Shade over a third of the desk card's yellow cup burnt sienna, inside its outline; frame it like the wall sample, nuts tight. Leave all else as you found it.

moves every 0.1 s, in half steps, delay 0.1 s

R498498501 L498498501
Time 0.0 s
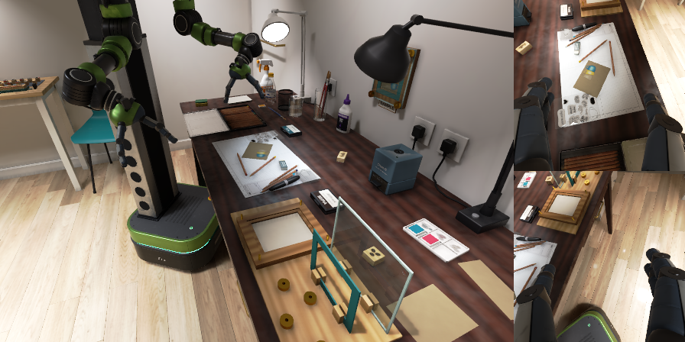C533 R423591424549575456426510434126t500425646i512574647m488574647e385528520 L486591534514574434401509489126t500575645i512426647m488426647e422528613

B500497501
B501489505
B502477509
B502466514
B503456518
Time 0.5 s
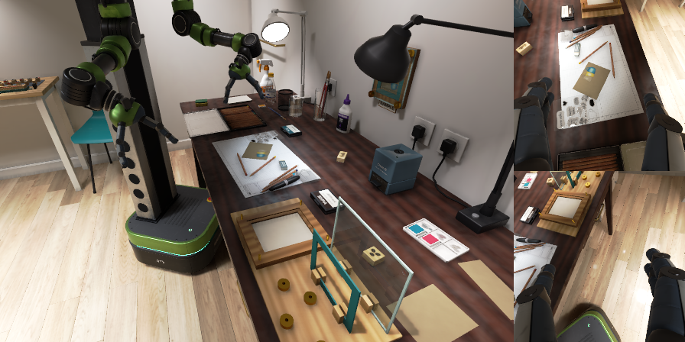C533 R426590416550575457428510431126t500425646i512574647m488574647e384528512 L485591528515574434401508486126t500575645i512426647m488426647e419528606

L495500491 B504449521
B505443523
B505439525
B505438526
B505440525
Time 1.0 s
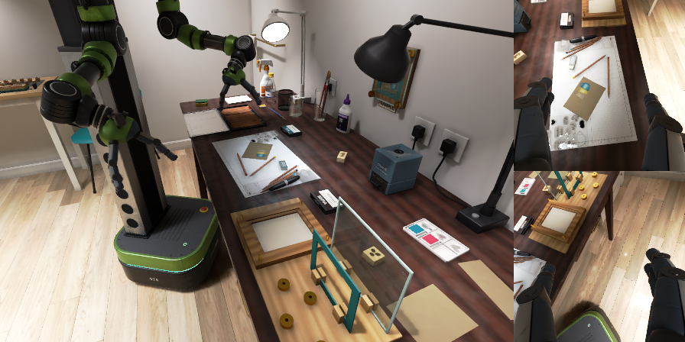C533 R433591389554575462434510425126t500425646i512574647m488574647e383528483 L482591506521574436403508478126t500575645i512426647m488426647e410528580

B504443523
B504448521
B503455519
B503465515
B502475510
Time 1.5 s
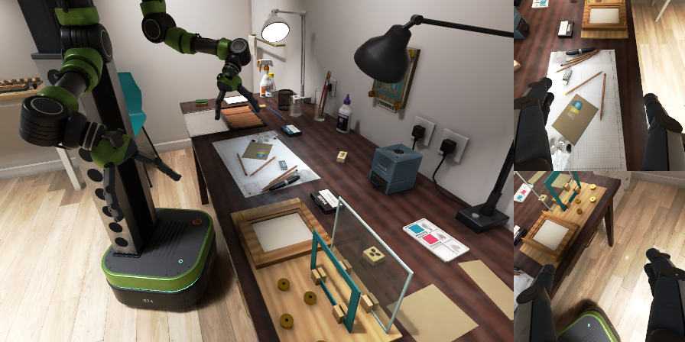C533 R441591369556575466439510421126t500425646i512574647m488574647e385528458 L481591489526574438405509471126t500575645i512426647m488426647e404528557

B501487505
hold
hold
hold
hold
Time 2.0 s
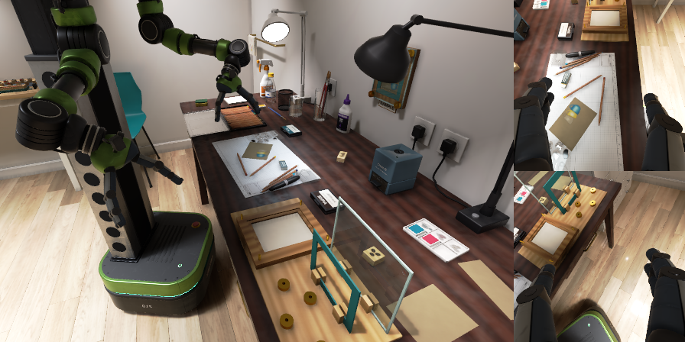C533 R441591369557575466440510421126t500425646i512574647m488574647e385528455 L481591489526574437405508470126t500575645i512426647m488426647e404528554

hold
hold
hold
hold
hold
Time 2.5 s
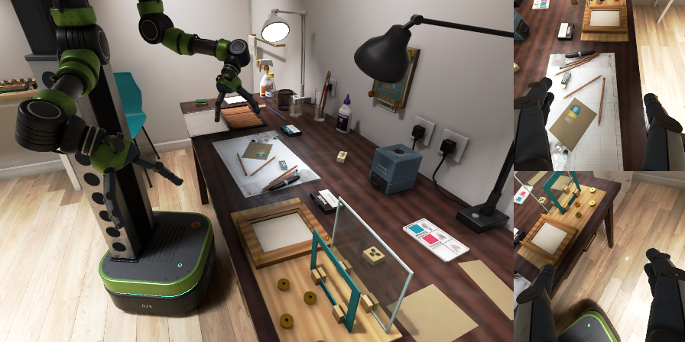C533 R441591368557575467440510421126t500425646i512574647m488574647e385528455 L482591488526574438405508471126t500575645i512426647m488426647e404528554

hold
hold
hold
hold
R498498501 L498498501
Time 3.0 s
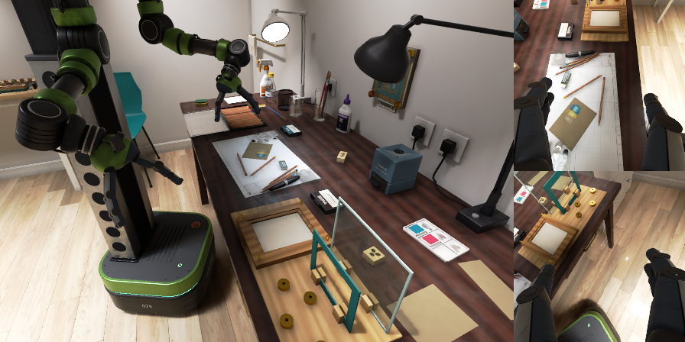C533 R441591368557575466440510421126t500425646i512574647m488574647e385528455 L482591488526574438405508471126t500575645i512426647m488426647e404528554

Re499510503 Le498510501
Re500518504 Le496520501
Re498528507 Le494530502
R498496501e498534507 L498496501e494536502
Re498540507 Le494542502
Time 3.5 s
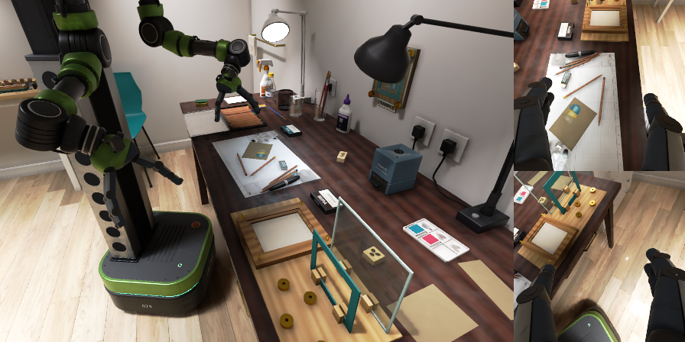C533 R441591368556575466440510421126t500425646i512574647m488574647e385532456 L482591488526574438405508471126t500575645i512426647m488426647e403532554

Re498544507 Le494546502
Re498548507 Le494550502
Re498550507 Le496552501
Re498552507 Le496552501
Re500550504 Le498552501
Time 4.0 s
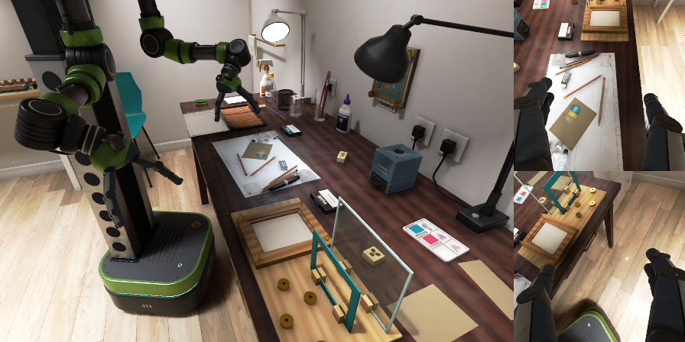C533 R441591368556575466440510421126t500425646i512574647m488574647e385542457 L481591488526574438405508470126t500575645i512426647m488426647e402543555

Re499548503 Le500548500
Re501544502 Le500544500
R499500503e500540500 L498500501e502540499
Re500532500 Le502532499
Re500524500 Le502524499
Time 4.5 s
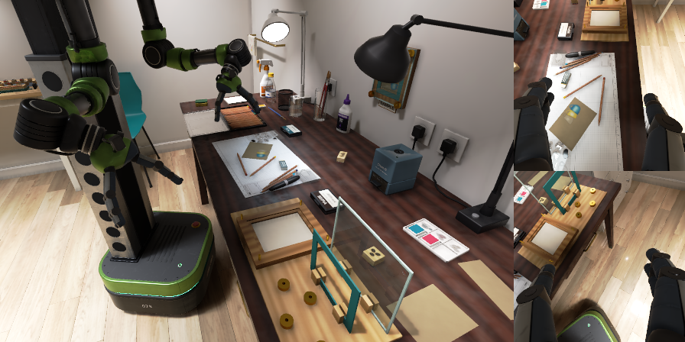C533 R441591368556575466440510421126t500425646i512574647m488574647e384552458 L481591488526574438405508471126t500575645i512426647m488426647e402552555

L498500501
hold
hold
hold
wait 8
R501506514483480500500t500501500i500499500m500499500 L499536498525500509500t500498500i500502500m500502500
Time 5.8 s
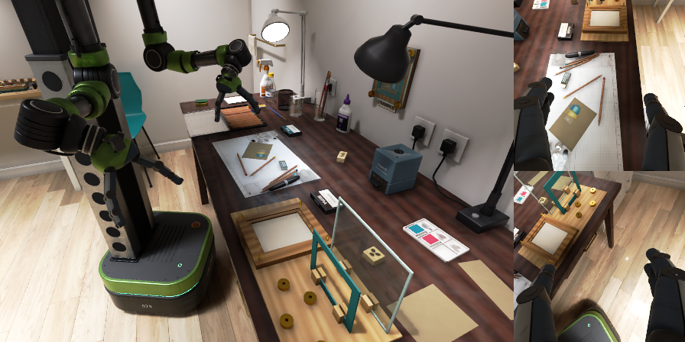C533 R441591368557575466440510421126t500425646i512574647m488574647e385553458 L482591488526574438405508471126t500575645i512426647m488426647e402554555

R505514530464462501500t500510500i500490500m500490500 L500576494551500521500t500490500i500510500m500510500
R508522542451446502500t500512500i500488500m500488500 L501606487569500529500t500488500i500512500m500512500
R510522543449442501500t500511500i500489500m500489500 L503614486576500530500t500489500i500511500m500511500
R510522543450440498500t500510499i500490499m500490499 L503614486577502532500t500489500i500511500m500511500
R510522541452438497500t500511500i500489500m500489500 L501608487574502529500t500489500i500511500m500511500
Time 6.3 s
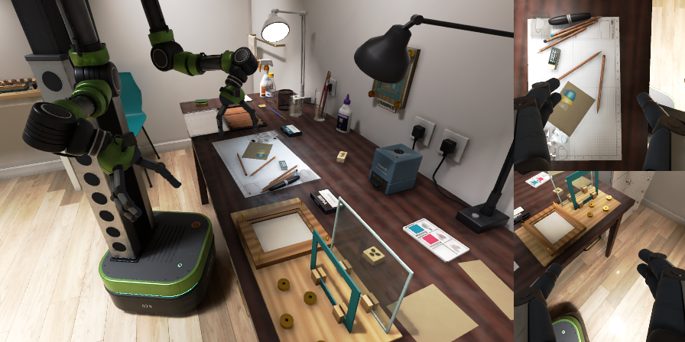C533 R444595376568565466471482406104t500439646i512560647m488560647e383553462 L482612487509597478404503474104t500561646i512440647m488440647e418551545

R510522541454436497500t500511500i500489500m500489500 L499574492551502521500t500489500i500511500m500511500
R509520539455436496500t500512500i500488500m500488500 Lt500489500i500511500m500511500
R509520539458434493500t500511500i500489500m500489500 Lt500489497i500511496m500511496
R509518539460434492500t500511500i500489500m500489500 Lt500489493i500511492m500511492
R509518539462432491500t500511500i500488500m500488500 Lt500488487i500512486m500512486
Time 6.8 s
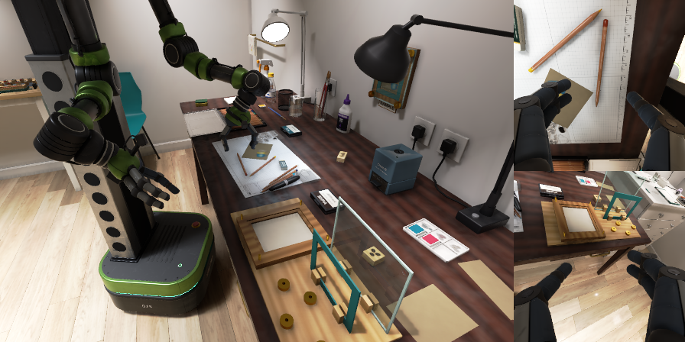C533 R446599384583553484514452414071t500456646i512543647m488543647e383553462 L482622486500600500403500475068t500544643i512458644m488458644e428547536

R509518535464430490500t500512500i500488500m500488500 Lt500488486i500512487m500512487
R511518532466430490500t500512500i500488500m500488500 Lt500489490i500511491m500511491
R511516532468428489500t500512500i500488500m500488500 Lt500489495i500511496m500511496
R511516532471428488500t500513500i500488500m500488500 Lt500490498i500510499m500510499
R511516532473428487500t500506500i500495500m500495500 Lt500492500i500504500m500504500
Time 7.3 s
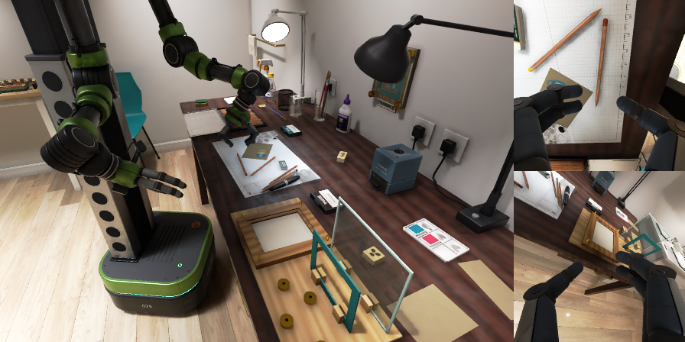C533 R449603392587546517547431445036t500473646i512526647m488526647e384554455 L482622486500600500403500475034t500527630i512475631m488475631e428547536

R510516531474428484500t500513496i500490497m500490497 Lt500492496i500506498m500506498
R512514530474426484500t500504500i500496500m500496500 Lt500497500i500503500m500503500
R512514530474426484500t500512496i500491497m500491497 Lt500494497i500505498m500505498
R512514530477426485500t500523489i500481493m500481493 Lt500485492i500512495m500512495
R512514532479426485500t500502500i500498500m500498500 Lt500498499i500502499m500502499
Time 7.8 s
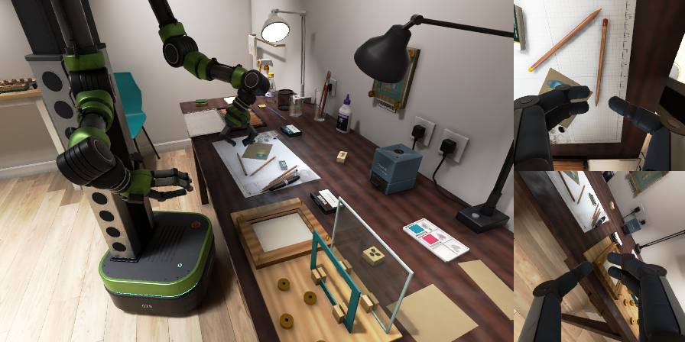C533 R451607398575543550557419485015t500485644i512517645m488517645e387554445 L482622486500600500403500475020t500519628i512481630m488481630e428547536

R512514532481426484500t500509497i500492498m500492498 Lt500492497i500507498m500507498
R514512531481426484500t500485507i500510505m500510505 Lt500508506i500496504m500496504
R512512530483426483500i500507503m500507503
R514512529483426483500
R514512529485426482500 Li500498501m500498501
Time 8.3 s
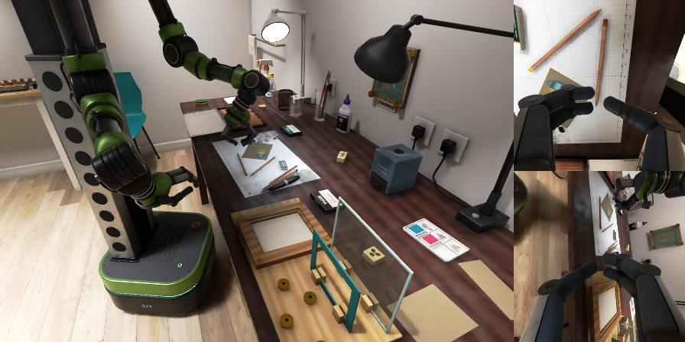C533 R453610405544545578543413525015t500484645i512516646m488516646e392553437 L482622486500600500403500475017t500517629i512484630m488484630e428547536

R514514531486426482500 Li500499500m500499500
R514512531489426483500
R515512533489424483500
R513512534491424482500
R512512532493426483500
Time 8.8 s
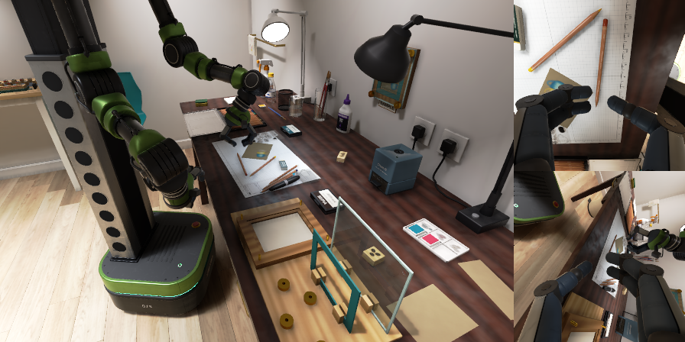C533 R456613412497550587506413550019t500481646i512518647m488518647e399552433 L482622486500600500403500475020t500519630i512482631m488482631e428547536

R512510530494434485500
R508506520496452491500
R503502514498472494500
hold
hold
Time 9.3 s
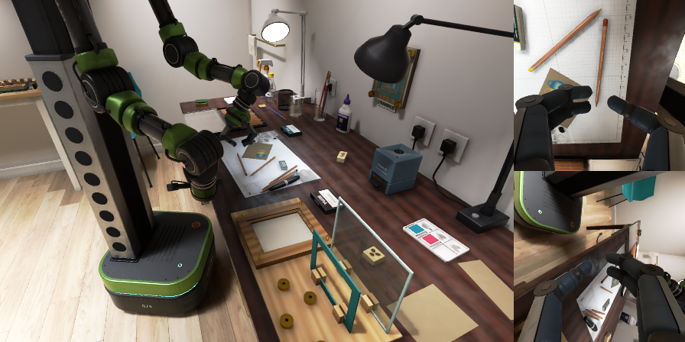C533 R457615416472553580483415550019t500481646i512518647m488518647e403551433 L482622486500600500403500475020t500519630i512482631m488482631e428547536

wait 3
R499498503
L497498503
R497498503
hold
hold
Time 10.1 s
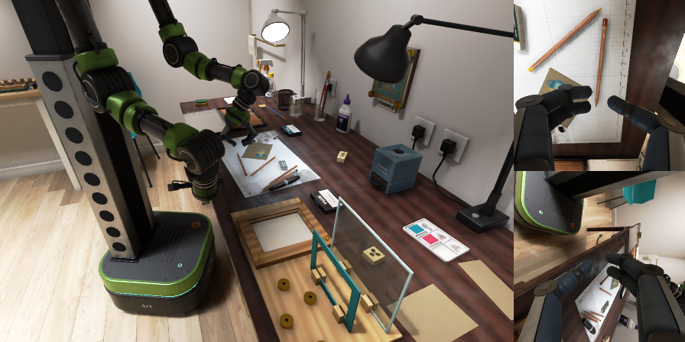C533 R457615416473553580483415550019t500481646i512518647m488518647e403551433 L481622486500600500403500475020t500519630i512482631m488482631e427547537

hold
L498524501
L500552500
L499572498502502499500
L502574499
L500562500
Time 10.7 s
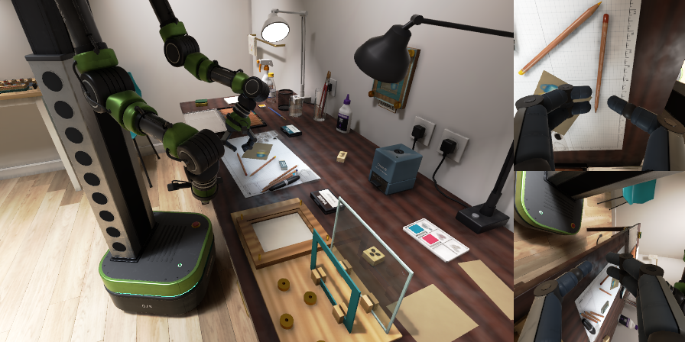C533 R457615416473553580483415550019t500481646i512518647m488518647e403551433 L482630486500600500403500475020t500519630i512482631m488482631e431545534

L498548501497502499500
L498534501
L497524503
L499512503500500500500
hold
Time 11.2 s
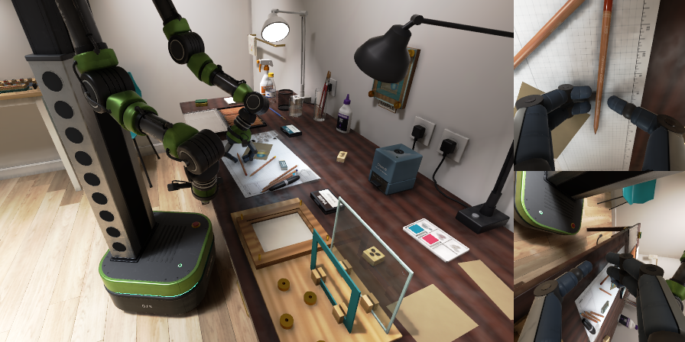C533 R457615416473553580483415550019t500481646i512518647m488518647e403551433 L482639486500600500403500476019t500519629i512482631m488482631e435542531

L499504503
R501498502
hold
hold
L499500503t500501502
L499496503
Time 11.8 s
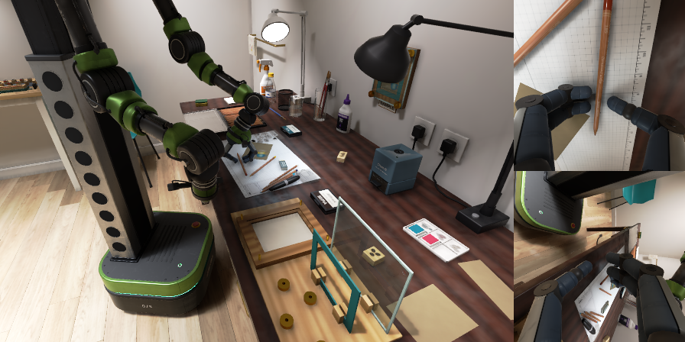C533 R457615416473553580483415550019t500481646i512518647m488518647e403551433 L482639485500600500403500476019t500519629i512482631m488482631e435542531

hold
hold
Lt500501501
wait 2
Lt500495500i500505500m500505500
Lt500494500
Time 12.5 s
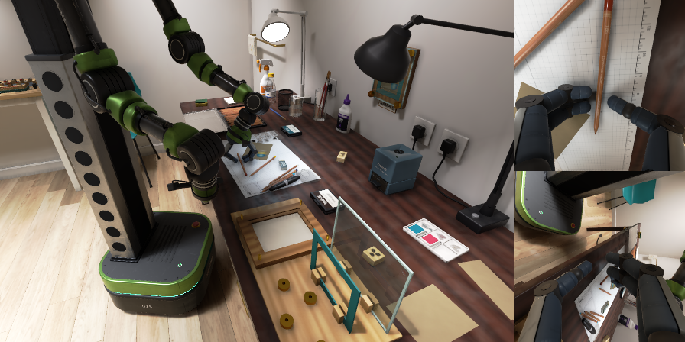C533 R457615416473553580483415550019t500481646i512518647m488518647e403551433 L482639486500600500403500476016t500517630i512484631m488484631e435543532

Li500505500m500505500
Lt500494500i500505500m500505500
Lt500495500i500505500m500505500
Lt500495500i500505500m500505500
Lt500495500i500505500m500505500
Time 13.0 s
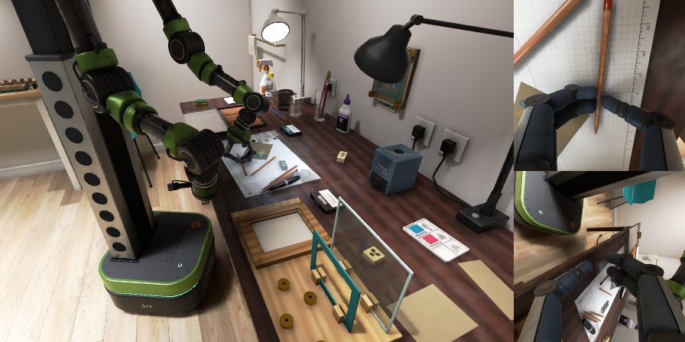C533 R457615416473553580483415550019t500481646i512518647m488518647e403551433 L482639486500600500403500476002t500510630i512490631m488491631e435543532

Lt500499500i500501500m500501500
Lt500498498i500502498m500502498
Lt500497497
Lt500496497i500503498m500503498
hold
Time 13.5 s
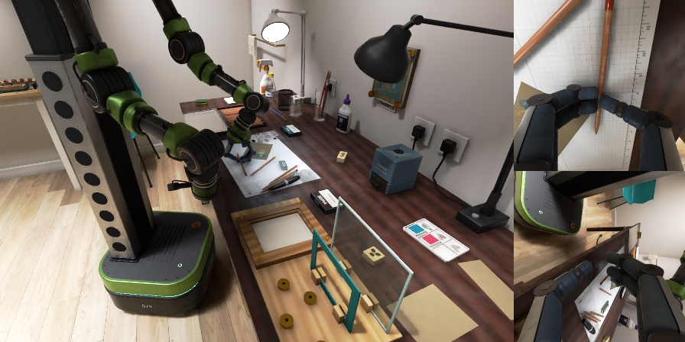C533 R457615416473553580483415550019t500481646i512518647m488518647e403551433 L482639486500600500403500476000t500508628i512491630m488491630e435543532

Lt500498500
hold
hold
L488500492500516500500
L476500483500530500500
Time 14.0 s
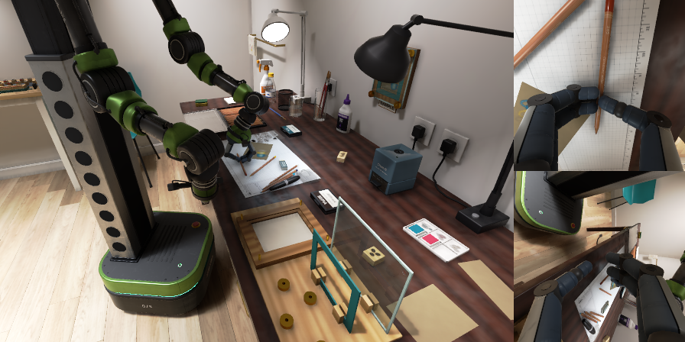C533 R457615416473553580483415550019t500481646i512518647m488518647e403551433 L482639485500600500403500478000t500507628i512491631m488491631e435542531

L469502476500542500500
L465502475500544500500
L465502475500546500500
L463502478500546500500
L464502480500546500500
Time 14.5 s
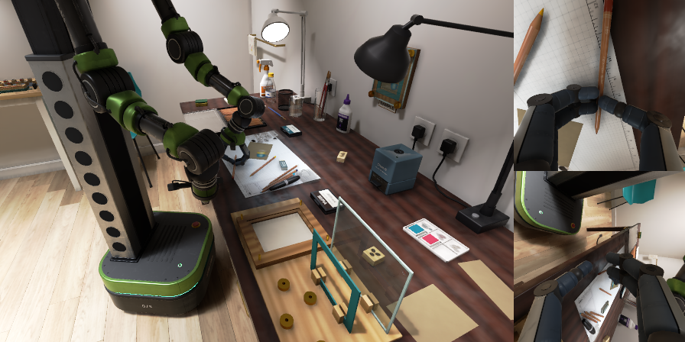C533 R457615416473553580483415550019t500481646i512518647m488518647e403551433 L475639479500600500401500512000t500507629i512491631m488491631e434541526

L465502482500546500500
L466502483501546502500
L466502483501548502500
L467502487500546500500
L466502490500546500500
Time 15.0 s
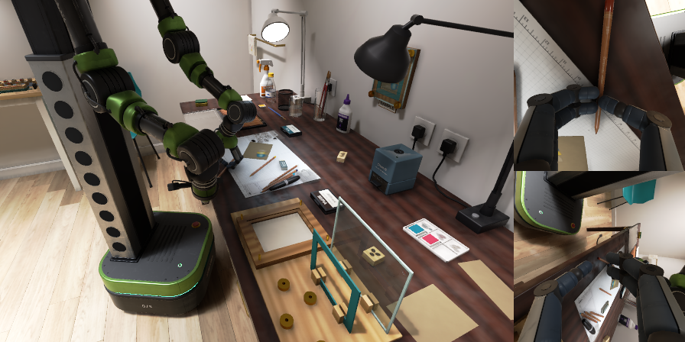C533 R457615416473553580483415550019t500481646i512518647m488518647e403551433 L468639476500600500411500545000t500507629i512491631m488491631e432540522

L467502492500546500500
L467500493500546500500
L470500495500546500500
L472500494500546500500
L474500495500546500500
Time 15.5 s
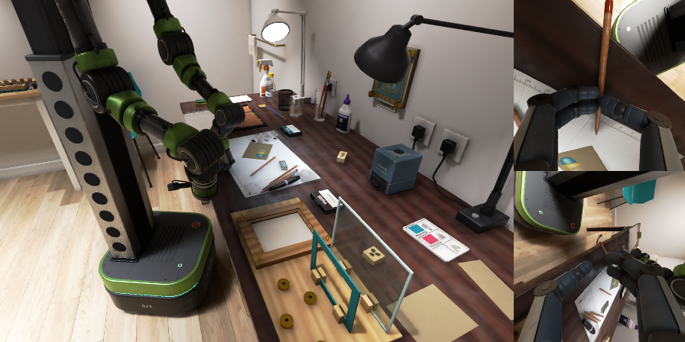C533 R457615416473553580483415550019t500481646i512518647m488518647e403551433 L463639474500600500428500570000t500507629i512491631m488491631e427542520

L475500497500546500500
L477500501500546500500
L478500500500546500500
L480502499500546500500
L483502500500542500500
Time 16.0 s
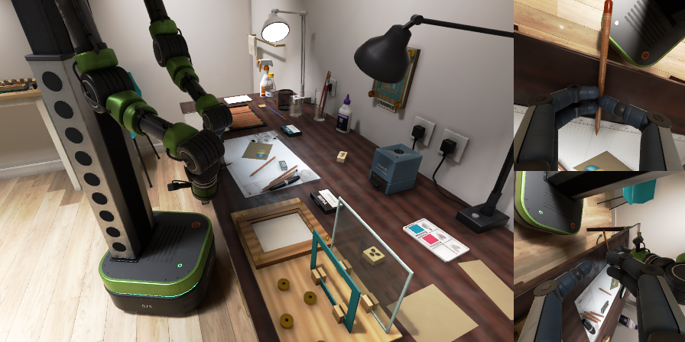C533 R457615416473553580483415550019t500481646i512518647m488518647e403551433 L458639473500600500456500590000t500508629i512491631m488492630e422543520

L487502501500530500500t500499500i500504498m500503498
hold
hold
hold
R500502506477500492500 Lt500499500i500503499m500502499
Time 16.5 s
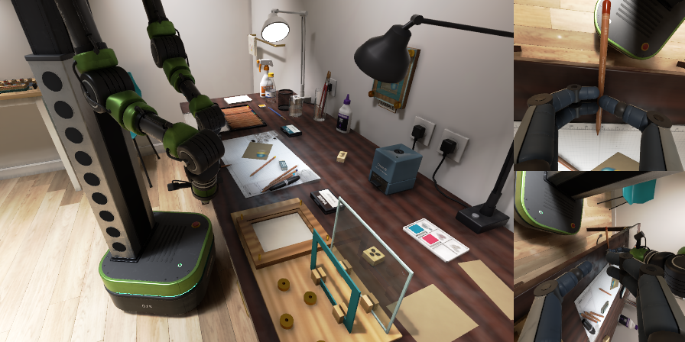C533 R457615416473553580483415550019t500481646i512518647m488518647e403551433 L457639473500600500468500595000t500508629i512491631m488492630e420544521

R503506512457500483500 Li500501500m500501500
R501508519442502478500 Lt500501500i500499500m500499500
R502508521439502475500 L497498503t500502500i500498500m500497500
R503508518437502475500 L497488503499500498500t500504500i500496500m500496500
R505510517437502475500 L499472503496500495500t500505500i500495500m500495500
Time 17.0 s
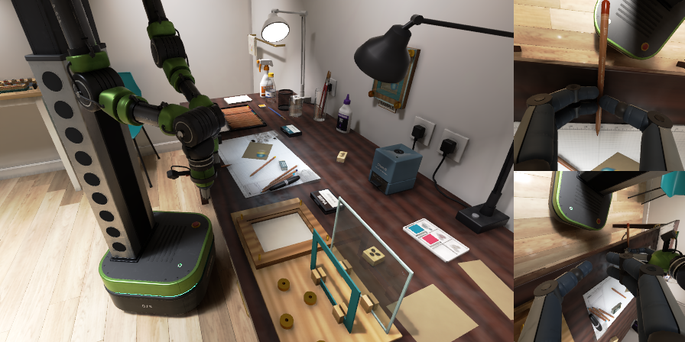C533 R458618419483582554473443578020t500481646i512518647m488518647e388554445 L457639473500600500468500595003t500510629i512490631m488490630e420544521

R503510518437502477500 L501454502487500488500t500513500i500488500m500488500
R501512519437502477500 L497442503479498480500t500520500i500481499m500481500
R501510519439500477500 L495434504473498474500t500518501i500483500
R503510518444500477500 L494432507472500472500i500489500
R503506514461500483500 L496448506479500478500t500505500m500495500
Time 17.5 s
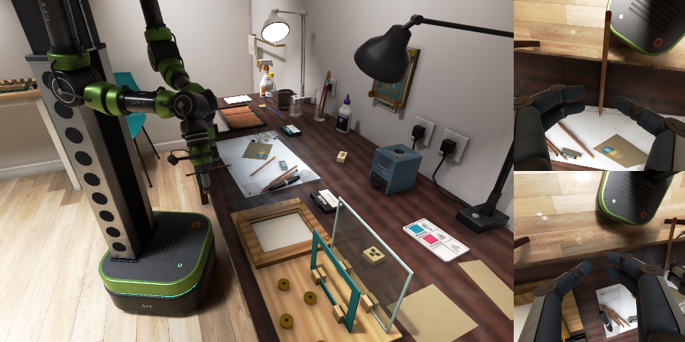C533 R459621421499599511468489594020t500481646i512518647m488518647e371553450 L457627473514598486469518593042t500530630i512471631m488471630e410551536

R503504507477500490500 L497470503487500488500
L500488500
hold
hold
hold
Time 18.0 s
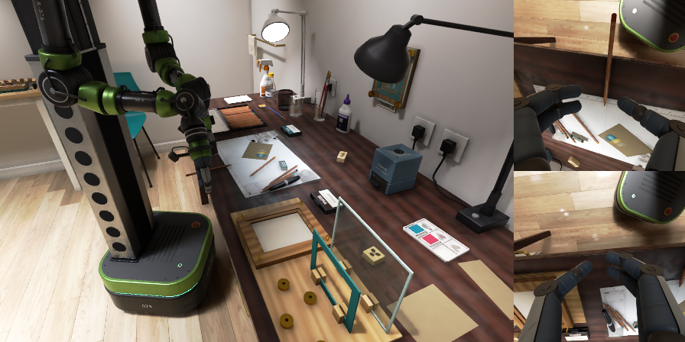C533 R460621421503600501468500595020t500481646i512518647m488518647e368552449 L457623473519596480470525592045t500532629i512469631m488470630e407552541

hold
hold
L513500512497474503500
R497500508 L530502523497448508500
R493502542 L542502531496428512500
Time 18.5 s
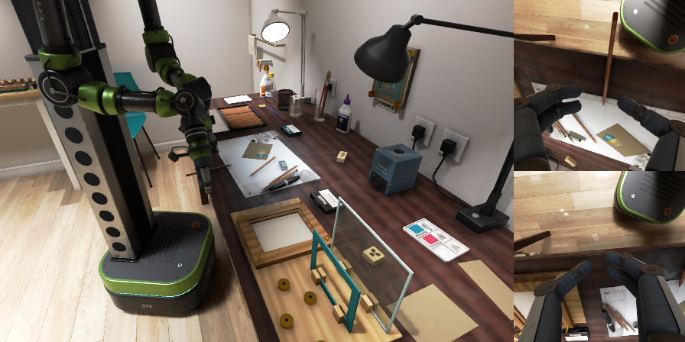C533 R460621422503600501468500595020t500481646i512518647m488518647e368552449 L459623475520596481459525588045t500532629i512469631m488469630e408552540

R488506580498498501500 L545502532494424513500
R485508609499498503500 L545500534494424513500
R482510619 L545500534494424513500
R480510619501498502500 L545500534494422513500
R480512619501498502500 L547502531494422513500
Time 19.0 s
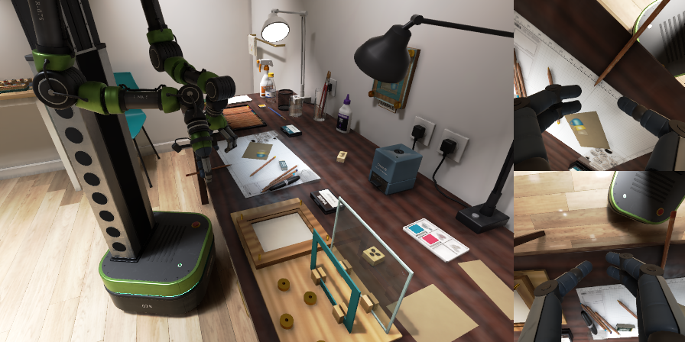C533 R457623442502600500467501594020t500481646i512518647m488518647e367552442 L469624482518598489416521550045t500532629i512469631m488469630e414551540

R478514620501498504500 L547502531494422513500
R478520618501498504500 L545502534494424513500
R472528616501498504500 L545502534494424513500
R468536605 L545500534494424513500
R475542574501498502500 L545500534494422513500
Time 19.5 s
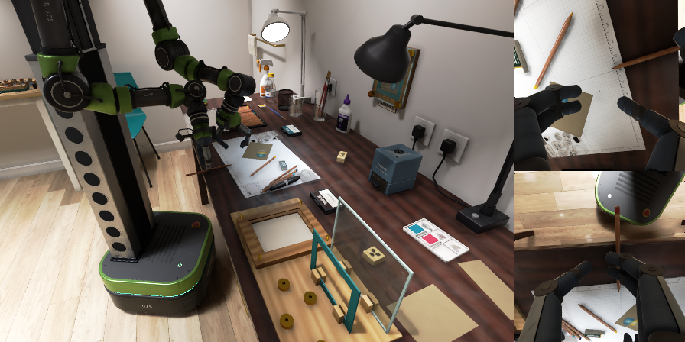C533 R453628467501600499466501594020t500481646i512518647m488518647e375553439 L479625489513599494401513494045t500532629i512469631m488469630e419550541

R485542538 L545500534494422513500
R496536512 L545502532494422513500
R499526503 L547502531494424513500
R498520501 L547500531494424513500
R497514499 L547500533494424511500
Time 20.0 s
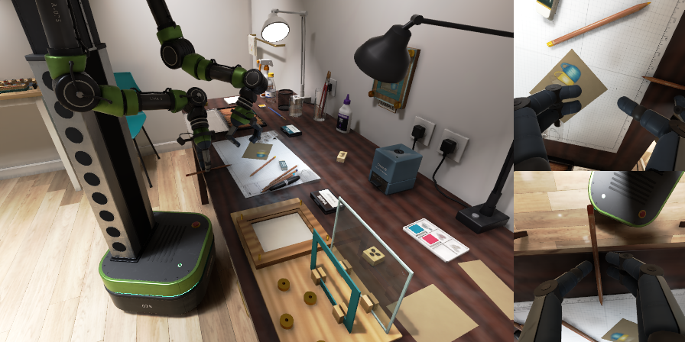C533 R451636472500600500465500594020t500481645i512518647m488518647e378553440 L490625496505600496423501436045t500532629i512469631m488469630e424549544

R498510501 L545502534495424510500
R498506501 L545502534496422512500
L545502534494422513500
Rm500501500 L545502532494428511500
Ri500501500 L530500522497450508500
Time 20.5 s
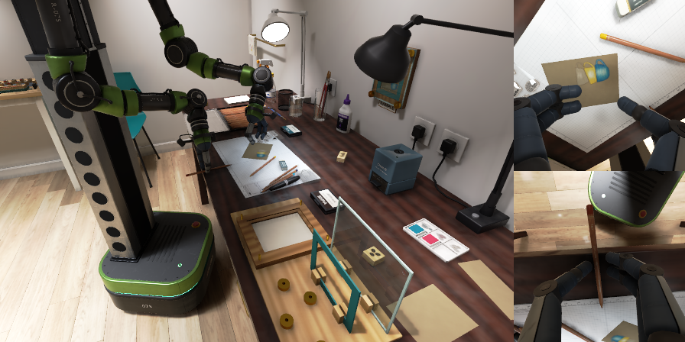C533 R451636472500600500465501594019t500481645i512517646m488517646e378553440 L499626503499600493466493406045t500532629i512469631m488469630e426549547

L515500511499474503500
hold
hold
Ri500501501
hold
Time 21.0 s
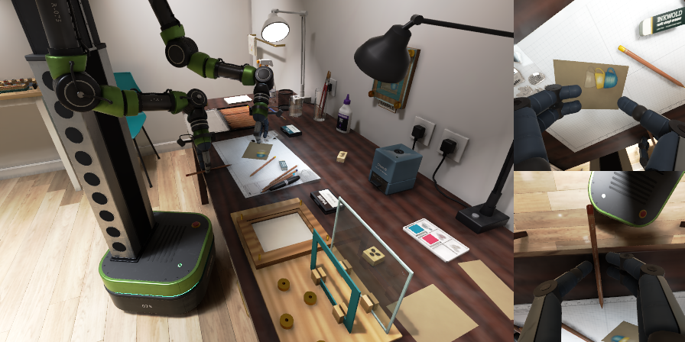C533 R451636472500600499465501594020t500481645i512518646m488518647e378553440 L501626504499600492477492403045t500532629i512469631m488469630e426549548

Rt500499501m500501501
L497498499
hold
hold
Ri500502501
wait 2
R498500501
R496496500
R488494496502500499500
R477494492
R468496489501500497500i500500499
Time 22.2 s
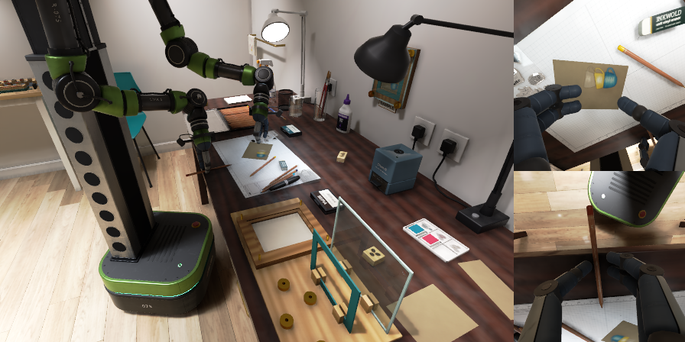C533 R450635471500600500465500594021t500480646i512519647m488518647e377553439 L501626504498600493477492403045t500532629i512469631m488469630e426549548

R463498489500500496500i500499499m500500499
R463500489
R465500488501500497500
R475504491501500497500t500501499
R483508494
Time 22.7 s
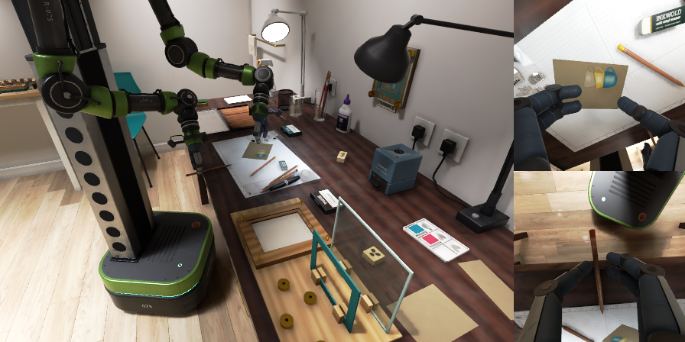C533 R442635469503600501465500594021t500480646i512518646m488518646e371552434 L501626504498600493477492403045t500532629i512469631m488469630e426549548

R493510498
R496512500
hold
hold
hold
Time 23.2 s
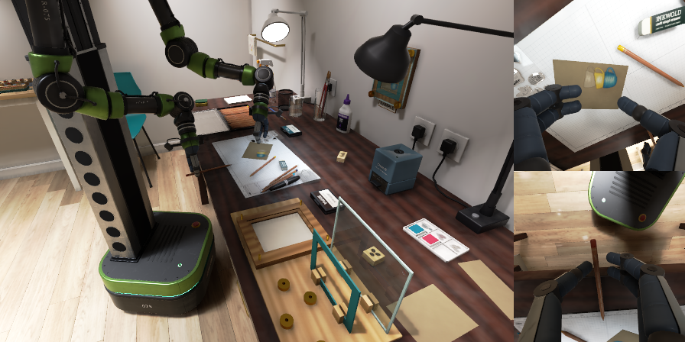C533 R442637468503600501465500594020t500481645i512518646m488518646e371552433 L501626504498600493477492403045t500532629i512469631m488469630e426549548

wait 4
R499500498
hold
hold
R498500501
hold
Rt500503500i500496500m500497500
Rt500504500i500495500m500496500
hold
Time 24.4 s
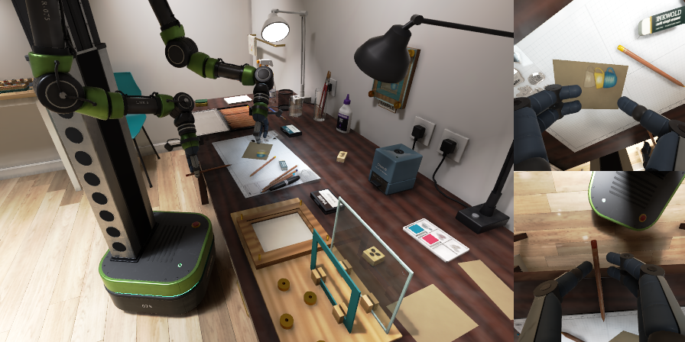C533 R442638468503600501465500594018t500483645i512517647m488517646e371552433 L501626504498600493477492403045t500532629i512469631m488469630e426549548

Rt500504500i500495500m500496500
Rt500504500i500495500m500496500
Rt500504500i500495500m500496500
Rt500504500i500495500m500496500
Rt500499500i500495500m500496500
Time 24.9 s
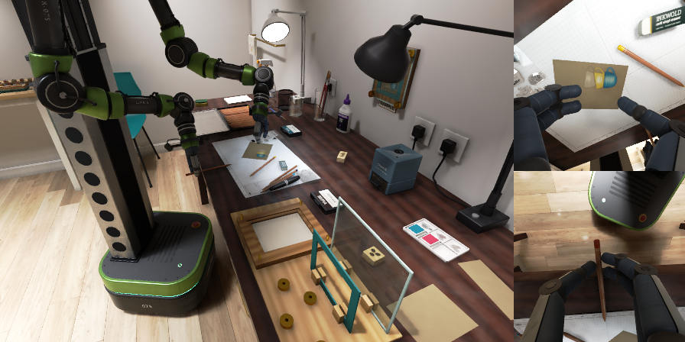C533 R442638468503600501465500594006t500488645i512510647m488512646e371552433 L501626504498600493477492403045t500532629i512469631m488469630e426549548

Rt500502499i500498499m500499499
Rt500509496i500494497m500495498
Rt500516493i500491495m500491496
Rt500516493i500489495m500490496
Rm500489495
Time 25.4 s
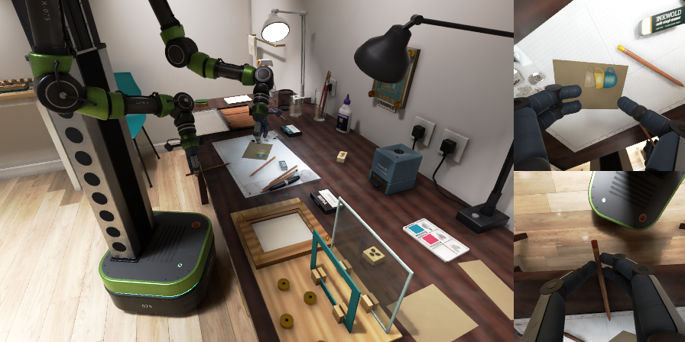C533 R442638468503600501465500594003t500490644i512509646m488511646e371552433 L501626504498600493477492403045t500532629i512469631m488469630e426549548

hold
Ri500488494
Ri500488495
hold
hold
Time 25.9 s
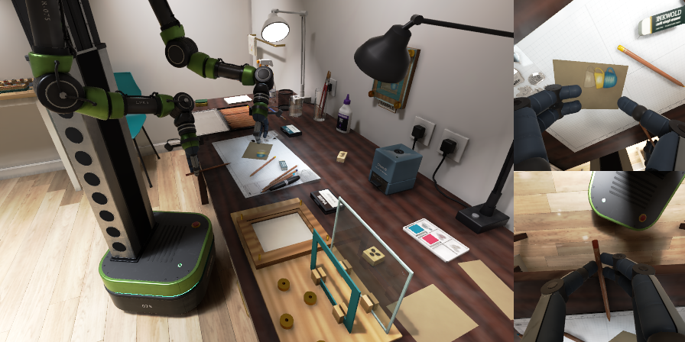C533 R442638468503600501465500594002t500490644i512509646m488510646e371552433 L501626504498600493477492403045t500532629i512469631m488469630e426549548

R498492501t500521488i500482491m500483492 L502528499
R498486501t500528482i500476487m500477488 L503554497500502500500
R498480501i500475486 L503570497
R498478501503500501500m500476488 L504562499
R495472510510504505500 L502548499
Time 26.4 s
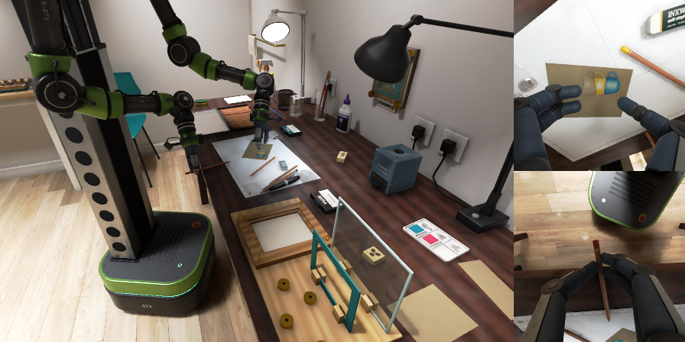C533 R442635468503600501465500594001t500491643i512509646m488510646e370551433 L502634503498600493476492403045t500532629i512469631m488469630e431547546

R492470518521510511500 L500532500
R491470521532516515500
R491474516540518519500 L496508500
R494478513542520520500 L484506491500494500500i500499501m500499501
R496480512545520521500 L470506479498486501500
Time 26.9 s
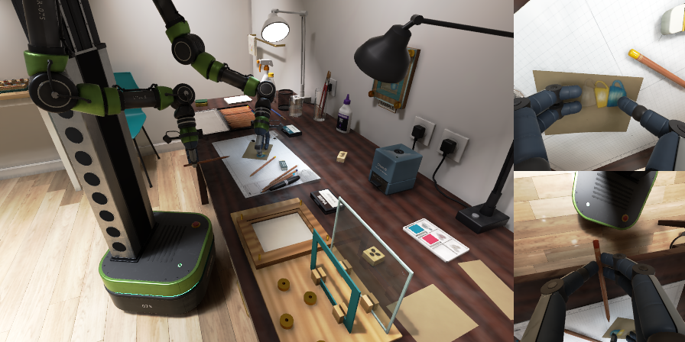C533 R440630472495598520475479594001t500491643i512509646m488510646e366551435 L503639503499600493476493403045t500532629i512470630m488470629e433546546

R497480514545520521500 L459506471498480501500
R494480513545520521500 L453506469498478501500i500498502m500498502
R495480515543520522500 L452506470498478501500
R495480515543520522500 L452506471498478501500
R498482516543520522500 L452506471499478503500i500498502
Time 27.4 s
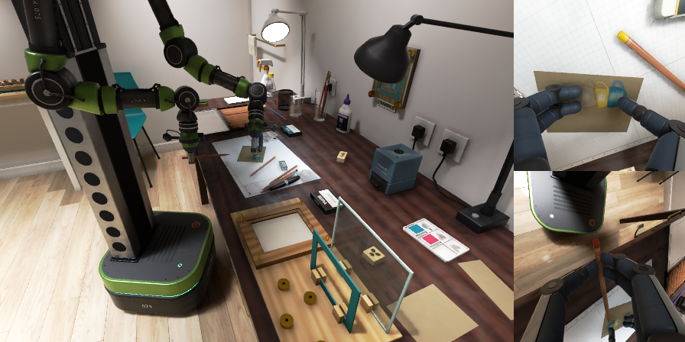C533 R439625476485582555497444582001t500491643i512509646m488510646e364551441 L494639496500600493491493401045t500532629i512469630m488470630e422550546

R498484516545520521500 L455506473499480503500m500498503
R500484517545520521500t500526484m500476487 L466506479498486501500i500498503
R500484517545520521500 L477506490498492501500
R503486518543520522500
R503488518543520522500
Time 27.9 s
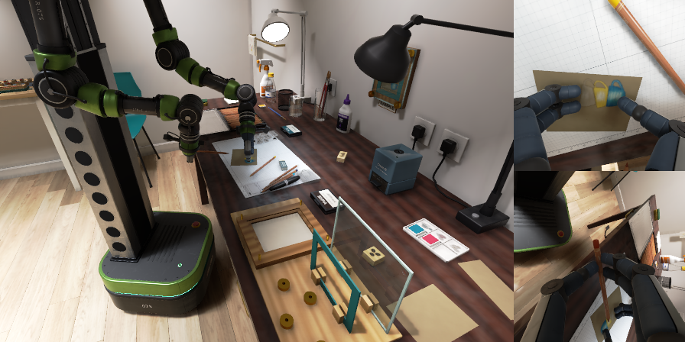C533 R439621480484559579516423561001t500491643i512509646m488510646e368552446 L489639493501600493501493400046t500532629i512469631m488469631e416552547

R505490519543520522500
R505490519545520521500
R508490520545520521500 Li500498502m500498502
R511492522545520521500
R509492522543520522500
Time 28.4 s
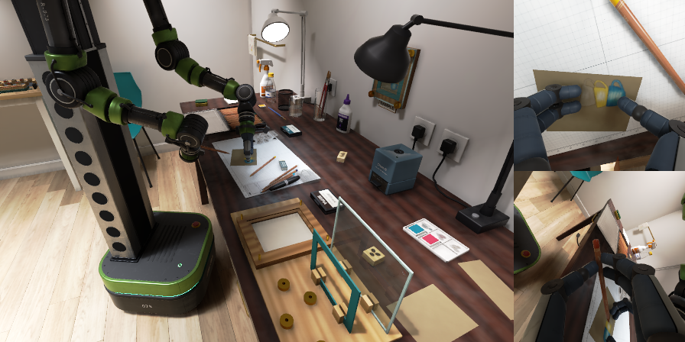C533 R440618485490528596537412529001t500491643i512509646m488510646e375553448 L489639493501600493501493400046t500532629i512469631m488469631e416552547

R509492522543520522500t500526485i500474485
R508492520543520522500
R510494520542518520500
R514498514529512514500
R521500509
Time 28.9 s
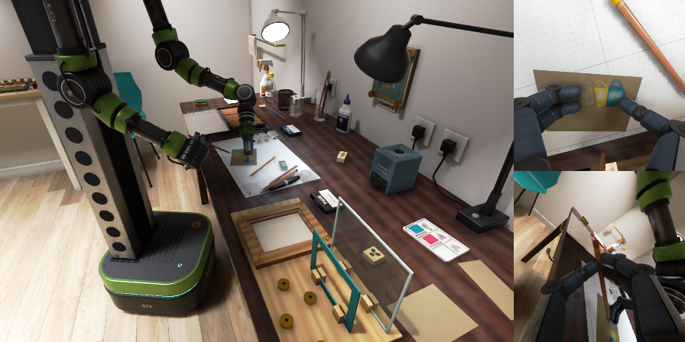C533 R443616489502495600553415494001t500491644i512509646m488510646e383554447 L489639492501600493501493400046t500532629i512469631m488469631e416552547

R525504503
R524504501
R524506501 Lm500497502
R522504502
R515502500
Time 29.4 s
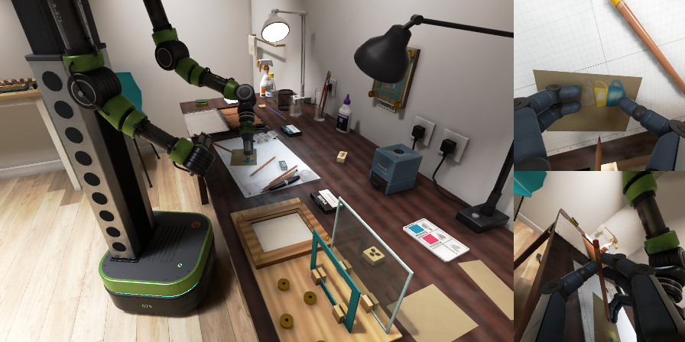C533 R449617490504491600554416491001t500491644i512509646m488510646e390554446 L489639492501600493501493400046t500532629i512469631m488469631e416552547

R509502501
R502500499500502500500
R500500500 Li500497501
hold
hold
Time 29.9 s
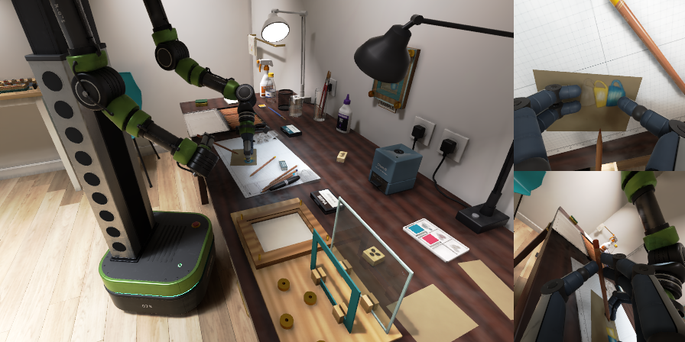C533 R450617490505491600554417490001t500491644i512509646m488510646e391554445 L489639492501600493501493400046t500532629i512469631m488469630e416552547

R517504500
R537510501 Li500498502
R553514499
R555516498 L494508502
R546516497
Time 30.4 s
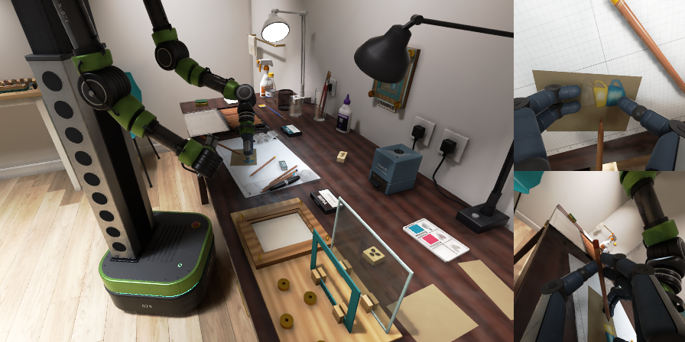C533 R458619490505491599554417490001t500491644i512509646m488510646e401553444 L489639492500600493501493400046t500532629i512469630m488469630e416552547

R532516500
R515514500
R504514500
R498514501
R496512501
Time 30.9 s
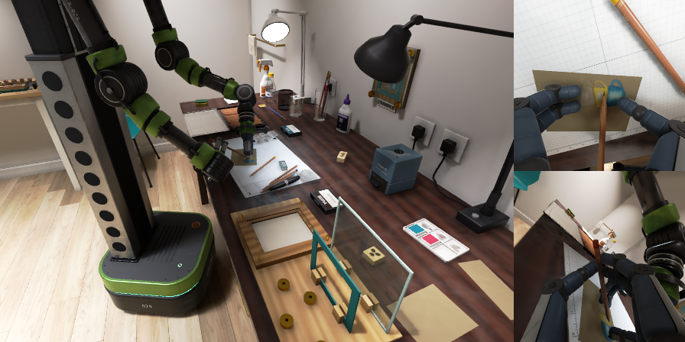C533 R462623489505491599554417490001t500491644i512509646m488510646e410551442 L489639492500600493501493400046t500532629i512469630m488469630e416552547

R496508501
hold
R497500510
R498500516t500525485m500475486 Li500499502m500498503
R497500508
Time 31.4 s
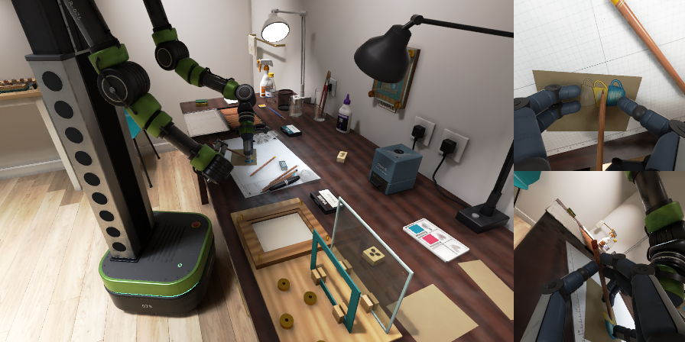C533 R461624491505491600554416490001t500491644i512508646m488510646e410551443 L489639492500600493501493400046t500532629i512469630m488469630e416552547

R499500492
R498500479
R499500477
R496500491 Li500498502
R498498507
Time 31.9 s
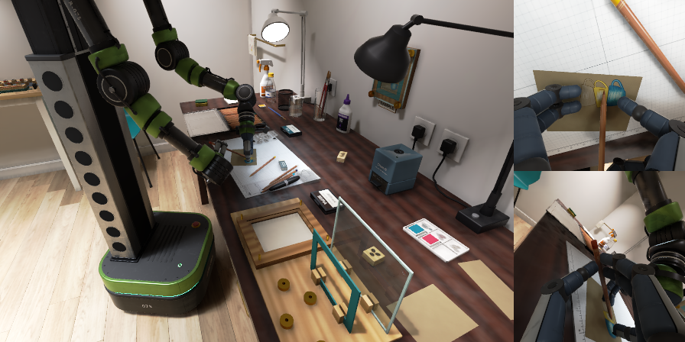C533 R461624488505491599554416490001t500491644i512508646m488510646e411551442 L489639492500600493501493400046t500532629i512469631m488469631e416552547

R498498522 Lm500497502
R499500524
R497500510
R497500493
R496498480
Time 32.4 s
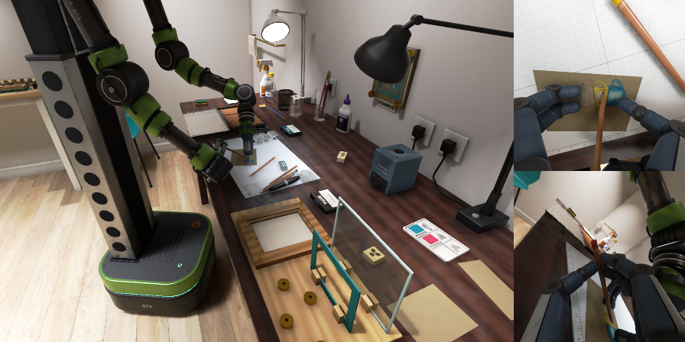C533 R461624491505491600554416490001t500491644i512508646m488510646e410551443 L489639492500600493501493400046t500532629i512469631m488469631e416552547

R498500477
R497500493
R498500507
R498500522
R498500522
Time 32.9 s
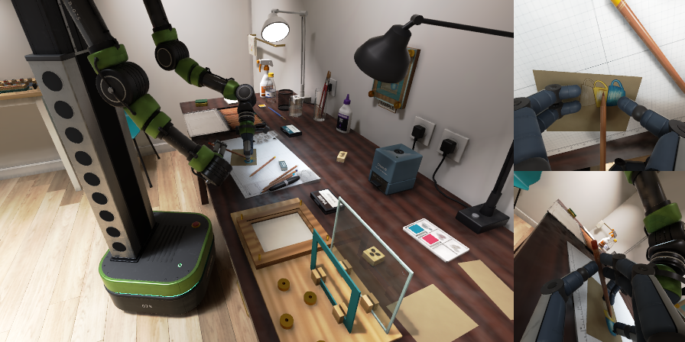C533 R461624489505491599554416490001t500491644i512508646m488510646e410551442 L489639492500600493501493400046t500532629i512469631m488469631e416552547

R497500510
R497498493 Li500498501m500497502
R498498479
R498498479
R499500492
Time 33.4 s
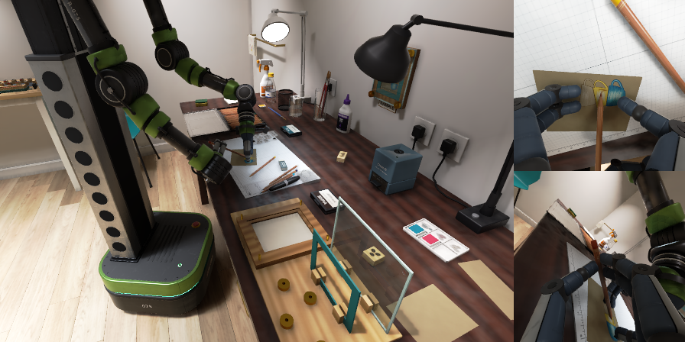C533 R460624488505491599554416490001t500491644i512508646m488510646e409551442 L489639492500600493501493400046t500532629i512469630m488469630e416552547

R497500510
R497500520
R496500523
R497500510
R497498493
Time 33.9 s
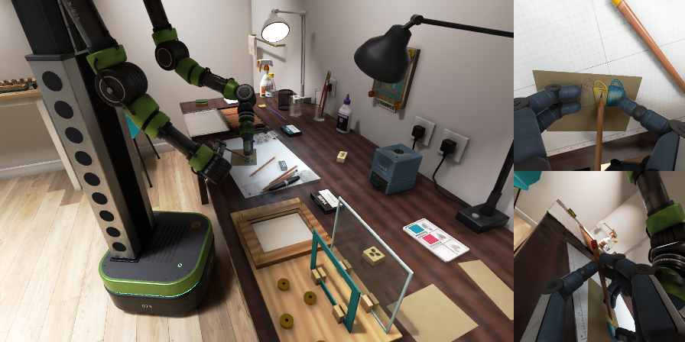C533 R460624491505491600554416490001t500491644i512508646m488510646e408551443 L489639492500600493501493400046t500532629i512469630m488469630e416552547

R498498479 Li500499502
R498500479
R499500492
R499500509
R497498520t500525486m500474485
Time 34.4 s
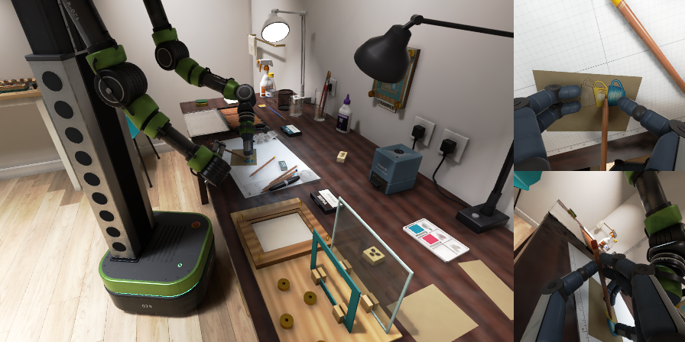C533 R460624488505491599554416490001t500491644i512508646m488510646e409551442 L489639492500600493501493400046t500532629i512469630m488469630e416552547

R498500522
R497500510
R497500493
R496500480
R498500477
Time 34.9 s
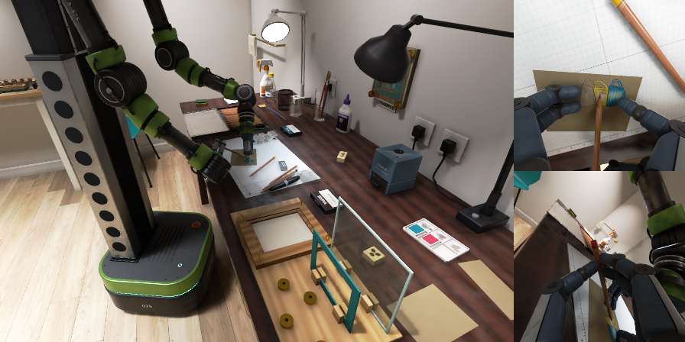C533 R460624490505491600554416490001t500491644i512508646m488510646e408551442 L489639492500600493501493400046t500532629i512469630m488469630e416552547

R499500492
R499498509
R498498522
R496500523
R497500510
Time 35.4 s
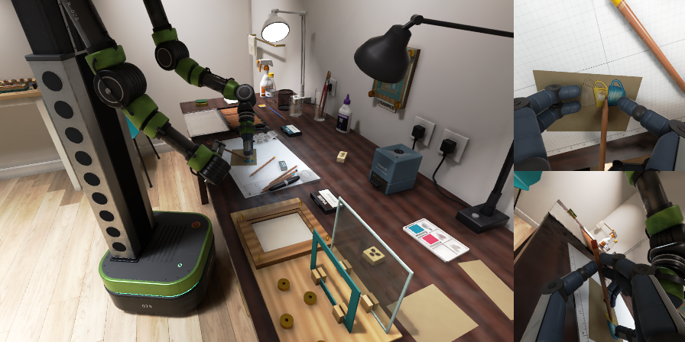C533 R459624490505491600554416490001t500491644i512508646m488510645e407552443 L489639492500600493501493400046t500532629i512469630m488469630e416552547

R497500493 Lm500496503
R499500481
R498500479
R497500493
R497500508
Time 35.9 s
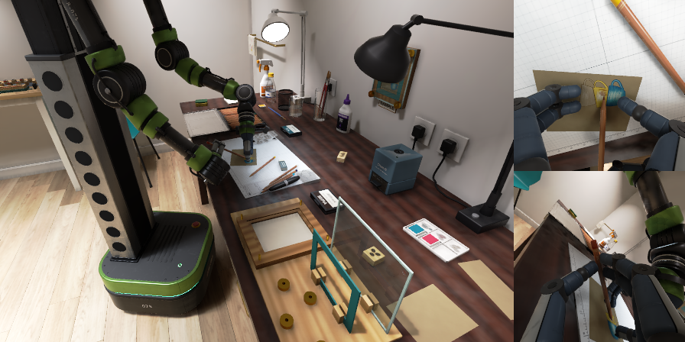C533 R459624488505491599554416490001t500491644i512508646m488510645e408551442 L489639492500600493501493400046t500532629i512469631m488469631e416552547

R497500520
R498500522
R497500510
R497498493
R498498479
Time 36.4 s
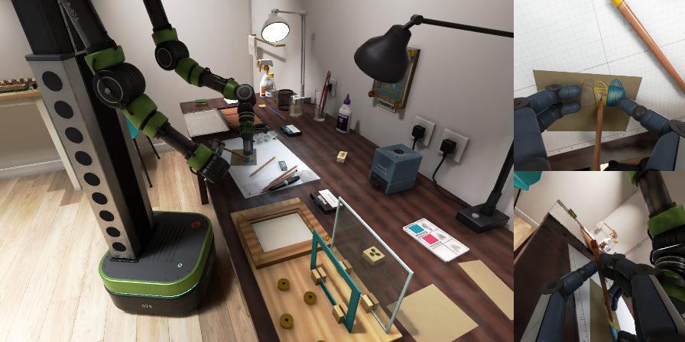C533 R459624490505491600554416490001t500491644i512508646m488510645e407552443 L489639492500600493501493400046t500532629i512469631m488469631e416552547

R498498479
R499500492
R498500507
R498500511
hold
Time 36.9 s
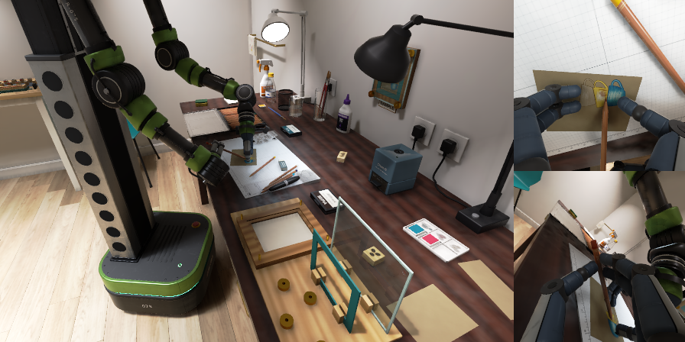C533 R458624489505491600554416490001t500491644i512508646m488510645e407552443 L489639492500600493501493400046t500532629i512469631m488469631e416552547

hold
hold
R499500509
R498500516
R497500508
R498500494
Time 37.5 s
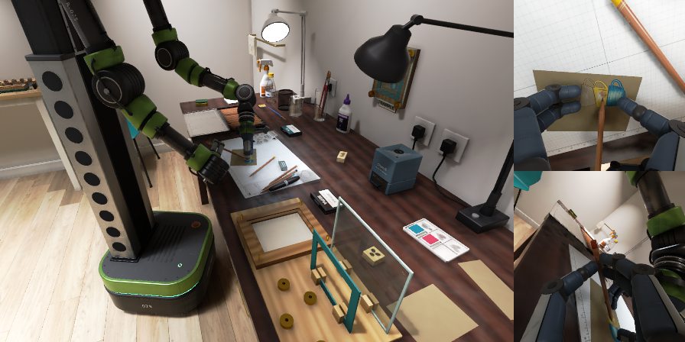C533 R458624491505491600554416490001t500491644i512508646m488510645e406552443 L489639492500600493501493400046t500532629i512469631m488469631e416552547

R499498481
R498498479
R499500492
R498500507
R497500520
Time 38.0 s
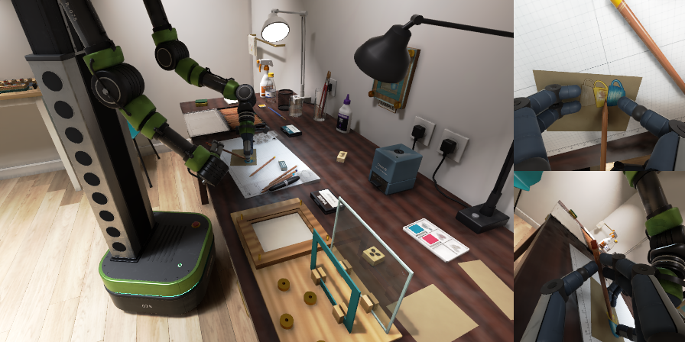C533 R458624488505491600554416490001t500491644i512508646m488510645e406552442 L489639492500600493501493400046t500532629i512469631m488469631e416552547

R498500522
R497500510
R498500494
R497498482
R498498479
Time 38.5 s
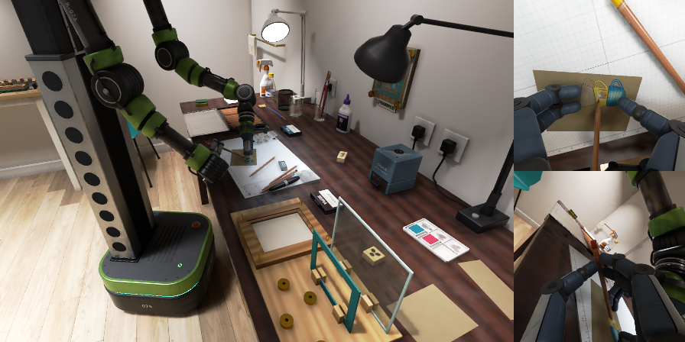C533 R458624489505491600554416490001t500491644i512508646m488510645e406552443 L489639492500600493501493400046t500532629i512469631m488469631e416552547

R499500492 Lm500495502
R498500507
R497500520
R497500520
R497500508
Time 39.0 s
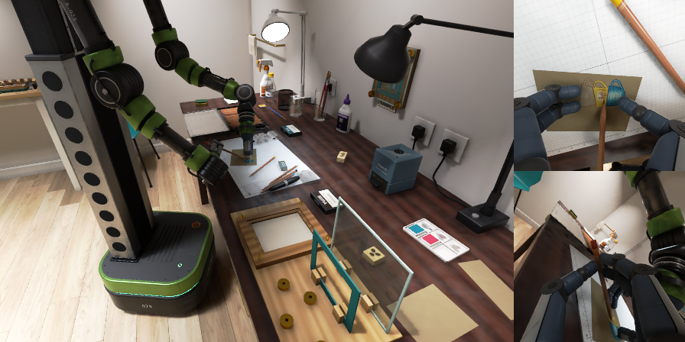C533 R458624490505491600554416490001t500491644i512508646m488510645e405552443 L489639492500600493501493400046t500532629i512469631m488469630e416552547

R497500493
R497500482
R499500481
R499500492
R499498509
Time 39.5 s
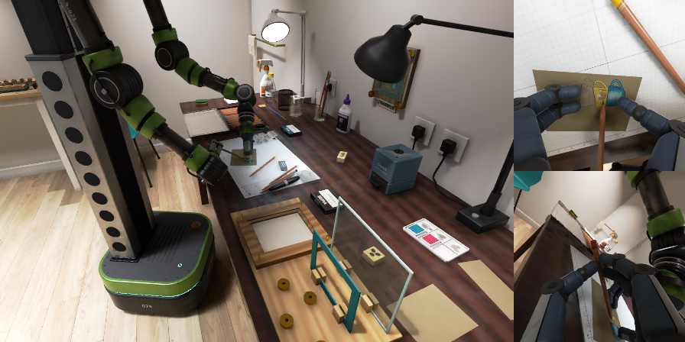C533 R457624488505491600554416490001t500491644i512507646m488510645e405552442 L489639492501600493501493400046t500532629i512469631m488469630e416552547

R497498520
R498500522
R497500508 Lm500496503
R497500493
R497500482
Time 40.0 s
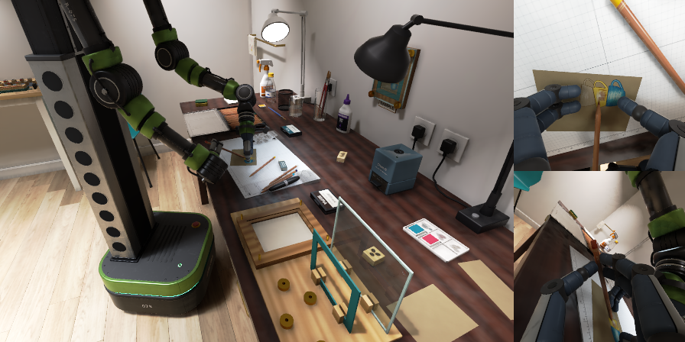C533 R457624491505491600554416490001t500491644i512508646m488510645e405552443 L489639492501600493501493400046t500532629i512469631m488469630e416552547

R499500481
R499500492
R498498507
R497500520
R496500523
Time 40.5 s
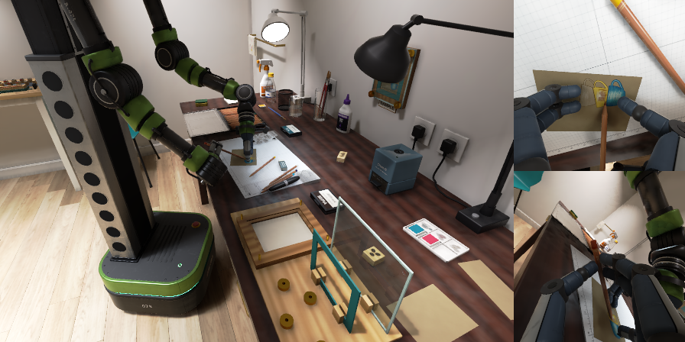C533 R457624489505491600554416490001t500491644i512508646m488510645e404552443 L489639492500600493501493400046t500532629i512469631m488469631e416552547

R497500508
R497500493
R499500481
R499500481
R499498492
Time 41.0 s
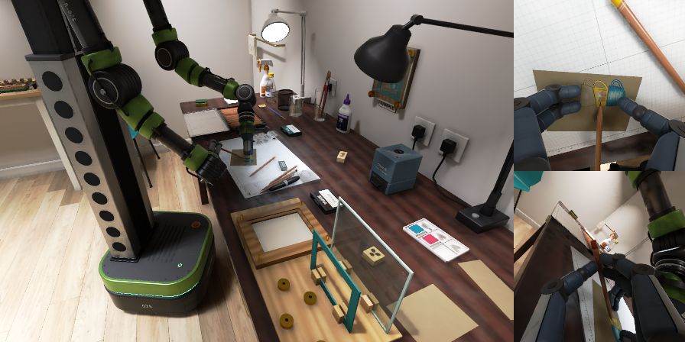C533 R456624488505491600554416490001t500491644i512507646m488510645e404552443 L489639492500600493501493400046t500532629i512469631m488469631e416552547

R497498508
R497500520 Lm500496502
R497500520
R498500507
R497500493
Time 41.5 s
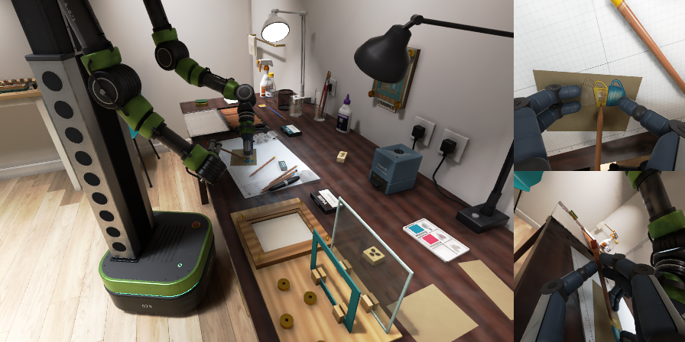C533 R456624491505491600554416490001t500491644i512508646m488510645e404552443 L489639492500600493501493400046t500532629i512469631m488469631e416552547

R498500484
R499500481
R499500492
R498498507
R497498520
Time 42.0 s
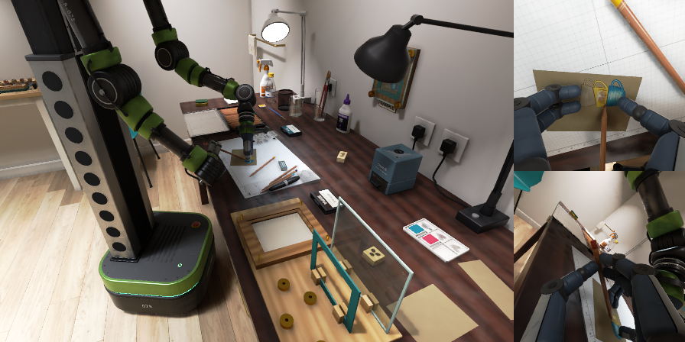C533 R456624488505491600554416490001t500491644i512507646m488510645e404552443 L489639492500600493501493400046t500532629i512469631m488469630e416552547

R497498520
R497500508
R497500493
R498500484
R499500481
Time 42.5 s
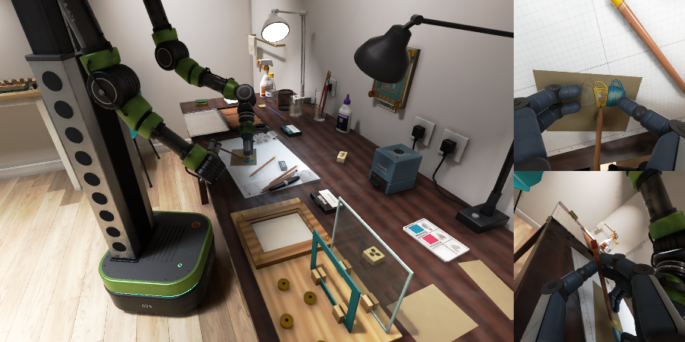C533 R455624490505491600554416490001t500491644i512508646m488510645e403552443 L489639492501600493501493400046t500532629i512469631m488469630e416552547

R500500494
R498498507
R501494513t500525486i500476486m500473484
R503490507
R503488503
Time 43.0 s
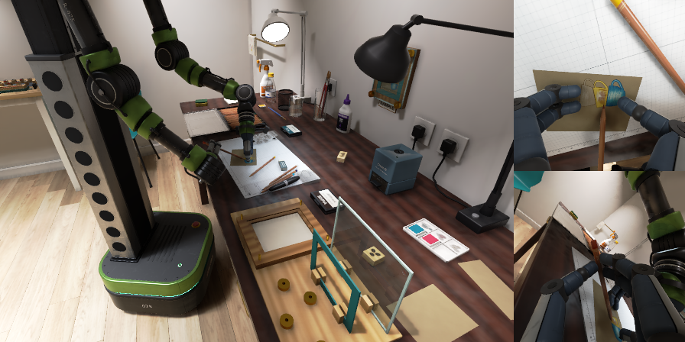C533 R456623489505491600554416490001t500490644i512508646m488509645e402553443 L489639492501600493501493400046t500532629i512469631m488469630e416552547

R500488500
R494486500
R487486501
R483484500m500475485
R479486502
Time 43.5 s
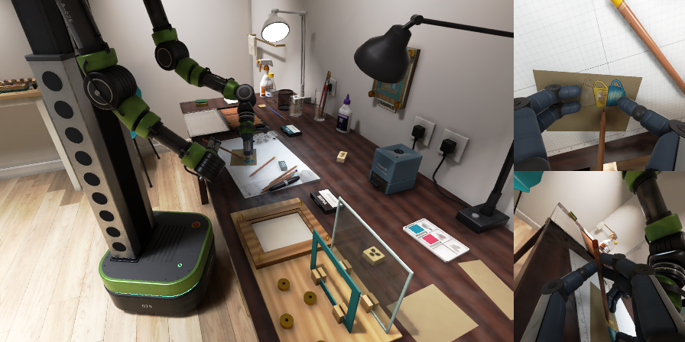C533 R455621489505491600554417490001t500490644i512508646m488509645e398553444 L489639492501600493501493400046t500532629i512469631m488469630e416552547

R475488501
R470492501
R474494499 Lm500495503
hold
hold
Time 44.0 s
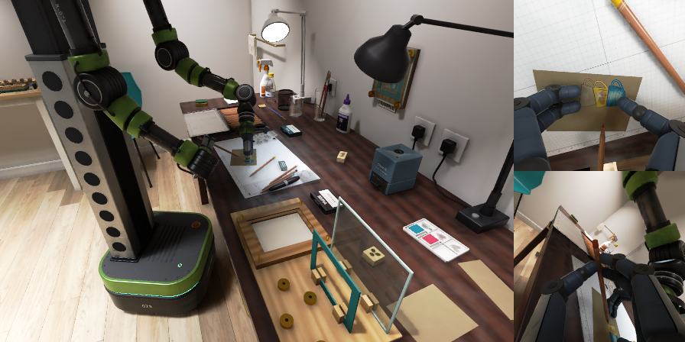C533 R449619489505491600554417490001t500490644i512508646m488509645e391554445 L489639492501600493501493400046t500532629i512469631m488469631e416552547

R498500501
hold
hold
R518502502
R539506502 Li500500501
R555508504
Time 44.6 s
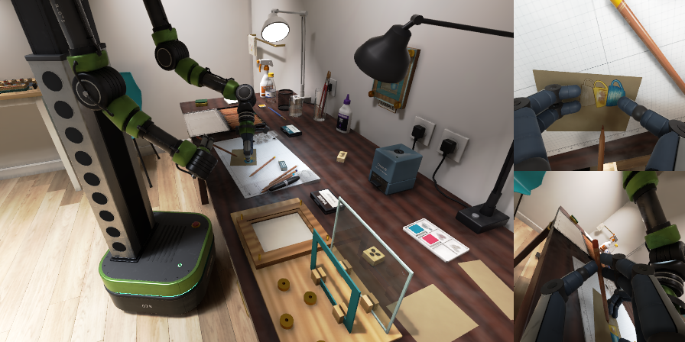C533 R453619489505491599554417490001t500490644i512508646m488509645e394554445 L489639492501600493501493400046t500532629i512469631m488469631e416552547

R557510503
R548510503
R535512501
R518512502
R507512502
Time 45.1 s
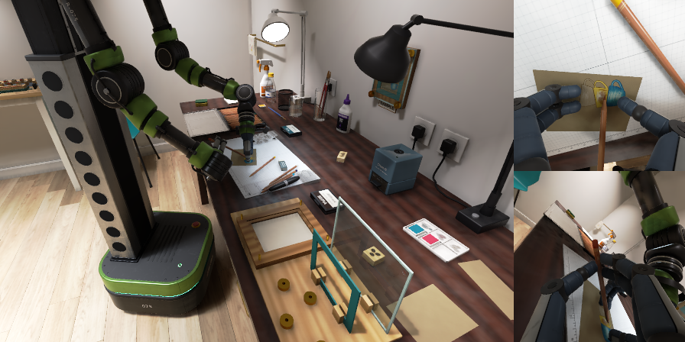C533 R462622490505491599554417490001t500490644i512508646m488509645e408551443 L489639492500600493501493400046t500532629i512469630m488469631e416552547

R498512501
R496512501
hold
R499506503
R497502510
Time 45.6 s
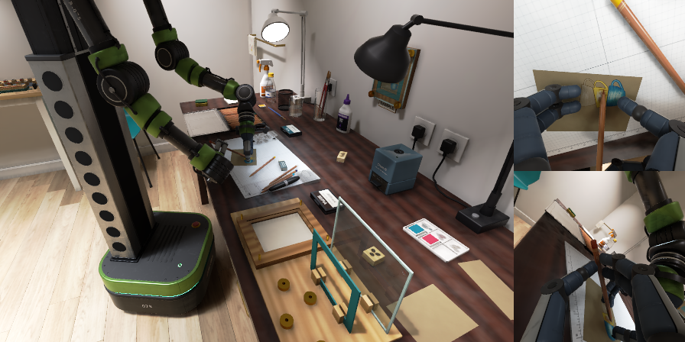C533 R461624490505491599554416490001t500490644i512507645m488509645e410551442 L489639492500600493501493400046t500532629i512469630m488469631e416552547

R498500516
R497500508
R497500493
R498500479
R499498477
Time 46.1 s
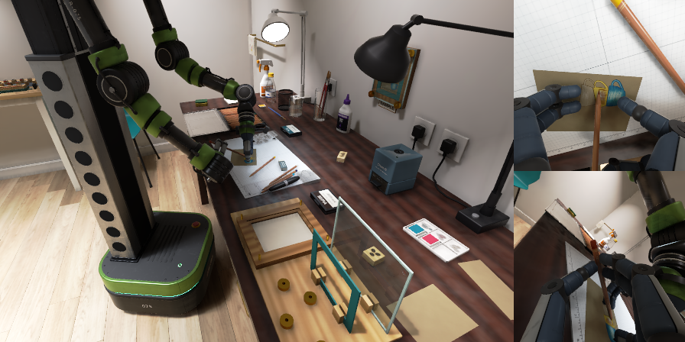C533 R461624490505491600554416490001t500490644i512507645m488509645e410551442 L489639492500600493501493400046t500532629i512469630m488469631e416552547

R498498490
R497500508
R498500522
R497500525
R498500511
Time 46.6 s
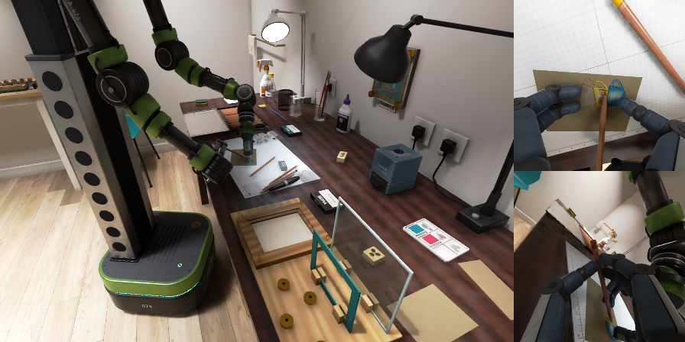C533 R461624491505491600554416490001t500490644i512507645m488509645e409551443 L489639492500600493501493400046t500532629i512469630m488469631e416552547

R497500493
R498500479
R498498477
R497498493
R497500510
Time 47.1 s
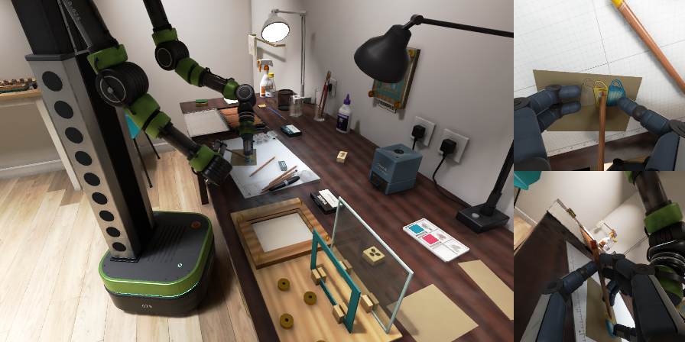C533 R461624488505491599554416490001t500490644i512507645m488509645e409551442 L489639492500600493501493400046t500532629i512469630m488469631e416552547

R498500522
R498500522t500526485i500477487m500475486
R497500510
R499500492
R498498479
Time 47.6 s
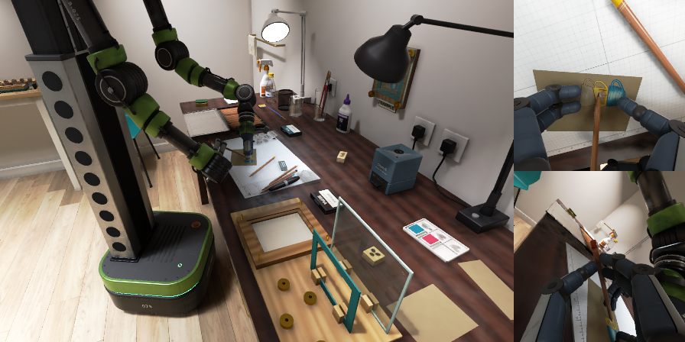C533 R460624491505491600554416490001t500490644i512507645m488510645e409551443 L489639492500600493501493400046t500532629i512469630m488469631e416552547

R499498477
R499500492
R499500509
R498500522
R496500523
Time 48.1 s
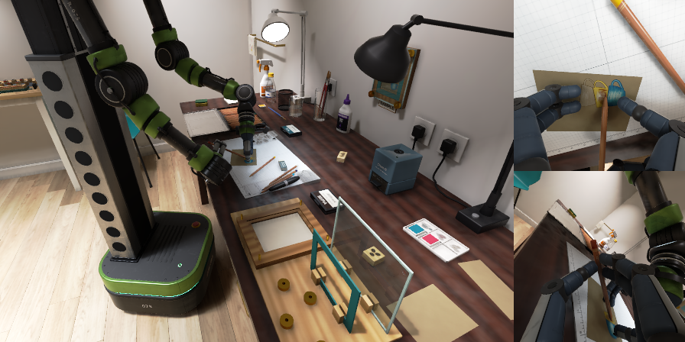C533 R460624490505491600554416490001t500490644i512507645m488510645e409551442 L489639492500600493501493400046t500532629i512469630m488469631e416552547

R497500510
R497500493 Li500499502
R498500479
R498498477
R499498492
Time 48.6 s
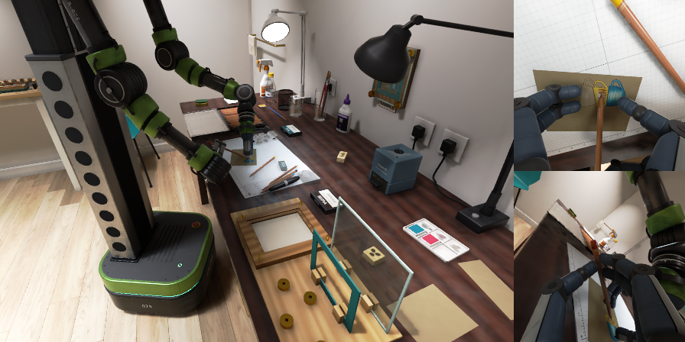C533 R460624489505491599554416490001t500490644i512507645m488510645e408551442 L489639492500600493501493400046t500532629i512469631m488469631e416552547

R497500510
R498500522
R498500522
R497500510
R497500493
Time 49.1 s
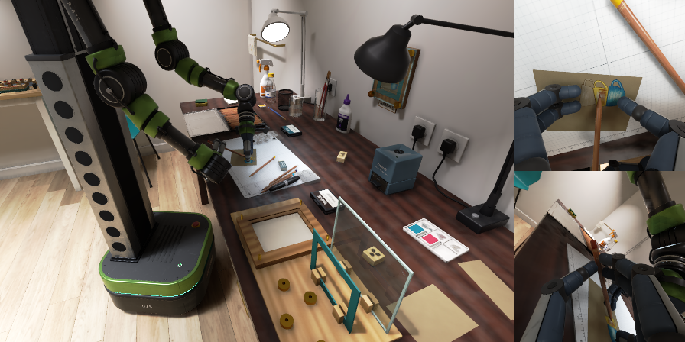C533 R460624491505491600554416490001t500490644i512507645m488510645e408551443 L489639492500600493501493400046t500532629i512469631m488469631e416552547

R496500480
R498500477
R499500492 Lm500495502
R499500509
R498498522 Li500500501
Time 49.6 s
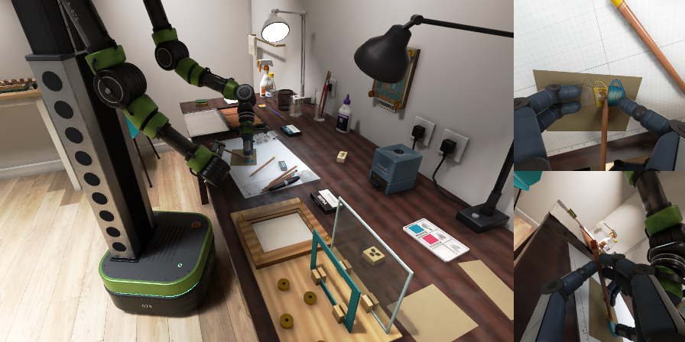C533 R459624489505491599554416490001t500490644i512507645m488510645e408551442 L489639492500600493501493400046t500532629i512469631m488469631e416552547

R496498523
R497500510
R497500493
R498500479
R498500477
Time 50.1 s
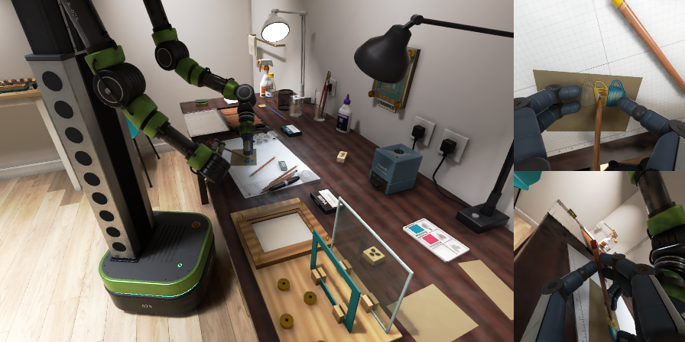C533 R459624490505491599554416490001t500490644i512507645m488510645e407552443 L489639492500600493501493400046t500532629i512469630m488469630e416552547

R497500493 Lm500495503
R497500510
R498498522
R498500522
R497500510
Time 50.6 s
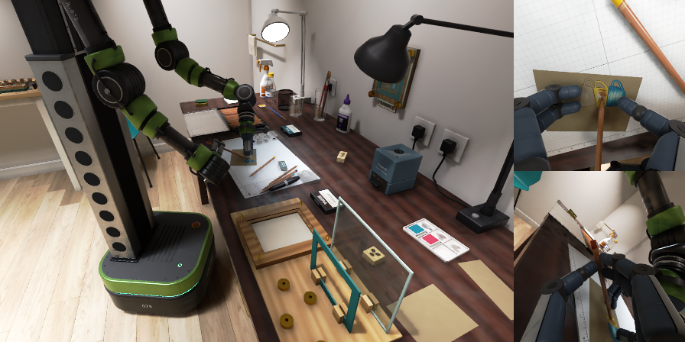C533 R459624491505491600554416490001t500490644i512507645m488510645e407552443 L489639492500600493501493400046t500532629i512469630m488469630e416552547

R497500493
R498498479 Li500499502
R498498479
R499500492
R498500507
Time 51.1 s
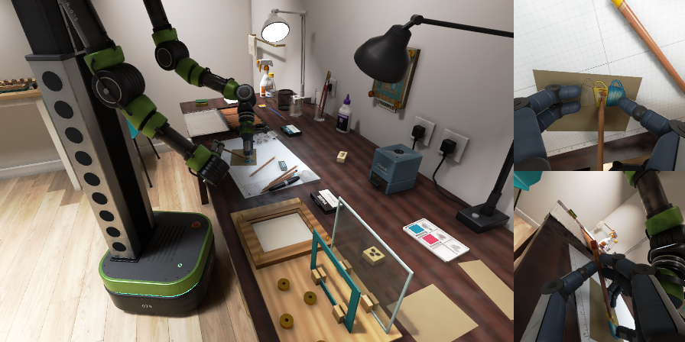C533 R458624488505491600554416490001t500490644i512507645m488510645e407552442 L489639492500600493501493400046t500532629i512469631m488469630e416552547

R498500511
hold
hold
hold
R497500510
R498500516t500527484i500478488
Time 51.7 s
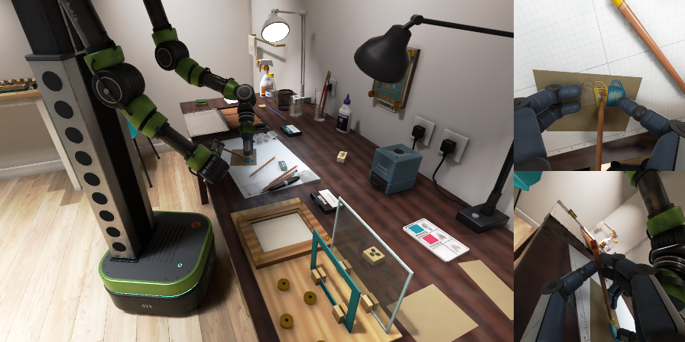C533 R458624490505491600554416490001t500490644i512507645m488510645e406552443 L489639492500600493501493400046t500532629i512469631m488469630e416552547

R497500508
R498498494
R499498481
R498498479
R499500492
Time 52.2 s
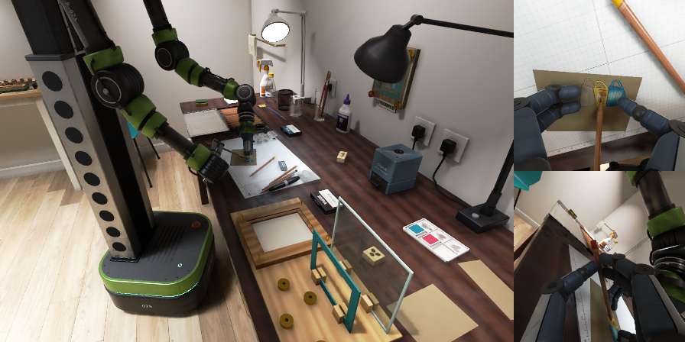C533 R458624489505491600554416490001t500490644i512507645m488510645e406552443 L489639492500600493501493400046t500532629i512469631m488469630e416552547

R497500508
R497500520
R498500522
R497500510
R497500493 Lm500495503
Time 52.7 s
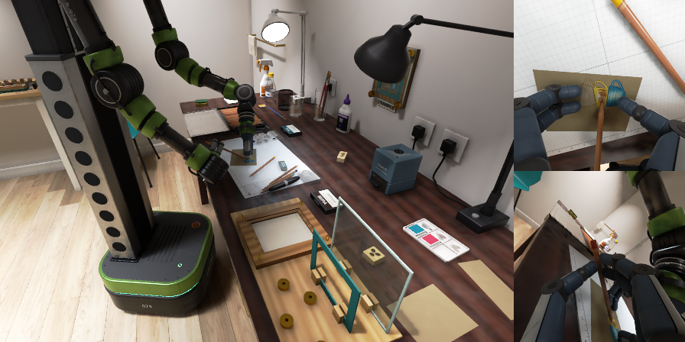C533 R458624491505491600554416490001t500490644i512507645m488510645e406552443 L489639492500600493501493400046t500532629i512469631m488469630e416552547

R496500480
R498500479
R499500492
R499498509
R497498520
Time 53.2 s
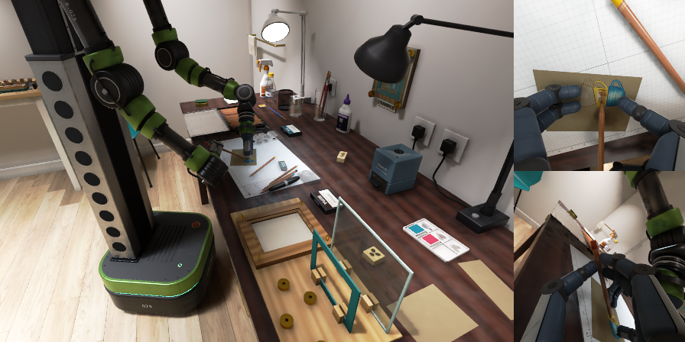C533 R458624488505491599554416490001t500490644i512507645m488510645e406552443 L489639492500600493501493400046t500532629i512469631m488469631e416552547

R496498523
R497500508
R497500493
R499500481
R498500479
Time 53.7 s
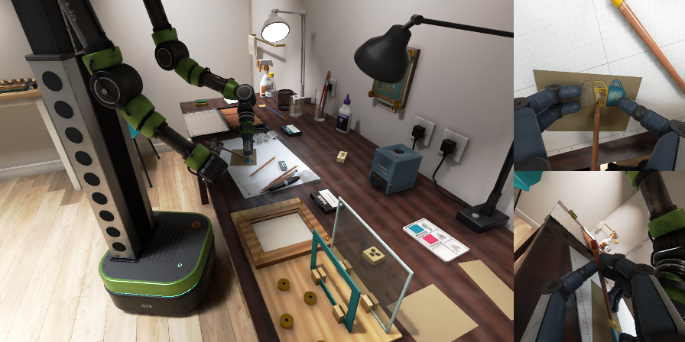C533 R457624490505491599554416490001t500490644i512507645m488510645e405552443 L489639492500600493501493400046t500532629i512469631m488469631e416552547

R499500492
R497500508
R497500520
R498500522
R497500510
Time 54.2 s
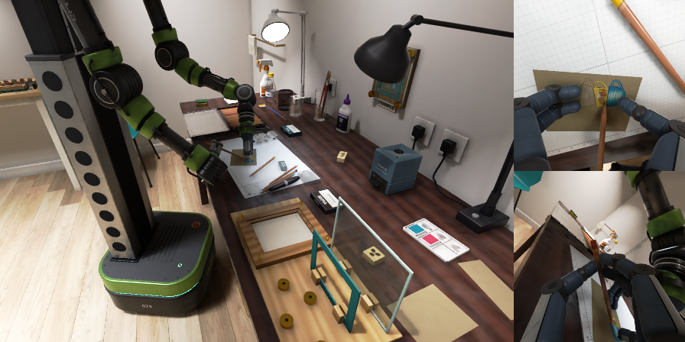C533 R457624491505491600554416490001t500490644i512507645m488510645e405552443 L489639492500600493501493400046t500532629i512469631m488469631e416552547

R498500494
R499500481
R498500479
R499498492 Li500500501
R497498508
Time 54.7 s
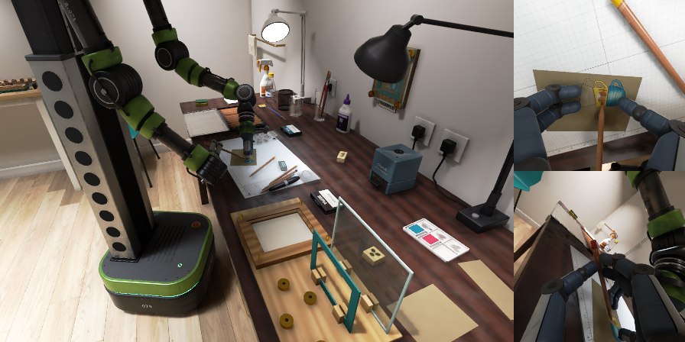C533 R457624488505491600554416490001t500490644i512507645m488510645e405552443 L489639492500600493501493400046t500532629i512469631m488469631e416552547

R497498520
R498500522
R497500510
R497500493
R499500481
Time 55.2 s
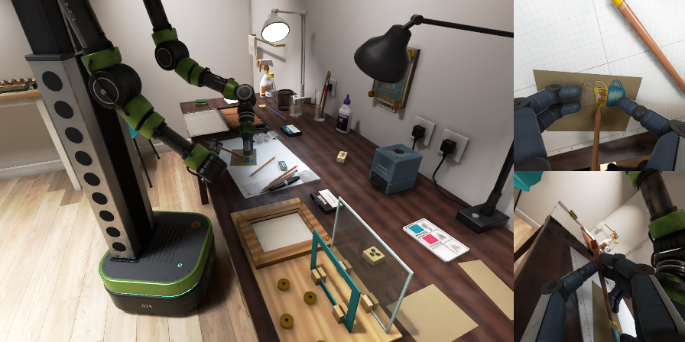C533 R456624491505491600554416490001t500490644i512507645m488510645e404552443 L489639492500600493501493400046t500532629i512469631m488469631e416552547

R498500479
R499500492
R497500508
R497500520
R498500522
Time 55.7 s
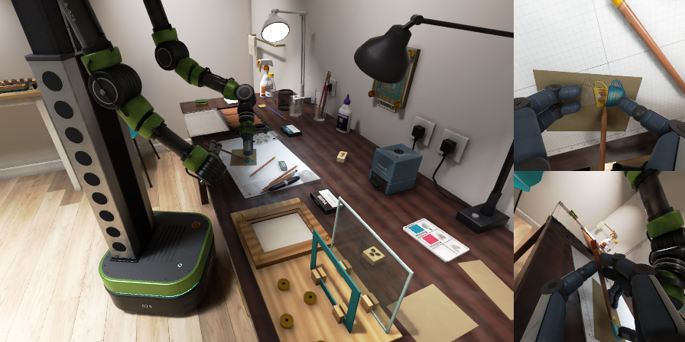C533 R456624489505491600554416490001t500490644i512507645m488510645e404552443 L489639492500600493501493400046t500532629i512469631m488469631e416552547

R499500509
R498500494
R497500482
R498498479
R499498492
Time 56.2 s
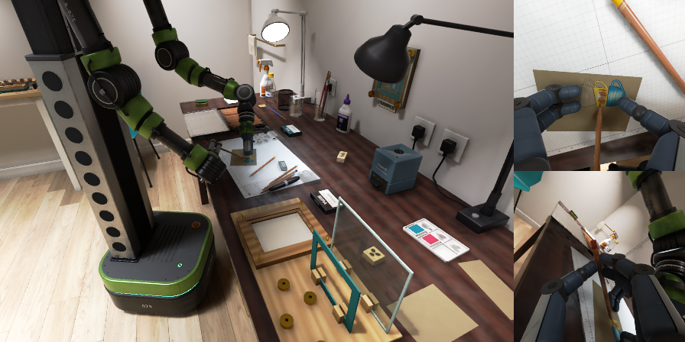C533 R456624489505491600554416490001t500490644i512507645m488510645e403552443 L489639492500600493501493400046t500532629i512469631m488469631e416552547

R498498507
R497500520
R495500521
R497500510
R498500494
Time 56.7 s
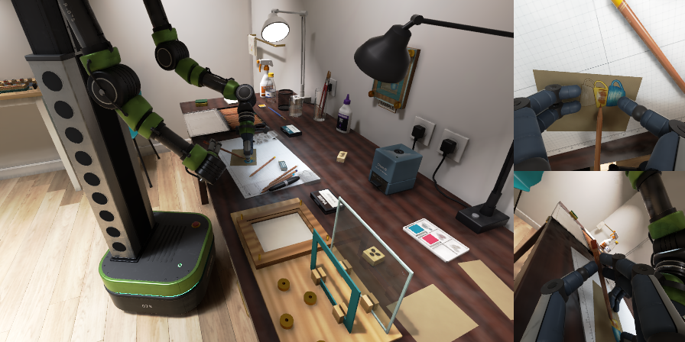C533 R455624491505491600554416490001t500490644i512507645m488510645e403553444 L489639492500600493501493400046t500532629i512469631m488469631e416552547

R499500481
R498500479
R499500492
R498498507
R501494513
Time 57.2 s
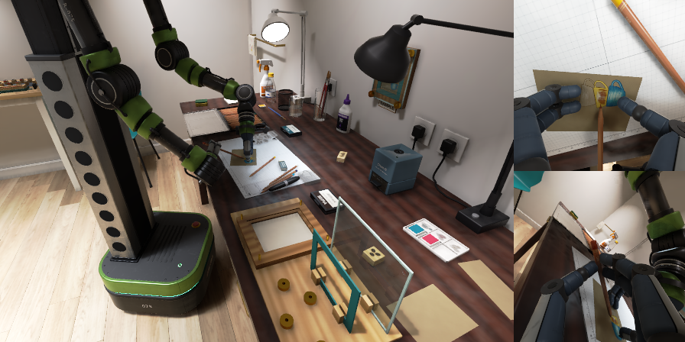C533 R455624489505491600554416490001t500490644i512507645m488510645e403552443 L489639492500600493501493400046t500532629i512469631m488469631e416552547

R504490509
R503488503
R500488500
R492486501
R487486501
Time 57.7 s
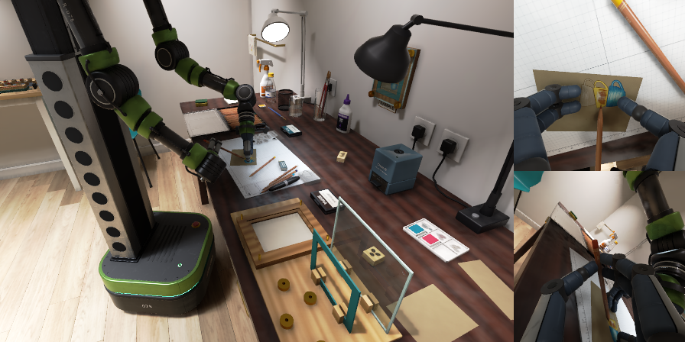C533 R456622490505491600554417490001t500490644i512508646m488509645e401553444 L489639492500600493501493400046t500532629i512469631m488469631e416552547

R483484500
R480486499
R474488499
R470492501
R475494501
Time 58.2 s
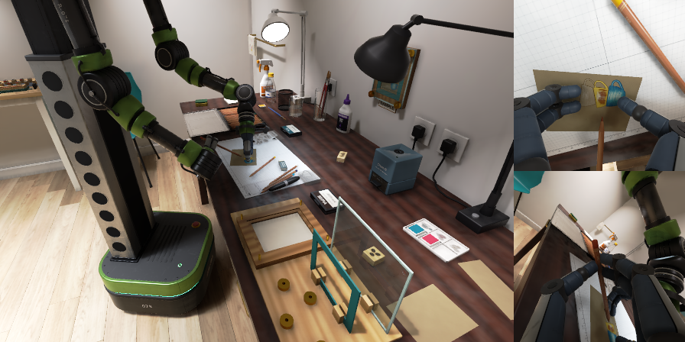C533 R451619490505492600554417490001t500490644i512508646m488509645e393554445 L489639492500600493501493400046t500532629i512469631m488469631e416552547

R484496502 Li500499501
hold
R498500501
hold
hold
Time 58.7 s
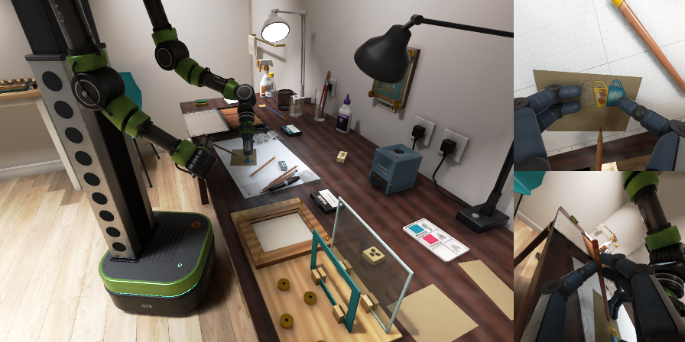C533 R449619490505491600554417490001t500490644i512508646m488509645e391554445 L489639492500600493501493400046t500532629i512469630m488469631e416552547

hold
R518502502
R537506502
R555508502
R555510502
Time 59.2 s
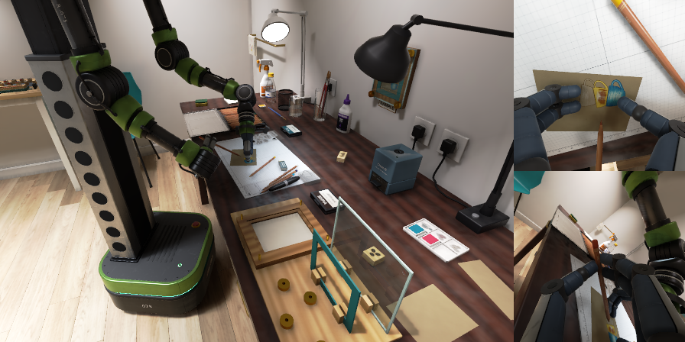C533 R456620490505491599554417490001t500490644i512508646m488509645e397553444 L489639492500600493501493400046t500532629i512469630m488469631e416552547

R548510501
R535510501 Li500500502
R520512501
R507512502
R498512501
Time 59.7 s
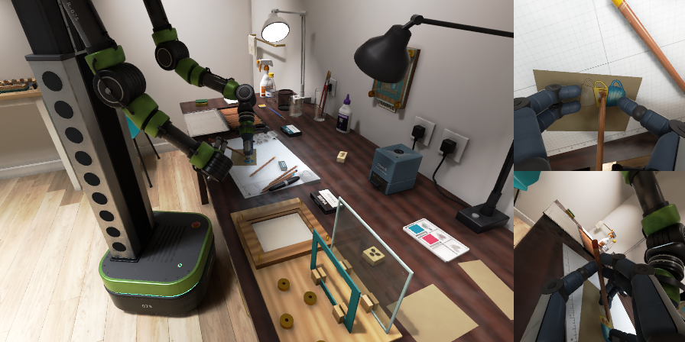C533 R462622490505491599554417490001t500490644i512508646m488509645e408551443 L489639492500600493501493400046t500532629i512469631m488469631e416552547

R496512501
hold
R499504503
R497502510
R496500517
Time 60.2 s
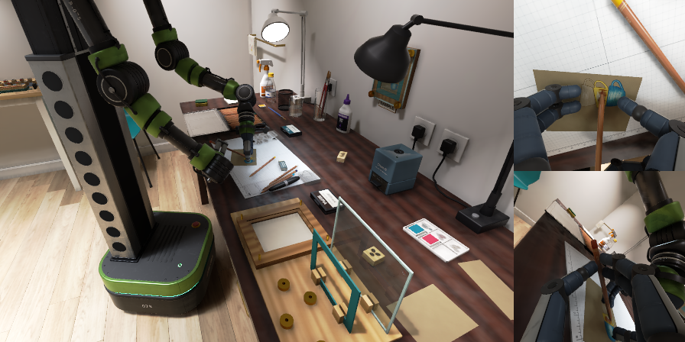C533 R461624490505491599554416490001t500490644i512507645m488510645e410551443 L489639492500600493501493400046t500532629i512469631m488469631e416552547

R497500508 Li500499501
R497500493
R499500477
R499500477
R498500490
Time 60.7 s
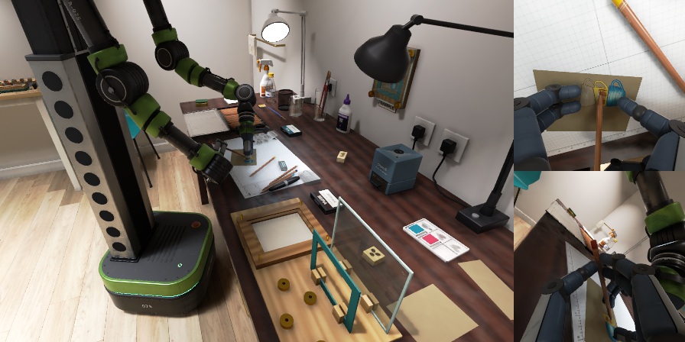C533 R461624488505491599554416490001t500490644i512507645m488510645e410551442 L489639492500600493501493400046t500532629i512469631m488469631e416552547

R497500510
R496500523
R497500525
R498500511
R499498492
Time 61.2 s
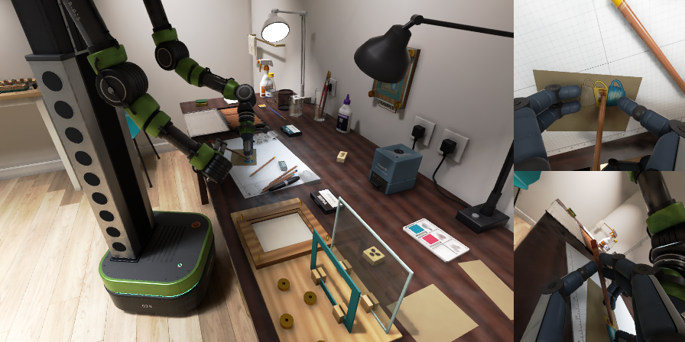C533 R461624492505491600554416490001t500490644i512507646m488510645e409551443 L489639492500600493501493400046t500532629i512469631m488469631e416552547

R498498479
R498498477
R499500492
R499500509
R498500522
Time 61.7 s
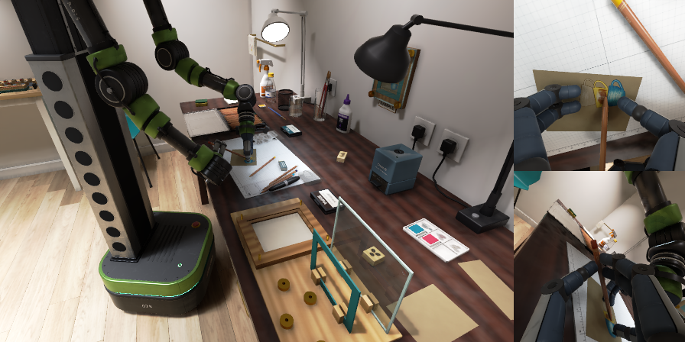C533 R461624489505491599554416490001t500490644i512507646m488510645e409551442 L489639492500600493501493400046t500532629i512469630m488469631e416552547

R497500525
R497500510
R499498492
R498500477
R498500477
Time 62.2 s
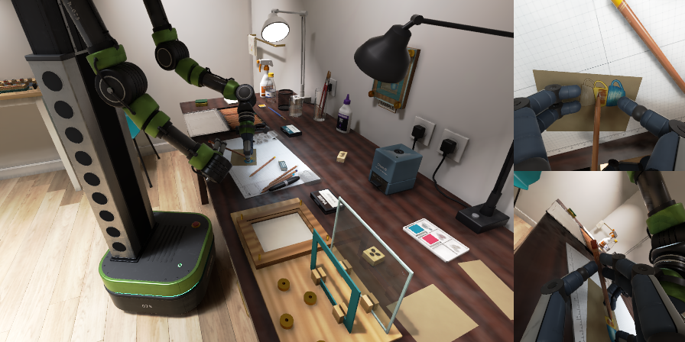C533 R460624490505491600554416490001t500490644i512507645m488510645e409551443 L489639492500600493501493400046t500532629i512469630m488469631e416552547

R497500493
R497500510
R498500522
R499500524 Li500500501
R497498510
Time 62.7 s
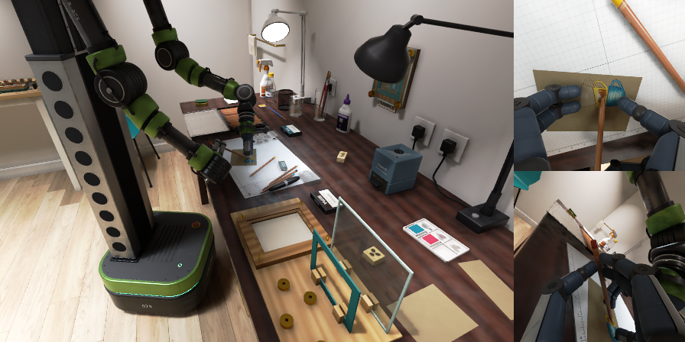C533 R460624491505491600554416490001t500490644i512507645m488510645e408551443 L489639492500600493501493400046t500532629i512469630m488469631e416552547

R497498493 Lm500495502
R498500479
R498500477
R499500492 Li500500502
R497500510 Lm500495503
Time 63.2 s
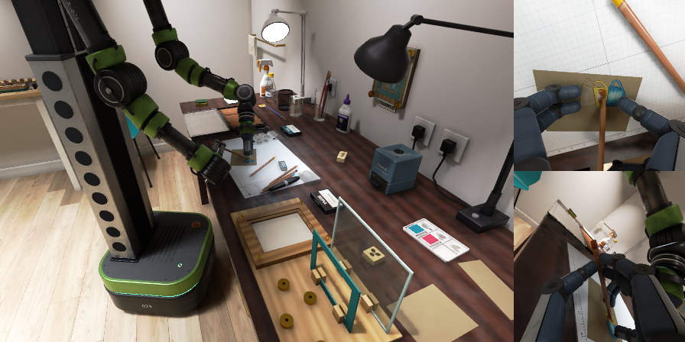C533 R460624489505491599554416490001t500490644i512507645m488510645e408551442 L489639492500600493501493400046t500532629i512469630m488469630e416552547

R498500522
R496500523
R497500510
R497500493
R498500479
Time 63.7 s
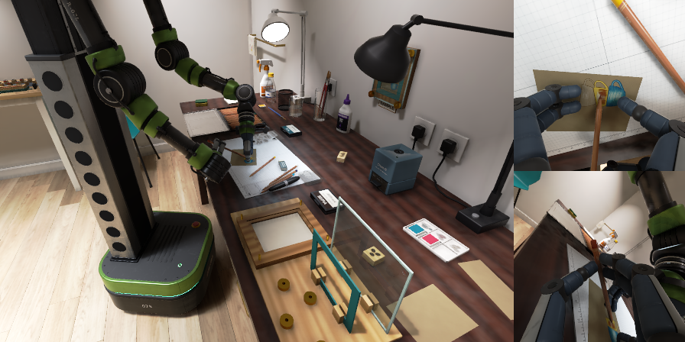C533 R459624491505491600554416490001t500490644i512507646m488510645e407552443 L489639492501600493501493400046t500532629i512469631m488469630e416552547

R498498477
R497498493
R497500510
R498500522
R498500522
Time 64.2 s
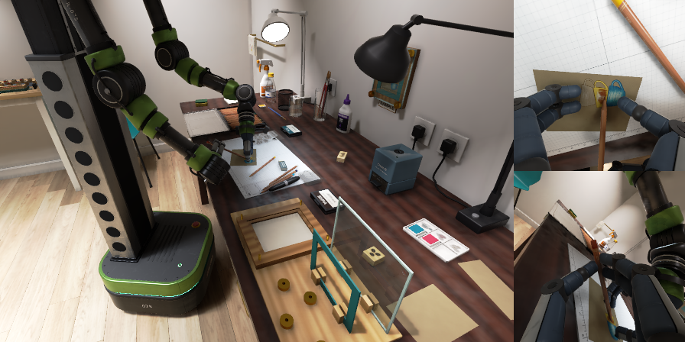C533 R459624491505491600554416490001t500490644i512507646m488510645e407552443 L489639492501600493501493400046t500532629i512469631m488469631e416552547

R497500510
R497500493
R498500479
R499498477
R499498492t500528483i500478489m500475486
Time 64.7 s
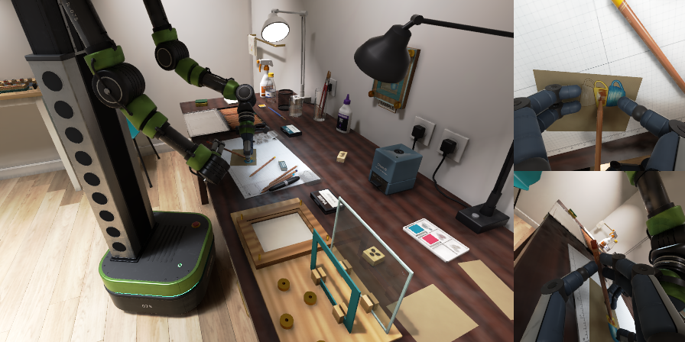C533 R459624488505491599554416490001t500490644i512508645m488510645e407552442 L489639492501600493501493400046t500532629i512469631m488469631e416552547

R497500510
R496500523
R498500522 Li500499501
R499500509
R499500492
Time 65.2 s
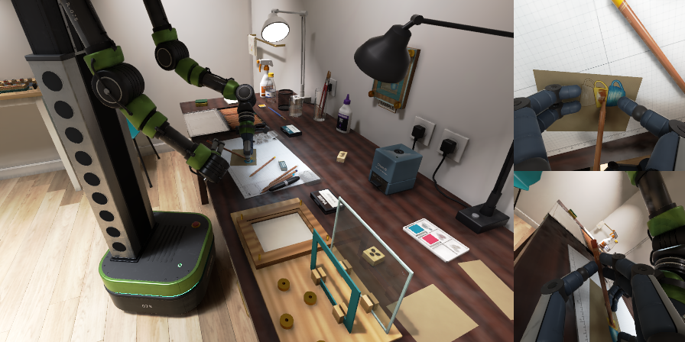C533 R458624491505491600554416490001t500490644i512508646m488510645e406552443 L489639492500600493501493400046t500532629i512469630m488469630e416552547

R498500479
R498498479
R497500493
R498500507
R499500513
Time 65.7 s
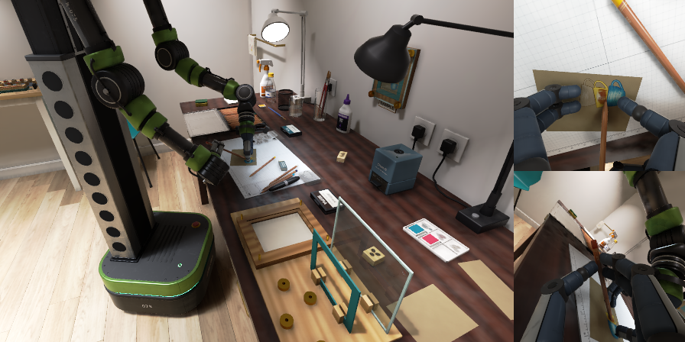C533 R458624489505491600554416490001t500490644i512508646m488510645e406552443 L489639492500600493501493400046t500532629i512469630m488469630e416552547

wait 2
R498500501
hold
R499500503
R497500510
R498500516 Li500500502
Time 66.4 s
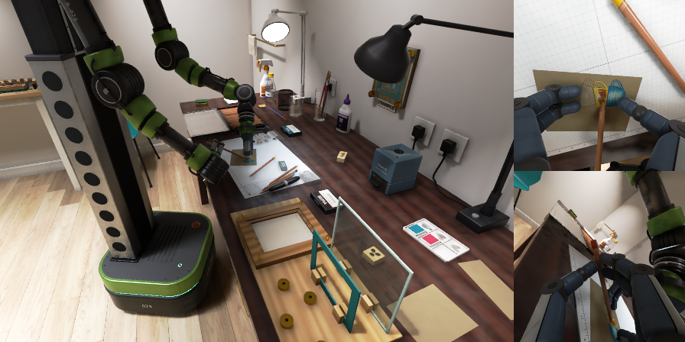C533 R458624490505491600554416490001t500490644i512508646m488510645e406552443 L489639492500600493501493400046t500532629i512469630m488469630e416552547

R498498507
R499498492
R498500479
R498500477
R497500493
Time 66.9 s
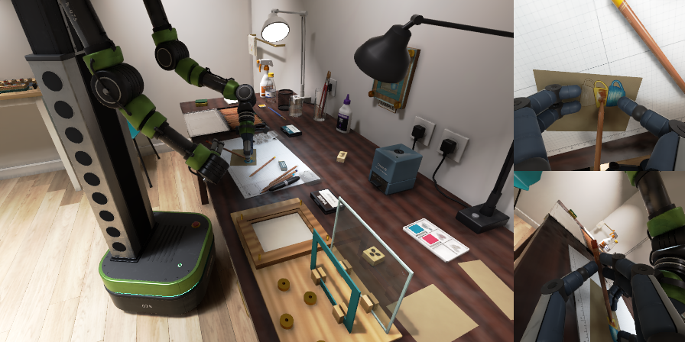C533 R458624489505491599554416490001t500490644i512508646m488510645e406552443 L489639492500600493501493400046t500532629i512469631m488469631e416552547

R497498508
R497500520
R498500522
R497500510
R498500494 Li500499501
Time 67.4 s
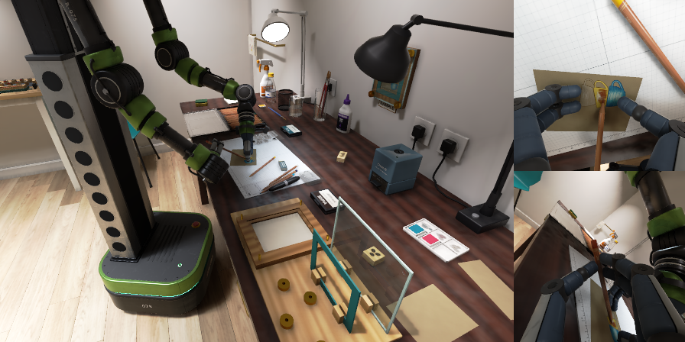C533 R458624491505491600554416490001t500490644i512508646m488510645e405552443 L489639492501600493501493400046t500532629i512469631m488469631e416552547

R497500482i500477487
R498500479
R497500493
R498498507
R497498520
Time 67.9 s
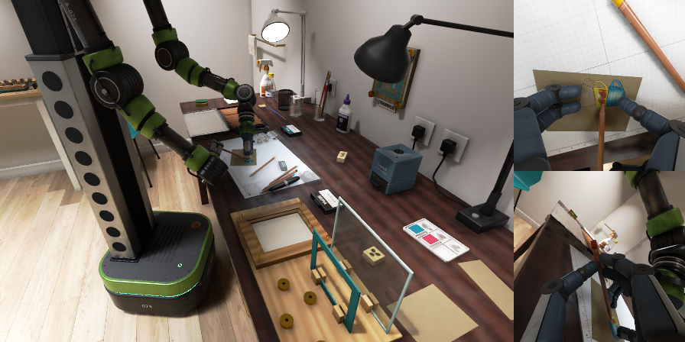C533 R457624489505491599554416490001t500490644i512507646m488510645e405552443 L489639492500600493501493400046t500532629i512469630m488469630e416552547

R498498522
R497500510
R497500493
R498500479
R498500479 Li500499502
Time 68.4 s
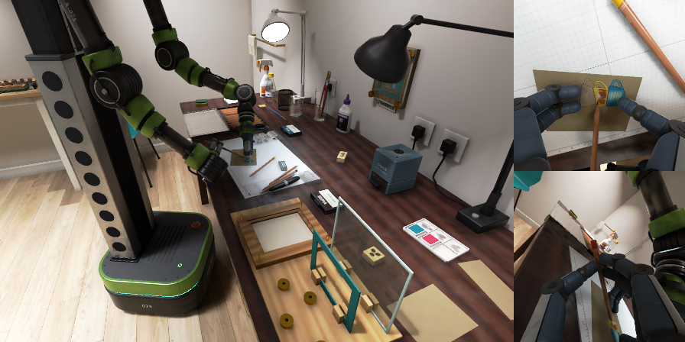C533 R457624490505491599554416490001t500490644i512507646m488510645e405552443 L489639492500600493501493400046t500532629i512469630m488469630e416552547

R497500493
R497500510
R497500520
R498500522
R497500510
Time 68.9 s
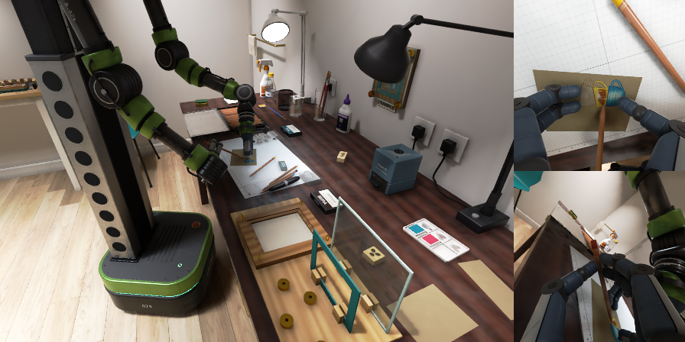C533 R457624490505491600554416490001t500490644i512507646m488510645e404552443 L489639492500600493501493400046t500532629i512469631m488469631e416552547

R497498493
R499498481
R498500479
R499500492
R497500508
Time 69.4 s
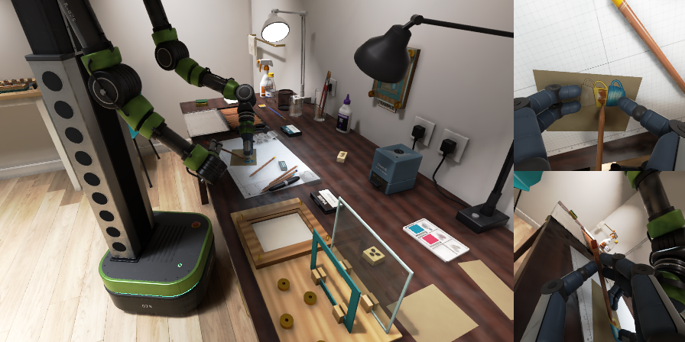C533 R457624489505491600554416490001t500490644i512507646m488510645e404552443 L489639492500600493501493400046t500532629i512469631m488469631e416552547

R497500520
R498500522
R499500509
R499500492
R499500481
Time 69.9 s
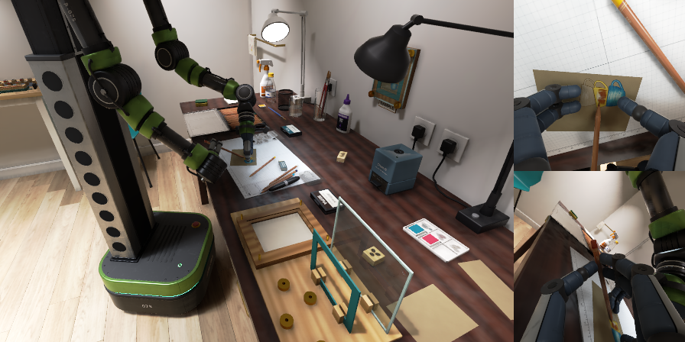C533 R456624491505491600554416490001t500490644i512507646m488510645e404552443 L489639492500600493501493400046t500532629i512469631m488469631e416552547

R498498479
R497498493
R497500508 Li500500501
R497500520
R498500522
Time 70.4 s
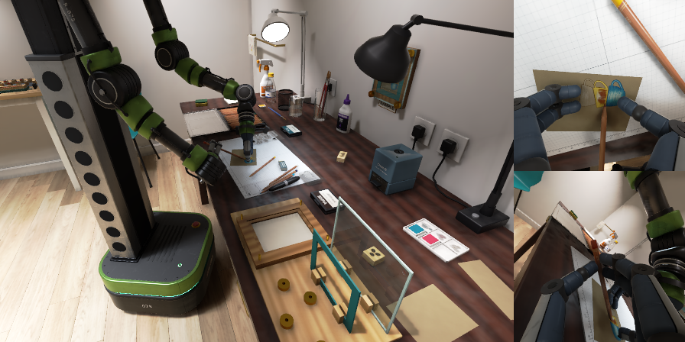C533 R456624490505491600554416490001t500490644i512507646m488510645e403552443 L489639492500600493501493400046t500532629i512469631m488469631e416552547

R497500510
R498500494
R499500481
R498500479
R499500492
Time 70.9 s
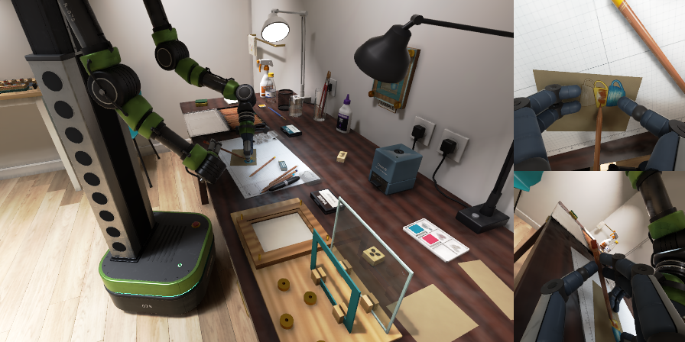C533 R456624489505491600554416490001t500490644i512507646m488510645e403552443 L489639492500600493501493400046t500532629i512469630m488469631e416552547

R497498508
R497498520
R496500523
R499500509
R499500492
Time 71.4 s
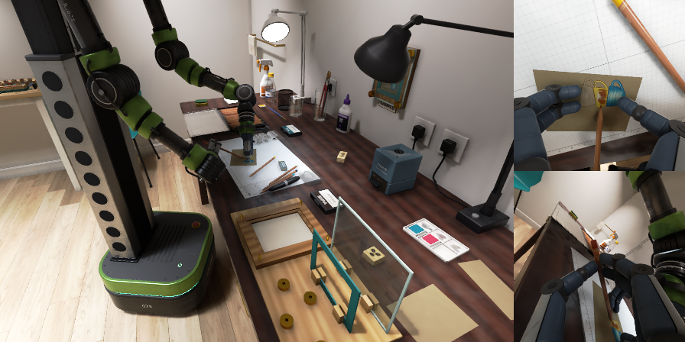C533 R455624491505491600554416490001t500490644i512507646m488510645e403553444 L489639492500600493501493400046t500532629i512469630m488469631e416552547

R499500481
R498500479
R497500493
R498498507
R501494513
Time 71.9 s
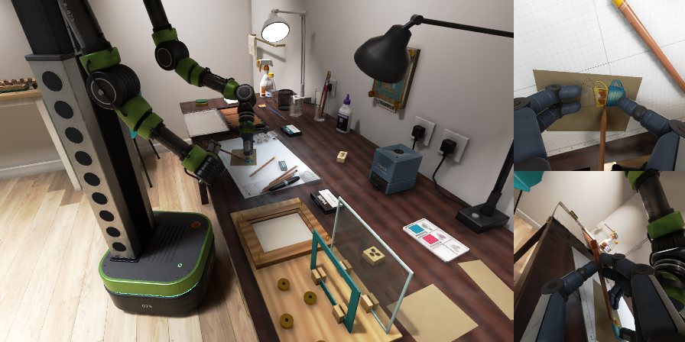C533 R455624488505491600554416490001t500490644i512507646m488510645e403552443 L489639492500600493501493400046t500532629i512469630m488469631e416552547

R504490509
R501488504
R498488501
R492488501m500476487
R489486500
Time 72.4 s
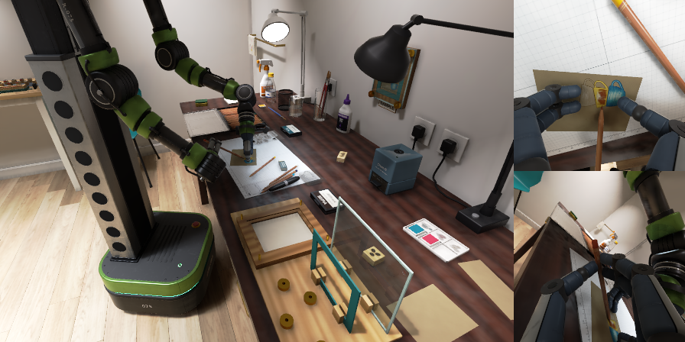C533 R455622490505491600554416490001t500490644i512508646m488509645e400553444 L489639492500600493501493400046t500532629i512469630m488469631e416552547

R486484501
R481484501
R474488499
R470492499
R474496499 Li500499502
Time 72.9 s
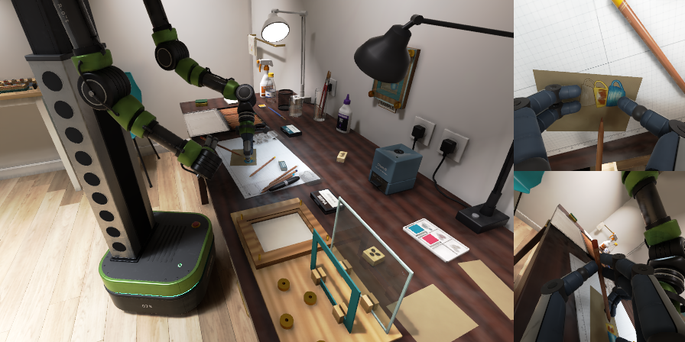C533 R452619490505492600554416490001t500490644i512508646m488509645e393554445 L489639492500600493501493400046t500532629i512469630m488469630e416552547

hold
R494498502
hold
hold
R498500501
hold
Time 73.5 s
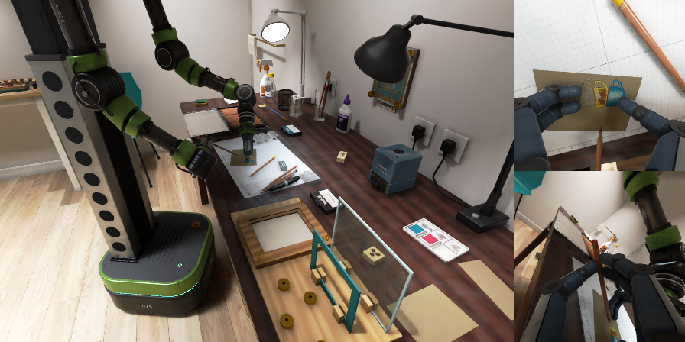C533 R449619490505491600554417490001t500490644i512508646m488509645e391554445 L489639492500600493501493400046t500532629i512469631m488469631e416552547

R503500501
R522504502
R545508504
R562510504
R562512504
R546512503
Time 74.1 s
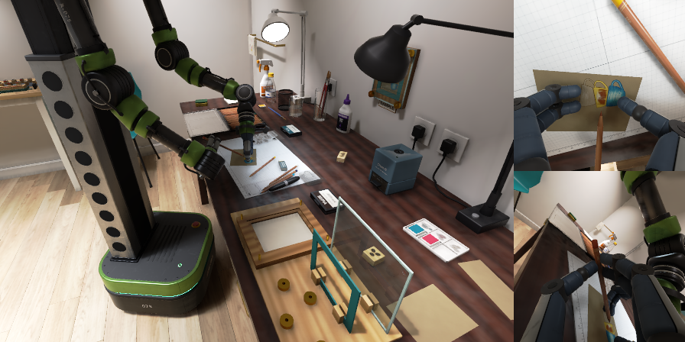C533 R458620490505491599554417490001t500490644i512508646m488509645e402553444 L489639492500600493501493400046t500532629i512469631m488469631e416552547

R522514502
R505516502
R498514501
R496510501
R499506503
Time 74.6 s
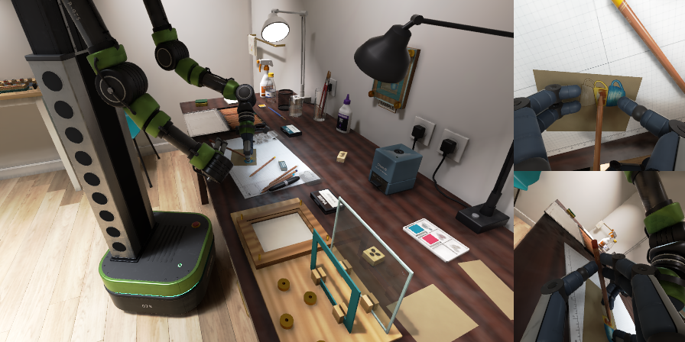C533 R461623491505491599554417490001t500490644i512508646m488510645e409551443 L489639492501600493501493400046t500532629i512469631m488469631e416552547

R499502509
R499500513
R498500505
R497500493
R497500482
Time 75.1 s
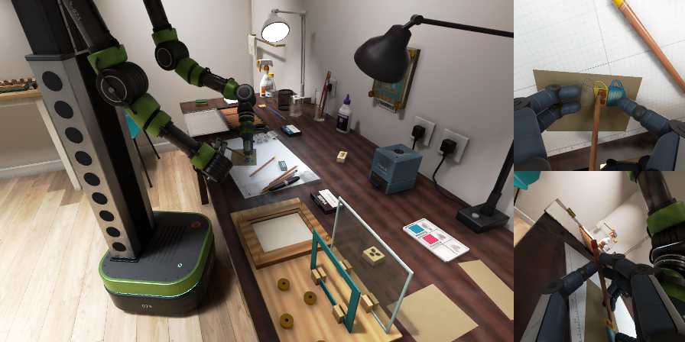C533 R461624492505491600554416490001t500490644i512507646m488510645e409551443 L489639492501600493501493400046t500532629i512469631m488469631e416552547

R499498481 Li500499501
R499498492
R499500509
R497500520 Lm500496503
R496500523
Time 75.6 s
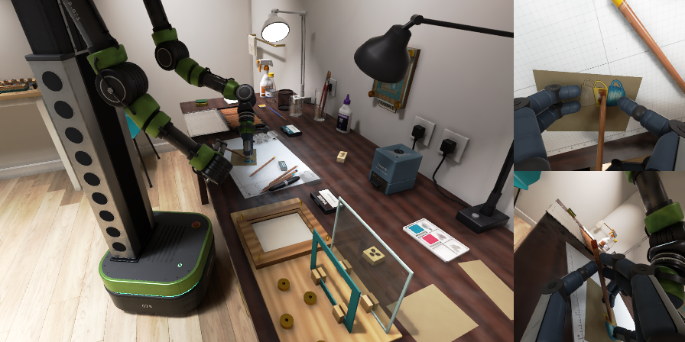C533 R461624491505491600554416490001t500490644i512508646m488510645e409551443 L489639492500600493501493400046t500532629i512469630m488469631e416552547

R497498508 Li500500501
R499500492
R499500481
R498500479
R497498493 Lm500495503
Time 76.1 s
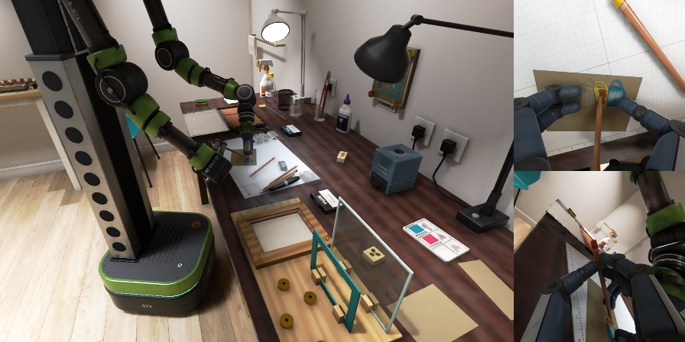C533 R460624490505491599554416490001t500490644i512508646m488510645e409551442 L489639492500600493501493400046t500532629i512469630m488469631e416552547

R497498508
R497500520
R498500522
R499500509
R497500493 Li500499502
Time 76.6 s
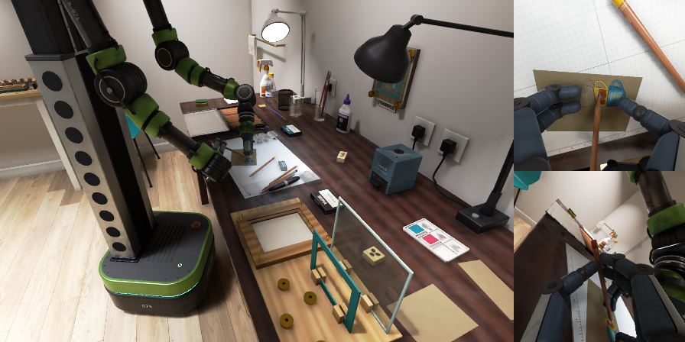C533 R460624492505491600554416490001t500490644i512508646m488510645e408551443 L489639492500600493501493400046t500532629i512469630m488469631e416552547

R497500482
R498500479
R499498492
R498500507
R497500520
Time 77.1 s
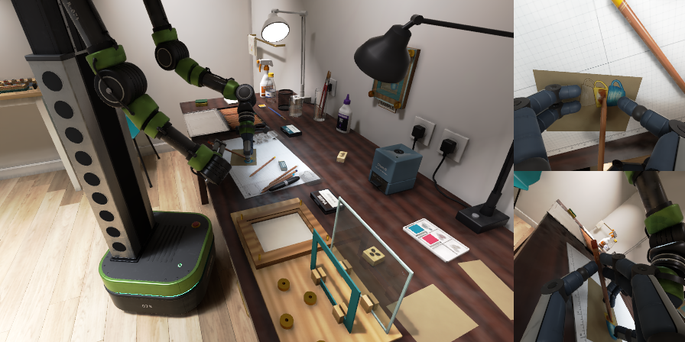C533 R460624490505491599554416490001t500490644i512508646m488510645e408551443 L489639492500600493501493400046t500532629i512469631m488469631e416552547

R498500522
R497498510
R497498493
R497500482
R498500479 Li500499501
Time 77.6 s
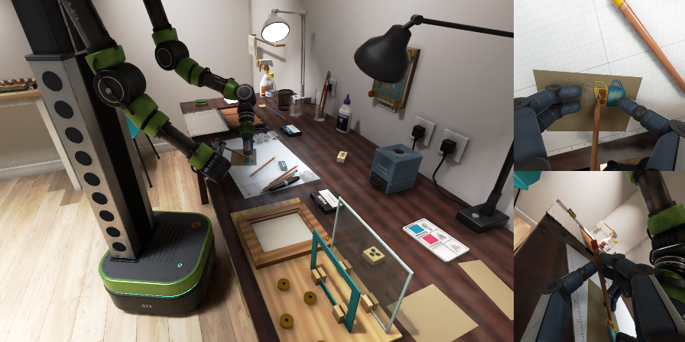C533 R460624491505491600554416490001t500490644i512508646m488510645e407552443 L489639492500600493501493400046t500532629i512469631m488469631e416552547

R499500492
R498500507
R497500520
R498500522
R497500510
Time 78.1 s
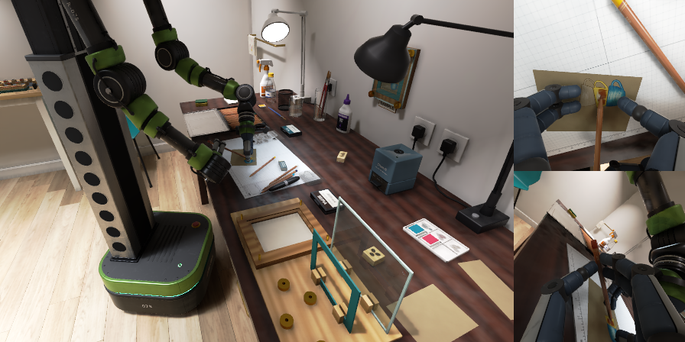C533 R459624492505491600554416490001t500490644i512508646m488510645e407552443 L489639492500600493501493400046t500532629i512469631m488469631e416552547

R497498493
R497498482
R498500479
R499500486
hold
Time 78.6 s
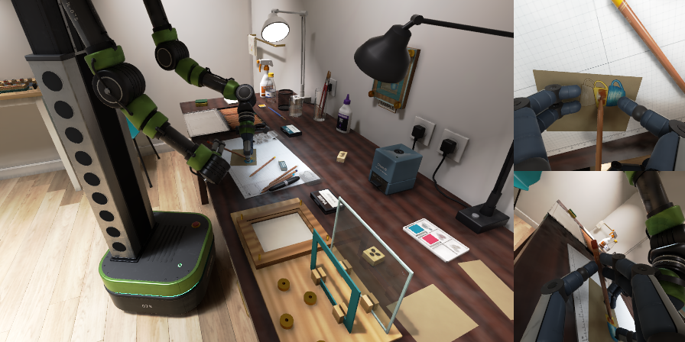C533 R459624489505491599554416490001t500490644i512508646m488510645e407552442 L489639492500600493501493400046t500532629i512469630m488469631e416552547

hold
hold
R499500509
R500500515
R498500522
R497500520
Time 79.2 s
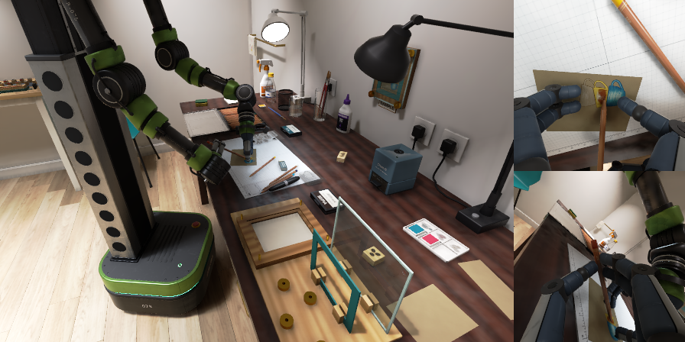C533 R459624490505491600554416490001t500490644i512508646m488510645e407552443 L489639492500600493501493400046t500532629i512469630m488469631e416552547

R497500510
R498498494
R499498481
R498498479
R499500492 Li500500502
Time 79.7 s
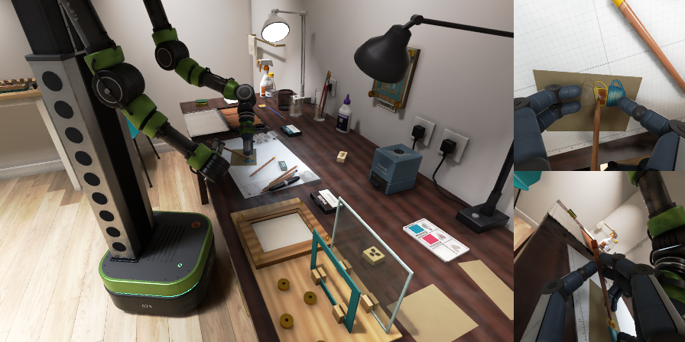C533 R459624490505491599554416490001t500490644i512508646m488510645e407552443 L489639492500600493501493400046t500532629i512469631m488469631e416552547

R498500507
R499500520
R498500522
R497500510
R497500493
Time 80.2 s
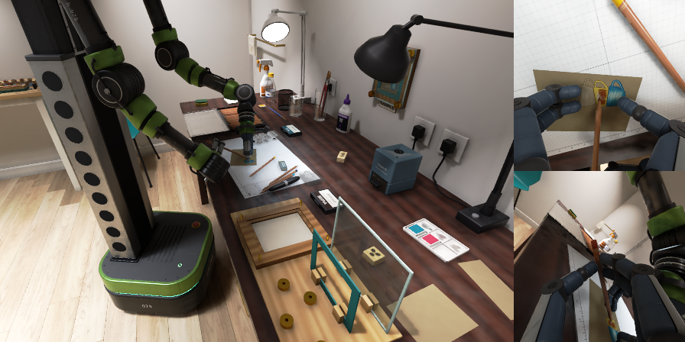C533 R459624492505491600554416490001t500490644i512508646m488510645e406552443 L489639492500600493501493400046t500532629i512469631m488469631e416552547

R499500481
R498500479 Li500499501
R499498492
R497498508
R497500520
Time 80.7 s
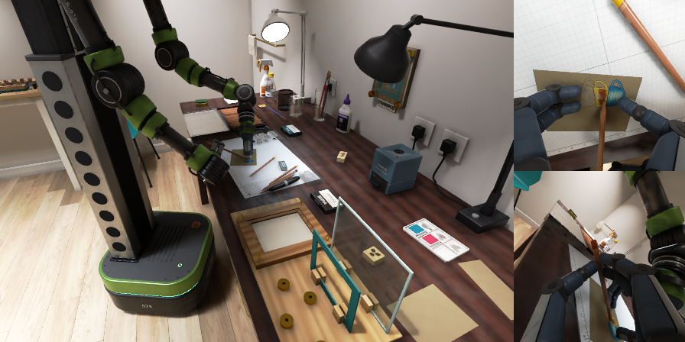C533 R458624489505491599554416490001t500490644i512508646m488510645e406552443 L489639492500600493501493400046t500532629i512469631m488469631e416552547

R498500522
R497500510
R497500493
R497500482
R498500479 Lm500495502
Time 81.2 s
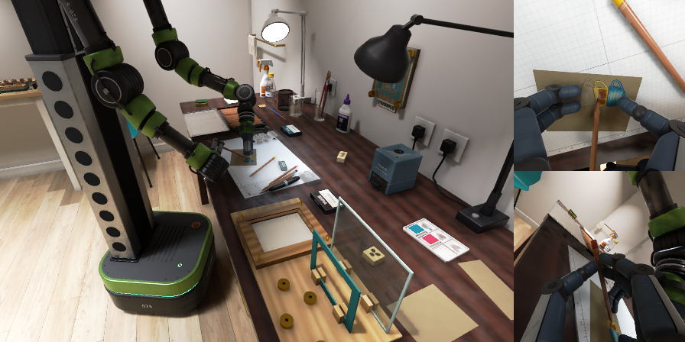C533 R458624490505491600554416490001t500490644i512508646m488510645e406552443 L489639492500600493501493400046t500532629i512469631m488469631e416552547

R499498492
R498498507
R497500520
R498500522
R497500510 Lm500495503
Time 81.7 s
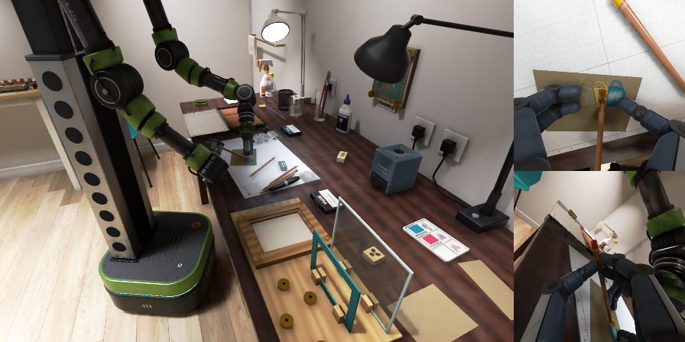C533 R458624491505491600554416490001t500490644i512508646m488510645e405552443 L489639492500600493501493400046t500532629i512469630m488469630e416552547

R499500492
R497500482
R499500481
R498500494
R498498507 Li500500502
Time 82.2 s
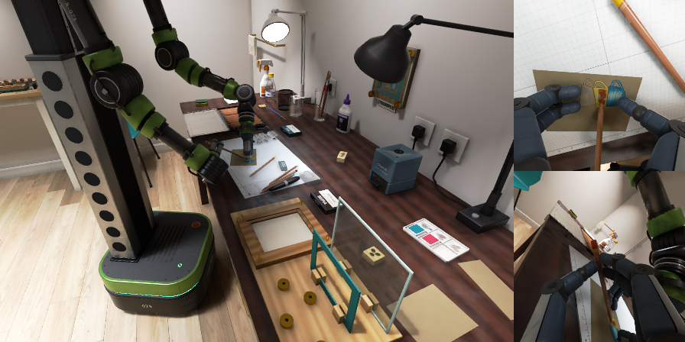C533 R458624489505491599554416490001t500490644i512508646m488510645e405552443 L489639492500600493501493400046t500532629i512469630m488469630e416552547

R500494511
R503492507
R501488504
R498488501t500527483i500476486
R492486501
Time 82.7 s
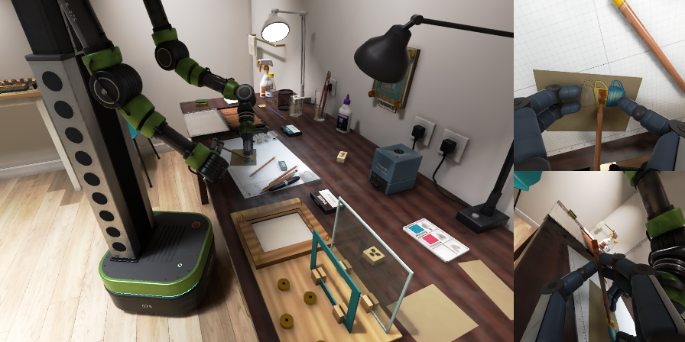C533 R458622490505491600554416490001t500490644i512508646m488509645e403552443 L489639492500600493501493400046t500532629i512469631m488469630e416552547

R487486501
R477484501
R466486500
R460488501
R461492500
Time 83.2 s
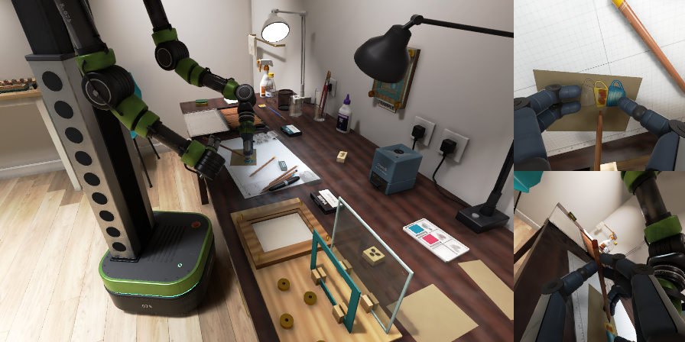C533 R454619490505492600554417490001t500490644i512508646m488509645e395554445 L489639492500600493501493400046t500532629i512469631m488469630e416552547

R472494500
R485498500
hold
R498500501
hold
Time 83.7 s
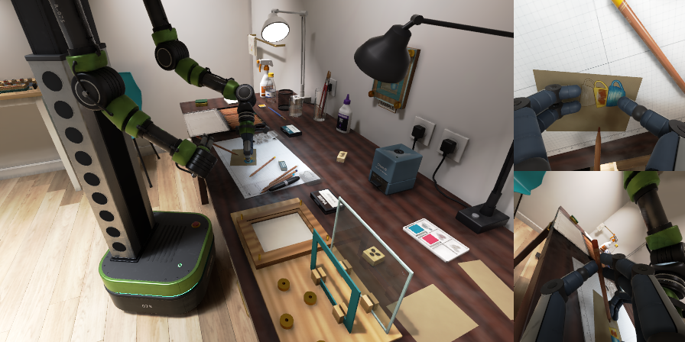C533 R449619490505491600554417490001t500490644i512508646m488509645e391554445 L489639492500600493501493400046t500532629i512469631m488469630e416552547

hold
R504480460 Lm500495503
R510464421
R520460393498494494500
R526468395493488488500 L492508501
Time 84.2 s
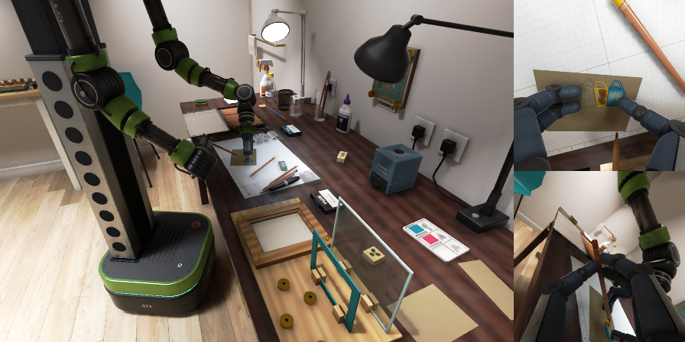C533 R451614480504492600554416491001t500490644i512508646m488509645e391554445 L489639492501600493501493400046t500532629i512469631m488469631e416552547

R531480408487476477500 L480508497498496501500i500499501
R530488424481466467500 L465508492498492501500
R530494434478460461500 L451508489498490501500
R530496439477458457500 L446508489498488501500
R530498439477458457500 L444508490498488501500
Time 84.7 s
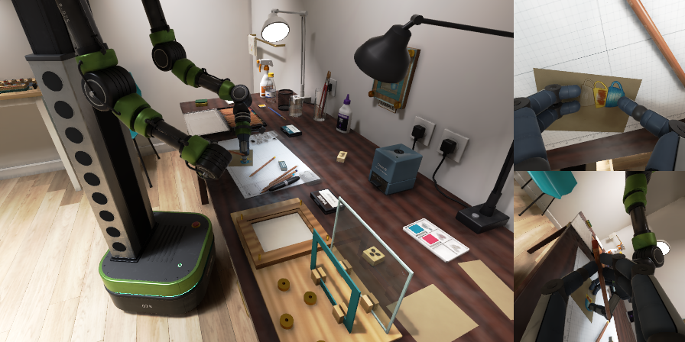C533 R457612463481506598533406512001t500490644i512508646m488509645e402552440 L484639490501600493506493400047t500532629i512469631m488468631e411553549

R531498441475458458500 L446508489498488501500
R531500441475458458500 L446508489498488501500m500497503
R531500441475458458500 L446508489498488501500
R531498441475458458500 L446508489498488501500
R529498442475458458500 L446508489498488501500
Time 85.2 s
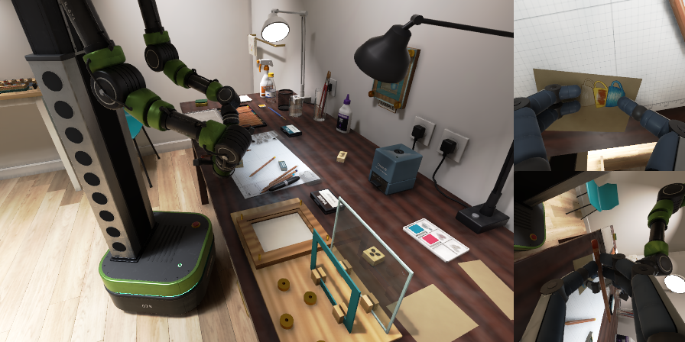C533 R464613448457536583491407536001t500490644i512508646m488509645e409551437 L473639487502600494515493401046t500532629i512469631m488469631e403554553

R527498442475458458500 L446508489496488501500
R527498442474458456500 L446510489496488500500
R527498442474458456500 L446512489498486501500m500497503
R526498447478460459500 L446514489498486501500
R518500463485472472500 L446514489498488501500
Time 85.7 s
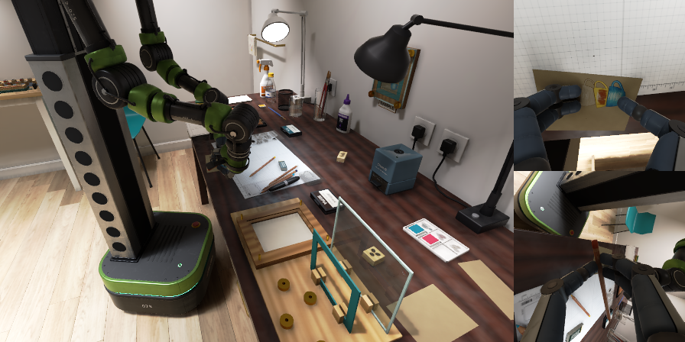C533 R470613435450563559452423542001t500490644i512508646m488509645e409551438 L463639484502600493524493403045t500532629i512470629m488469631e397554557

L446512489498488501500
R500500496 L446510489498488501500i500498503
L449510490498488501500i500497503
L463508493m500496502
hold
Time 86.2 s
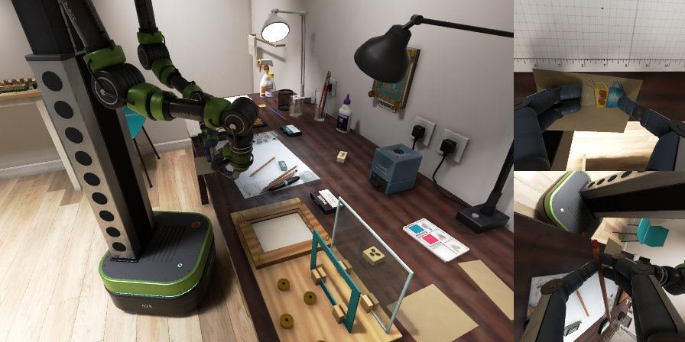C533 R470614433450566556448426542001t500490644i512508646m488509645e408551438 L455640482503600494531493405045t500532629i512470631m488469631e393554561

Li500497502
hold
hold
R506506521490486487500 L493502503
R512512542483474472500 L493492505i500497502
R517516560479462463500 L493476505
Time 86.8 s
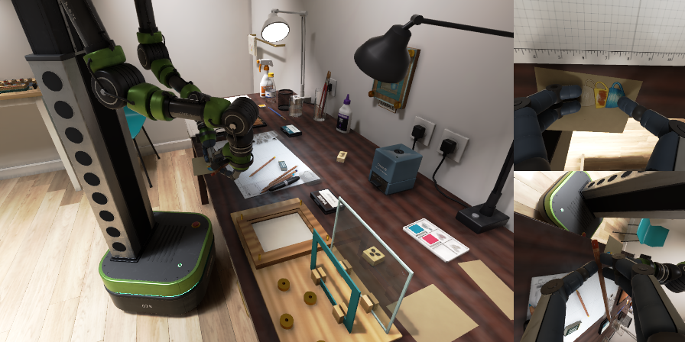C533 R472615436451572550441431541001t500490644i512508646m488509645e406552440 L454639482502600494531493405046t500532629i512469631m488468631e392554561

R517516564478460459500 L495458504i500497501
R518516564478460459500 L495440509i500500499m500501499
R518518562477460457500 L492432518i500502498m500503498
R518518562478460459500 L486428542
R516520563478460459500 L478428564
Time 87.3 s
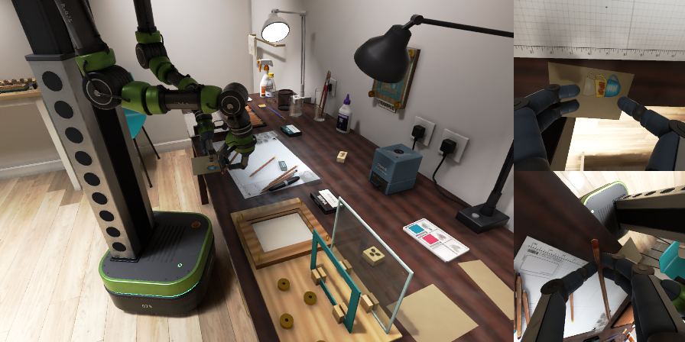C533 R476619449465591522413459528001t500490644i512508646m488509645e395554446 L453628485503600493531492405047t500532629i512468631m488468631e388553566

R516520563478460459500 L471430584
R515520561478460459500 L468434588
R515520561477460457500 L476454565
R516522563478462459500 L487476533
R517526566483470468500
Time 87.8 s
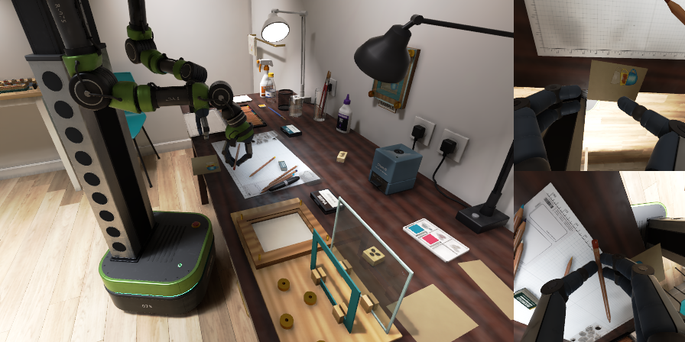C533 R480623460488599500401488507001t500491644i512508646m488509645e385554446 L448616499503600492532492405046t500532629i512469631m488468631e375549575

R522528567490480480500
R517534549496490491500t500527484i500475485
R510536526
R501536508
R498532501
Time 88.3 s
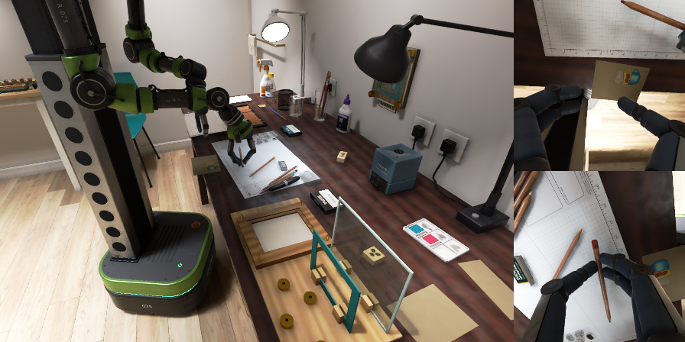C533 R484631470500600493400500495001t500490644i512508646m488509645e387554447 L448616500502600493531492405046t500532629i512469631m488468631e375549575

R497524499
R497518499
hold
hold
hold
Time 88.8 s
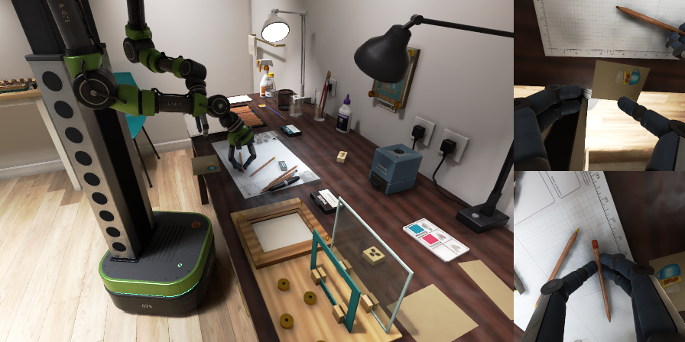C533 R484635470500600493400500495001t500490644i512508646m488509645e388554447 L448616500502600493531492405046t500532629i512469631m488468631e375549575

hold
Rt500514494i500487494m500488495
Rt500499500i500499500m500499500
Rt500499500i500501500m500501500
Rt500498500i500503500m500503500
Rt500498499i500504499m500504499
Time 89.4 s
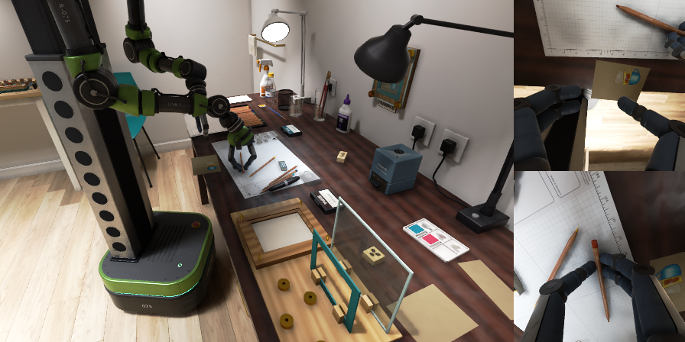C533 R484635470500600493400500495006t500488645i512510646m488511646e388554447 L448616500502600493531492405046t500532629i512469631m488468631e375549575

Rm500503500
Ri500502500
Rt500498501i500503501
Rt500498501i500503501m500501501
Rt500498501m500502501
Rt500498501
Ri500501500
Ri500501500
hold
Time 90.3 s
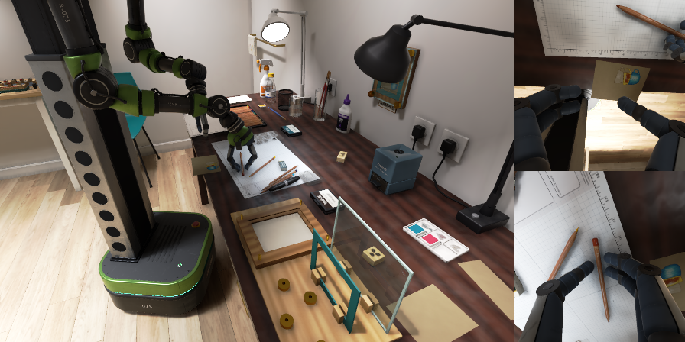C533 R484635470500600493400500495015t500483646i512515646m488516647e388554447 L448616500502600493531492405046t500532629i512469631m488468631e375549575

R500494500 L513500506
R500482500 L538500515
R500470500 L564498522
R497464499 L577498526
R496450500501502497500 L566498521
R493430498505508491500 L540500514
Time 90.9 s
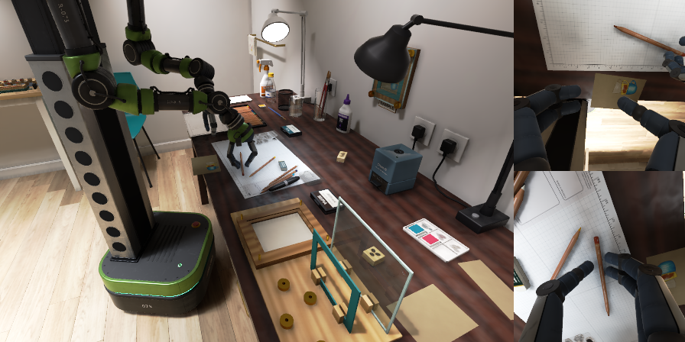C533 R484629470500600493400500495015t500483646i512516646m488516647e387554446 L460616504502600492532492405046t500532629i512469631m488468631e378551567

R487426499513522490500
R481442495525540492500
R476468492533556496500
R476486492538564498500
R476494492540568499500
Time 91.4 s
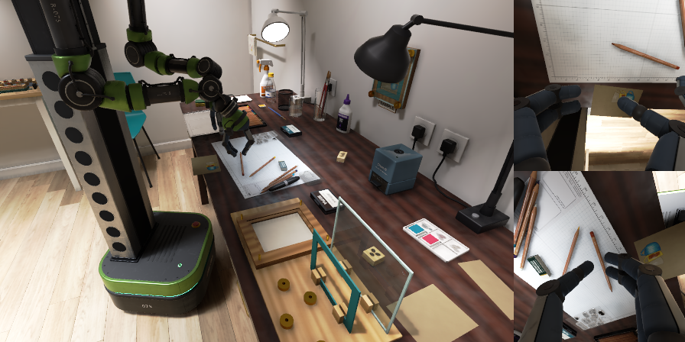C533 R481619470506600508402504521015t500483646i512516646m488516647e378554444 L462616505502600493531492405046t500532629i512469631m488468631e379552566

R476498492540568499500
R474498493540568499500
R472500494540568497500
R471500492540568497500
R471502492540568497500
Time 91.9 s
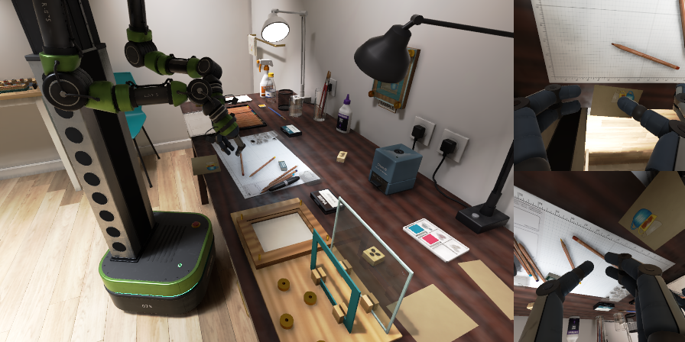C533 R476618469517593532425491565015t500483646i512516646m488516647e369552442 L462616505502600493531492405046t500532629i512469631m488468631e379552566

R472502494540568497500
R473502496540568497500
R471504496540568497500
R471504496540568499500
R471504496540570499500
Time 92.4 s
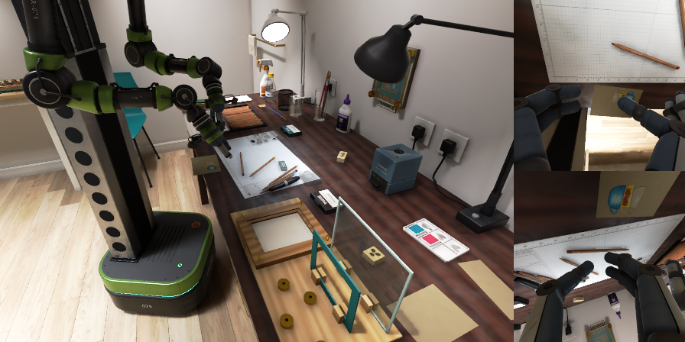C533 R471619468539581544464469588015t500483646i512516646m488516647e359550440 L462616505502600493531492405046t500532629i512469631m488468631e379552566

R471504496538570498500
R469506497538570498500
R469506497538568498500
R469506497540568497500
R468506495540568497500
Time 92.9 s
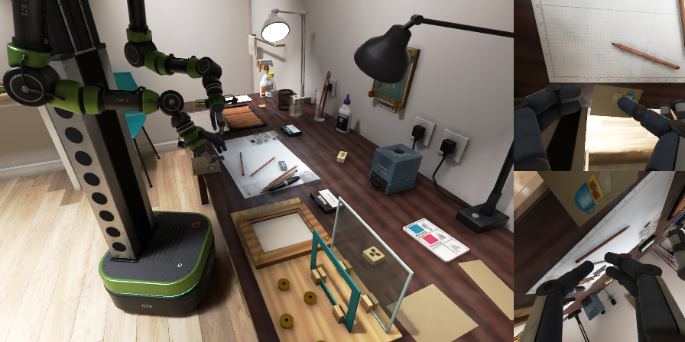C533 R465620467562568539509444582015t500483646i512516646m488516647e352547435 L462616505502600493531492405046t500532629i512469631m488468631e379552566

R466506496538570498500
R464506497538570498500
R465506499538570498500
R464506497538570498500
R465506499537570501500
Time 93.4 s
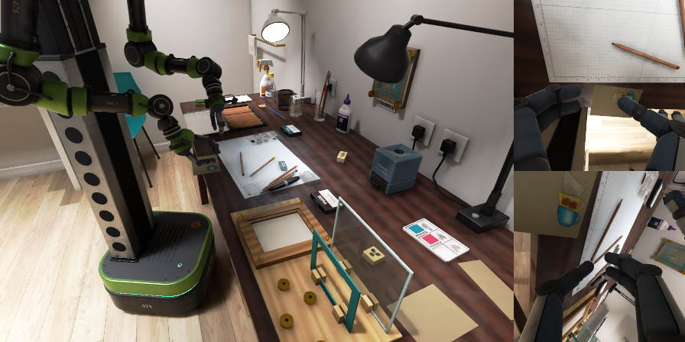C533 R457621466580557517545423544015t500483646i512516646m488516647e350544426 L462616504503600493531492405046t500532629i512469631m488468631e379552566

R465506499537570501500
R465506499536570503500
R465506499535570501500
R471504498529558502500
R482502498518536502500
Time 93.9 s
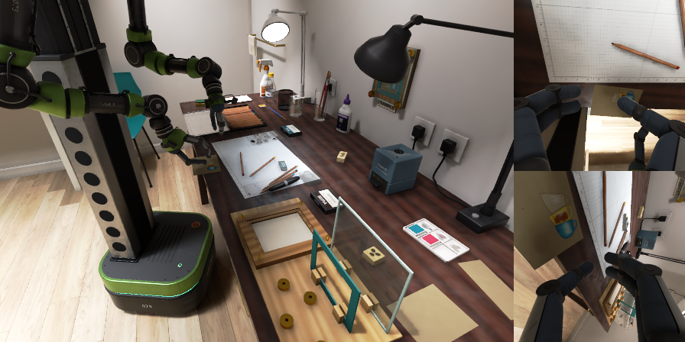C533 R450622465582556490556417497015t500483646i512516646m488516647e354544418 L462616504503600493531492405046t500532629i512469631m488468631e379552566

hold
hold
hold
R501500502500500500500
Lt500506506i500495506m500495506
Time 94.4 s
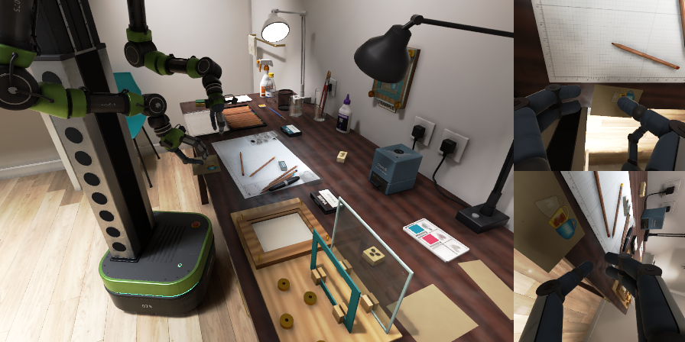C533 R449622465581557486557418490015t500483646i512516646m488516647e354544418 L462616504502600493531492405046t500532629i512469631m488468631e379552566

Lt500519514i500482514m500482514
Lt500534516i500467516m500467516
Lt500533511i500464510m500464510
Lm500476503
Lt500513499i500488499m500488499
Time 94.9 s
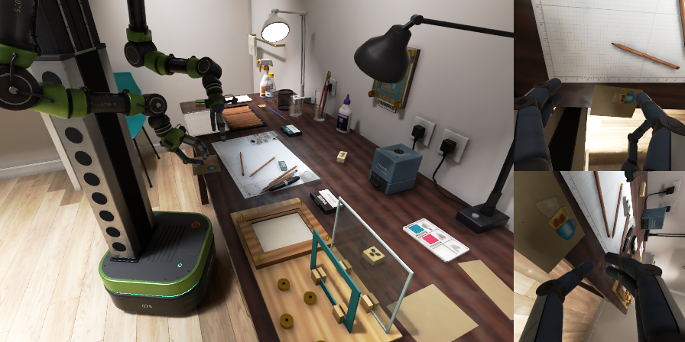C533 R450622465581557486557418490015t500483646i512516646m488516647e355544418 L462616504502600493531492405122t500569646i512430647m488429647e379552566

Lt500506499
Li500499500
Rt500491500i500491499m500491499
Rt500487500i500486494m500486494
Rt500486500i500486494m500486494
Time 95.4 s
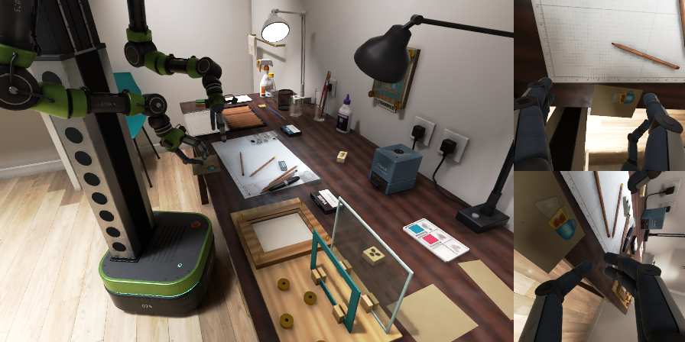C533 R450622465581557486557418490016t500477646i512510645m488510645e355544418 L462616504502600493531492405126t500575645i512426647m488426646e379552566

Rt500485500i500489494m500489494
Rt500486500i500493497m500493497
Ri500496498m500496498
hold
hold
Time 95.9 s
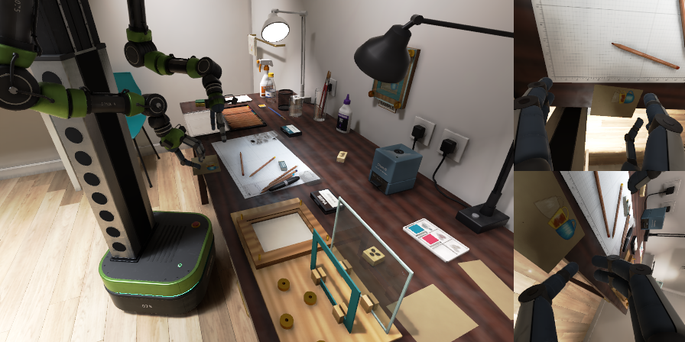C533 R450622465581557486557418490022t500459646i512498639m488498639e355544418 L462616504502600493531492405126t500575645i512426647m488426646e379552566

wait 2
B498499504
B492498515
B483495531
B474492546
B467489559
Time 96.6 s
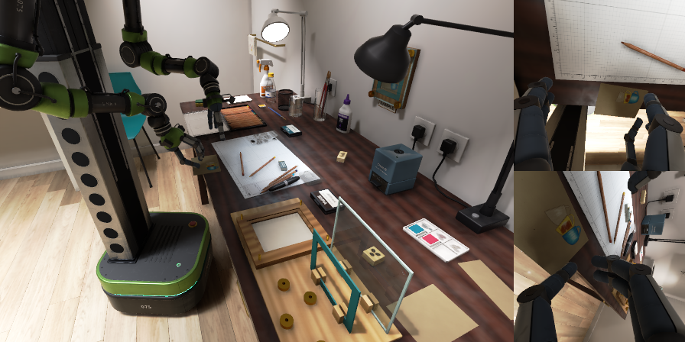C533 R447622470581558492557418495022t500459646i512498639m488498639e355544415 L456616510503600493539493408126t500575645i512426647m488426646e368552565

B462488568
B460487572
R500500498 B461487572
B463488567
B468490559
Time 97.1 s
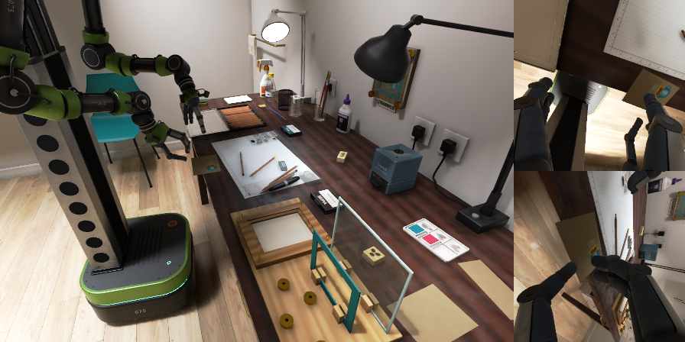C533 R430622484581557515556418510022t500459646i512498639m488498639e357544408 L428616526505600494562492422126t500575645i512426647m488426646e332552556

B475492547
B483494532
B492497515
hold
hold
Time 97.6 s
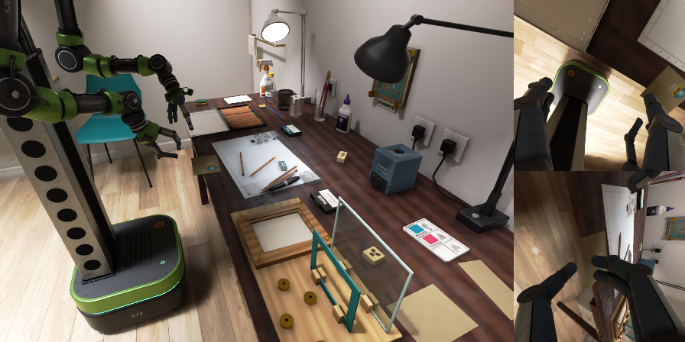C533 R425622487579557521555418515022t500459646i512498639m488498639e359544405 L419616529506600495568492427126t500575645i512426647m488426646e319552550

hold
hold
hold
hold
hold
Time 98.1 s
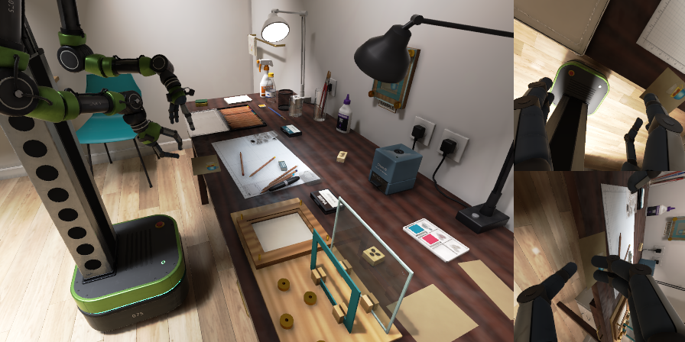C533 R425622488579557521555418515022t500459646i512498639m488498639e359544405 L420616529505600495568492427126t500575645i512426647m488426646e320552550

hold
hold
hold
hold
hold
hold
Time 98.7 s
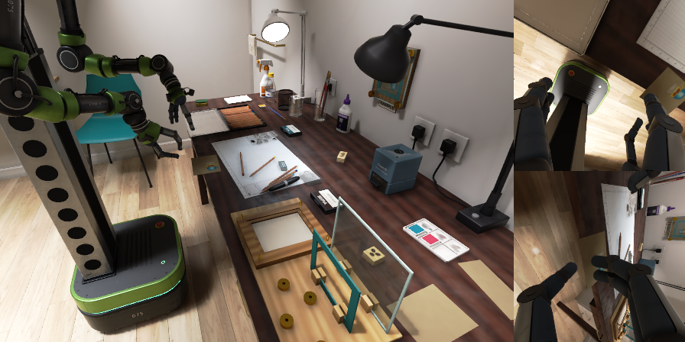C533 R426622488579557521555418515022t500459646i512498639m488498639e359544405 L420616529505600495568492427126t500575645i512426647m488426646e319552550

hold
R504530502
R510558503
R518576503
R522570505
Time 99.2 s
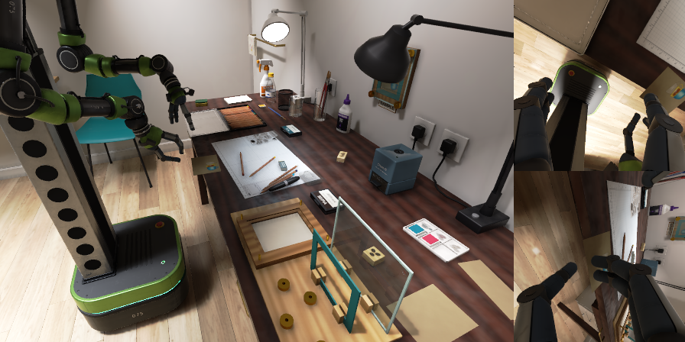C533 R428631488579557521555418515022t500459646i512498639m488498639e359545409 L420616529505600495568492427126t500575645i512426647m488426646e320552550

R528550508
R533530510
R535514510
R536508508
R530506508
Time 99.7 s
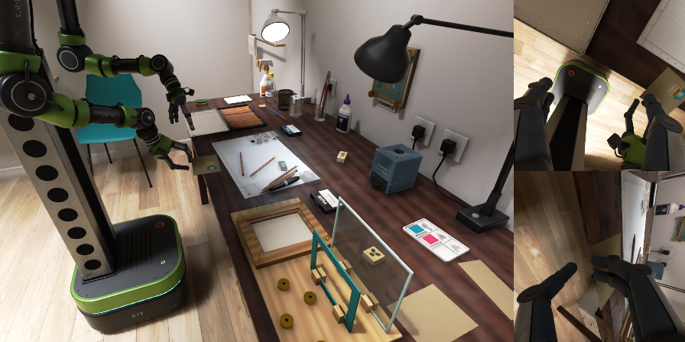C533 R434637490579557521555418515022t500459646i512498639m488498639e359548418 L420616529505600495568492427126t500575645i512426647m488426646e320552550

R524504505
hold
R506500502
hold
hold
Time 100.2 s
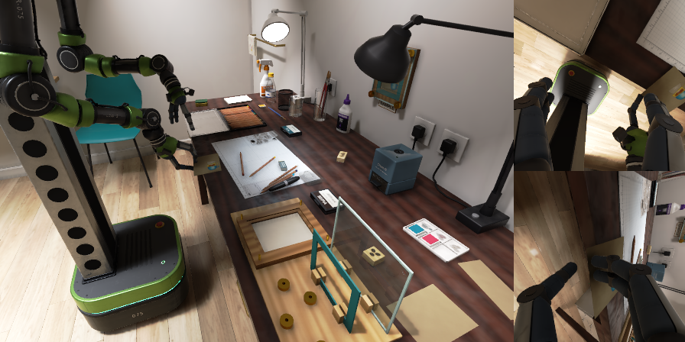C533 R437638491579557521556418515022t500459646i512498639m488498639e359549421 L420616529505600495568492427126t500575645i512426647m488426646e320552550

hold
R498500500t500511500
Rt500508501
Rt500508501
Rt500508501
Rt500508500
Rt500509500
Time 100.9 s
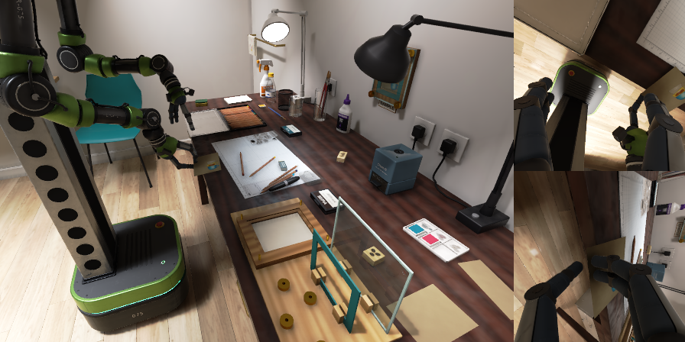C533 R437638491579557521556418515011t500470647i512498639m488498639e359549421 L420616529505600495568492427126t500575645i512426647m488426646e320552550

Rt500509500
Rt500509499
Rt500509499
Rt500507499
hold
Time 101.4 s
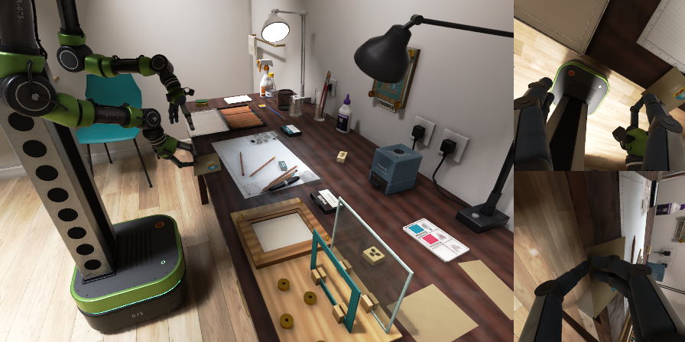C533 R437638491579557521556418515000t500482646i512498639m488498639e359549421 L420616529505600495568492427126t500575645i512426647m488426646e320552550

hold
hold
hold
R500486500 L516482507505518480500
R500470500 L533466516510536461500
R500458500 L547454521515548443500
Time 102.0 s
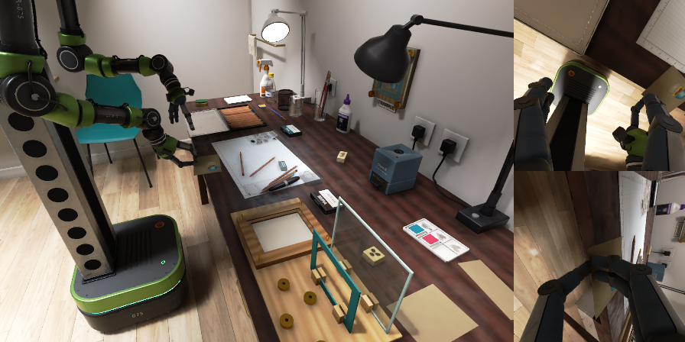C533 R437637491579558521556418515000t500484646i512499639m488499639e358549420 L421615530510599495564490424126t500575645i512426647m488426646e318551550

R498456500500498500500 L551452523516552439500
R498454498500482500500 L551452523518552439500
R500452498500466500500 L553452525518552439500
R504452500500454498500 L553452525518552439500
R508456506500448498500 L553452525516554439500
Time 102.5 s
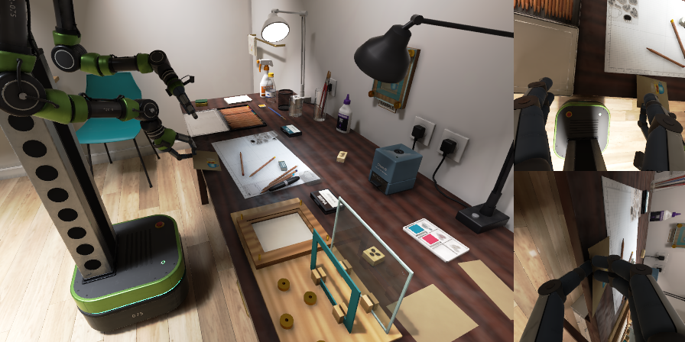C533 R437627491576558530554419521000t500485646i512499639m488499639e352547417 L433604535551586495523481405126t500575645i512426647m488426646e316551546

R513464519500448498500 L552452527516554439500
R516472529500448498500 L554452527516552437500
R520480539500448498500 L554454527518552437500
R520488541500446500500 L555456525516550441500
R521492543500446500500 L537468518512536459500
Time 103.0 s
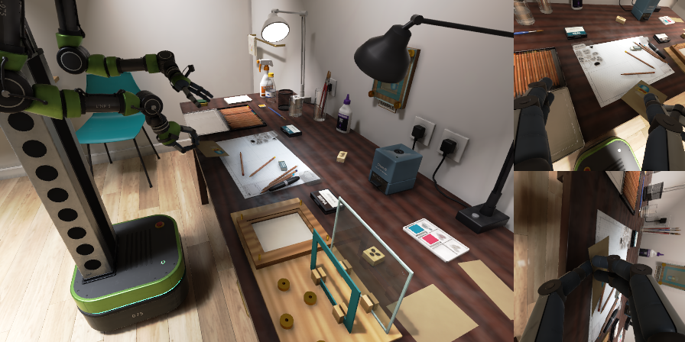C533 R440621496559557557541418540000t500485646i512499639m488499639e348548425 L446593540579557477478492403126t500575645i512426647m488426646e326553544

R521494543500446500500 L519482509
R521494543500448500500
R520496541500448500500
R522496541500448500500
R521496543500446500500
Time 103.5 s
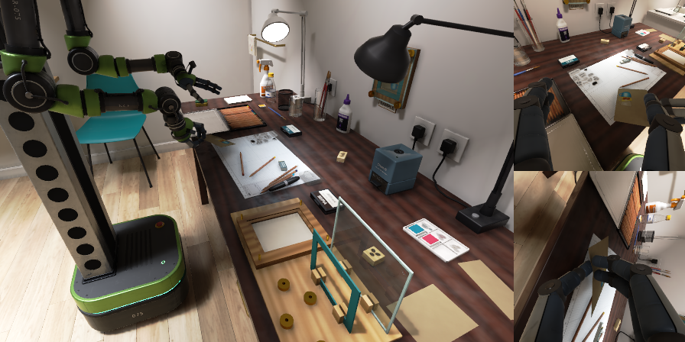C533 R444620506532557575523418552000t500485646i512499639m488499639e358552435 L450590541583547470466500406126t500575645i512426647m488426646e329553545

R523496545500446498500 L498500500
R521496543500446498500
R521496543500448500500
R520496541500450500500
R514496531500466500500
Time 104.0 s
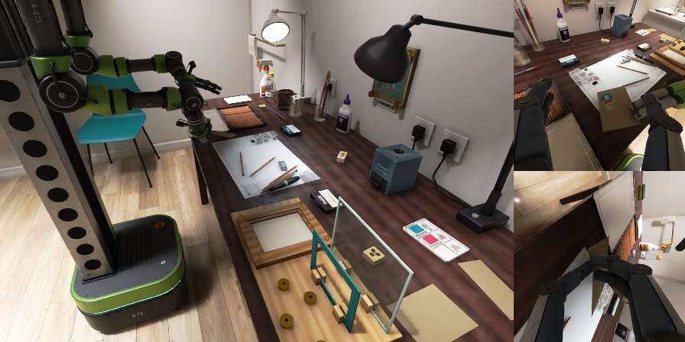C533 R448619516501557582501418557000t500485646i512499639m488499639e374554444 L450590541583547470466500406126t500575645i512426647m488426646e329553545

hold
hold
hold
hold
hold
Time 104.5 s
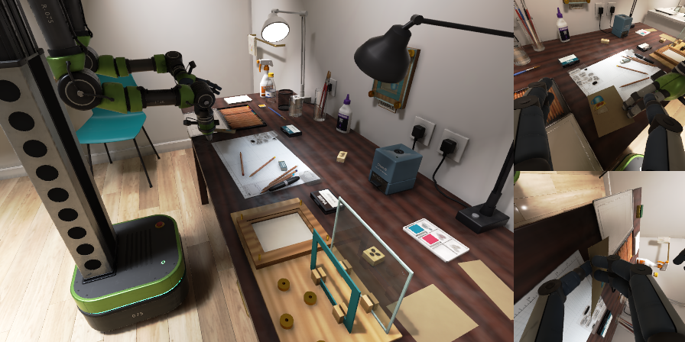C533 R449619519492557582494418557000t500485646i512499639m488499639e378554445 L449590541583547470466500406126t500575645i512426647m488426646e329553545

B500499500
B499495501
B499489502
B498482503
B497476503
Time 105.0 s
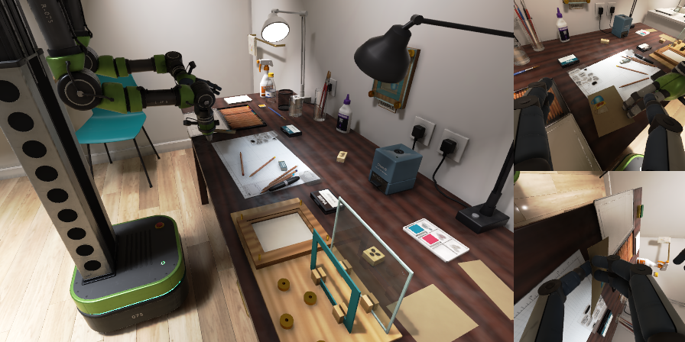C533 R450619516491557581494418557000t500485646i512499639m488499639e379554442 L450590539583547470466500406126t500575645i512426647m488426646e330553541

B496470504
B496464505
B496458507
B496453508
B495448508
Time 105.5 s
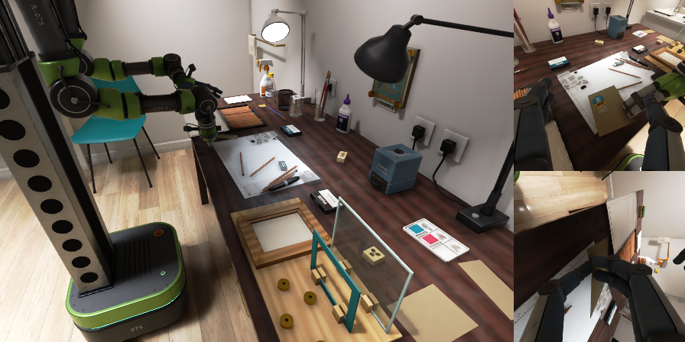C533 R454619499490557581493418557000t500485646i512499639m488499639e384554423 L454590521584547472468500405126t500575645i512426647m488426646e333553521

B494444508
B493440509
B493437510
B493433511
B493430511
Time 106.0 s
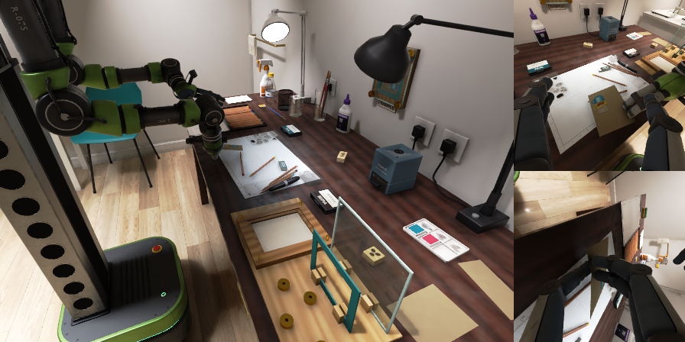C533 R461619471487557581491418556000t500485646i512499639m488499639e394554394 L460590494585547475472500404126t500575645i512426647m488426646e340553490

R500500498 B493428511
B493427511
B493426511
B492425511
B492425512
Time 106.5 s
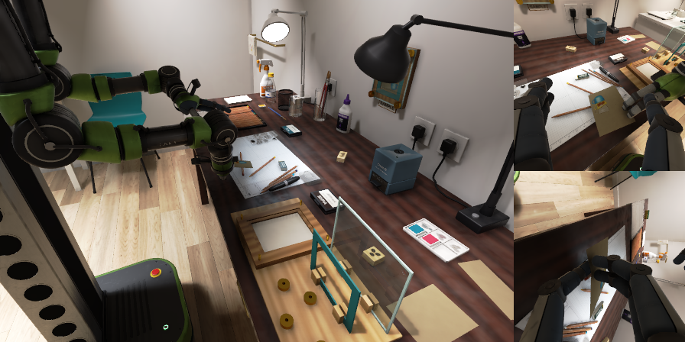C533 R472619439484557580489418556000t500485646i512499639m488499639e408554358 L469590461585547478476500403126t500575645i512426647m488426646e349553452

B492426512
B493428511
B493429510
B493431511
B493434511
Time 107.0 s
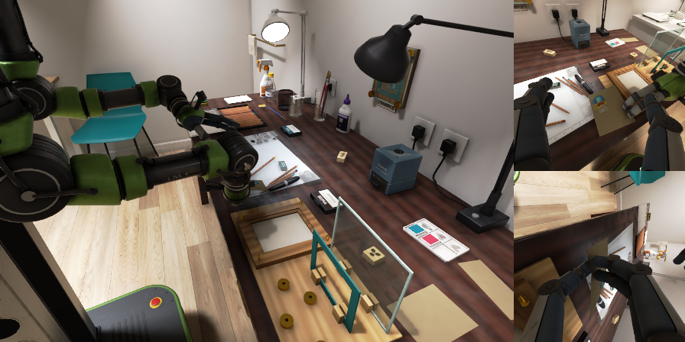C533 R482619410481557580487418555000t500485646i512499639m488499639e422554324 L479590432586547482479500402126t500575645i512426647m488426646e360553416

B493438510
B494441509
B494445508
B495450508
B495455507
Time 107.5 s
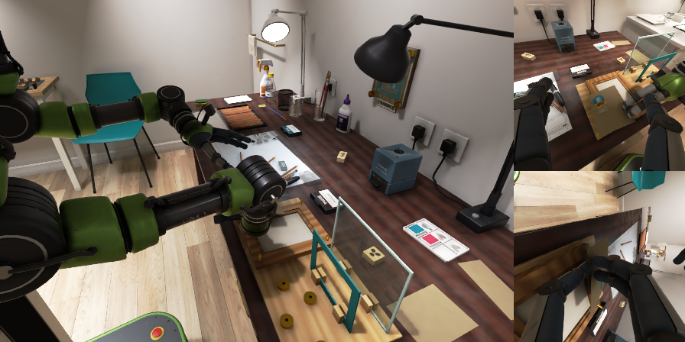C533 R493619382478557579485418555000t500485646i512499639m488499639e435554298 L489590404587547485483500401126t500575645i512426647m488426646e369553387

B496460506
B496466505
B497472504
B498478503
B499485502
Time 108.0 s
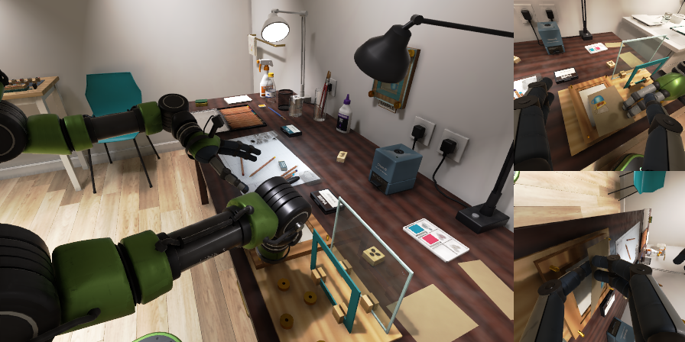C533 R499619368476557579484418555000t500485646i512499639m488499639e442554283 L494590390587547486485500401126t500575645i512426647m488426646e375553371

B499491502
hold
hold
hold
hold
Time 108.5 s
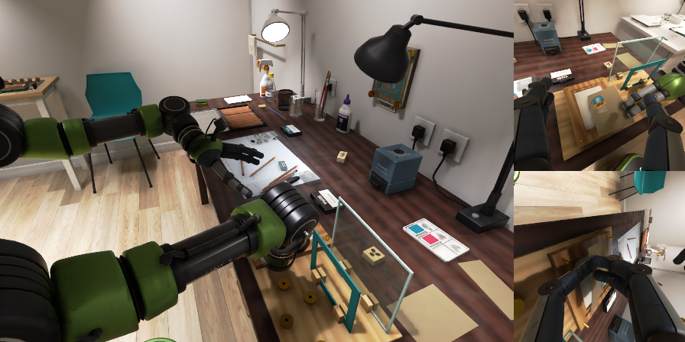C533 R499619367476557578483418555000t500485646i512499639m488499639e443554281 L495590389587547487485500401126t500575645i512426647m488426646e376553369

hold
hold
hold
hold
hold
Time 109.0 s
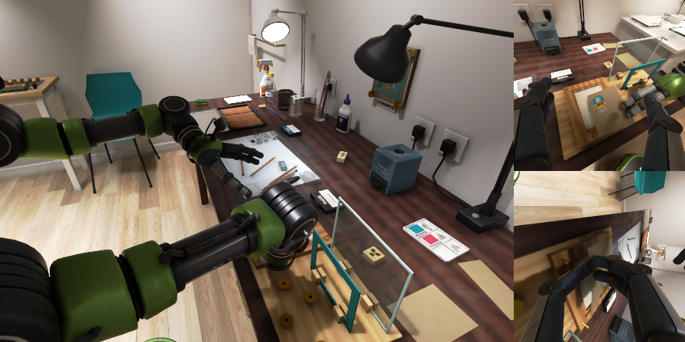C533 R499619367476557579484418555000t500485646i512499639m488499639e443554281 L495590389587547487485500401126t500575645i512426647m488426646e376553369

hold
hold
R512506511502496499500
R523512523503492497500
R533516531504488493500
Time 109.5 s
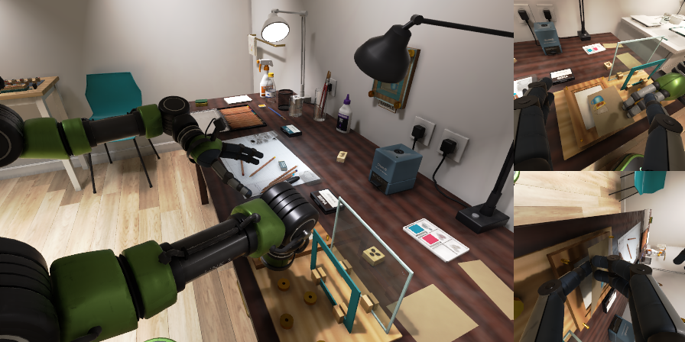C533 R500620368475557579483418554000t500485646i512499639m488499639e445554283 L495590389587547487485500401126t500575645i512426647m488426646e376553369

R535518532504488493500
R533518531504488493500
R530518528503488495500
R520516520
R510516511
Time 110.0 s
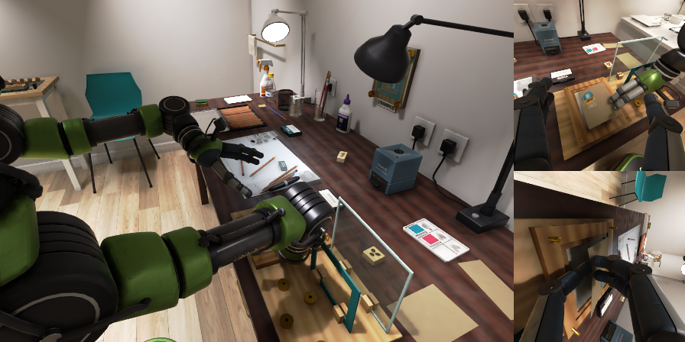C533 R507624375470555578474417549000t500485646i512499639m488499639e455552290 L495590389587547487485500401126t500575645i512426647m488426646e376553369

R503516503
R500514500501500498500
hold
R498504499
hold
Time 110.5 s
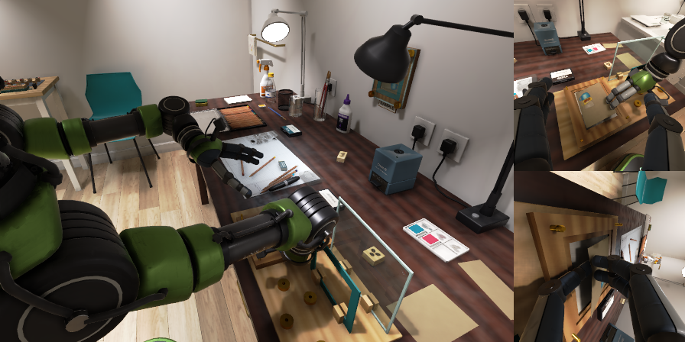C533 R508627375470555578473417549000t500485646i512499639m488499639e456552291 L495590389587547487485500401126t500575645i512426647m488426646e376553369

hold
hold
Ri500507504m500507504
Ri500509504m500509504
Ri500509504m500509504
Ri500508503m500508503
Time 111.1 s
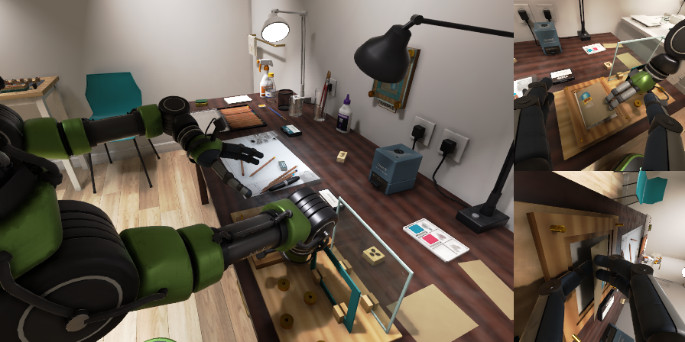C533 R508627376470556578473417549003t500486646i512506643m488506643e456552291 L495590389587547487485500401126t500575645i512426647m488426646e376553369

Ri500507502m500507502
Ri500507502m500507502
Ri500507501m500507501
Ri500507501m500507501
Ri500507501m500507501
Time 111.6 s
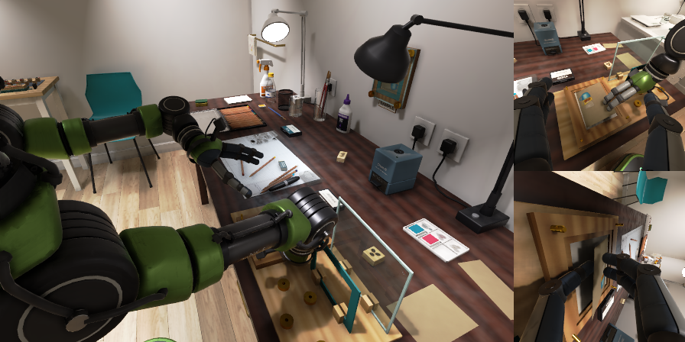C533 R508627375470556578473417549013t500486646i512516645m488516645e456552291 L495590389587547487485500401126t500575645i512426647m488426646e376553369

Ri500507501m500507501
Ri500507501m500507501
Ri500507501m500507501
Ri500507500m500507500
Ri500506500m500506500
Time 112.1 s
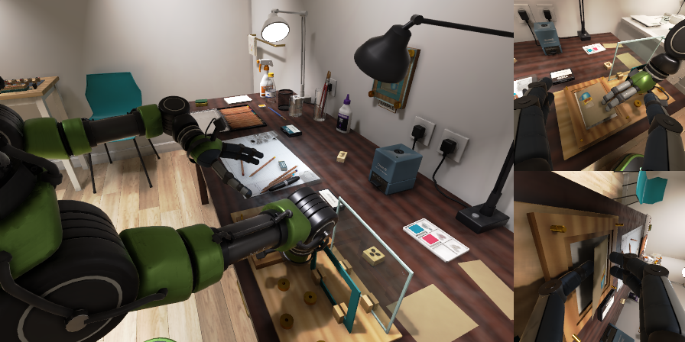C533 R508627375470556578473417549023t500486646i512525647m488525647e456552291 L495590389587547487485500401126t500575645i512426647m488426646e376553369

R499498496492500498500i500506500m500506500
R502498492485500496500
R503496490479500493500
R503496490479500493500
R501498490479500493500
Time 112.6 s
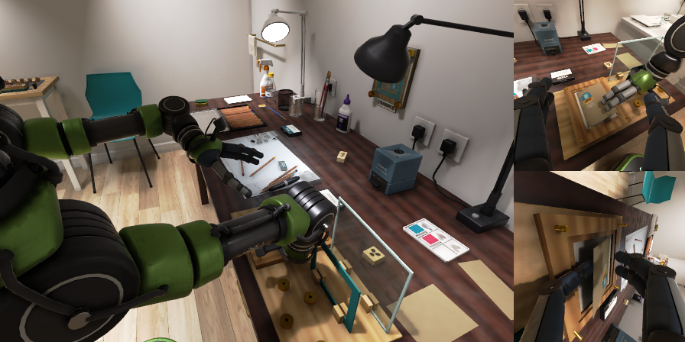C533 R509627374472564572470423557028t500486646i512531647m488531647e456552291 L495590389587547487485500401126t500575645i512426647m488426646e376553369

R501498490477500492500
R503498490477500492500
R502498492477500492500
R503498490477500492500
R503498490477500492500
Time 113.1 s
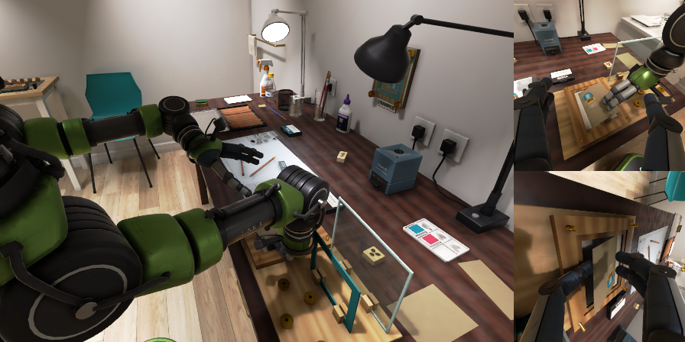C533 R509627372476575561467434568028t500486646i512531647m488531647e456552293 L495590389587547487485500401126t500575645i512426647m488426646e376553369

R503498490479500493500
R501498490479500493500
R500498492479498494500
R500498492479500494500
R500500494485500496500
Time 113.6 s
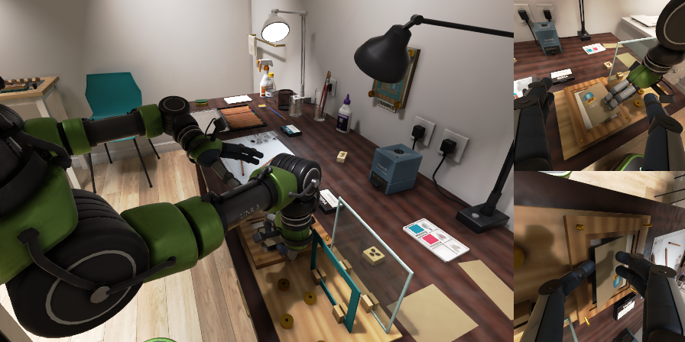C533 R510627370480586547463449578028t500486646i512531647m488531647e457551296 L495590389587547487485500401126t500575645i512426647m488426646e376553369

hold
hold
R501498498
hold
hold
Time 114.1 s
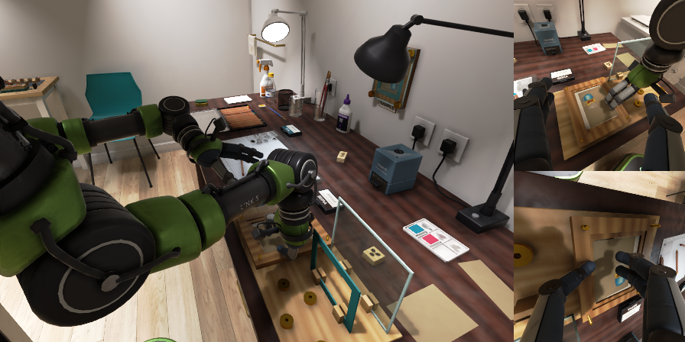C533 R510627369481588543463453580028t500486646i512531647m488531647e457551297 L495590389587547487485500401126t500575645i512426647m488426646e376553369

hold
R497504518
R498510532
R498514532
R499514520
R499510510
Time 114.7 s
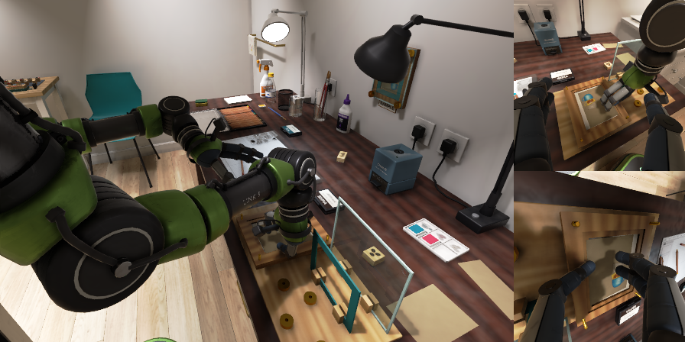C533 R510629374481588543463453580028t500486646i512531647m488531647e460550301 L495590389587547487485500401126t500575645i512426647m488426646e376553369

R498504506
R498502508
R497502510
R499502510t500498500
R497500510t500499500
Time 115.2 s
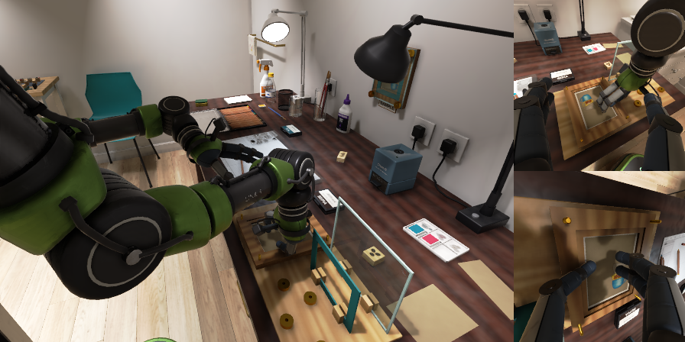C533 R510630376481588543463453580028t500486646i512531647m488531647e461549302 L495590389587547487485500401126t500575645i512426647m488426646e376553369

hold
hold
R498500499
hold
hold
hold
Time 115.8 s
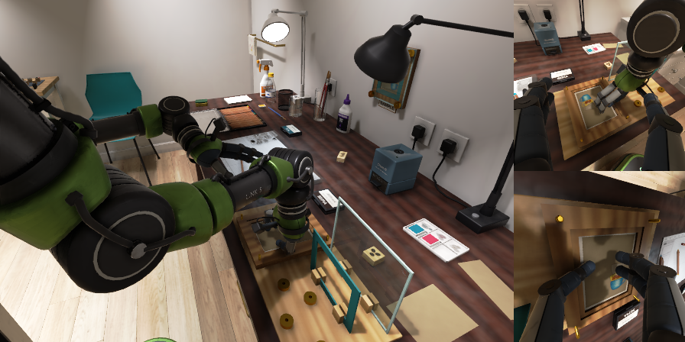C533 R510631377481588543463453580028t500486645i512531647m488531647e461549303 L495590389587547487485500401126t500575645i512426647m488426646e376553369

R501486498t500501500
R497472495
R489452485
R481440470499498498500
R483434446496484491500t500499500
R488436427490468481500
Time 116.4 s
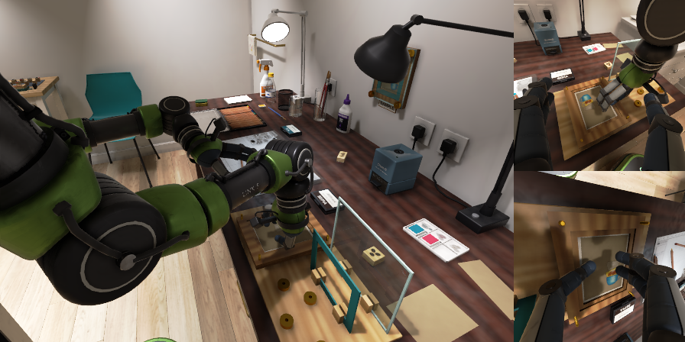C533 R509623374482588543462453580027t500487645i512531647m488531647e456551297 L495590389587547487485500401126t500575645i512426647m488426646e376553369

R495440416487452470500
R497442415483440462500
R501444416481434460500
R503446416480432458500
R508448415480432458500
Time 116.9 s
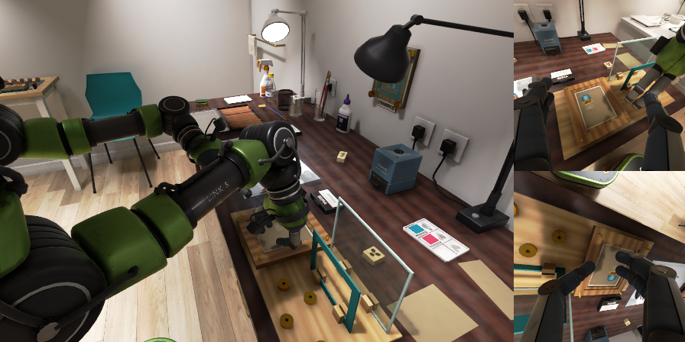C533 R508609354491596526422477558028t500486645i512531647m488531647e445554283 L495590389587547487485500401126t500575645i512426647m488426646e376553369

R512452414480432458500
R520454414482432458500
R529458419482432458500
R548468442482432458500
R568480468481432456500
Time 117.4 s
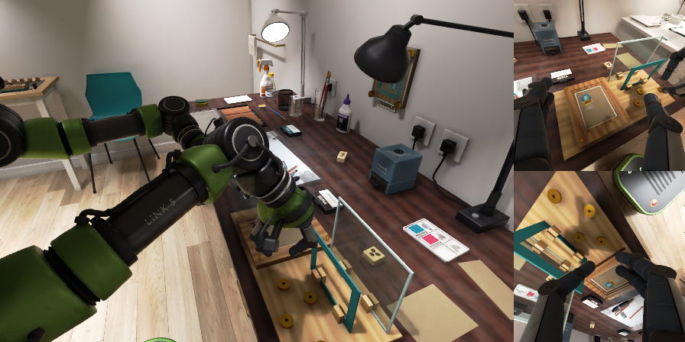C533 R514599337512598513401511512028t500486645i512531647m488531647e432553269 L495590389587547487485500401126t500575645i512426647m488426646e376553369

R583494499481432456500
R583502515482436458500
R560504516489456470500
R530502510
hold
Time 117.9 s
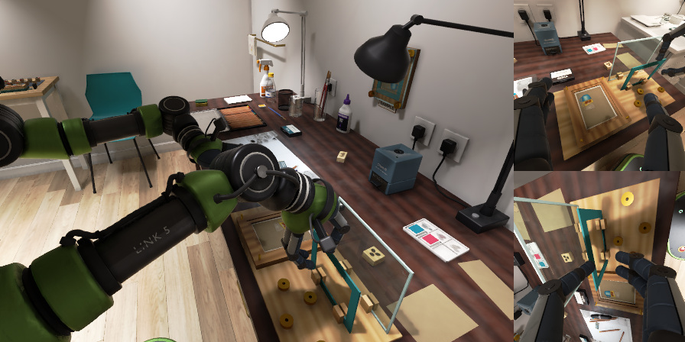C533 R529599338531594510410533472028t500486645i512531647m488531647e431553270 L495590389587547487485500401126t500575645i512426647m488426646e376553369

R500500500501498498500
hold
hold
Rt500493500i500494500m500494500
Ri500493499m500493499
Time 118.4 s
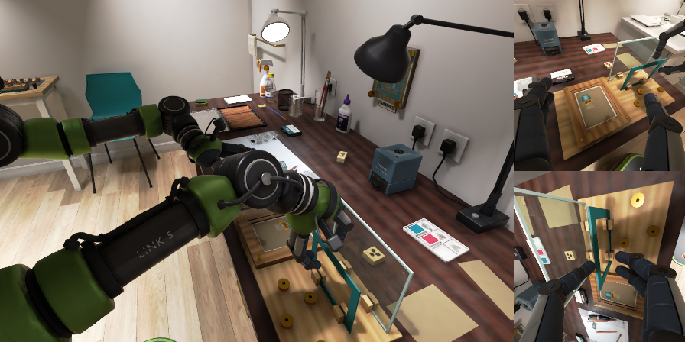C533 R530599338533594511411534471029t500485645i512530647m488530647e430553270 L495590389587547487485500401126t500575645i512426647m488426646e376553369

Rt500493500i500491498m500491498
Rt500492501i500491498m500491498
Rt500491500i500491497m500491497
Rt500491500i500491497m500491497
Rt500492500i500491497m500491497
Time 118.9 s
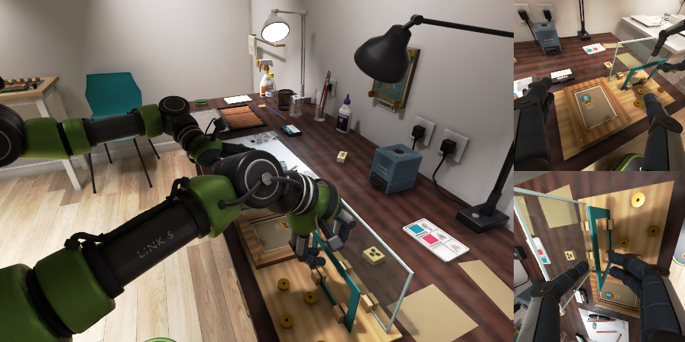C533 R530599338533594511411534471028t500472646i512517643m488517644e430553270 L495590389587547487485500401126t500575645i512426647m488426646e376553369

Rt500491500i500492497m500492497
Rt500492500i500493498m500493498
Ri500493498m500493498
Ri500494498m500493498
Ri500494498m500494498
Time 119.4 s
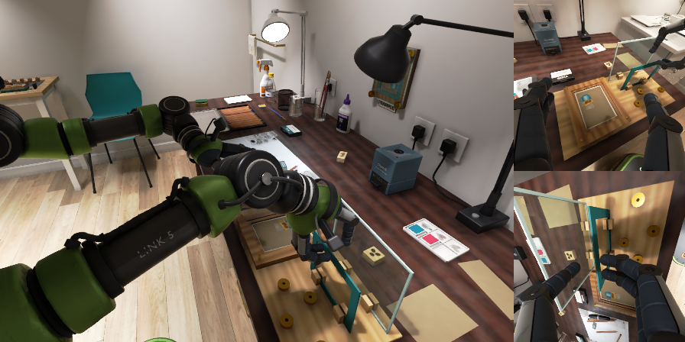C533 R530599338533594511411534471028t500462646i512507640m488507641e431553270 L495590389587547487485500401126t500575645i512426647m488426646e376553369

Ri500494498m500494498
R496502499i500490497m500490497
R496518499i500491497m500491497
R496534501
R496540501
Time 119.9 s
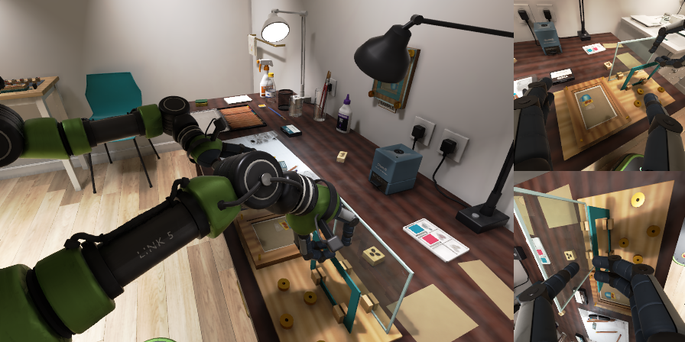C533 R529601338533594511411534471017t500462646i512496637m488496637e430553270 L495590389587547487485500401126t500575645i512426647m488426646e376553369

R498538501
R500532500
R500528500
R504518499
R506510502
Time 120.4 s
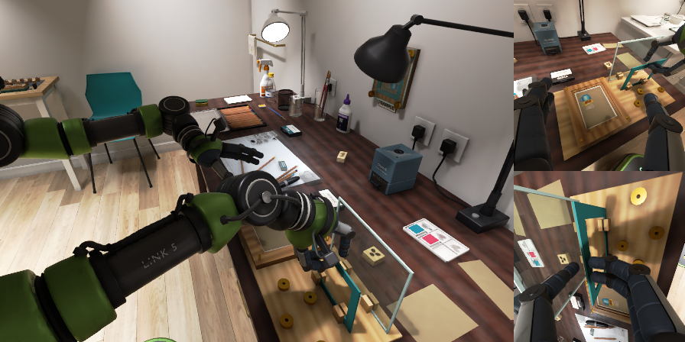C533 R529609338533594511411534470016t500462646i512495636m488494636e431553270 L495590389587547487485500401126t500575645i512426647m488426646e376553369

R506504502
hold
hold
hold
Rt500511500
Rt500512501
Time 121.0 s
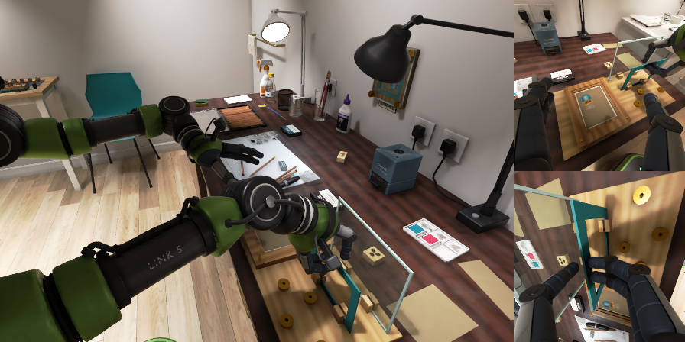C533 R530610339533594511411534471016t500462646i512495636m488494636e432553271 L495590389587547487485500401126t500575645i512426647m488426646e376553369

Rt500512501
Rt500512501
Rt500513500
Rt500513499
Rt500512498
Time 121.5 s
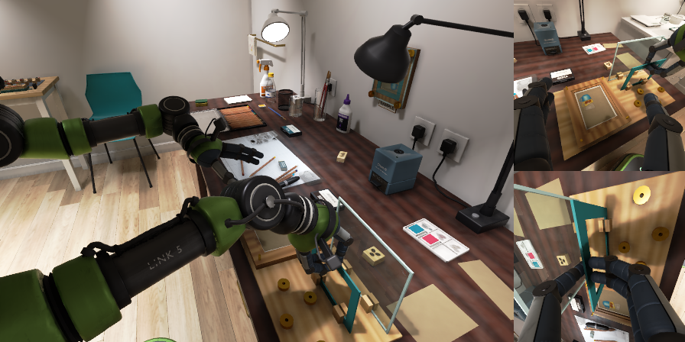C533 R531610339533594511411534471000t500481647i512495636m488495637e432553271 L495590389587547487485500401126t500575645i512426647m488426646e376553369

Rt500517495m500499499
Rt500519493i500498499m500498498
Rt500520491i500496498m500496497
Rt500520491i500493496m500494496
Rt500520491i500491495m500491495
Ri500490495m500490495
R497500497
R497492497
R498480499
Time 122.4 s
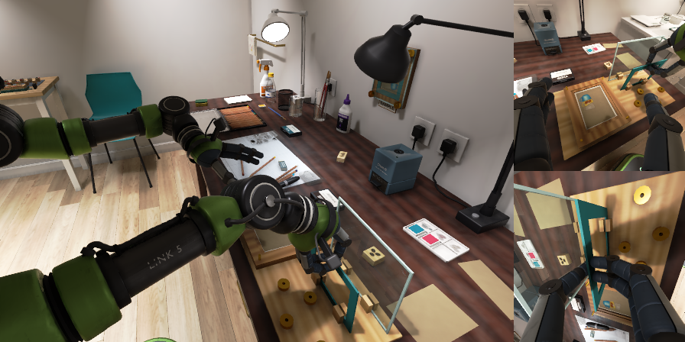C533 R530609339533594511411535471000t500484647i512497637m488497637e432553271 L495590389587547487485500401126t500575645i512426647m488426646e376553369

R498464499
R496448501500500500500
R487440503498508506500
R479438509497516512500i500496497m500496497
R475450516494530521500i500494496m500494496
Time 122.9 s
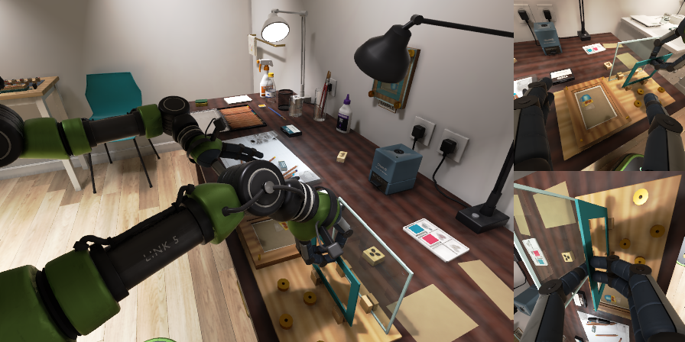C533 R529600339530595509409532474000t500484647i512497637m488497637e432553271 L495590389587547487485500401126t500575645i512426647m488426646e376553369

R474468522494538530500i500492494m500492495
R473486526494544540500i500489493m500489494
R472494528497546545500
R474502530499548551500
R475506531502548554500
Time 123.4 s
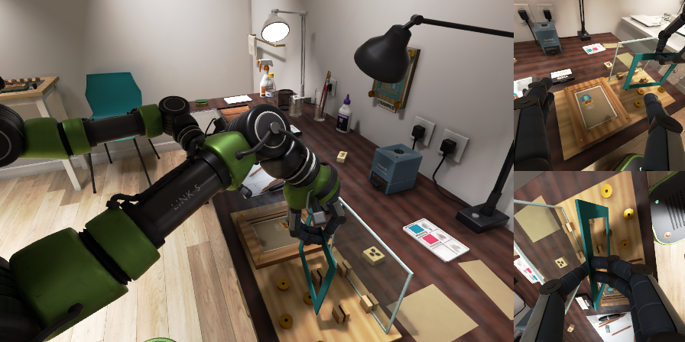C533 R523596345504600501400504504000t500484647i512497637m488497637e444554282 L495590389587547487485500401126t500575645i512426647m488426646e376553369

R479514532506548557500
R481520534512546559500
R483528535516546558500
R485534535520546559500
R487540536525546556500
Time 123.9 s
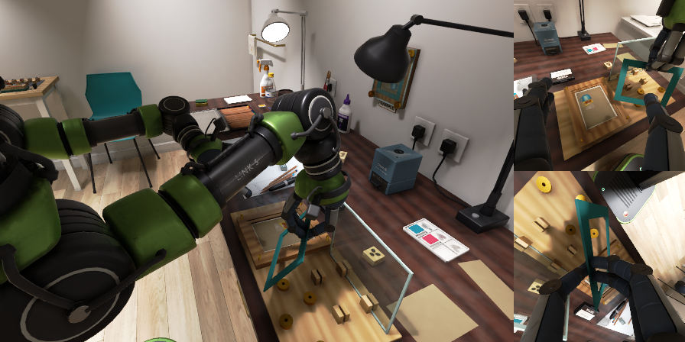C533 R518601353464592515415461535000t500484647i512497637m488497637e458551294 L495590389587547487485500401126t500575645i512426647m488426646e376553369

R490544537530548553500
R492548537532548550500
R494552538535548546500
R496552538535548540500
R499552537536548536500
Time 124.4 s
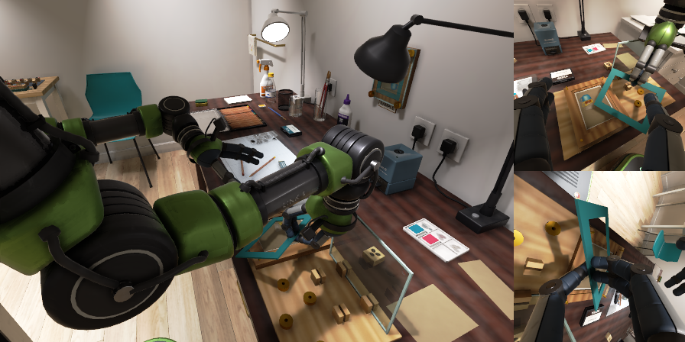C533 R516610361446569547448428545000t500484647i512497637m488497637e465550295 L495590389587547487485500401126t500575645i512426647m488426646e376553369

R503550538536548530500
R503546536533548525500
R505538534527548517500
R506530533520546511500
R507520529511540505500
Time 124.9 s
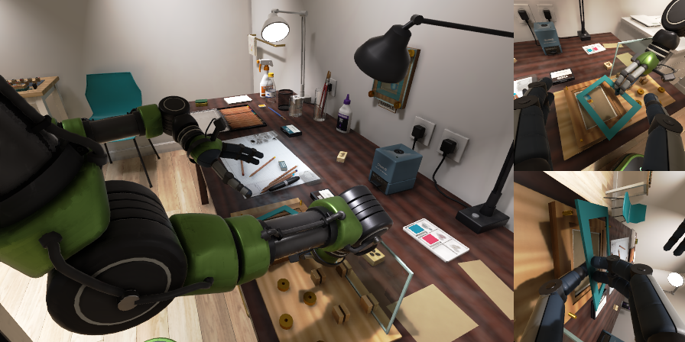C533 R517620371459543581481410538000t500484647i512497637m488497637e466550293 L495590389587547487485500401126t500575645i512426647m488426646e376553369

R508510525506530502500
R506504518502518499500
R504502509501510498500
hold
hold
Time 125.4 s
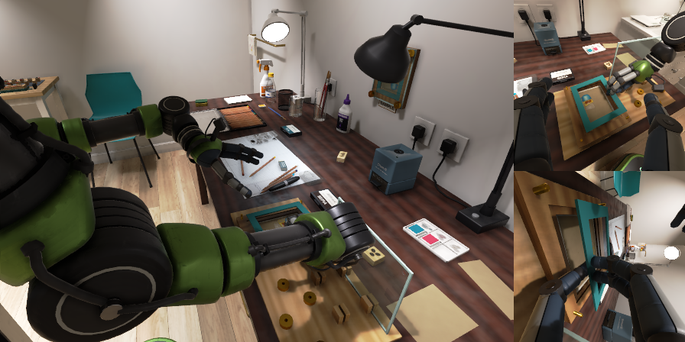C533 R519622375471540587487409538000t500484647i512497637m488497637e464550293 L495590389587547487485500401126t500575645i512426647m488426646e376553369

R498498499
hold
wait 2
R498504501493502494500
R497510503486504490500
R495514505486504490500
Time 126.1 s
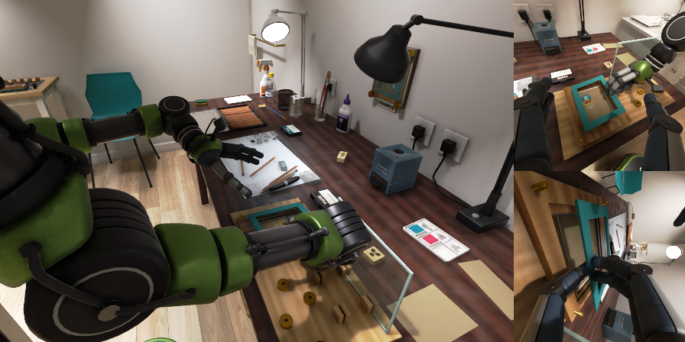C533 R519623375474546585485411543000t500484647i512497637m488497637e463551293 L495590389587547487485500401126t500575645i512426647m488426646e376553369

R495514503
R494512500
R493508496
R493502496
R493500496
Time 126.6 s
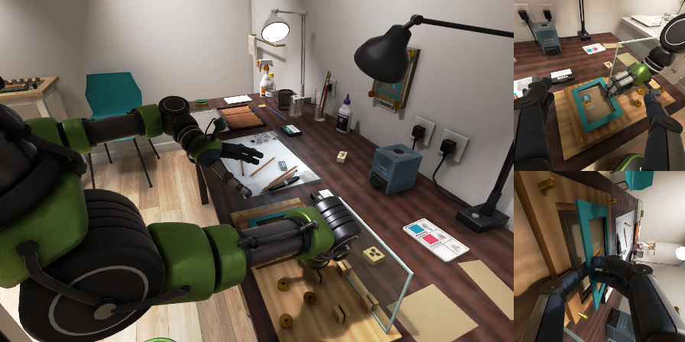C533 R518626375475548584484412545000t500484647i512497637m488497637e461551292 L495590389587547487485500401126t500575645i512426647m488426646e376553369

R496502499499500504500
R498504501498500508500
R500504506
R500502506
hold
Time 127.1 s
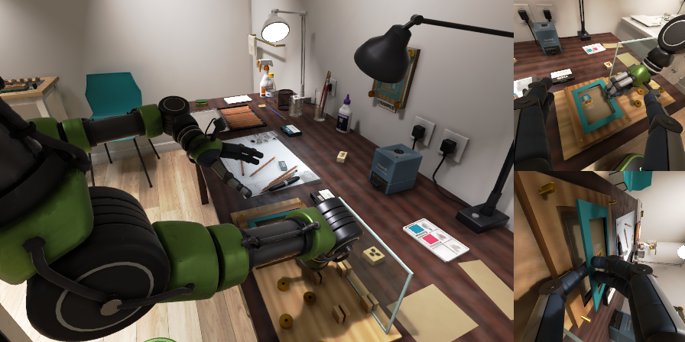C533 R518626376474548584487412546000t500484647i512497637m488497637e463550294 L495590389587547487485500401126t500575645i512426647m488426646e376553369

R499498502
hold
hold
Rt500503499i500505505m500506505
Rt500496500i500513506m500512506
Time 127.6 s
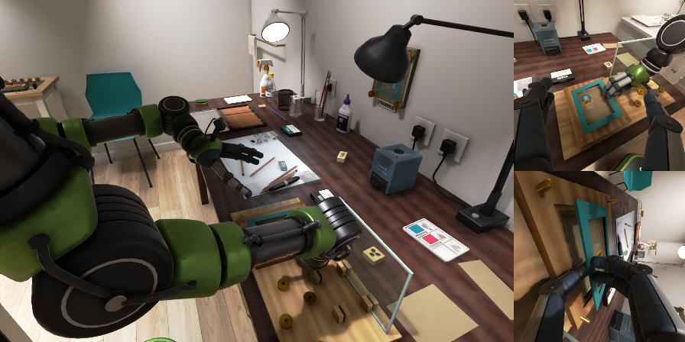C533 R518626376474548584486412546000t500484647i512499638m488499639e463550294 L495590389587547487485500401126t500575645i512426647m488426646e376553369

Rt500495500i500513507m500513507
Rt500494500i500514506m500514506
Rt500499500i500511503m500511503
Rt500502500i500509501m500509501
Rt500504500i500508499m500508499
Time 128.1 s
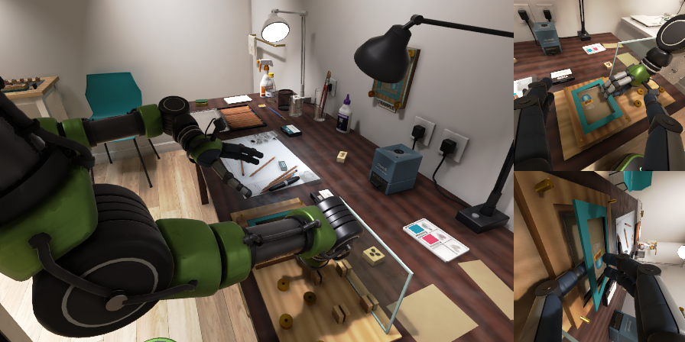C533 R518626376474548584487412546018t500481647i512515645m488515645e463550294 L495590389587547487485500401126t500575645i512426647m488426646e376553369

Rt500505500i500508500m500508500
Rt500502500i500509500m500509500
Rt500499500i500510500m500510500
Ri500508500m500508500
hold
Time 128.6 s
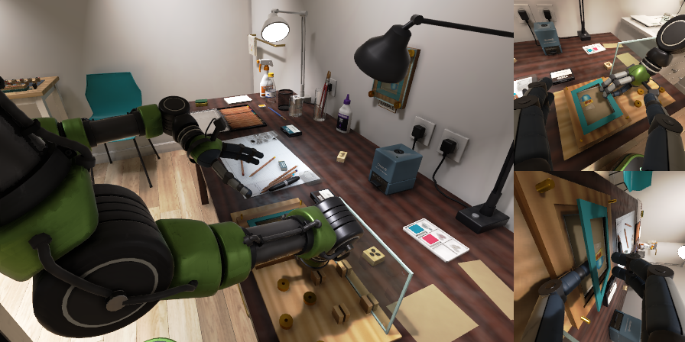C533 R518626376474548584487412546029t500483647i512528645m488529645e463550294 L495590389587547487485500401126t500575645i512426647m488426646e376553369

hold
R499498496490500497500
R502496494481500493500
R502496492475500492500
R500496492473500491500
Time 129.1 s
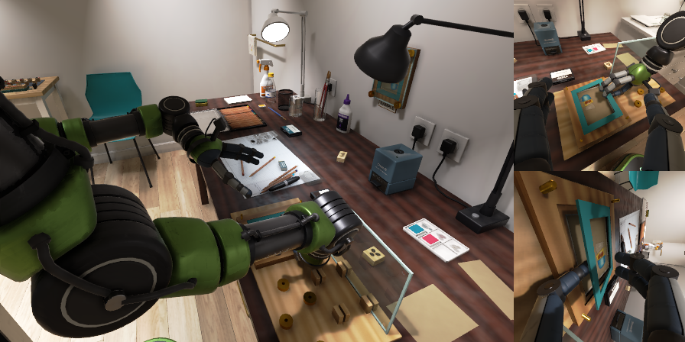C533 R518626375475557578484418555031t500482647i512530645m488530645e463550294 L495590389587547487485500401126t500575645i512426647m488426646e376553369

R500496492473500491500
R500496492473500491500
R502498492475500492500
R502498492475500492500
R502498492473500491500
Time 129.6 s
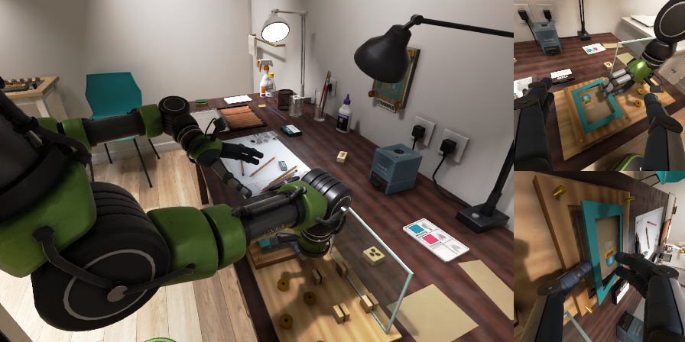C533 R519626373479571567479430568031t500482647i512530645m488530645e462550296 L495590389587547487485500401126t500575645i512426647m488426646e376553369

R500498492473500491500
R500498492473500491500
R500500492475500492500
R502500492475500492500t500501500
R502500492477500492500t500502499i500501501m500501501
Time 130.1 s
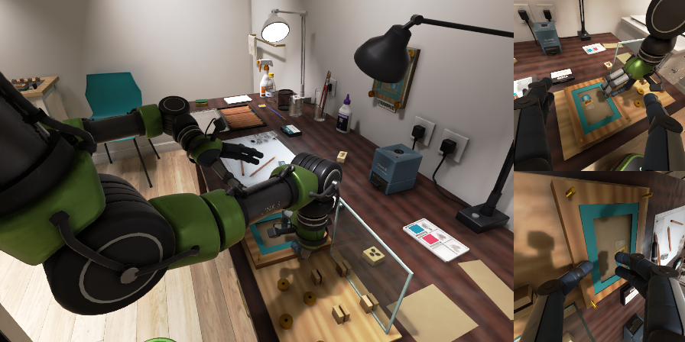C533 R519627371485585551475447581030t500483647i512530645m488530645e462550299 L495590389587547487485500401126t500575645i512426647m488426646e376553369

R501498496483500494500t500503499
R499498496490500497500i500501502
Rm500500501
hold
hold
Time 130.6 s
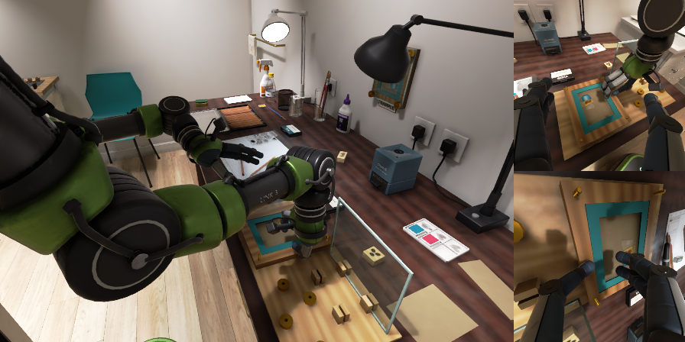C533 R520627371486588545474453584029t500485646i512531647m488531647e463549301 L495590389587547487485500401126t500575645i512426647m488426646e376553369

hold
R497484497
R487468493
R463450476
R438440459499496498500
R440426443494482490500
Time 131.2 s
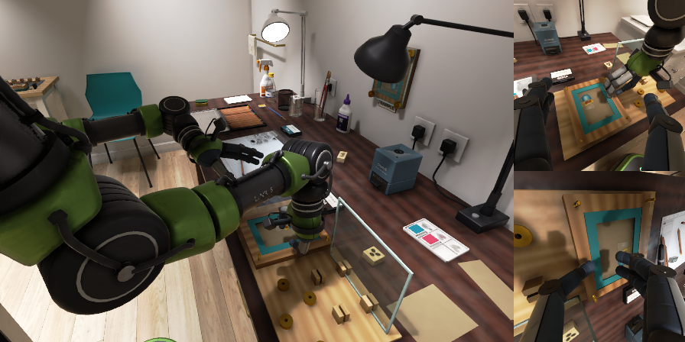C533 R513619366487588545473453584029t500485646i512531647m488531647e457551296 L495590389587547487485500401126t500575645i512426647m488426646e376553369

R458414437490466481500
R479408437485448471500
R493410438480436464500
R512416439479428461500
R528422439478424459500
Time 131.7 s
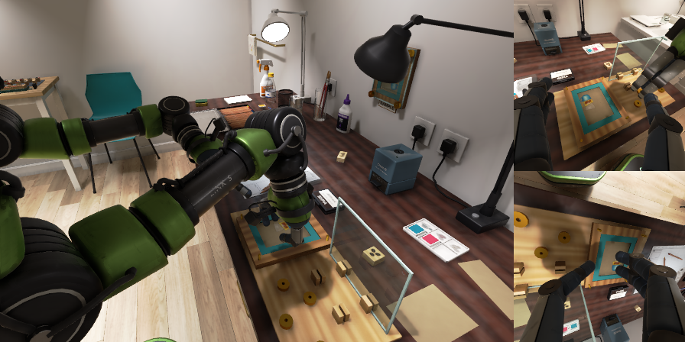C533 R510602354491595531437471572029t500485646i512531647m488531647e447554285 L495590389587547487485500401126t500575645i512426647m488426646e376553369

R549430440478424459500
R561440441478426457500
R573448449478426457500
R580458455478426457500
R590468472478426457500
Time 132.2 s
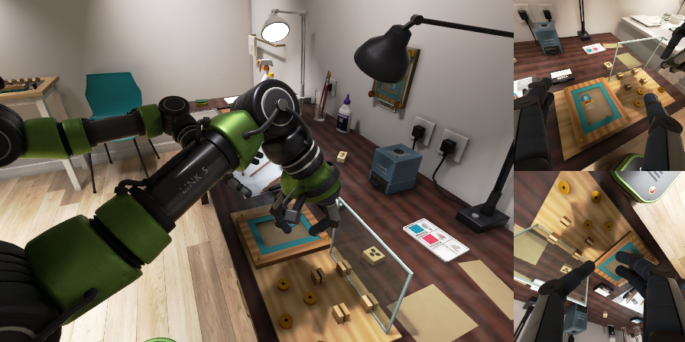C533 R524589342508599515404504527029t500485646i512531647m488531647e442554280 L495590389587547487485500401126t500575645i512426647m488426646e376553369

R594482487478426457500
R597494507478426457500
R592502520482430458500
R563504519487452470500
R532502511
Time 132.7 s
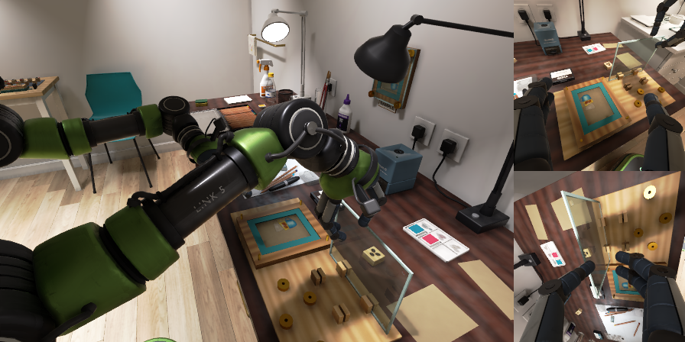C533 R545587343531594510410533472029t500485646i512531647m488531647e443554281 L495590389587547487485500401126t500575645i512426647m488426646e376553369

R507500504500492494500
hold
hold
R498500499t500491500i500492500m500490500
Rt500489500i500490500m500489499
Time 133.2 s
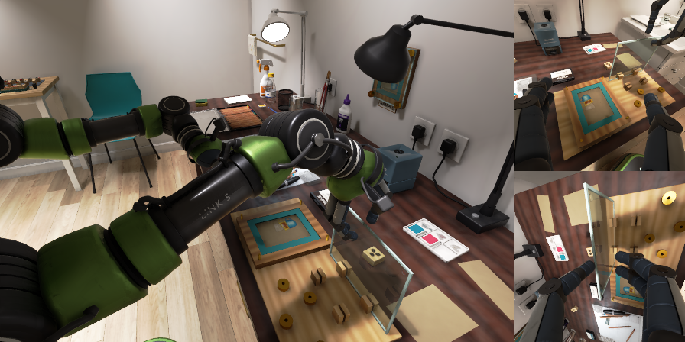C533 R545587343533594511411535471029t500482646i512528647m488527647e443554281 L495590389587547487485500401126t500575645i512426647m488426646e376553369

Rt500488500i500485496m500485496
Rt500487500i500485496m500486496
Rt500487499i500486495m500486495
Rt500489499i500487495m500488495
Ri500488495m500488495
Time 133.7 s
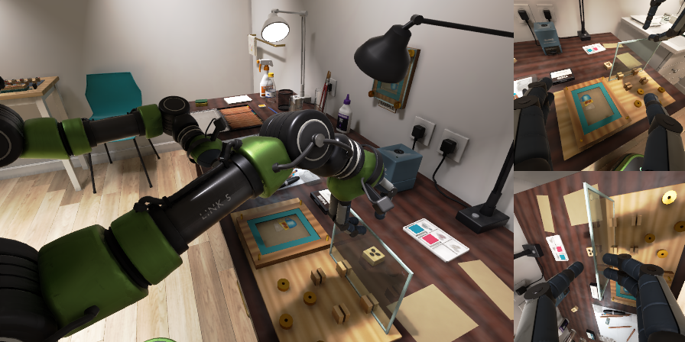C533 R545588343533594511411535471027t500463645i512508641m488507640e443554281 L495590389587547487485500401126t500575645i512426647m488426646e376553369

Ri500489496m500489496
Ri500490496m500491497
Ri500492497m500492497
hold
Ri500497499m500497499
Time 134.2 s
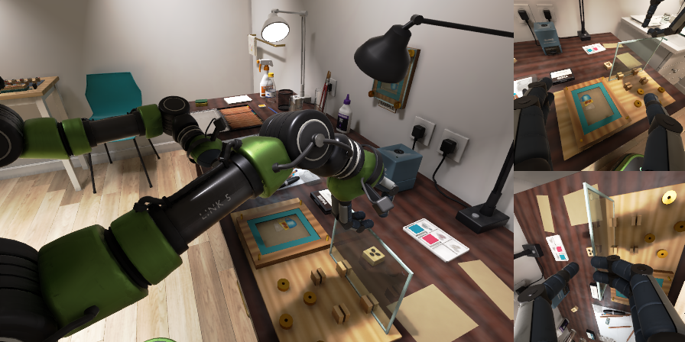C533 R545588343533594511411534471017t500462645i512496636m488496636e443554281 L495590389587547487485500401126t500575645i512426647m488426646e376553369

hold
R498502499
R496518499
R496534499500498500500
R498542499
R500538500
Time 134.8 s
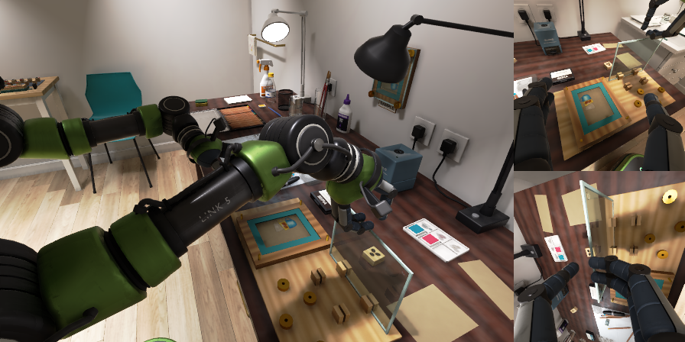C533 R545591343533594511411534470016t500462645i512495636m488495636e442554280 L495590389587547487485500401126t500575645i512426647m488426646e376553369

R500532500
R500528500
R504520501
R506512502
hold
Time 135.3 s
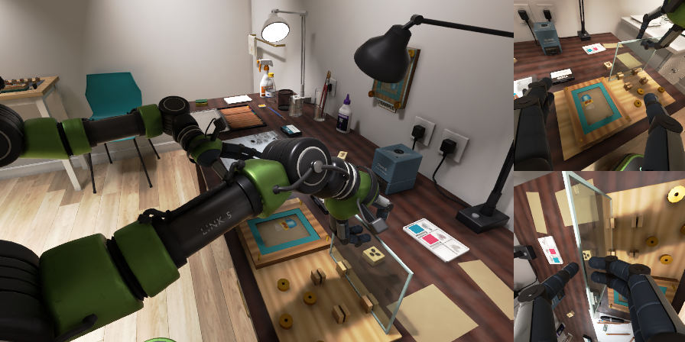C533 R546598344532594511411534470016t500462645i512495636m488495636e443554281 L495590389587547487485500401126t500575645i512426647m488426646e376553369

hold
R500498500
hold
hold
Rt500519500
Rt500519502
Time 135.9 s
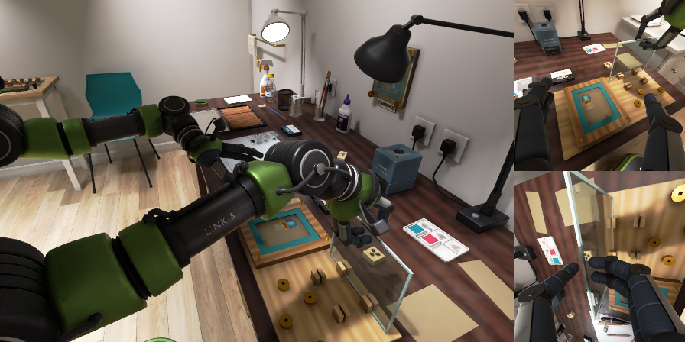C533 R546598344533594511411534470008t500469646i512495636m488495636e443554281 L495590389587547487485500401126t500575645i512426647m488426646e376553369

Rt500519501
Rt500517500
Rt500515498
Rt500522496
Rt500525493i500497499m500497499
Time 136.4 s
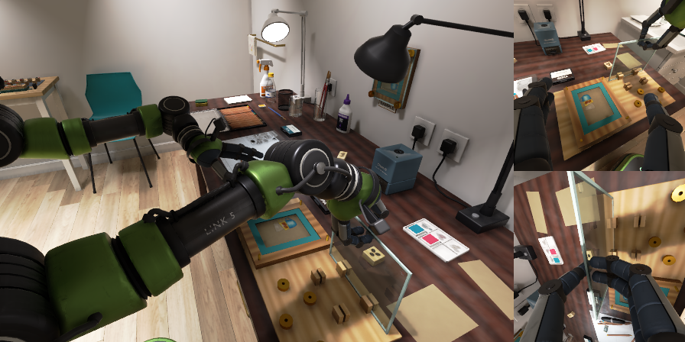C533 R547598344533594511411535470000t500485648i512498637m488498637e443554281 L495590389587547487485500401126t500575645i512426647m488426646e376553369

Rt500528489i500494497m500495497
Rt500531484i500490495m500491496
Rt500530483i500486492m500487493
Rt500529484i500483490m500483491
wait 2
R496496499t500509494i500493496m500494496
R496484499t500512491i500491494m500492494
R498466499t500513491i500489492m500489492
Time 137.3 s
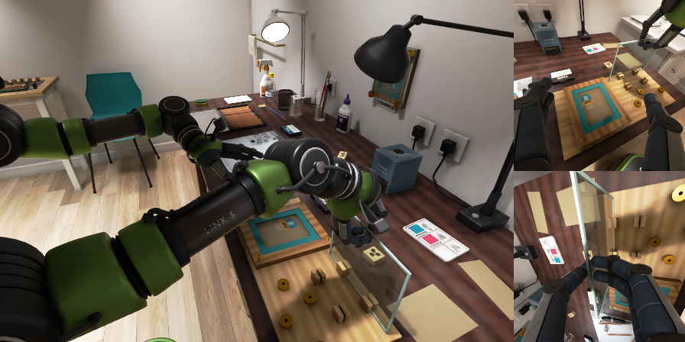C533 R546597344533594511411534470000t500484648i512498638m488497638e443554281 L495590389587547487485500401126t500575645i512426647m488426646e376553369

R498450499t500519488i500487490m500488490
R494442500499502502500t500526486i500486490m500487490
R489440503499506504500t500530485i500485490m500486491
R485452509497514510500
R485470511494522515500
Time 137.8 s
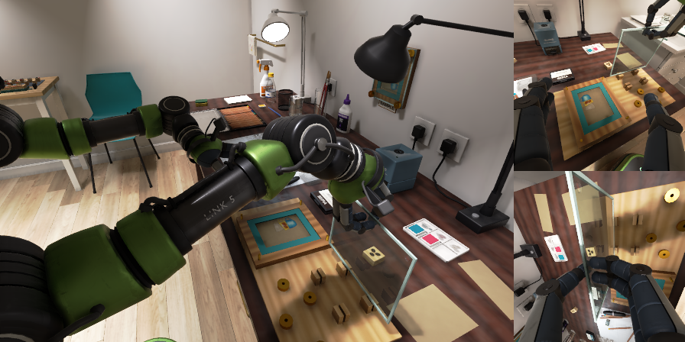C533 R546587344531594510410533472000t500483646i512496636m488496636e445554282 L495590389587547487485500401126t500575645i512426647m488426646e376553369

R484484512494528523500t500514498i500498500m500498500
R484490512495530526500t500519498i500496500m500497500
R484494512496530530500i500495500m500495500
R482496512496530532500t500523494i500492497m500492498
R482496512497530534500t500528488i500488493m500488494
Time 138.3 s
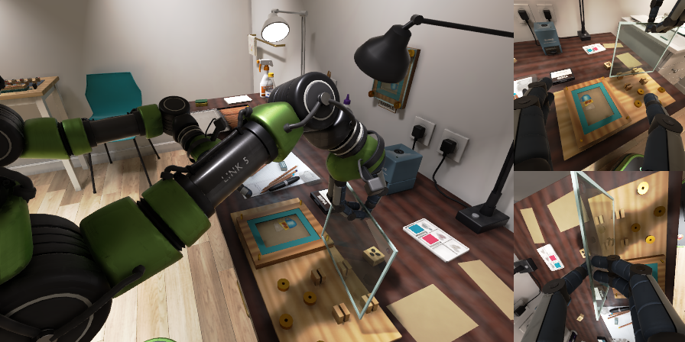C533 R542584347516599502402516491000t500486650i512499640m488499639e454553290 L495590389587547487485500401126t500575645i512426647m488426646e376553369

R482498514499530537500t500528485i500484488m500485489
R484502514501528537500
R483506516502528540500t500506494i500494495m500494495
R482510514504530540500t500505493i500492492m500492492
R482512514508530541500i500490490m500490490
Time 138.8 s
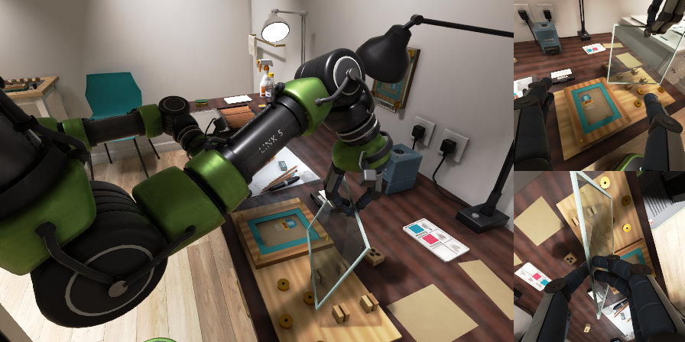C533 R537586351485599502402485515000t500484648i512497637m488497637e464549298 L495590389587547487485500401126t500575645i512426647m488426646e376553369

R482516514510530542500t500512491i500488489m500488489
R481518516512530542500t500521488i500488490m500488490
R482522514512530542500t500529487i500487493m500488493
R482524514514530541500
R482528514518530542500
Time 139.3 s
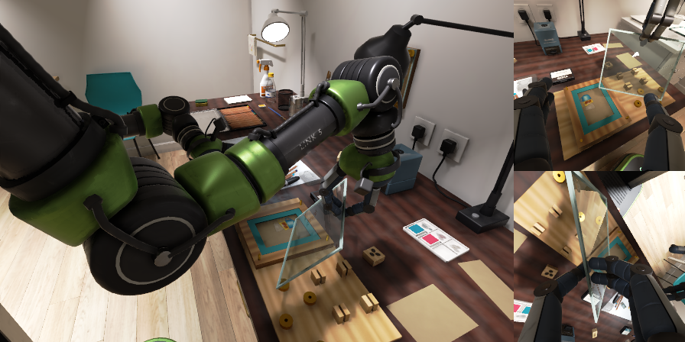C533 R533590354460590515415457531000t500482645i512495635m488495635e472546301 L495590389587547487485500401126t500575645i512426647m488426646e376553369

R481530516520530540500i500499502m500498502
R482534514521530539500i500498502
R482534514521530537500i500496501m500496502
R482536514524530535500i500491497m500491498
R482536514524530533500i500485492m500485493
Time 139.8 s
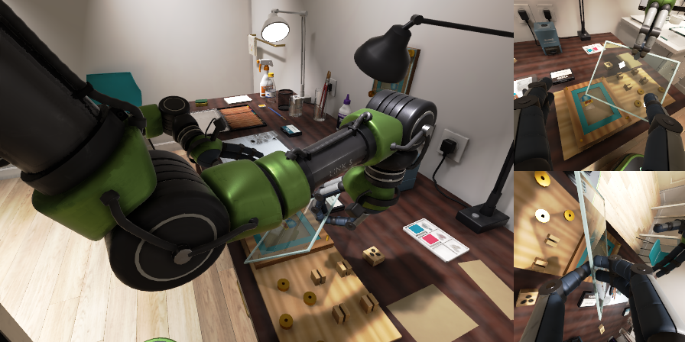C533 R529596358442572538440430539000t500487645i512501641m488501641e477545300 L495590389587547487485500401126t500575645i512426647m488426646e376553369

R482538514525530531500i500480486m500480486
R482538514525530529500
R482538514526530527500
R482536514526530525500
R482534514527530524500
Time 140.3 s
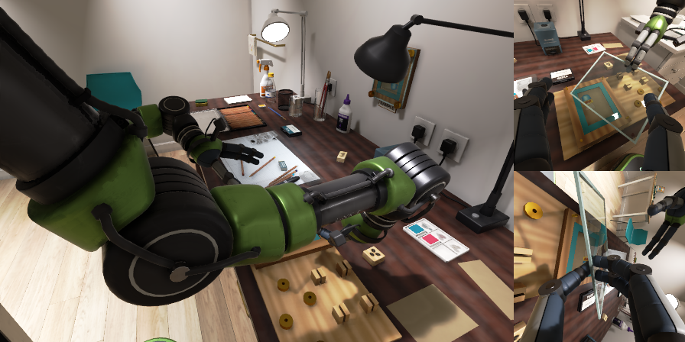C533 R526605362439548563466412535000t500486646i512498639m488499639e477545296 L495590389587547487485500401126t500575645i512426647m488426646e376553369

R484534512526532521500
R484532512525530517500
R484530512521530514500
R484524512520530511500
R485520511516530508500
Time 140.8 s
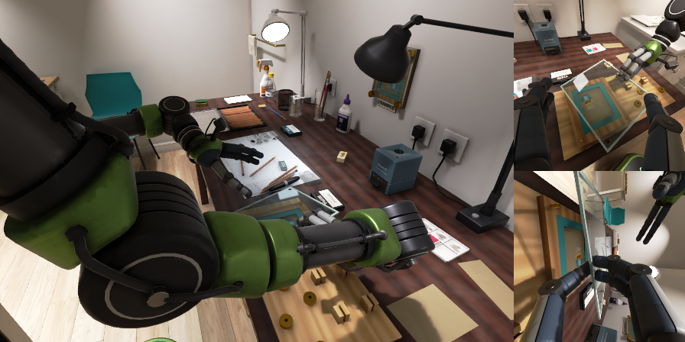C533 R523612366452526584487403522000t500486646i512498639m488498639e473548293 L495590389587547487485500401126t500575645i512426647m488426646e376553369

R487514511511530505500
R489508510506530502500
R489504510502524501500
R492502508
R494500507500506500500
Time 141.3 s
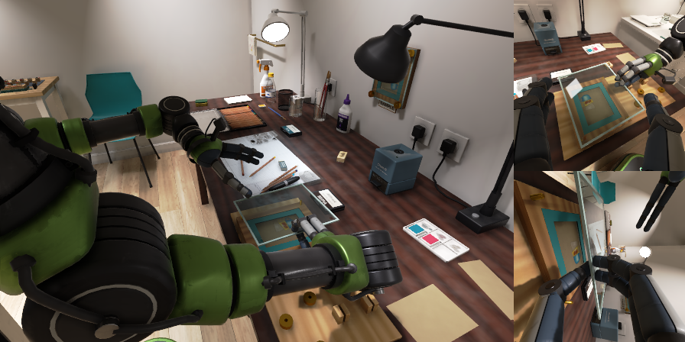C533 R521614368468521592493402520000t500485646i512498639m488498639e464551289 L495590389587547487485500401126t500575645i512426647m488426646e376553369

hold
R498500501500502500500
hold
hold
R496498499502500501500
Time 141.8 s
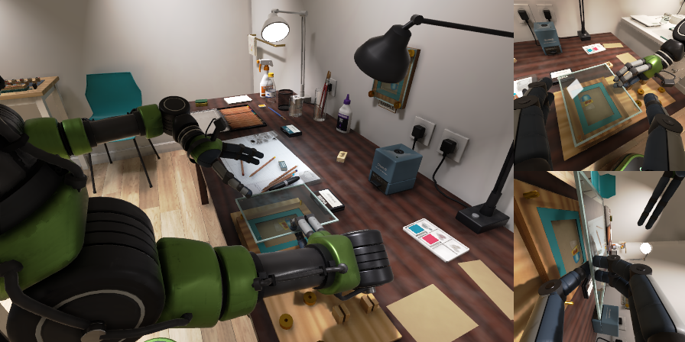C533 R521614369470521593493402520000t500485646i512498639m488498639e464551289 L495590389587547487485500401126t500575645i512426647m488426646e376553369

hold
hold
R498508499494500498500
R496516501488500497500
R495522503483502495500
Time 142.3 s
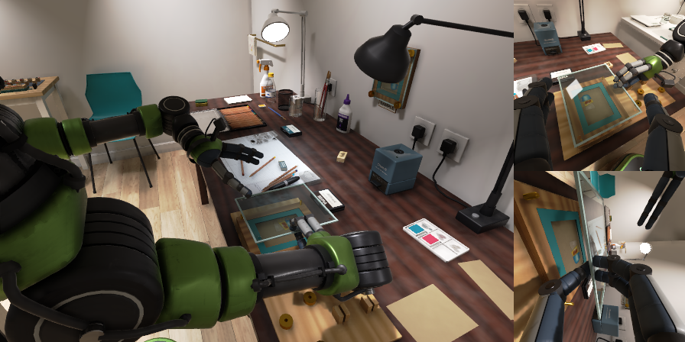C533 R520616369470523592493403522000t500485646i512498639m488498639e464551289 L495590389587547487485500401126t500575645i512426647m488426646e376553369

R493524502483502494500
R494518500
R496510499494500498500
hold
R498498499498500499500
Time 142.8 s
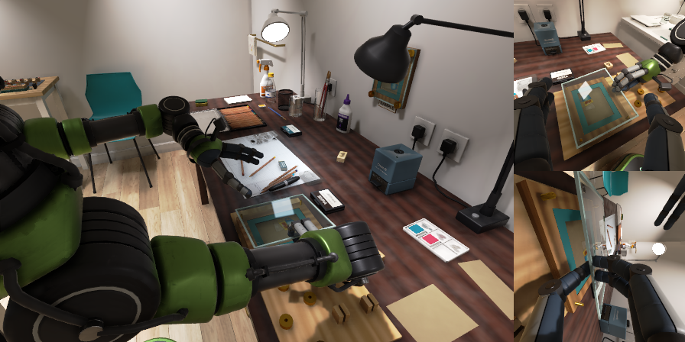C533 R520620370471532590491405530000t500486646i512498639m488498639e463551290 L495590389587547487485500401126t500575645i512426647m488426646e376553369

R498498499
hold
hold
hold
hold
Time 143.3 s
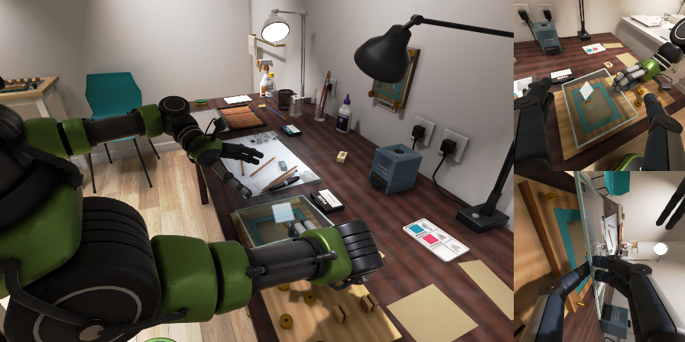C533 R520620370471533590490405531000t500486646i512498639m488498639e463551290 L495590389587547487485500401126t500575645i512426647m488426646e376553369

R498504499
R498510499
R498514499
R499516498
R501516498
R499516498
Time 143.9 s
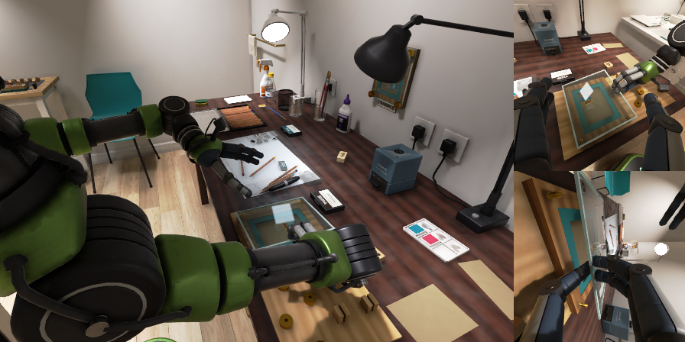C533 R520623370471532590490405531000t500486646i512498639m488498639e464551291 L495590389587547487485500401126t500575645i512426647m488426646e376553369

R498516499
R498514499
R500510500
hold
hold
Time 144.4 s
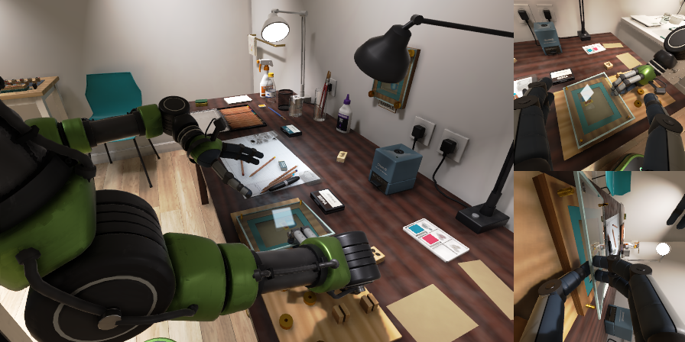C533 R520626370471532590490405531000t500486646i512498639m488498639e466550291 L495590389587547487485500401126t500575645i512426647m488426646e376553369

Ri500495496
R498500499502500501500i500492493
Ri500489490
Ri500485488
Rt500505498i500501502m500507505
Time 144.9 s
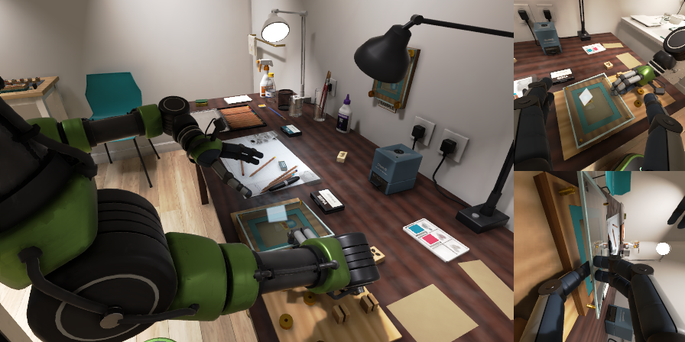C533 R520626370471532590490405531000t500486646i512499638m488499639e466550291 L495590389587547487485500401126t500575645i512426647m488426646e376553369

Rt500496500i500518505m500519506
Rt500495500i500520507m500520507
Rt500494500i500520506m500519504
Rt500495500i500519503m500518502
Rt500498500i500515501m500514500
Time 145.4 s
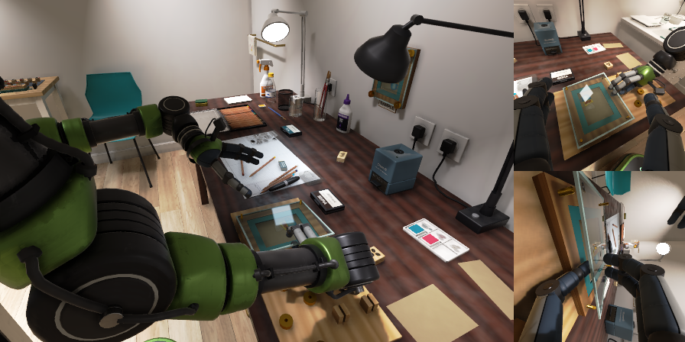C533 R520626370471532590490405531020t500481646i512519645m488519646e466550291 L495590389587547487485500401126t500575645i512426647m488426646e376553369

Rt500501500i500509500m500508500
R499500496t500505500i500503500m500502500
Rt500508500
Rt500510500
Rt500508499
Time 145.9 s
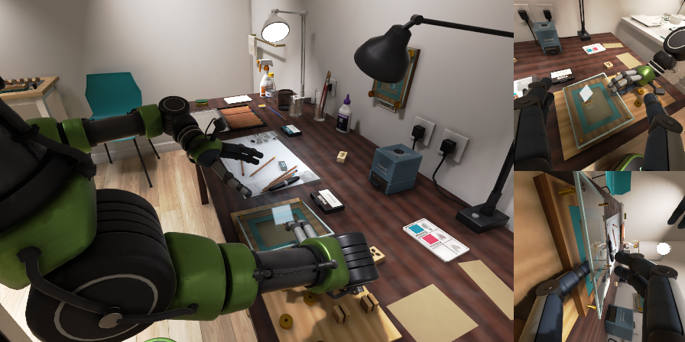C533 R520626370471532590491405531025t500487646i512530645m488528646e466550291 L495590389587547487485500401126t500575645i512426647m488426646e376553369

Rt500505499
Rt500498499
Rt500492499
R498498499498500499500t500487498
R501498496490500497500t500486498
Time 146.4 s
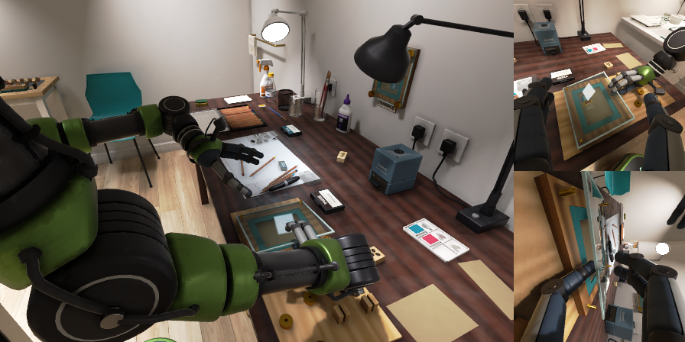C533 R520626370471532590491405530028t500484645i512529645m488528646e466550291 L495590389587547487485500401126t500575645i512426647m488426646e376553369

R502500492483500494500t500488499
R503500488477500492500t500494501
R504500486475498491500t500501503
R504500486475498492500
R501500488475498492500
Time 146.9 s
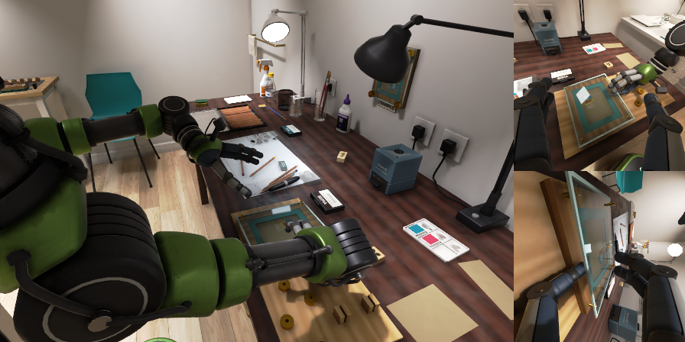C533 R520626368473547584486412545035t500477646i512529645m488528646e463551291 L495590389587547487485500401126t500575645i512426647m488426646e376553369

R501498490473500491500t500500501
R499498489473500491500t500500501
R499498489473500491500t500500502
R499500489475498492500
R499500489475500492500
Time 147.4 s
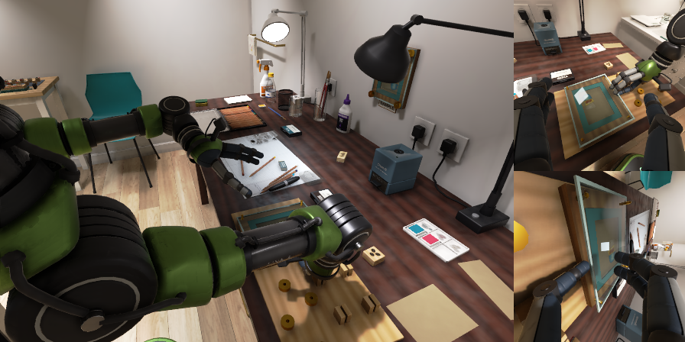C533 R520627365477564573481423561034t500478648i512529645m488528646e460551291 L495590389587547487485500401126t500575645i512426647m488426646e376553369

R498500491475500492500t500500501
R496500491475500492500m500501500
R496500491477500492500i500500501
R498500493483500494500
hold
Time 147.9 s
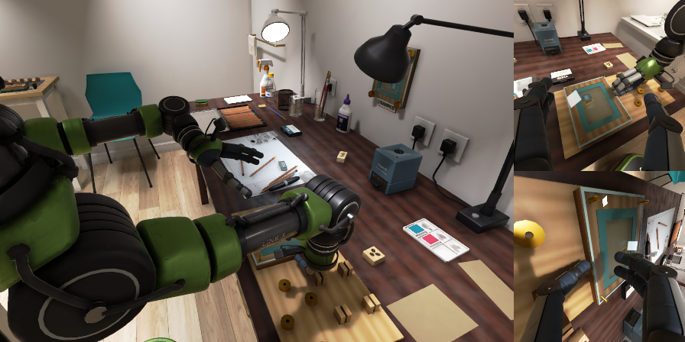C533 R520627363480576562477435572035t500478649i512530646m488529646e459551293 L495590389587547487485500401126t500575645i512426647m488426646e376553369

hold
hold
R507488489
R513476481
R511464474
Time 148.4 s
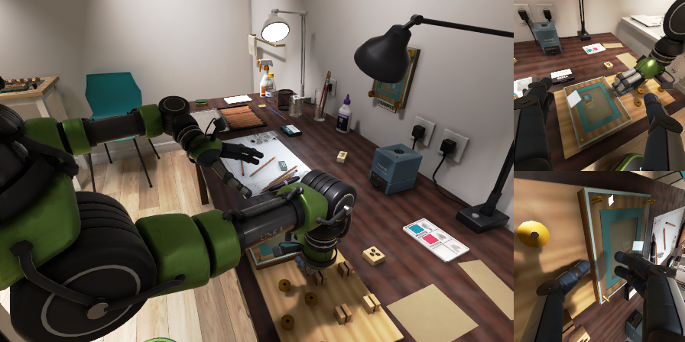C533 R522626362481578560476437574035t500478649i512530646m488529646e459551292 L495590389587547487485500401126t500575645i512426647m488426646e376553369

R501458473
R478448472
R461444473
R464456480
hold
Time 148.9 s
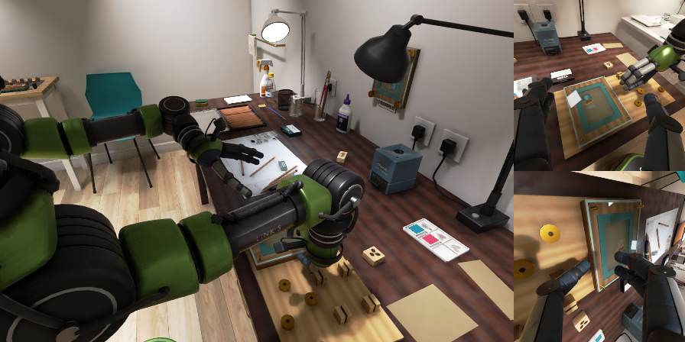C533 R519616357482578560476437574035t500478649i512530646m488529646e453553287 L495590389587547487485500401126t500575645i512426647m488426646e376553369

hold
R498500499
hold
hold
Rt500492502i500506502m500507502
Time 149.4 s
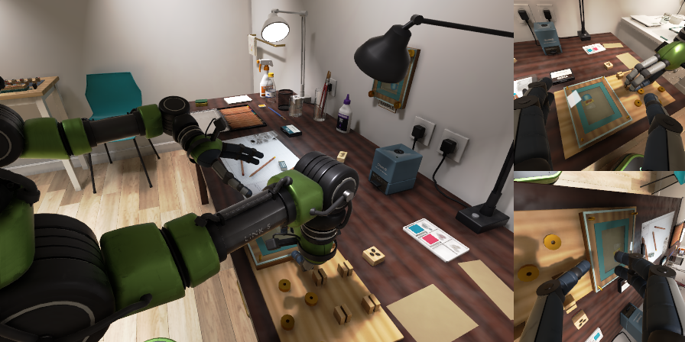C533 R517615356481578560476437574035t500478649i512530646m488529646e452553287 L495590389587547487485500401126t500575645i512426647m488426646e376553369

Rt500475503i500521504m500521504
Rt500458499i500533502m500533502
Rt500456495i500534499m500534499
Rt500468494i500527497m500527497
Rm500516497
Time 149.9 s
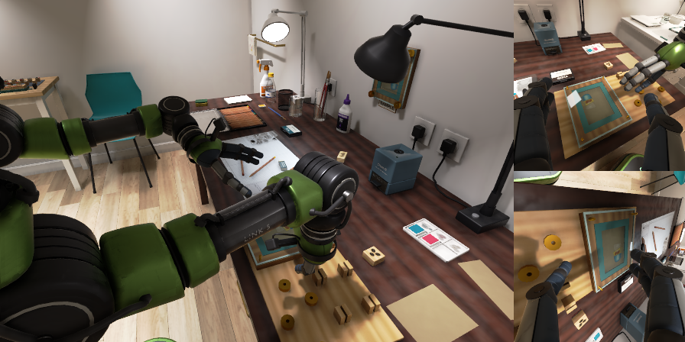C533 R517615356481578560476437574111t500435649i512563649m488563649e452553287 L495590389587547487485500401126t500575645i512426647m488426646e376553369

Rt500494498i500507498
hold
R498498499
R498488499e502490501 L498488499e502490501
R498472499e502472501 L498472499e502474501
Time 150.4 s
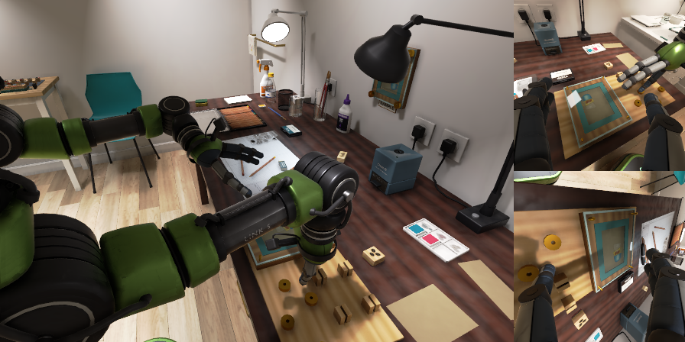C533 R517615356481578560476437574126t500425646i512574647m488574647e452553287 L495590389587547487485500401126t500575645i512426647m488426646e376553369

R498452499e502456501 L498452499e500456500
R498442499e502448501 L498442499e500448500
R499438498e502446501 L499438498e500446500
R499444498e502446501 L499444498e502448501
R498458499e503450503 L499458498e502450501
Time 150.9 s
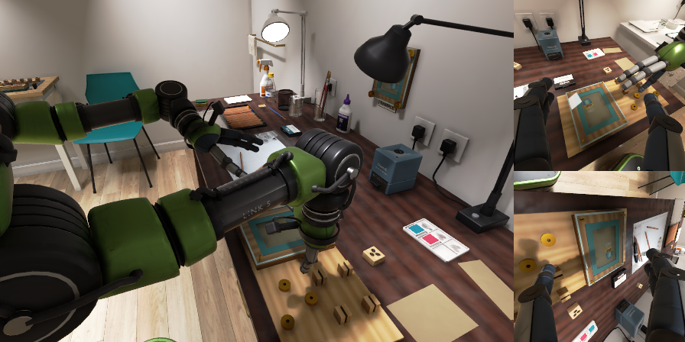C533 R517603356481578560476437574126t500425646i512574647m488574647e452543287 L495578389587547487485500401126t500575645i512426647m488426646e376543369

R498478499 L498478499
hold
hold
hold
hold
R503514474489488493500t500502500i500498500m500499500 L505540495506508502500t500498500i500502500m500502500
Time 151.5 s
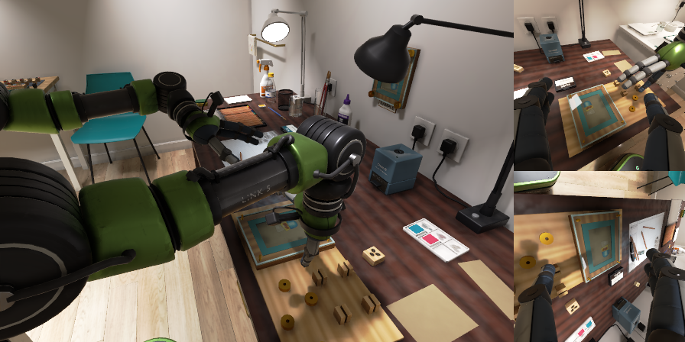C533 R517601356481578560476437574126t500425646i512574647m488574647e452539287 L495576389587547487485500401126t500575645i512426647m488426646e376539369

R509532451477474484500t500510500i500490500m500490500 L513582491512518501500t500490500i500510500m500511500
R513552433463460474500t500512500i500488500m500488500 L518614488524534504500t500488500i500512500m500513500
R514560431455452468500t500510499i500489499m500489499 L520620489534548505500t500489500i500511500m500512500
R512564431449446464500t500510499i500489499m500490499 L521622489540556506500t500489500i500511500m500511500
R510566430448444462500t500510500i500489500m500489500 L521622489541560509500t500489500i500511500m500512500
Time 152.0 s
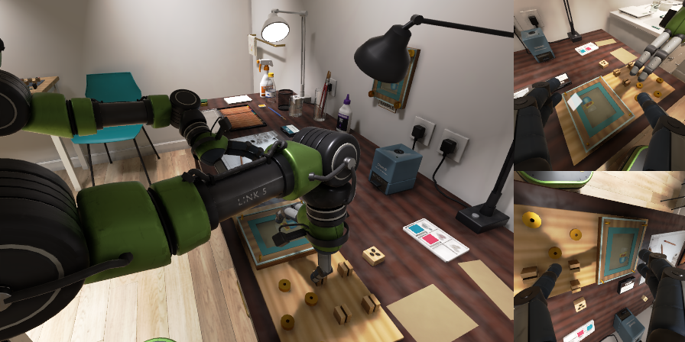C533 R519610345482591538450459576106t500437646i512560647m488561647e451539287 L498595387582551476465514408106t500563646i512439647m488440647e389539376

R510566430448444462500t500512500i500487500m500488500 L520620487541560509500t500489500i500511500m500512500
R509562434452446463500t500512500i500487498m500488500 L518612486541558509500t500489500i500511500m500512500
R506542454465462474500t500511498i500488494m500488496 L511578490530542506500t500489500i500511500m500512500
R501522473t500511492i500487488m500488491 L505540495t500489500i500511500m500512500
Rt500512487i500487486m500487485 Lt500489500i500511500m500512500
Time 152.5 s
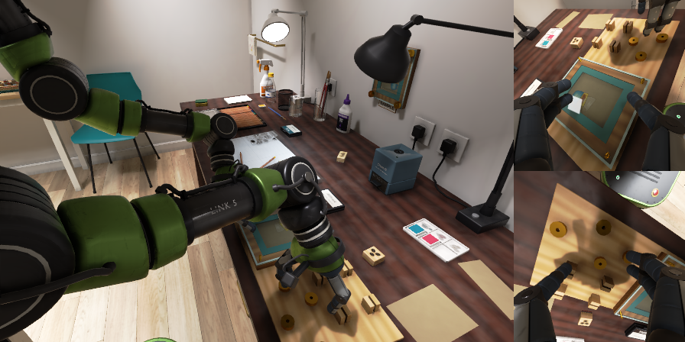C533 R522623331498600501419498559071t500454645i512541643m488543645e448539285 L502618385567563462432533435073t500546646i512455647m488457647e408536385

R497500497499500498500t500512486i500489490m500489488 Lt500488500i500512500m500512500
Rt500512490i500496495m500490492 Lt500488500i500512500m500512500
Rt500504495i500497498m500497497 Lt500488500i500512500m500512500
Rt500503498i500497499m500497499 Lt500487500i500513500m500511500
Rt500502499i500499499 Lt500495499i500504499m500504499 B501502499
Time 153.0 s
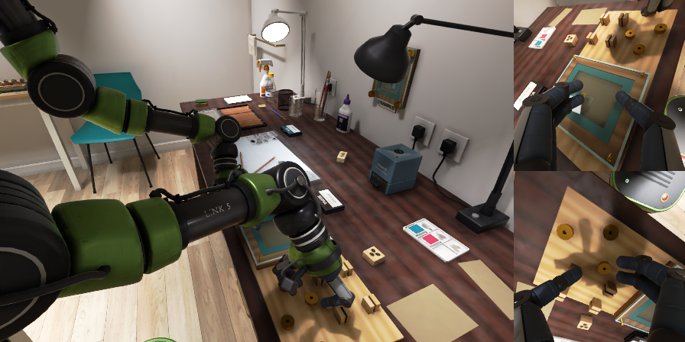C533 R522623330500600499419500558043t500469630i512529631m488529631e448539285 L502619384567564462431534436039t500529646i512472647m488474647e408536385

Rt500506498i500497499m500496499 Lt500498500i500502500m500502500 B502507493
Rt500501500i500499500m500499500 Lt500496499i500503499m500503499 B505516484
Rt500506498i500495499m500495498 Lt500487497i500510498m500509498 B509527474
Rt500499501i500500501m500500501 Lt500499500i500501500m500501500 B513537466
Lt500493498i500506499m500506499 B516545458
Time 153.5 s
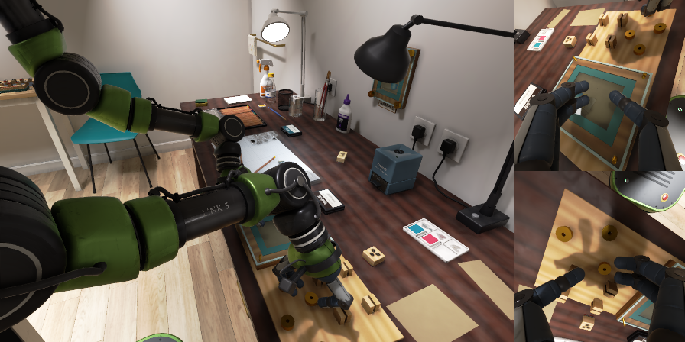C533 R521623331500600500422500563034t500474628i512525630m488525630e443539292 L504619386564564459427534440019t500518644i512481646m488482645e411536395

R499498506m500502501 Lt500504501i500498501m500497501 B518551450
Rt500499501 B521557444
Li500498501 B523561440
Lt500502501 B524564437
B525566435
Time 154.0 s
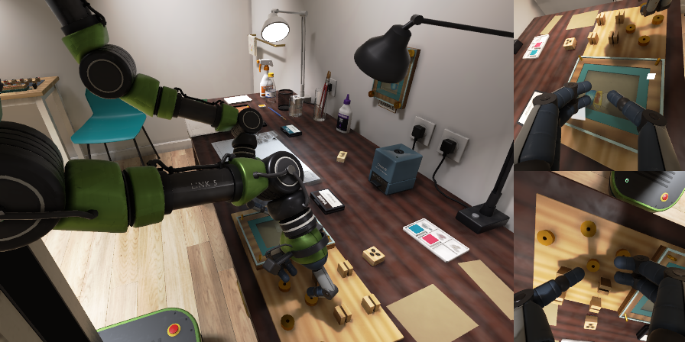C533 R517623338500600500436500577037t500472630i512527631m488526631e433539315 L511619395555564447417534455023t500521645i512480647m488480646e422536422

B525566435
B524564437
B523561441
B521557445
B519551450
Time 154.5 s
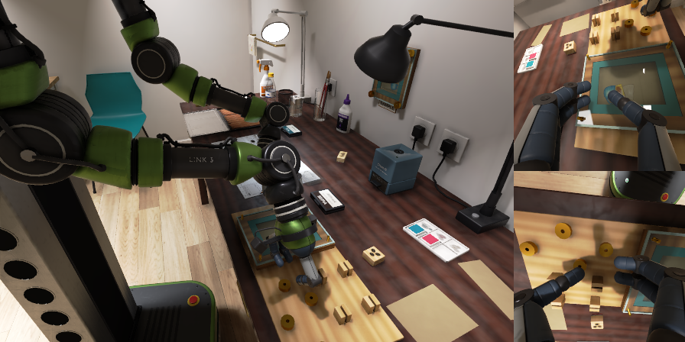C533 R515623346500600500457500590037t500472630i512527631m488526631e428539342 L523619404540564435409534477024t500521646i512480647m488480646e441536449

B516543457
B512535466
B509527475
B505517484
B502507492
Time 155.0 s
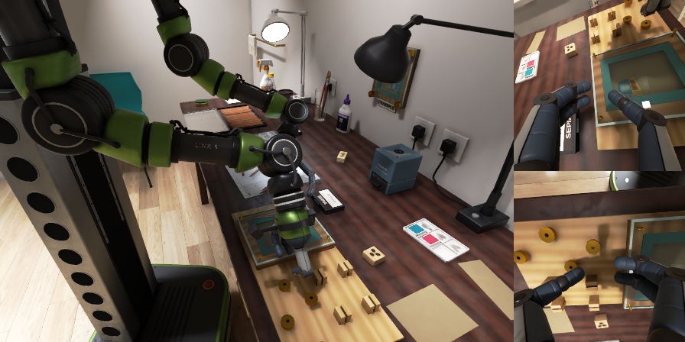C533 R514623350500600500467500594037t500472630i512527631m488526631e427539356 L529619406533564430407534487024t500521646i512480647m488480646e452536461

hold
hold
hold
hold
hold
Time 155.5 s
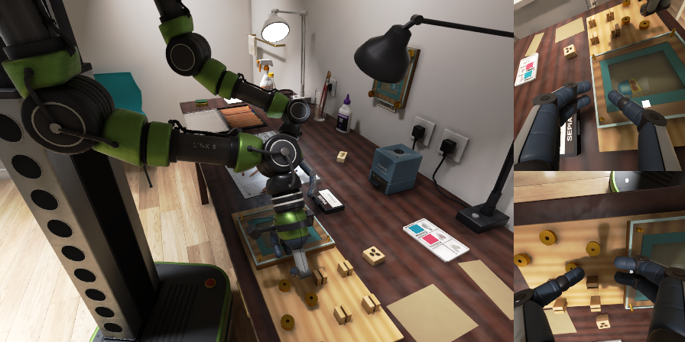C533 R514623349500600500468500595037t500472630i512527631m488526631e427539356 L529619405532564430407534488024t500521646i512480647m488480646e452536460

hold
hold
hold
hold
hold
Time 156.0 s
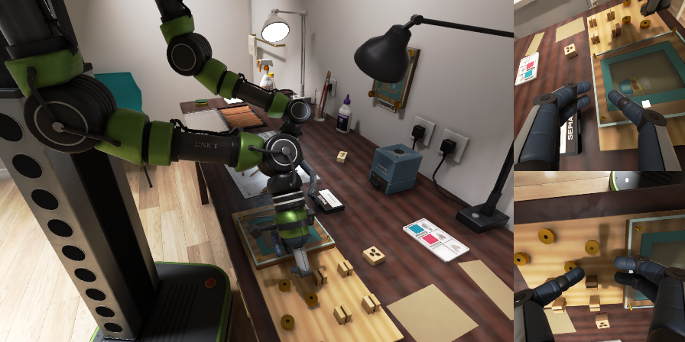C533 R514623350500600500468500595037t500472630i512527631m488526631e427539356 L529619406532564430407534488024t500521646i512480647m488480646e453536461

R495518491 L499518492
R489536483500502500500 L502536482
R487548477 L503546480500502500500
R487550477 L504540481
R491546482 L500530489
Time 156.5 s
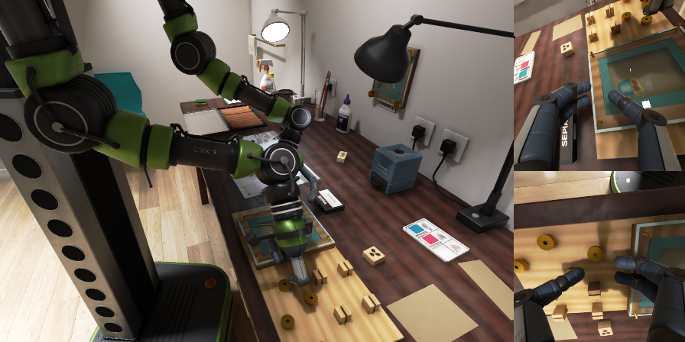C533 R512630347499600500469500595037t500472630i512527631m488526631e428539356 L530626403532564430407534488024t500521646i512480647m488480646e459534458

R492538490 L498522494
R497530497 L497516499
R498524501 L498514501
R500522500
R500518500 Lt500503501
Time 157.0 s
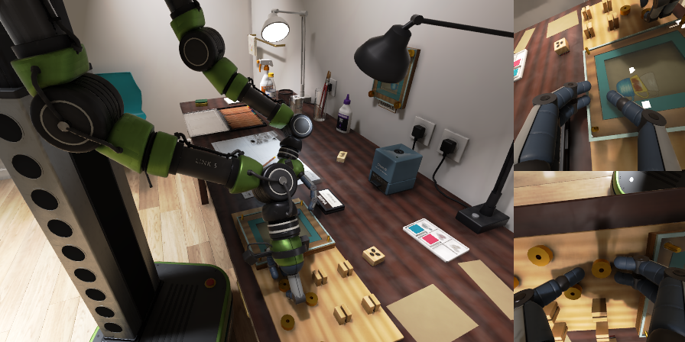C533 R512636345500600500468500595037t500472630i512527631m488526631e432539356 L529628402531564429406533489021t500519644i512480647m488480646e464532457

R500512500 Lt500504502
Lt500505502
R501504502 Lt500506503
hold
R501504502502500499500 Lt500507503
hold
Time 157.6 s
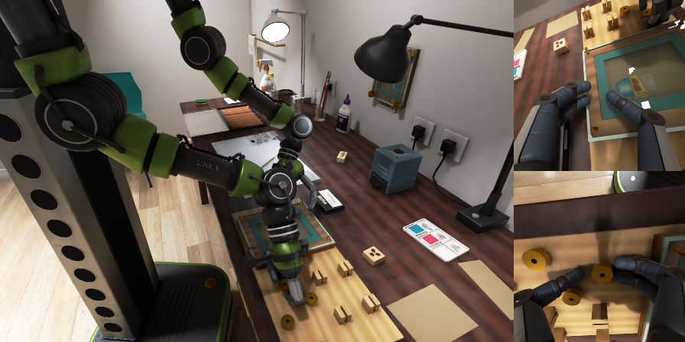C533 R511638345500600499469501595037t500473629i512527631m488526631e432538356 L529628402531564429406533489021t500518645i512480647m488480646e464532457

Rt500499501 L501512502t500508503
hold
Lt500509503
Rt500503501i500496500m500496500
Rt500504501i500495500m500495500 Lt500509503
Ri500495500m500495500 Lt500510503
Rt500504501i500495500m500495500
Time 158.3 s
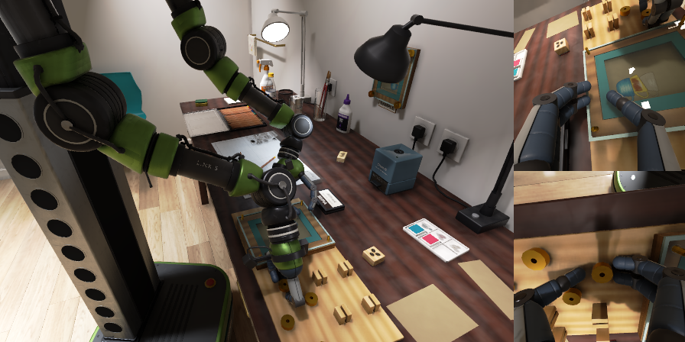C533 R512638345500600499469501595031t500475629i512523631m488523631e432539356 L529628402531563429406533489022t500519645i512480647m488480646e464532457

Rt500504501i500495500m500495500 Lt500510503
Rt500504501i500495500m500495500 Lt500511503
Rt500505500i500495500m500495500
Rt500505500i500495500m500495500
Rt500502501i500495500m500495500 Lt500511503
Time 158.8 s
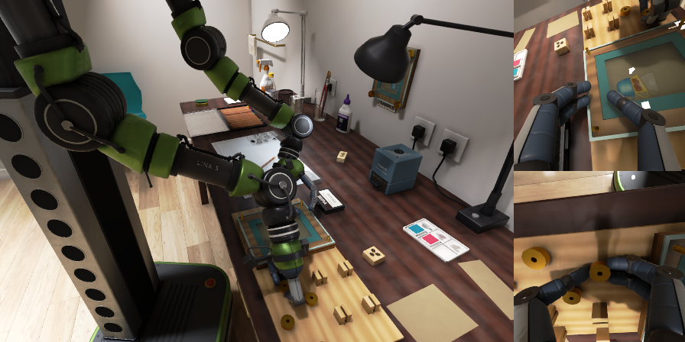C533 R512638345500600499468501595020t500480629i512517631m488517631e432539356 L530628402531563429406533489023t500520645i512480647m488480646e464532457

Rt500501500i500499499m500499499
Rt500503498i500498498m500498498 Lt500512503
Rt500505497i500497497m500497497
hold
Ri500496498
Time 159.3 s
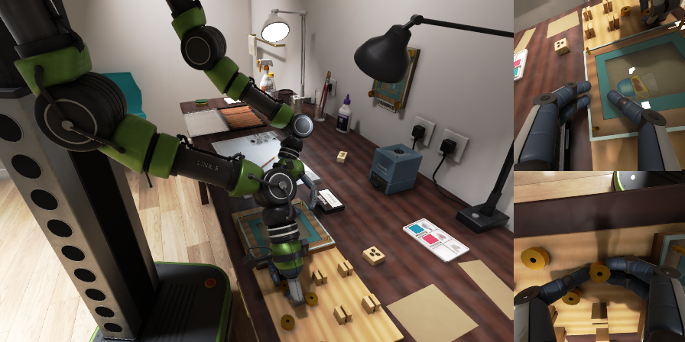C533 R512638345500600500468500595017t500481628i512516630m488515630e432539356 L530628402531563429406533489023t500520645i512480647m488480646e464532457

Rt500504499
Lt500512503
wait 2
R498494501
R498488501
R500480500 Lt500513503
R500472500
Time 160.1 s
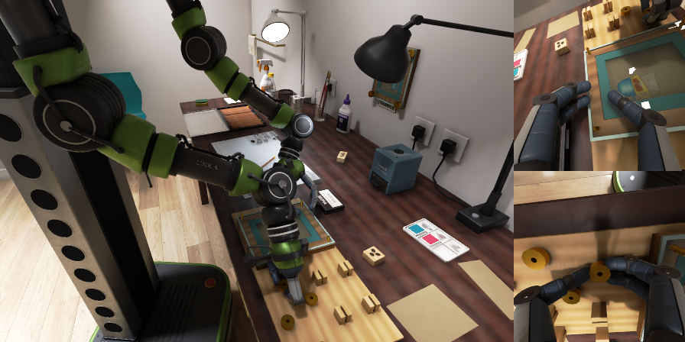C533 R512637345500600500469500595017t500481628i512516630m488515630e431539356 L530628402531563429406533489024t500521645i512480647m488480646e464532457

R500456500500494500500
R497440503500486500500
R493438520500472500500
R483450541500458500500
R470470573500444500500
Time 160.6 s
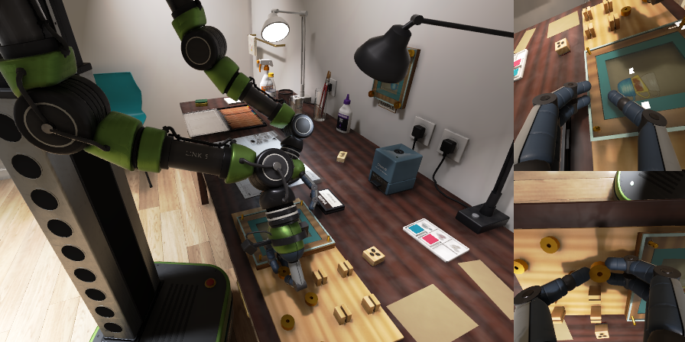C533 R510625349500600500452500588017t500481628i512516630m488515630e423539355 L530628402531563429406533488024t500521645i512480647m488480646e464532457

R460486597500436500500
R454496611500430500500
R452500616500428500500
R453502618500428500500
R451502619503428501500
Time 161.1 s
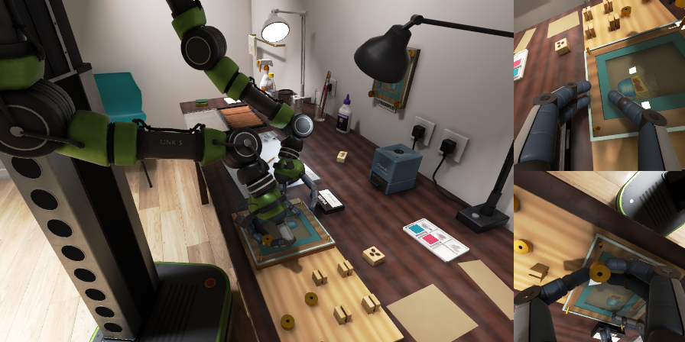C533 R501624371500600499418501557017t500481628i512516630m488515630e411539352 L530628402531563429406533488024t500521645i512480647m488480646e464532457

R451502619503426501500
R451502619503428501500
R455504613502432499500
R458508604502440499500
R465516584503460501500
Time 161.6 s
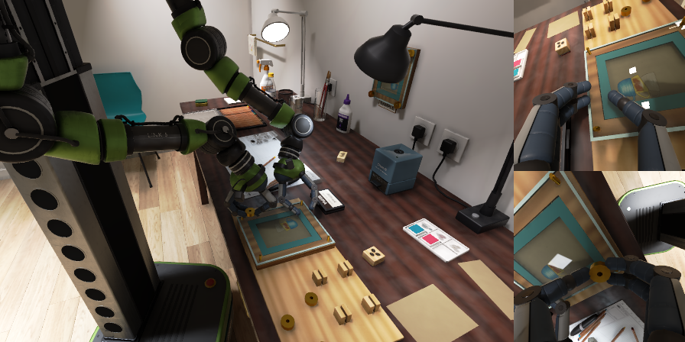C533 R491625397501600499400501505017t500481628i512516630m488515630e410539348 L530628402531563429406533488024t500521645i512480647m488480646e464532457

R474520566
R484516542503494501500
R491510523
hold
hold
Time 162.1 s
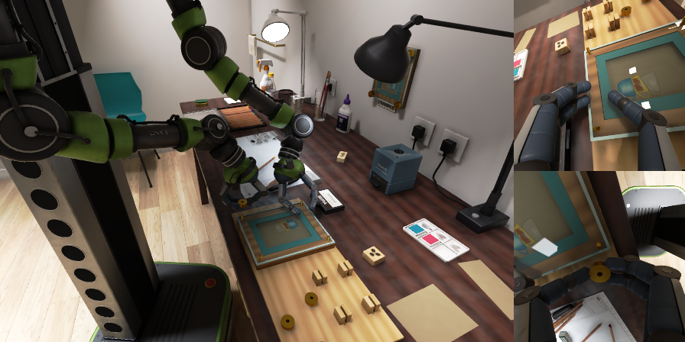C533 R488627404500600500400500500017t500481628i512516630m488515630e413539349 L530628402531563429406533488024t500521645i512480647m488480646e464532457

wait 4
R502502499
hold
Lt500513503
hold
hold
R499500487
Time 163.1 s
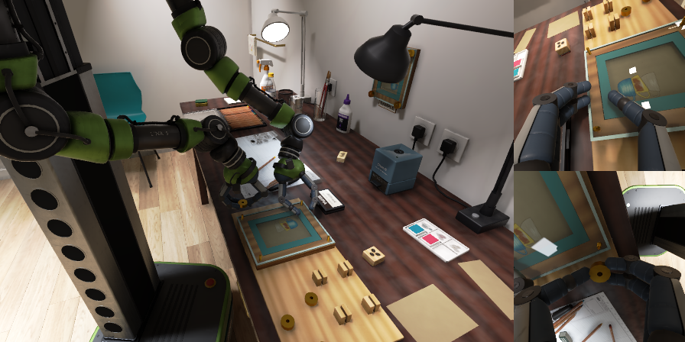C533 R488628404500600500400500500017t500481628i512516630m488515630e413539349 L530628402531563429406533488024t500521645i512480647m488480646e464532457

R500500477
R500502466
R500502466
R499504470
R499506479
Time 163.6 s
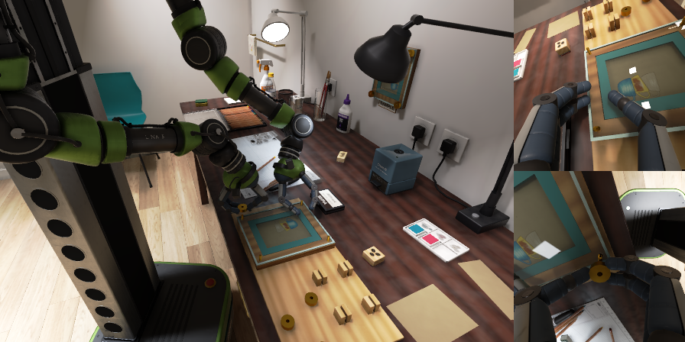C533 R488628398500600500400500500017t500481628i512516630m488515630e410539347 L530628402531563429406533488024t500521645i512480647m488480646e464532457

R500508489
R500508496
R502510499
R502510499
hold
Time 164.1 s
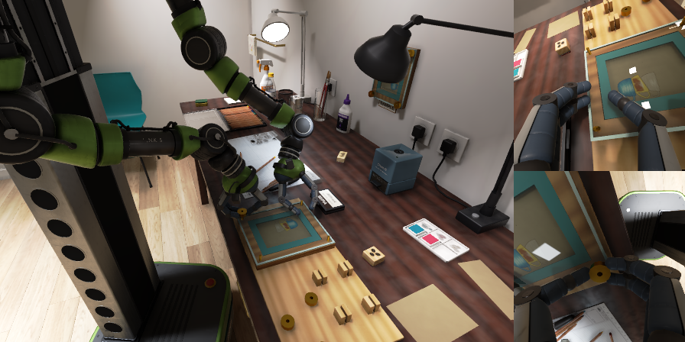C533 R488630397500600500400500500017t500481628i512516630m488515630e409539347 L530628402531563429406533488024t500521645i512480647m488480646e464532457

hold
R500502500
hold
hold
R500506500
R500512500
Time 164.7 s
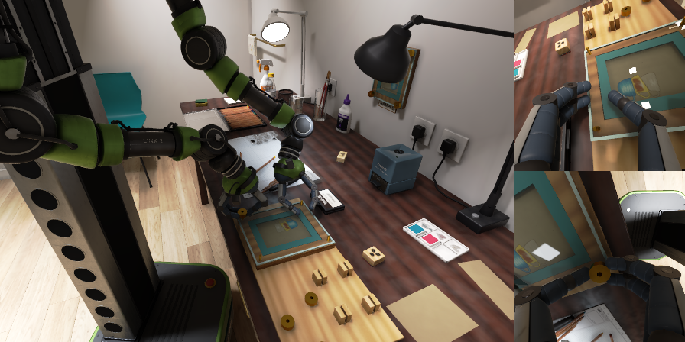C533 R488630397500600500400500500017t500481628i512516630m488515629e409539347 L530628402531563429406533488024t500521645i512480647m488480646e464532457

R500516500
R500516500498504501500
R500512500500530500500
R502504499500560500500t500505498m500498501
R500502500500590500500t500504498i500497499m500500501
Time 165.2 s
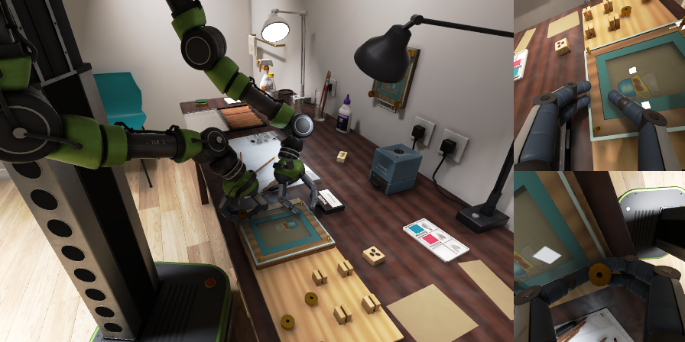C533 R488632397500600500402500521015t500482628i512515630m488514630e412539349 L530628402531563429406533488024t500521645i512480647m488480646e464532457

R500500500500608500500t500504498i500496499m500499501
R500500500500622500500
R502500499500630500500
R502500499499634503500t500504499i500495499m500498499
R503500501499636503500
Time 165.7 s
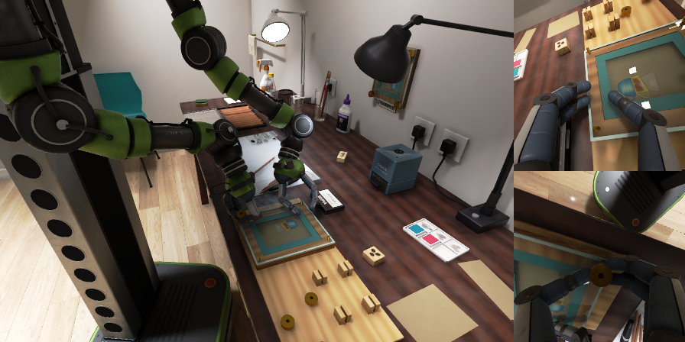C533 R487633396501600501449500586015t500483627i512516630m488514631e422539358 L530628402531563429406533488024t500521645i512480647m488480646e464532457

R503500501499638503500
R503500501499638503500
R504500500501636502500
R504498500501634502500
R504498500501632502500
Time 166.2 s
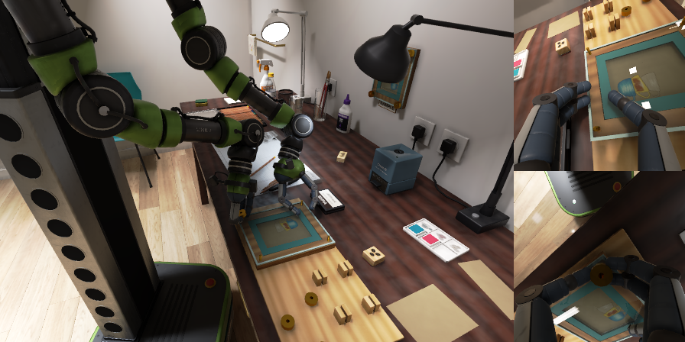C533 R487633397501600500545500589014t500483628i512516631m488514631e433538366 L530628402531563429406533488024t500521645i512480647m488480646e464532457

R504498500501632502500
R506498500501630502500
R506500498503630501500
R506500498503630501500
R504500499503634501500
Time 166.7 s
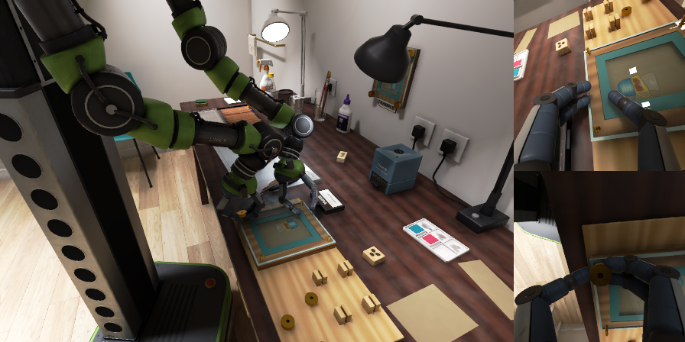C533 R487633397501600499599499514015t500483628i512515631m488513630e436537364 L530628402531563429406533488024t500521645i512480647m488480646e464532457

R504500499502636499500
R504500499502638499500
R503498497502638499500
R503498497504638499500
R501500497504638499500
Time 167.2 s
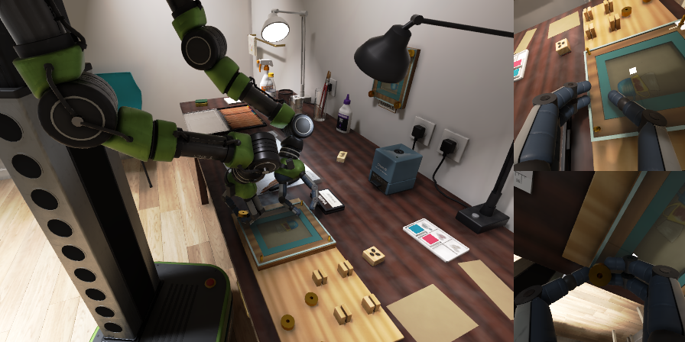C533 R488633397500600498565499424015t500482629i512515631m488513630e426539358 L530628402531563429406533488024t500521645i512480647m488480646e465532457

R501500497504638499500
R501500497502632499500
R501500497502624499500
R499500498501612497500
R499498498503596497500
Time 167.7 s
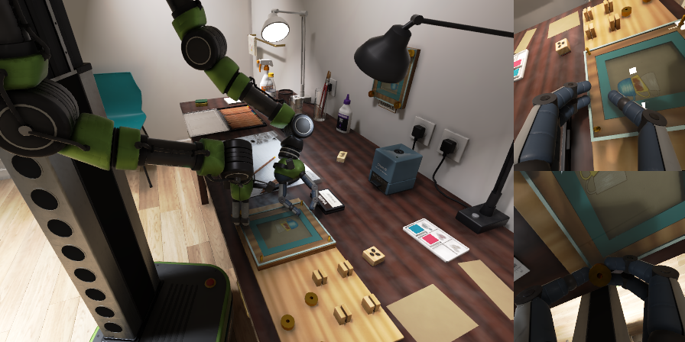C533 R488633397499600499476498403015t500482629i512515631m488513630e412539352 L530628402531563429406533488024t500521645i512480647m488480646e465532457

R499498498503564497500
hold
hold
hold
hold
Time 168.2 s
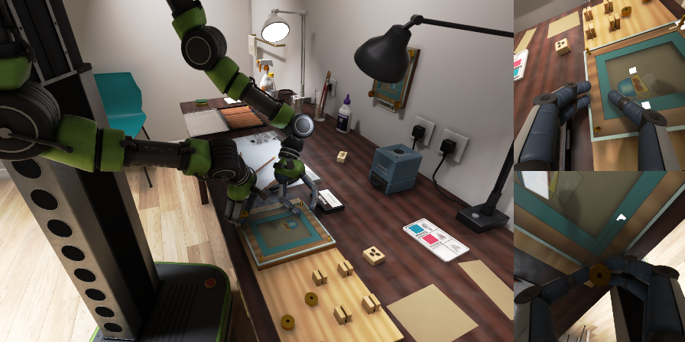C533 R488632397499600500450500413015t500482629i512515631m488513630e409539351 L530628402531563429406533488024t500521645i512480647m488480646e464532457

Rt500503499i500496498
Rt500501500i500499500
Rt500499500i500501500m500501500
Rt500498500i500502500m500503500
R500500500499500498500t500497500i500504500m500504500
R500500500t500496500i500505500m500505500
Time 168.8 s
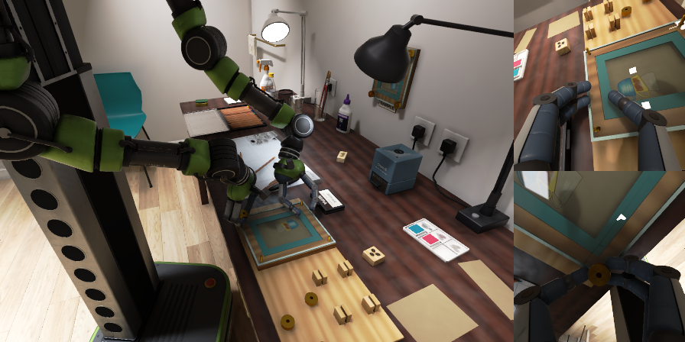C533 R488632397500600500450500413021t500479629i512518631m488516630e409539350 L530628402531563429406533488024t500521645i512480647m488480646e464532457

Rt500492500i500509500m500509500
Rt500495500i500506499m500508500
Rt500498500
Lt500512503
R500500500500494500500
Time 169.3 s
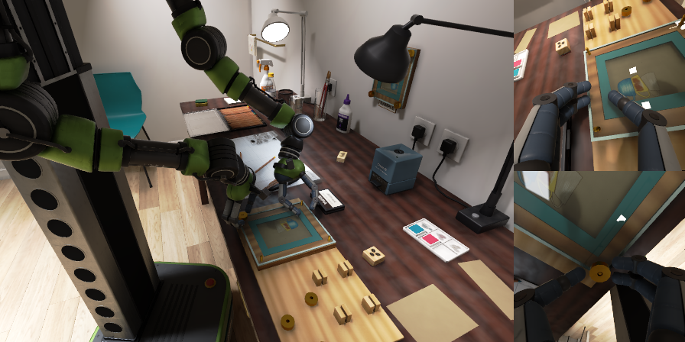C533 R488632397500600500450500413033t500474629i512524630m488524630e408539350 L530628402531563429406533488024t500521645i512480647m488480646e464532457

R499496498500460500500
R499494498498418501500
R500494500500386500500
R503496501500370500500
R503498501501364502500
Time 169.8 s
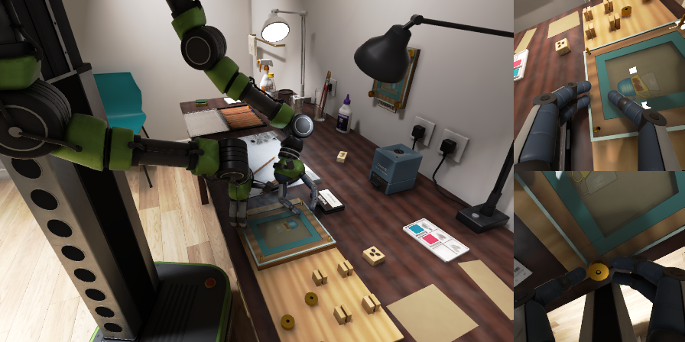C533 R488632397501600499505499400033t500474629i512524630m488524630e415539353 L530628402531563429406533488024t500521645i512480647m488480646e464532457

R502498499501362502500
R500500500501364502500
R500500500499364503500
R500500500498364501500
R500498500498362501500
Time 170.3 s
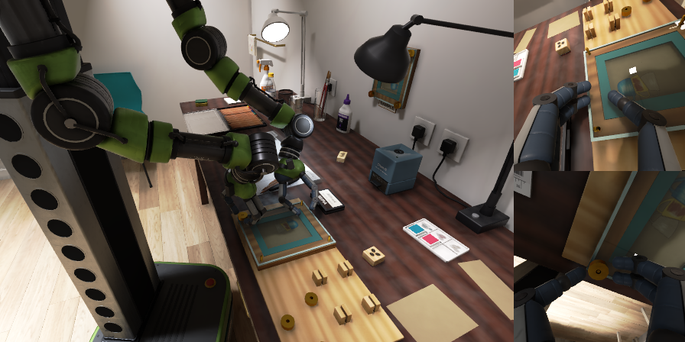C533 R488632397501600500588499452033t500474629i512524630m488524630e431539360 L530628402531563429406533488024t500521645i512480647m488480646e464532457

R500500500498362501500
R501500502499362503500 Lt500513504
R501500502499364503500
R499498503498364501500 Lt500513503
R498498501500364500500
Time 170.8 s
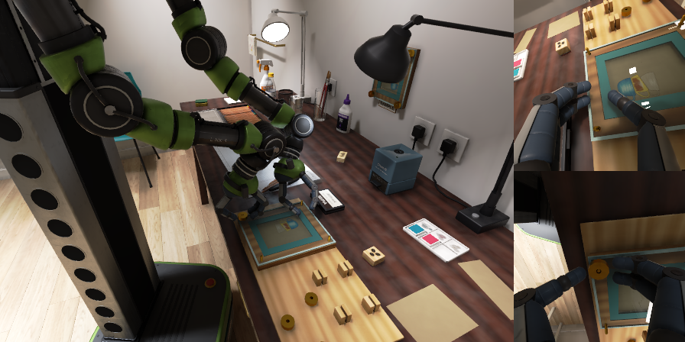C533 R488632397501600500587499550033t500474629i512524630m488524630e437537366 L530628402531563429406533488024t500521646i512480647m488480646e464532457

R497500499498364501500
R499500498498364501500
R500500500498362501500
R498500501500362500500
R498500501499362498500
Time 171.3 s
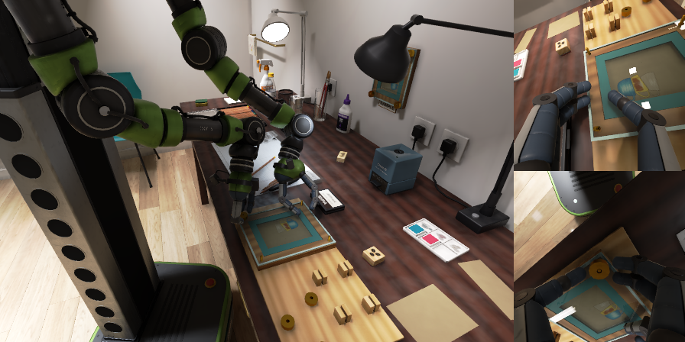C533 R488632397500600500492500600033t500474629i512524630m488524630e429538364 L530628402531563429406533488024t500521646i512480647m488480646e464532457

R497500499499364498500
R497500499499364498500
R499500498500364500500
R499500498500364500500
R499504498502366499500
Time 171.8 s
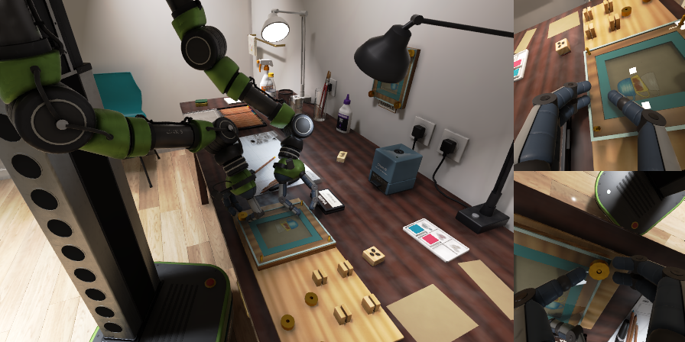C533 R488632397499600499411499546033t500474629i512524630m488524630e417539353 L530628402531563429406533488024t500521646i512480647m488480646e464532457

R500506500501378497500 Lt500513502
R500504500501416497500
R502502499501456497500
hold
R500502500502498499500
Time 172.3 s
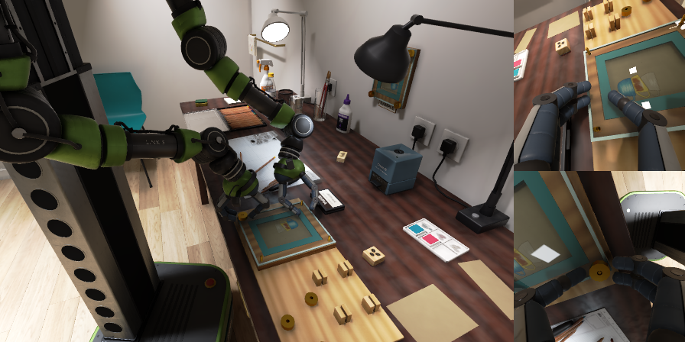C533 R488632397500600499400500499033t500474629i512524630m488524630e410539348 L530628402531563429406533488024t500521645i512480647m488480646e464532457

Lt500513503
R500500500
Rt500504500i500496500m500496500
Rt500508500i500492500m500493500
Rt500502499i500499500m500498500
Rt500502500i500498500m500498500
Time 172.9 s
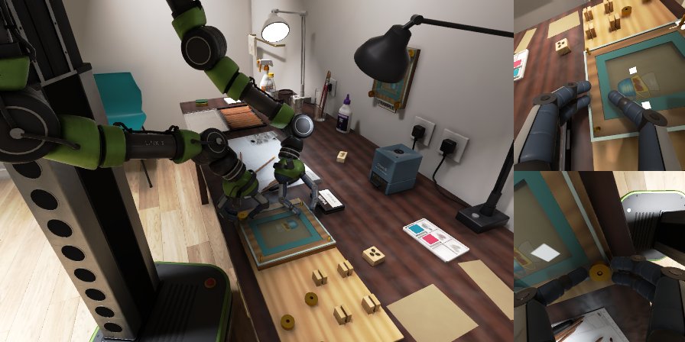C533 R488632397500600500400500500024t500479629i512520630m488520630e410539348 L530628402531563429406533488024t500521645i512480647m488480646e464532457

Ri500495500m500495500
Rt500500501i500495500m500495500
Ri500495500m500495500
Rt500501500i500501500m500500499
Rt500504498i500500499m500499499
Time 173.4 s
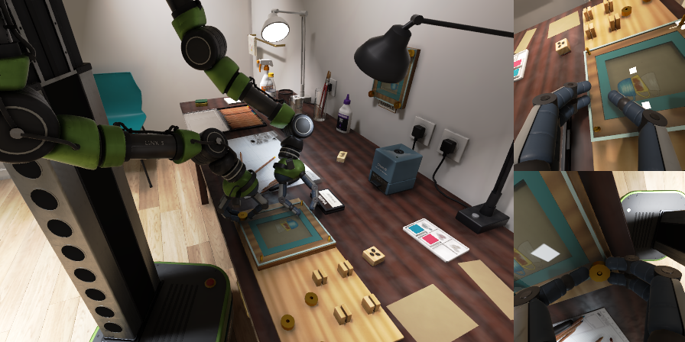C533 R488632397500600500400500500020t500480629i512517630m488517630e410539348 L530628402531563429406533488024t500521645i512480647m488480646e464532457

Rt500506497i500498498m500498498
R500500500500504500500m500497498
R500500500500530500500t500503499i500498500m500497499
R498500501500560500500
R500500500500590500500t500503499m500497499
R500500500500608500500m500497499
R500500500498622501500i500498499 Lt500513504
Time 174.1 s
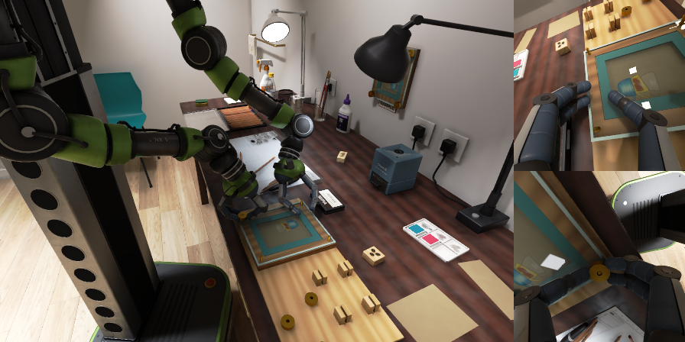C533 R488632397500600500407500536018t500481629i512516630m488516630e415539351 L530628402531563429406533488024t500521645i512480647m488480646e464532457

R500500500498630501500
R500500500499636503500t500504498m500497499
R502500499501636502500i500498499 Lt500513503
R502500499501638502500t500505498i500497499m500496499
R502500499498636501500
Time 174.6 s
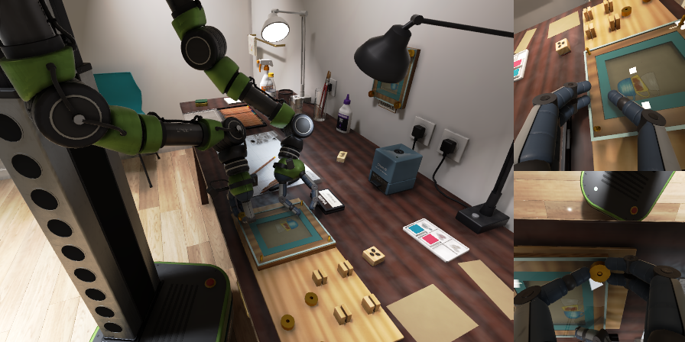C533 R488633397501600501477499597017t500481629i512515630m488516630e427539362 L530628402531563429406533488024t500521646i512480647m488480646e464532457

R502498499499636503500
R502498499499634503500
R502500499501632502500
R502500499501630502500
R502500499503630501500
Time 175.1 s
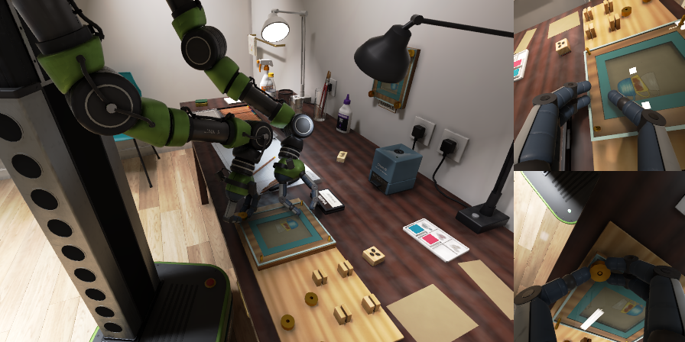C533 R487632397501600499576500565017t500481629i512515630m488515630e437537367 L530628402531563429406533488024t500521646i512480647m488480646e464532457

R502500499503630501500 Lt500513502
R502500499502630499500
R502498499502632499500
R502498499502636499500
R502498499502638499500
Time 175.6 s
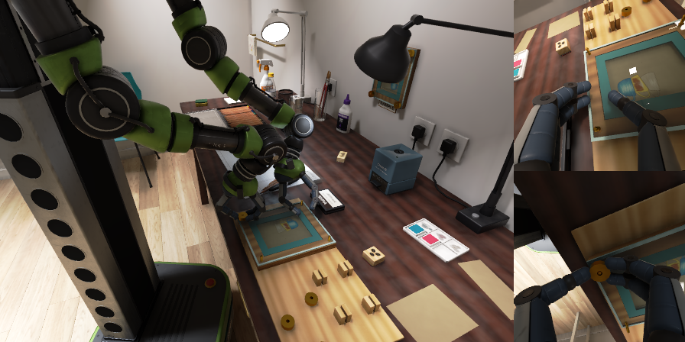C533 R487632397501600499599499485017t500481629i512515630m488515630e434538362 L530628402531563429406533488024t500521645i512480647m488480646e464532457

R502500499502638499500
R502500499504638499500
R502498499504640499500
R502498499503638497500
R501498497501632497500
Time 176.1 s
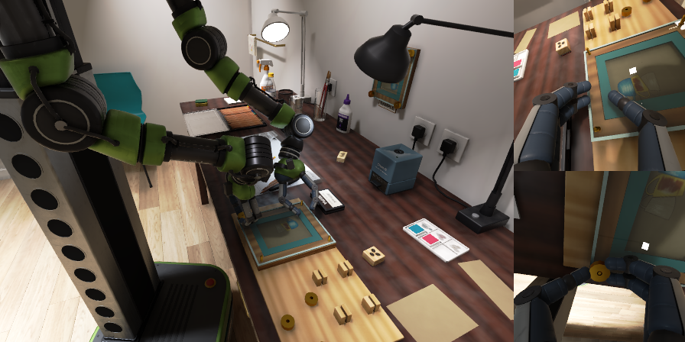C533 R487633397499600499530499405017t500481629i512515630m488515630e420539355 L530628402531563429406533488024t500521645i512480647m488480646e465532457

R501498497501624497500
R502498499503612497500
R502498499503596497500
R502498499502564495500
hold
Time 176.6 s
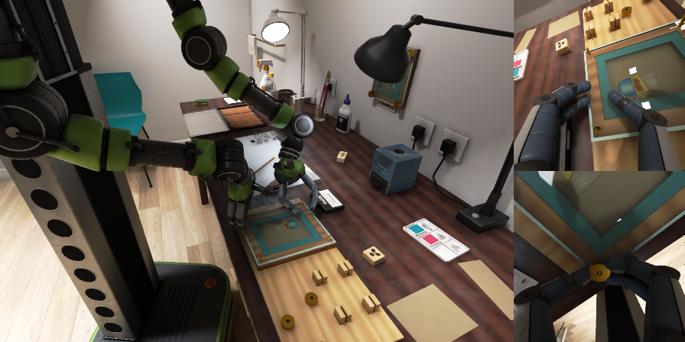C533 R488633397499600500454499411017t500481629i512515630m488515630e409539351 L530628402531563429406533488024t500521645i512480647m488480646e465532457

hold
Rt500504498i500497498m500498499 Lt500512503
Rt500503499i500498498m500499499
Rt500502499
Rt500501500i500499500m500499500
Rt500499500i500501500m500501500
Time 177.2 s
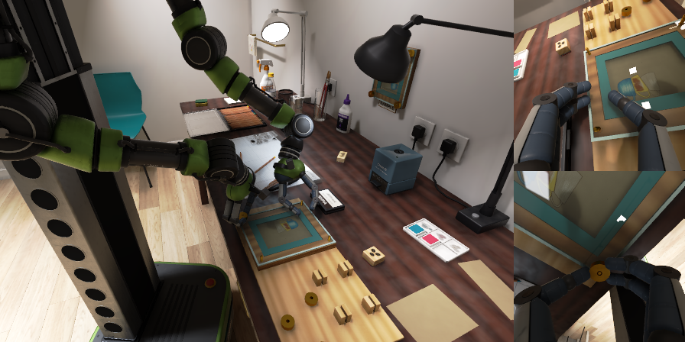C533 R488632397501600500451500413020t500479630i512516630m488516631e408539350 L530628402531563429406533488024t500521645i512480647m488480646e464532457

Rt500498500i500502501m500502500
Rt500497500i500504500m500503500
Rt500496500i500505500m500504500
Rt500494500i500507500m500508500
Rt500497500m500506500
hold
Ri500502500
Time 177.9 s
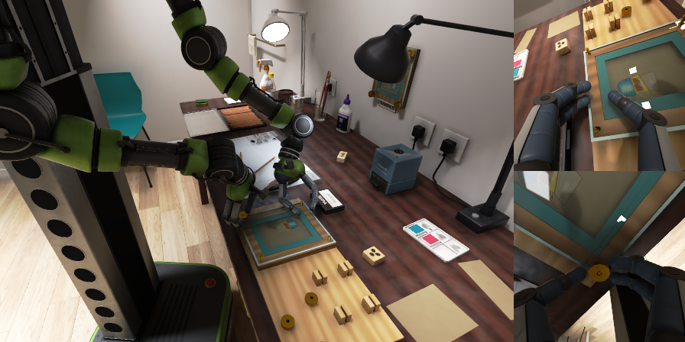C533 R488632397501600500451500413033t500474630i512523630m488524631e408539350 L530628402531563429406533488024t500521645i512480647m488480646e464532457

R500500500501494502500
R500498500499460503500
R500494500498420501500
R500494500500386500500
R502496499500370500500
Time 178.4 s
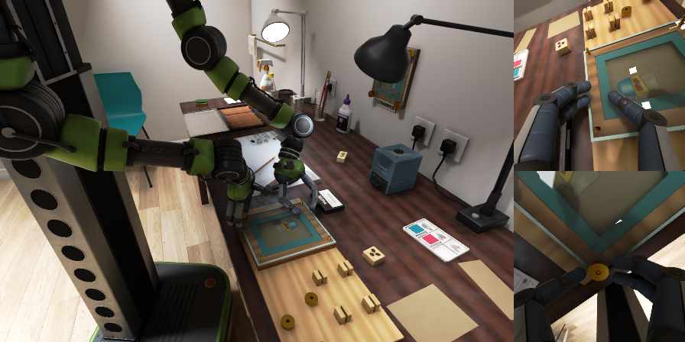C533 R487632397500600499486499401033t500474630i512524630m488524631e412539352 L530628402531563429406533488024t500521645i512480647m488480646e464532457

R503498501501364502500
R503500501501364502500
R501500502501364502500
R500500500501364502500 Lt500513504
R500498500499362503500
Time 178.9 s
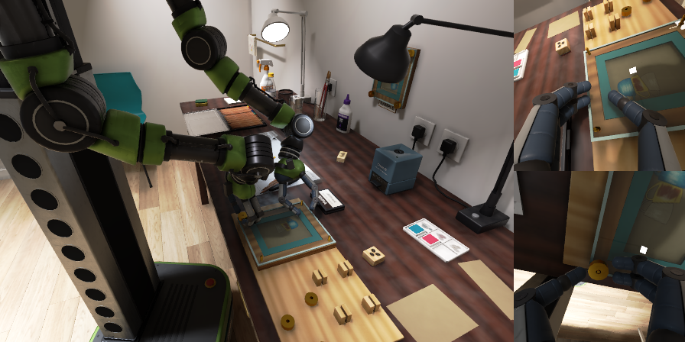C533 R488632397501600500576499435033t500474630i512524630m488524631e428539358 L530628402531563429406533488024t500521645i512480647m488480646e464532457

R500498500498362501500
R500500500498362501500
R500500500498364501500 Lt500513503
R501500502498364501500
R498500501498364501500
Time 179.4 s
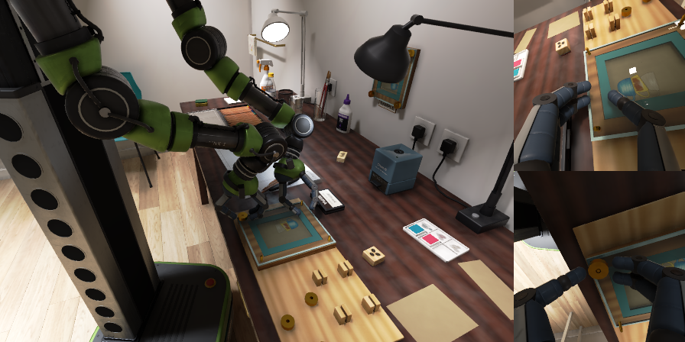C533 R488632397501600500595499532033t500474630i512524630m488524631e437537365 L530628402531563429406533488024t500521646i512480647m488480646e464532457

R499500503498364501500
R498500501498364501500 Lt500513502
R500500500498362501500
R500500500500362500500
R497500499498362501500
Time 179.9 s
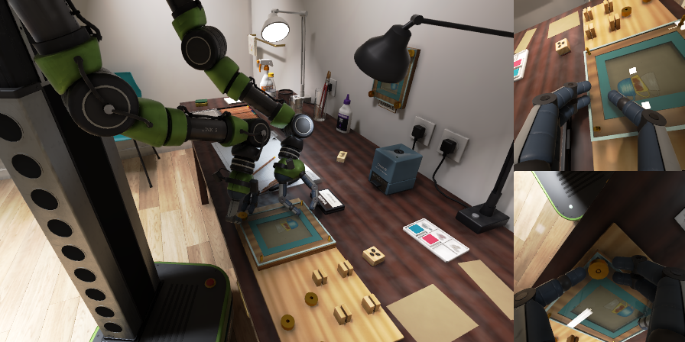C533 R488632397500600500523500597033t500474630i512524630m488524631e432538365 L530628402531563429406533488024t500521646i512480647m488480646e464532457

R497498499500364500500
R497498499499364498500
R497500499499364498500
R497500499499364498500
R499500498500364500500
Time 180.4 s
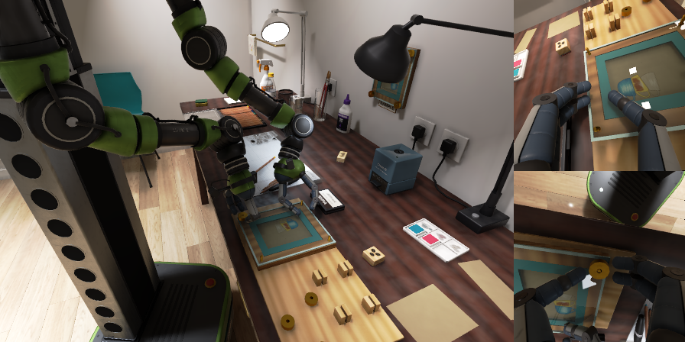C533 R488632397500600500429500570033t500474630i512524630m488524631e419539355 L530628402531563429406533488024t500521645i512480647m488480646e464532457

R499504498500366500500
R499506498501378497500
R500506500501416497500
R502502499503456497500
hold
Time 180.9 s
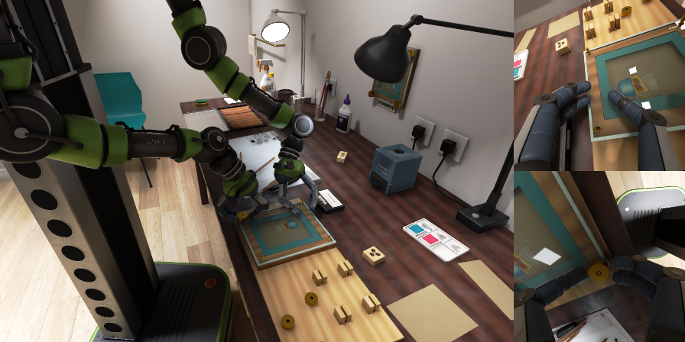C533 R488632397500600499400500501033t500474630i512524630m488524631e411539348 L530628402531563429406533488024t500521645i512480647m488480646e464532457

hold
hold
Rt500505500i500496500m500496500
Rt500508500i500492500m500493500
Rt500503499i500498500m500498500
Rt500503500i500498500m500497500
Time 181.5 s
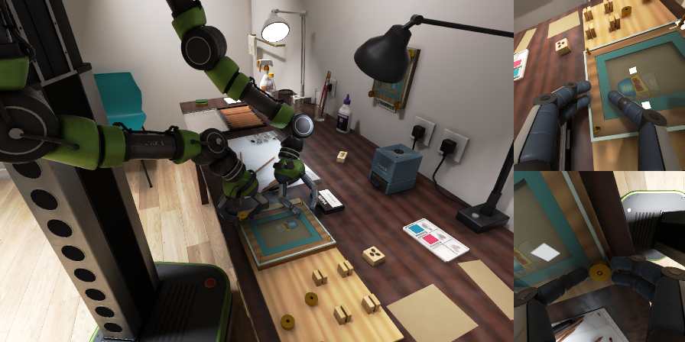C533 R488632397501600500400501499024t500479630i512520630m488520631e410539348 L530628402531563429406533488024t500521645i512480647m488480646e464532457

Rt500500499i500495500m500495500
Ri500495500m500495500
Ri500495500m500495500
Rt500502499i500500499m500500499
Rt500505498i500500499m500499499
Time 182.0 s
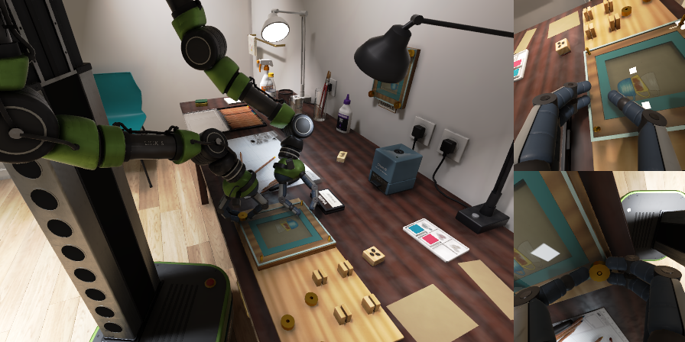C533 R488632397500600500400500500020t500479629i512517630m488517631e410539348 L530628402531563429406533488024t500521645i512480647m488480646e464532457

Rt500507497i500498498m500498498
R500500500500506500500
R498500501498530501500i500496499m500497499
R498500501498560501500
R498500501500590500500i500497499m500497499
R500500500500608500500 Lt500513503
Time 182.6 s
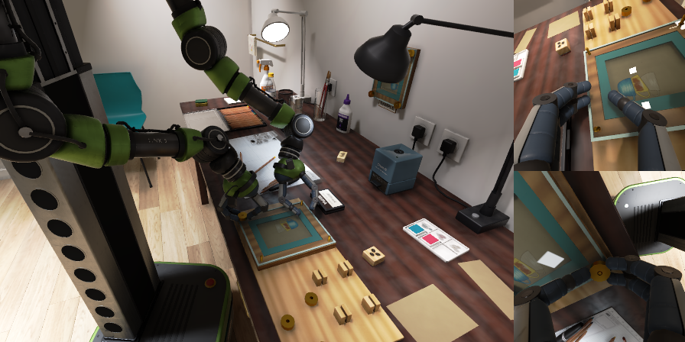C533 R488632397500600500406500535019t500481629i512516630m488516630e413539350 L530628402531563429406533488024t500521645i512480647m488480646e464532457

R500500500500622500500
R500500500498632501500
R500500500498636501500
R500500500498638501500
R500498500499638503500
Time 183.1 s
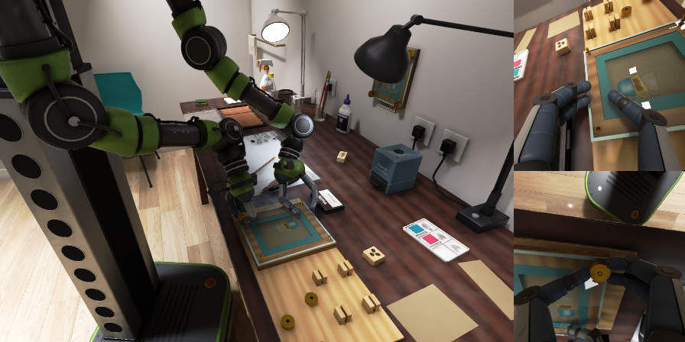C533 R488633397501600501467500594019t500481629i512517630m488516630e425539360 L530628402531563429406533488024t500521645i512480647m488480646e464532457

R500498500499638503500
R502498499499636503500
R502500499499634503500
R502500499501632502500
R502498499501632502500
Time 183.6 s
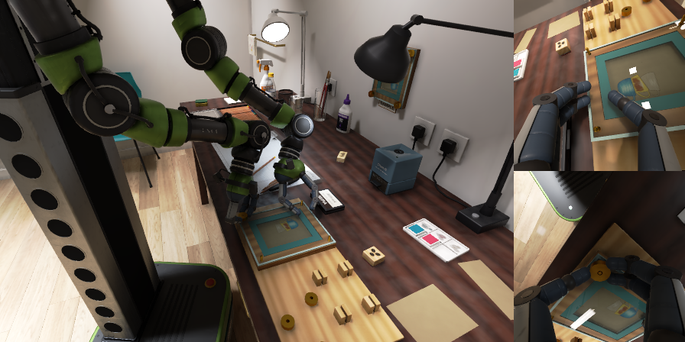C533 R487633397501600500562500579019t500481629i512517630m488516630e435537367 L530628402531563429406533488024t500521645i512480647m488480646e464532457

R502498499500630500500
R502498499501630502500
R502498499501630502500
R502498499503632501500
R503498501502636499500
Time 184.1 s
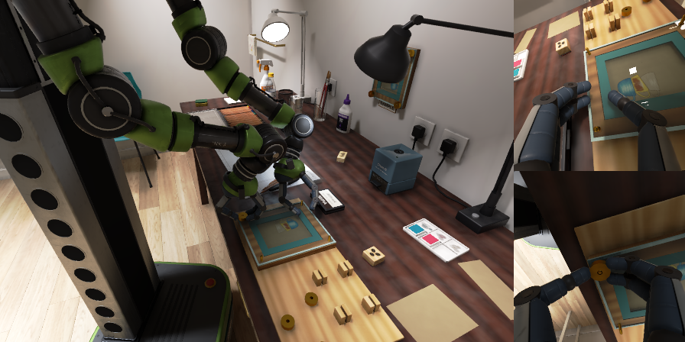C533 R487633397500600499600500495019t500481629i512517630m488516630e436538363 L530628402531563429406533488024t500521645i512480647m488480646e464532457

R503498501502638499500
R502498499502640499500
R502498499502640499500
R502498499502638499500
R502498499502638499500
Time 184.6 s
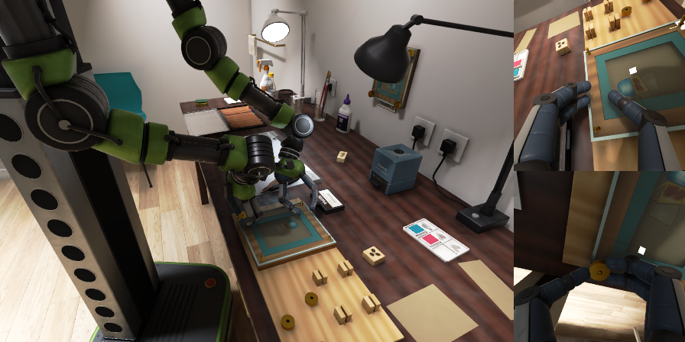C533 R487633397500600498539499408019t500480629i512517630m488516630e423539356 L530628402531563429406533488024t500521645i512480647m488480646e464532457

R502498499504632499500
R502498499503624497500
R502498499503610497500
R502498499501594497500
R502498499501564497500
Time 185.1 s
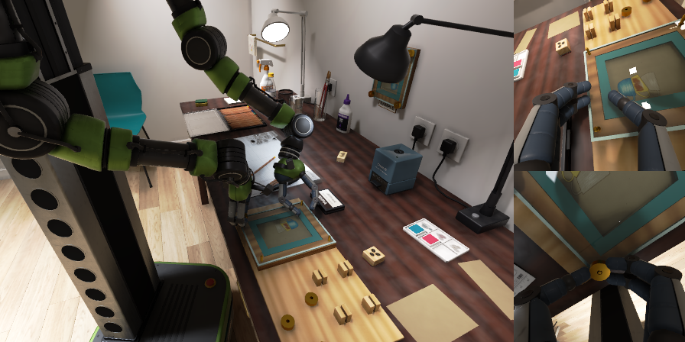C533 R487633397499600499463499407019t500480629i512517630m488516630e410539351 L530628402531563429406533488024t500521645i512480647m488480646e465532457

hold
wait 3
Rt500504499
Rt500501500i500499500m500499500
Rt500499500i500501500m500501500
Rt500498500i500502500m500502500
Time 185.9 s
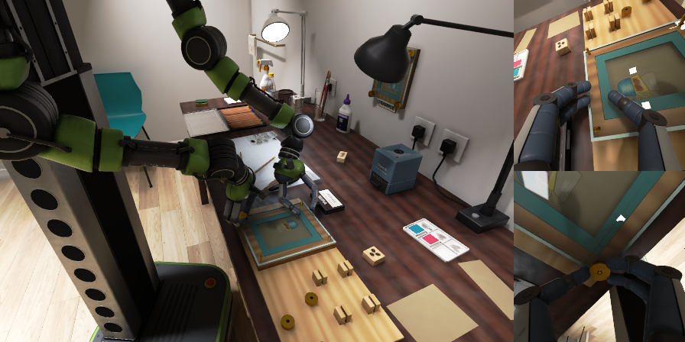C533 R488632397500600500451500413021t500479630i512517631m488516631e408539350 L530628402531563429406533488024t500521645i512480647m488480646e464532457

Rt500497500i500504500m500504500
Rt500496500i500505500m500505500
Rt500495500i500506500m500507500
Rt500498500
hold
hold
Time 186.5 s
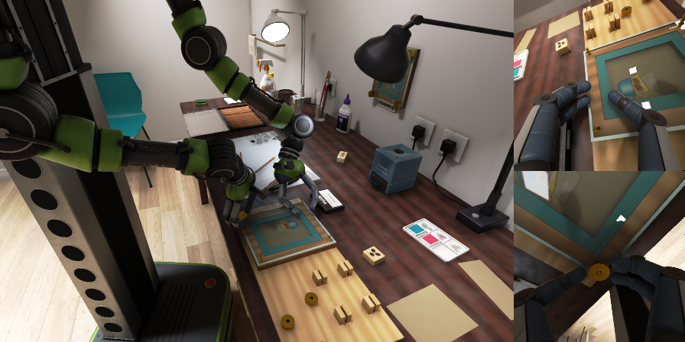C533 R488632397500600500450500413033t500474630i512524631m488524631e408539350 L530628402531563429406533488024t500521645i512480647m488480646e464532457

R500500500500494500500
R500498500500460500500
R502494499500420500500
R502494499500386500500
R503496501500370500500
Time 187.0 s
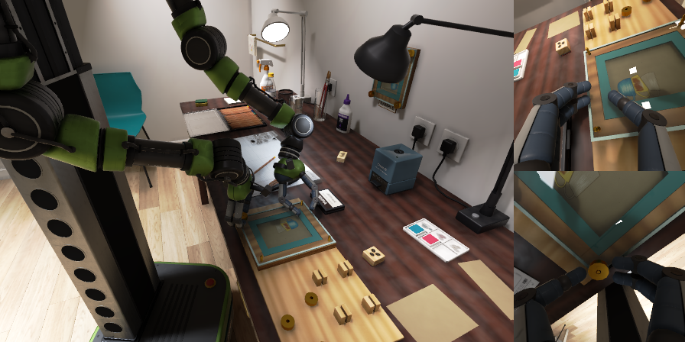C533 R488632397501600499486499401033t500475630i512524631m488525631e412539352 L530628402531563429406533488024t500521645i512480647m488480646e464532457

R501498502501364502500
R501498502501362502500
R500500500499364503500
R500500500499364503500
R500500500499364503500
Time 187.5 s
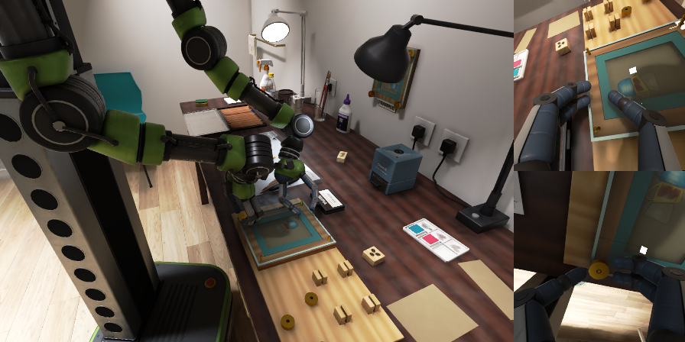C533 R488632397501600500582499443033t500475630i512524631m488525631e428539358 L530628402531563429406533488024t500521645i512480647m488480646e464532457

R500498500499362503500
R500500500498362501500
R500500500498362501500
R501500502500364500500
R498498501498364501500 Lt500513504
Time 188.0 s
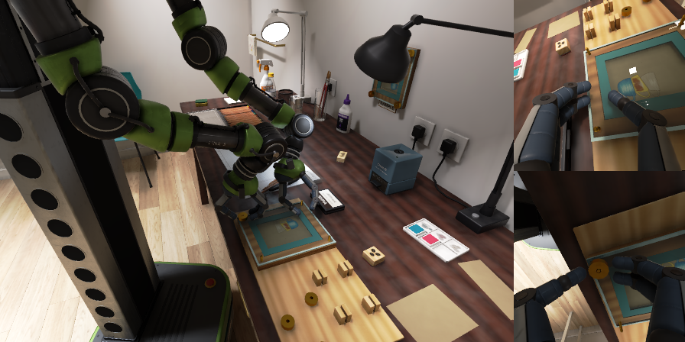C533 R488632397501600500591499541033t500475630i512524631m488525631e437537365 L530628402531563429406533488024t500521645i512480647m488480646e464532457

R501498502498364501500
R498500501498364501500
R500500500498364501500 Lt500513503
R500500500500362500500
R499500498500362500500
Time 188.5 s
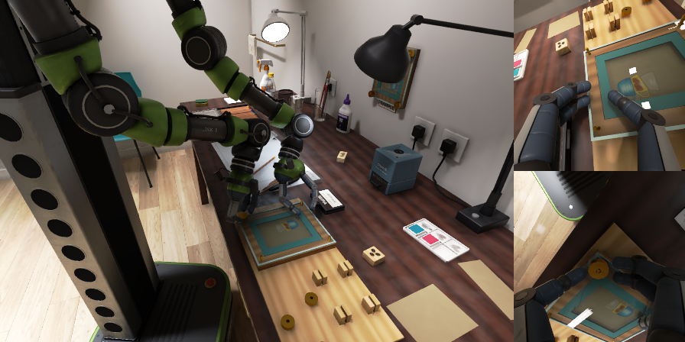C533 R488632397500600500513500599033t500475630i512524631m488525631e432538365 L530628402531563429406533488024t500521646i512480647m488480646e464532457

R497500499500362500500
R497500499499364498500 Lt500513502
R497500499499364498500
R497500499499364498500
R499500498499364498500
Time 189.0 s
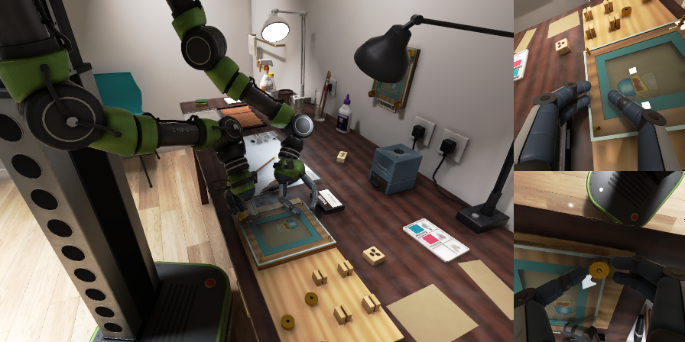C533 R488632397499600500422500563033t500475630i512524631m488525631e419539355 L530628402531563429406533488024t500521646i512480647m488480646e464532457

R499504498499366498500
R499506498501378497500
R500506500501416497500
R502502499501456497500
R503502501502486499500
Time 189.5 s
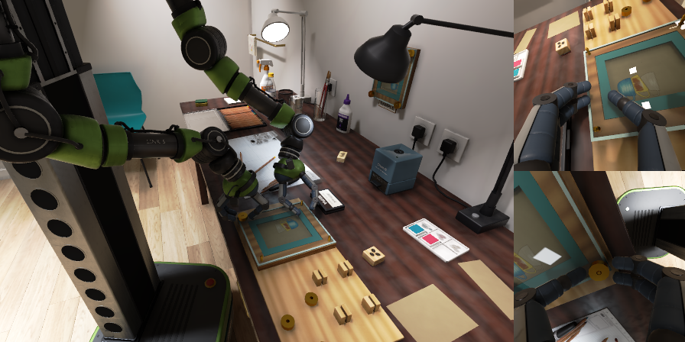C533 R488632397501600499400501500033t500475630i512524631m488525631e411539348 L530628402531563429406533488024t500521645i512480647m488480646e464532457

R500502500 Lt500514503
hold
Rt500504500i500496500m500496500
Rt500508500i500493500m500492500
Rt500507497i500495498m500495498
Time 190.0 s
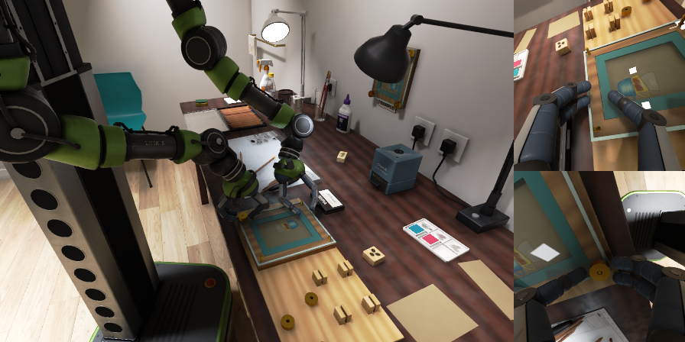C533 R488633397500600500400500500024t500479630i512520631m488520631e410539348 L530628402531563429406533488024t500521646i512480647m488480646e464532457

Rt500503500i500497500m500497500
Rt500499500i500495500m500495500
Rt500499501i500496501m500496501
Ri500496500m500496500
Rt500511494i500495497m500494497
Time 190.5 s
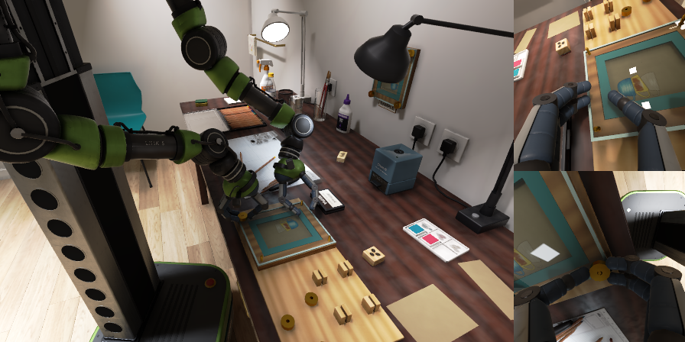C533 R488633397500600500400500500020t500479630i512516631m488516631e410539348 L530628402531563429406533488024t500521646i512480647m488480646e464532457

Rt500520486i500488492m500488492
Rt500524482i500484490m500484490 Lt500514502
R500498500500506500500t500519487i500487493m500487493
R497498499500532500500t500519487i500486493m500486493
R497498499500564500500t500518488m500487493 Lt500513503
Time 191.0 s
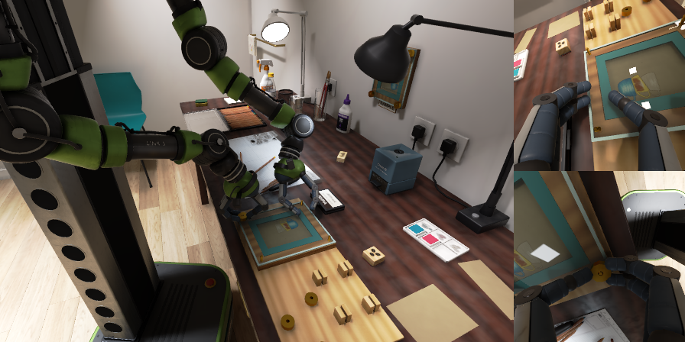C533 R488633397500600500400500505014t500483627i512515629m488515629e411539348 L530628402531563429406533488025t500522645i512480647m488480646e464532457

R498498501500596500500i500487493
R498498501498616501500
R498498501498630501500
R498498501497640499500
R498496501497644499500t500517489m500488493 Lt500512504
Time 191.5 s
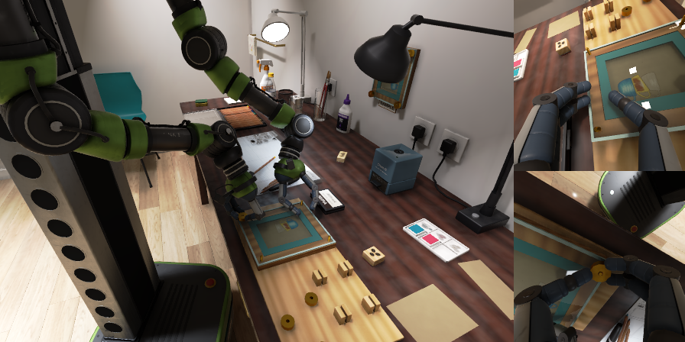C533 R488633397500600501436499577014t500483627i512515629m488515629e421539356 L530628402531563429406533488025t500522645i512480647m488480646e464532457

R500496500498646501500
R501496502498646501500
R501496502498646501500
R501496502498644501500
R501496502499640503500
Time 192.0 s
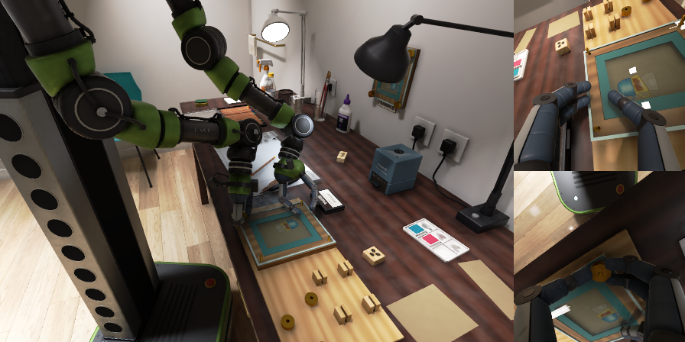C533 R487633397501600501537499593014t500483627i512515629m488515629e433538366 L530628402531563429406533488024t500521646i512480647m488480646e464532457

R503496501499638503500
R503496501501638502500 Lt500513503
R502496499501638502500
R502496499501634502500
R502496499501618502500
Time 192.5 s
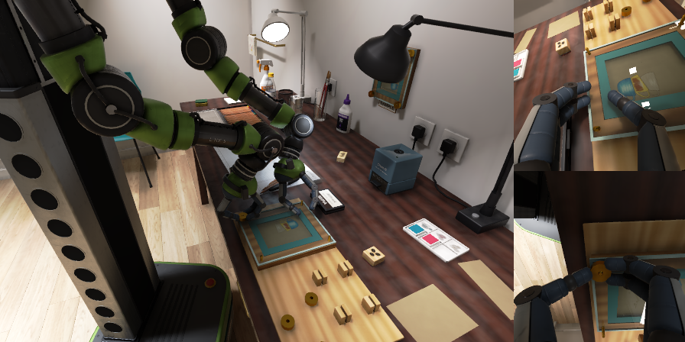C533 R487633397501600500600499509014t500483627i512515629m488515629e437537364 L530628402531563429406533488024t500521646i512480647m488480646e464532457

R504496499501600502500
R504496499501588502500
R504496499500582500500
R504496499502582499500
R502496499502582499500 Lt500514503
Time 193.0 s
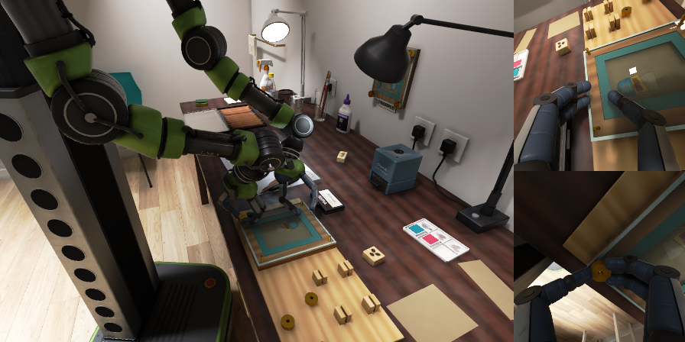C533 R487633397500600499585499447014t500483627i512515629m488515629e431539360 L530628402531563429406533488024t500521646i512480647m488480646e464532457

R502496499502584499500
R502496499502586499500 Lt500514502
R502496499502586499500
R502496499502584499500
R502496499502582499500
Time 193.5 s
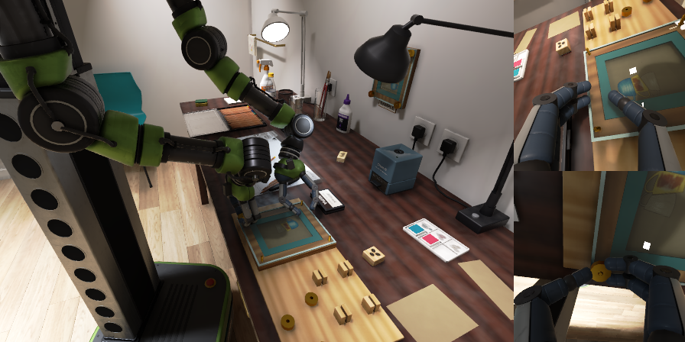C533 R487633397500600499544499410014t500483627i512515629m488515629e422539356 L530628402531563429406533488024t500522645i512480647m488480646e465532457

R502496499502582499500 Lt500513503
R502496499502578499500t500516490
R501496497502572499500
R501494497502550499500
hold
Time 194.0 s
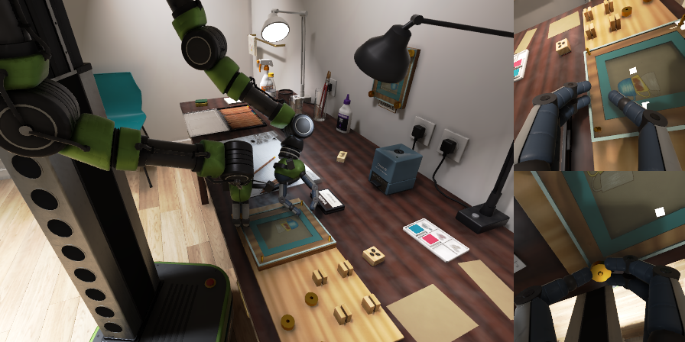C533 R488633397500600500490500400014t500483627i512515629m488515629e414539353 L530628402531563429406533488025t500522645i512480647m488480646e465532457

hold
Lt500512503
hold
Rt500513493i500490495m500491495
Rt500504498i500496499m500497499
Rt500499500i500501500m500501500
R500496500t500498500i500502500m500502500
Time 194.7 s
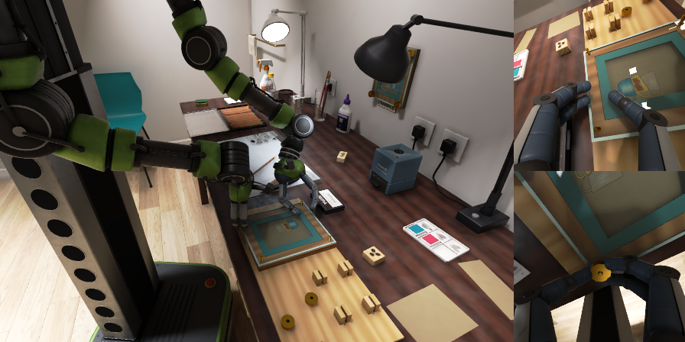C533 R488633397500600500488500401016t500482628i512515630m488515630e413539353 L530628402531563429406533488024t500521645i512480647m488480646e465532457

Rt500498499i500503499m500503499 Lt500512504
Rt500497499i500504499m500504499
Rt500494500i500508500m500508500
Rt500495501
Rt500497502i500505501m500505501
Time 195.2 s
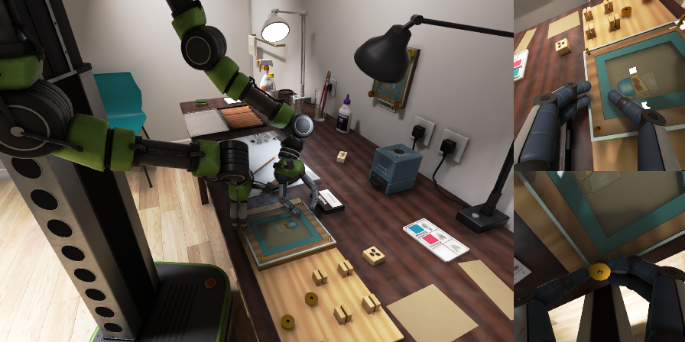C533 R488632397500600500488500401030t500476628i512523630m488523630e413539353 L530628402531563429406533488023t500521646i512480647m488480646e464532457

Rm500502501 Lt500513503
R502500499500496500500
R502496499500468500500
R500494500498436501500 Lt500513502
R500494500498412501500
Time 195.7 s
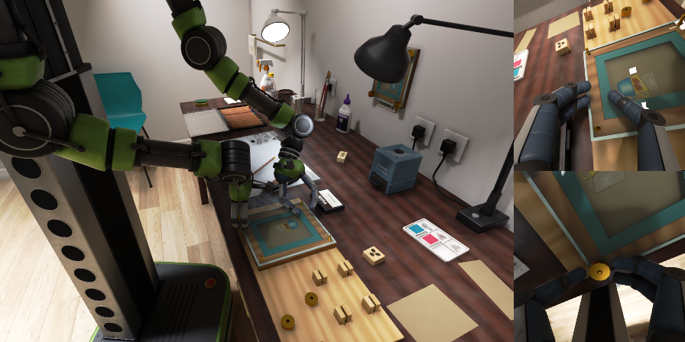C533 R488632397501600500504500400033t500475629i512525630m488525630e415539354 L530628402531563429406533488023t500521646i512480647m488480646e464532457

R500496500500402500500
R502502499501400502500
R501506502501406502500
R501506502499434503500 Lt500513503
hold
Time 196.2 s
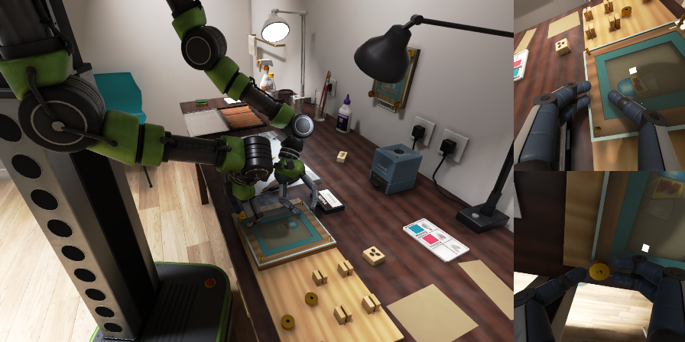C533 R488632397500600500566500425033t500475629i512525630m488525630e426539358 L530628402531563429406533488024t500521645i512480647m488480646e464532457

hold
R500500500500498500500
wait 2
R499500498
R497498497
hold
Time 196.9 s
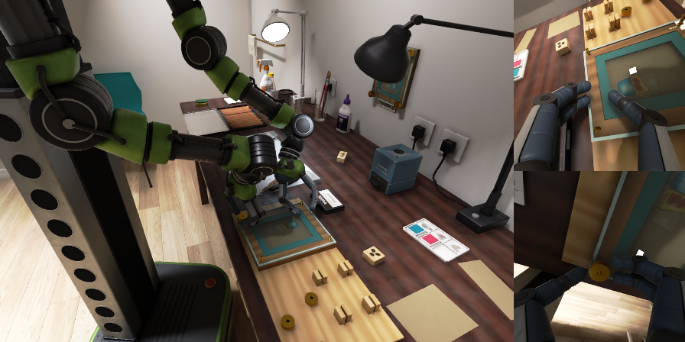C533 R488632397500600500570500428033t500475629i512525630m488525630e427539358 L530628402531563429406533488024t500521645i512480647m488480646e464532457

hold
hold
hold
Rt500508500i500492500m500492500
Rt500503499i500498500m500498500
Rt500511494i500492497m500492497
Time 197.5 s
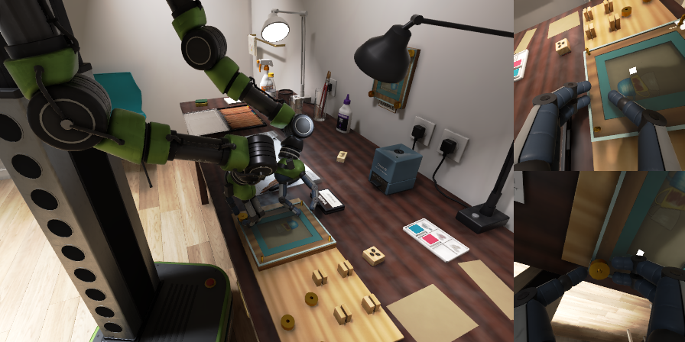C533 R487632396500600500570500428025t500479629i512521630m488521631e427539358 L530628402531563429406533488024t500521645i512480647m488480646e464532457

Rt500501500i500495500m500495500
Rt500499501i500496501
Ri500497502m500497502
Rt500505498i500497499m500497499
Rt500516490i500490494m500490494
Rt500524482i500484489m500484489
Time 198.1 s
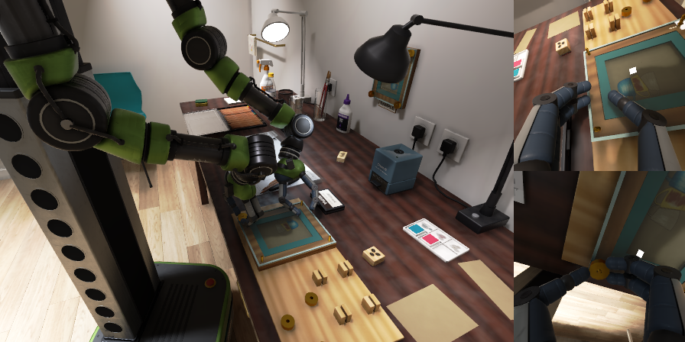C533 R487632396500600500570500428017t500482627i512516630m488516630e427539358 L530628402531563429406533488024t500521645i512480647m488480646e464532457

Ri500483489m500483489
R499502498500516500500t500519488i500481488m500481488
R499502498500542500500t500518489
R499502498500568500500t500518490
R499502498500580500500
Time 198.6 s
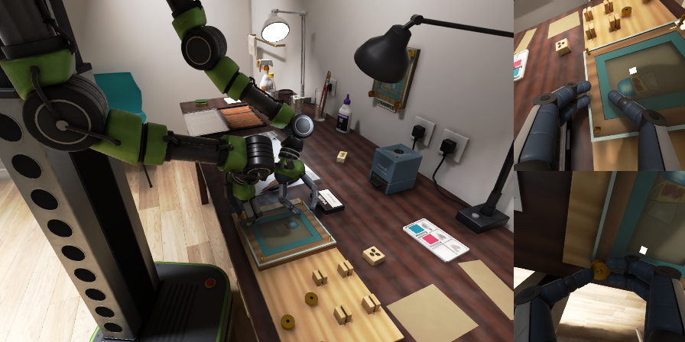C533 R487632397500600500550500413014t500485625i512516631m488516630e424539357 L530628402531563429406533488024t500521645i512480647m488480646e465532457

R499502498500570500500
R499504498500544500500
Rt500517491
hold
Rt500516492i500482488m500482488
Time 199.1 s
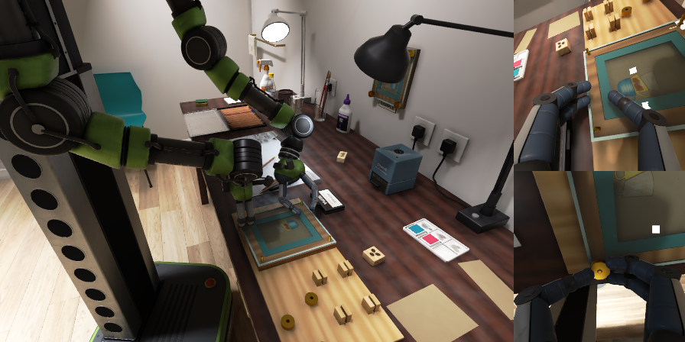C533 R487632397500600500526500404015t500485625i512516631m488516631e418539355 L530628402531563429406533488024t500521645i512480647m488480646e465532457

Rt500515492
Rt500508497i500490495m500490495
Rt500500499i500499500m500499500
Rt500498500i500502500m500501500
Rt500497500i500503500m500503500
Rt500496501i500505500m500505500
R499502498t500492503i500507500m500508500
Rt500490504
Rt500489505
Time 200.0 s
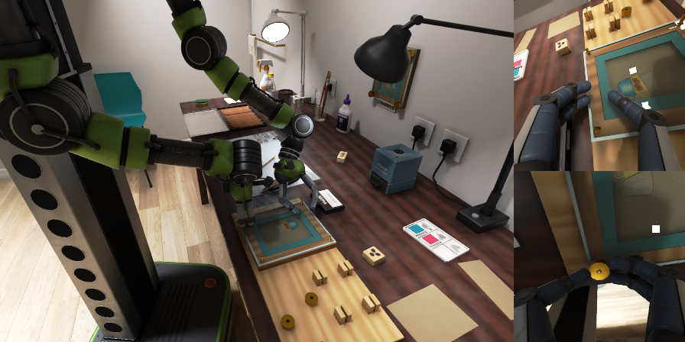C533 R487632396500600500526500403028t500477627i512523631m488523631e418539355 L530628402531563429406533488024t500521645i512480647m488480646e464532457

Rt500495503
Rt500500502
R500498500500476500500t500502500
R500494500500434500500t500502500
R503492501500396500500
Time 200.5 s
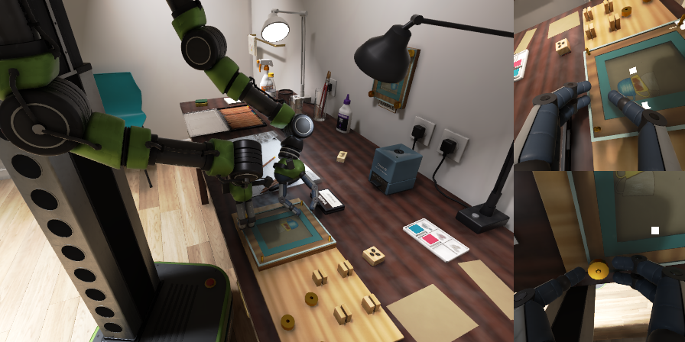C533 R487632396500600500546499411034t500474630i512524631m488525631e420539355 L530628402531563429406533488024t500521645i512480647m488480646e464532457

R501494502500374500500
R501498502500368500500 Lt500514503
R500500500499366503500
R500500500499368503500
R500498500499368503500
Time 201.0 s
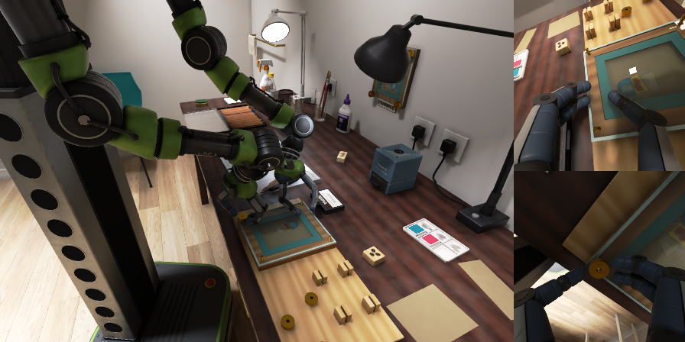C533 R488632396501600500599499489033t500474630i512524631m488525631e434538361 L530628402531563429406533488024t500521645i512480647m488480646e464532457

R499498503500368500500
R499498503500368500500
R498500501498366501500
R500500500498366501500
R498500501498366501500
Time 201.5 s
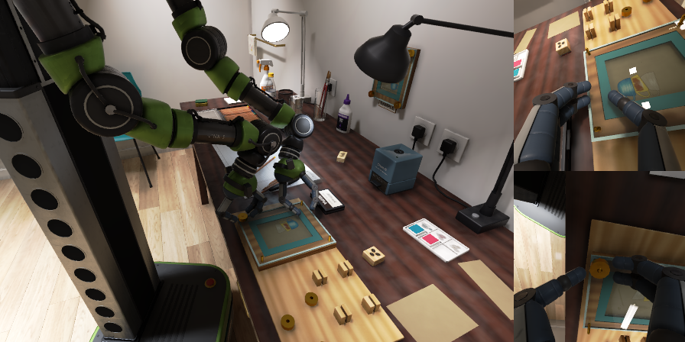C533 R488632396500600500571499571033t500474630i512524631m488525631e436537366 L530628402531563429406533488024t500521645i512480647m488480646e464532457

R498500501498368501500
R498502501500368500500 Lt500513503
R497506499499368498500
R499506498499390498500
R499504498497432499500
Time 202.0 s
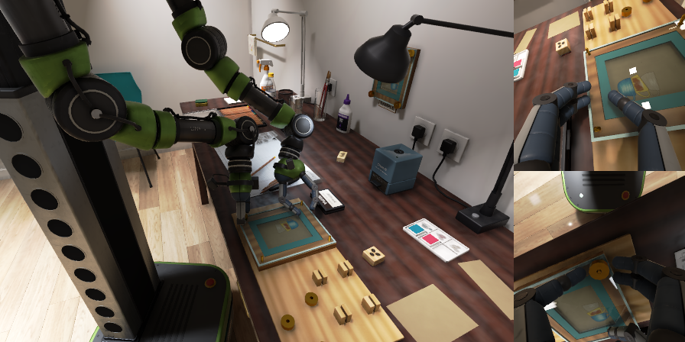C533 R487632396500600500477500597033t500474630i512524631m488525631e427539362 L530628402531563429406533488024t500521645i512480647m488480646e464532457

R500502500
R500502500500494500500
hold
hold
Rt500509500i500491500m500491500
Rt500503499i500498499m500498499
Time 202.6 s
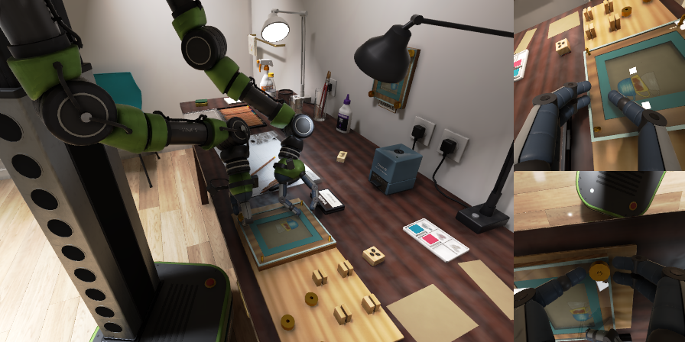C533 R488633396500600500470500596033t500474630i512524631m488525631e425539361 L530628402531563429406533488024t500521645i512480647m488480646e464532457

Rt500512494i500491496m500491496
Rt500505500i500495500m500495500
Rt500499501i500496501m500496501
Ri500497502m500502502
Rt500507496i500496498m500495498
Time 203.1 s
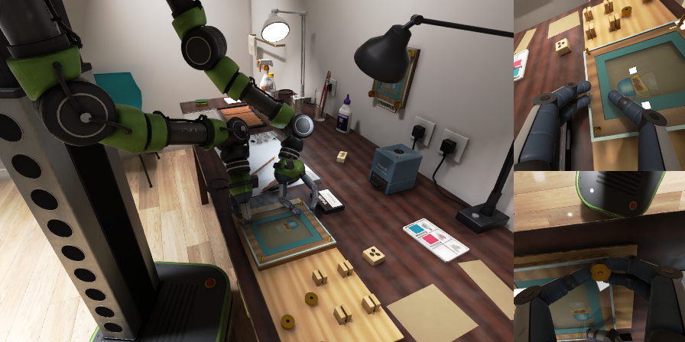C533 R488632396500600500471500596020t500480629i512516630m488518631e425539361 L530628402531563429406533488024t500521645i512480647m488480646e464532457

Rt500518488i500489493m500488493
Rt500522485i500486491m500484491
Rt500517489i500488493m500487493
R499496503500514500500t500517489i500487493m500486493
R499496503500538500500t500518488i500486492m500485492
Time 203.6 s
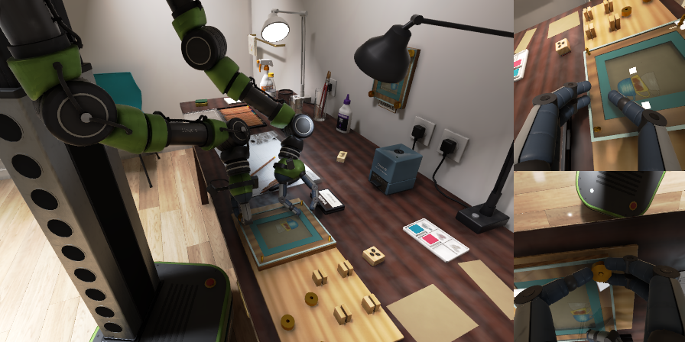C533 R488633396500600500471500596015t500484627i512515629m488517629e426539361 L530628402531563429406533488024t500521645i512480647m488480646e464532457

R499496503500562500500i500485491
R501496502500574500500i500486492
R501496502500578500500
R501496502500576500500t500517489
R501496502500576500500
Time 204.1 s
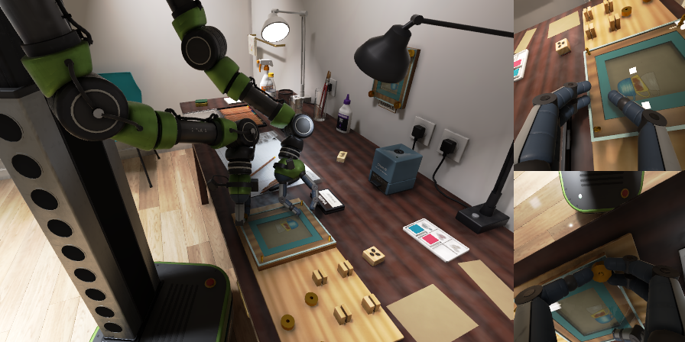C533 R487633396500600500522500598014t500484627i512514629m488516629e431538365 L530628402531563429406533488024t500521645i512480647m488480646e464532457

R501496502498574501500
R503496501498562501500t500516490i500487492m500486492
hold
R502496499500516500500
hold
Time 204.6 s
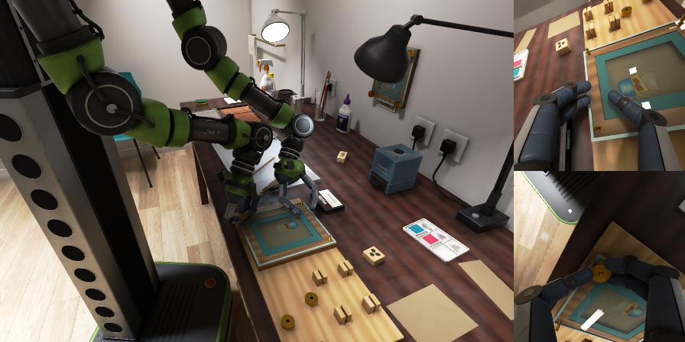C533 R487633396500600499556500583014t500484627i512514629m488516629e435537367 L530628402531563429406533488024t500521645i512480647m488480646e464532457

hold
hold
R503496501500524500500
R503496501500546500500
R502496499500564500500
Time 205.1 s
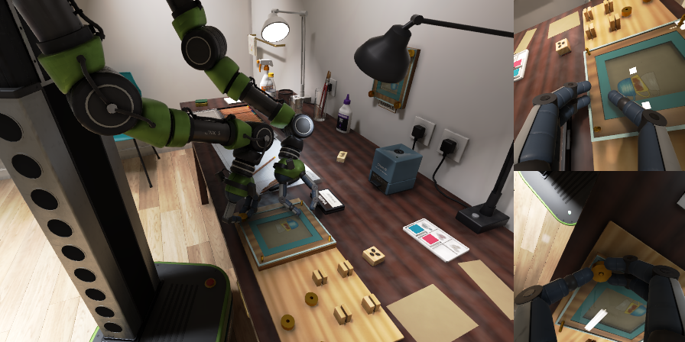C533 R487633396500600500562500578014t500484627i512514629m488516629e436537367 L530628402531563429406533488024t500521645i512480647m488480646e464532457

R502496499500570500500
R502496499500572500500
R502496499502570499500
R502496499502570499500
R502496499502566499500t500515491
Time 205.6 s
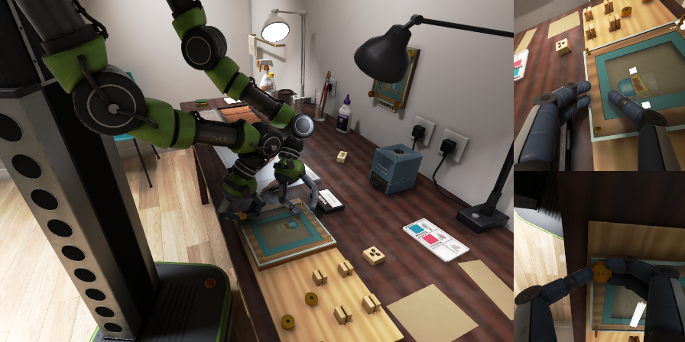C533 R487633397500600500592500538014t500484627i512514629m488516629e437537365 L530628402531563429406533488024t500521645i512480647m488480646e464532457

R502496499501548502500
R501496497501526502500
hold
hold
hold
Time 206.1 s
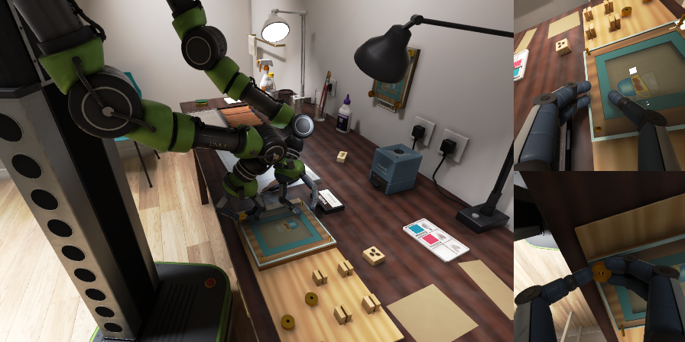C533 R487633397500600500599500513015t500484627i512514629m488516629e437537364 L530628402531563429406533488024t500521645i512480647m488480646e464532457

R502496499499524498500
R502496499499548498500
R501496497500568500500
R501496497502568499500
R501496497502550499500
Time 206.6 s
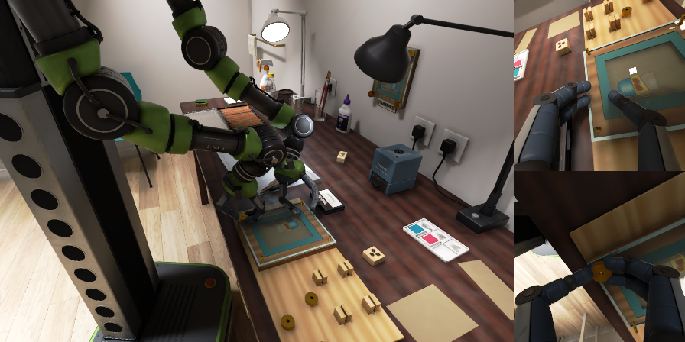C533 R487633397500600499598500481015t500484627i512514629m488516629e435538362 L530628402531563429406533488024t500521645i512480647m488480646e465532457

hold
hold
R501496497500502500500
hold
R501496497500504500500
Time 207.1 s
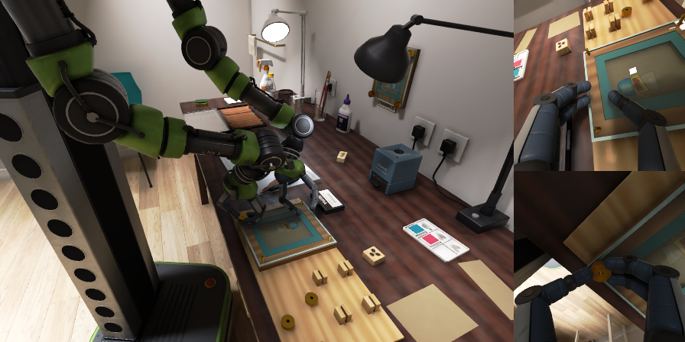C533 R487633397500600500595500469015t500484627i512514629m488516629e434538361 L530628402531563429406533488024t500521645i512480647m488480646e465532457

R501496497500524500500
R501496497500548500500 Lt500513504
R499496498500564500500
R499496498502568499500
R499496498502550499500 Lt500513503
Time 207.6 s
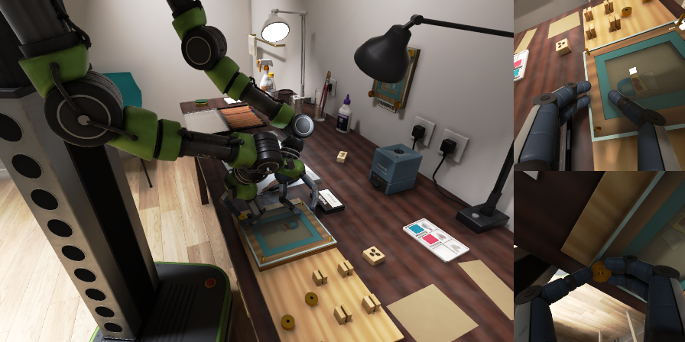C533 R487633397500600500578500438015t500484627i512514629m488516629e430539359 L530628402531563429406533488024t500521646i512480647m488480646e464532457

Rt500515492
hold
Lt500513502
hold
R499496498500504500500
R499496498499524498500
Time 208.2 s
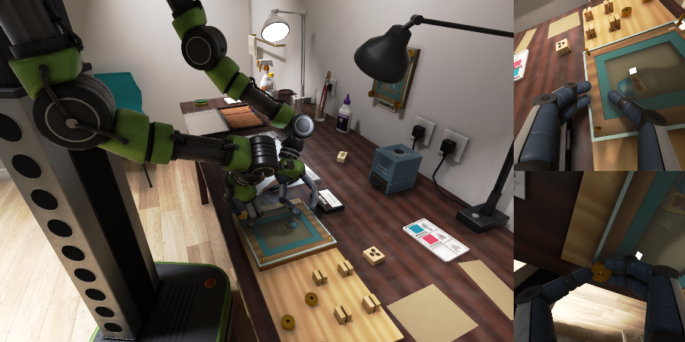C533 R488633397500600500573500432015t500484628i512514629m488516629e428539358 L530628402531563429406533488024t500521646i512480647m488480646e464532457

R499496498499548498500
R499496498499566498500t500514492m500487493
R499496498500568500500
R499496498502550499500
hold
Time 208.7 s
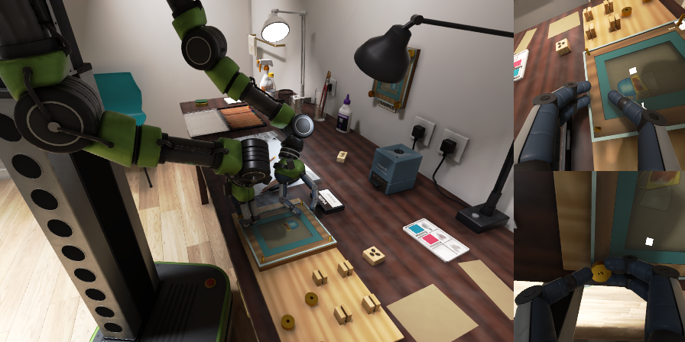C533 R488633397500600500541500409015t500484628i512514629m488516629e422539356 L530628402531563429406533488024t500521646i512480647m488480646e465532457

hold
R497496499 Lt500513502
hold
R497496499500504500500
R497496499500528500500
R497496499500554500500
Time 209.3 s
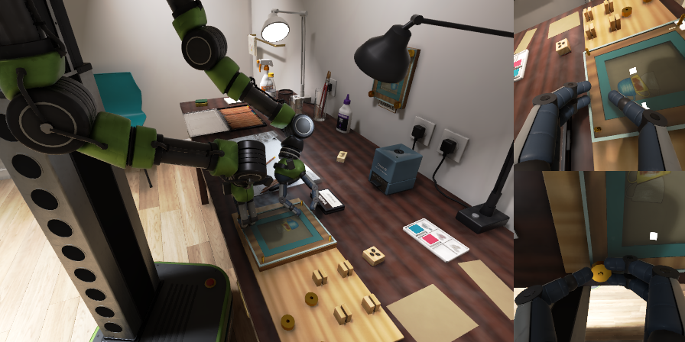C533 R488633397500600500534500406015t500483628i512514629m488516629e420539355 L530628402531563429406533488024t500521645i512480647m488480646e465532457

R497496499499572498500
R497496497499576498500
R497496499500574500500
R497496499500570500500 Lt500512503
R496496500500564500500
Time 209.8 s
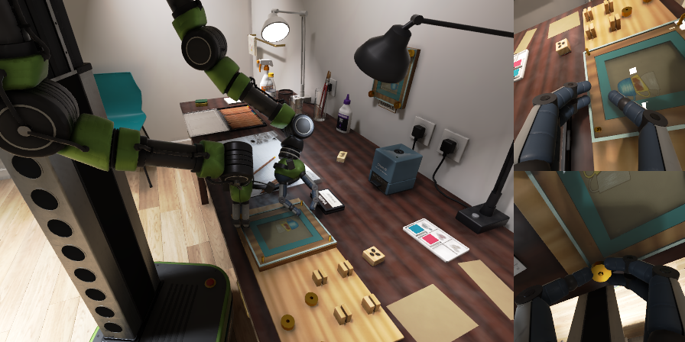C533 R488633396499600500481500402015t500483628i512514629m488516629e412539353 L530628402531563429406533488024t500521645i512480647m488480646e464532457

R496496500499556498500
R496494500501538497500
hold
hold
R496496500 Lt500512504
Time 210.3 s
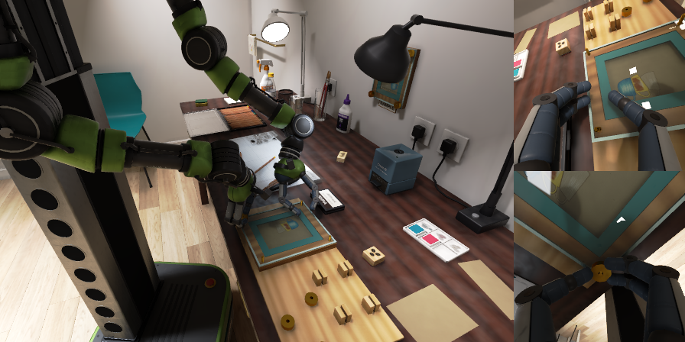C533 R488633397500600500457500410015t500483628i512514630m488516630e409539351 L530628402531563429406533488024t500521645i512480647m488480646e464532457

Rt500513493
Rt500510495i500491494m500490495
Rt500504498i500497498m500496498
Rt500499500i500501500m500501500
Rt500498500i500502500m500502500 Lt500513503
Rt500497500i500503500m500503500
Rt500496499i500504499m500504499
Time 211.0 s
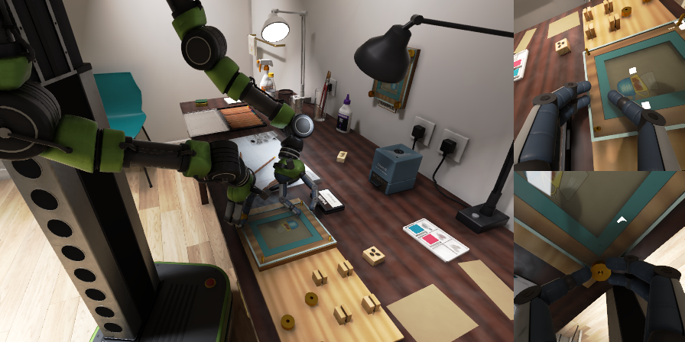C533 R488633397500600501457501410020t500481628i512517631m488518630e409539351 L530628402531563429406533488024t500521646i512480647m488480646e464532457

Rt500493500i500508499m500506500
Rt500494501i500508500
Rt500497502i500505501 Lt500513502
Rt500499501
R500500500500494500500
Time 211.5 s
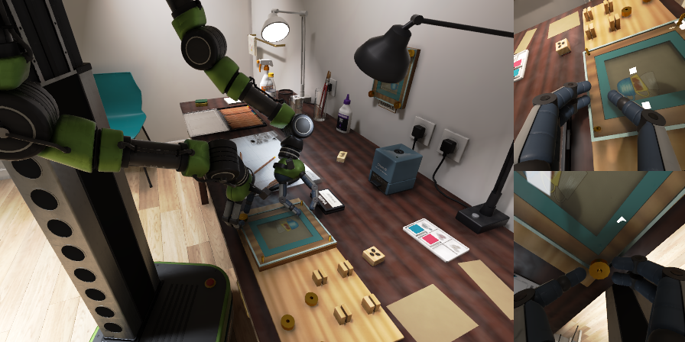C533 R487632396500600500457500410033t500474629i512525630m488524630e408539351 L530628402531563429406533488024t500521646i512480647m488480646e464532457

R499496498498454501500
R499494498498410501500
R502492499498374501500 Lt500513503
R503496501500358500500
R503498503501352502500
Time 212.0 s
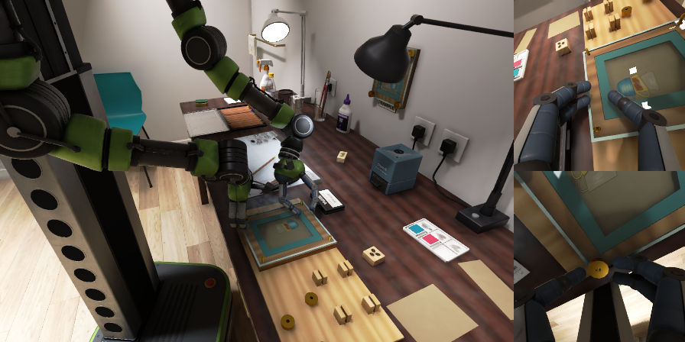C533 R487632396501600499508499400033t500474629i512525631m488524630e416539354 L530628402531563429406533488024t500521645i512480647m488480646e464532457

R501500502501352502500 Lt500514503
R501498502499352503500
R500498500499352503500
R500498500499352503500
R500500500499354503500
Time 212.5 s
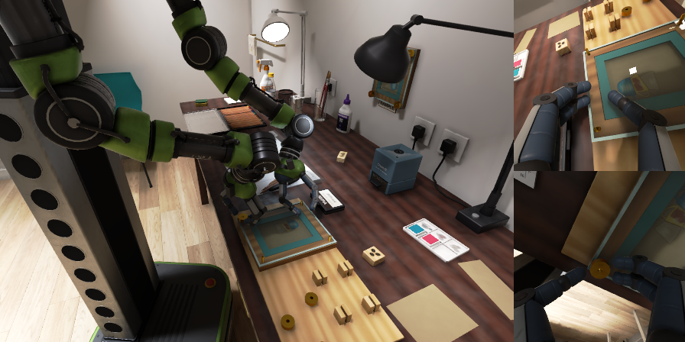C533 R488632396501600500596499472033t500474629i512525631m488524630e433538361 L530628402531563429406533488024t500521645i512480647m488480646e464532457

R500500500498354501500
R501500502498354501500
R498498501498352501500
R499498503498352501500
R498502501498352501500
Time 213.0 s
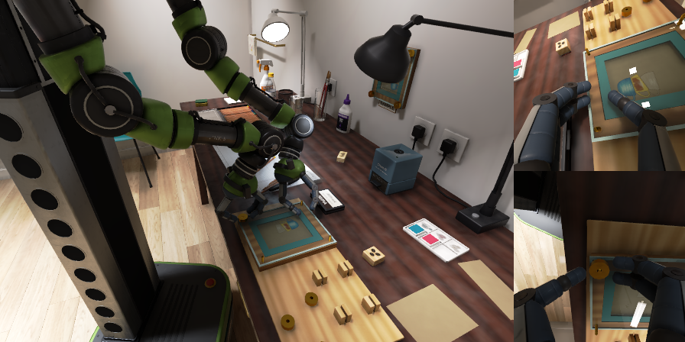C533 R488632396500600501569499573033t500474629i512525631m488524630e435537366 L530628402531563429406533488024t500521645i512480647m488480646e464532457

R498506501498360501500
R497506499498402501500
R497504499497448499500
R500502500499484498500
hold
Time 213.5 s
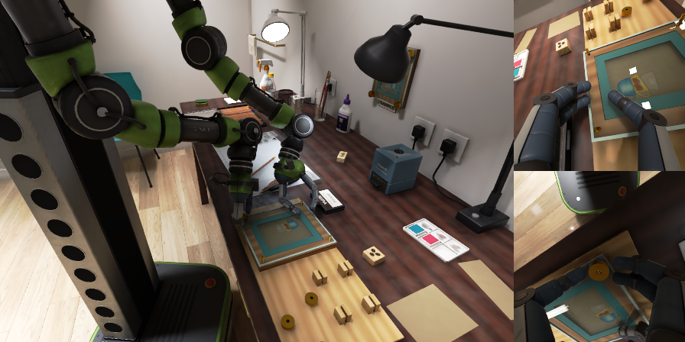C533 R487632396500600499510501599033t500474629i512525631m488524630e430538365 L530628402531563429406533488024t500521645i512480647m488480646e465532457

R500500500
Rt500504500i500496500m500496501
Rt500508500i500492500m500493501
Rt500507497i500495498m500495499
Rt500502500i500497500m500497500
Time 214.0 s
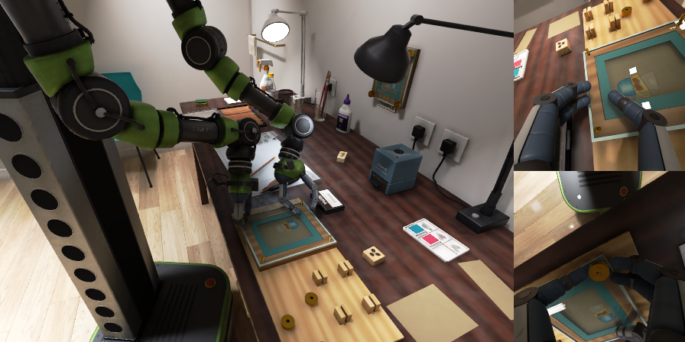C533 R487633396500600500510500599023t500479629i512520631m488519631e430538364 L530628402531563429406533488024t500521645i512480647m488480646e465532457

Rt500499500i500495500m500495500
Ri500496501
Ri500495500
Rt500510495i500495497m500494497
Rt500520487i500489492m500488492
Rt500526481i500484489m500483488
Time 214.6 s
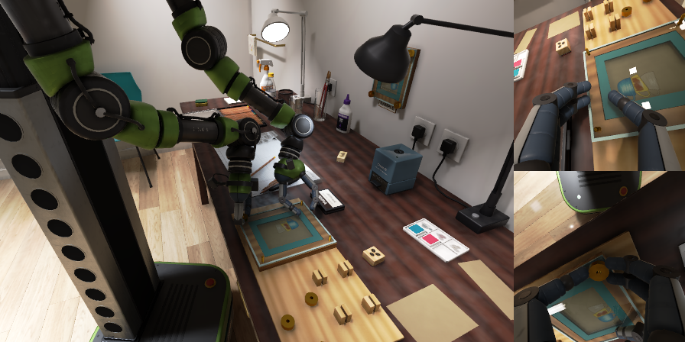C533 R487633396500600500510500599019t500479629i512515630m488515631e430538364 L530628402531563429406533488024t500521645i512480647m488480646e465532457

R500500500500504500500t500523483i500484490
R501500502500528500500t500522486i500482490m500480488
R503500501500556500500t500517490i500482489m500478486 Lt500514504
R503500501500576500500t500517491
R503500501500580500500m500479486
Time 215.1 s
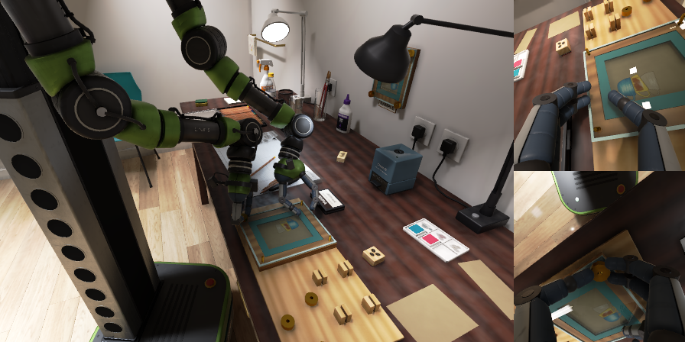C533 R487632396500600500529500596014t500484625i512515630m488517631e433538366 L530628402531563429406533488024t500521646i512480647m488480646e464532457

R502502499500558500500
R502502499t500516492i500484489
Rm500480486
Rt500515493 Lt500514503
Lt500514502
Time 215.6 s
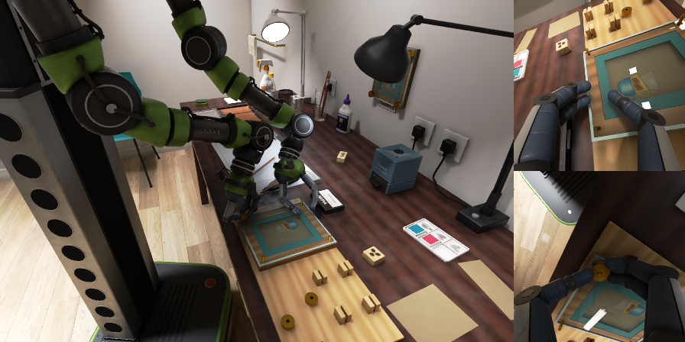C533 R487632396500600499557500582014t500484625i512515630m488517631e435537367 L530628402531563429406533488024t500521646i512480647m488480646e464532457

R502502499500506500500
R502502499500526500500
R502502499502548499500t500514494
R501502497502566499500
R501502497502568499500
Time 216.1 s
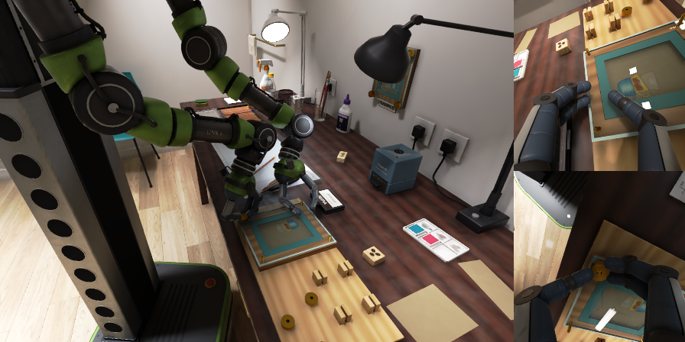C533 R487632397500600500573500568014t500484626i512514630m488516631e436537367 L530628402531563429406533488024t500521646i512480647m488480646e465532457

R499504496500552500500t500514494i500486490m500482487
Ri500487491
Rt500513495i500488491
Rt500512496m500482488
Lt500513503
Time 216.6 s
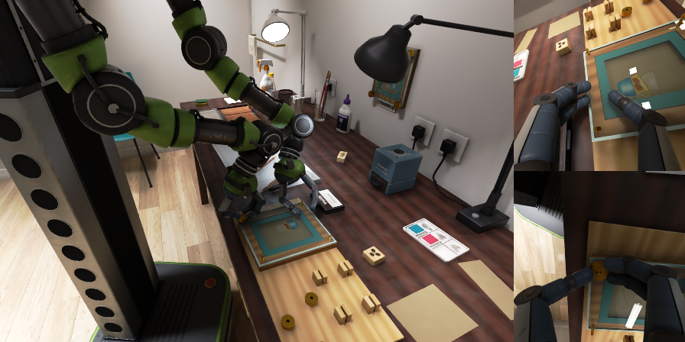C533 R488632397500600500586500551013t500484626i512513630m488516631e437537366 L530628402531563429406533488024t500521646i512480647m488480646e465532457

R499506496500504500500t500511496i500489492m500483488
R499506496500518500500t500510497
R499506496500536500500
R499506496500546500500i500490492
R498506494500548500500
R498508494499536498500
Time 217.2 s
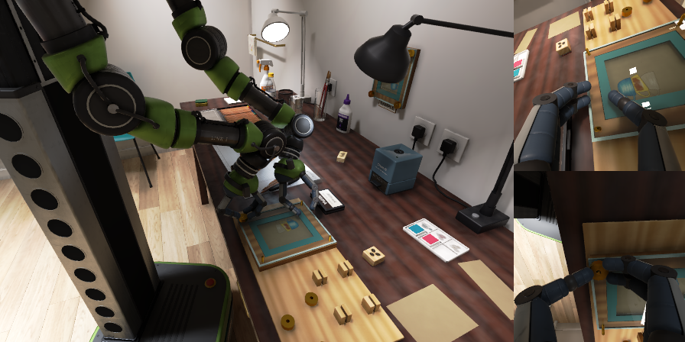C533 R488632397499600500596501528013t500484627i512512629m488516631e438537365 L530628402531563429406533488024t500521646i512480647m488480646e465532457

R496508495499522498500
R496508495t500510497i500491494
hold
R496508495500504500500
Lt500512502
hold
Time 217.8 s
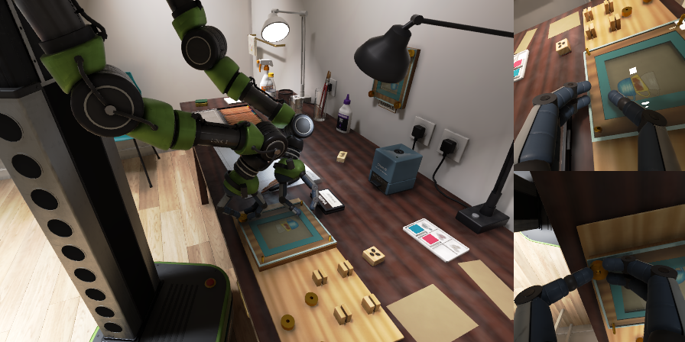C533 R488632397500600500598500522013t500484627i512512629m488516631e438537365 L530628402531563429406533488024t500521646i512480647m488480646e465532457

R496508495499506498500t500509497
R497508499499522498500
R500508500499540498500
R500508500500552500500m500483488
R500508500502554499500 Lt500513503
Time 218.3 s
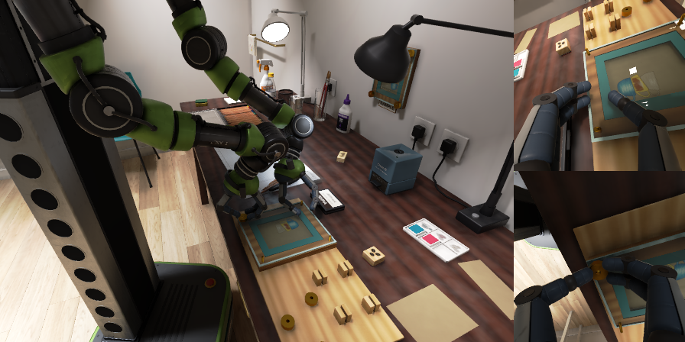C533 R488631397499600500600501501014t500483627i512511629m488516631e437537364 L530628402531563429406533488024t500521645i512480647m488480646e465532457

R499508498501540497500
R497508499499526498500
Rt500511497i500493495m500482487
hold
hold
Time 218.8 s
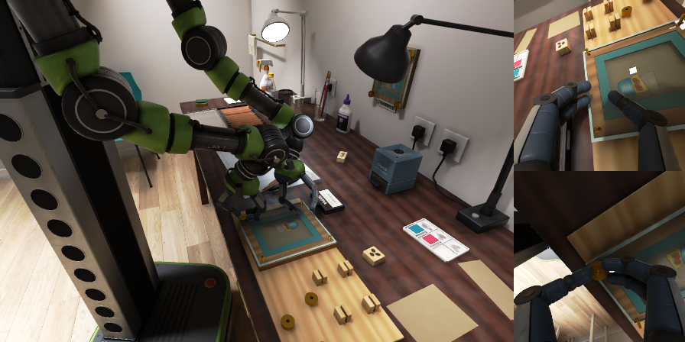C533 R488631397499600500599501487013t500483627i512511628m488516630e436538363 L530628402531563429406533488024t500521645i512480647m488480646e465532457

Rt500508497i500495497m500486490 Lt500513504
Rt500503499i500498499m500495497
Rt500499500i500501500m500501500
Rt500497500i500502500m500502500
Rt500496500i500504500m500504500
Rt500494501i500505500m500505500
Rt500490503i500510501m500506500
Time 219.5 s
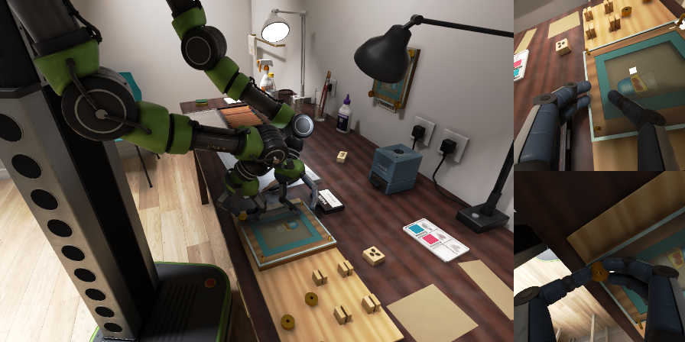C533 R488632397500600500599500486020t500480626i512514628m488520630e436538363 L530628402531563429406533488024t500521646i512480647m488480646e464532457

Rt500490503i500509502
Rt500494502i500508502
Rt500500501
R500500500500496500500i500502501m500501500
R503496501500472500500i500501501 Lt500513502
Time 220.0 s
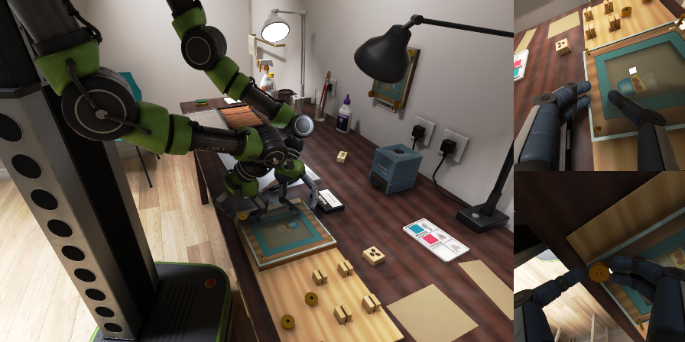C533 R488632397500600500599500487034t500473629i512524630m488524630e436538363 L530628402531563429406533488024t500521646i512480647m488480646e464532457

R503494503500444500500
R504496505500424500500
R501502504500422500500
R501504502500444500500
R498504501500468500500 Lt500513503
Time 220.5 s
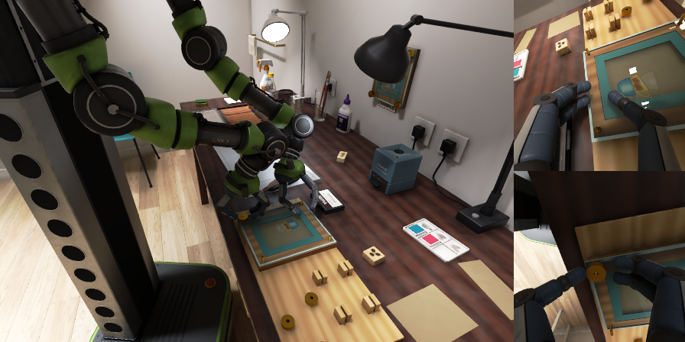C533 R488632397500600500595500532033t500474629i512524631m488524630e438537366 L530628402531563429406533488024t500521645i512480647m488480646e464532457

R500502500
hold
hold
R500500500500500500500
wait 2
R498500494
R496500491
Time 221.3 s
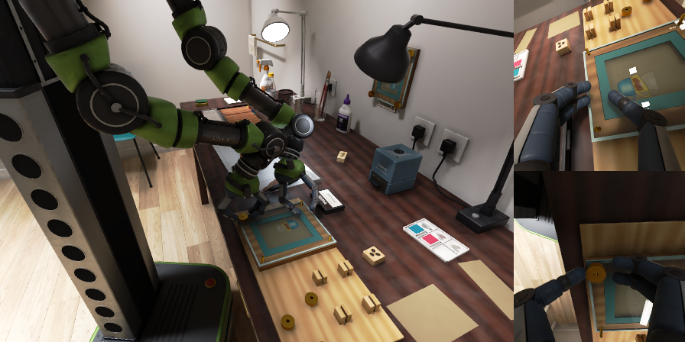C533 R488633397500600500593500538033t500474629i512524631m488524630e439537366 L530628402531563429406533488024t500521645i512480647m488480646e464532457

R495500491
R496500495
hold
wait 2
Rt500508500i500492500m500492500
Rt500503499i500498499m500498500
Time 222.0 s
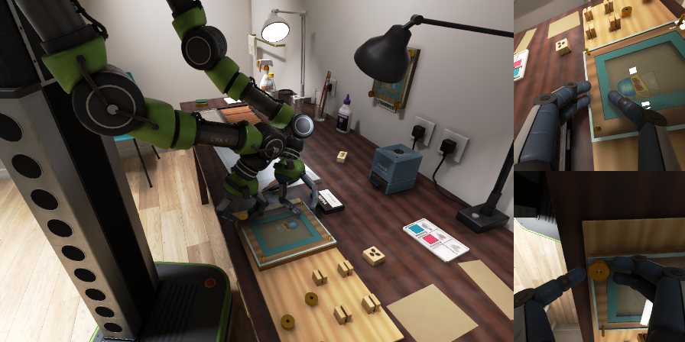C533 R488633396500600500593500537033t500474629i512524631m488524630e438537365 L530628402531563429406533488024t500521645i512480647m488480646e464532457

Rt500511494i500491496m500492497
Rt500499500i500495500m500495500
Ri500496501m500496501
Ri500497502m500502502
Rt500507497i500497498m500497498
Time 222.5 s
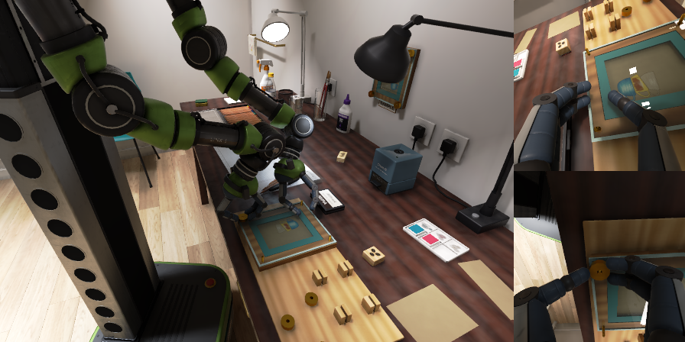C533 R488632396500600500593500537022t500478629i512516630m488517630e437537365 L530628402531563429406533488024t500521645i512480647m488480646e465532457

Rt500517490i500490494m500489494
Rt500519488i500488493m500486493
Rt500513492i500490494m500490495
R502500499500514500500t500513493i500488493m500488494
R502502499500540500500t500512494i500486491m500485491 Lt500513504
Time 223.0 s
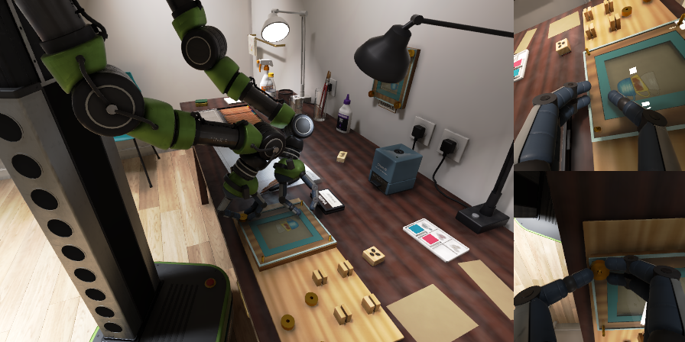C533 R488632396500600500593500537015t500484624i512516630m488516630e437537365 L530628402531563429406533488024t500521645i512480647m488480646e465532457

R502502499500562500500t500514493i500484490m500483490
R501502497500574500500t500517490i500483488m500482488
R501502497500564500500i500484489m500481488
R500504496500544500500t500518491i500483489m500479487
R500504496500524500500
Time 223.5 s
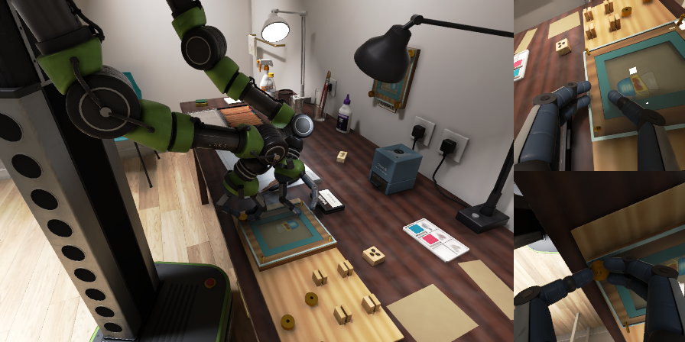C533 R488632397500600500600500497014t500484625i512513629m488517630e436538363 L530628402531563429406533488024t500521646i512480647m488480646e465532457

Lt500514502
hold
Rt500517491i500484489
Rt500516492i500485490m500480487
hold
Rt500508497i500492495m500489494
Rt500501500i500499500m500499500
Rt500498500i500502500m500501500
R499506496t500497500i500503500m500503500
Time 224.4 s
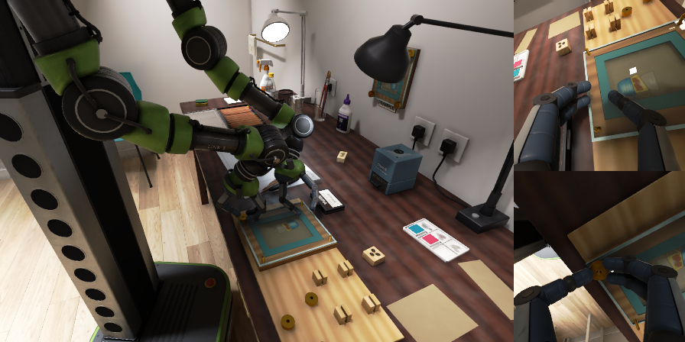C533 R488632397500600500600500491015t500483625i512514630m488516631e436538363 L530628402531563429406533488024t500521646i512480647m488480646e465532457

Rt500496500i500505500m500505500
Rt500490502i500512500m500510500
Rt500487504m500508500
Rt500487505i500508501
Rt500496503
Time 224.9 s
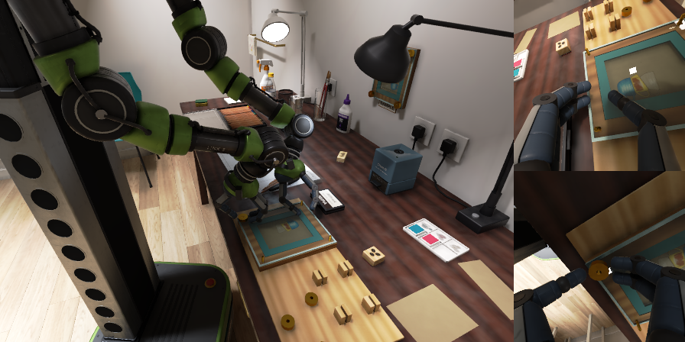C533 R488633396500600500600500490037t500471628i512525630m488526631e436538363 L530628402531563429406533488024t500521646i512480647m488480646e464532457

Rt500502501
R504484488498500501500i500501500
R511454468495500504500
R522442438494492500500t500501500
R531456407496480491500 Lt500513502
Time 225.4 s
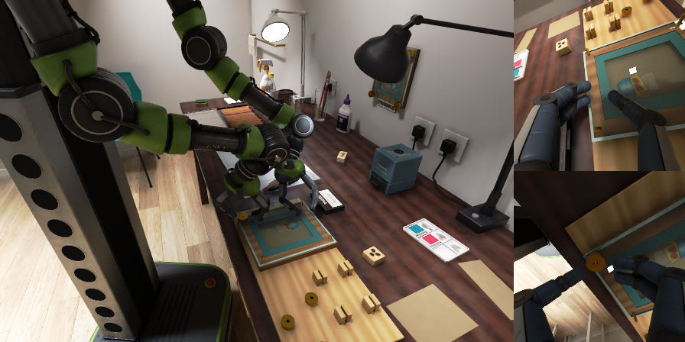C533 R490627392499600498600501491037t500473629i512526631m488526631e434538361 L530628402531563429406533488024t500521646i512480647m488480646e464532457

R536480386501466485500
R540496374501456487500
R543500370500450494500
R543502370497448503500
R545502370497450508500
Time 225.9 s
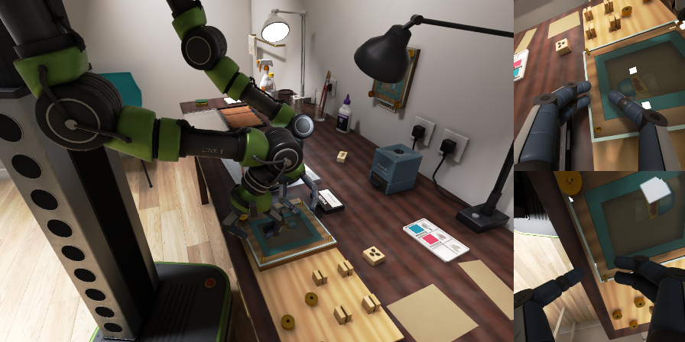C533 R498624366506600501598494521037t500473629i512526631m488526631e432539357 L530628402531563429406533488024t500521645i512480647m488480646e465532457

R545502370497450510500 Lt500513503
R545502370498448507500
R545502370498444505500
R544502372496442501500
R541502377496440501500
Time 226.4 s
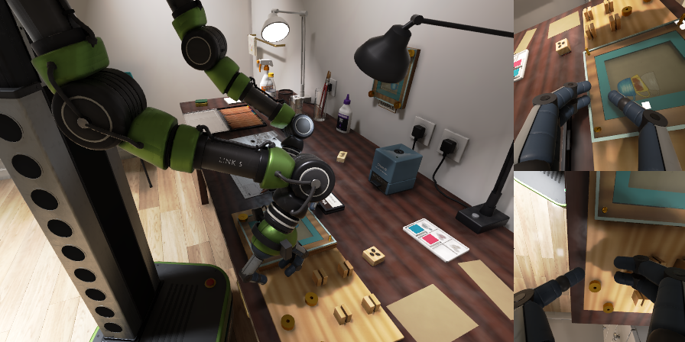C533 R509625335500600501580499560037t500473629i512526631m488526631e442537353 L530628402531563429406533488024t500521645i512480647m488480646e464532457

R535502399496450500500
R522502434496466500500 Lt500513504
R511500468
hold
hold
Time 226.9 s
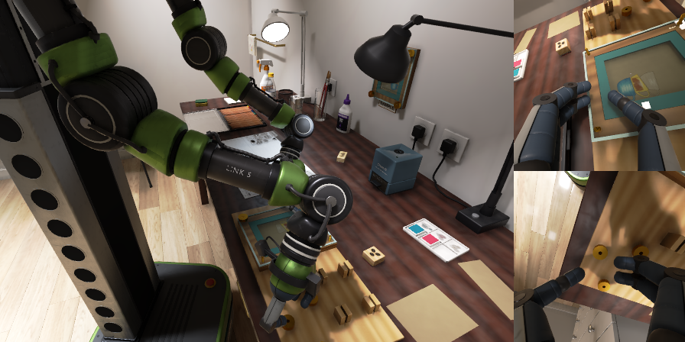C533 R512625324500600500567500574037t500473629i512526631m488526631e446535351 L530628402531563429406533488024t500521646i512480647m488480646e464532457

hold
R499522503
R495544504
R495554504
R497548503 Lt500514503
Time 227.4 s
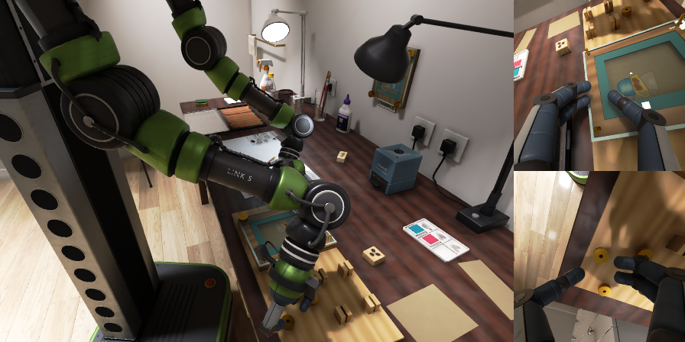C533 R512632324500600500567500574037t500473629i512526631m488526631e448535350 L530628402531563429406533488024t500521646i512480647m488480646e464532457

R499540503
R498532501
R500526500
R500520500
hold
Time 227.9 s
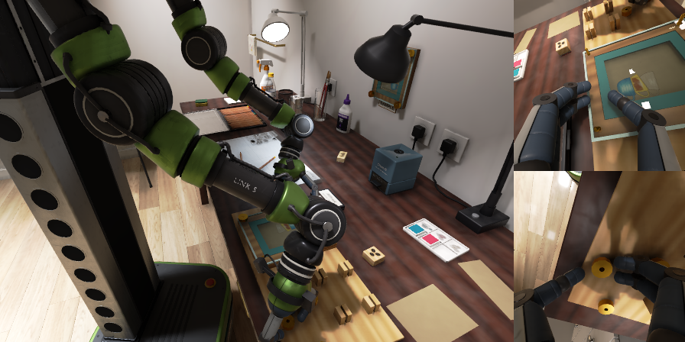C533 R512638324500600499567500574037t500473629i512526631m488526631e454533349 L530628402531563429406533488024t500521646i512480647m488480646e464532457

hold
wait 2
Rt500504501i500495500m500495500 Lt500514502
hold
Ri500495500m500495500
Rt500504501i500495500m500495500 Lt500514503
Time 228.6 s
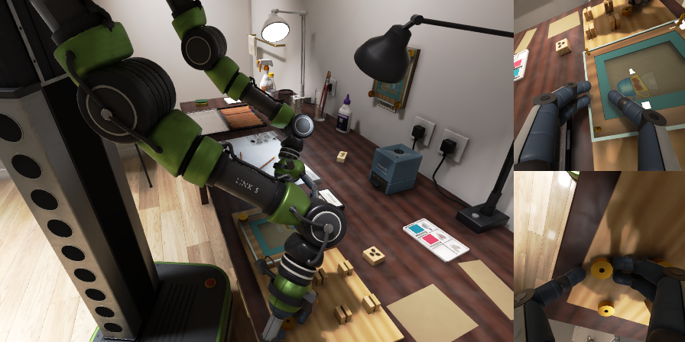C533 R512638324500600499567501574029t500476629i512522631m488522631e454532349 L530628402531563429406533488024t500521645i512480647m488480646e465532457

Rt500504501i500495500m500495500
R499504503t500504500i500495500m500495500
Rt500505500i500495500m500495500
Rt500500501i500499500m500495500
Rm500495500
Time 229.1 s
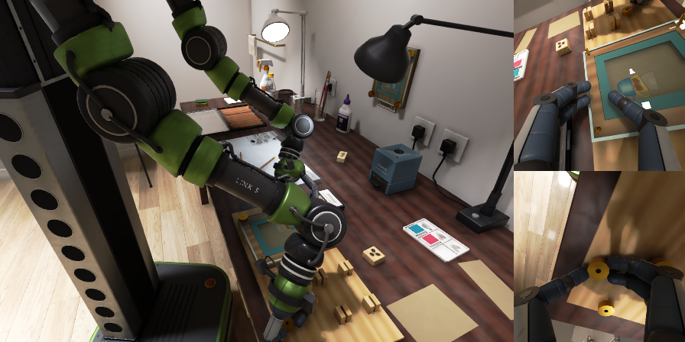C533 R512638324500600499567500574020t500480629i512518631m488515631e454532349 L530628402531563429406533488024t500521645i512480647m488480646e465532457

Rm500495500
Rm500495500
Rm500495500
Rt500501500i500498499m500499499
Rt500503499i500497499m500499499
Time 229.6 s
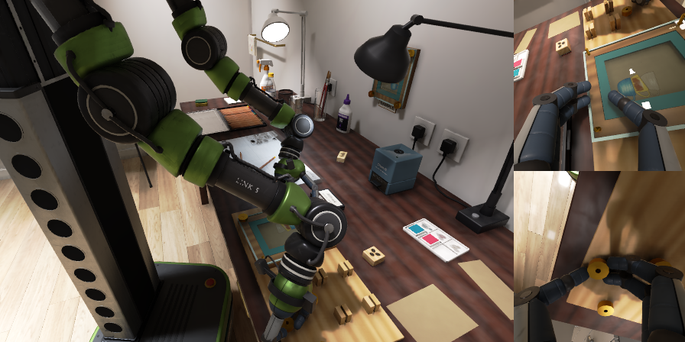C533 R512638325500600499567500574018t500479629i512518631m488510631e454532349 L530628402531563429406533488024t500521645i512480647m488480646e465532457

Rt500505498i500495498m500498498
Rt500506498m500497498
Rm500496498
hold
Lt500514504
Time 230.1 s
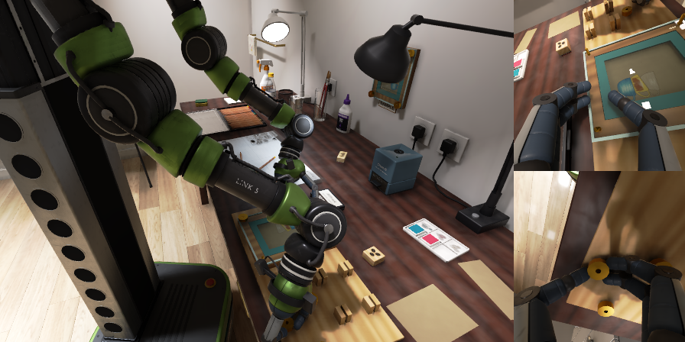C533 R512638325500600499567500574016t500480628i512517631m488510630e454532349 L530628402531563429406533488024t500521646i512480647m488480646e464532457

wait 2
R498496501
R498488501
R498478501t500504499m500497499 Lt500514503
R500468500500494500500t500503499i500497499m500498499
R500452500500472500500
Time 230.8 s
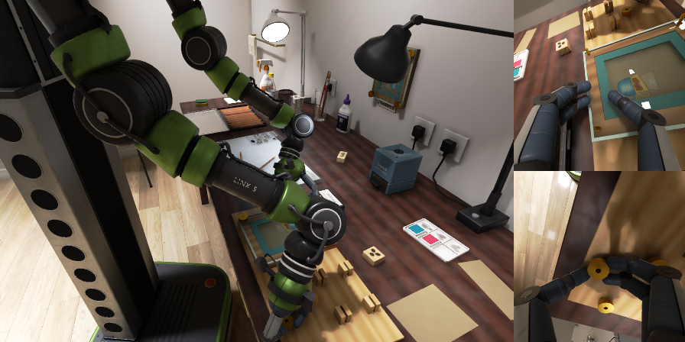C533 R512635325500600500566500575016t500480629i512517631m488510631e451534350 L530628402531563429406533488024t500521646i512480647m488480646e464532457

R498438505500444500500
R492440524500418500500
R488454547500402500500
R482474571500390500500t500504498i500496498m500497498
R479488585498384501500 Lt500514502
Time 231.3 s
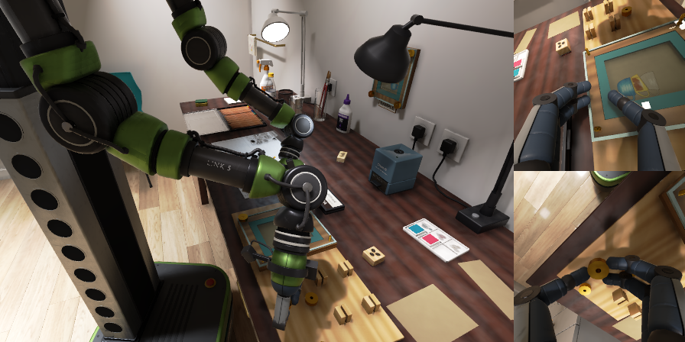C533 R510625331500600500515500599016t500480629i512517631m488510631e432539354 L530628402531563429406533488024t500521646i512480647m488480646e464532457

R475498593500380500500t500505498i500495498
R476500595499380498500
R474500595502378499500
R474500595501380497500
R475504593502382499500
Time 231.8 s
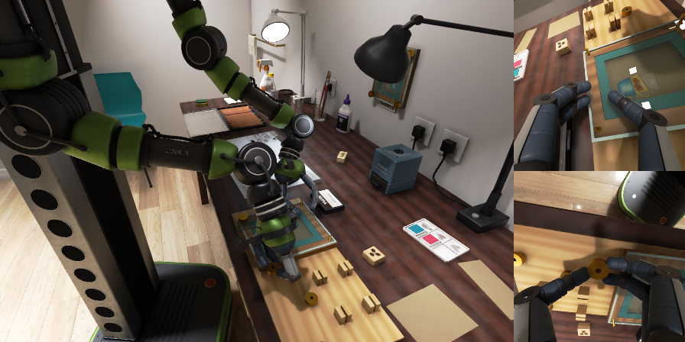C533 R505624351499600499432500573016t500481629i512517631m488510630e413539354 L530628402531563429406533488024t500521645i512480647m488480646e465532457

R478508588501392497500 Lt500514503
R482514577502420499500
R485518563502452499500
R490516542502478499500
R494510524t500504498i500496498
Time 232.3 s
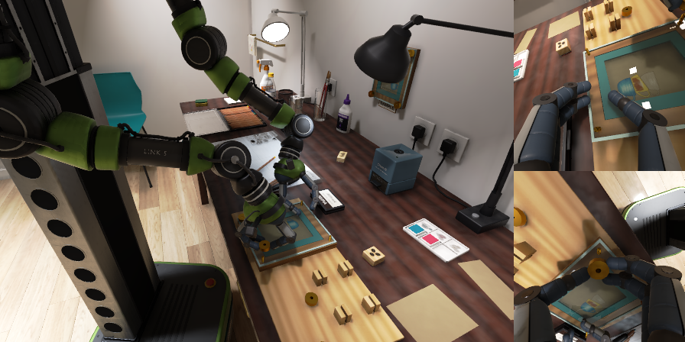C533 R501627367500600499403500526016t500481629i512517631m488510630e407539352 L530628402531563429406533488024t500521645i512480647m488480646e465532457

Rt500503498i500497498m500498499
hold
hold
Rt500503499
hold
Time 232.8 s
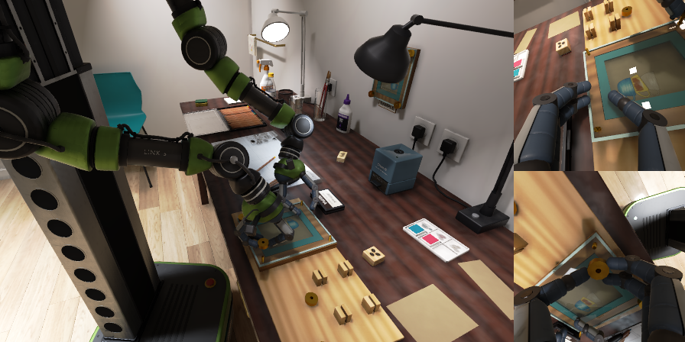C533 R501627368500600500403500526016t500480629i512517630m488510630e407539352 L530628402531563429406533488024t500521645i512480647m488480646e465532457

R500500500
R498502490
R499502479
R495504470
R497504469
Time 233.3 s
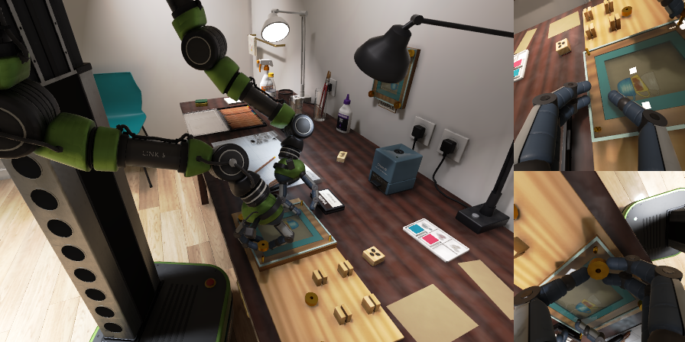C533 R501628365500600500403500526017t500480629i512517630m488510630e406539352 L530628402531563429406533488024t500521645i512480647m488480646e465532457

R497506475 Lt500514504
R498506484
R499508492
R499508496
R500510500 Lt500514503
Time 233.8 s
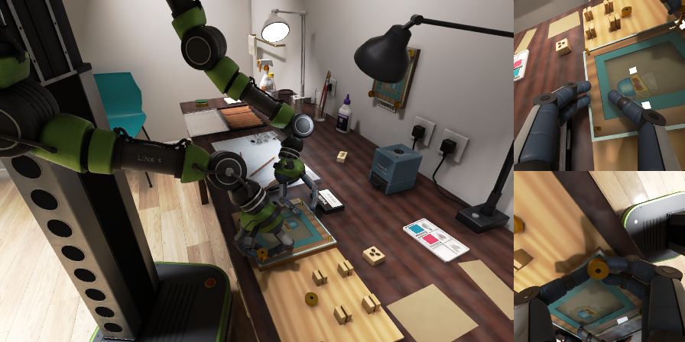C533 R500629361500600500403500526017t500480629i512517630m488510630e406538353 L530628402531563429406533488024t500521646i512480647m488480646e464532457

R500508500
R500506500
R500504500
Rt500504498
Rt500505498i500496499 Lt500514502
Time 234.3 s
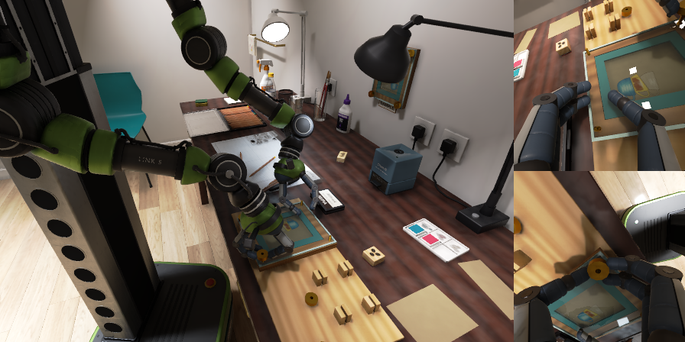C533 R500630361501600500403501526016t500480629i512517630m488510630e406539353 L530628402531563429406533488024t500521646i512480647m488480646e465532457

hold
Rm500497499
R500508500
R500512500
R498516501
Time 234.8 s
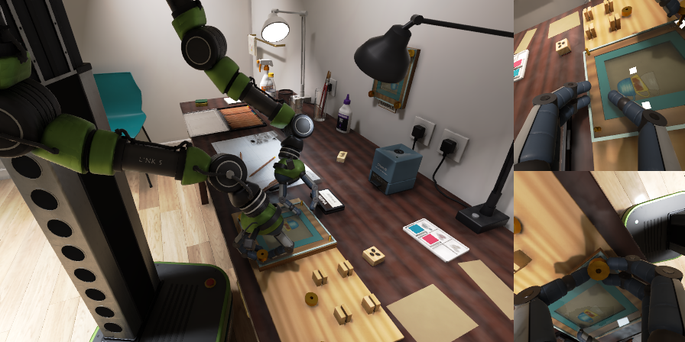C533 R500631361500600500403501526015t500481628i512517630m488509630e406539353 L530628402531563429406533488024t500521645i512480647m488480646e465532457

R498516501500504500500
R499512503501522502500
R503504501500546500500t500503499i500495498m500498499
R504498500500570500500i500497499m500503500
R504500499500586500500t500500503i500501502m500507502
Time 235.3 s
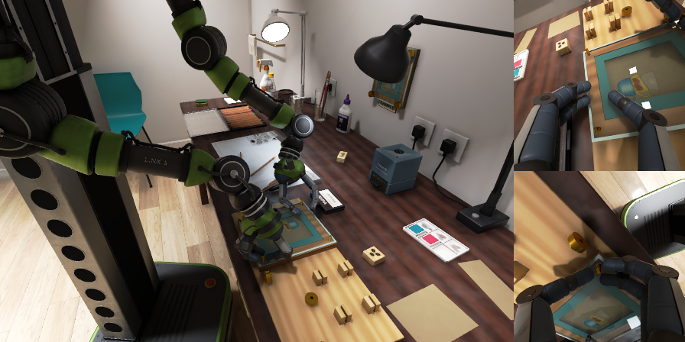C533 R500633361500600500411500546007t500485627i512512629m488507629e409539353 L530628402531563429406533488024t500521645i512480647m488480646e464532457

R504500499500602500500i500502502m500507502
R504500499500616500500
R504498499500628500500
R503498497500636500500
R503498497499632503500
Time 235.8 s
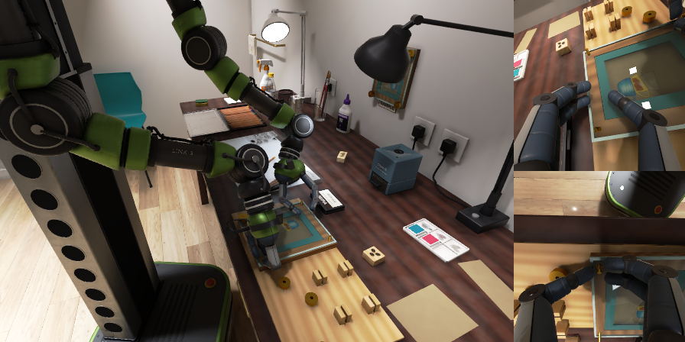C533 R501633361501600501477500597012t500485630i512514631m488514631e422539356 L530628402531563429406533488024t500521645i512480647m488480646e464532457

R501500497499590503500
R502500499499546503500 Lt500513503
hold
hold
hold
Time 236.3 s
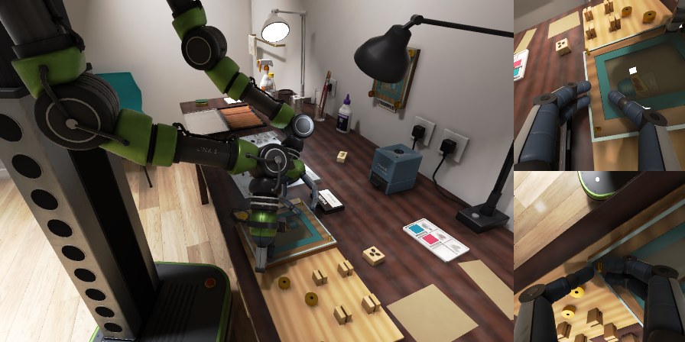C533 R501633361500600499517500599012t500485630i512514631m488514631e430539358 L530628402531563429406533488024t500521645i512480647m488480646e464532457

L500500500500500500500
hold
hold
hold
Lt500508502
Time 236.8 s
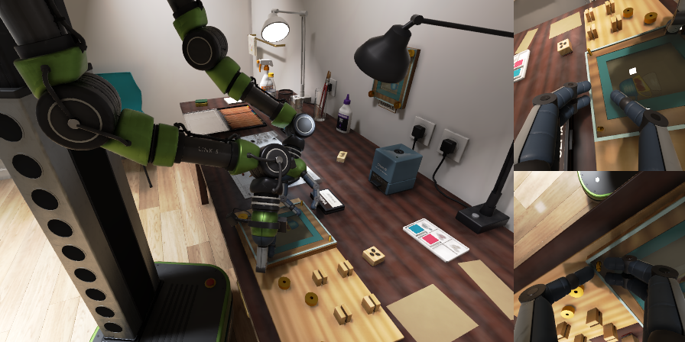C533 R502633361500600500517500599012t500485630i512514631m488514631e430539358 L531627402531563429406533488028t500525647i512480647m488480646e464532458

R497498499t500497500i500503500m500504500 Lt500507502
R497488499t500489500i500512500m500512500 L493506498t500506502
R497476499t500488500i500512500m500512500 L494508500t500505501
R498464501 L496510500t500505501
R501460497502502499500 L496512500t500505501
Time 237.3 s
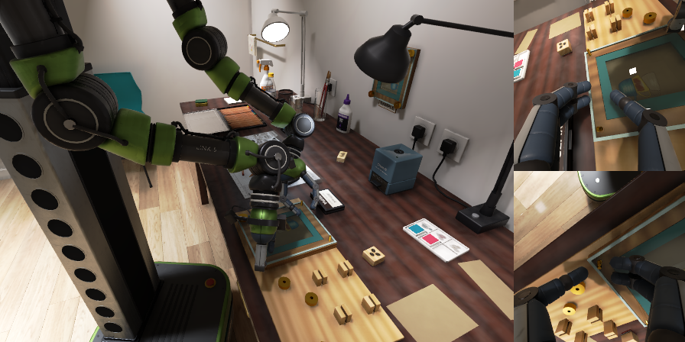C533 R501628361500600500517500599035t500473630i512525631m488525631e428539357 L531628402531563429406533488026t500524647i512480647m488480646e465532457

R517464478500514500500m500502500 Lt500505501
R539474455500528500500 Lt500505501
R561488434500540500500 Lt500505501
R567500423500544500500 Lt500505501
R554504439500536500500 Lt500504501
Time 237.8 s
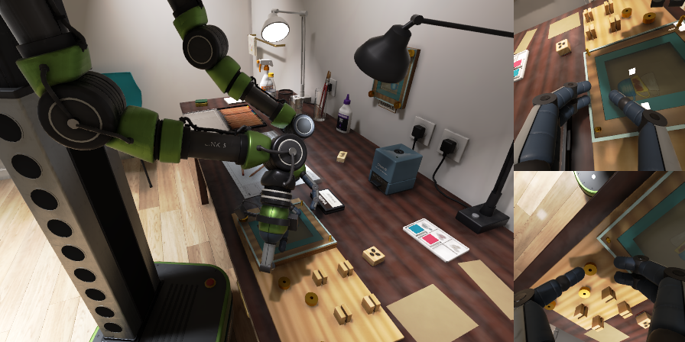C533 R511625349500600500539500592037t500472630i512526631m488526631e436538357 L531628402531563428406532488025t500523646i512480647m488480646e466532457

R531502463500522500500
R511500485
Lt500504501
hold
Lt500503501
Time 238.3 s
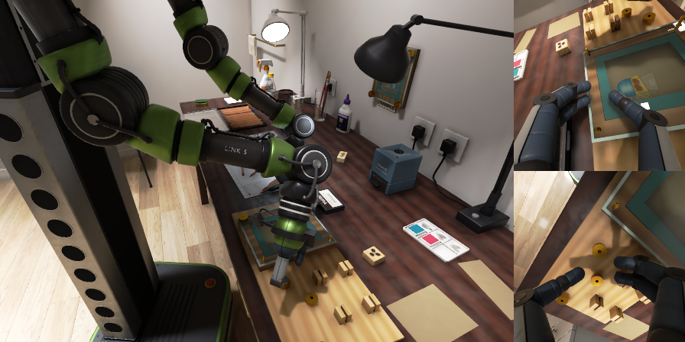C533 R514625346500600500545500589037t500472630i512526631m488526631e442537357 L530628402531563428406532488025t500522645i512480647m488480646e466532457

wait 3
R499500503
hold
Lt500503501
hold
hold
R493520503 Lt500502502
R488542507
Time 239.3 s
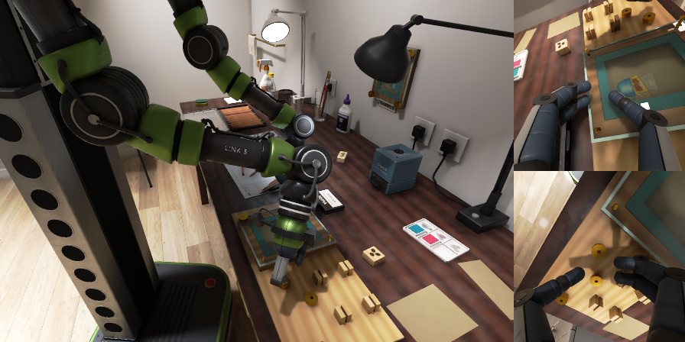C533 R513626347500600500545500589037t500472630i512526631m488526631e442537357 L530628402531563428406532488024t500522645i512480647m488480646e465532457

R486552508
R491548504
R494540502 Lt500503501
R498532501
R500526500
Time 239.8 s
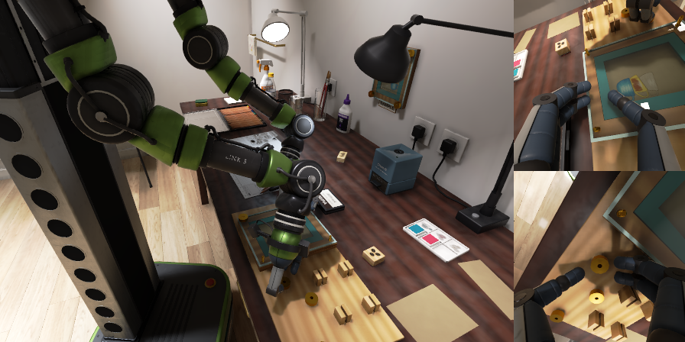C533 R512635347500600500545500589037t500472630i512526631m488526631e446536357 L530628402530563428406532488024t500521646i512480647m488480646e465532457

R500520500
R500512500
hold
hold
hold
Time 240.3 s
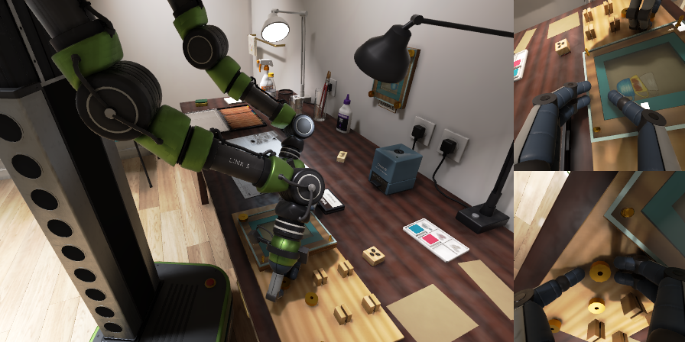C533 R512638347500600500545500589037t500473629i512526631m488526631e448535357 L530628402530563428406532488024t500521646i512480647m488480646e466532457

Rt500505500i500495500m500495500
Lt500503500
Ri500495500m500495500
Rt500504501i500495500m500495500
Rt500504501i500495500m500495500
Rt500504501i500495500m500495500
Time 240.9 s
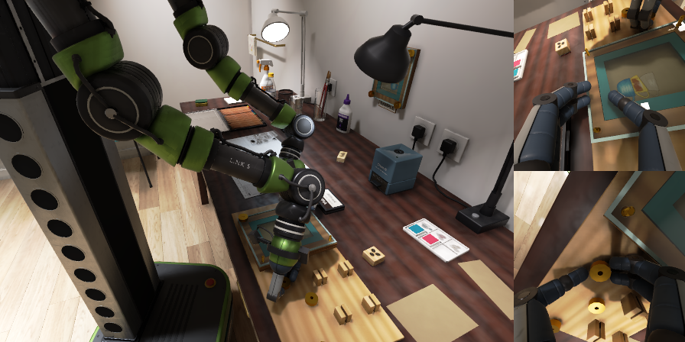C533 R512638347500600500545500589024t500478629i512519631m488519631e448535357 L530628402531563428406532488024t500521645i512480647m488480646e466532457

Rt500505500i500495500m500495500
Rt500505500i500495500m500495500
Rt500501500i500499500m500499500 Lt500503502
Rt500502499i500498499m500499499
Rt500504498i500497498m500498498 Lt500502502
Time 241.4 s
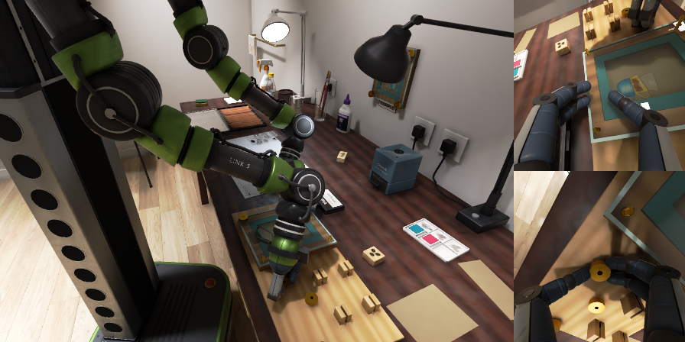C533 R512638347500600500545500589018t500481629i512517631m488516631e448535357 L530628402531563428406532488024t500521645i512480647m488480646e466532457

Rt500505497i500496497m500496497
R498502501m500496498
Rt500505498i500496498 Lt500503501
hold
hold
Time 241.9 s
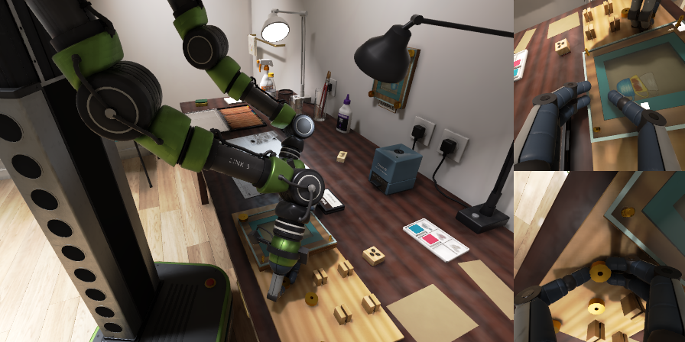C533 R512638347500600500545500589017t500482628i512516630m488515630e448535357 L530628402530563428406532488024t500521646i512480647m488480646e465532457

R498494501
R498488501
R500480500
R500474500500492500500
R500464500500462500500
R499452503500426500500
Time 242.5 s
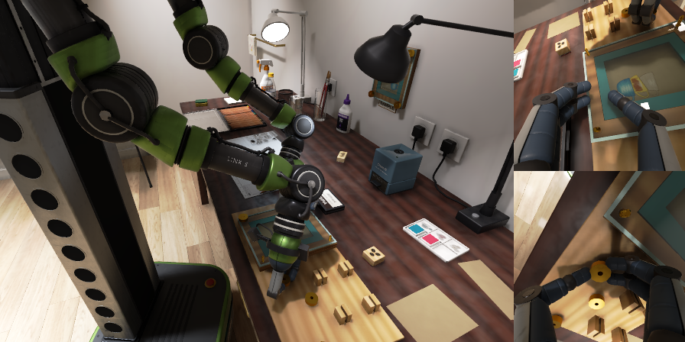C533 R512634347500600500539500592017t500482628i512516630m488515630e443536357 L530628402530563428406532488024t500521646i512480647m488480646e465532457

R497444508499400498500
R490444514497390499500
R483460528497386499500
R476478543497386499500
R471494554500386500500
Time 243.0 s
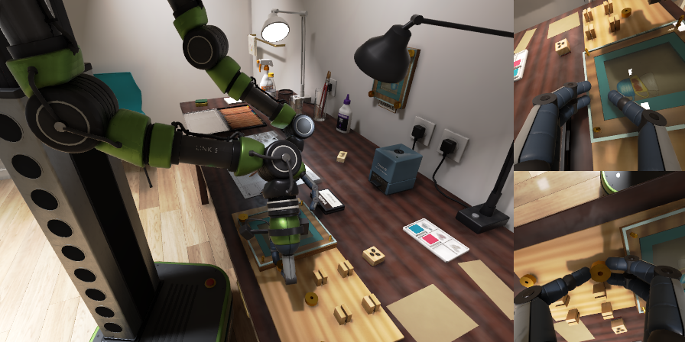C533 R510625350500600500470500595017t500482628i512516630m488515630e423539356 L530628402531563428406532488024t500521646i512480647m488480646e466532457

R470500556500388500500
R471504554500392500500
R472508551499400498500
R475514546501420497500
R477516541501444497500
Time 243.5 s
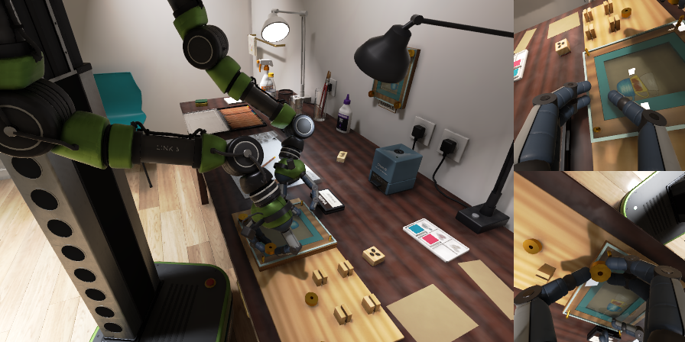C533 R504625362500600499411500545017t500482628i512516630m488515630e409539353 L530628402531563428406532488024t500521646i512480647m488480646e466532457

R483514528502468499500
R489508517
R496504506500494500500
hold
hold
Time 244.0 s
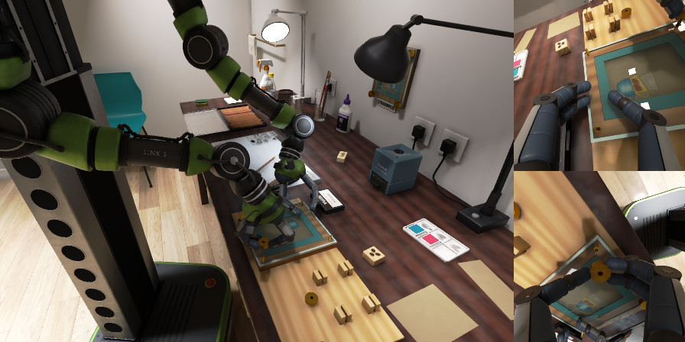C533 R501627367501600500403501526017t500482628i512516630m488515630e407539352 L530628402531563428406532488024t500521646i512480647m488480646e466532457

hold
R500500489
R499502479
R497502469
R497502469
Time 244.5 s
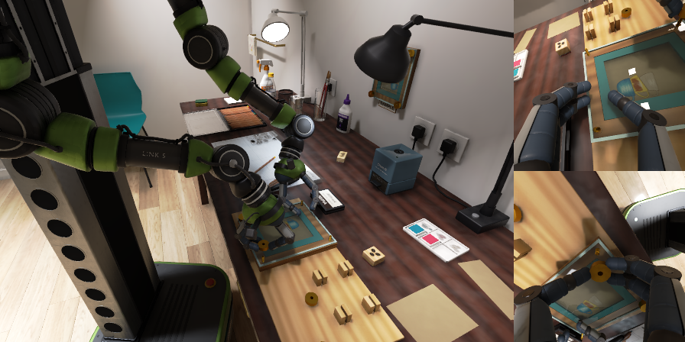C533 R501628363500600500403501526017t500482628i512516630m488515630e406539352 L530628402531563428406532488024t500521646i512480647m488480646e466532457

R497504475
R497506486
R497508493
R499508498
R500510500
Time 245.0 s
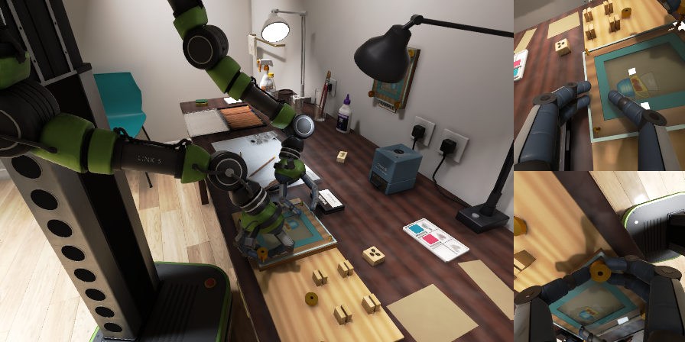C533 R501629360500600500403501526017t500482628i512516630m488515630e406538353 L530628402531563428406532488024t500521646i512480647m488480646e466532457

R500508500
R500506500
hold
hold
hold
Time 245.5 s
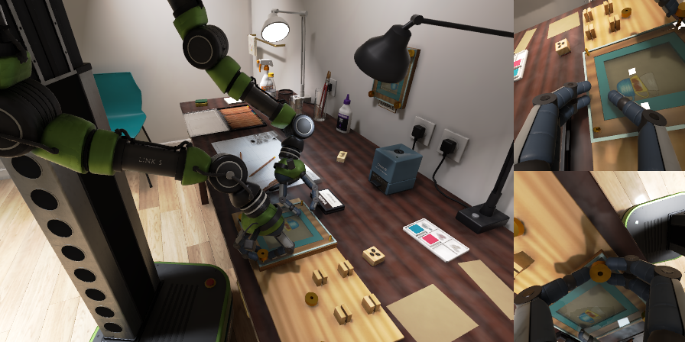C533 R501630360501600500403501526017t500482628i512516630m488515630e406539353 L530628402531563428406532488024t500521646i512480647m488480646e466531457

R503500501
hold
hold
R499500503
hold
R497500503
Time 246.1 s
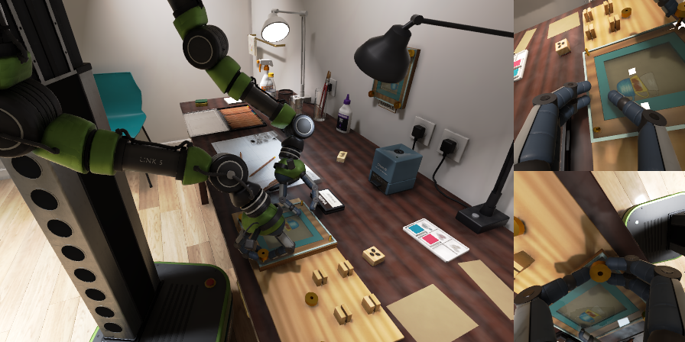C533 R501630361501600500403501526017t500482628i512516630m488515630e406539353 L530628402531563428406532488024t500521646i512480647m488480646e466532457

hold
R497500499
hold
R497500497
hold
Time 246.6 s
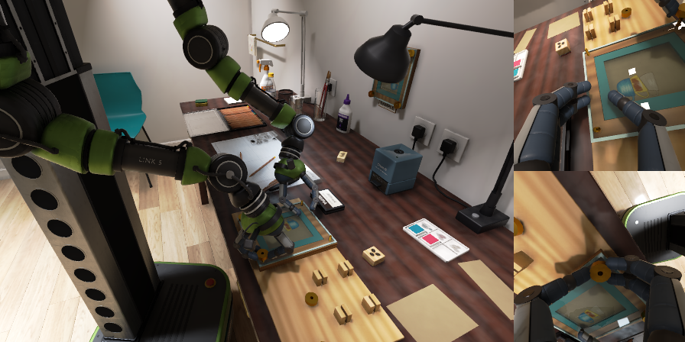C533 R501630361501600500403501526017t500482628i512516630m488515630e406539353 L530628402531563428406532488024t500521646i512480647m488480646e466532457

R499500496
R501500497
hold
R504500499i500495497
hold
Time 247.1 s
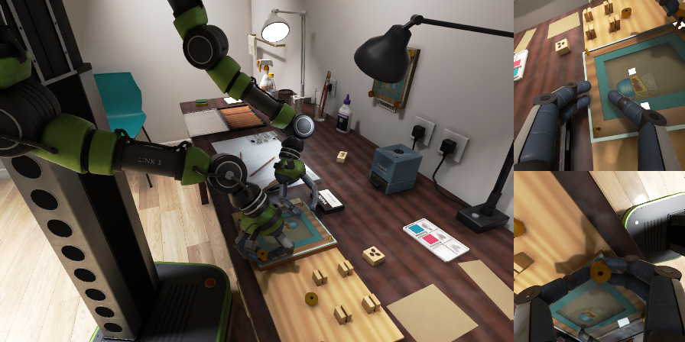C533 R501630360500600500403501526017t500482628i512516630m488515630e406539353 L530628402531563428406532488024t500521646i512480647m488480646e466531457

R503500501
R501502504
hold
R501502502
hold
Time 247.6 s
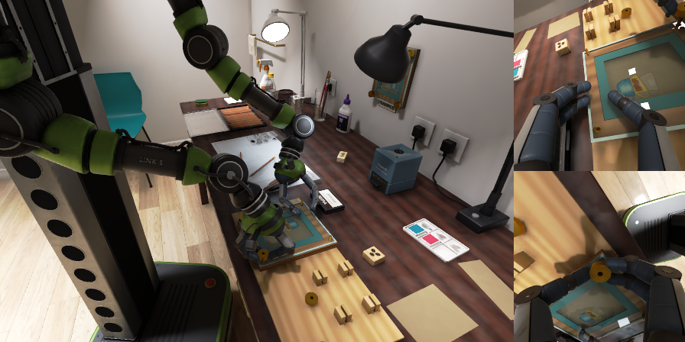C533 R501630360501600500403501526017t500482628i512516629m488515630e406539353 L530628402531563428406532488024t500521646i512480647m488480646e466531457

hold
R500504500
hold
R498504501
R498504501
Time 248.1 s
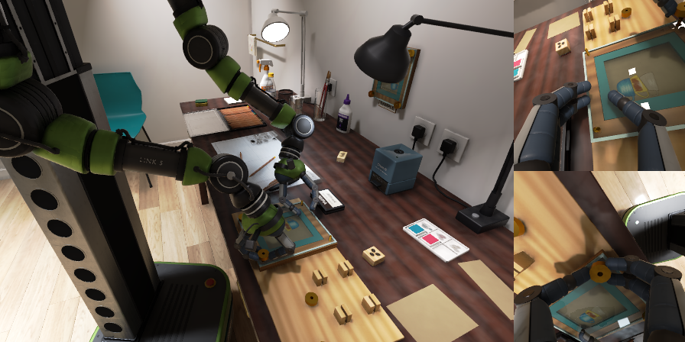C533 R501630360501600500403501526017t500482628i512516629m488515630e406539353 L530628402531563428406532488024t500521646i512480647m488480646e466531457

hold
hold
R498498501
R498494501
R499494503
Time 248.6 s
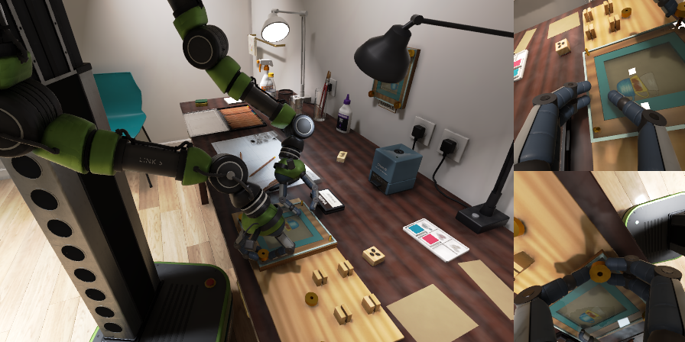C533 R501630360500600500403501526017t500482629i512516629m488515630e406539353 L530628402531563428406532488024t500521646i512480647m488480646e466532457

hold
R499500503
R499504503
R499506503
R501506502i500496499
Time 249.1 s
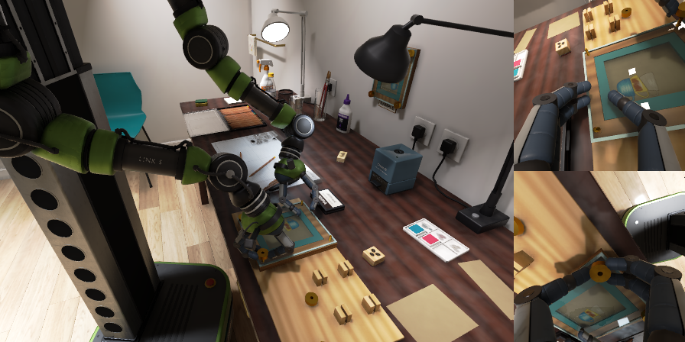C533 R501630361500600499403501526017t500482629i512516629m488515630e406539353 L530628402531563428406532488024t500521646i512480647m488480646e466532457

R500504500
hold
hold
hold
R500504500
R500508500
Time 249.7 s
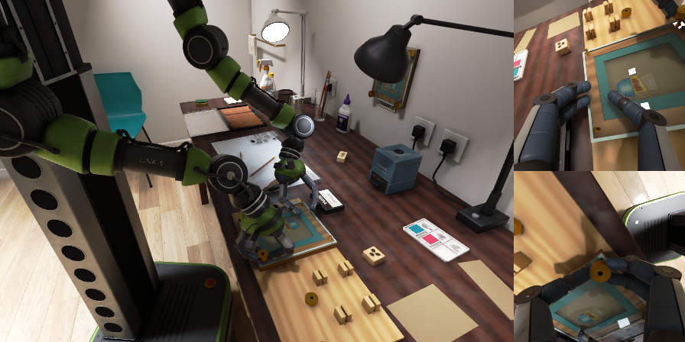C533 R501631361500600500403501526017t500482629i512516630m488515630e406539353 L530628402531563428406532488024t500521646i512480647m488480646e466532457

R500510500
R500510500 Lt500504501
R500508500
hold
Lt500503501
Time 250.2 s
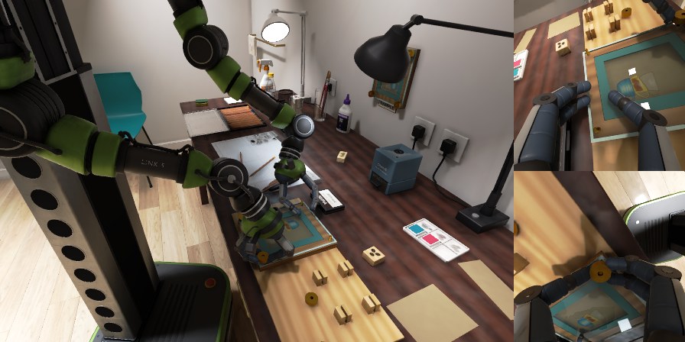C533 R501633361500600499403501526017t500482629i512516630m488515630e407539353 L530628402531563428406532488024t500521645i512480647m488480646e466532457

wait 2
R500500500
hold
R498502501501512502500
R498502501503534501500
R500500500502560499500
R499500498500578500500
R499500498500594500500
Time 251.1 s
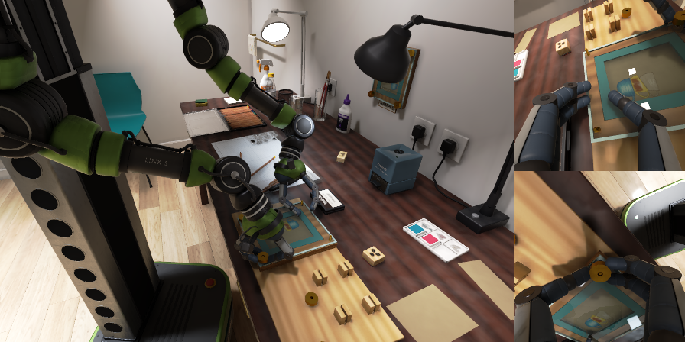C533 R501633361500600501411500546017t500482629i512516630m488515630e410539353 L530628402531563428406532488024t500521645i512480647m488480646e466531457

R500500500500610500500
R500502500500624500500
R500500500500634500500
R499500498501640502500
R500500500501644502500
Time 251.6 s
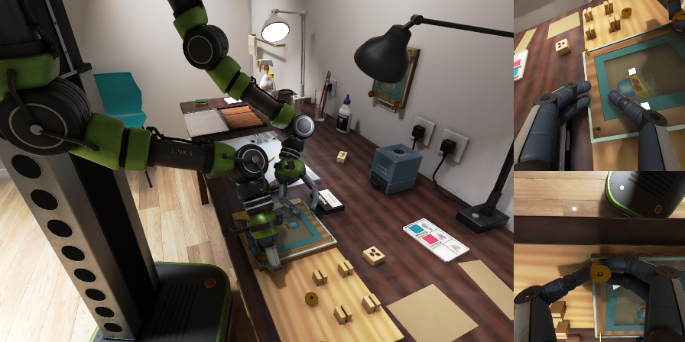C533 R501633361501600501488499599017t500482629i512516630m488515630e423539356 L530628402531563428406532488024t500521645i512480647m488480646e466531457

R498500501499644503500
R498500501499644503500
R500500500501642502500
R500500500503642501500
R500500500503640501500
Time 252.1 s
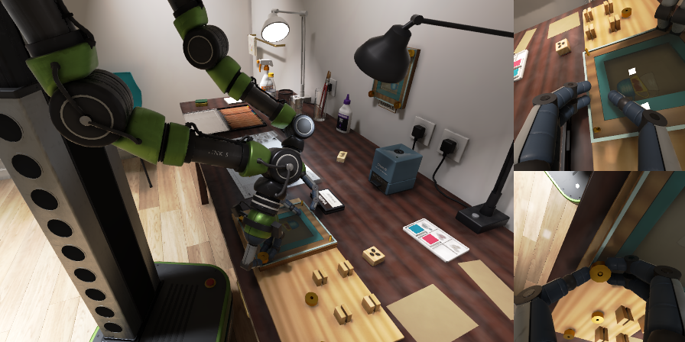C533 R500633361501600499581499559017t500482629i512516630m488515630e439537358 L530628402531563428406532488024t500521645i512480647m488480646e466532457

R500500500503638501500
R500500500503636501500
R500500500503636501500
R500500500502638499500
R501500502502642499500
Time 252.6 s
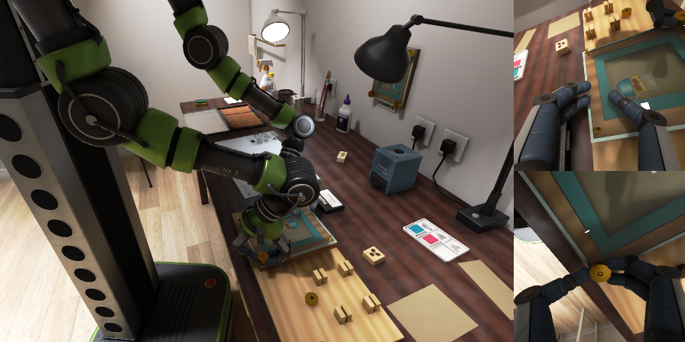C533 R500633361500600499596500472017t500482629i512516630m488515630e440537355 L530628402531563428406532488024t500521645i512480647m488480646e466532457

R501500502502644499500
R503500501504646499500 Lt500502502
R502500499503646497500
R502500499501646497500
R502498499501644497500
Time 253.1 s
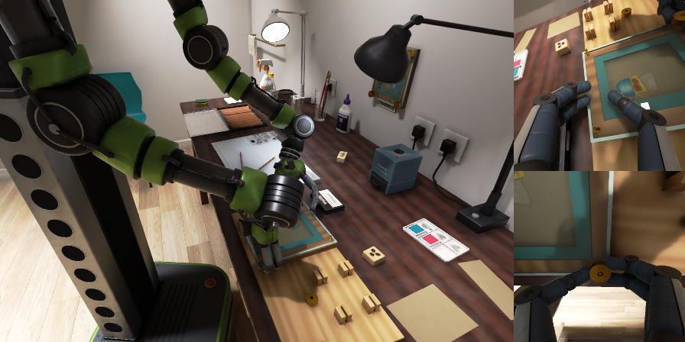C533 R500633361500600499523499403017t500482629i512516630m488515630e426539354 L530628402531563428406532488023t500520646i512480647m488480646e465532457

R502498499501640497500
R502500499501632497500 Lt500504501
R502500499500622496500
R502498499500606496500
R502498499500592496500
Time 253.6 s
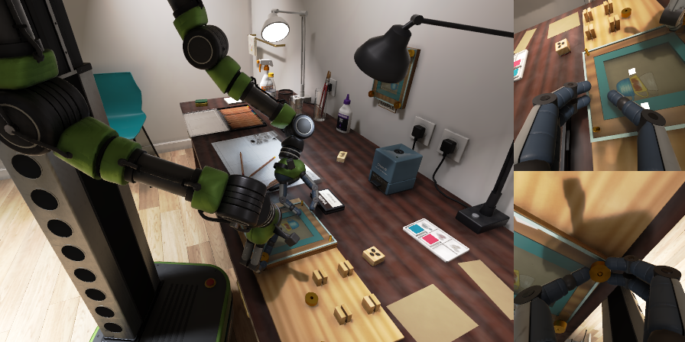C533 R501633361499600500427499432017t500482629i512516630m488515630e411539356 L530628402531563428406532488024t500521646i512480647m488480646e466532457

R502498499500568496500
R502498499499540496500 Lt500504501
hold
hold
Lt500504501
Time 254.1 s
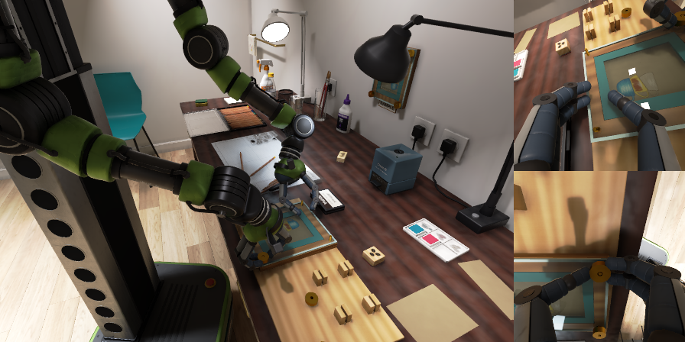C533 R501633361500600500410500457017t500482629i512516630m488515630e408539355 L530628402531563428406532488024t500521646i512480647m488480646e466532457

hold
hold
Lt500504501
R499498498
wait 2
Rt500504498i500498499
Rt500501500i500499500m500499500
Rt500499500i500501500m500501500
Rt500498500i500502500m500502500
Rt500497500i500504500m500504500
Rt500496500i500505500m500504500
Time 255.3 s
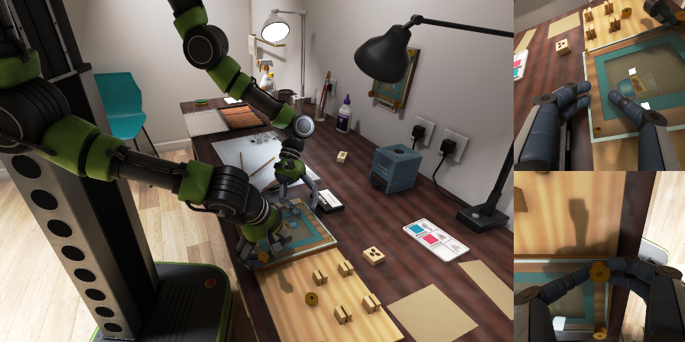C533 R501633361501600500410500457023t500479629i512518630m488518631e407539355 L530628402531563428406532488024t500521645i512480647m488480646e466531457

R500500500t500494500i500506500m500508500
Rt500496500i500505500
Rt500498500m500504500
hold
R500500500500496500500
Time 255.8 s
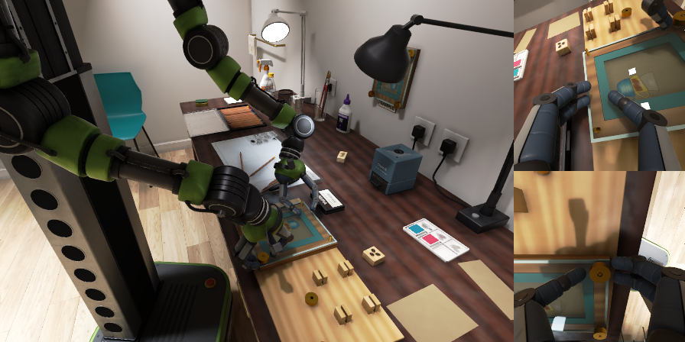C533 R501633361500600500410500457033t500474629i512524630m488525631e408539355 L530628402531563428406532488024t500521645i512480647m488480646e466531457

R497496499500466500500
R497490499500432500500
R497490499500396500500
R500494500500376500500
R503498501500364500500 Lt500503502
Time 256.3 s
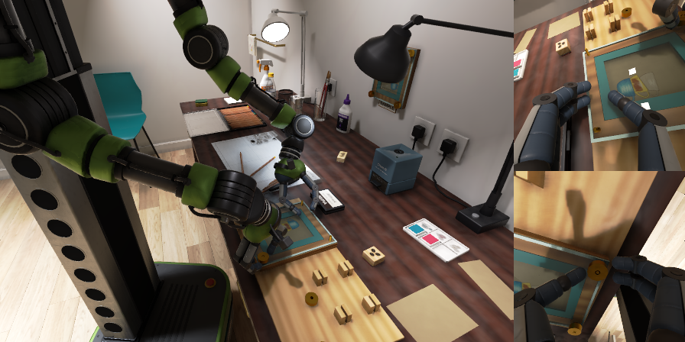C533 R500632360500600499451500413033t500474629i512524630m488525631e413539356 L530628402531563429406532488024t500521645i512480647m488480646e466531457

R503498501500360500500
R503498501500360500500
R500498500501360502500
R500498500499360503500
R500500500499360503500 Lt500504501
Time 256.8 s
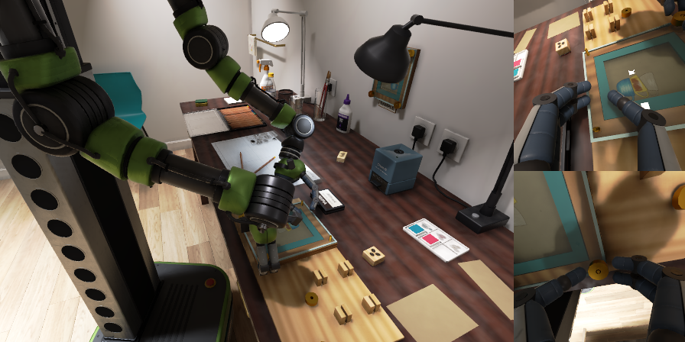C533 R501632361501600500550499414033t500474629i512524630m488525631e430539354 L530628402531563428406532488023t500521646i512480647m488480646e466532457

R500500500498360501500
R500500500499360503500
R500498500499360503500
R501498502498360501500
R499498503498360501500 Lt500504501
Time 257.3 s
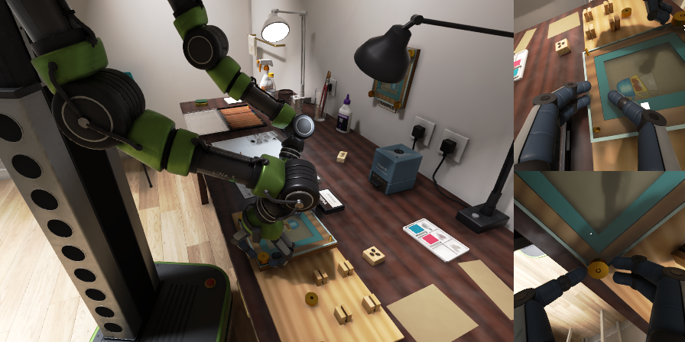C533 R501632360501600500600499500033t500474629i512524630m488525631e441537356 L530628402531563428406532488024t500521646i512480647m488480646e465532457

R499500503498360501500
R499500503498360501500
R498500501498360501500
R498500501498360501500
R498498501498360501500
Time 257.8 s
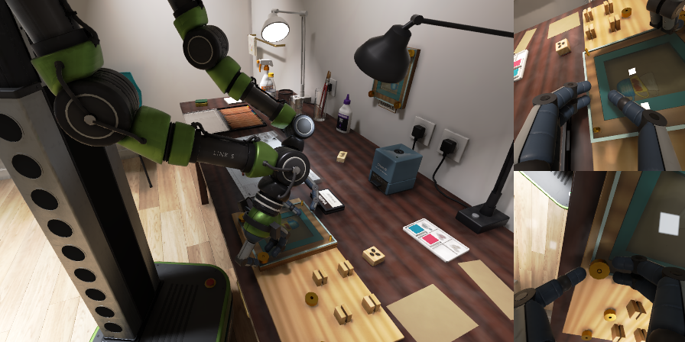C533 R501632361500600500550499586033t500474629i512524630m488525631e435538359 L530628402531563428406532488024t500521645i512480647m488480646e465532457

R498498501498360501500
R498500501499362498500
R498500501499362498500
R497500499499362498500
R498498501499362498500
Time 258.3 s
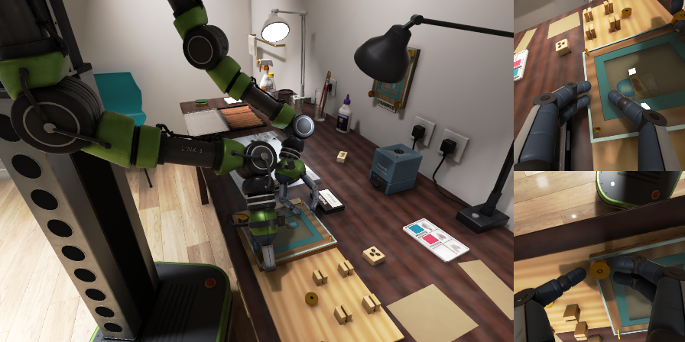C533 R501632361499600500451500587033t500474629i512524630m488525631e419539355 L530628402531563428406532488024t500521645i512480647m488480646e466532457

R498500501499364498500
R498502501499376498500
R497506499501396497500
R499504498501432497500
hold
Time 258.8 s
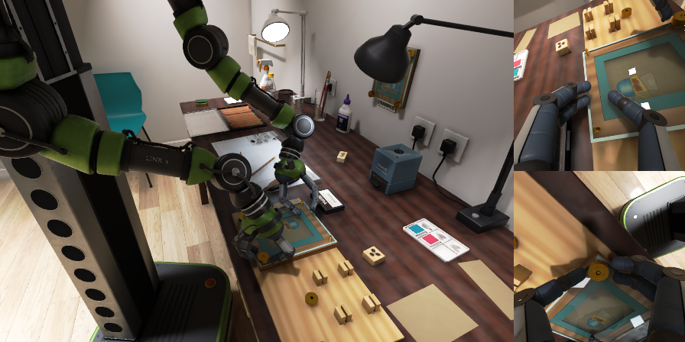C533 R501632361500600500404500528033t500474629i512524630m488525631e408539353 L530628402531563429406532488024t500521645i512480647m488480646e466531457

R502500499
Lt500504502
hold
Rt500504500i500496500m500496500
Rt500508500i500493500m500492500
Rt500502499i500498499m500498499
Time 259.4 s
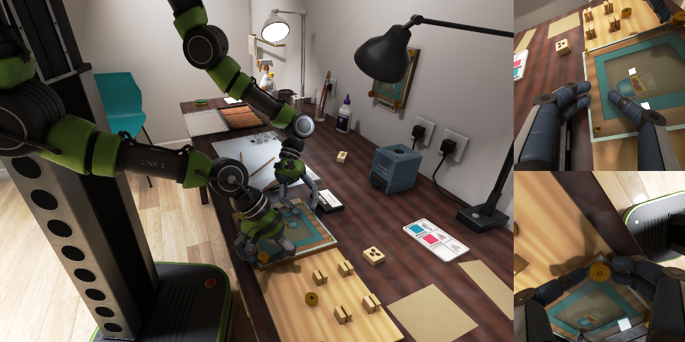C533 R501632361500600500403500526024t500479629i512520630m488520631e407539353 L530628402531563428406532488024t500521646i512480647m488480646e466532457

Rt500502500i500498500m500497500 Lt500505501
Rt500505500i500495500m500495500
Rt500504501i500496501m500495501
Rt500502500i500495500m500495500
Ri500501500m500499499
Rt500503498i500499499m500498498
Rt500506496i500498498m500496497
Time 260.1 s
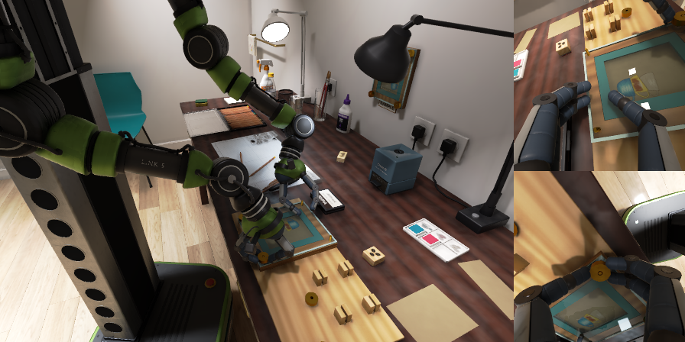C533 R501632361500600500403500526019t500481629i512517630m488517631e407539353 L530628402531563428406532488024t500521645i512480647m488480646e466531457

R498500501500502500500i500497498
R498500501500522500500t500506497
R498500501500546500500
R498498501500570500500 Lt500504502
R498498501500588500500
R498500501500604500500
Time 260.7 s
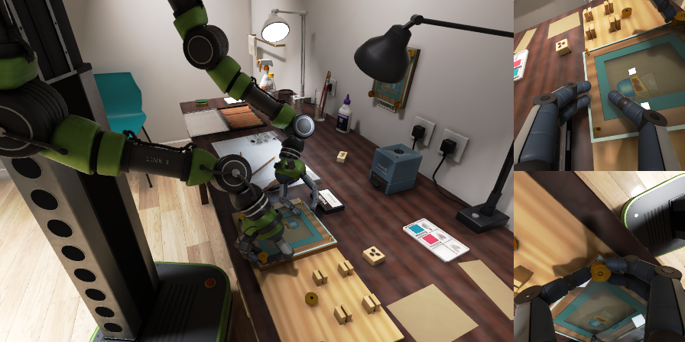C533 R501633361500600501414499552017t500482629i512516629m488517630e411539353 L530628402531563428406532488024t500521645i512480647m488480646e466532457

R500500500500618500500
R500498500498630501500
R500498500498638501500
R500498500498644501500 Lt500504501
R500498500499646503500
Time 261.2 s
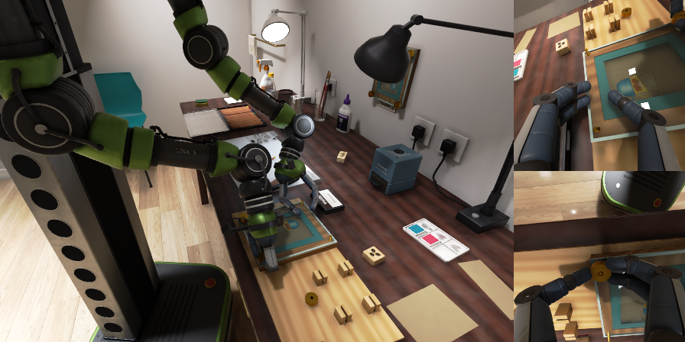C533 R501633361501600501499499600017t500482628i512516629m488517630e425539357 L530628402531563428406532488024t500521646i512480647m488480646e466532457

R500498500501646502500
R502498499501644502500
R502498499501642502500 L498508501
R502498499501640502500
R502498499501640504500
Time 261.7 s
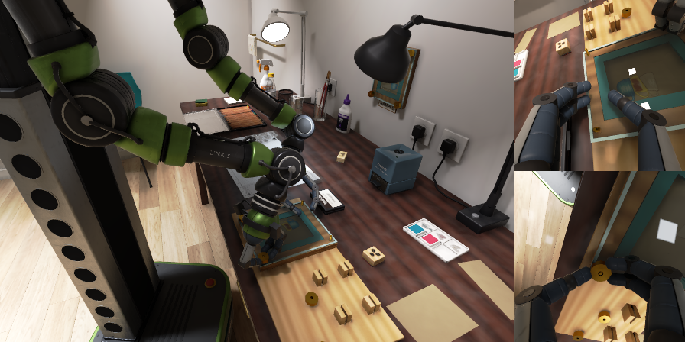C533 R500633361502600500581499559017t500483628i512516630m488517630e439537358 L530628402531563428406532488024t500521645i512480647m488480646e466532457

R502498499501638502500 Lt500505501
R502498499503638501500
R502498499503638501500
R499498498503640501500
R499498498503642501500
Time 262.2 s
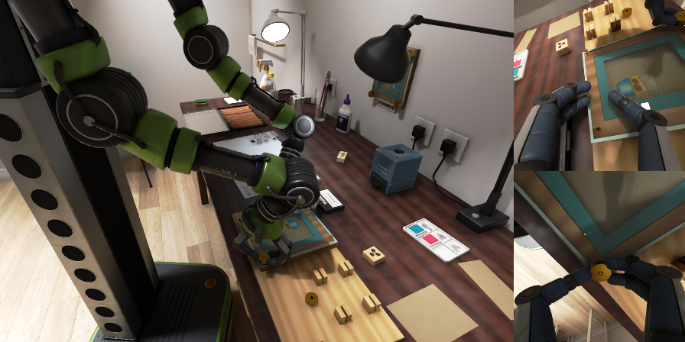C533 R501633361501600499588499453017t500482628i512516630m488516630e439537355 L531628402531563428406532488024t500521645i512480647m488480646e466532457

R499498498502644499500
R499498498502646499500 Lt500504502
R499498498502648499500
R499498498504646499500
R497498499503644497500
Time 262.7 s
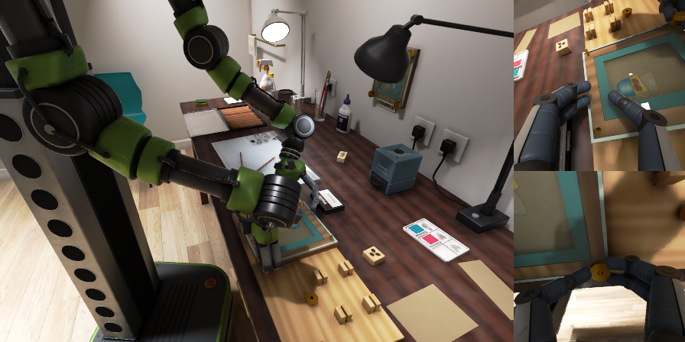C533 R501633361499600499502499400017t500482629i512516630m488516630e425539354 L531628402531563428406532488024t500521646i512480647m488480646e466532457

R497498497501638497500
R497498499501628497500
R497498499501614497500
R497498499501598497500
R497498499501582497500
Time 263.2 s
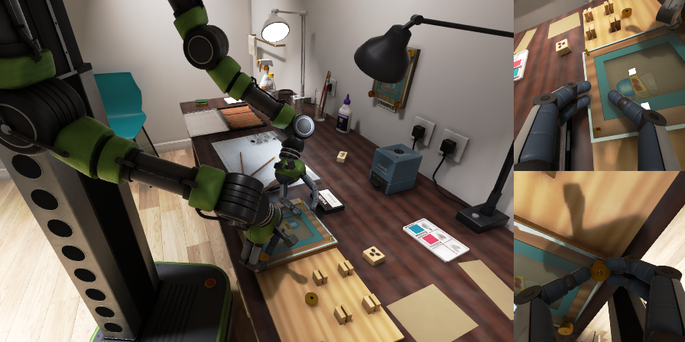C533 R501633361499600499427499432017t500481629i512516630m488515630e410539356 L531628402531563428406532488024t500521646i512480647m488480646e466532457

R497496499501554497500
R497496499501528497500
hold
R497498499
hold
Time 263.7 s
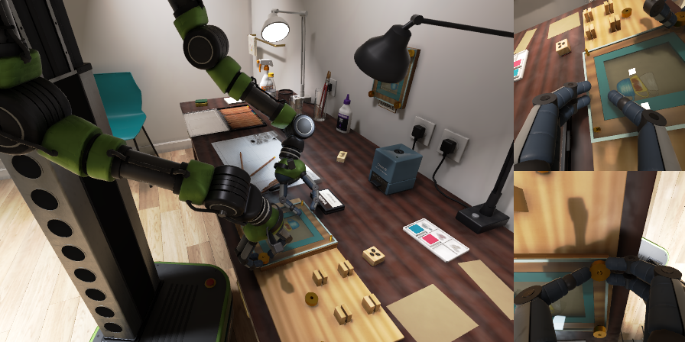C533 R501633361500600500409500458017t500481629i512516630m488516630e408539355 L531628402531563428406532488024t500521646i512480647m488480646e466532457

Rt500505498i500498499m500498499
Rt500502500i500499500m500499500
Rt500499500i500501500m500501500
Rt500498500i500502500m500502500 Lt500505501
Rt500497500i500504500m500504500
Rt500496499i500505500m500505500
Rt500495499i500506500m500507500
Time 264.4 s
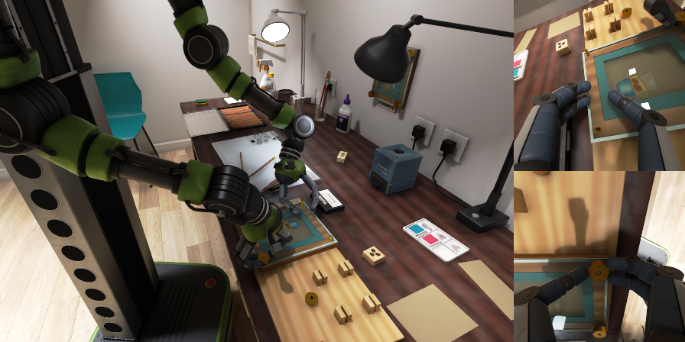C533 R501633361500600500409500458026t500477629i512520630m488520630e407539355 L531628402531563428406532488024t500521645i512480647m488480646e466531457

Ri500505500 Lt500505502
Rt500498500
hold
R500498500500494500500
R498496501500466500500
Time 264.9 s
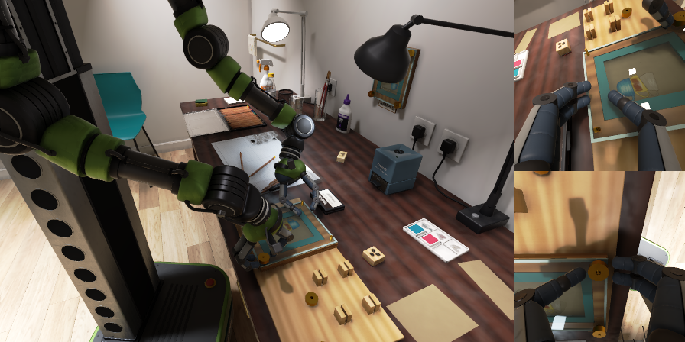C533 R501632361500600500410500457033t500474629i512524630m488524630e407539355 L531628402531563428406532488024t500521645i512480647m488480646e466531457

R498494501498432501500
R500494500500396500500
R502496499500376500500
R504498499502364499500
R503498501500362500500
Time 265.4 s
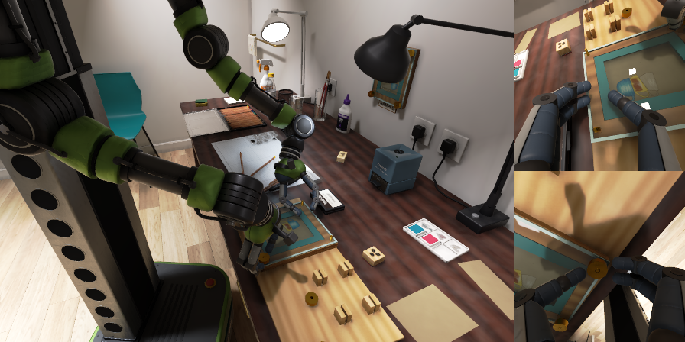C533 R501632361500600499470500405033t500474629i512524630m488524630e416539355 L531628402531563428406532488024t500521646i512480647m488480646e466531457

R501498502500360500500
R500498500500360500500
R500498500501360502500
R500500500499360503500
R500500500499360503500
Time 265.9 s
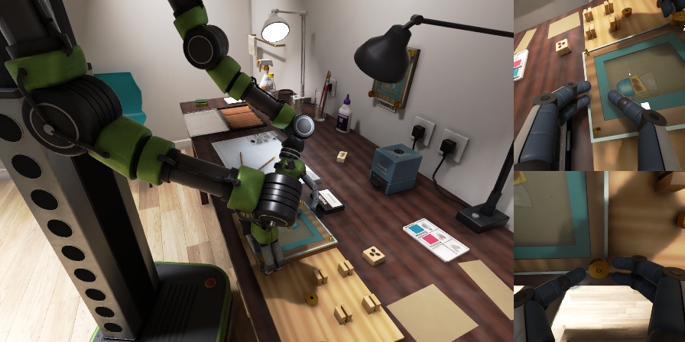C533 R501632361501600500559499419033t500474629i512524630m488524630e433538354 L531628402531563428406532488024t500521646i512480647m488480646e466531457

R500500500498360501500
R501498502498360501500
R499498503498360501500
R499498503498360501500
R498500501499360503500
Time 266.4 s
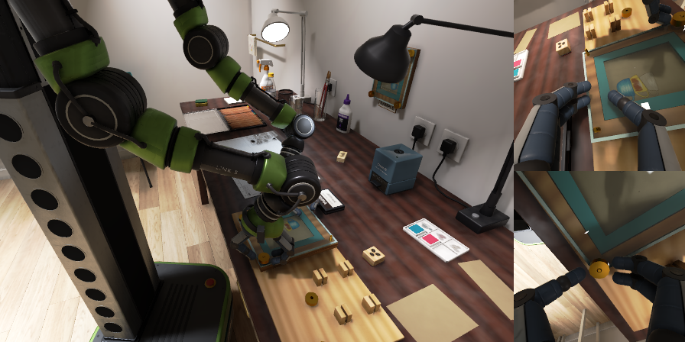C533 R501632361501600500598499521033t500474629i512524630m488524630e441537357 L531628402531563428406532488024t500521646i512480647m488480646e466532457

R498500501498360501500
R498500501498360501500
R498500501498360501500 Lt500506502
R501498502498360501500
R498498501497362499500
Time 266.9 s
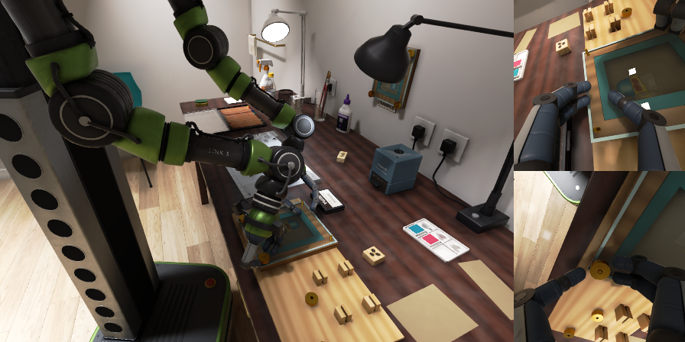C533 R501632361500600501541499591033t500474629i512524630m488524630e432538358 L531628402531563428406532488024t500521646i512480647m488480646e466532457

R498500501499362498500 Lt500506501
R496500501499360498500
R498500501499360498500
R498498501499362498500
R497500499499366498500
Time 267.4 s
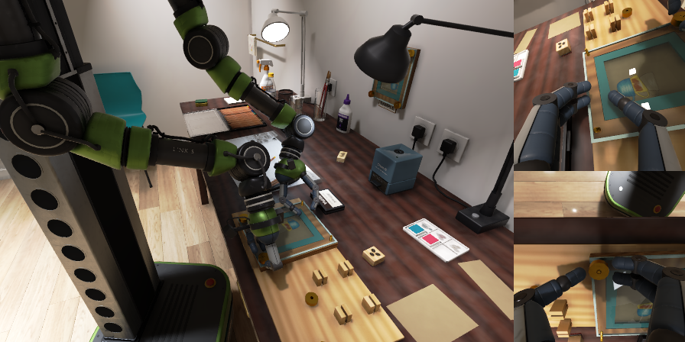C533 R501632361499600500434499575033t500474629i512524630m488524630e416539354 L531628402531563428406532488024t500521645i512480647m488480646e466531457

R497502499499378498500
R498506501499396498500 Lt500505502
R500504500501432497500
R502502499501466497500
hold
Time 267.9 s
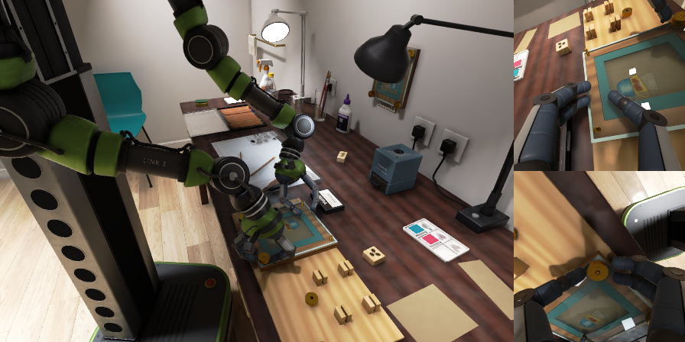C533 R501632361500600500404500527033t500474629i512524630m488524630e407539353 L531628402531563429406533488024t500521645i512480647m488480646e466531457

hold
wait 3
Rt500508500i500492500m500492500
Rt500501500i500499500m500499500
Rt500503499i500498500m500498500 Lt500505502
Rt500499500i500495500m500495500
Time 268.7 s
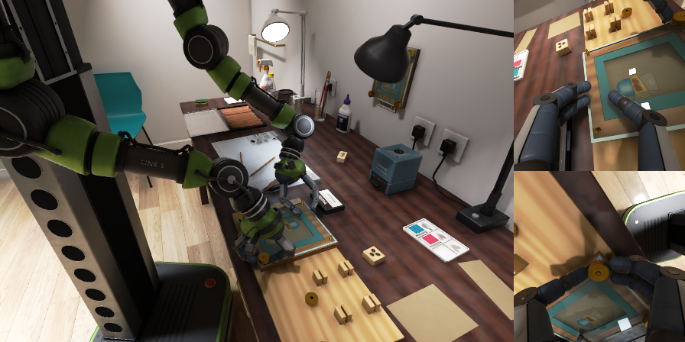C533 R501632361500600500403500526026t500477629i512521630m488521630e407539353 L531628402531563428406532488024t500521645i512480647m488480646e466531457

Ri500495500m500495500
hold
Ri500501500m500501500
Rt500503499i500499499m500499499
Rt500503500i500497500m500497500
Rt500504500
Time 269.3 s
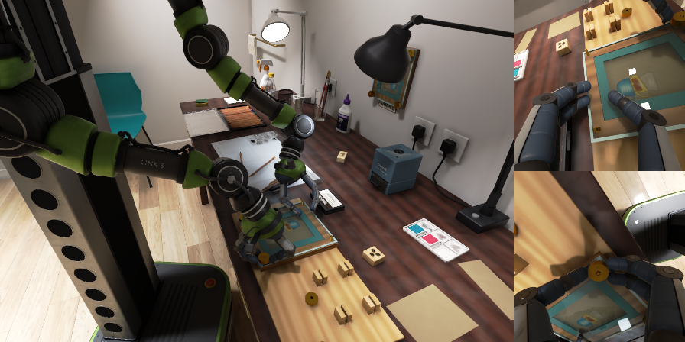C533 R501632361500600500403500526020t500478629i512516630m488516630e407539353 L531628402531563428406532488024t500521646i512480647m488480646e466531457

Rt500501500i500501500m500501500
Rt500502498i500500499m500500499
Rt500504497i500499498m500498498
Ri500498499
R498500501500512500500t500505498i500497499m500497499
R498498501500534500500
R498498501500558500500
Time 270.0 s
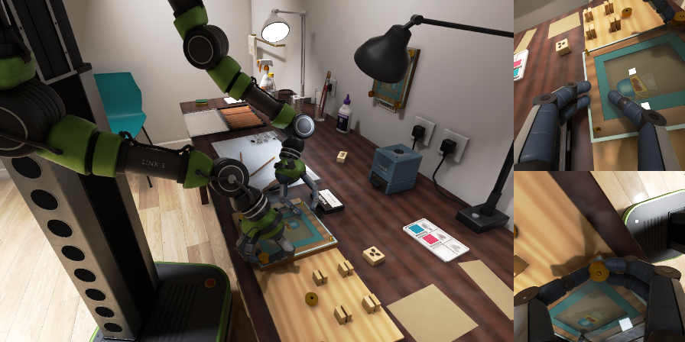C533 R501633361500600500407500537019t500480628i512515629m488516630e408539353 L531628402531563428406532488024t500521646i512480647m488480646e466531457

R500498500500578500500t500504499i500498500
R500500500500596500500m500497499
R500500500500610500500
R500500500498624501500t500502499i500499500m500498500
R500500500498634501500
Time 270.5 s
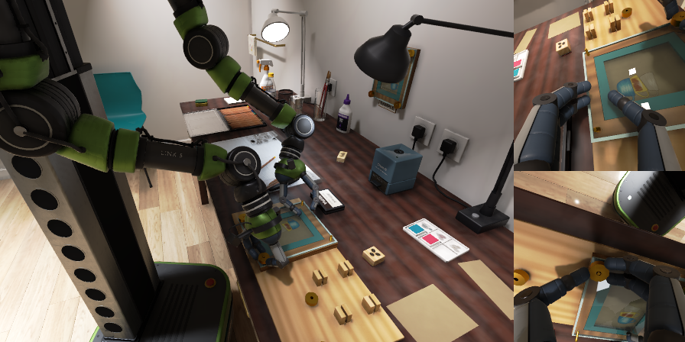C533 R501633361500600501450499586019t500480629i512515630m488516630e417539354 L531628402531563428406532488024t500521646i512480647m488480646e466531457

R500500500498640501500
R500500500500644500500t500503499i500498499m500497499
R500498500501644502500
R499498498501644502500t500504498m500497498
R499498498501642502500
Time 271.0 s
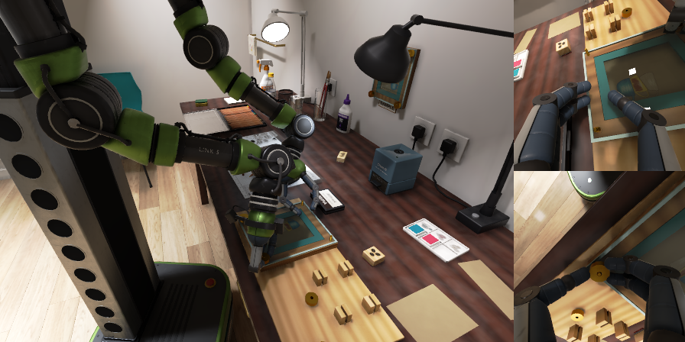C533 R501633361501600500550499586018t500480628i512515630m488516630e434538359 L531628402531563428406532488024t500521646i512480647m488480646e466531457

R499498498501642502500t500504498i500496498m500496498 Lt500506501
R499498498501640502500t500504499m500495498
R499498498503638501500
R499498498503636501500
R499498496503636501500
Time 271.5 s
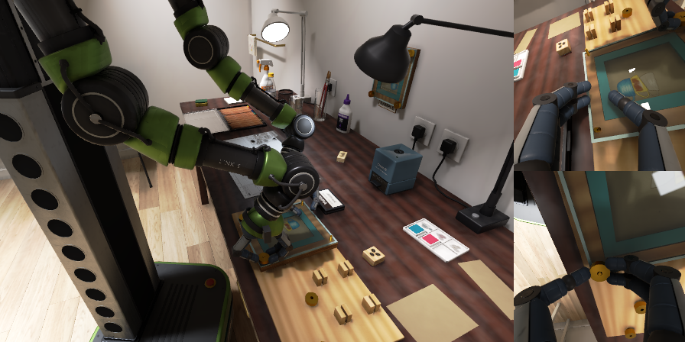C533 R501633361501600499600499492018t500481629i512516630m488516631e442537357 L531628402531563428406532488024t500522645i512480647m488480646e466532457

R499498496503638501500 Lt500505502
R497498497502640499500
R497498499502644499500
R497498499502646499500
R497498499502646499500
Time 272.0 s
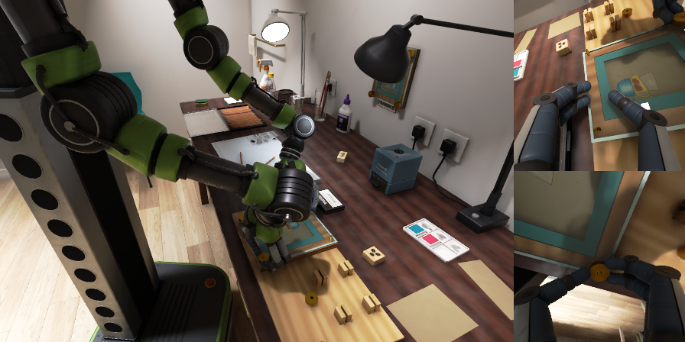C533 R501633361499600499543499410018t500481629i512515630m488515631e433538354 L531628402531563428406532488024t500521645i512480647m488480646e465532457

R497498499501646497500 Lt500505502
R497498499501644497500
R496498500501642497500
R497498499501632497500
R497498499500622496500
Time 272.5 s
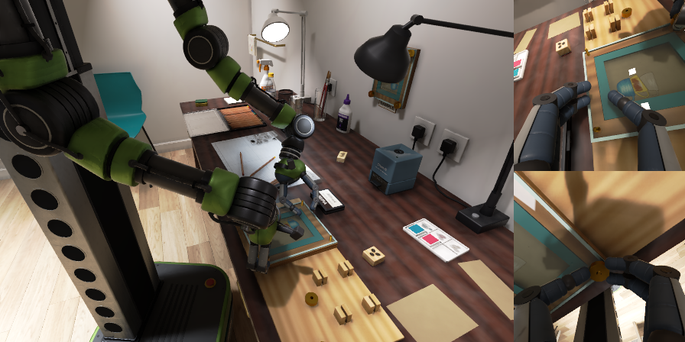C533 R501633361498600500445499416018t500480629i512515630m488515631e416539355 L531628402531563428406532488024t500521646i512480647m488480646e466532457

R497498499500606496500 Lt500505501
R498498501500592496500
R500496500500568496500
R500496500499540496500
hold
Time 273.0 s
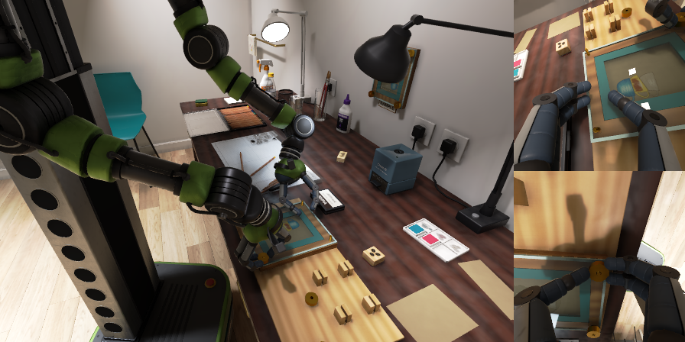C533 R501633361499600500410500456018t500480629i512515630m488515631e408539355 L531628402531563428406532488024t500521645i512480647m488480646e466532457

hold
Lt500505502
Rt500503499m500497498
Rt500502499i500498499m500499499
Rt500501500i500499500m500499500
Rt500499500i500502500m500502500
R500498500t500497500i500503500m500503500
Rt500496500i500505500m500504500
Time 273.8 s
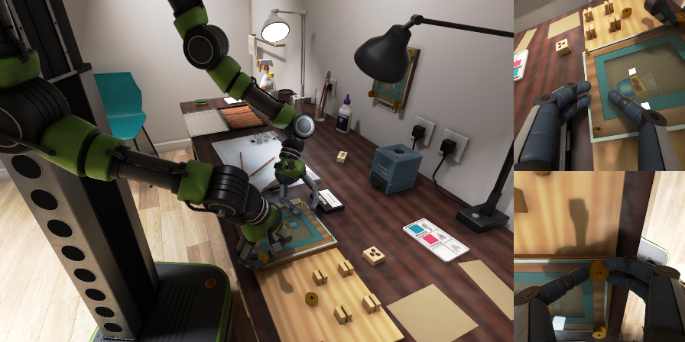C533 R501632361500600500410500457021t500478630i512516630m488517631e407539355 L531628402531563428406532488024t500521645i512480647m488480646e466531457

Rt500494499i500508500m500508499
Rt500497500m500507500
Rt500499500
hold
Rm500501500
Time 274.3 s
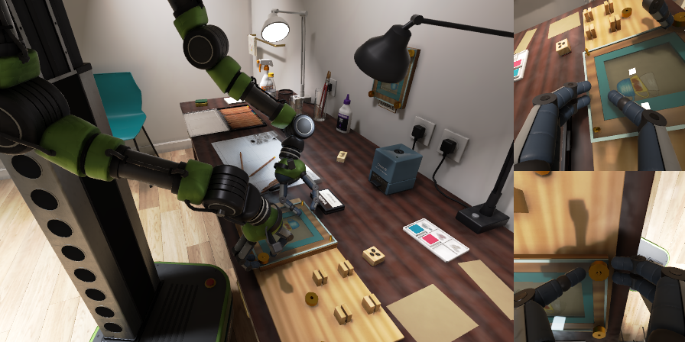C533 R501632361500600500410500457033t500474629i512524630m488524631e407539355 L531628402531563428406532488024t500521645i512480647m488480646e466531457

R498498501500482500500
R498494501500450500500
R500494500500414500500
R502496499500386500500
R502498499500370500500
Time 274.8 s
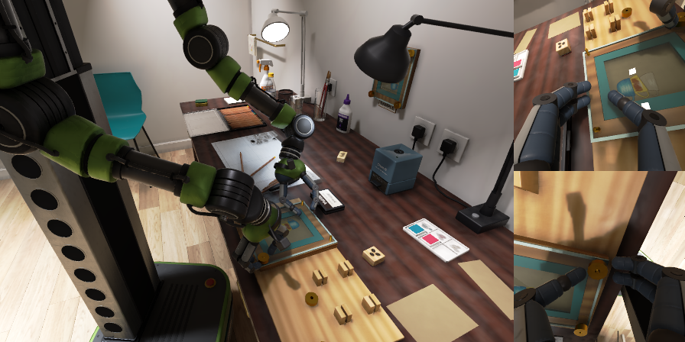C533 R500632361500600499442499419033t500474629i512524630m488525631e411539356 L531628402531563428406532488024t500521645i512480647m488480646e466531457

R502498499500362500500
R501498502500360500500
R500498500501360502500
R500500500501360502500
R500498500499360503500
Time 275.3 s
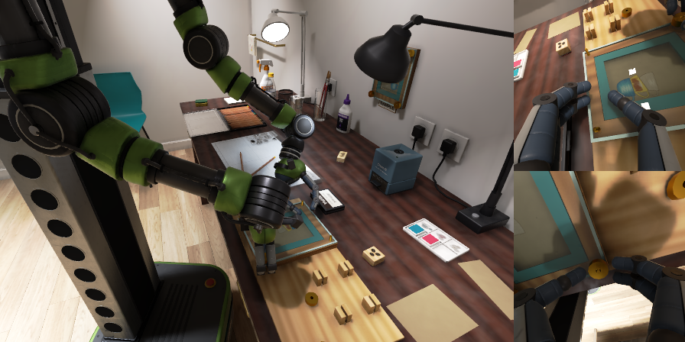C533 R501632361501600500531500405033t500474629i512524630m488525631e428539354 L531628402531563428406532488024t500521645i512480647m488480646e466531457

R500498500498360501500
R498498501498360501500
R498500501499360503500
R501500502499360503500
R501500502498360501500
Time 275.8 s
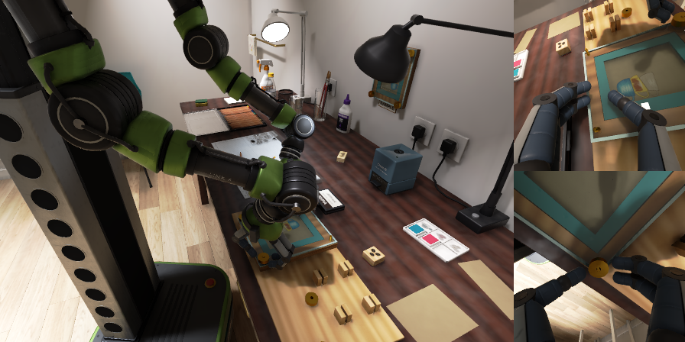C533 R501632360501600500598499479033t500474629i512524630m488525631e440537355 L531628402531563428406532488024t500521645i512480647m488480646e466532457

R499500503498360501500
R499498503498360501500
R499498503498360501500
R498500501498360501500
R498500501498360501500
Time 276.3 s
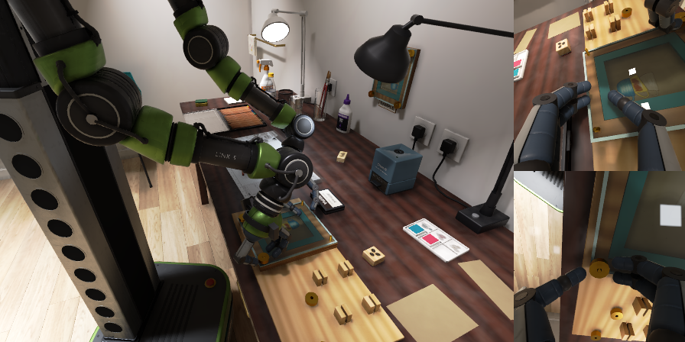C533 R501632361500600500559499580033t500474629i512524630m488525631e436538359 L531628402531563428406532488024t500521645i512480647m488480646e466532457

R498500501498360501500
R498498501499360498500
R498498501499362498500 Lt500506502
R497498499499362498500
R497500499499362498500
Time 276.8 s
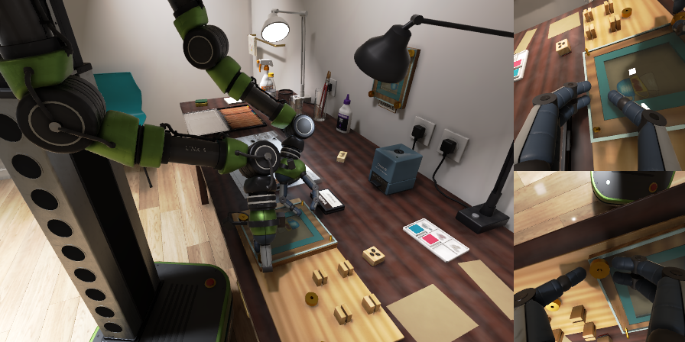C533 R501632361500600501471499596033t500474629i512524630m488525631e421539356 L531628402531563428406532488024t500521646i512480647m488480646e466531457

R498500501499362498500
R498502501499370498500
R500504500501384497500
R500506500500412496500
R501504497500450496500
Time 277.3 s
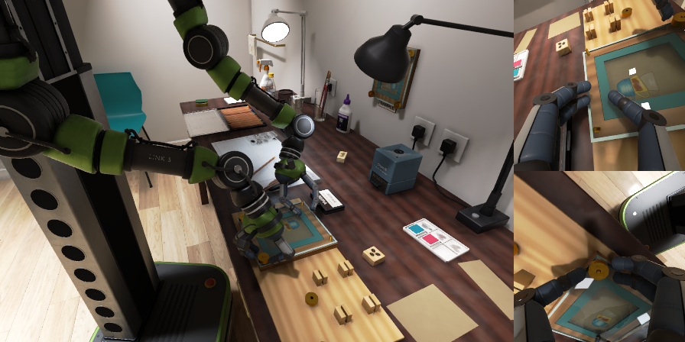C533 R501632361499600500406499535033t500474629i512524630m488525631e408539353 L531628402531563428406532488024t500521646i512480647m488480646e466531457

hold
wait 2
R498500501500500500500 Lt500505501
Rt500508500i500492501m500491500
Rt500503499i500498500m500498499
Rt500511494i500492497m500491496
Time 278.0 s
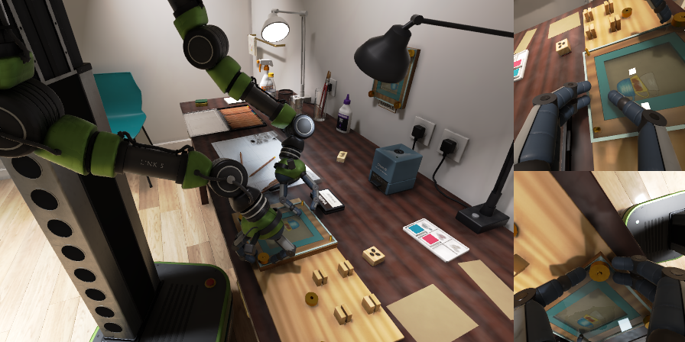C533 R501633361501600500403501526027t500478629i512521631m488521631e407539353 L531628402531563428406532488024t500521645i512480647m488480646e466531457

Rt500505500i500495500m500495500
Rt500499501m500496501
R498500501i500497502m500502502
Rt500508495i500495497m500495497 Lt500505502
Rt500519488i500489493m500488493
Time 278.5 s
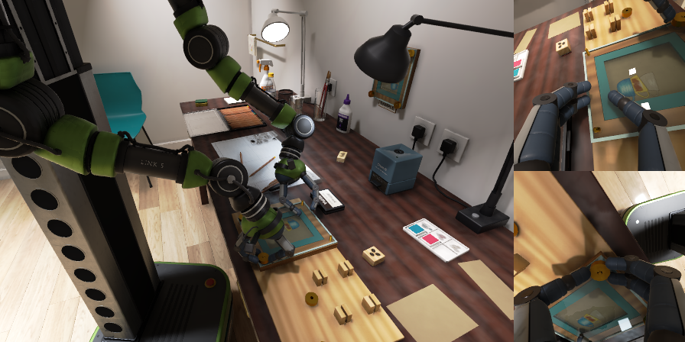C533 R501632361501600500403501526020t500479629i512515631m488518631e407539353 L531628402531563428406532488024t500521645i512480647m488480646e466531457

Rt500521486i500488492m500486492
Rt500516490i500489494m500488494
R498500501500512500500t500516491i500486492m500484492
R496502501501534502500t500512494i500485490m500483491
R496502501501558502500t500513494
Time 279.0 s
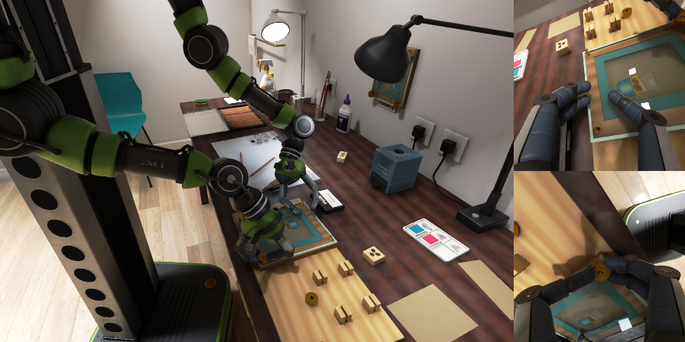C533 R501632361501600500404501529014t500486624i512516631m488518631e408539353 L531628402531563428406532488024t500521645i512480647m488480646e466531457

R498502501500578500500i500484490m500483490
R498502501500594500500t500514493i500484489
R498504501500608500500m500482489
R500504500500622500500i500483488
R500504500501634502500
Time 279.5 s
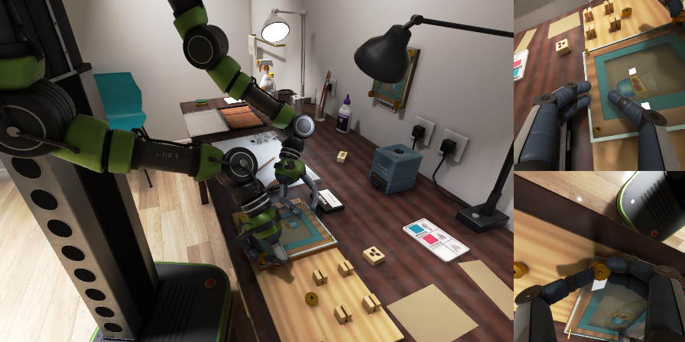C533 R501632361501600500440500580014t500486625i512516631m488518631e416539354 L531628402531563429406533488024t500521645i512480647m488480646e466531457

R500504500501640502500
R500504500501644502500t500514494
R502502499501644502500 Lt500506502
R502502499501644502500
R502502499501632502500
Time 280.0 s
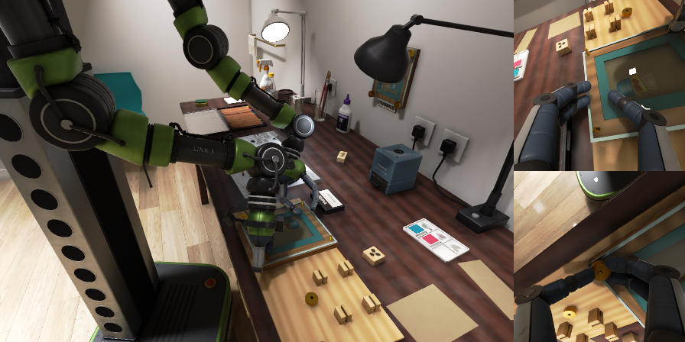C533 R500632361501600500538499592014t500486625i512516631m488518631e433538358 L531628402531563429406533488024t500521646i512480647m488480646e466531457

R502502499501612502500t500513495
R501502497501594502500
R501502497501584502500
R501502497500580500500t500512496m500483489
R501504497502580499500
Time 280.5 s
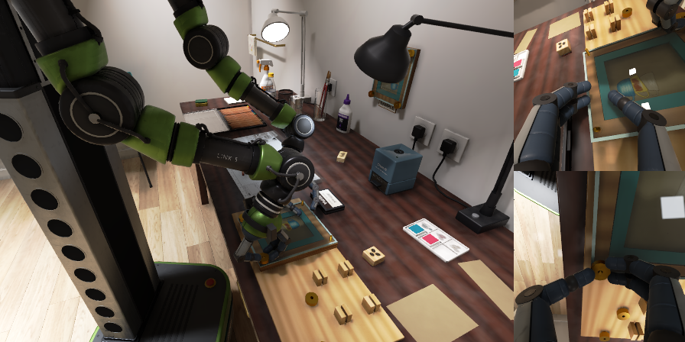C533 R500632361500600500592500540014t500486625i512516631m488518631e441537358 L531628402531563428406533488024t500521646i512480647m488480646e466531457

R501504497502578499500t500511496
R500504496502578499500i500484487m500484489
R500504496500578500500t500510497i500484488
R499504496500580500500m500485490
R499504496500580500500 Lt500505501
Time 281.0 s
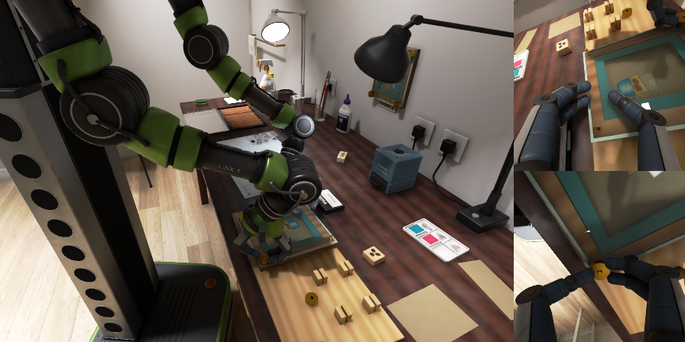C533 R501632361500600500598500478014t500485626i512515630m488516630e442537356 L531628402531563428406532488024t500521646i512480647m488480646e466531457

R499506496499578498500
R497506497499564498500
R497506497499542498500
R497506497500522500500
hold
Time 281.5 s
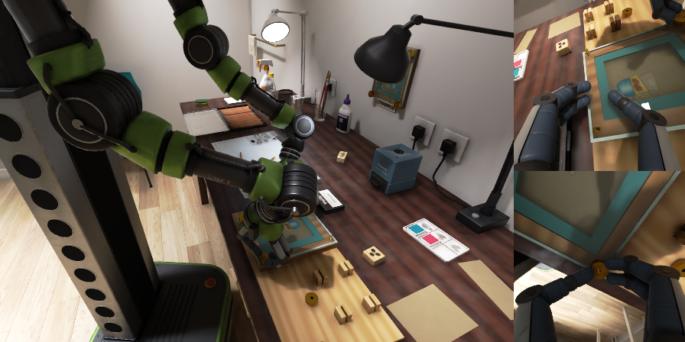C533 R501632361500600500582500442014t500485627i512515630m488516630e438537354 L531628402531563428406533488024t500521645i512480647m488480646e466531457

Ri500486490m500487492
hold
hold
R497506497499520498500
R497506497499536498500m500488492
R497506497499546498500
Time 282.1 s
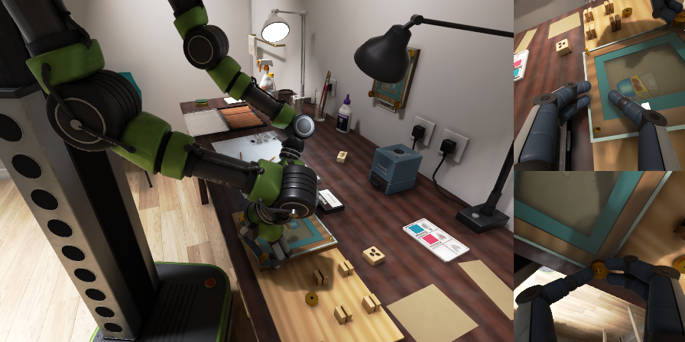C533 R501632361500600500578500437014t500484627i512515630m488516630e437538354 L531628402531563428406533488024t500521645i512480647m488480646e466531457

R497506497500546500500
R497506497500536500500
hold
R495508498497512499500
R495508498497506499500
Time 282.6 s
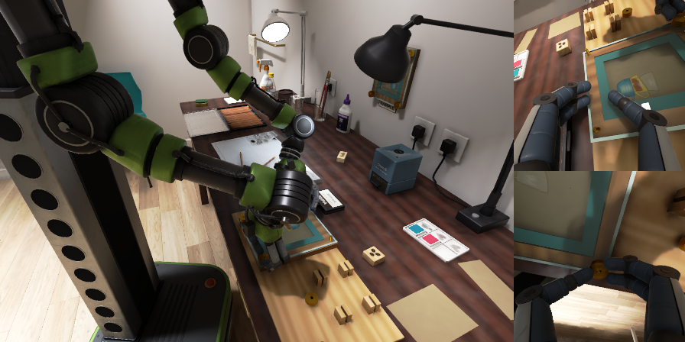C533 R501631361500600501561501420014t500484628i512514629m488516630e435538354 L531628402531563428406533488024t500521645i512480647m488480646e466531457

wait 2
Rt500506498i500493496m500494497
Rt500500501i500499500m500499500
Rt500498500i500501500m500502500
Rt500497500i500503500m500503500
Rt500495500i500504500m500505500
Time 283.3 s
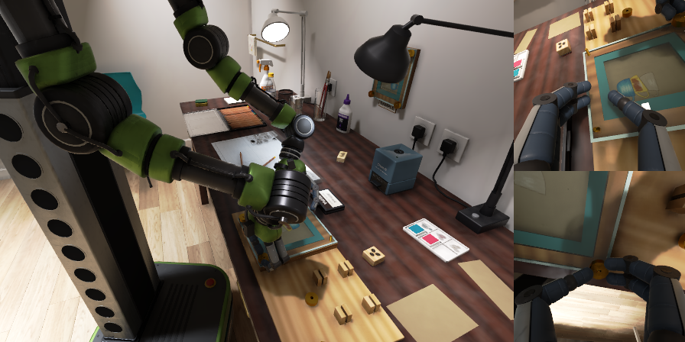C533 R501632361500600500559500419016t500483627i512516629m488517630e434538354 L531628402531563428406533488024t500521645i512480647m488480646e466531457

Rt500493502i500507501m500506501
Rt500492503i500506501 Lt500506502
Rt500493502i500505501
Rt500497501m500502500
Rt500500501
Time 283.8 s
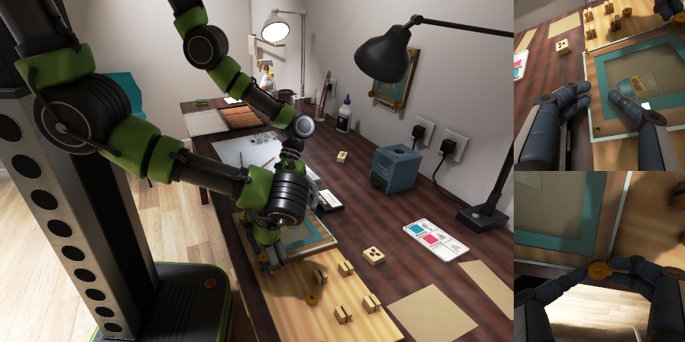C533 R501632361500600500559500419032t500474630i512523630m488523631e434538354 L531628402531563428406533488024t500521645i512480647m488480646e466532457

R500500500
R500502500t500501500
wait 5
R499502503
hold
hold
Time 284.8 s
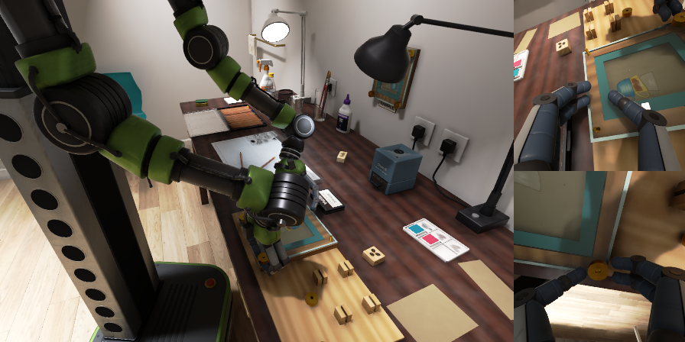C533 R501633361500600500559500419031t500475629i512523630m488523631e434538354 L531628402531563428406533488024t500521645i512480647m488480646e466532457

R498500501
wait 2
Rt500505500i500496501m500495500
hold
Rt500505500i500495500m500495500
Rt500505500i500495500m500495500
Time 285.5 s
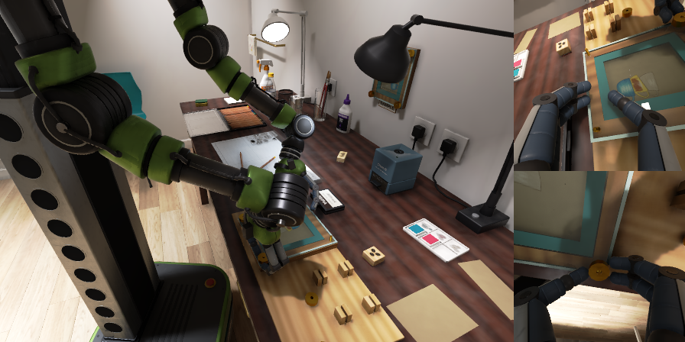C533 R501633361500600500559500419022t500479630i512519631m488519631e434538354 L531628402531563428406533488024t500521645i512480647m488480646e466532457

Rt500499500i500495500m500495500
Rt500505497i500497498m500497498
Rt500514491i500490495m500491495
Rt500522485i500485491m500487492
R500498500500510500500t500516490i500488494m500490495
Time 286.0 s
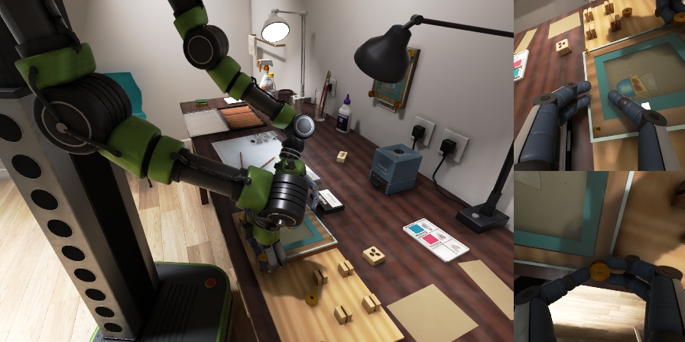C533 R500633361500600500559500419016t500483628i512517630m488514629e434538354 L531628402531563428406533488024t500521645i512480647m488480646e466532457

R500498500500530500500t500516490i500486493m500490495
R500496500500548500500t500517489i500485492m500489494
R502496499500556500500t500519487i500484491m500488493
R503496501502548499500t500518488m500489494
R501496502502532499500i500481491m500490495
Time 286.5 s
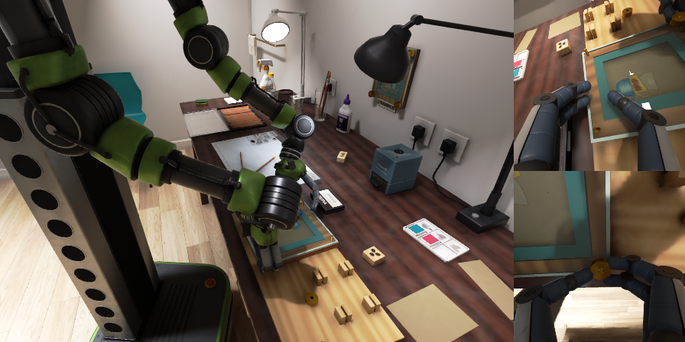C533 R500633361500600500531500405013t500485627i512519630m488510628e429539354 L531628401531563429406533488023t500521645i512480647m488480646e466532457

Rt500516490i500482491m500492496
Rt500515491i500483492m500493497
Rt500514492i500484492m500495497 Lt500507502
Rt500513492
Rt500513493i500485493m500496498
Rt500512494m500497498
Rt500506497i500492497m500498499 Lt500508502
Rt500500499i500499500m500499500
Rt500499500i500501500m500501500
Rt500498499i500502499m500502499
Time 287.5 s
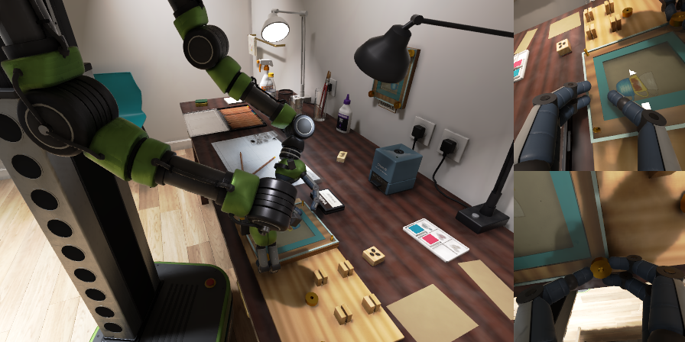C533 R500633361501600500527500404015t500483628i512520631m488511629e428539354 L531628402531563429406533488023t500521645i512480647m488480646e466531457

Rt500497499i500503499m500504499
R500500500t500493500i500506499m500512500
Rt500491501i500506500m500513500
Rt500495502i500503500m500513501 Lt500508502
Rt500498501i500499500m500505501
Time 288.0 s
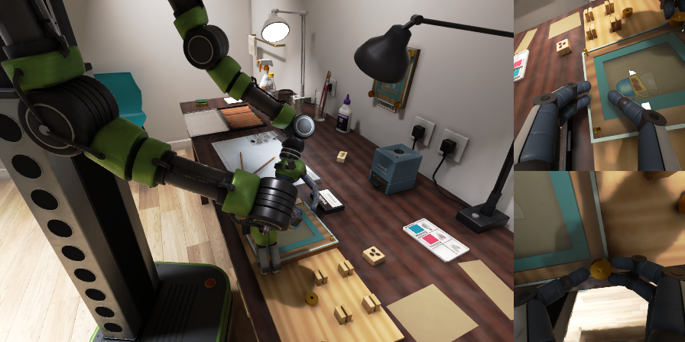C533 R501633361501600500526500404034t500474629i512526631m488524630e428539354 L531628402531563429406533488024t500521645i512480647m488480646e466531457

Rm500501501
R498496501498476501500
R498492501498434501500
R501490502500394500500m500499500
R501492502500372500500 Lt500509502
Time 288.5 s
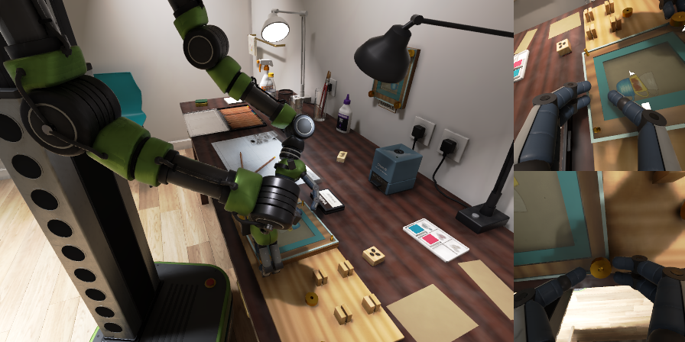C533 R501632361501600500554499416034t500474629i512525631m488525631e433538354 L531628402531563429406533488024t500521645i512480647m488480646e466531457

R500496500500366500500
R498498501498366501500
R499498503499366503500
R499498503499366503500
R499498503498364501500
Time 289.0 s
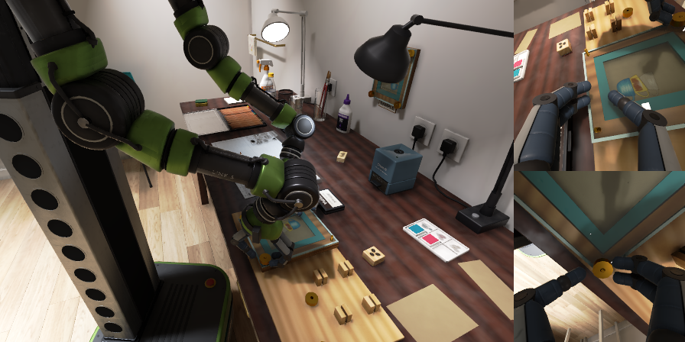C533 R501632361501600500600499501033t500474629i512525631m488525631e441537356 L531628402531563429406533488024t500521645i512480647m488480646e466532457

R498498501498364501500
R498498501498364501500
R498500501498366501500
R498500501498366501500
R498500501497364499500
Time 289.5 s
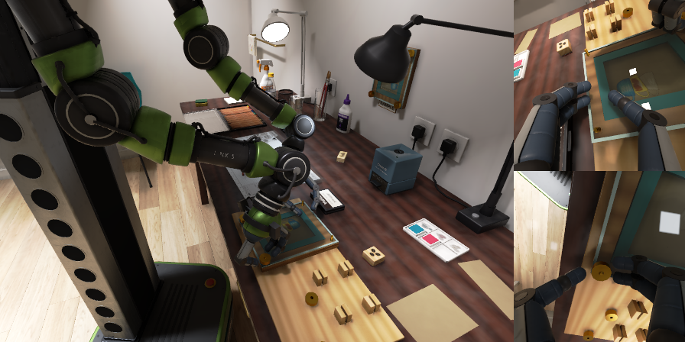C533 R501632361500600500553500585033t500474629i512525631m488525631e434538359 L531628402531563428406533488024t500521645i512480647m488480646e466532457

R498498501499364498500
R498498501499364498500 Lt500508503
R497500499499390498500
R497506499497432499500
R498510501 Lt500508502
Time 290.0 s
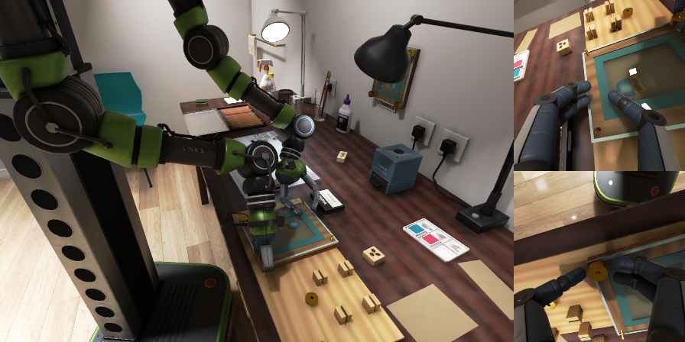C533 R501632361500600500472500596033t500474629i512525631m488525631e420539355 L531628402531563429406533488024t500521646i512480647m488480646e466531457

hold
hold
hold
Lt500508501
hold
Rt500508500i500492500m500492500
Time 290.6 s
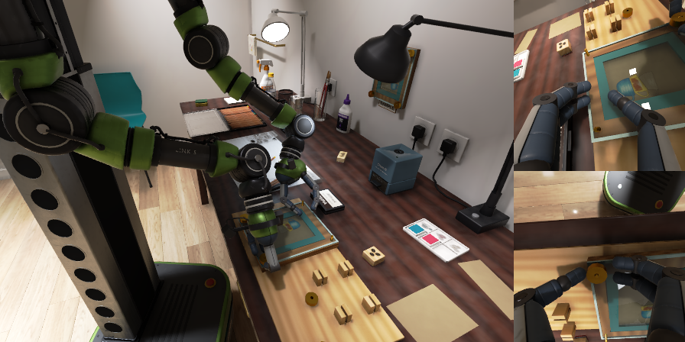C533 R501633361501600499466501594033t500474629i512524631m488525631e420539355 L531628402531563429406533488024t500521645i512480647m488480646e466531457

Rt500503499i500498499m500498499
Rt500511495i500492497m500492497
Rt500518488i500488493m500488493
Rt500523483i500483491m500483491
Ri500487493
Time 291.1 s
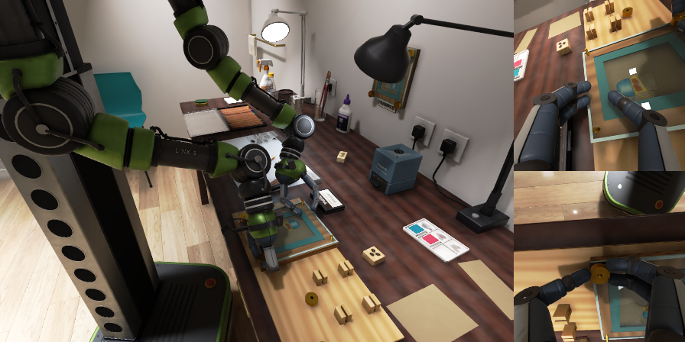C533 R500633360500600500466500594015t500483625i512513626m488518628e420539355 L531628402531563429406533488024t500521645i512480647m488480646e466532457

Rt500521486i500487495m500482492
Rt500517491m500480489
R501500504500508500500
R501502504500526500500m500479488
R503502503500542500500
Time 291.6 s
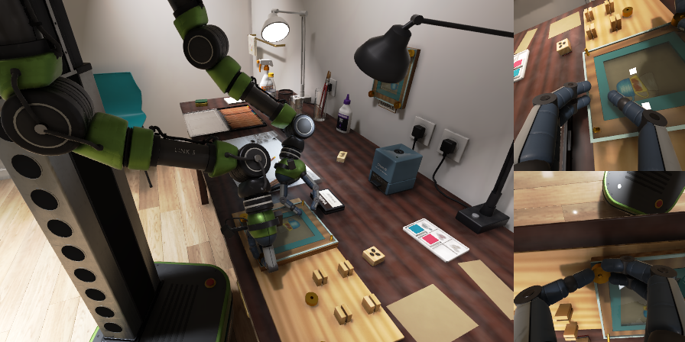C533 R500633360500600499474501597011t500486624i512509626m488519630e420539355 L531628402531563429406533488024t500521645i512480647m488480646e466531457

R504502505500550500500t500516491m500478486 Lt500509503
R504504505502544499500t500515492i500495498
R504504505502530499500t500516492i500496499m500476485
Rt500515494i500499501m500477486
Rt500514495i500500501
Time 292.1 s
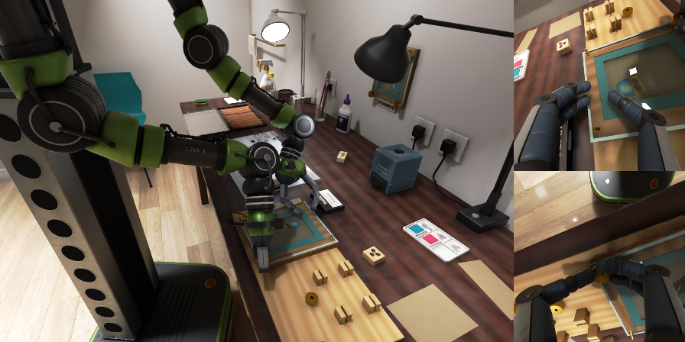C533 R500632360501600499497501600008t500487624i512504625m488520631e425539357 L531628402531563429406533488023t500521646i512480647m488480646e466531457

Rt500512496m500478487
Rt500511496i500502501m500481488
Rt500509498i500503502m500482489 Lt500510502
Rt500508499i500504503
Rt500504499i500502501m500490495
Rt500500499i500500499m500499500
Rt500498499i500501499m500501500
Rt500497500i500503500m500503500
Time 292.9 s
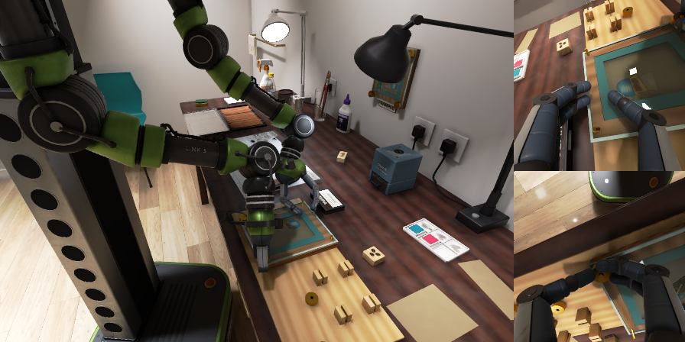C533 R500632361501600500497500600009t500486624i512504625m488521631e425539357 L531628402531563429406533488024t500521646i512480647m488480646e466531457

Rt500496501i500505501m500504500 Lt500510502
Rt500490504i500516504m500508500
Rt500485506i500525506m500506500
Rt500484505i500528507m500503499
Rt500493503i500522505m500500499
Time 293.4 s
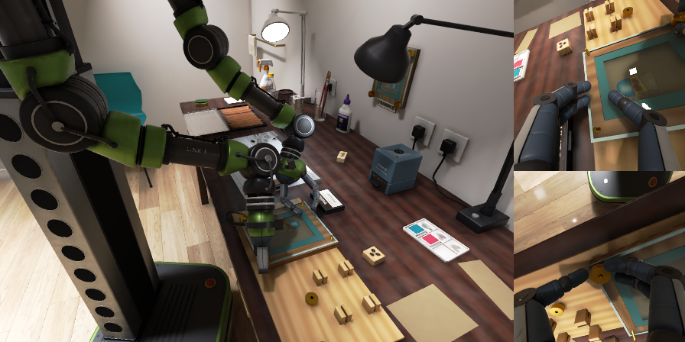C533 R501633361501600500498500600036t500473629i512524629m488528631e425539357 L531628402531563429406533488024t500521645i512480647m488480646e466531457

R500500500t500499501i500505502
R495478491500502500500t500503500i500497500 L487494494
R486444480500504500500i500494500 L475464486
R470428454500508500500 L452448469
R451442422500512500500 L428450450499498498500t500499500
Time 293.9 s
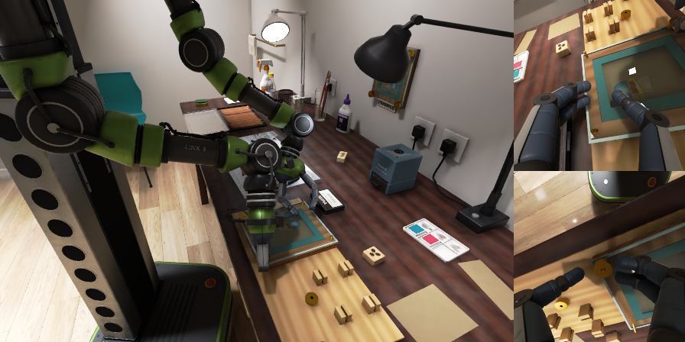C533 R499626358501600500500500600038t500472629i512527630m488527630e420540355 L528624400531563429406533488032t500530647i512480647m488480646e457535458

R434470399500514500500 L404470434497498497500t500493499
R429490386500516500500 L396486424t500492498
R428500384498516501500 L396494422495496498500
R430502383498518501500 L396498424495496498500t500497499
R430504383498518501500 L396500424495496498500
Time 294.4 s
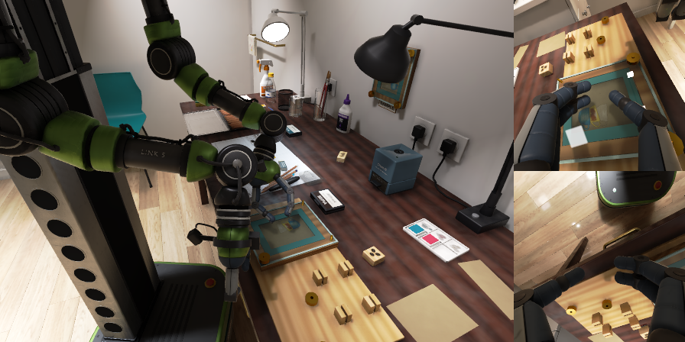C533 R483623332500600501513499599037t500472629i512527630m488527630e405538356 L505620382534562429407534485025t500522646i512480647m488480646e437539461

R430502383497518499500 L394498425495498498500
R428502384497516499500 L394498425495498498500
R426502385497516499500 L394498424495498498500
R440502405498514501500 L394498424497498497500
R463502441 L394498424497498497500
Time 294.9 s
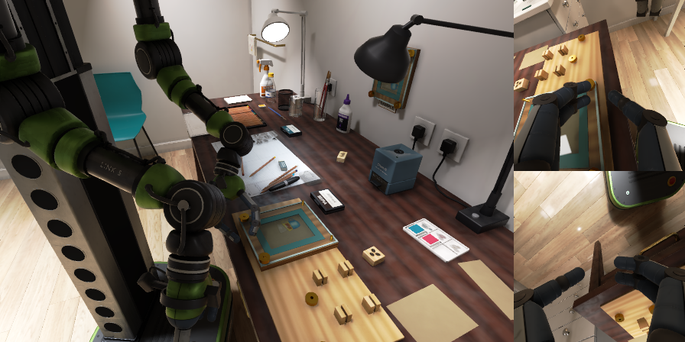C533 R470623310501600501524499597037t500472629i512527630m488527630e402537364 L485620367537559428408535482024t500522646i512480647m488480646e428539465

L413498439497498497500
L447498462
hold
L495500498
hold
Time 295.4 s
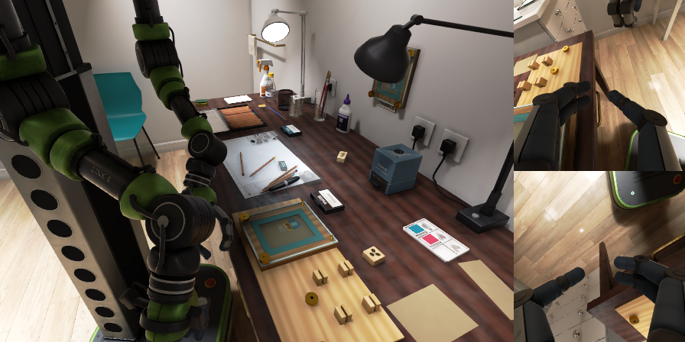C533 R468623307500600500525500597037t500472629i512527630m488527630e403538365 L474620359538558428409536481024t500522646i512480647m488480646e428539466

hold
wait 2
B500498507
R498498501 B501494519
B502490533
R499500498 B502486545
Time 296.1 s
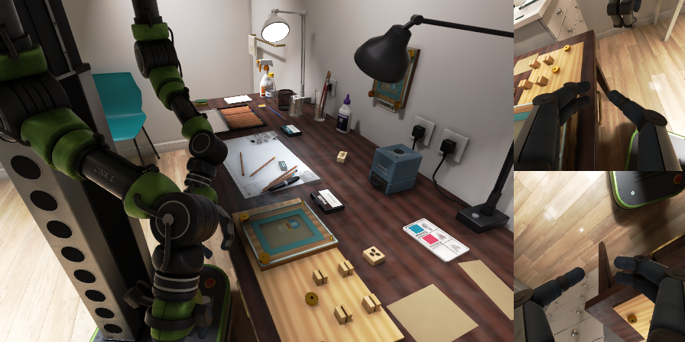C533 R473623309500600500520500598037t500472629i512527630m488527630e405538362 L477620361542558430410536476024t500522646i512480647m488480646e425539465

B503482556
B503479566
B504478572
B504477576
B505476578
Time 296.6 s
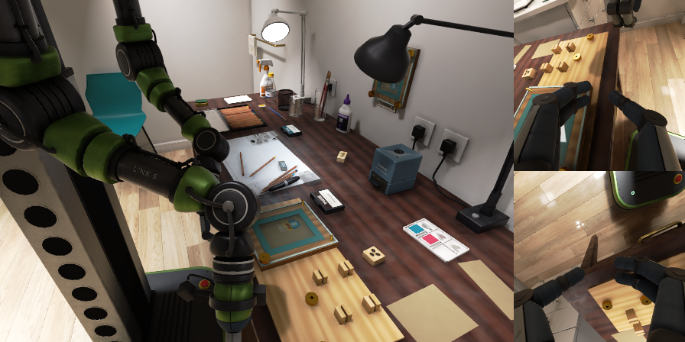C533 R497623317500600500497500600037t500472629i512527630m488527630e418538353 L488620369557558442418536456024t500522646i512480647m488480646e413539458

B505476578
B504477574
B504479568
B503482559
B503485549
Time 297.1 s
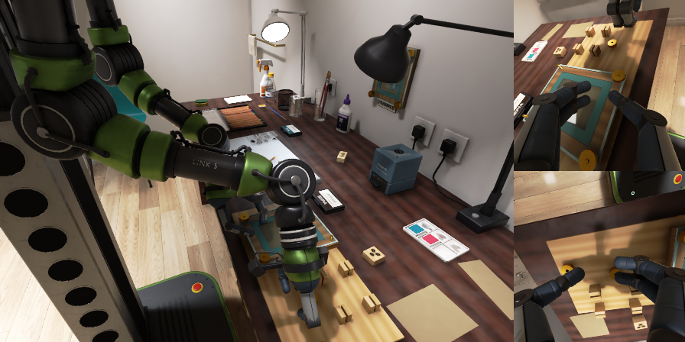C533 R521623332500600500471500596037t500472629i512527630m488527630e435538348 L499620380570558458432536436024t500522646i512480647m488480646e403539447

B502489537
B501493523
B500497510
hold
hold
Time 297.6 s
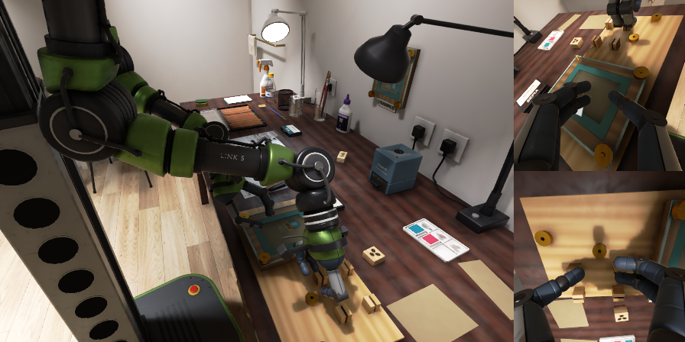C533 R527623338500600500464500593037t500472629i512527630m488527630e440538347 L501620384573558464437536431024t500522646i512480647m488480646e401539444

hold
hold
hold
hold
hold
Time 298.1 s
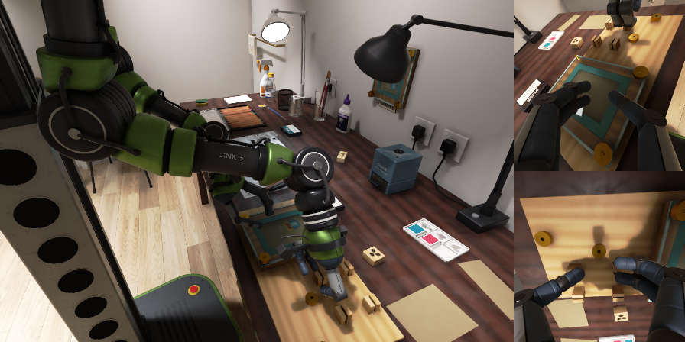C533 R527623338500600500464500593037t500472629i512527630m488527630e440538347 L501620384573558464437536431024t500522646i512480647m488480646e401539444

hold
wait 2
R494522498 L499518502
R489546495 L501536502498500499500
R489558495 L503544503
R491556495 L501538502
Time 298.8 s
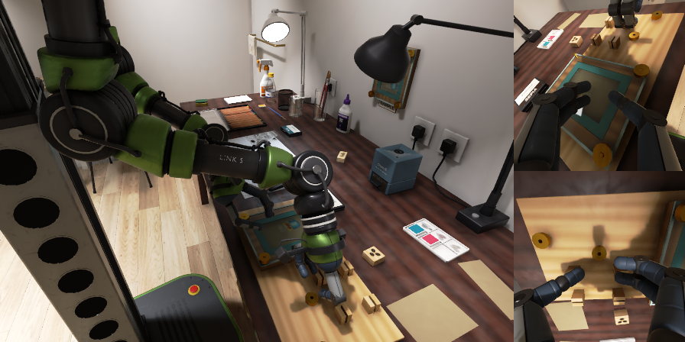C533 R526628338500600500464500593037t500472629i512527630m488527630e441538347 L501623384573558463437536431024t500522646i512480647m488480646e404539443

R495546497 L499528502
R496538499 L500520500
R498528499 L498516499
R498520499 L498514501
R498512499
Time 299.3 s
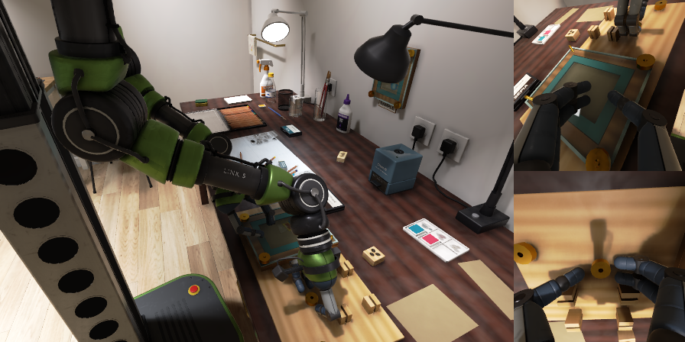C533 R525637337500600500464500593037t500472629i512527630m488527630e444538347 L502628384573557463437536431022t500519645i512480647m488480646e407539442

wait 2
Lt500504502
hold
Rt500503501i500496500m500496500 L499510504502500501500t500505502
Rt500504501i500495500m500495500 Lt500506502
Ri500495500m500495500
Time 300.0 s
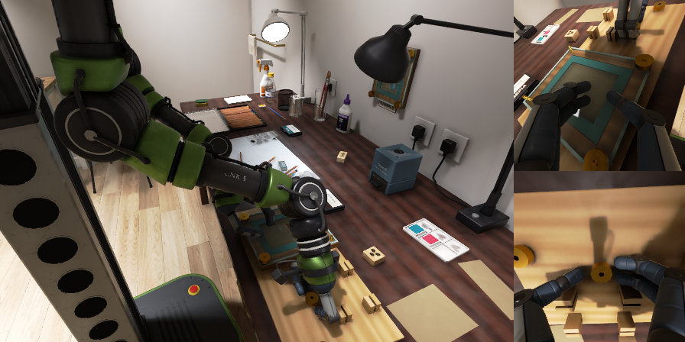C533 R525638337500600500464500593035t500474629i512525630m488526630e445538347 L502629384573557462437535431021t500519645i512480647m488480646e407539441

Rt500505500i500495500m500495500 Lt500507502
Rt500505500i500495500m500495500
Rt500505500i500495500m500495500 Lt500508503
Rt500505500i500495500m500495500
Rt500502500i500495500m500495500 Lt500508503
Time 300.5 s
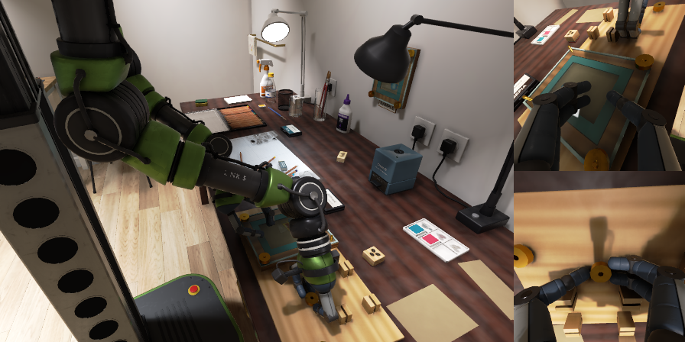C533 R525638337500600500464500593021t500480629i512518630m488519631e445538347 L502628384573556462437535431022t500519645i512480647m488480646e407539442

Rt500499500i500498500m500501500
Rt500502499m500499499 Lt500509503
Rt500505498i500499499m500497498
Rt500507497i500497498m500495498
Rt500506497 Lt500510502
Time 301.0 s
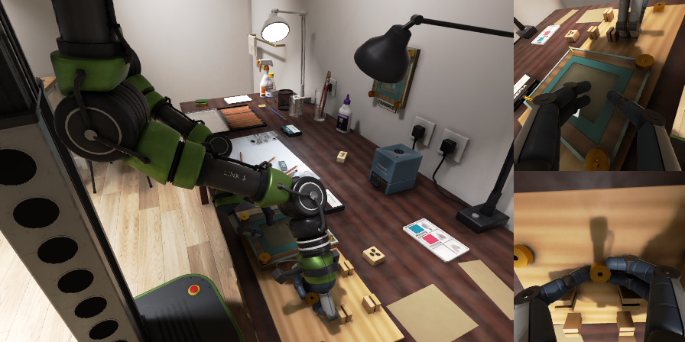C533 R525638337500600500464500593019t500481629i512516631m488518631e445538347 L502628384573556462437535431022t500520645i512480647m488480646e407539442

Rt500503499i500498499m500496499
hold
hold
R500494500 Lt500510503
R500484500
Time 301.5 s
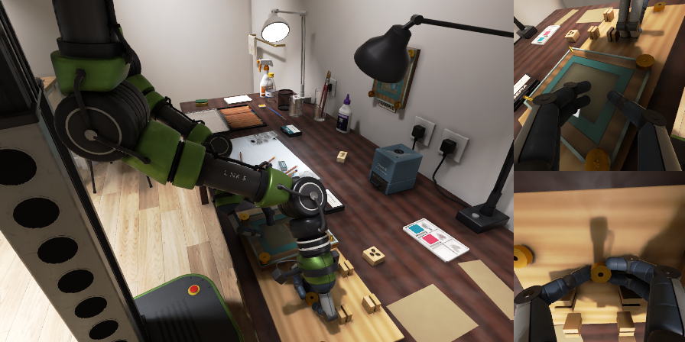C533 R525638337500600500464500593018t500482629i512516630m488518631e445538347 L502628384573556462437535431023t500520645i512480647m488480646e407539442

R500474500 Lt500511503
R500464500500498500500
R501448502500486500500
R504436507500470500500
R515444535500452500500
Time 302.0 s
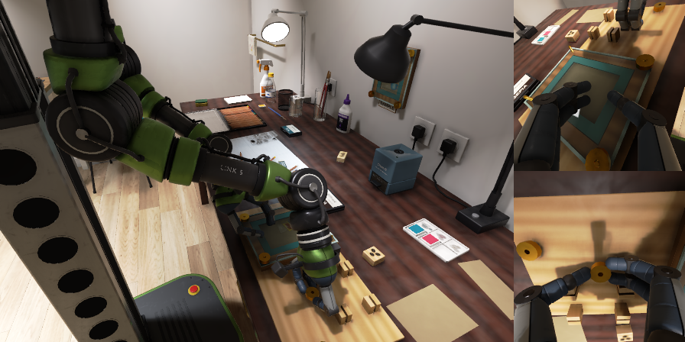C533 R525631338500600500460500592018t500481629i512516630m488518631e440538347 L502628384573556462437535431023t500520645i512480647m488480646e407539442

R530462566500436500500 Lt500512503
R542482598500424500500t500504498m500496498
R550492615500418500500t500505498i500497499
R552498624500414500500m500495497
R551502626502414501500
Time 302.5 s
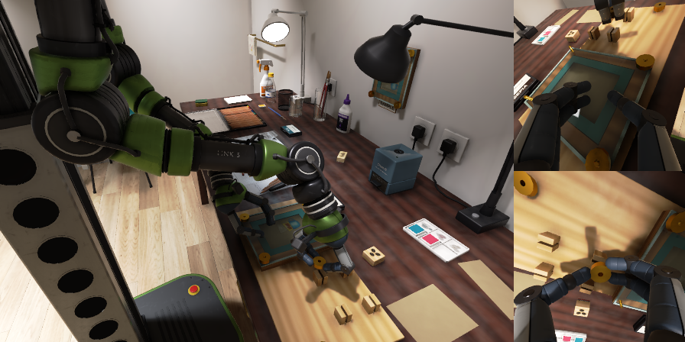C533 R533624357500600499417500555018t500482629i512516630m488518631e442538343 L502628385573556462437535431023t500520645i512480647m488480646e407539442

R552504624502416499500m500495498 Lt500512503
R548506614502424499500
R540512596502444499500
R530518572502468501500 Lt500513503
R519516544
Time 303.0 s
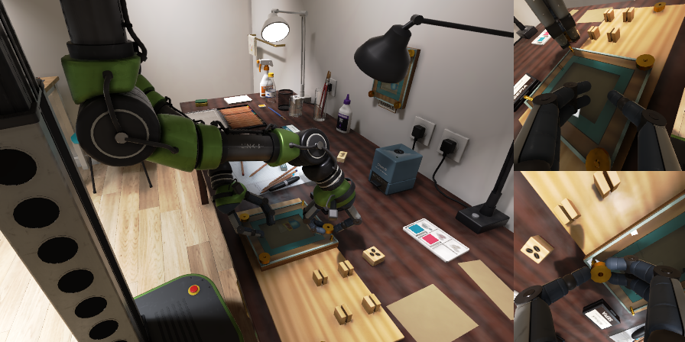C533 R543626380500600499400500509018t500482629i512516630m488518631e453539346 L502628385573556462437535431023t500521645i512480647m488480646e407539442

R511510522502496501500
Rt500504498m500496498
Rt500503499i500498499
hold
hold
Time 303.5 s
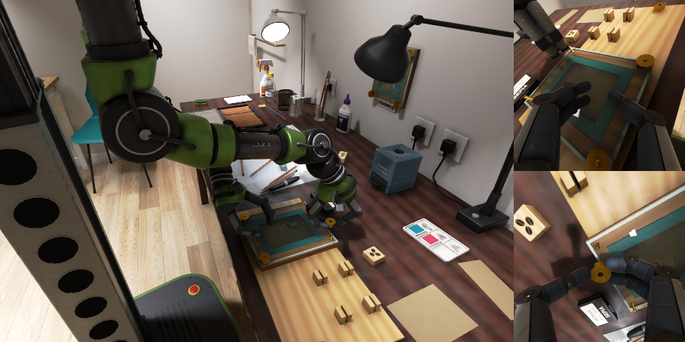C533 R544627383500600500400500507018t500481629i512516630m488518631e456539347 L502628385573556462437535431024t500521645i512480647m488480646e407539442

R499500487
R500502477 Lt500513503
R501502467
R501504465
R501504473
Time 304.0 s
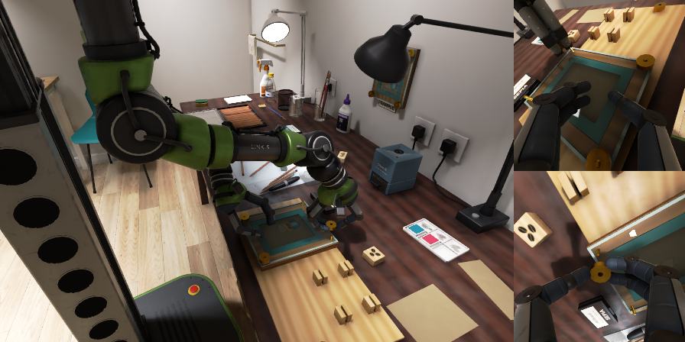C533 R544628379500600500400500507018t500481629i512516630m488518630e454539347 L502628385573556462437535431024t500521645i512480647m488480646e407539442

R500508484
R500508492
R501510496
R501510498
R500508500
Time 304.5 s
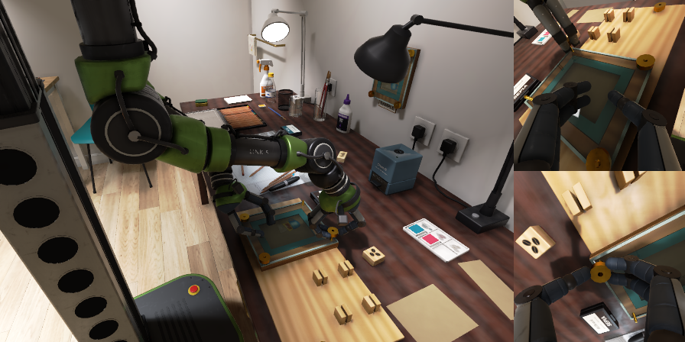C533 R544630376500600500400500507018t500481629i512516630m488518630e454539347 L502628385573556462437535431024t500521645i512480647m488480646e407539442

R500506500
hold
Lt500514503
hold
hold
hold
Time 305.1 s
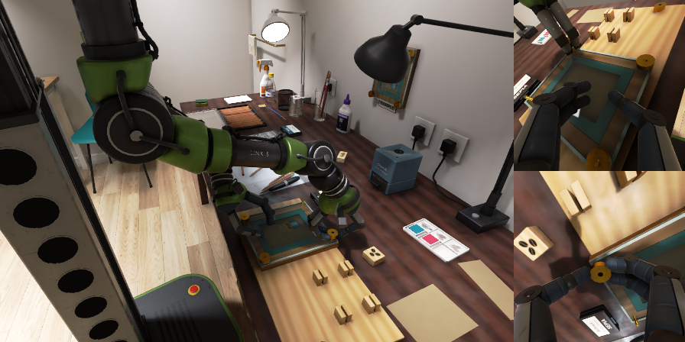C533 R544630376500600500400500507018t500481629i512516630m488518630e454539347 L502628385573556462437535431024t500521645i512480647m488480646e407539442

hold
R502500501
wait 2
R502504499
R501510498t500505497
R500514500i500497499
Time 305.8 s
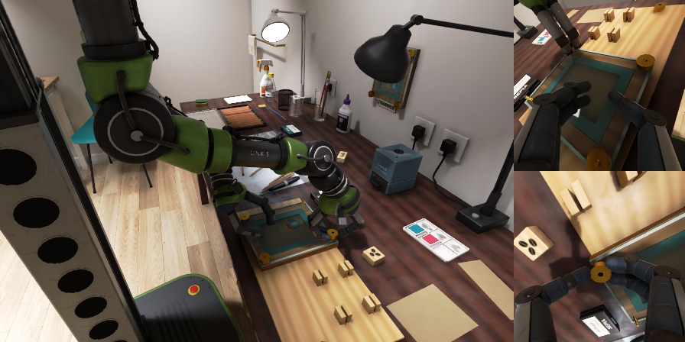C533 R544631376500600500400500507018t500482629i512516630m488518630e455539347 L502628385573556462437535431024t500521645i512480647m488480646e407539442

R500514500m500495498
hold
Rt500503499i500498499m500496499
Ri500497499
Rt500504498
Ri500496498m500495498
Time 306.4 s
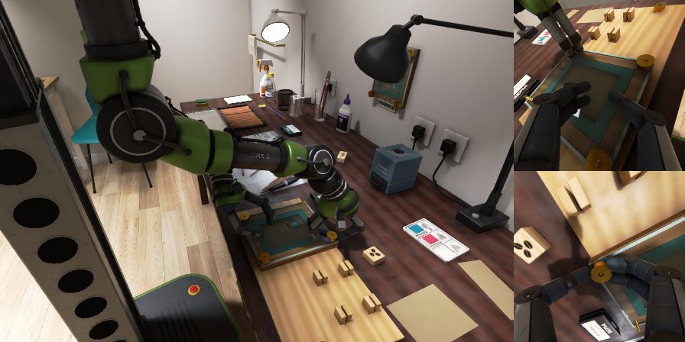C533 R544633376500600500400500507018t500482629i512516630m488518630e455539347 L502628385573556462437535431024t500521645i512480647m488480646e407539442

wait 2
R500502500500526500500
R500502500500552500500
R500502500500578500500
R501502498500594500500
R501502498500610500500
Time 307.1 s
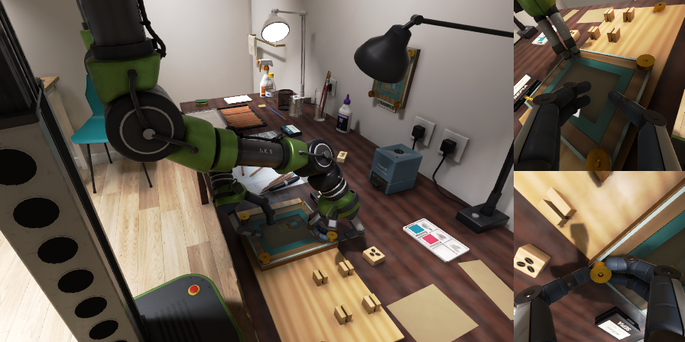C533 R544633376500600501410499544018t500482629i512516630m488518630e459539349 L502628385573556462437535431024t500521645i512480647m488480646e407539442

R501502498498624499500
R500502500498636501500
R500502500498642501500
R500500500499644502500 Lt500514503
R500500500499646502500
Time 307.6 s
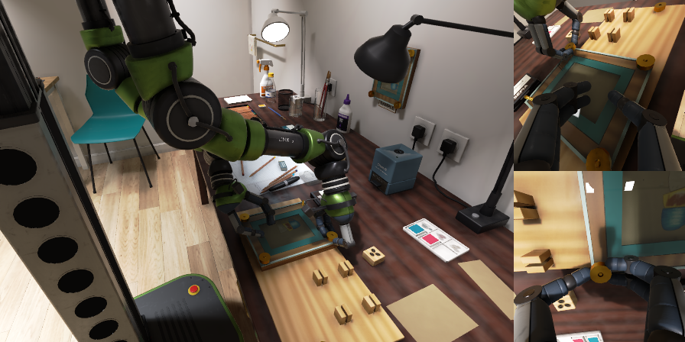C533 R544633376501600501486499599017t500482628i512516630m488517630e473538357 L502628385573556462437535431024t500521645i512480647m488480646e407539442

R500500500499646504500
R500500500499644504500
R500500500501642504500
R500500500501640502500
R500500500501640502500
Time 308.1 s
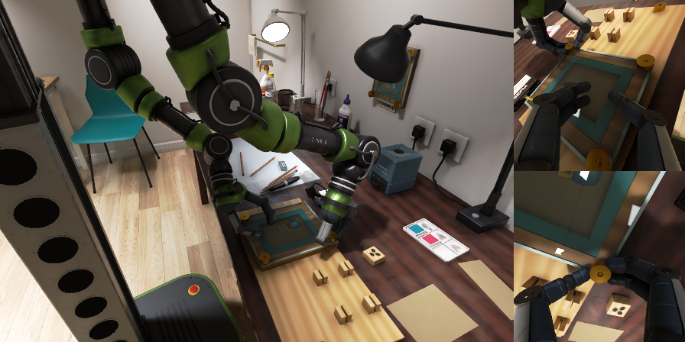C533 R544633376501600500579499561017t500482628i512515630m488516630e488534360 L502628385573556462437535431024t500521646i512480647m488480646e407539442

R500500500501640502500
R500500500501640502500
R502500501501640502500
R502500501502642501500
R502498501502644501500t500505498i500498500
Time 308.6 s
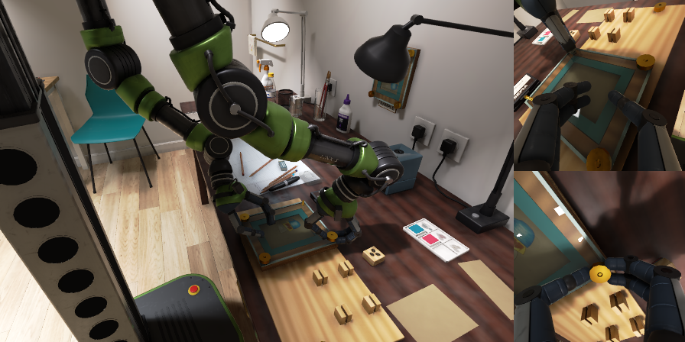C533 R544633377500600499589499454017t500481629i512515629m488516630e487535355 L502628385573556462437535431024t500521646i512480647m488480646e407539442

R502498501502646501500
R502498501502646501500
R502500501502646499500
R502500499502644499500
R502498499502638499500
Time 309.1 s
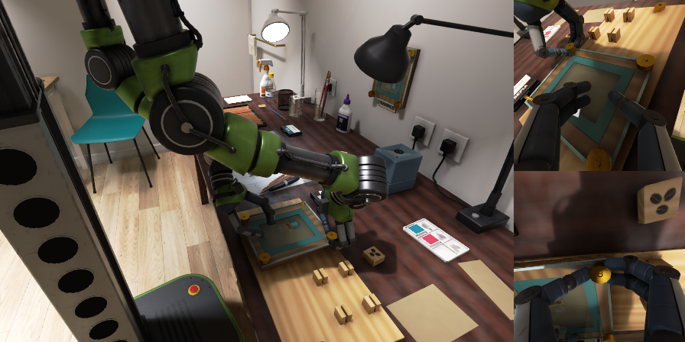C533 R544633377499600499512499401017t500482629i512515630m488517630e470539350 L502628385573556462437535431024t500521646i512480647m488480646e407539442

R502498499502630499500
R502498499501616498500
R501500498501602498500
R501500498501588498500
R501500498501574498500 Lt500514502
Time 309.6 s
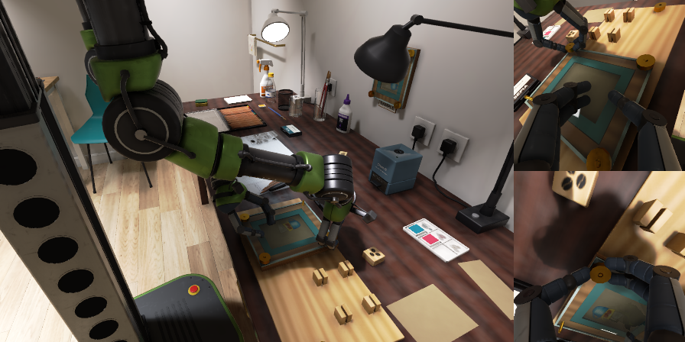C533 R544633376499600499429499429017t500482629i512515630m488517630e457539348 L502628385573556462437535431024t500521646i512480647m488480646e407539442

R502498501501548498500
hold
Rt500504498
hold
Rm500495498
R500500500t500503499m500496498 Lt500513503
Rt500501500i500499500m500499500
Rt500499500i500501500m500501500
Rt500498500i500502500m500502500
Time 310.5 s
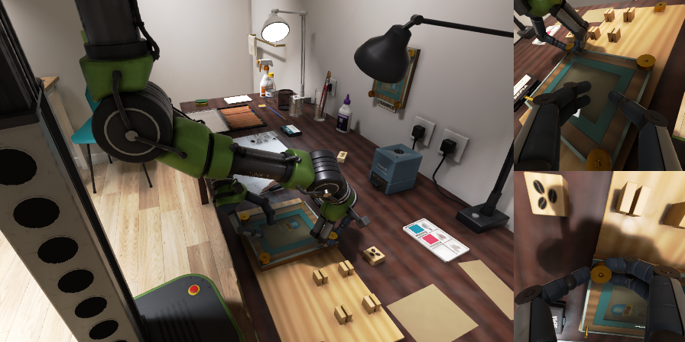C533 R544633376500600500419500441019t500482629i512516631m488519631e455539348 L502628385573556462437535431024t500522645i512480647m488480646e407539442

Rt500496500i500504500m500503500 Lt500513504
Rt500495500i500505500m500504500
Rt500495500i500508500m500506500
Ri500506500
Rm500502500
Rt500499501i500501500
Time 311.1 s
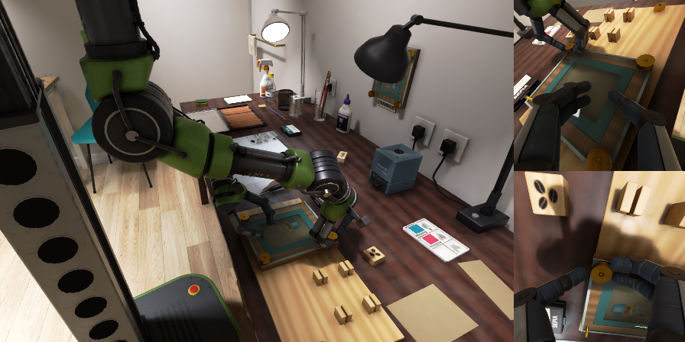C533 R544633376500600500419500441032t500476629i512524631m488525631e455539348 L502628385573556462437535431024t500521646i512480647m488480646e407539442

R501500498502496501500
R499496498500470500500
R497492497500438500500
R496492499500402500500
R498494499500382500500 Lt500513502
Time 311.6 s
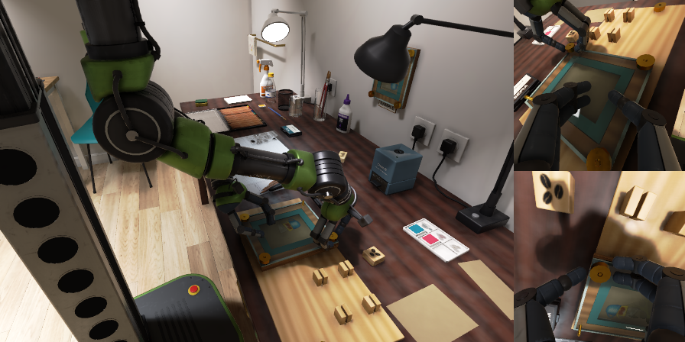C533 R544632376500600499434499425033t500475630i512525631m488525631e457539348 L502628385573556462437535431024t500521646i512480647m488480646e407539442

R502498501502368501500
R504498501502362501500
R504498499502360501500
R500498500500360500500
R500500500500360500500
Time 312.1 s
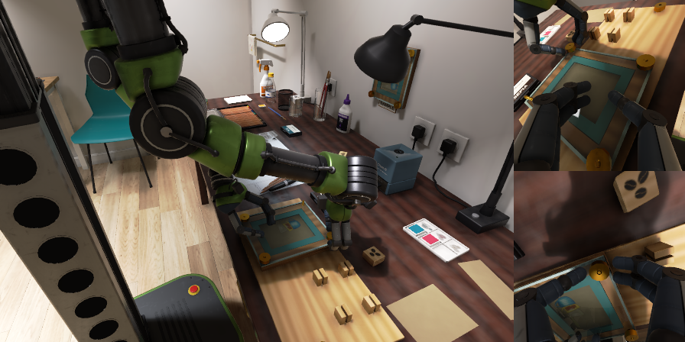C533 R544632376501600500536499407033t500475630i512525631m488525631e473538350 L502628385573556462437535431024t500521645i512480647m488480646e407539442

R500500500499360502500
R501500498499360502500
R500498500498360501500
R498498499498360501500
R498498499498360501500
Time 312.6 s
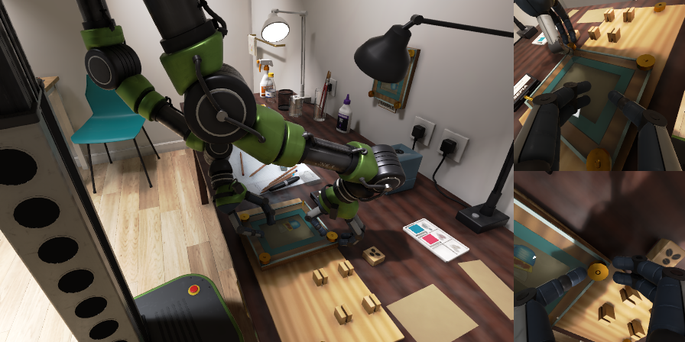C533 R544632376501600500599499484033t500475630i512525631m488525631e488535356 L502628385573556462437535431024t500521645i512480647m488480646e407539442

R498500499499360502500 Lt500513503
R500500500500360500500
R498500501500360500500
R498500501498360499500
R498498499498360499500
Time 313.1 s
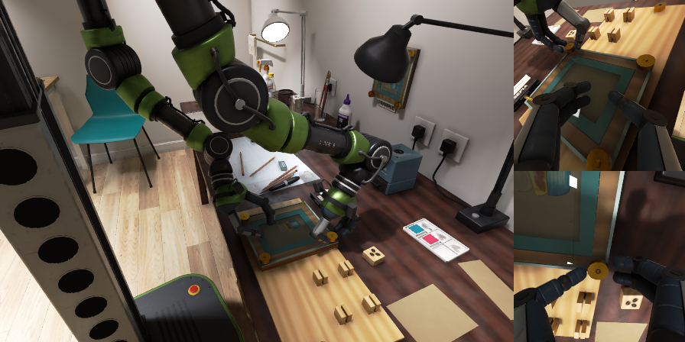C533 R544632376500600501571499570033t500475630i512525631m488525631e485535360 L502628385573556462437535431024t500521645i512480647m488480646e407539442

R498500499498360499500
R499498498498360499500
R498500499498360499500
R498498499500360500500
R498500499501360498500
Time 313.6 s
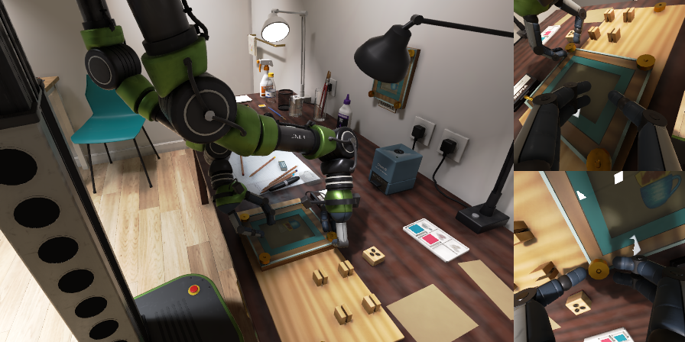C533 R544632376499600500475500597033t500475630i512525631m488525631e471538355 L502628385573556462437535431024t500521645i512480647m488480646e407539442

R499500498501360498500
R499500498501364498500
R499502498501372498500
R498504499503390497500
R501504498503426497500
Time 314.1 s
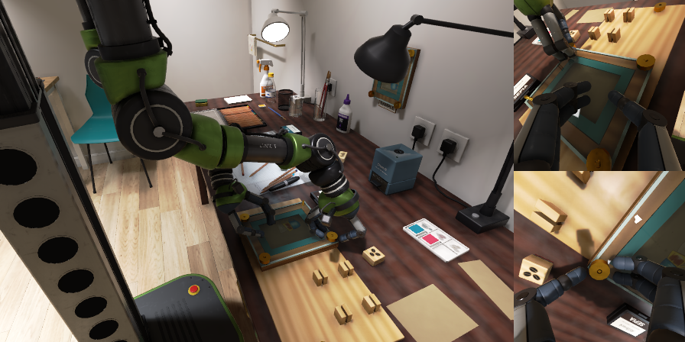C533 R544632376499600499403499523033t500475630i512525631m488525631e457539348 L502628385573556462437535431024t500521645i512480647m488480646e407539442

R502502499
R501502498501488498500
hold
hold
Rt500505500i500496500m500495500
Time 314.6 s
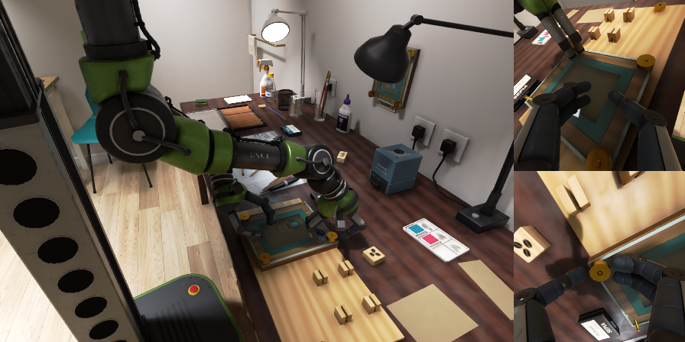C533 R544633376500600500400500507033t500475630i512525631m488525631e455539347 L502628385573556462437535431024t500521645i512480647m488480646e407539442

Ri500489500m500489500
Rt500506500i500493500m500495500
Rt500506500i500495500m500494500
Rt500501500m500499500 Lt500512504
Rt500502498i500498499m500498499
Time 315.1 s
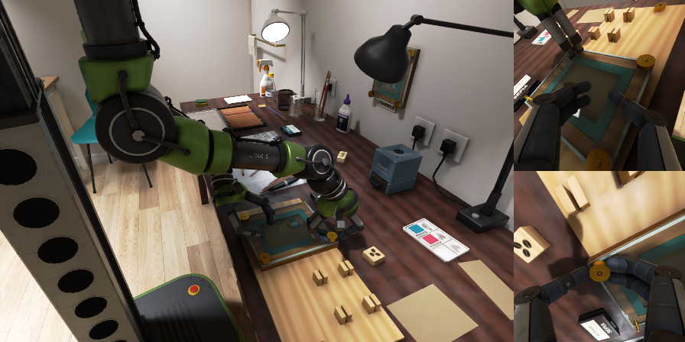C533 R544633376500600500400500507020t500480630i512517631m488517631e455539347 L502628385573556462437535431024t500521646i512480647m488480646e407539442

Rt500504497i500496498m500497498
Rt500506496m500496497 Lt500513503
R500500500500504500500m500496498
R500500500500526500500i500496499
R500498500500552500500 Lt500513502
R500498500500576500500
R500498500500594500500
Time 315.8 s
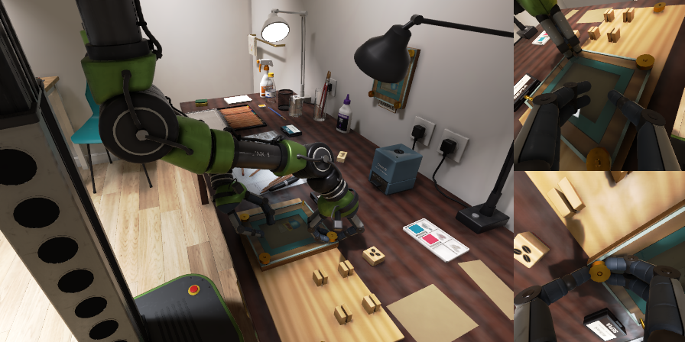C533 R544633376500600500405500531017t500481629i512515630m488515630e457539348 L502628385573556462437535431024t500521646i512480647m488480646e407539442

R500500500500610500500
R500498500500624500500
R500498500499634502500
R500498500498640501500
R500498500498644501500
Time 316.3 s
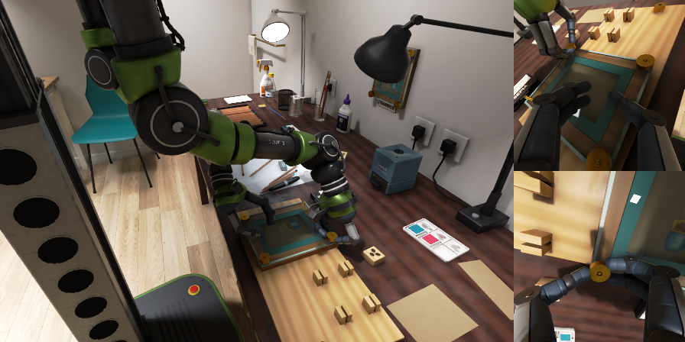C533 R544633376500600501456499590017t500481629i512515630m488515630e470539355 L502628385573556462437535431024t500521646i512480647m488480646e407539442

R500498500499646502500 Lt500513502
R500498500499646502500
R500498500501644502500
R500498500501642504500
R500498500501640502500
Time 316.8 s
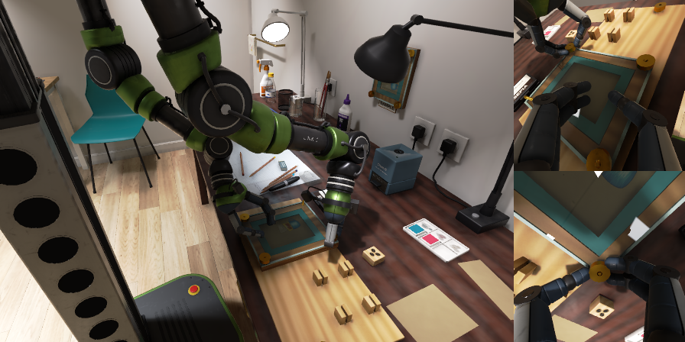C533 R544633376501600500565499576017t500481629i512515630m488515630e485535360 L502628385573556462437535431024t500521645i512480647m488480646e407539442

R502498501501640502500 Lt500513503
R502498501501638502500
R502498501501638502500
R502498501501640502500
R502498499502642501500
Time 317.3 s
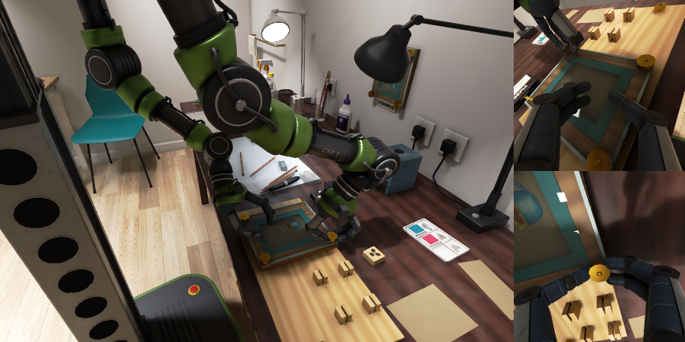C533 R544633376500600499600500494017t500481629i512515630m488515630e489534356 L502628385573556462437535431024t500521645i512480647m488480646e407539442

R502498499502644499500
R502498501502644499500 L494514500
R500498500502646499500
R502498501502646499500
R501498498502644499500
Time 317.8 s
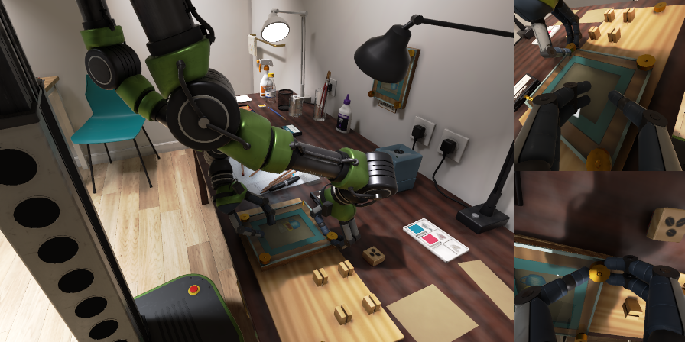C533 R544633376500600499533499406017t500481629i512515630m488515630e474538351 L502628385573556462437535431024t500521645i512480647m488480646e407539442

R501496498502638499500
R501498498502630499500 Lt500512504
R500498500502616499500i500497498m500498500
R500498500501602498500
R500498500501588498500
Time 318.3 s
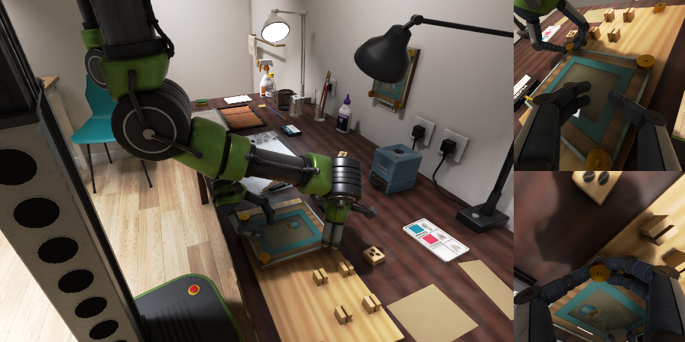C533 R544633376499600500444499417017t500481629i512515630m488515630e458539349 L502628385573556462437535431024t500521646i512480647m488480646e407539442

R500498500501574498500
R500498500501548498500
R500498500501524498500
Lt500513502
hold
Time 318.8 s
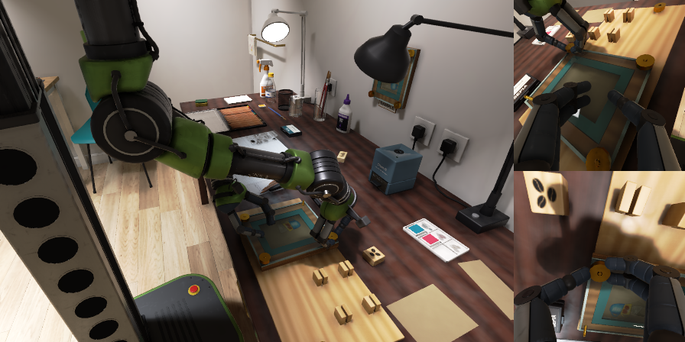C533 R544633376500600500419500441017t500481629i512515630m488516631e455539348 L502628385573556462437535431023t500521646i512480647m488480646e407539442

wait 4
R498496499
hold
Lt500514503
hold
hold
Rt500502499i500498499m500498499
Rt500501500i500499500m500499500
Rt500498500i500502500m500502500
Rt500497500i500503500m500503500
Rt500496500i500504500m500505500 Lt500514502
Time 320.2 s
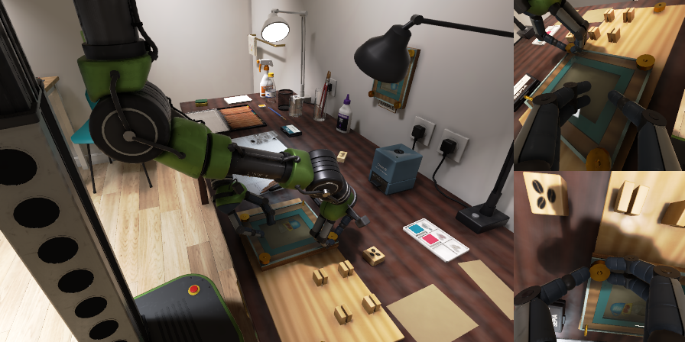C533 R544632376500600500419500441021t500479629i512517631m488517631e454539348 L502628385573556462437535431024t500521646i512480647m488480646e407539442

Rt500494500i500508500m500508500
Rt500496500
Rt500498500
Ri500502500
Rm500500499 Lt500513503
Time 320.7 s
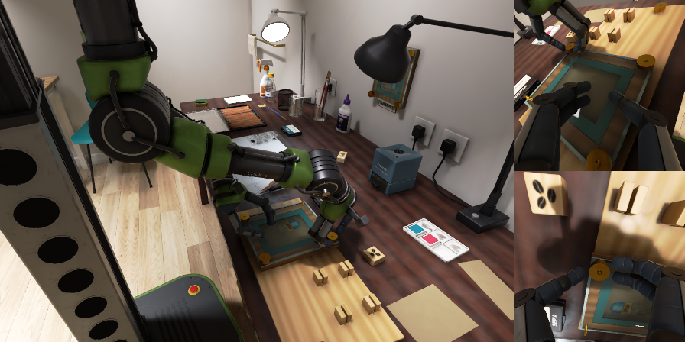C533 R544632376500600500419500441033t500474629i512525631m488525631e454539348 L502628385574556462437535430024t500521645i512480647m488480646e407539442

R501498498500484500500
R501496498500454500500
R501494498500418500500
R500494500500390500500
R502496501500374500500 Lt500513504
R502498501502366501500
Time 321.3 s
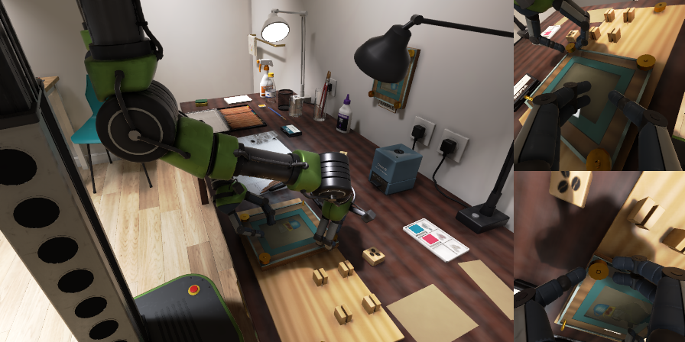C533 R544632376500600499456499410033t500474629i512525631m488524630e460539349 L502628385574556462437535430024t500521645i512480647m488480646e407539442

R502500501502362501500
R500500500502360501500
R500500500500358500500
R500498500499358502500
R500498500499360502500
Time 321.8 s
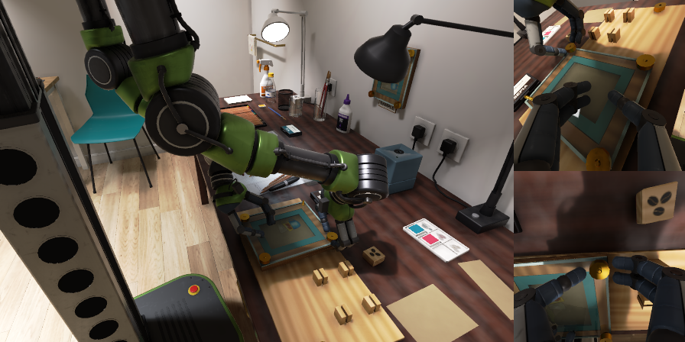C533 R544632376501600500554500416033t500474629i512525631m488524630e478537351 L502628385573556462437535431024t500521646i512480647m488480646e407539442

R501498498498360501500
R500500500498360501500
R500500500498360501500
R500500500499360502500
R498498499500360500500
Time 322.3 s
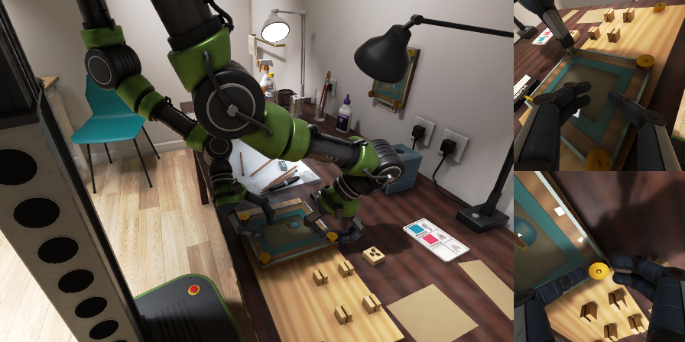C533 R544632376501600500600499505033t500474629i512525631m488524630e489534358 L502628385573556462437535431024t500521646i512480647m488480646e407539442

R498498499500360500500
R498500501498360499500 Lt500514502
R499500502498360499500
R498500499498360499500
R498498499500360500500
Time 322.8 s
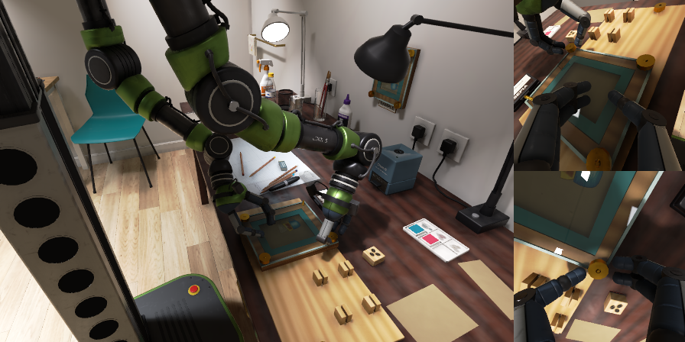C533 R544632377500600501537499593033t500474629i512525631m488524630e482536360 L502628385573556462437535431024t500521645i512480647m488480646e407539442

R496500499498360499500 Lt500513503
R498500499498360499500
R498500499501360498500
R498498499501362498500
R497498497501362498500
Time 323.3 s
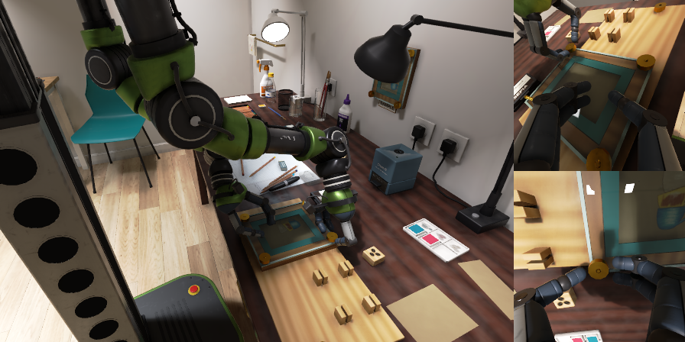C533 R544632377499600500438499578033t500474629i512525631m488524630e465539352 L502628385573556462437535430024t500521645i512480647m488480646e407539442

R499502498501368498500
R499504498501378498500
R501506498503406497500
R501504498501444496500
hold
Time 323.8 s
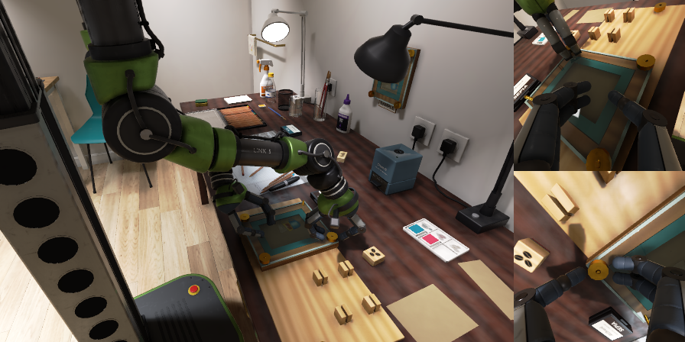C533 R544632376499600500401499512033t500474629i512525631m488524630e455539347 L502628385574556462437535431024t500521645i512480647m488480646e407539442

hold
R500500500
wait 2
Rt500504500i500496500m500496500
Rt500508500i500492500m500493500
Rt500502499i500498499m500498500
Rt500502500i500497500m500498500
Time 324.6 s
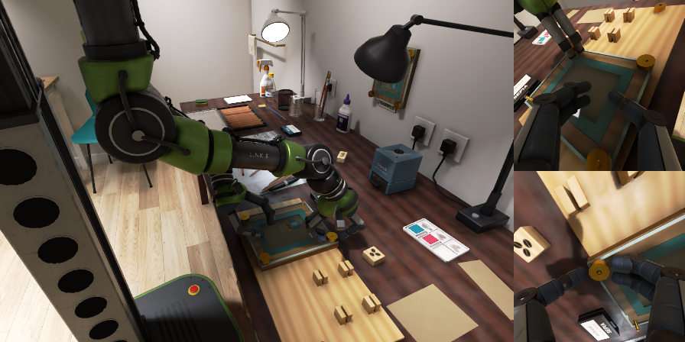C533 R544632376500600500400500507024t500479629i512520631m488520630e455539347 L502628385574556462437535431024t500521645i512480647m488480646e407539442

Ri500495500m500495500
Rt500500501i500495500m500495500
Rt500499500i500495500m500495500 Lt500513504
Rt500501499i500500499m500501499
Rt500504498i500499499m500500499
Rt500505498m500500499 Lt500513503
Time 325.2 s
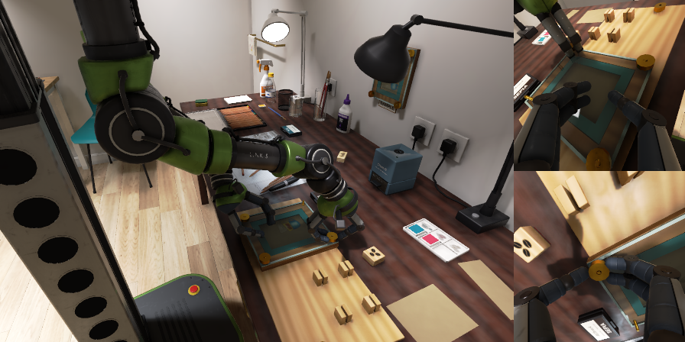C533 R544632376500600500400500507020t500479629i512516630m488516630e455539347 L502628385573556462437535431024t500521646i512480647m488480646e407539442

R500500500500504500500t500503499
R500500500502526501500
R498500499502552501500i500498499
R500500500500578500500
R501500498499594502500t500503499m500499500 Lt500513502
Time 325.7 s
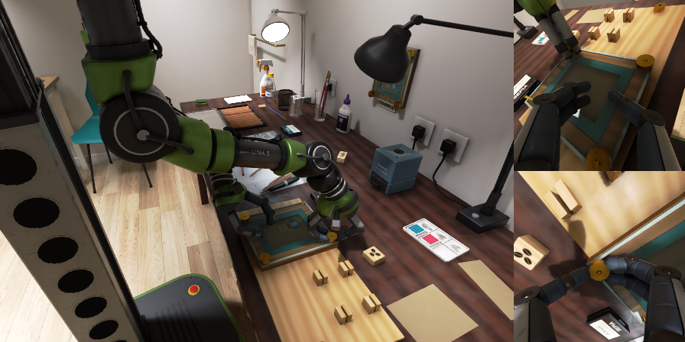C533 R544633376500600501405500531019t500480629i512516630m488516630e457539348 L502628385573556462437535431024t500521646i512480647m488480646e407539442

R500500500499610502500t500504499i500498499
R500500500500624500500m500498499
R500500500498634499500t500504498i500497499
R500498500498640501500t500505498m500498499
R500498500499644502500i500496499m500497499 Lt500514503
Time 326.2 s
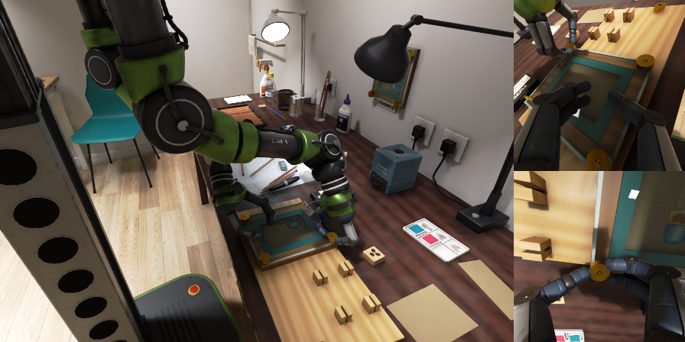C533 R544633376501600501476499597018t500481629i512516630m488516629e470539355 L502628385573556462437535431024t500521645i512480647m488480646e407539442

R500498500499646502500
R500498500499644504500
R500498500499644504500
R500498500501642504500
R498498499501640502500
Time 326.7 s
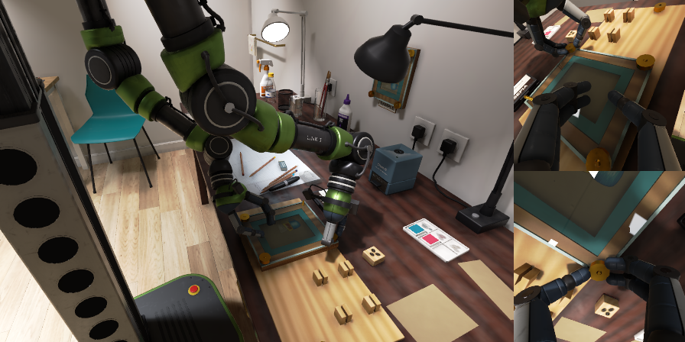C533 R544633376501600500573499568018t500481629i512515630m488515630e486535360 L502628385573556462437535431024t500521646i512480647m488480646e407539442

R498498499501638502500
R500498500501638502500
R500498500501638502500t500503499i500498499m500498499
R500498500500638500500
R500498500500640500500t500504498
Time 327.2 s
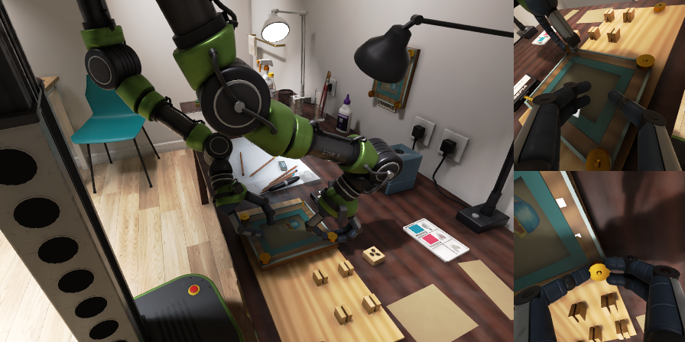C533 R544633376500600500599500483018t500480629i512515630m488515630e488534356 L502628385573556462437535431024t500521646i512480647m488480646e407539442

R498498499502642501500 Lt500514502
R498498499502644501500
R498498499502644501500
R500498500502644501500 Lt500514503
R500498500502642501500
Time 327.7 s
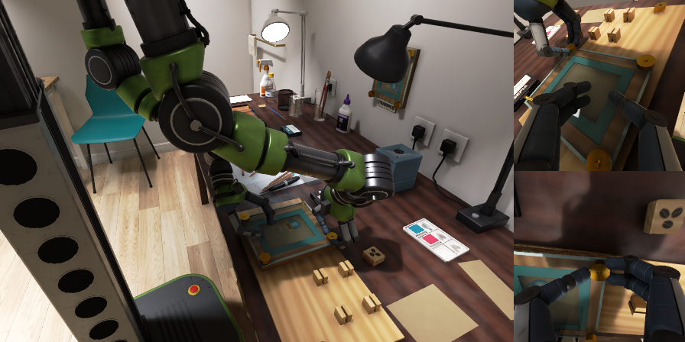C533 R544633376500600499522499403018t500481629i512515630m488516630e473538350 L502628385574556462437535430024t500521645i512480647m488480646e407539442

R498498499502636501500
R498498499501628498500
R500498500501616498500
R498498499501604498500 Lt500513503
R498498499501588498500m500497498
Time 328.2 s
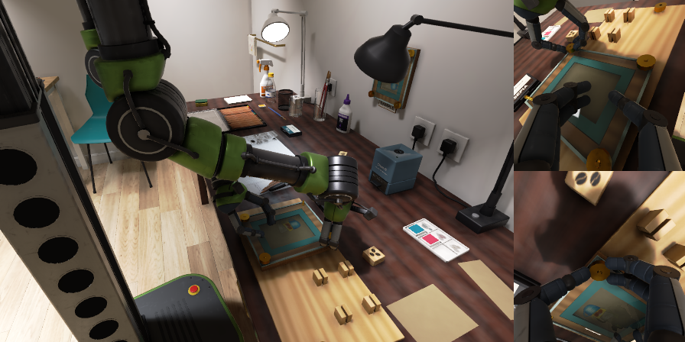C533 R544633376499600500438499421018t500481629i512516631m488516630e458539348 L502628385574556462437535430024t500522645i512480647m488480646e407539442

R500498500501574498500t500503499m500497499
R500498500501548498500t500504499
Rt500503499
hold
Rm500497498 Lt500513504
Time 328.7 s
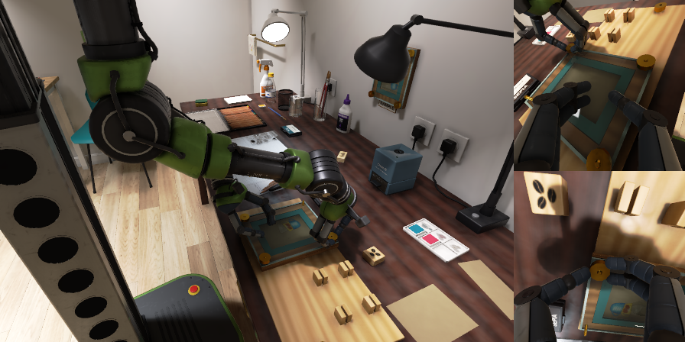C533 R544633376500600500419500441018t500481629i512516631m488516630e454539348 L502628385574556462437535430024t500521645i512480647m488480646e407539442

hold
Ri500498499m500498499
Rt500501500i500499500m500499500 Lt500513503
Rt500499500i500501500m500501500
Rt500498500i500502500m500502500
Rt500496500i500504500m500504500
Rt500495500i500505500m500505500
Ri500508499m500506500
Ri500505499m500505500
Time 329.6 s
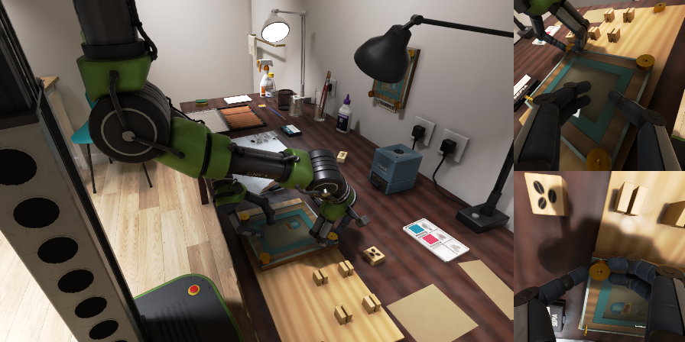C533 R544632376500600500419500441029t500475630i512521631m488521630e454539348 L502628385573556462437535431024t500521646i512480647m488480646e407539442

hold
Ri500501500 Lt500513502
R500500500500496500500
R500498500500470500500
R500494500499436502500
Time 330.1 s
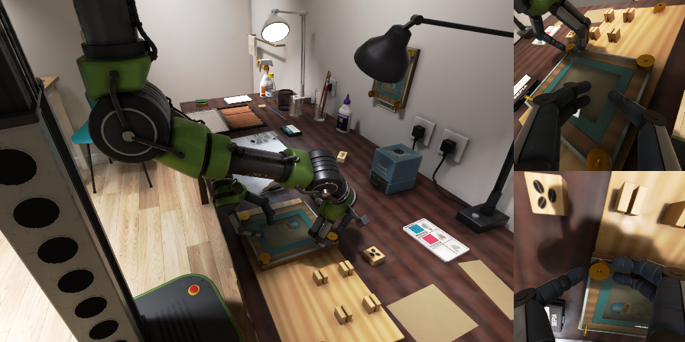C533 R544632376500600500422500438033t500475630i512524630m488524630e454539348 L502628385573556462437535431024t500521645i512480647m488480646e407539442

R501494498500402500500
R500496500500382500500
R500498500502368501500
R504498501502362501500
R504498499502360501500
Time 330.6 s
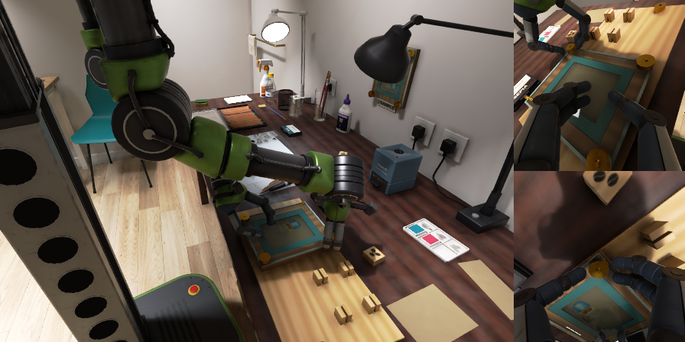C533 R544632376500600500505500400033t500474630i512524630m488524630e465539349 L502628385574556462437535431024t500521645i512480647m488480646e407539442

R502500499500360500500
R500498500500360500500
R498498499499360502500
R498498499499360502500
R500500500499360502500
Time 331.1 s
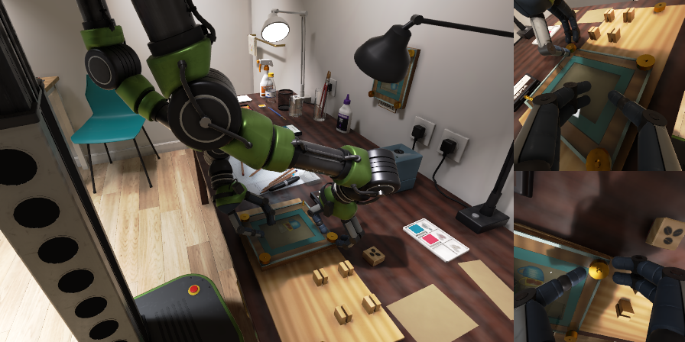C533 R544632376501600500584499445033t500474630i512524630m488524630e483536353 L502628385573556462437535431024t500521645i512480647m488480646e407539442

R500500500498360501500
R499498502498360501500
R498498501498360499500 Lt500514503
R498498501500360500500
R498500499500360500500
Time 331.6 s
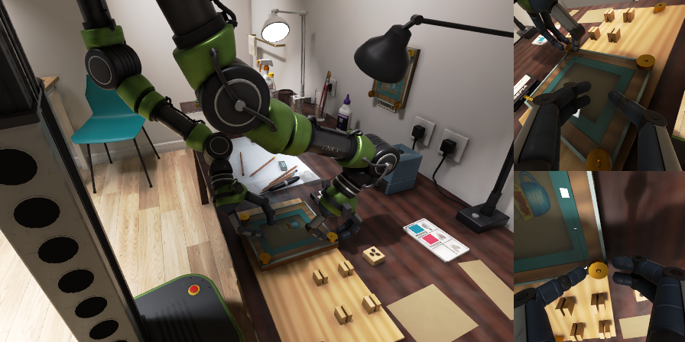C533 R544632376501600501584499554033t500474630i512524630m488524630e488534359 L502628385573556462437535431024t500521645i512480647m488480646e407539442

R500500500498360499500
R500500500498360499500 Lt500513503
R498500499498360499500
R498498499498360499500
R498498499498360499500
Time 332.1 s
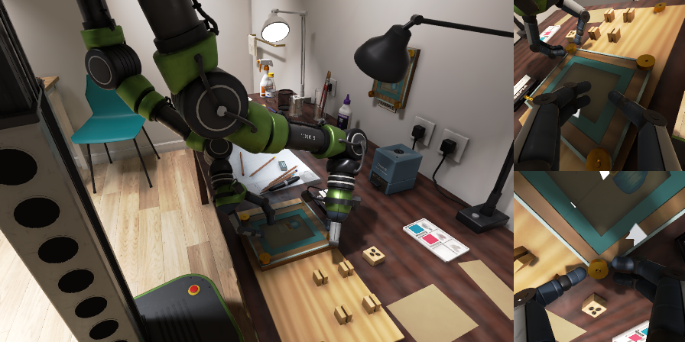C533 R544632377500600500496500600033t500474630i512524630m488524630e477537358 L502628385573556462437535430024t500521645i512480647m488480646e407539442

R496498499500360500500
R497500497501360498500
R497500497501362498500
R499500498501364498500
R498504499501372498500
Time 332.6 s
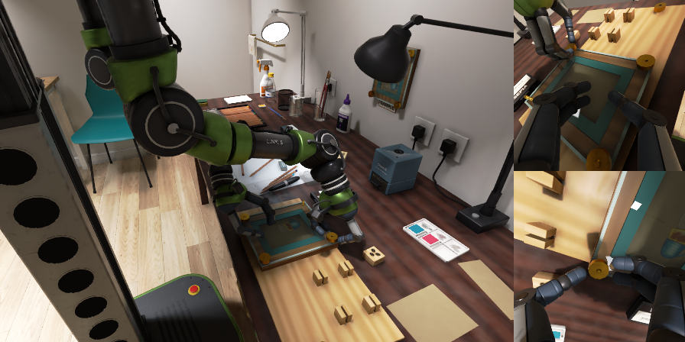C533 R544632376499600500417499556033t500474630i512524630m488524630e461539350 L502628385574556462437535430024t500521645i512480647m488480646e407539442

R500508500501388496500
R501508498501426496500
hold
hold
R500500500502498501500
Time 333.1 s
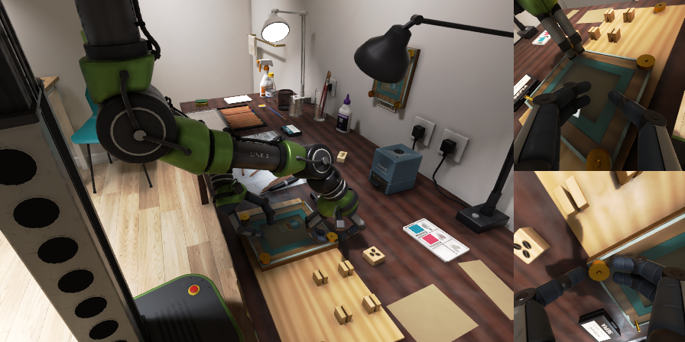C533 R544633376500600500400500507033t500474630i512524630m488524630e455539347 L502628385574556462437535430024t500521645i512480647m488480646e407539442

hold
hold
R500500500500500500500
Rt500505499i500496500m500496500
Ri500490500m500490500
Rt500505500
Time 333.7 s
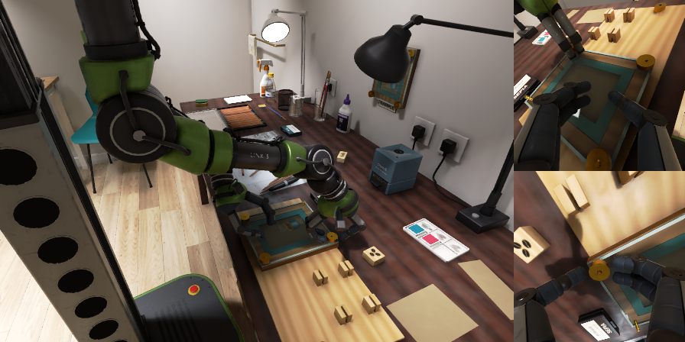C533 R544633376500600500400500507029t500476629i512523630m488523630e455539347 L502628385574556462437535430024t500521645i512480647m488480646e407539442

Rt500505500i500495500m500495500
Rt500504500i500499500m500497500
Rt500504498i500496498m500497499
Rt500513491i500489494m500490495
Rt500516489i500486493m500488494
R498498499500504500500t500514491i500488494m500490495
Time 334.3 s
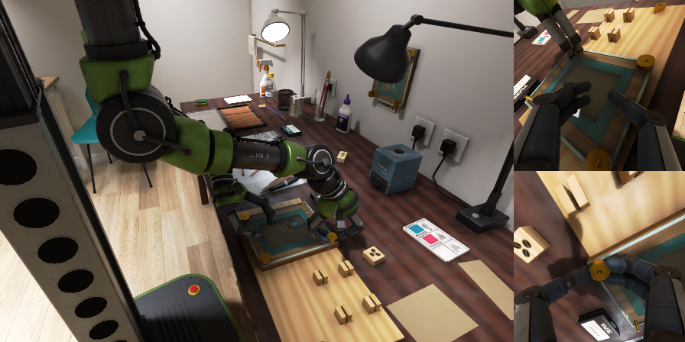C533 R544633376500600500400500507016t500482628i512515630m488514630e455539347 L502628385573556462437535431024t500521645i512480647m488480646e407539442

R498498499500526500500t500514491i500488494m500490495
R498498499500552500500t500513492i500489495m500491495
R498498499500576500500t500514491i500489494m500490495
R498498499500594500500t500515490i500488493m500489494
R498498499498610499500t500516489i500487493
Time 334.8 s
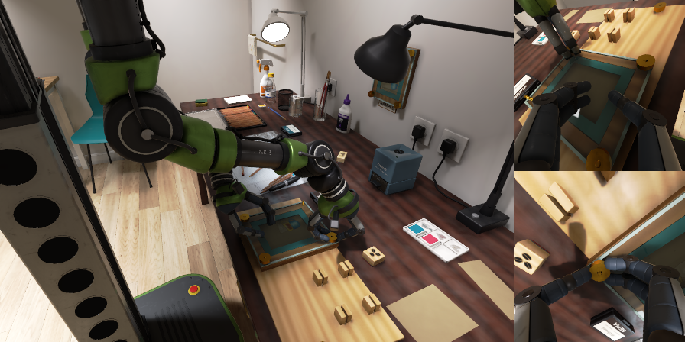C533 R544633376499600501407499537015t500482628i512515630m488513629e459539349 L502628385573556462437535431024t500521645i512480647m488480646e407539442

R498498499498624499500t500516490
R498498499498636499500
R498498499498642499500
R498498499498646501500
R498498499498646501500
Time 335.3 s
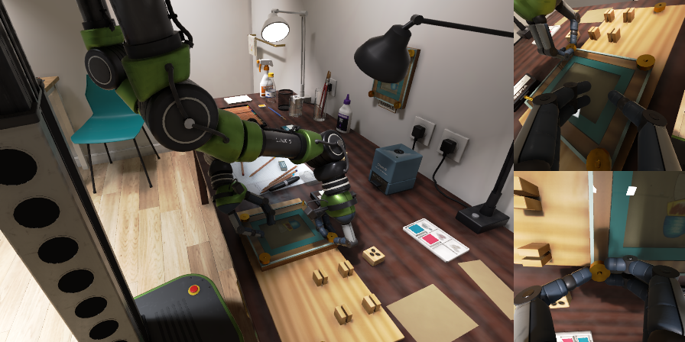C533 R544633376500600501486499599015t500482628i512514629m488513629e474538357 L502628385573556462437535431024t500521645i512480647m488480646e407539442

R500496500499646502500
R500496500499640502500
R500496500499622502500
R500496500499602504500
R500496500499586502500
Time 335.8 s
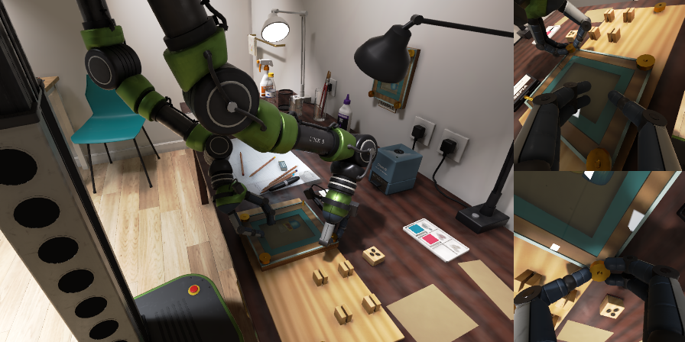C533 R544633376501600500568499573015t500482628i512514629m488513629e487534360 L502628385573556462437535431024t500521645i512480647m488480646e407539442

R500496500499580502500
R500496500500578500500t500513492i500489495m500491495
R500496500500578500500t500514491i500489494m500490494
R500496500500578500500t500515491i500488494
R500496500499578502500m500489494
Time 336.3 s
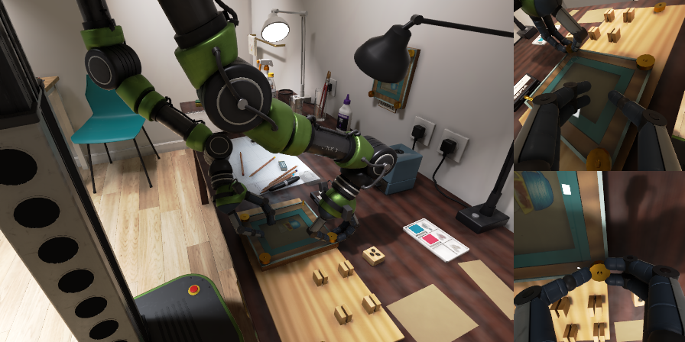C533 R544633376501600500598499522015t500482628i512515630m488513629e489534358 L502628385573556462437535431024t500521645i512480647m488480646e407539442

R500496500501578502500
R500496500502578501500
R500496500500576500500
R500496500500570500500 Lt500513504
R500496500500552500500
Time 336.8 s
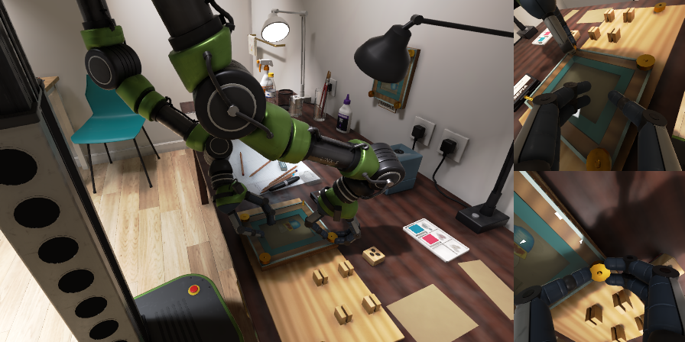C533 R544633376500600500594500465015t500482628i512514630m488514630e486535354 L502628385573556462437535431024t500521645i512480647m488480646e407539442

R500498500502532501500
Lt500513503
hold
hold
R501498498500522500500
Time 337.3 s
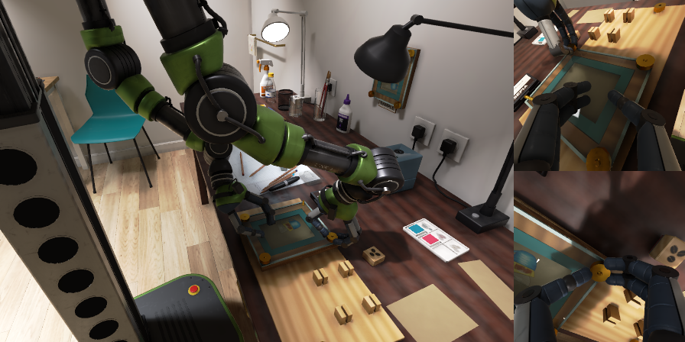C533 R544633376500600500586500449015t500482628i512514630m488514630e485536354 L502628385573556462437535431024t500521646i512480647m488480646e407539442

R501498498500546500500
R501498498500564500500 Lt500514502
R501496498500570500500
R501498498500570500500
R501498498500570500500 Lt500513502
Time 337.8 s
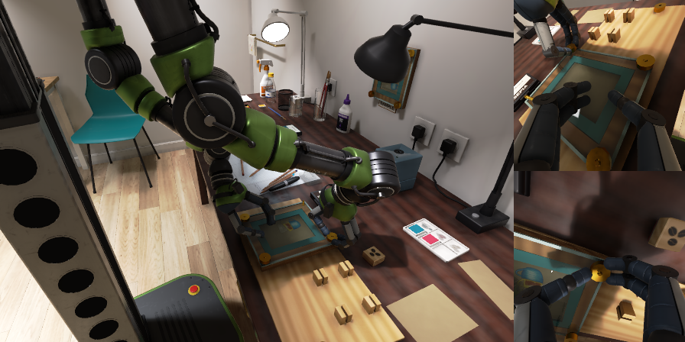C533 R544633376500600500563500422015t500482628i512514630m488515630e479537352 L502628385573556462437535430024t500521646i512480647m488480646e407539442

R499498498500570500500
R496498499502564501500t500514491m500485491
R494498498502546501500
R492498498502528501500t500511494i500493494
Rt500508497m500482490
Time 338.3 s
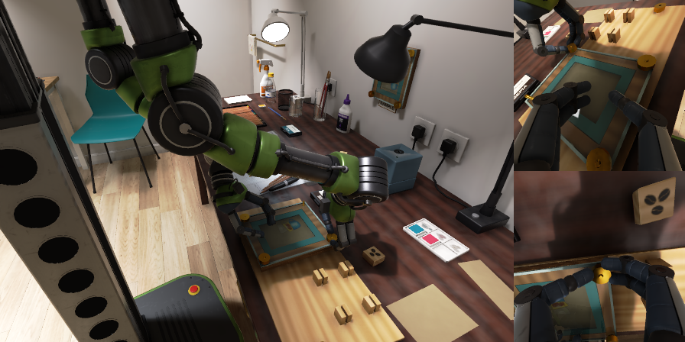C533 R545632376500600501523501403010t500486624i512508627m488518631e472538350 L502628384573556462437535431025t500522645i512480647m488480646e407539442

Rt500508498i500497499m500479488
hold
Lt500512503
Rt500508499i500499501m500482489
Rt500506499m500486492
Rt500502500i500499500m500495498 Lt500511503
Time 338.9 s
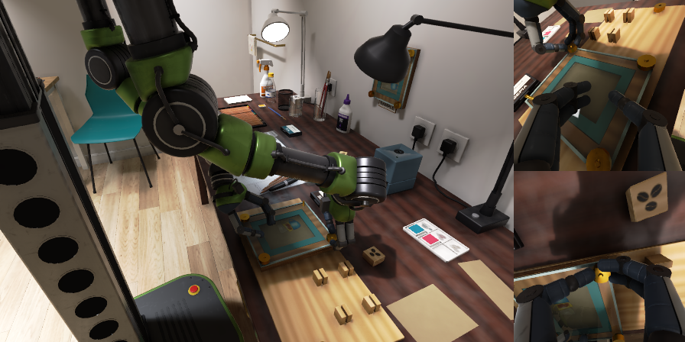C533 R545632376500600501521501402009t500486626i512507627m488519633e472539350 L502628384573556462437535431025t500522645i512480647m488480646e407539442

Rt500499499i500501499m500500499
Rt500497499i500502499m500502499
Rt500496499i500504499m500503499
Rt500495501i500505501m500504500
Rt500489503i500517503m500506499
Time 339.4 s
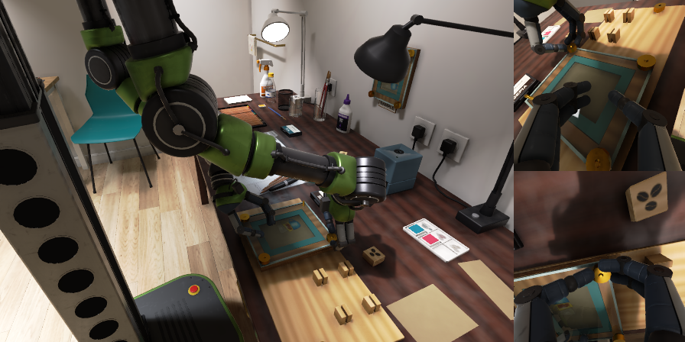C533 R545632376500600501521501402014t500484625i512508626m488522632e472539350 L502628384573556462437535431024t500522646i512480647m488480646e407539442

Rt500491504i500520504m500504499
Rt500495503i500522504m500501498
Rt500498502i500511502
R498500499498494499500i500501501
R500496500498462499500i500496501
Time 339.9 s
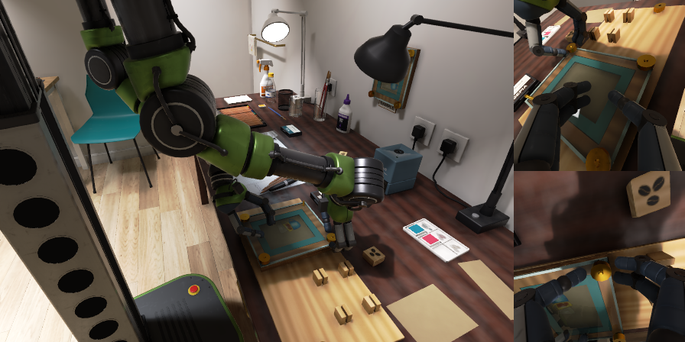C533 R544633376500600500521500402035t500475629i512529630m488525631e471539350 L502628384573556462437535431024t500521646i512480647m488480646e407539442

R500494500500424500500
R502494501500398500500i500497500 Lt500511502
R500498500500388500500
R500502500500386500500
R500504500499392502500
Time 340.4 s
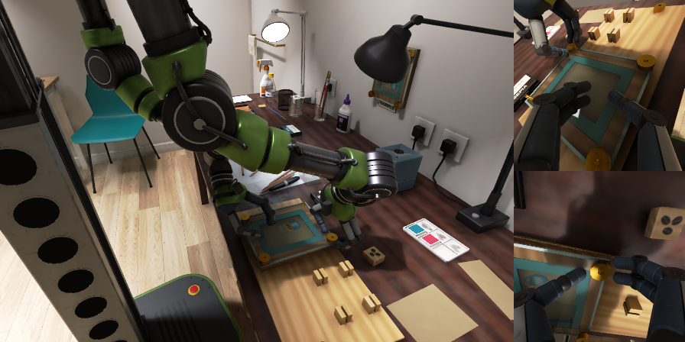C533 R544632376501600500573499431033t500474629i512525631m488525630e482536353 L502628384573556462437535431024t500521645i512480647m488480646e407539442

R499502502499422502500
hold
R498500499
Lt500510503
hold
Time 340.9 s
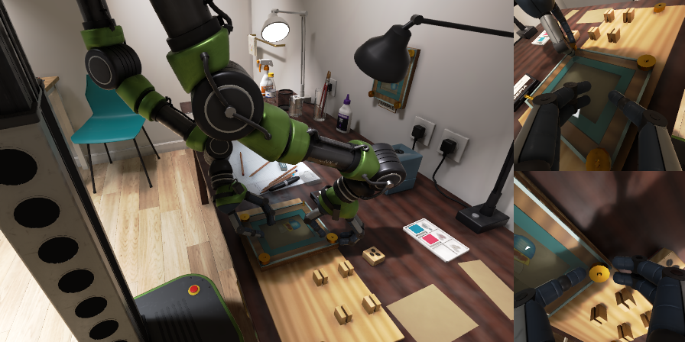C533 R544633376500600500595500468033t500474629i512525631m488525630e487535355 L502628384573556462437535431024t500522645i512480647m488480646e407539442

hold
hold
R499500498
R497500495
hold
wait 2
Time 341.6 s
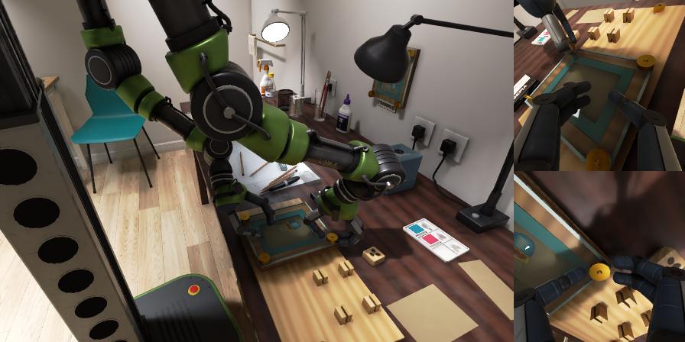C533 R544633376500600500594500467033t500474629i512525631m488525630e487535355 L502628384573556462437535431024t500521645i512480647m488480646e407539442

Rt500504500i500496500m500496500
Rt500508500i500492500m500492500
Rt500507497i500495498m500495498
Rt500502500i500497500m500498500
Rt500499500i500495500m500496500
Ri500496501
Rm500496501
Rt500507497i500496498m500497499
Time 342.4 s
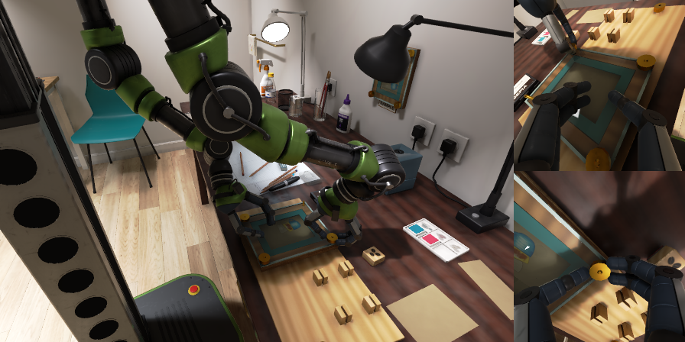C533 R544633376500600500594500467019t500480629i512516631m488516630e487535355 L502628384573556462437535431024t500521645i512480647m488480646e407539442

Rt500517490i500490494m500491495
Rt500524482i500483489m500484489
R500498500500502500500t500523483i500482489m500483489
R501498498500516500500t500521486m500482490
R501498498500534500500t500519489i500481489m500481489
R502500499501546498500t500516492i500480487m500479487
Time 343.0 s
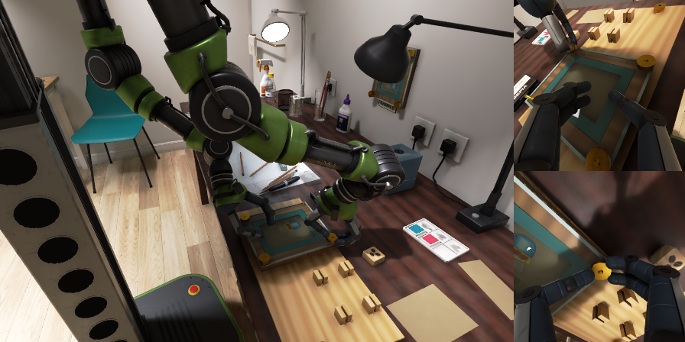C533 R543632376499600500590500457014t500486624i512515631m488517631e486535354 L502628384573556462437535430024t500521646i512480647m488480646e407539442

R502500499501548498500
R501502498501536498500t500516493
R501502498500522500500t500515494i500483487m500480487
R499502498t500514494i500484487
Rt500512496i500485488m500480488
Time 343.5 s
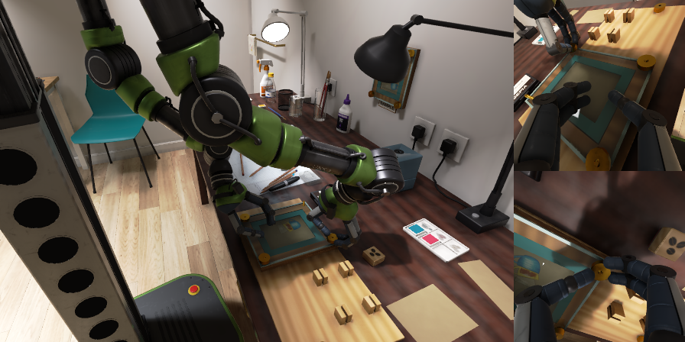C533 R544632376499600500581501441013t500486624i512514632m488518631e484536353 L502628384573556462437535430024t500521646i512480647m488480646e407539442

Rt500511497i500486488m500481488
Rt500510498
Rt500509498m500482488
R499502498499506498500t500508499i500487488
R499502498499518498500
R499504498499534498500t500507500
R499504498499544498500
R499504498499546498500t500506501
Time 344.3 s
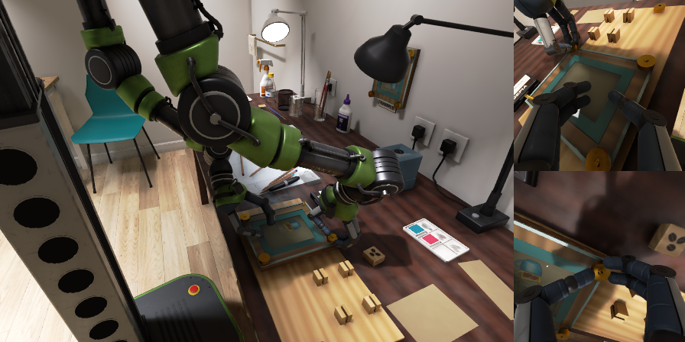C533 R544632376499600500573501432013t500486624i512513632m488518631e482537352 L502628384573556462437535430024t500521646i512480647m488480646e407539442

R499504498499536498500
R499504496499522498500
Ri500487486 Lt500510503
hold
Rt500506502i500486486
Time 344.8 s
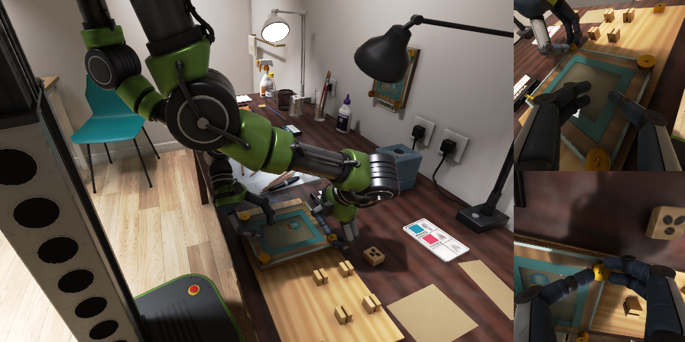C533 R544632376499600501560502420013t500486624i512513633m488518631e479537351 L502628384573556462437535430024t500521646i512480647m488480646e407539442

Lt500509502
hold
Rt500504502i500489489m500486491
Rt500501501i500496497m500495498
R497504497t500499500i500501500m500501500
Rt500498500i500503500m500502500
Rt500496500i500504499m500504500
Rt500495501i500505499m500505500
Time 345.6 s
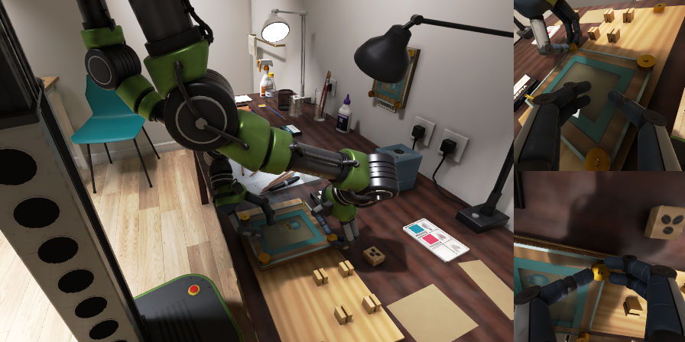C533 R544632376500600501559501419017t500484624i512516633m488520631e479537351 L502628384573556462437535431024t500521646i512480647m488480646e407539442

Rt500487504i500514498m500507500
Rt500485506i500514498 Lt500510502
Ri500509499
R500500500t500498502i500502499
R499494498i500498500
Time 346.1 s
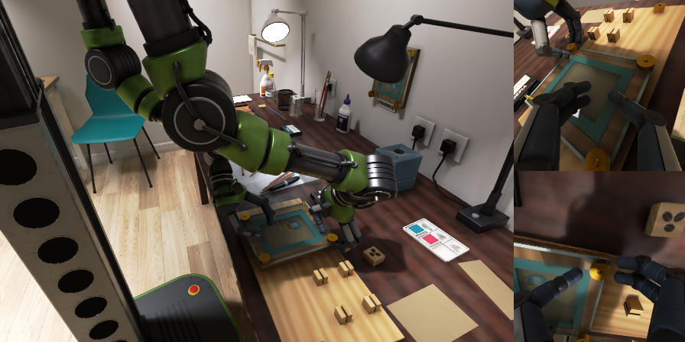C533 R544633376500600500559500419042t500469629i512529631m488526631e478537351 L502628384573556462437535431024t500521645i512480647m488480646e407539442

R496468482501494504500
R493442465502484509500
R486444438499464504500
R479464418498444493500
R473488402496430484500
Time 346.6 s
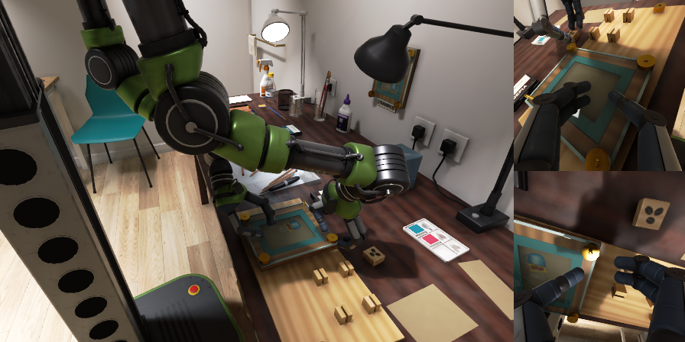C533 R542624367499600500572501431038t500472629i512527631m488527631e475538350 L502628384573556462437535431024t500521645i512480647m488480646e407539442

R473496393495424482500
R470502388493424486500
R469502384493422488500
R470504380493422494500
R469504378492420498500
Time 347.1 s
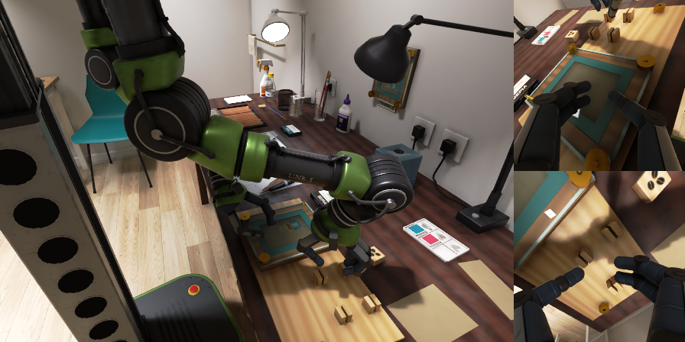C533 R536624343510600500598490480038t500472629i512527631m488527631e466539348 L502628384573556462437535431024t500521645i512480647m488480646e407539442

R471504376493422504500
R470504374494422509500
R471504376494424513500
R474502387494430515500
R481502418494450513500
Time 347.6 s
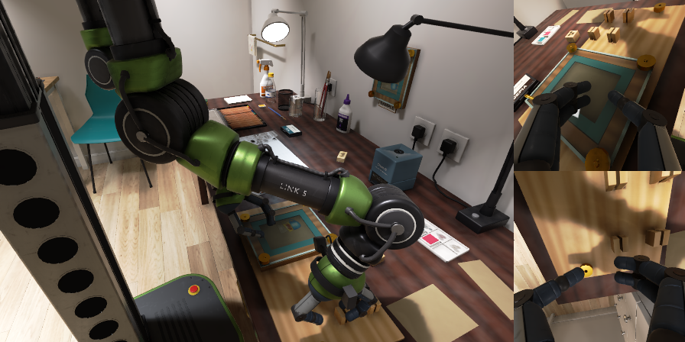C533 R529625317504600502593496536038t500472629i512527631m488527631e466539346 L502628384573556462437535431024t500521645i512480647m488480646e407539442

R490500452495470509500
hold
hold
hold
hold
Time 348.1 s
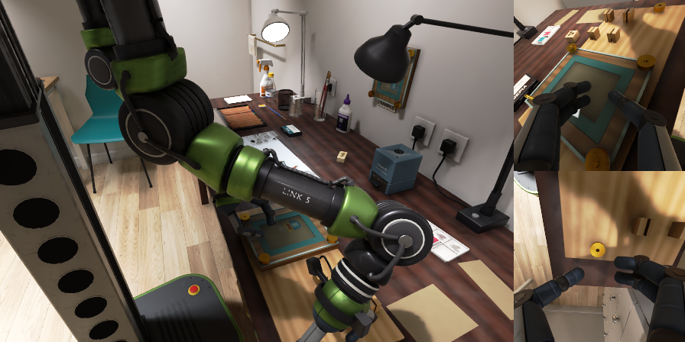C533 R528625311500600500588500548038t500472629i512527631m488527631e468539345 L502628384573556462437535431024t500521645i512480647m488480646e407539442

Lt500511503
hold
R499502502
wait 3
R492520506
R487540511
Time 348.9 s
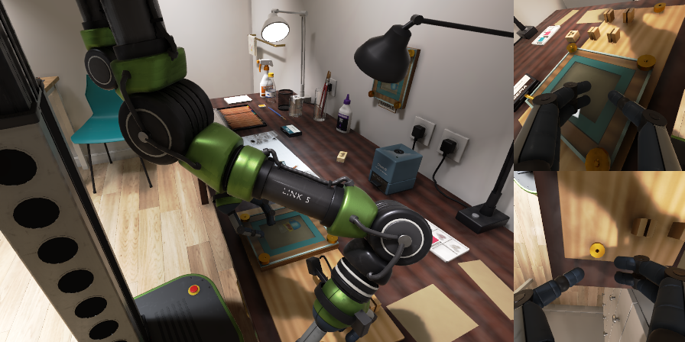C533 R528626311500600500588500547038t500472629i512527631m488527631e468539345 L502628384573556462437535431024t500521645i512480647m488480646e407539442

R484552512
R489548510
R495540505
R499532502
R500524500
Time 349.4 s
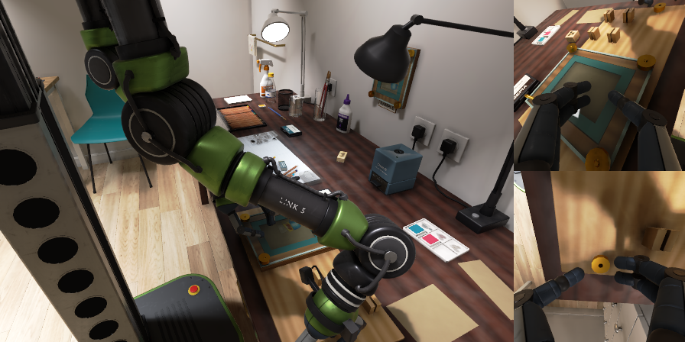C533 R526636313500600500588500547038t500472629i512527631m488527631e470539345 L502628384573556462437535431024t500521645i512480647m488480646e407539442

R500520500
hold
R500506500
Rt500500501
hold
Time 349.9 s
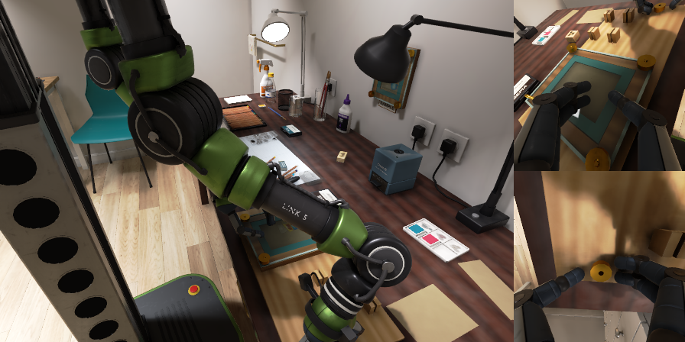C533 R526638313499600500588501547037t500472629i512527631m488527631e471538344 L502628384573556462437535430024t500521646i512480647m488480646e407539442

hold
Rt500504501i500495500m500495500
hold
Rt500504501i500495500m500495500
Rt500505500i500495500m500495500
Rt500505500i500495500m500495500
Rt500505500i500495500m500495500
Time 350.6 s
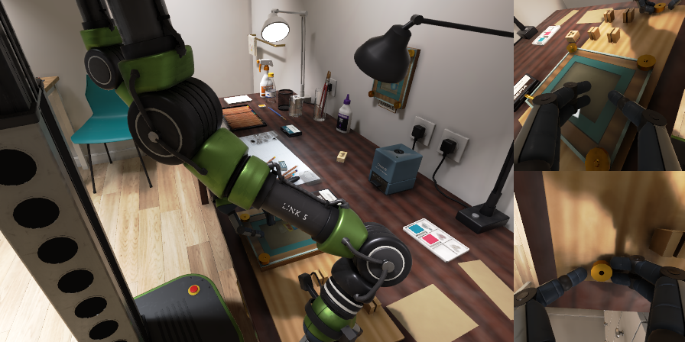C533 R526638313499600500588501547025t500478629i512520631m488520631e471539344 L502628384574556462437535430024t500521646i512480647m488480646e407539442

Rt500504501i500495500m500495500
Rt500504501i500495500m500495500
Rt500499501i500501500m500497500
Rt500502499i500499499m500499499
Rt500504498i500497498m500498498
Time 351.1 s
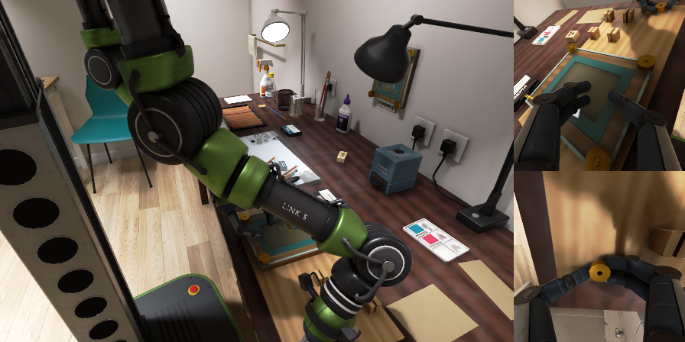C533 R526638313499600500588501547020t500480630i512518631m488516632e471539344 L502628384574556462437535430024t500521646i512480647m488480646e407539441

Rt500506497i500495497m500497497
Ri500495498
hold
Rm500497499
hold
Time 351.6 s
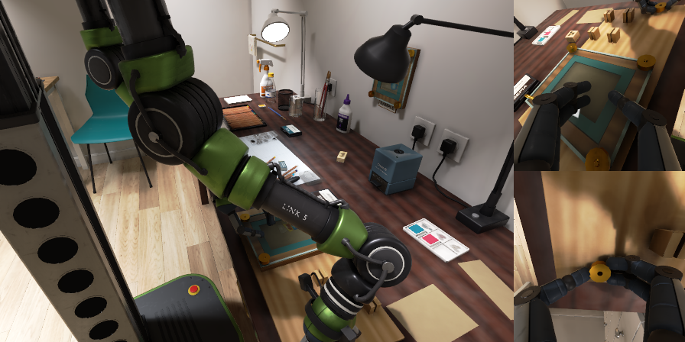C533 R526638313499600500588500548018t500481628i512517630m488515630e471539344 L502628384573556462437535431024t500521646i512480647m488480646e407539442

hold
R500494500
R500484500
R500474500
R499466502
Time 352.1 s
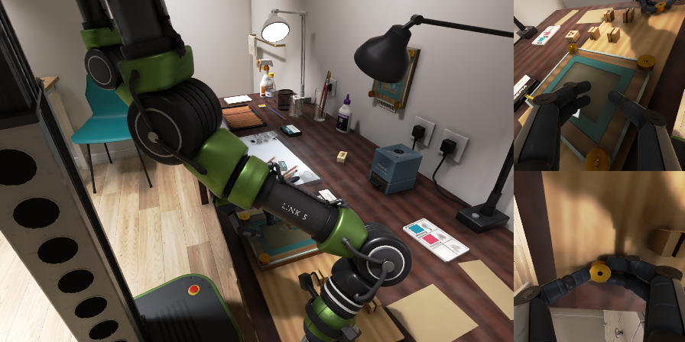C533 R526637313500600500588500548018t500481628i512517631m488515630e470539345 L502628384573556462437535431024t500521646i512480647m488480646e407539442

R499450502500498500500t500502499i500496498m500498499
R500436508500492500500
R501442533500464500500
R500460568500434500500t500503499
R502480602500404500500t500504498
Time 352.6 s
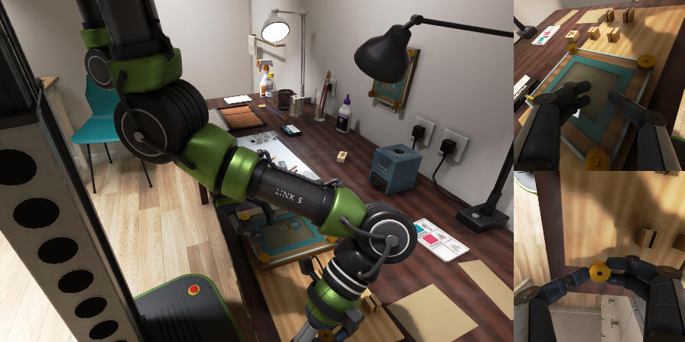C533 R526625317500600500578500562019t500481628i512517630m488515630e462539348 L502628384573556462437535431024t500521646i512480647m488480646e407539442

R502490623501388498500t500505498i500495498m500497499 Lt500511502
R503496633501380498500
R503500635501378498500
R503502635500378500500
R503502635502378501500
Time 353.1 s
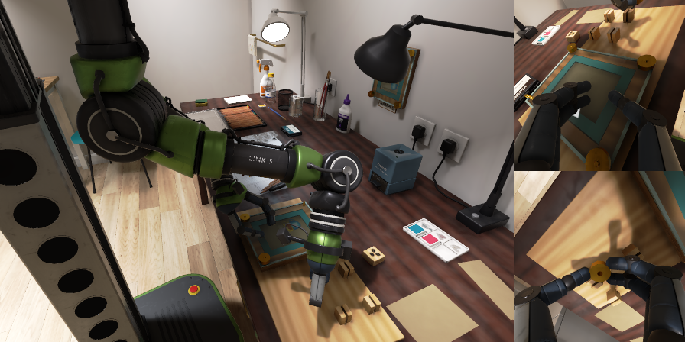C533 R527624345500600499504501600018t500481628i512517630m488515630e449539346 L502628384574556462437535430024t500521645i512480647m488480646e407539442

R505500636502376501500
R502500637502376499500
R504502638502376499500 Lt500510503
R502502637504378499500
R505502636504378501500
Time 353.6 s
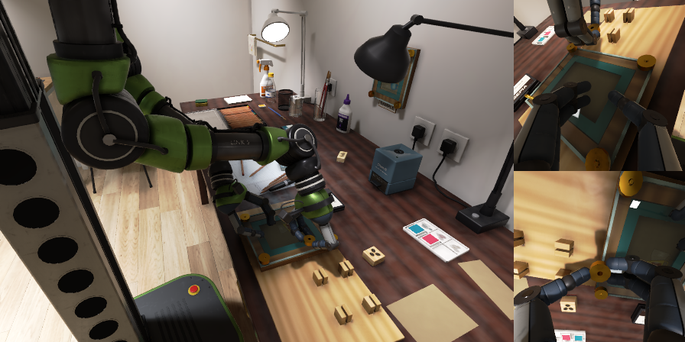C533 R528624371500600499429501570018t500481628i512517630m488515630e447538341 L502628384574556462437535430024t500521645i512480647m488480646e407539441

R505500636502378501500
R505500634502380501500
R504500630502386499500
R505502619504404499500
R506504609504426499500
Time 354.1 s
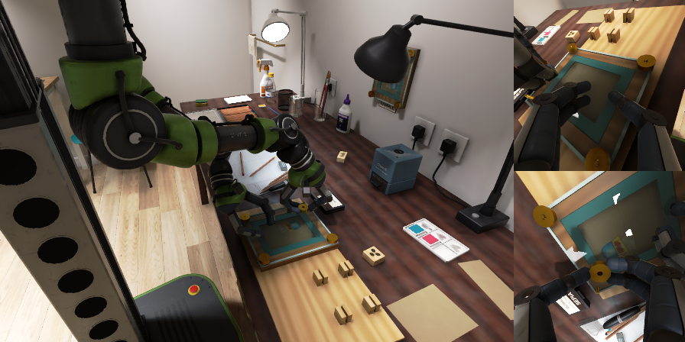C533 R528624399500600498401500489018t500481628i512517630m488515630e453539343 L502628384573556462437535430024t500521646i512480647m488480646e407539442

R505512590504456501500
R504518571
R503516544
R501510525
R500504508
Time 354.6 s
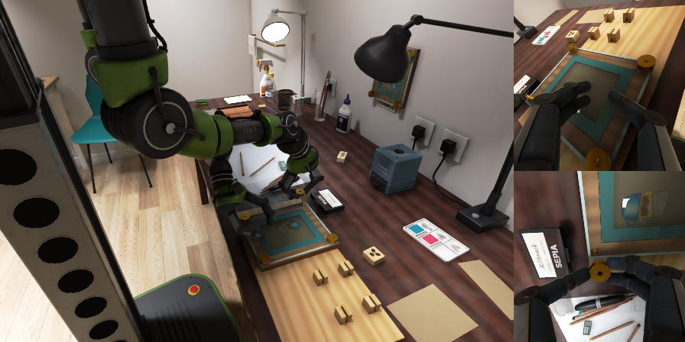C533 R529627416500600500407500464018t500481628i512517630m488515630e460539350 L502628384573556462437535430024t500521646i512480647m488480646e407539442

hold
hold
R505500489 Lt500510502
R510502480
R514502473
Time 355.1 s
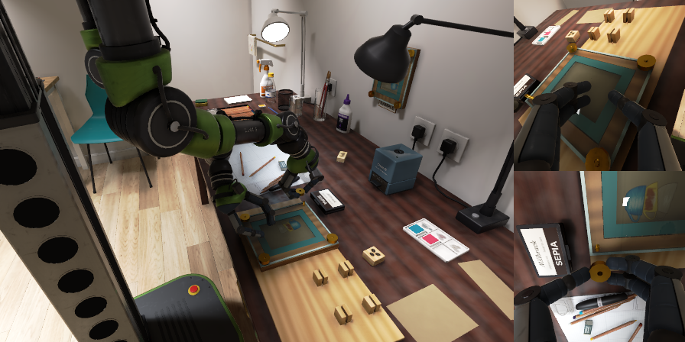C533 R530628415500600500407500464018t500481628i512517630m488515630e460539350 L502628384573556462437535430024t500521646i512480647m488480646e407539442

R514504473
R509506482
R505508489
R501508496
R501508498
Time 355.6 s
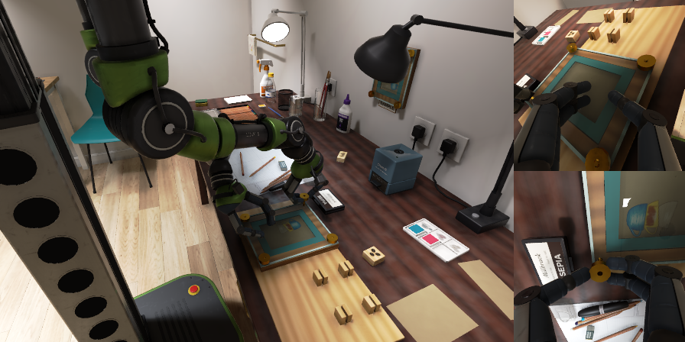C533 R532629412500600500407500464018t500481628i512517630m488515630e459539349 L502628384573556462437535430024t500521645i512480647m488480646e407539442

R500508500
R500508500
hold
R500504500
hold
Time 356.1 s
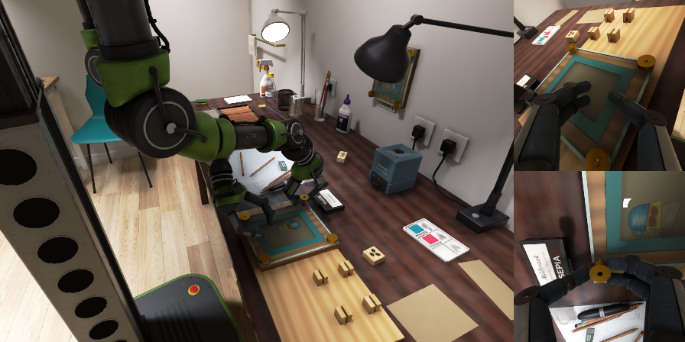C533 R532630412500600500407500464018t500481628i512517630m488515630e460539350 L502628384574556462437535430024t500521645i512480647m488480646e407539441

hold
R500498500
R501494498
R499494496
R500496494
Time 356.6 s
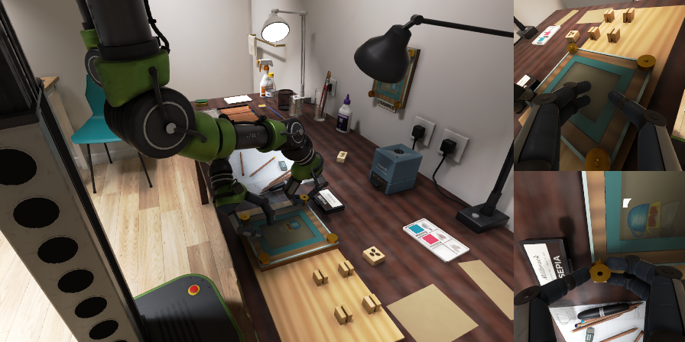C533 R532629411500600500407500464018t500481628i512517630m488515630e459539349 L502628384573556462437535430024t500521645i512480647m488480646e407539442

R500500494
R499504496
R501506498
R500508500
hold
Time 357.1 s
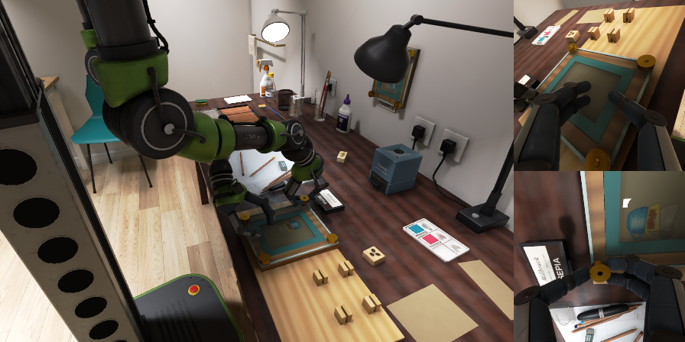C533 R532630411500600500407500464018t500481628i512517630m488515630e459539349 L502628384573556462437535430024t500521645i512480647m488480646e407539442

hold
hold
hold
R500504500
R500510500
R500512500 Lt500510503
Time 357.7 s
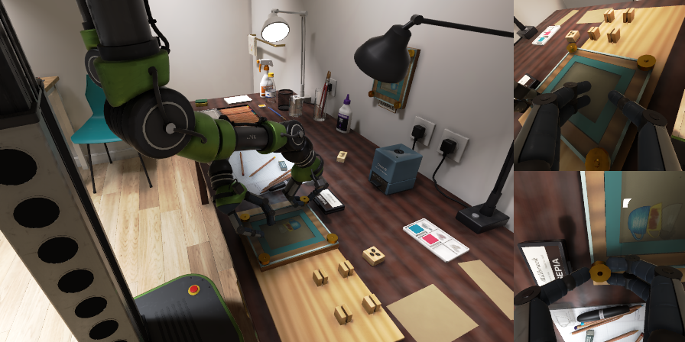C533 R532631411500600500407500464018t500481628i512517630m488515630e460539350 L502628384573556462437535430024t500521645i512480647m488480646e407539442

R500512500
R500508500
hold
hold
R501502498500524500500
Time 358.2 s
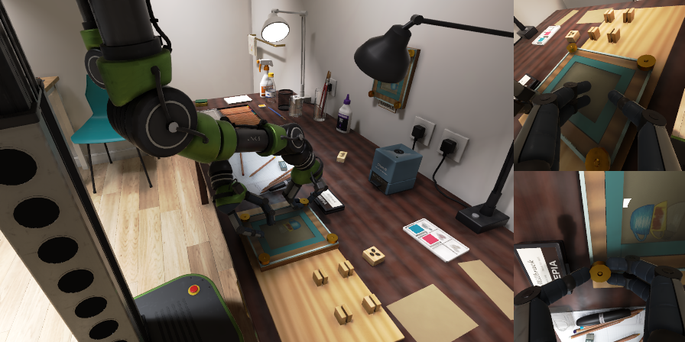C533 R532633411500600500407500464018t500481628i512517630m488515630e460539350 L502628384573556462437535430024t500521646i512480647m488480646e407539442

R501502498500548500500 Lt500510502
R501502498500572500500
R501502498500586500500
R501502498498602499500
R501502498498614499500
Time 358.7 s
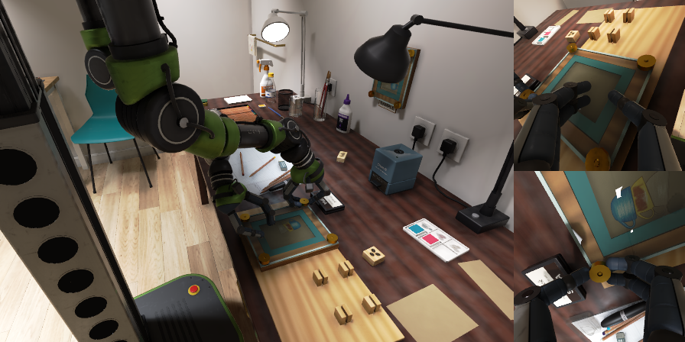C533 R532633411500600500401500514018t500481628i512517630m488515630e464539355 L502628384573556462437535430024t500521646i512480647m488480646e407539441

R501502498500628500500
R499502496500636500500
R499502498499642502500
R499502498499644502500
R499502498499644504500
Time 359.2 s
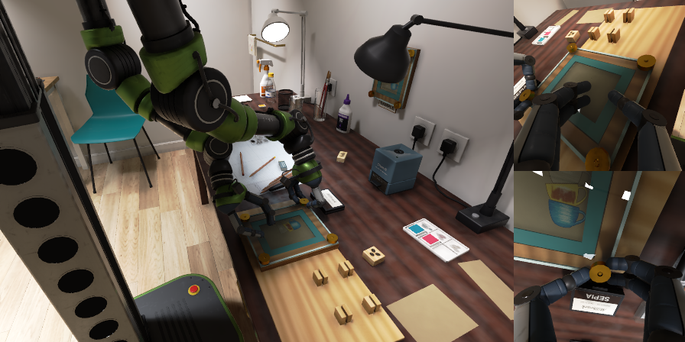C533 R532633411501600501458499591018t500481628i512517630m488515630e475536368 L502628384574556462437535430024t500521646i512480647m488480646e407539442

R499502498499644504500
R499500498499644504500
R497500497499644504500
R497500497499642502500
R499500498501642502500
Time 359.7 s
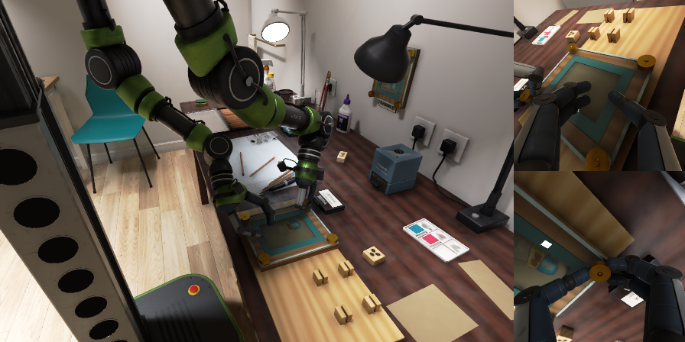C533 R532633411501600500566499575018t500481628i512517630m488515630e488531376 L502628384573556462437535430024t500521646i512480647m488480646e407539442

R498500499501642502500
R498500499503644503500
R498500499503644503500
R498500499504644501500
R499500502502644501500
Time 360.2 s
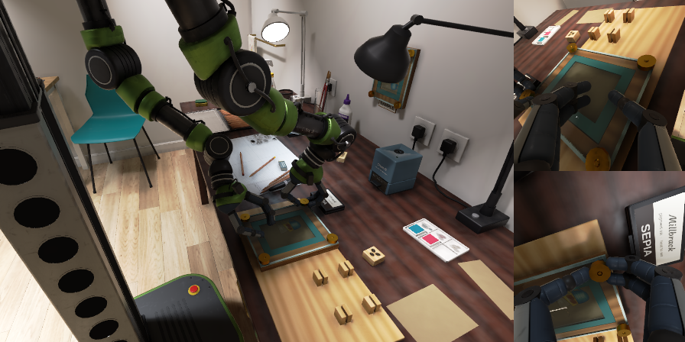C533 R531633410501600499599499490018t500481628i512517630m488515630e487533368 L502628384573556462437535430024t500521646i512480647m488480646e407539442

R499500502502646501500 Lt500509502
R499500502504646501500
R500500500504646499500
R502500501502640499500
R502500501502634499500
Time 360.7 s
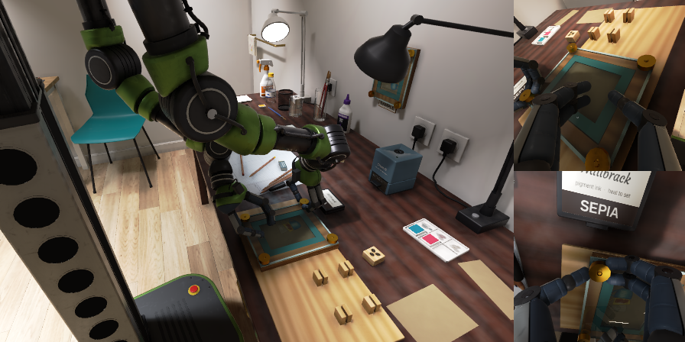C533 R531633411499600498530499405018t500481628i512516630m488515630e472538357 L502628384573556462437535430024t500521645i512480647m488480646e407539442

R502500501502622499500
R502500501503610497500
R502500501503596497500
R502500501503582497500
R502500501503554497500
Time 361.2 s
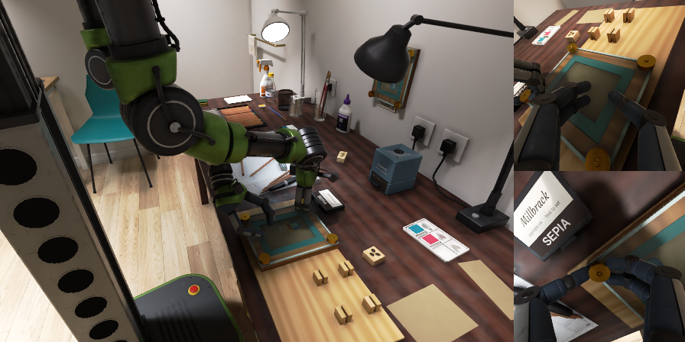C533 R531633411499600499462499407018t500481628i512516630m488515630e462539351 L502628384573556462437535430024t500521645i512480647m488480646e407539441

hold
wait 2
Rt500503500i500497499m500499500
Rt500502500
Rt500501500i500499500
Rt500499500i500501500m500501500
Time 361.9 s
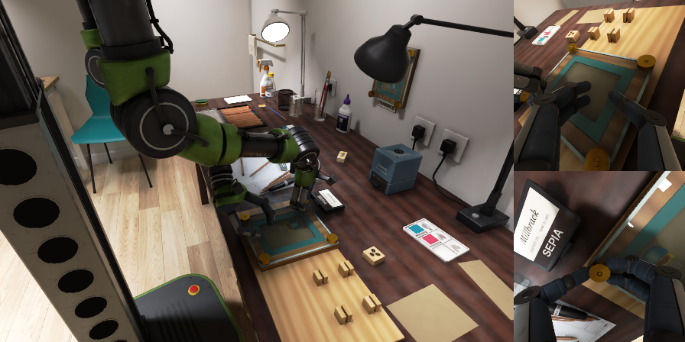C533 R532633411500600500452500412021t500479629i512518630m488516631e460539350 L502628384573556462437535430024t500521645i512480647m488480646e407539441

Rt500498500i500502500m500502500
Rt500497500i500503500m500504500
Rt500496499i500504499m500505499
Rt500495500i500506500m500507500
Rt500497500m500506500
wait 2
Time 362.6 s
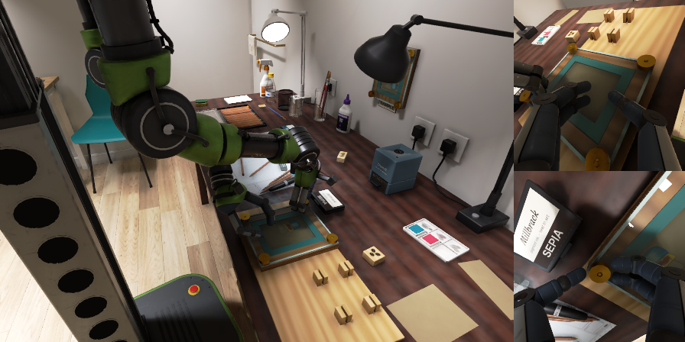C533 R532633411500600500452500412033t500474629i512524630m488524631e461539350 L502628384573556462437535430024t500521645i512480647m488480646e407539441

R501498498500496500500
R499494498500468500500
R499492496500432500500
R499492498500398500500
R501496498500376500500
R502498501500366500500
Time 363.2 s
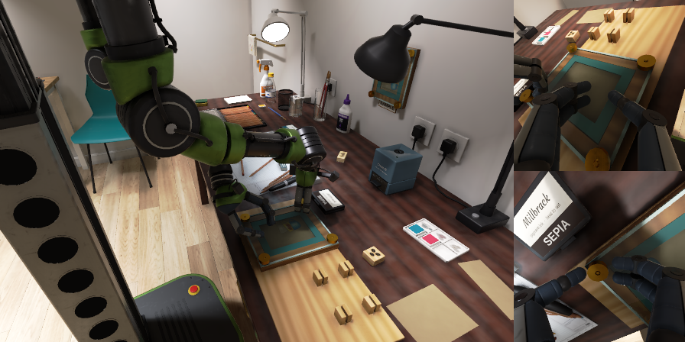C533 R531632410500600499491499400033t500474629i512524630m488524631e465539353 L502628384573556462437535430024t500521645i512480647m488480646e407539442

R502498501500360500500
R501498502499360502500
R500498500499360502500 Lt500510503
R500498500499360502500
R500500500499360502500
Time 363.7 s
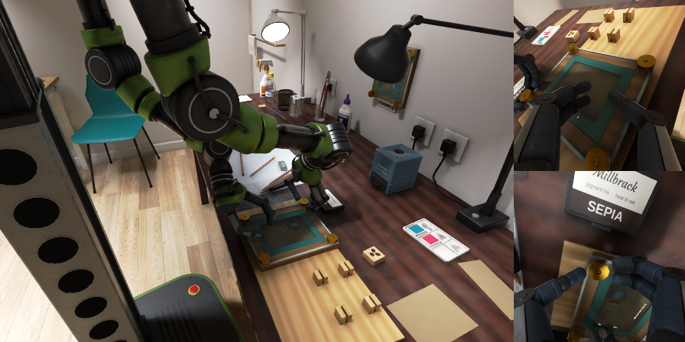C533 R532632411501600500581499441033t500474629i512524630m488524631e481536362 L502628384573556462437535430024t500521645i512480647m488480646e407539442

R500500500498360501500
R500500500498360501500
R498498499498360499500
R498498499500360500500
R498498499498360499500 Lt500510502
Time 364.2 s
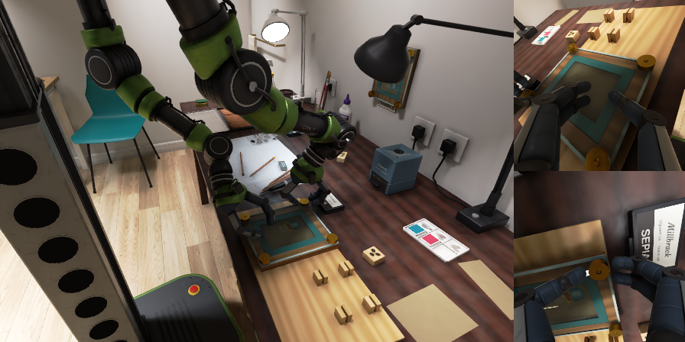C533 R532632411501600501592499540033t500474629i512524630m488524631e489531373 L502628384573556462437535430024t500521646i512480647m488480646e407539442

R498498499498360499500
R498498501498360499500
R498500499498360499500
R498500499498360499500
R499500498500360500500
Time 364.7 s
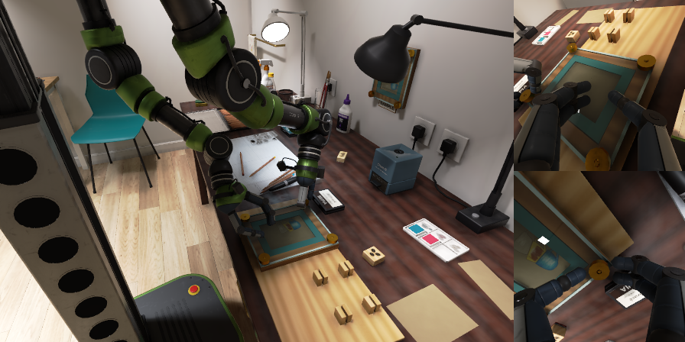C533 R532632411500600501512499599033t500474629i512524630m488524631e481533373 L502628384573556462437535430024t500521646i512480647m488480646e407539442

R499500498500360500500
R499500498501360498500
R498500499501360498500
R498500499501360498500
R498498499501362498500
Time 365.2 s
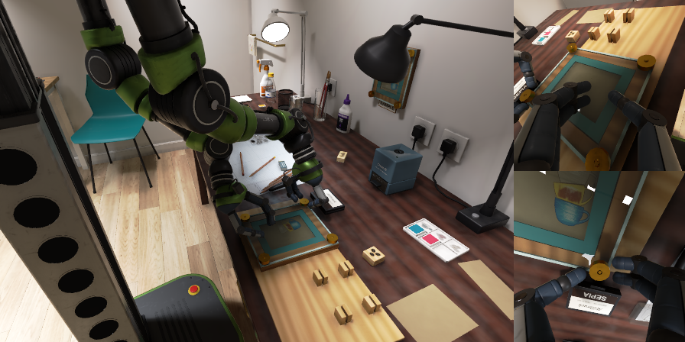C533 R532632411499600500414499551033t500474629i512524630m488524631e468538360 L502628384573556462437535430024t500521645i512480647m488480646e407539441

R499500498502366499500
R499502498502376499500
R501506498503394497500
R502504499503430497500
hold
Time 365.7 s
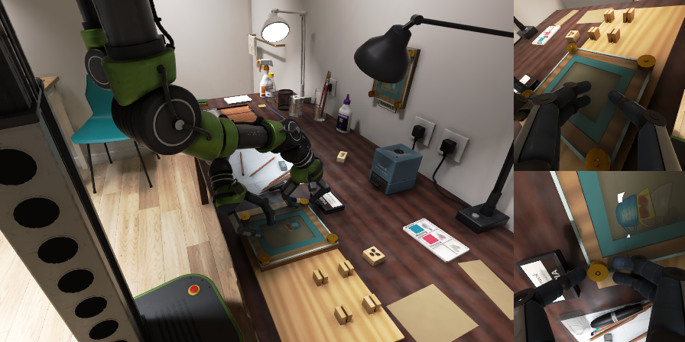C533 R532633411500600500405500468033t500474629i512524630m488524631e460539350 L502628384573556462437535430024t500521645i512480647m488480646e407539441

hold
hold
hold
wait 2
Rt500508500i500492500m500492500
Rt500501500i500499500m500499500
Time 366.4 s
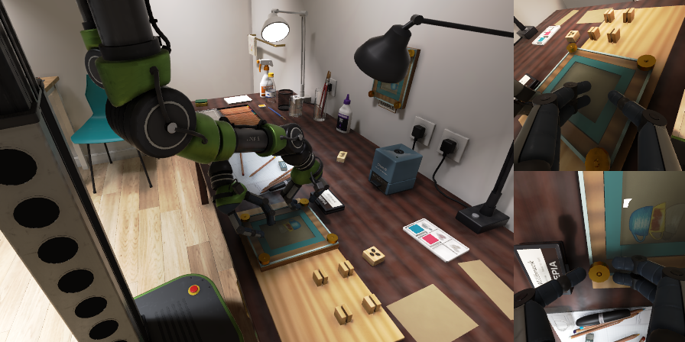C533 R532633411500600500407500464027t500477629i512521630m488522631e460539350 L502628384573556462437535430024t500521645i512480647m488480646e407539441

Rt500503499i500498499m500497499
Rt500499500i500495500m500495500
Ri500495500m500495500
Rt500499501
Ri500501500m500500499
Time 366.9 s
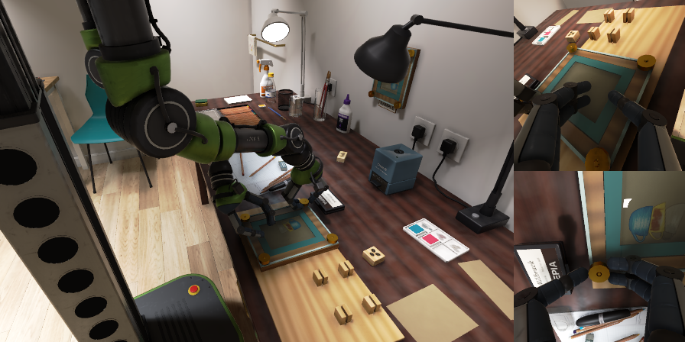C533 R532633411500600500407500464023t500477629i512517630m488517630e460539350 L502628384573556462437535430024t500521645i512480647m488480646e407539441

Rt500503499i500499499m500499499
Rt500505498i500498499m500497499
Rt500506497i500496499m500496499
hold
Rt500505498i500497499
R500500500500512500500m500497499
R498500499500534500500i500497499
R498500499500560500500
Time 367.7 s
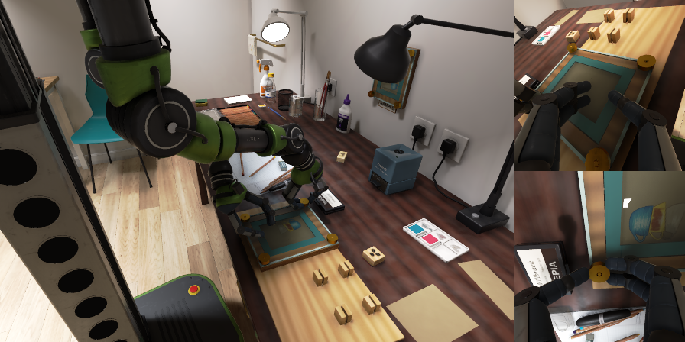C533 R532633411500600500405500468018t500480628i512516630m488515630e460539350 L502628384573556462437535430024t500521645i512480647m488480646e407539442

R498500499500580500500
R500500500500596500500
R500500500500608500500
R500500500498620499500
R500500500498632499500
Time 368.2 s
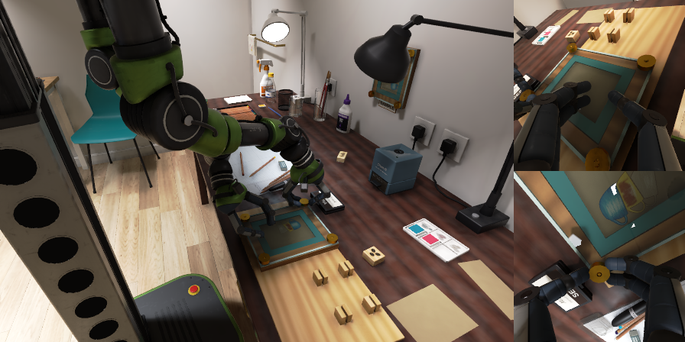C533 R532633411500600501405499531018t500480628i512515630m488515630e466539358 L502628384573556462437535430024t500521645i512480647m488480646e407539442

R500500500498640501500
R500500500499644502500
R501500498499644502500
R501500498499644502500
R501498498499642502500
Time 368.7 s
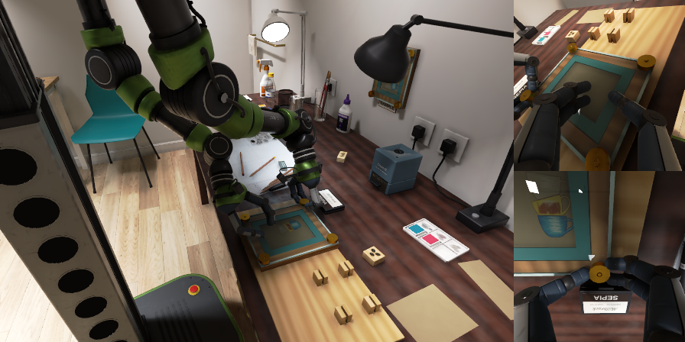C533 R532633411500600501479499598018t500480628i512515630m488515630e480534372 L502628384573556462437535430024t500521645i512480647m488480646e407539441

R501498498499642502500
R501498498499642502500
R501500498499642502500
R501500498501642502500
R501500498501642502500
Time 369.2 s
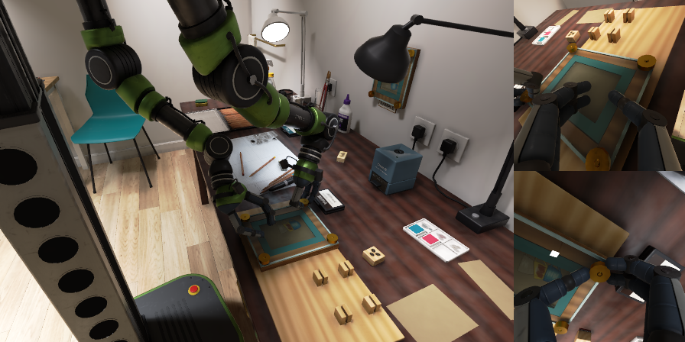C533 R532633411501600499574500567018t500480628i512516630m488515630e490530375 L502628384573556462437535430024t500521645i512480647m488480646e407539442

R501500498502642501500 Lt500509503
R501500498502644501500
R501498498504644501500
R501498498504646501500
R501500498504646499500 Lt500509502
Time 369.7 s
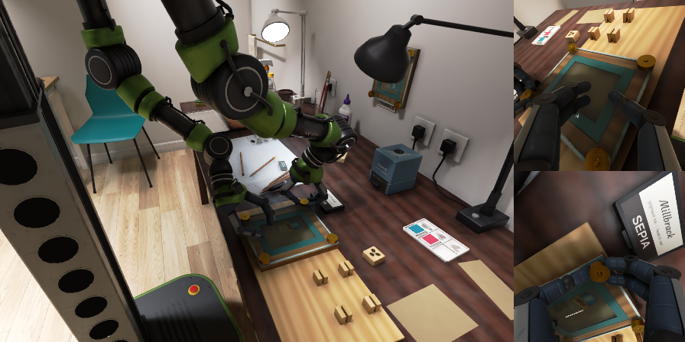C533 R532633411500600499591499459018t500480628i512516630m488515630e484535365 L502628384573556462437535430024t500521646i512480647m488480646e407539442

R499500498502646499500
R499498498502644499500
R499498498502638499500
R499498498502628499500
R499498498503616497500
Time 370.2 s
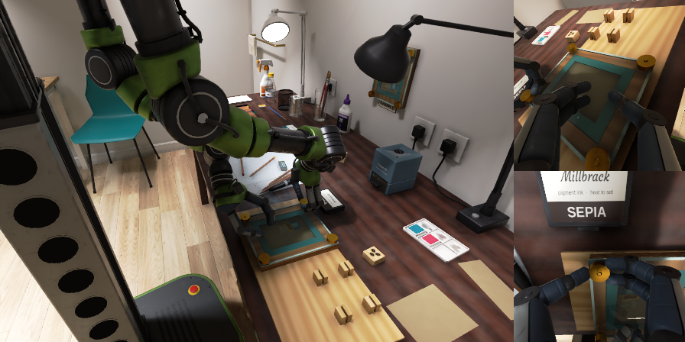C533 R532633411499600498512499401018t500480628i512516630m488515630e468539354 L502628384573556462437535431024t500521646i512480647m488480646e407539442

R501498498503604497500
R501498498503592497500
R500498500503568497500
R500498500503540497500
hold
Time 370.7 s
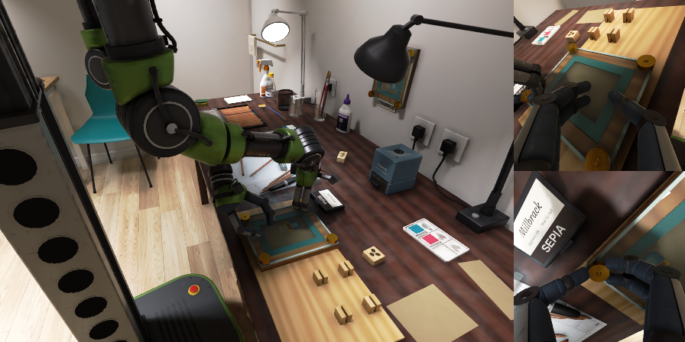C533 R532633411499600500455499411018t500480628i512515630m488515630e461539350 L502628384573556462437535430024t500521646i512480647m488480646e407539442

Lt500510502
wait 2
Rt500502499i500498499m500499499 Lt500510502
Rt500499500i500499500m500499500
Rt500498500i500502500m500502500
Rt500497500i500503500m500503500
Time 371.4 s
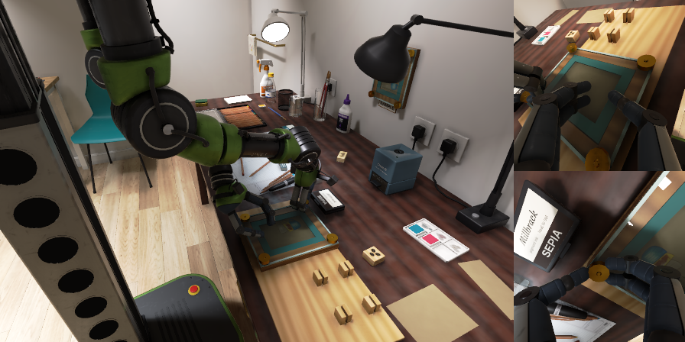C533 R532633411499600500451500413020t500478629i512516630m488515630e460539350 L502628384573556462437535430024t500521645i512480647m488480646e407539442

Rt500497500i500505500m500505500
Rt500495500i500507500m500508500
Rt500498500
hold
R501498498498482499500t500501501m500502501
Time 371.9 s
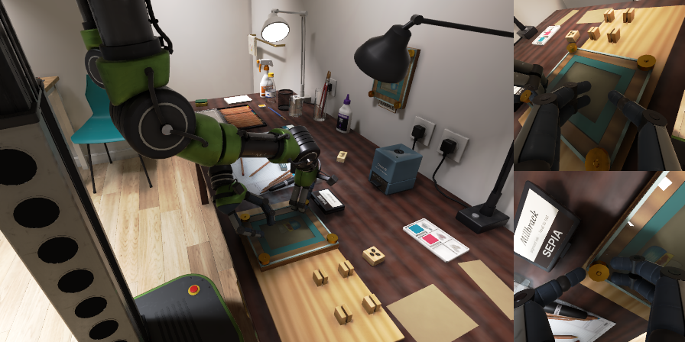C533 R532633411500600500452500412032t500474629i512524630m488523630e460539350 L502628384573556462437535430024t500521645i512480647m488480646e407539441

R501496498498450499500m500501501
R501494498500414500500
R500496500500386500500i500501500
R499496502502370501500
R501498502502362501500
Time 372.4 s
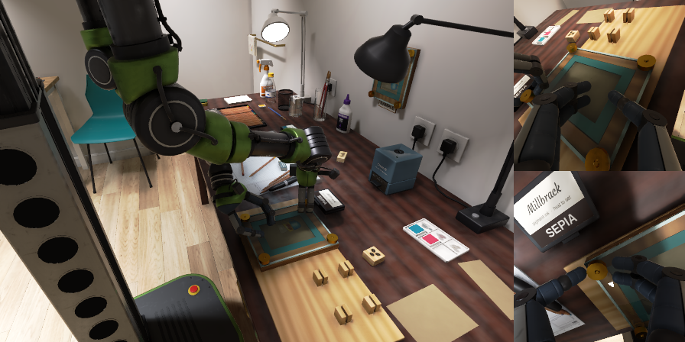C533 R531632410500600499511499401032t500475630i512524630m488524631e467539353 L502628384573556462437535430024t500521645i512480647m488480646e407539442

R502498501502360501500
R502498501500360500500
R500498500500360500500
R500498500498360501500
R500500500498360501500
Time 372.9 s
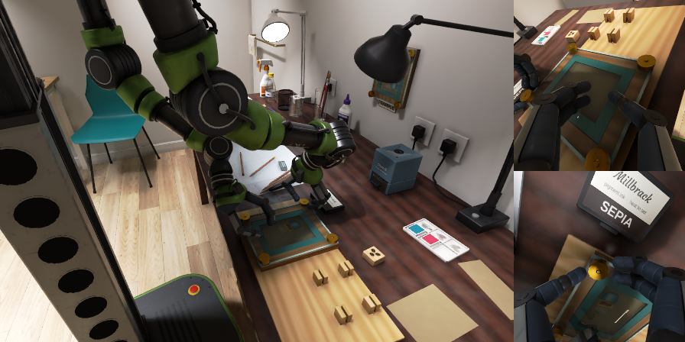C533 R532632411501600501591499459033t500475630i512525630m488524631e483535363 L502628384573556462437535430024t500521645i512480647m488480646e407539442

R500500500498360501500
R498500499498360501500
R498498499498360499500
R498498499500360500500
R498498499500360500500 Lt500510503
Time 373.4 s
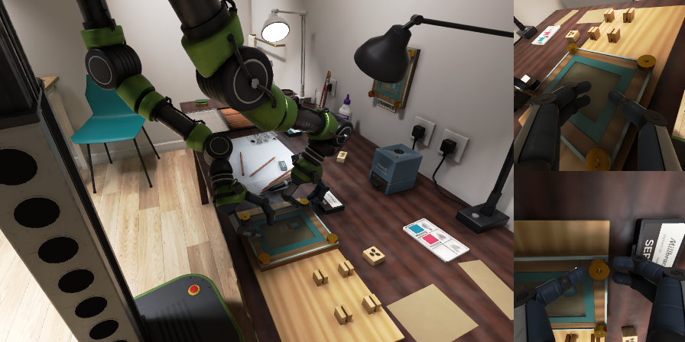C533 R532632411501600501575499566033t500475630i512525630m488524631e489531374 L502628384573556462437535430024t500521645i512480647m488480646e407539442

R499498502498360499500
R498498499498360499500
R498500499498360499500
R499500498498360499500
R498500499500360500500
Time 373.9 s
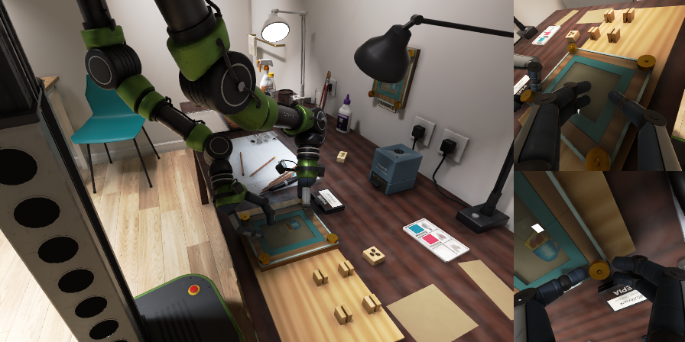C533 R532632411500600500480500598033t500475630i512525630m488524631e480534372 L502628384573556462437535430024t500521646i512480647m488480646e407539442

R499500498501360498500
R499500498501360498500
R499500498501362498500
R498498499501362498500
R498500499501362498500
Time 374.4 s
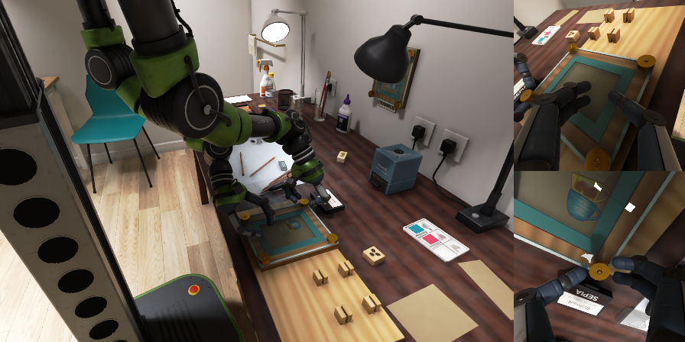C533 R532632411499600500409499543033t500475630i512525630m488524631e467539359 L502628384573556462437535430024t500521646i512480647m488480646e407539442

R499500498502370499500
R501504498502382499500
R501504498503412497500 Lt500510502
R502504499503450497500
hold
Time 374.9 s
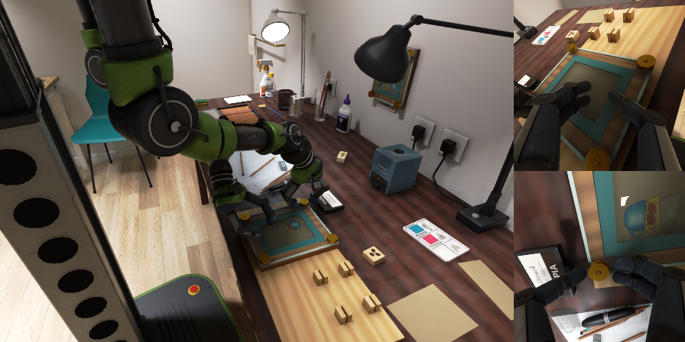C533 R532633410500600500406500465033t500475630i512525630m488524631e460539350 L502628384573556462437535430024t500521645i512480647m488480646e407539442

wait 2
R500500500500500500500
hold
Rt500505500i500492501m500491500
Ri500489501m500490500
Rt500505500i500493500m500495500
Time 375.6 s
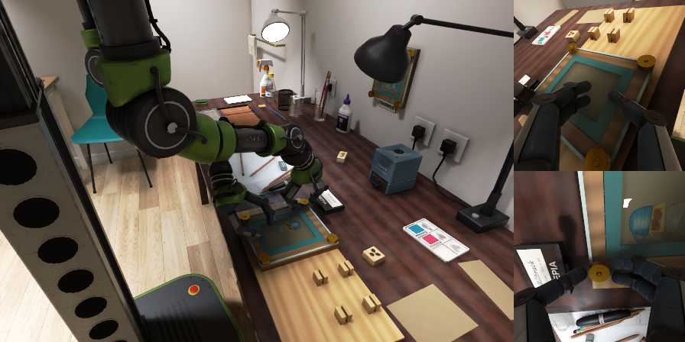C533 R532633411500600500407500464024t500478630i512520631m488519631e460539350 L502628384573556462437535430024t500521645i512480647m488480646e407539441

Rt500505500i500494500m500495500
Rt500502499i500499499m500499499
Rt500503497i500498498m500498498
Rt500505496i500497497m500497497
Rm500497498
R498498499500512500500t500506498i500497499m500497499
R498498499500534500500t500505498
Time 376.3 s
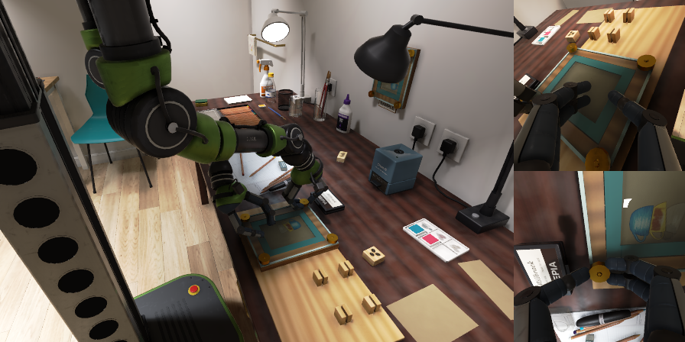C533 R532633411500600500406500465018t500481629i512516630m488516630e460539350 L502628384573556462437535430024t500521645i512480647m488480646e407539442

R498498499500560500500
R498500499500578500500
R498500499500596500500
R500500500500608500500
R500498500500622500500
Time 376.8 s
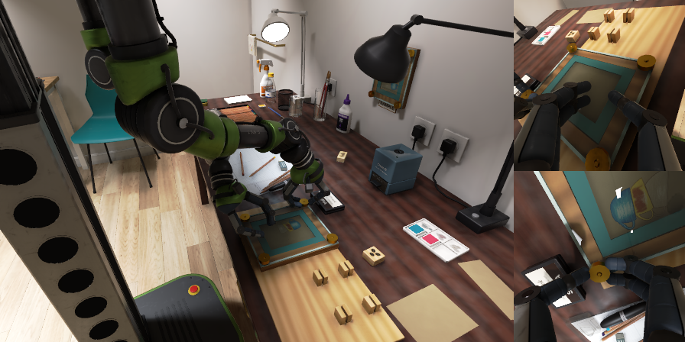C533 R532633411500600501401499514018t500481629i512515630m488515630e464539356 L502628384573556462437535430024t500521645i512480647m488480646e407539442

R500498500498632499500
R500498500498640501500
R500498500498644501500
R501498498498646501500
R501498498498646501500
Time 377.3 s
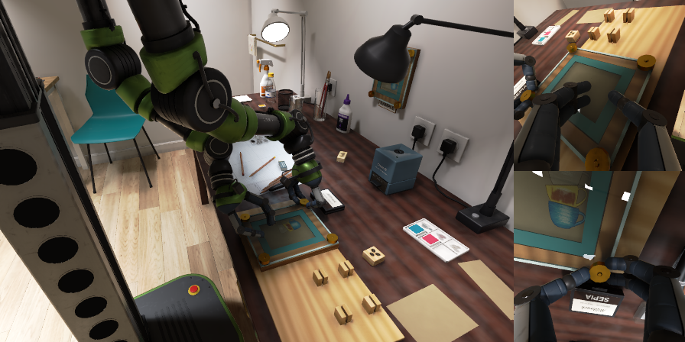C533 R532633411500600501458499591018t500481629i512515630m488515630e477535370 L502628384573556462437535430024t500521645i512480647m488480646e407539441

R501498498499644502500
R501498498499644502500
R501498498499642502500
R501498498499642504500
R501498498499642504500
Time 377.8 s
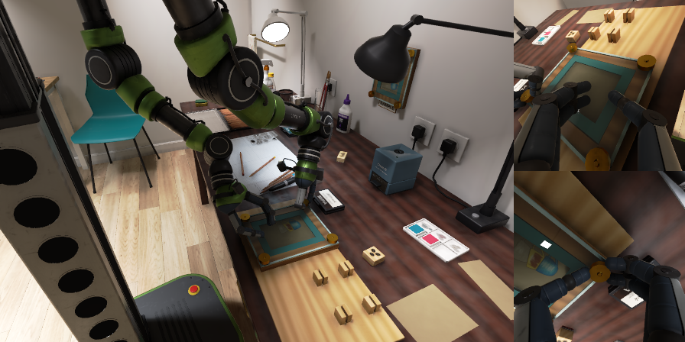C533 R532633411501600500558499581018t500481629i512516630m488515630e489530376 L502628384573556462437535430024t500521645i512480647m488480646e407539441

R501498498501644502500
R501498498501644502500
R501498498502644501500
R501498498502644501500
R501498498502646501500
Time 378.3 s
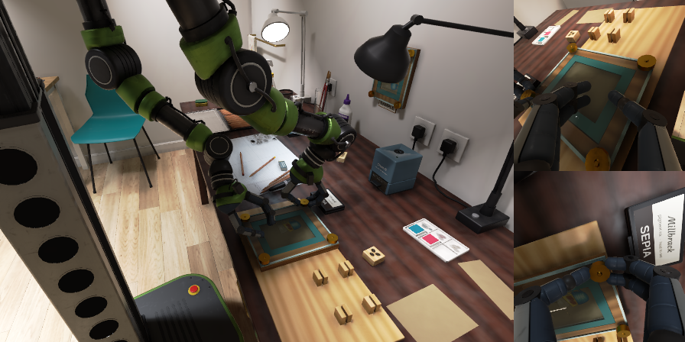C533 R532633411501600499598499479018t500481629i512516630m488515630e486533367 L502628384573556462437535430024t500521645i512480647m488480646e407539442

R499498498502646501500
R499498498502646501500
R499498498504642501500
R499498498504638499500 Lt500509503
R499498498502628499500
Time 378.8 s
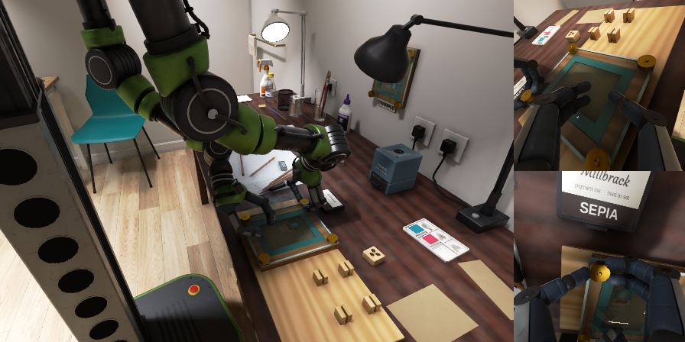C533 R532633411500600499540499408018t500481629i512515630m488515630e471538356 L502628384573556462437535430024t500521645i512480647m488480646e407539442

R499498498502618499500
R499498498502604499500
R499498498502590499500
R498496499502566499500
R500496500503540497500
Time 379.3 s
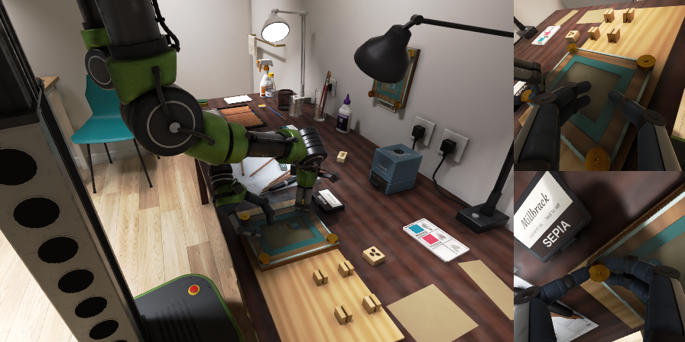C533 R532633411499600499458499409018t500480629i512515630m488515630e461539351 L502628384573556462437535430024t500521646i512480647m488480646e407539442

hold
Lt500510502
hold
R498498499500500500500
hold
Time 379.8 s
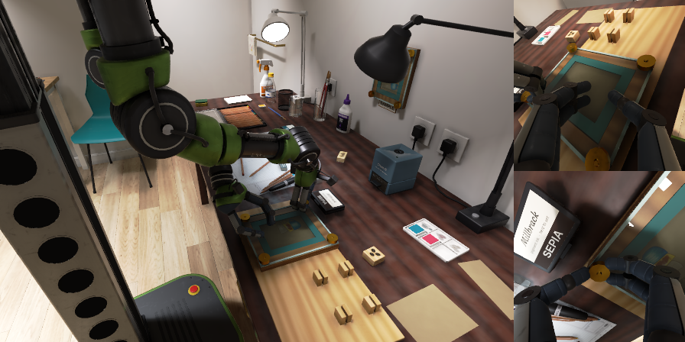C533 R532633411500600500451500413018t500480629i512516631m488515630e460539350 L502628384573556462437535431024t500521646i512480647m488480646e407539442

Rt500503499i500499500m500499500
Rt500499500i500499500m500499500
Rt500498500i500502500m500502500 Lt500510502
Rt500497500i500503500m500503500
Rt500497500i500504500m500505500
Rt500495500i500508500m500507500
Rt500497500m500506500
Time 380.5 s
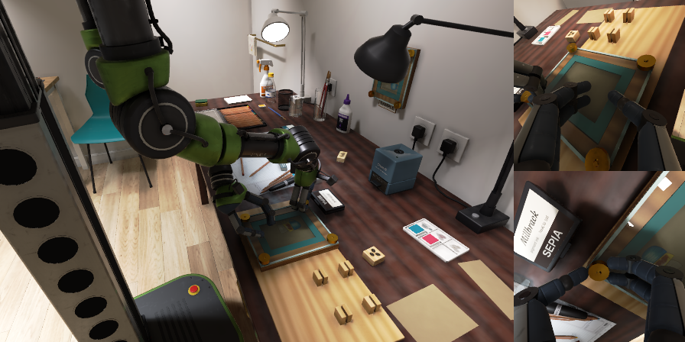C533 R532633411500600500451500413027t500476630i512520631m488520630e460539350 L502628384573556462437535430024t500521645i512480647m488480646e407539441

Ri500505500m500505500
hold
hold
R501498498500482500500
R501496498498450499500
R501494498498412499500
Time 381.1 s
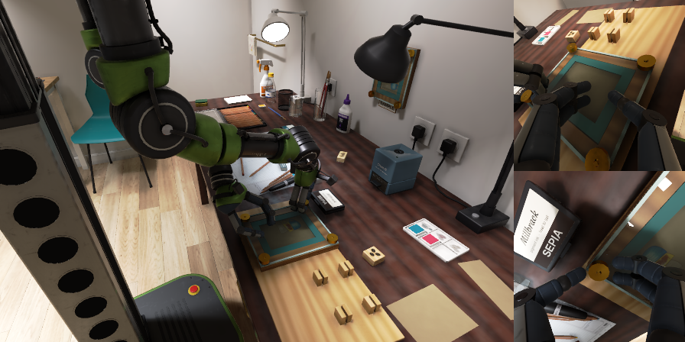C533 R532633410500600500460500408033t500474630i512525631m488525630e461539350 L502628384573556462437535430024t500521645i512480647m488480646e407539442

R500494500500386500500
R500496500502370501500
R501498502502362501500
R502498501502360501500
R502498501499360502500
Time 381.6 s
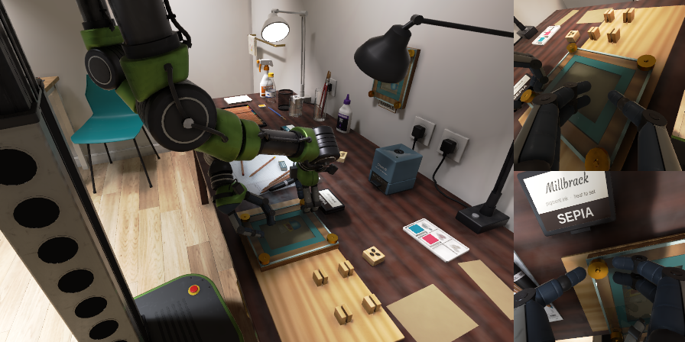C533 R532632411501600500541499409033t500474630i512525631m488525630e473538357 L502628384573556462437535430024t500521645i512480647m488480646e407539442

R500500500499360502500
R500500500498360501500
R500500500498360499500
R500498500498360499500
R498498499499360502500
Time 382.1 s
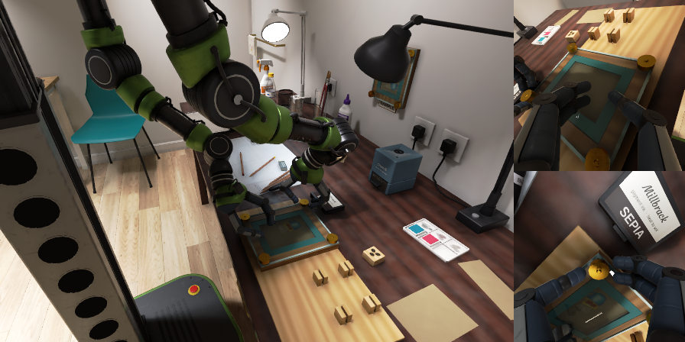C533 R532632411501600500600499500033t500474630i512525631m488525630e487533368 L502628384573556462437535430024t500521645i512480647m488480646e407539442

R498498499498360501500
R498498499498360501500 Lt500510502
R498498501498360499500
R499498502500360500500
R498500499500360500500
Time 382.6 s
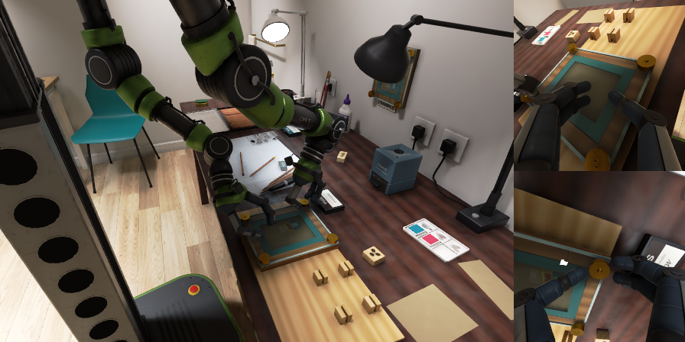C533 R532632411500600500551500586033t500474630i512525631m488525630e487531375 L502628384573556462437535430024t500521645i512480647m488480646e407539442

R498500499500360500500
R499500498498360499500
R499500498499360498500 Lt500510503
R499498498501360498500
R496500499501360498500
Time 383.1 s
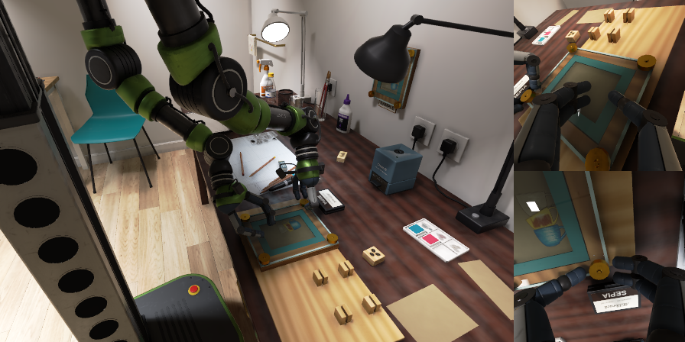C533 R532632411499600500460500592033t500474630i512525631m488525630e474536367 L502628384573556462437535430024t500521645i512480647m488480646e407539442

R498498499501360498500
R498500499501362498500
R499500498501364498500
R499502498502370499500
R501506498502382499500
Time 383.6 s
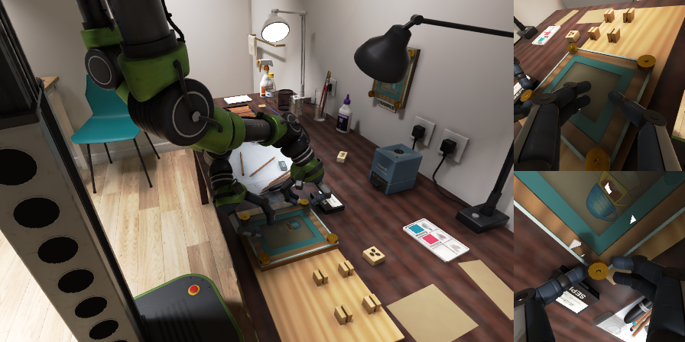C533 R531632411499600499401499513033t500474630i512525631m488525630e463539353 L502628384573556462437535430024t500521646i512480647m488480646e407539442

R502506499502412499500
R502504499503450497500
hold
hold
R500500500
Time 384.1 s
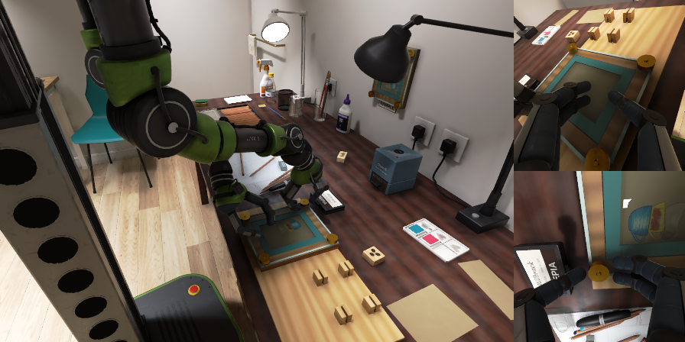C533 R532633411500600500407500464033t500474630i512525631m488525630e460539350 L502628384573556462437535430024t500521646i512480647m488480646e407539442

hold
Rt500508500i500491500m500492500
Rt500503499i500497499m500498500
Rt500511494i500491496m500492497
Rt500501500i500495500m500495500
Rt500499501
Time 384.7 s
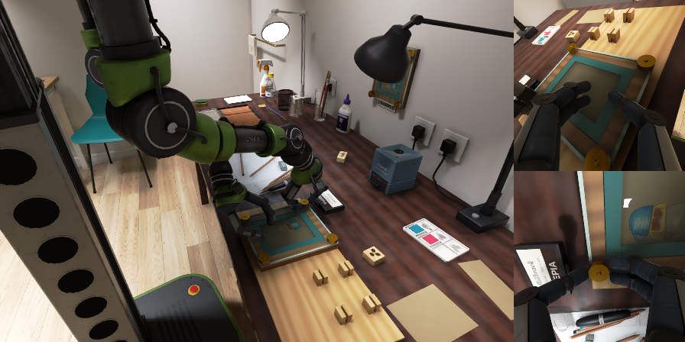C533 R532633411500600500407500464021t500480628i512518629m488519629e460539350 L502628384573556462437535430024t500521646i512480647m488480646e407539442

Ri500500502m500497502
Rt500505498i500497499m500497499
Rt500516490i500490494m500491494
Rt500519487i500487492m500489492
Rt500518488m500489493
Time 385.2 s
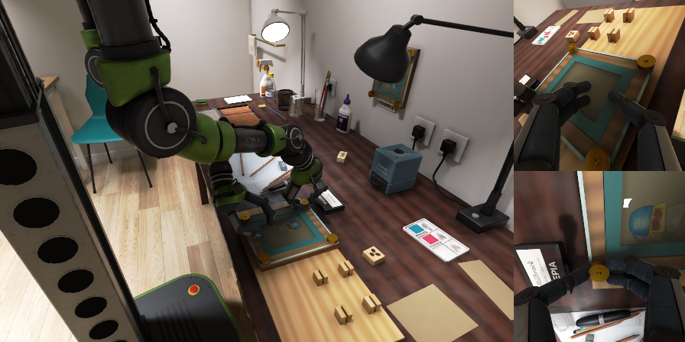C533 R532633411500600500407500464015t500482627i512514629m488514629e460539350 L502628384573556462437535430024t500521646i512480647m488480646e407539442

R498498499500510500500t500518488i500488494m500488494
R498498499500530500500t500519487i500486493m500486493
R498498499500552500500t500520485i500485492 Lt500510502
R498498499500568500500t500521485i500484492m500484492
R498498499500580500500i500485492m500485492
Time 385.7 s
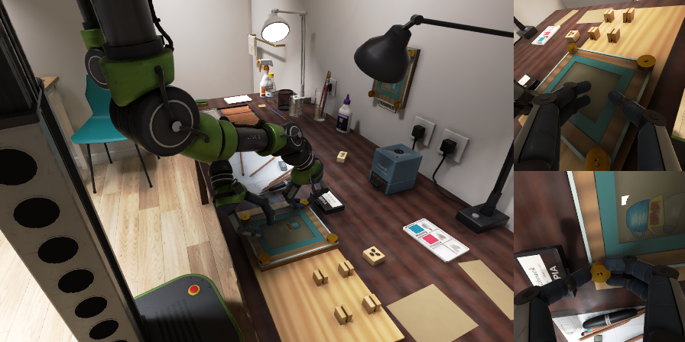C533 R532633411499600500402500483014t500483627i512514629m488514628e462539352 L502628384573556462437535430024t500521646i512480647m488480646e407539442

R498496499500590500500t500521486
R498498499498600499500
R498498499498610499500
R498498499498620499500t500520487i500486493m500486493
R498498499498626499500
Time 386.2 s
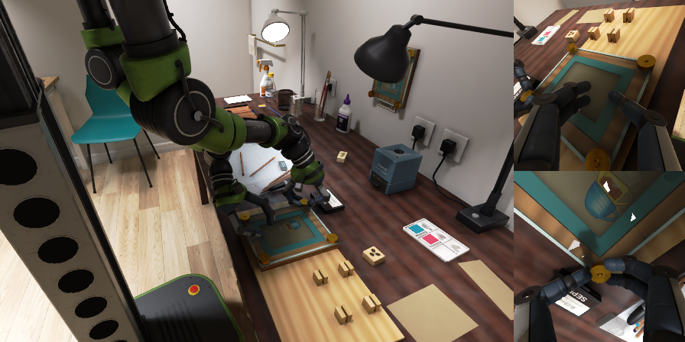C533 R532633411499600501414499551014t500483627i512514629m488514629e469538361 L502628384573556462437535431024t500521645i512480647m488480646e407539442

R500496500498628499500t500519488
R500496500498628499500
R500496500498628499500i500487494
R500498500498628501500t500518488
R501498498498620501500
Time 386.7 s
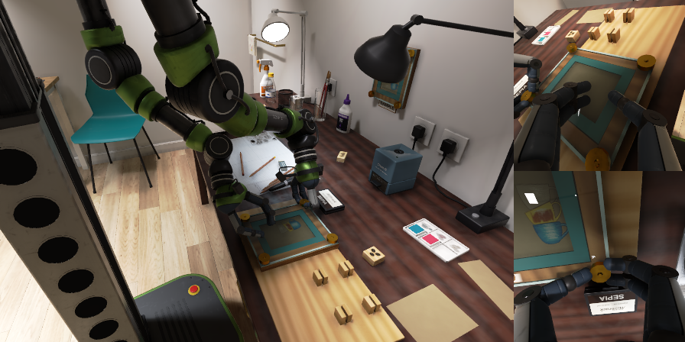C533 R532633411500600501490499599014t500483627i512514629m488514629e481533373 L502628384573556462437535430024t500521645i512480647m488480646e407539442

R501496498498604501500
R501496498499590502500
R501498498499582502500
R501498498499580502500
R501496498499578502500
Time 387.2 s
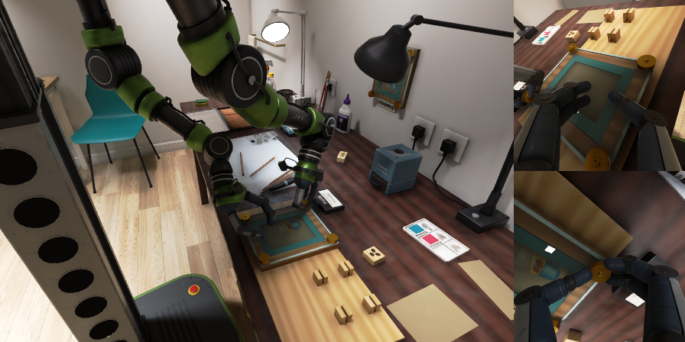C533 R532633411500600500559499581014t500483627i512514629m488514629e489530376 L502628384573556462437535430024t500521645i512480647m488480646e407539442

R501496498499580502500t500517489i500487494m500487493
R501498498500580500500 Lt500510503
R501498498500580500500
R501498498500580500500
R501496498499578502500
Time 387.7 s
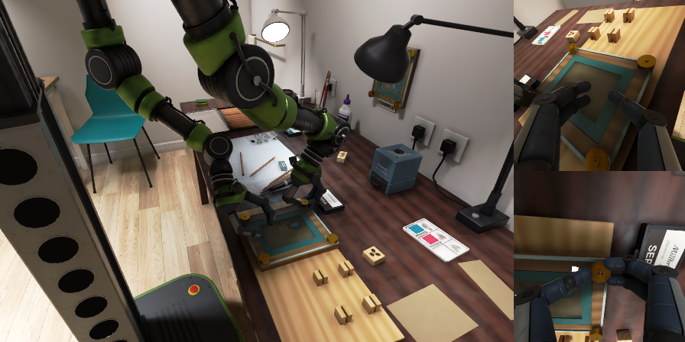C533 R531633411501600500595499531014t500483627i512514629m488514629e490531372 L502628384573556462437535430024t500521646i512480647m488480646e407539442

R501496498499576502500
R501498498501564502500
R501498498502542501500
R501498496502522501500
R501498498500510500500 Lt500510502
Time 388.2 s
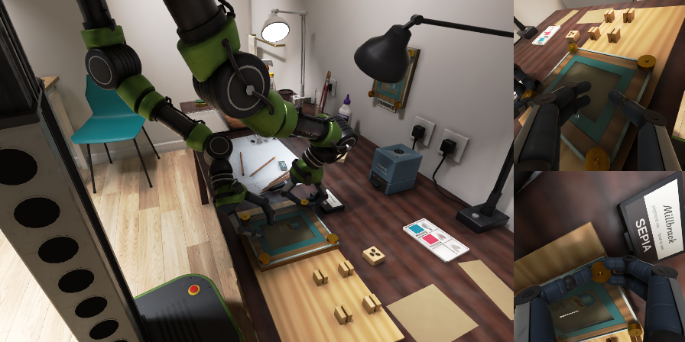C533 R532633411500600500600500492015t500483627i512514630m488515630e488533368 L502628384573556462437535430024t500521646i512480647m488480646e407539442

hold
hold
hold
R499498496500528500500
R499498496500548500500
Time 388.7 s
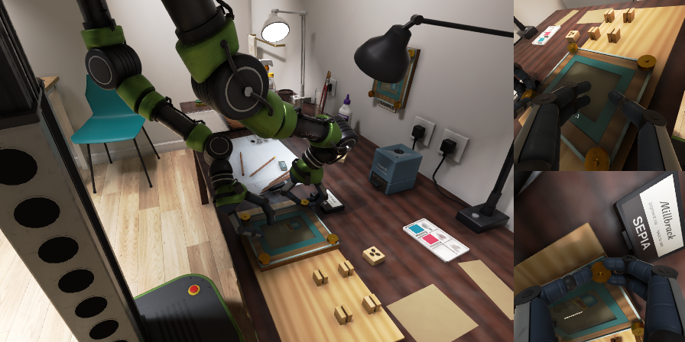C533 R532633411501600500599499488015t500483627i512513630m488516630e487533368 L502628384573556462437535430024t500521646i512480647m488480646e407539442

R499498496499550502500i500488494m500484491
R499498496501534502500
R498500493t500514492i500491494m500482489 Lt500509502
Rt500511495
Rt500510496i500492494m500482489
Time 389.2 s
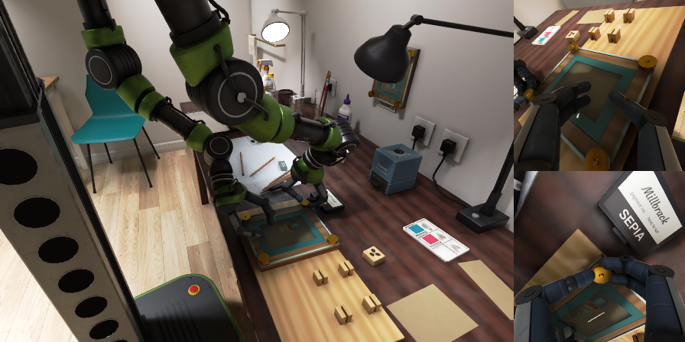C533 R532633411500600500594501466012t500486624i512511630m488518631e486534366 L502628384574556462437535430025t500522646i512480647m488480646e407539442

Ri500493494
Rt500509497 Lt500508502
Rt500507498i500495496m500486493 Lt500511502i500497500m500497501
Rt500502499i500498499m500495498 Lt500512502
Rt500499500i500501500m500501500 Lm500497500
Rt500498500i500502500m500502500 Lt500512502
Rt500497500i500504499m500503499 Lt500513502
Rt500496500i500505499m500504499
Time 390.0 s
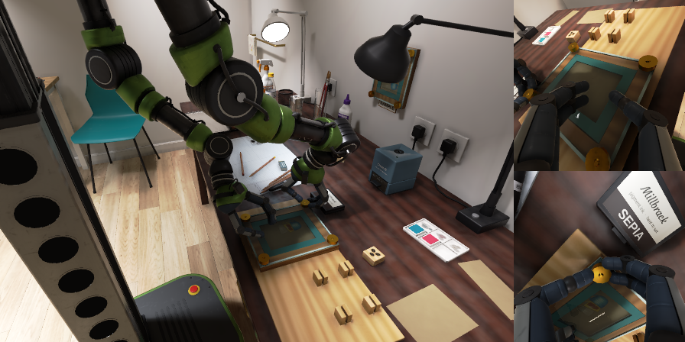C533 R532633411500600500594501466015t500484624i512513631m488520631e485534365 L502628384574556462437535430028t500523645i512477647m488477647e407539442

Rt500488503i500515499m500508500
Rt500486505i500515499m500505500 Lt500513502
Lt500514502
Rt500497502i500504500
R500496500t500502501i500499500 L491512502
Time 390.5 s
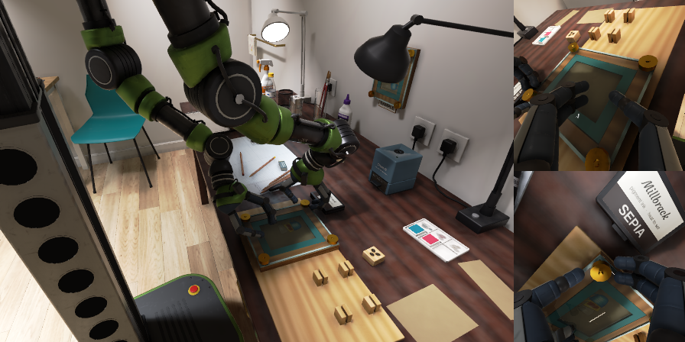C533 R532633410500600500594500466041t500470629i512529630m488526631e485534365 L502628384574556462437535430029t500523645i512477647m488477646e407539441

R498482499 L491498502t500515502
R498466499i500498500 L490480508
R498456499 L481458526
R497450495499498496500 L472440550
R499442479493496479500 L464428573t500493500
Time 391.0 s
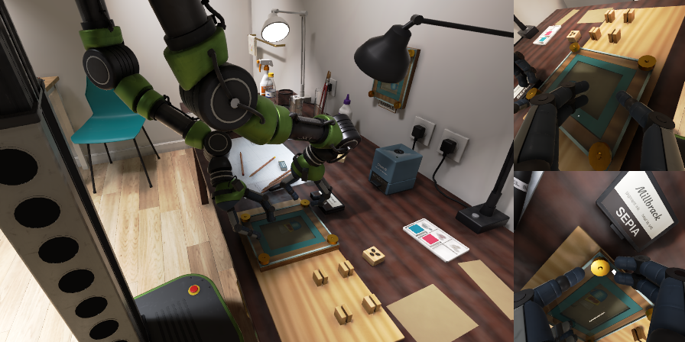C533 R532627410500600500594500466037t500473629i512527630m488526631e481536363 L500623388573557463437535431043t500537647i512477647m488477646e400540444

R497436458488492460500 L458424586t500488499
R493438434486490444500 L457422592
R489448416484488438500 L458426588t500493499
R486456405484490438500 L469448562
R487462403484488438500
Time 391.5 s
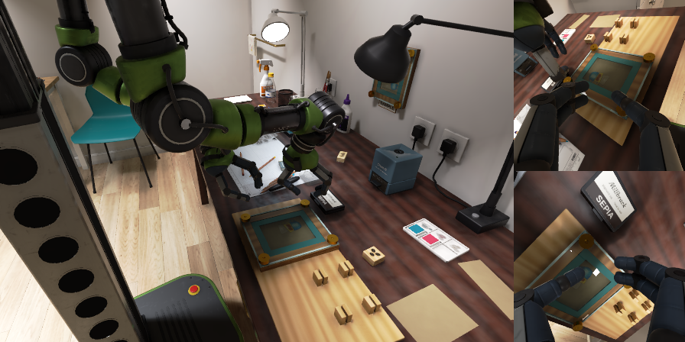C533 R532615397536593492589463474037t500473629i512527630m488526631e458539348 L491607407573557463437535431031t500525646i512477647m488477646e382537445

R485466403484488438500
R487468403484488438500 L502498501
R486468405484490438500
R486470413485490442500
R488478437489492458500 L498500499
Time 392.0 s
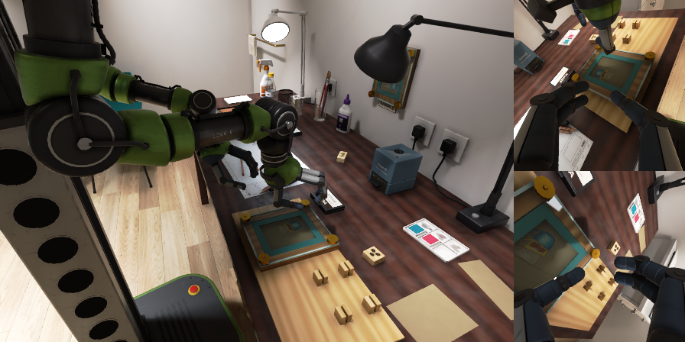C533 R530607376574566487565425487037t500473629i512527630m488526631e435534330 L491606408573557463437536431030t500524646i512477647m488477646e381537444

R491488464494494476500
R497494487
hold
hold
hold
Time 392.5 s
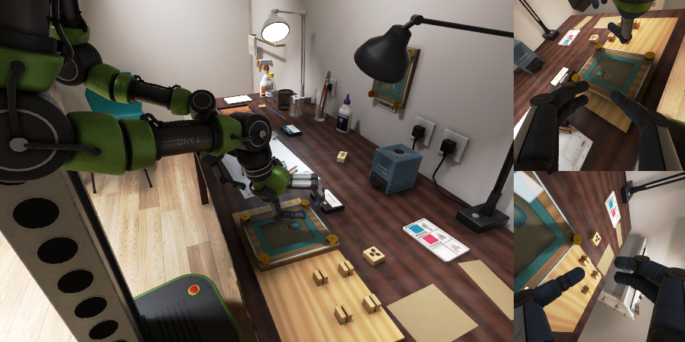C533 R529605372581557488557418491037t500473629i512527630m488526631e430532326 L491606408573557463437536431030t500524646i512477647m488477646e381537444

hold
hold
hold
hold
R499500498
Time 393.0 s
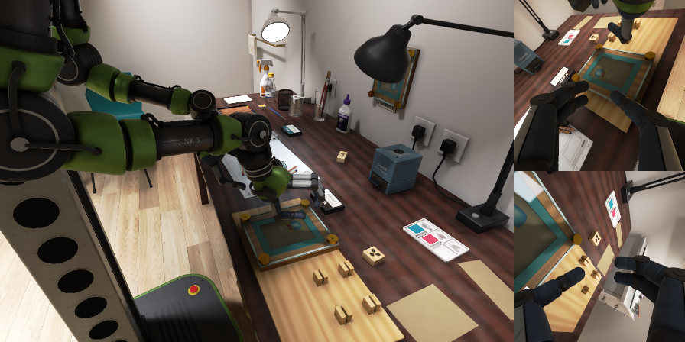C533 R529605371581558488557418491037t500473629i512527630m488526631e430532326 L491606408573557463437536431030t500524646i512477647m488477646e381537444

hold
hold
hold
hold
hold
hold
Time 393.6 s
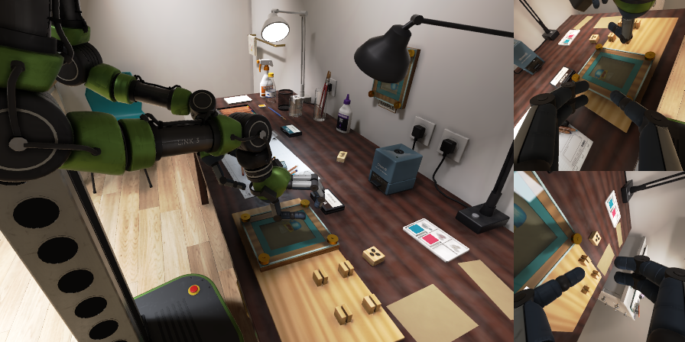C533 R529605371581558488557418491037t500473629i512527630m488526631e430532326 L491606408573557463437536431030t500524646i512477647m488477646e381537444

hold
hold
hold
hold
hold
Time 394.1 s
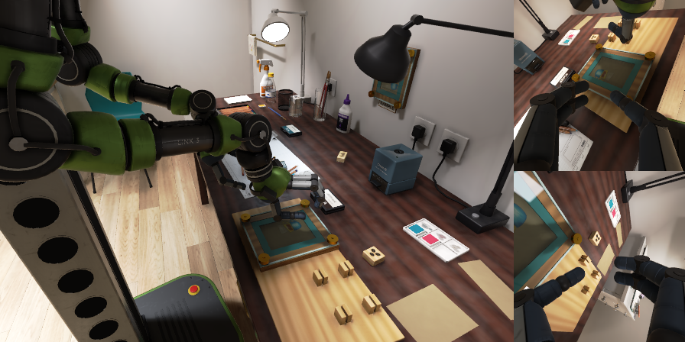C533 R529605371581558488557418491037t500473629i512527630m488526631e430532326 L491606408573557463437536431030t500524646i512477647m488477646e381537444

done
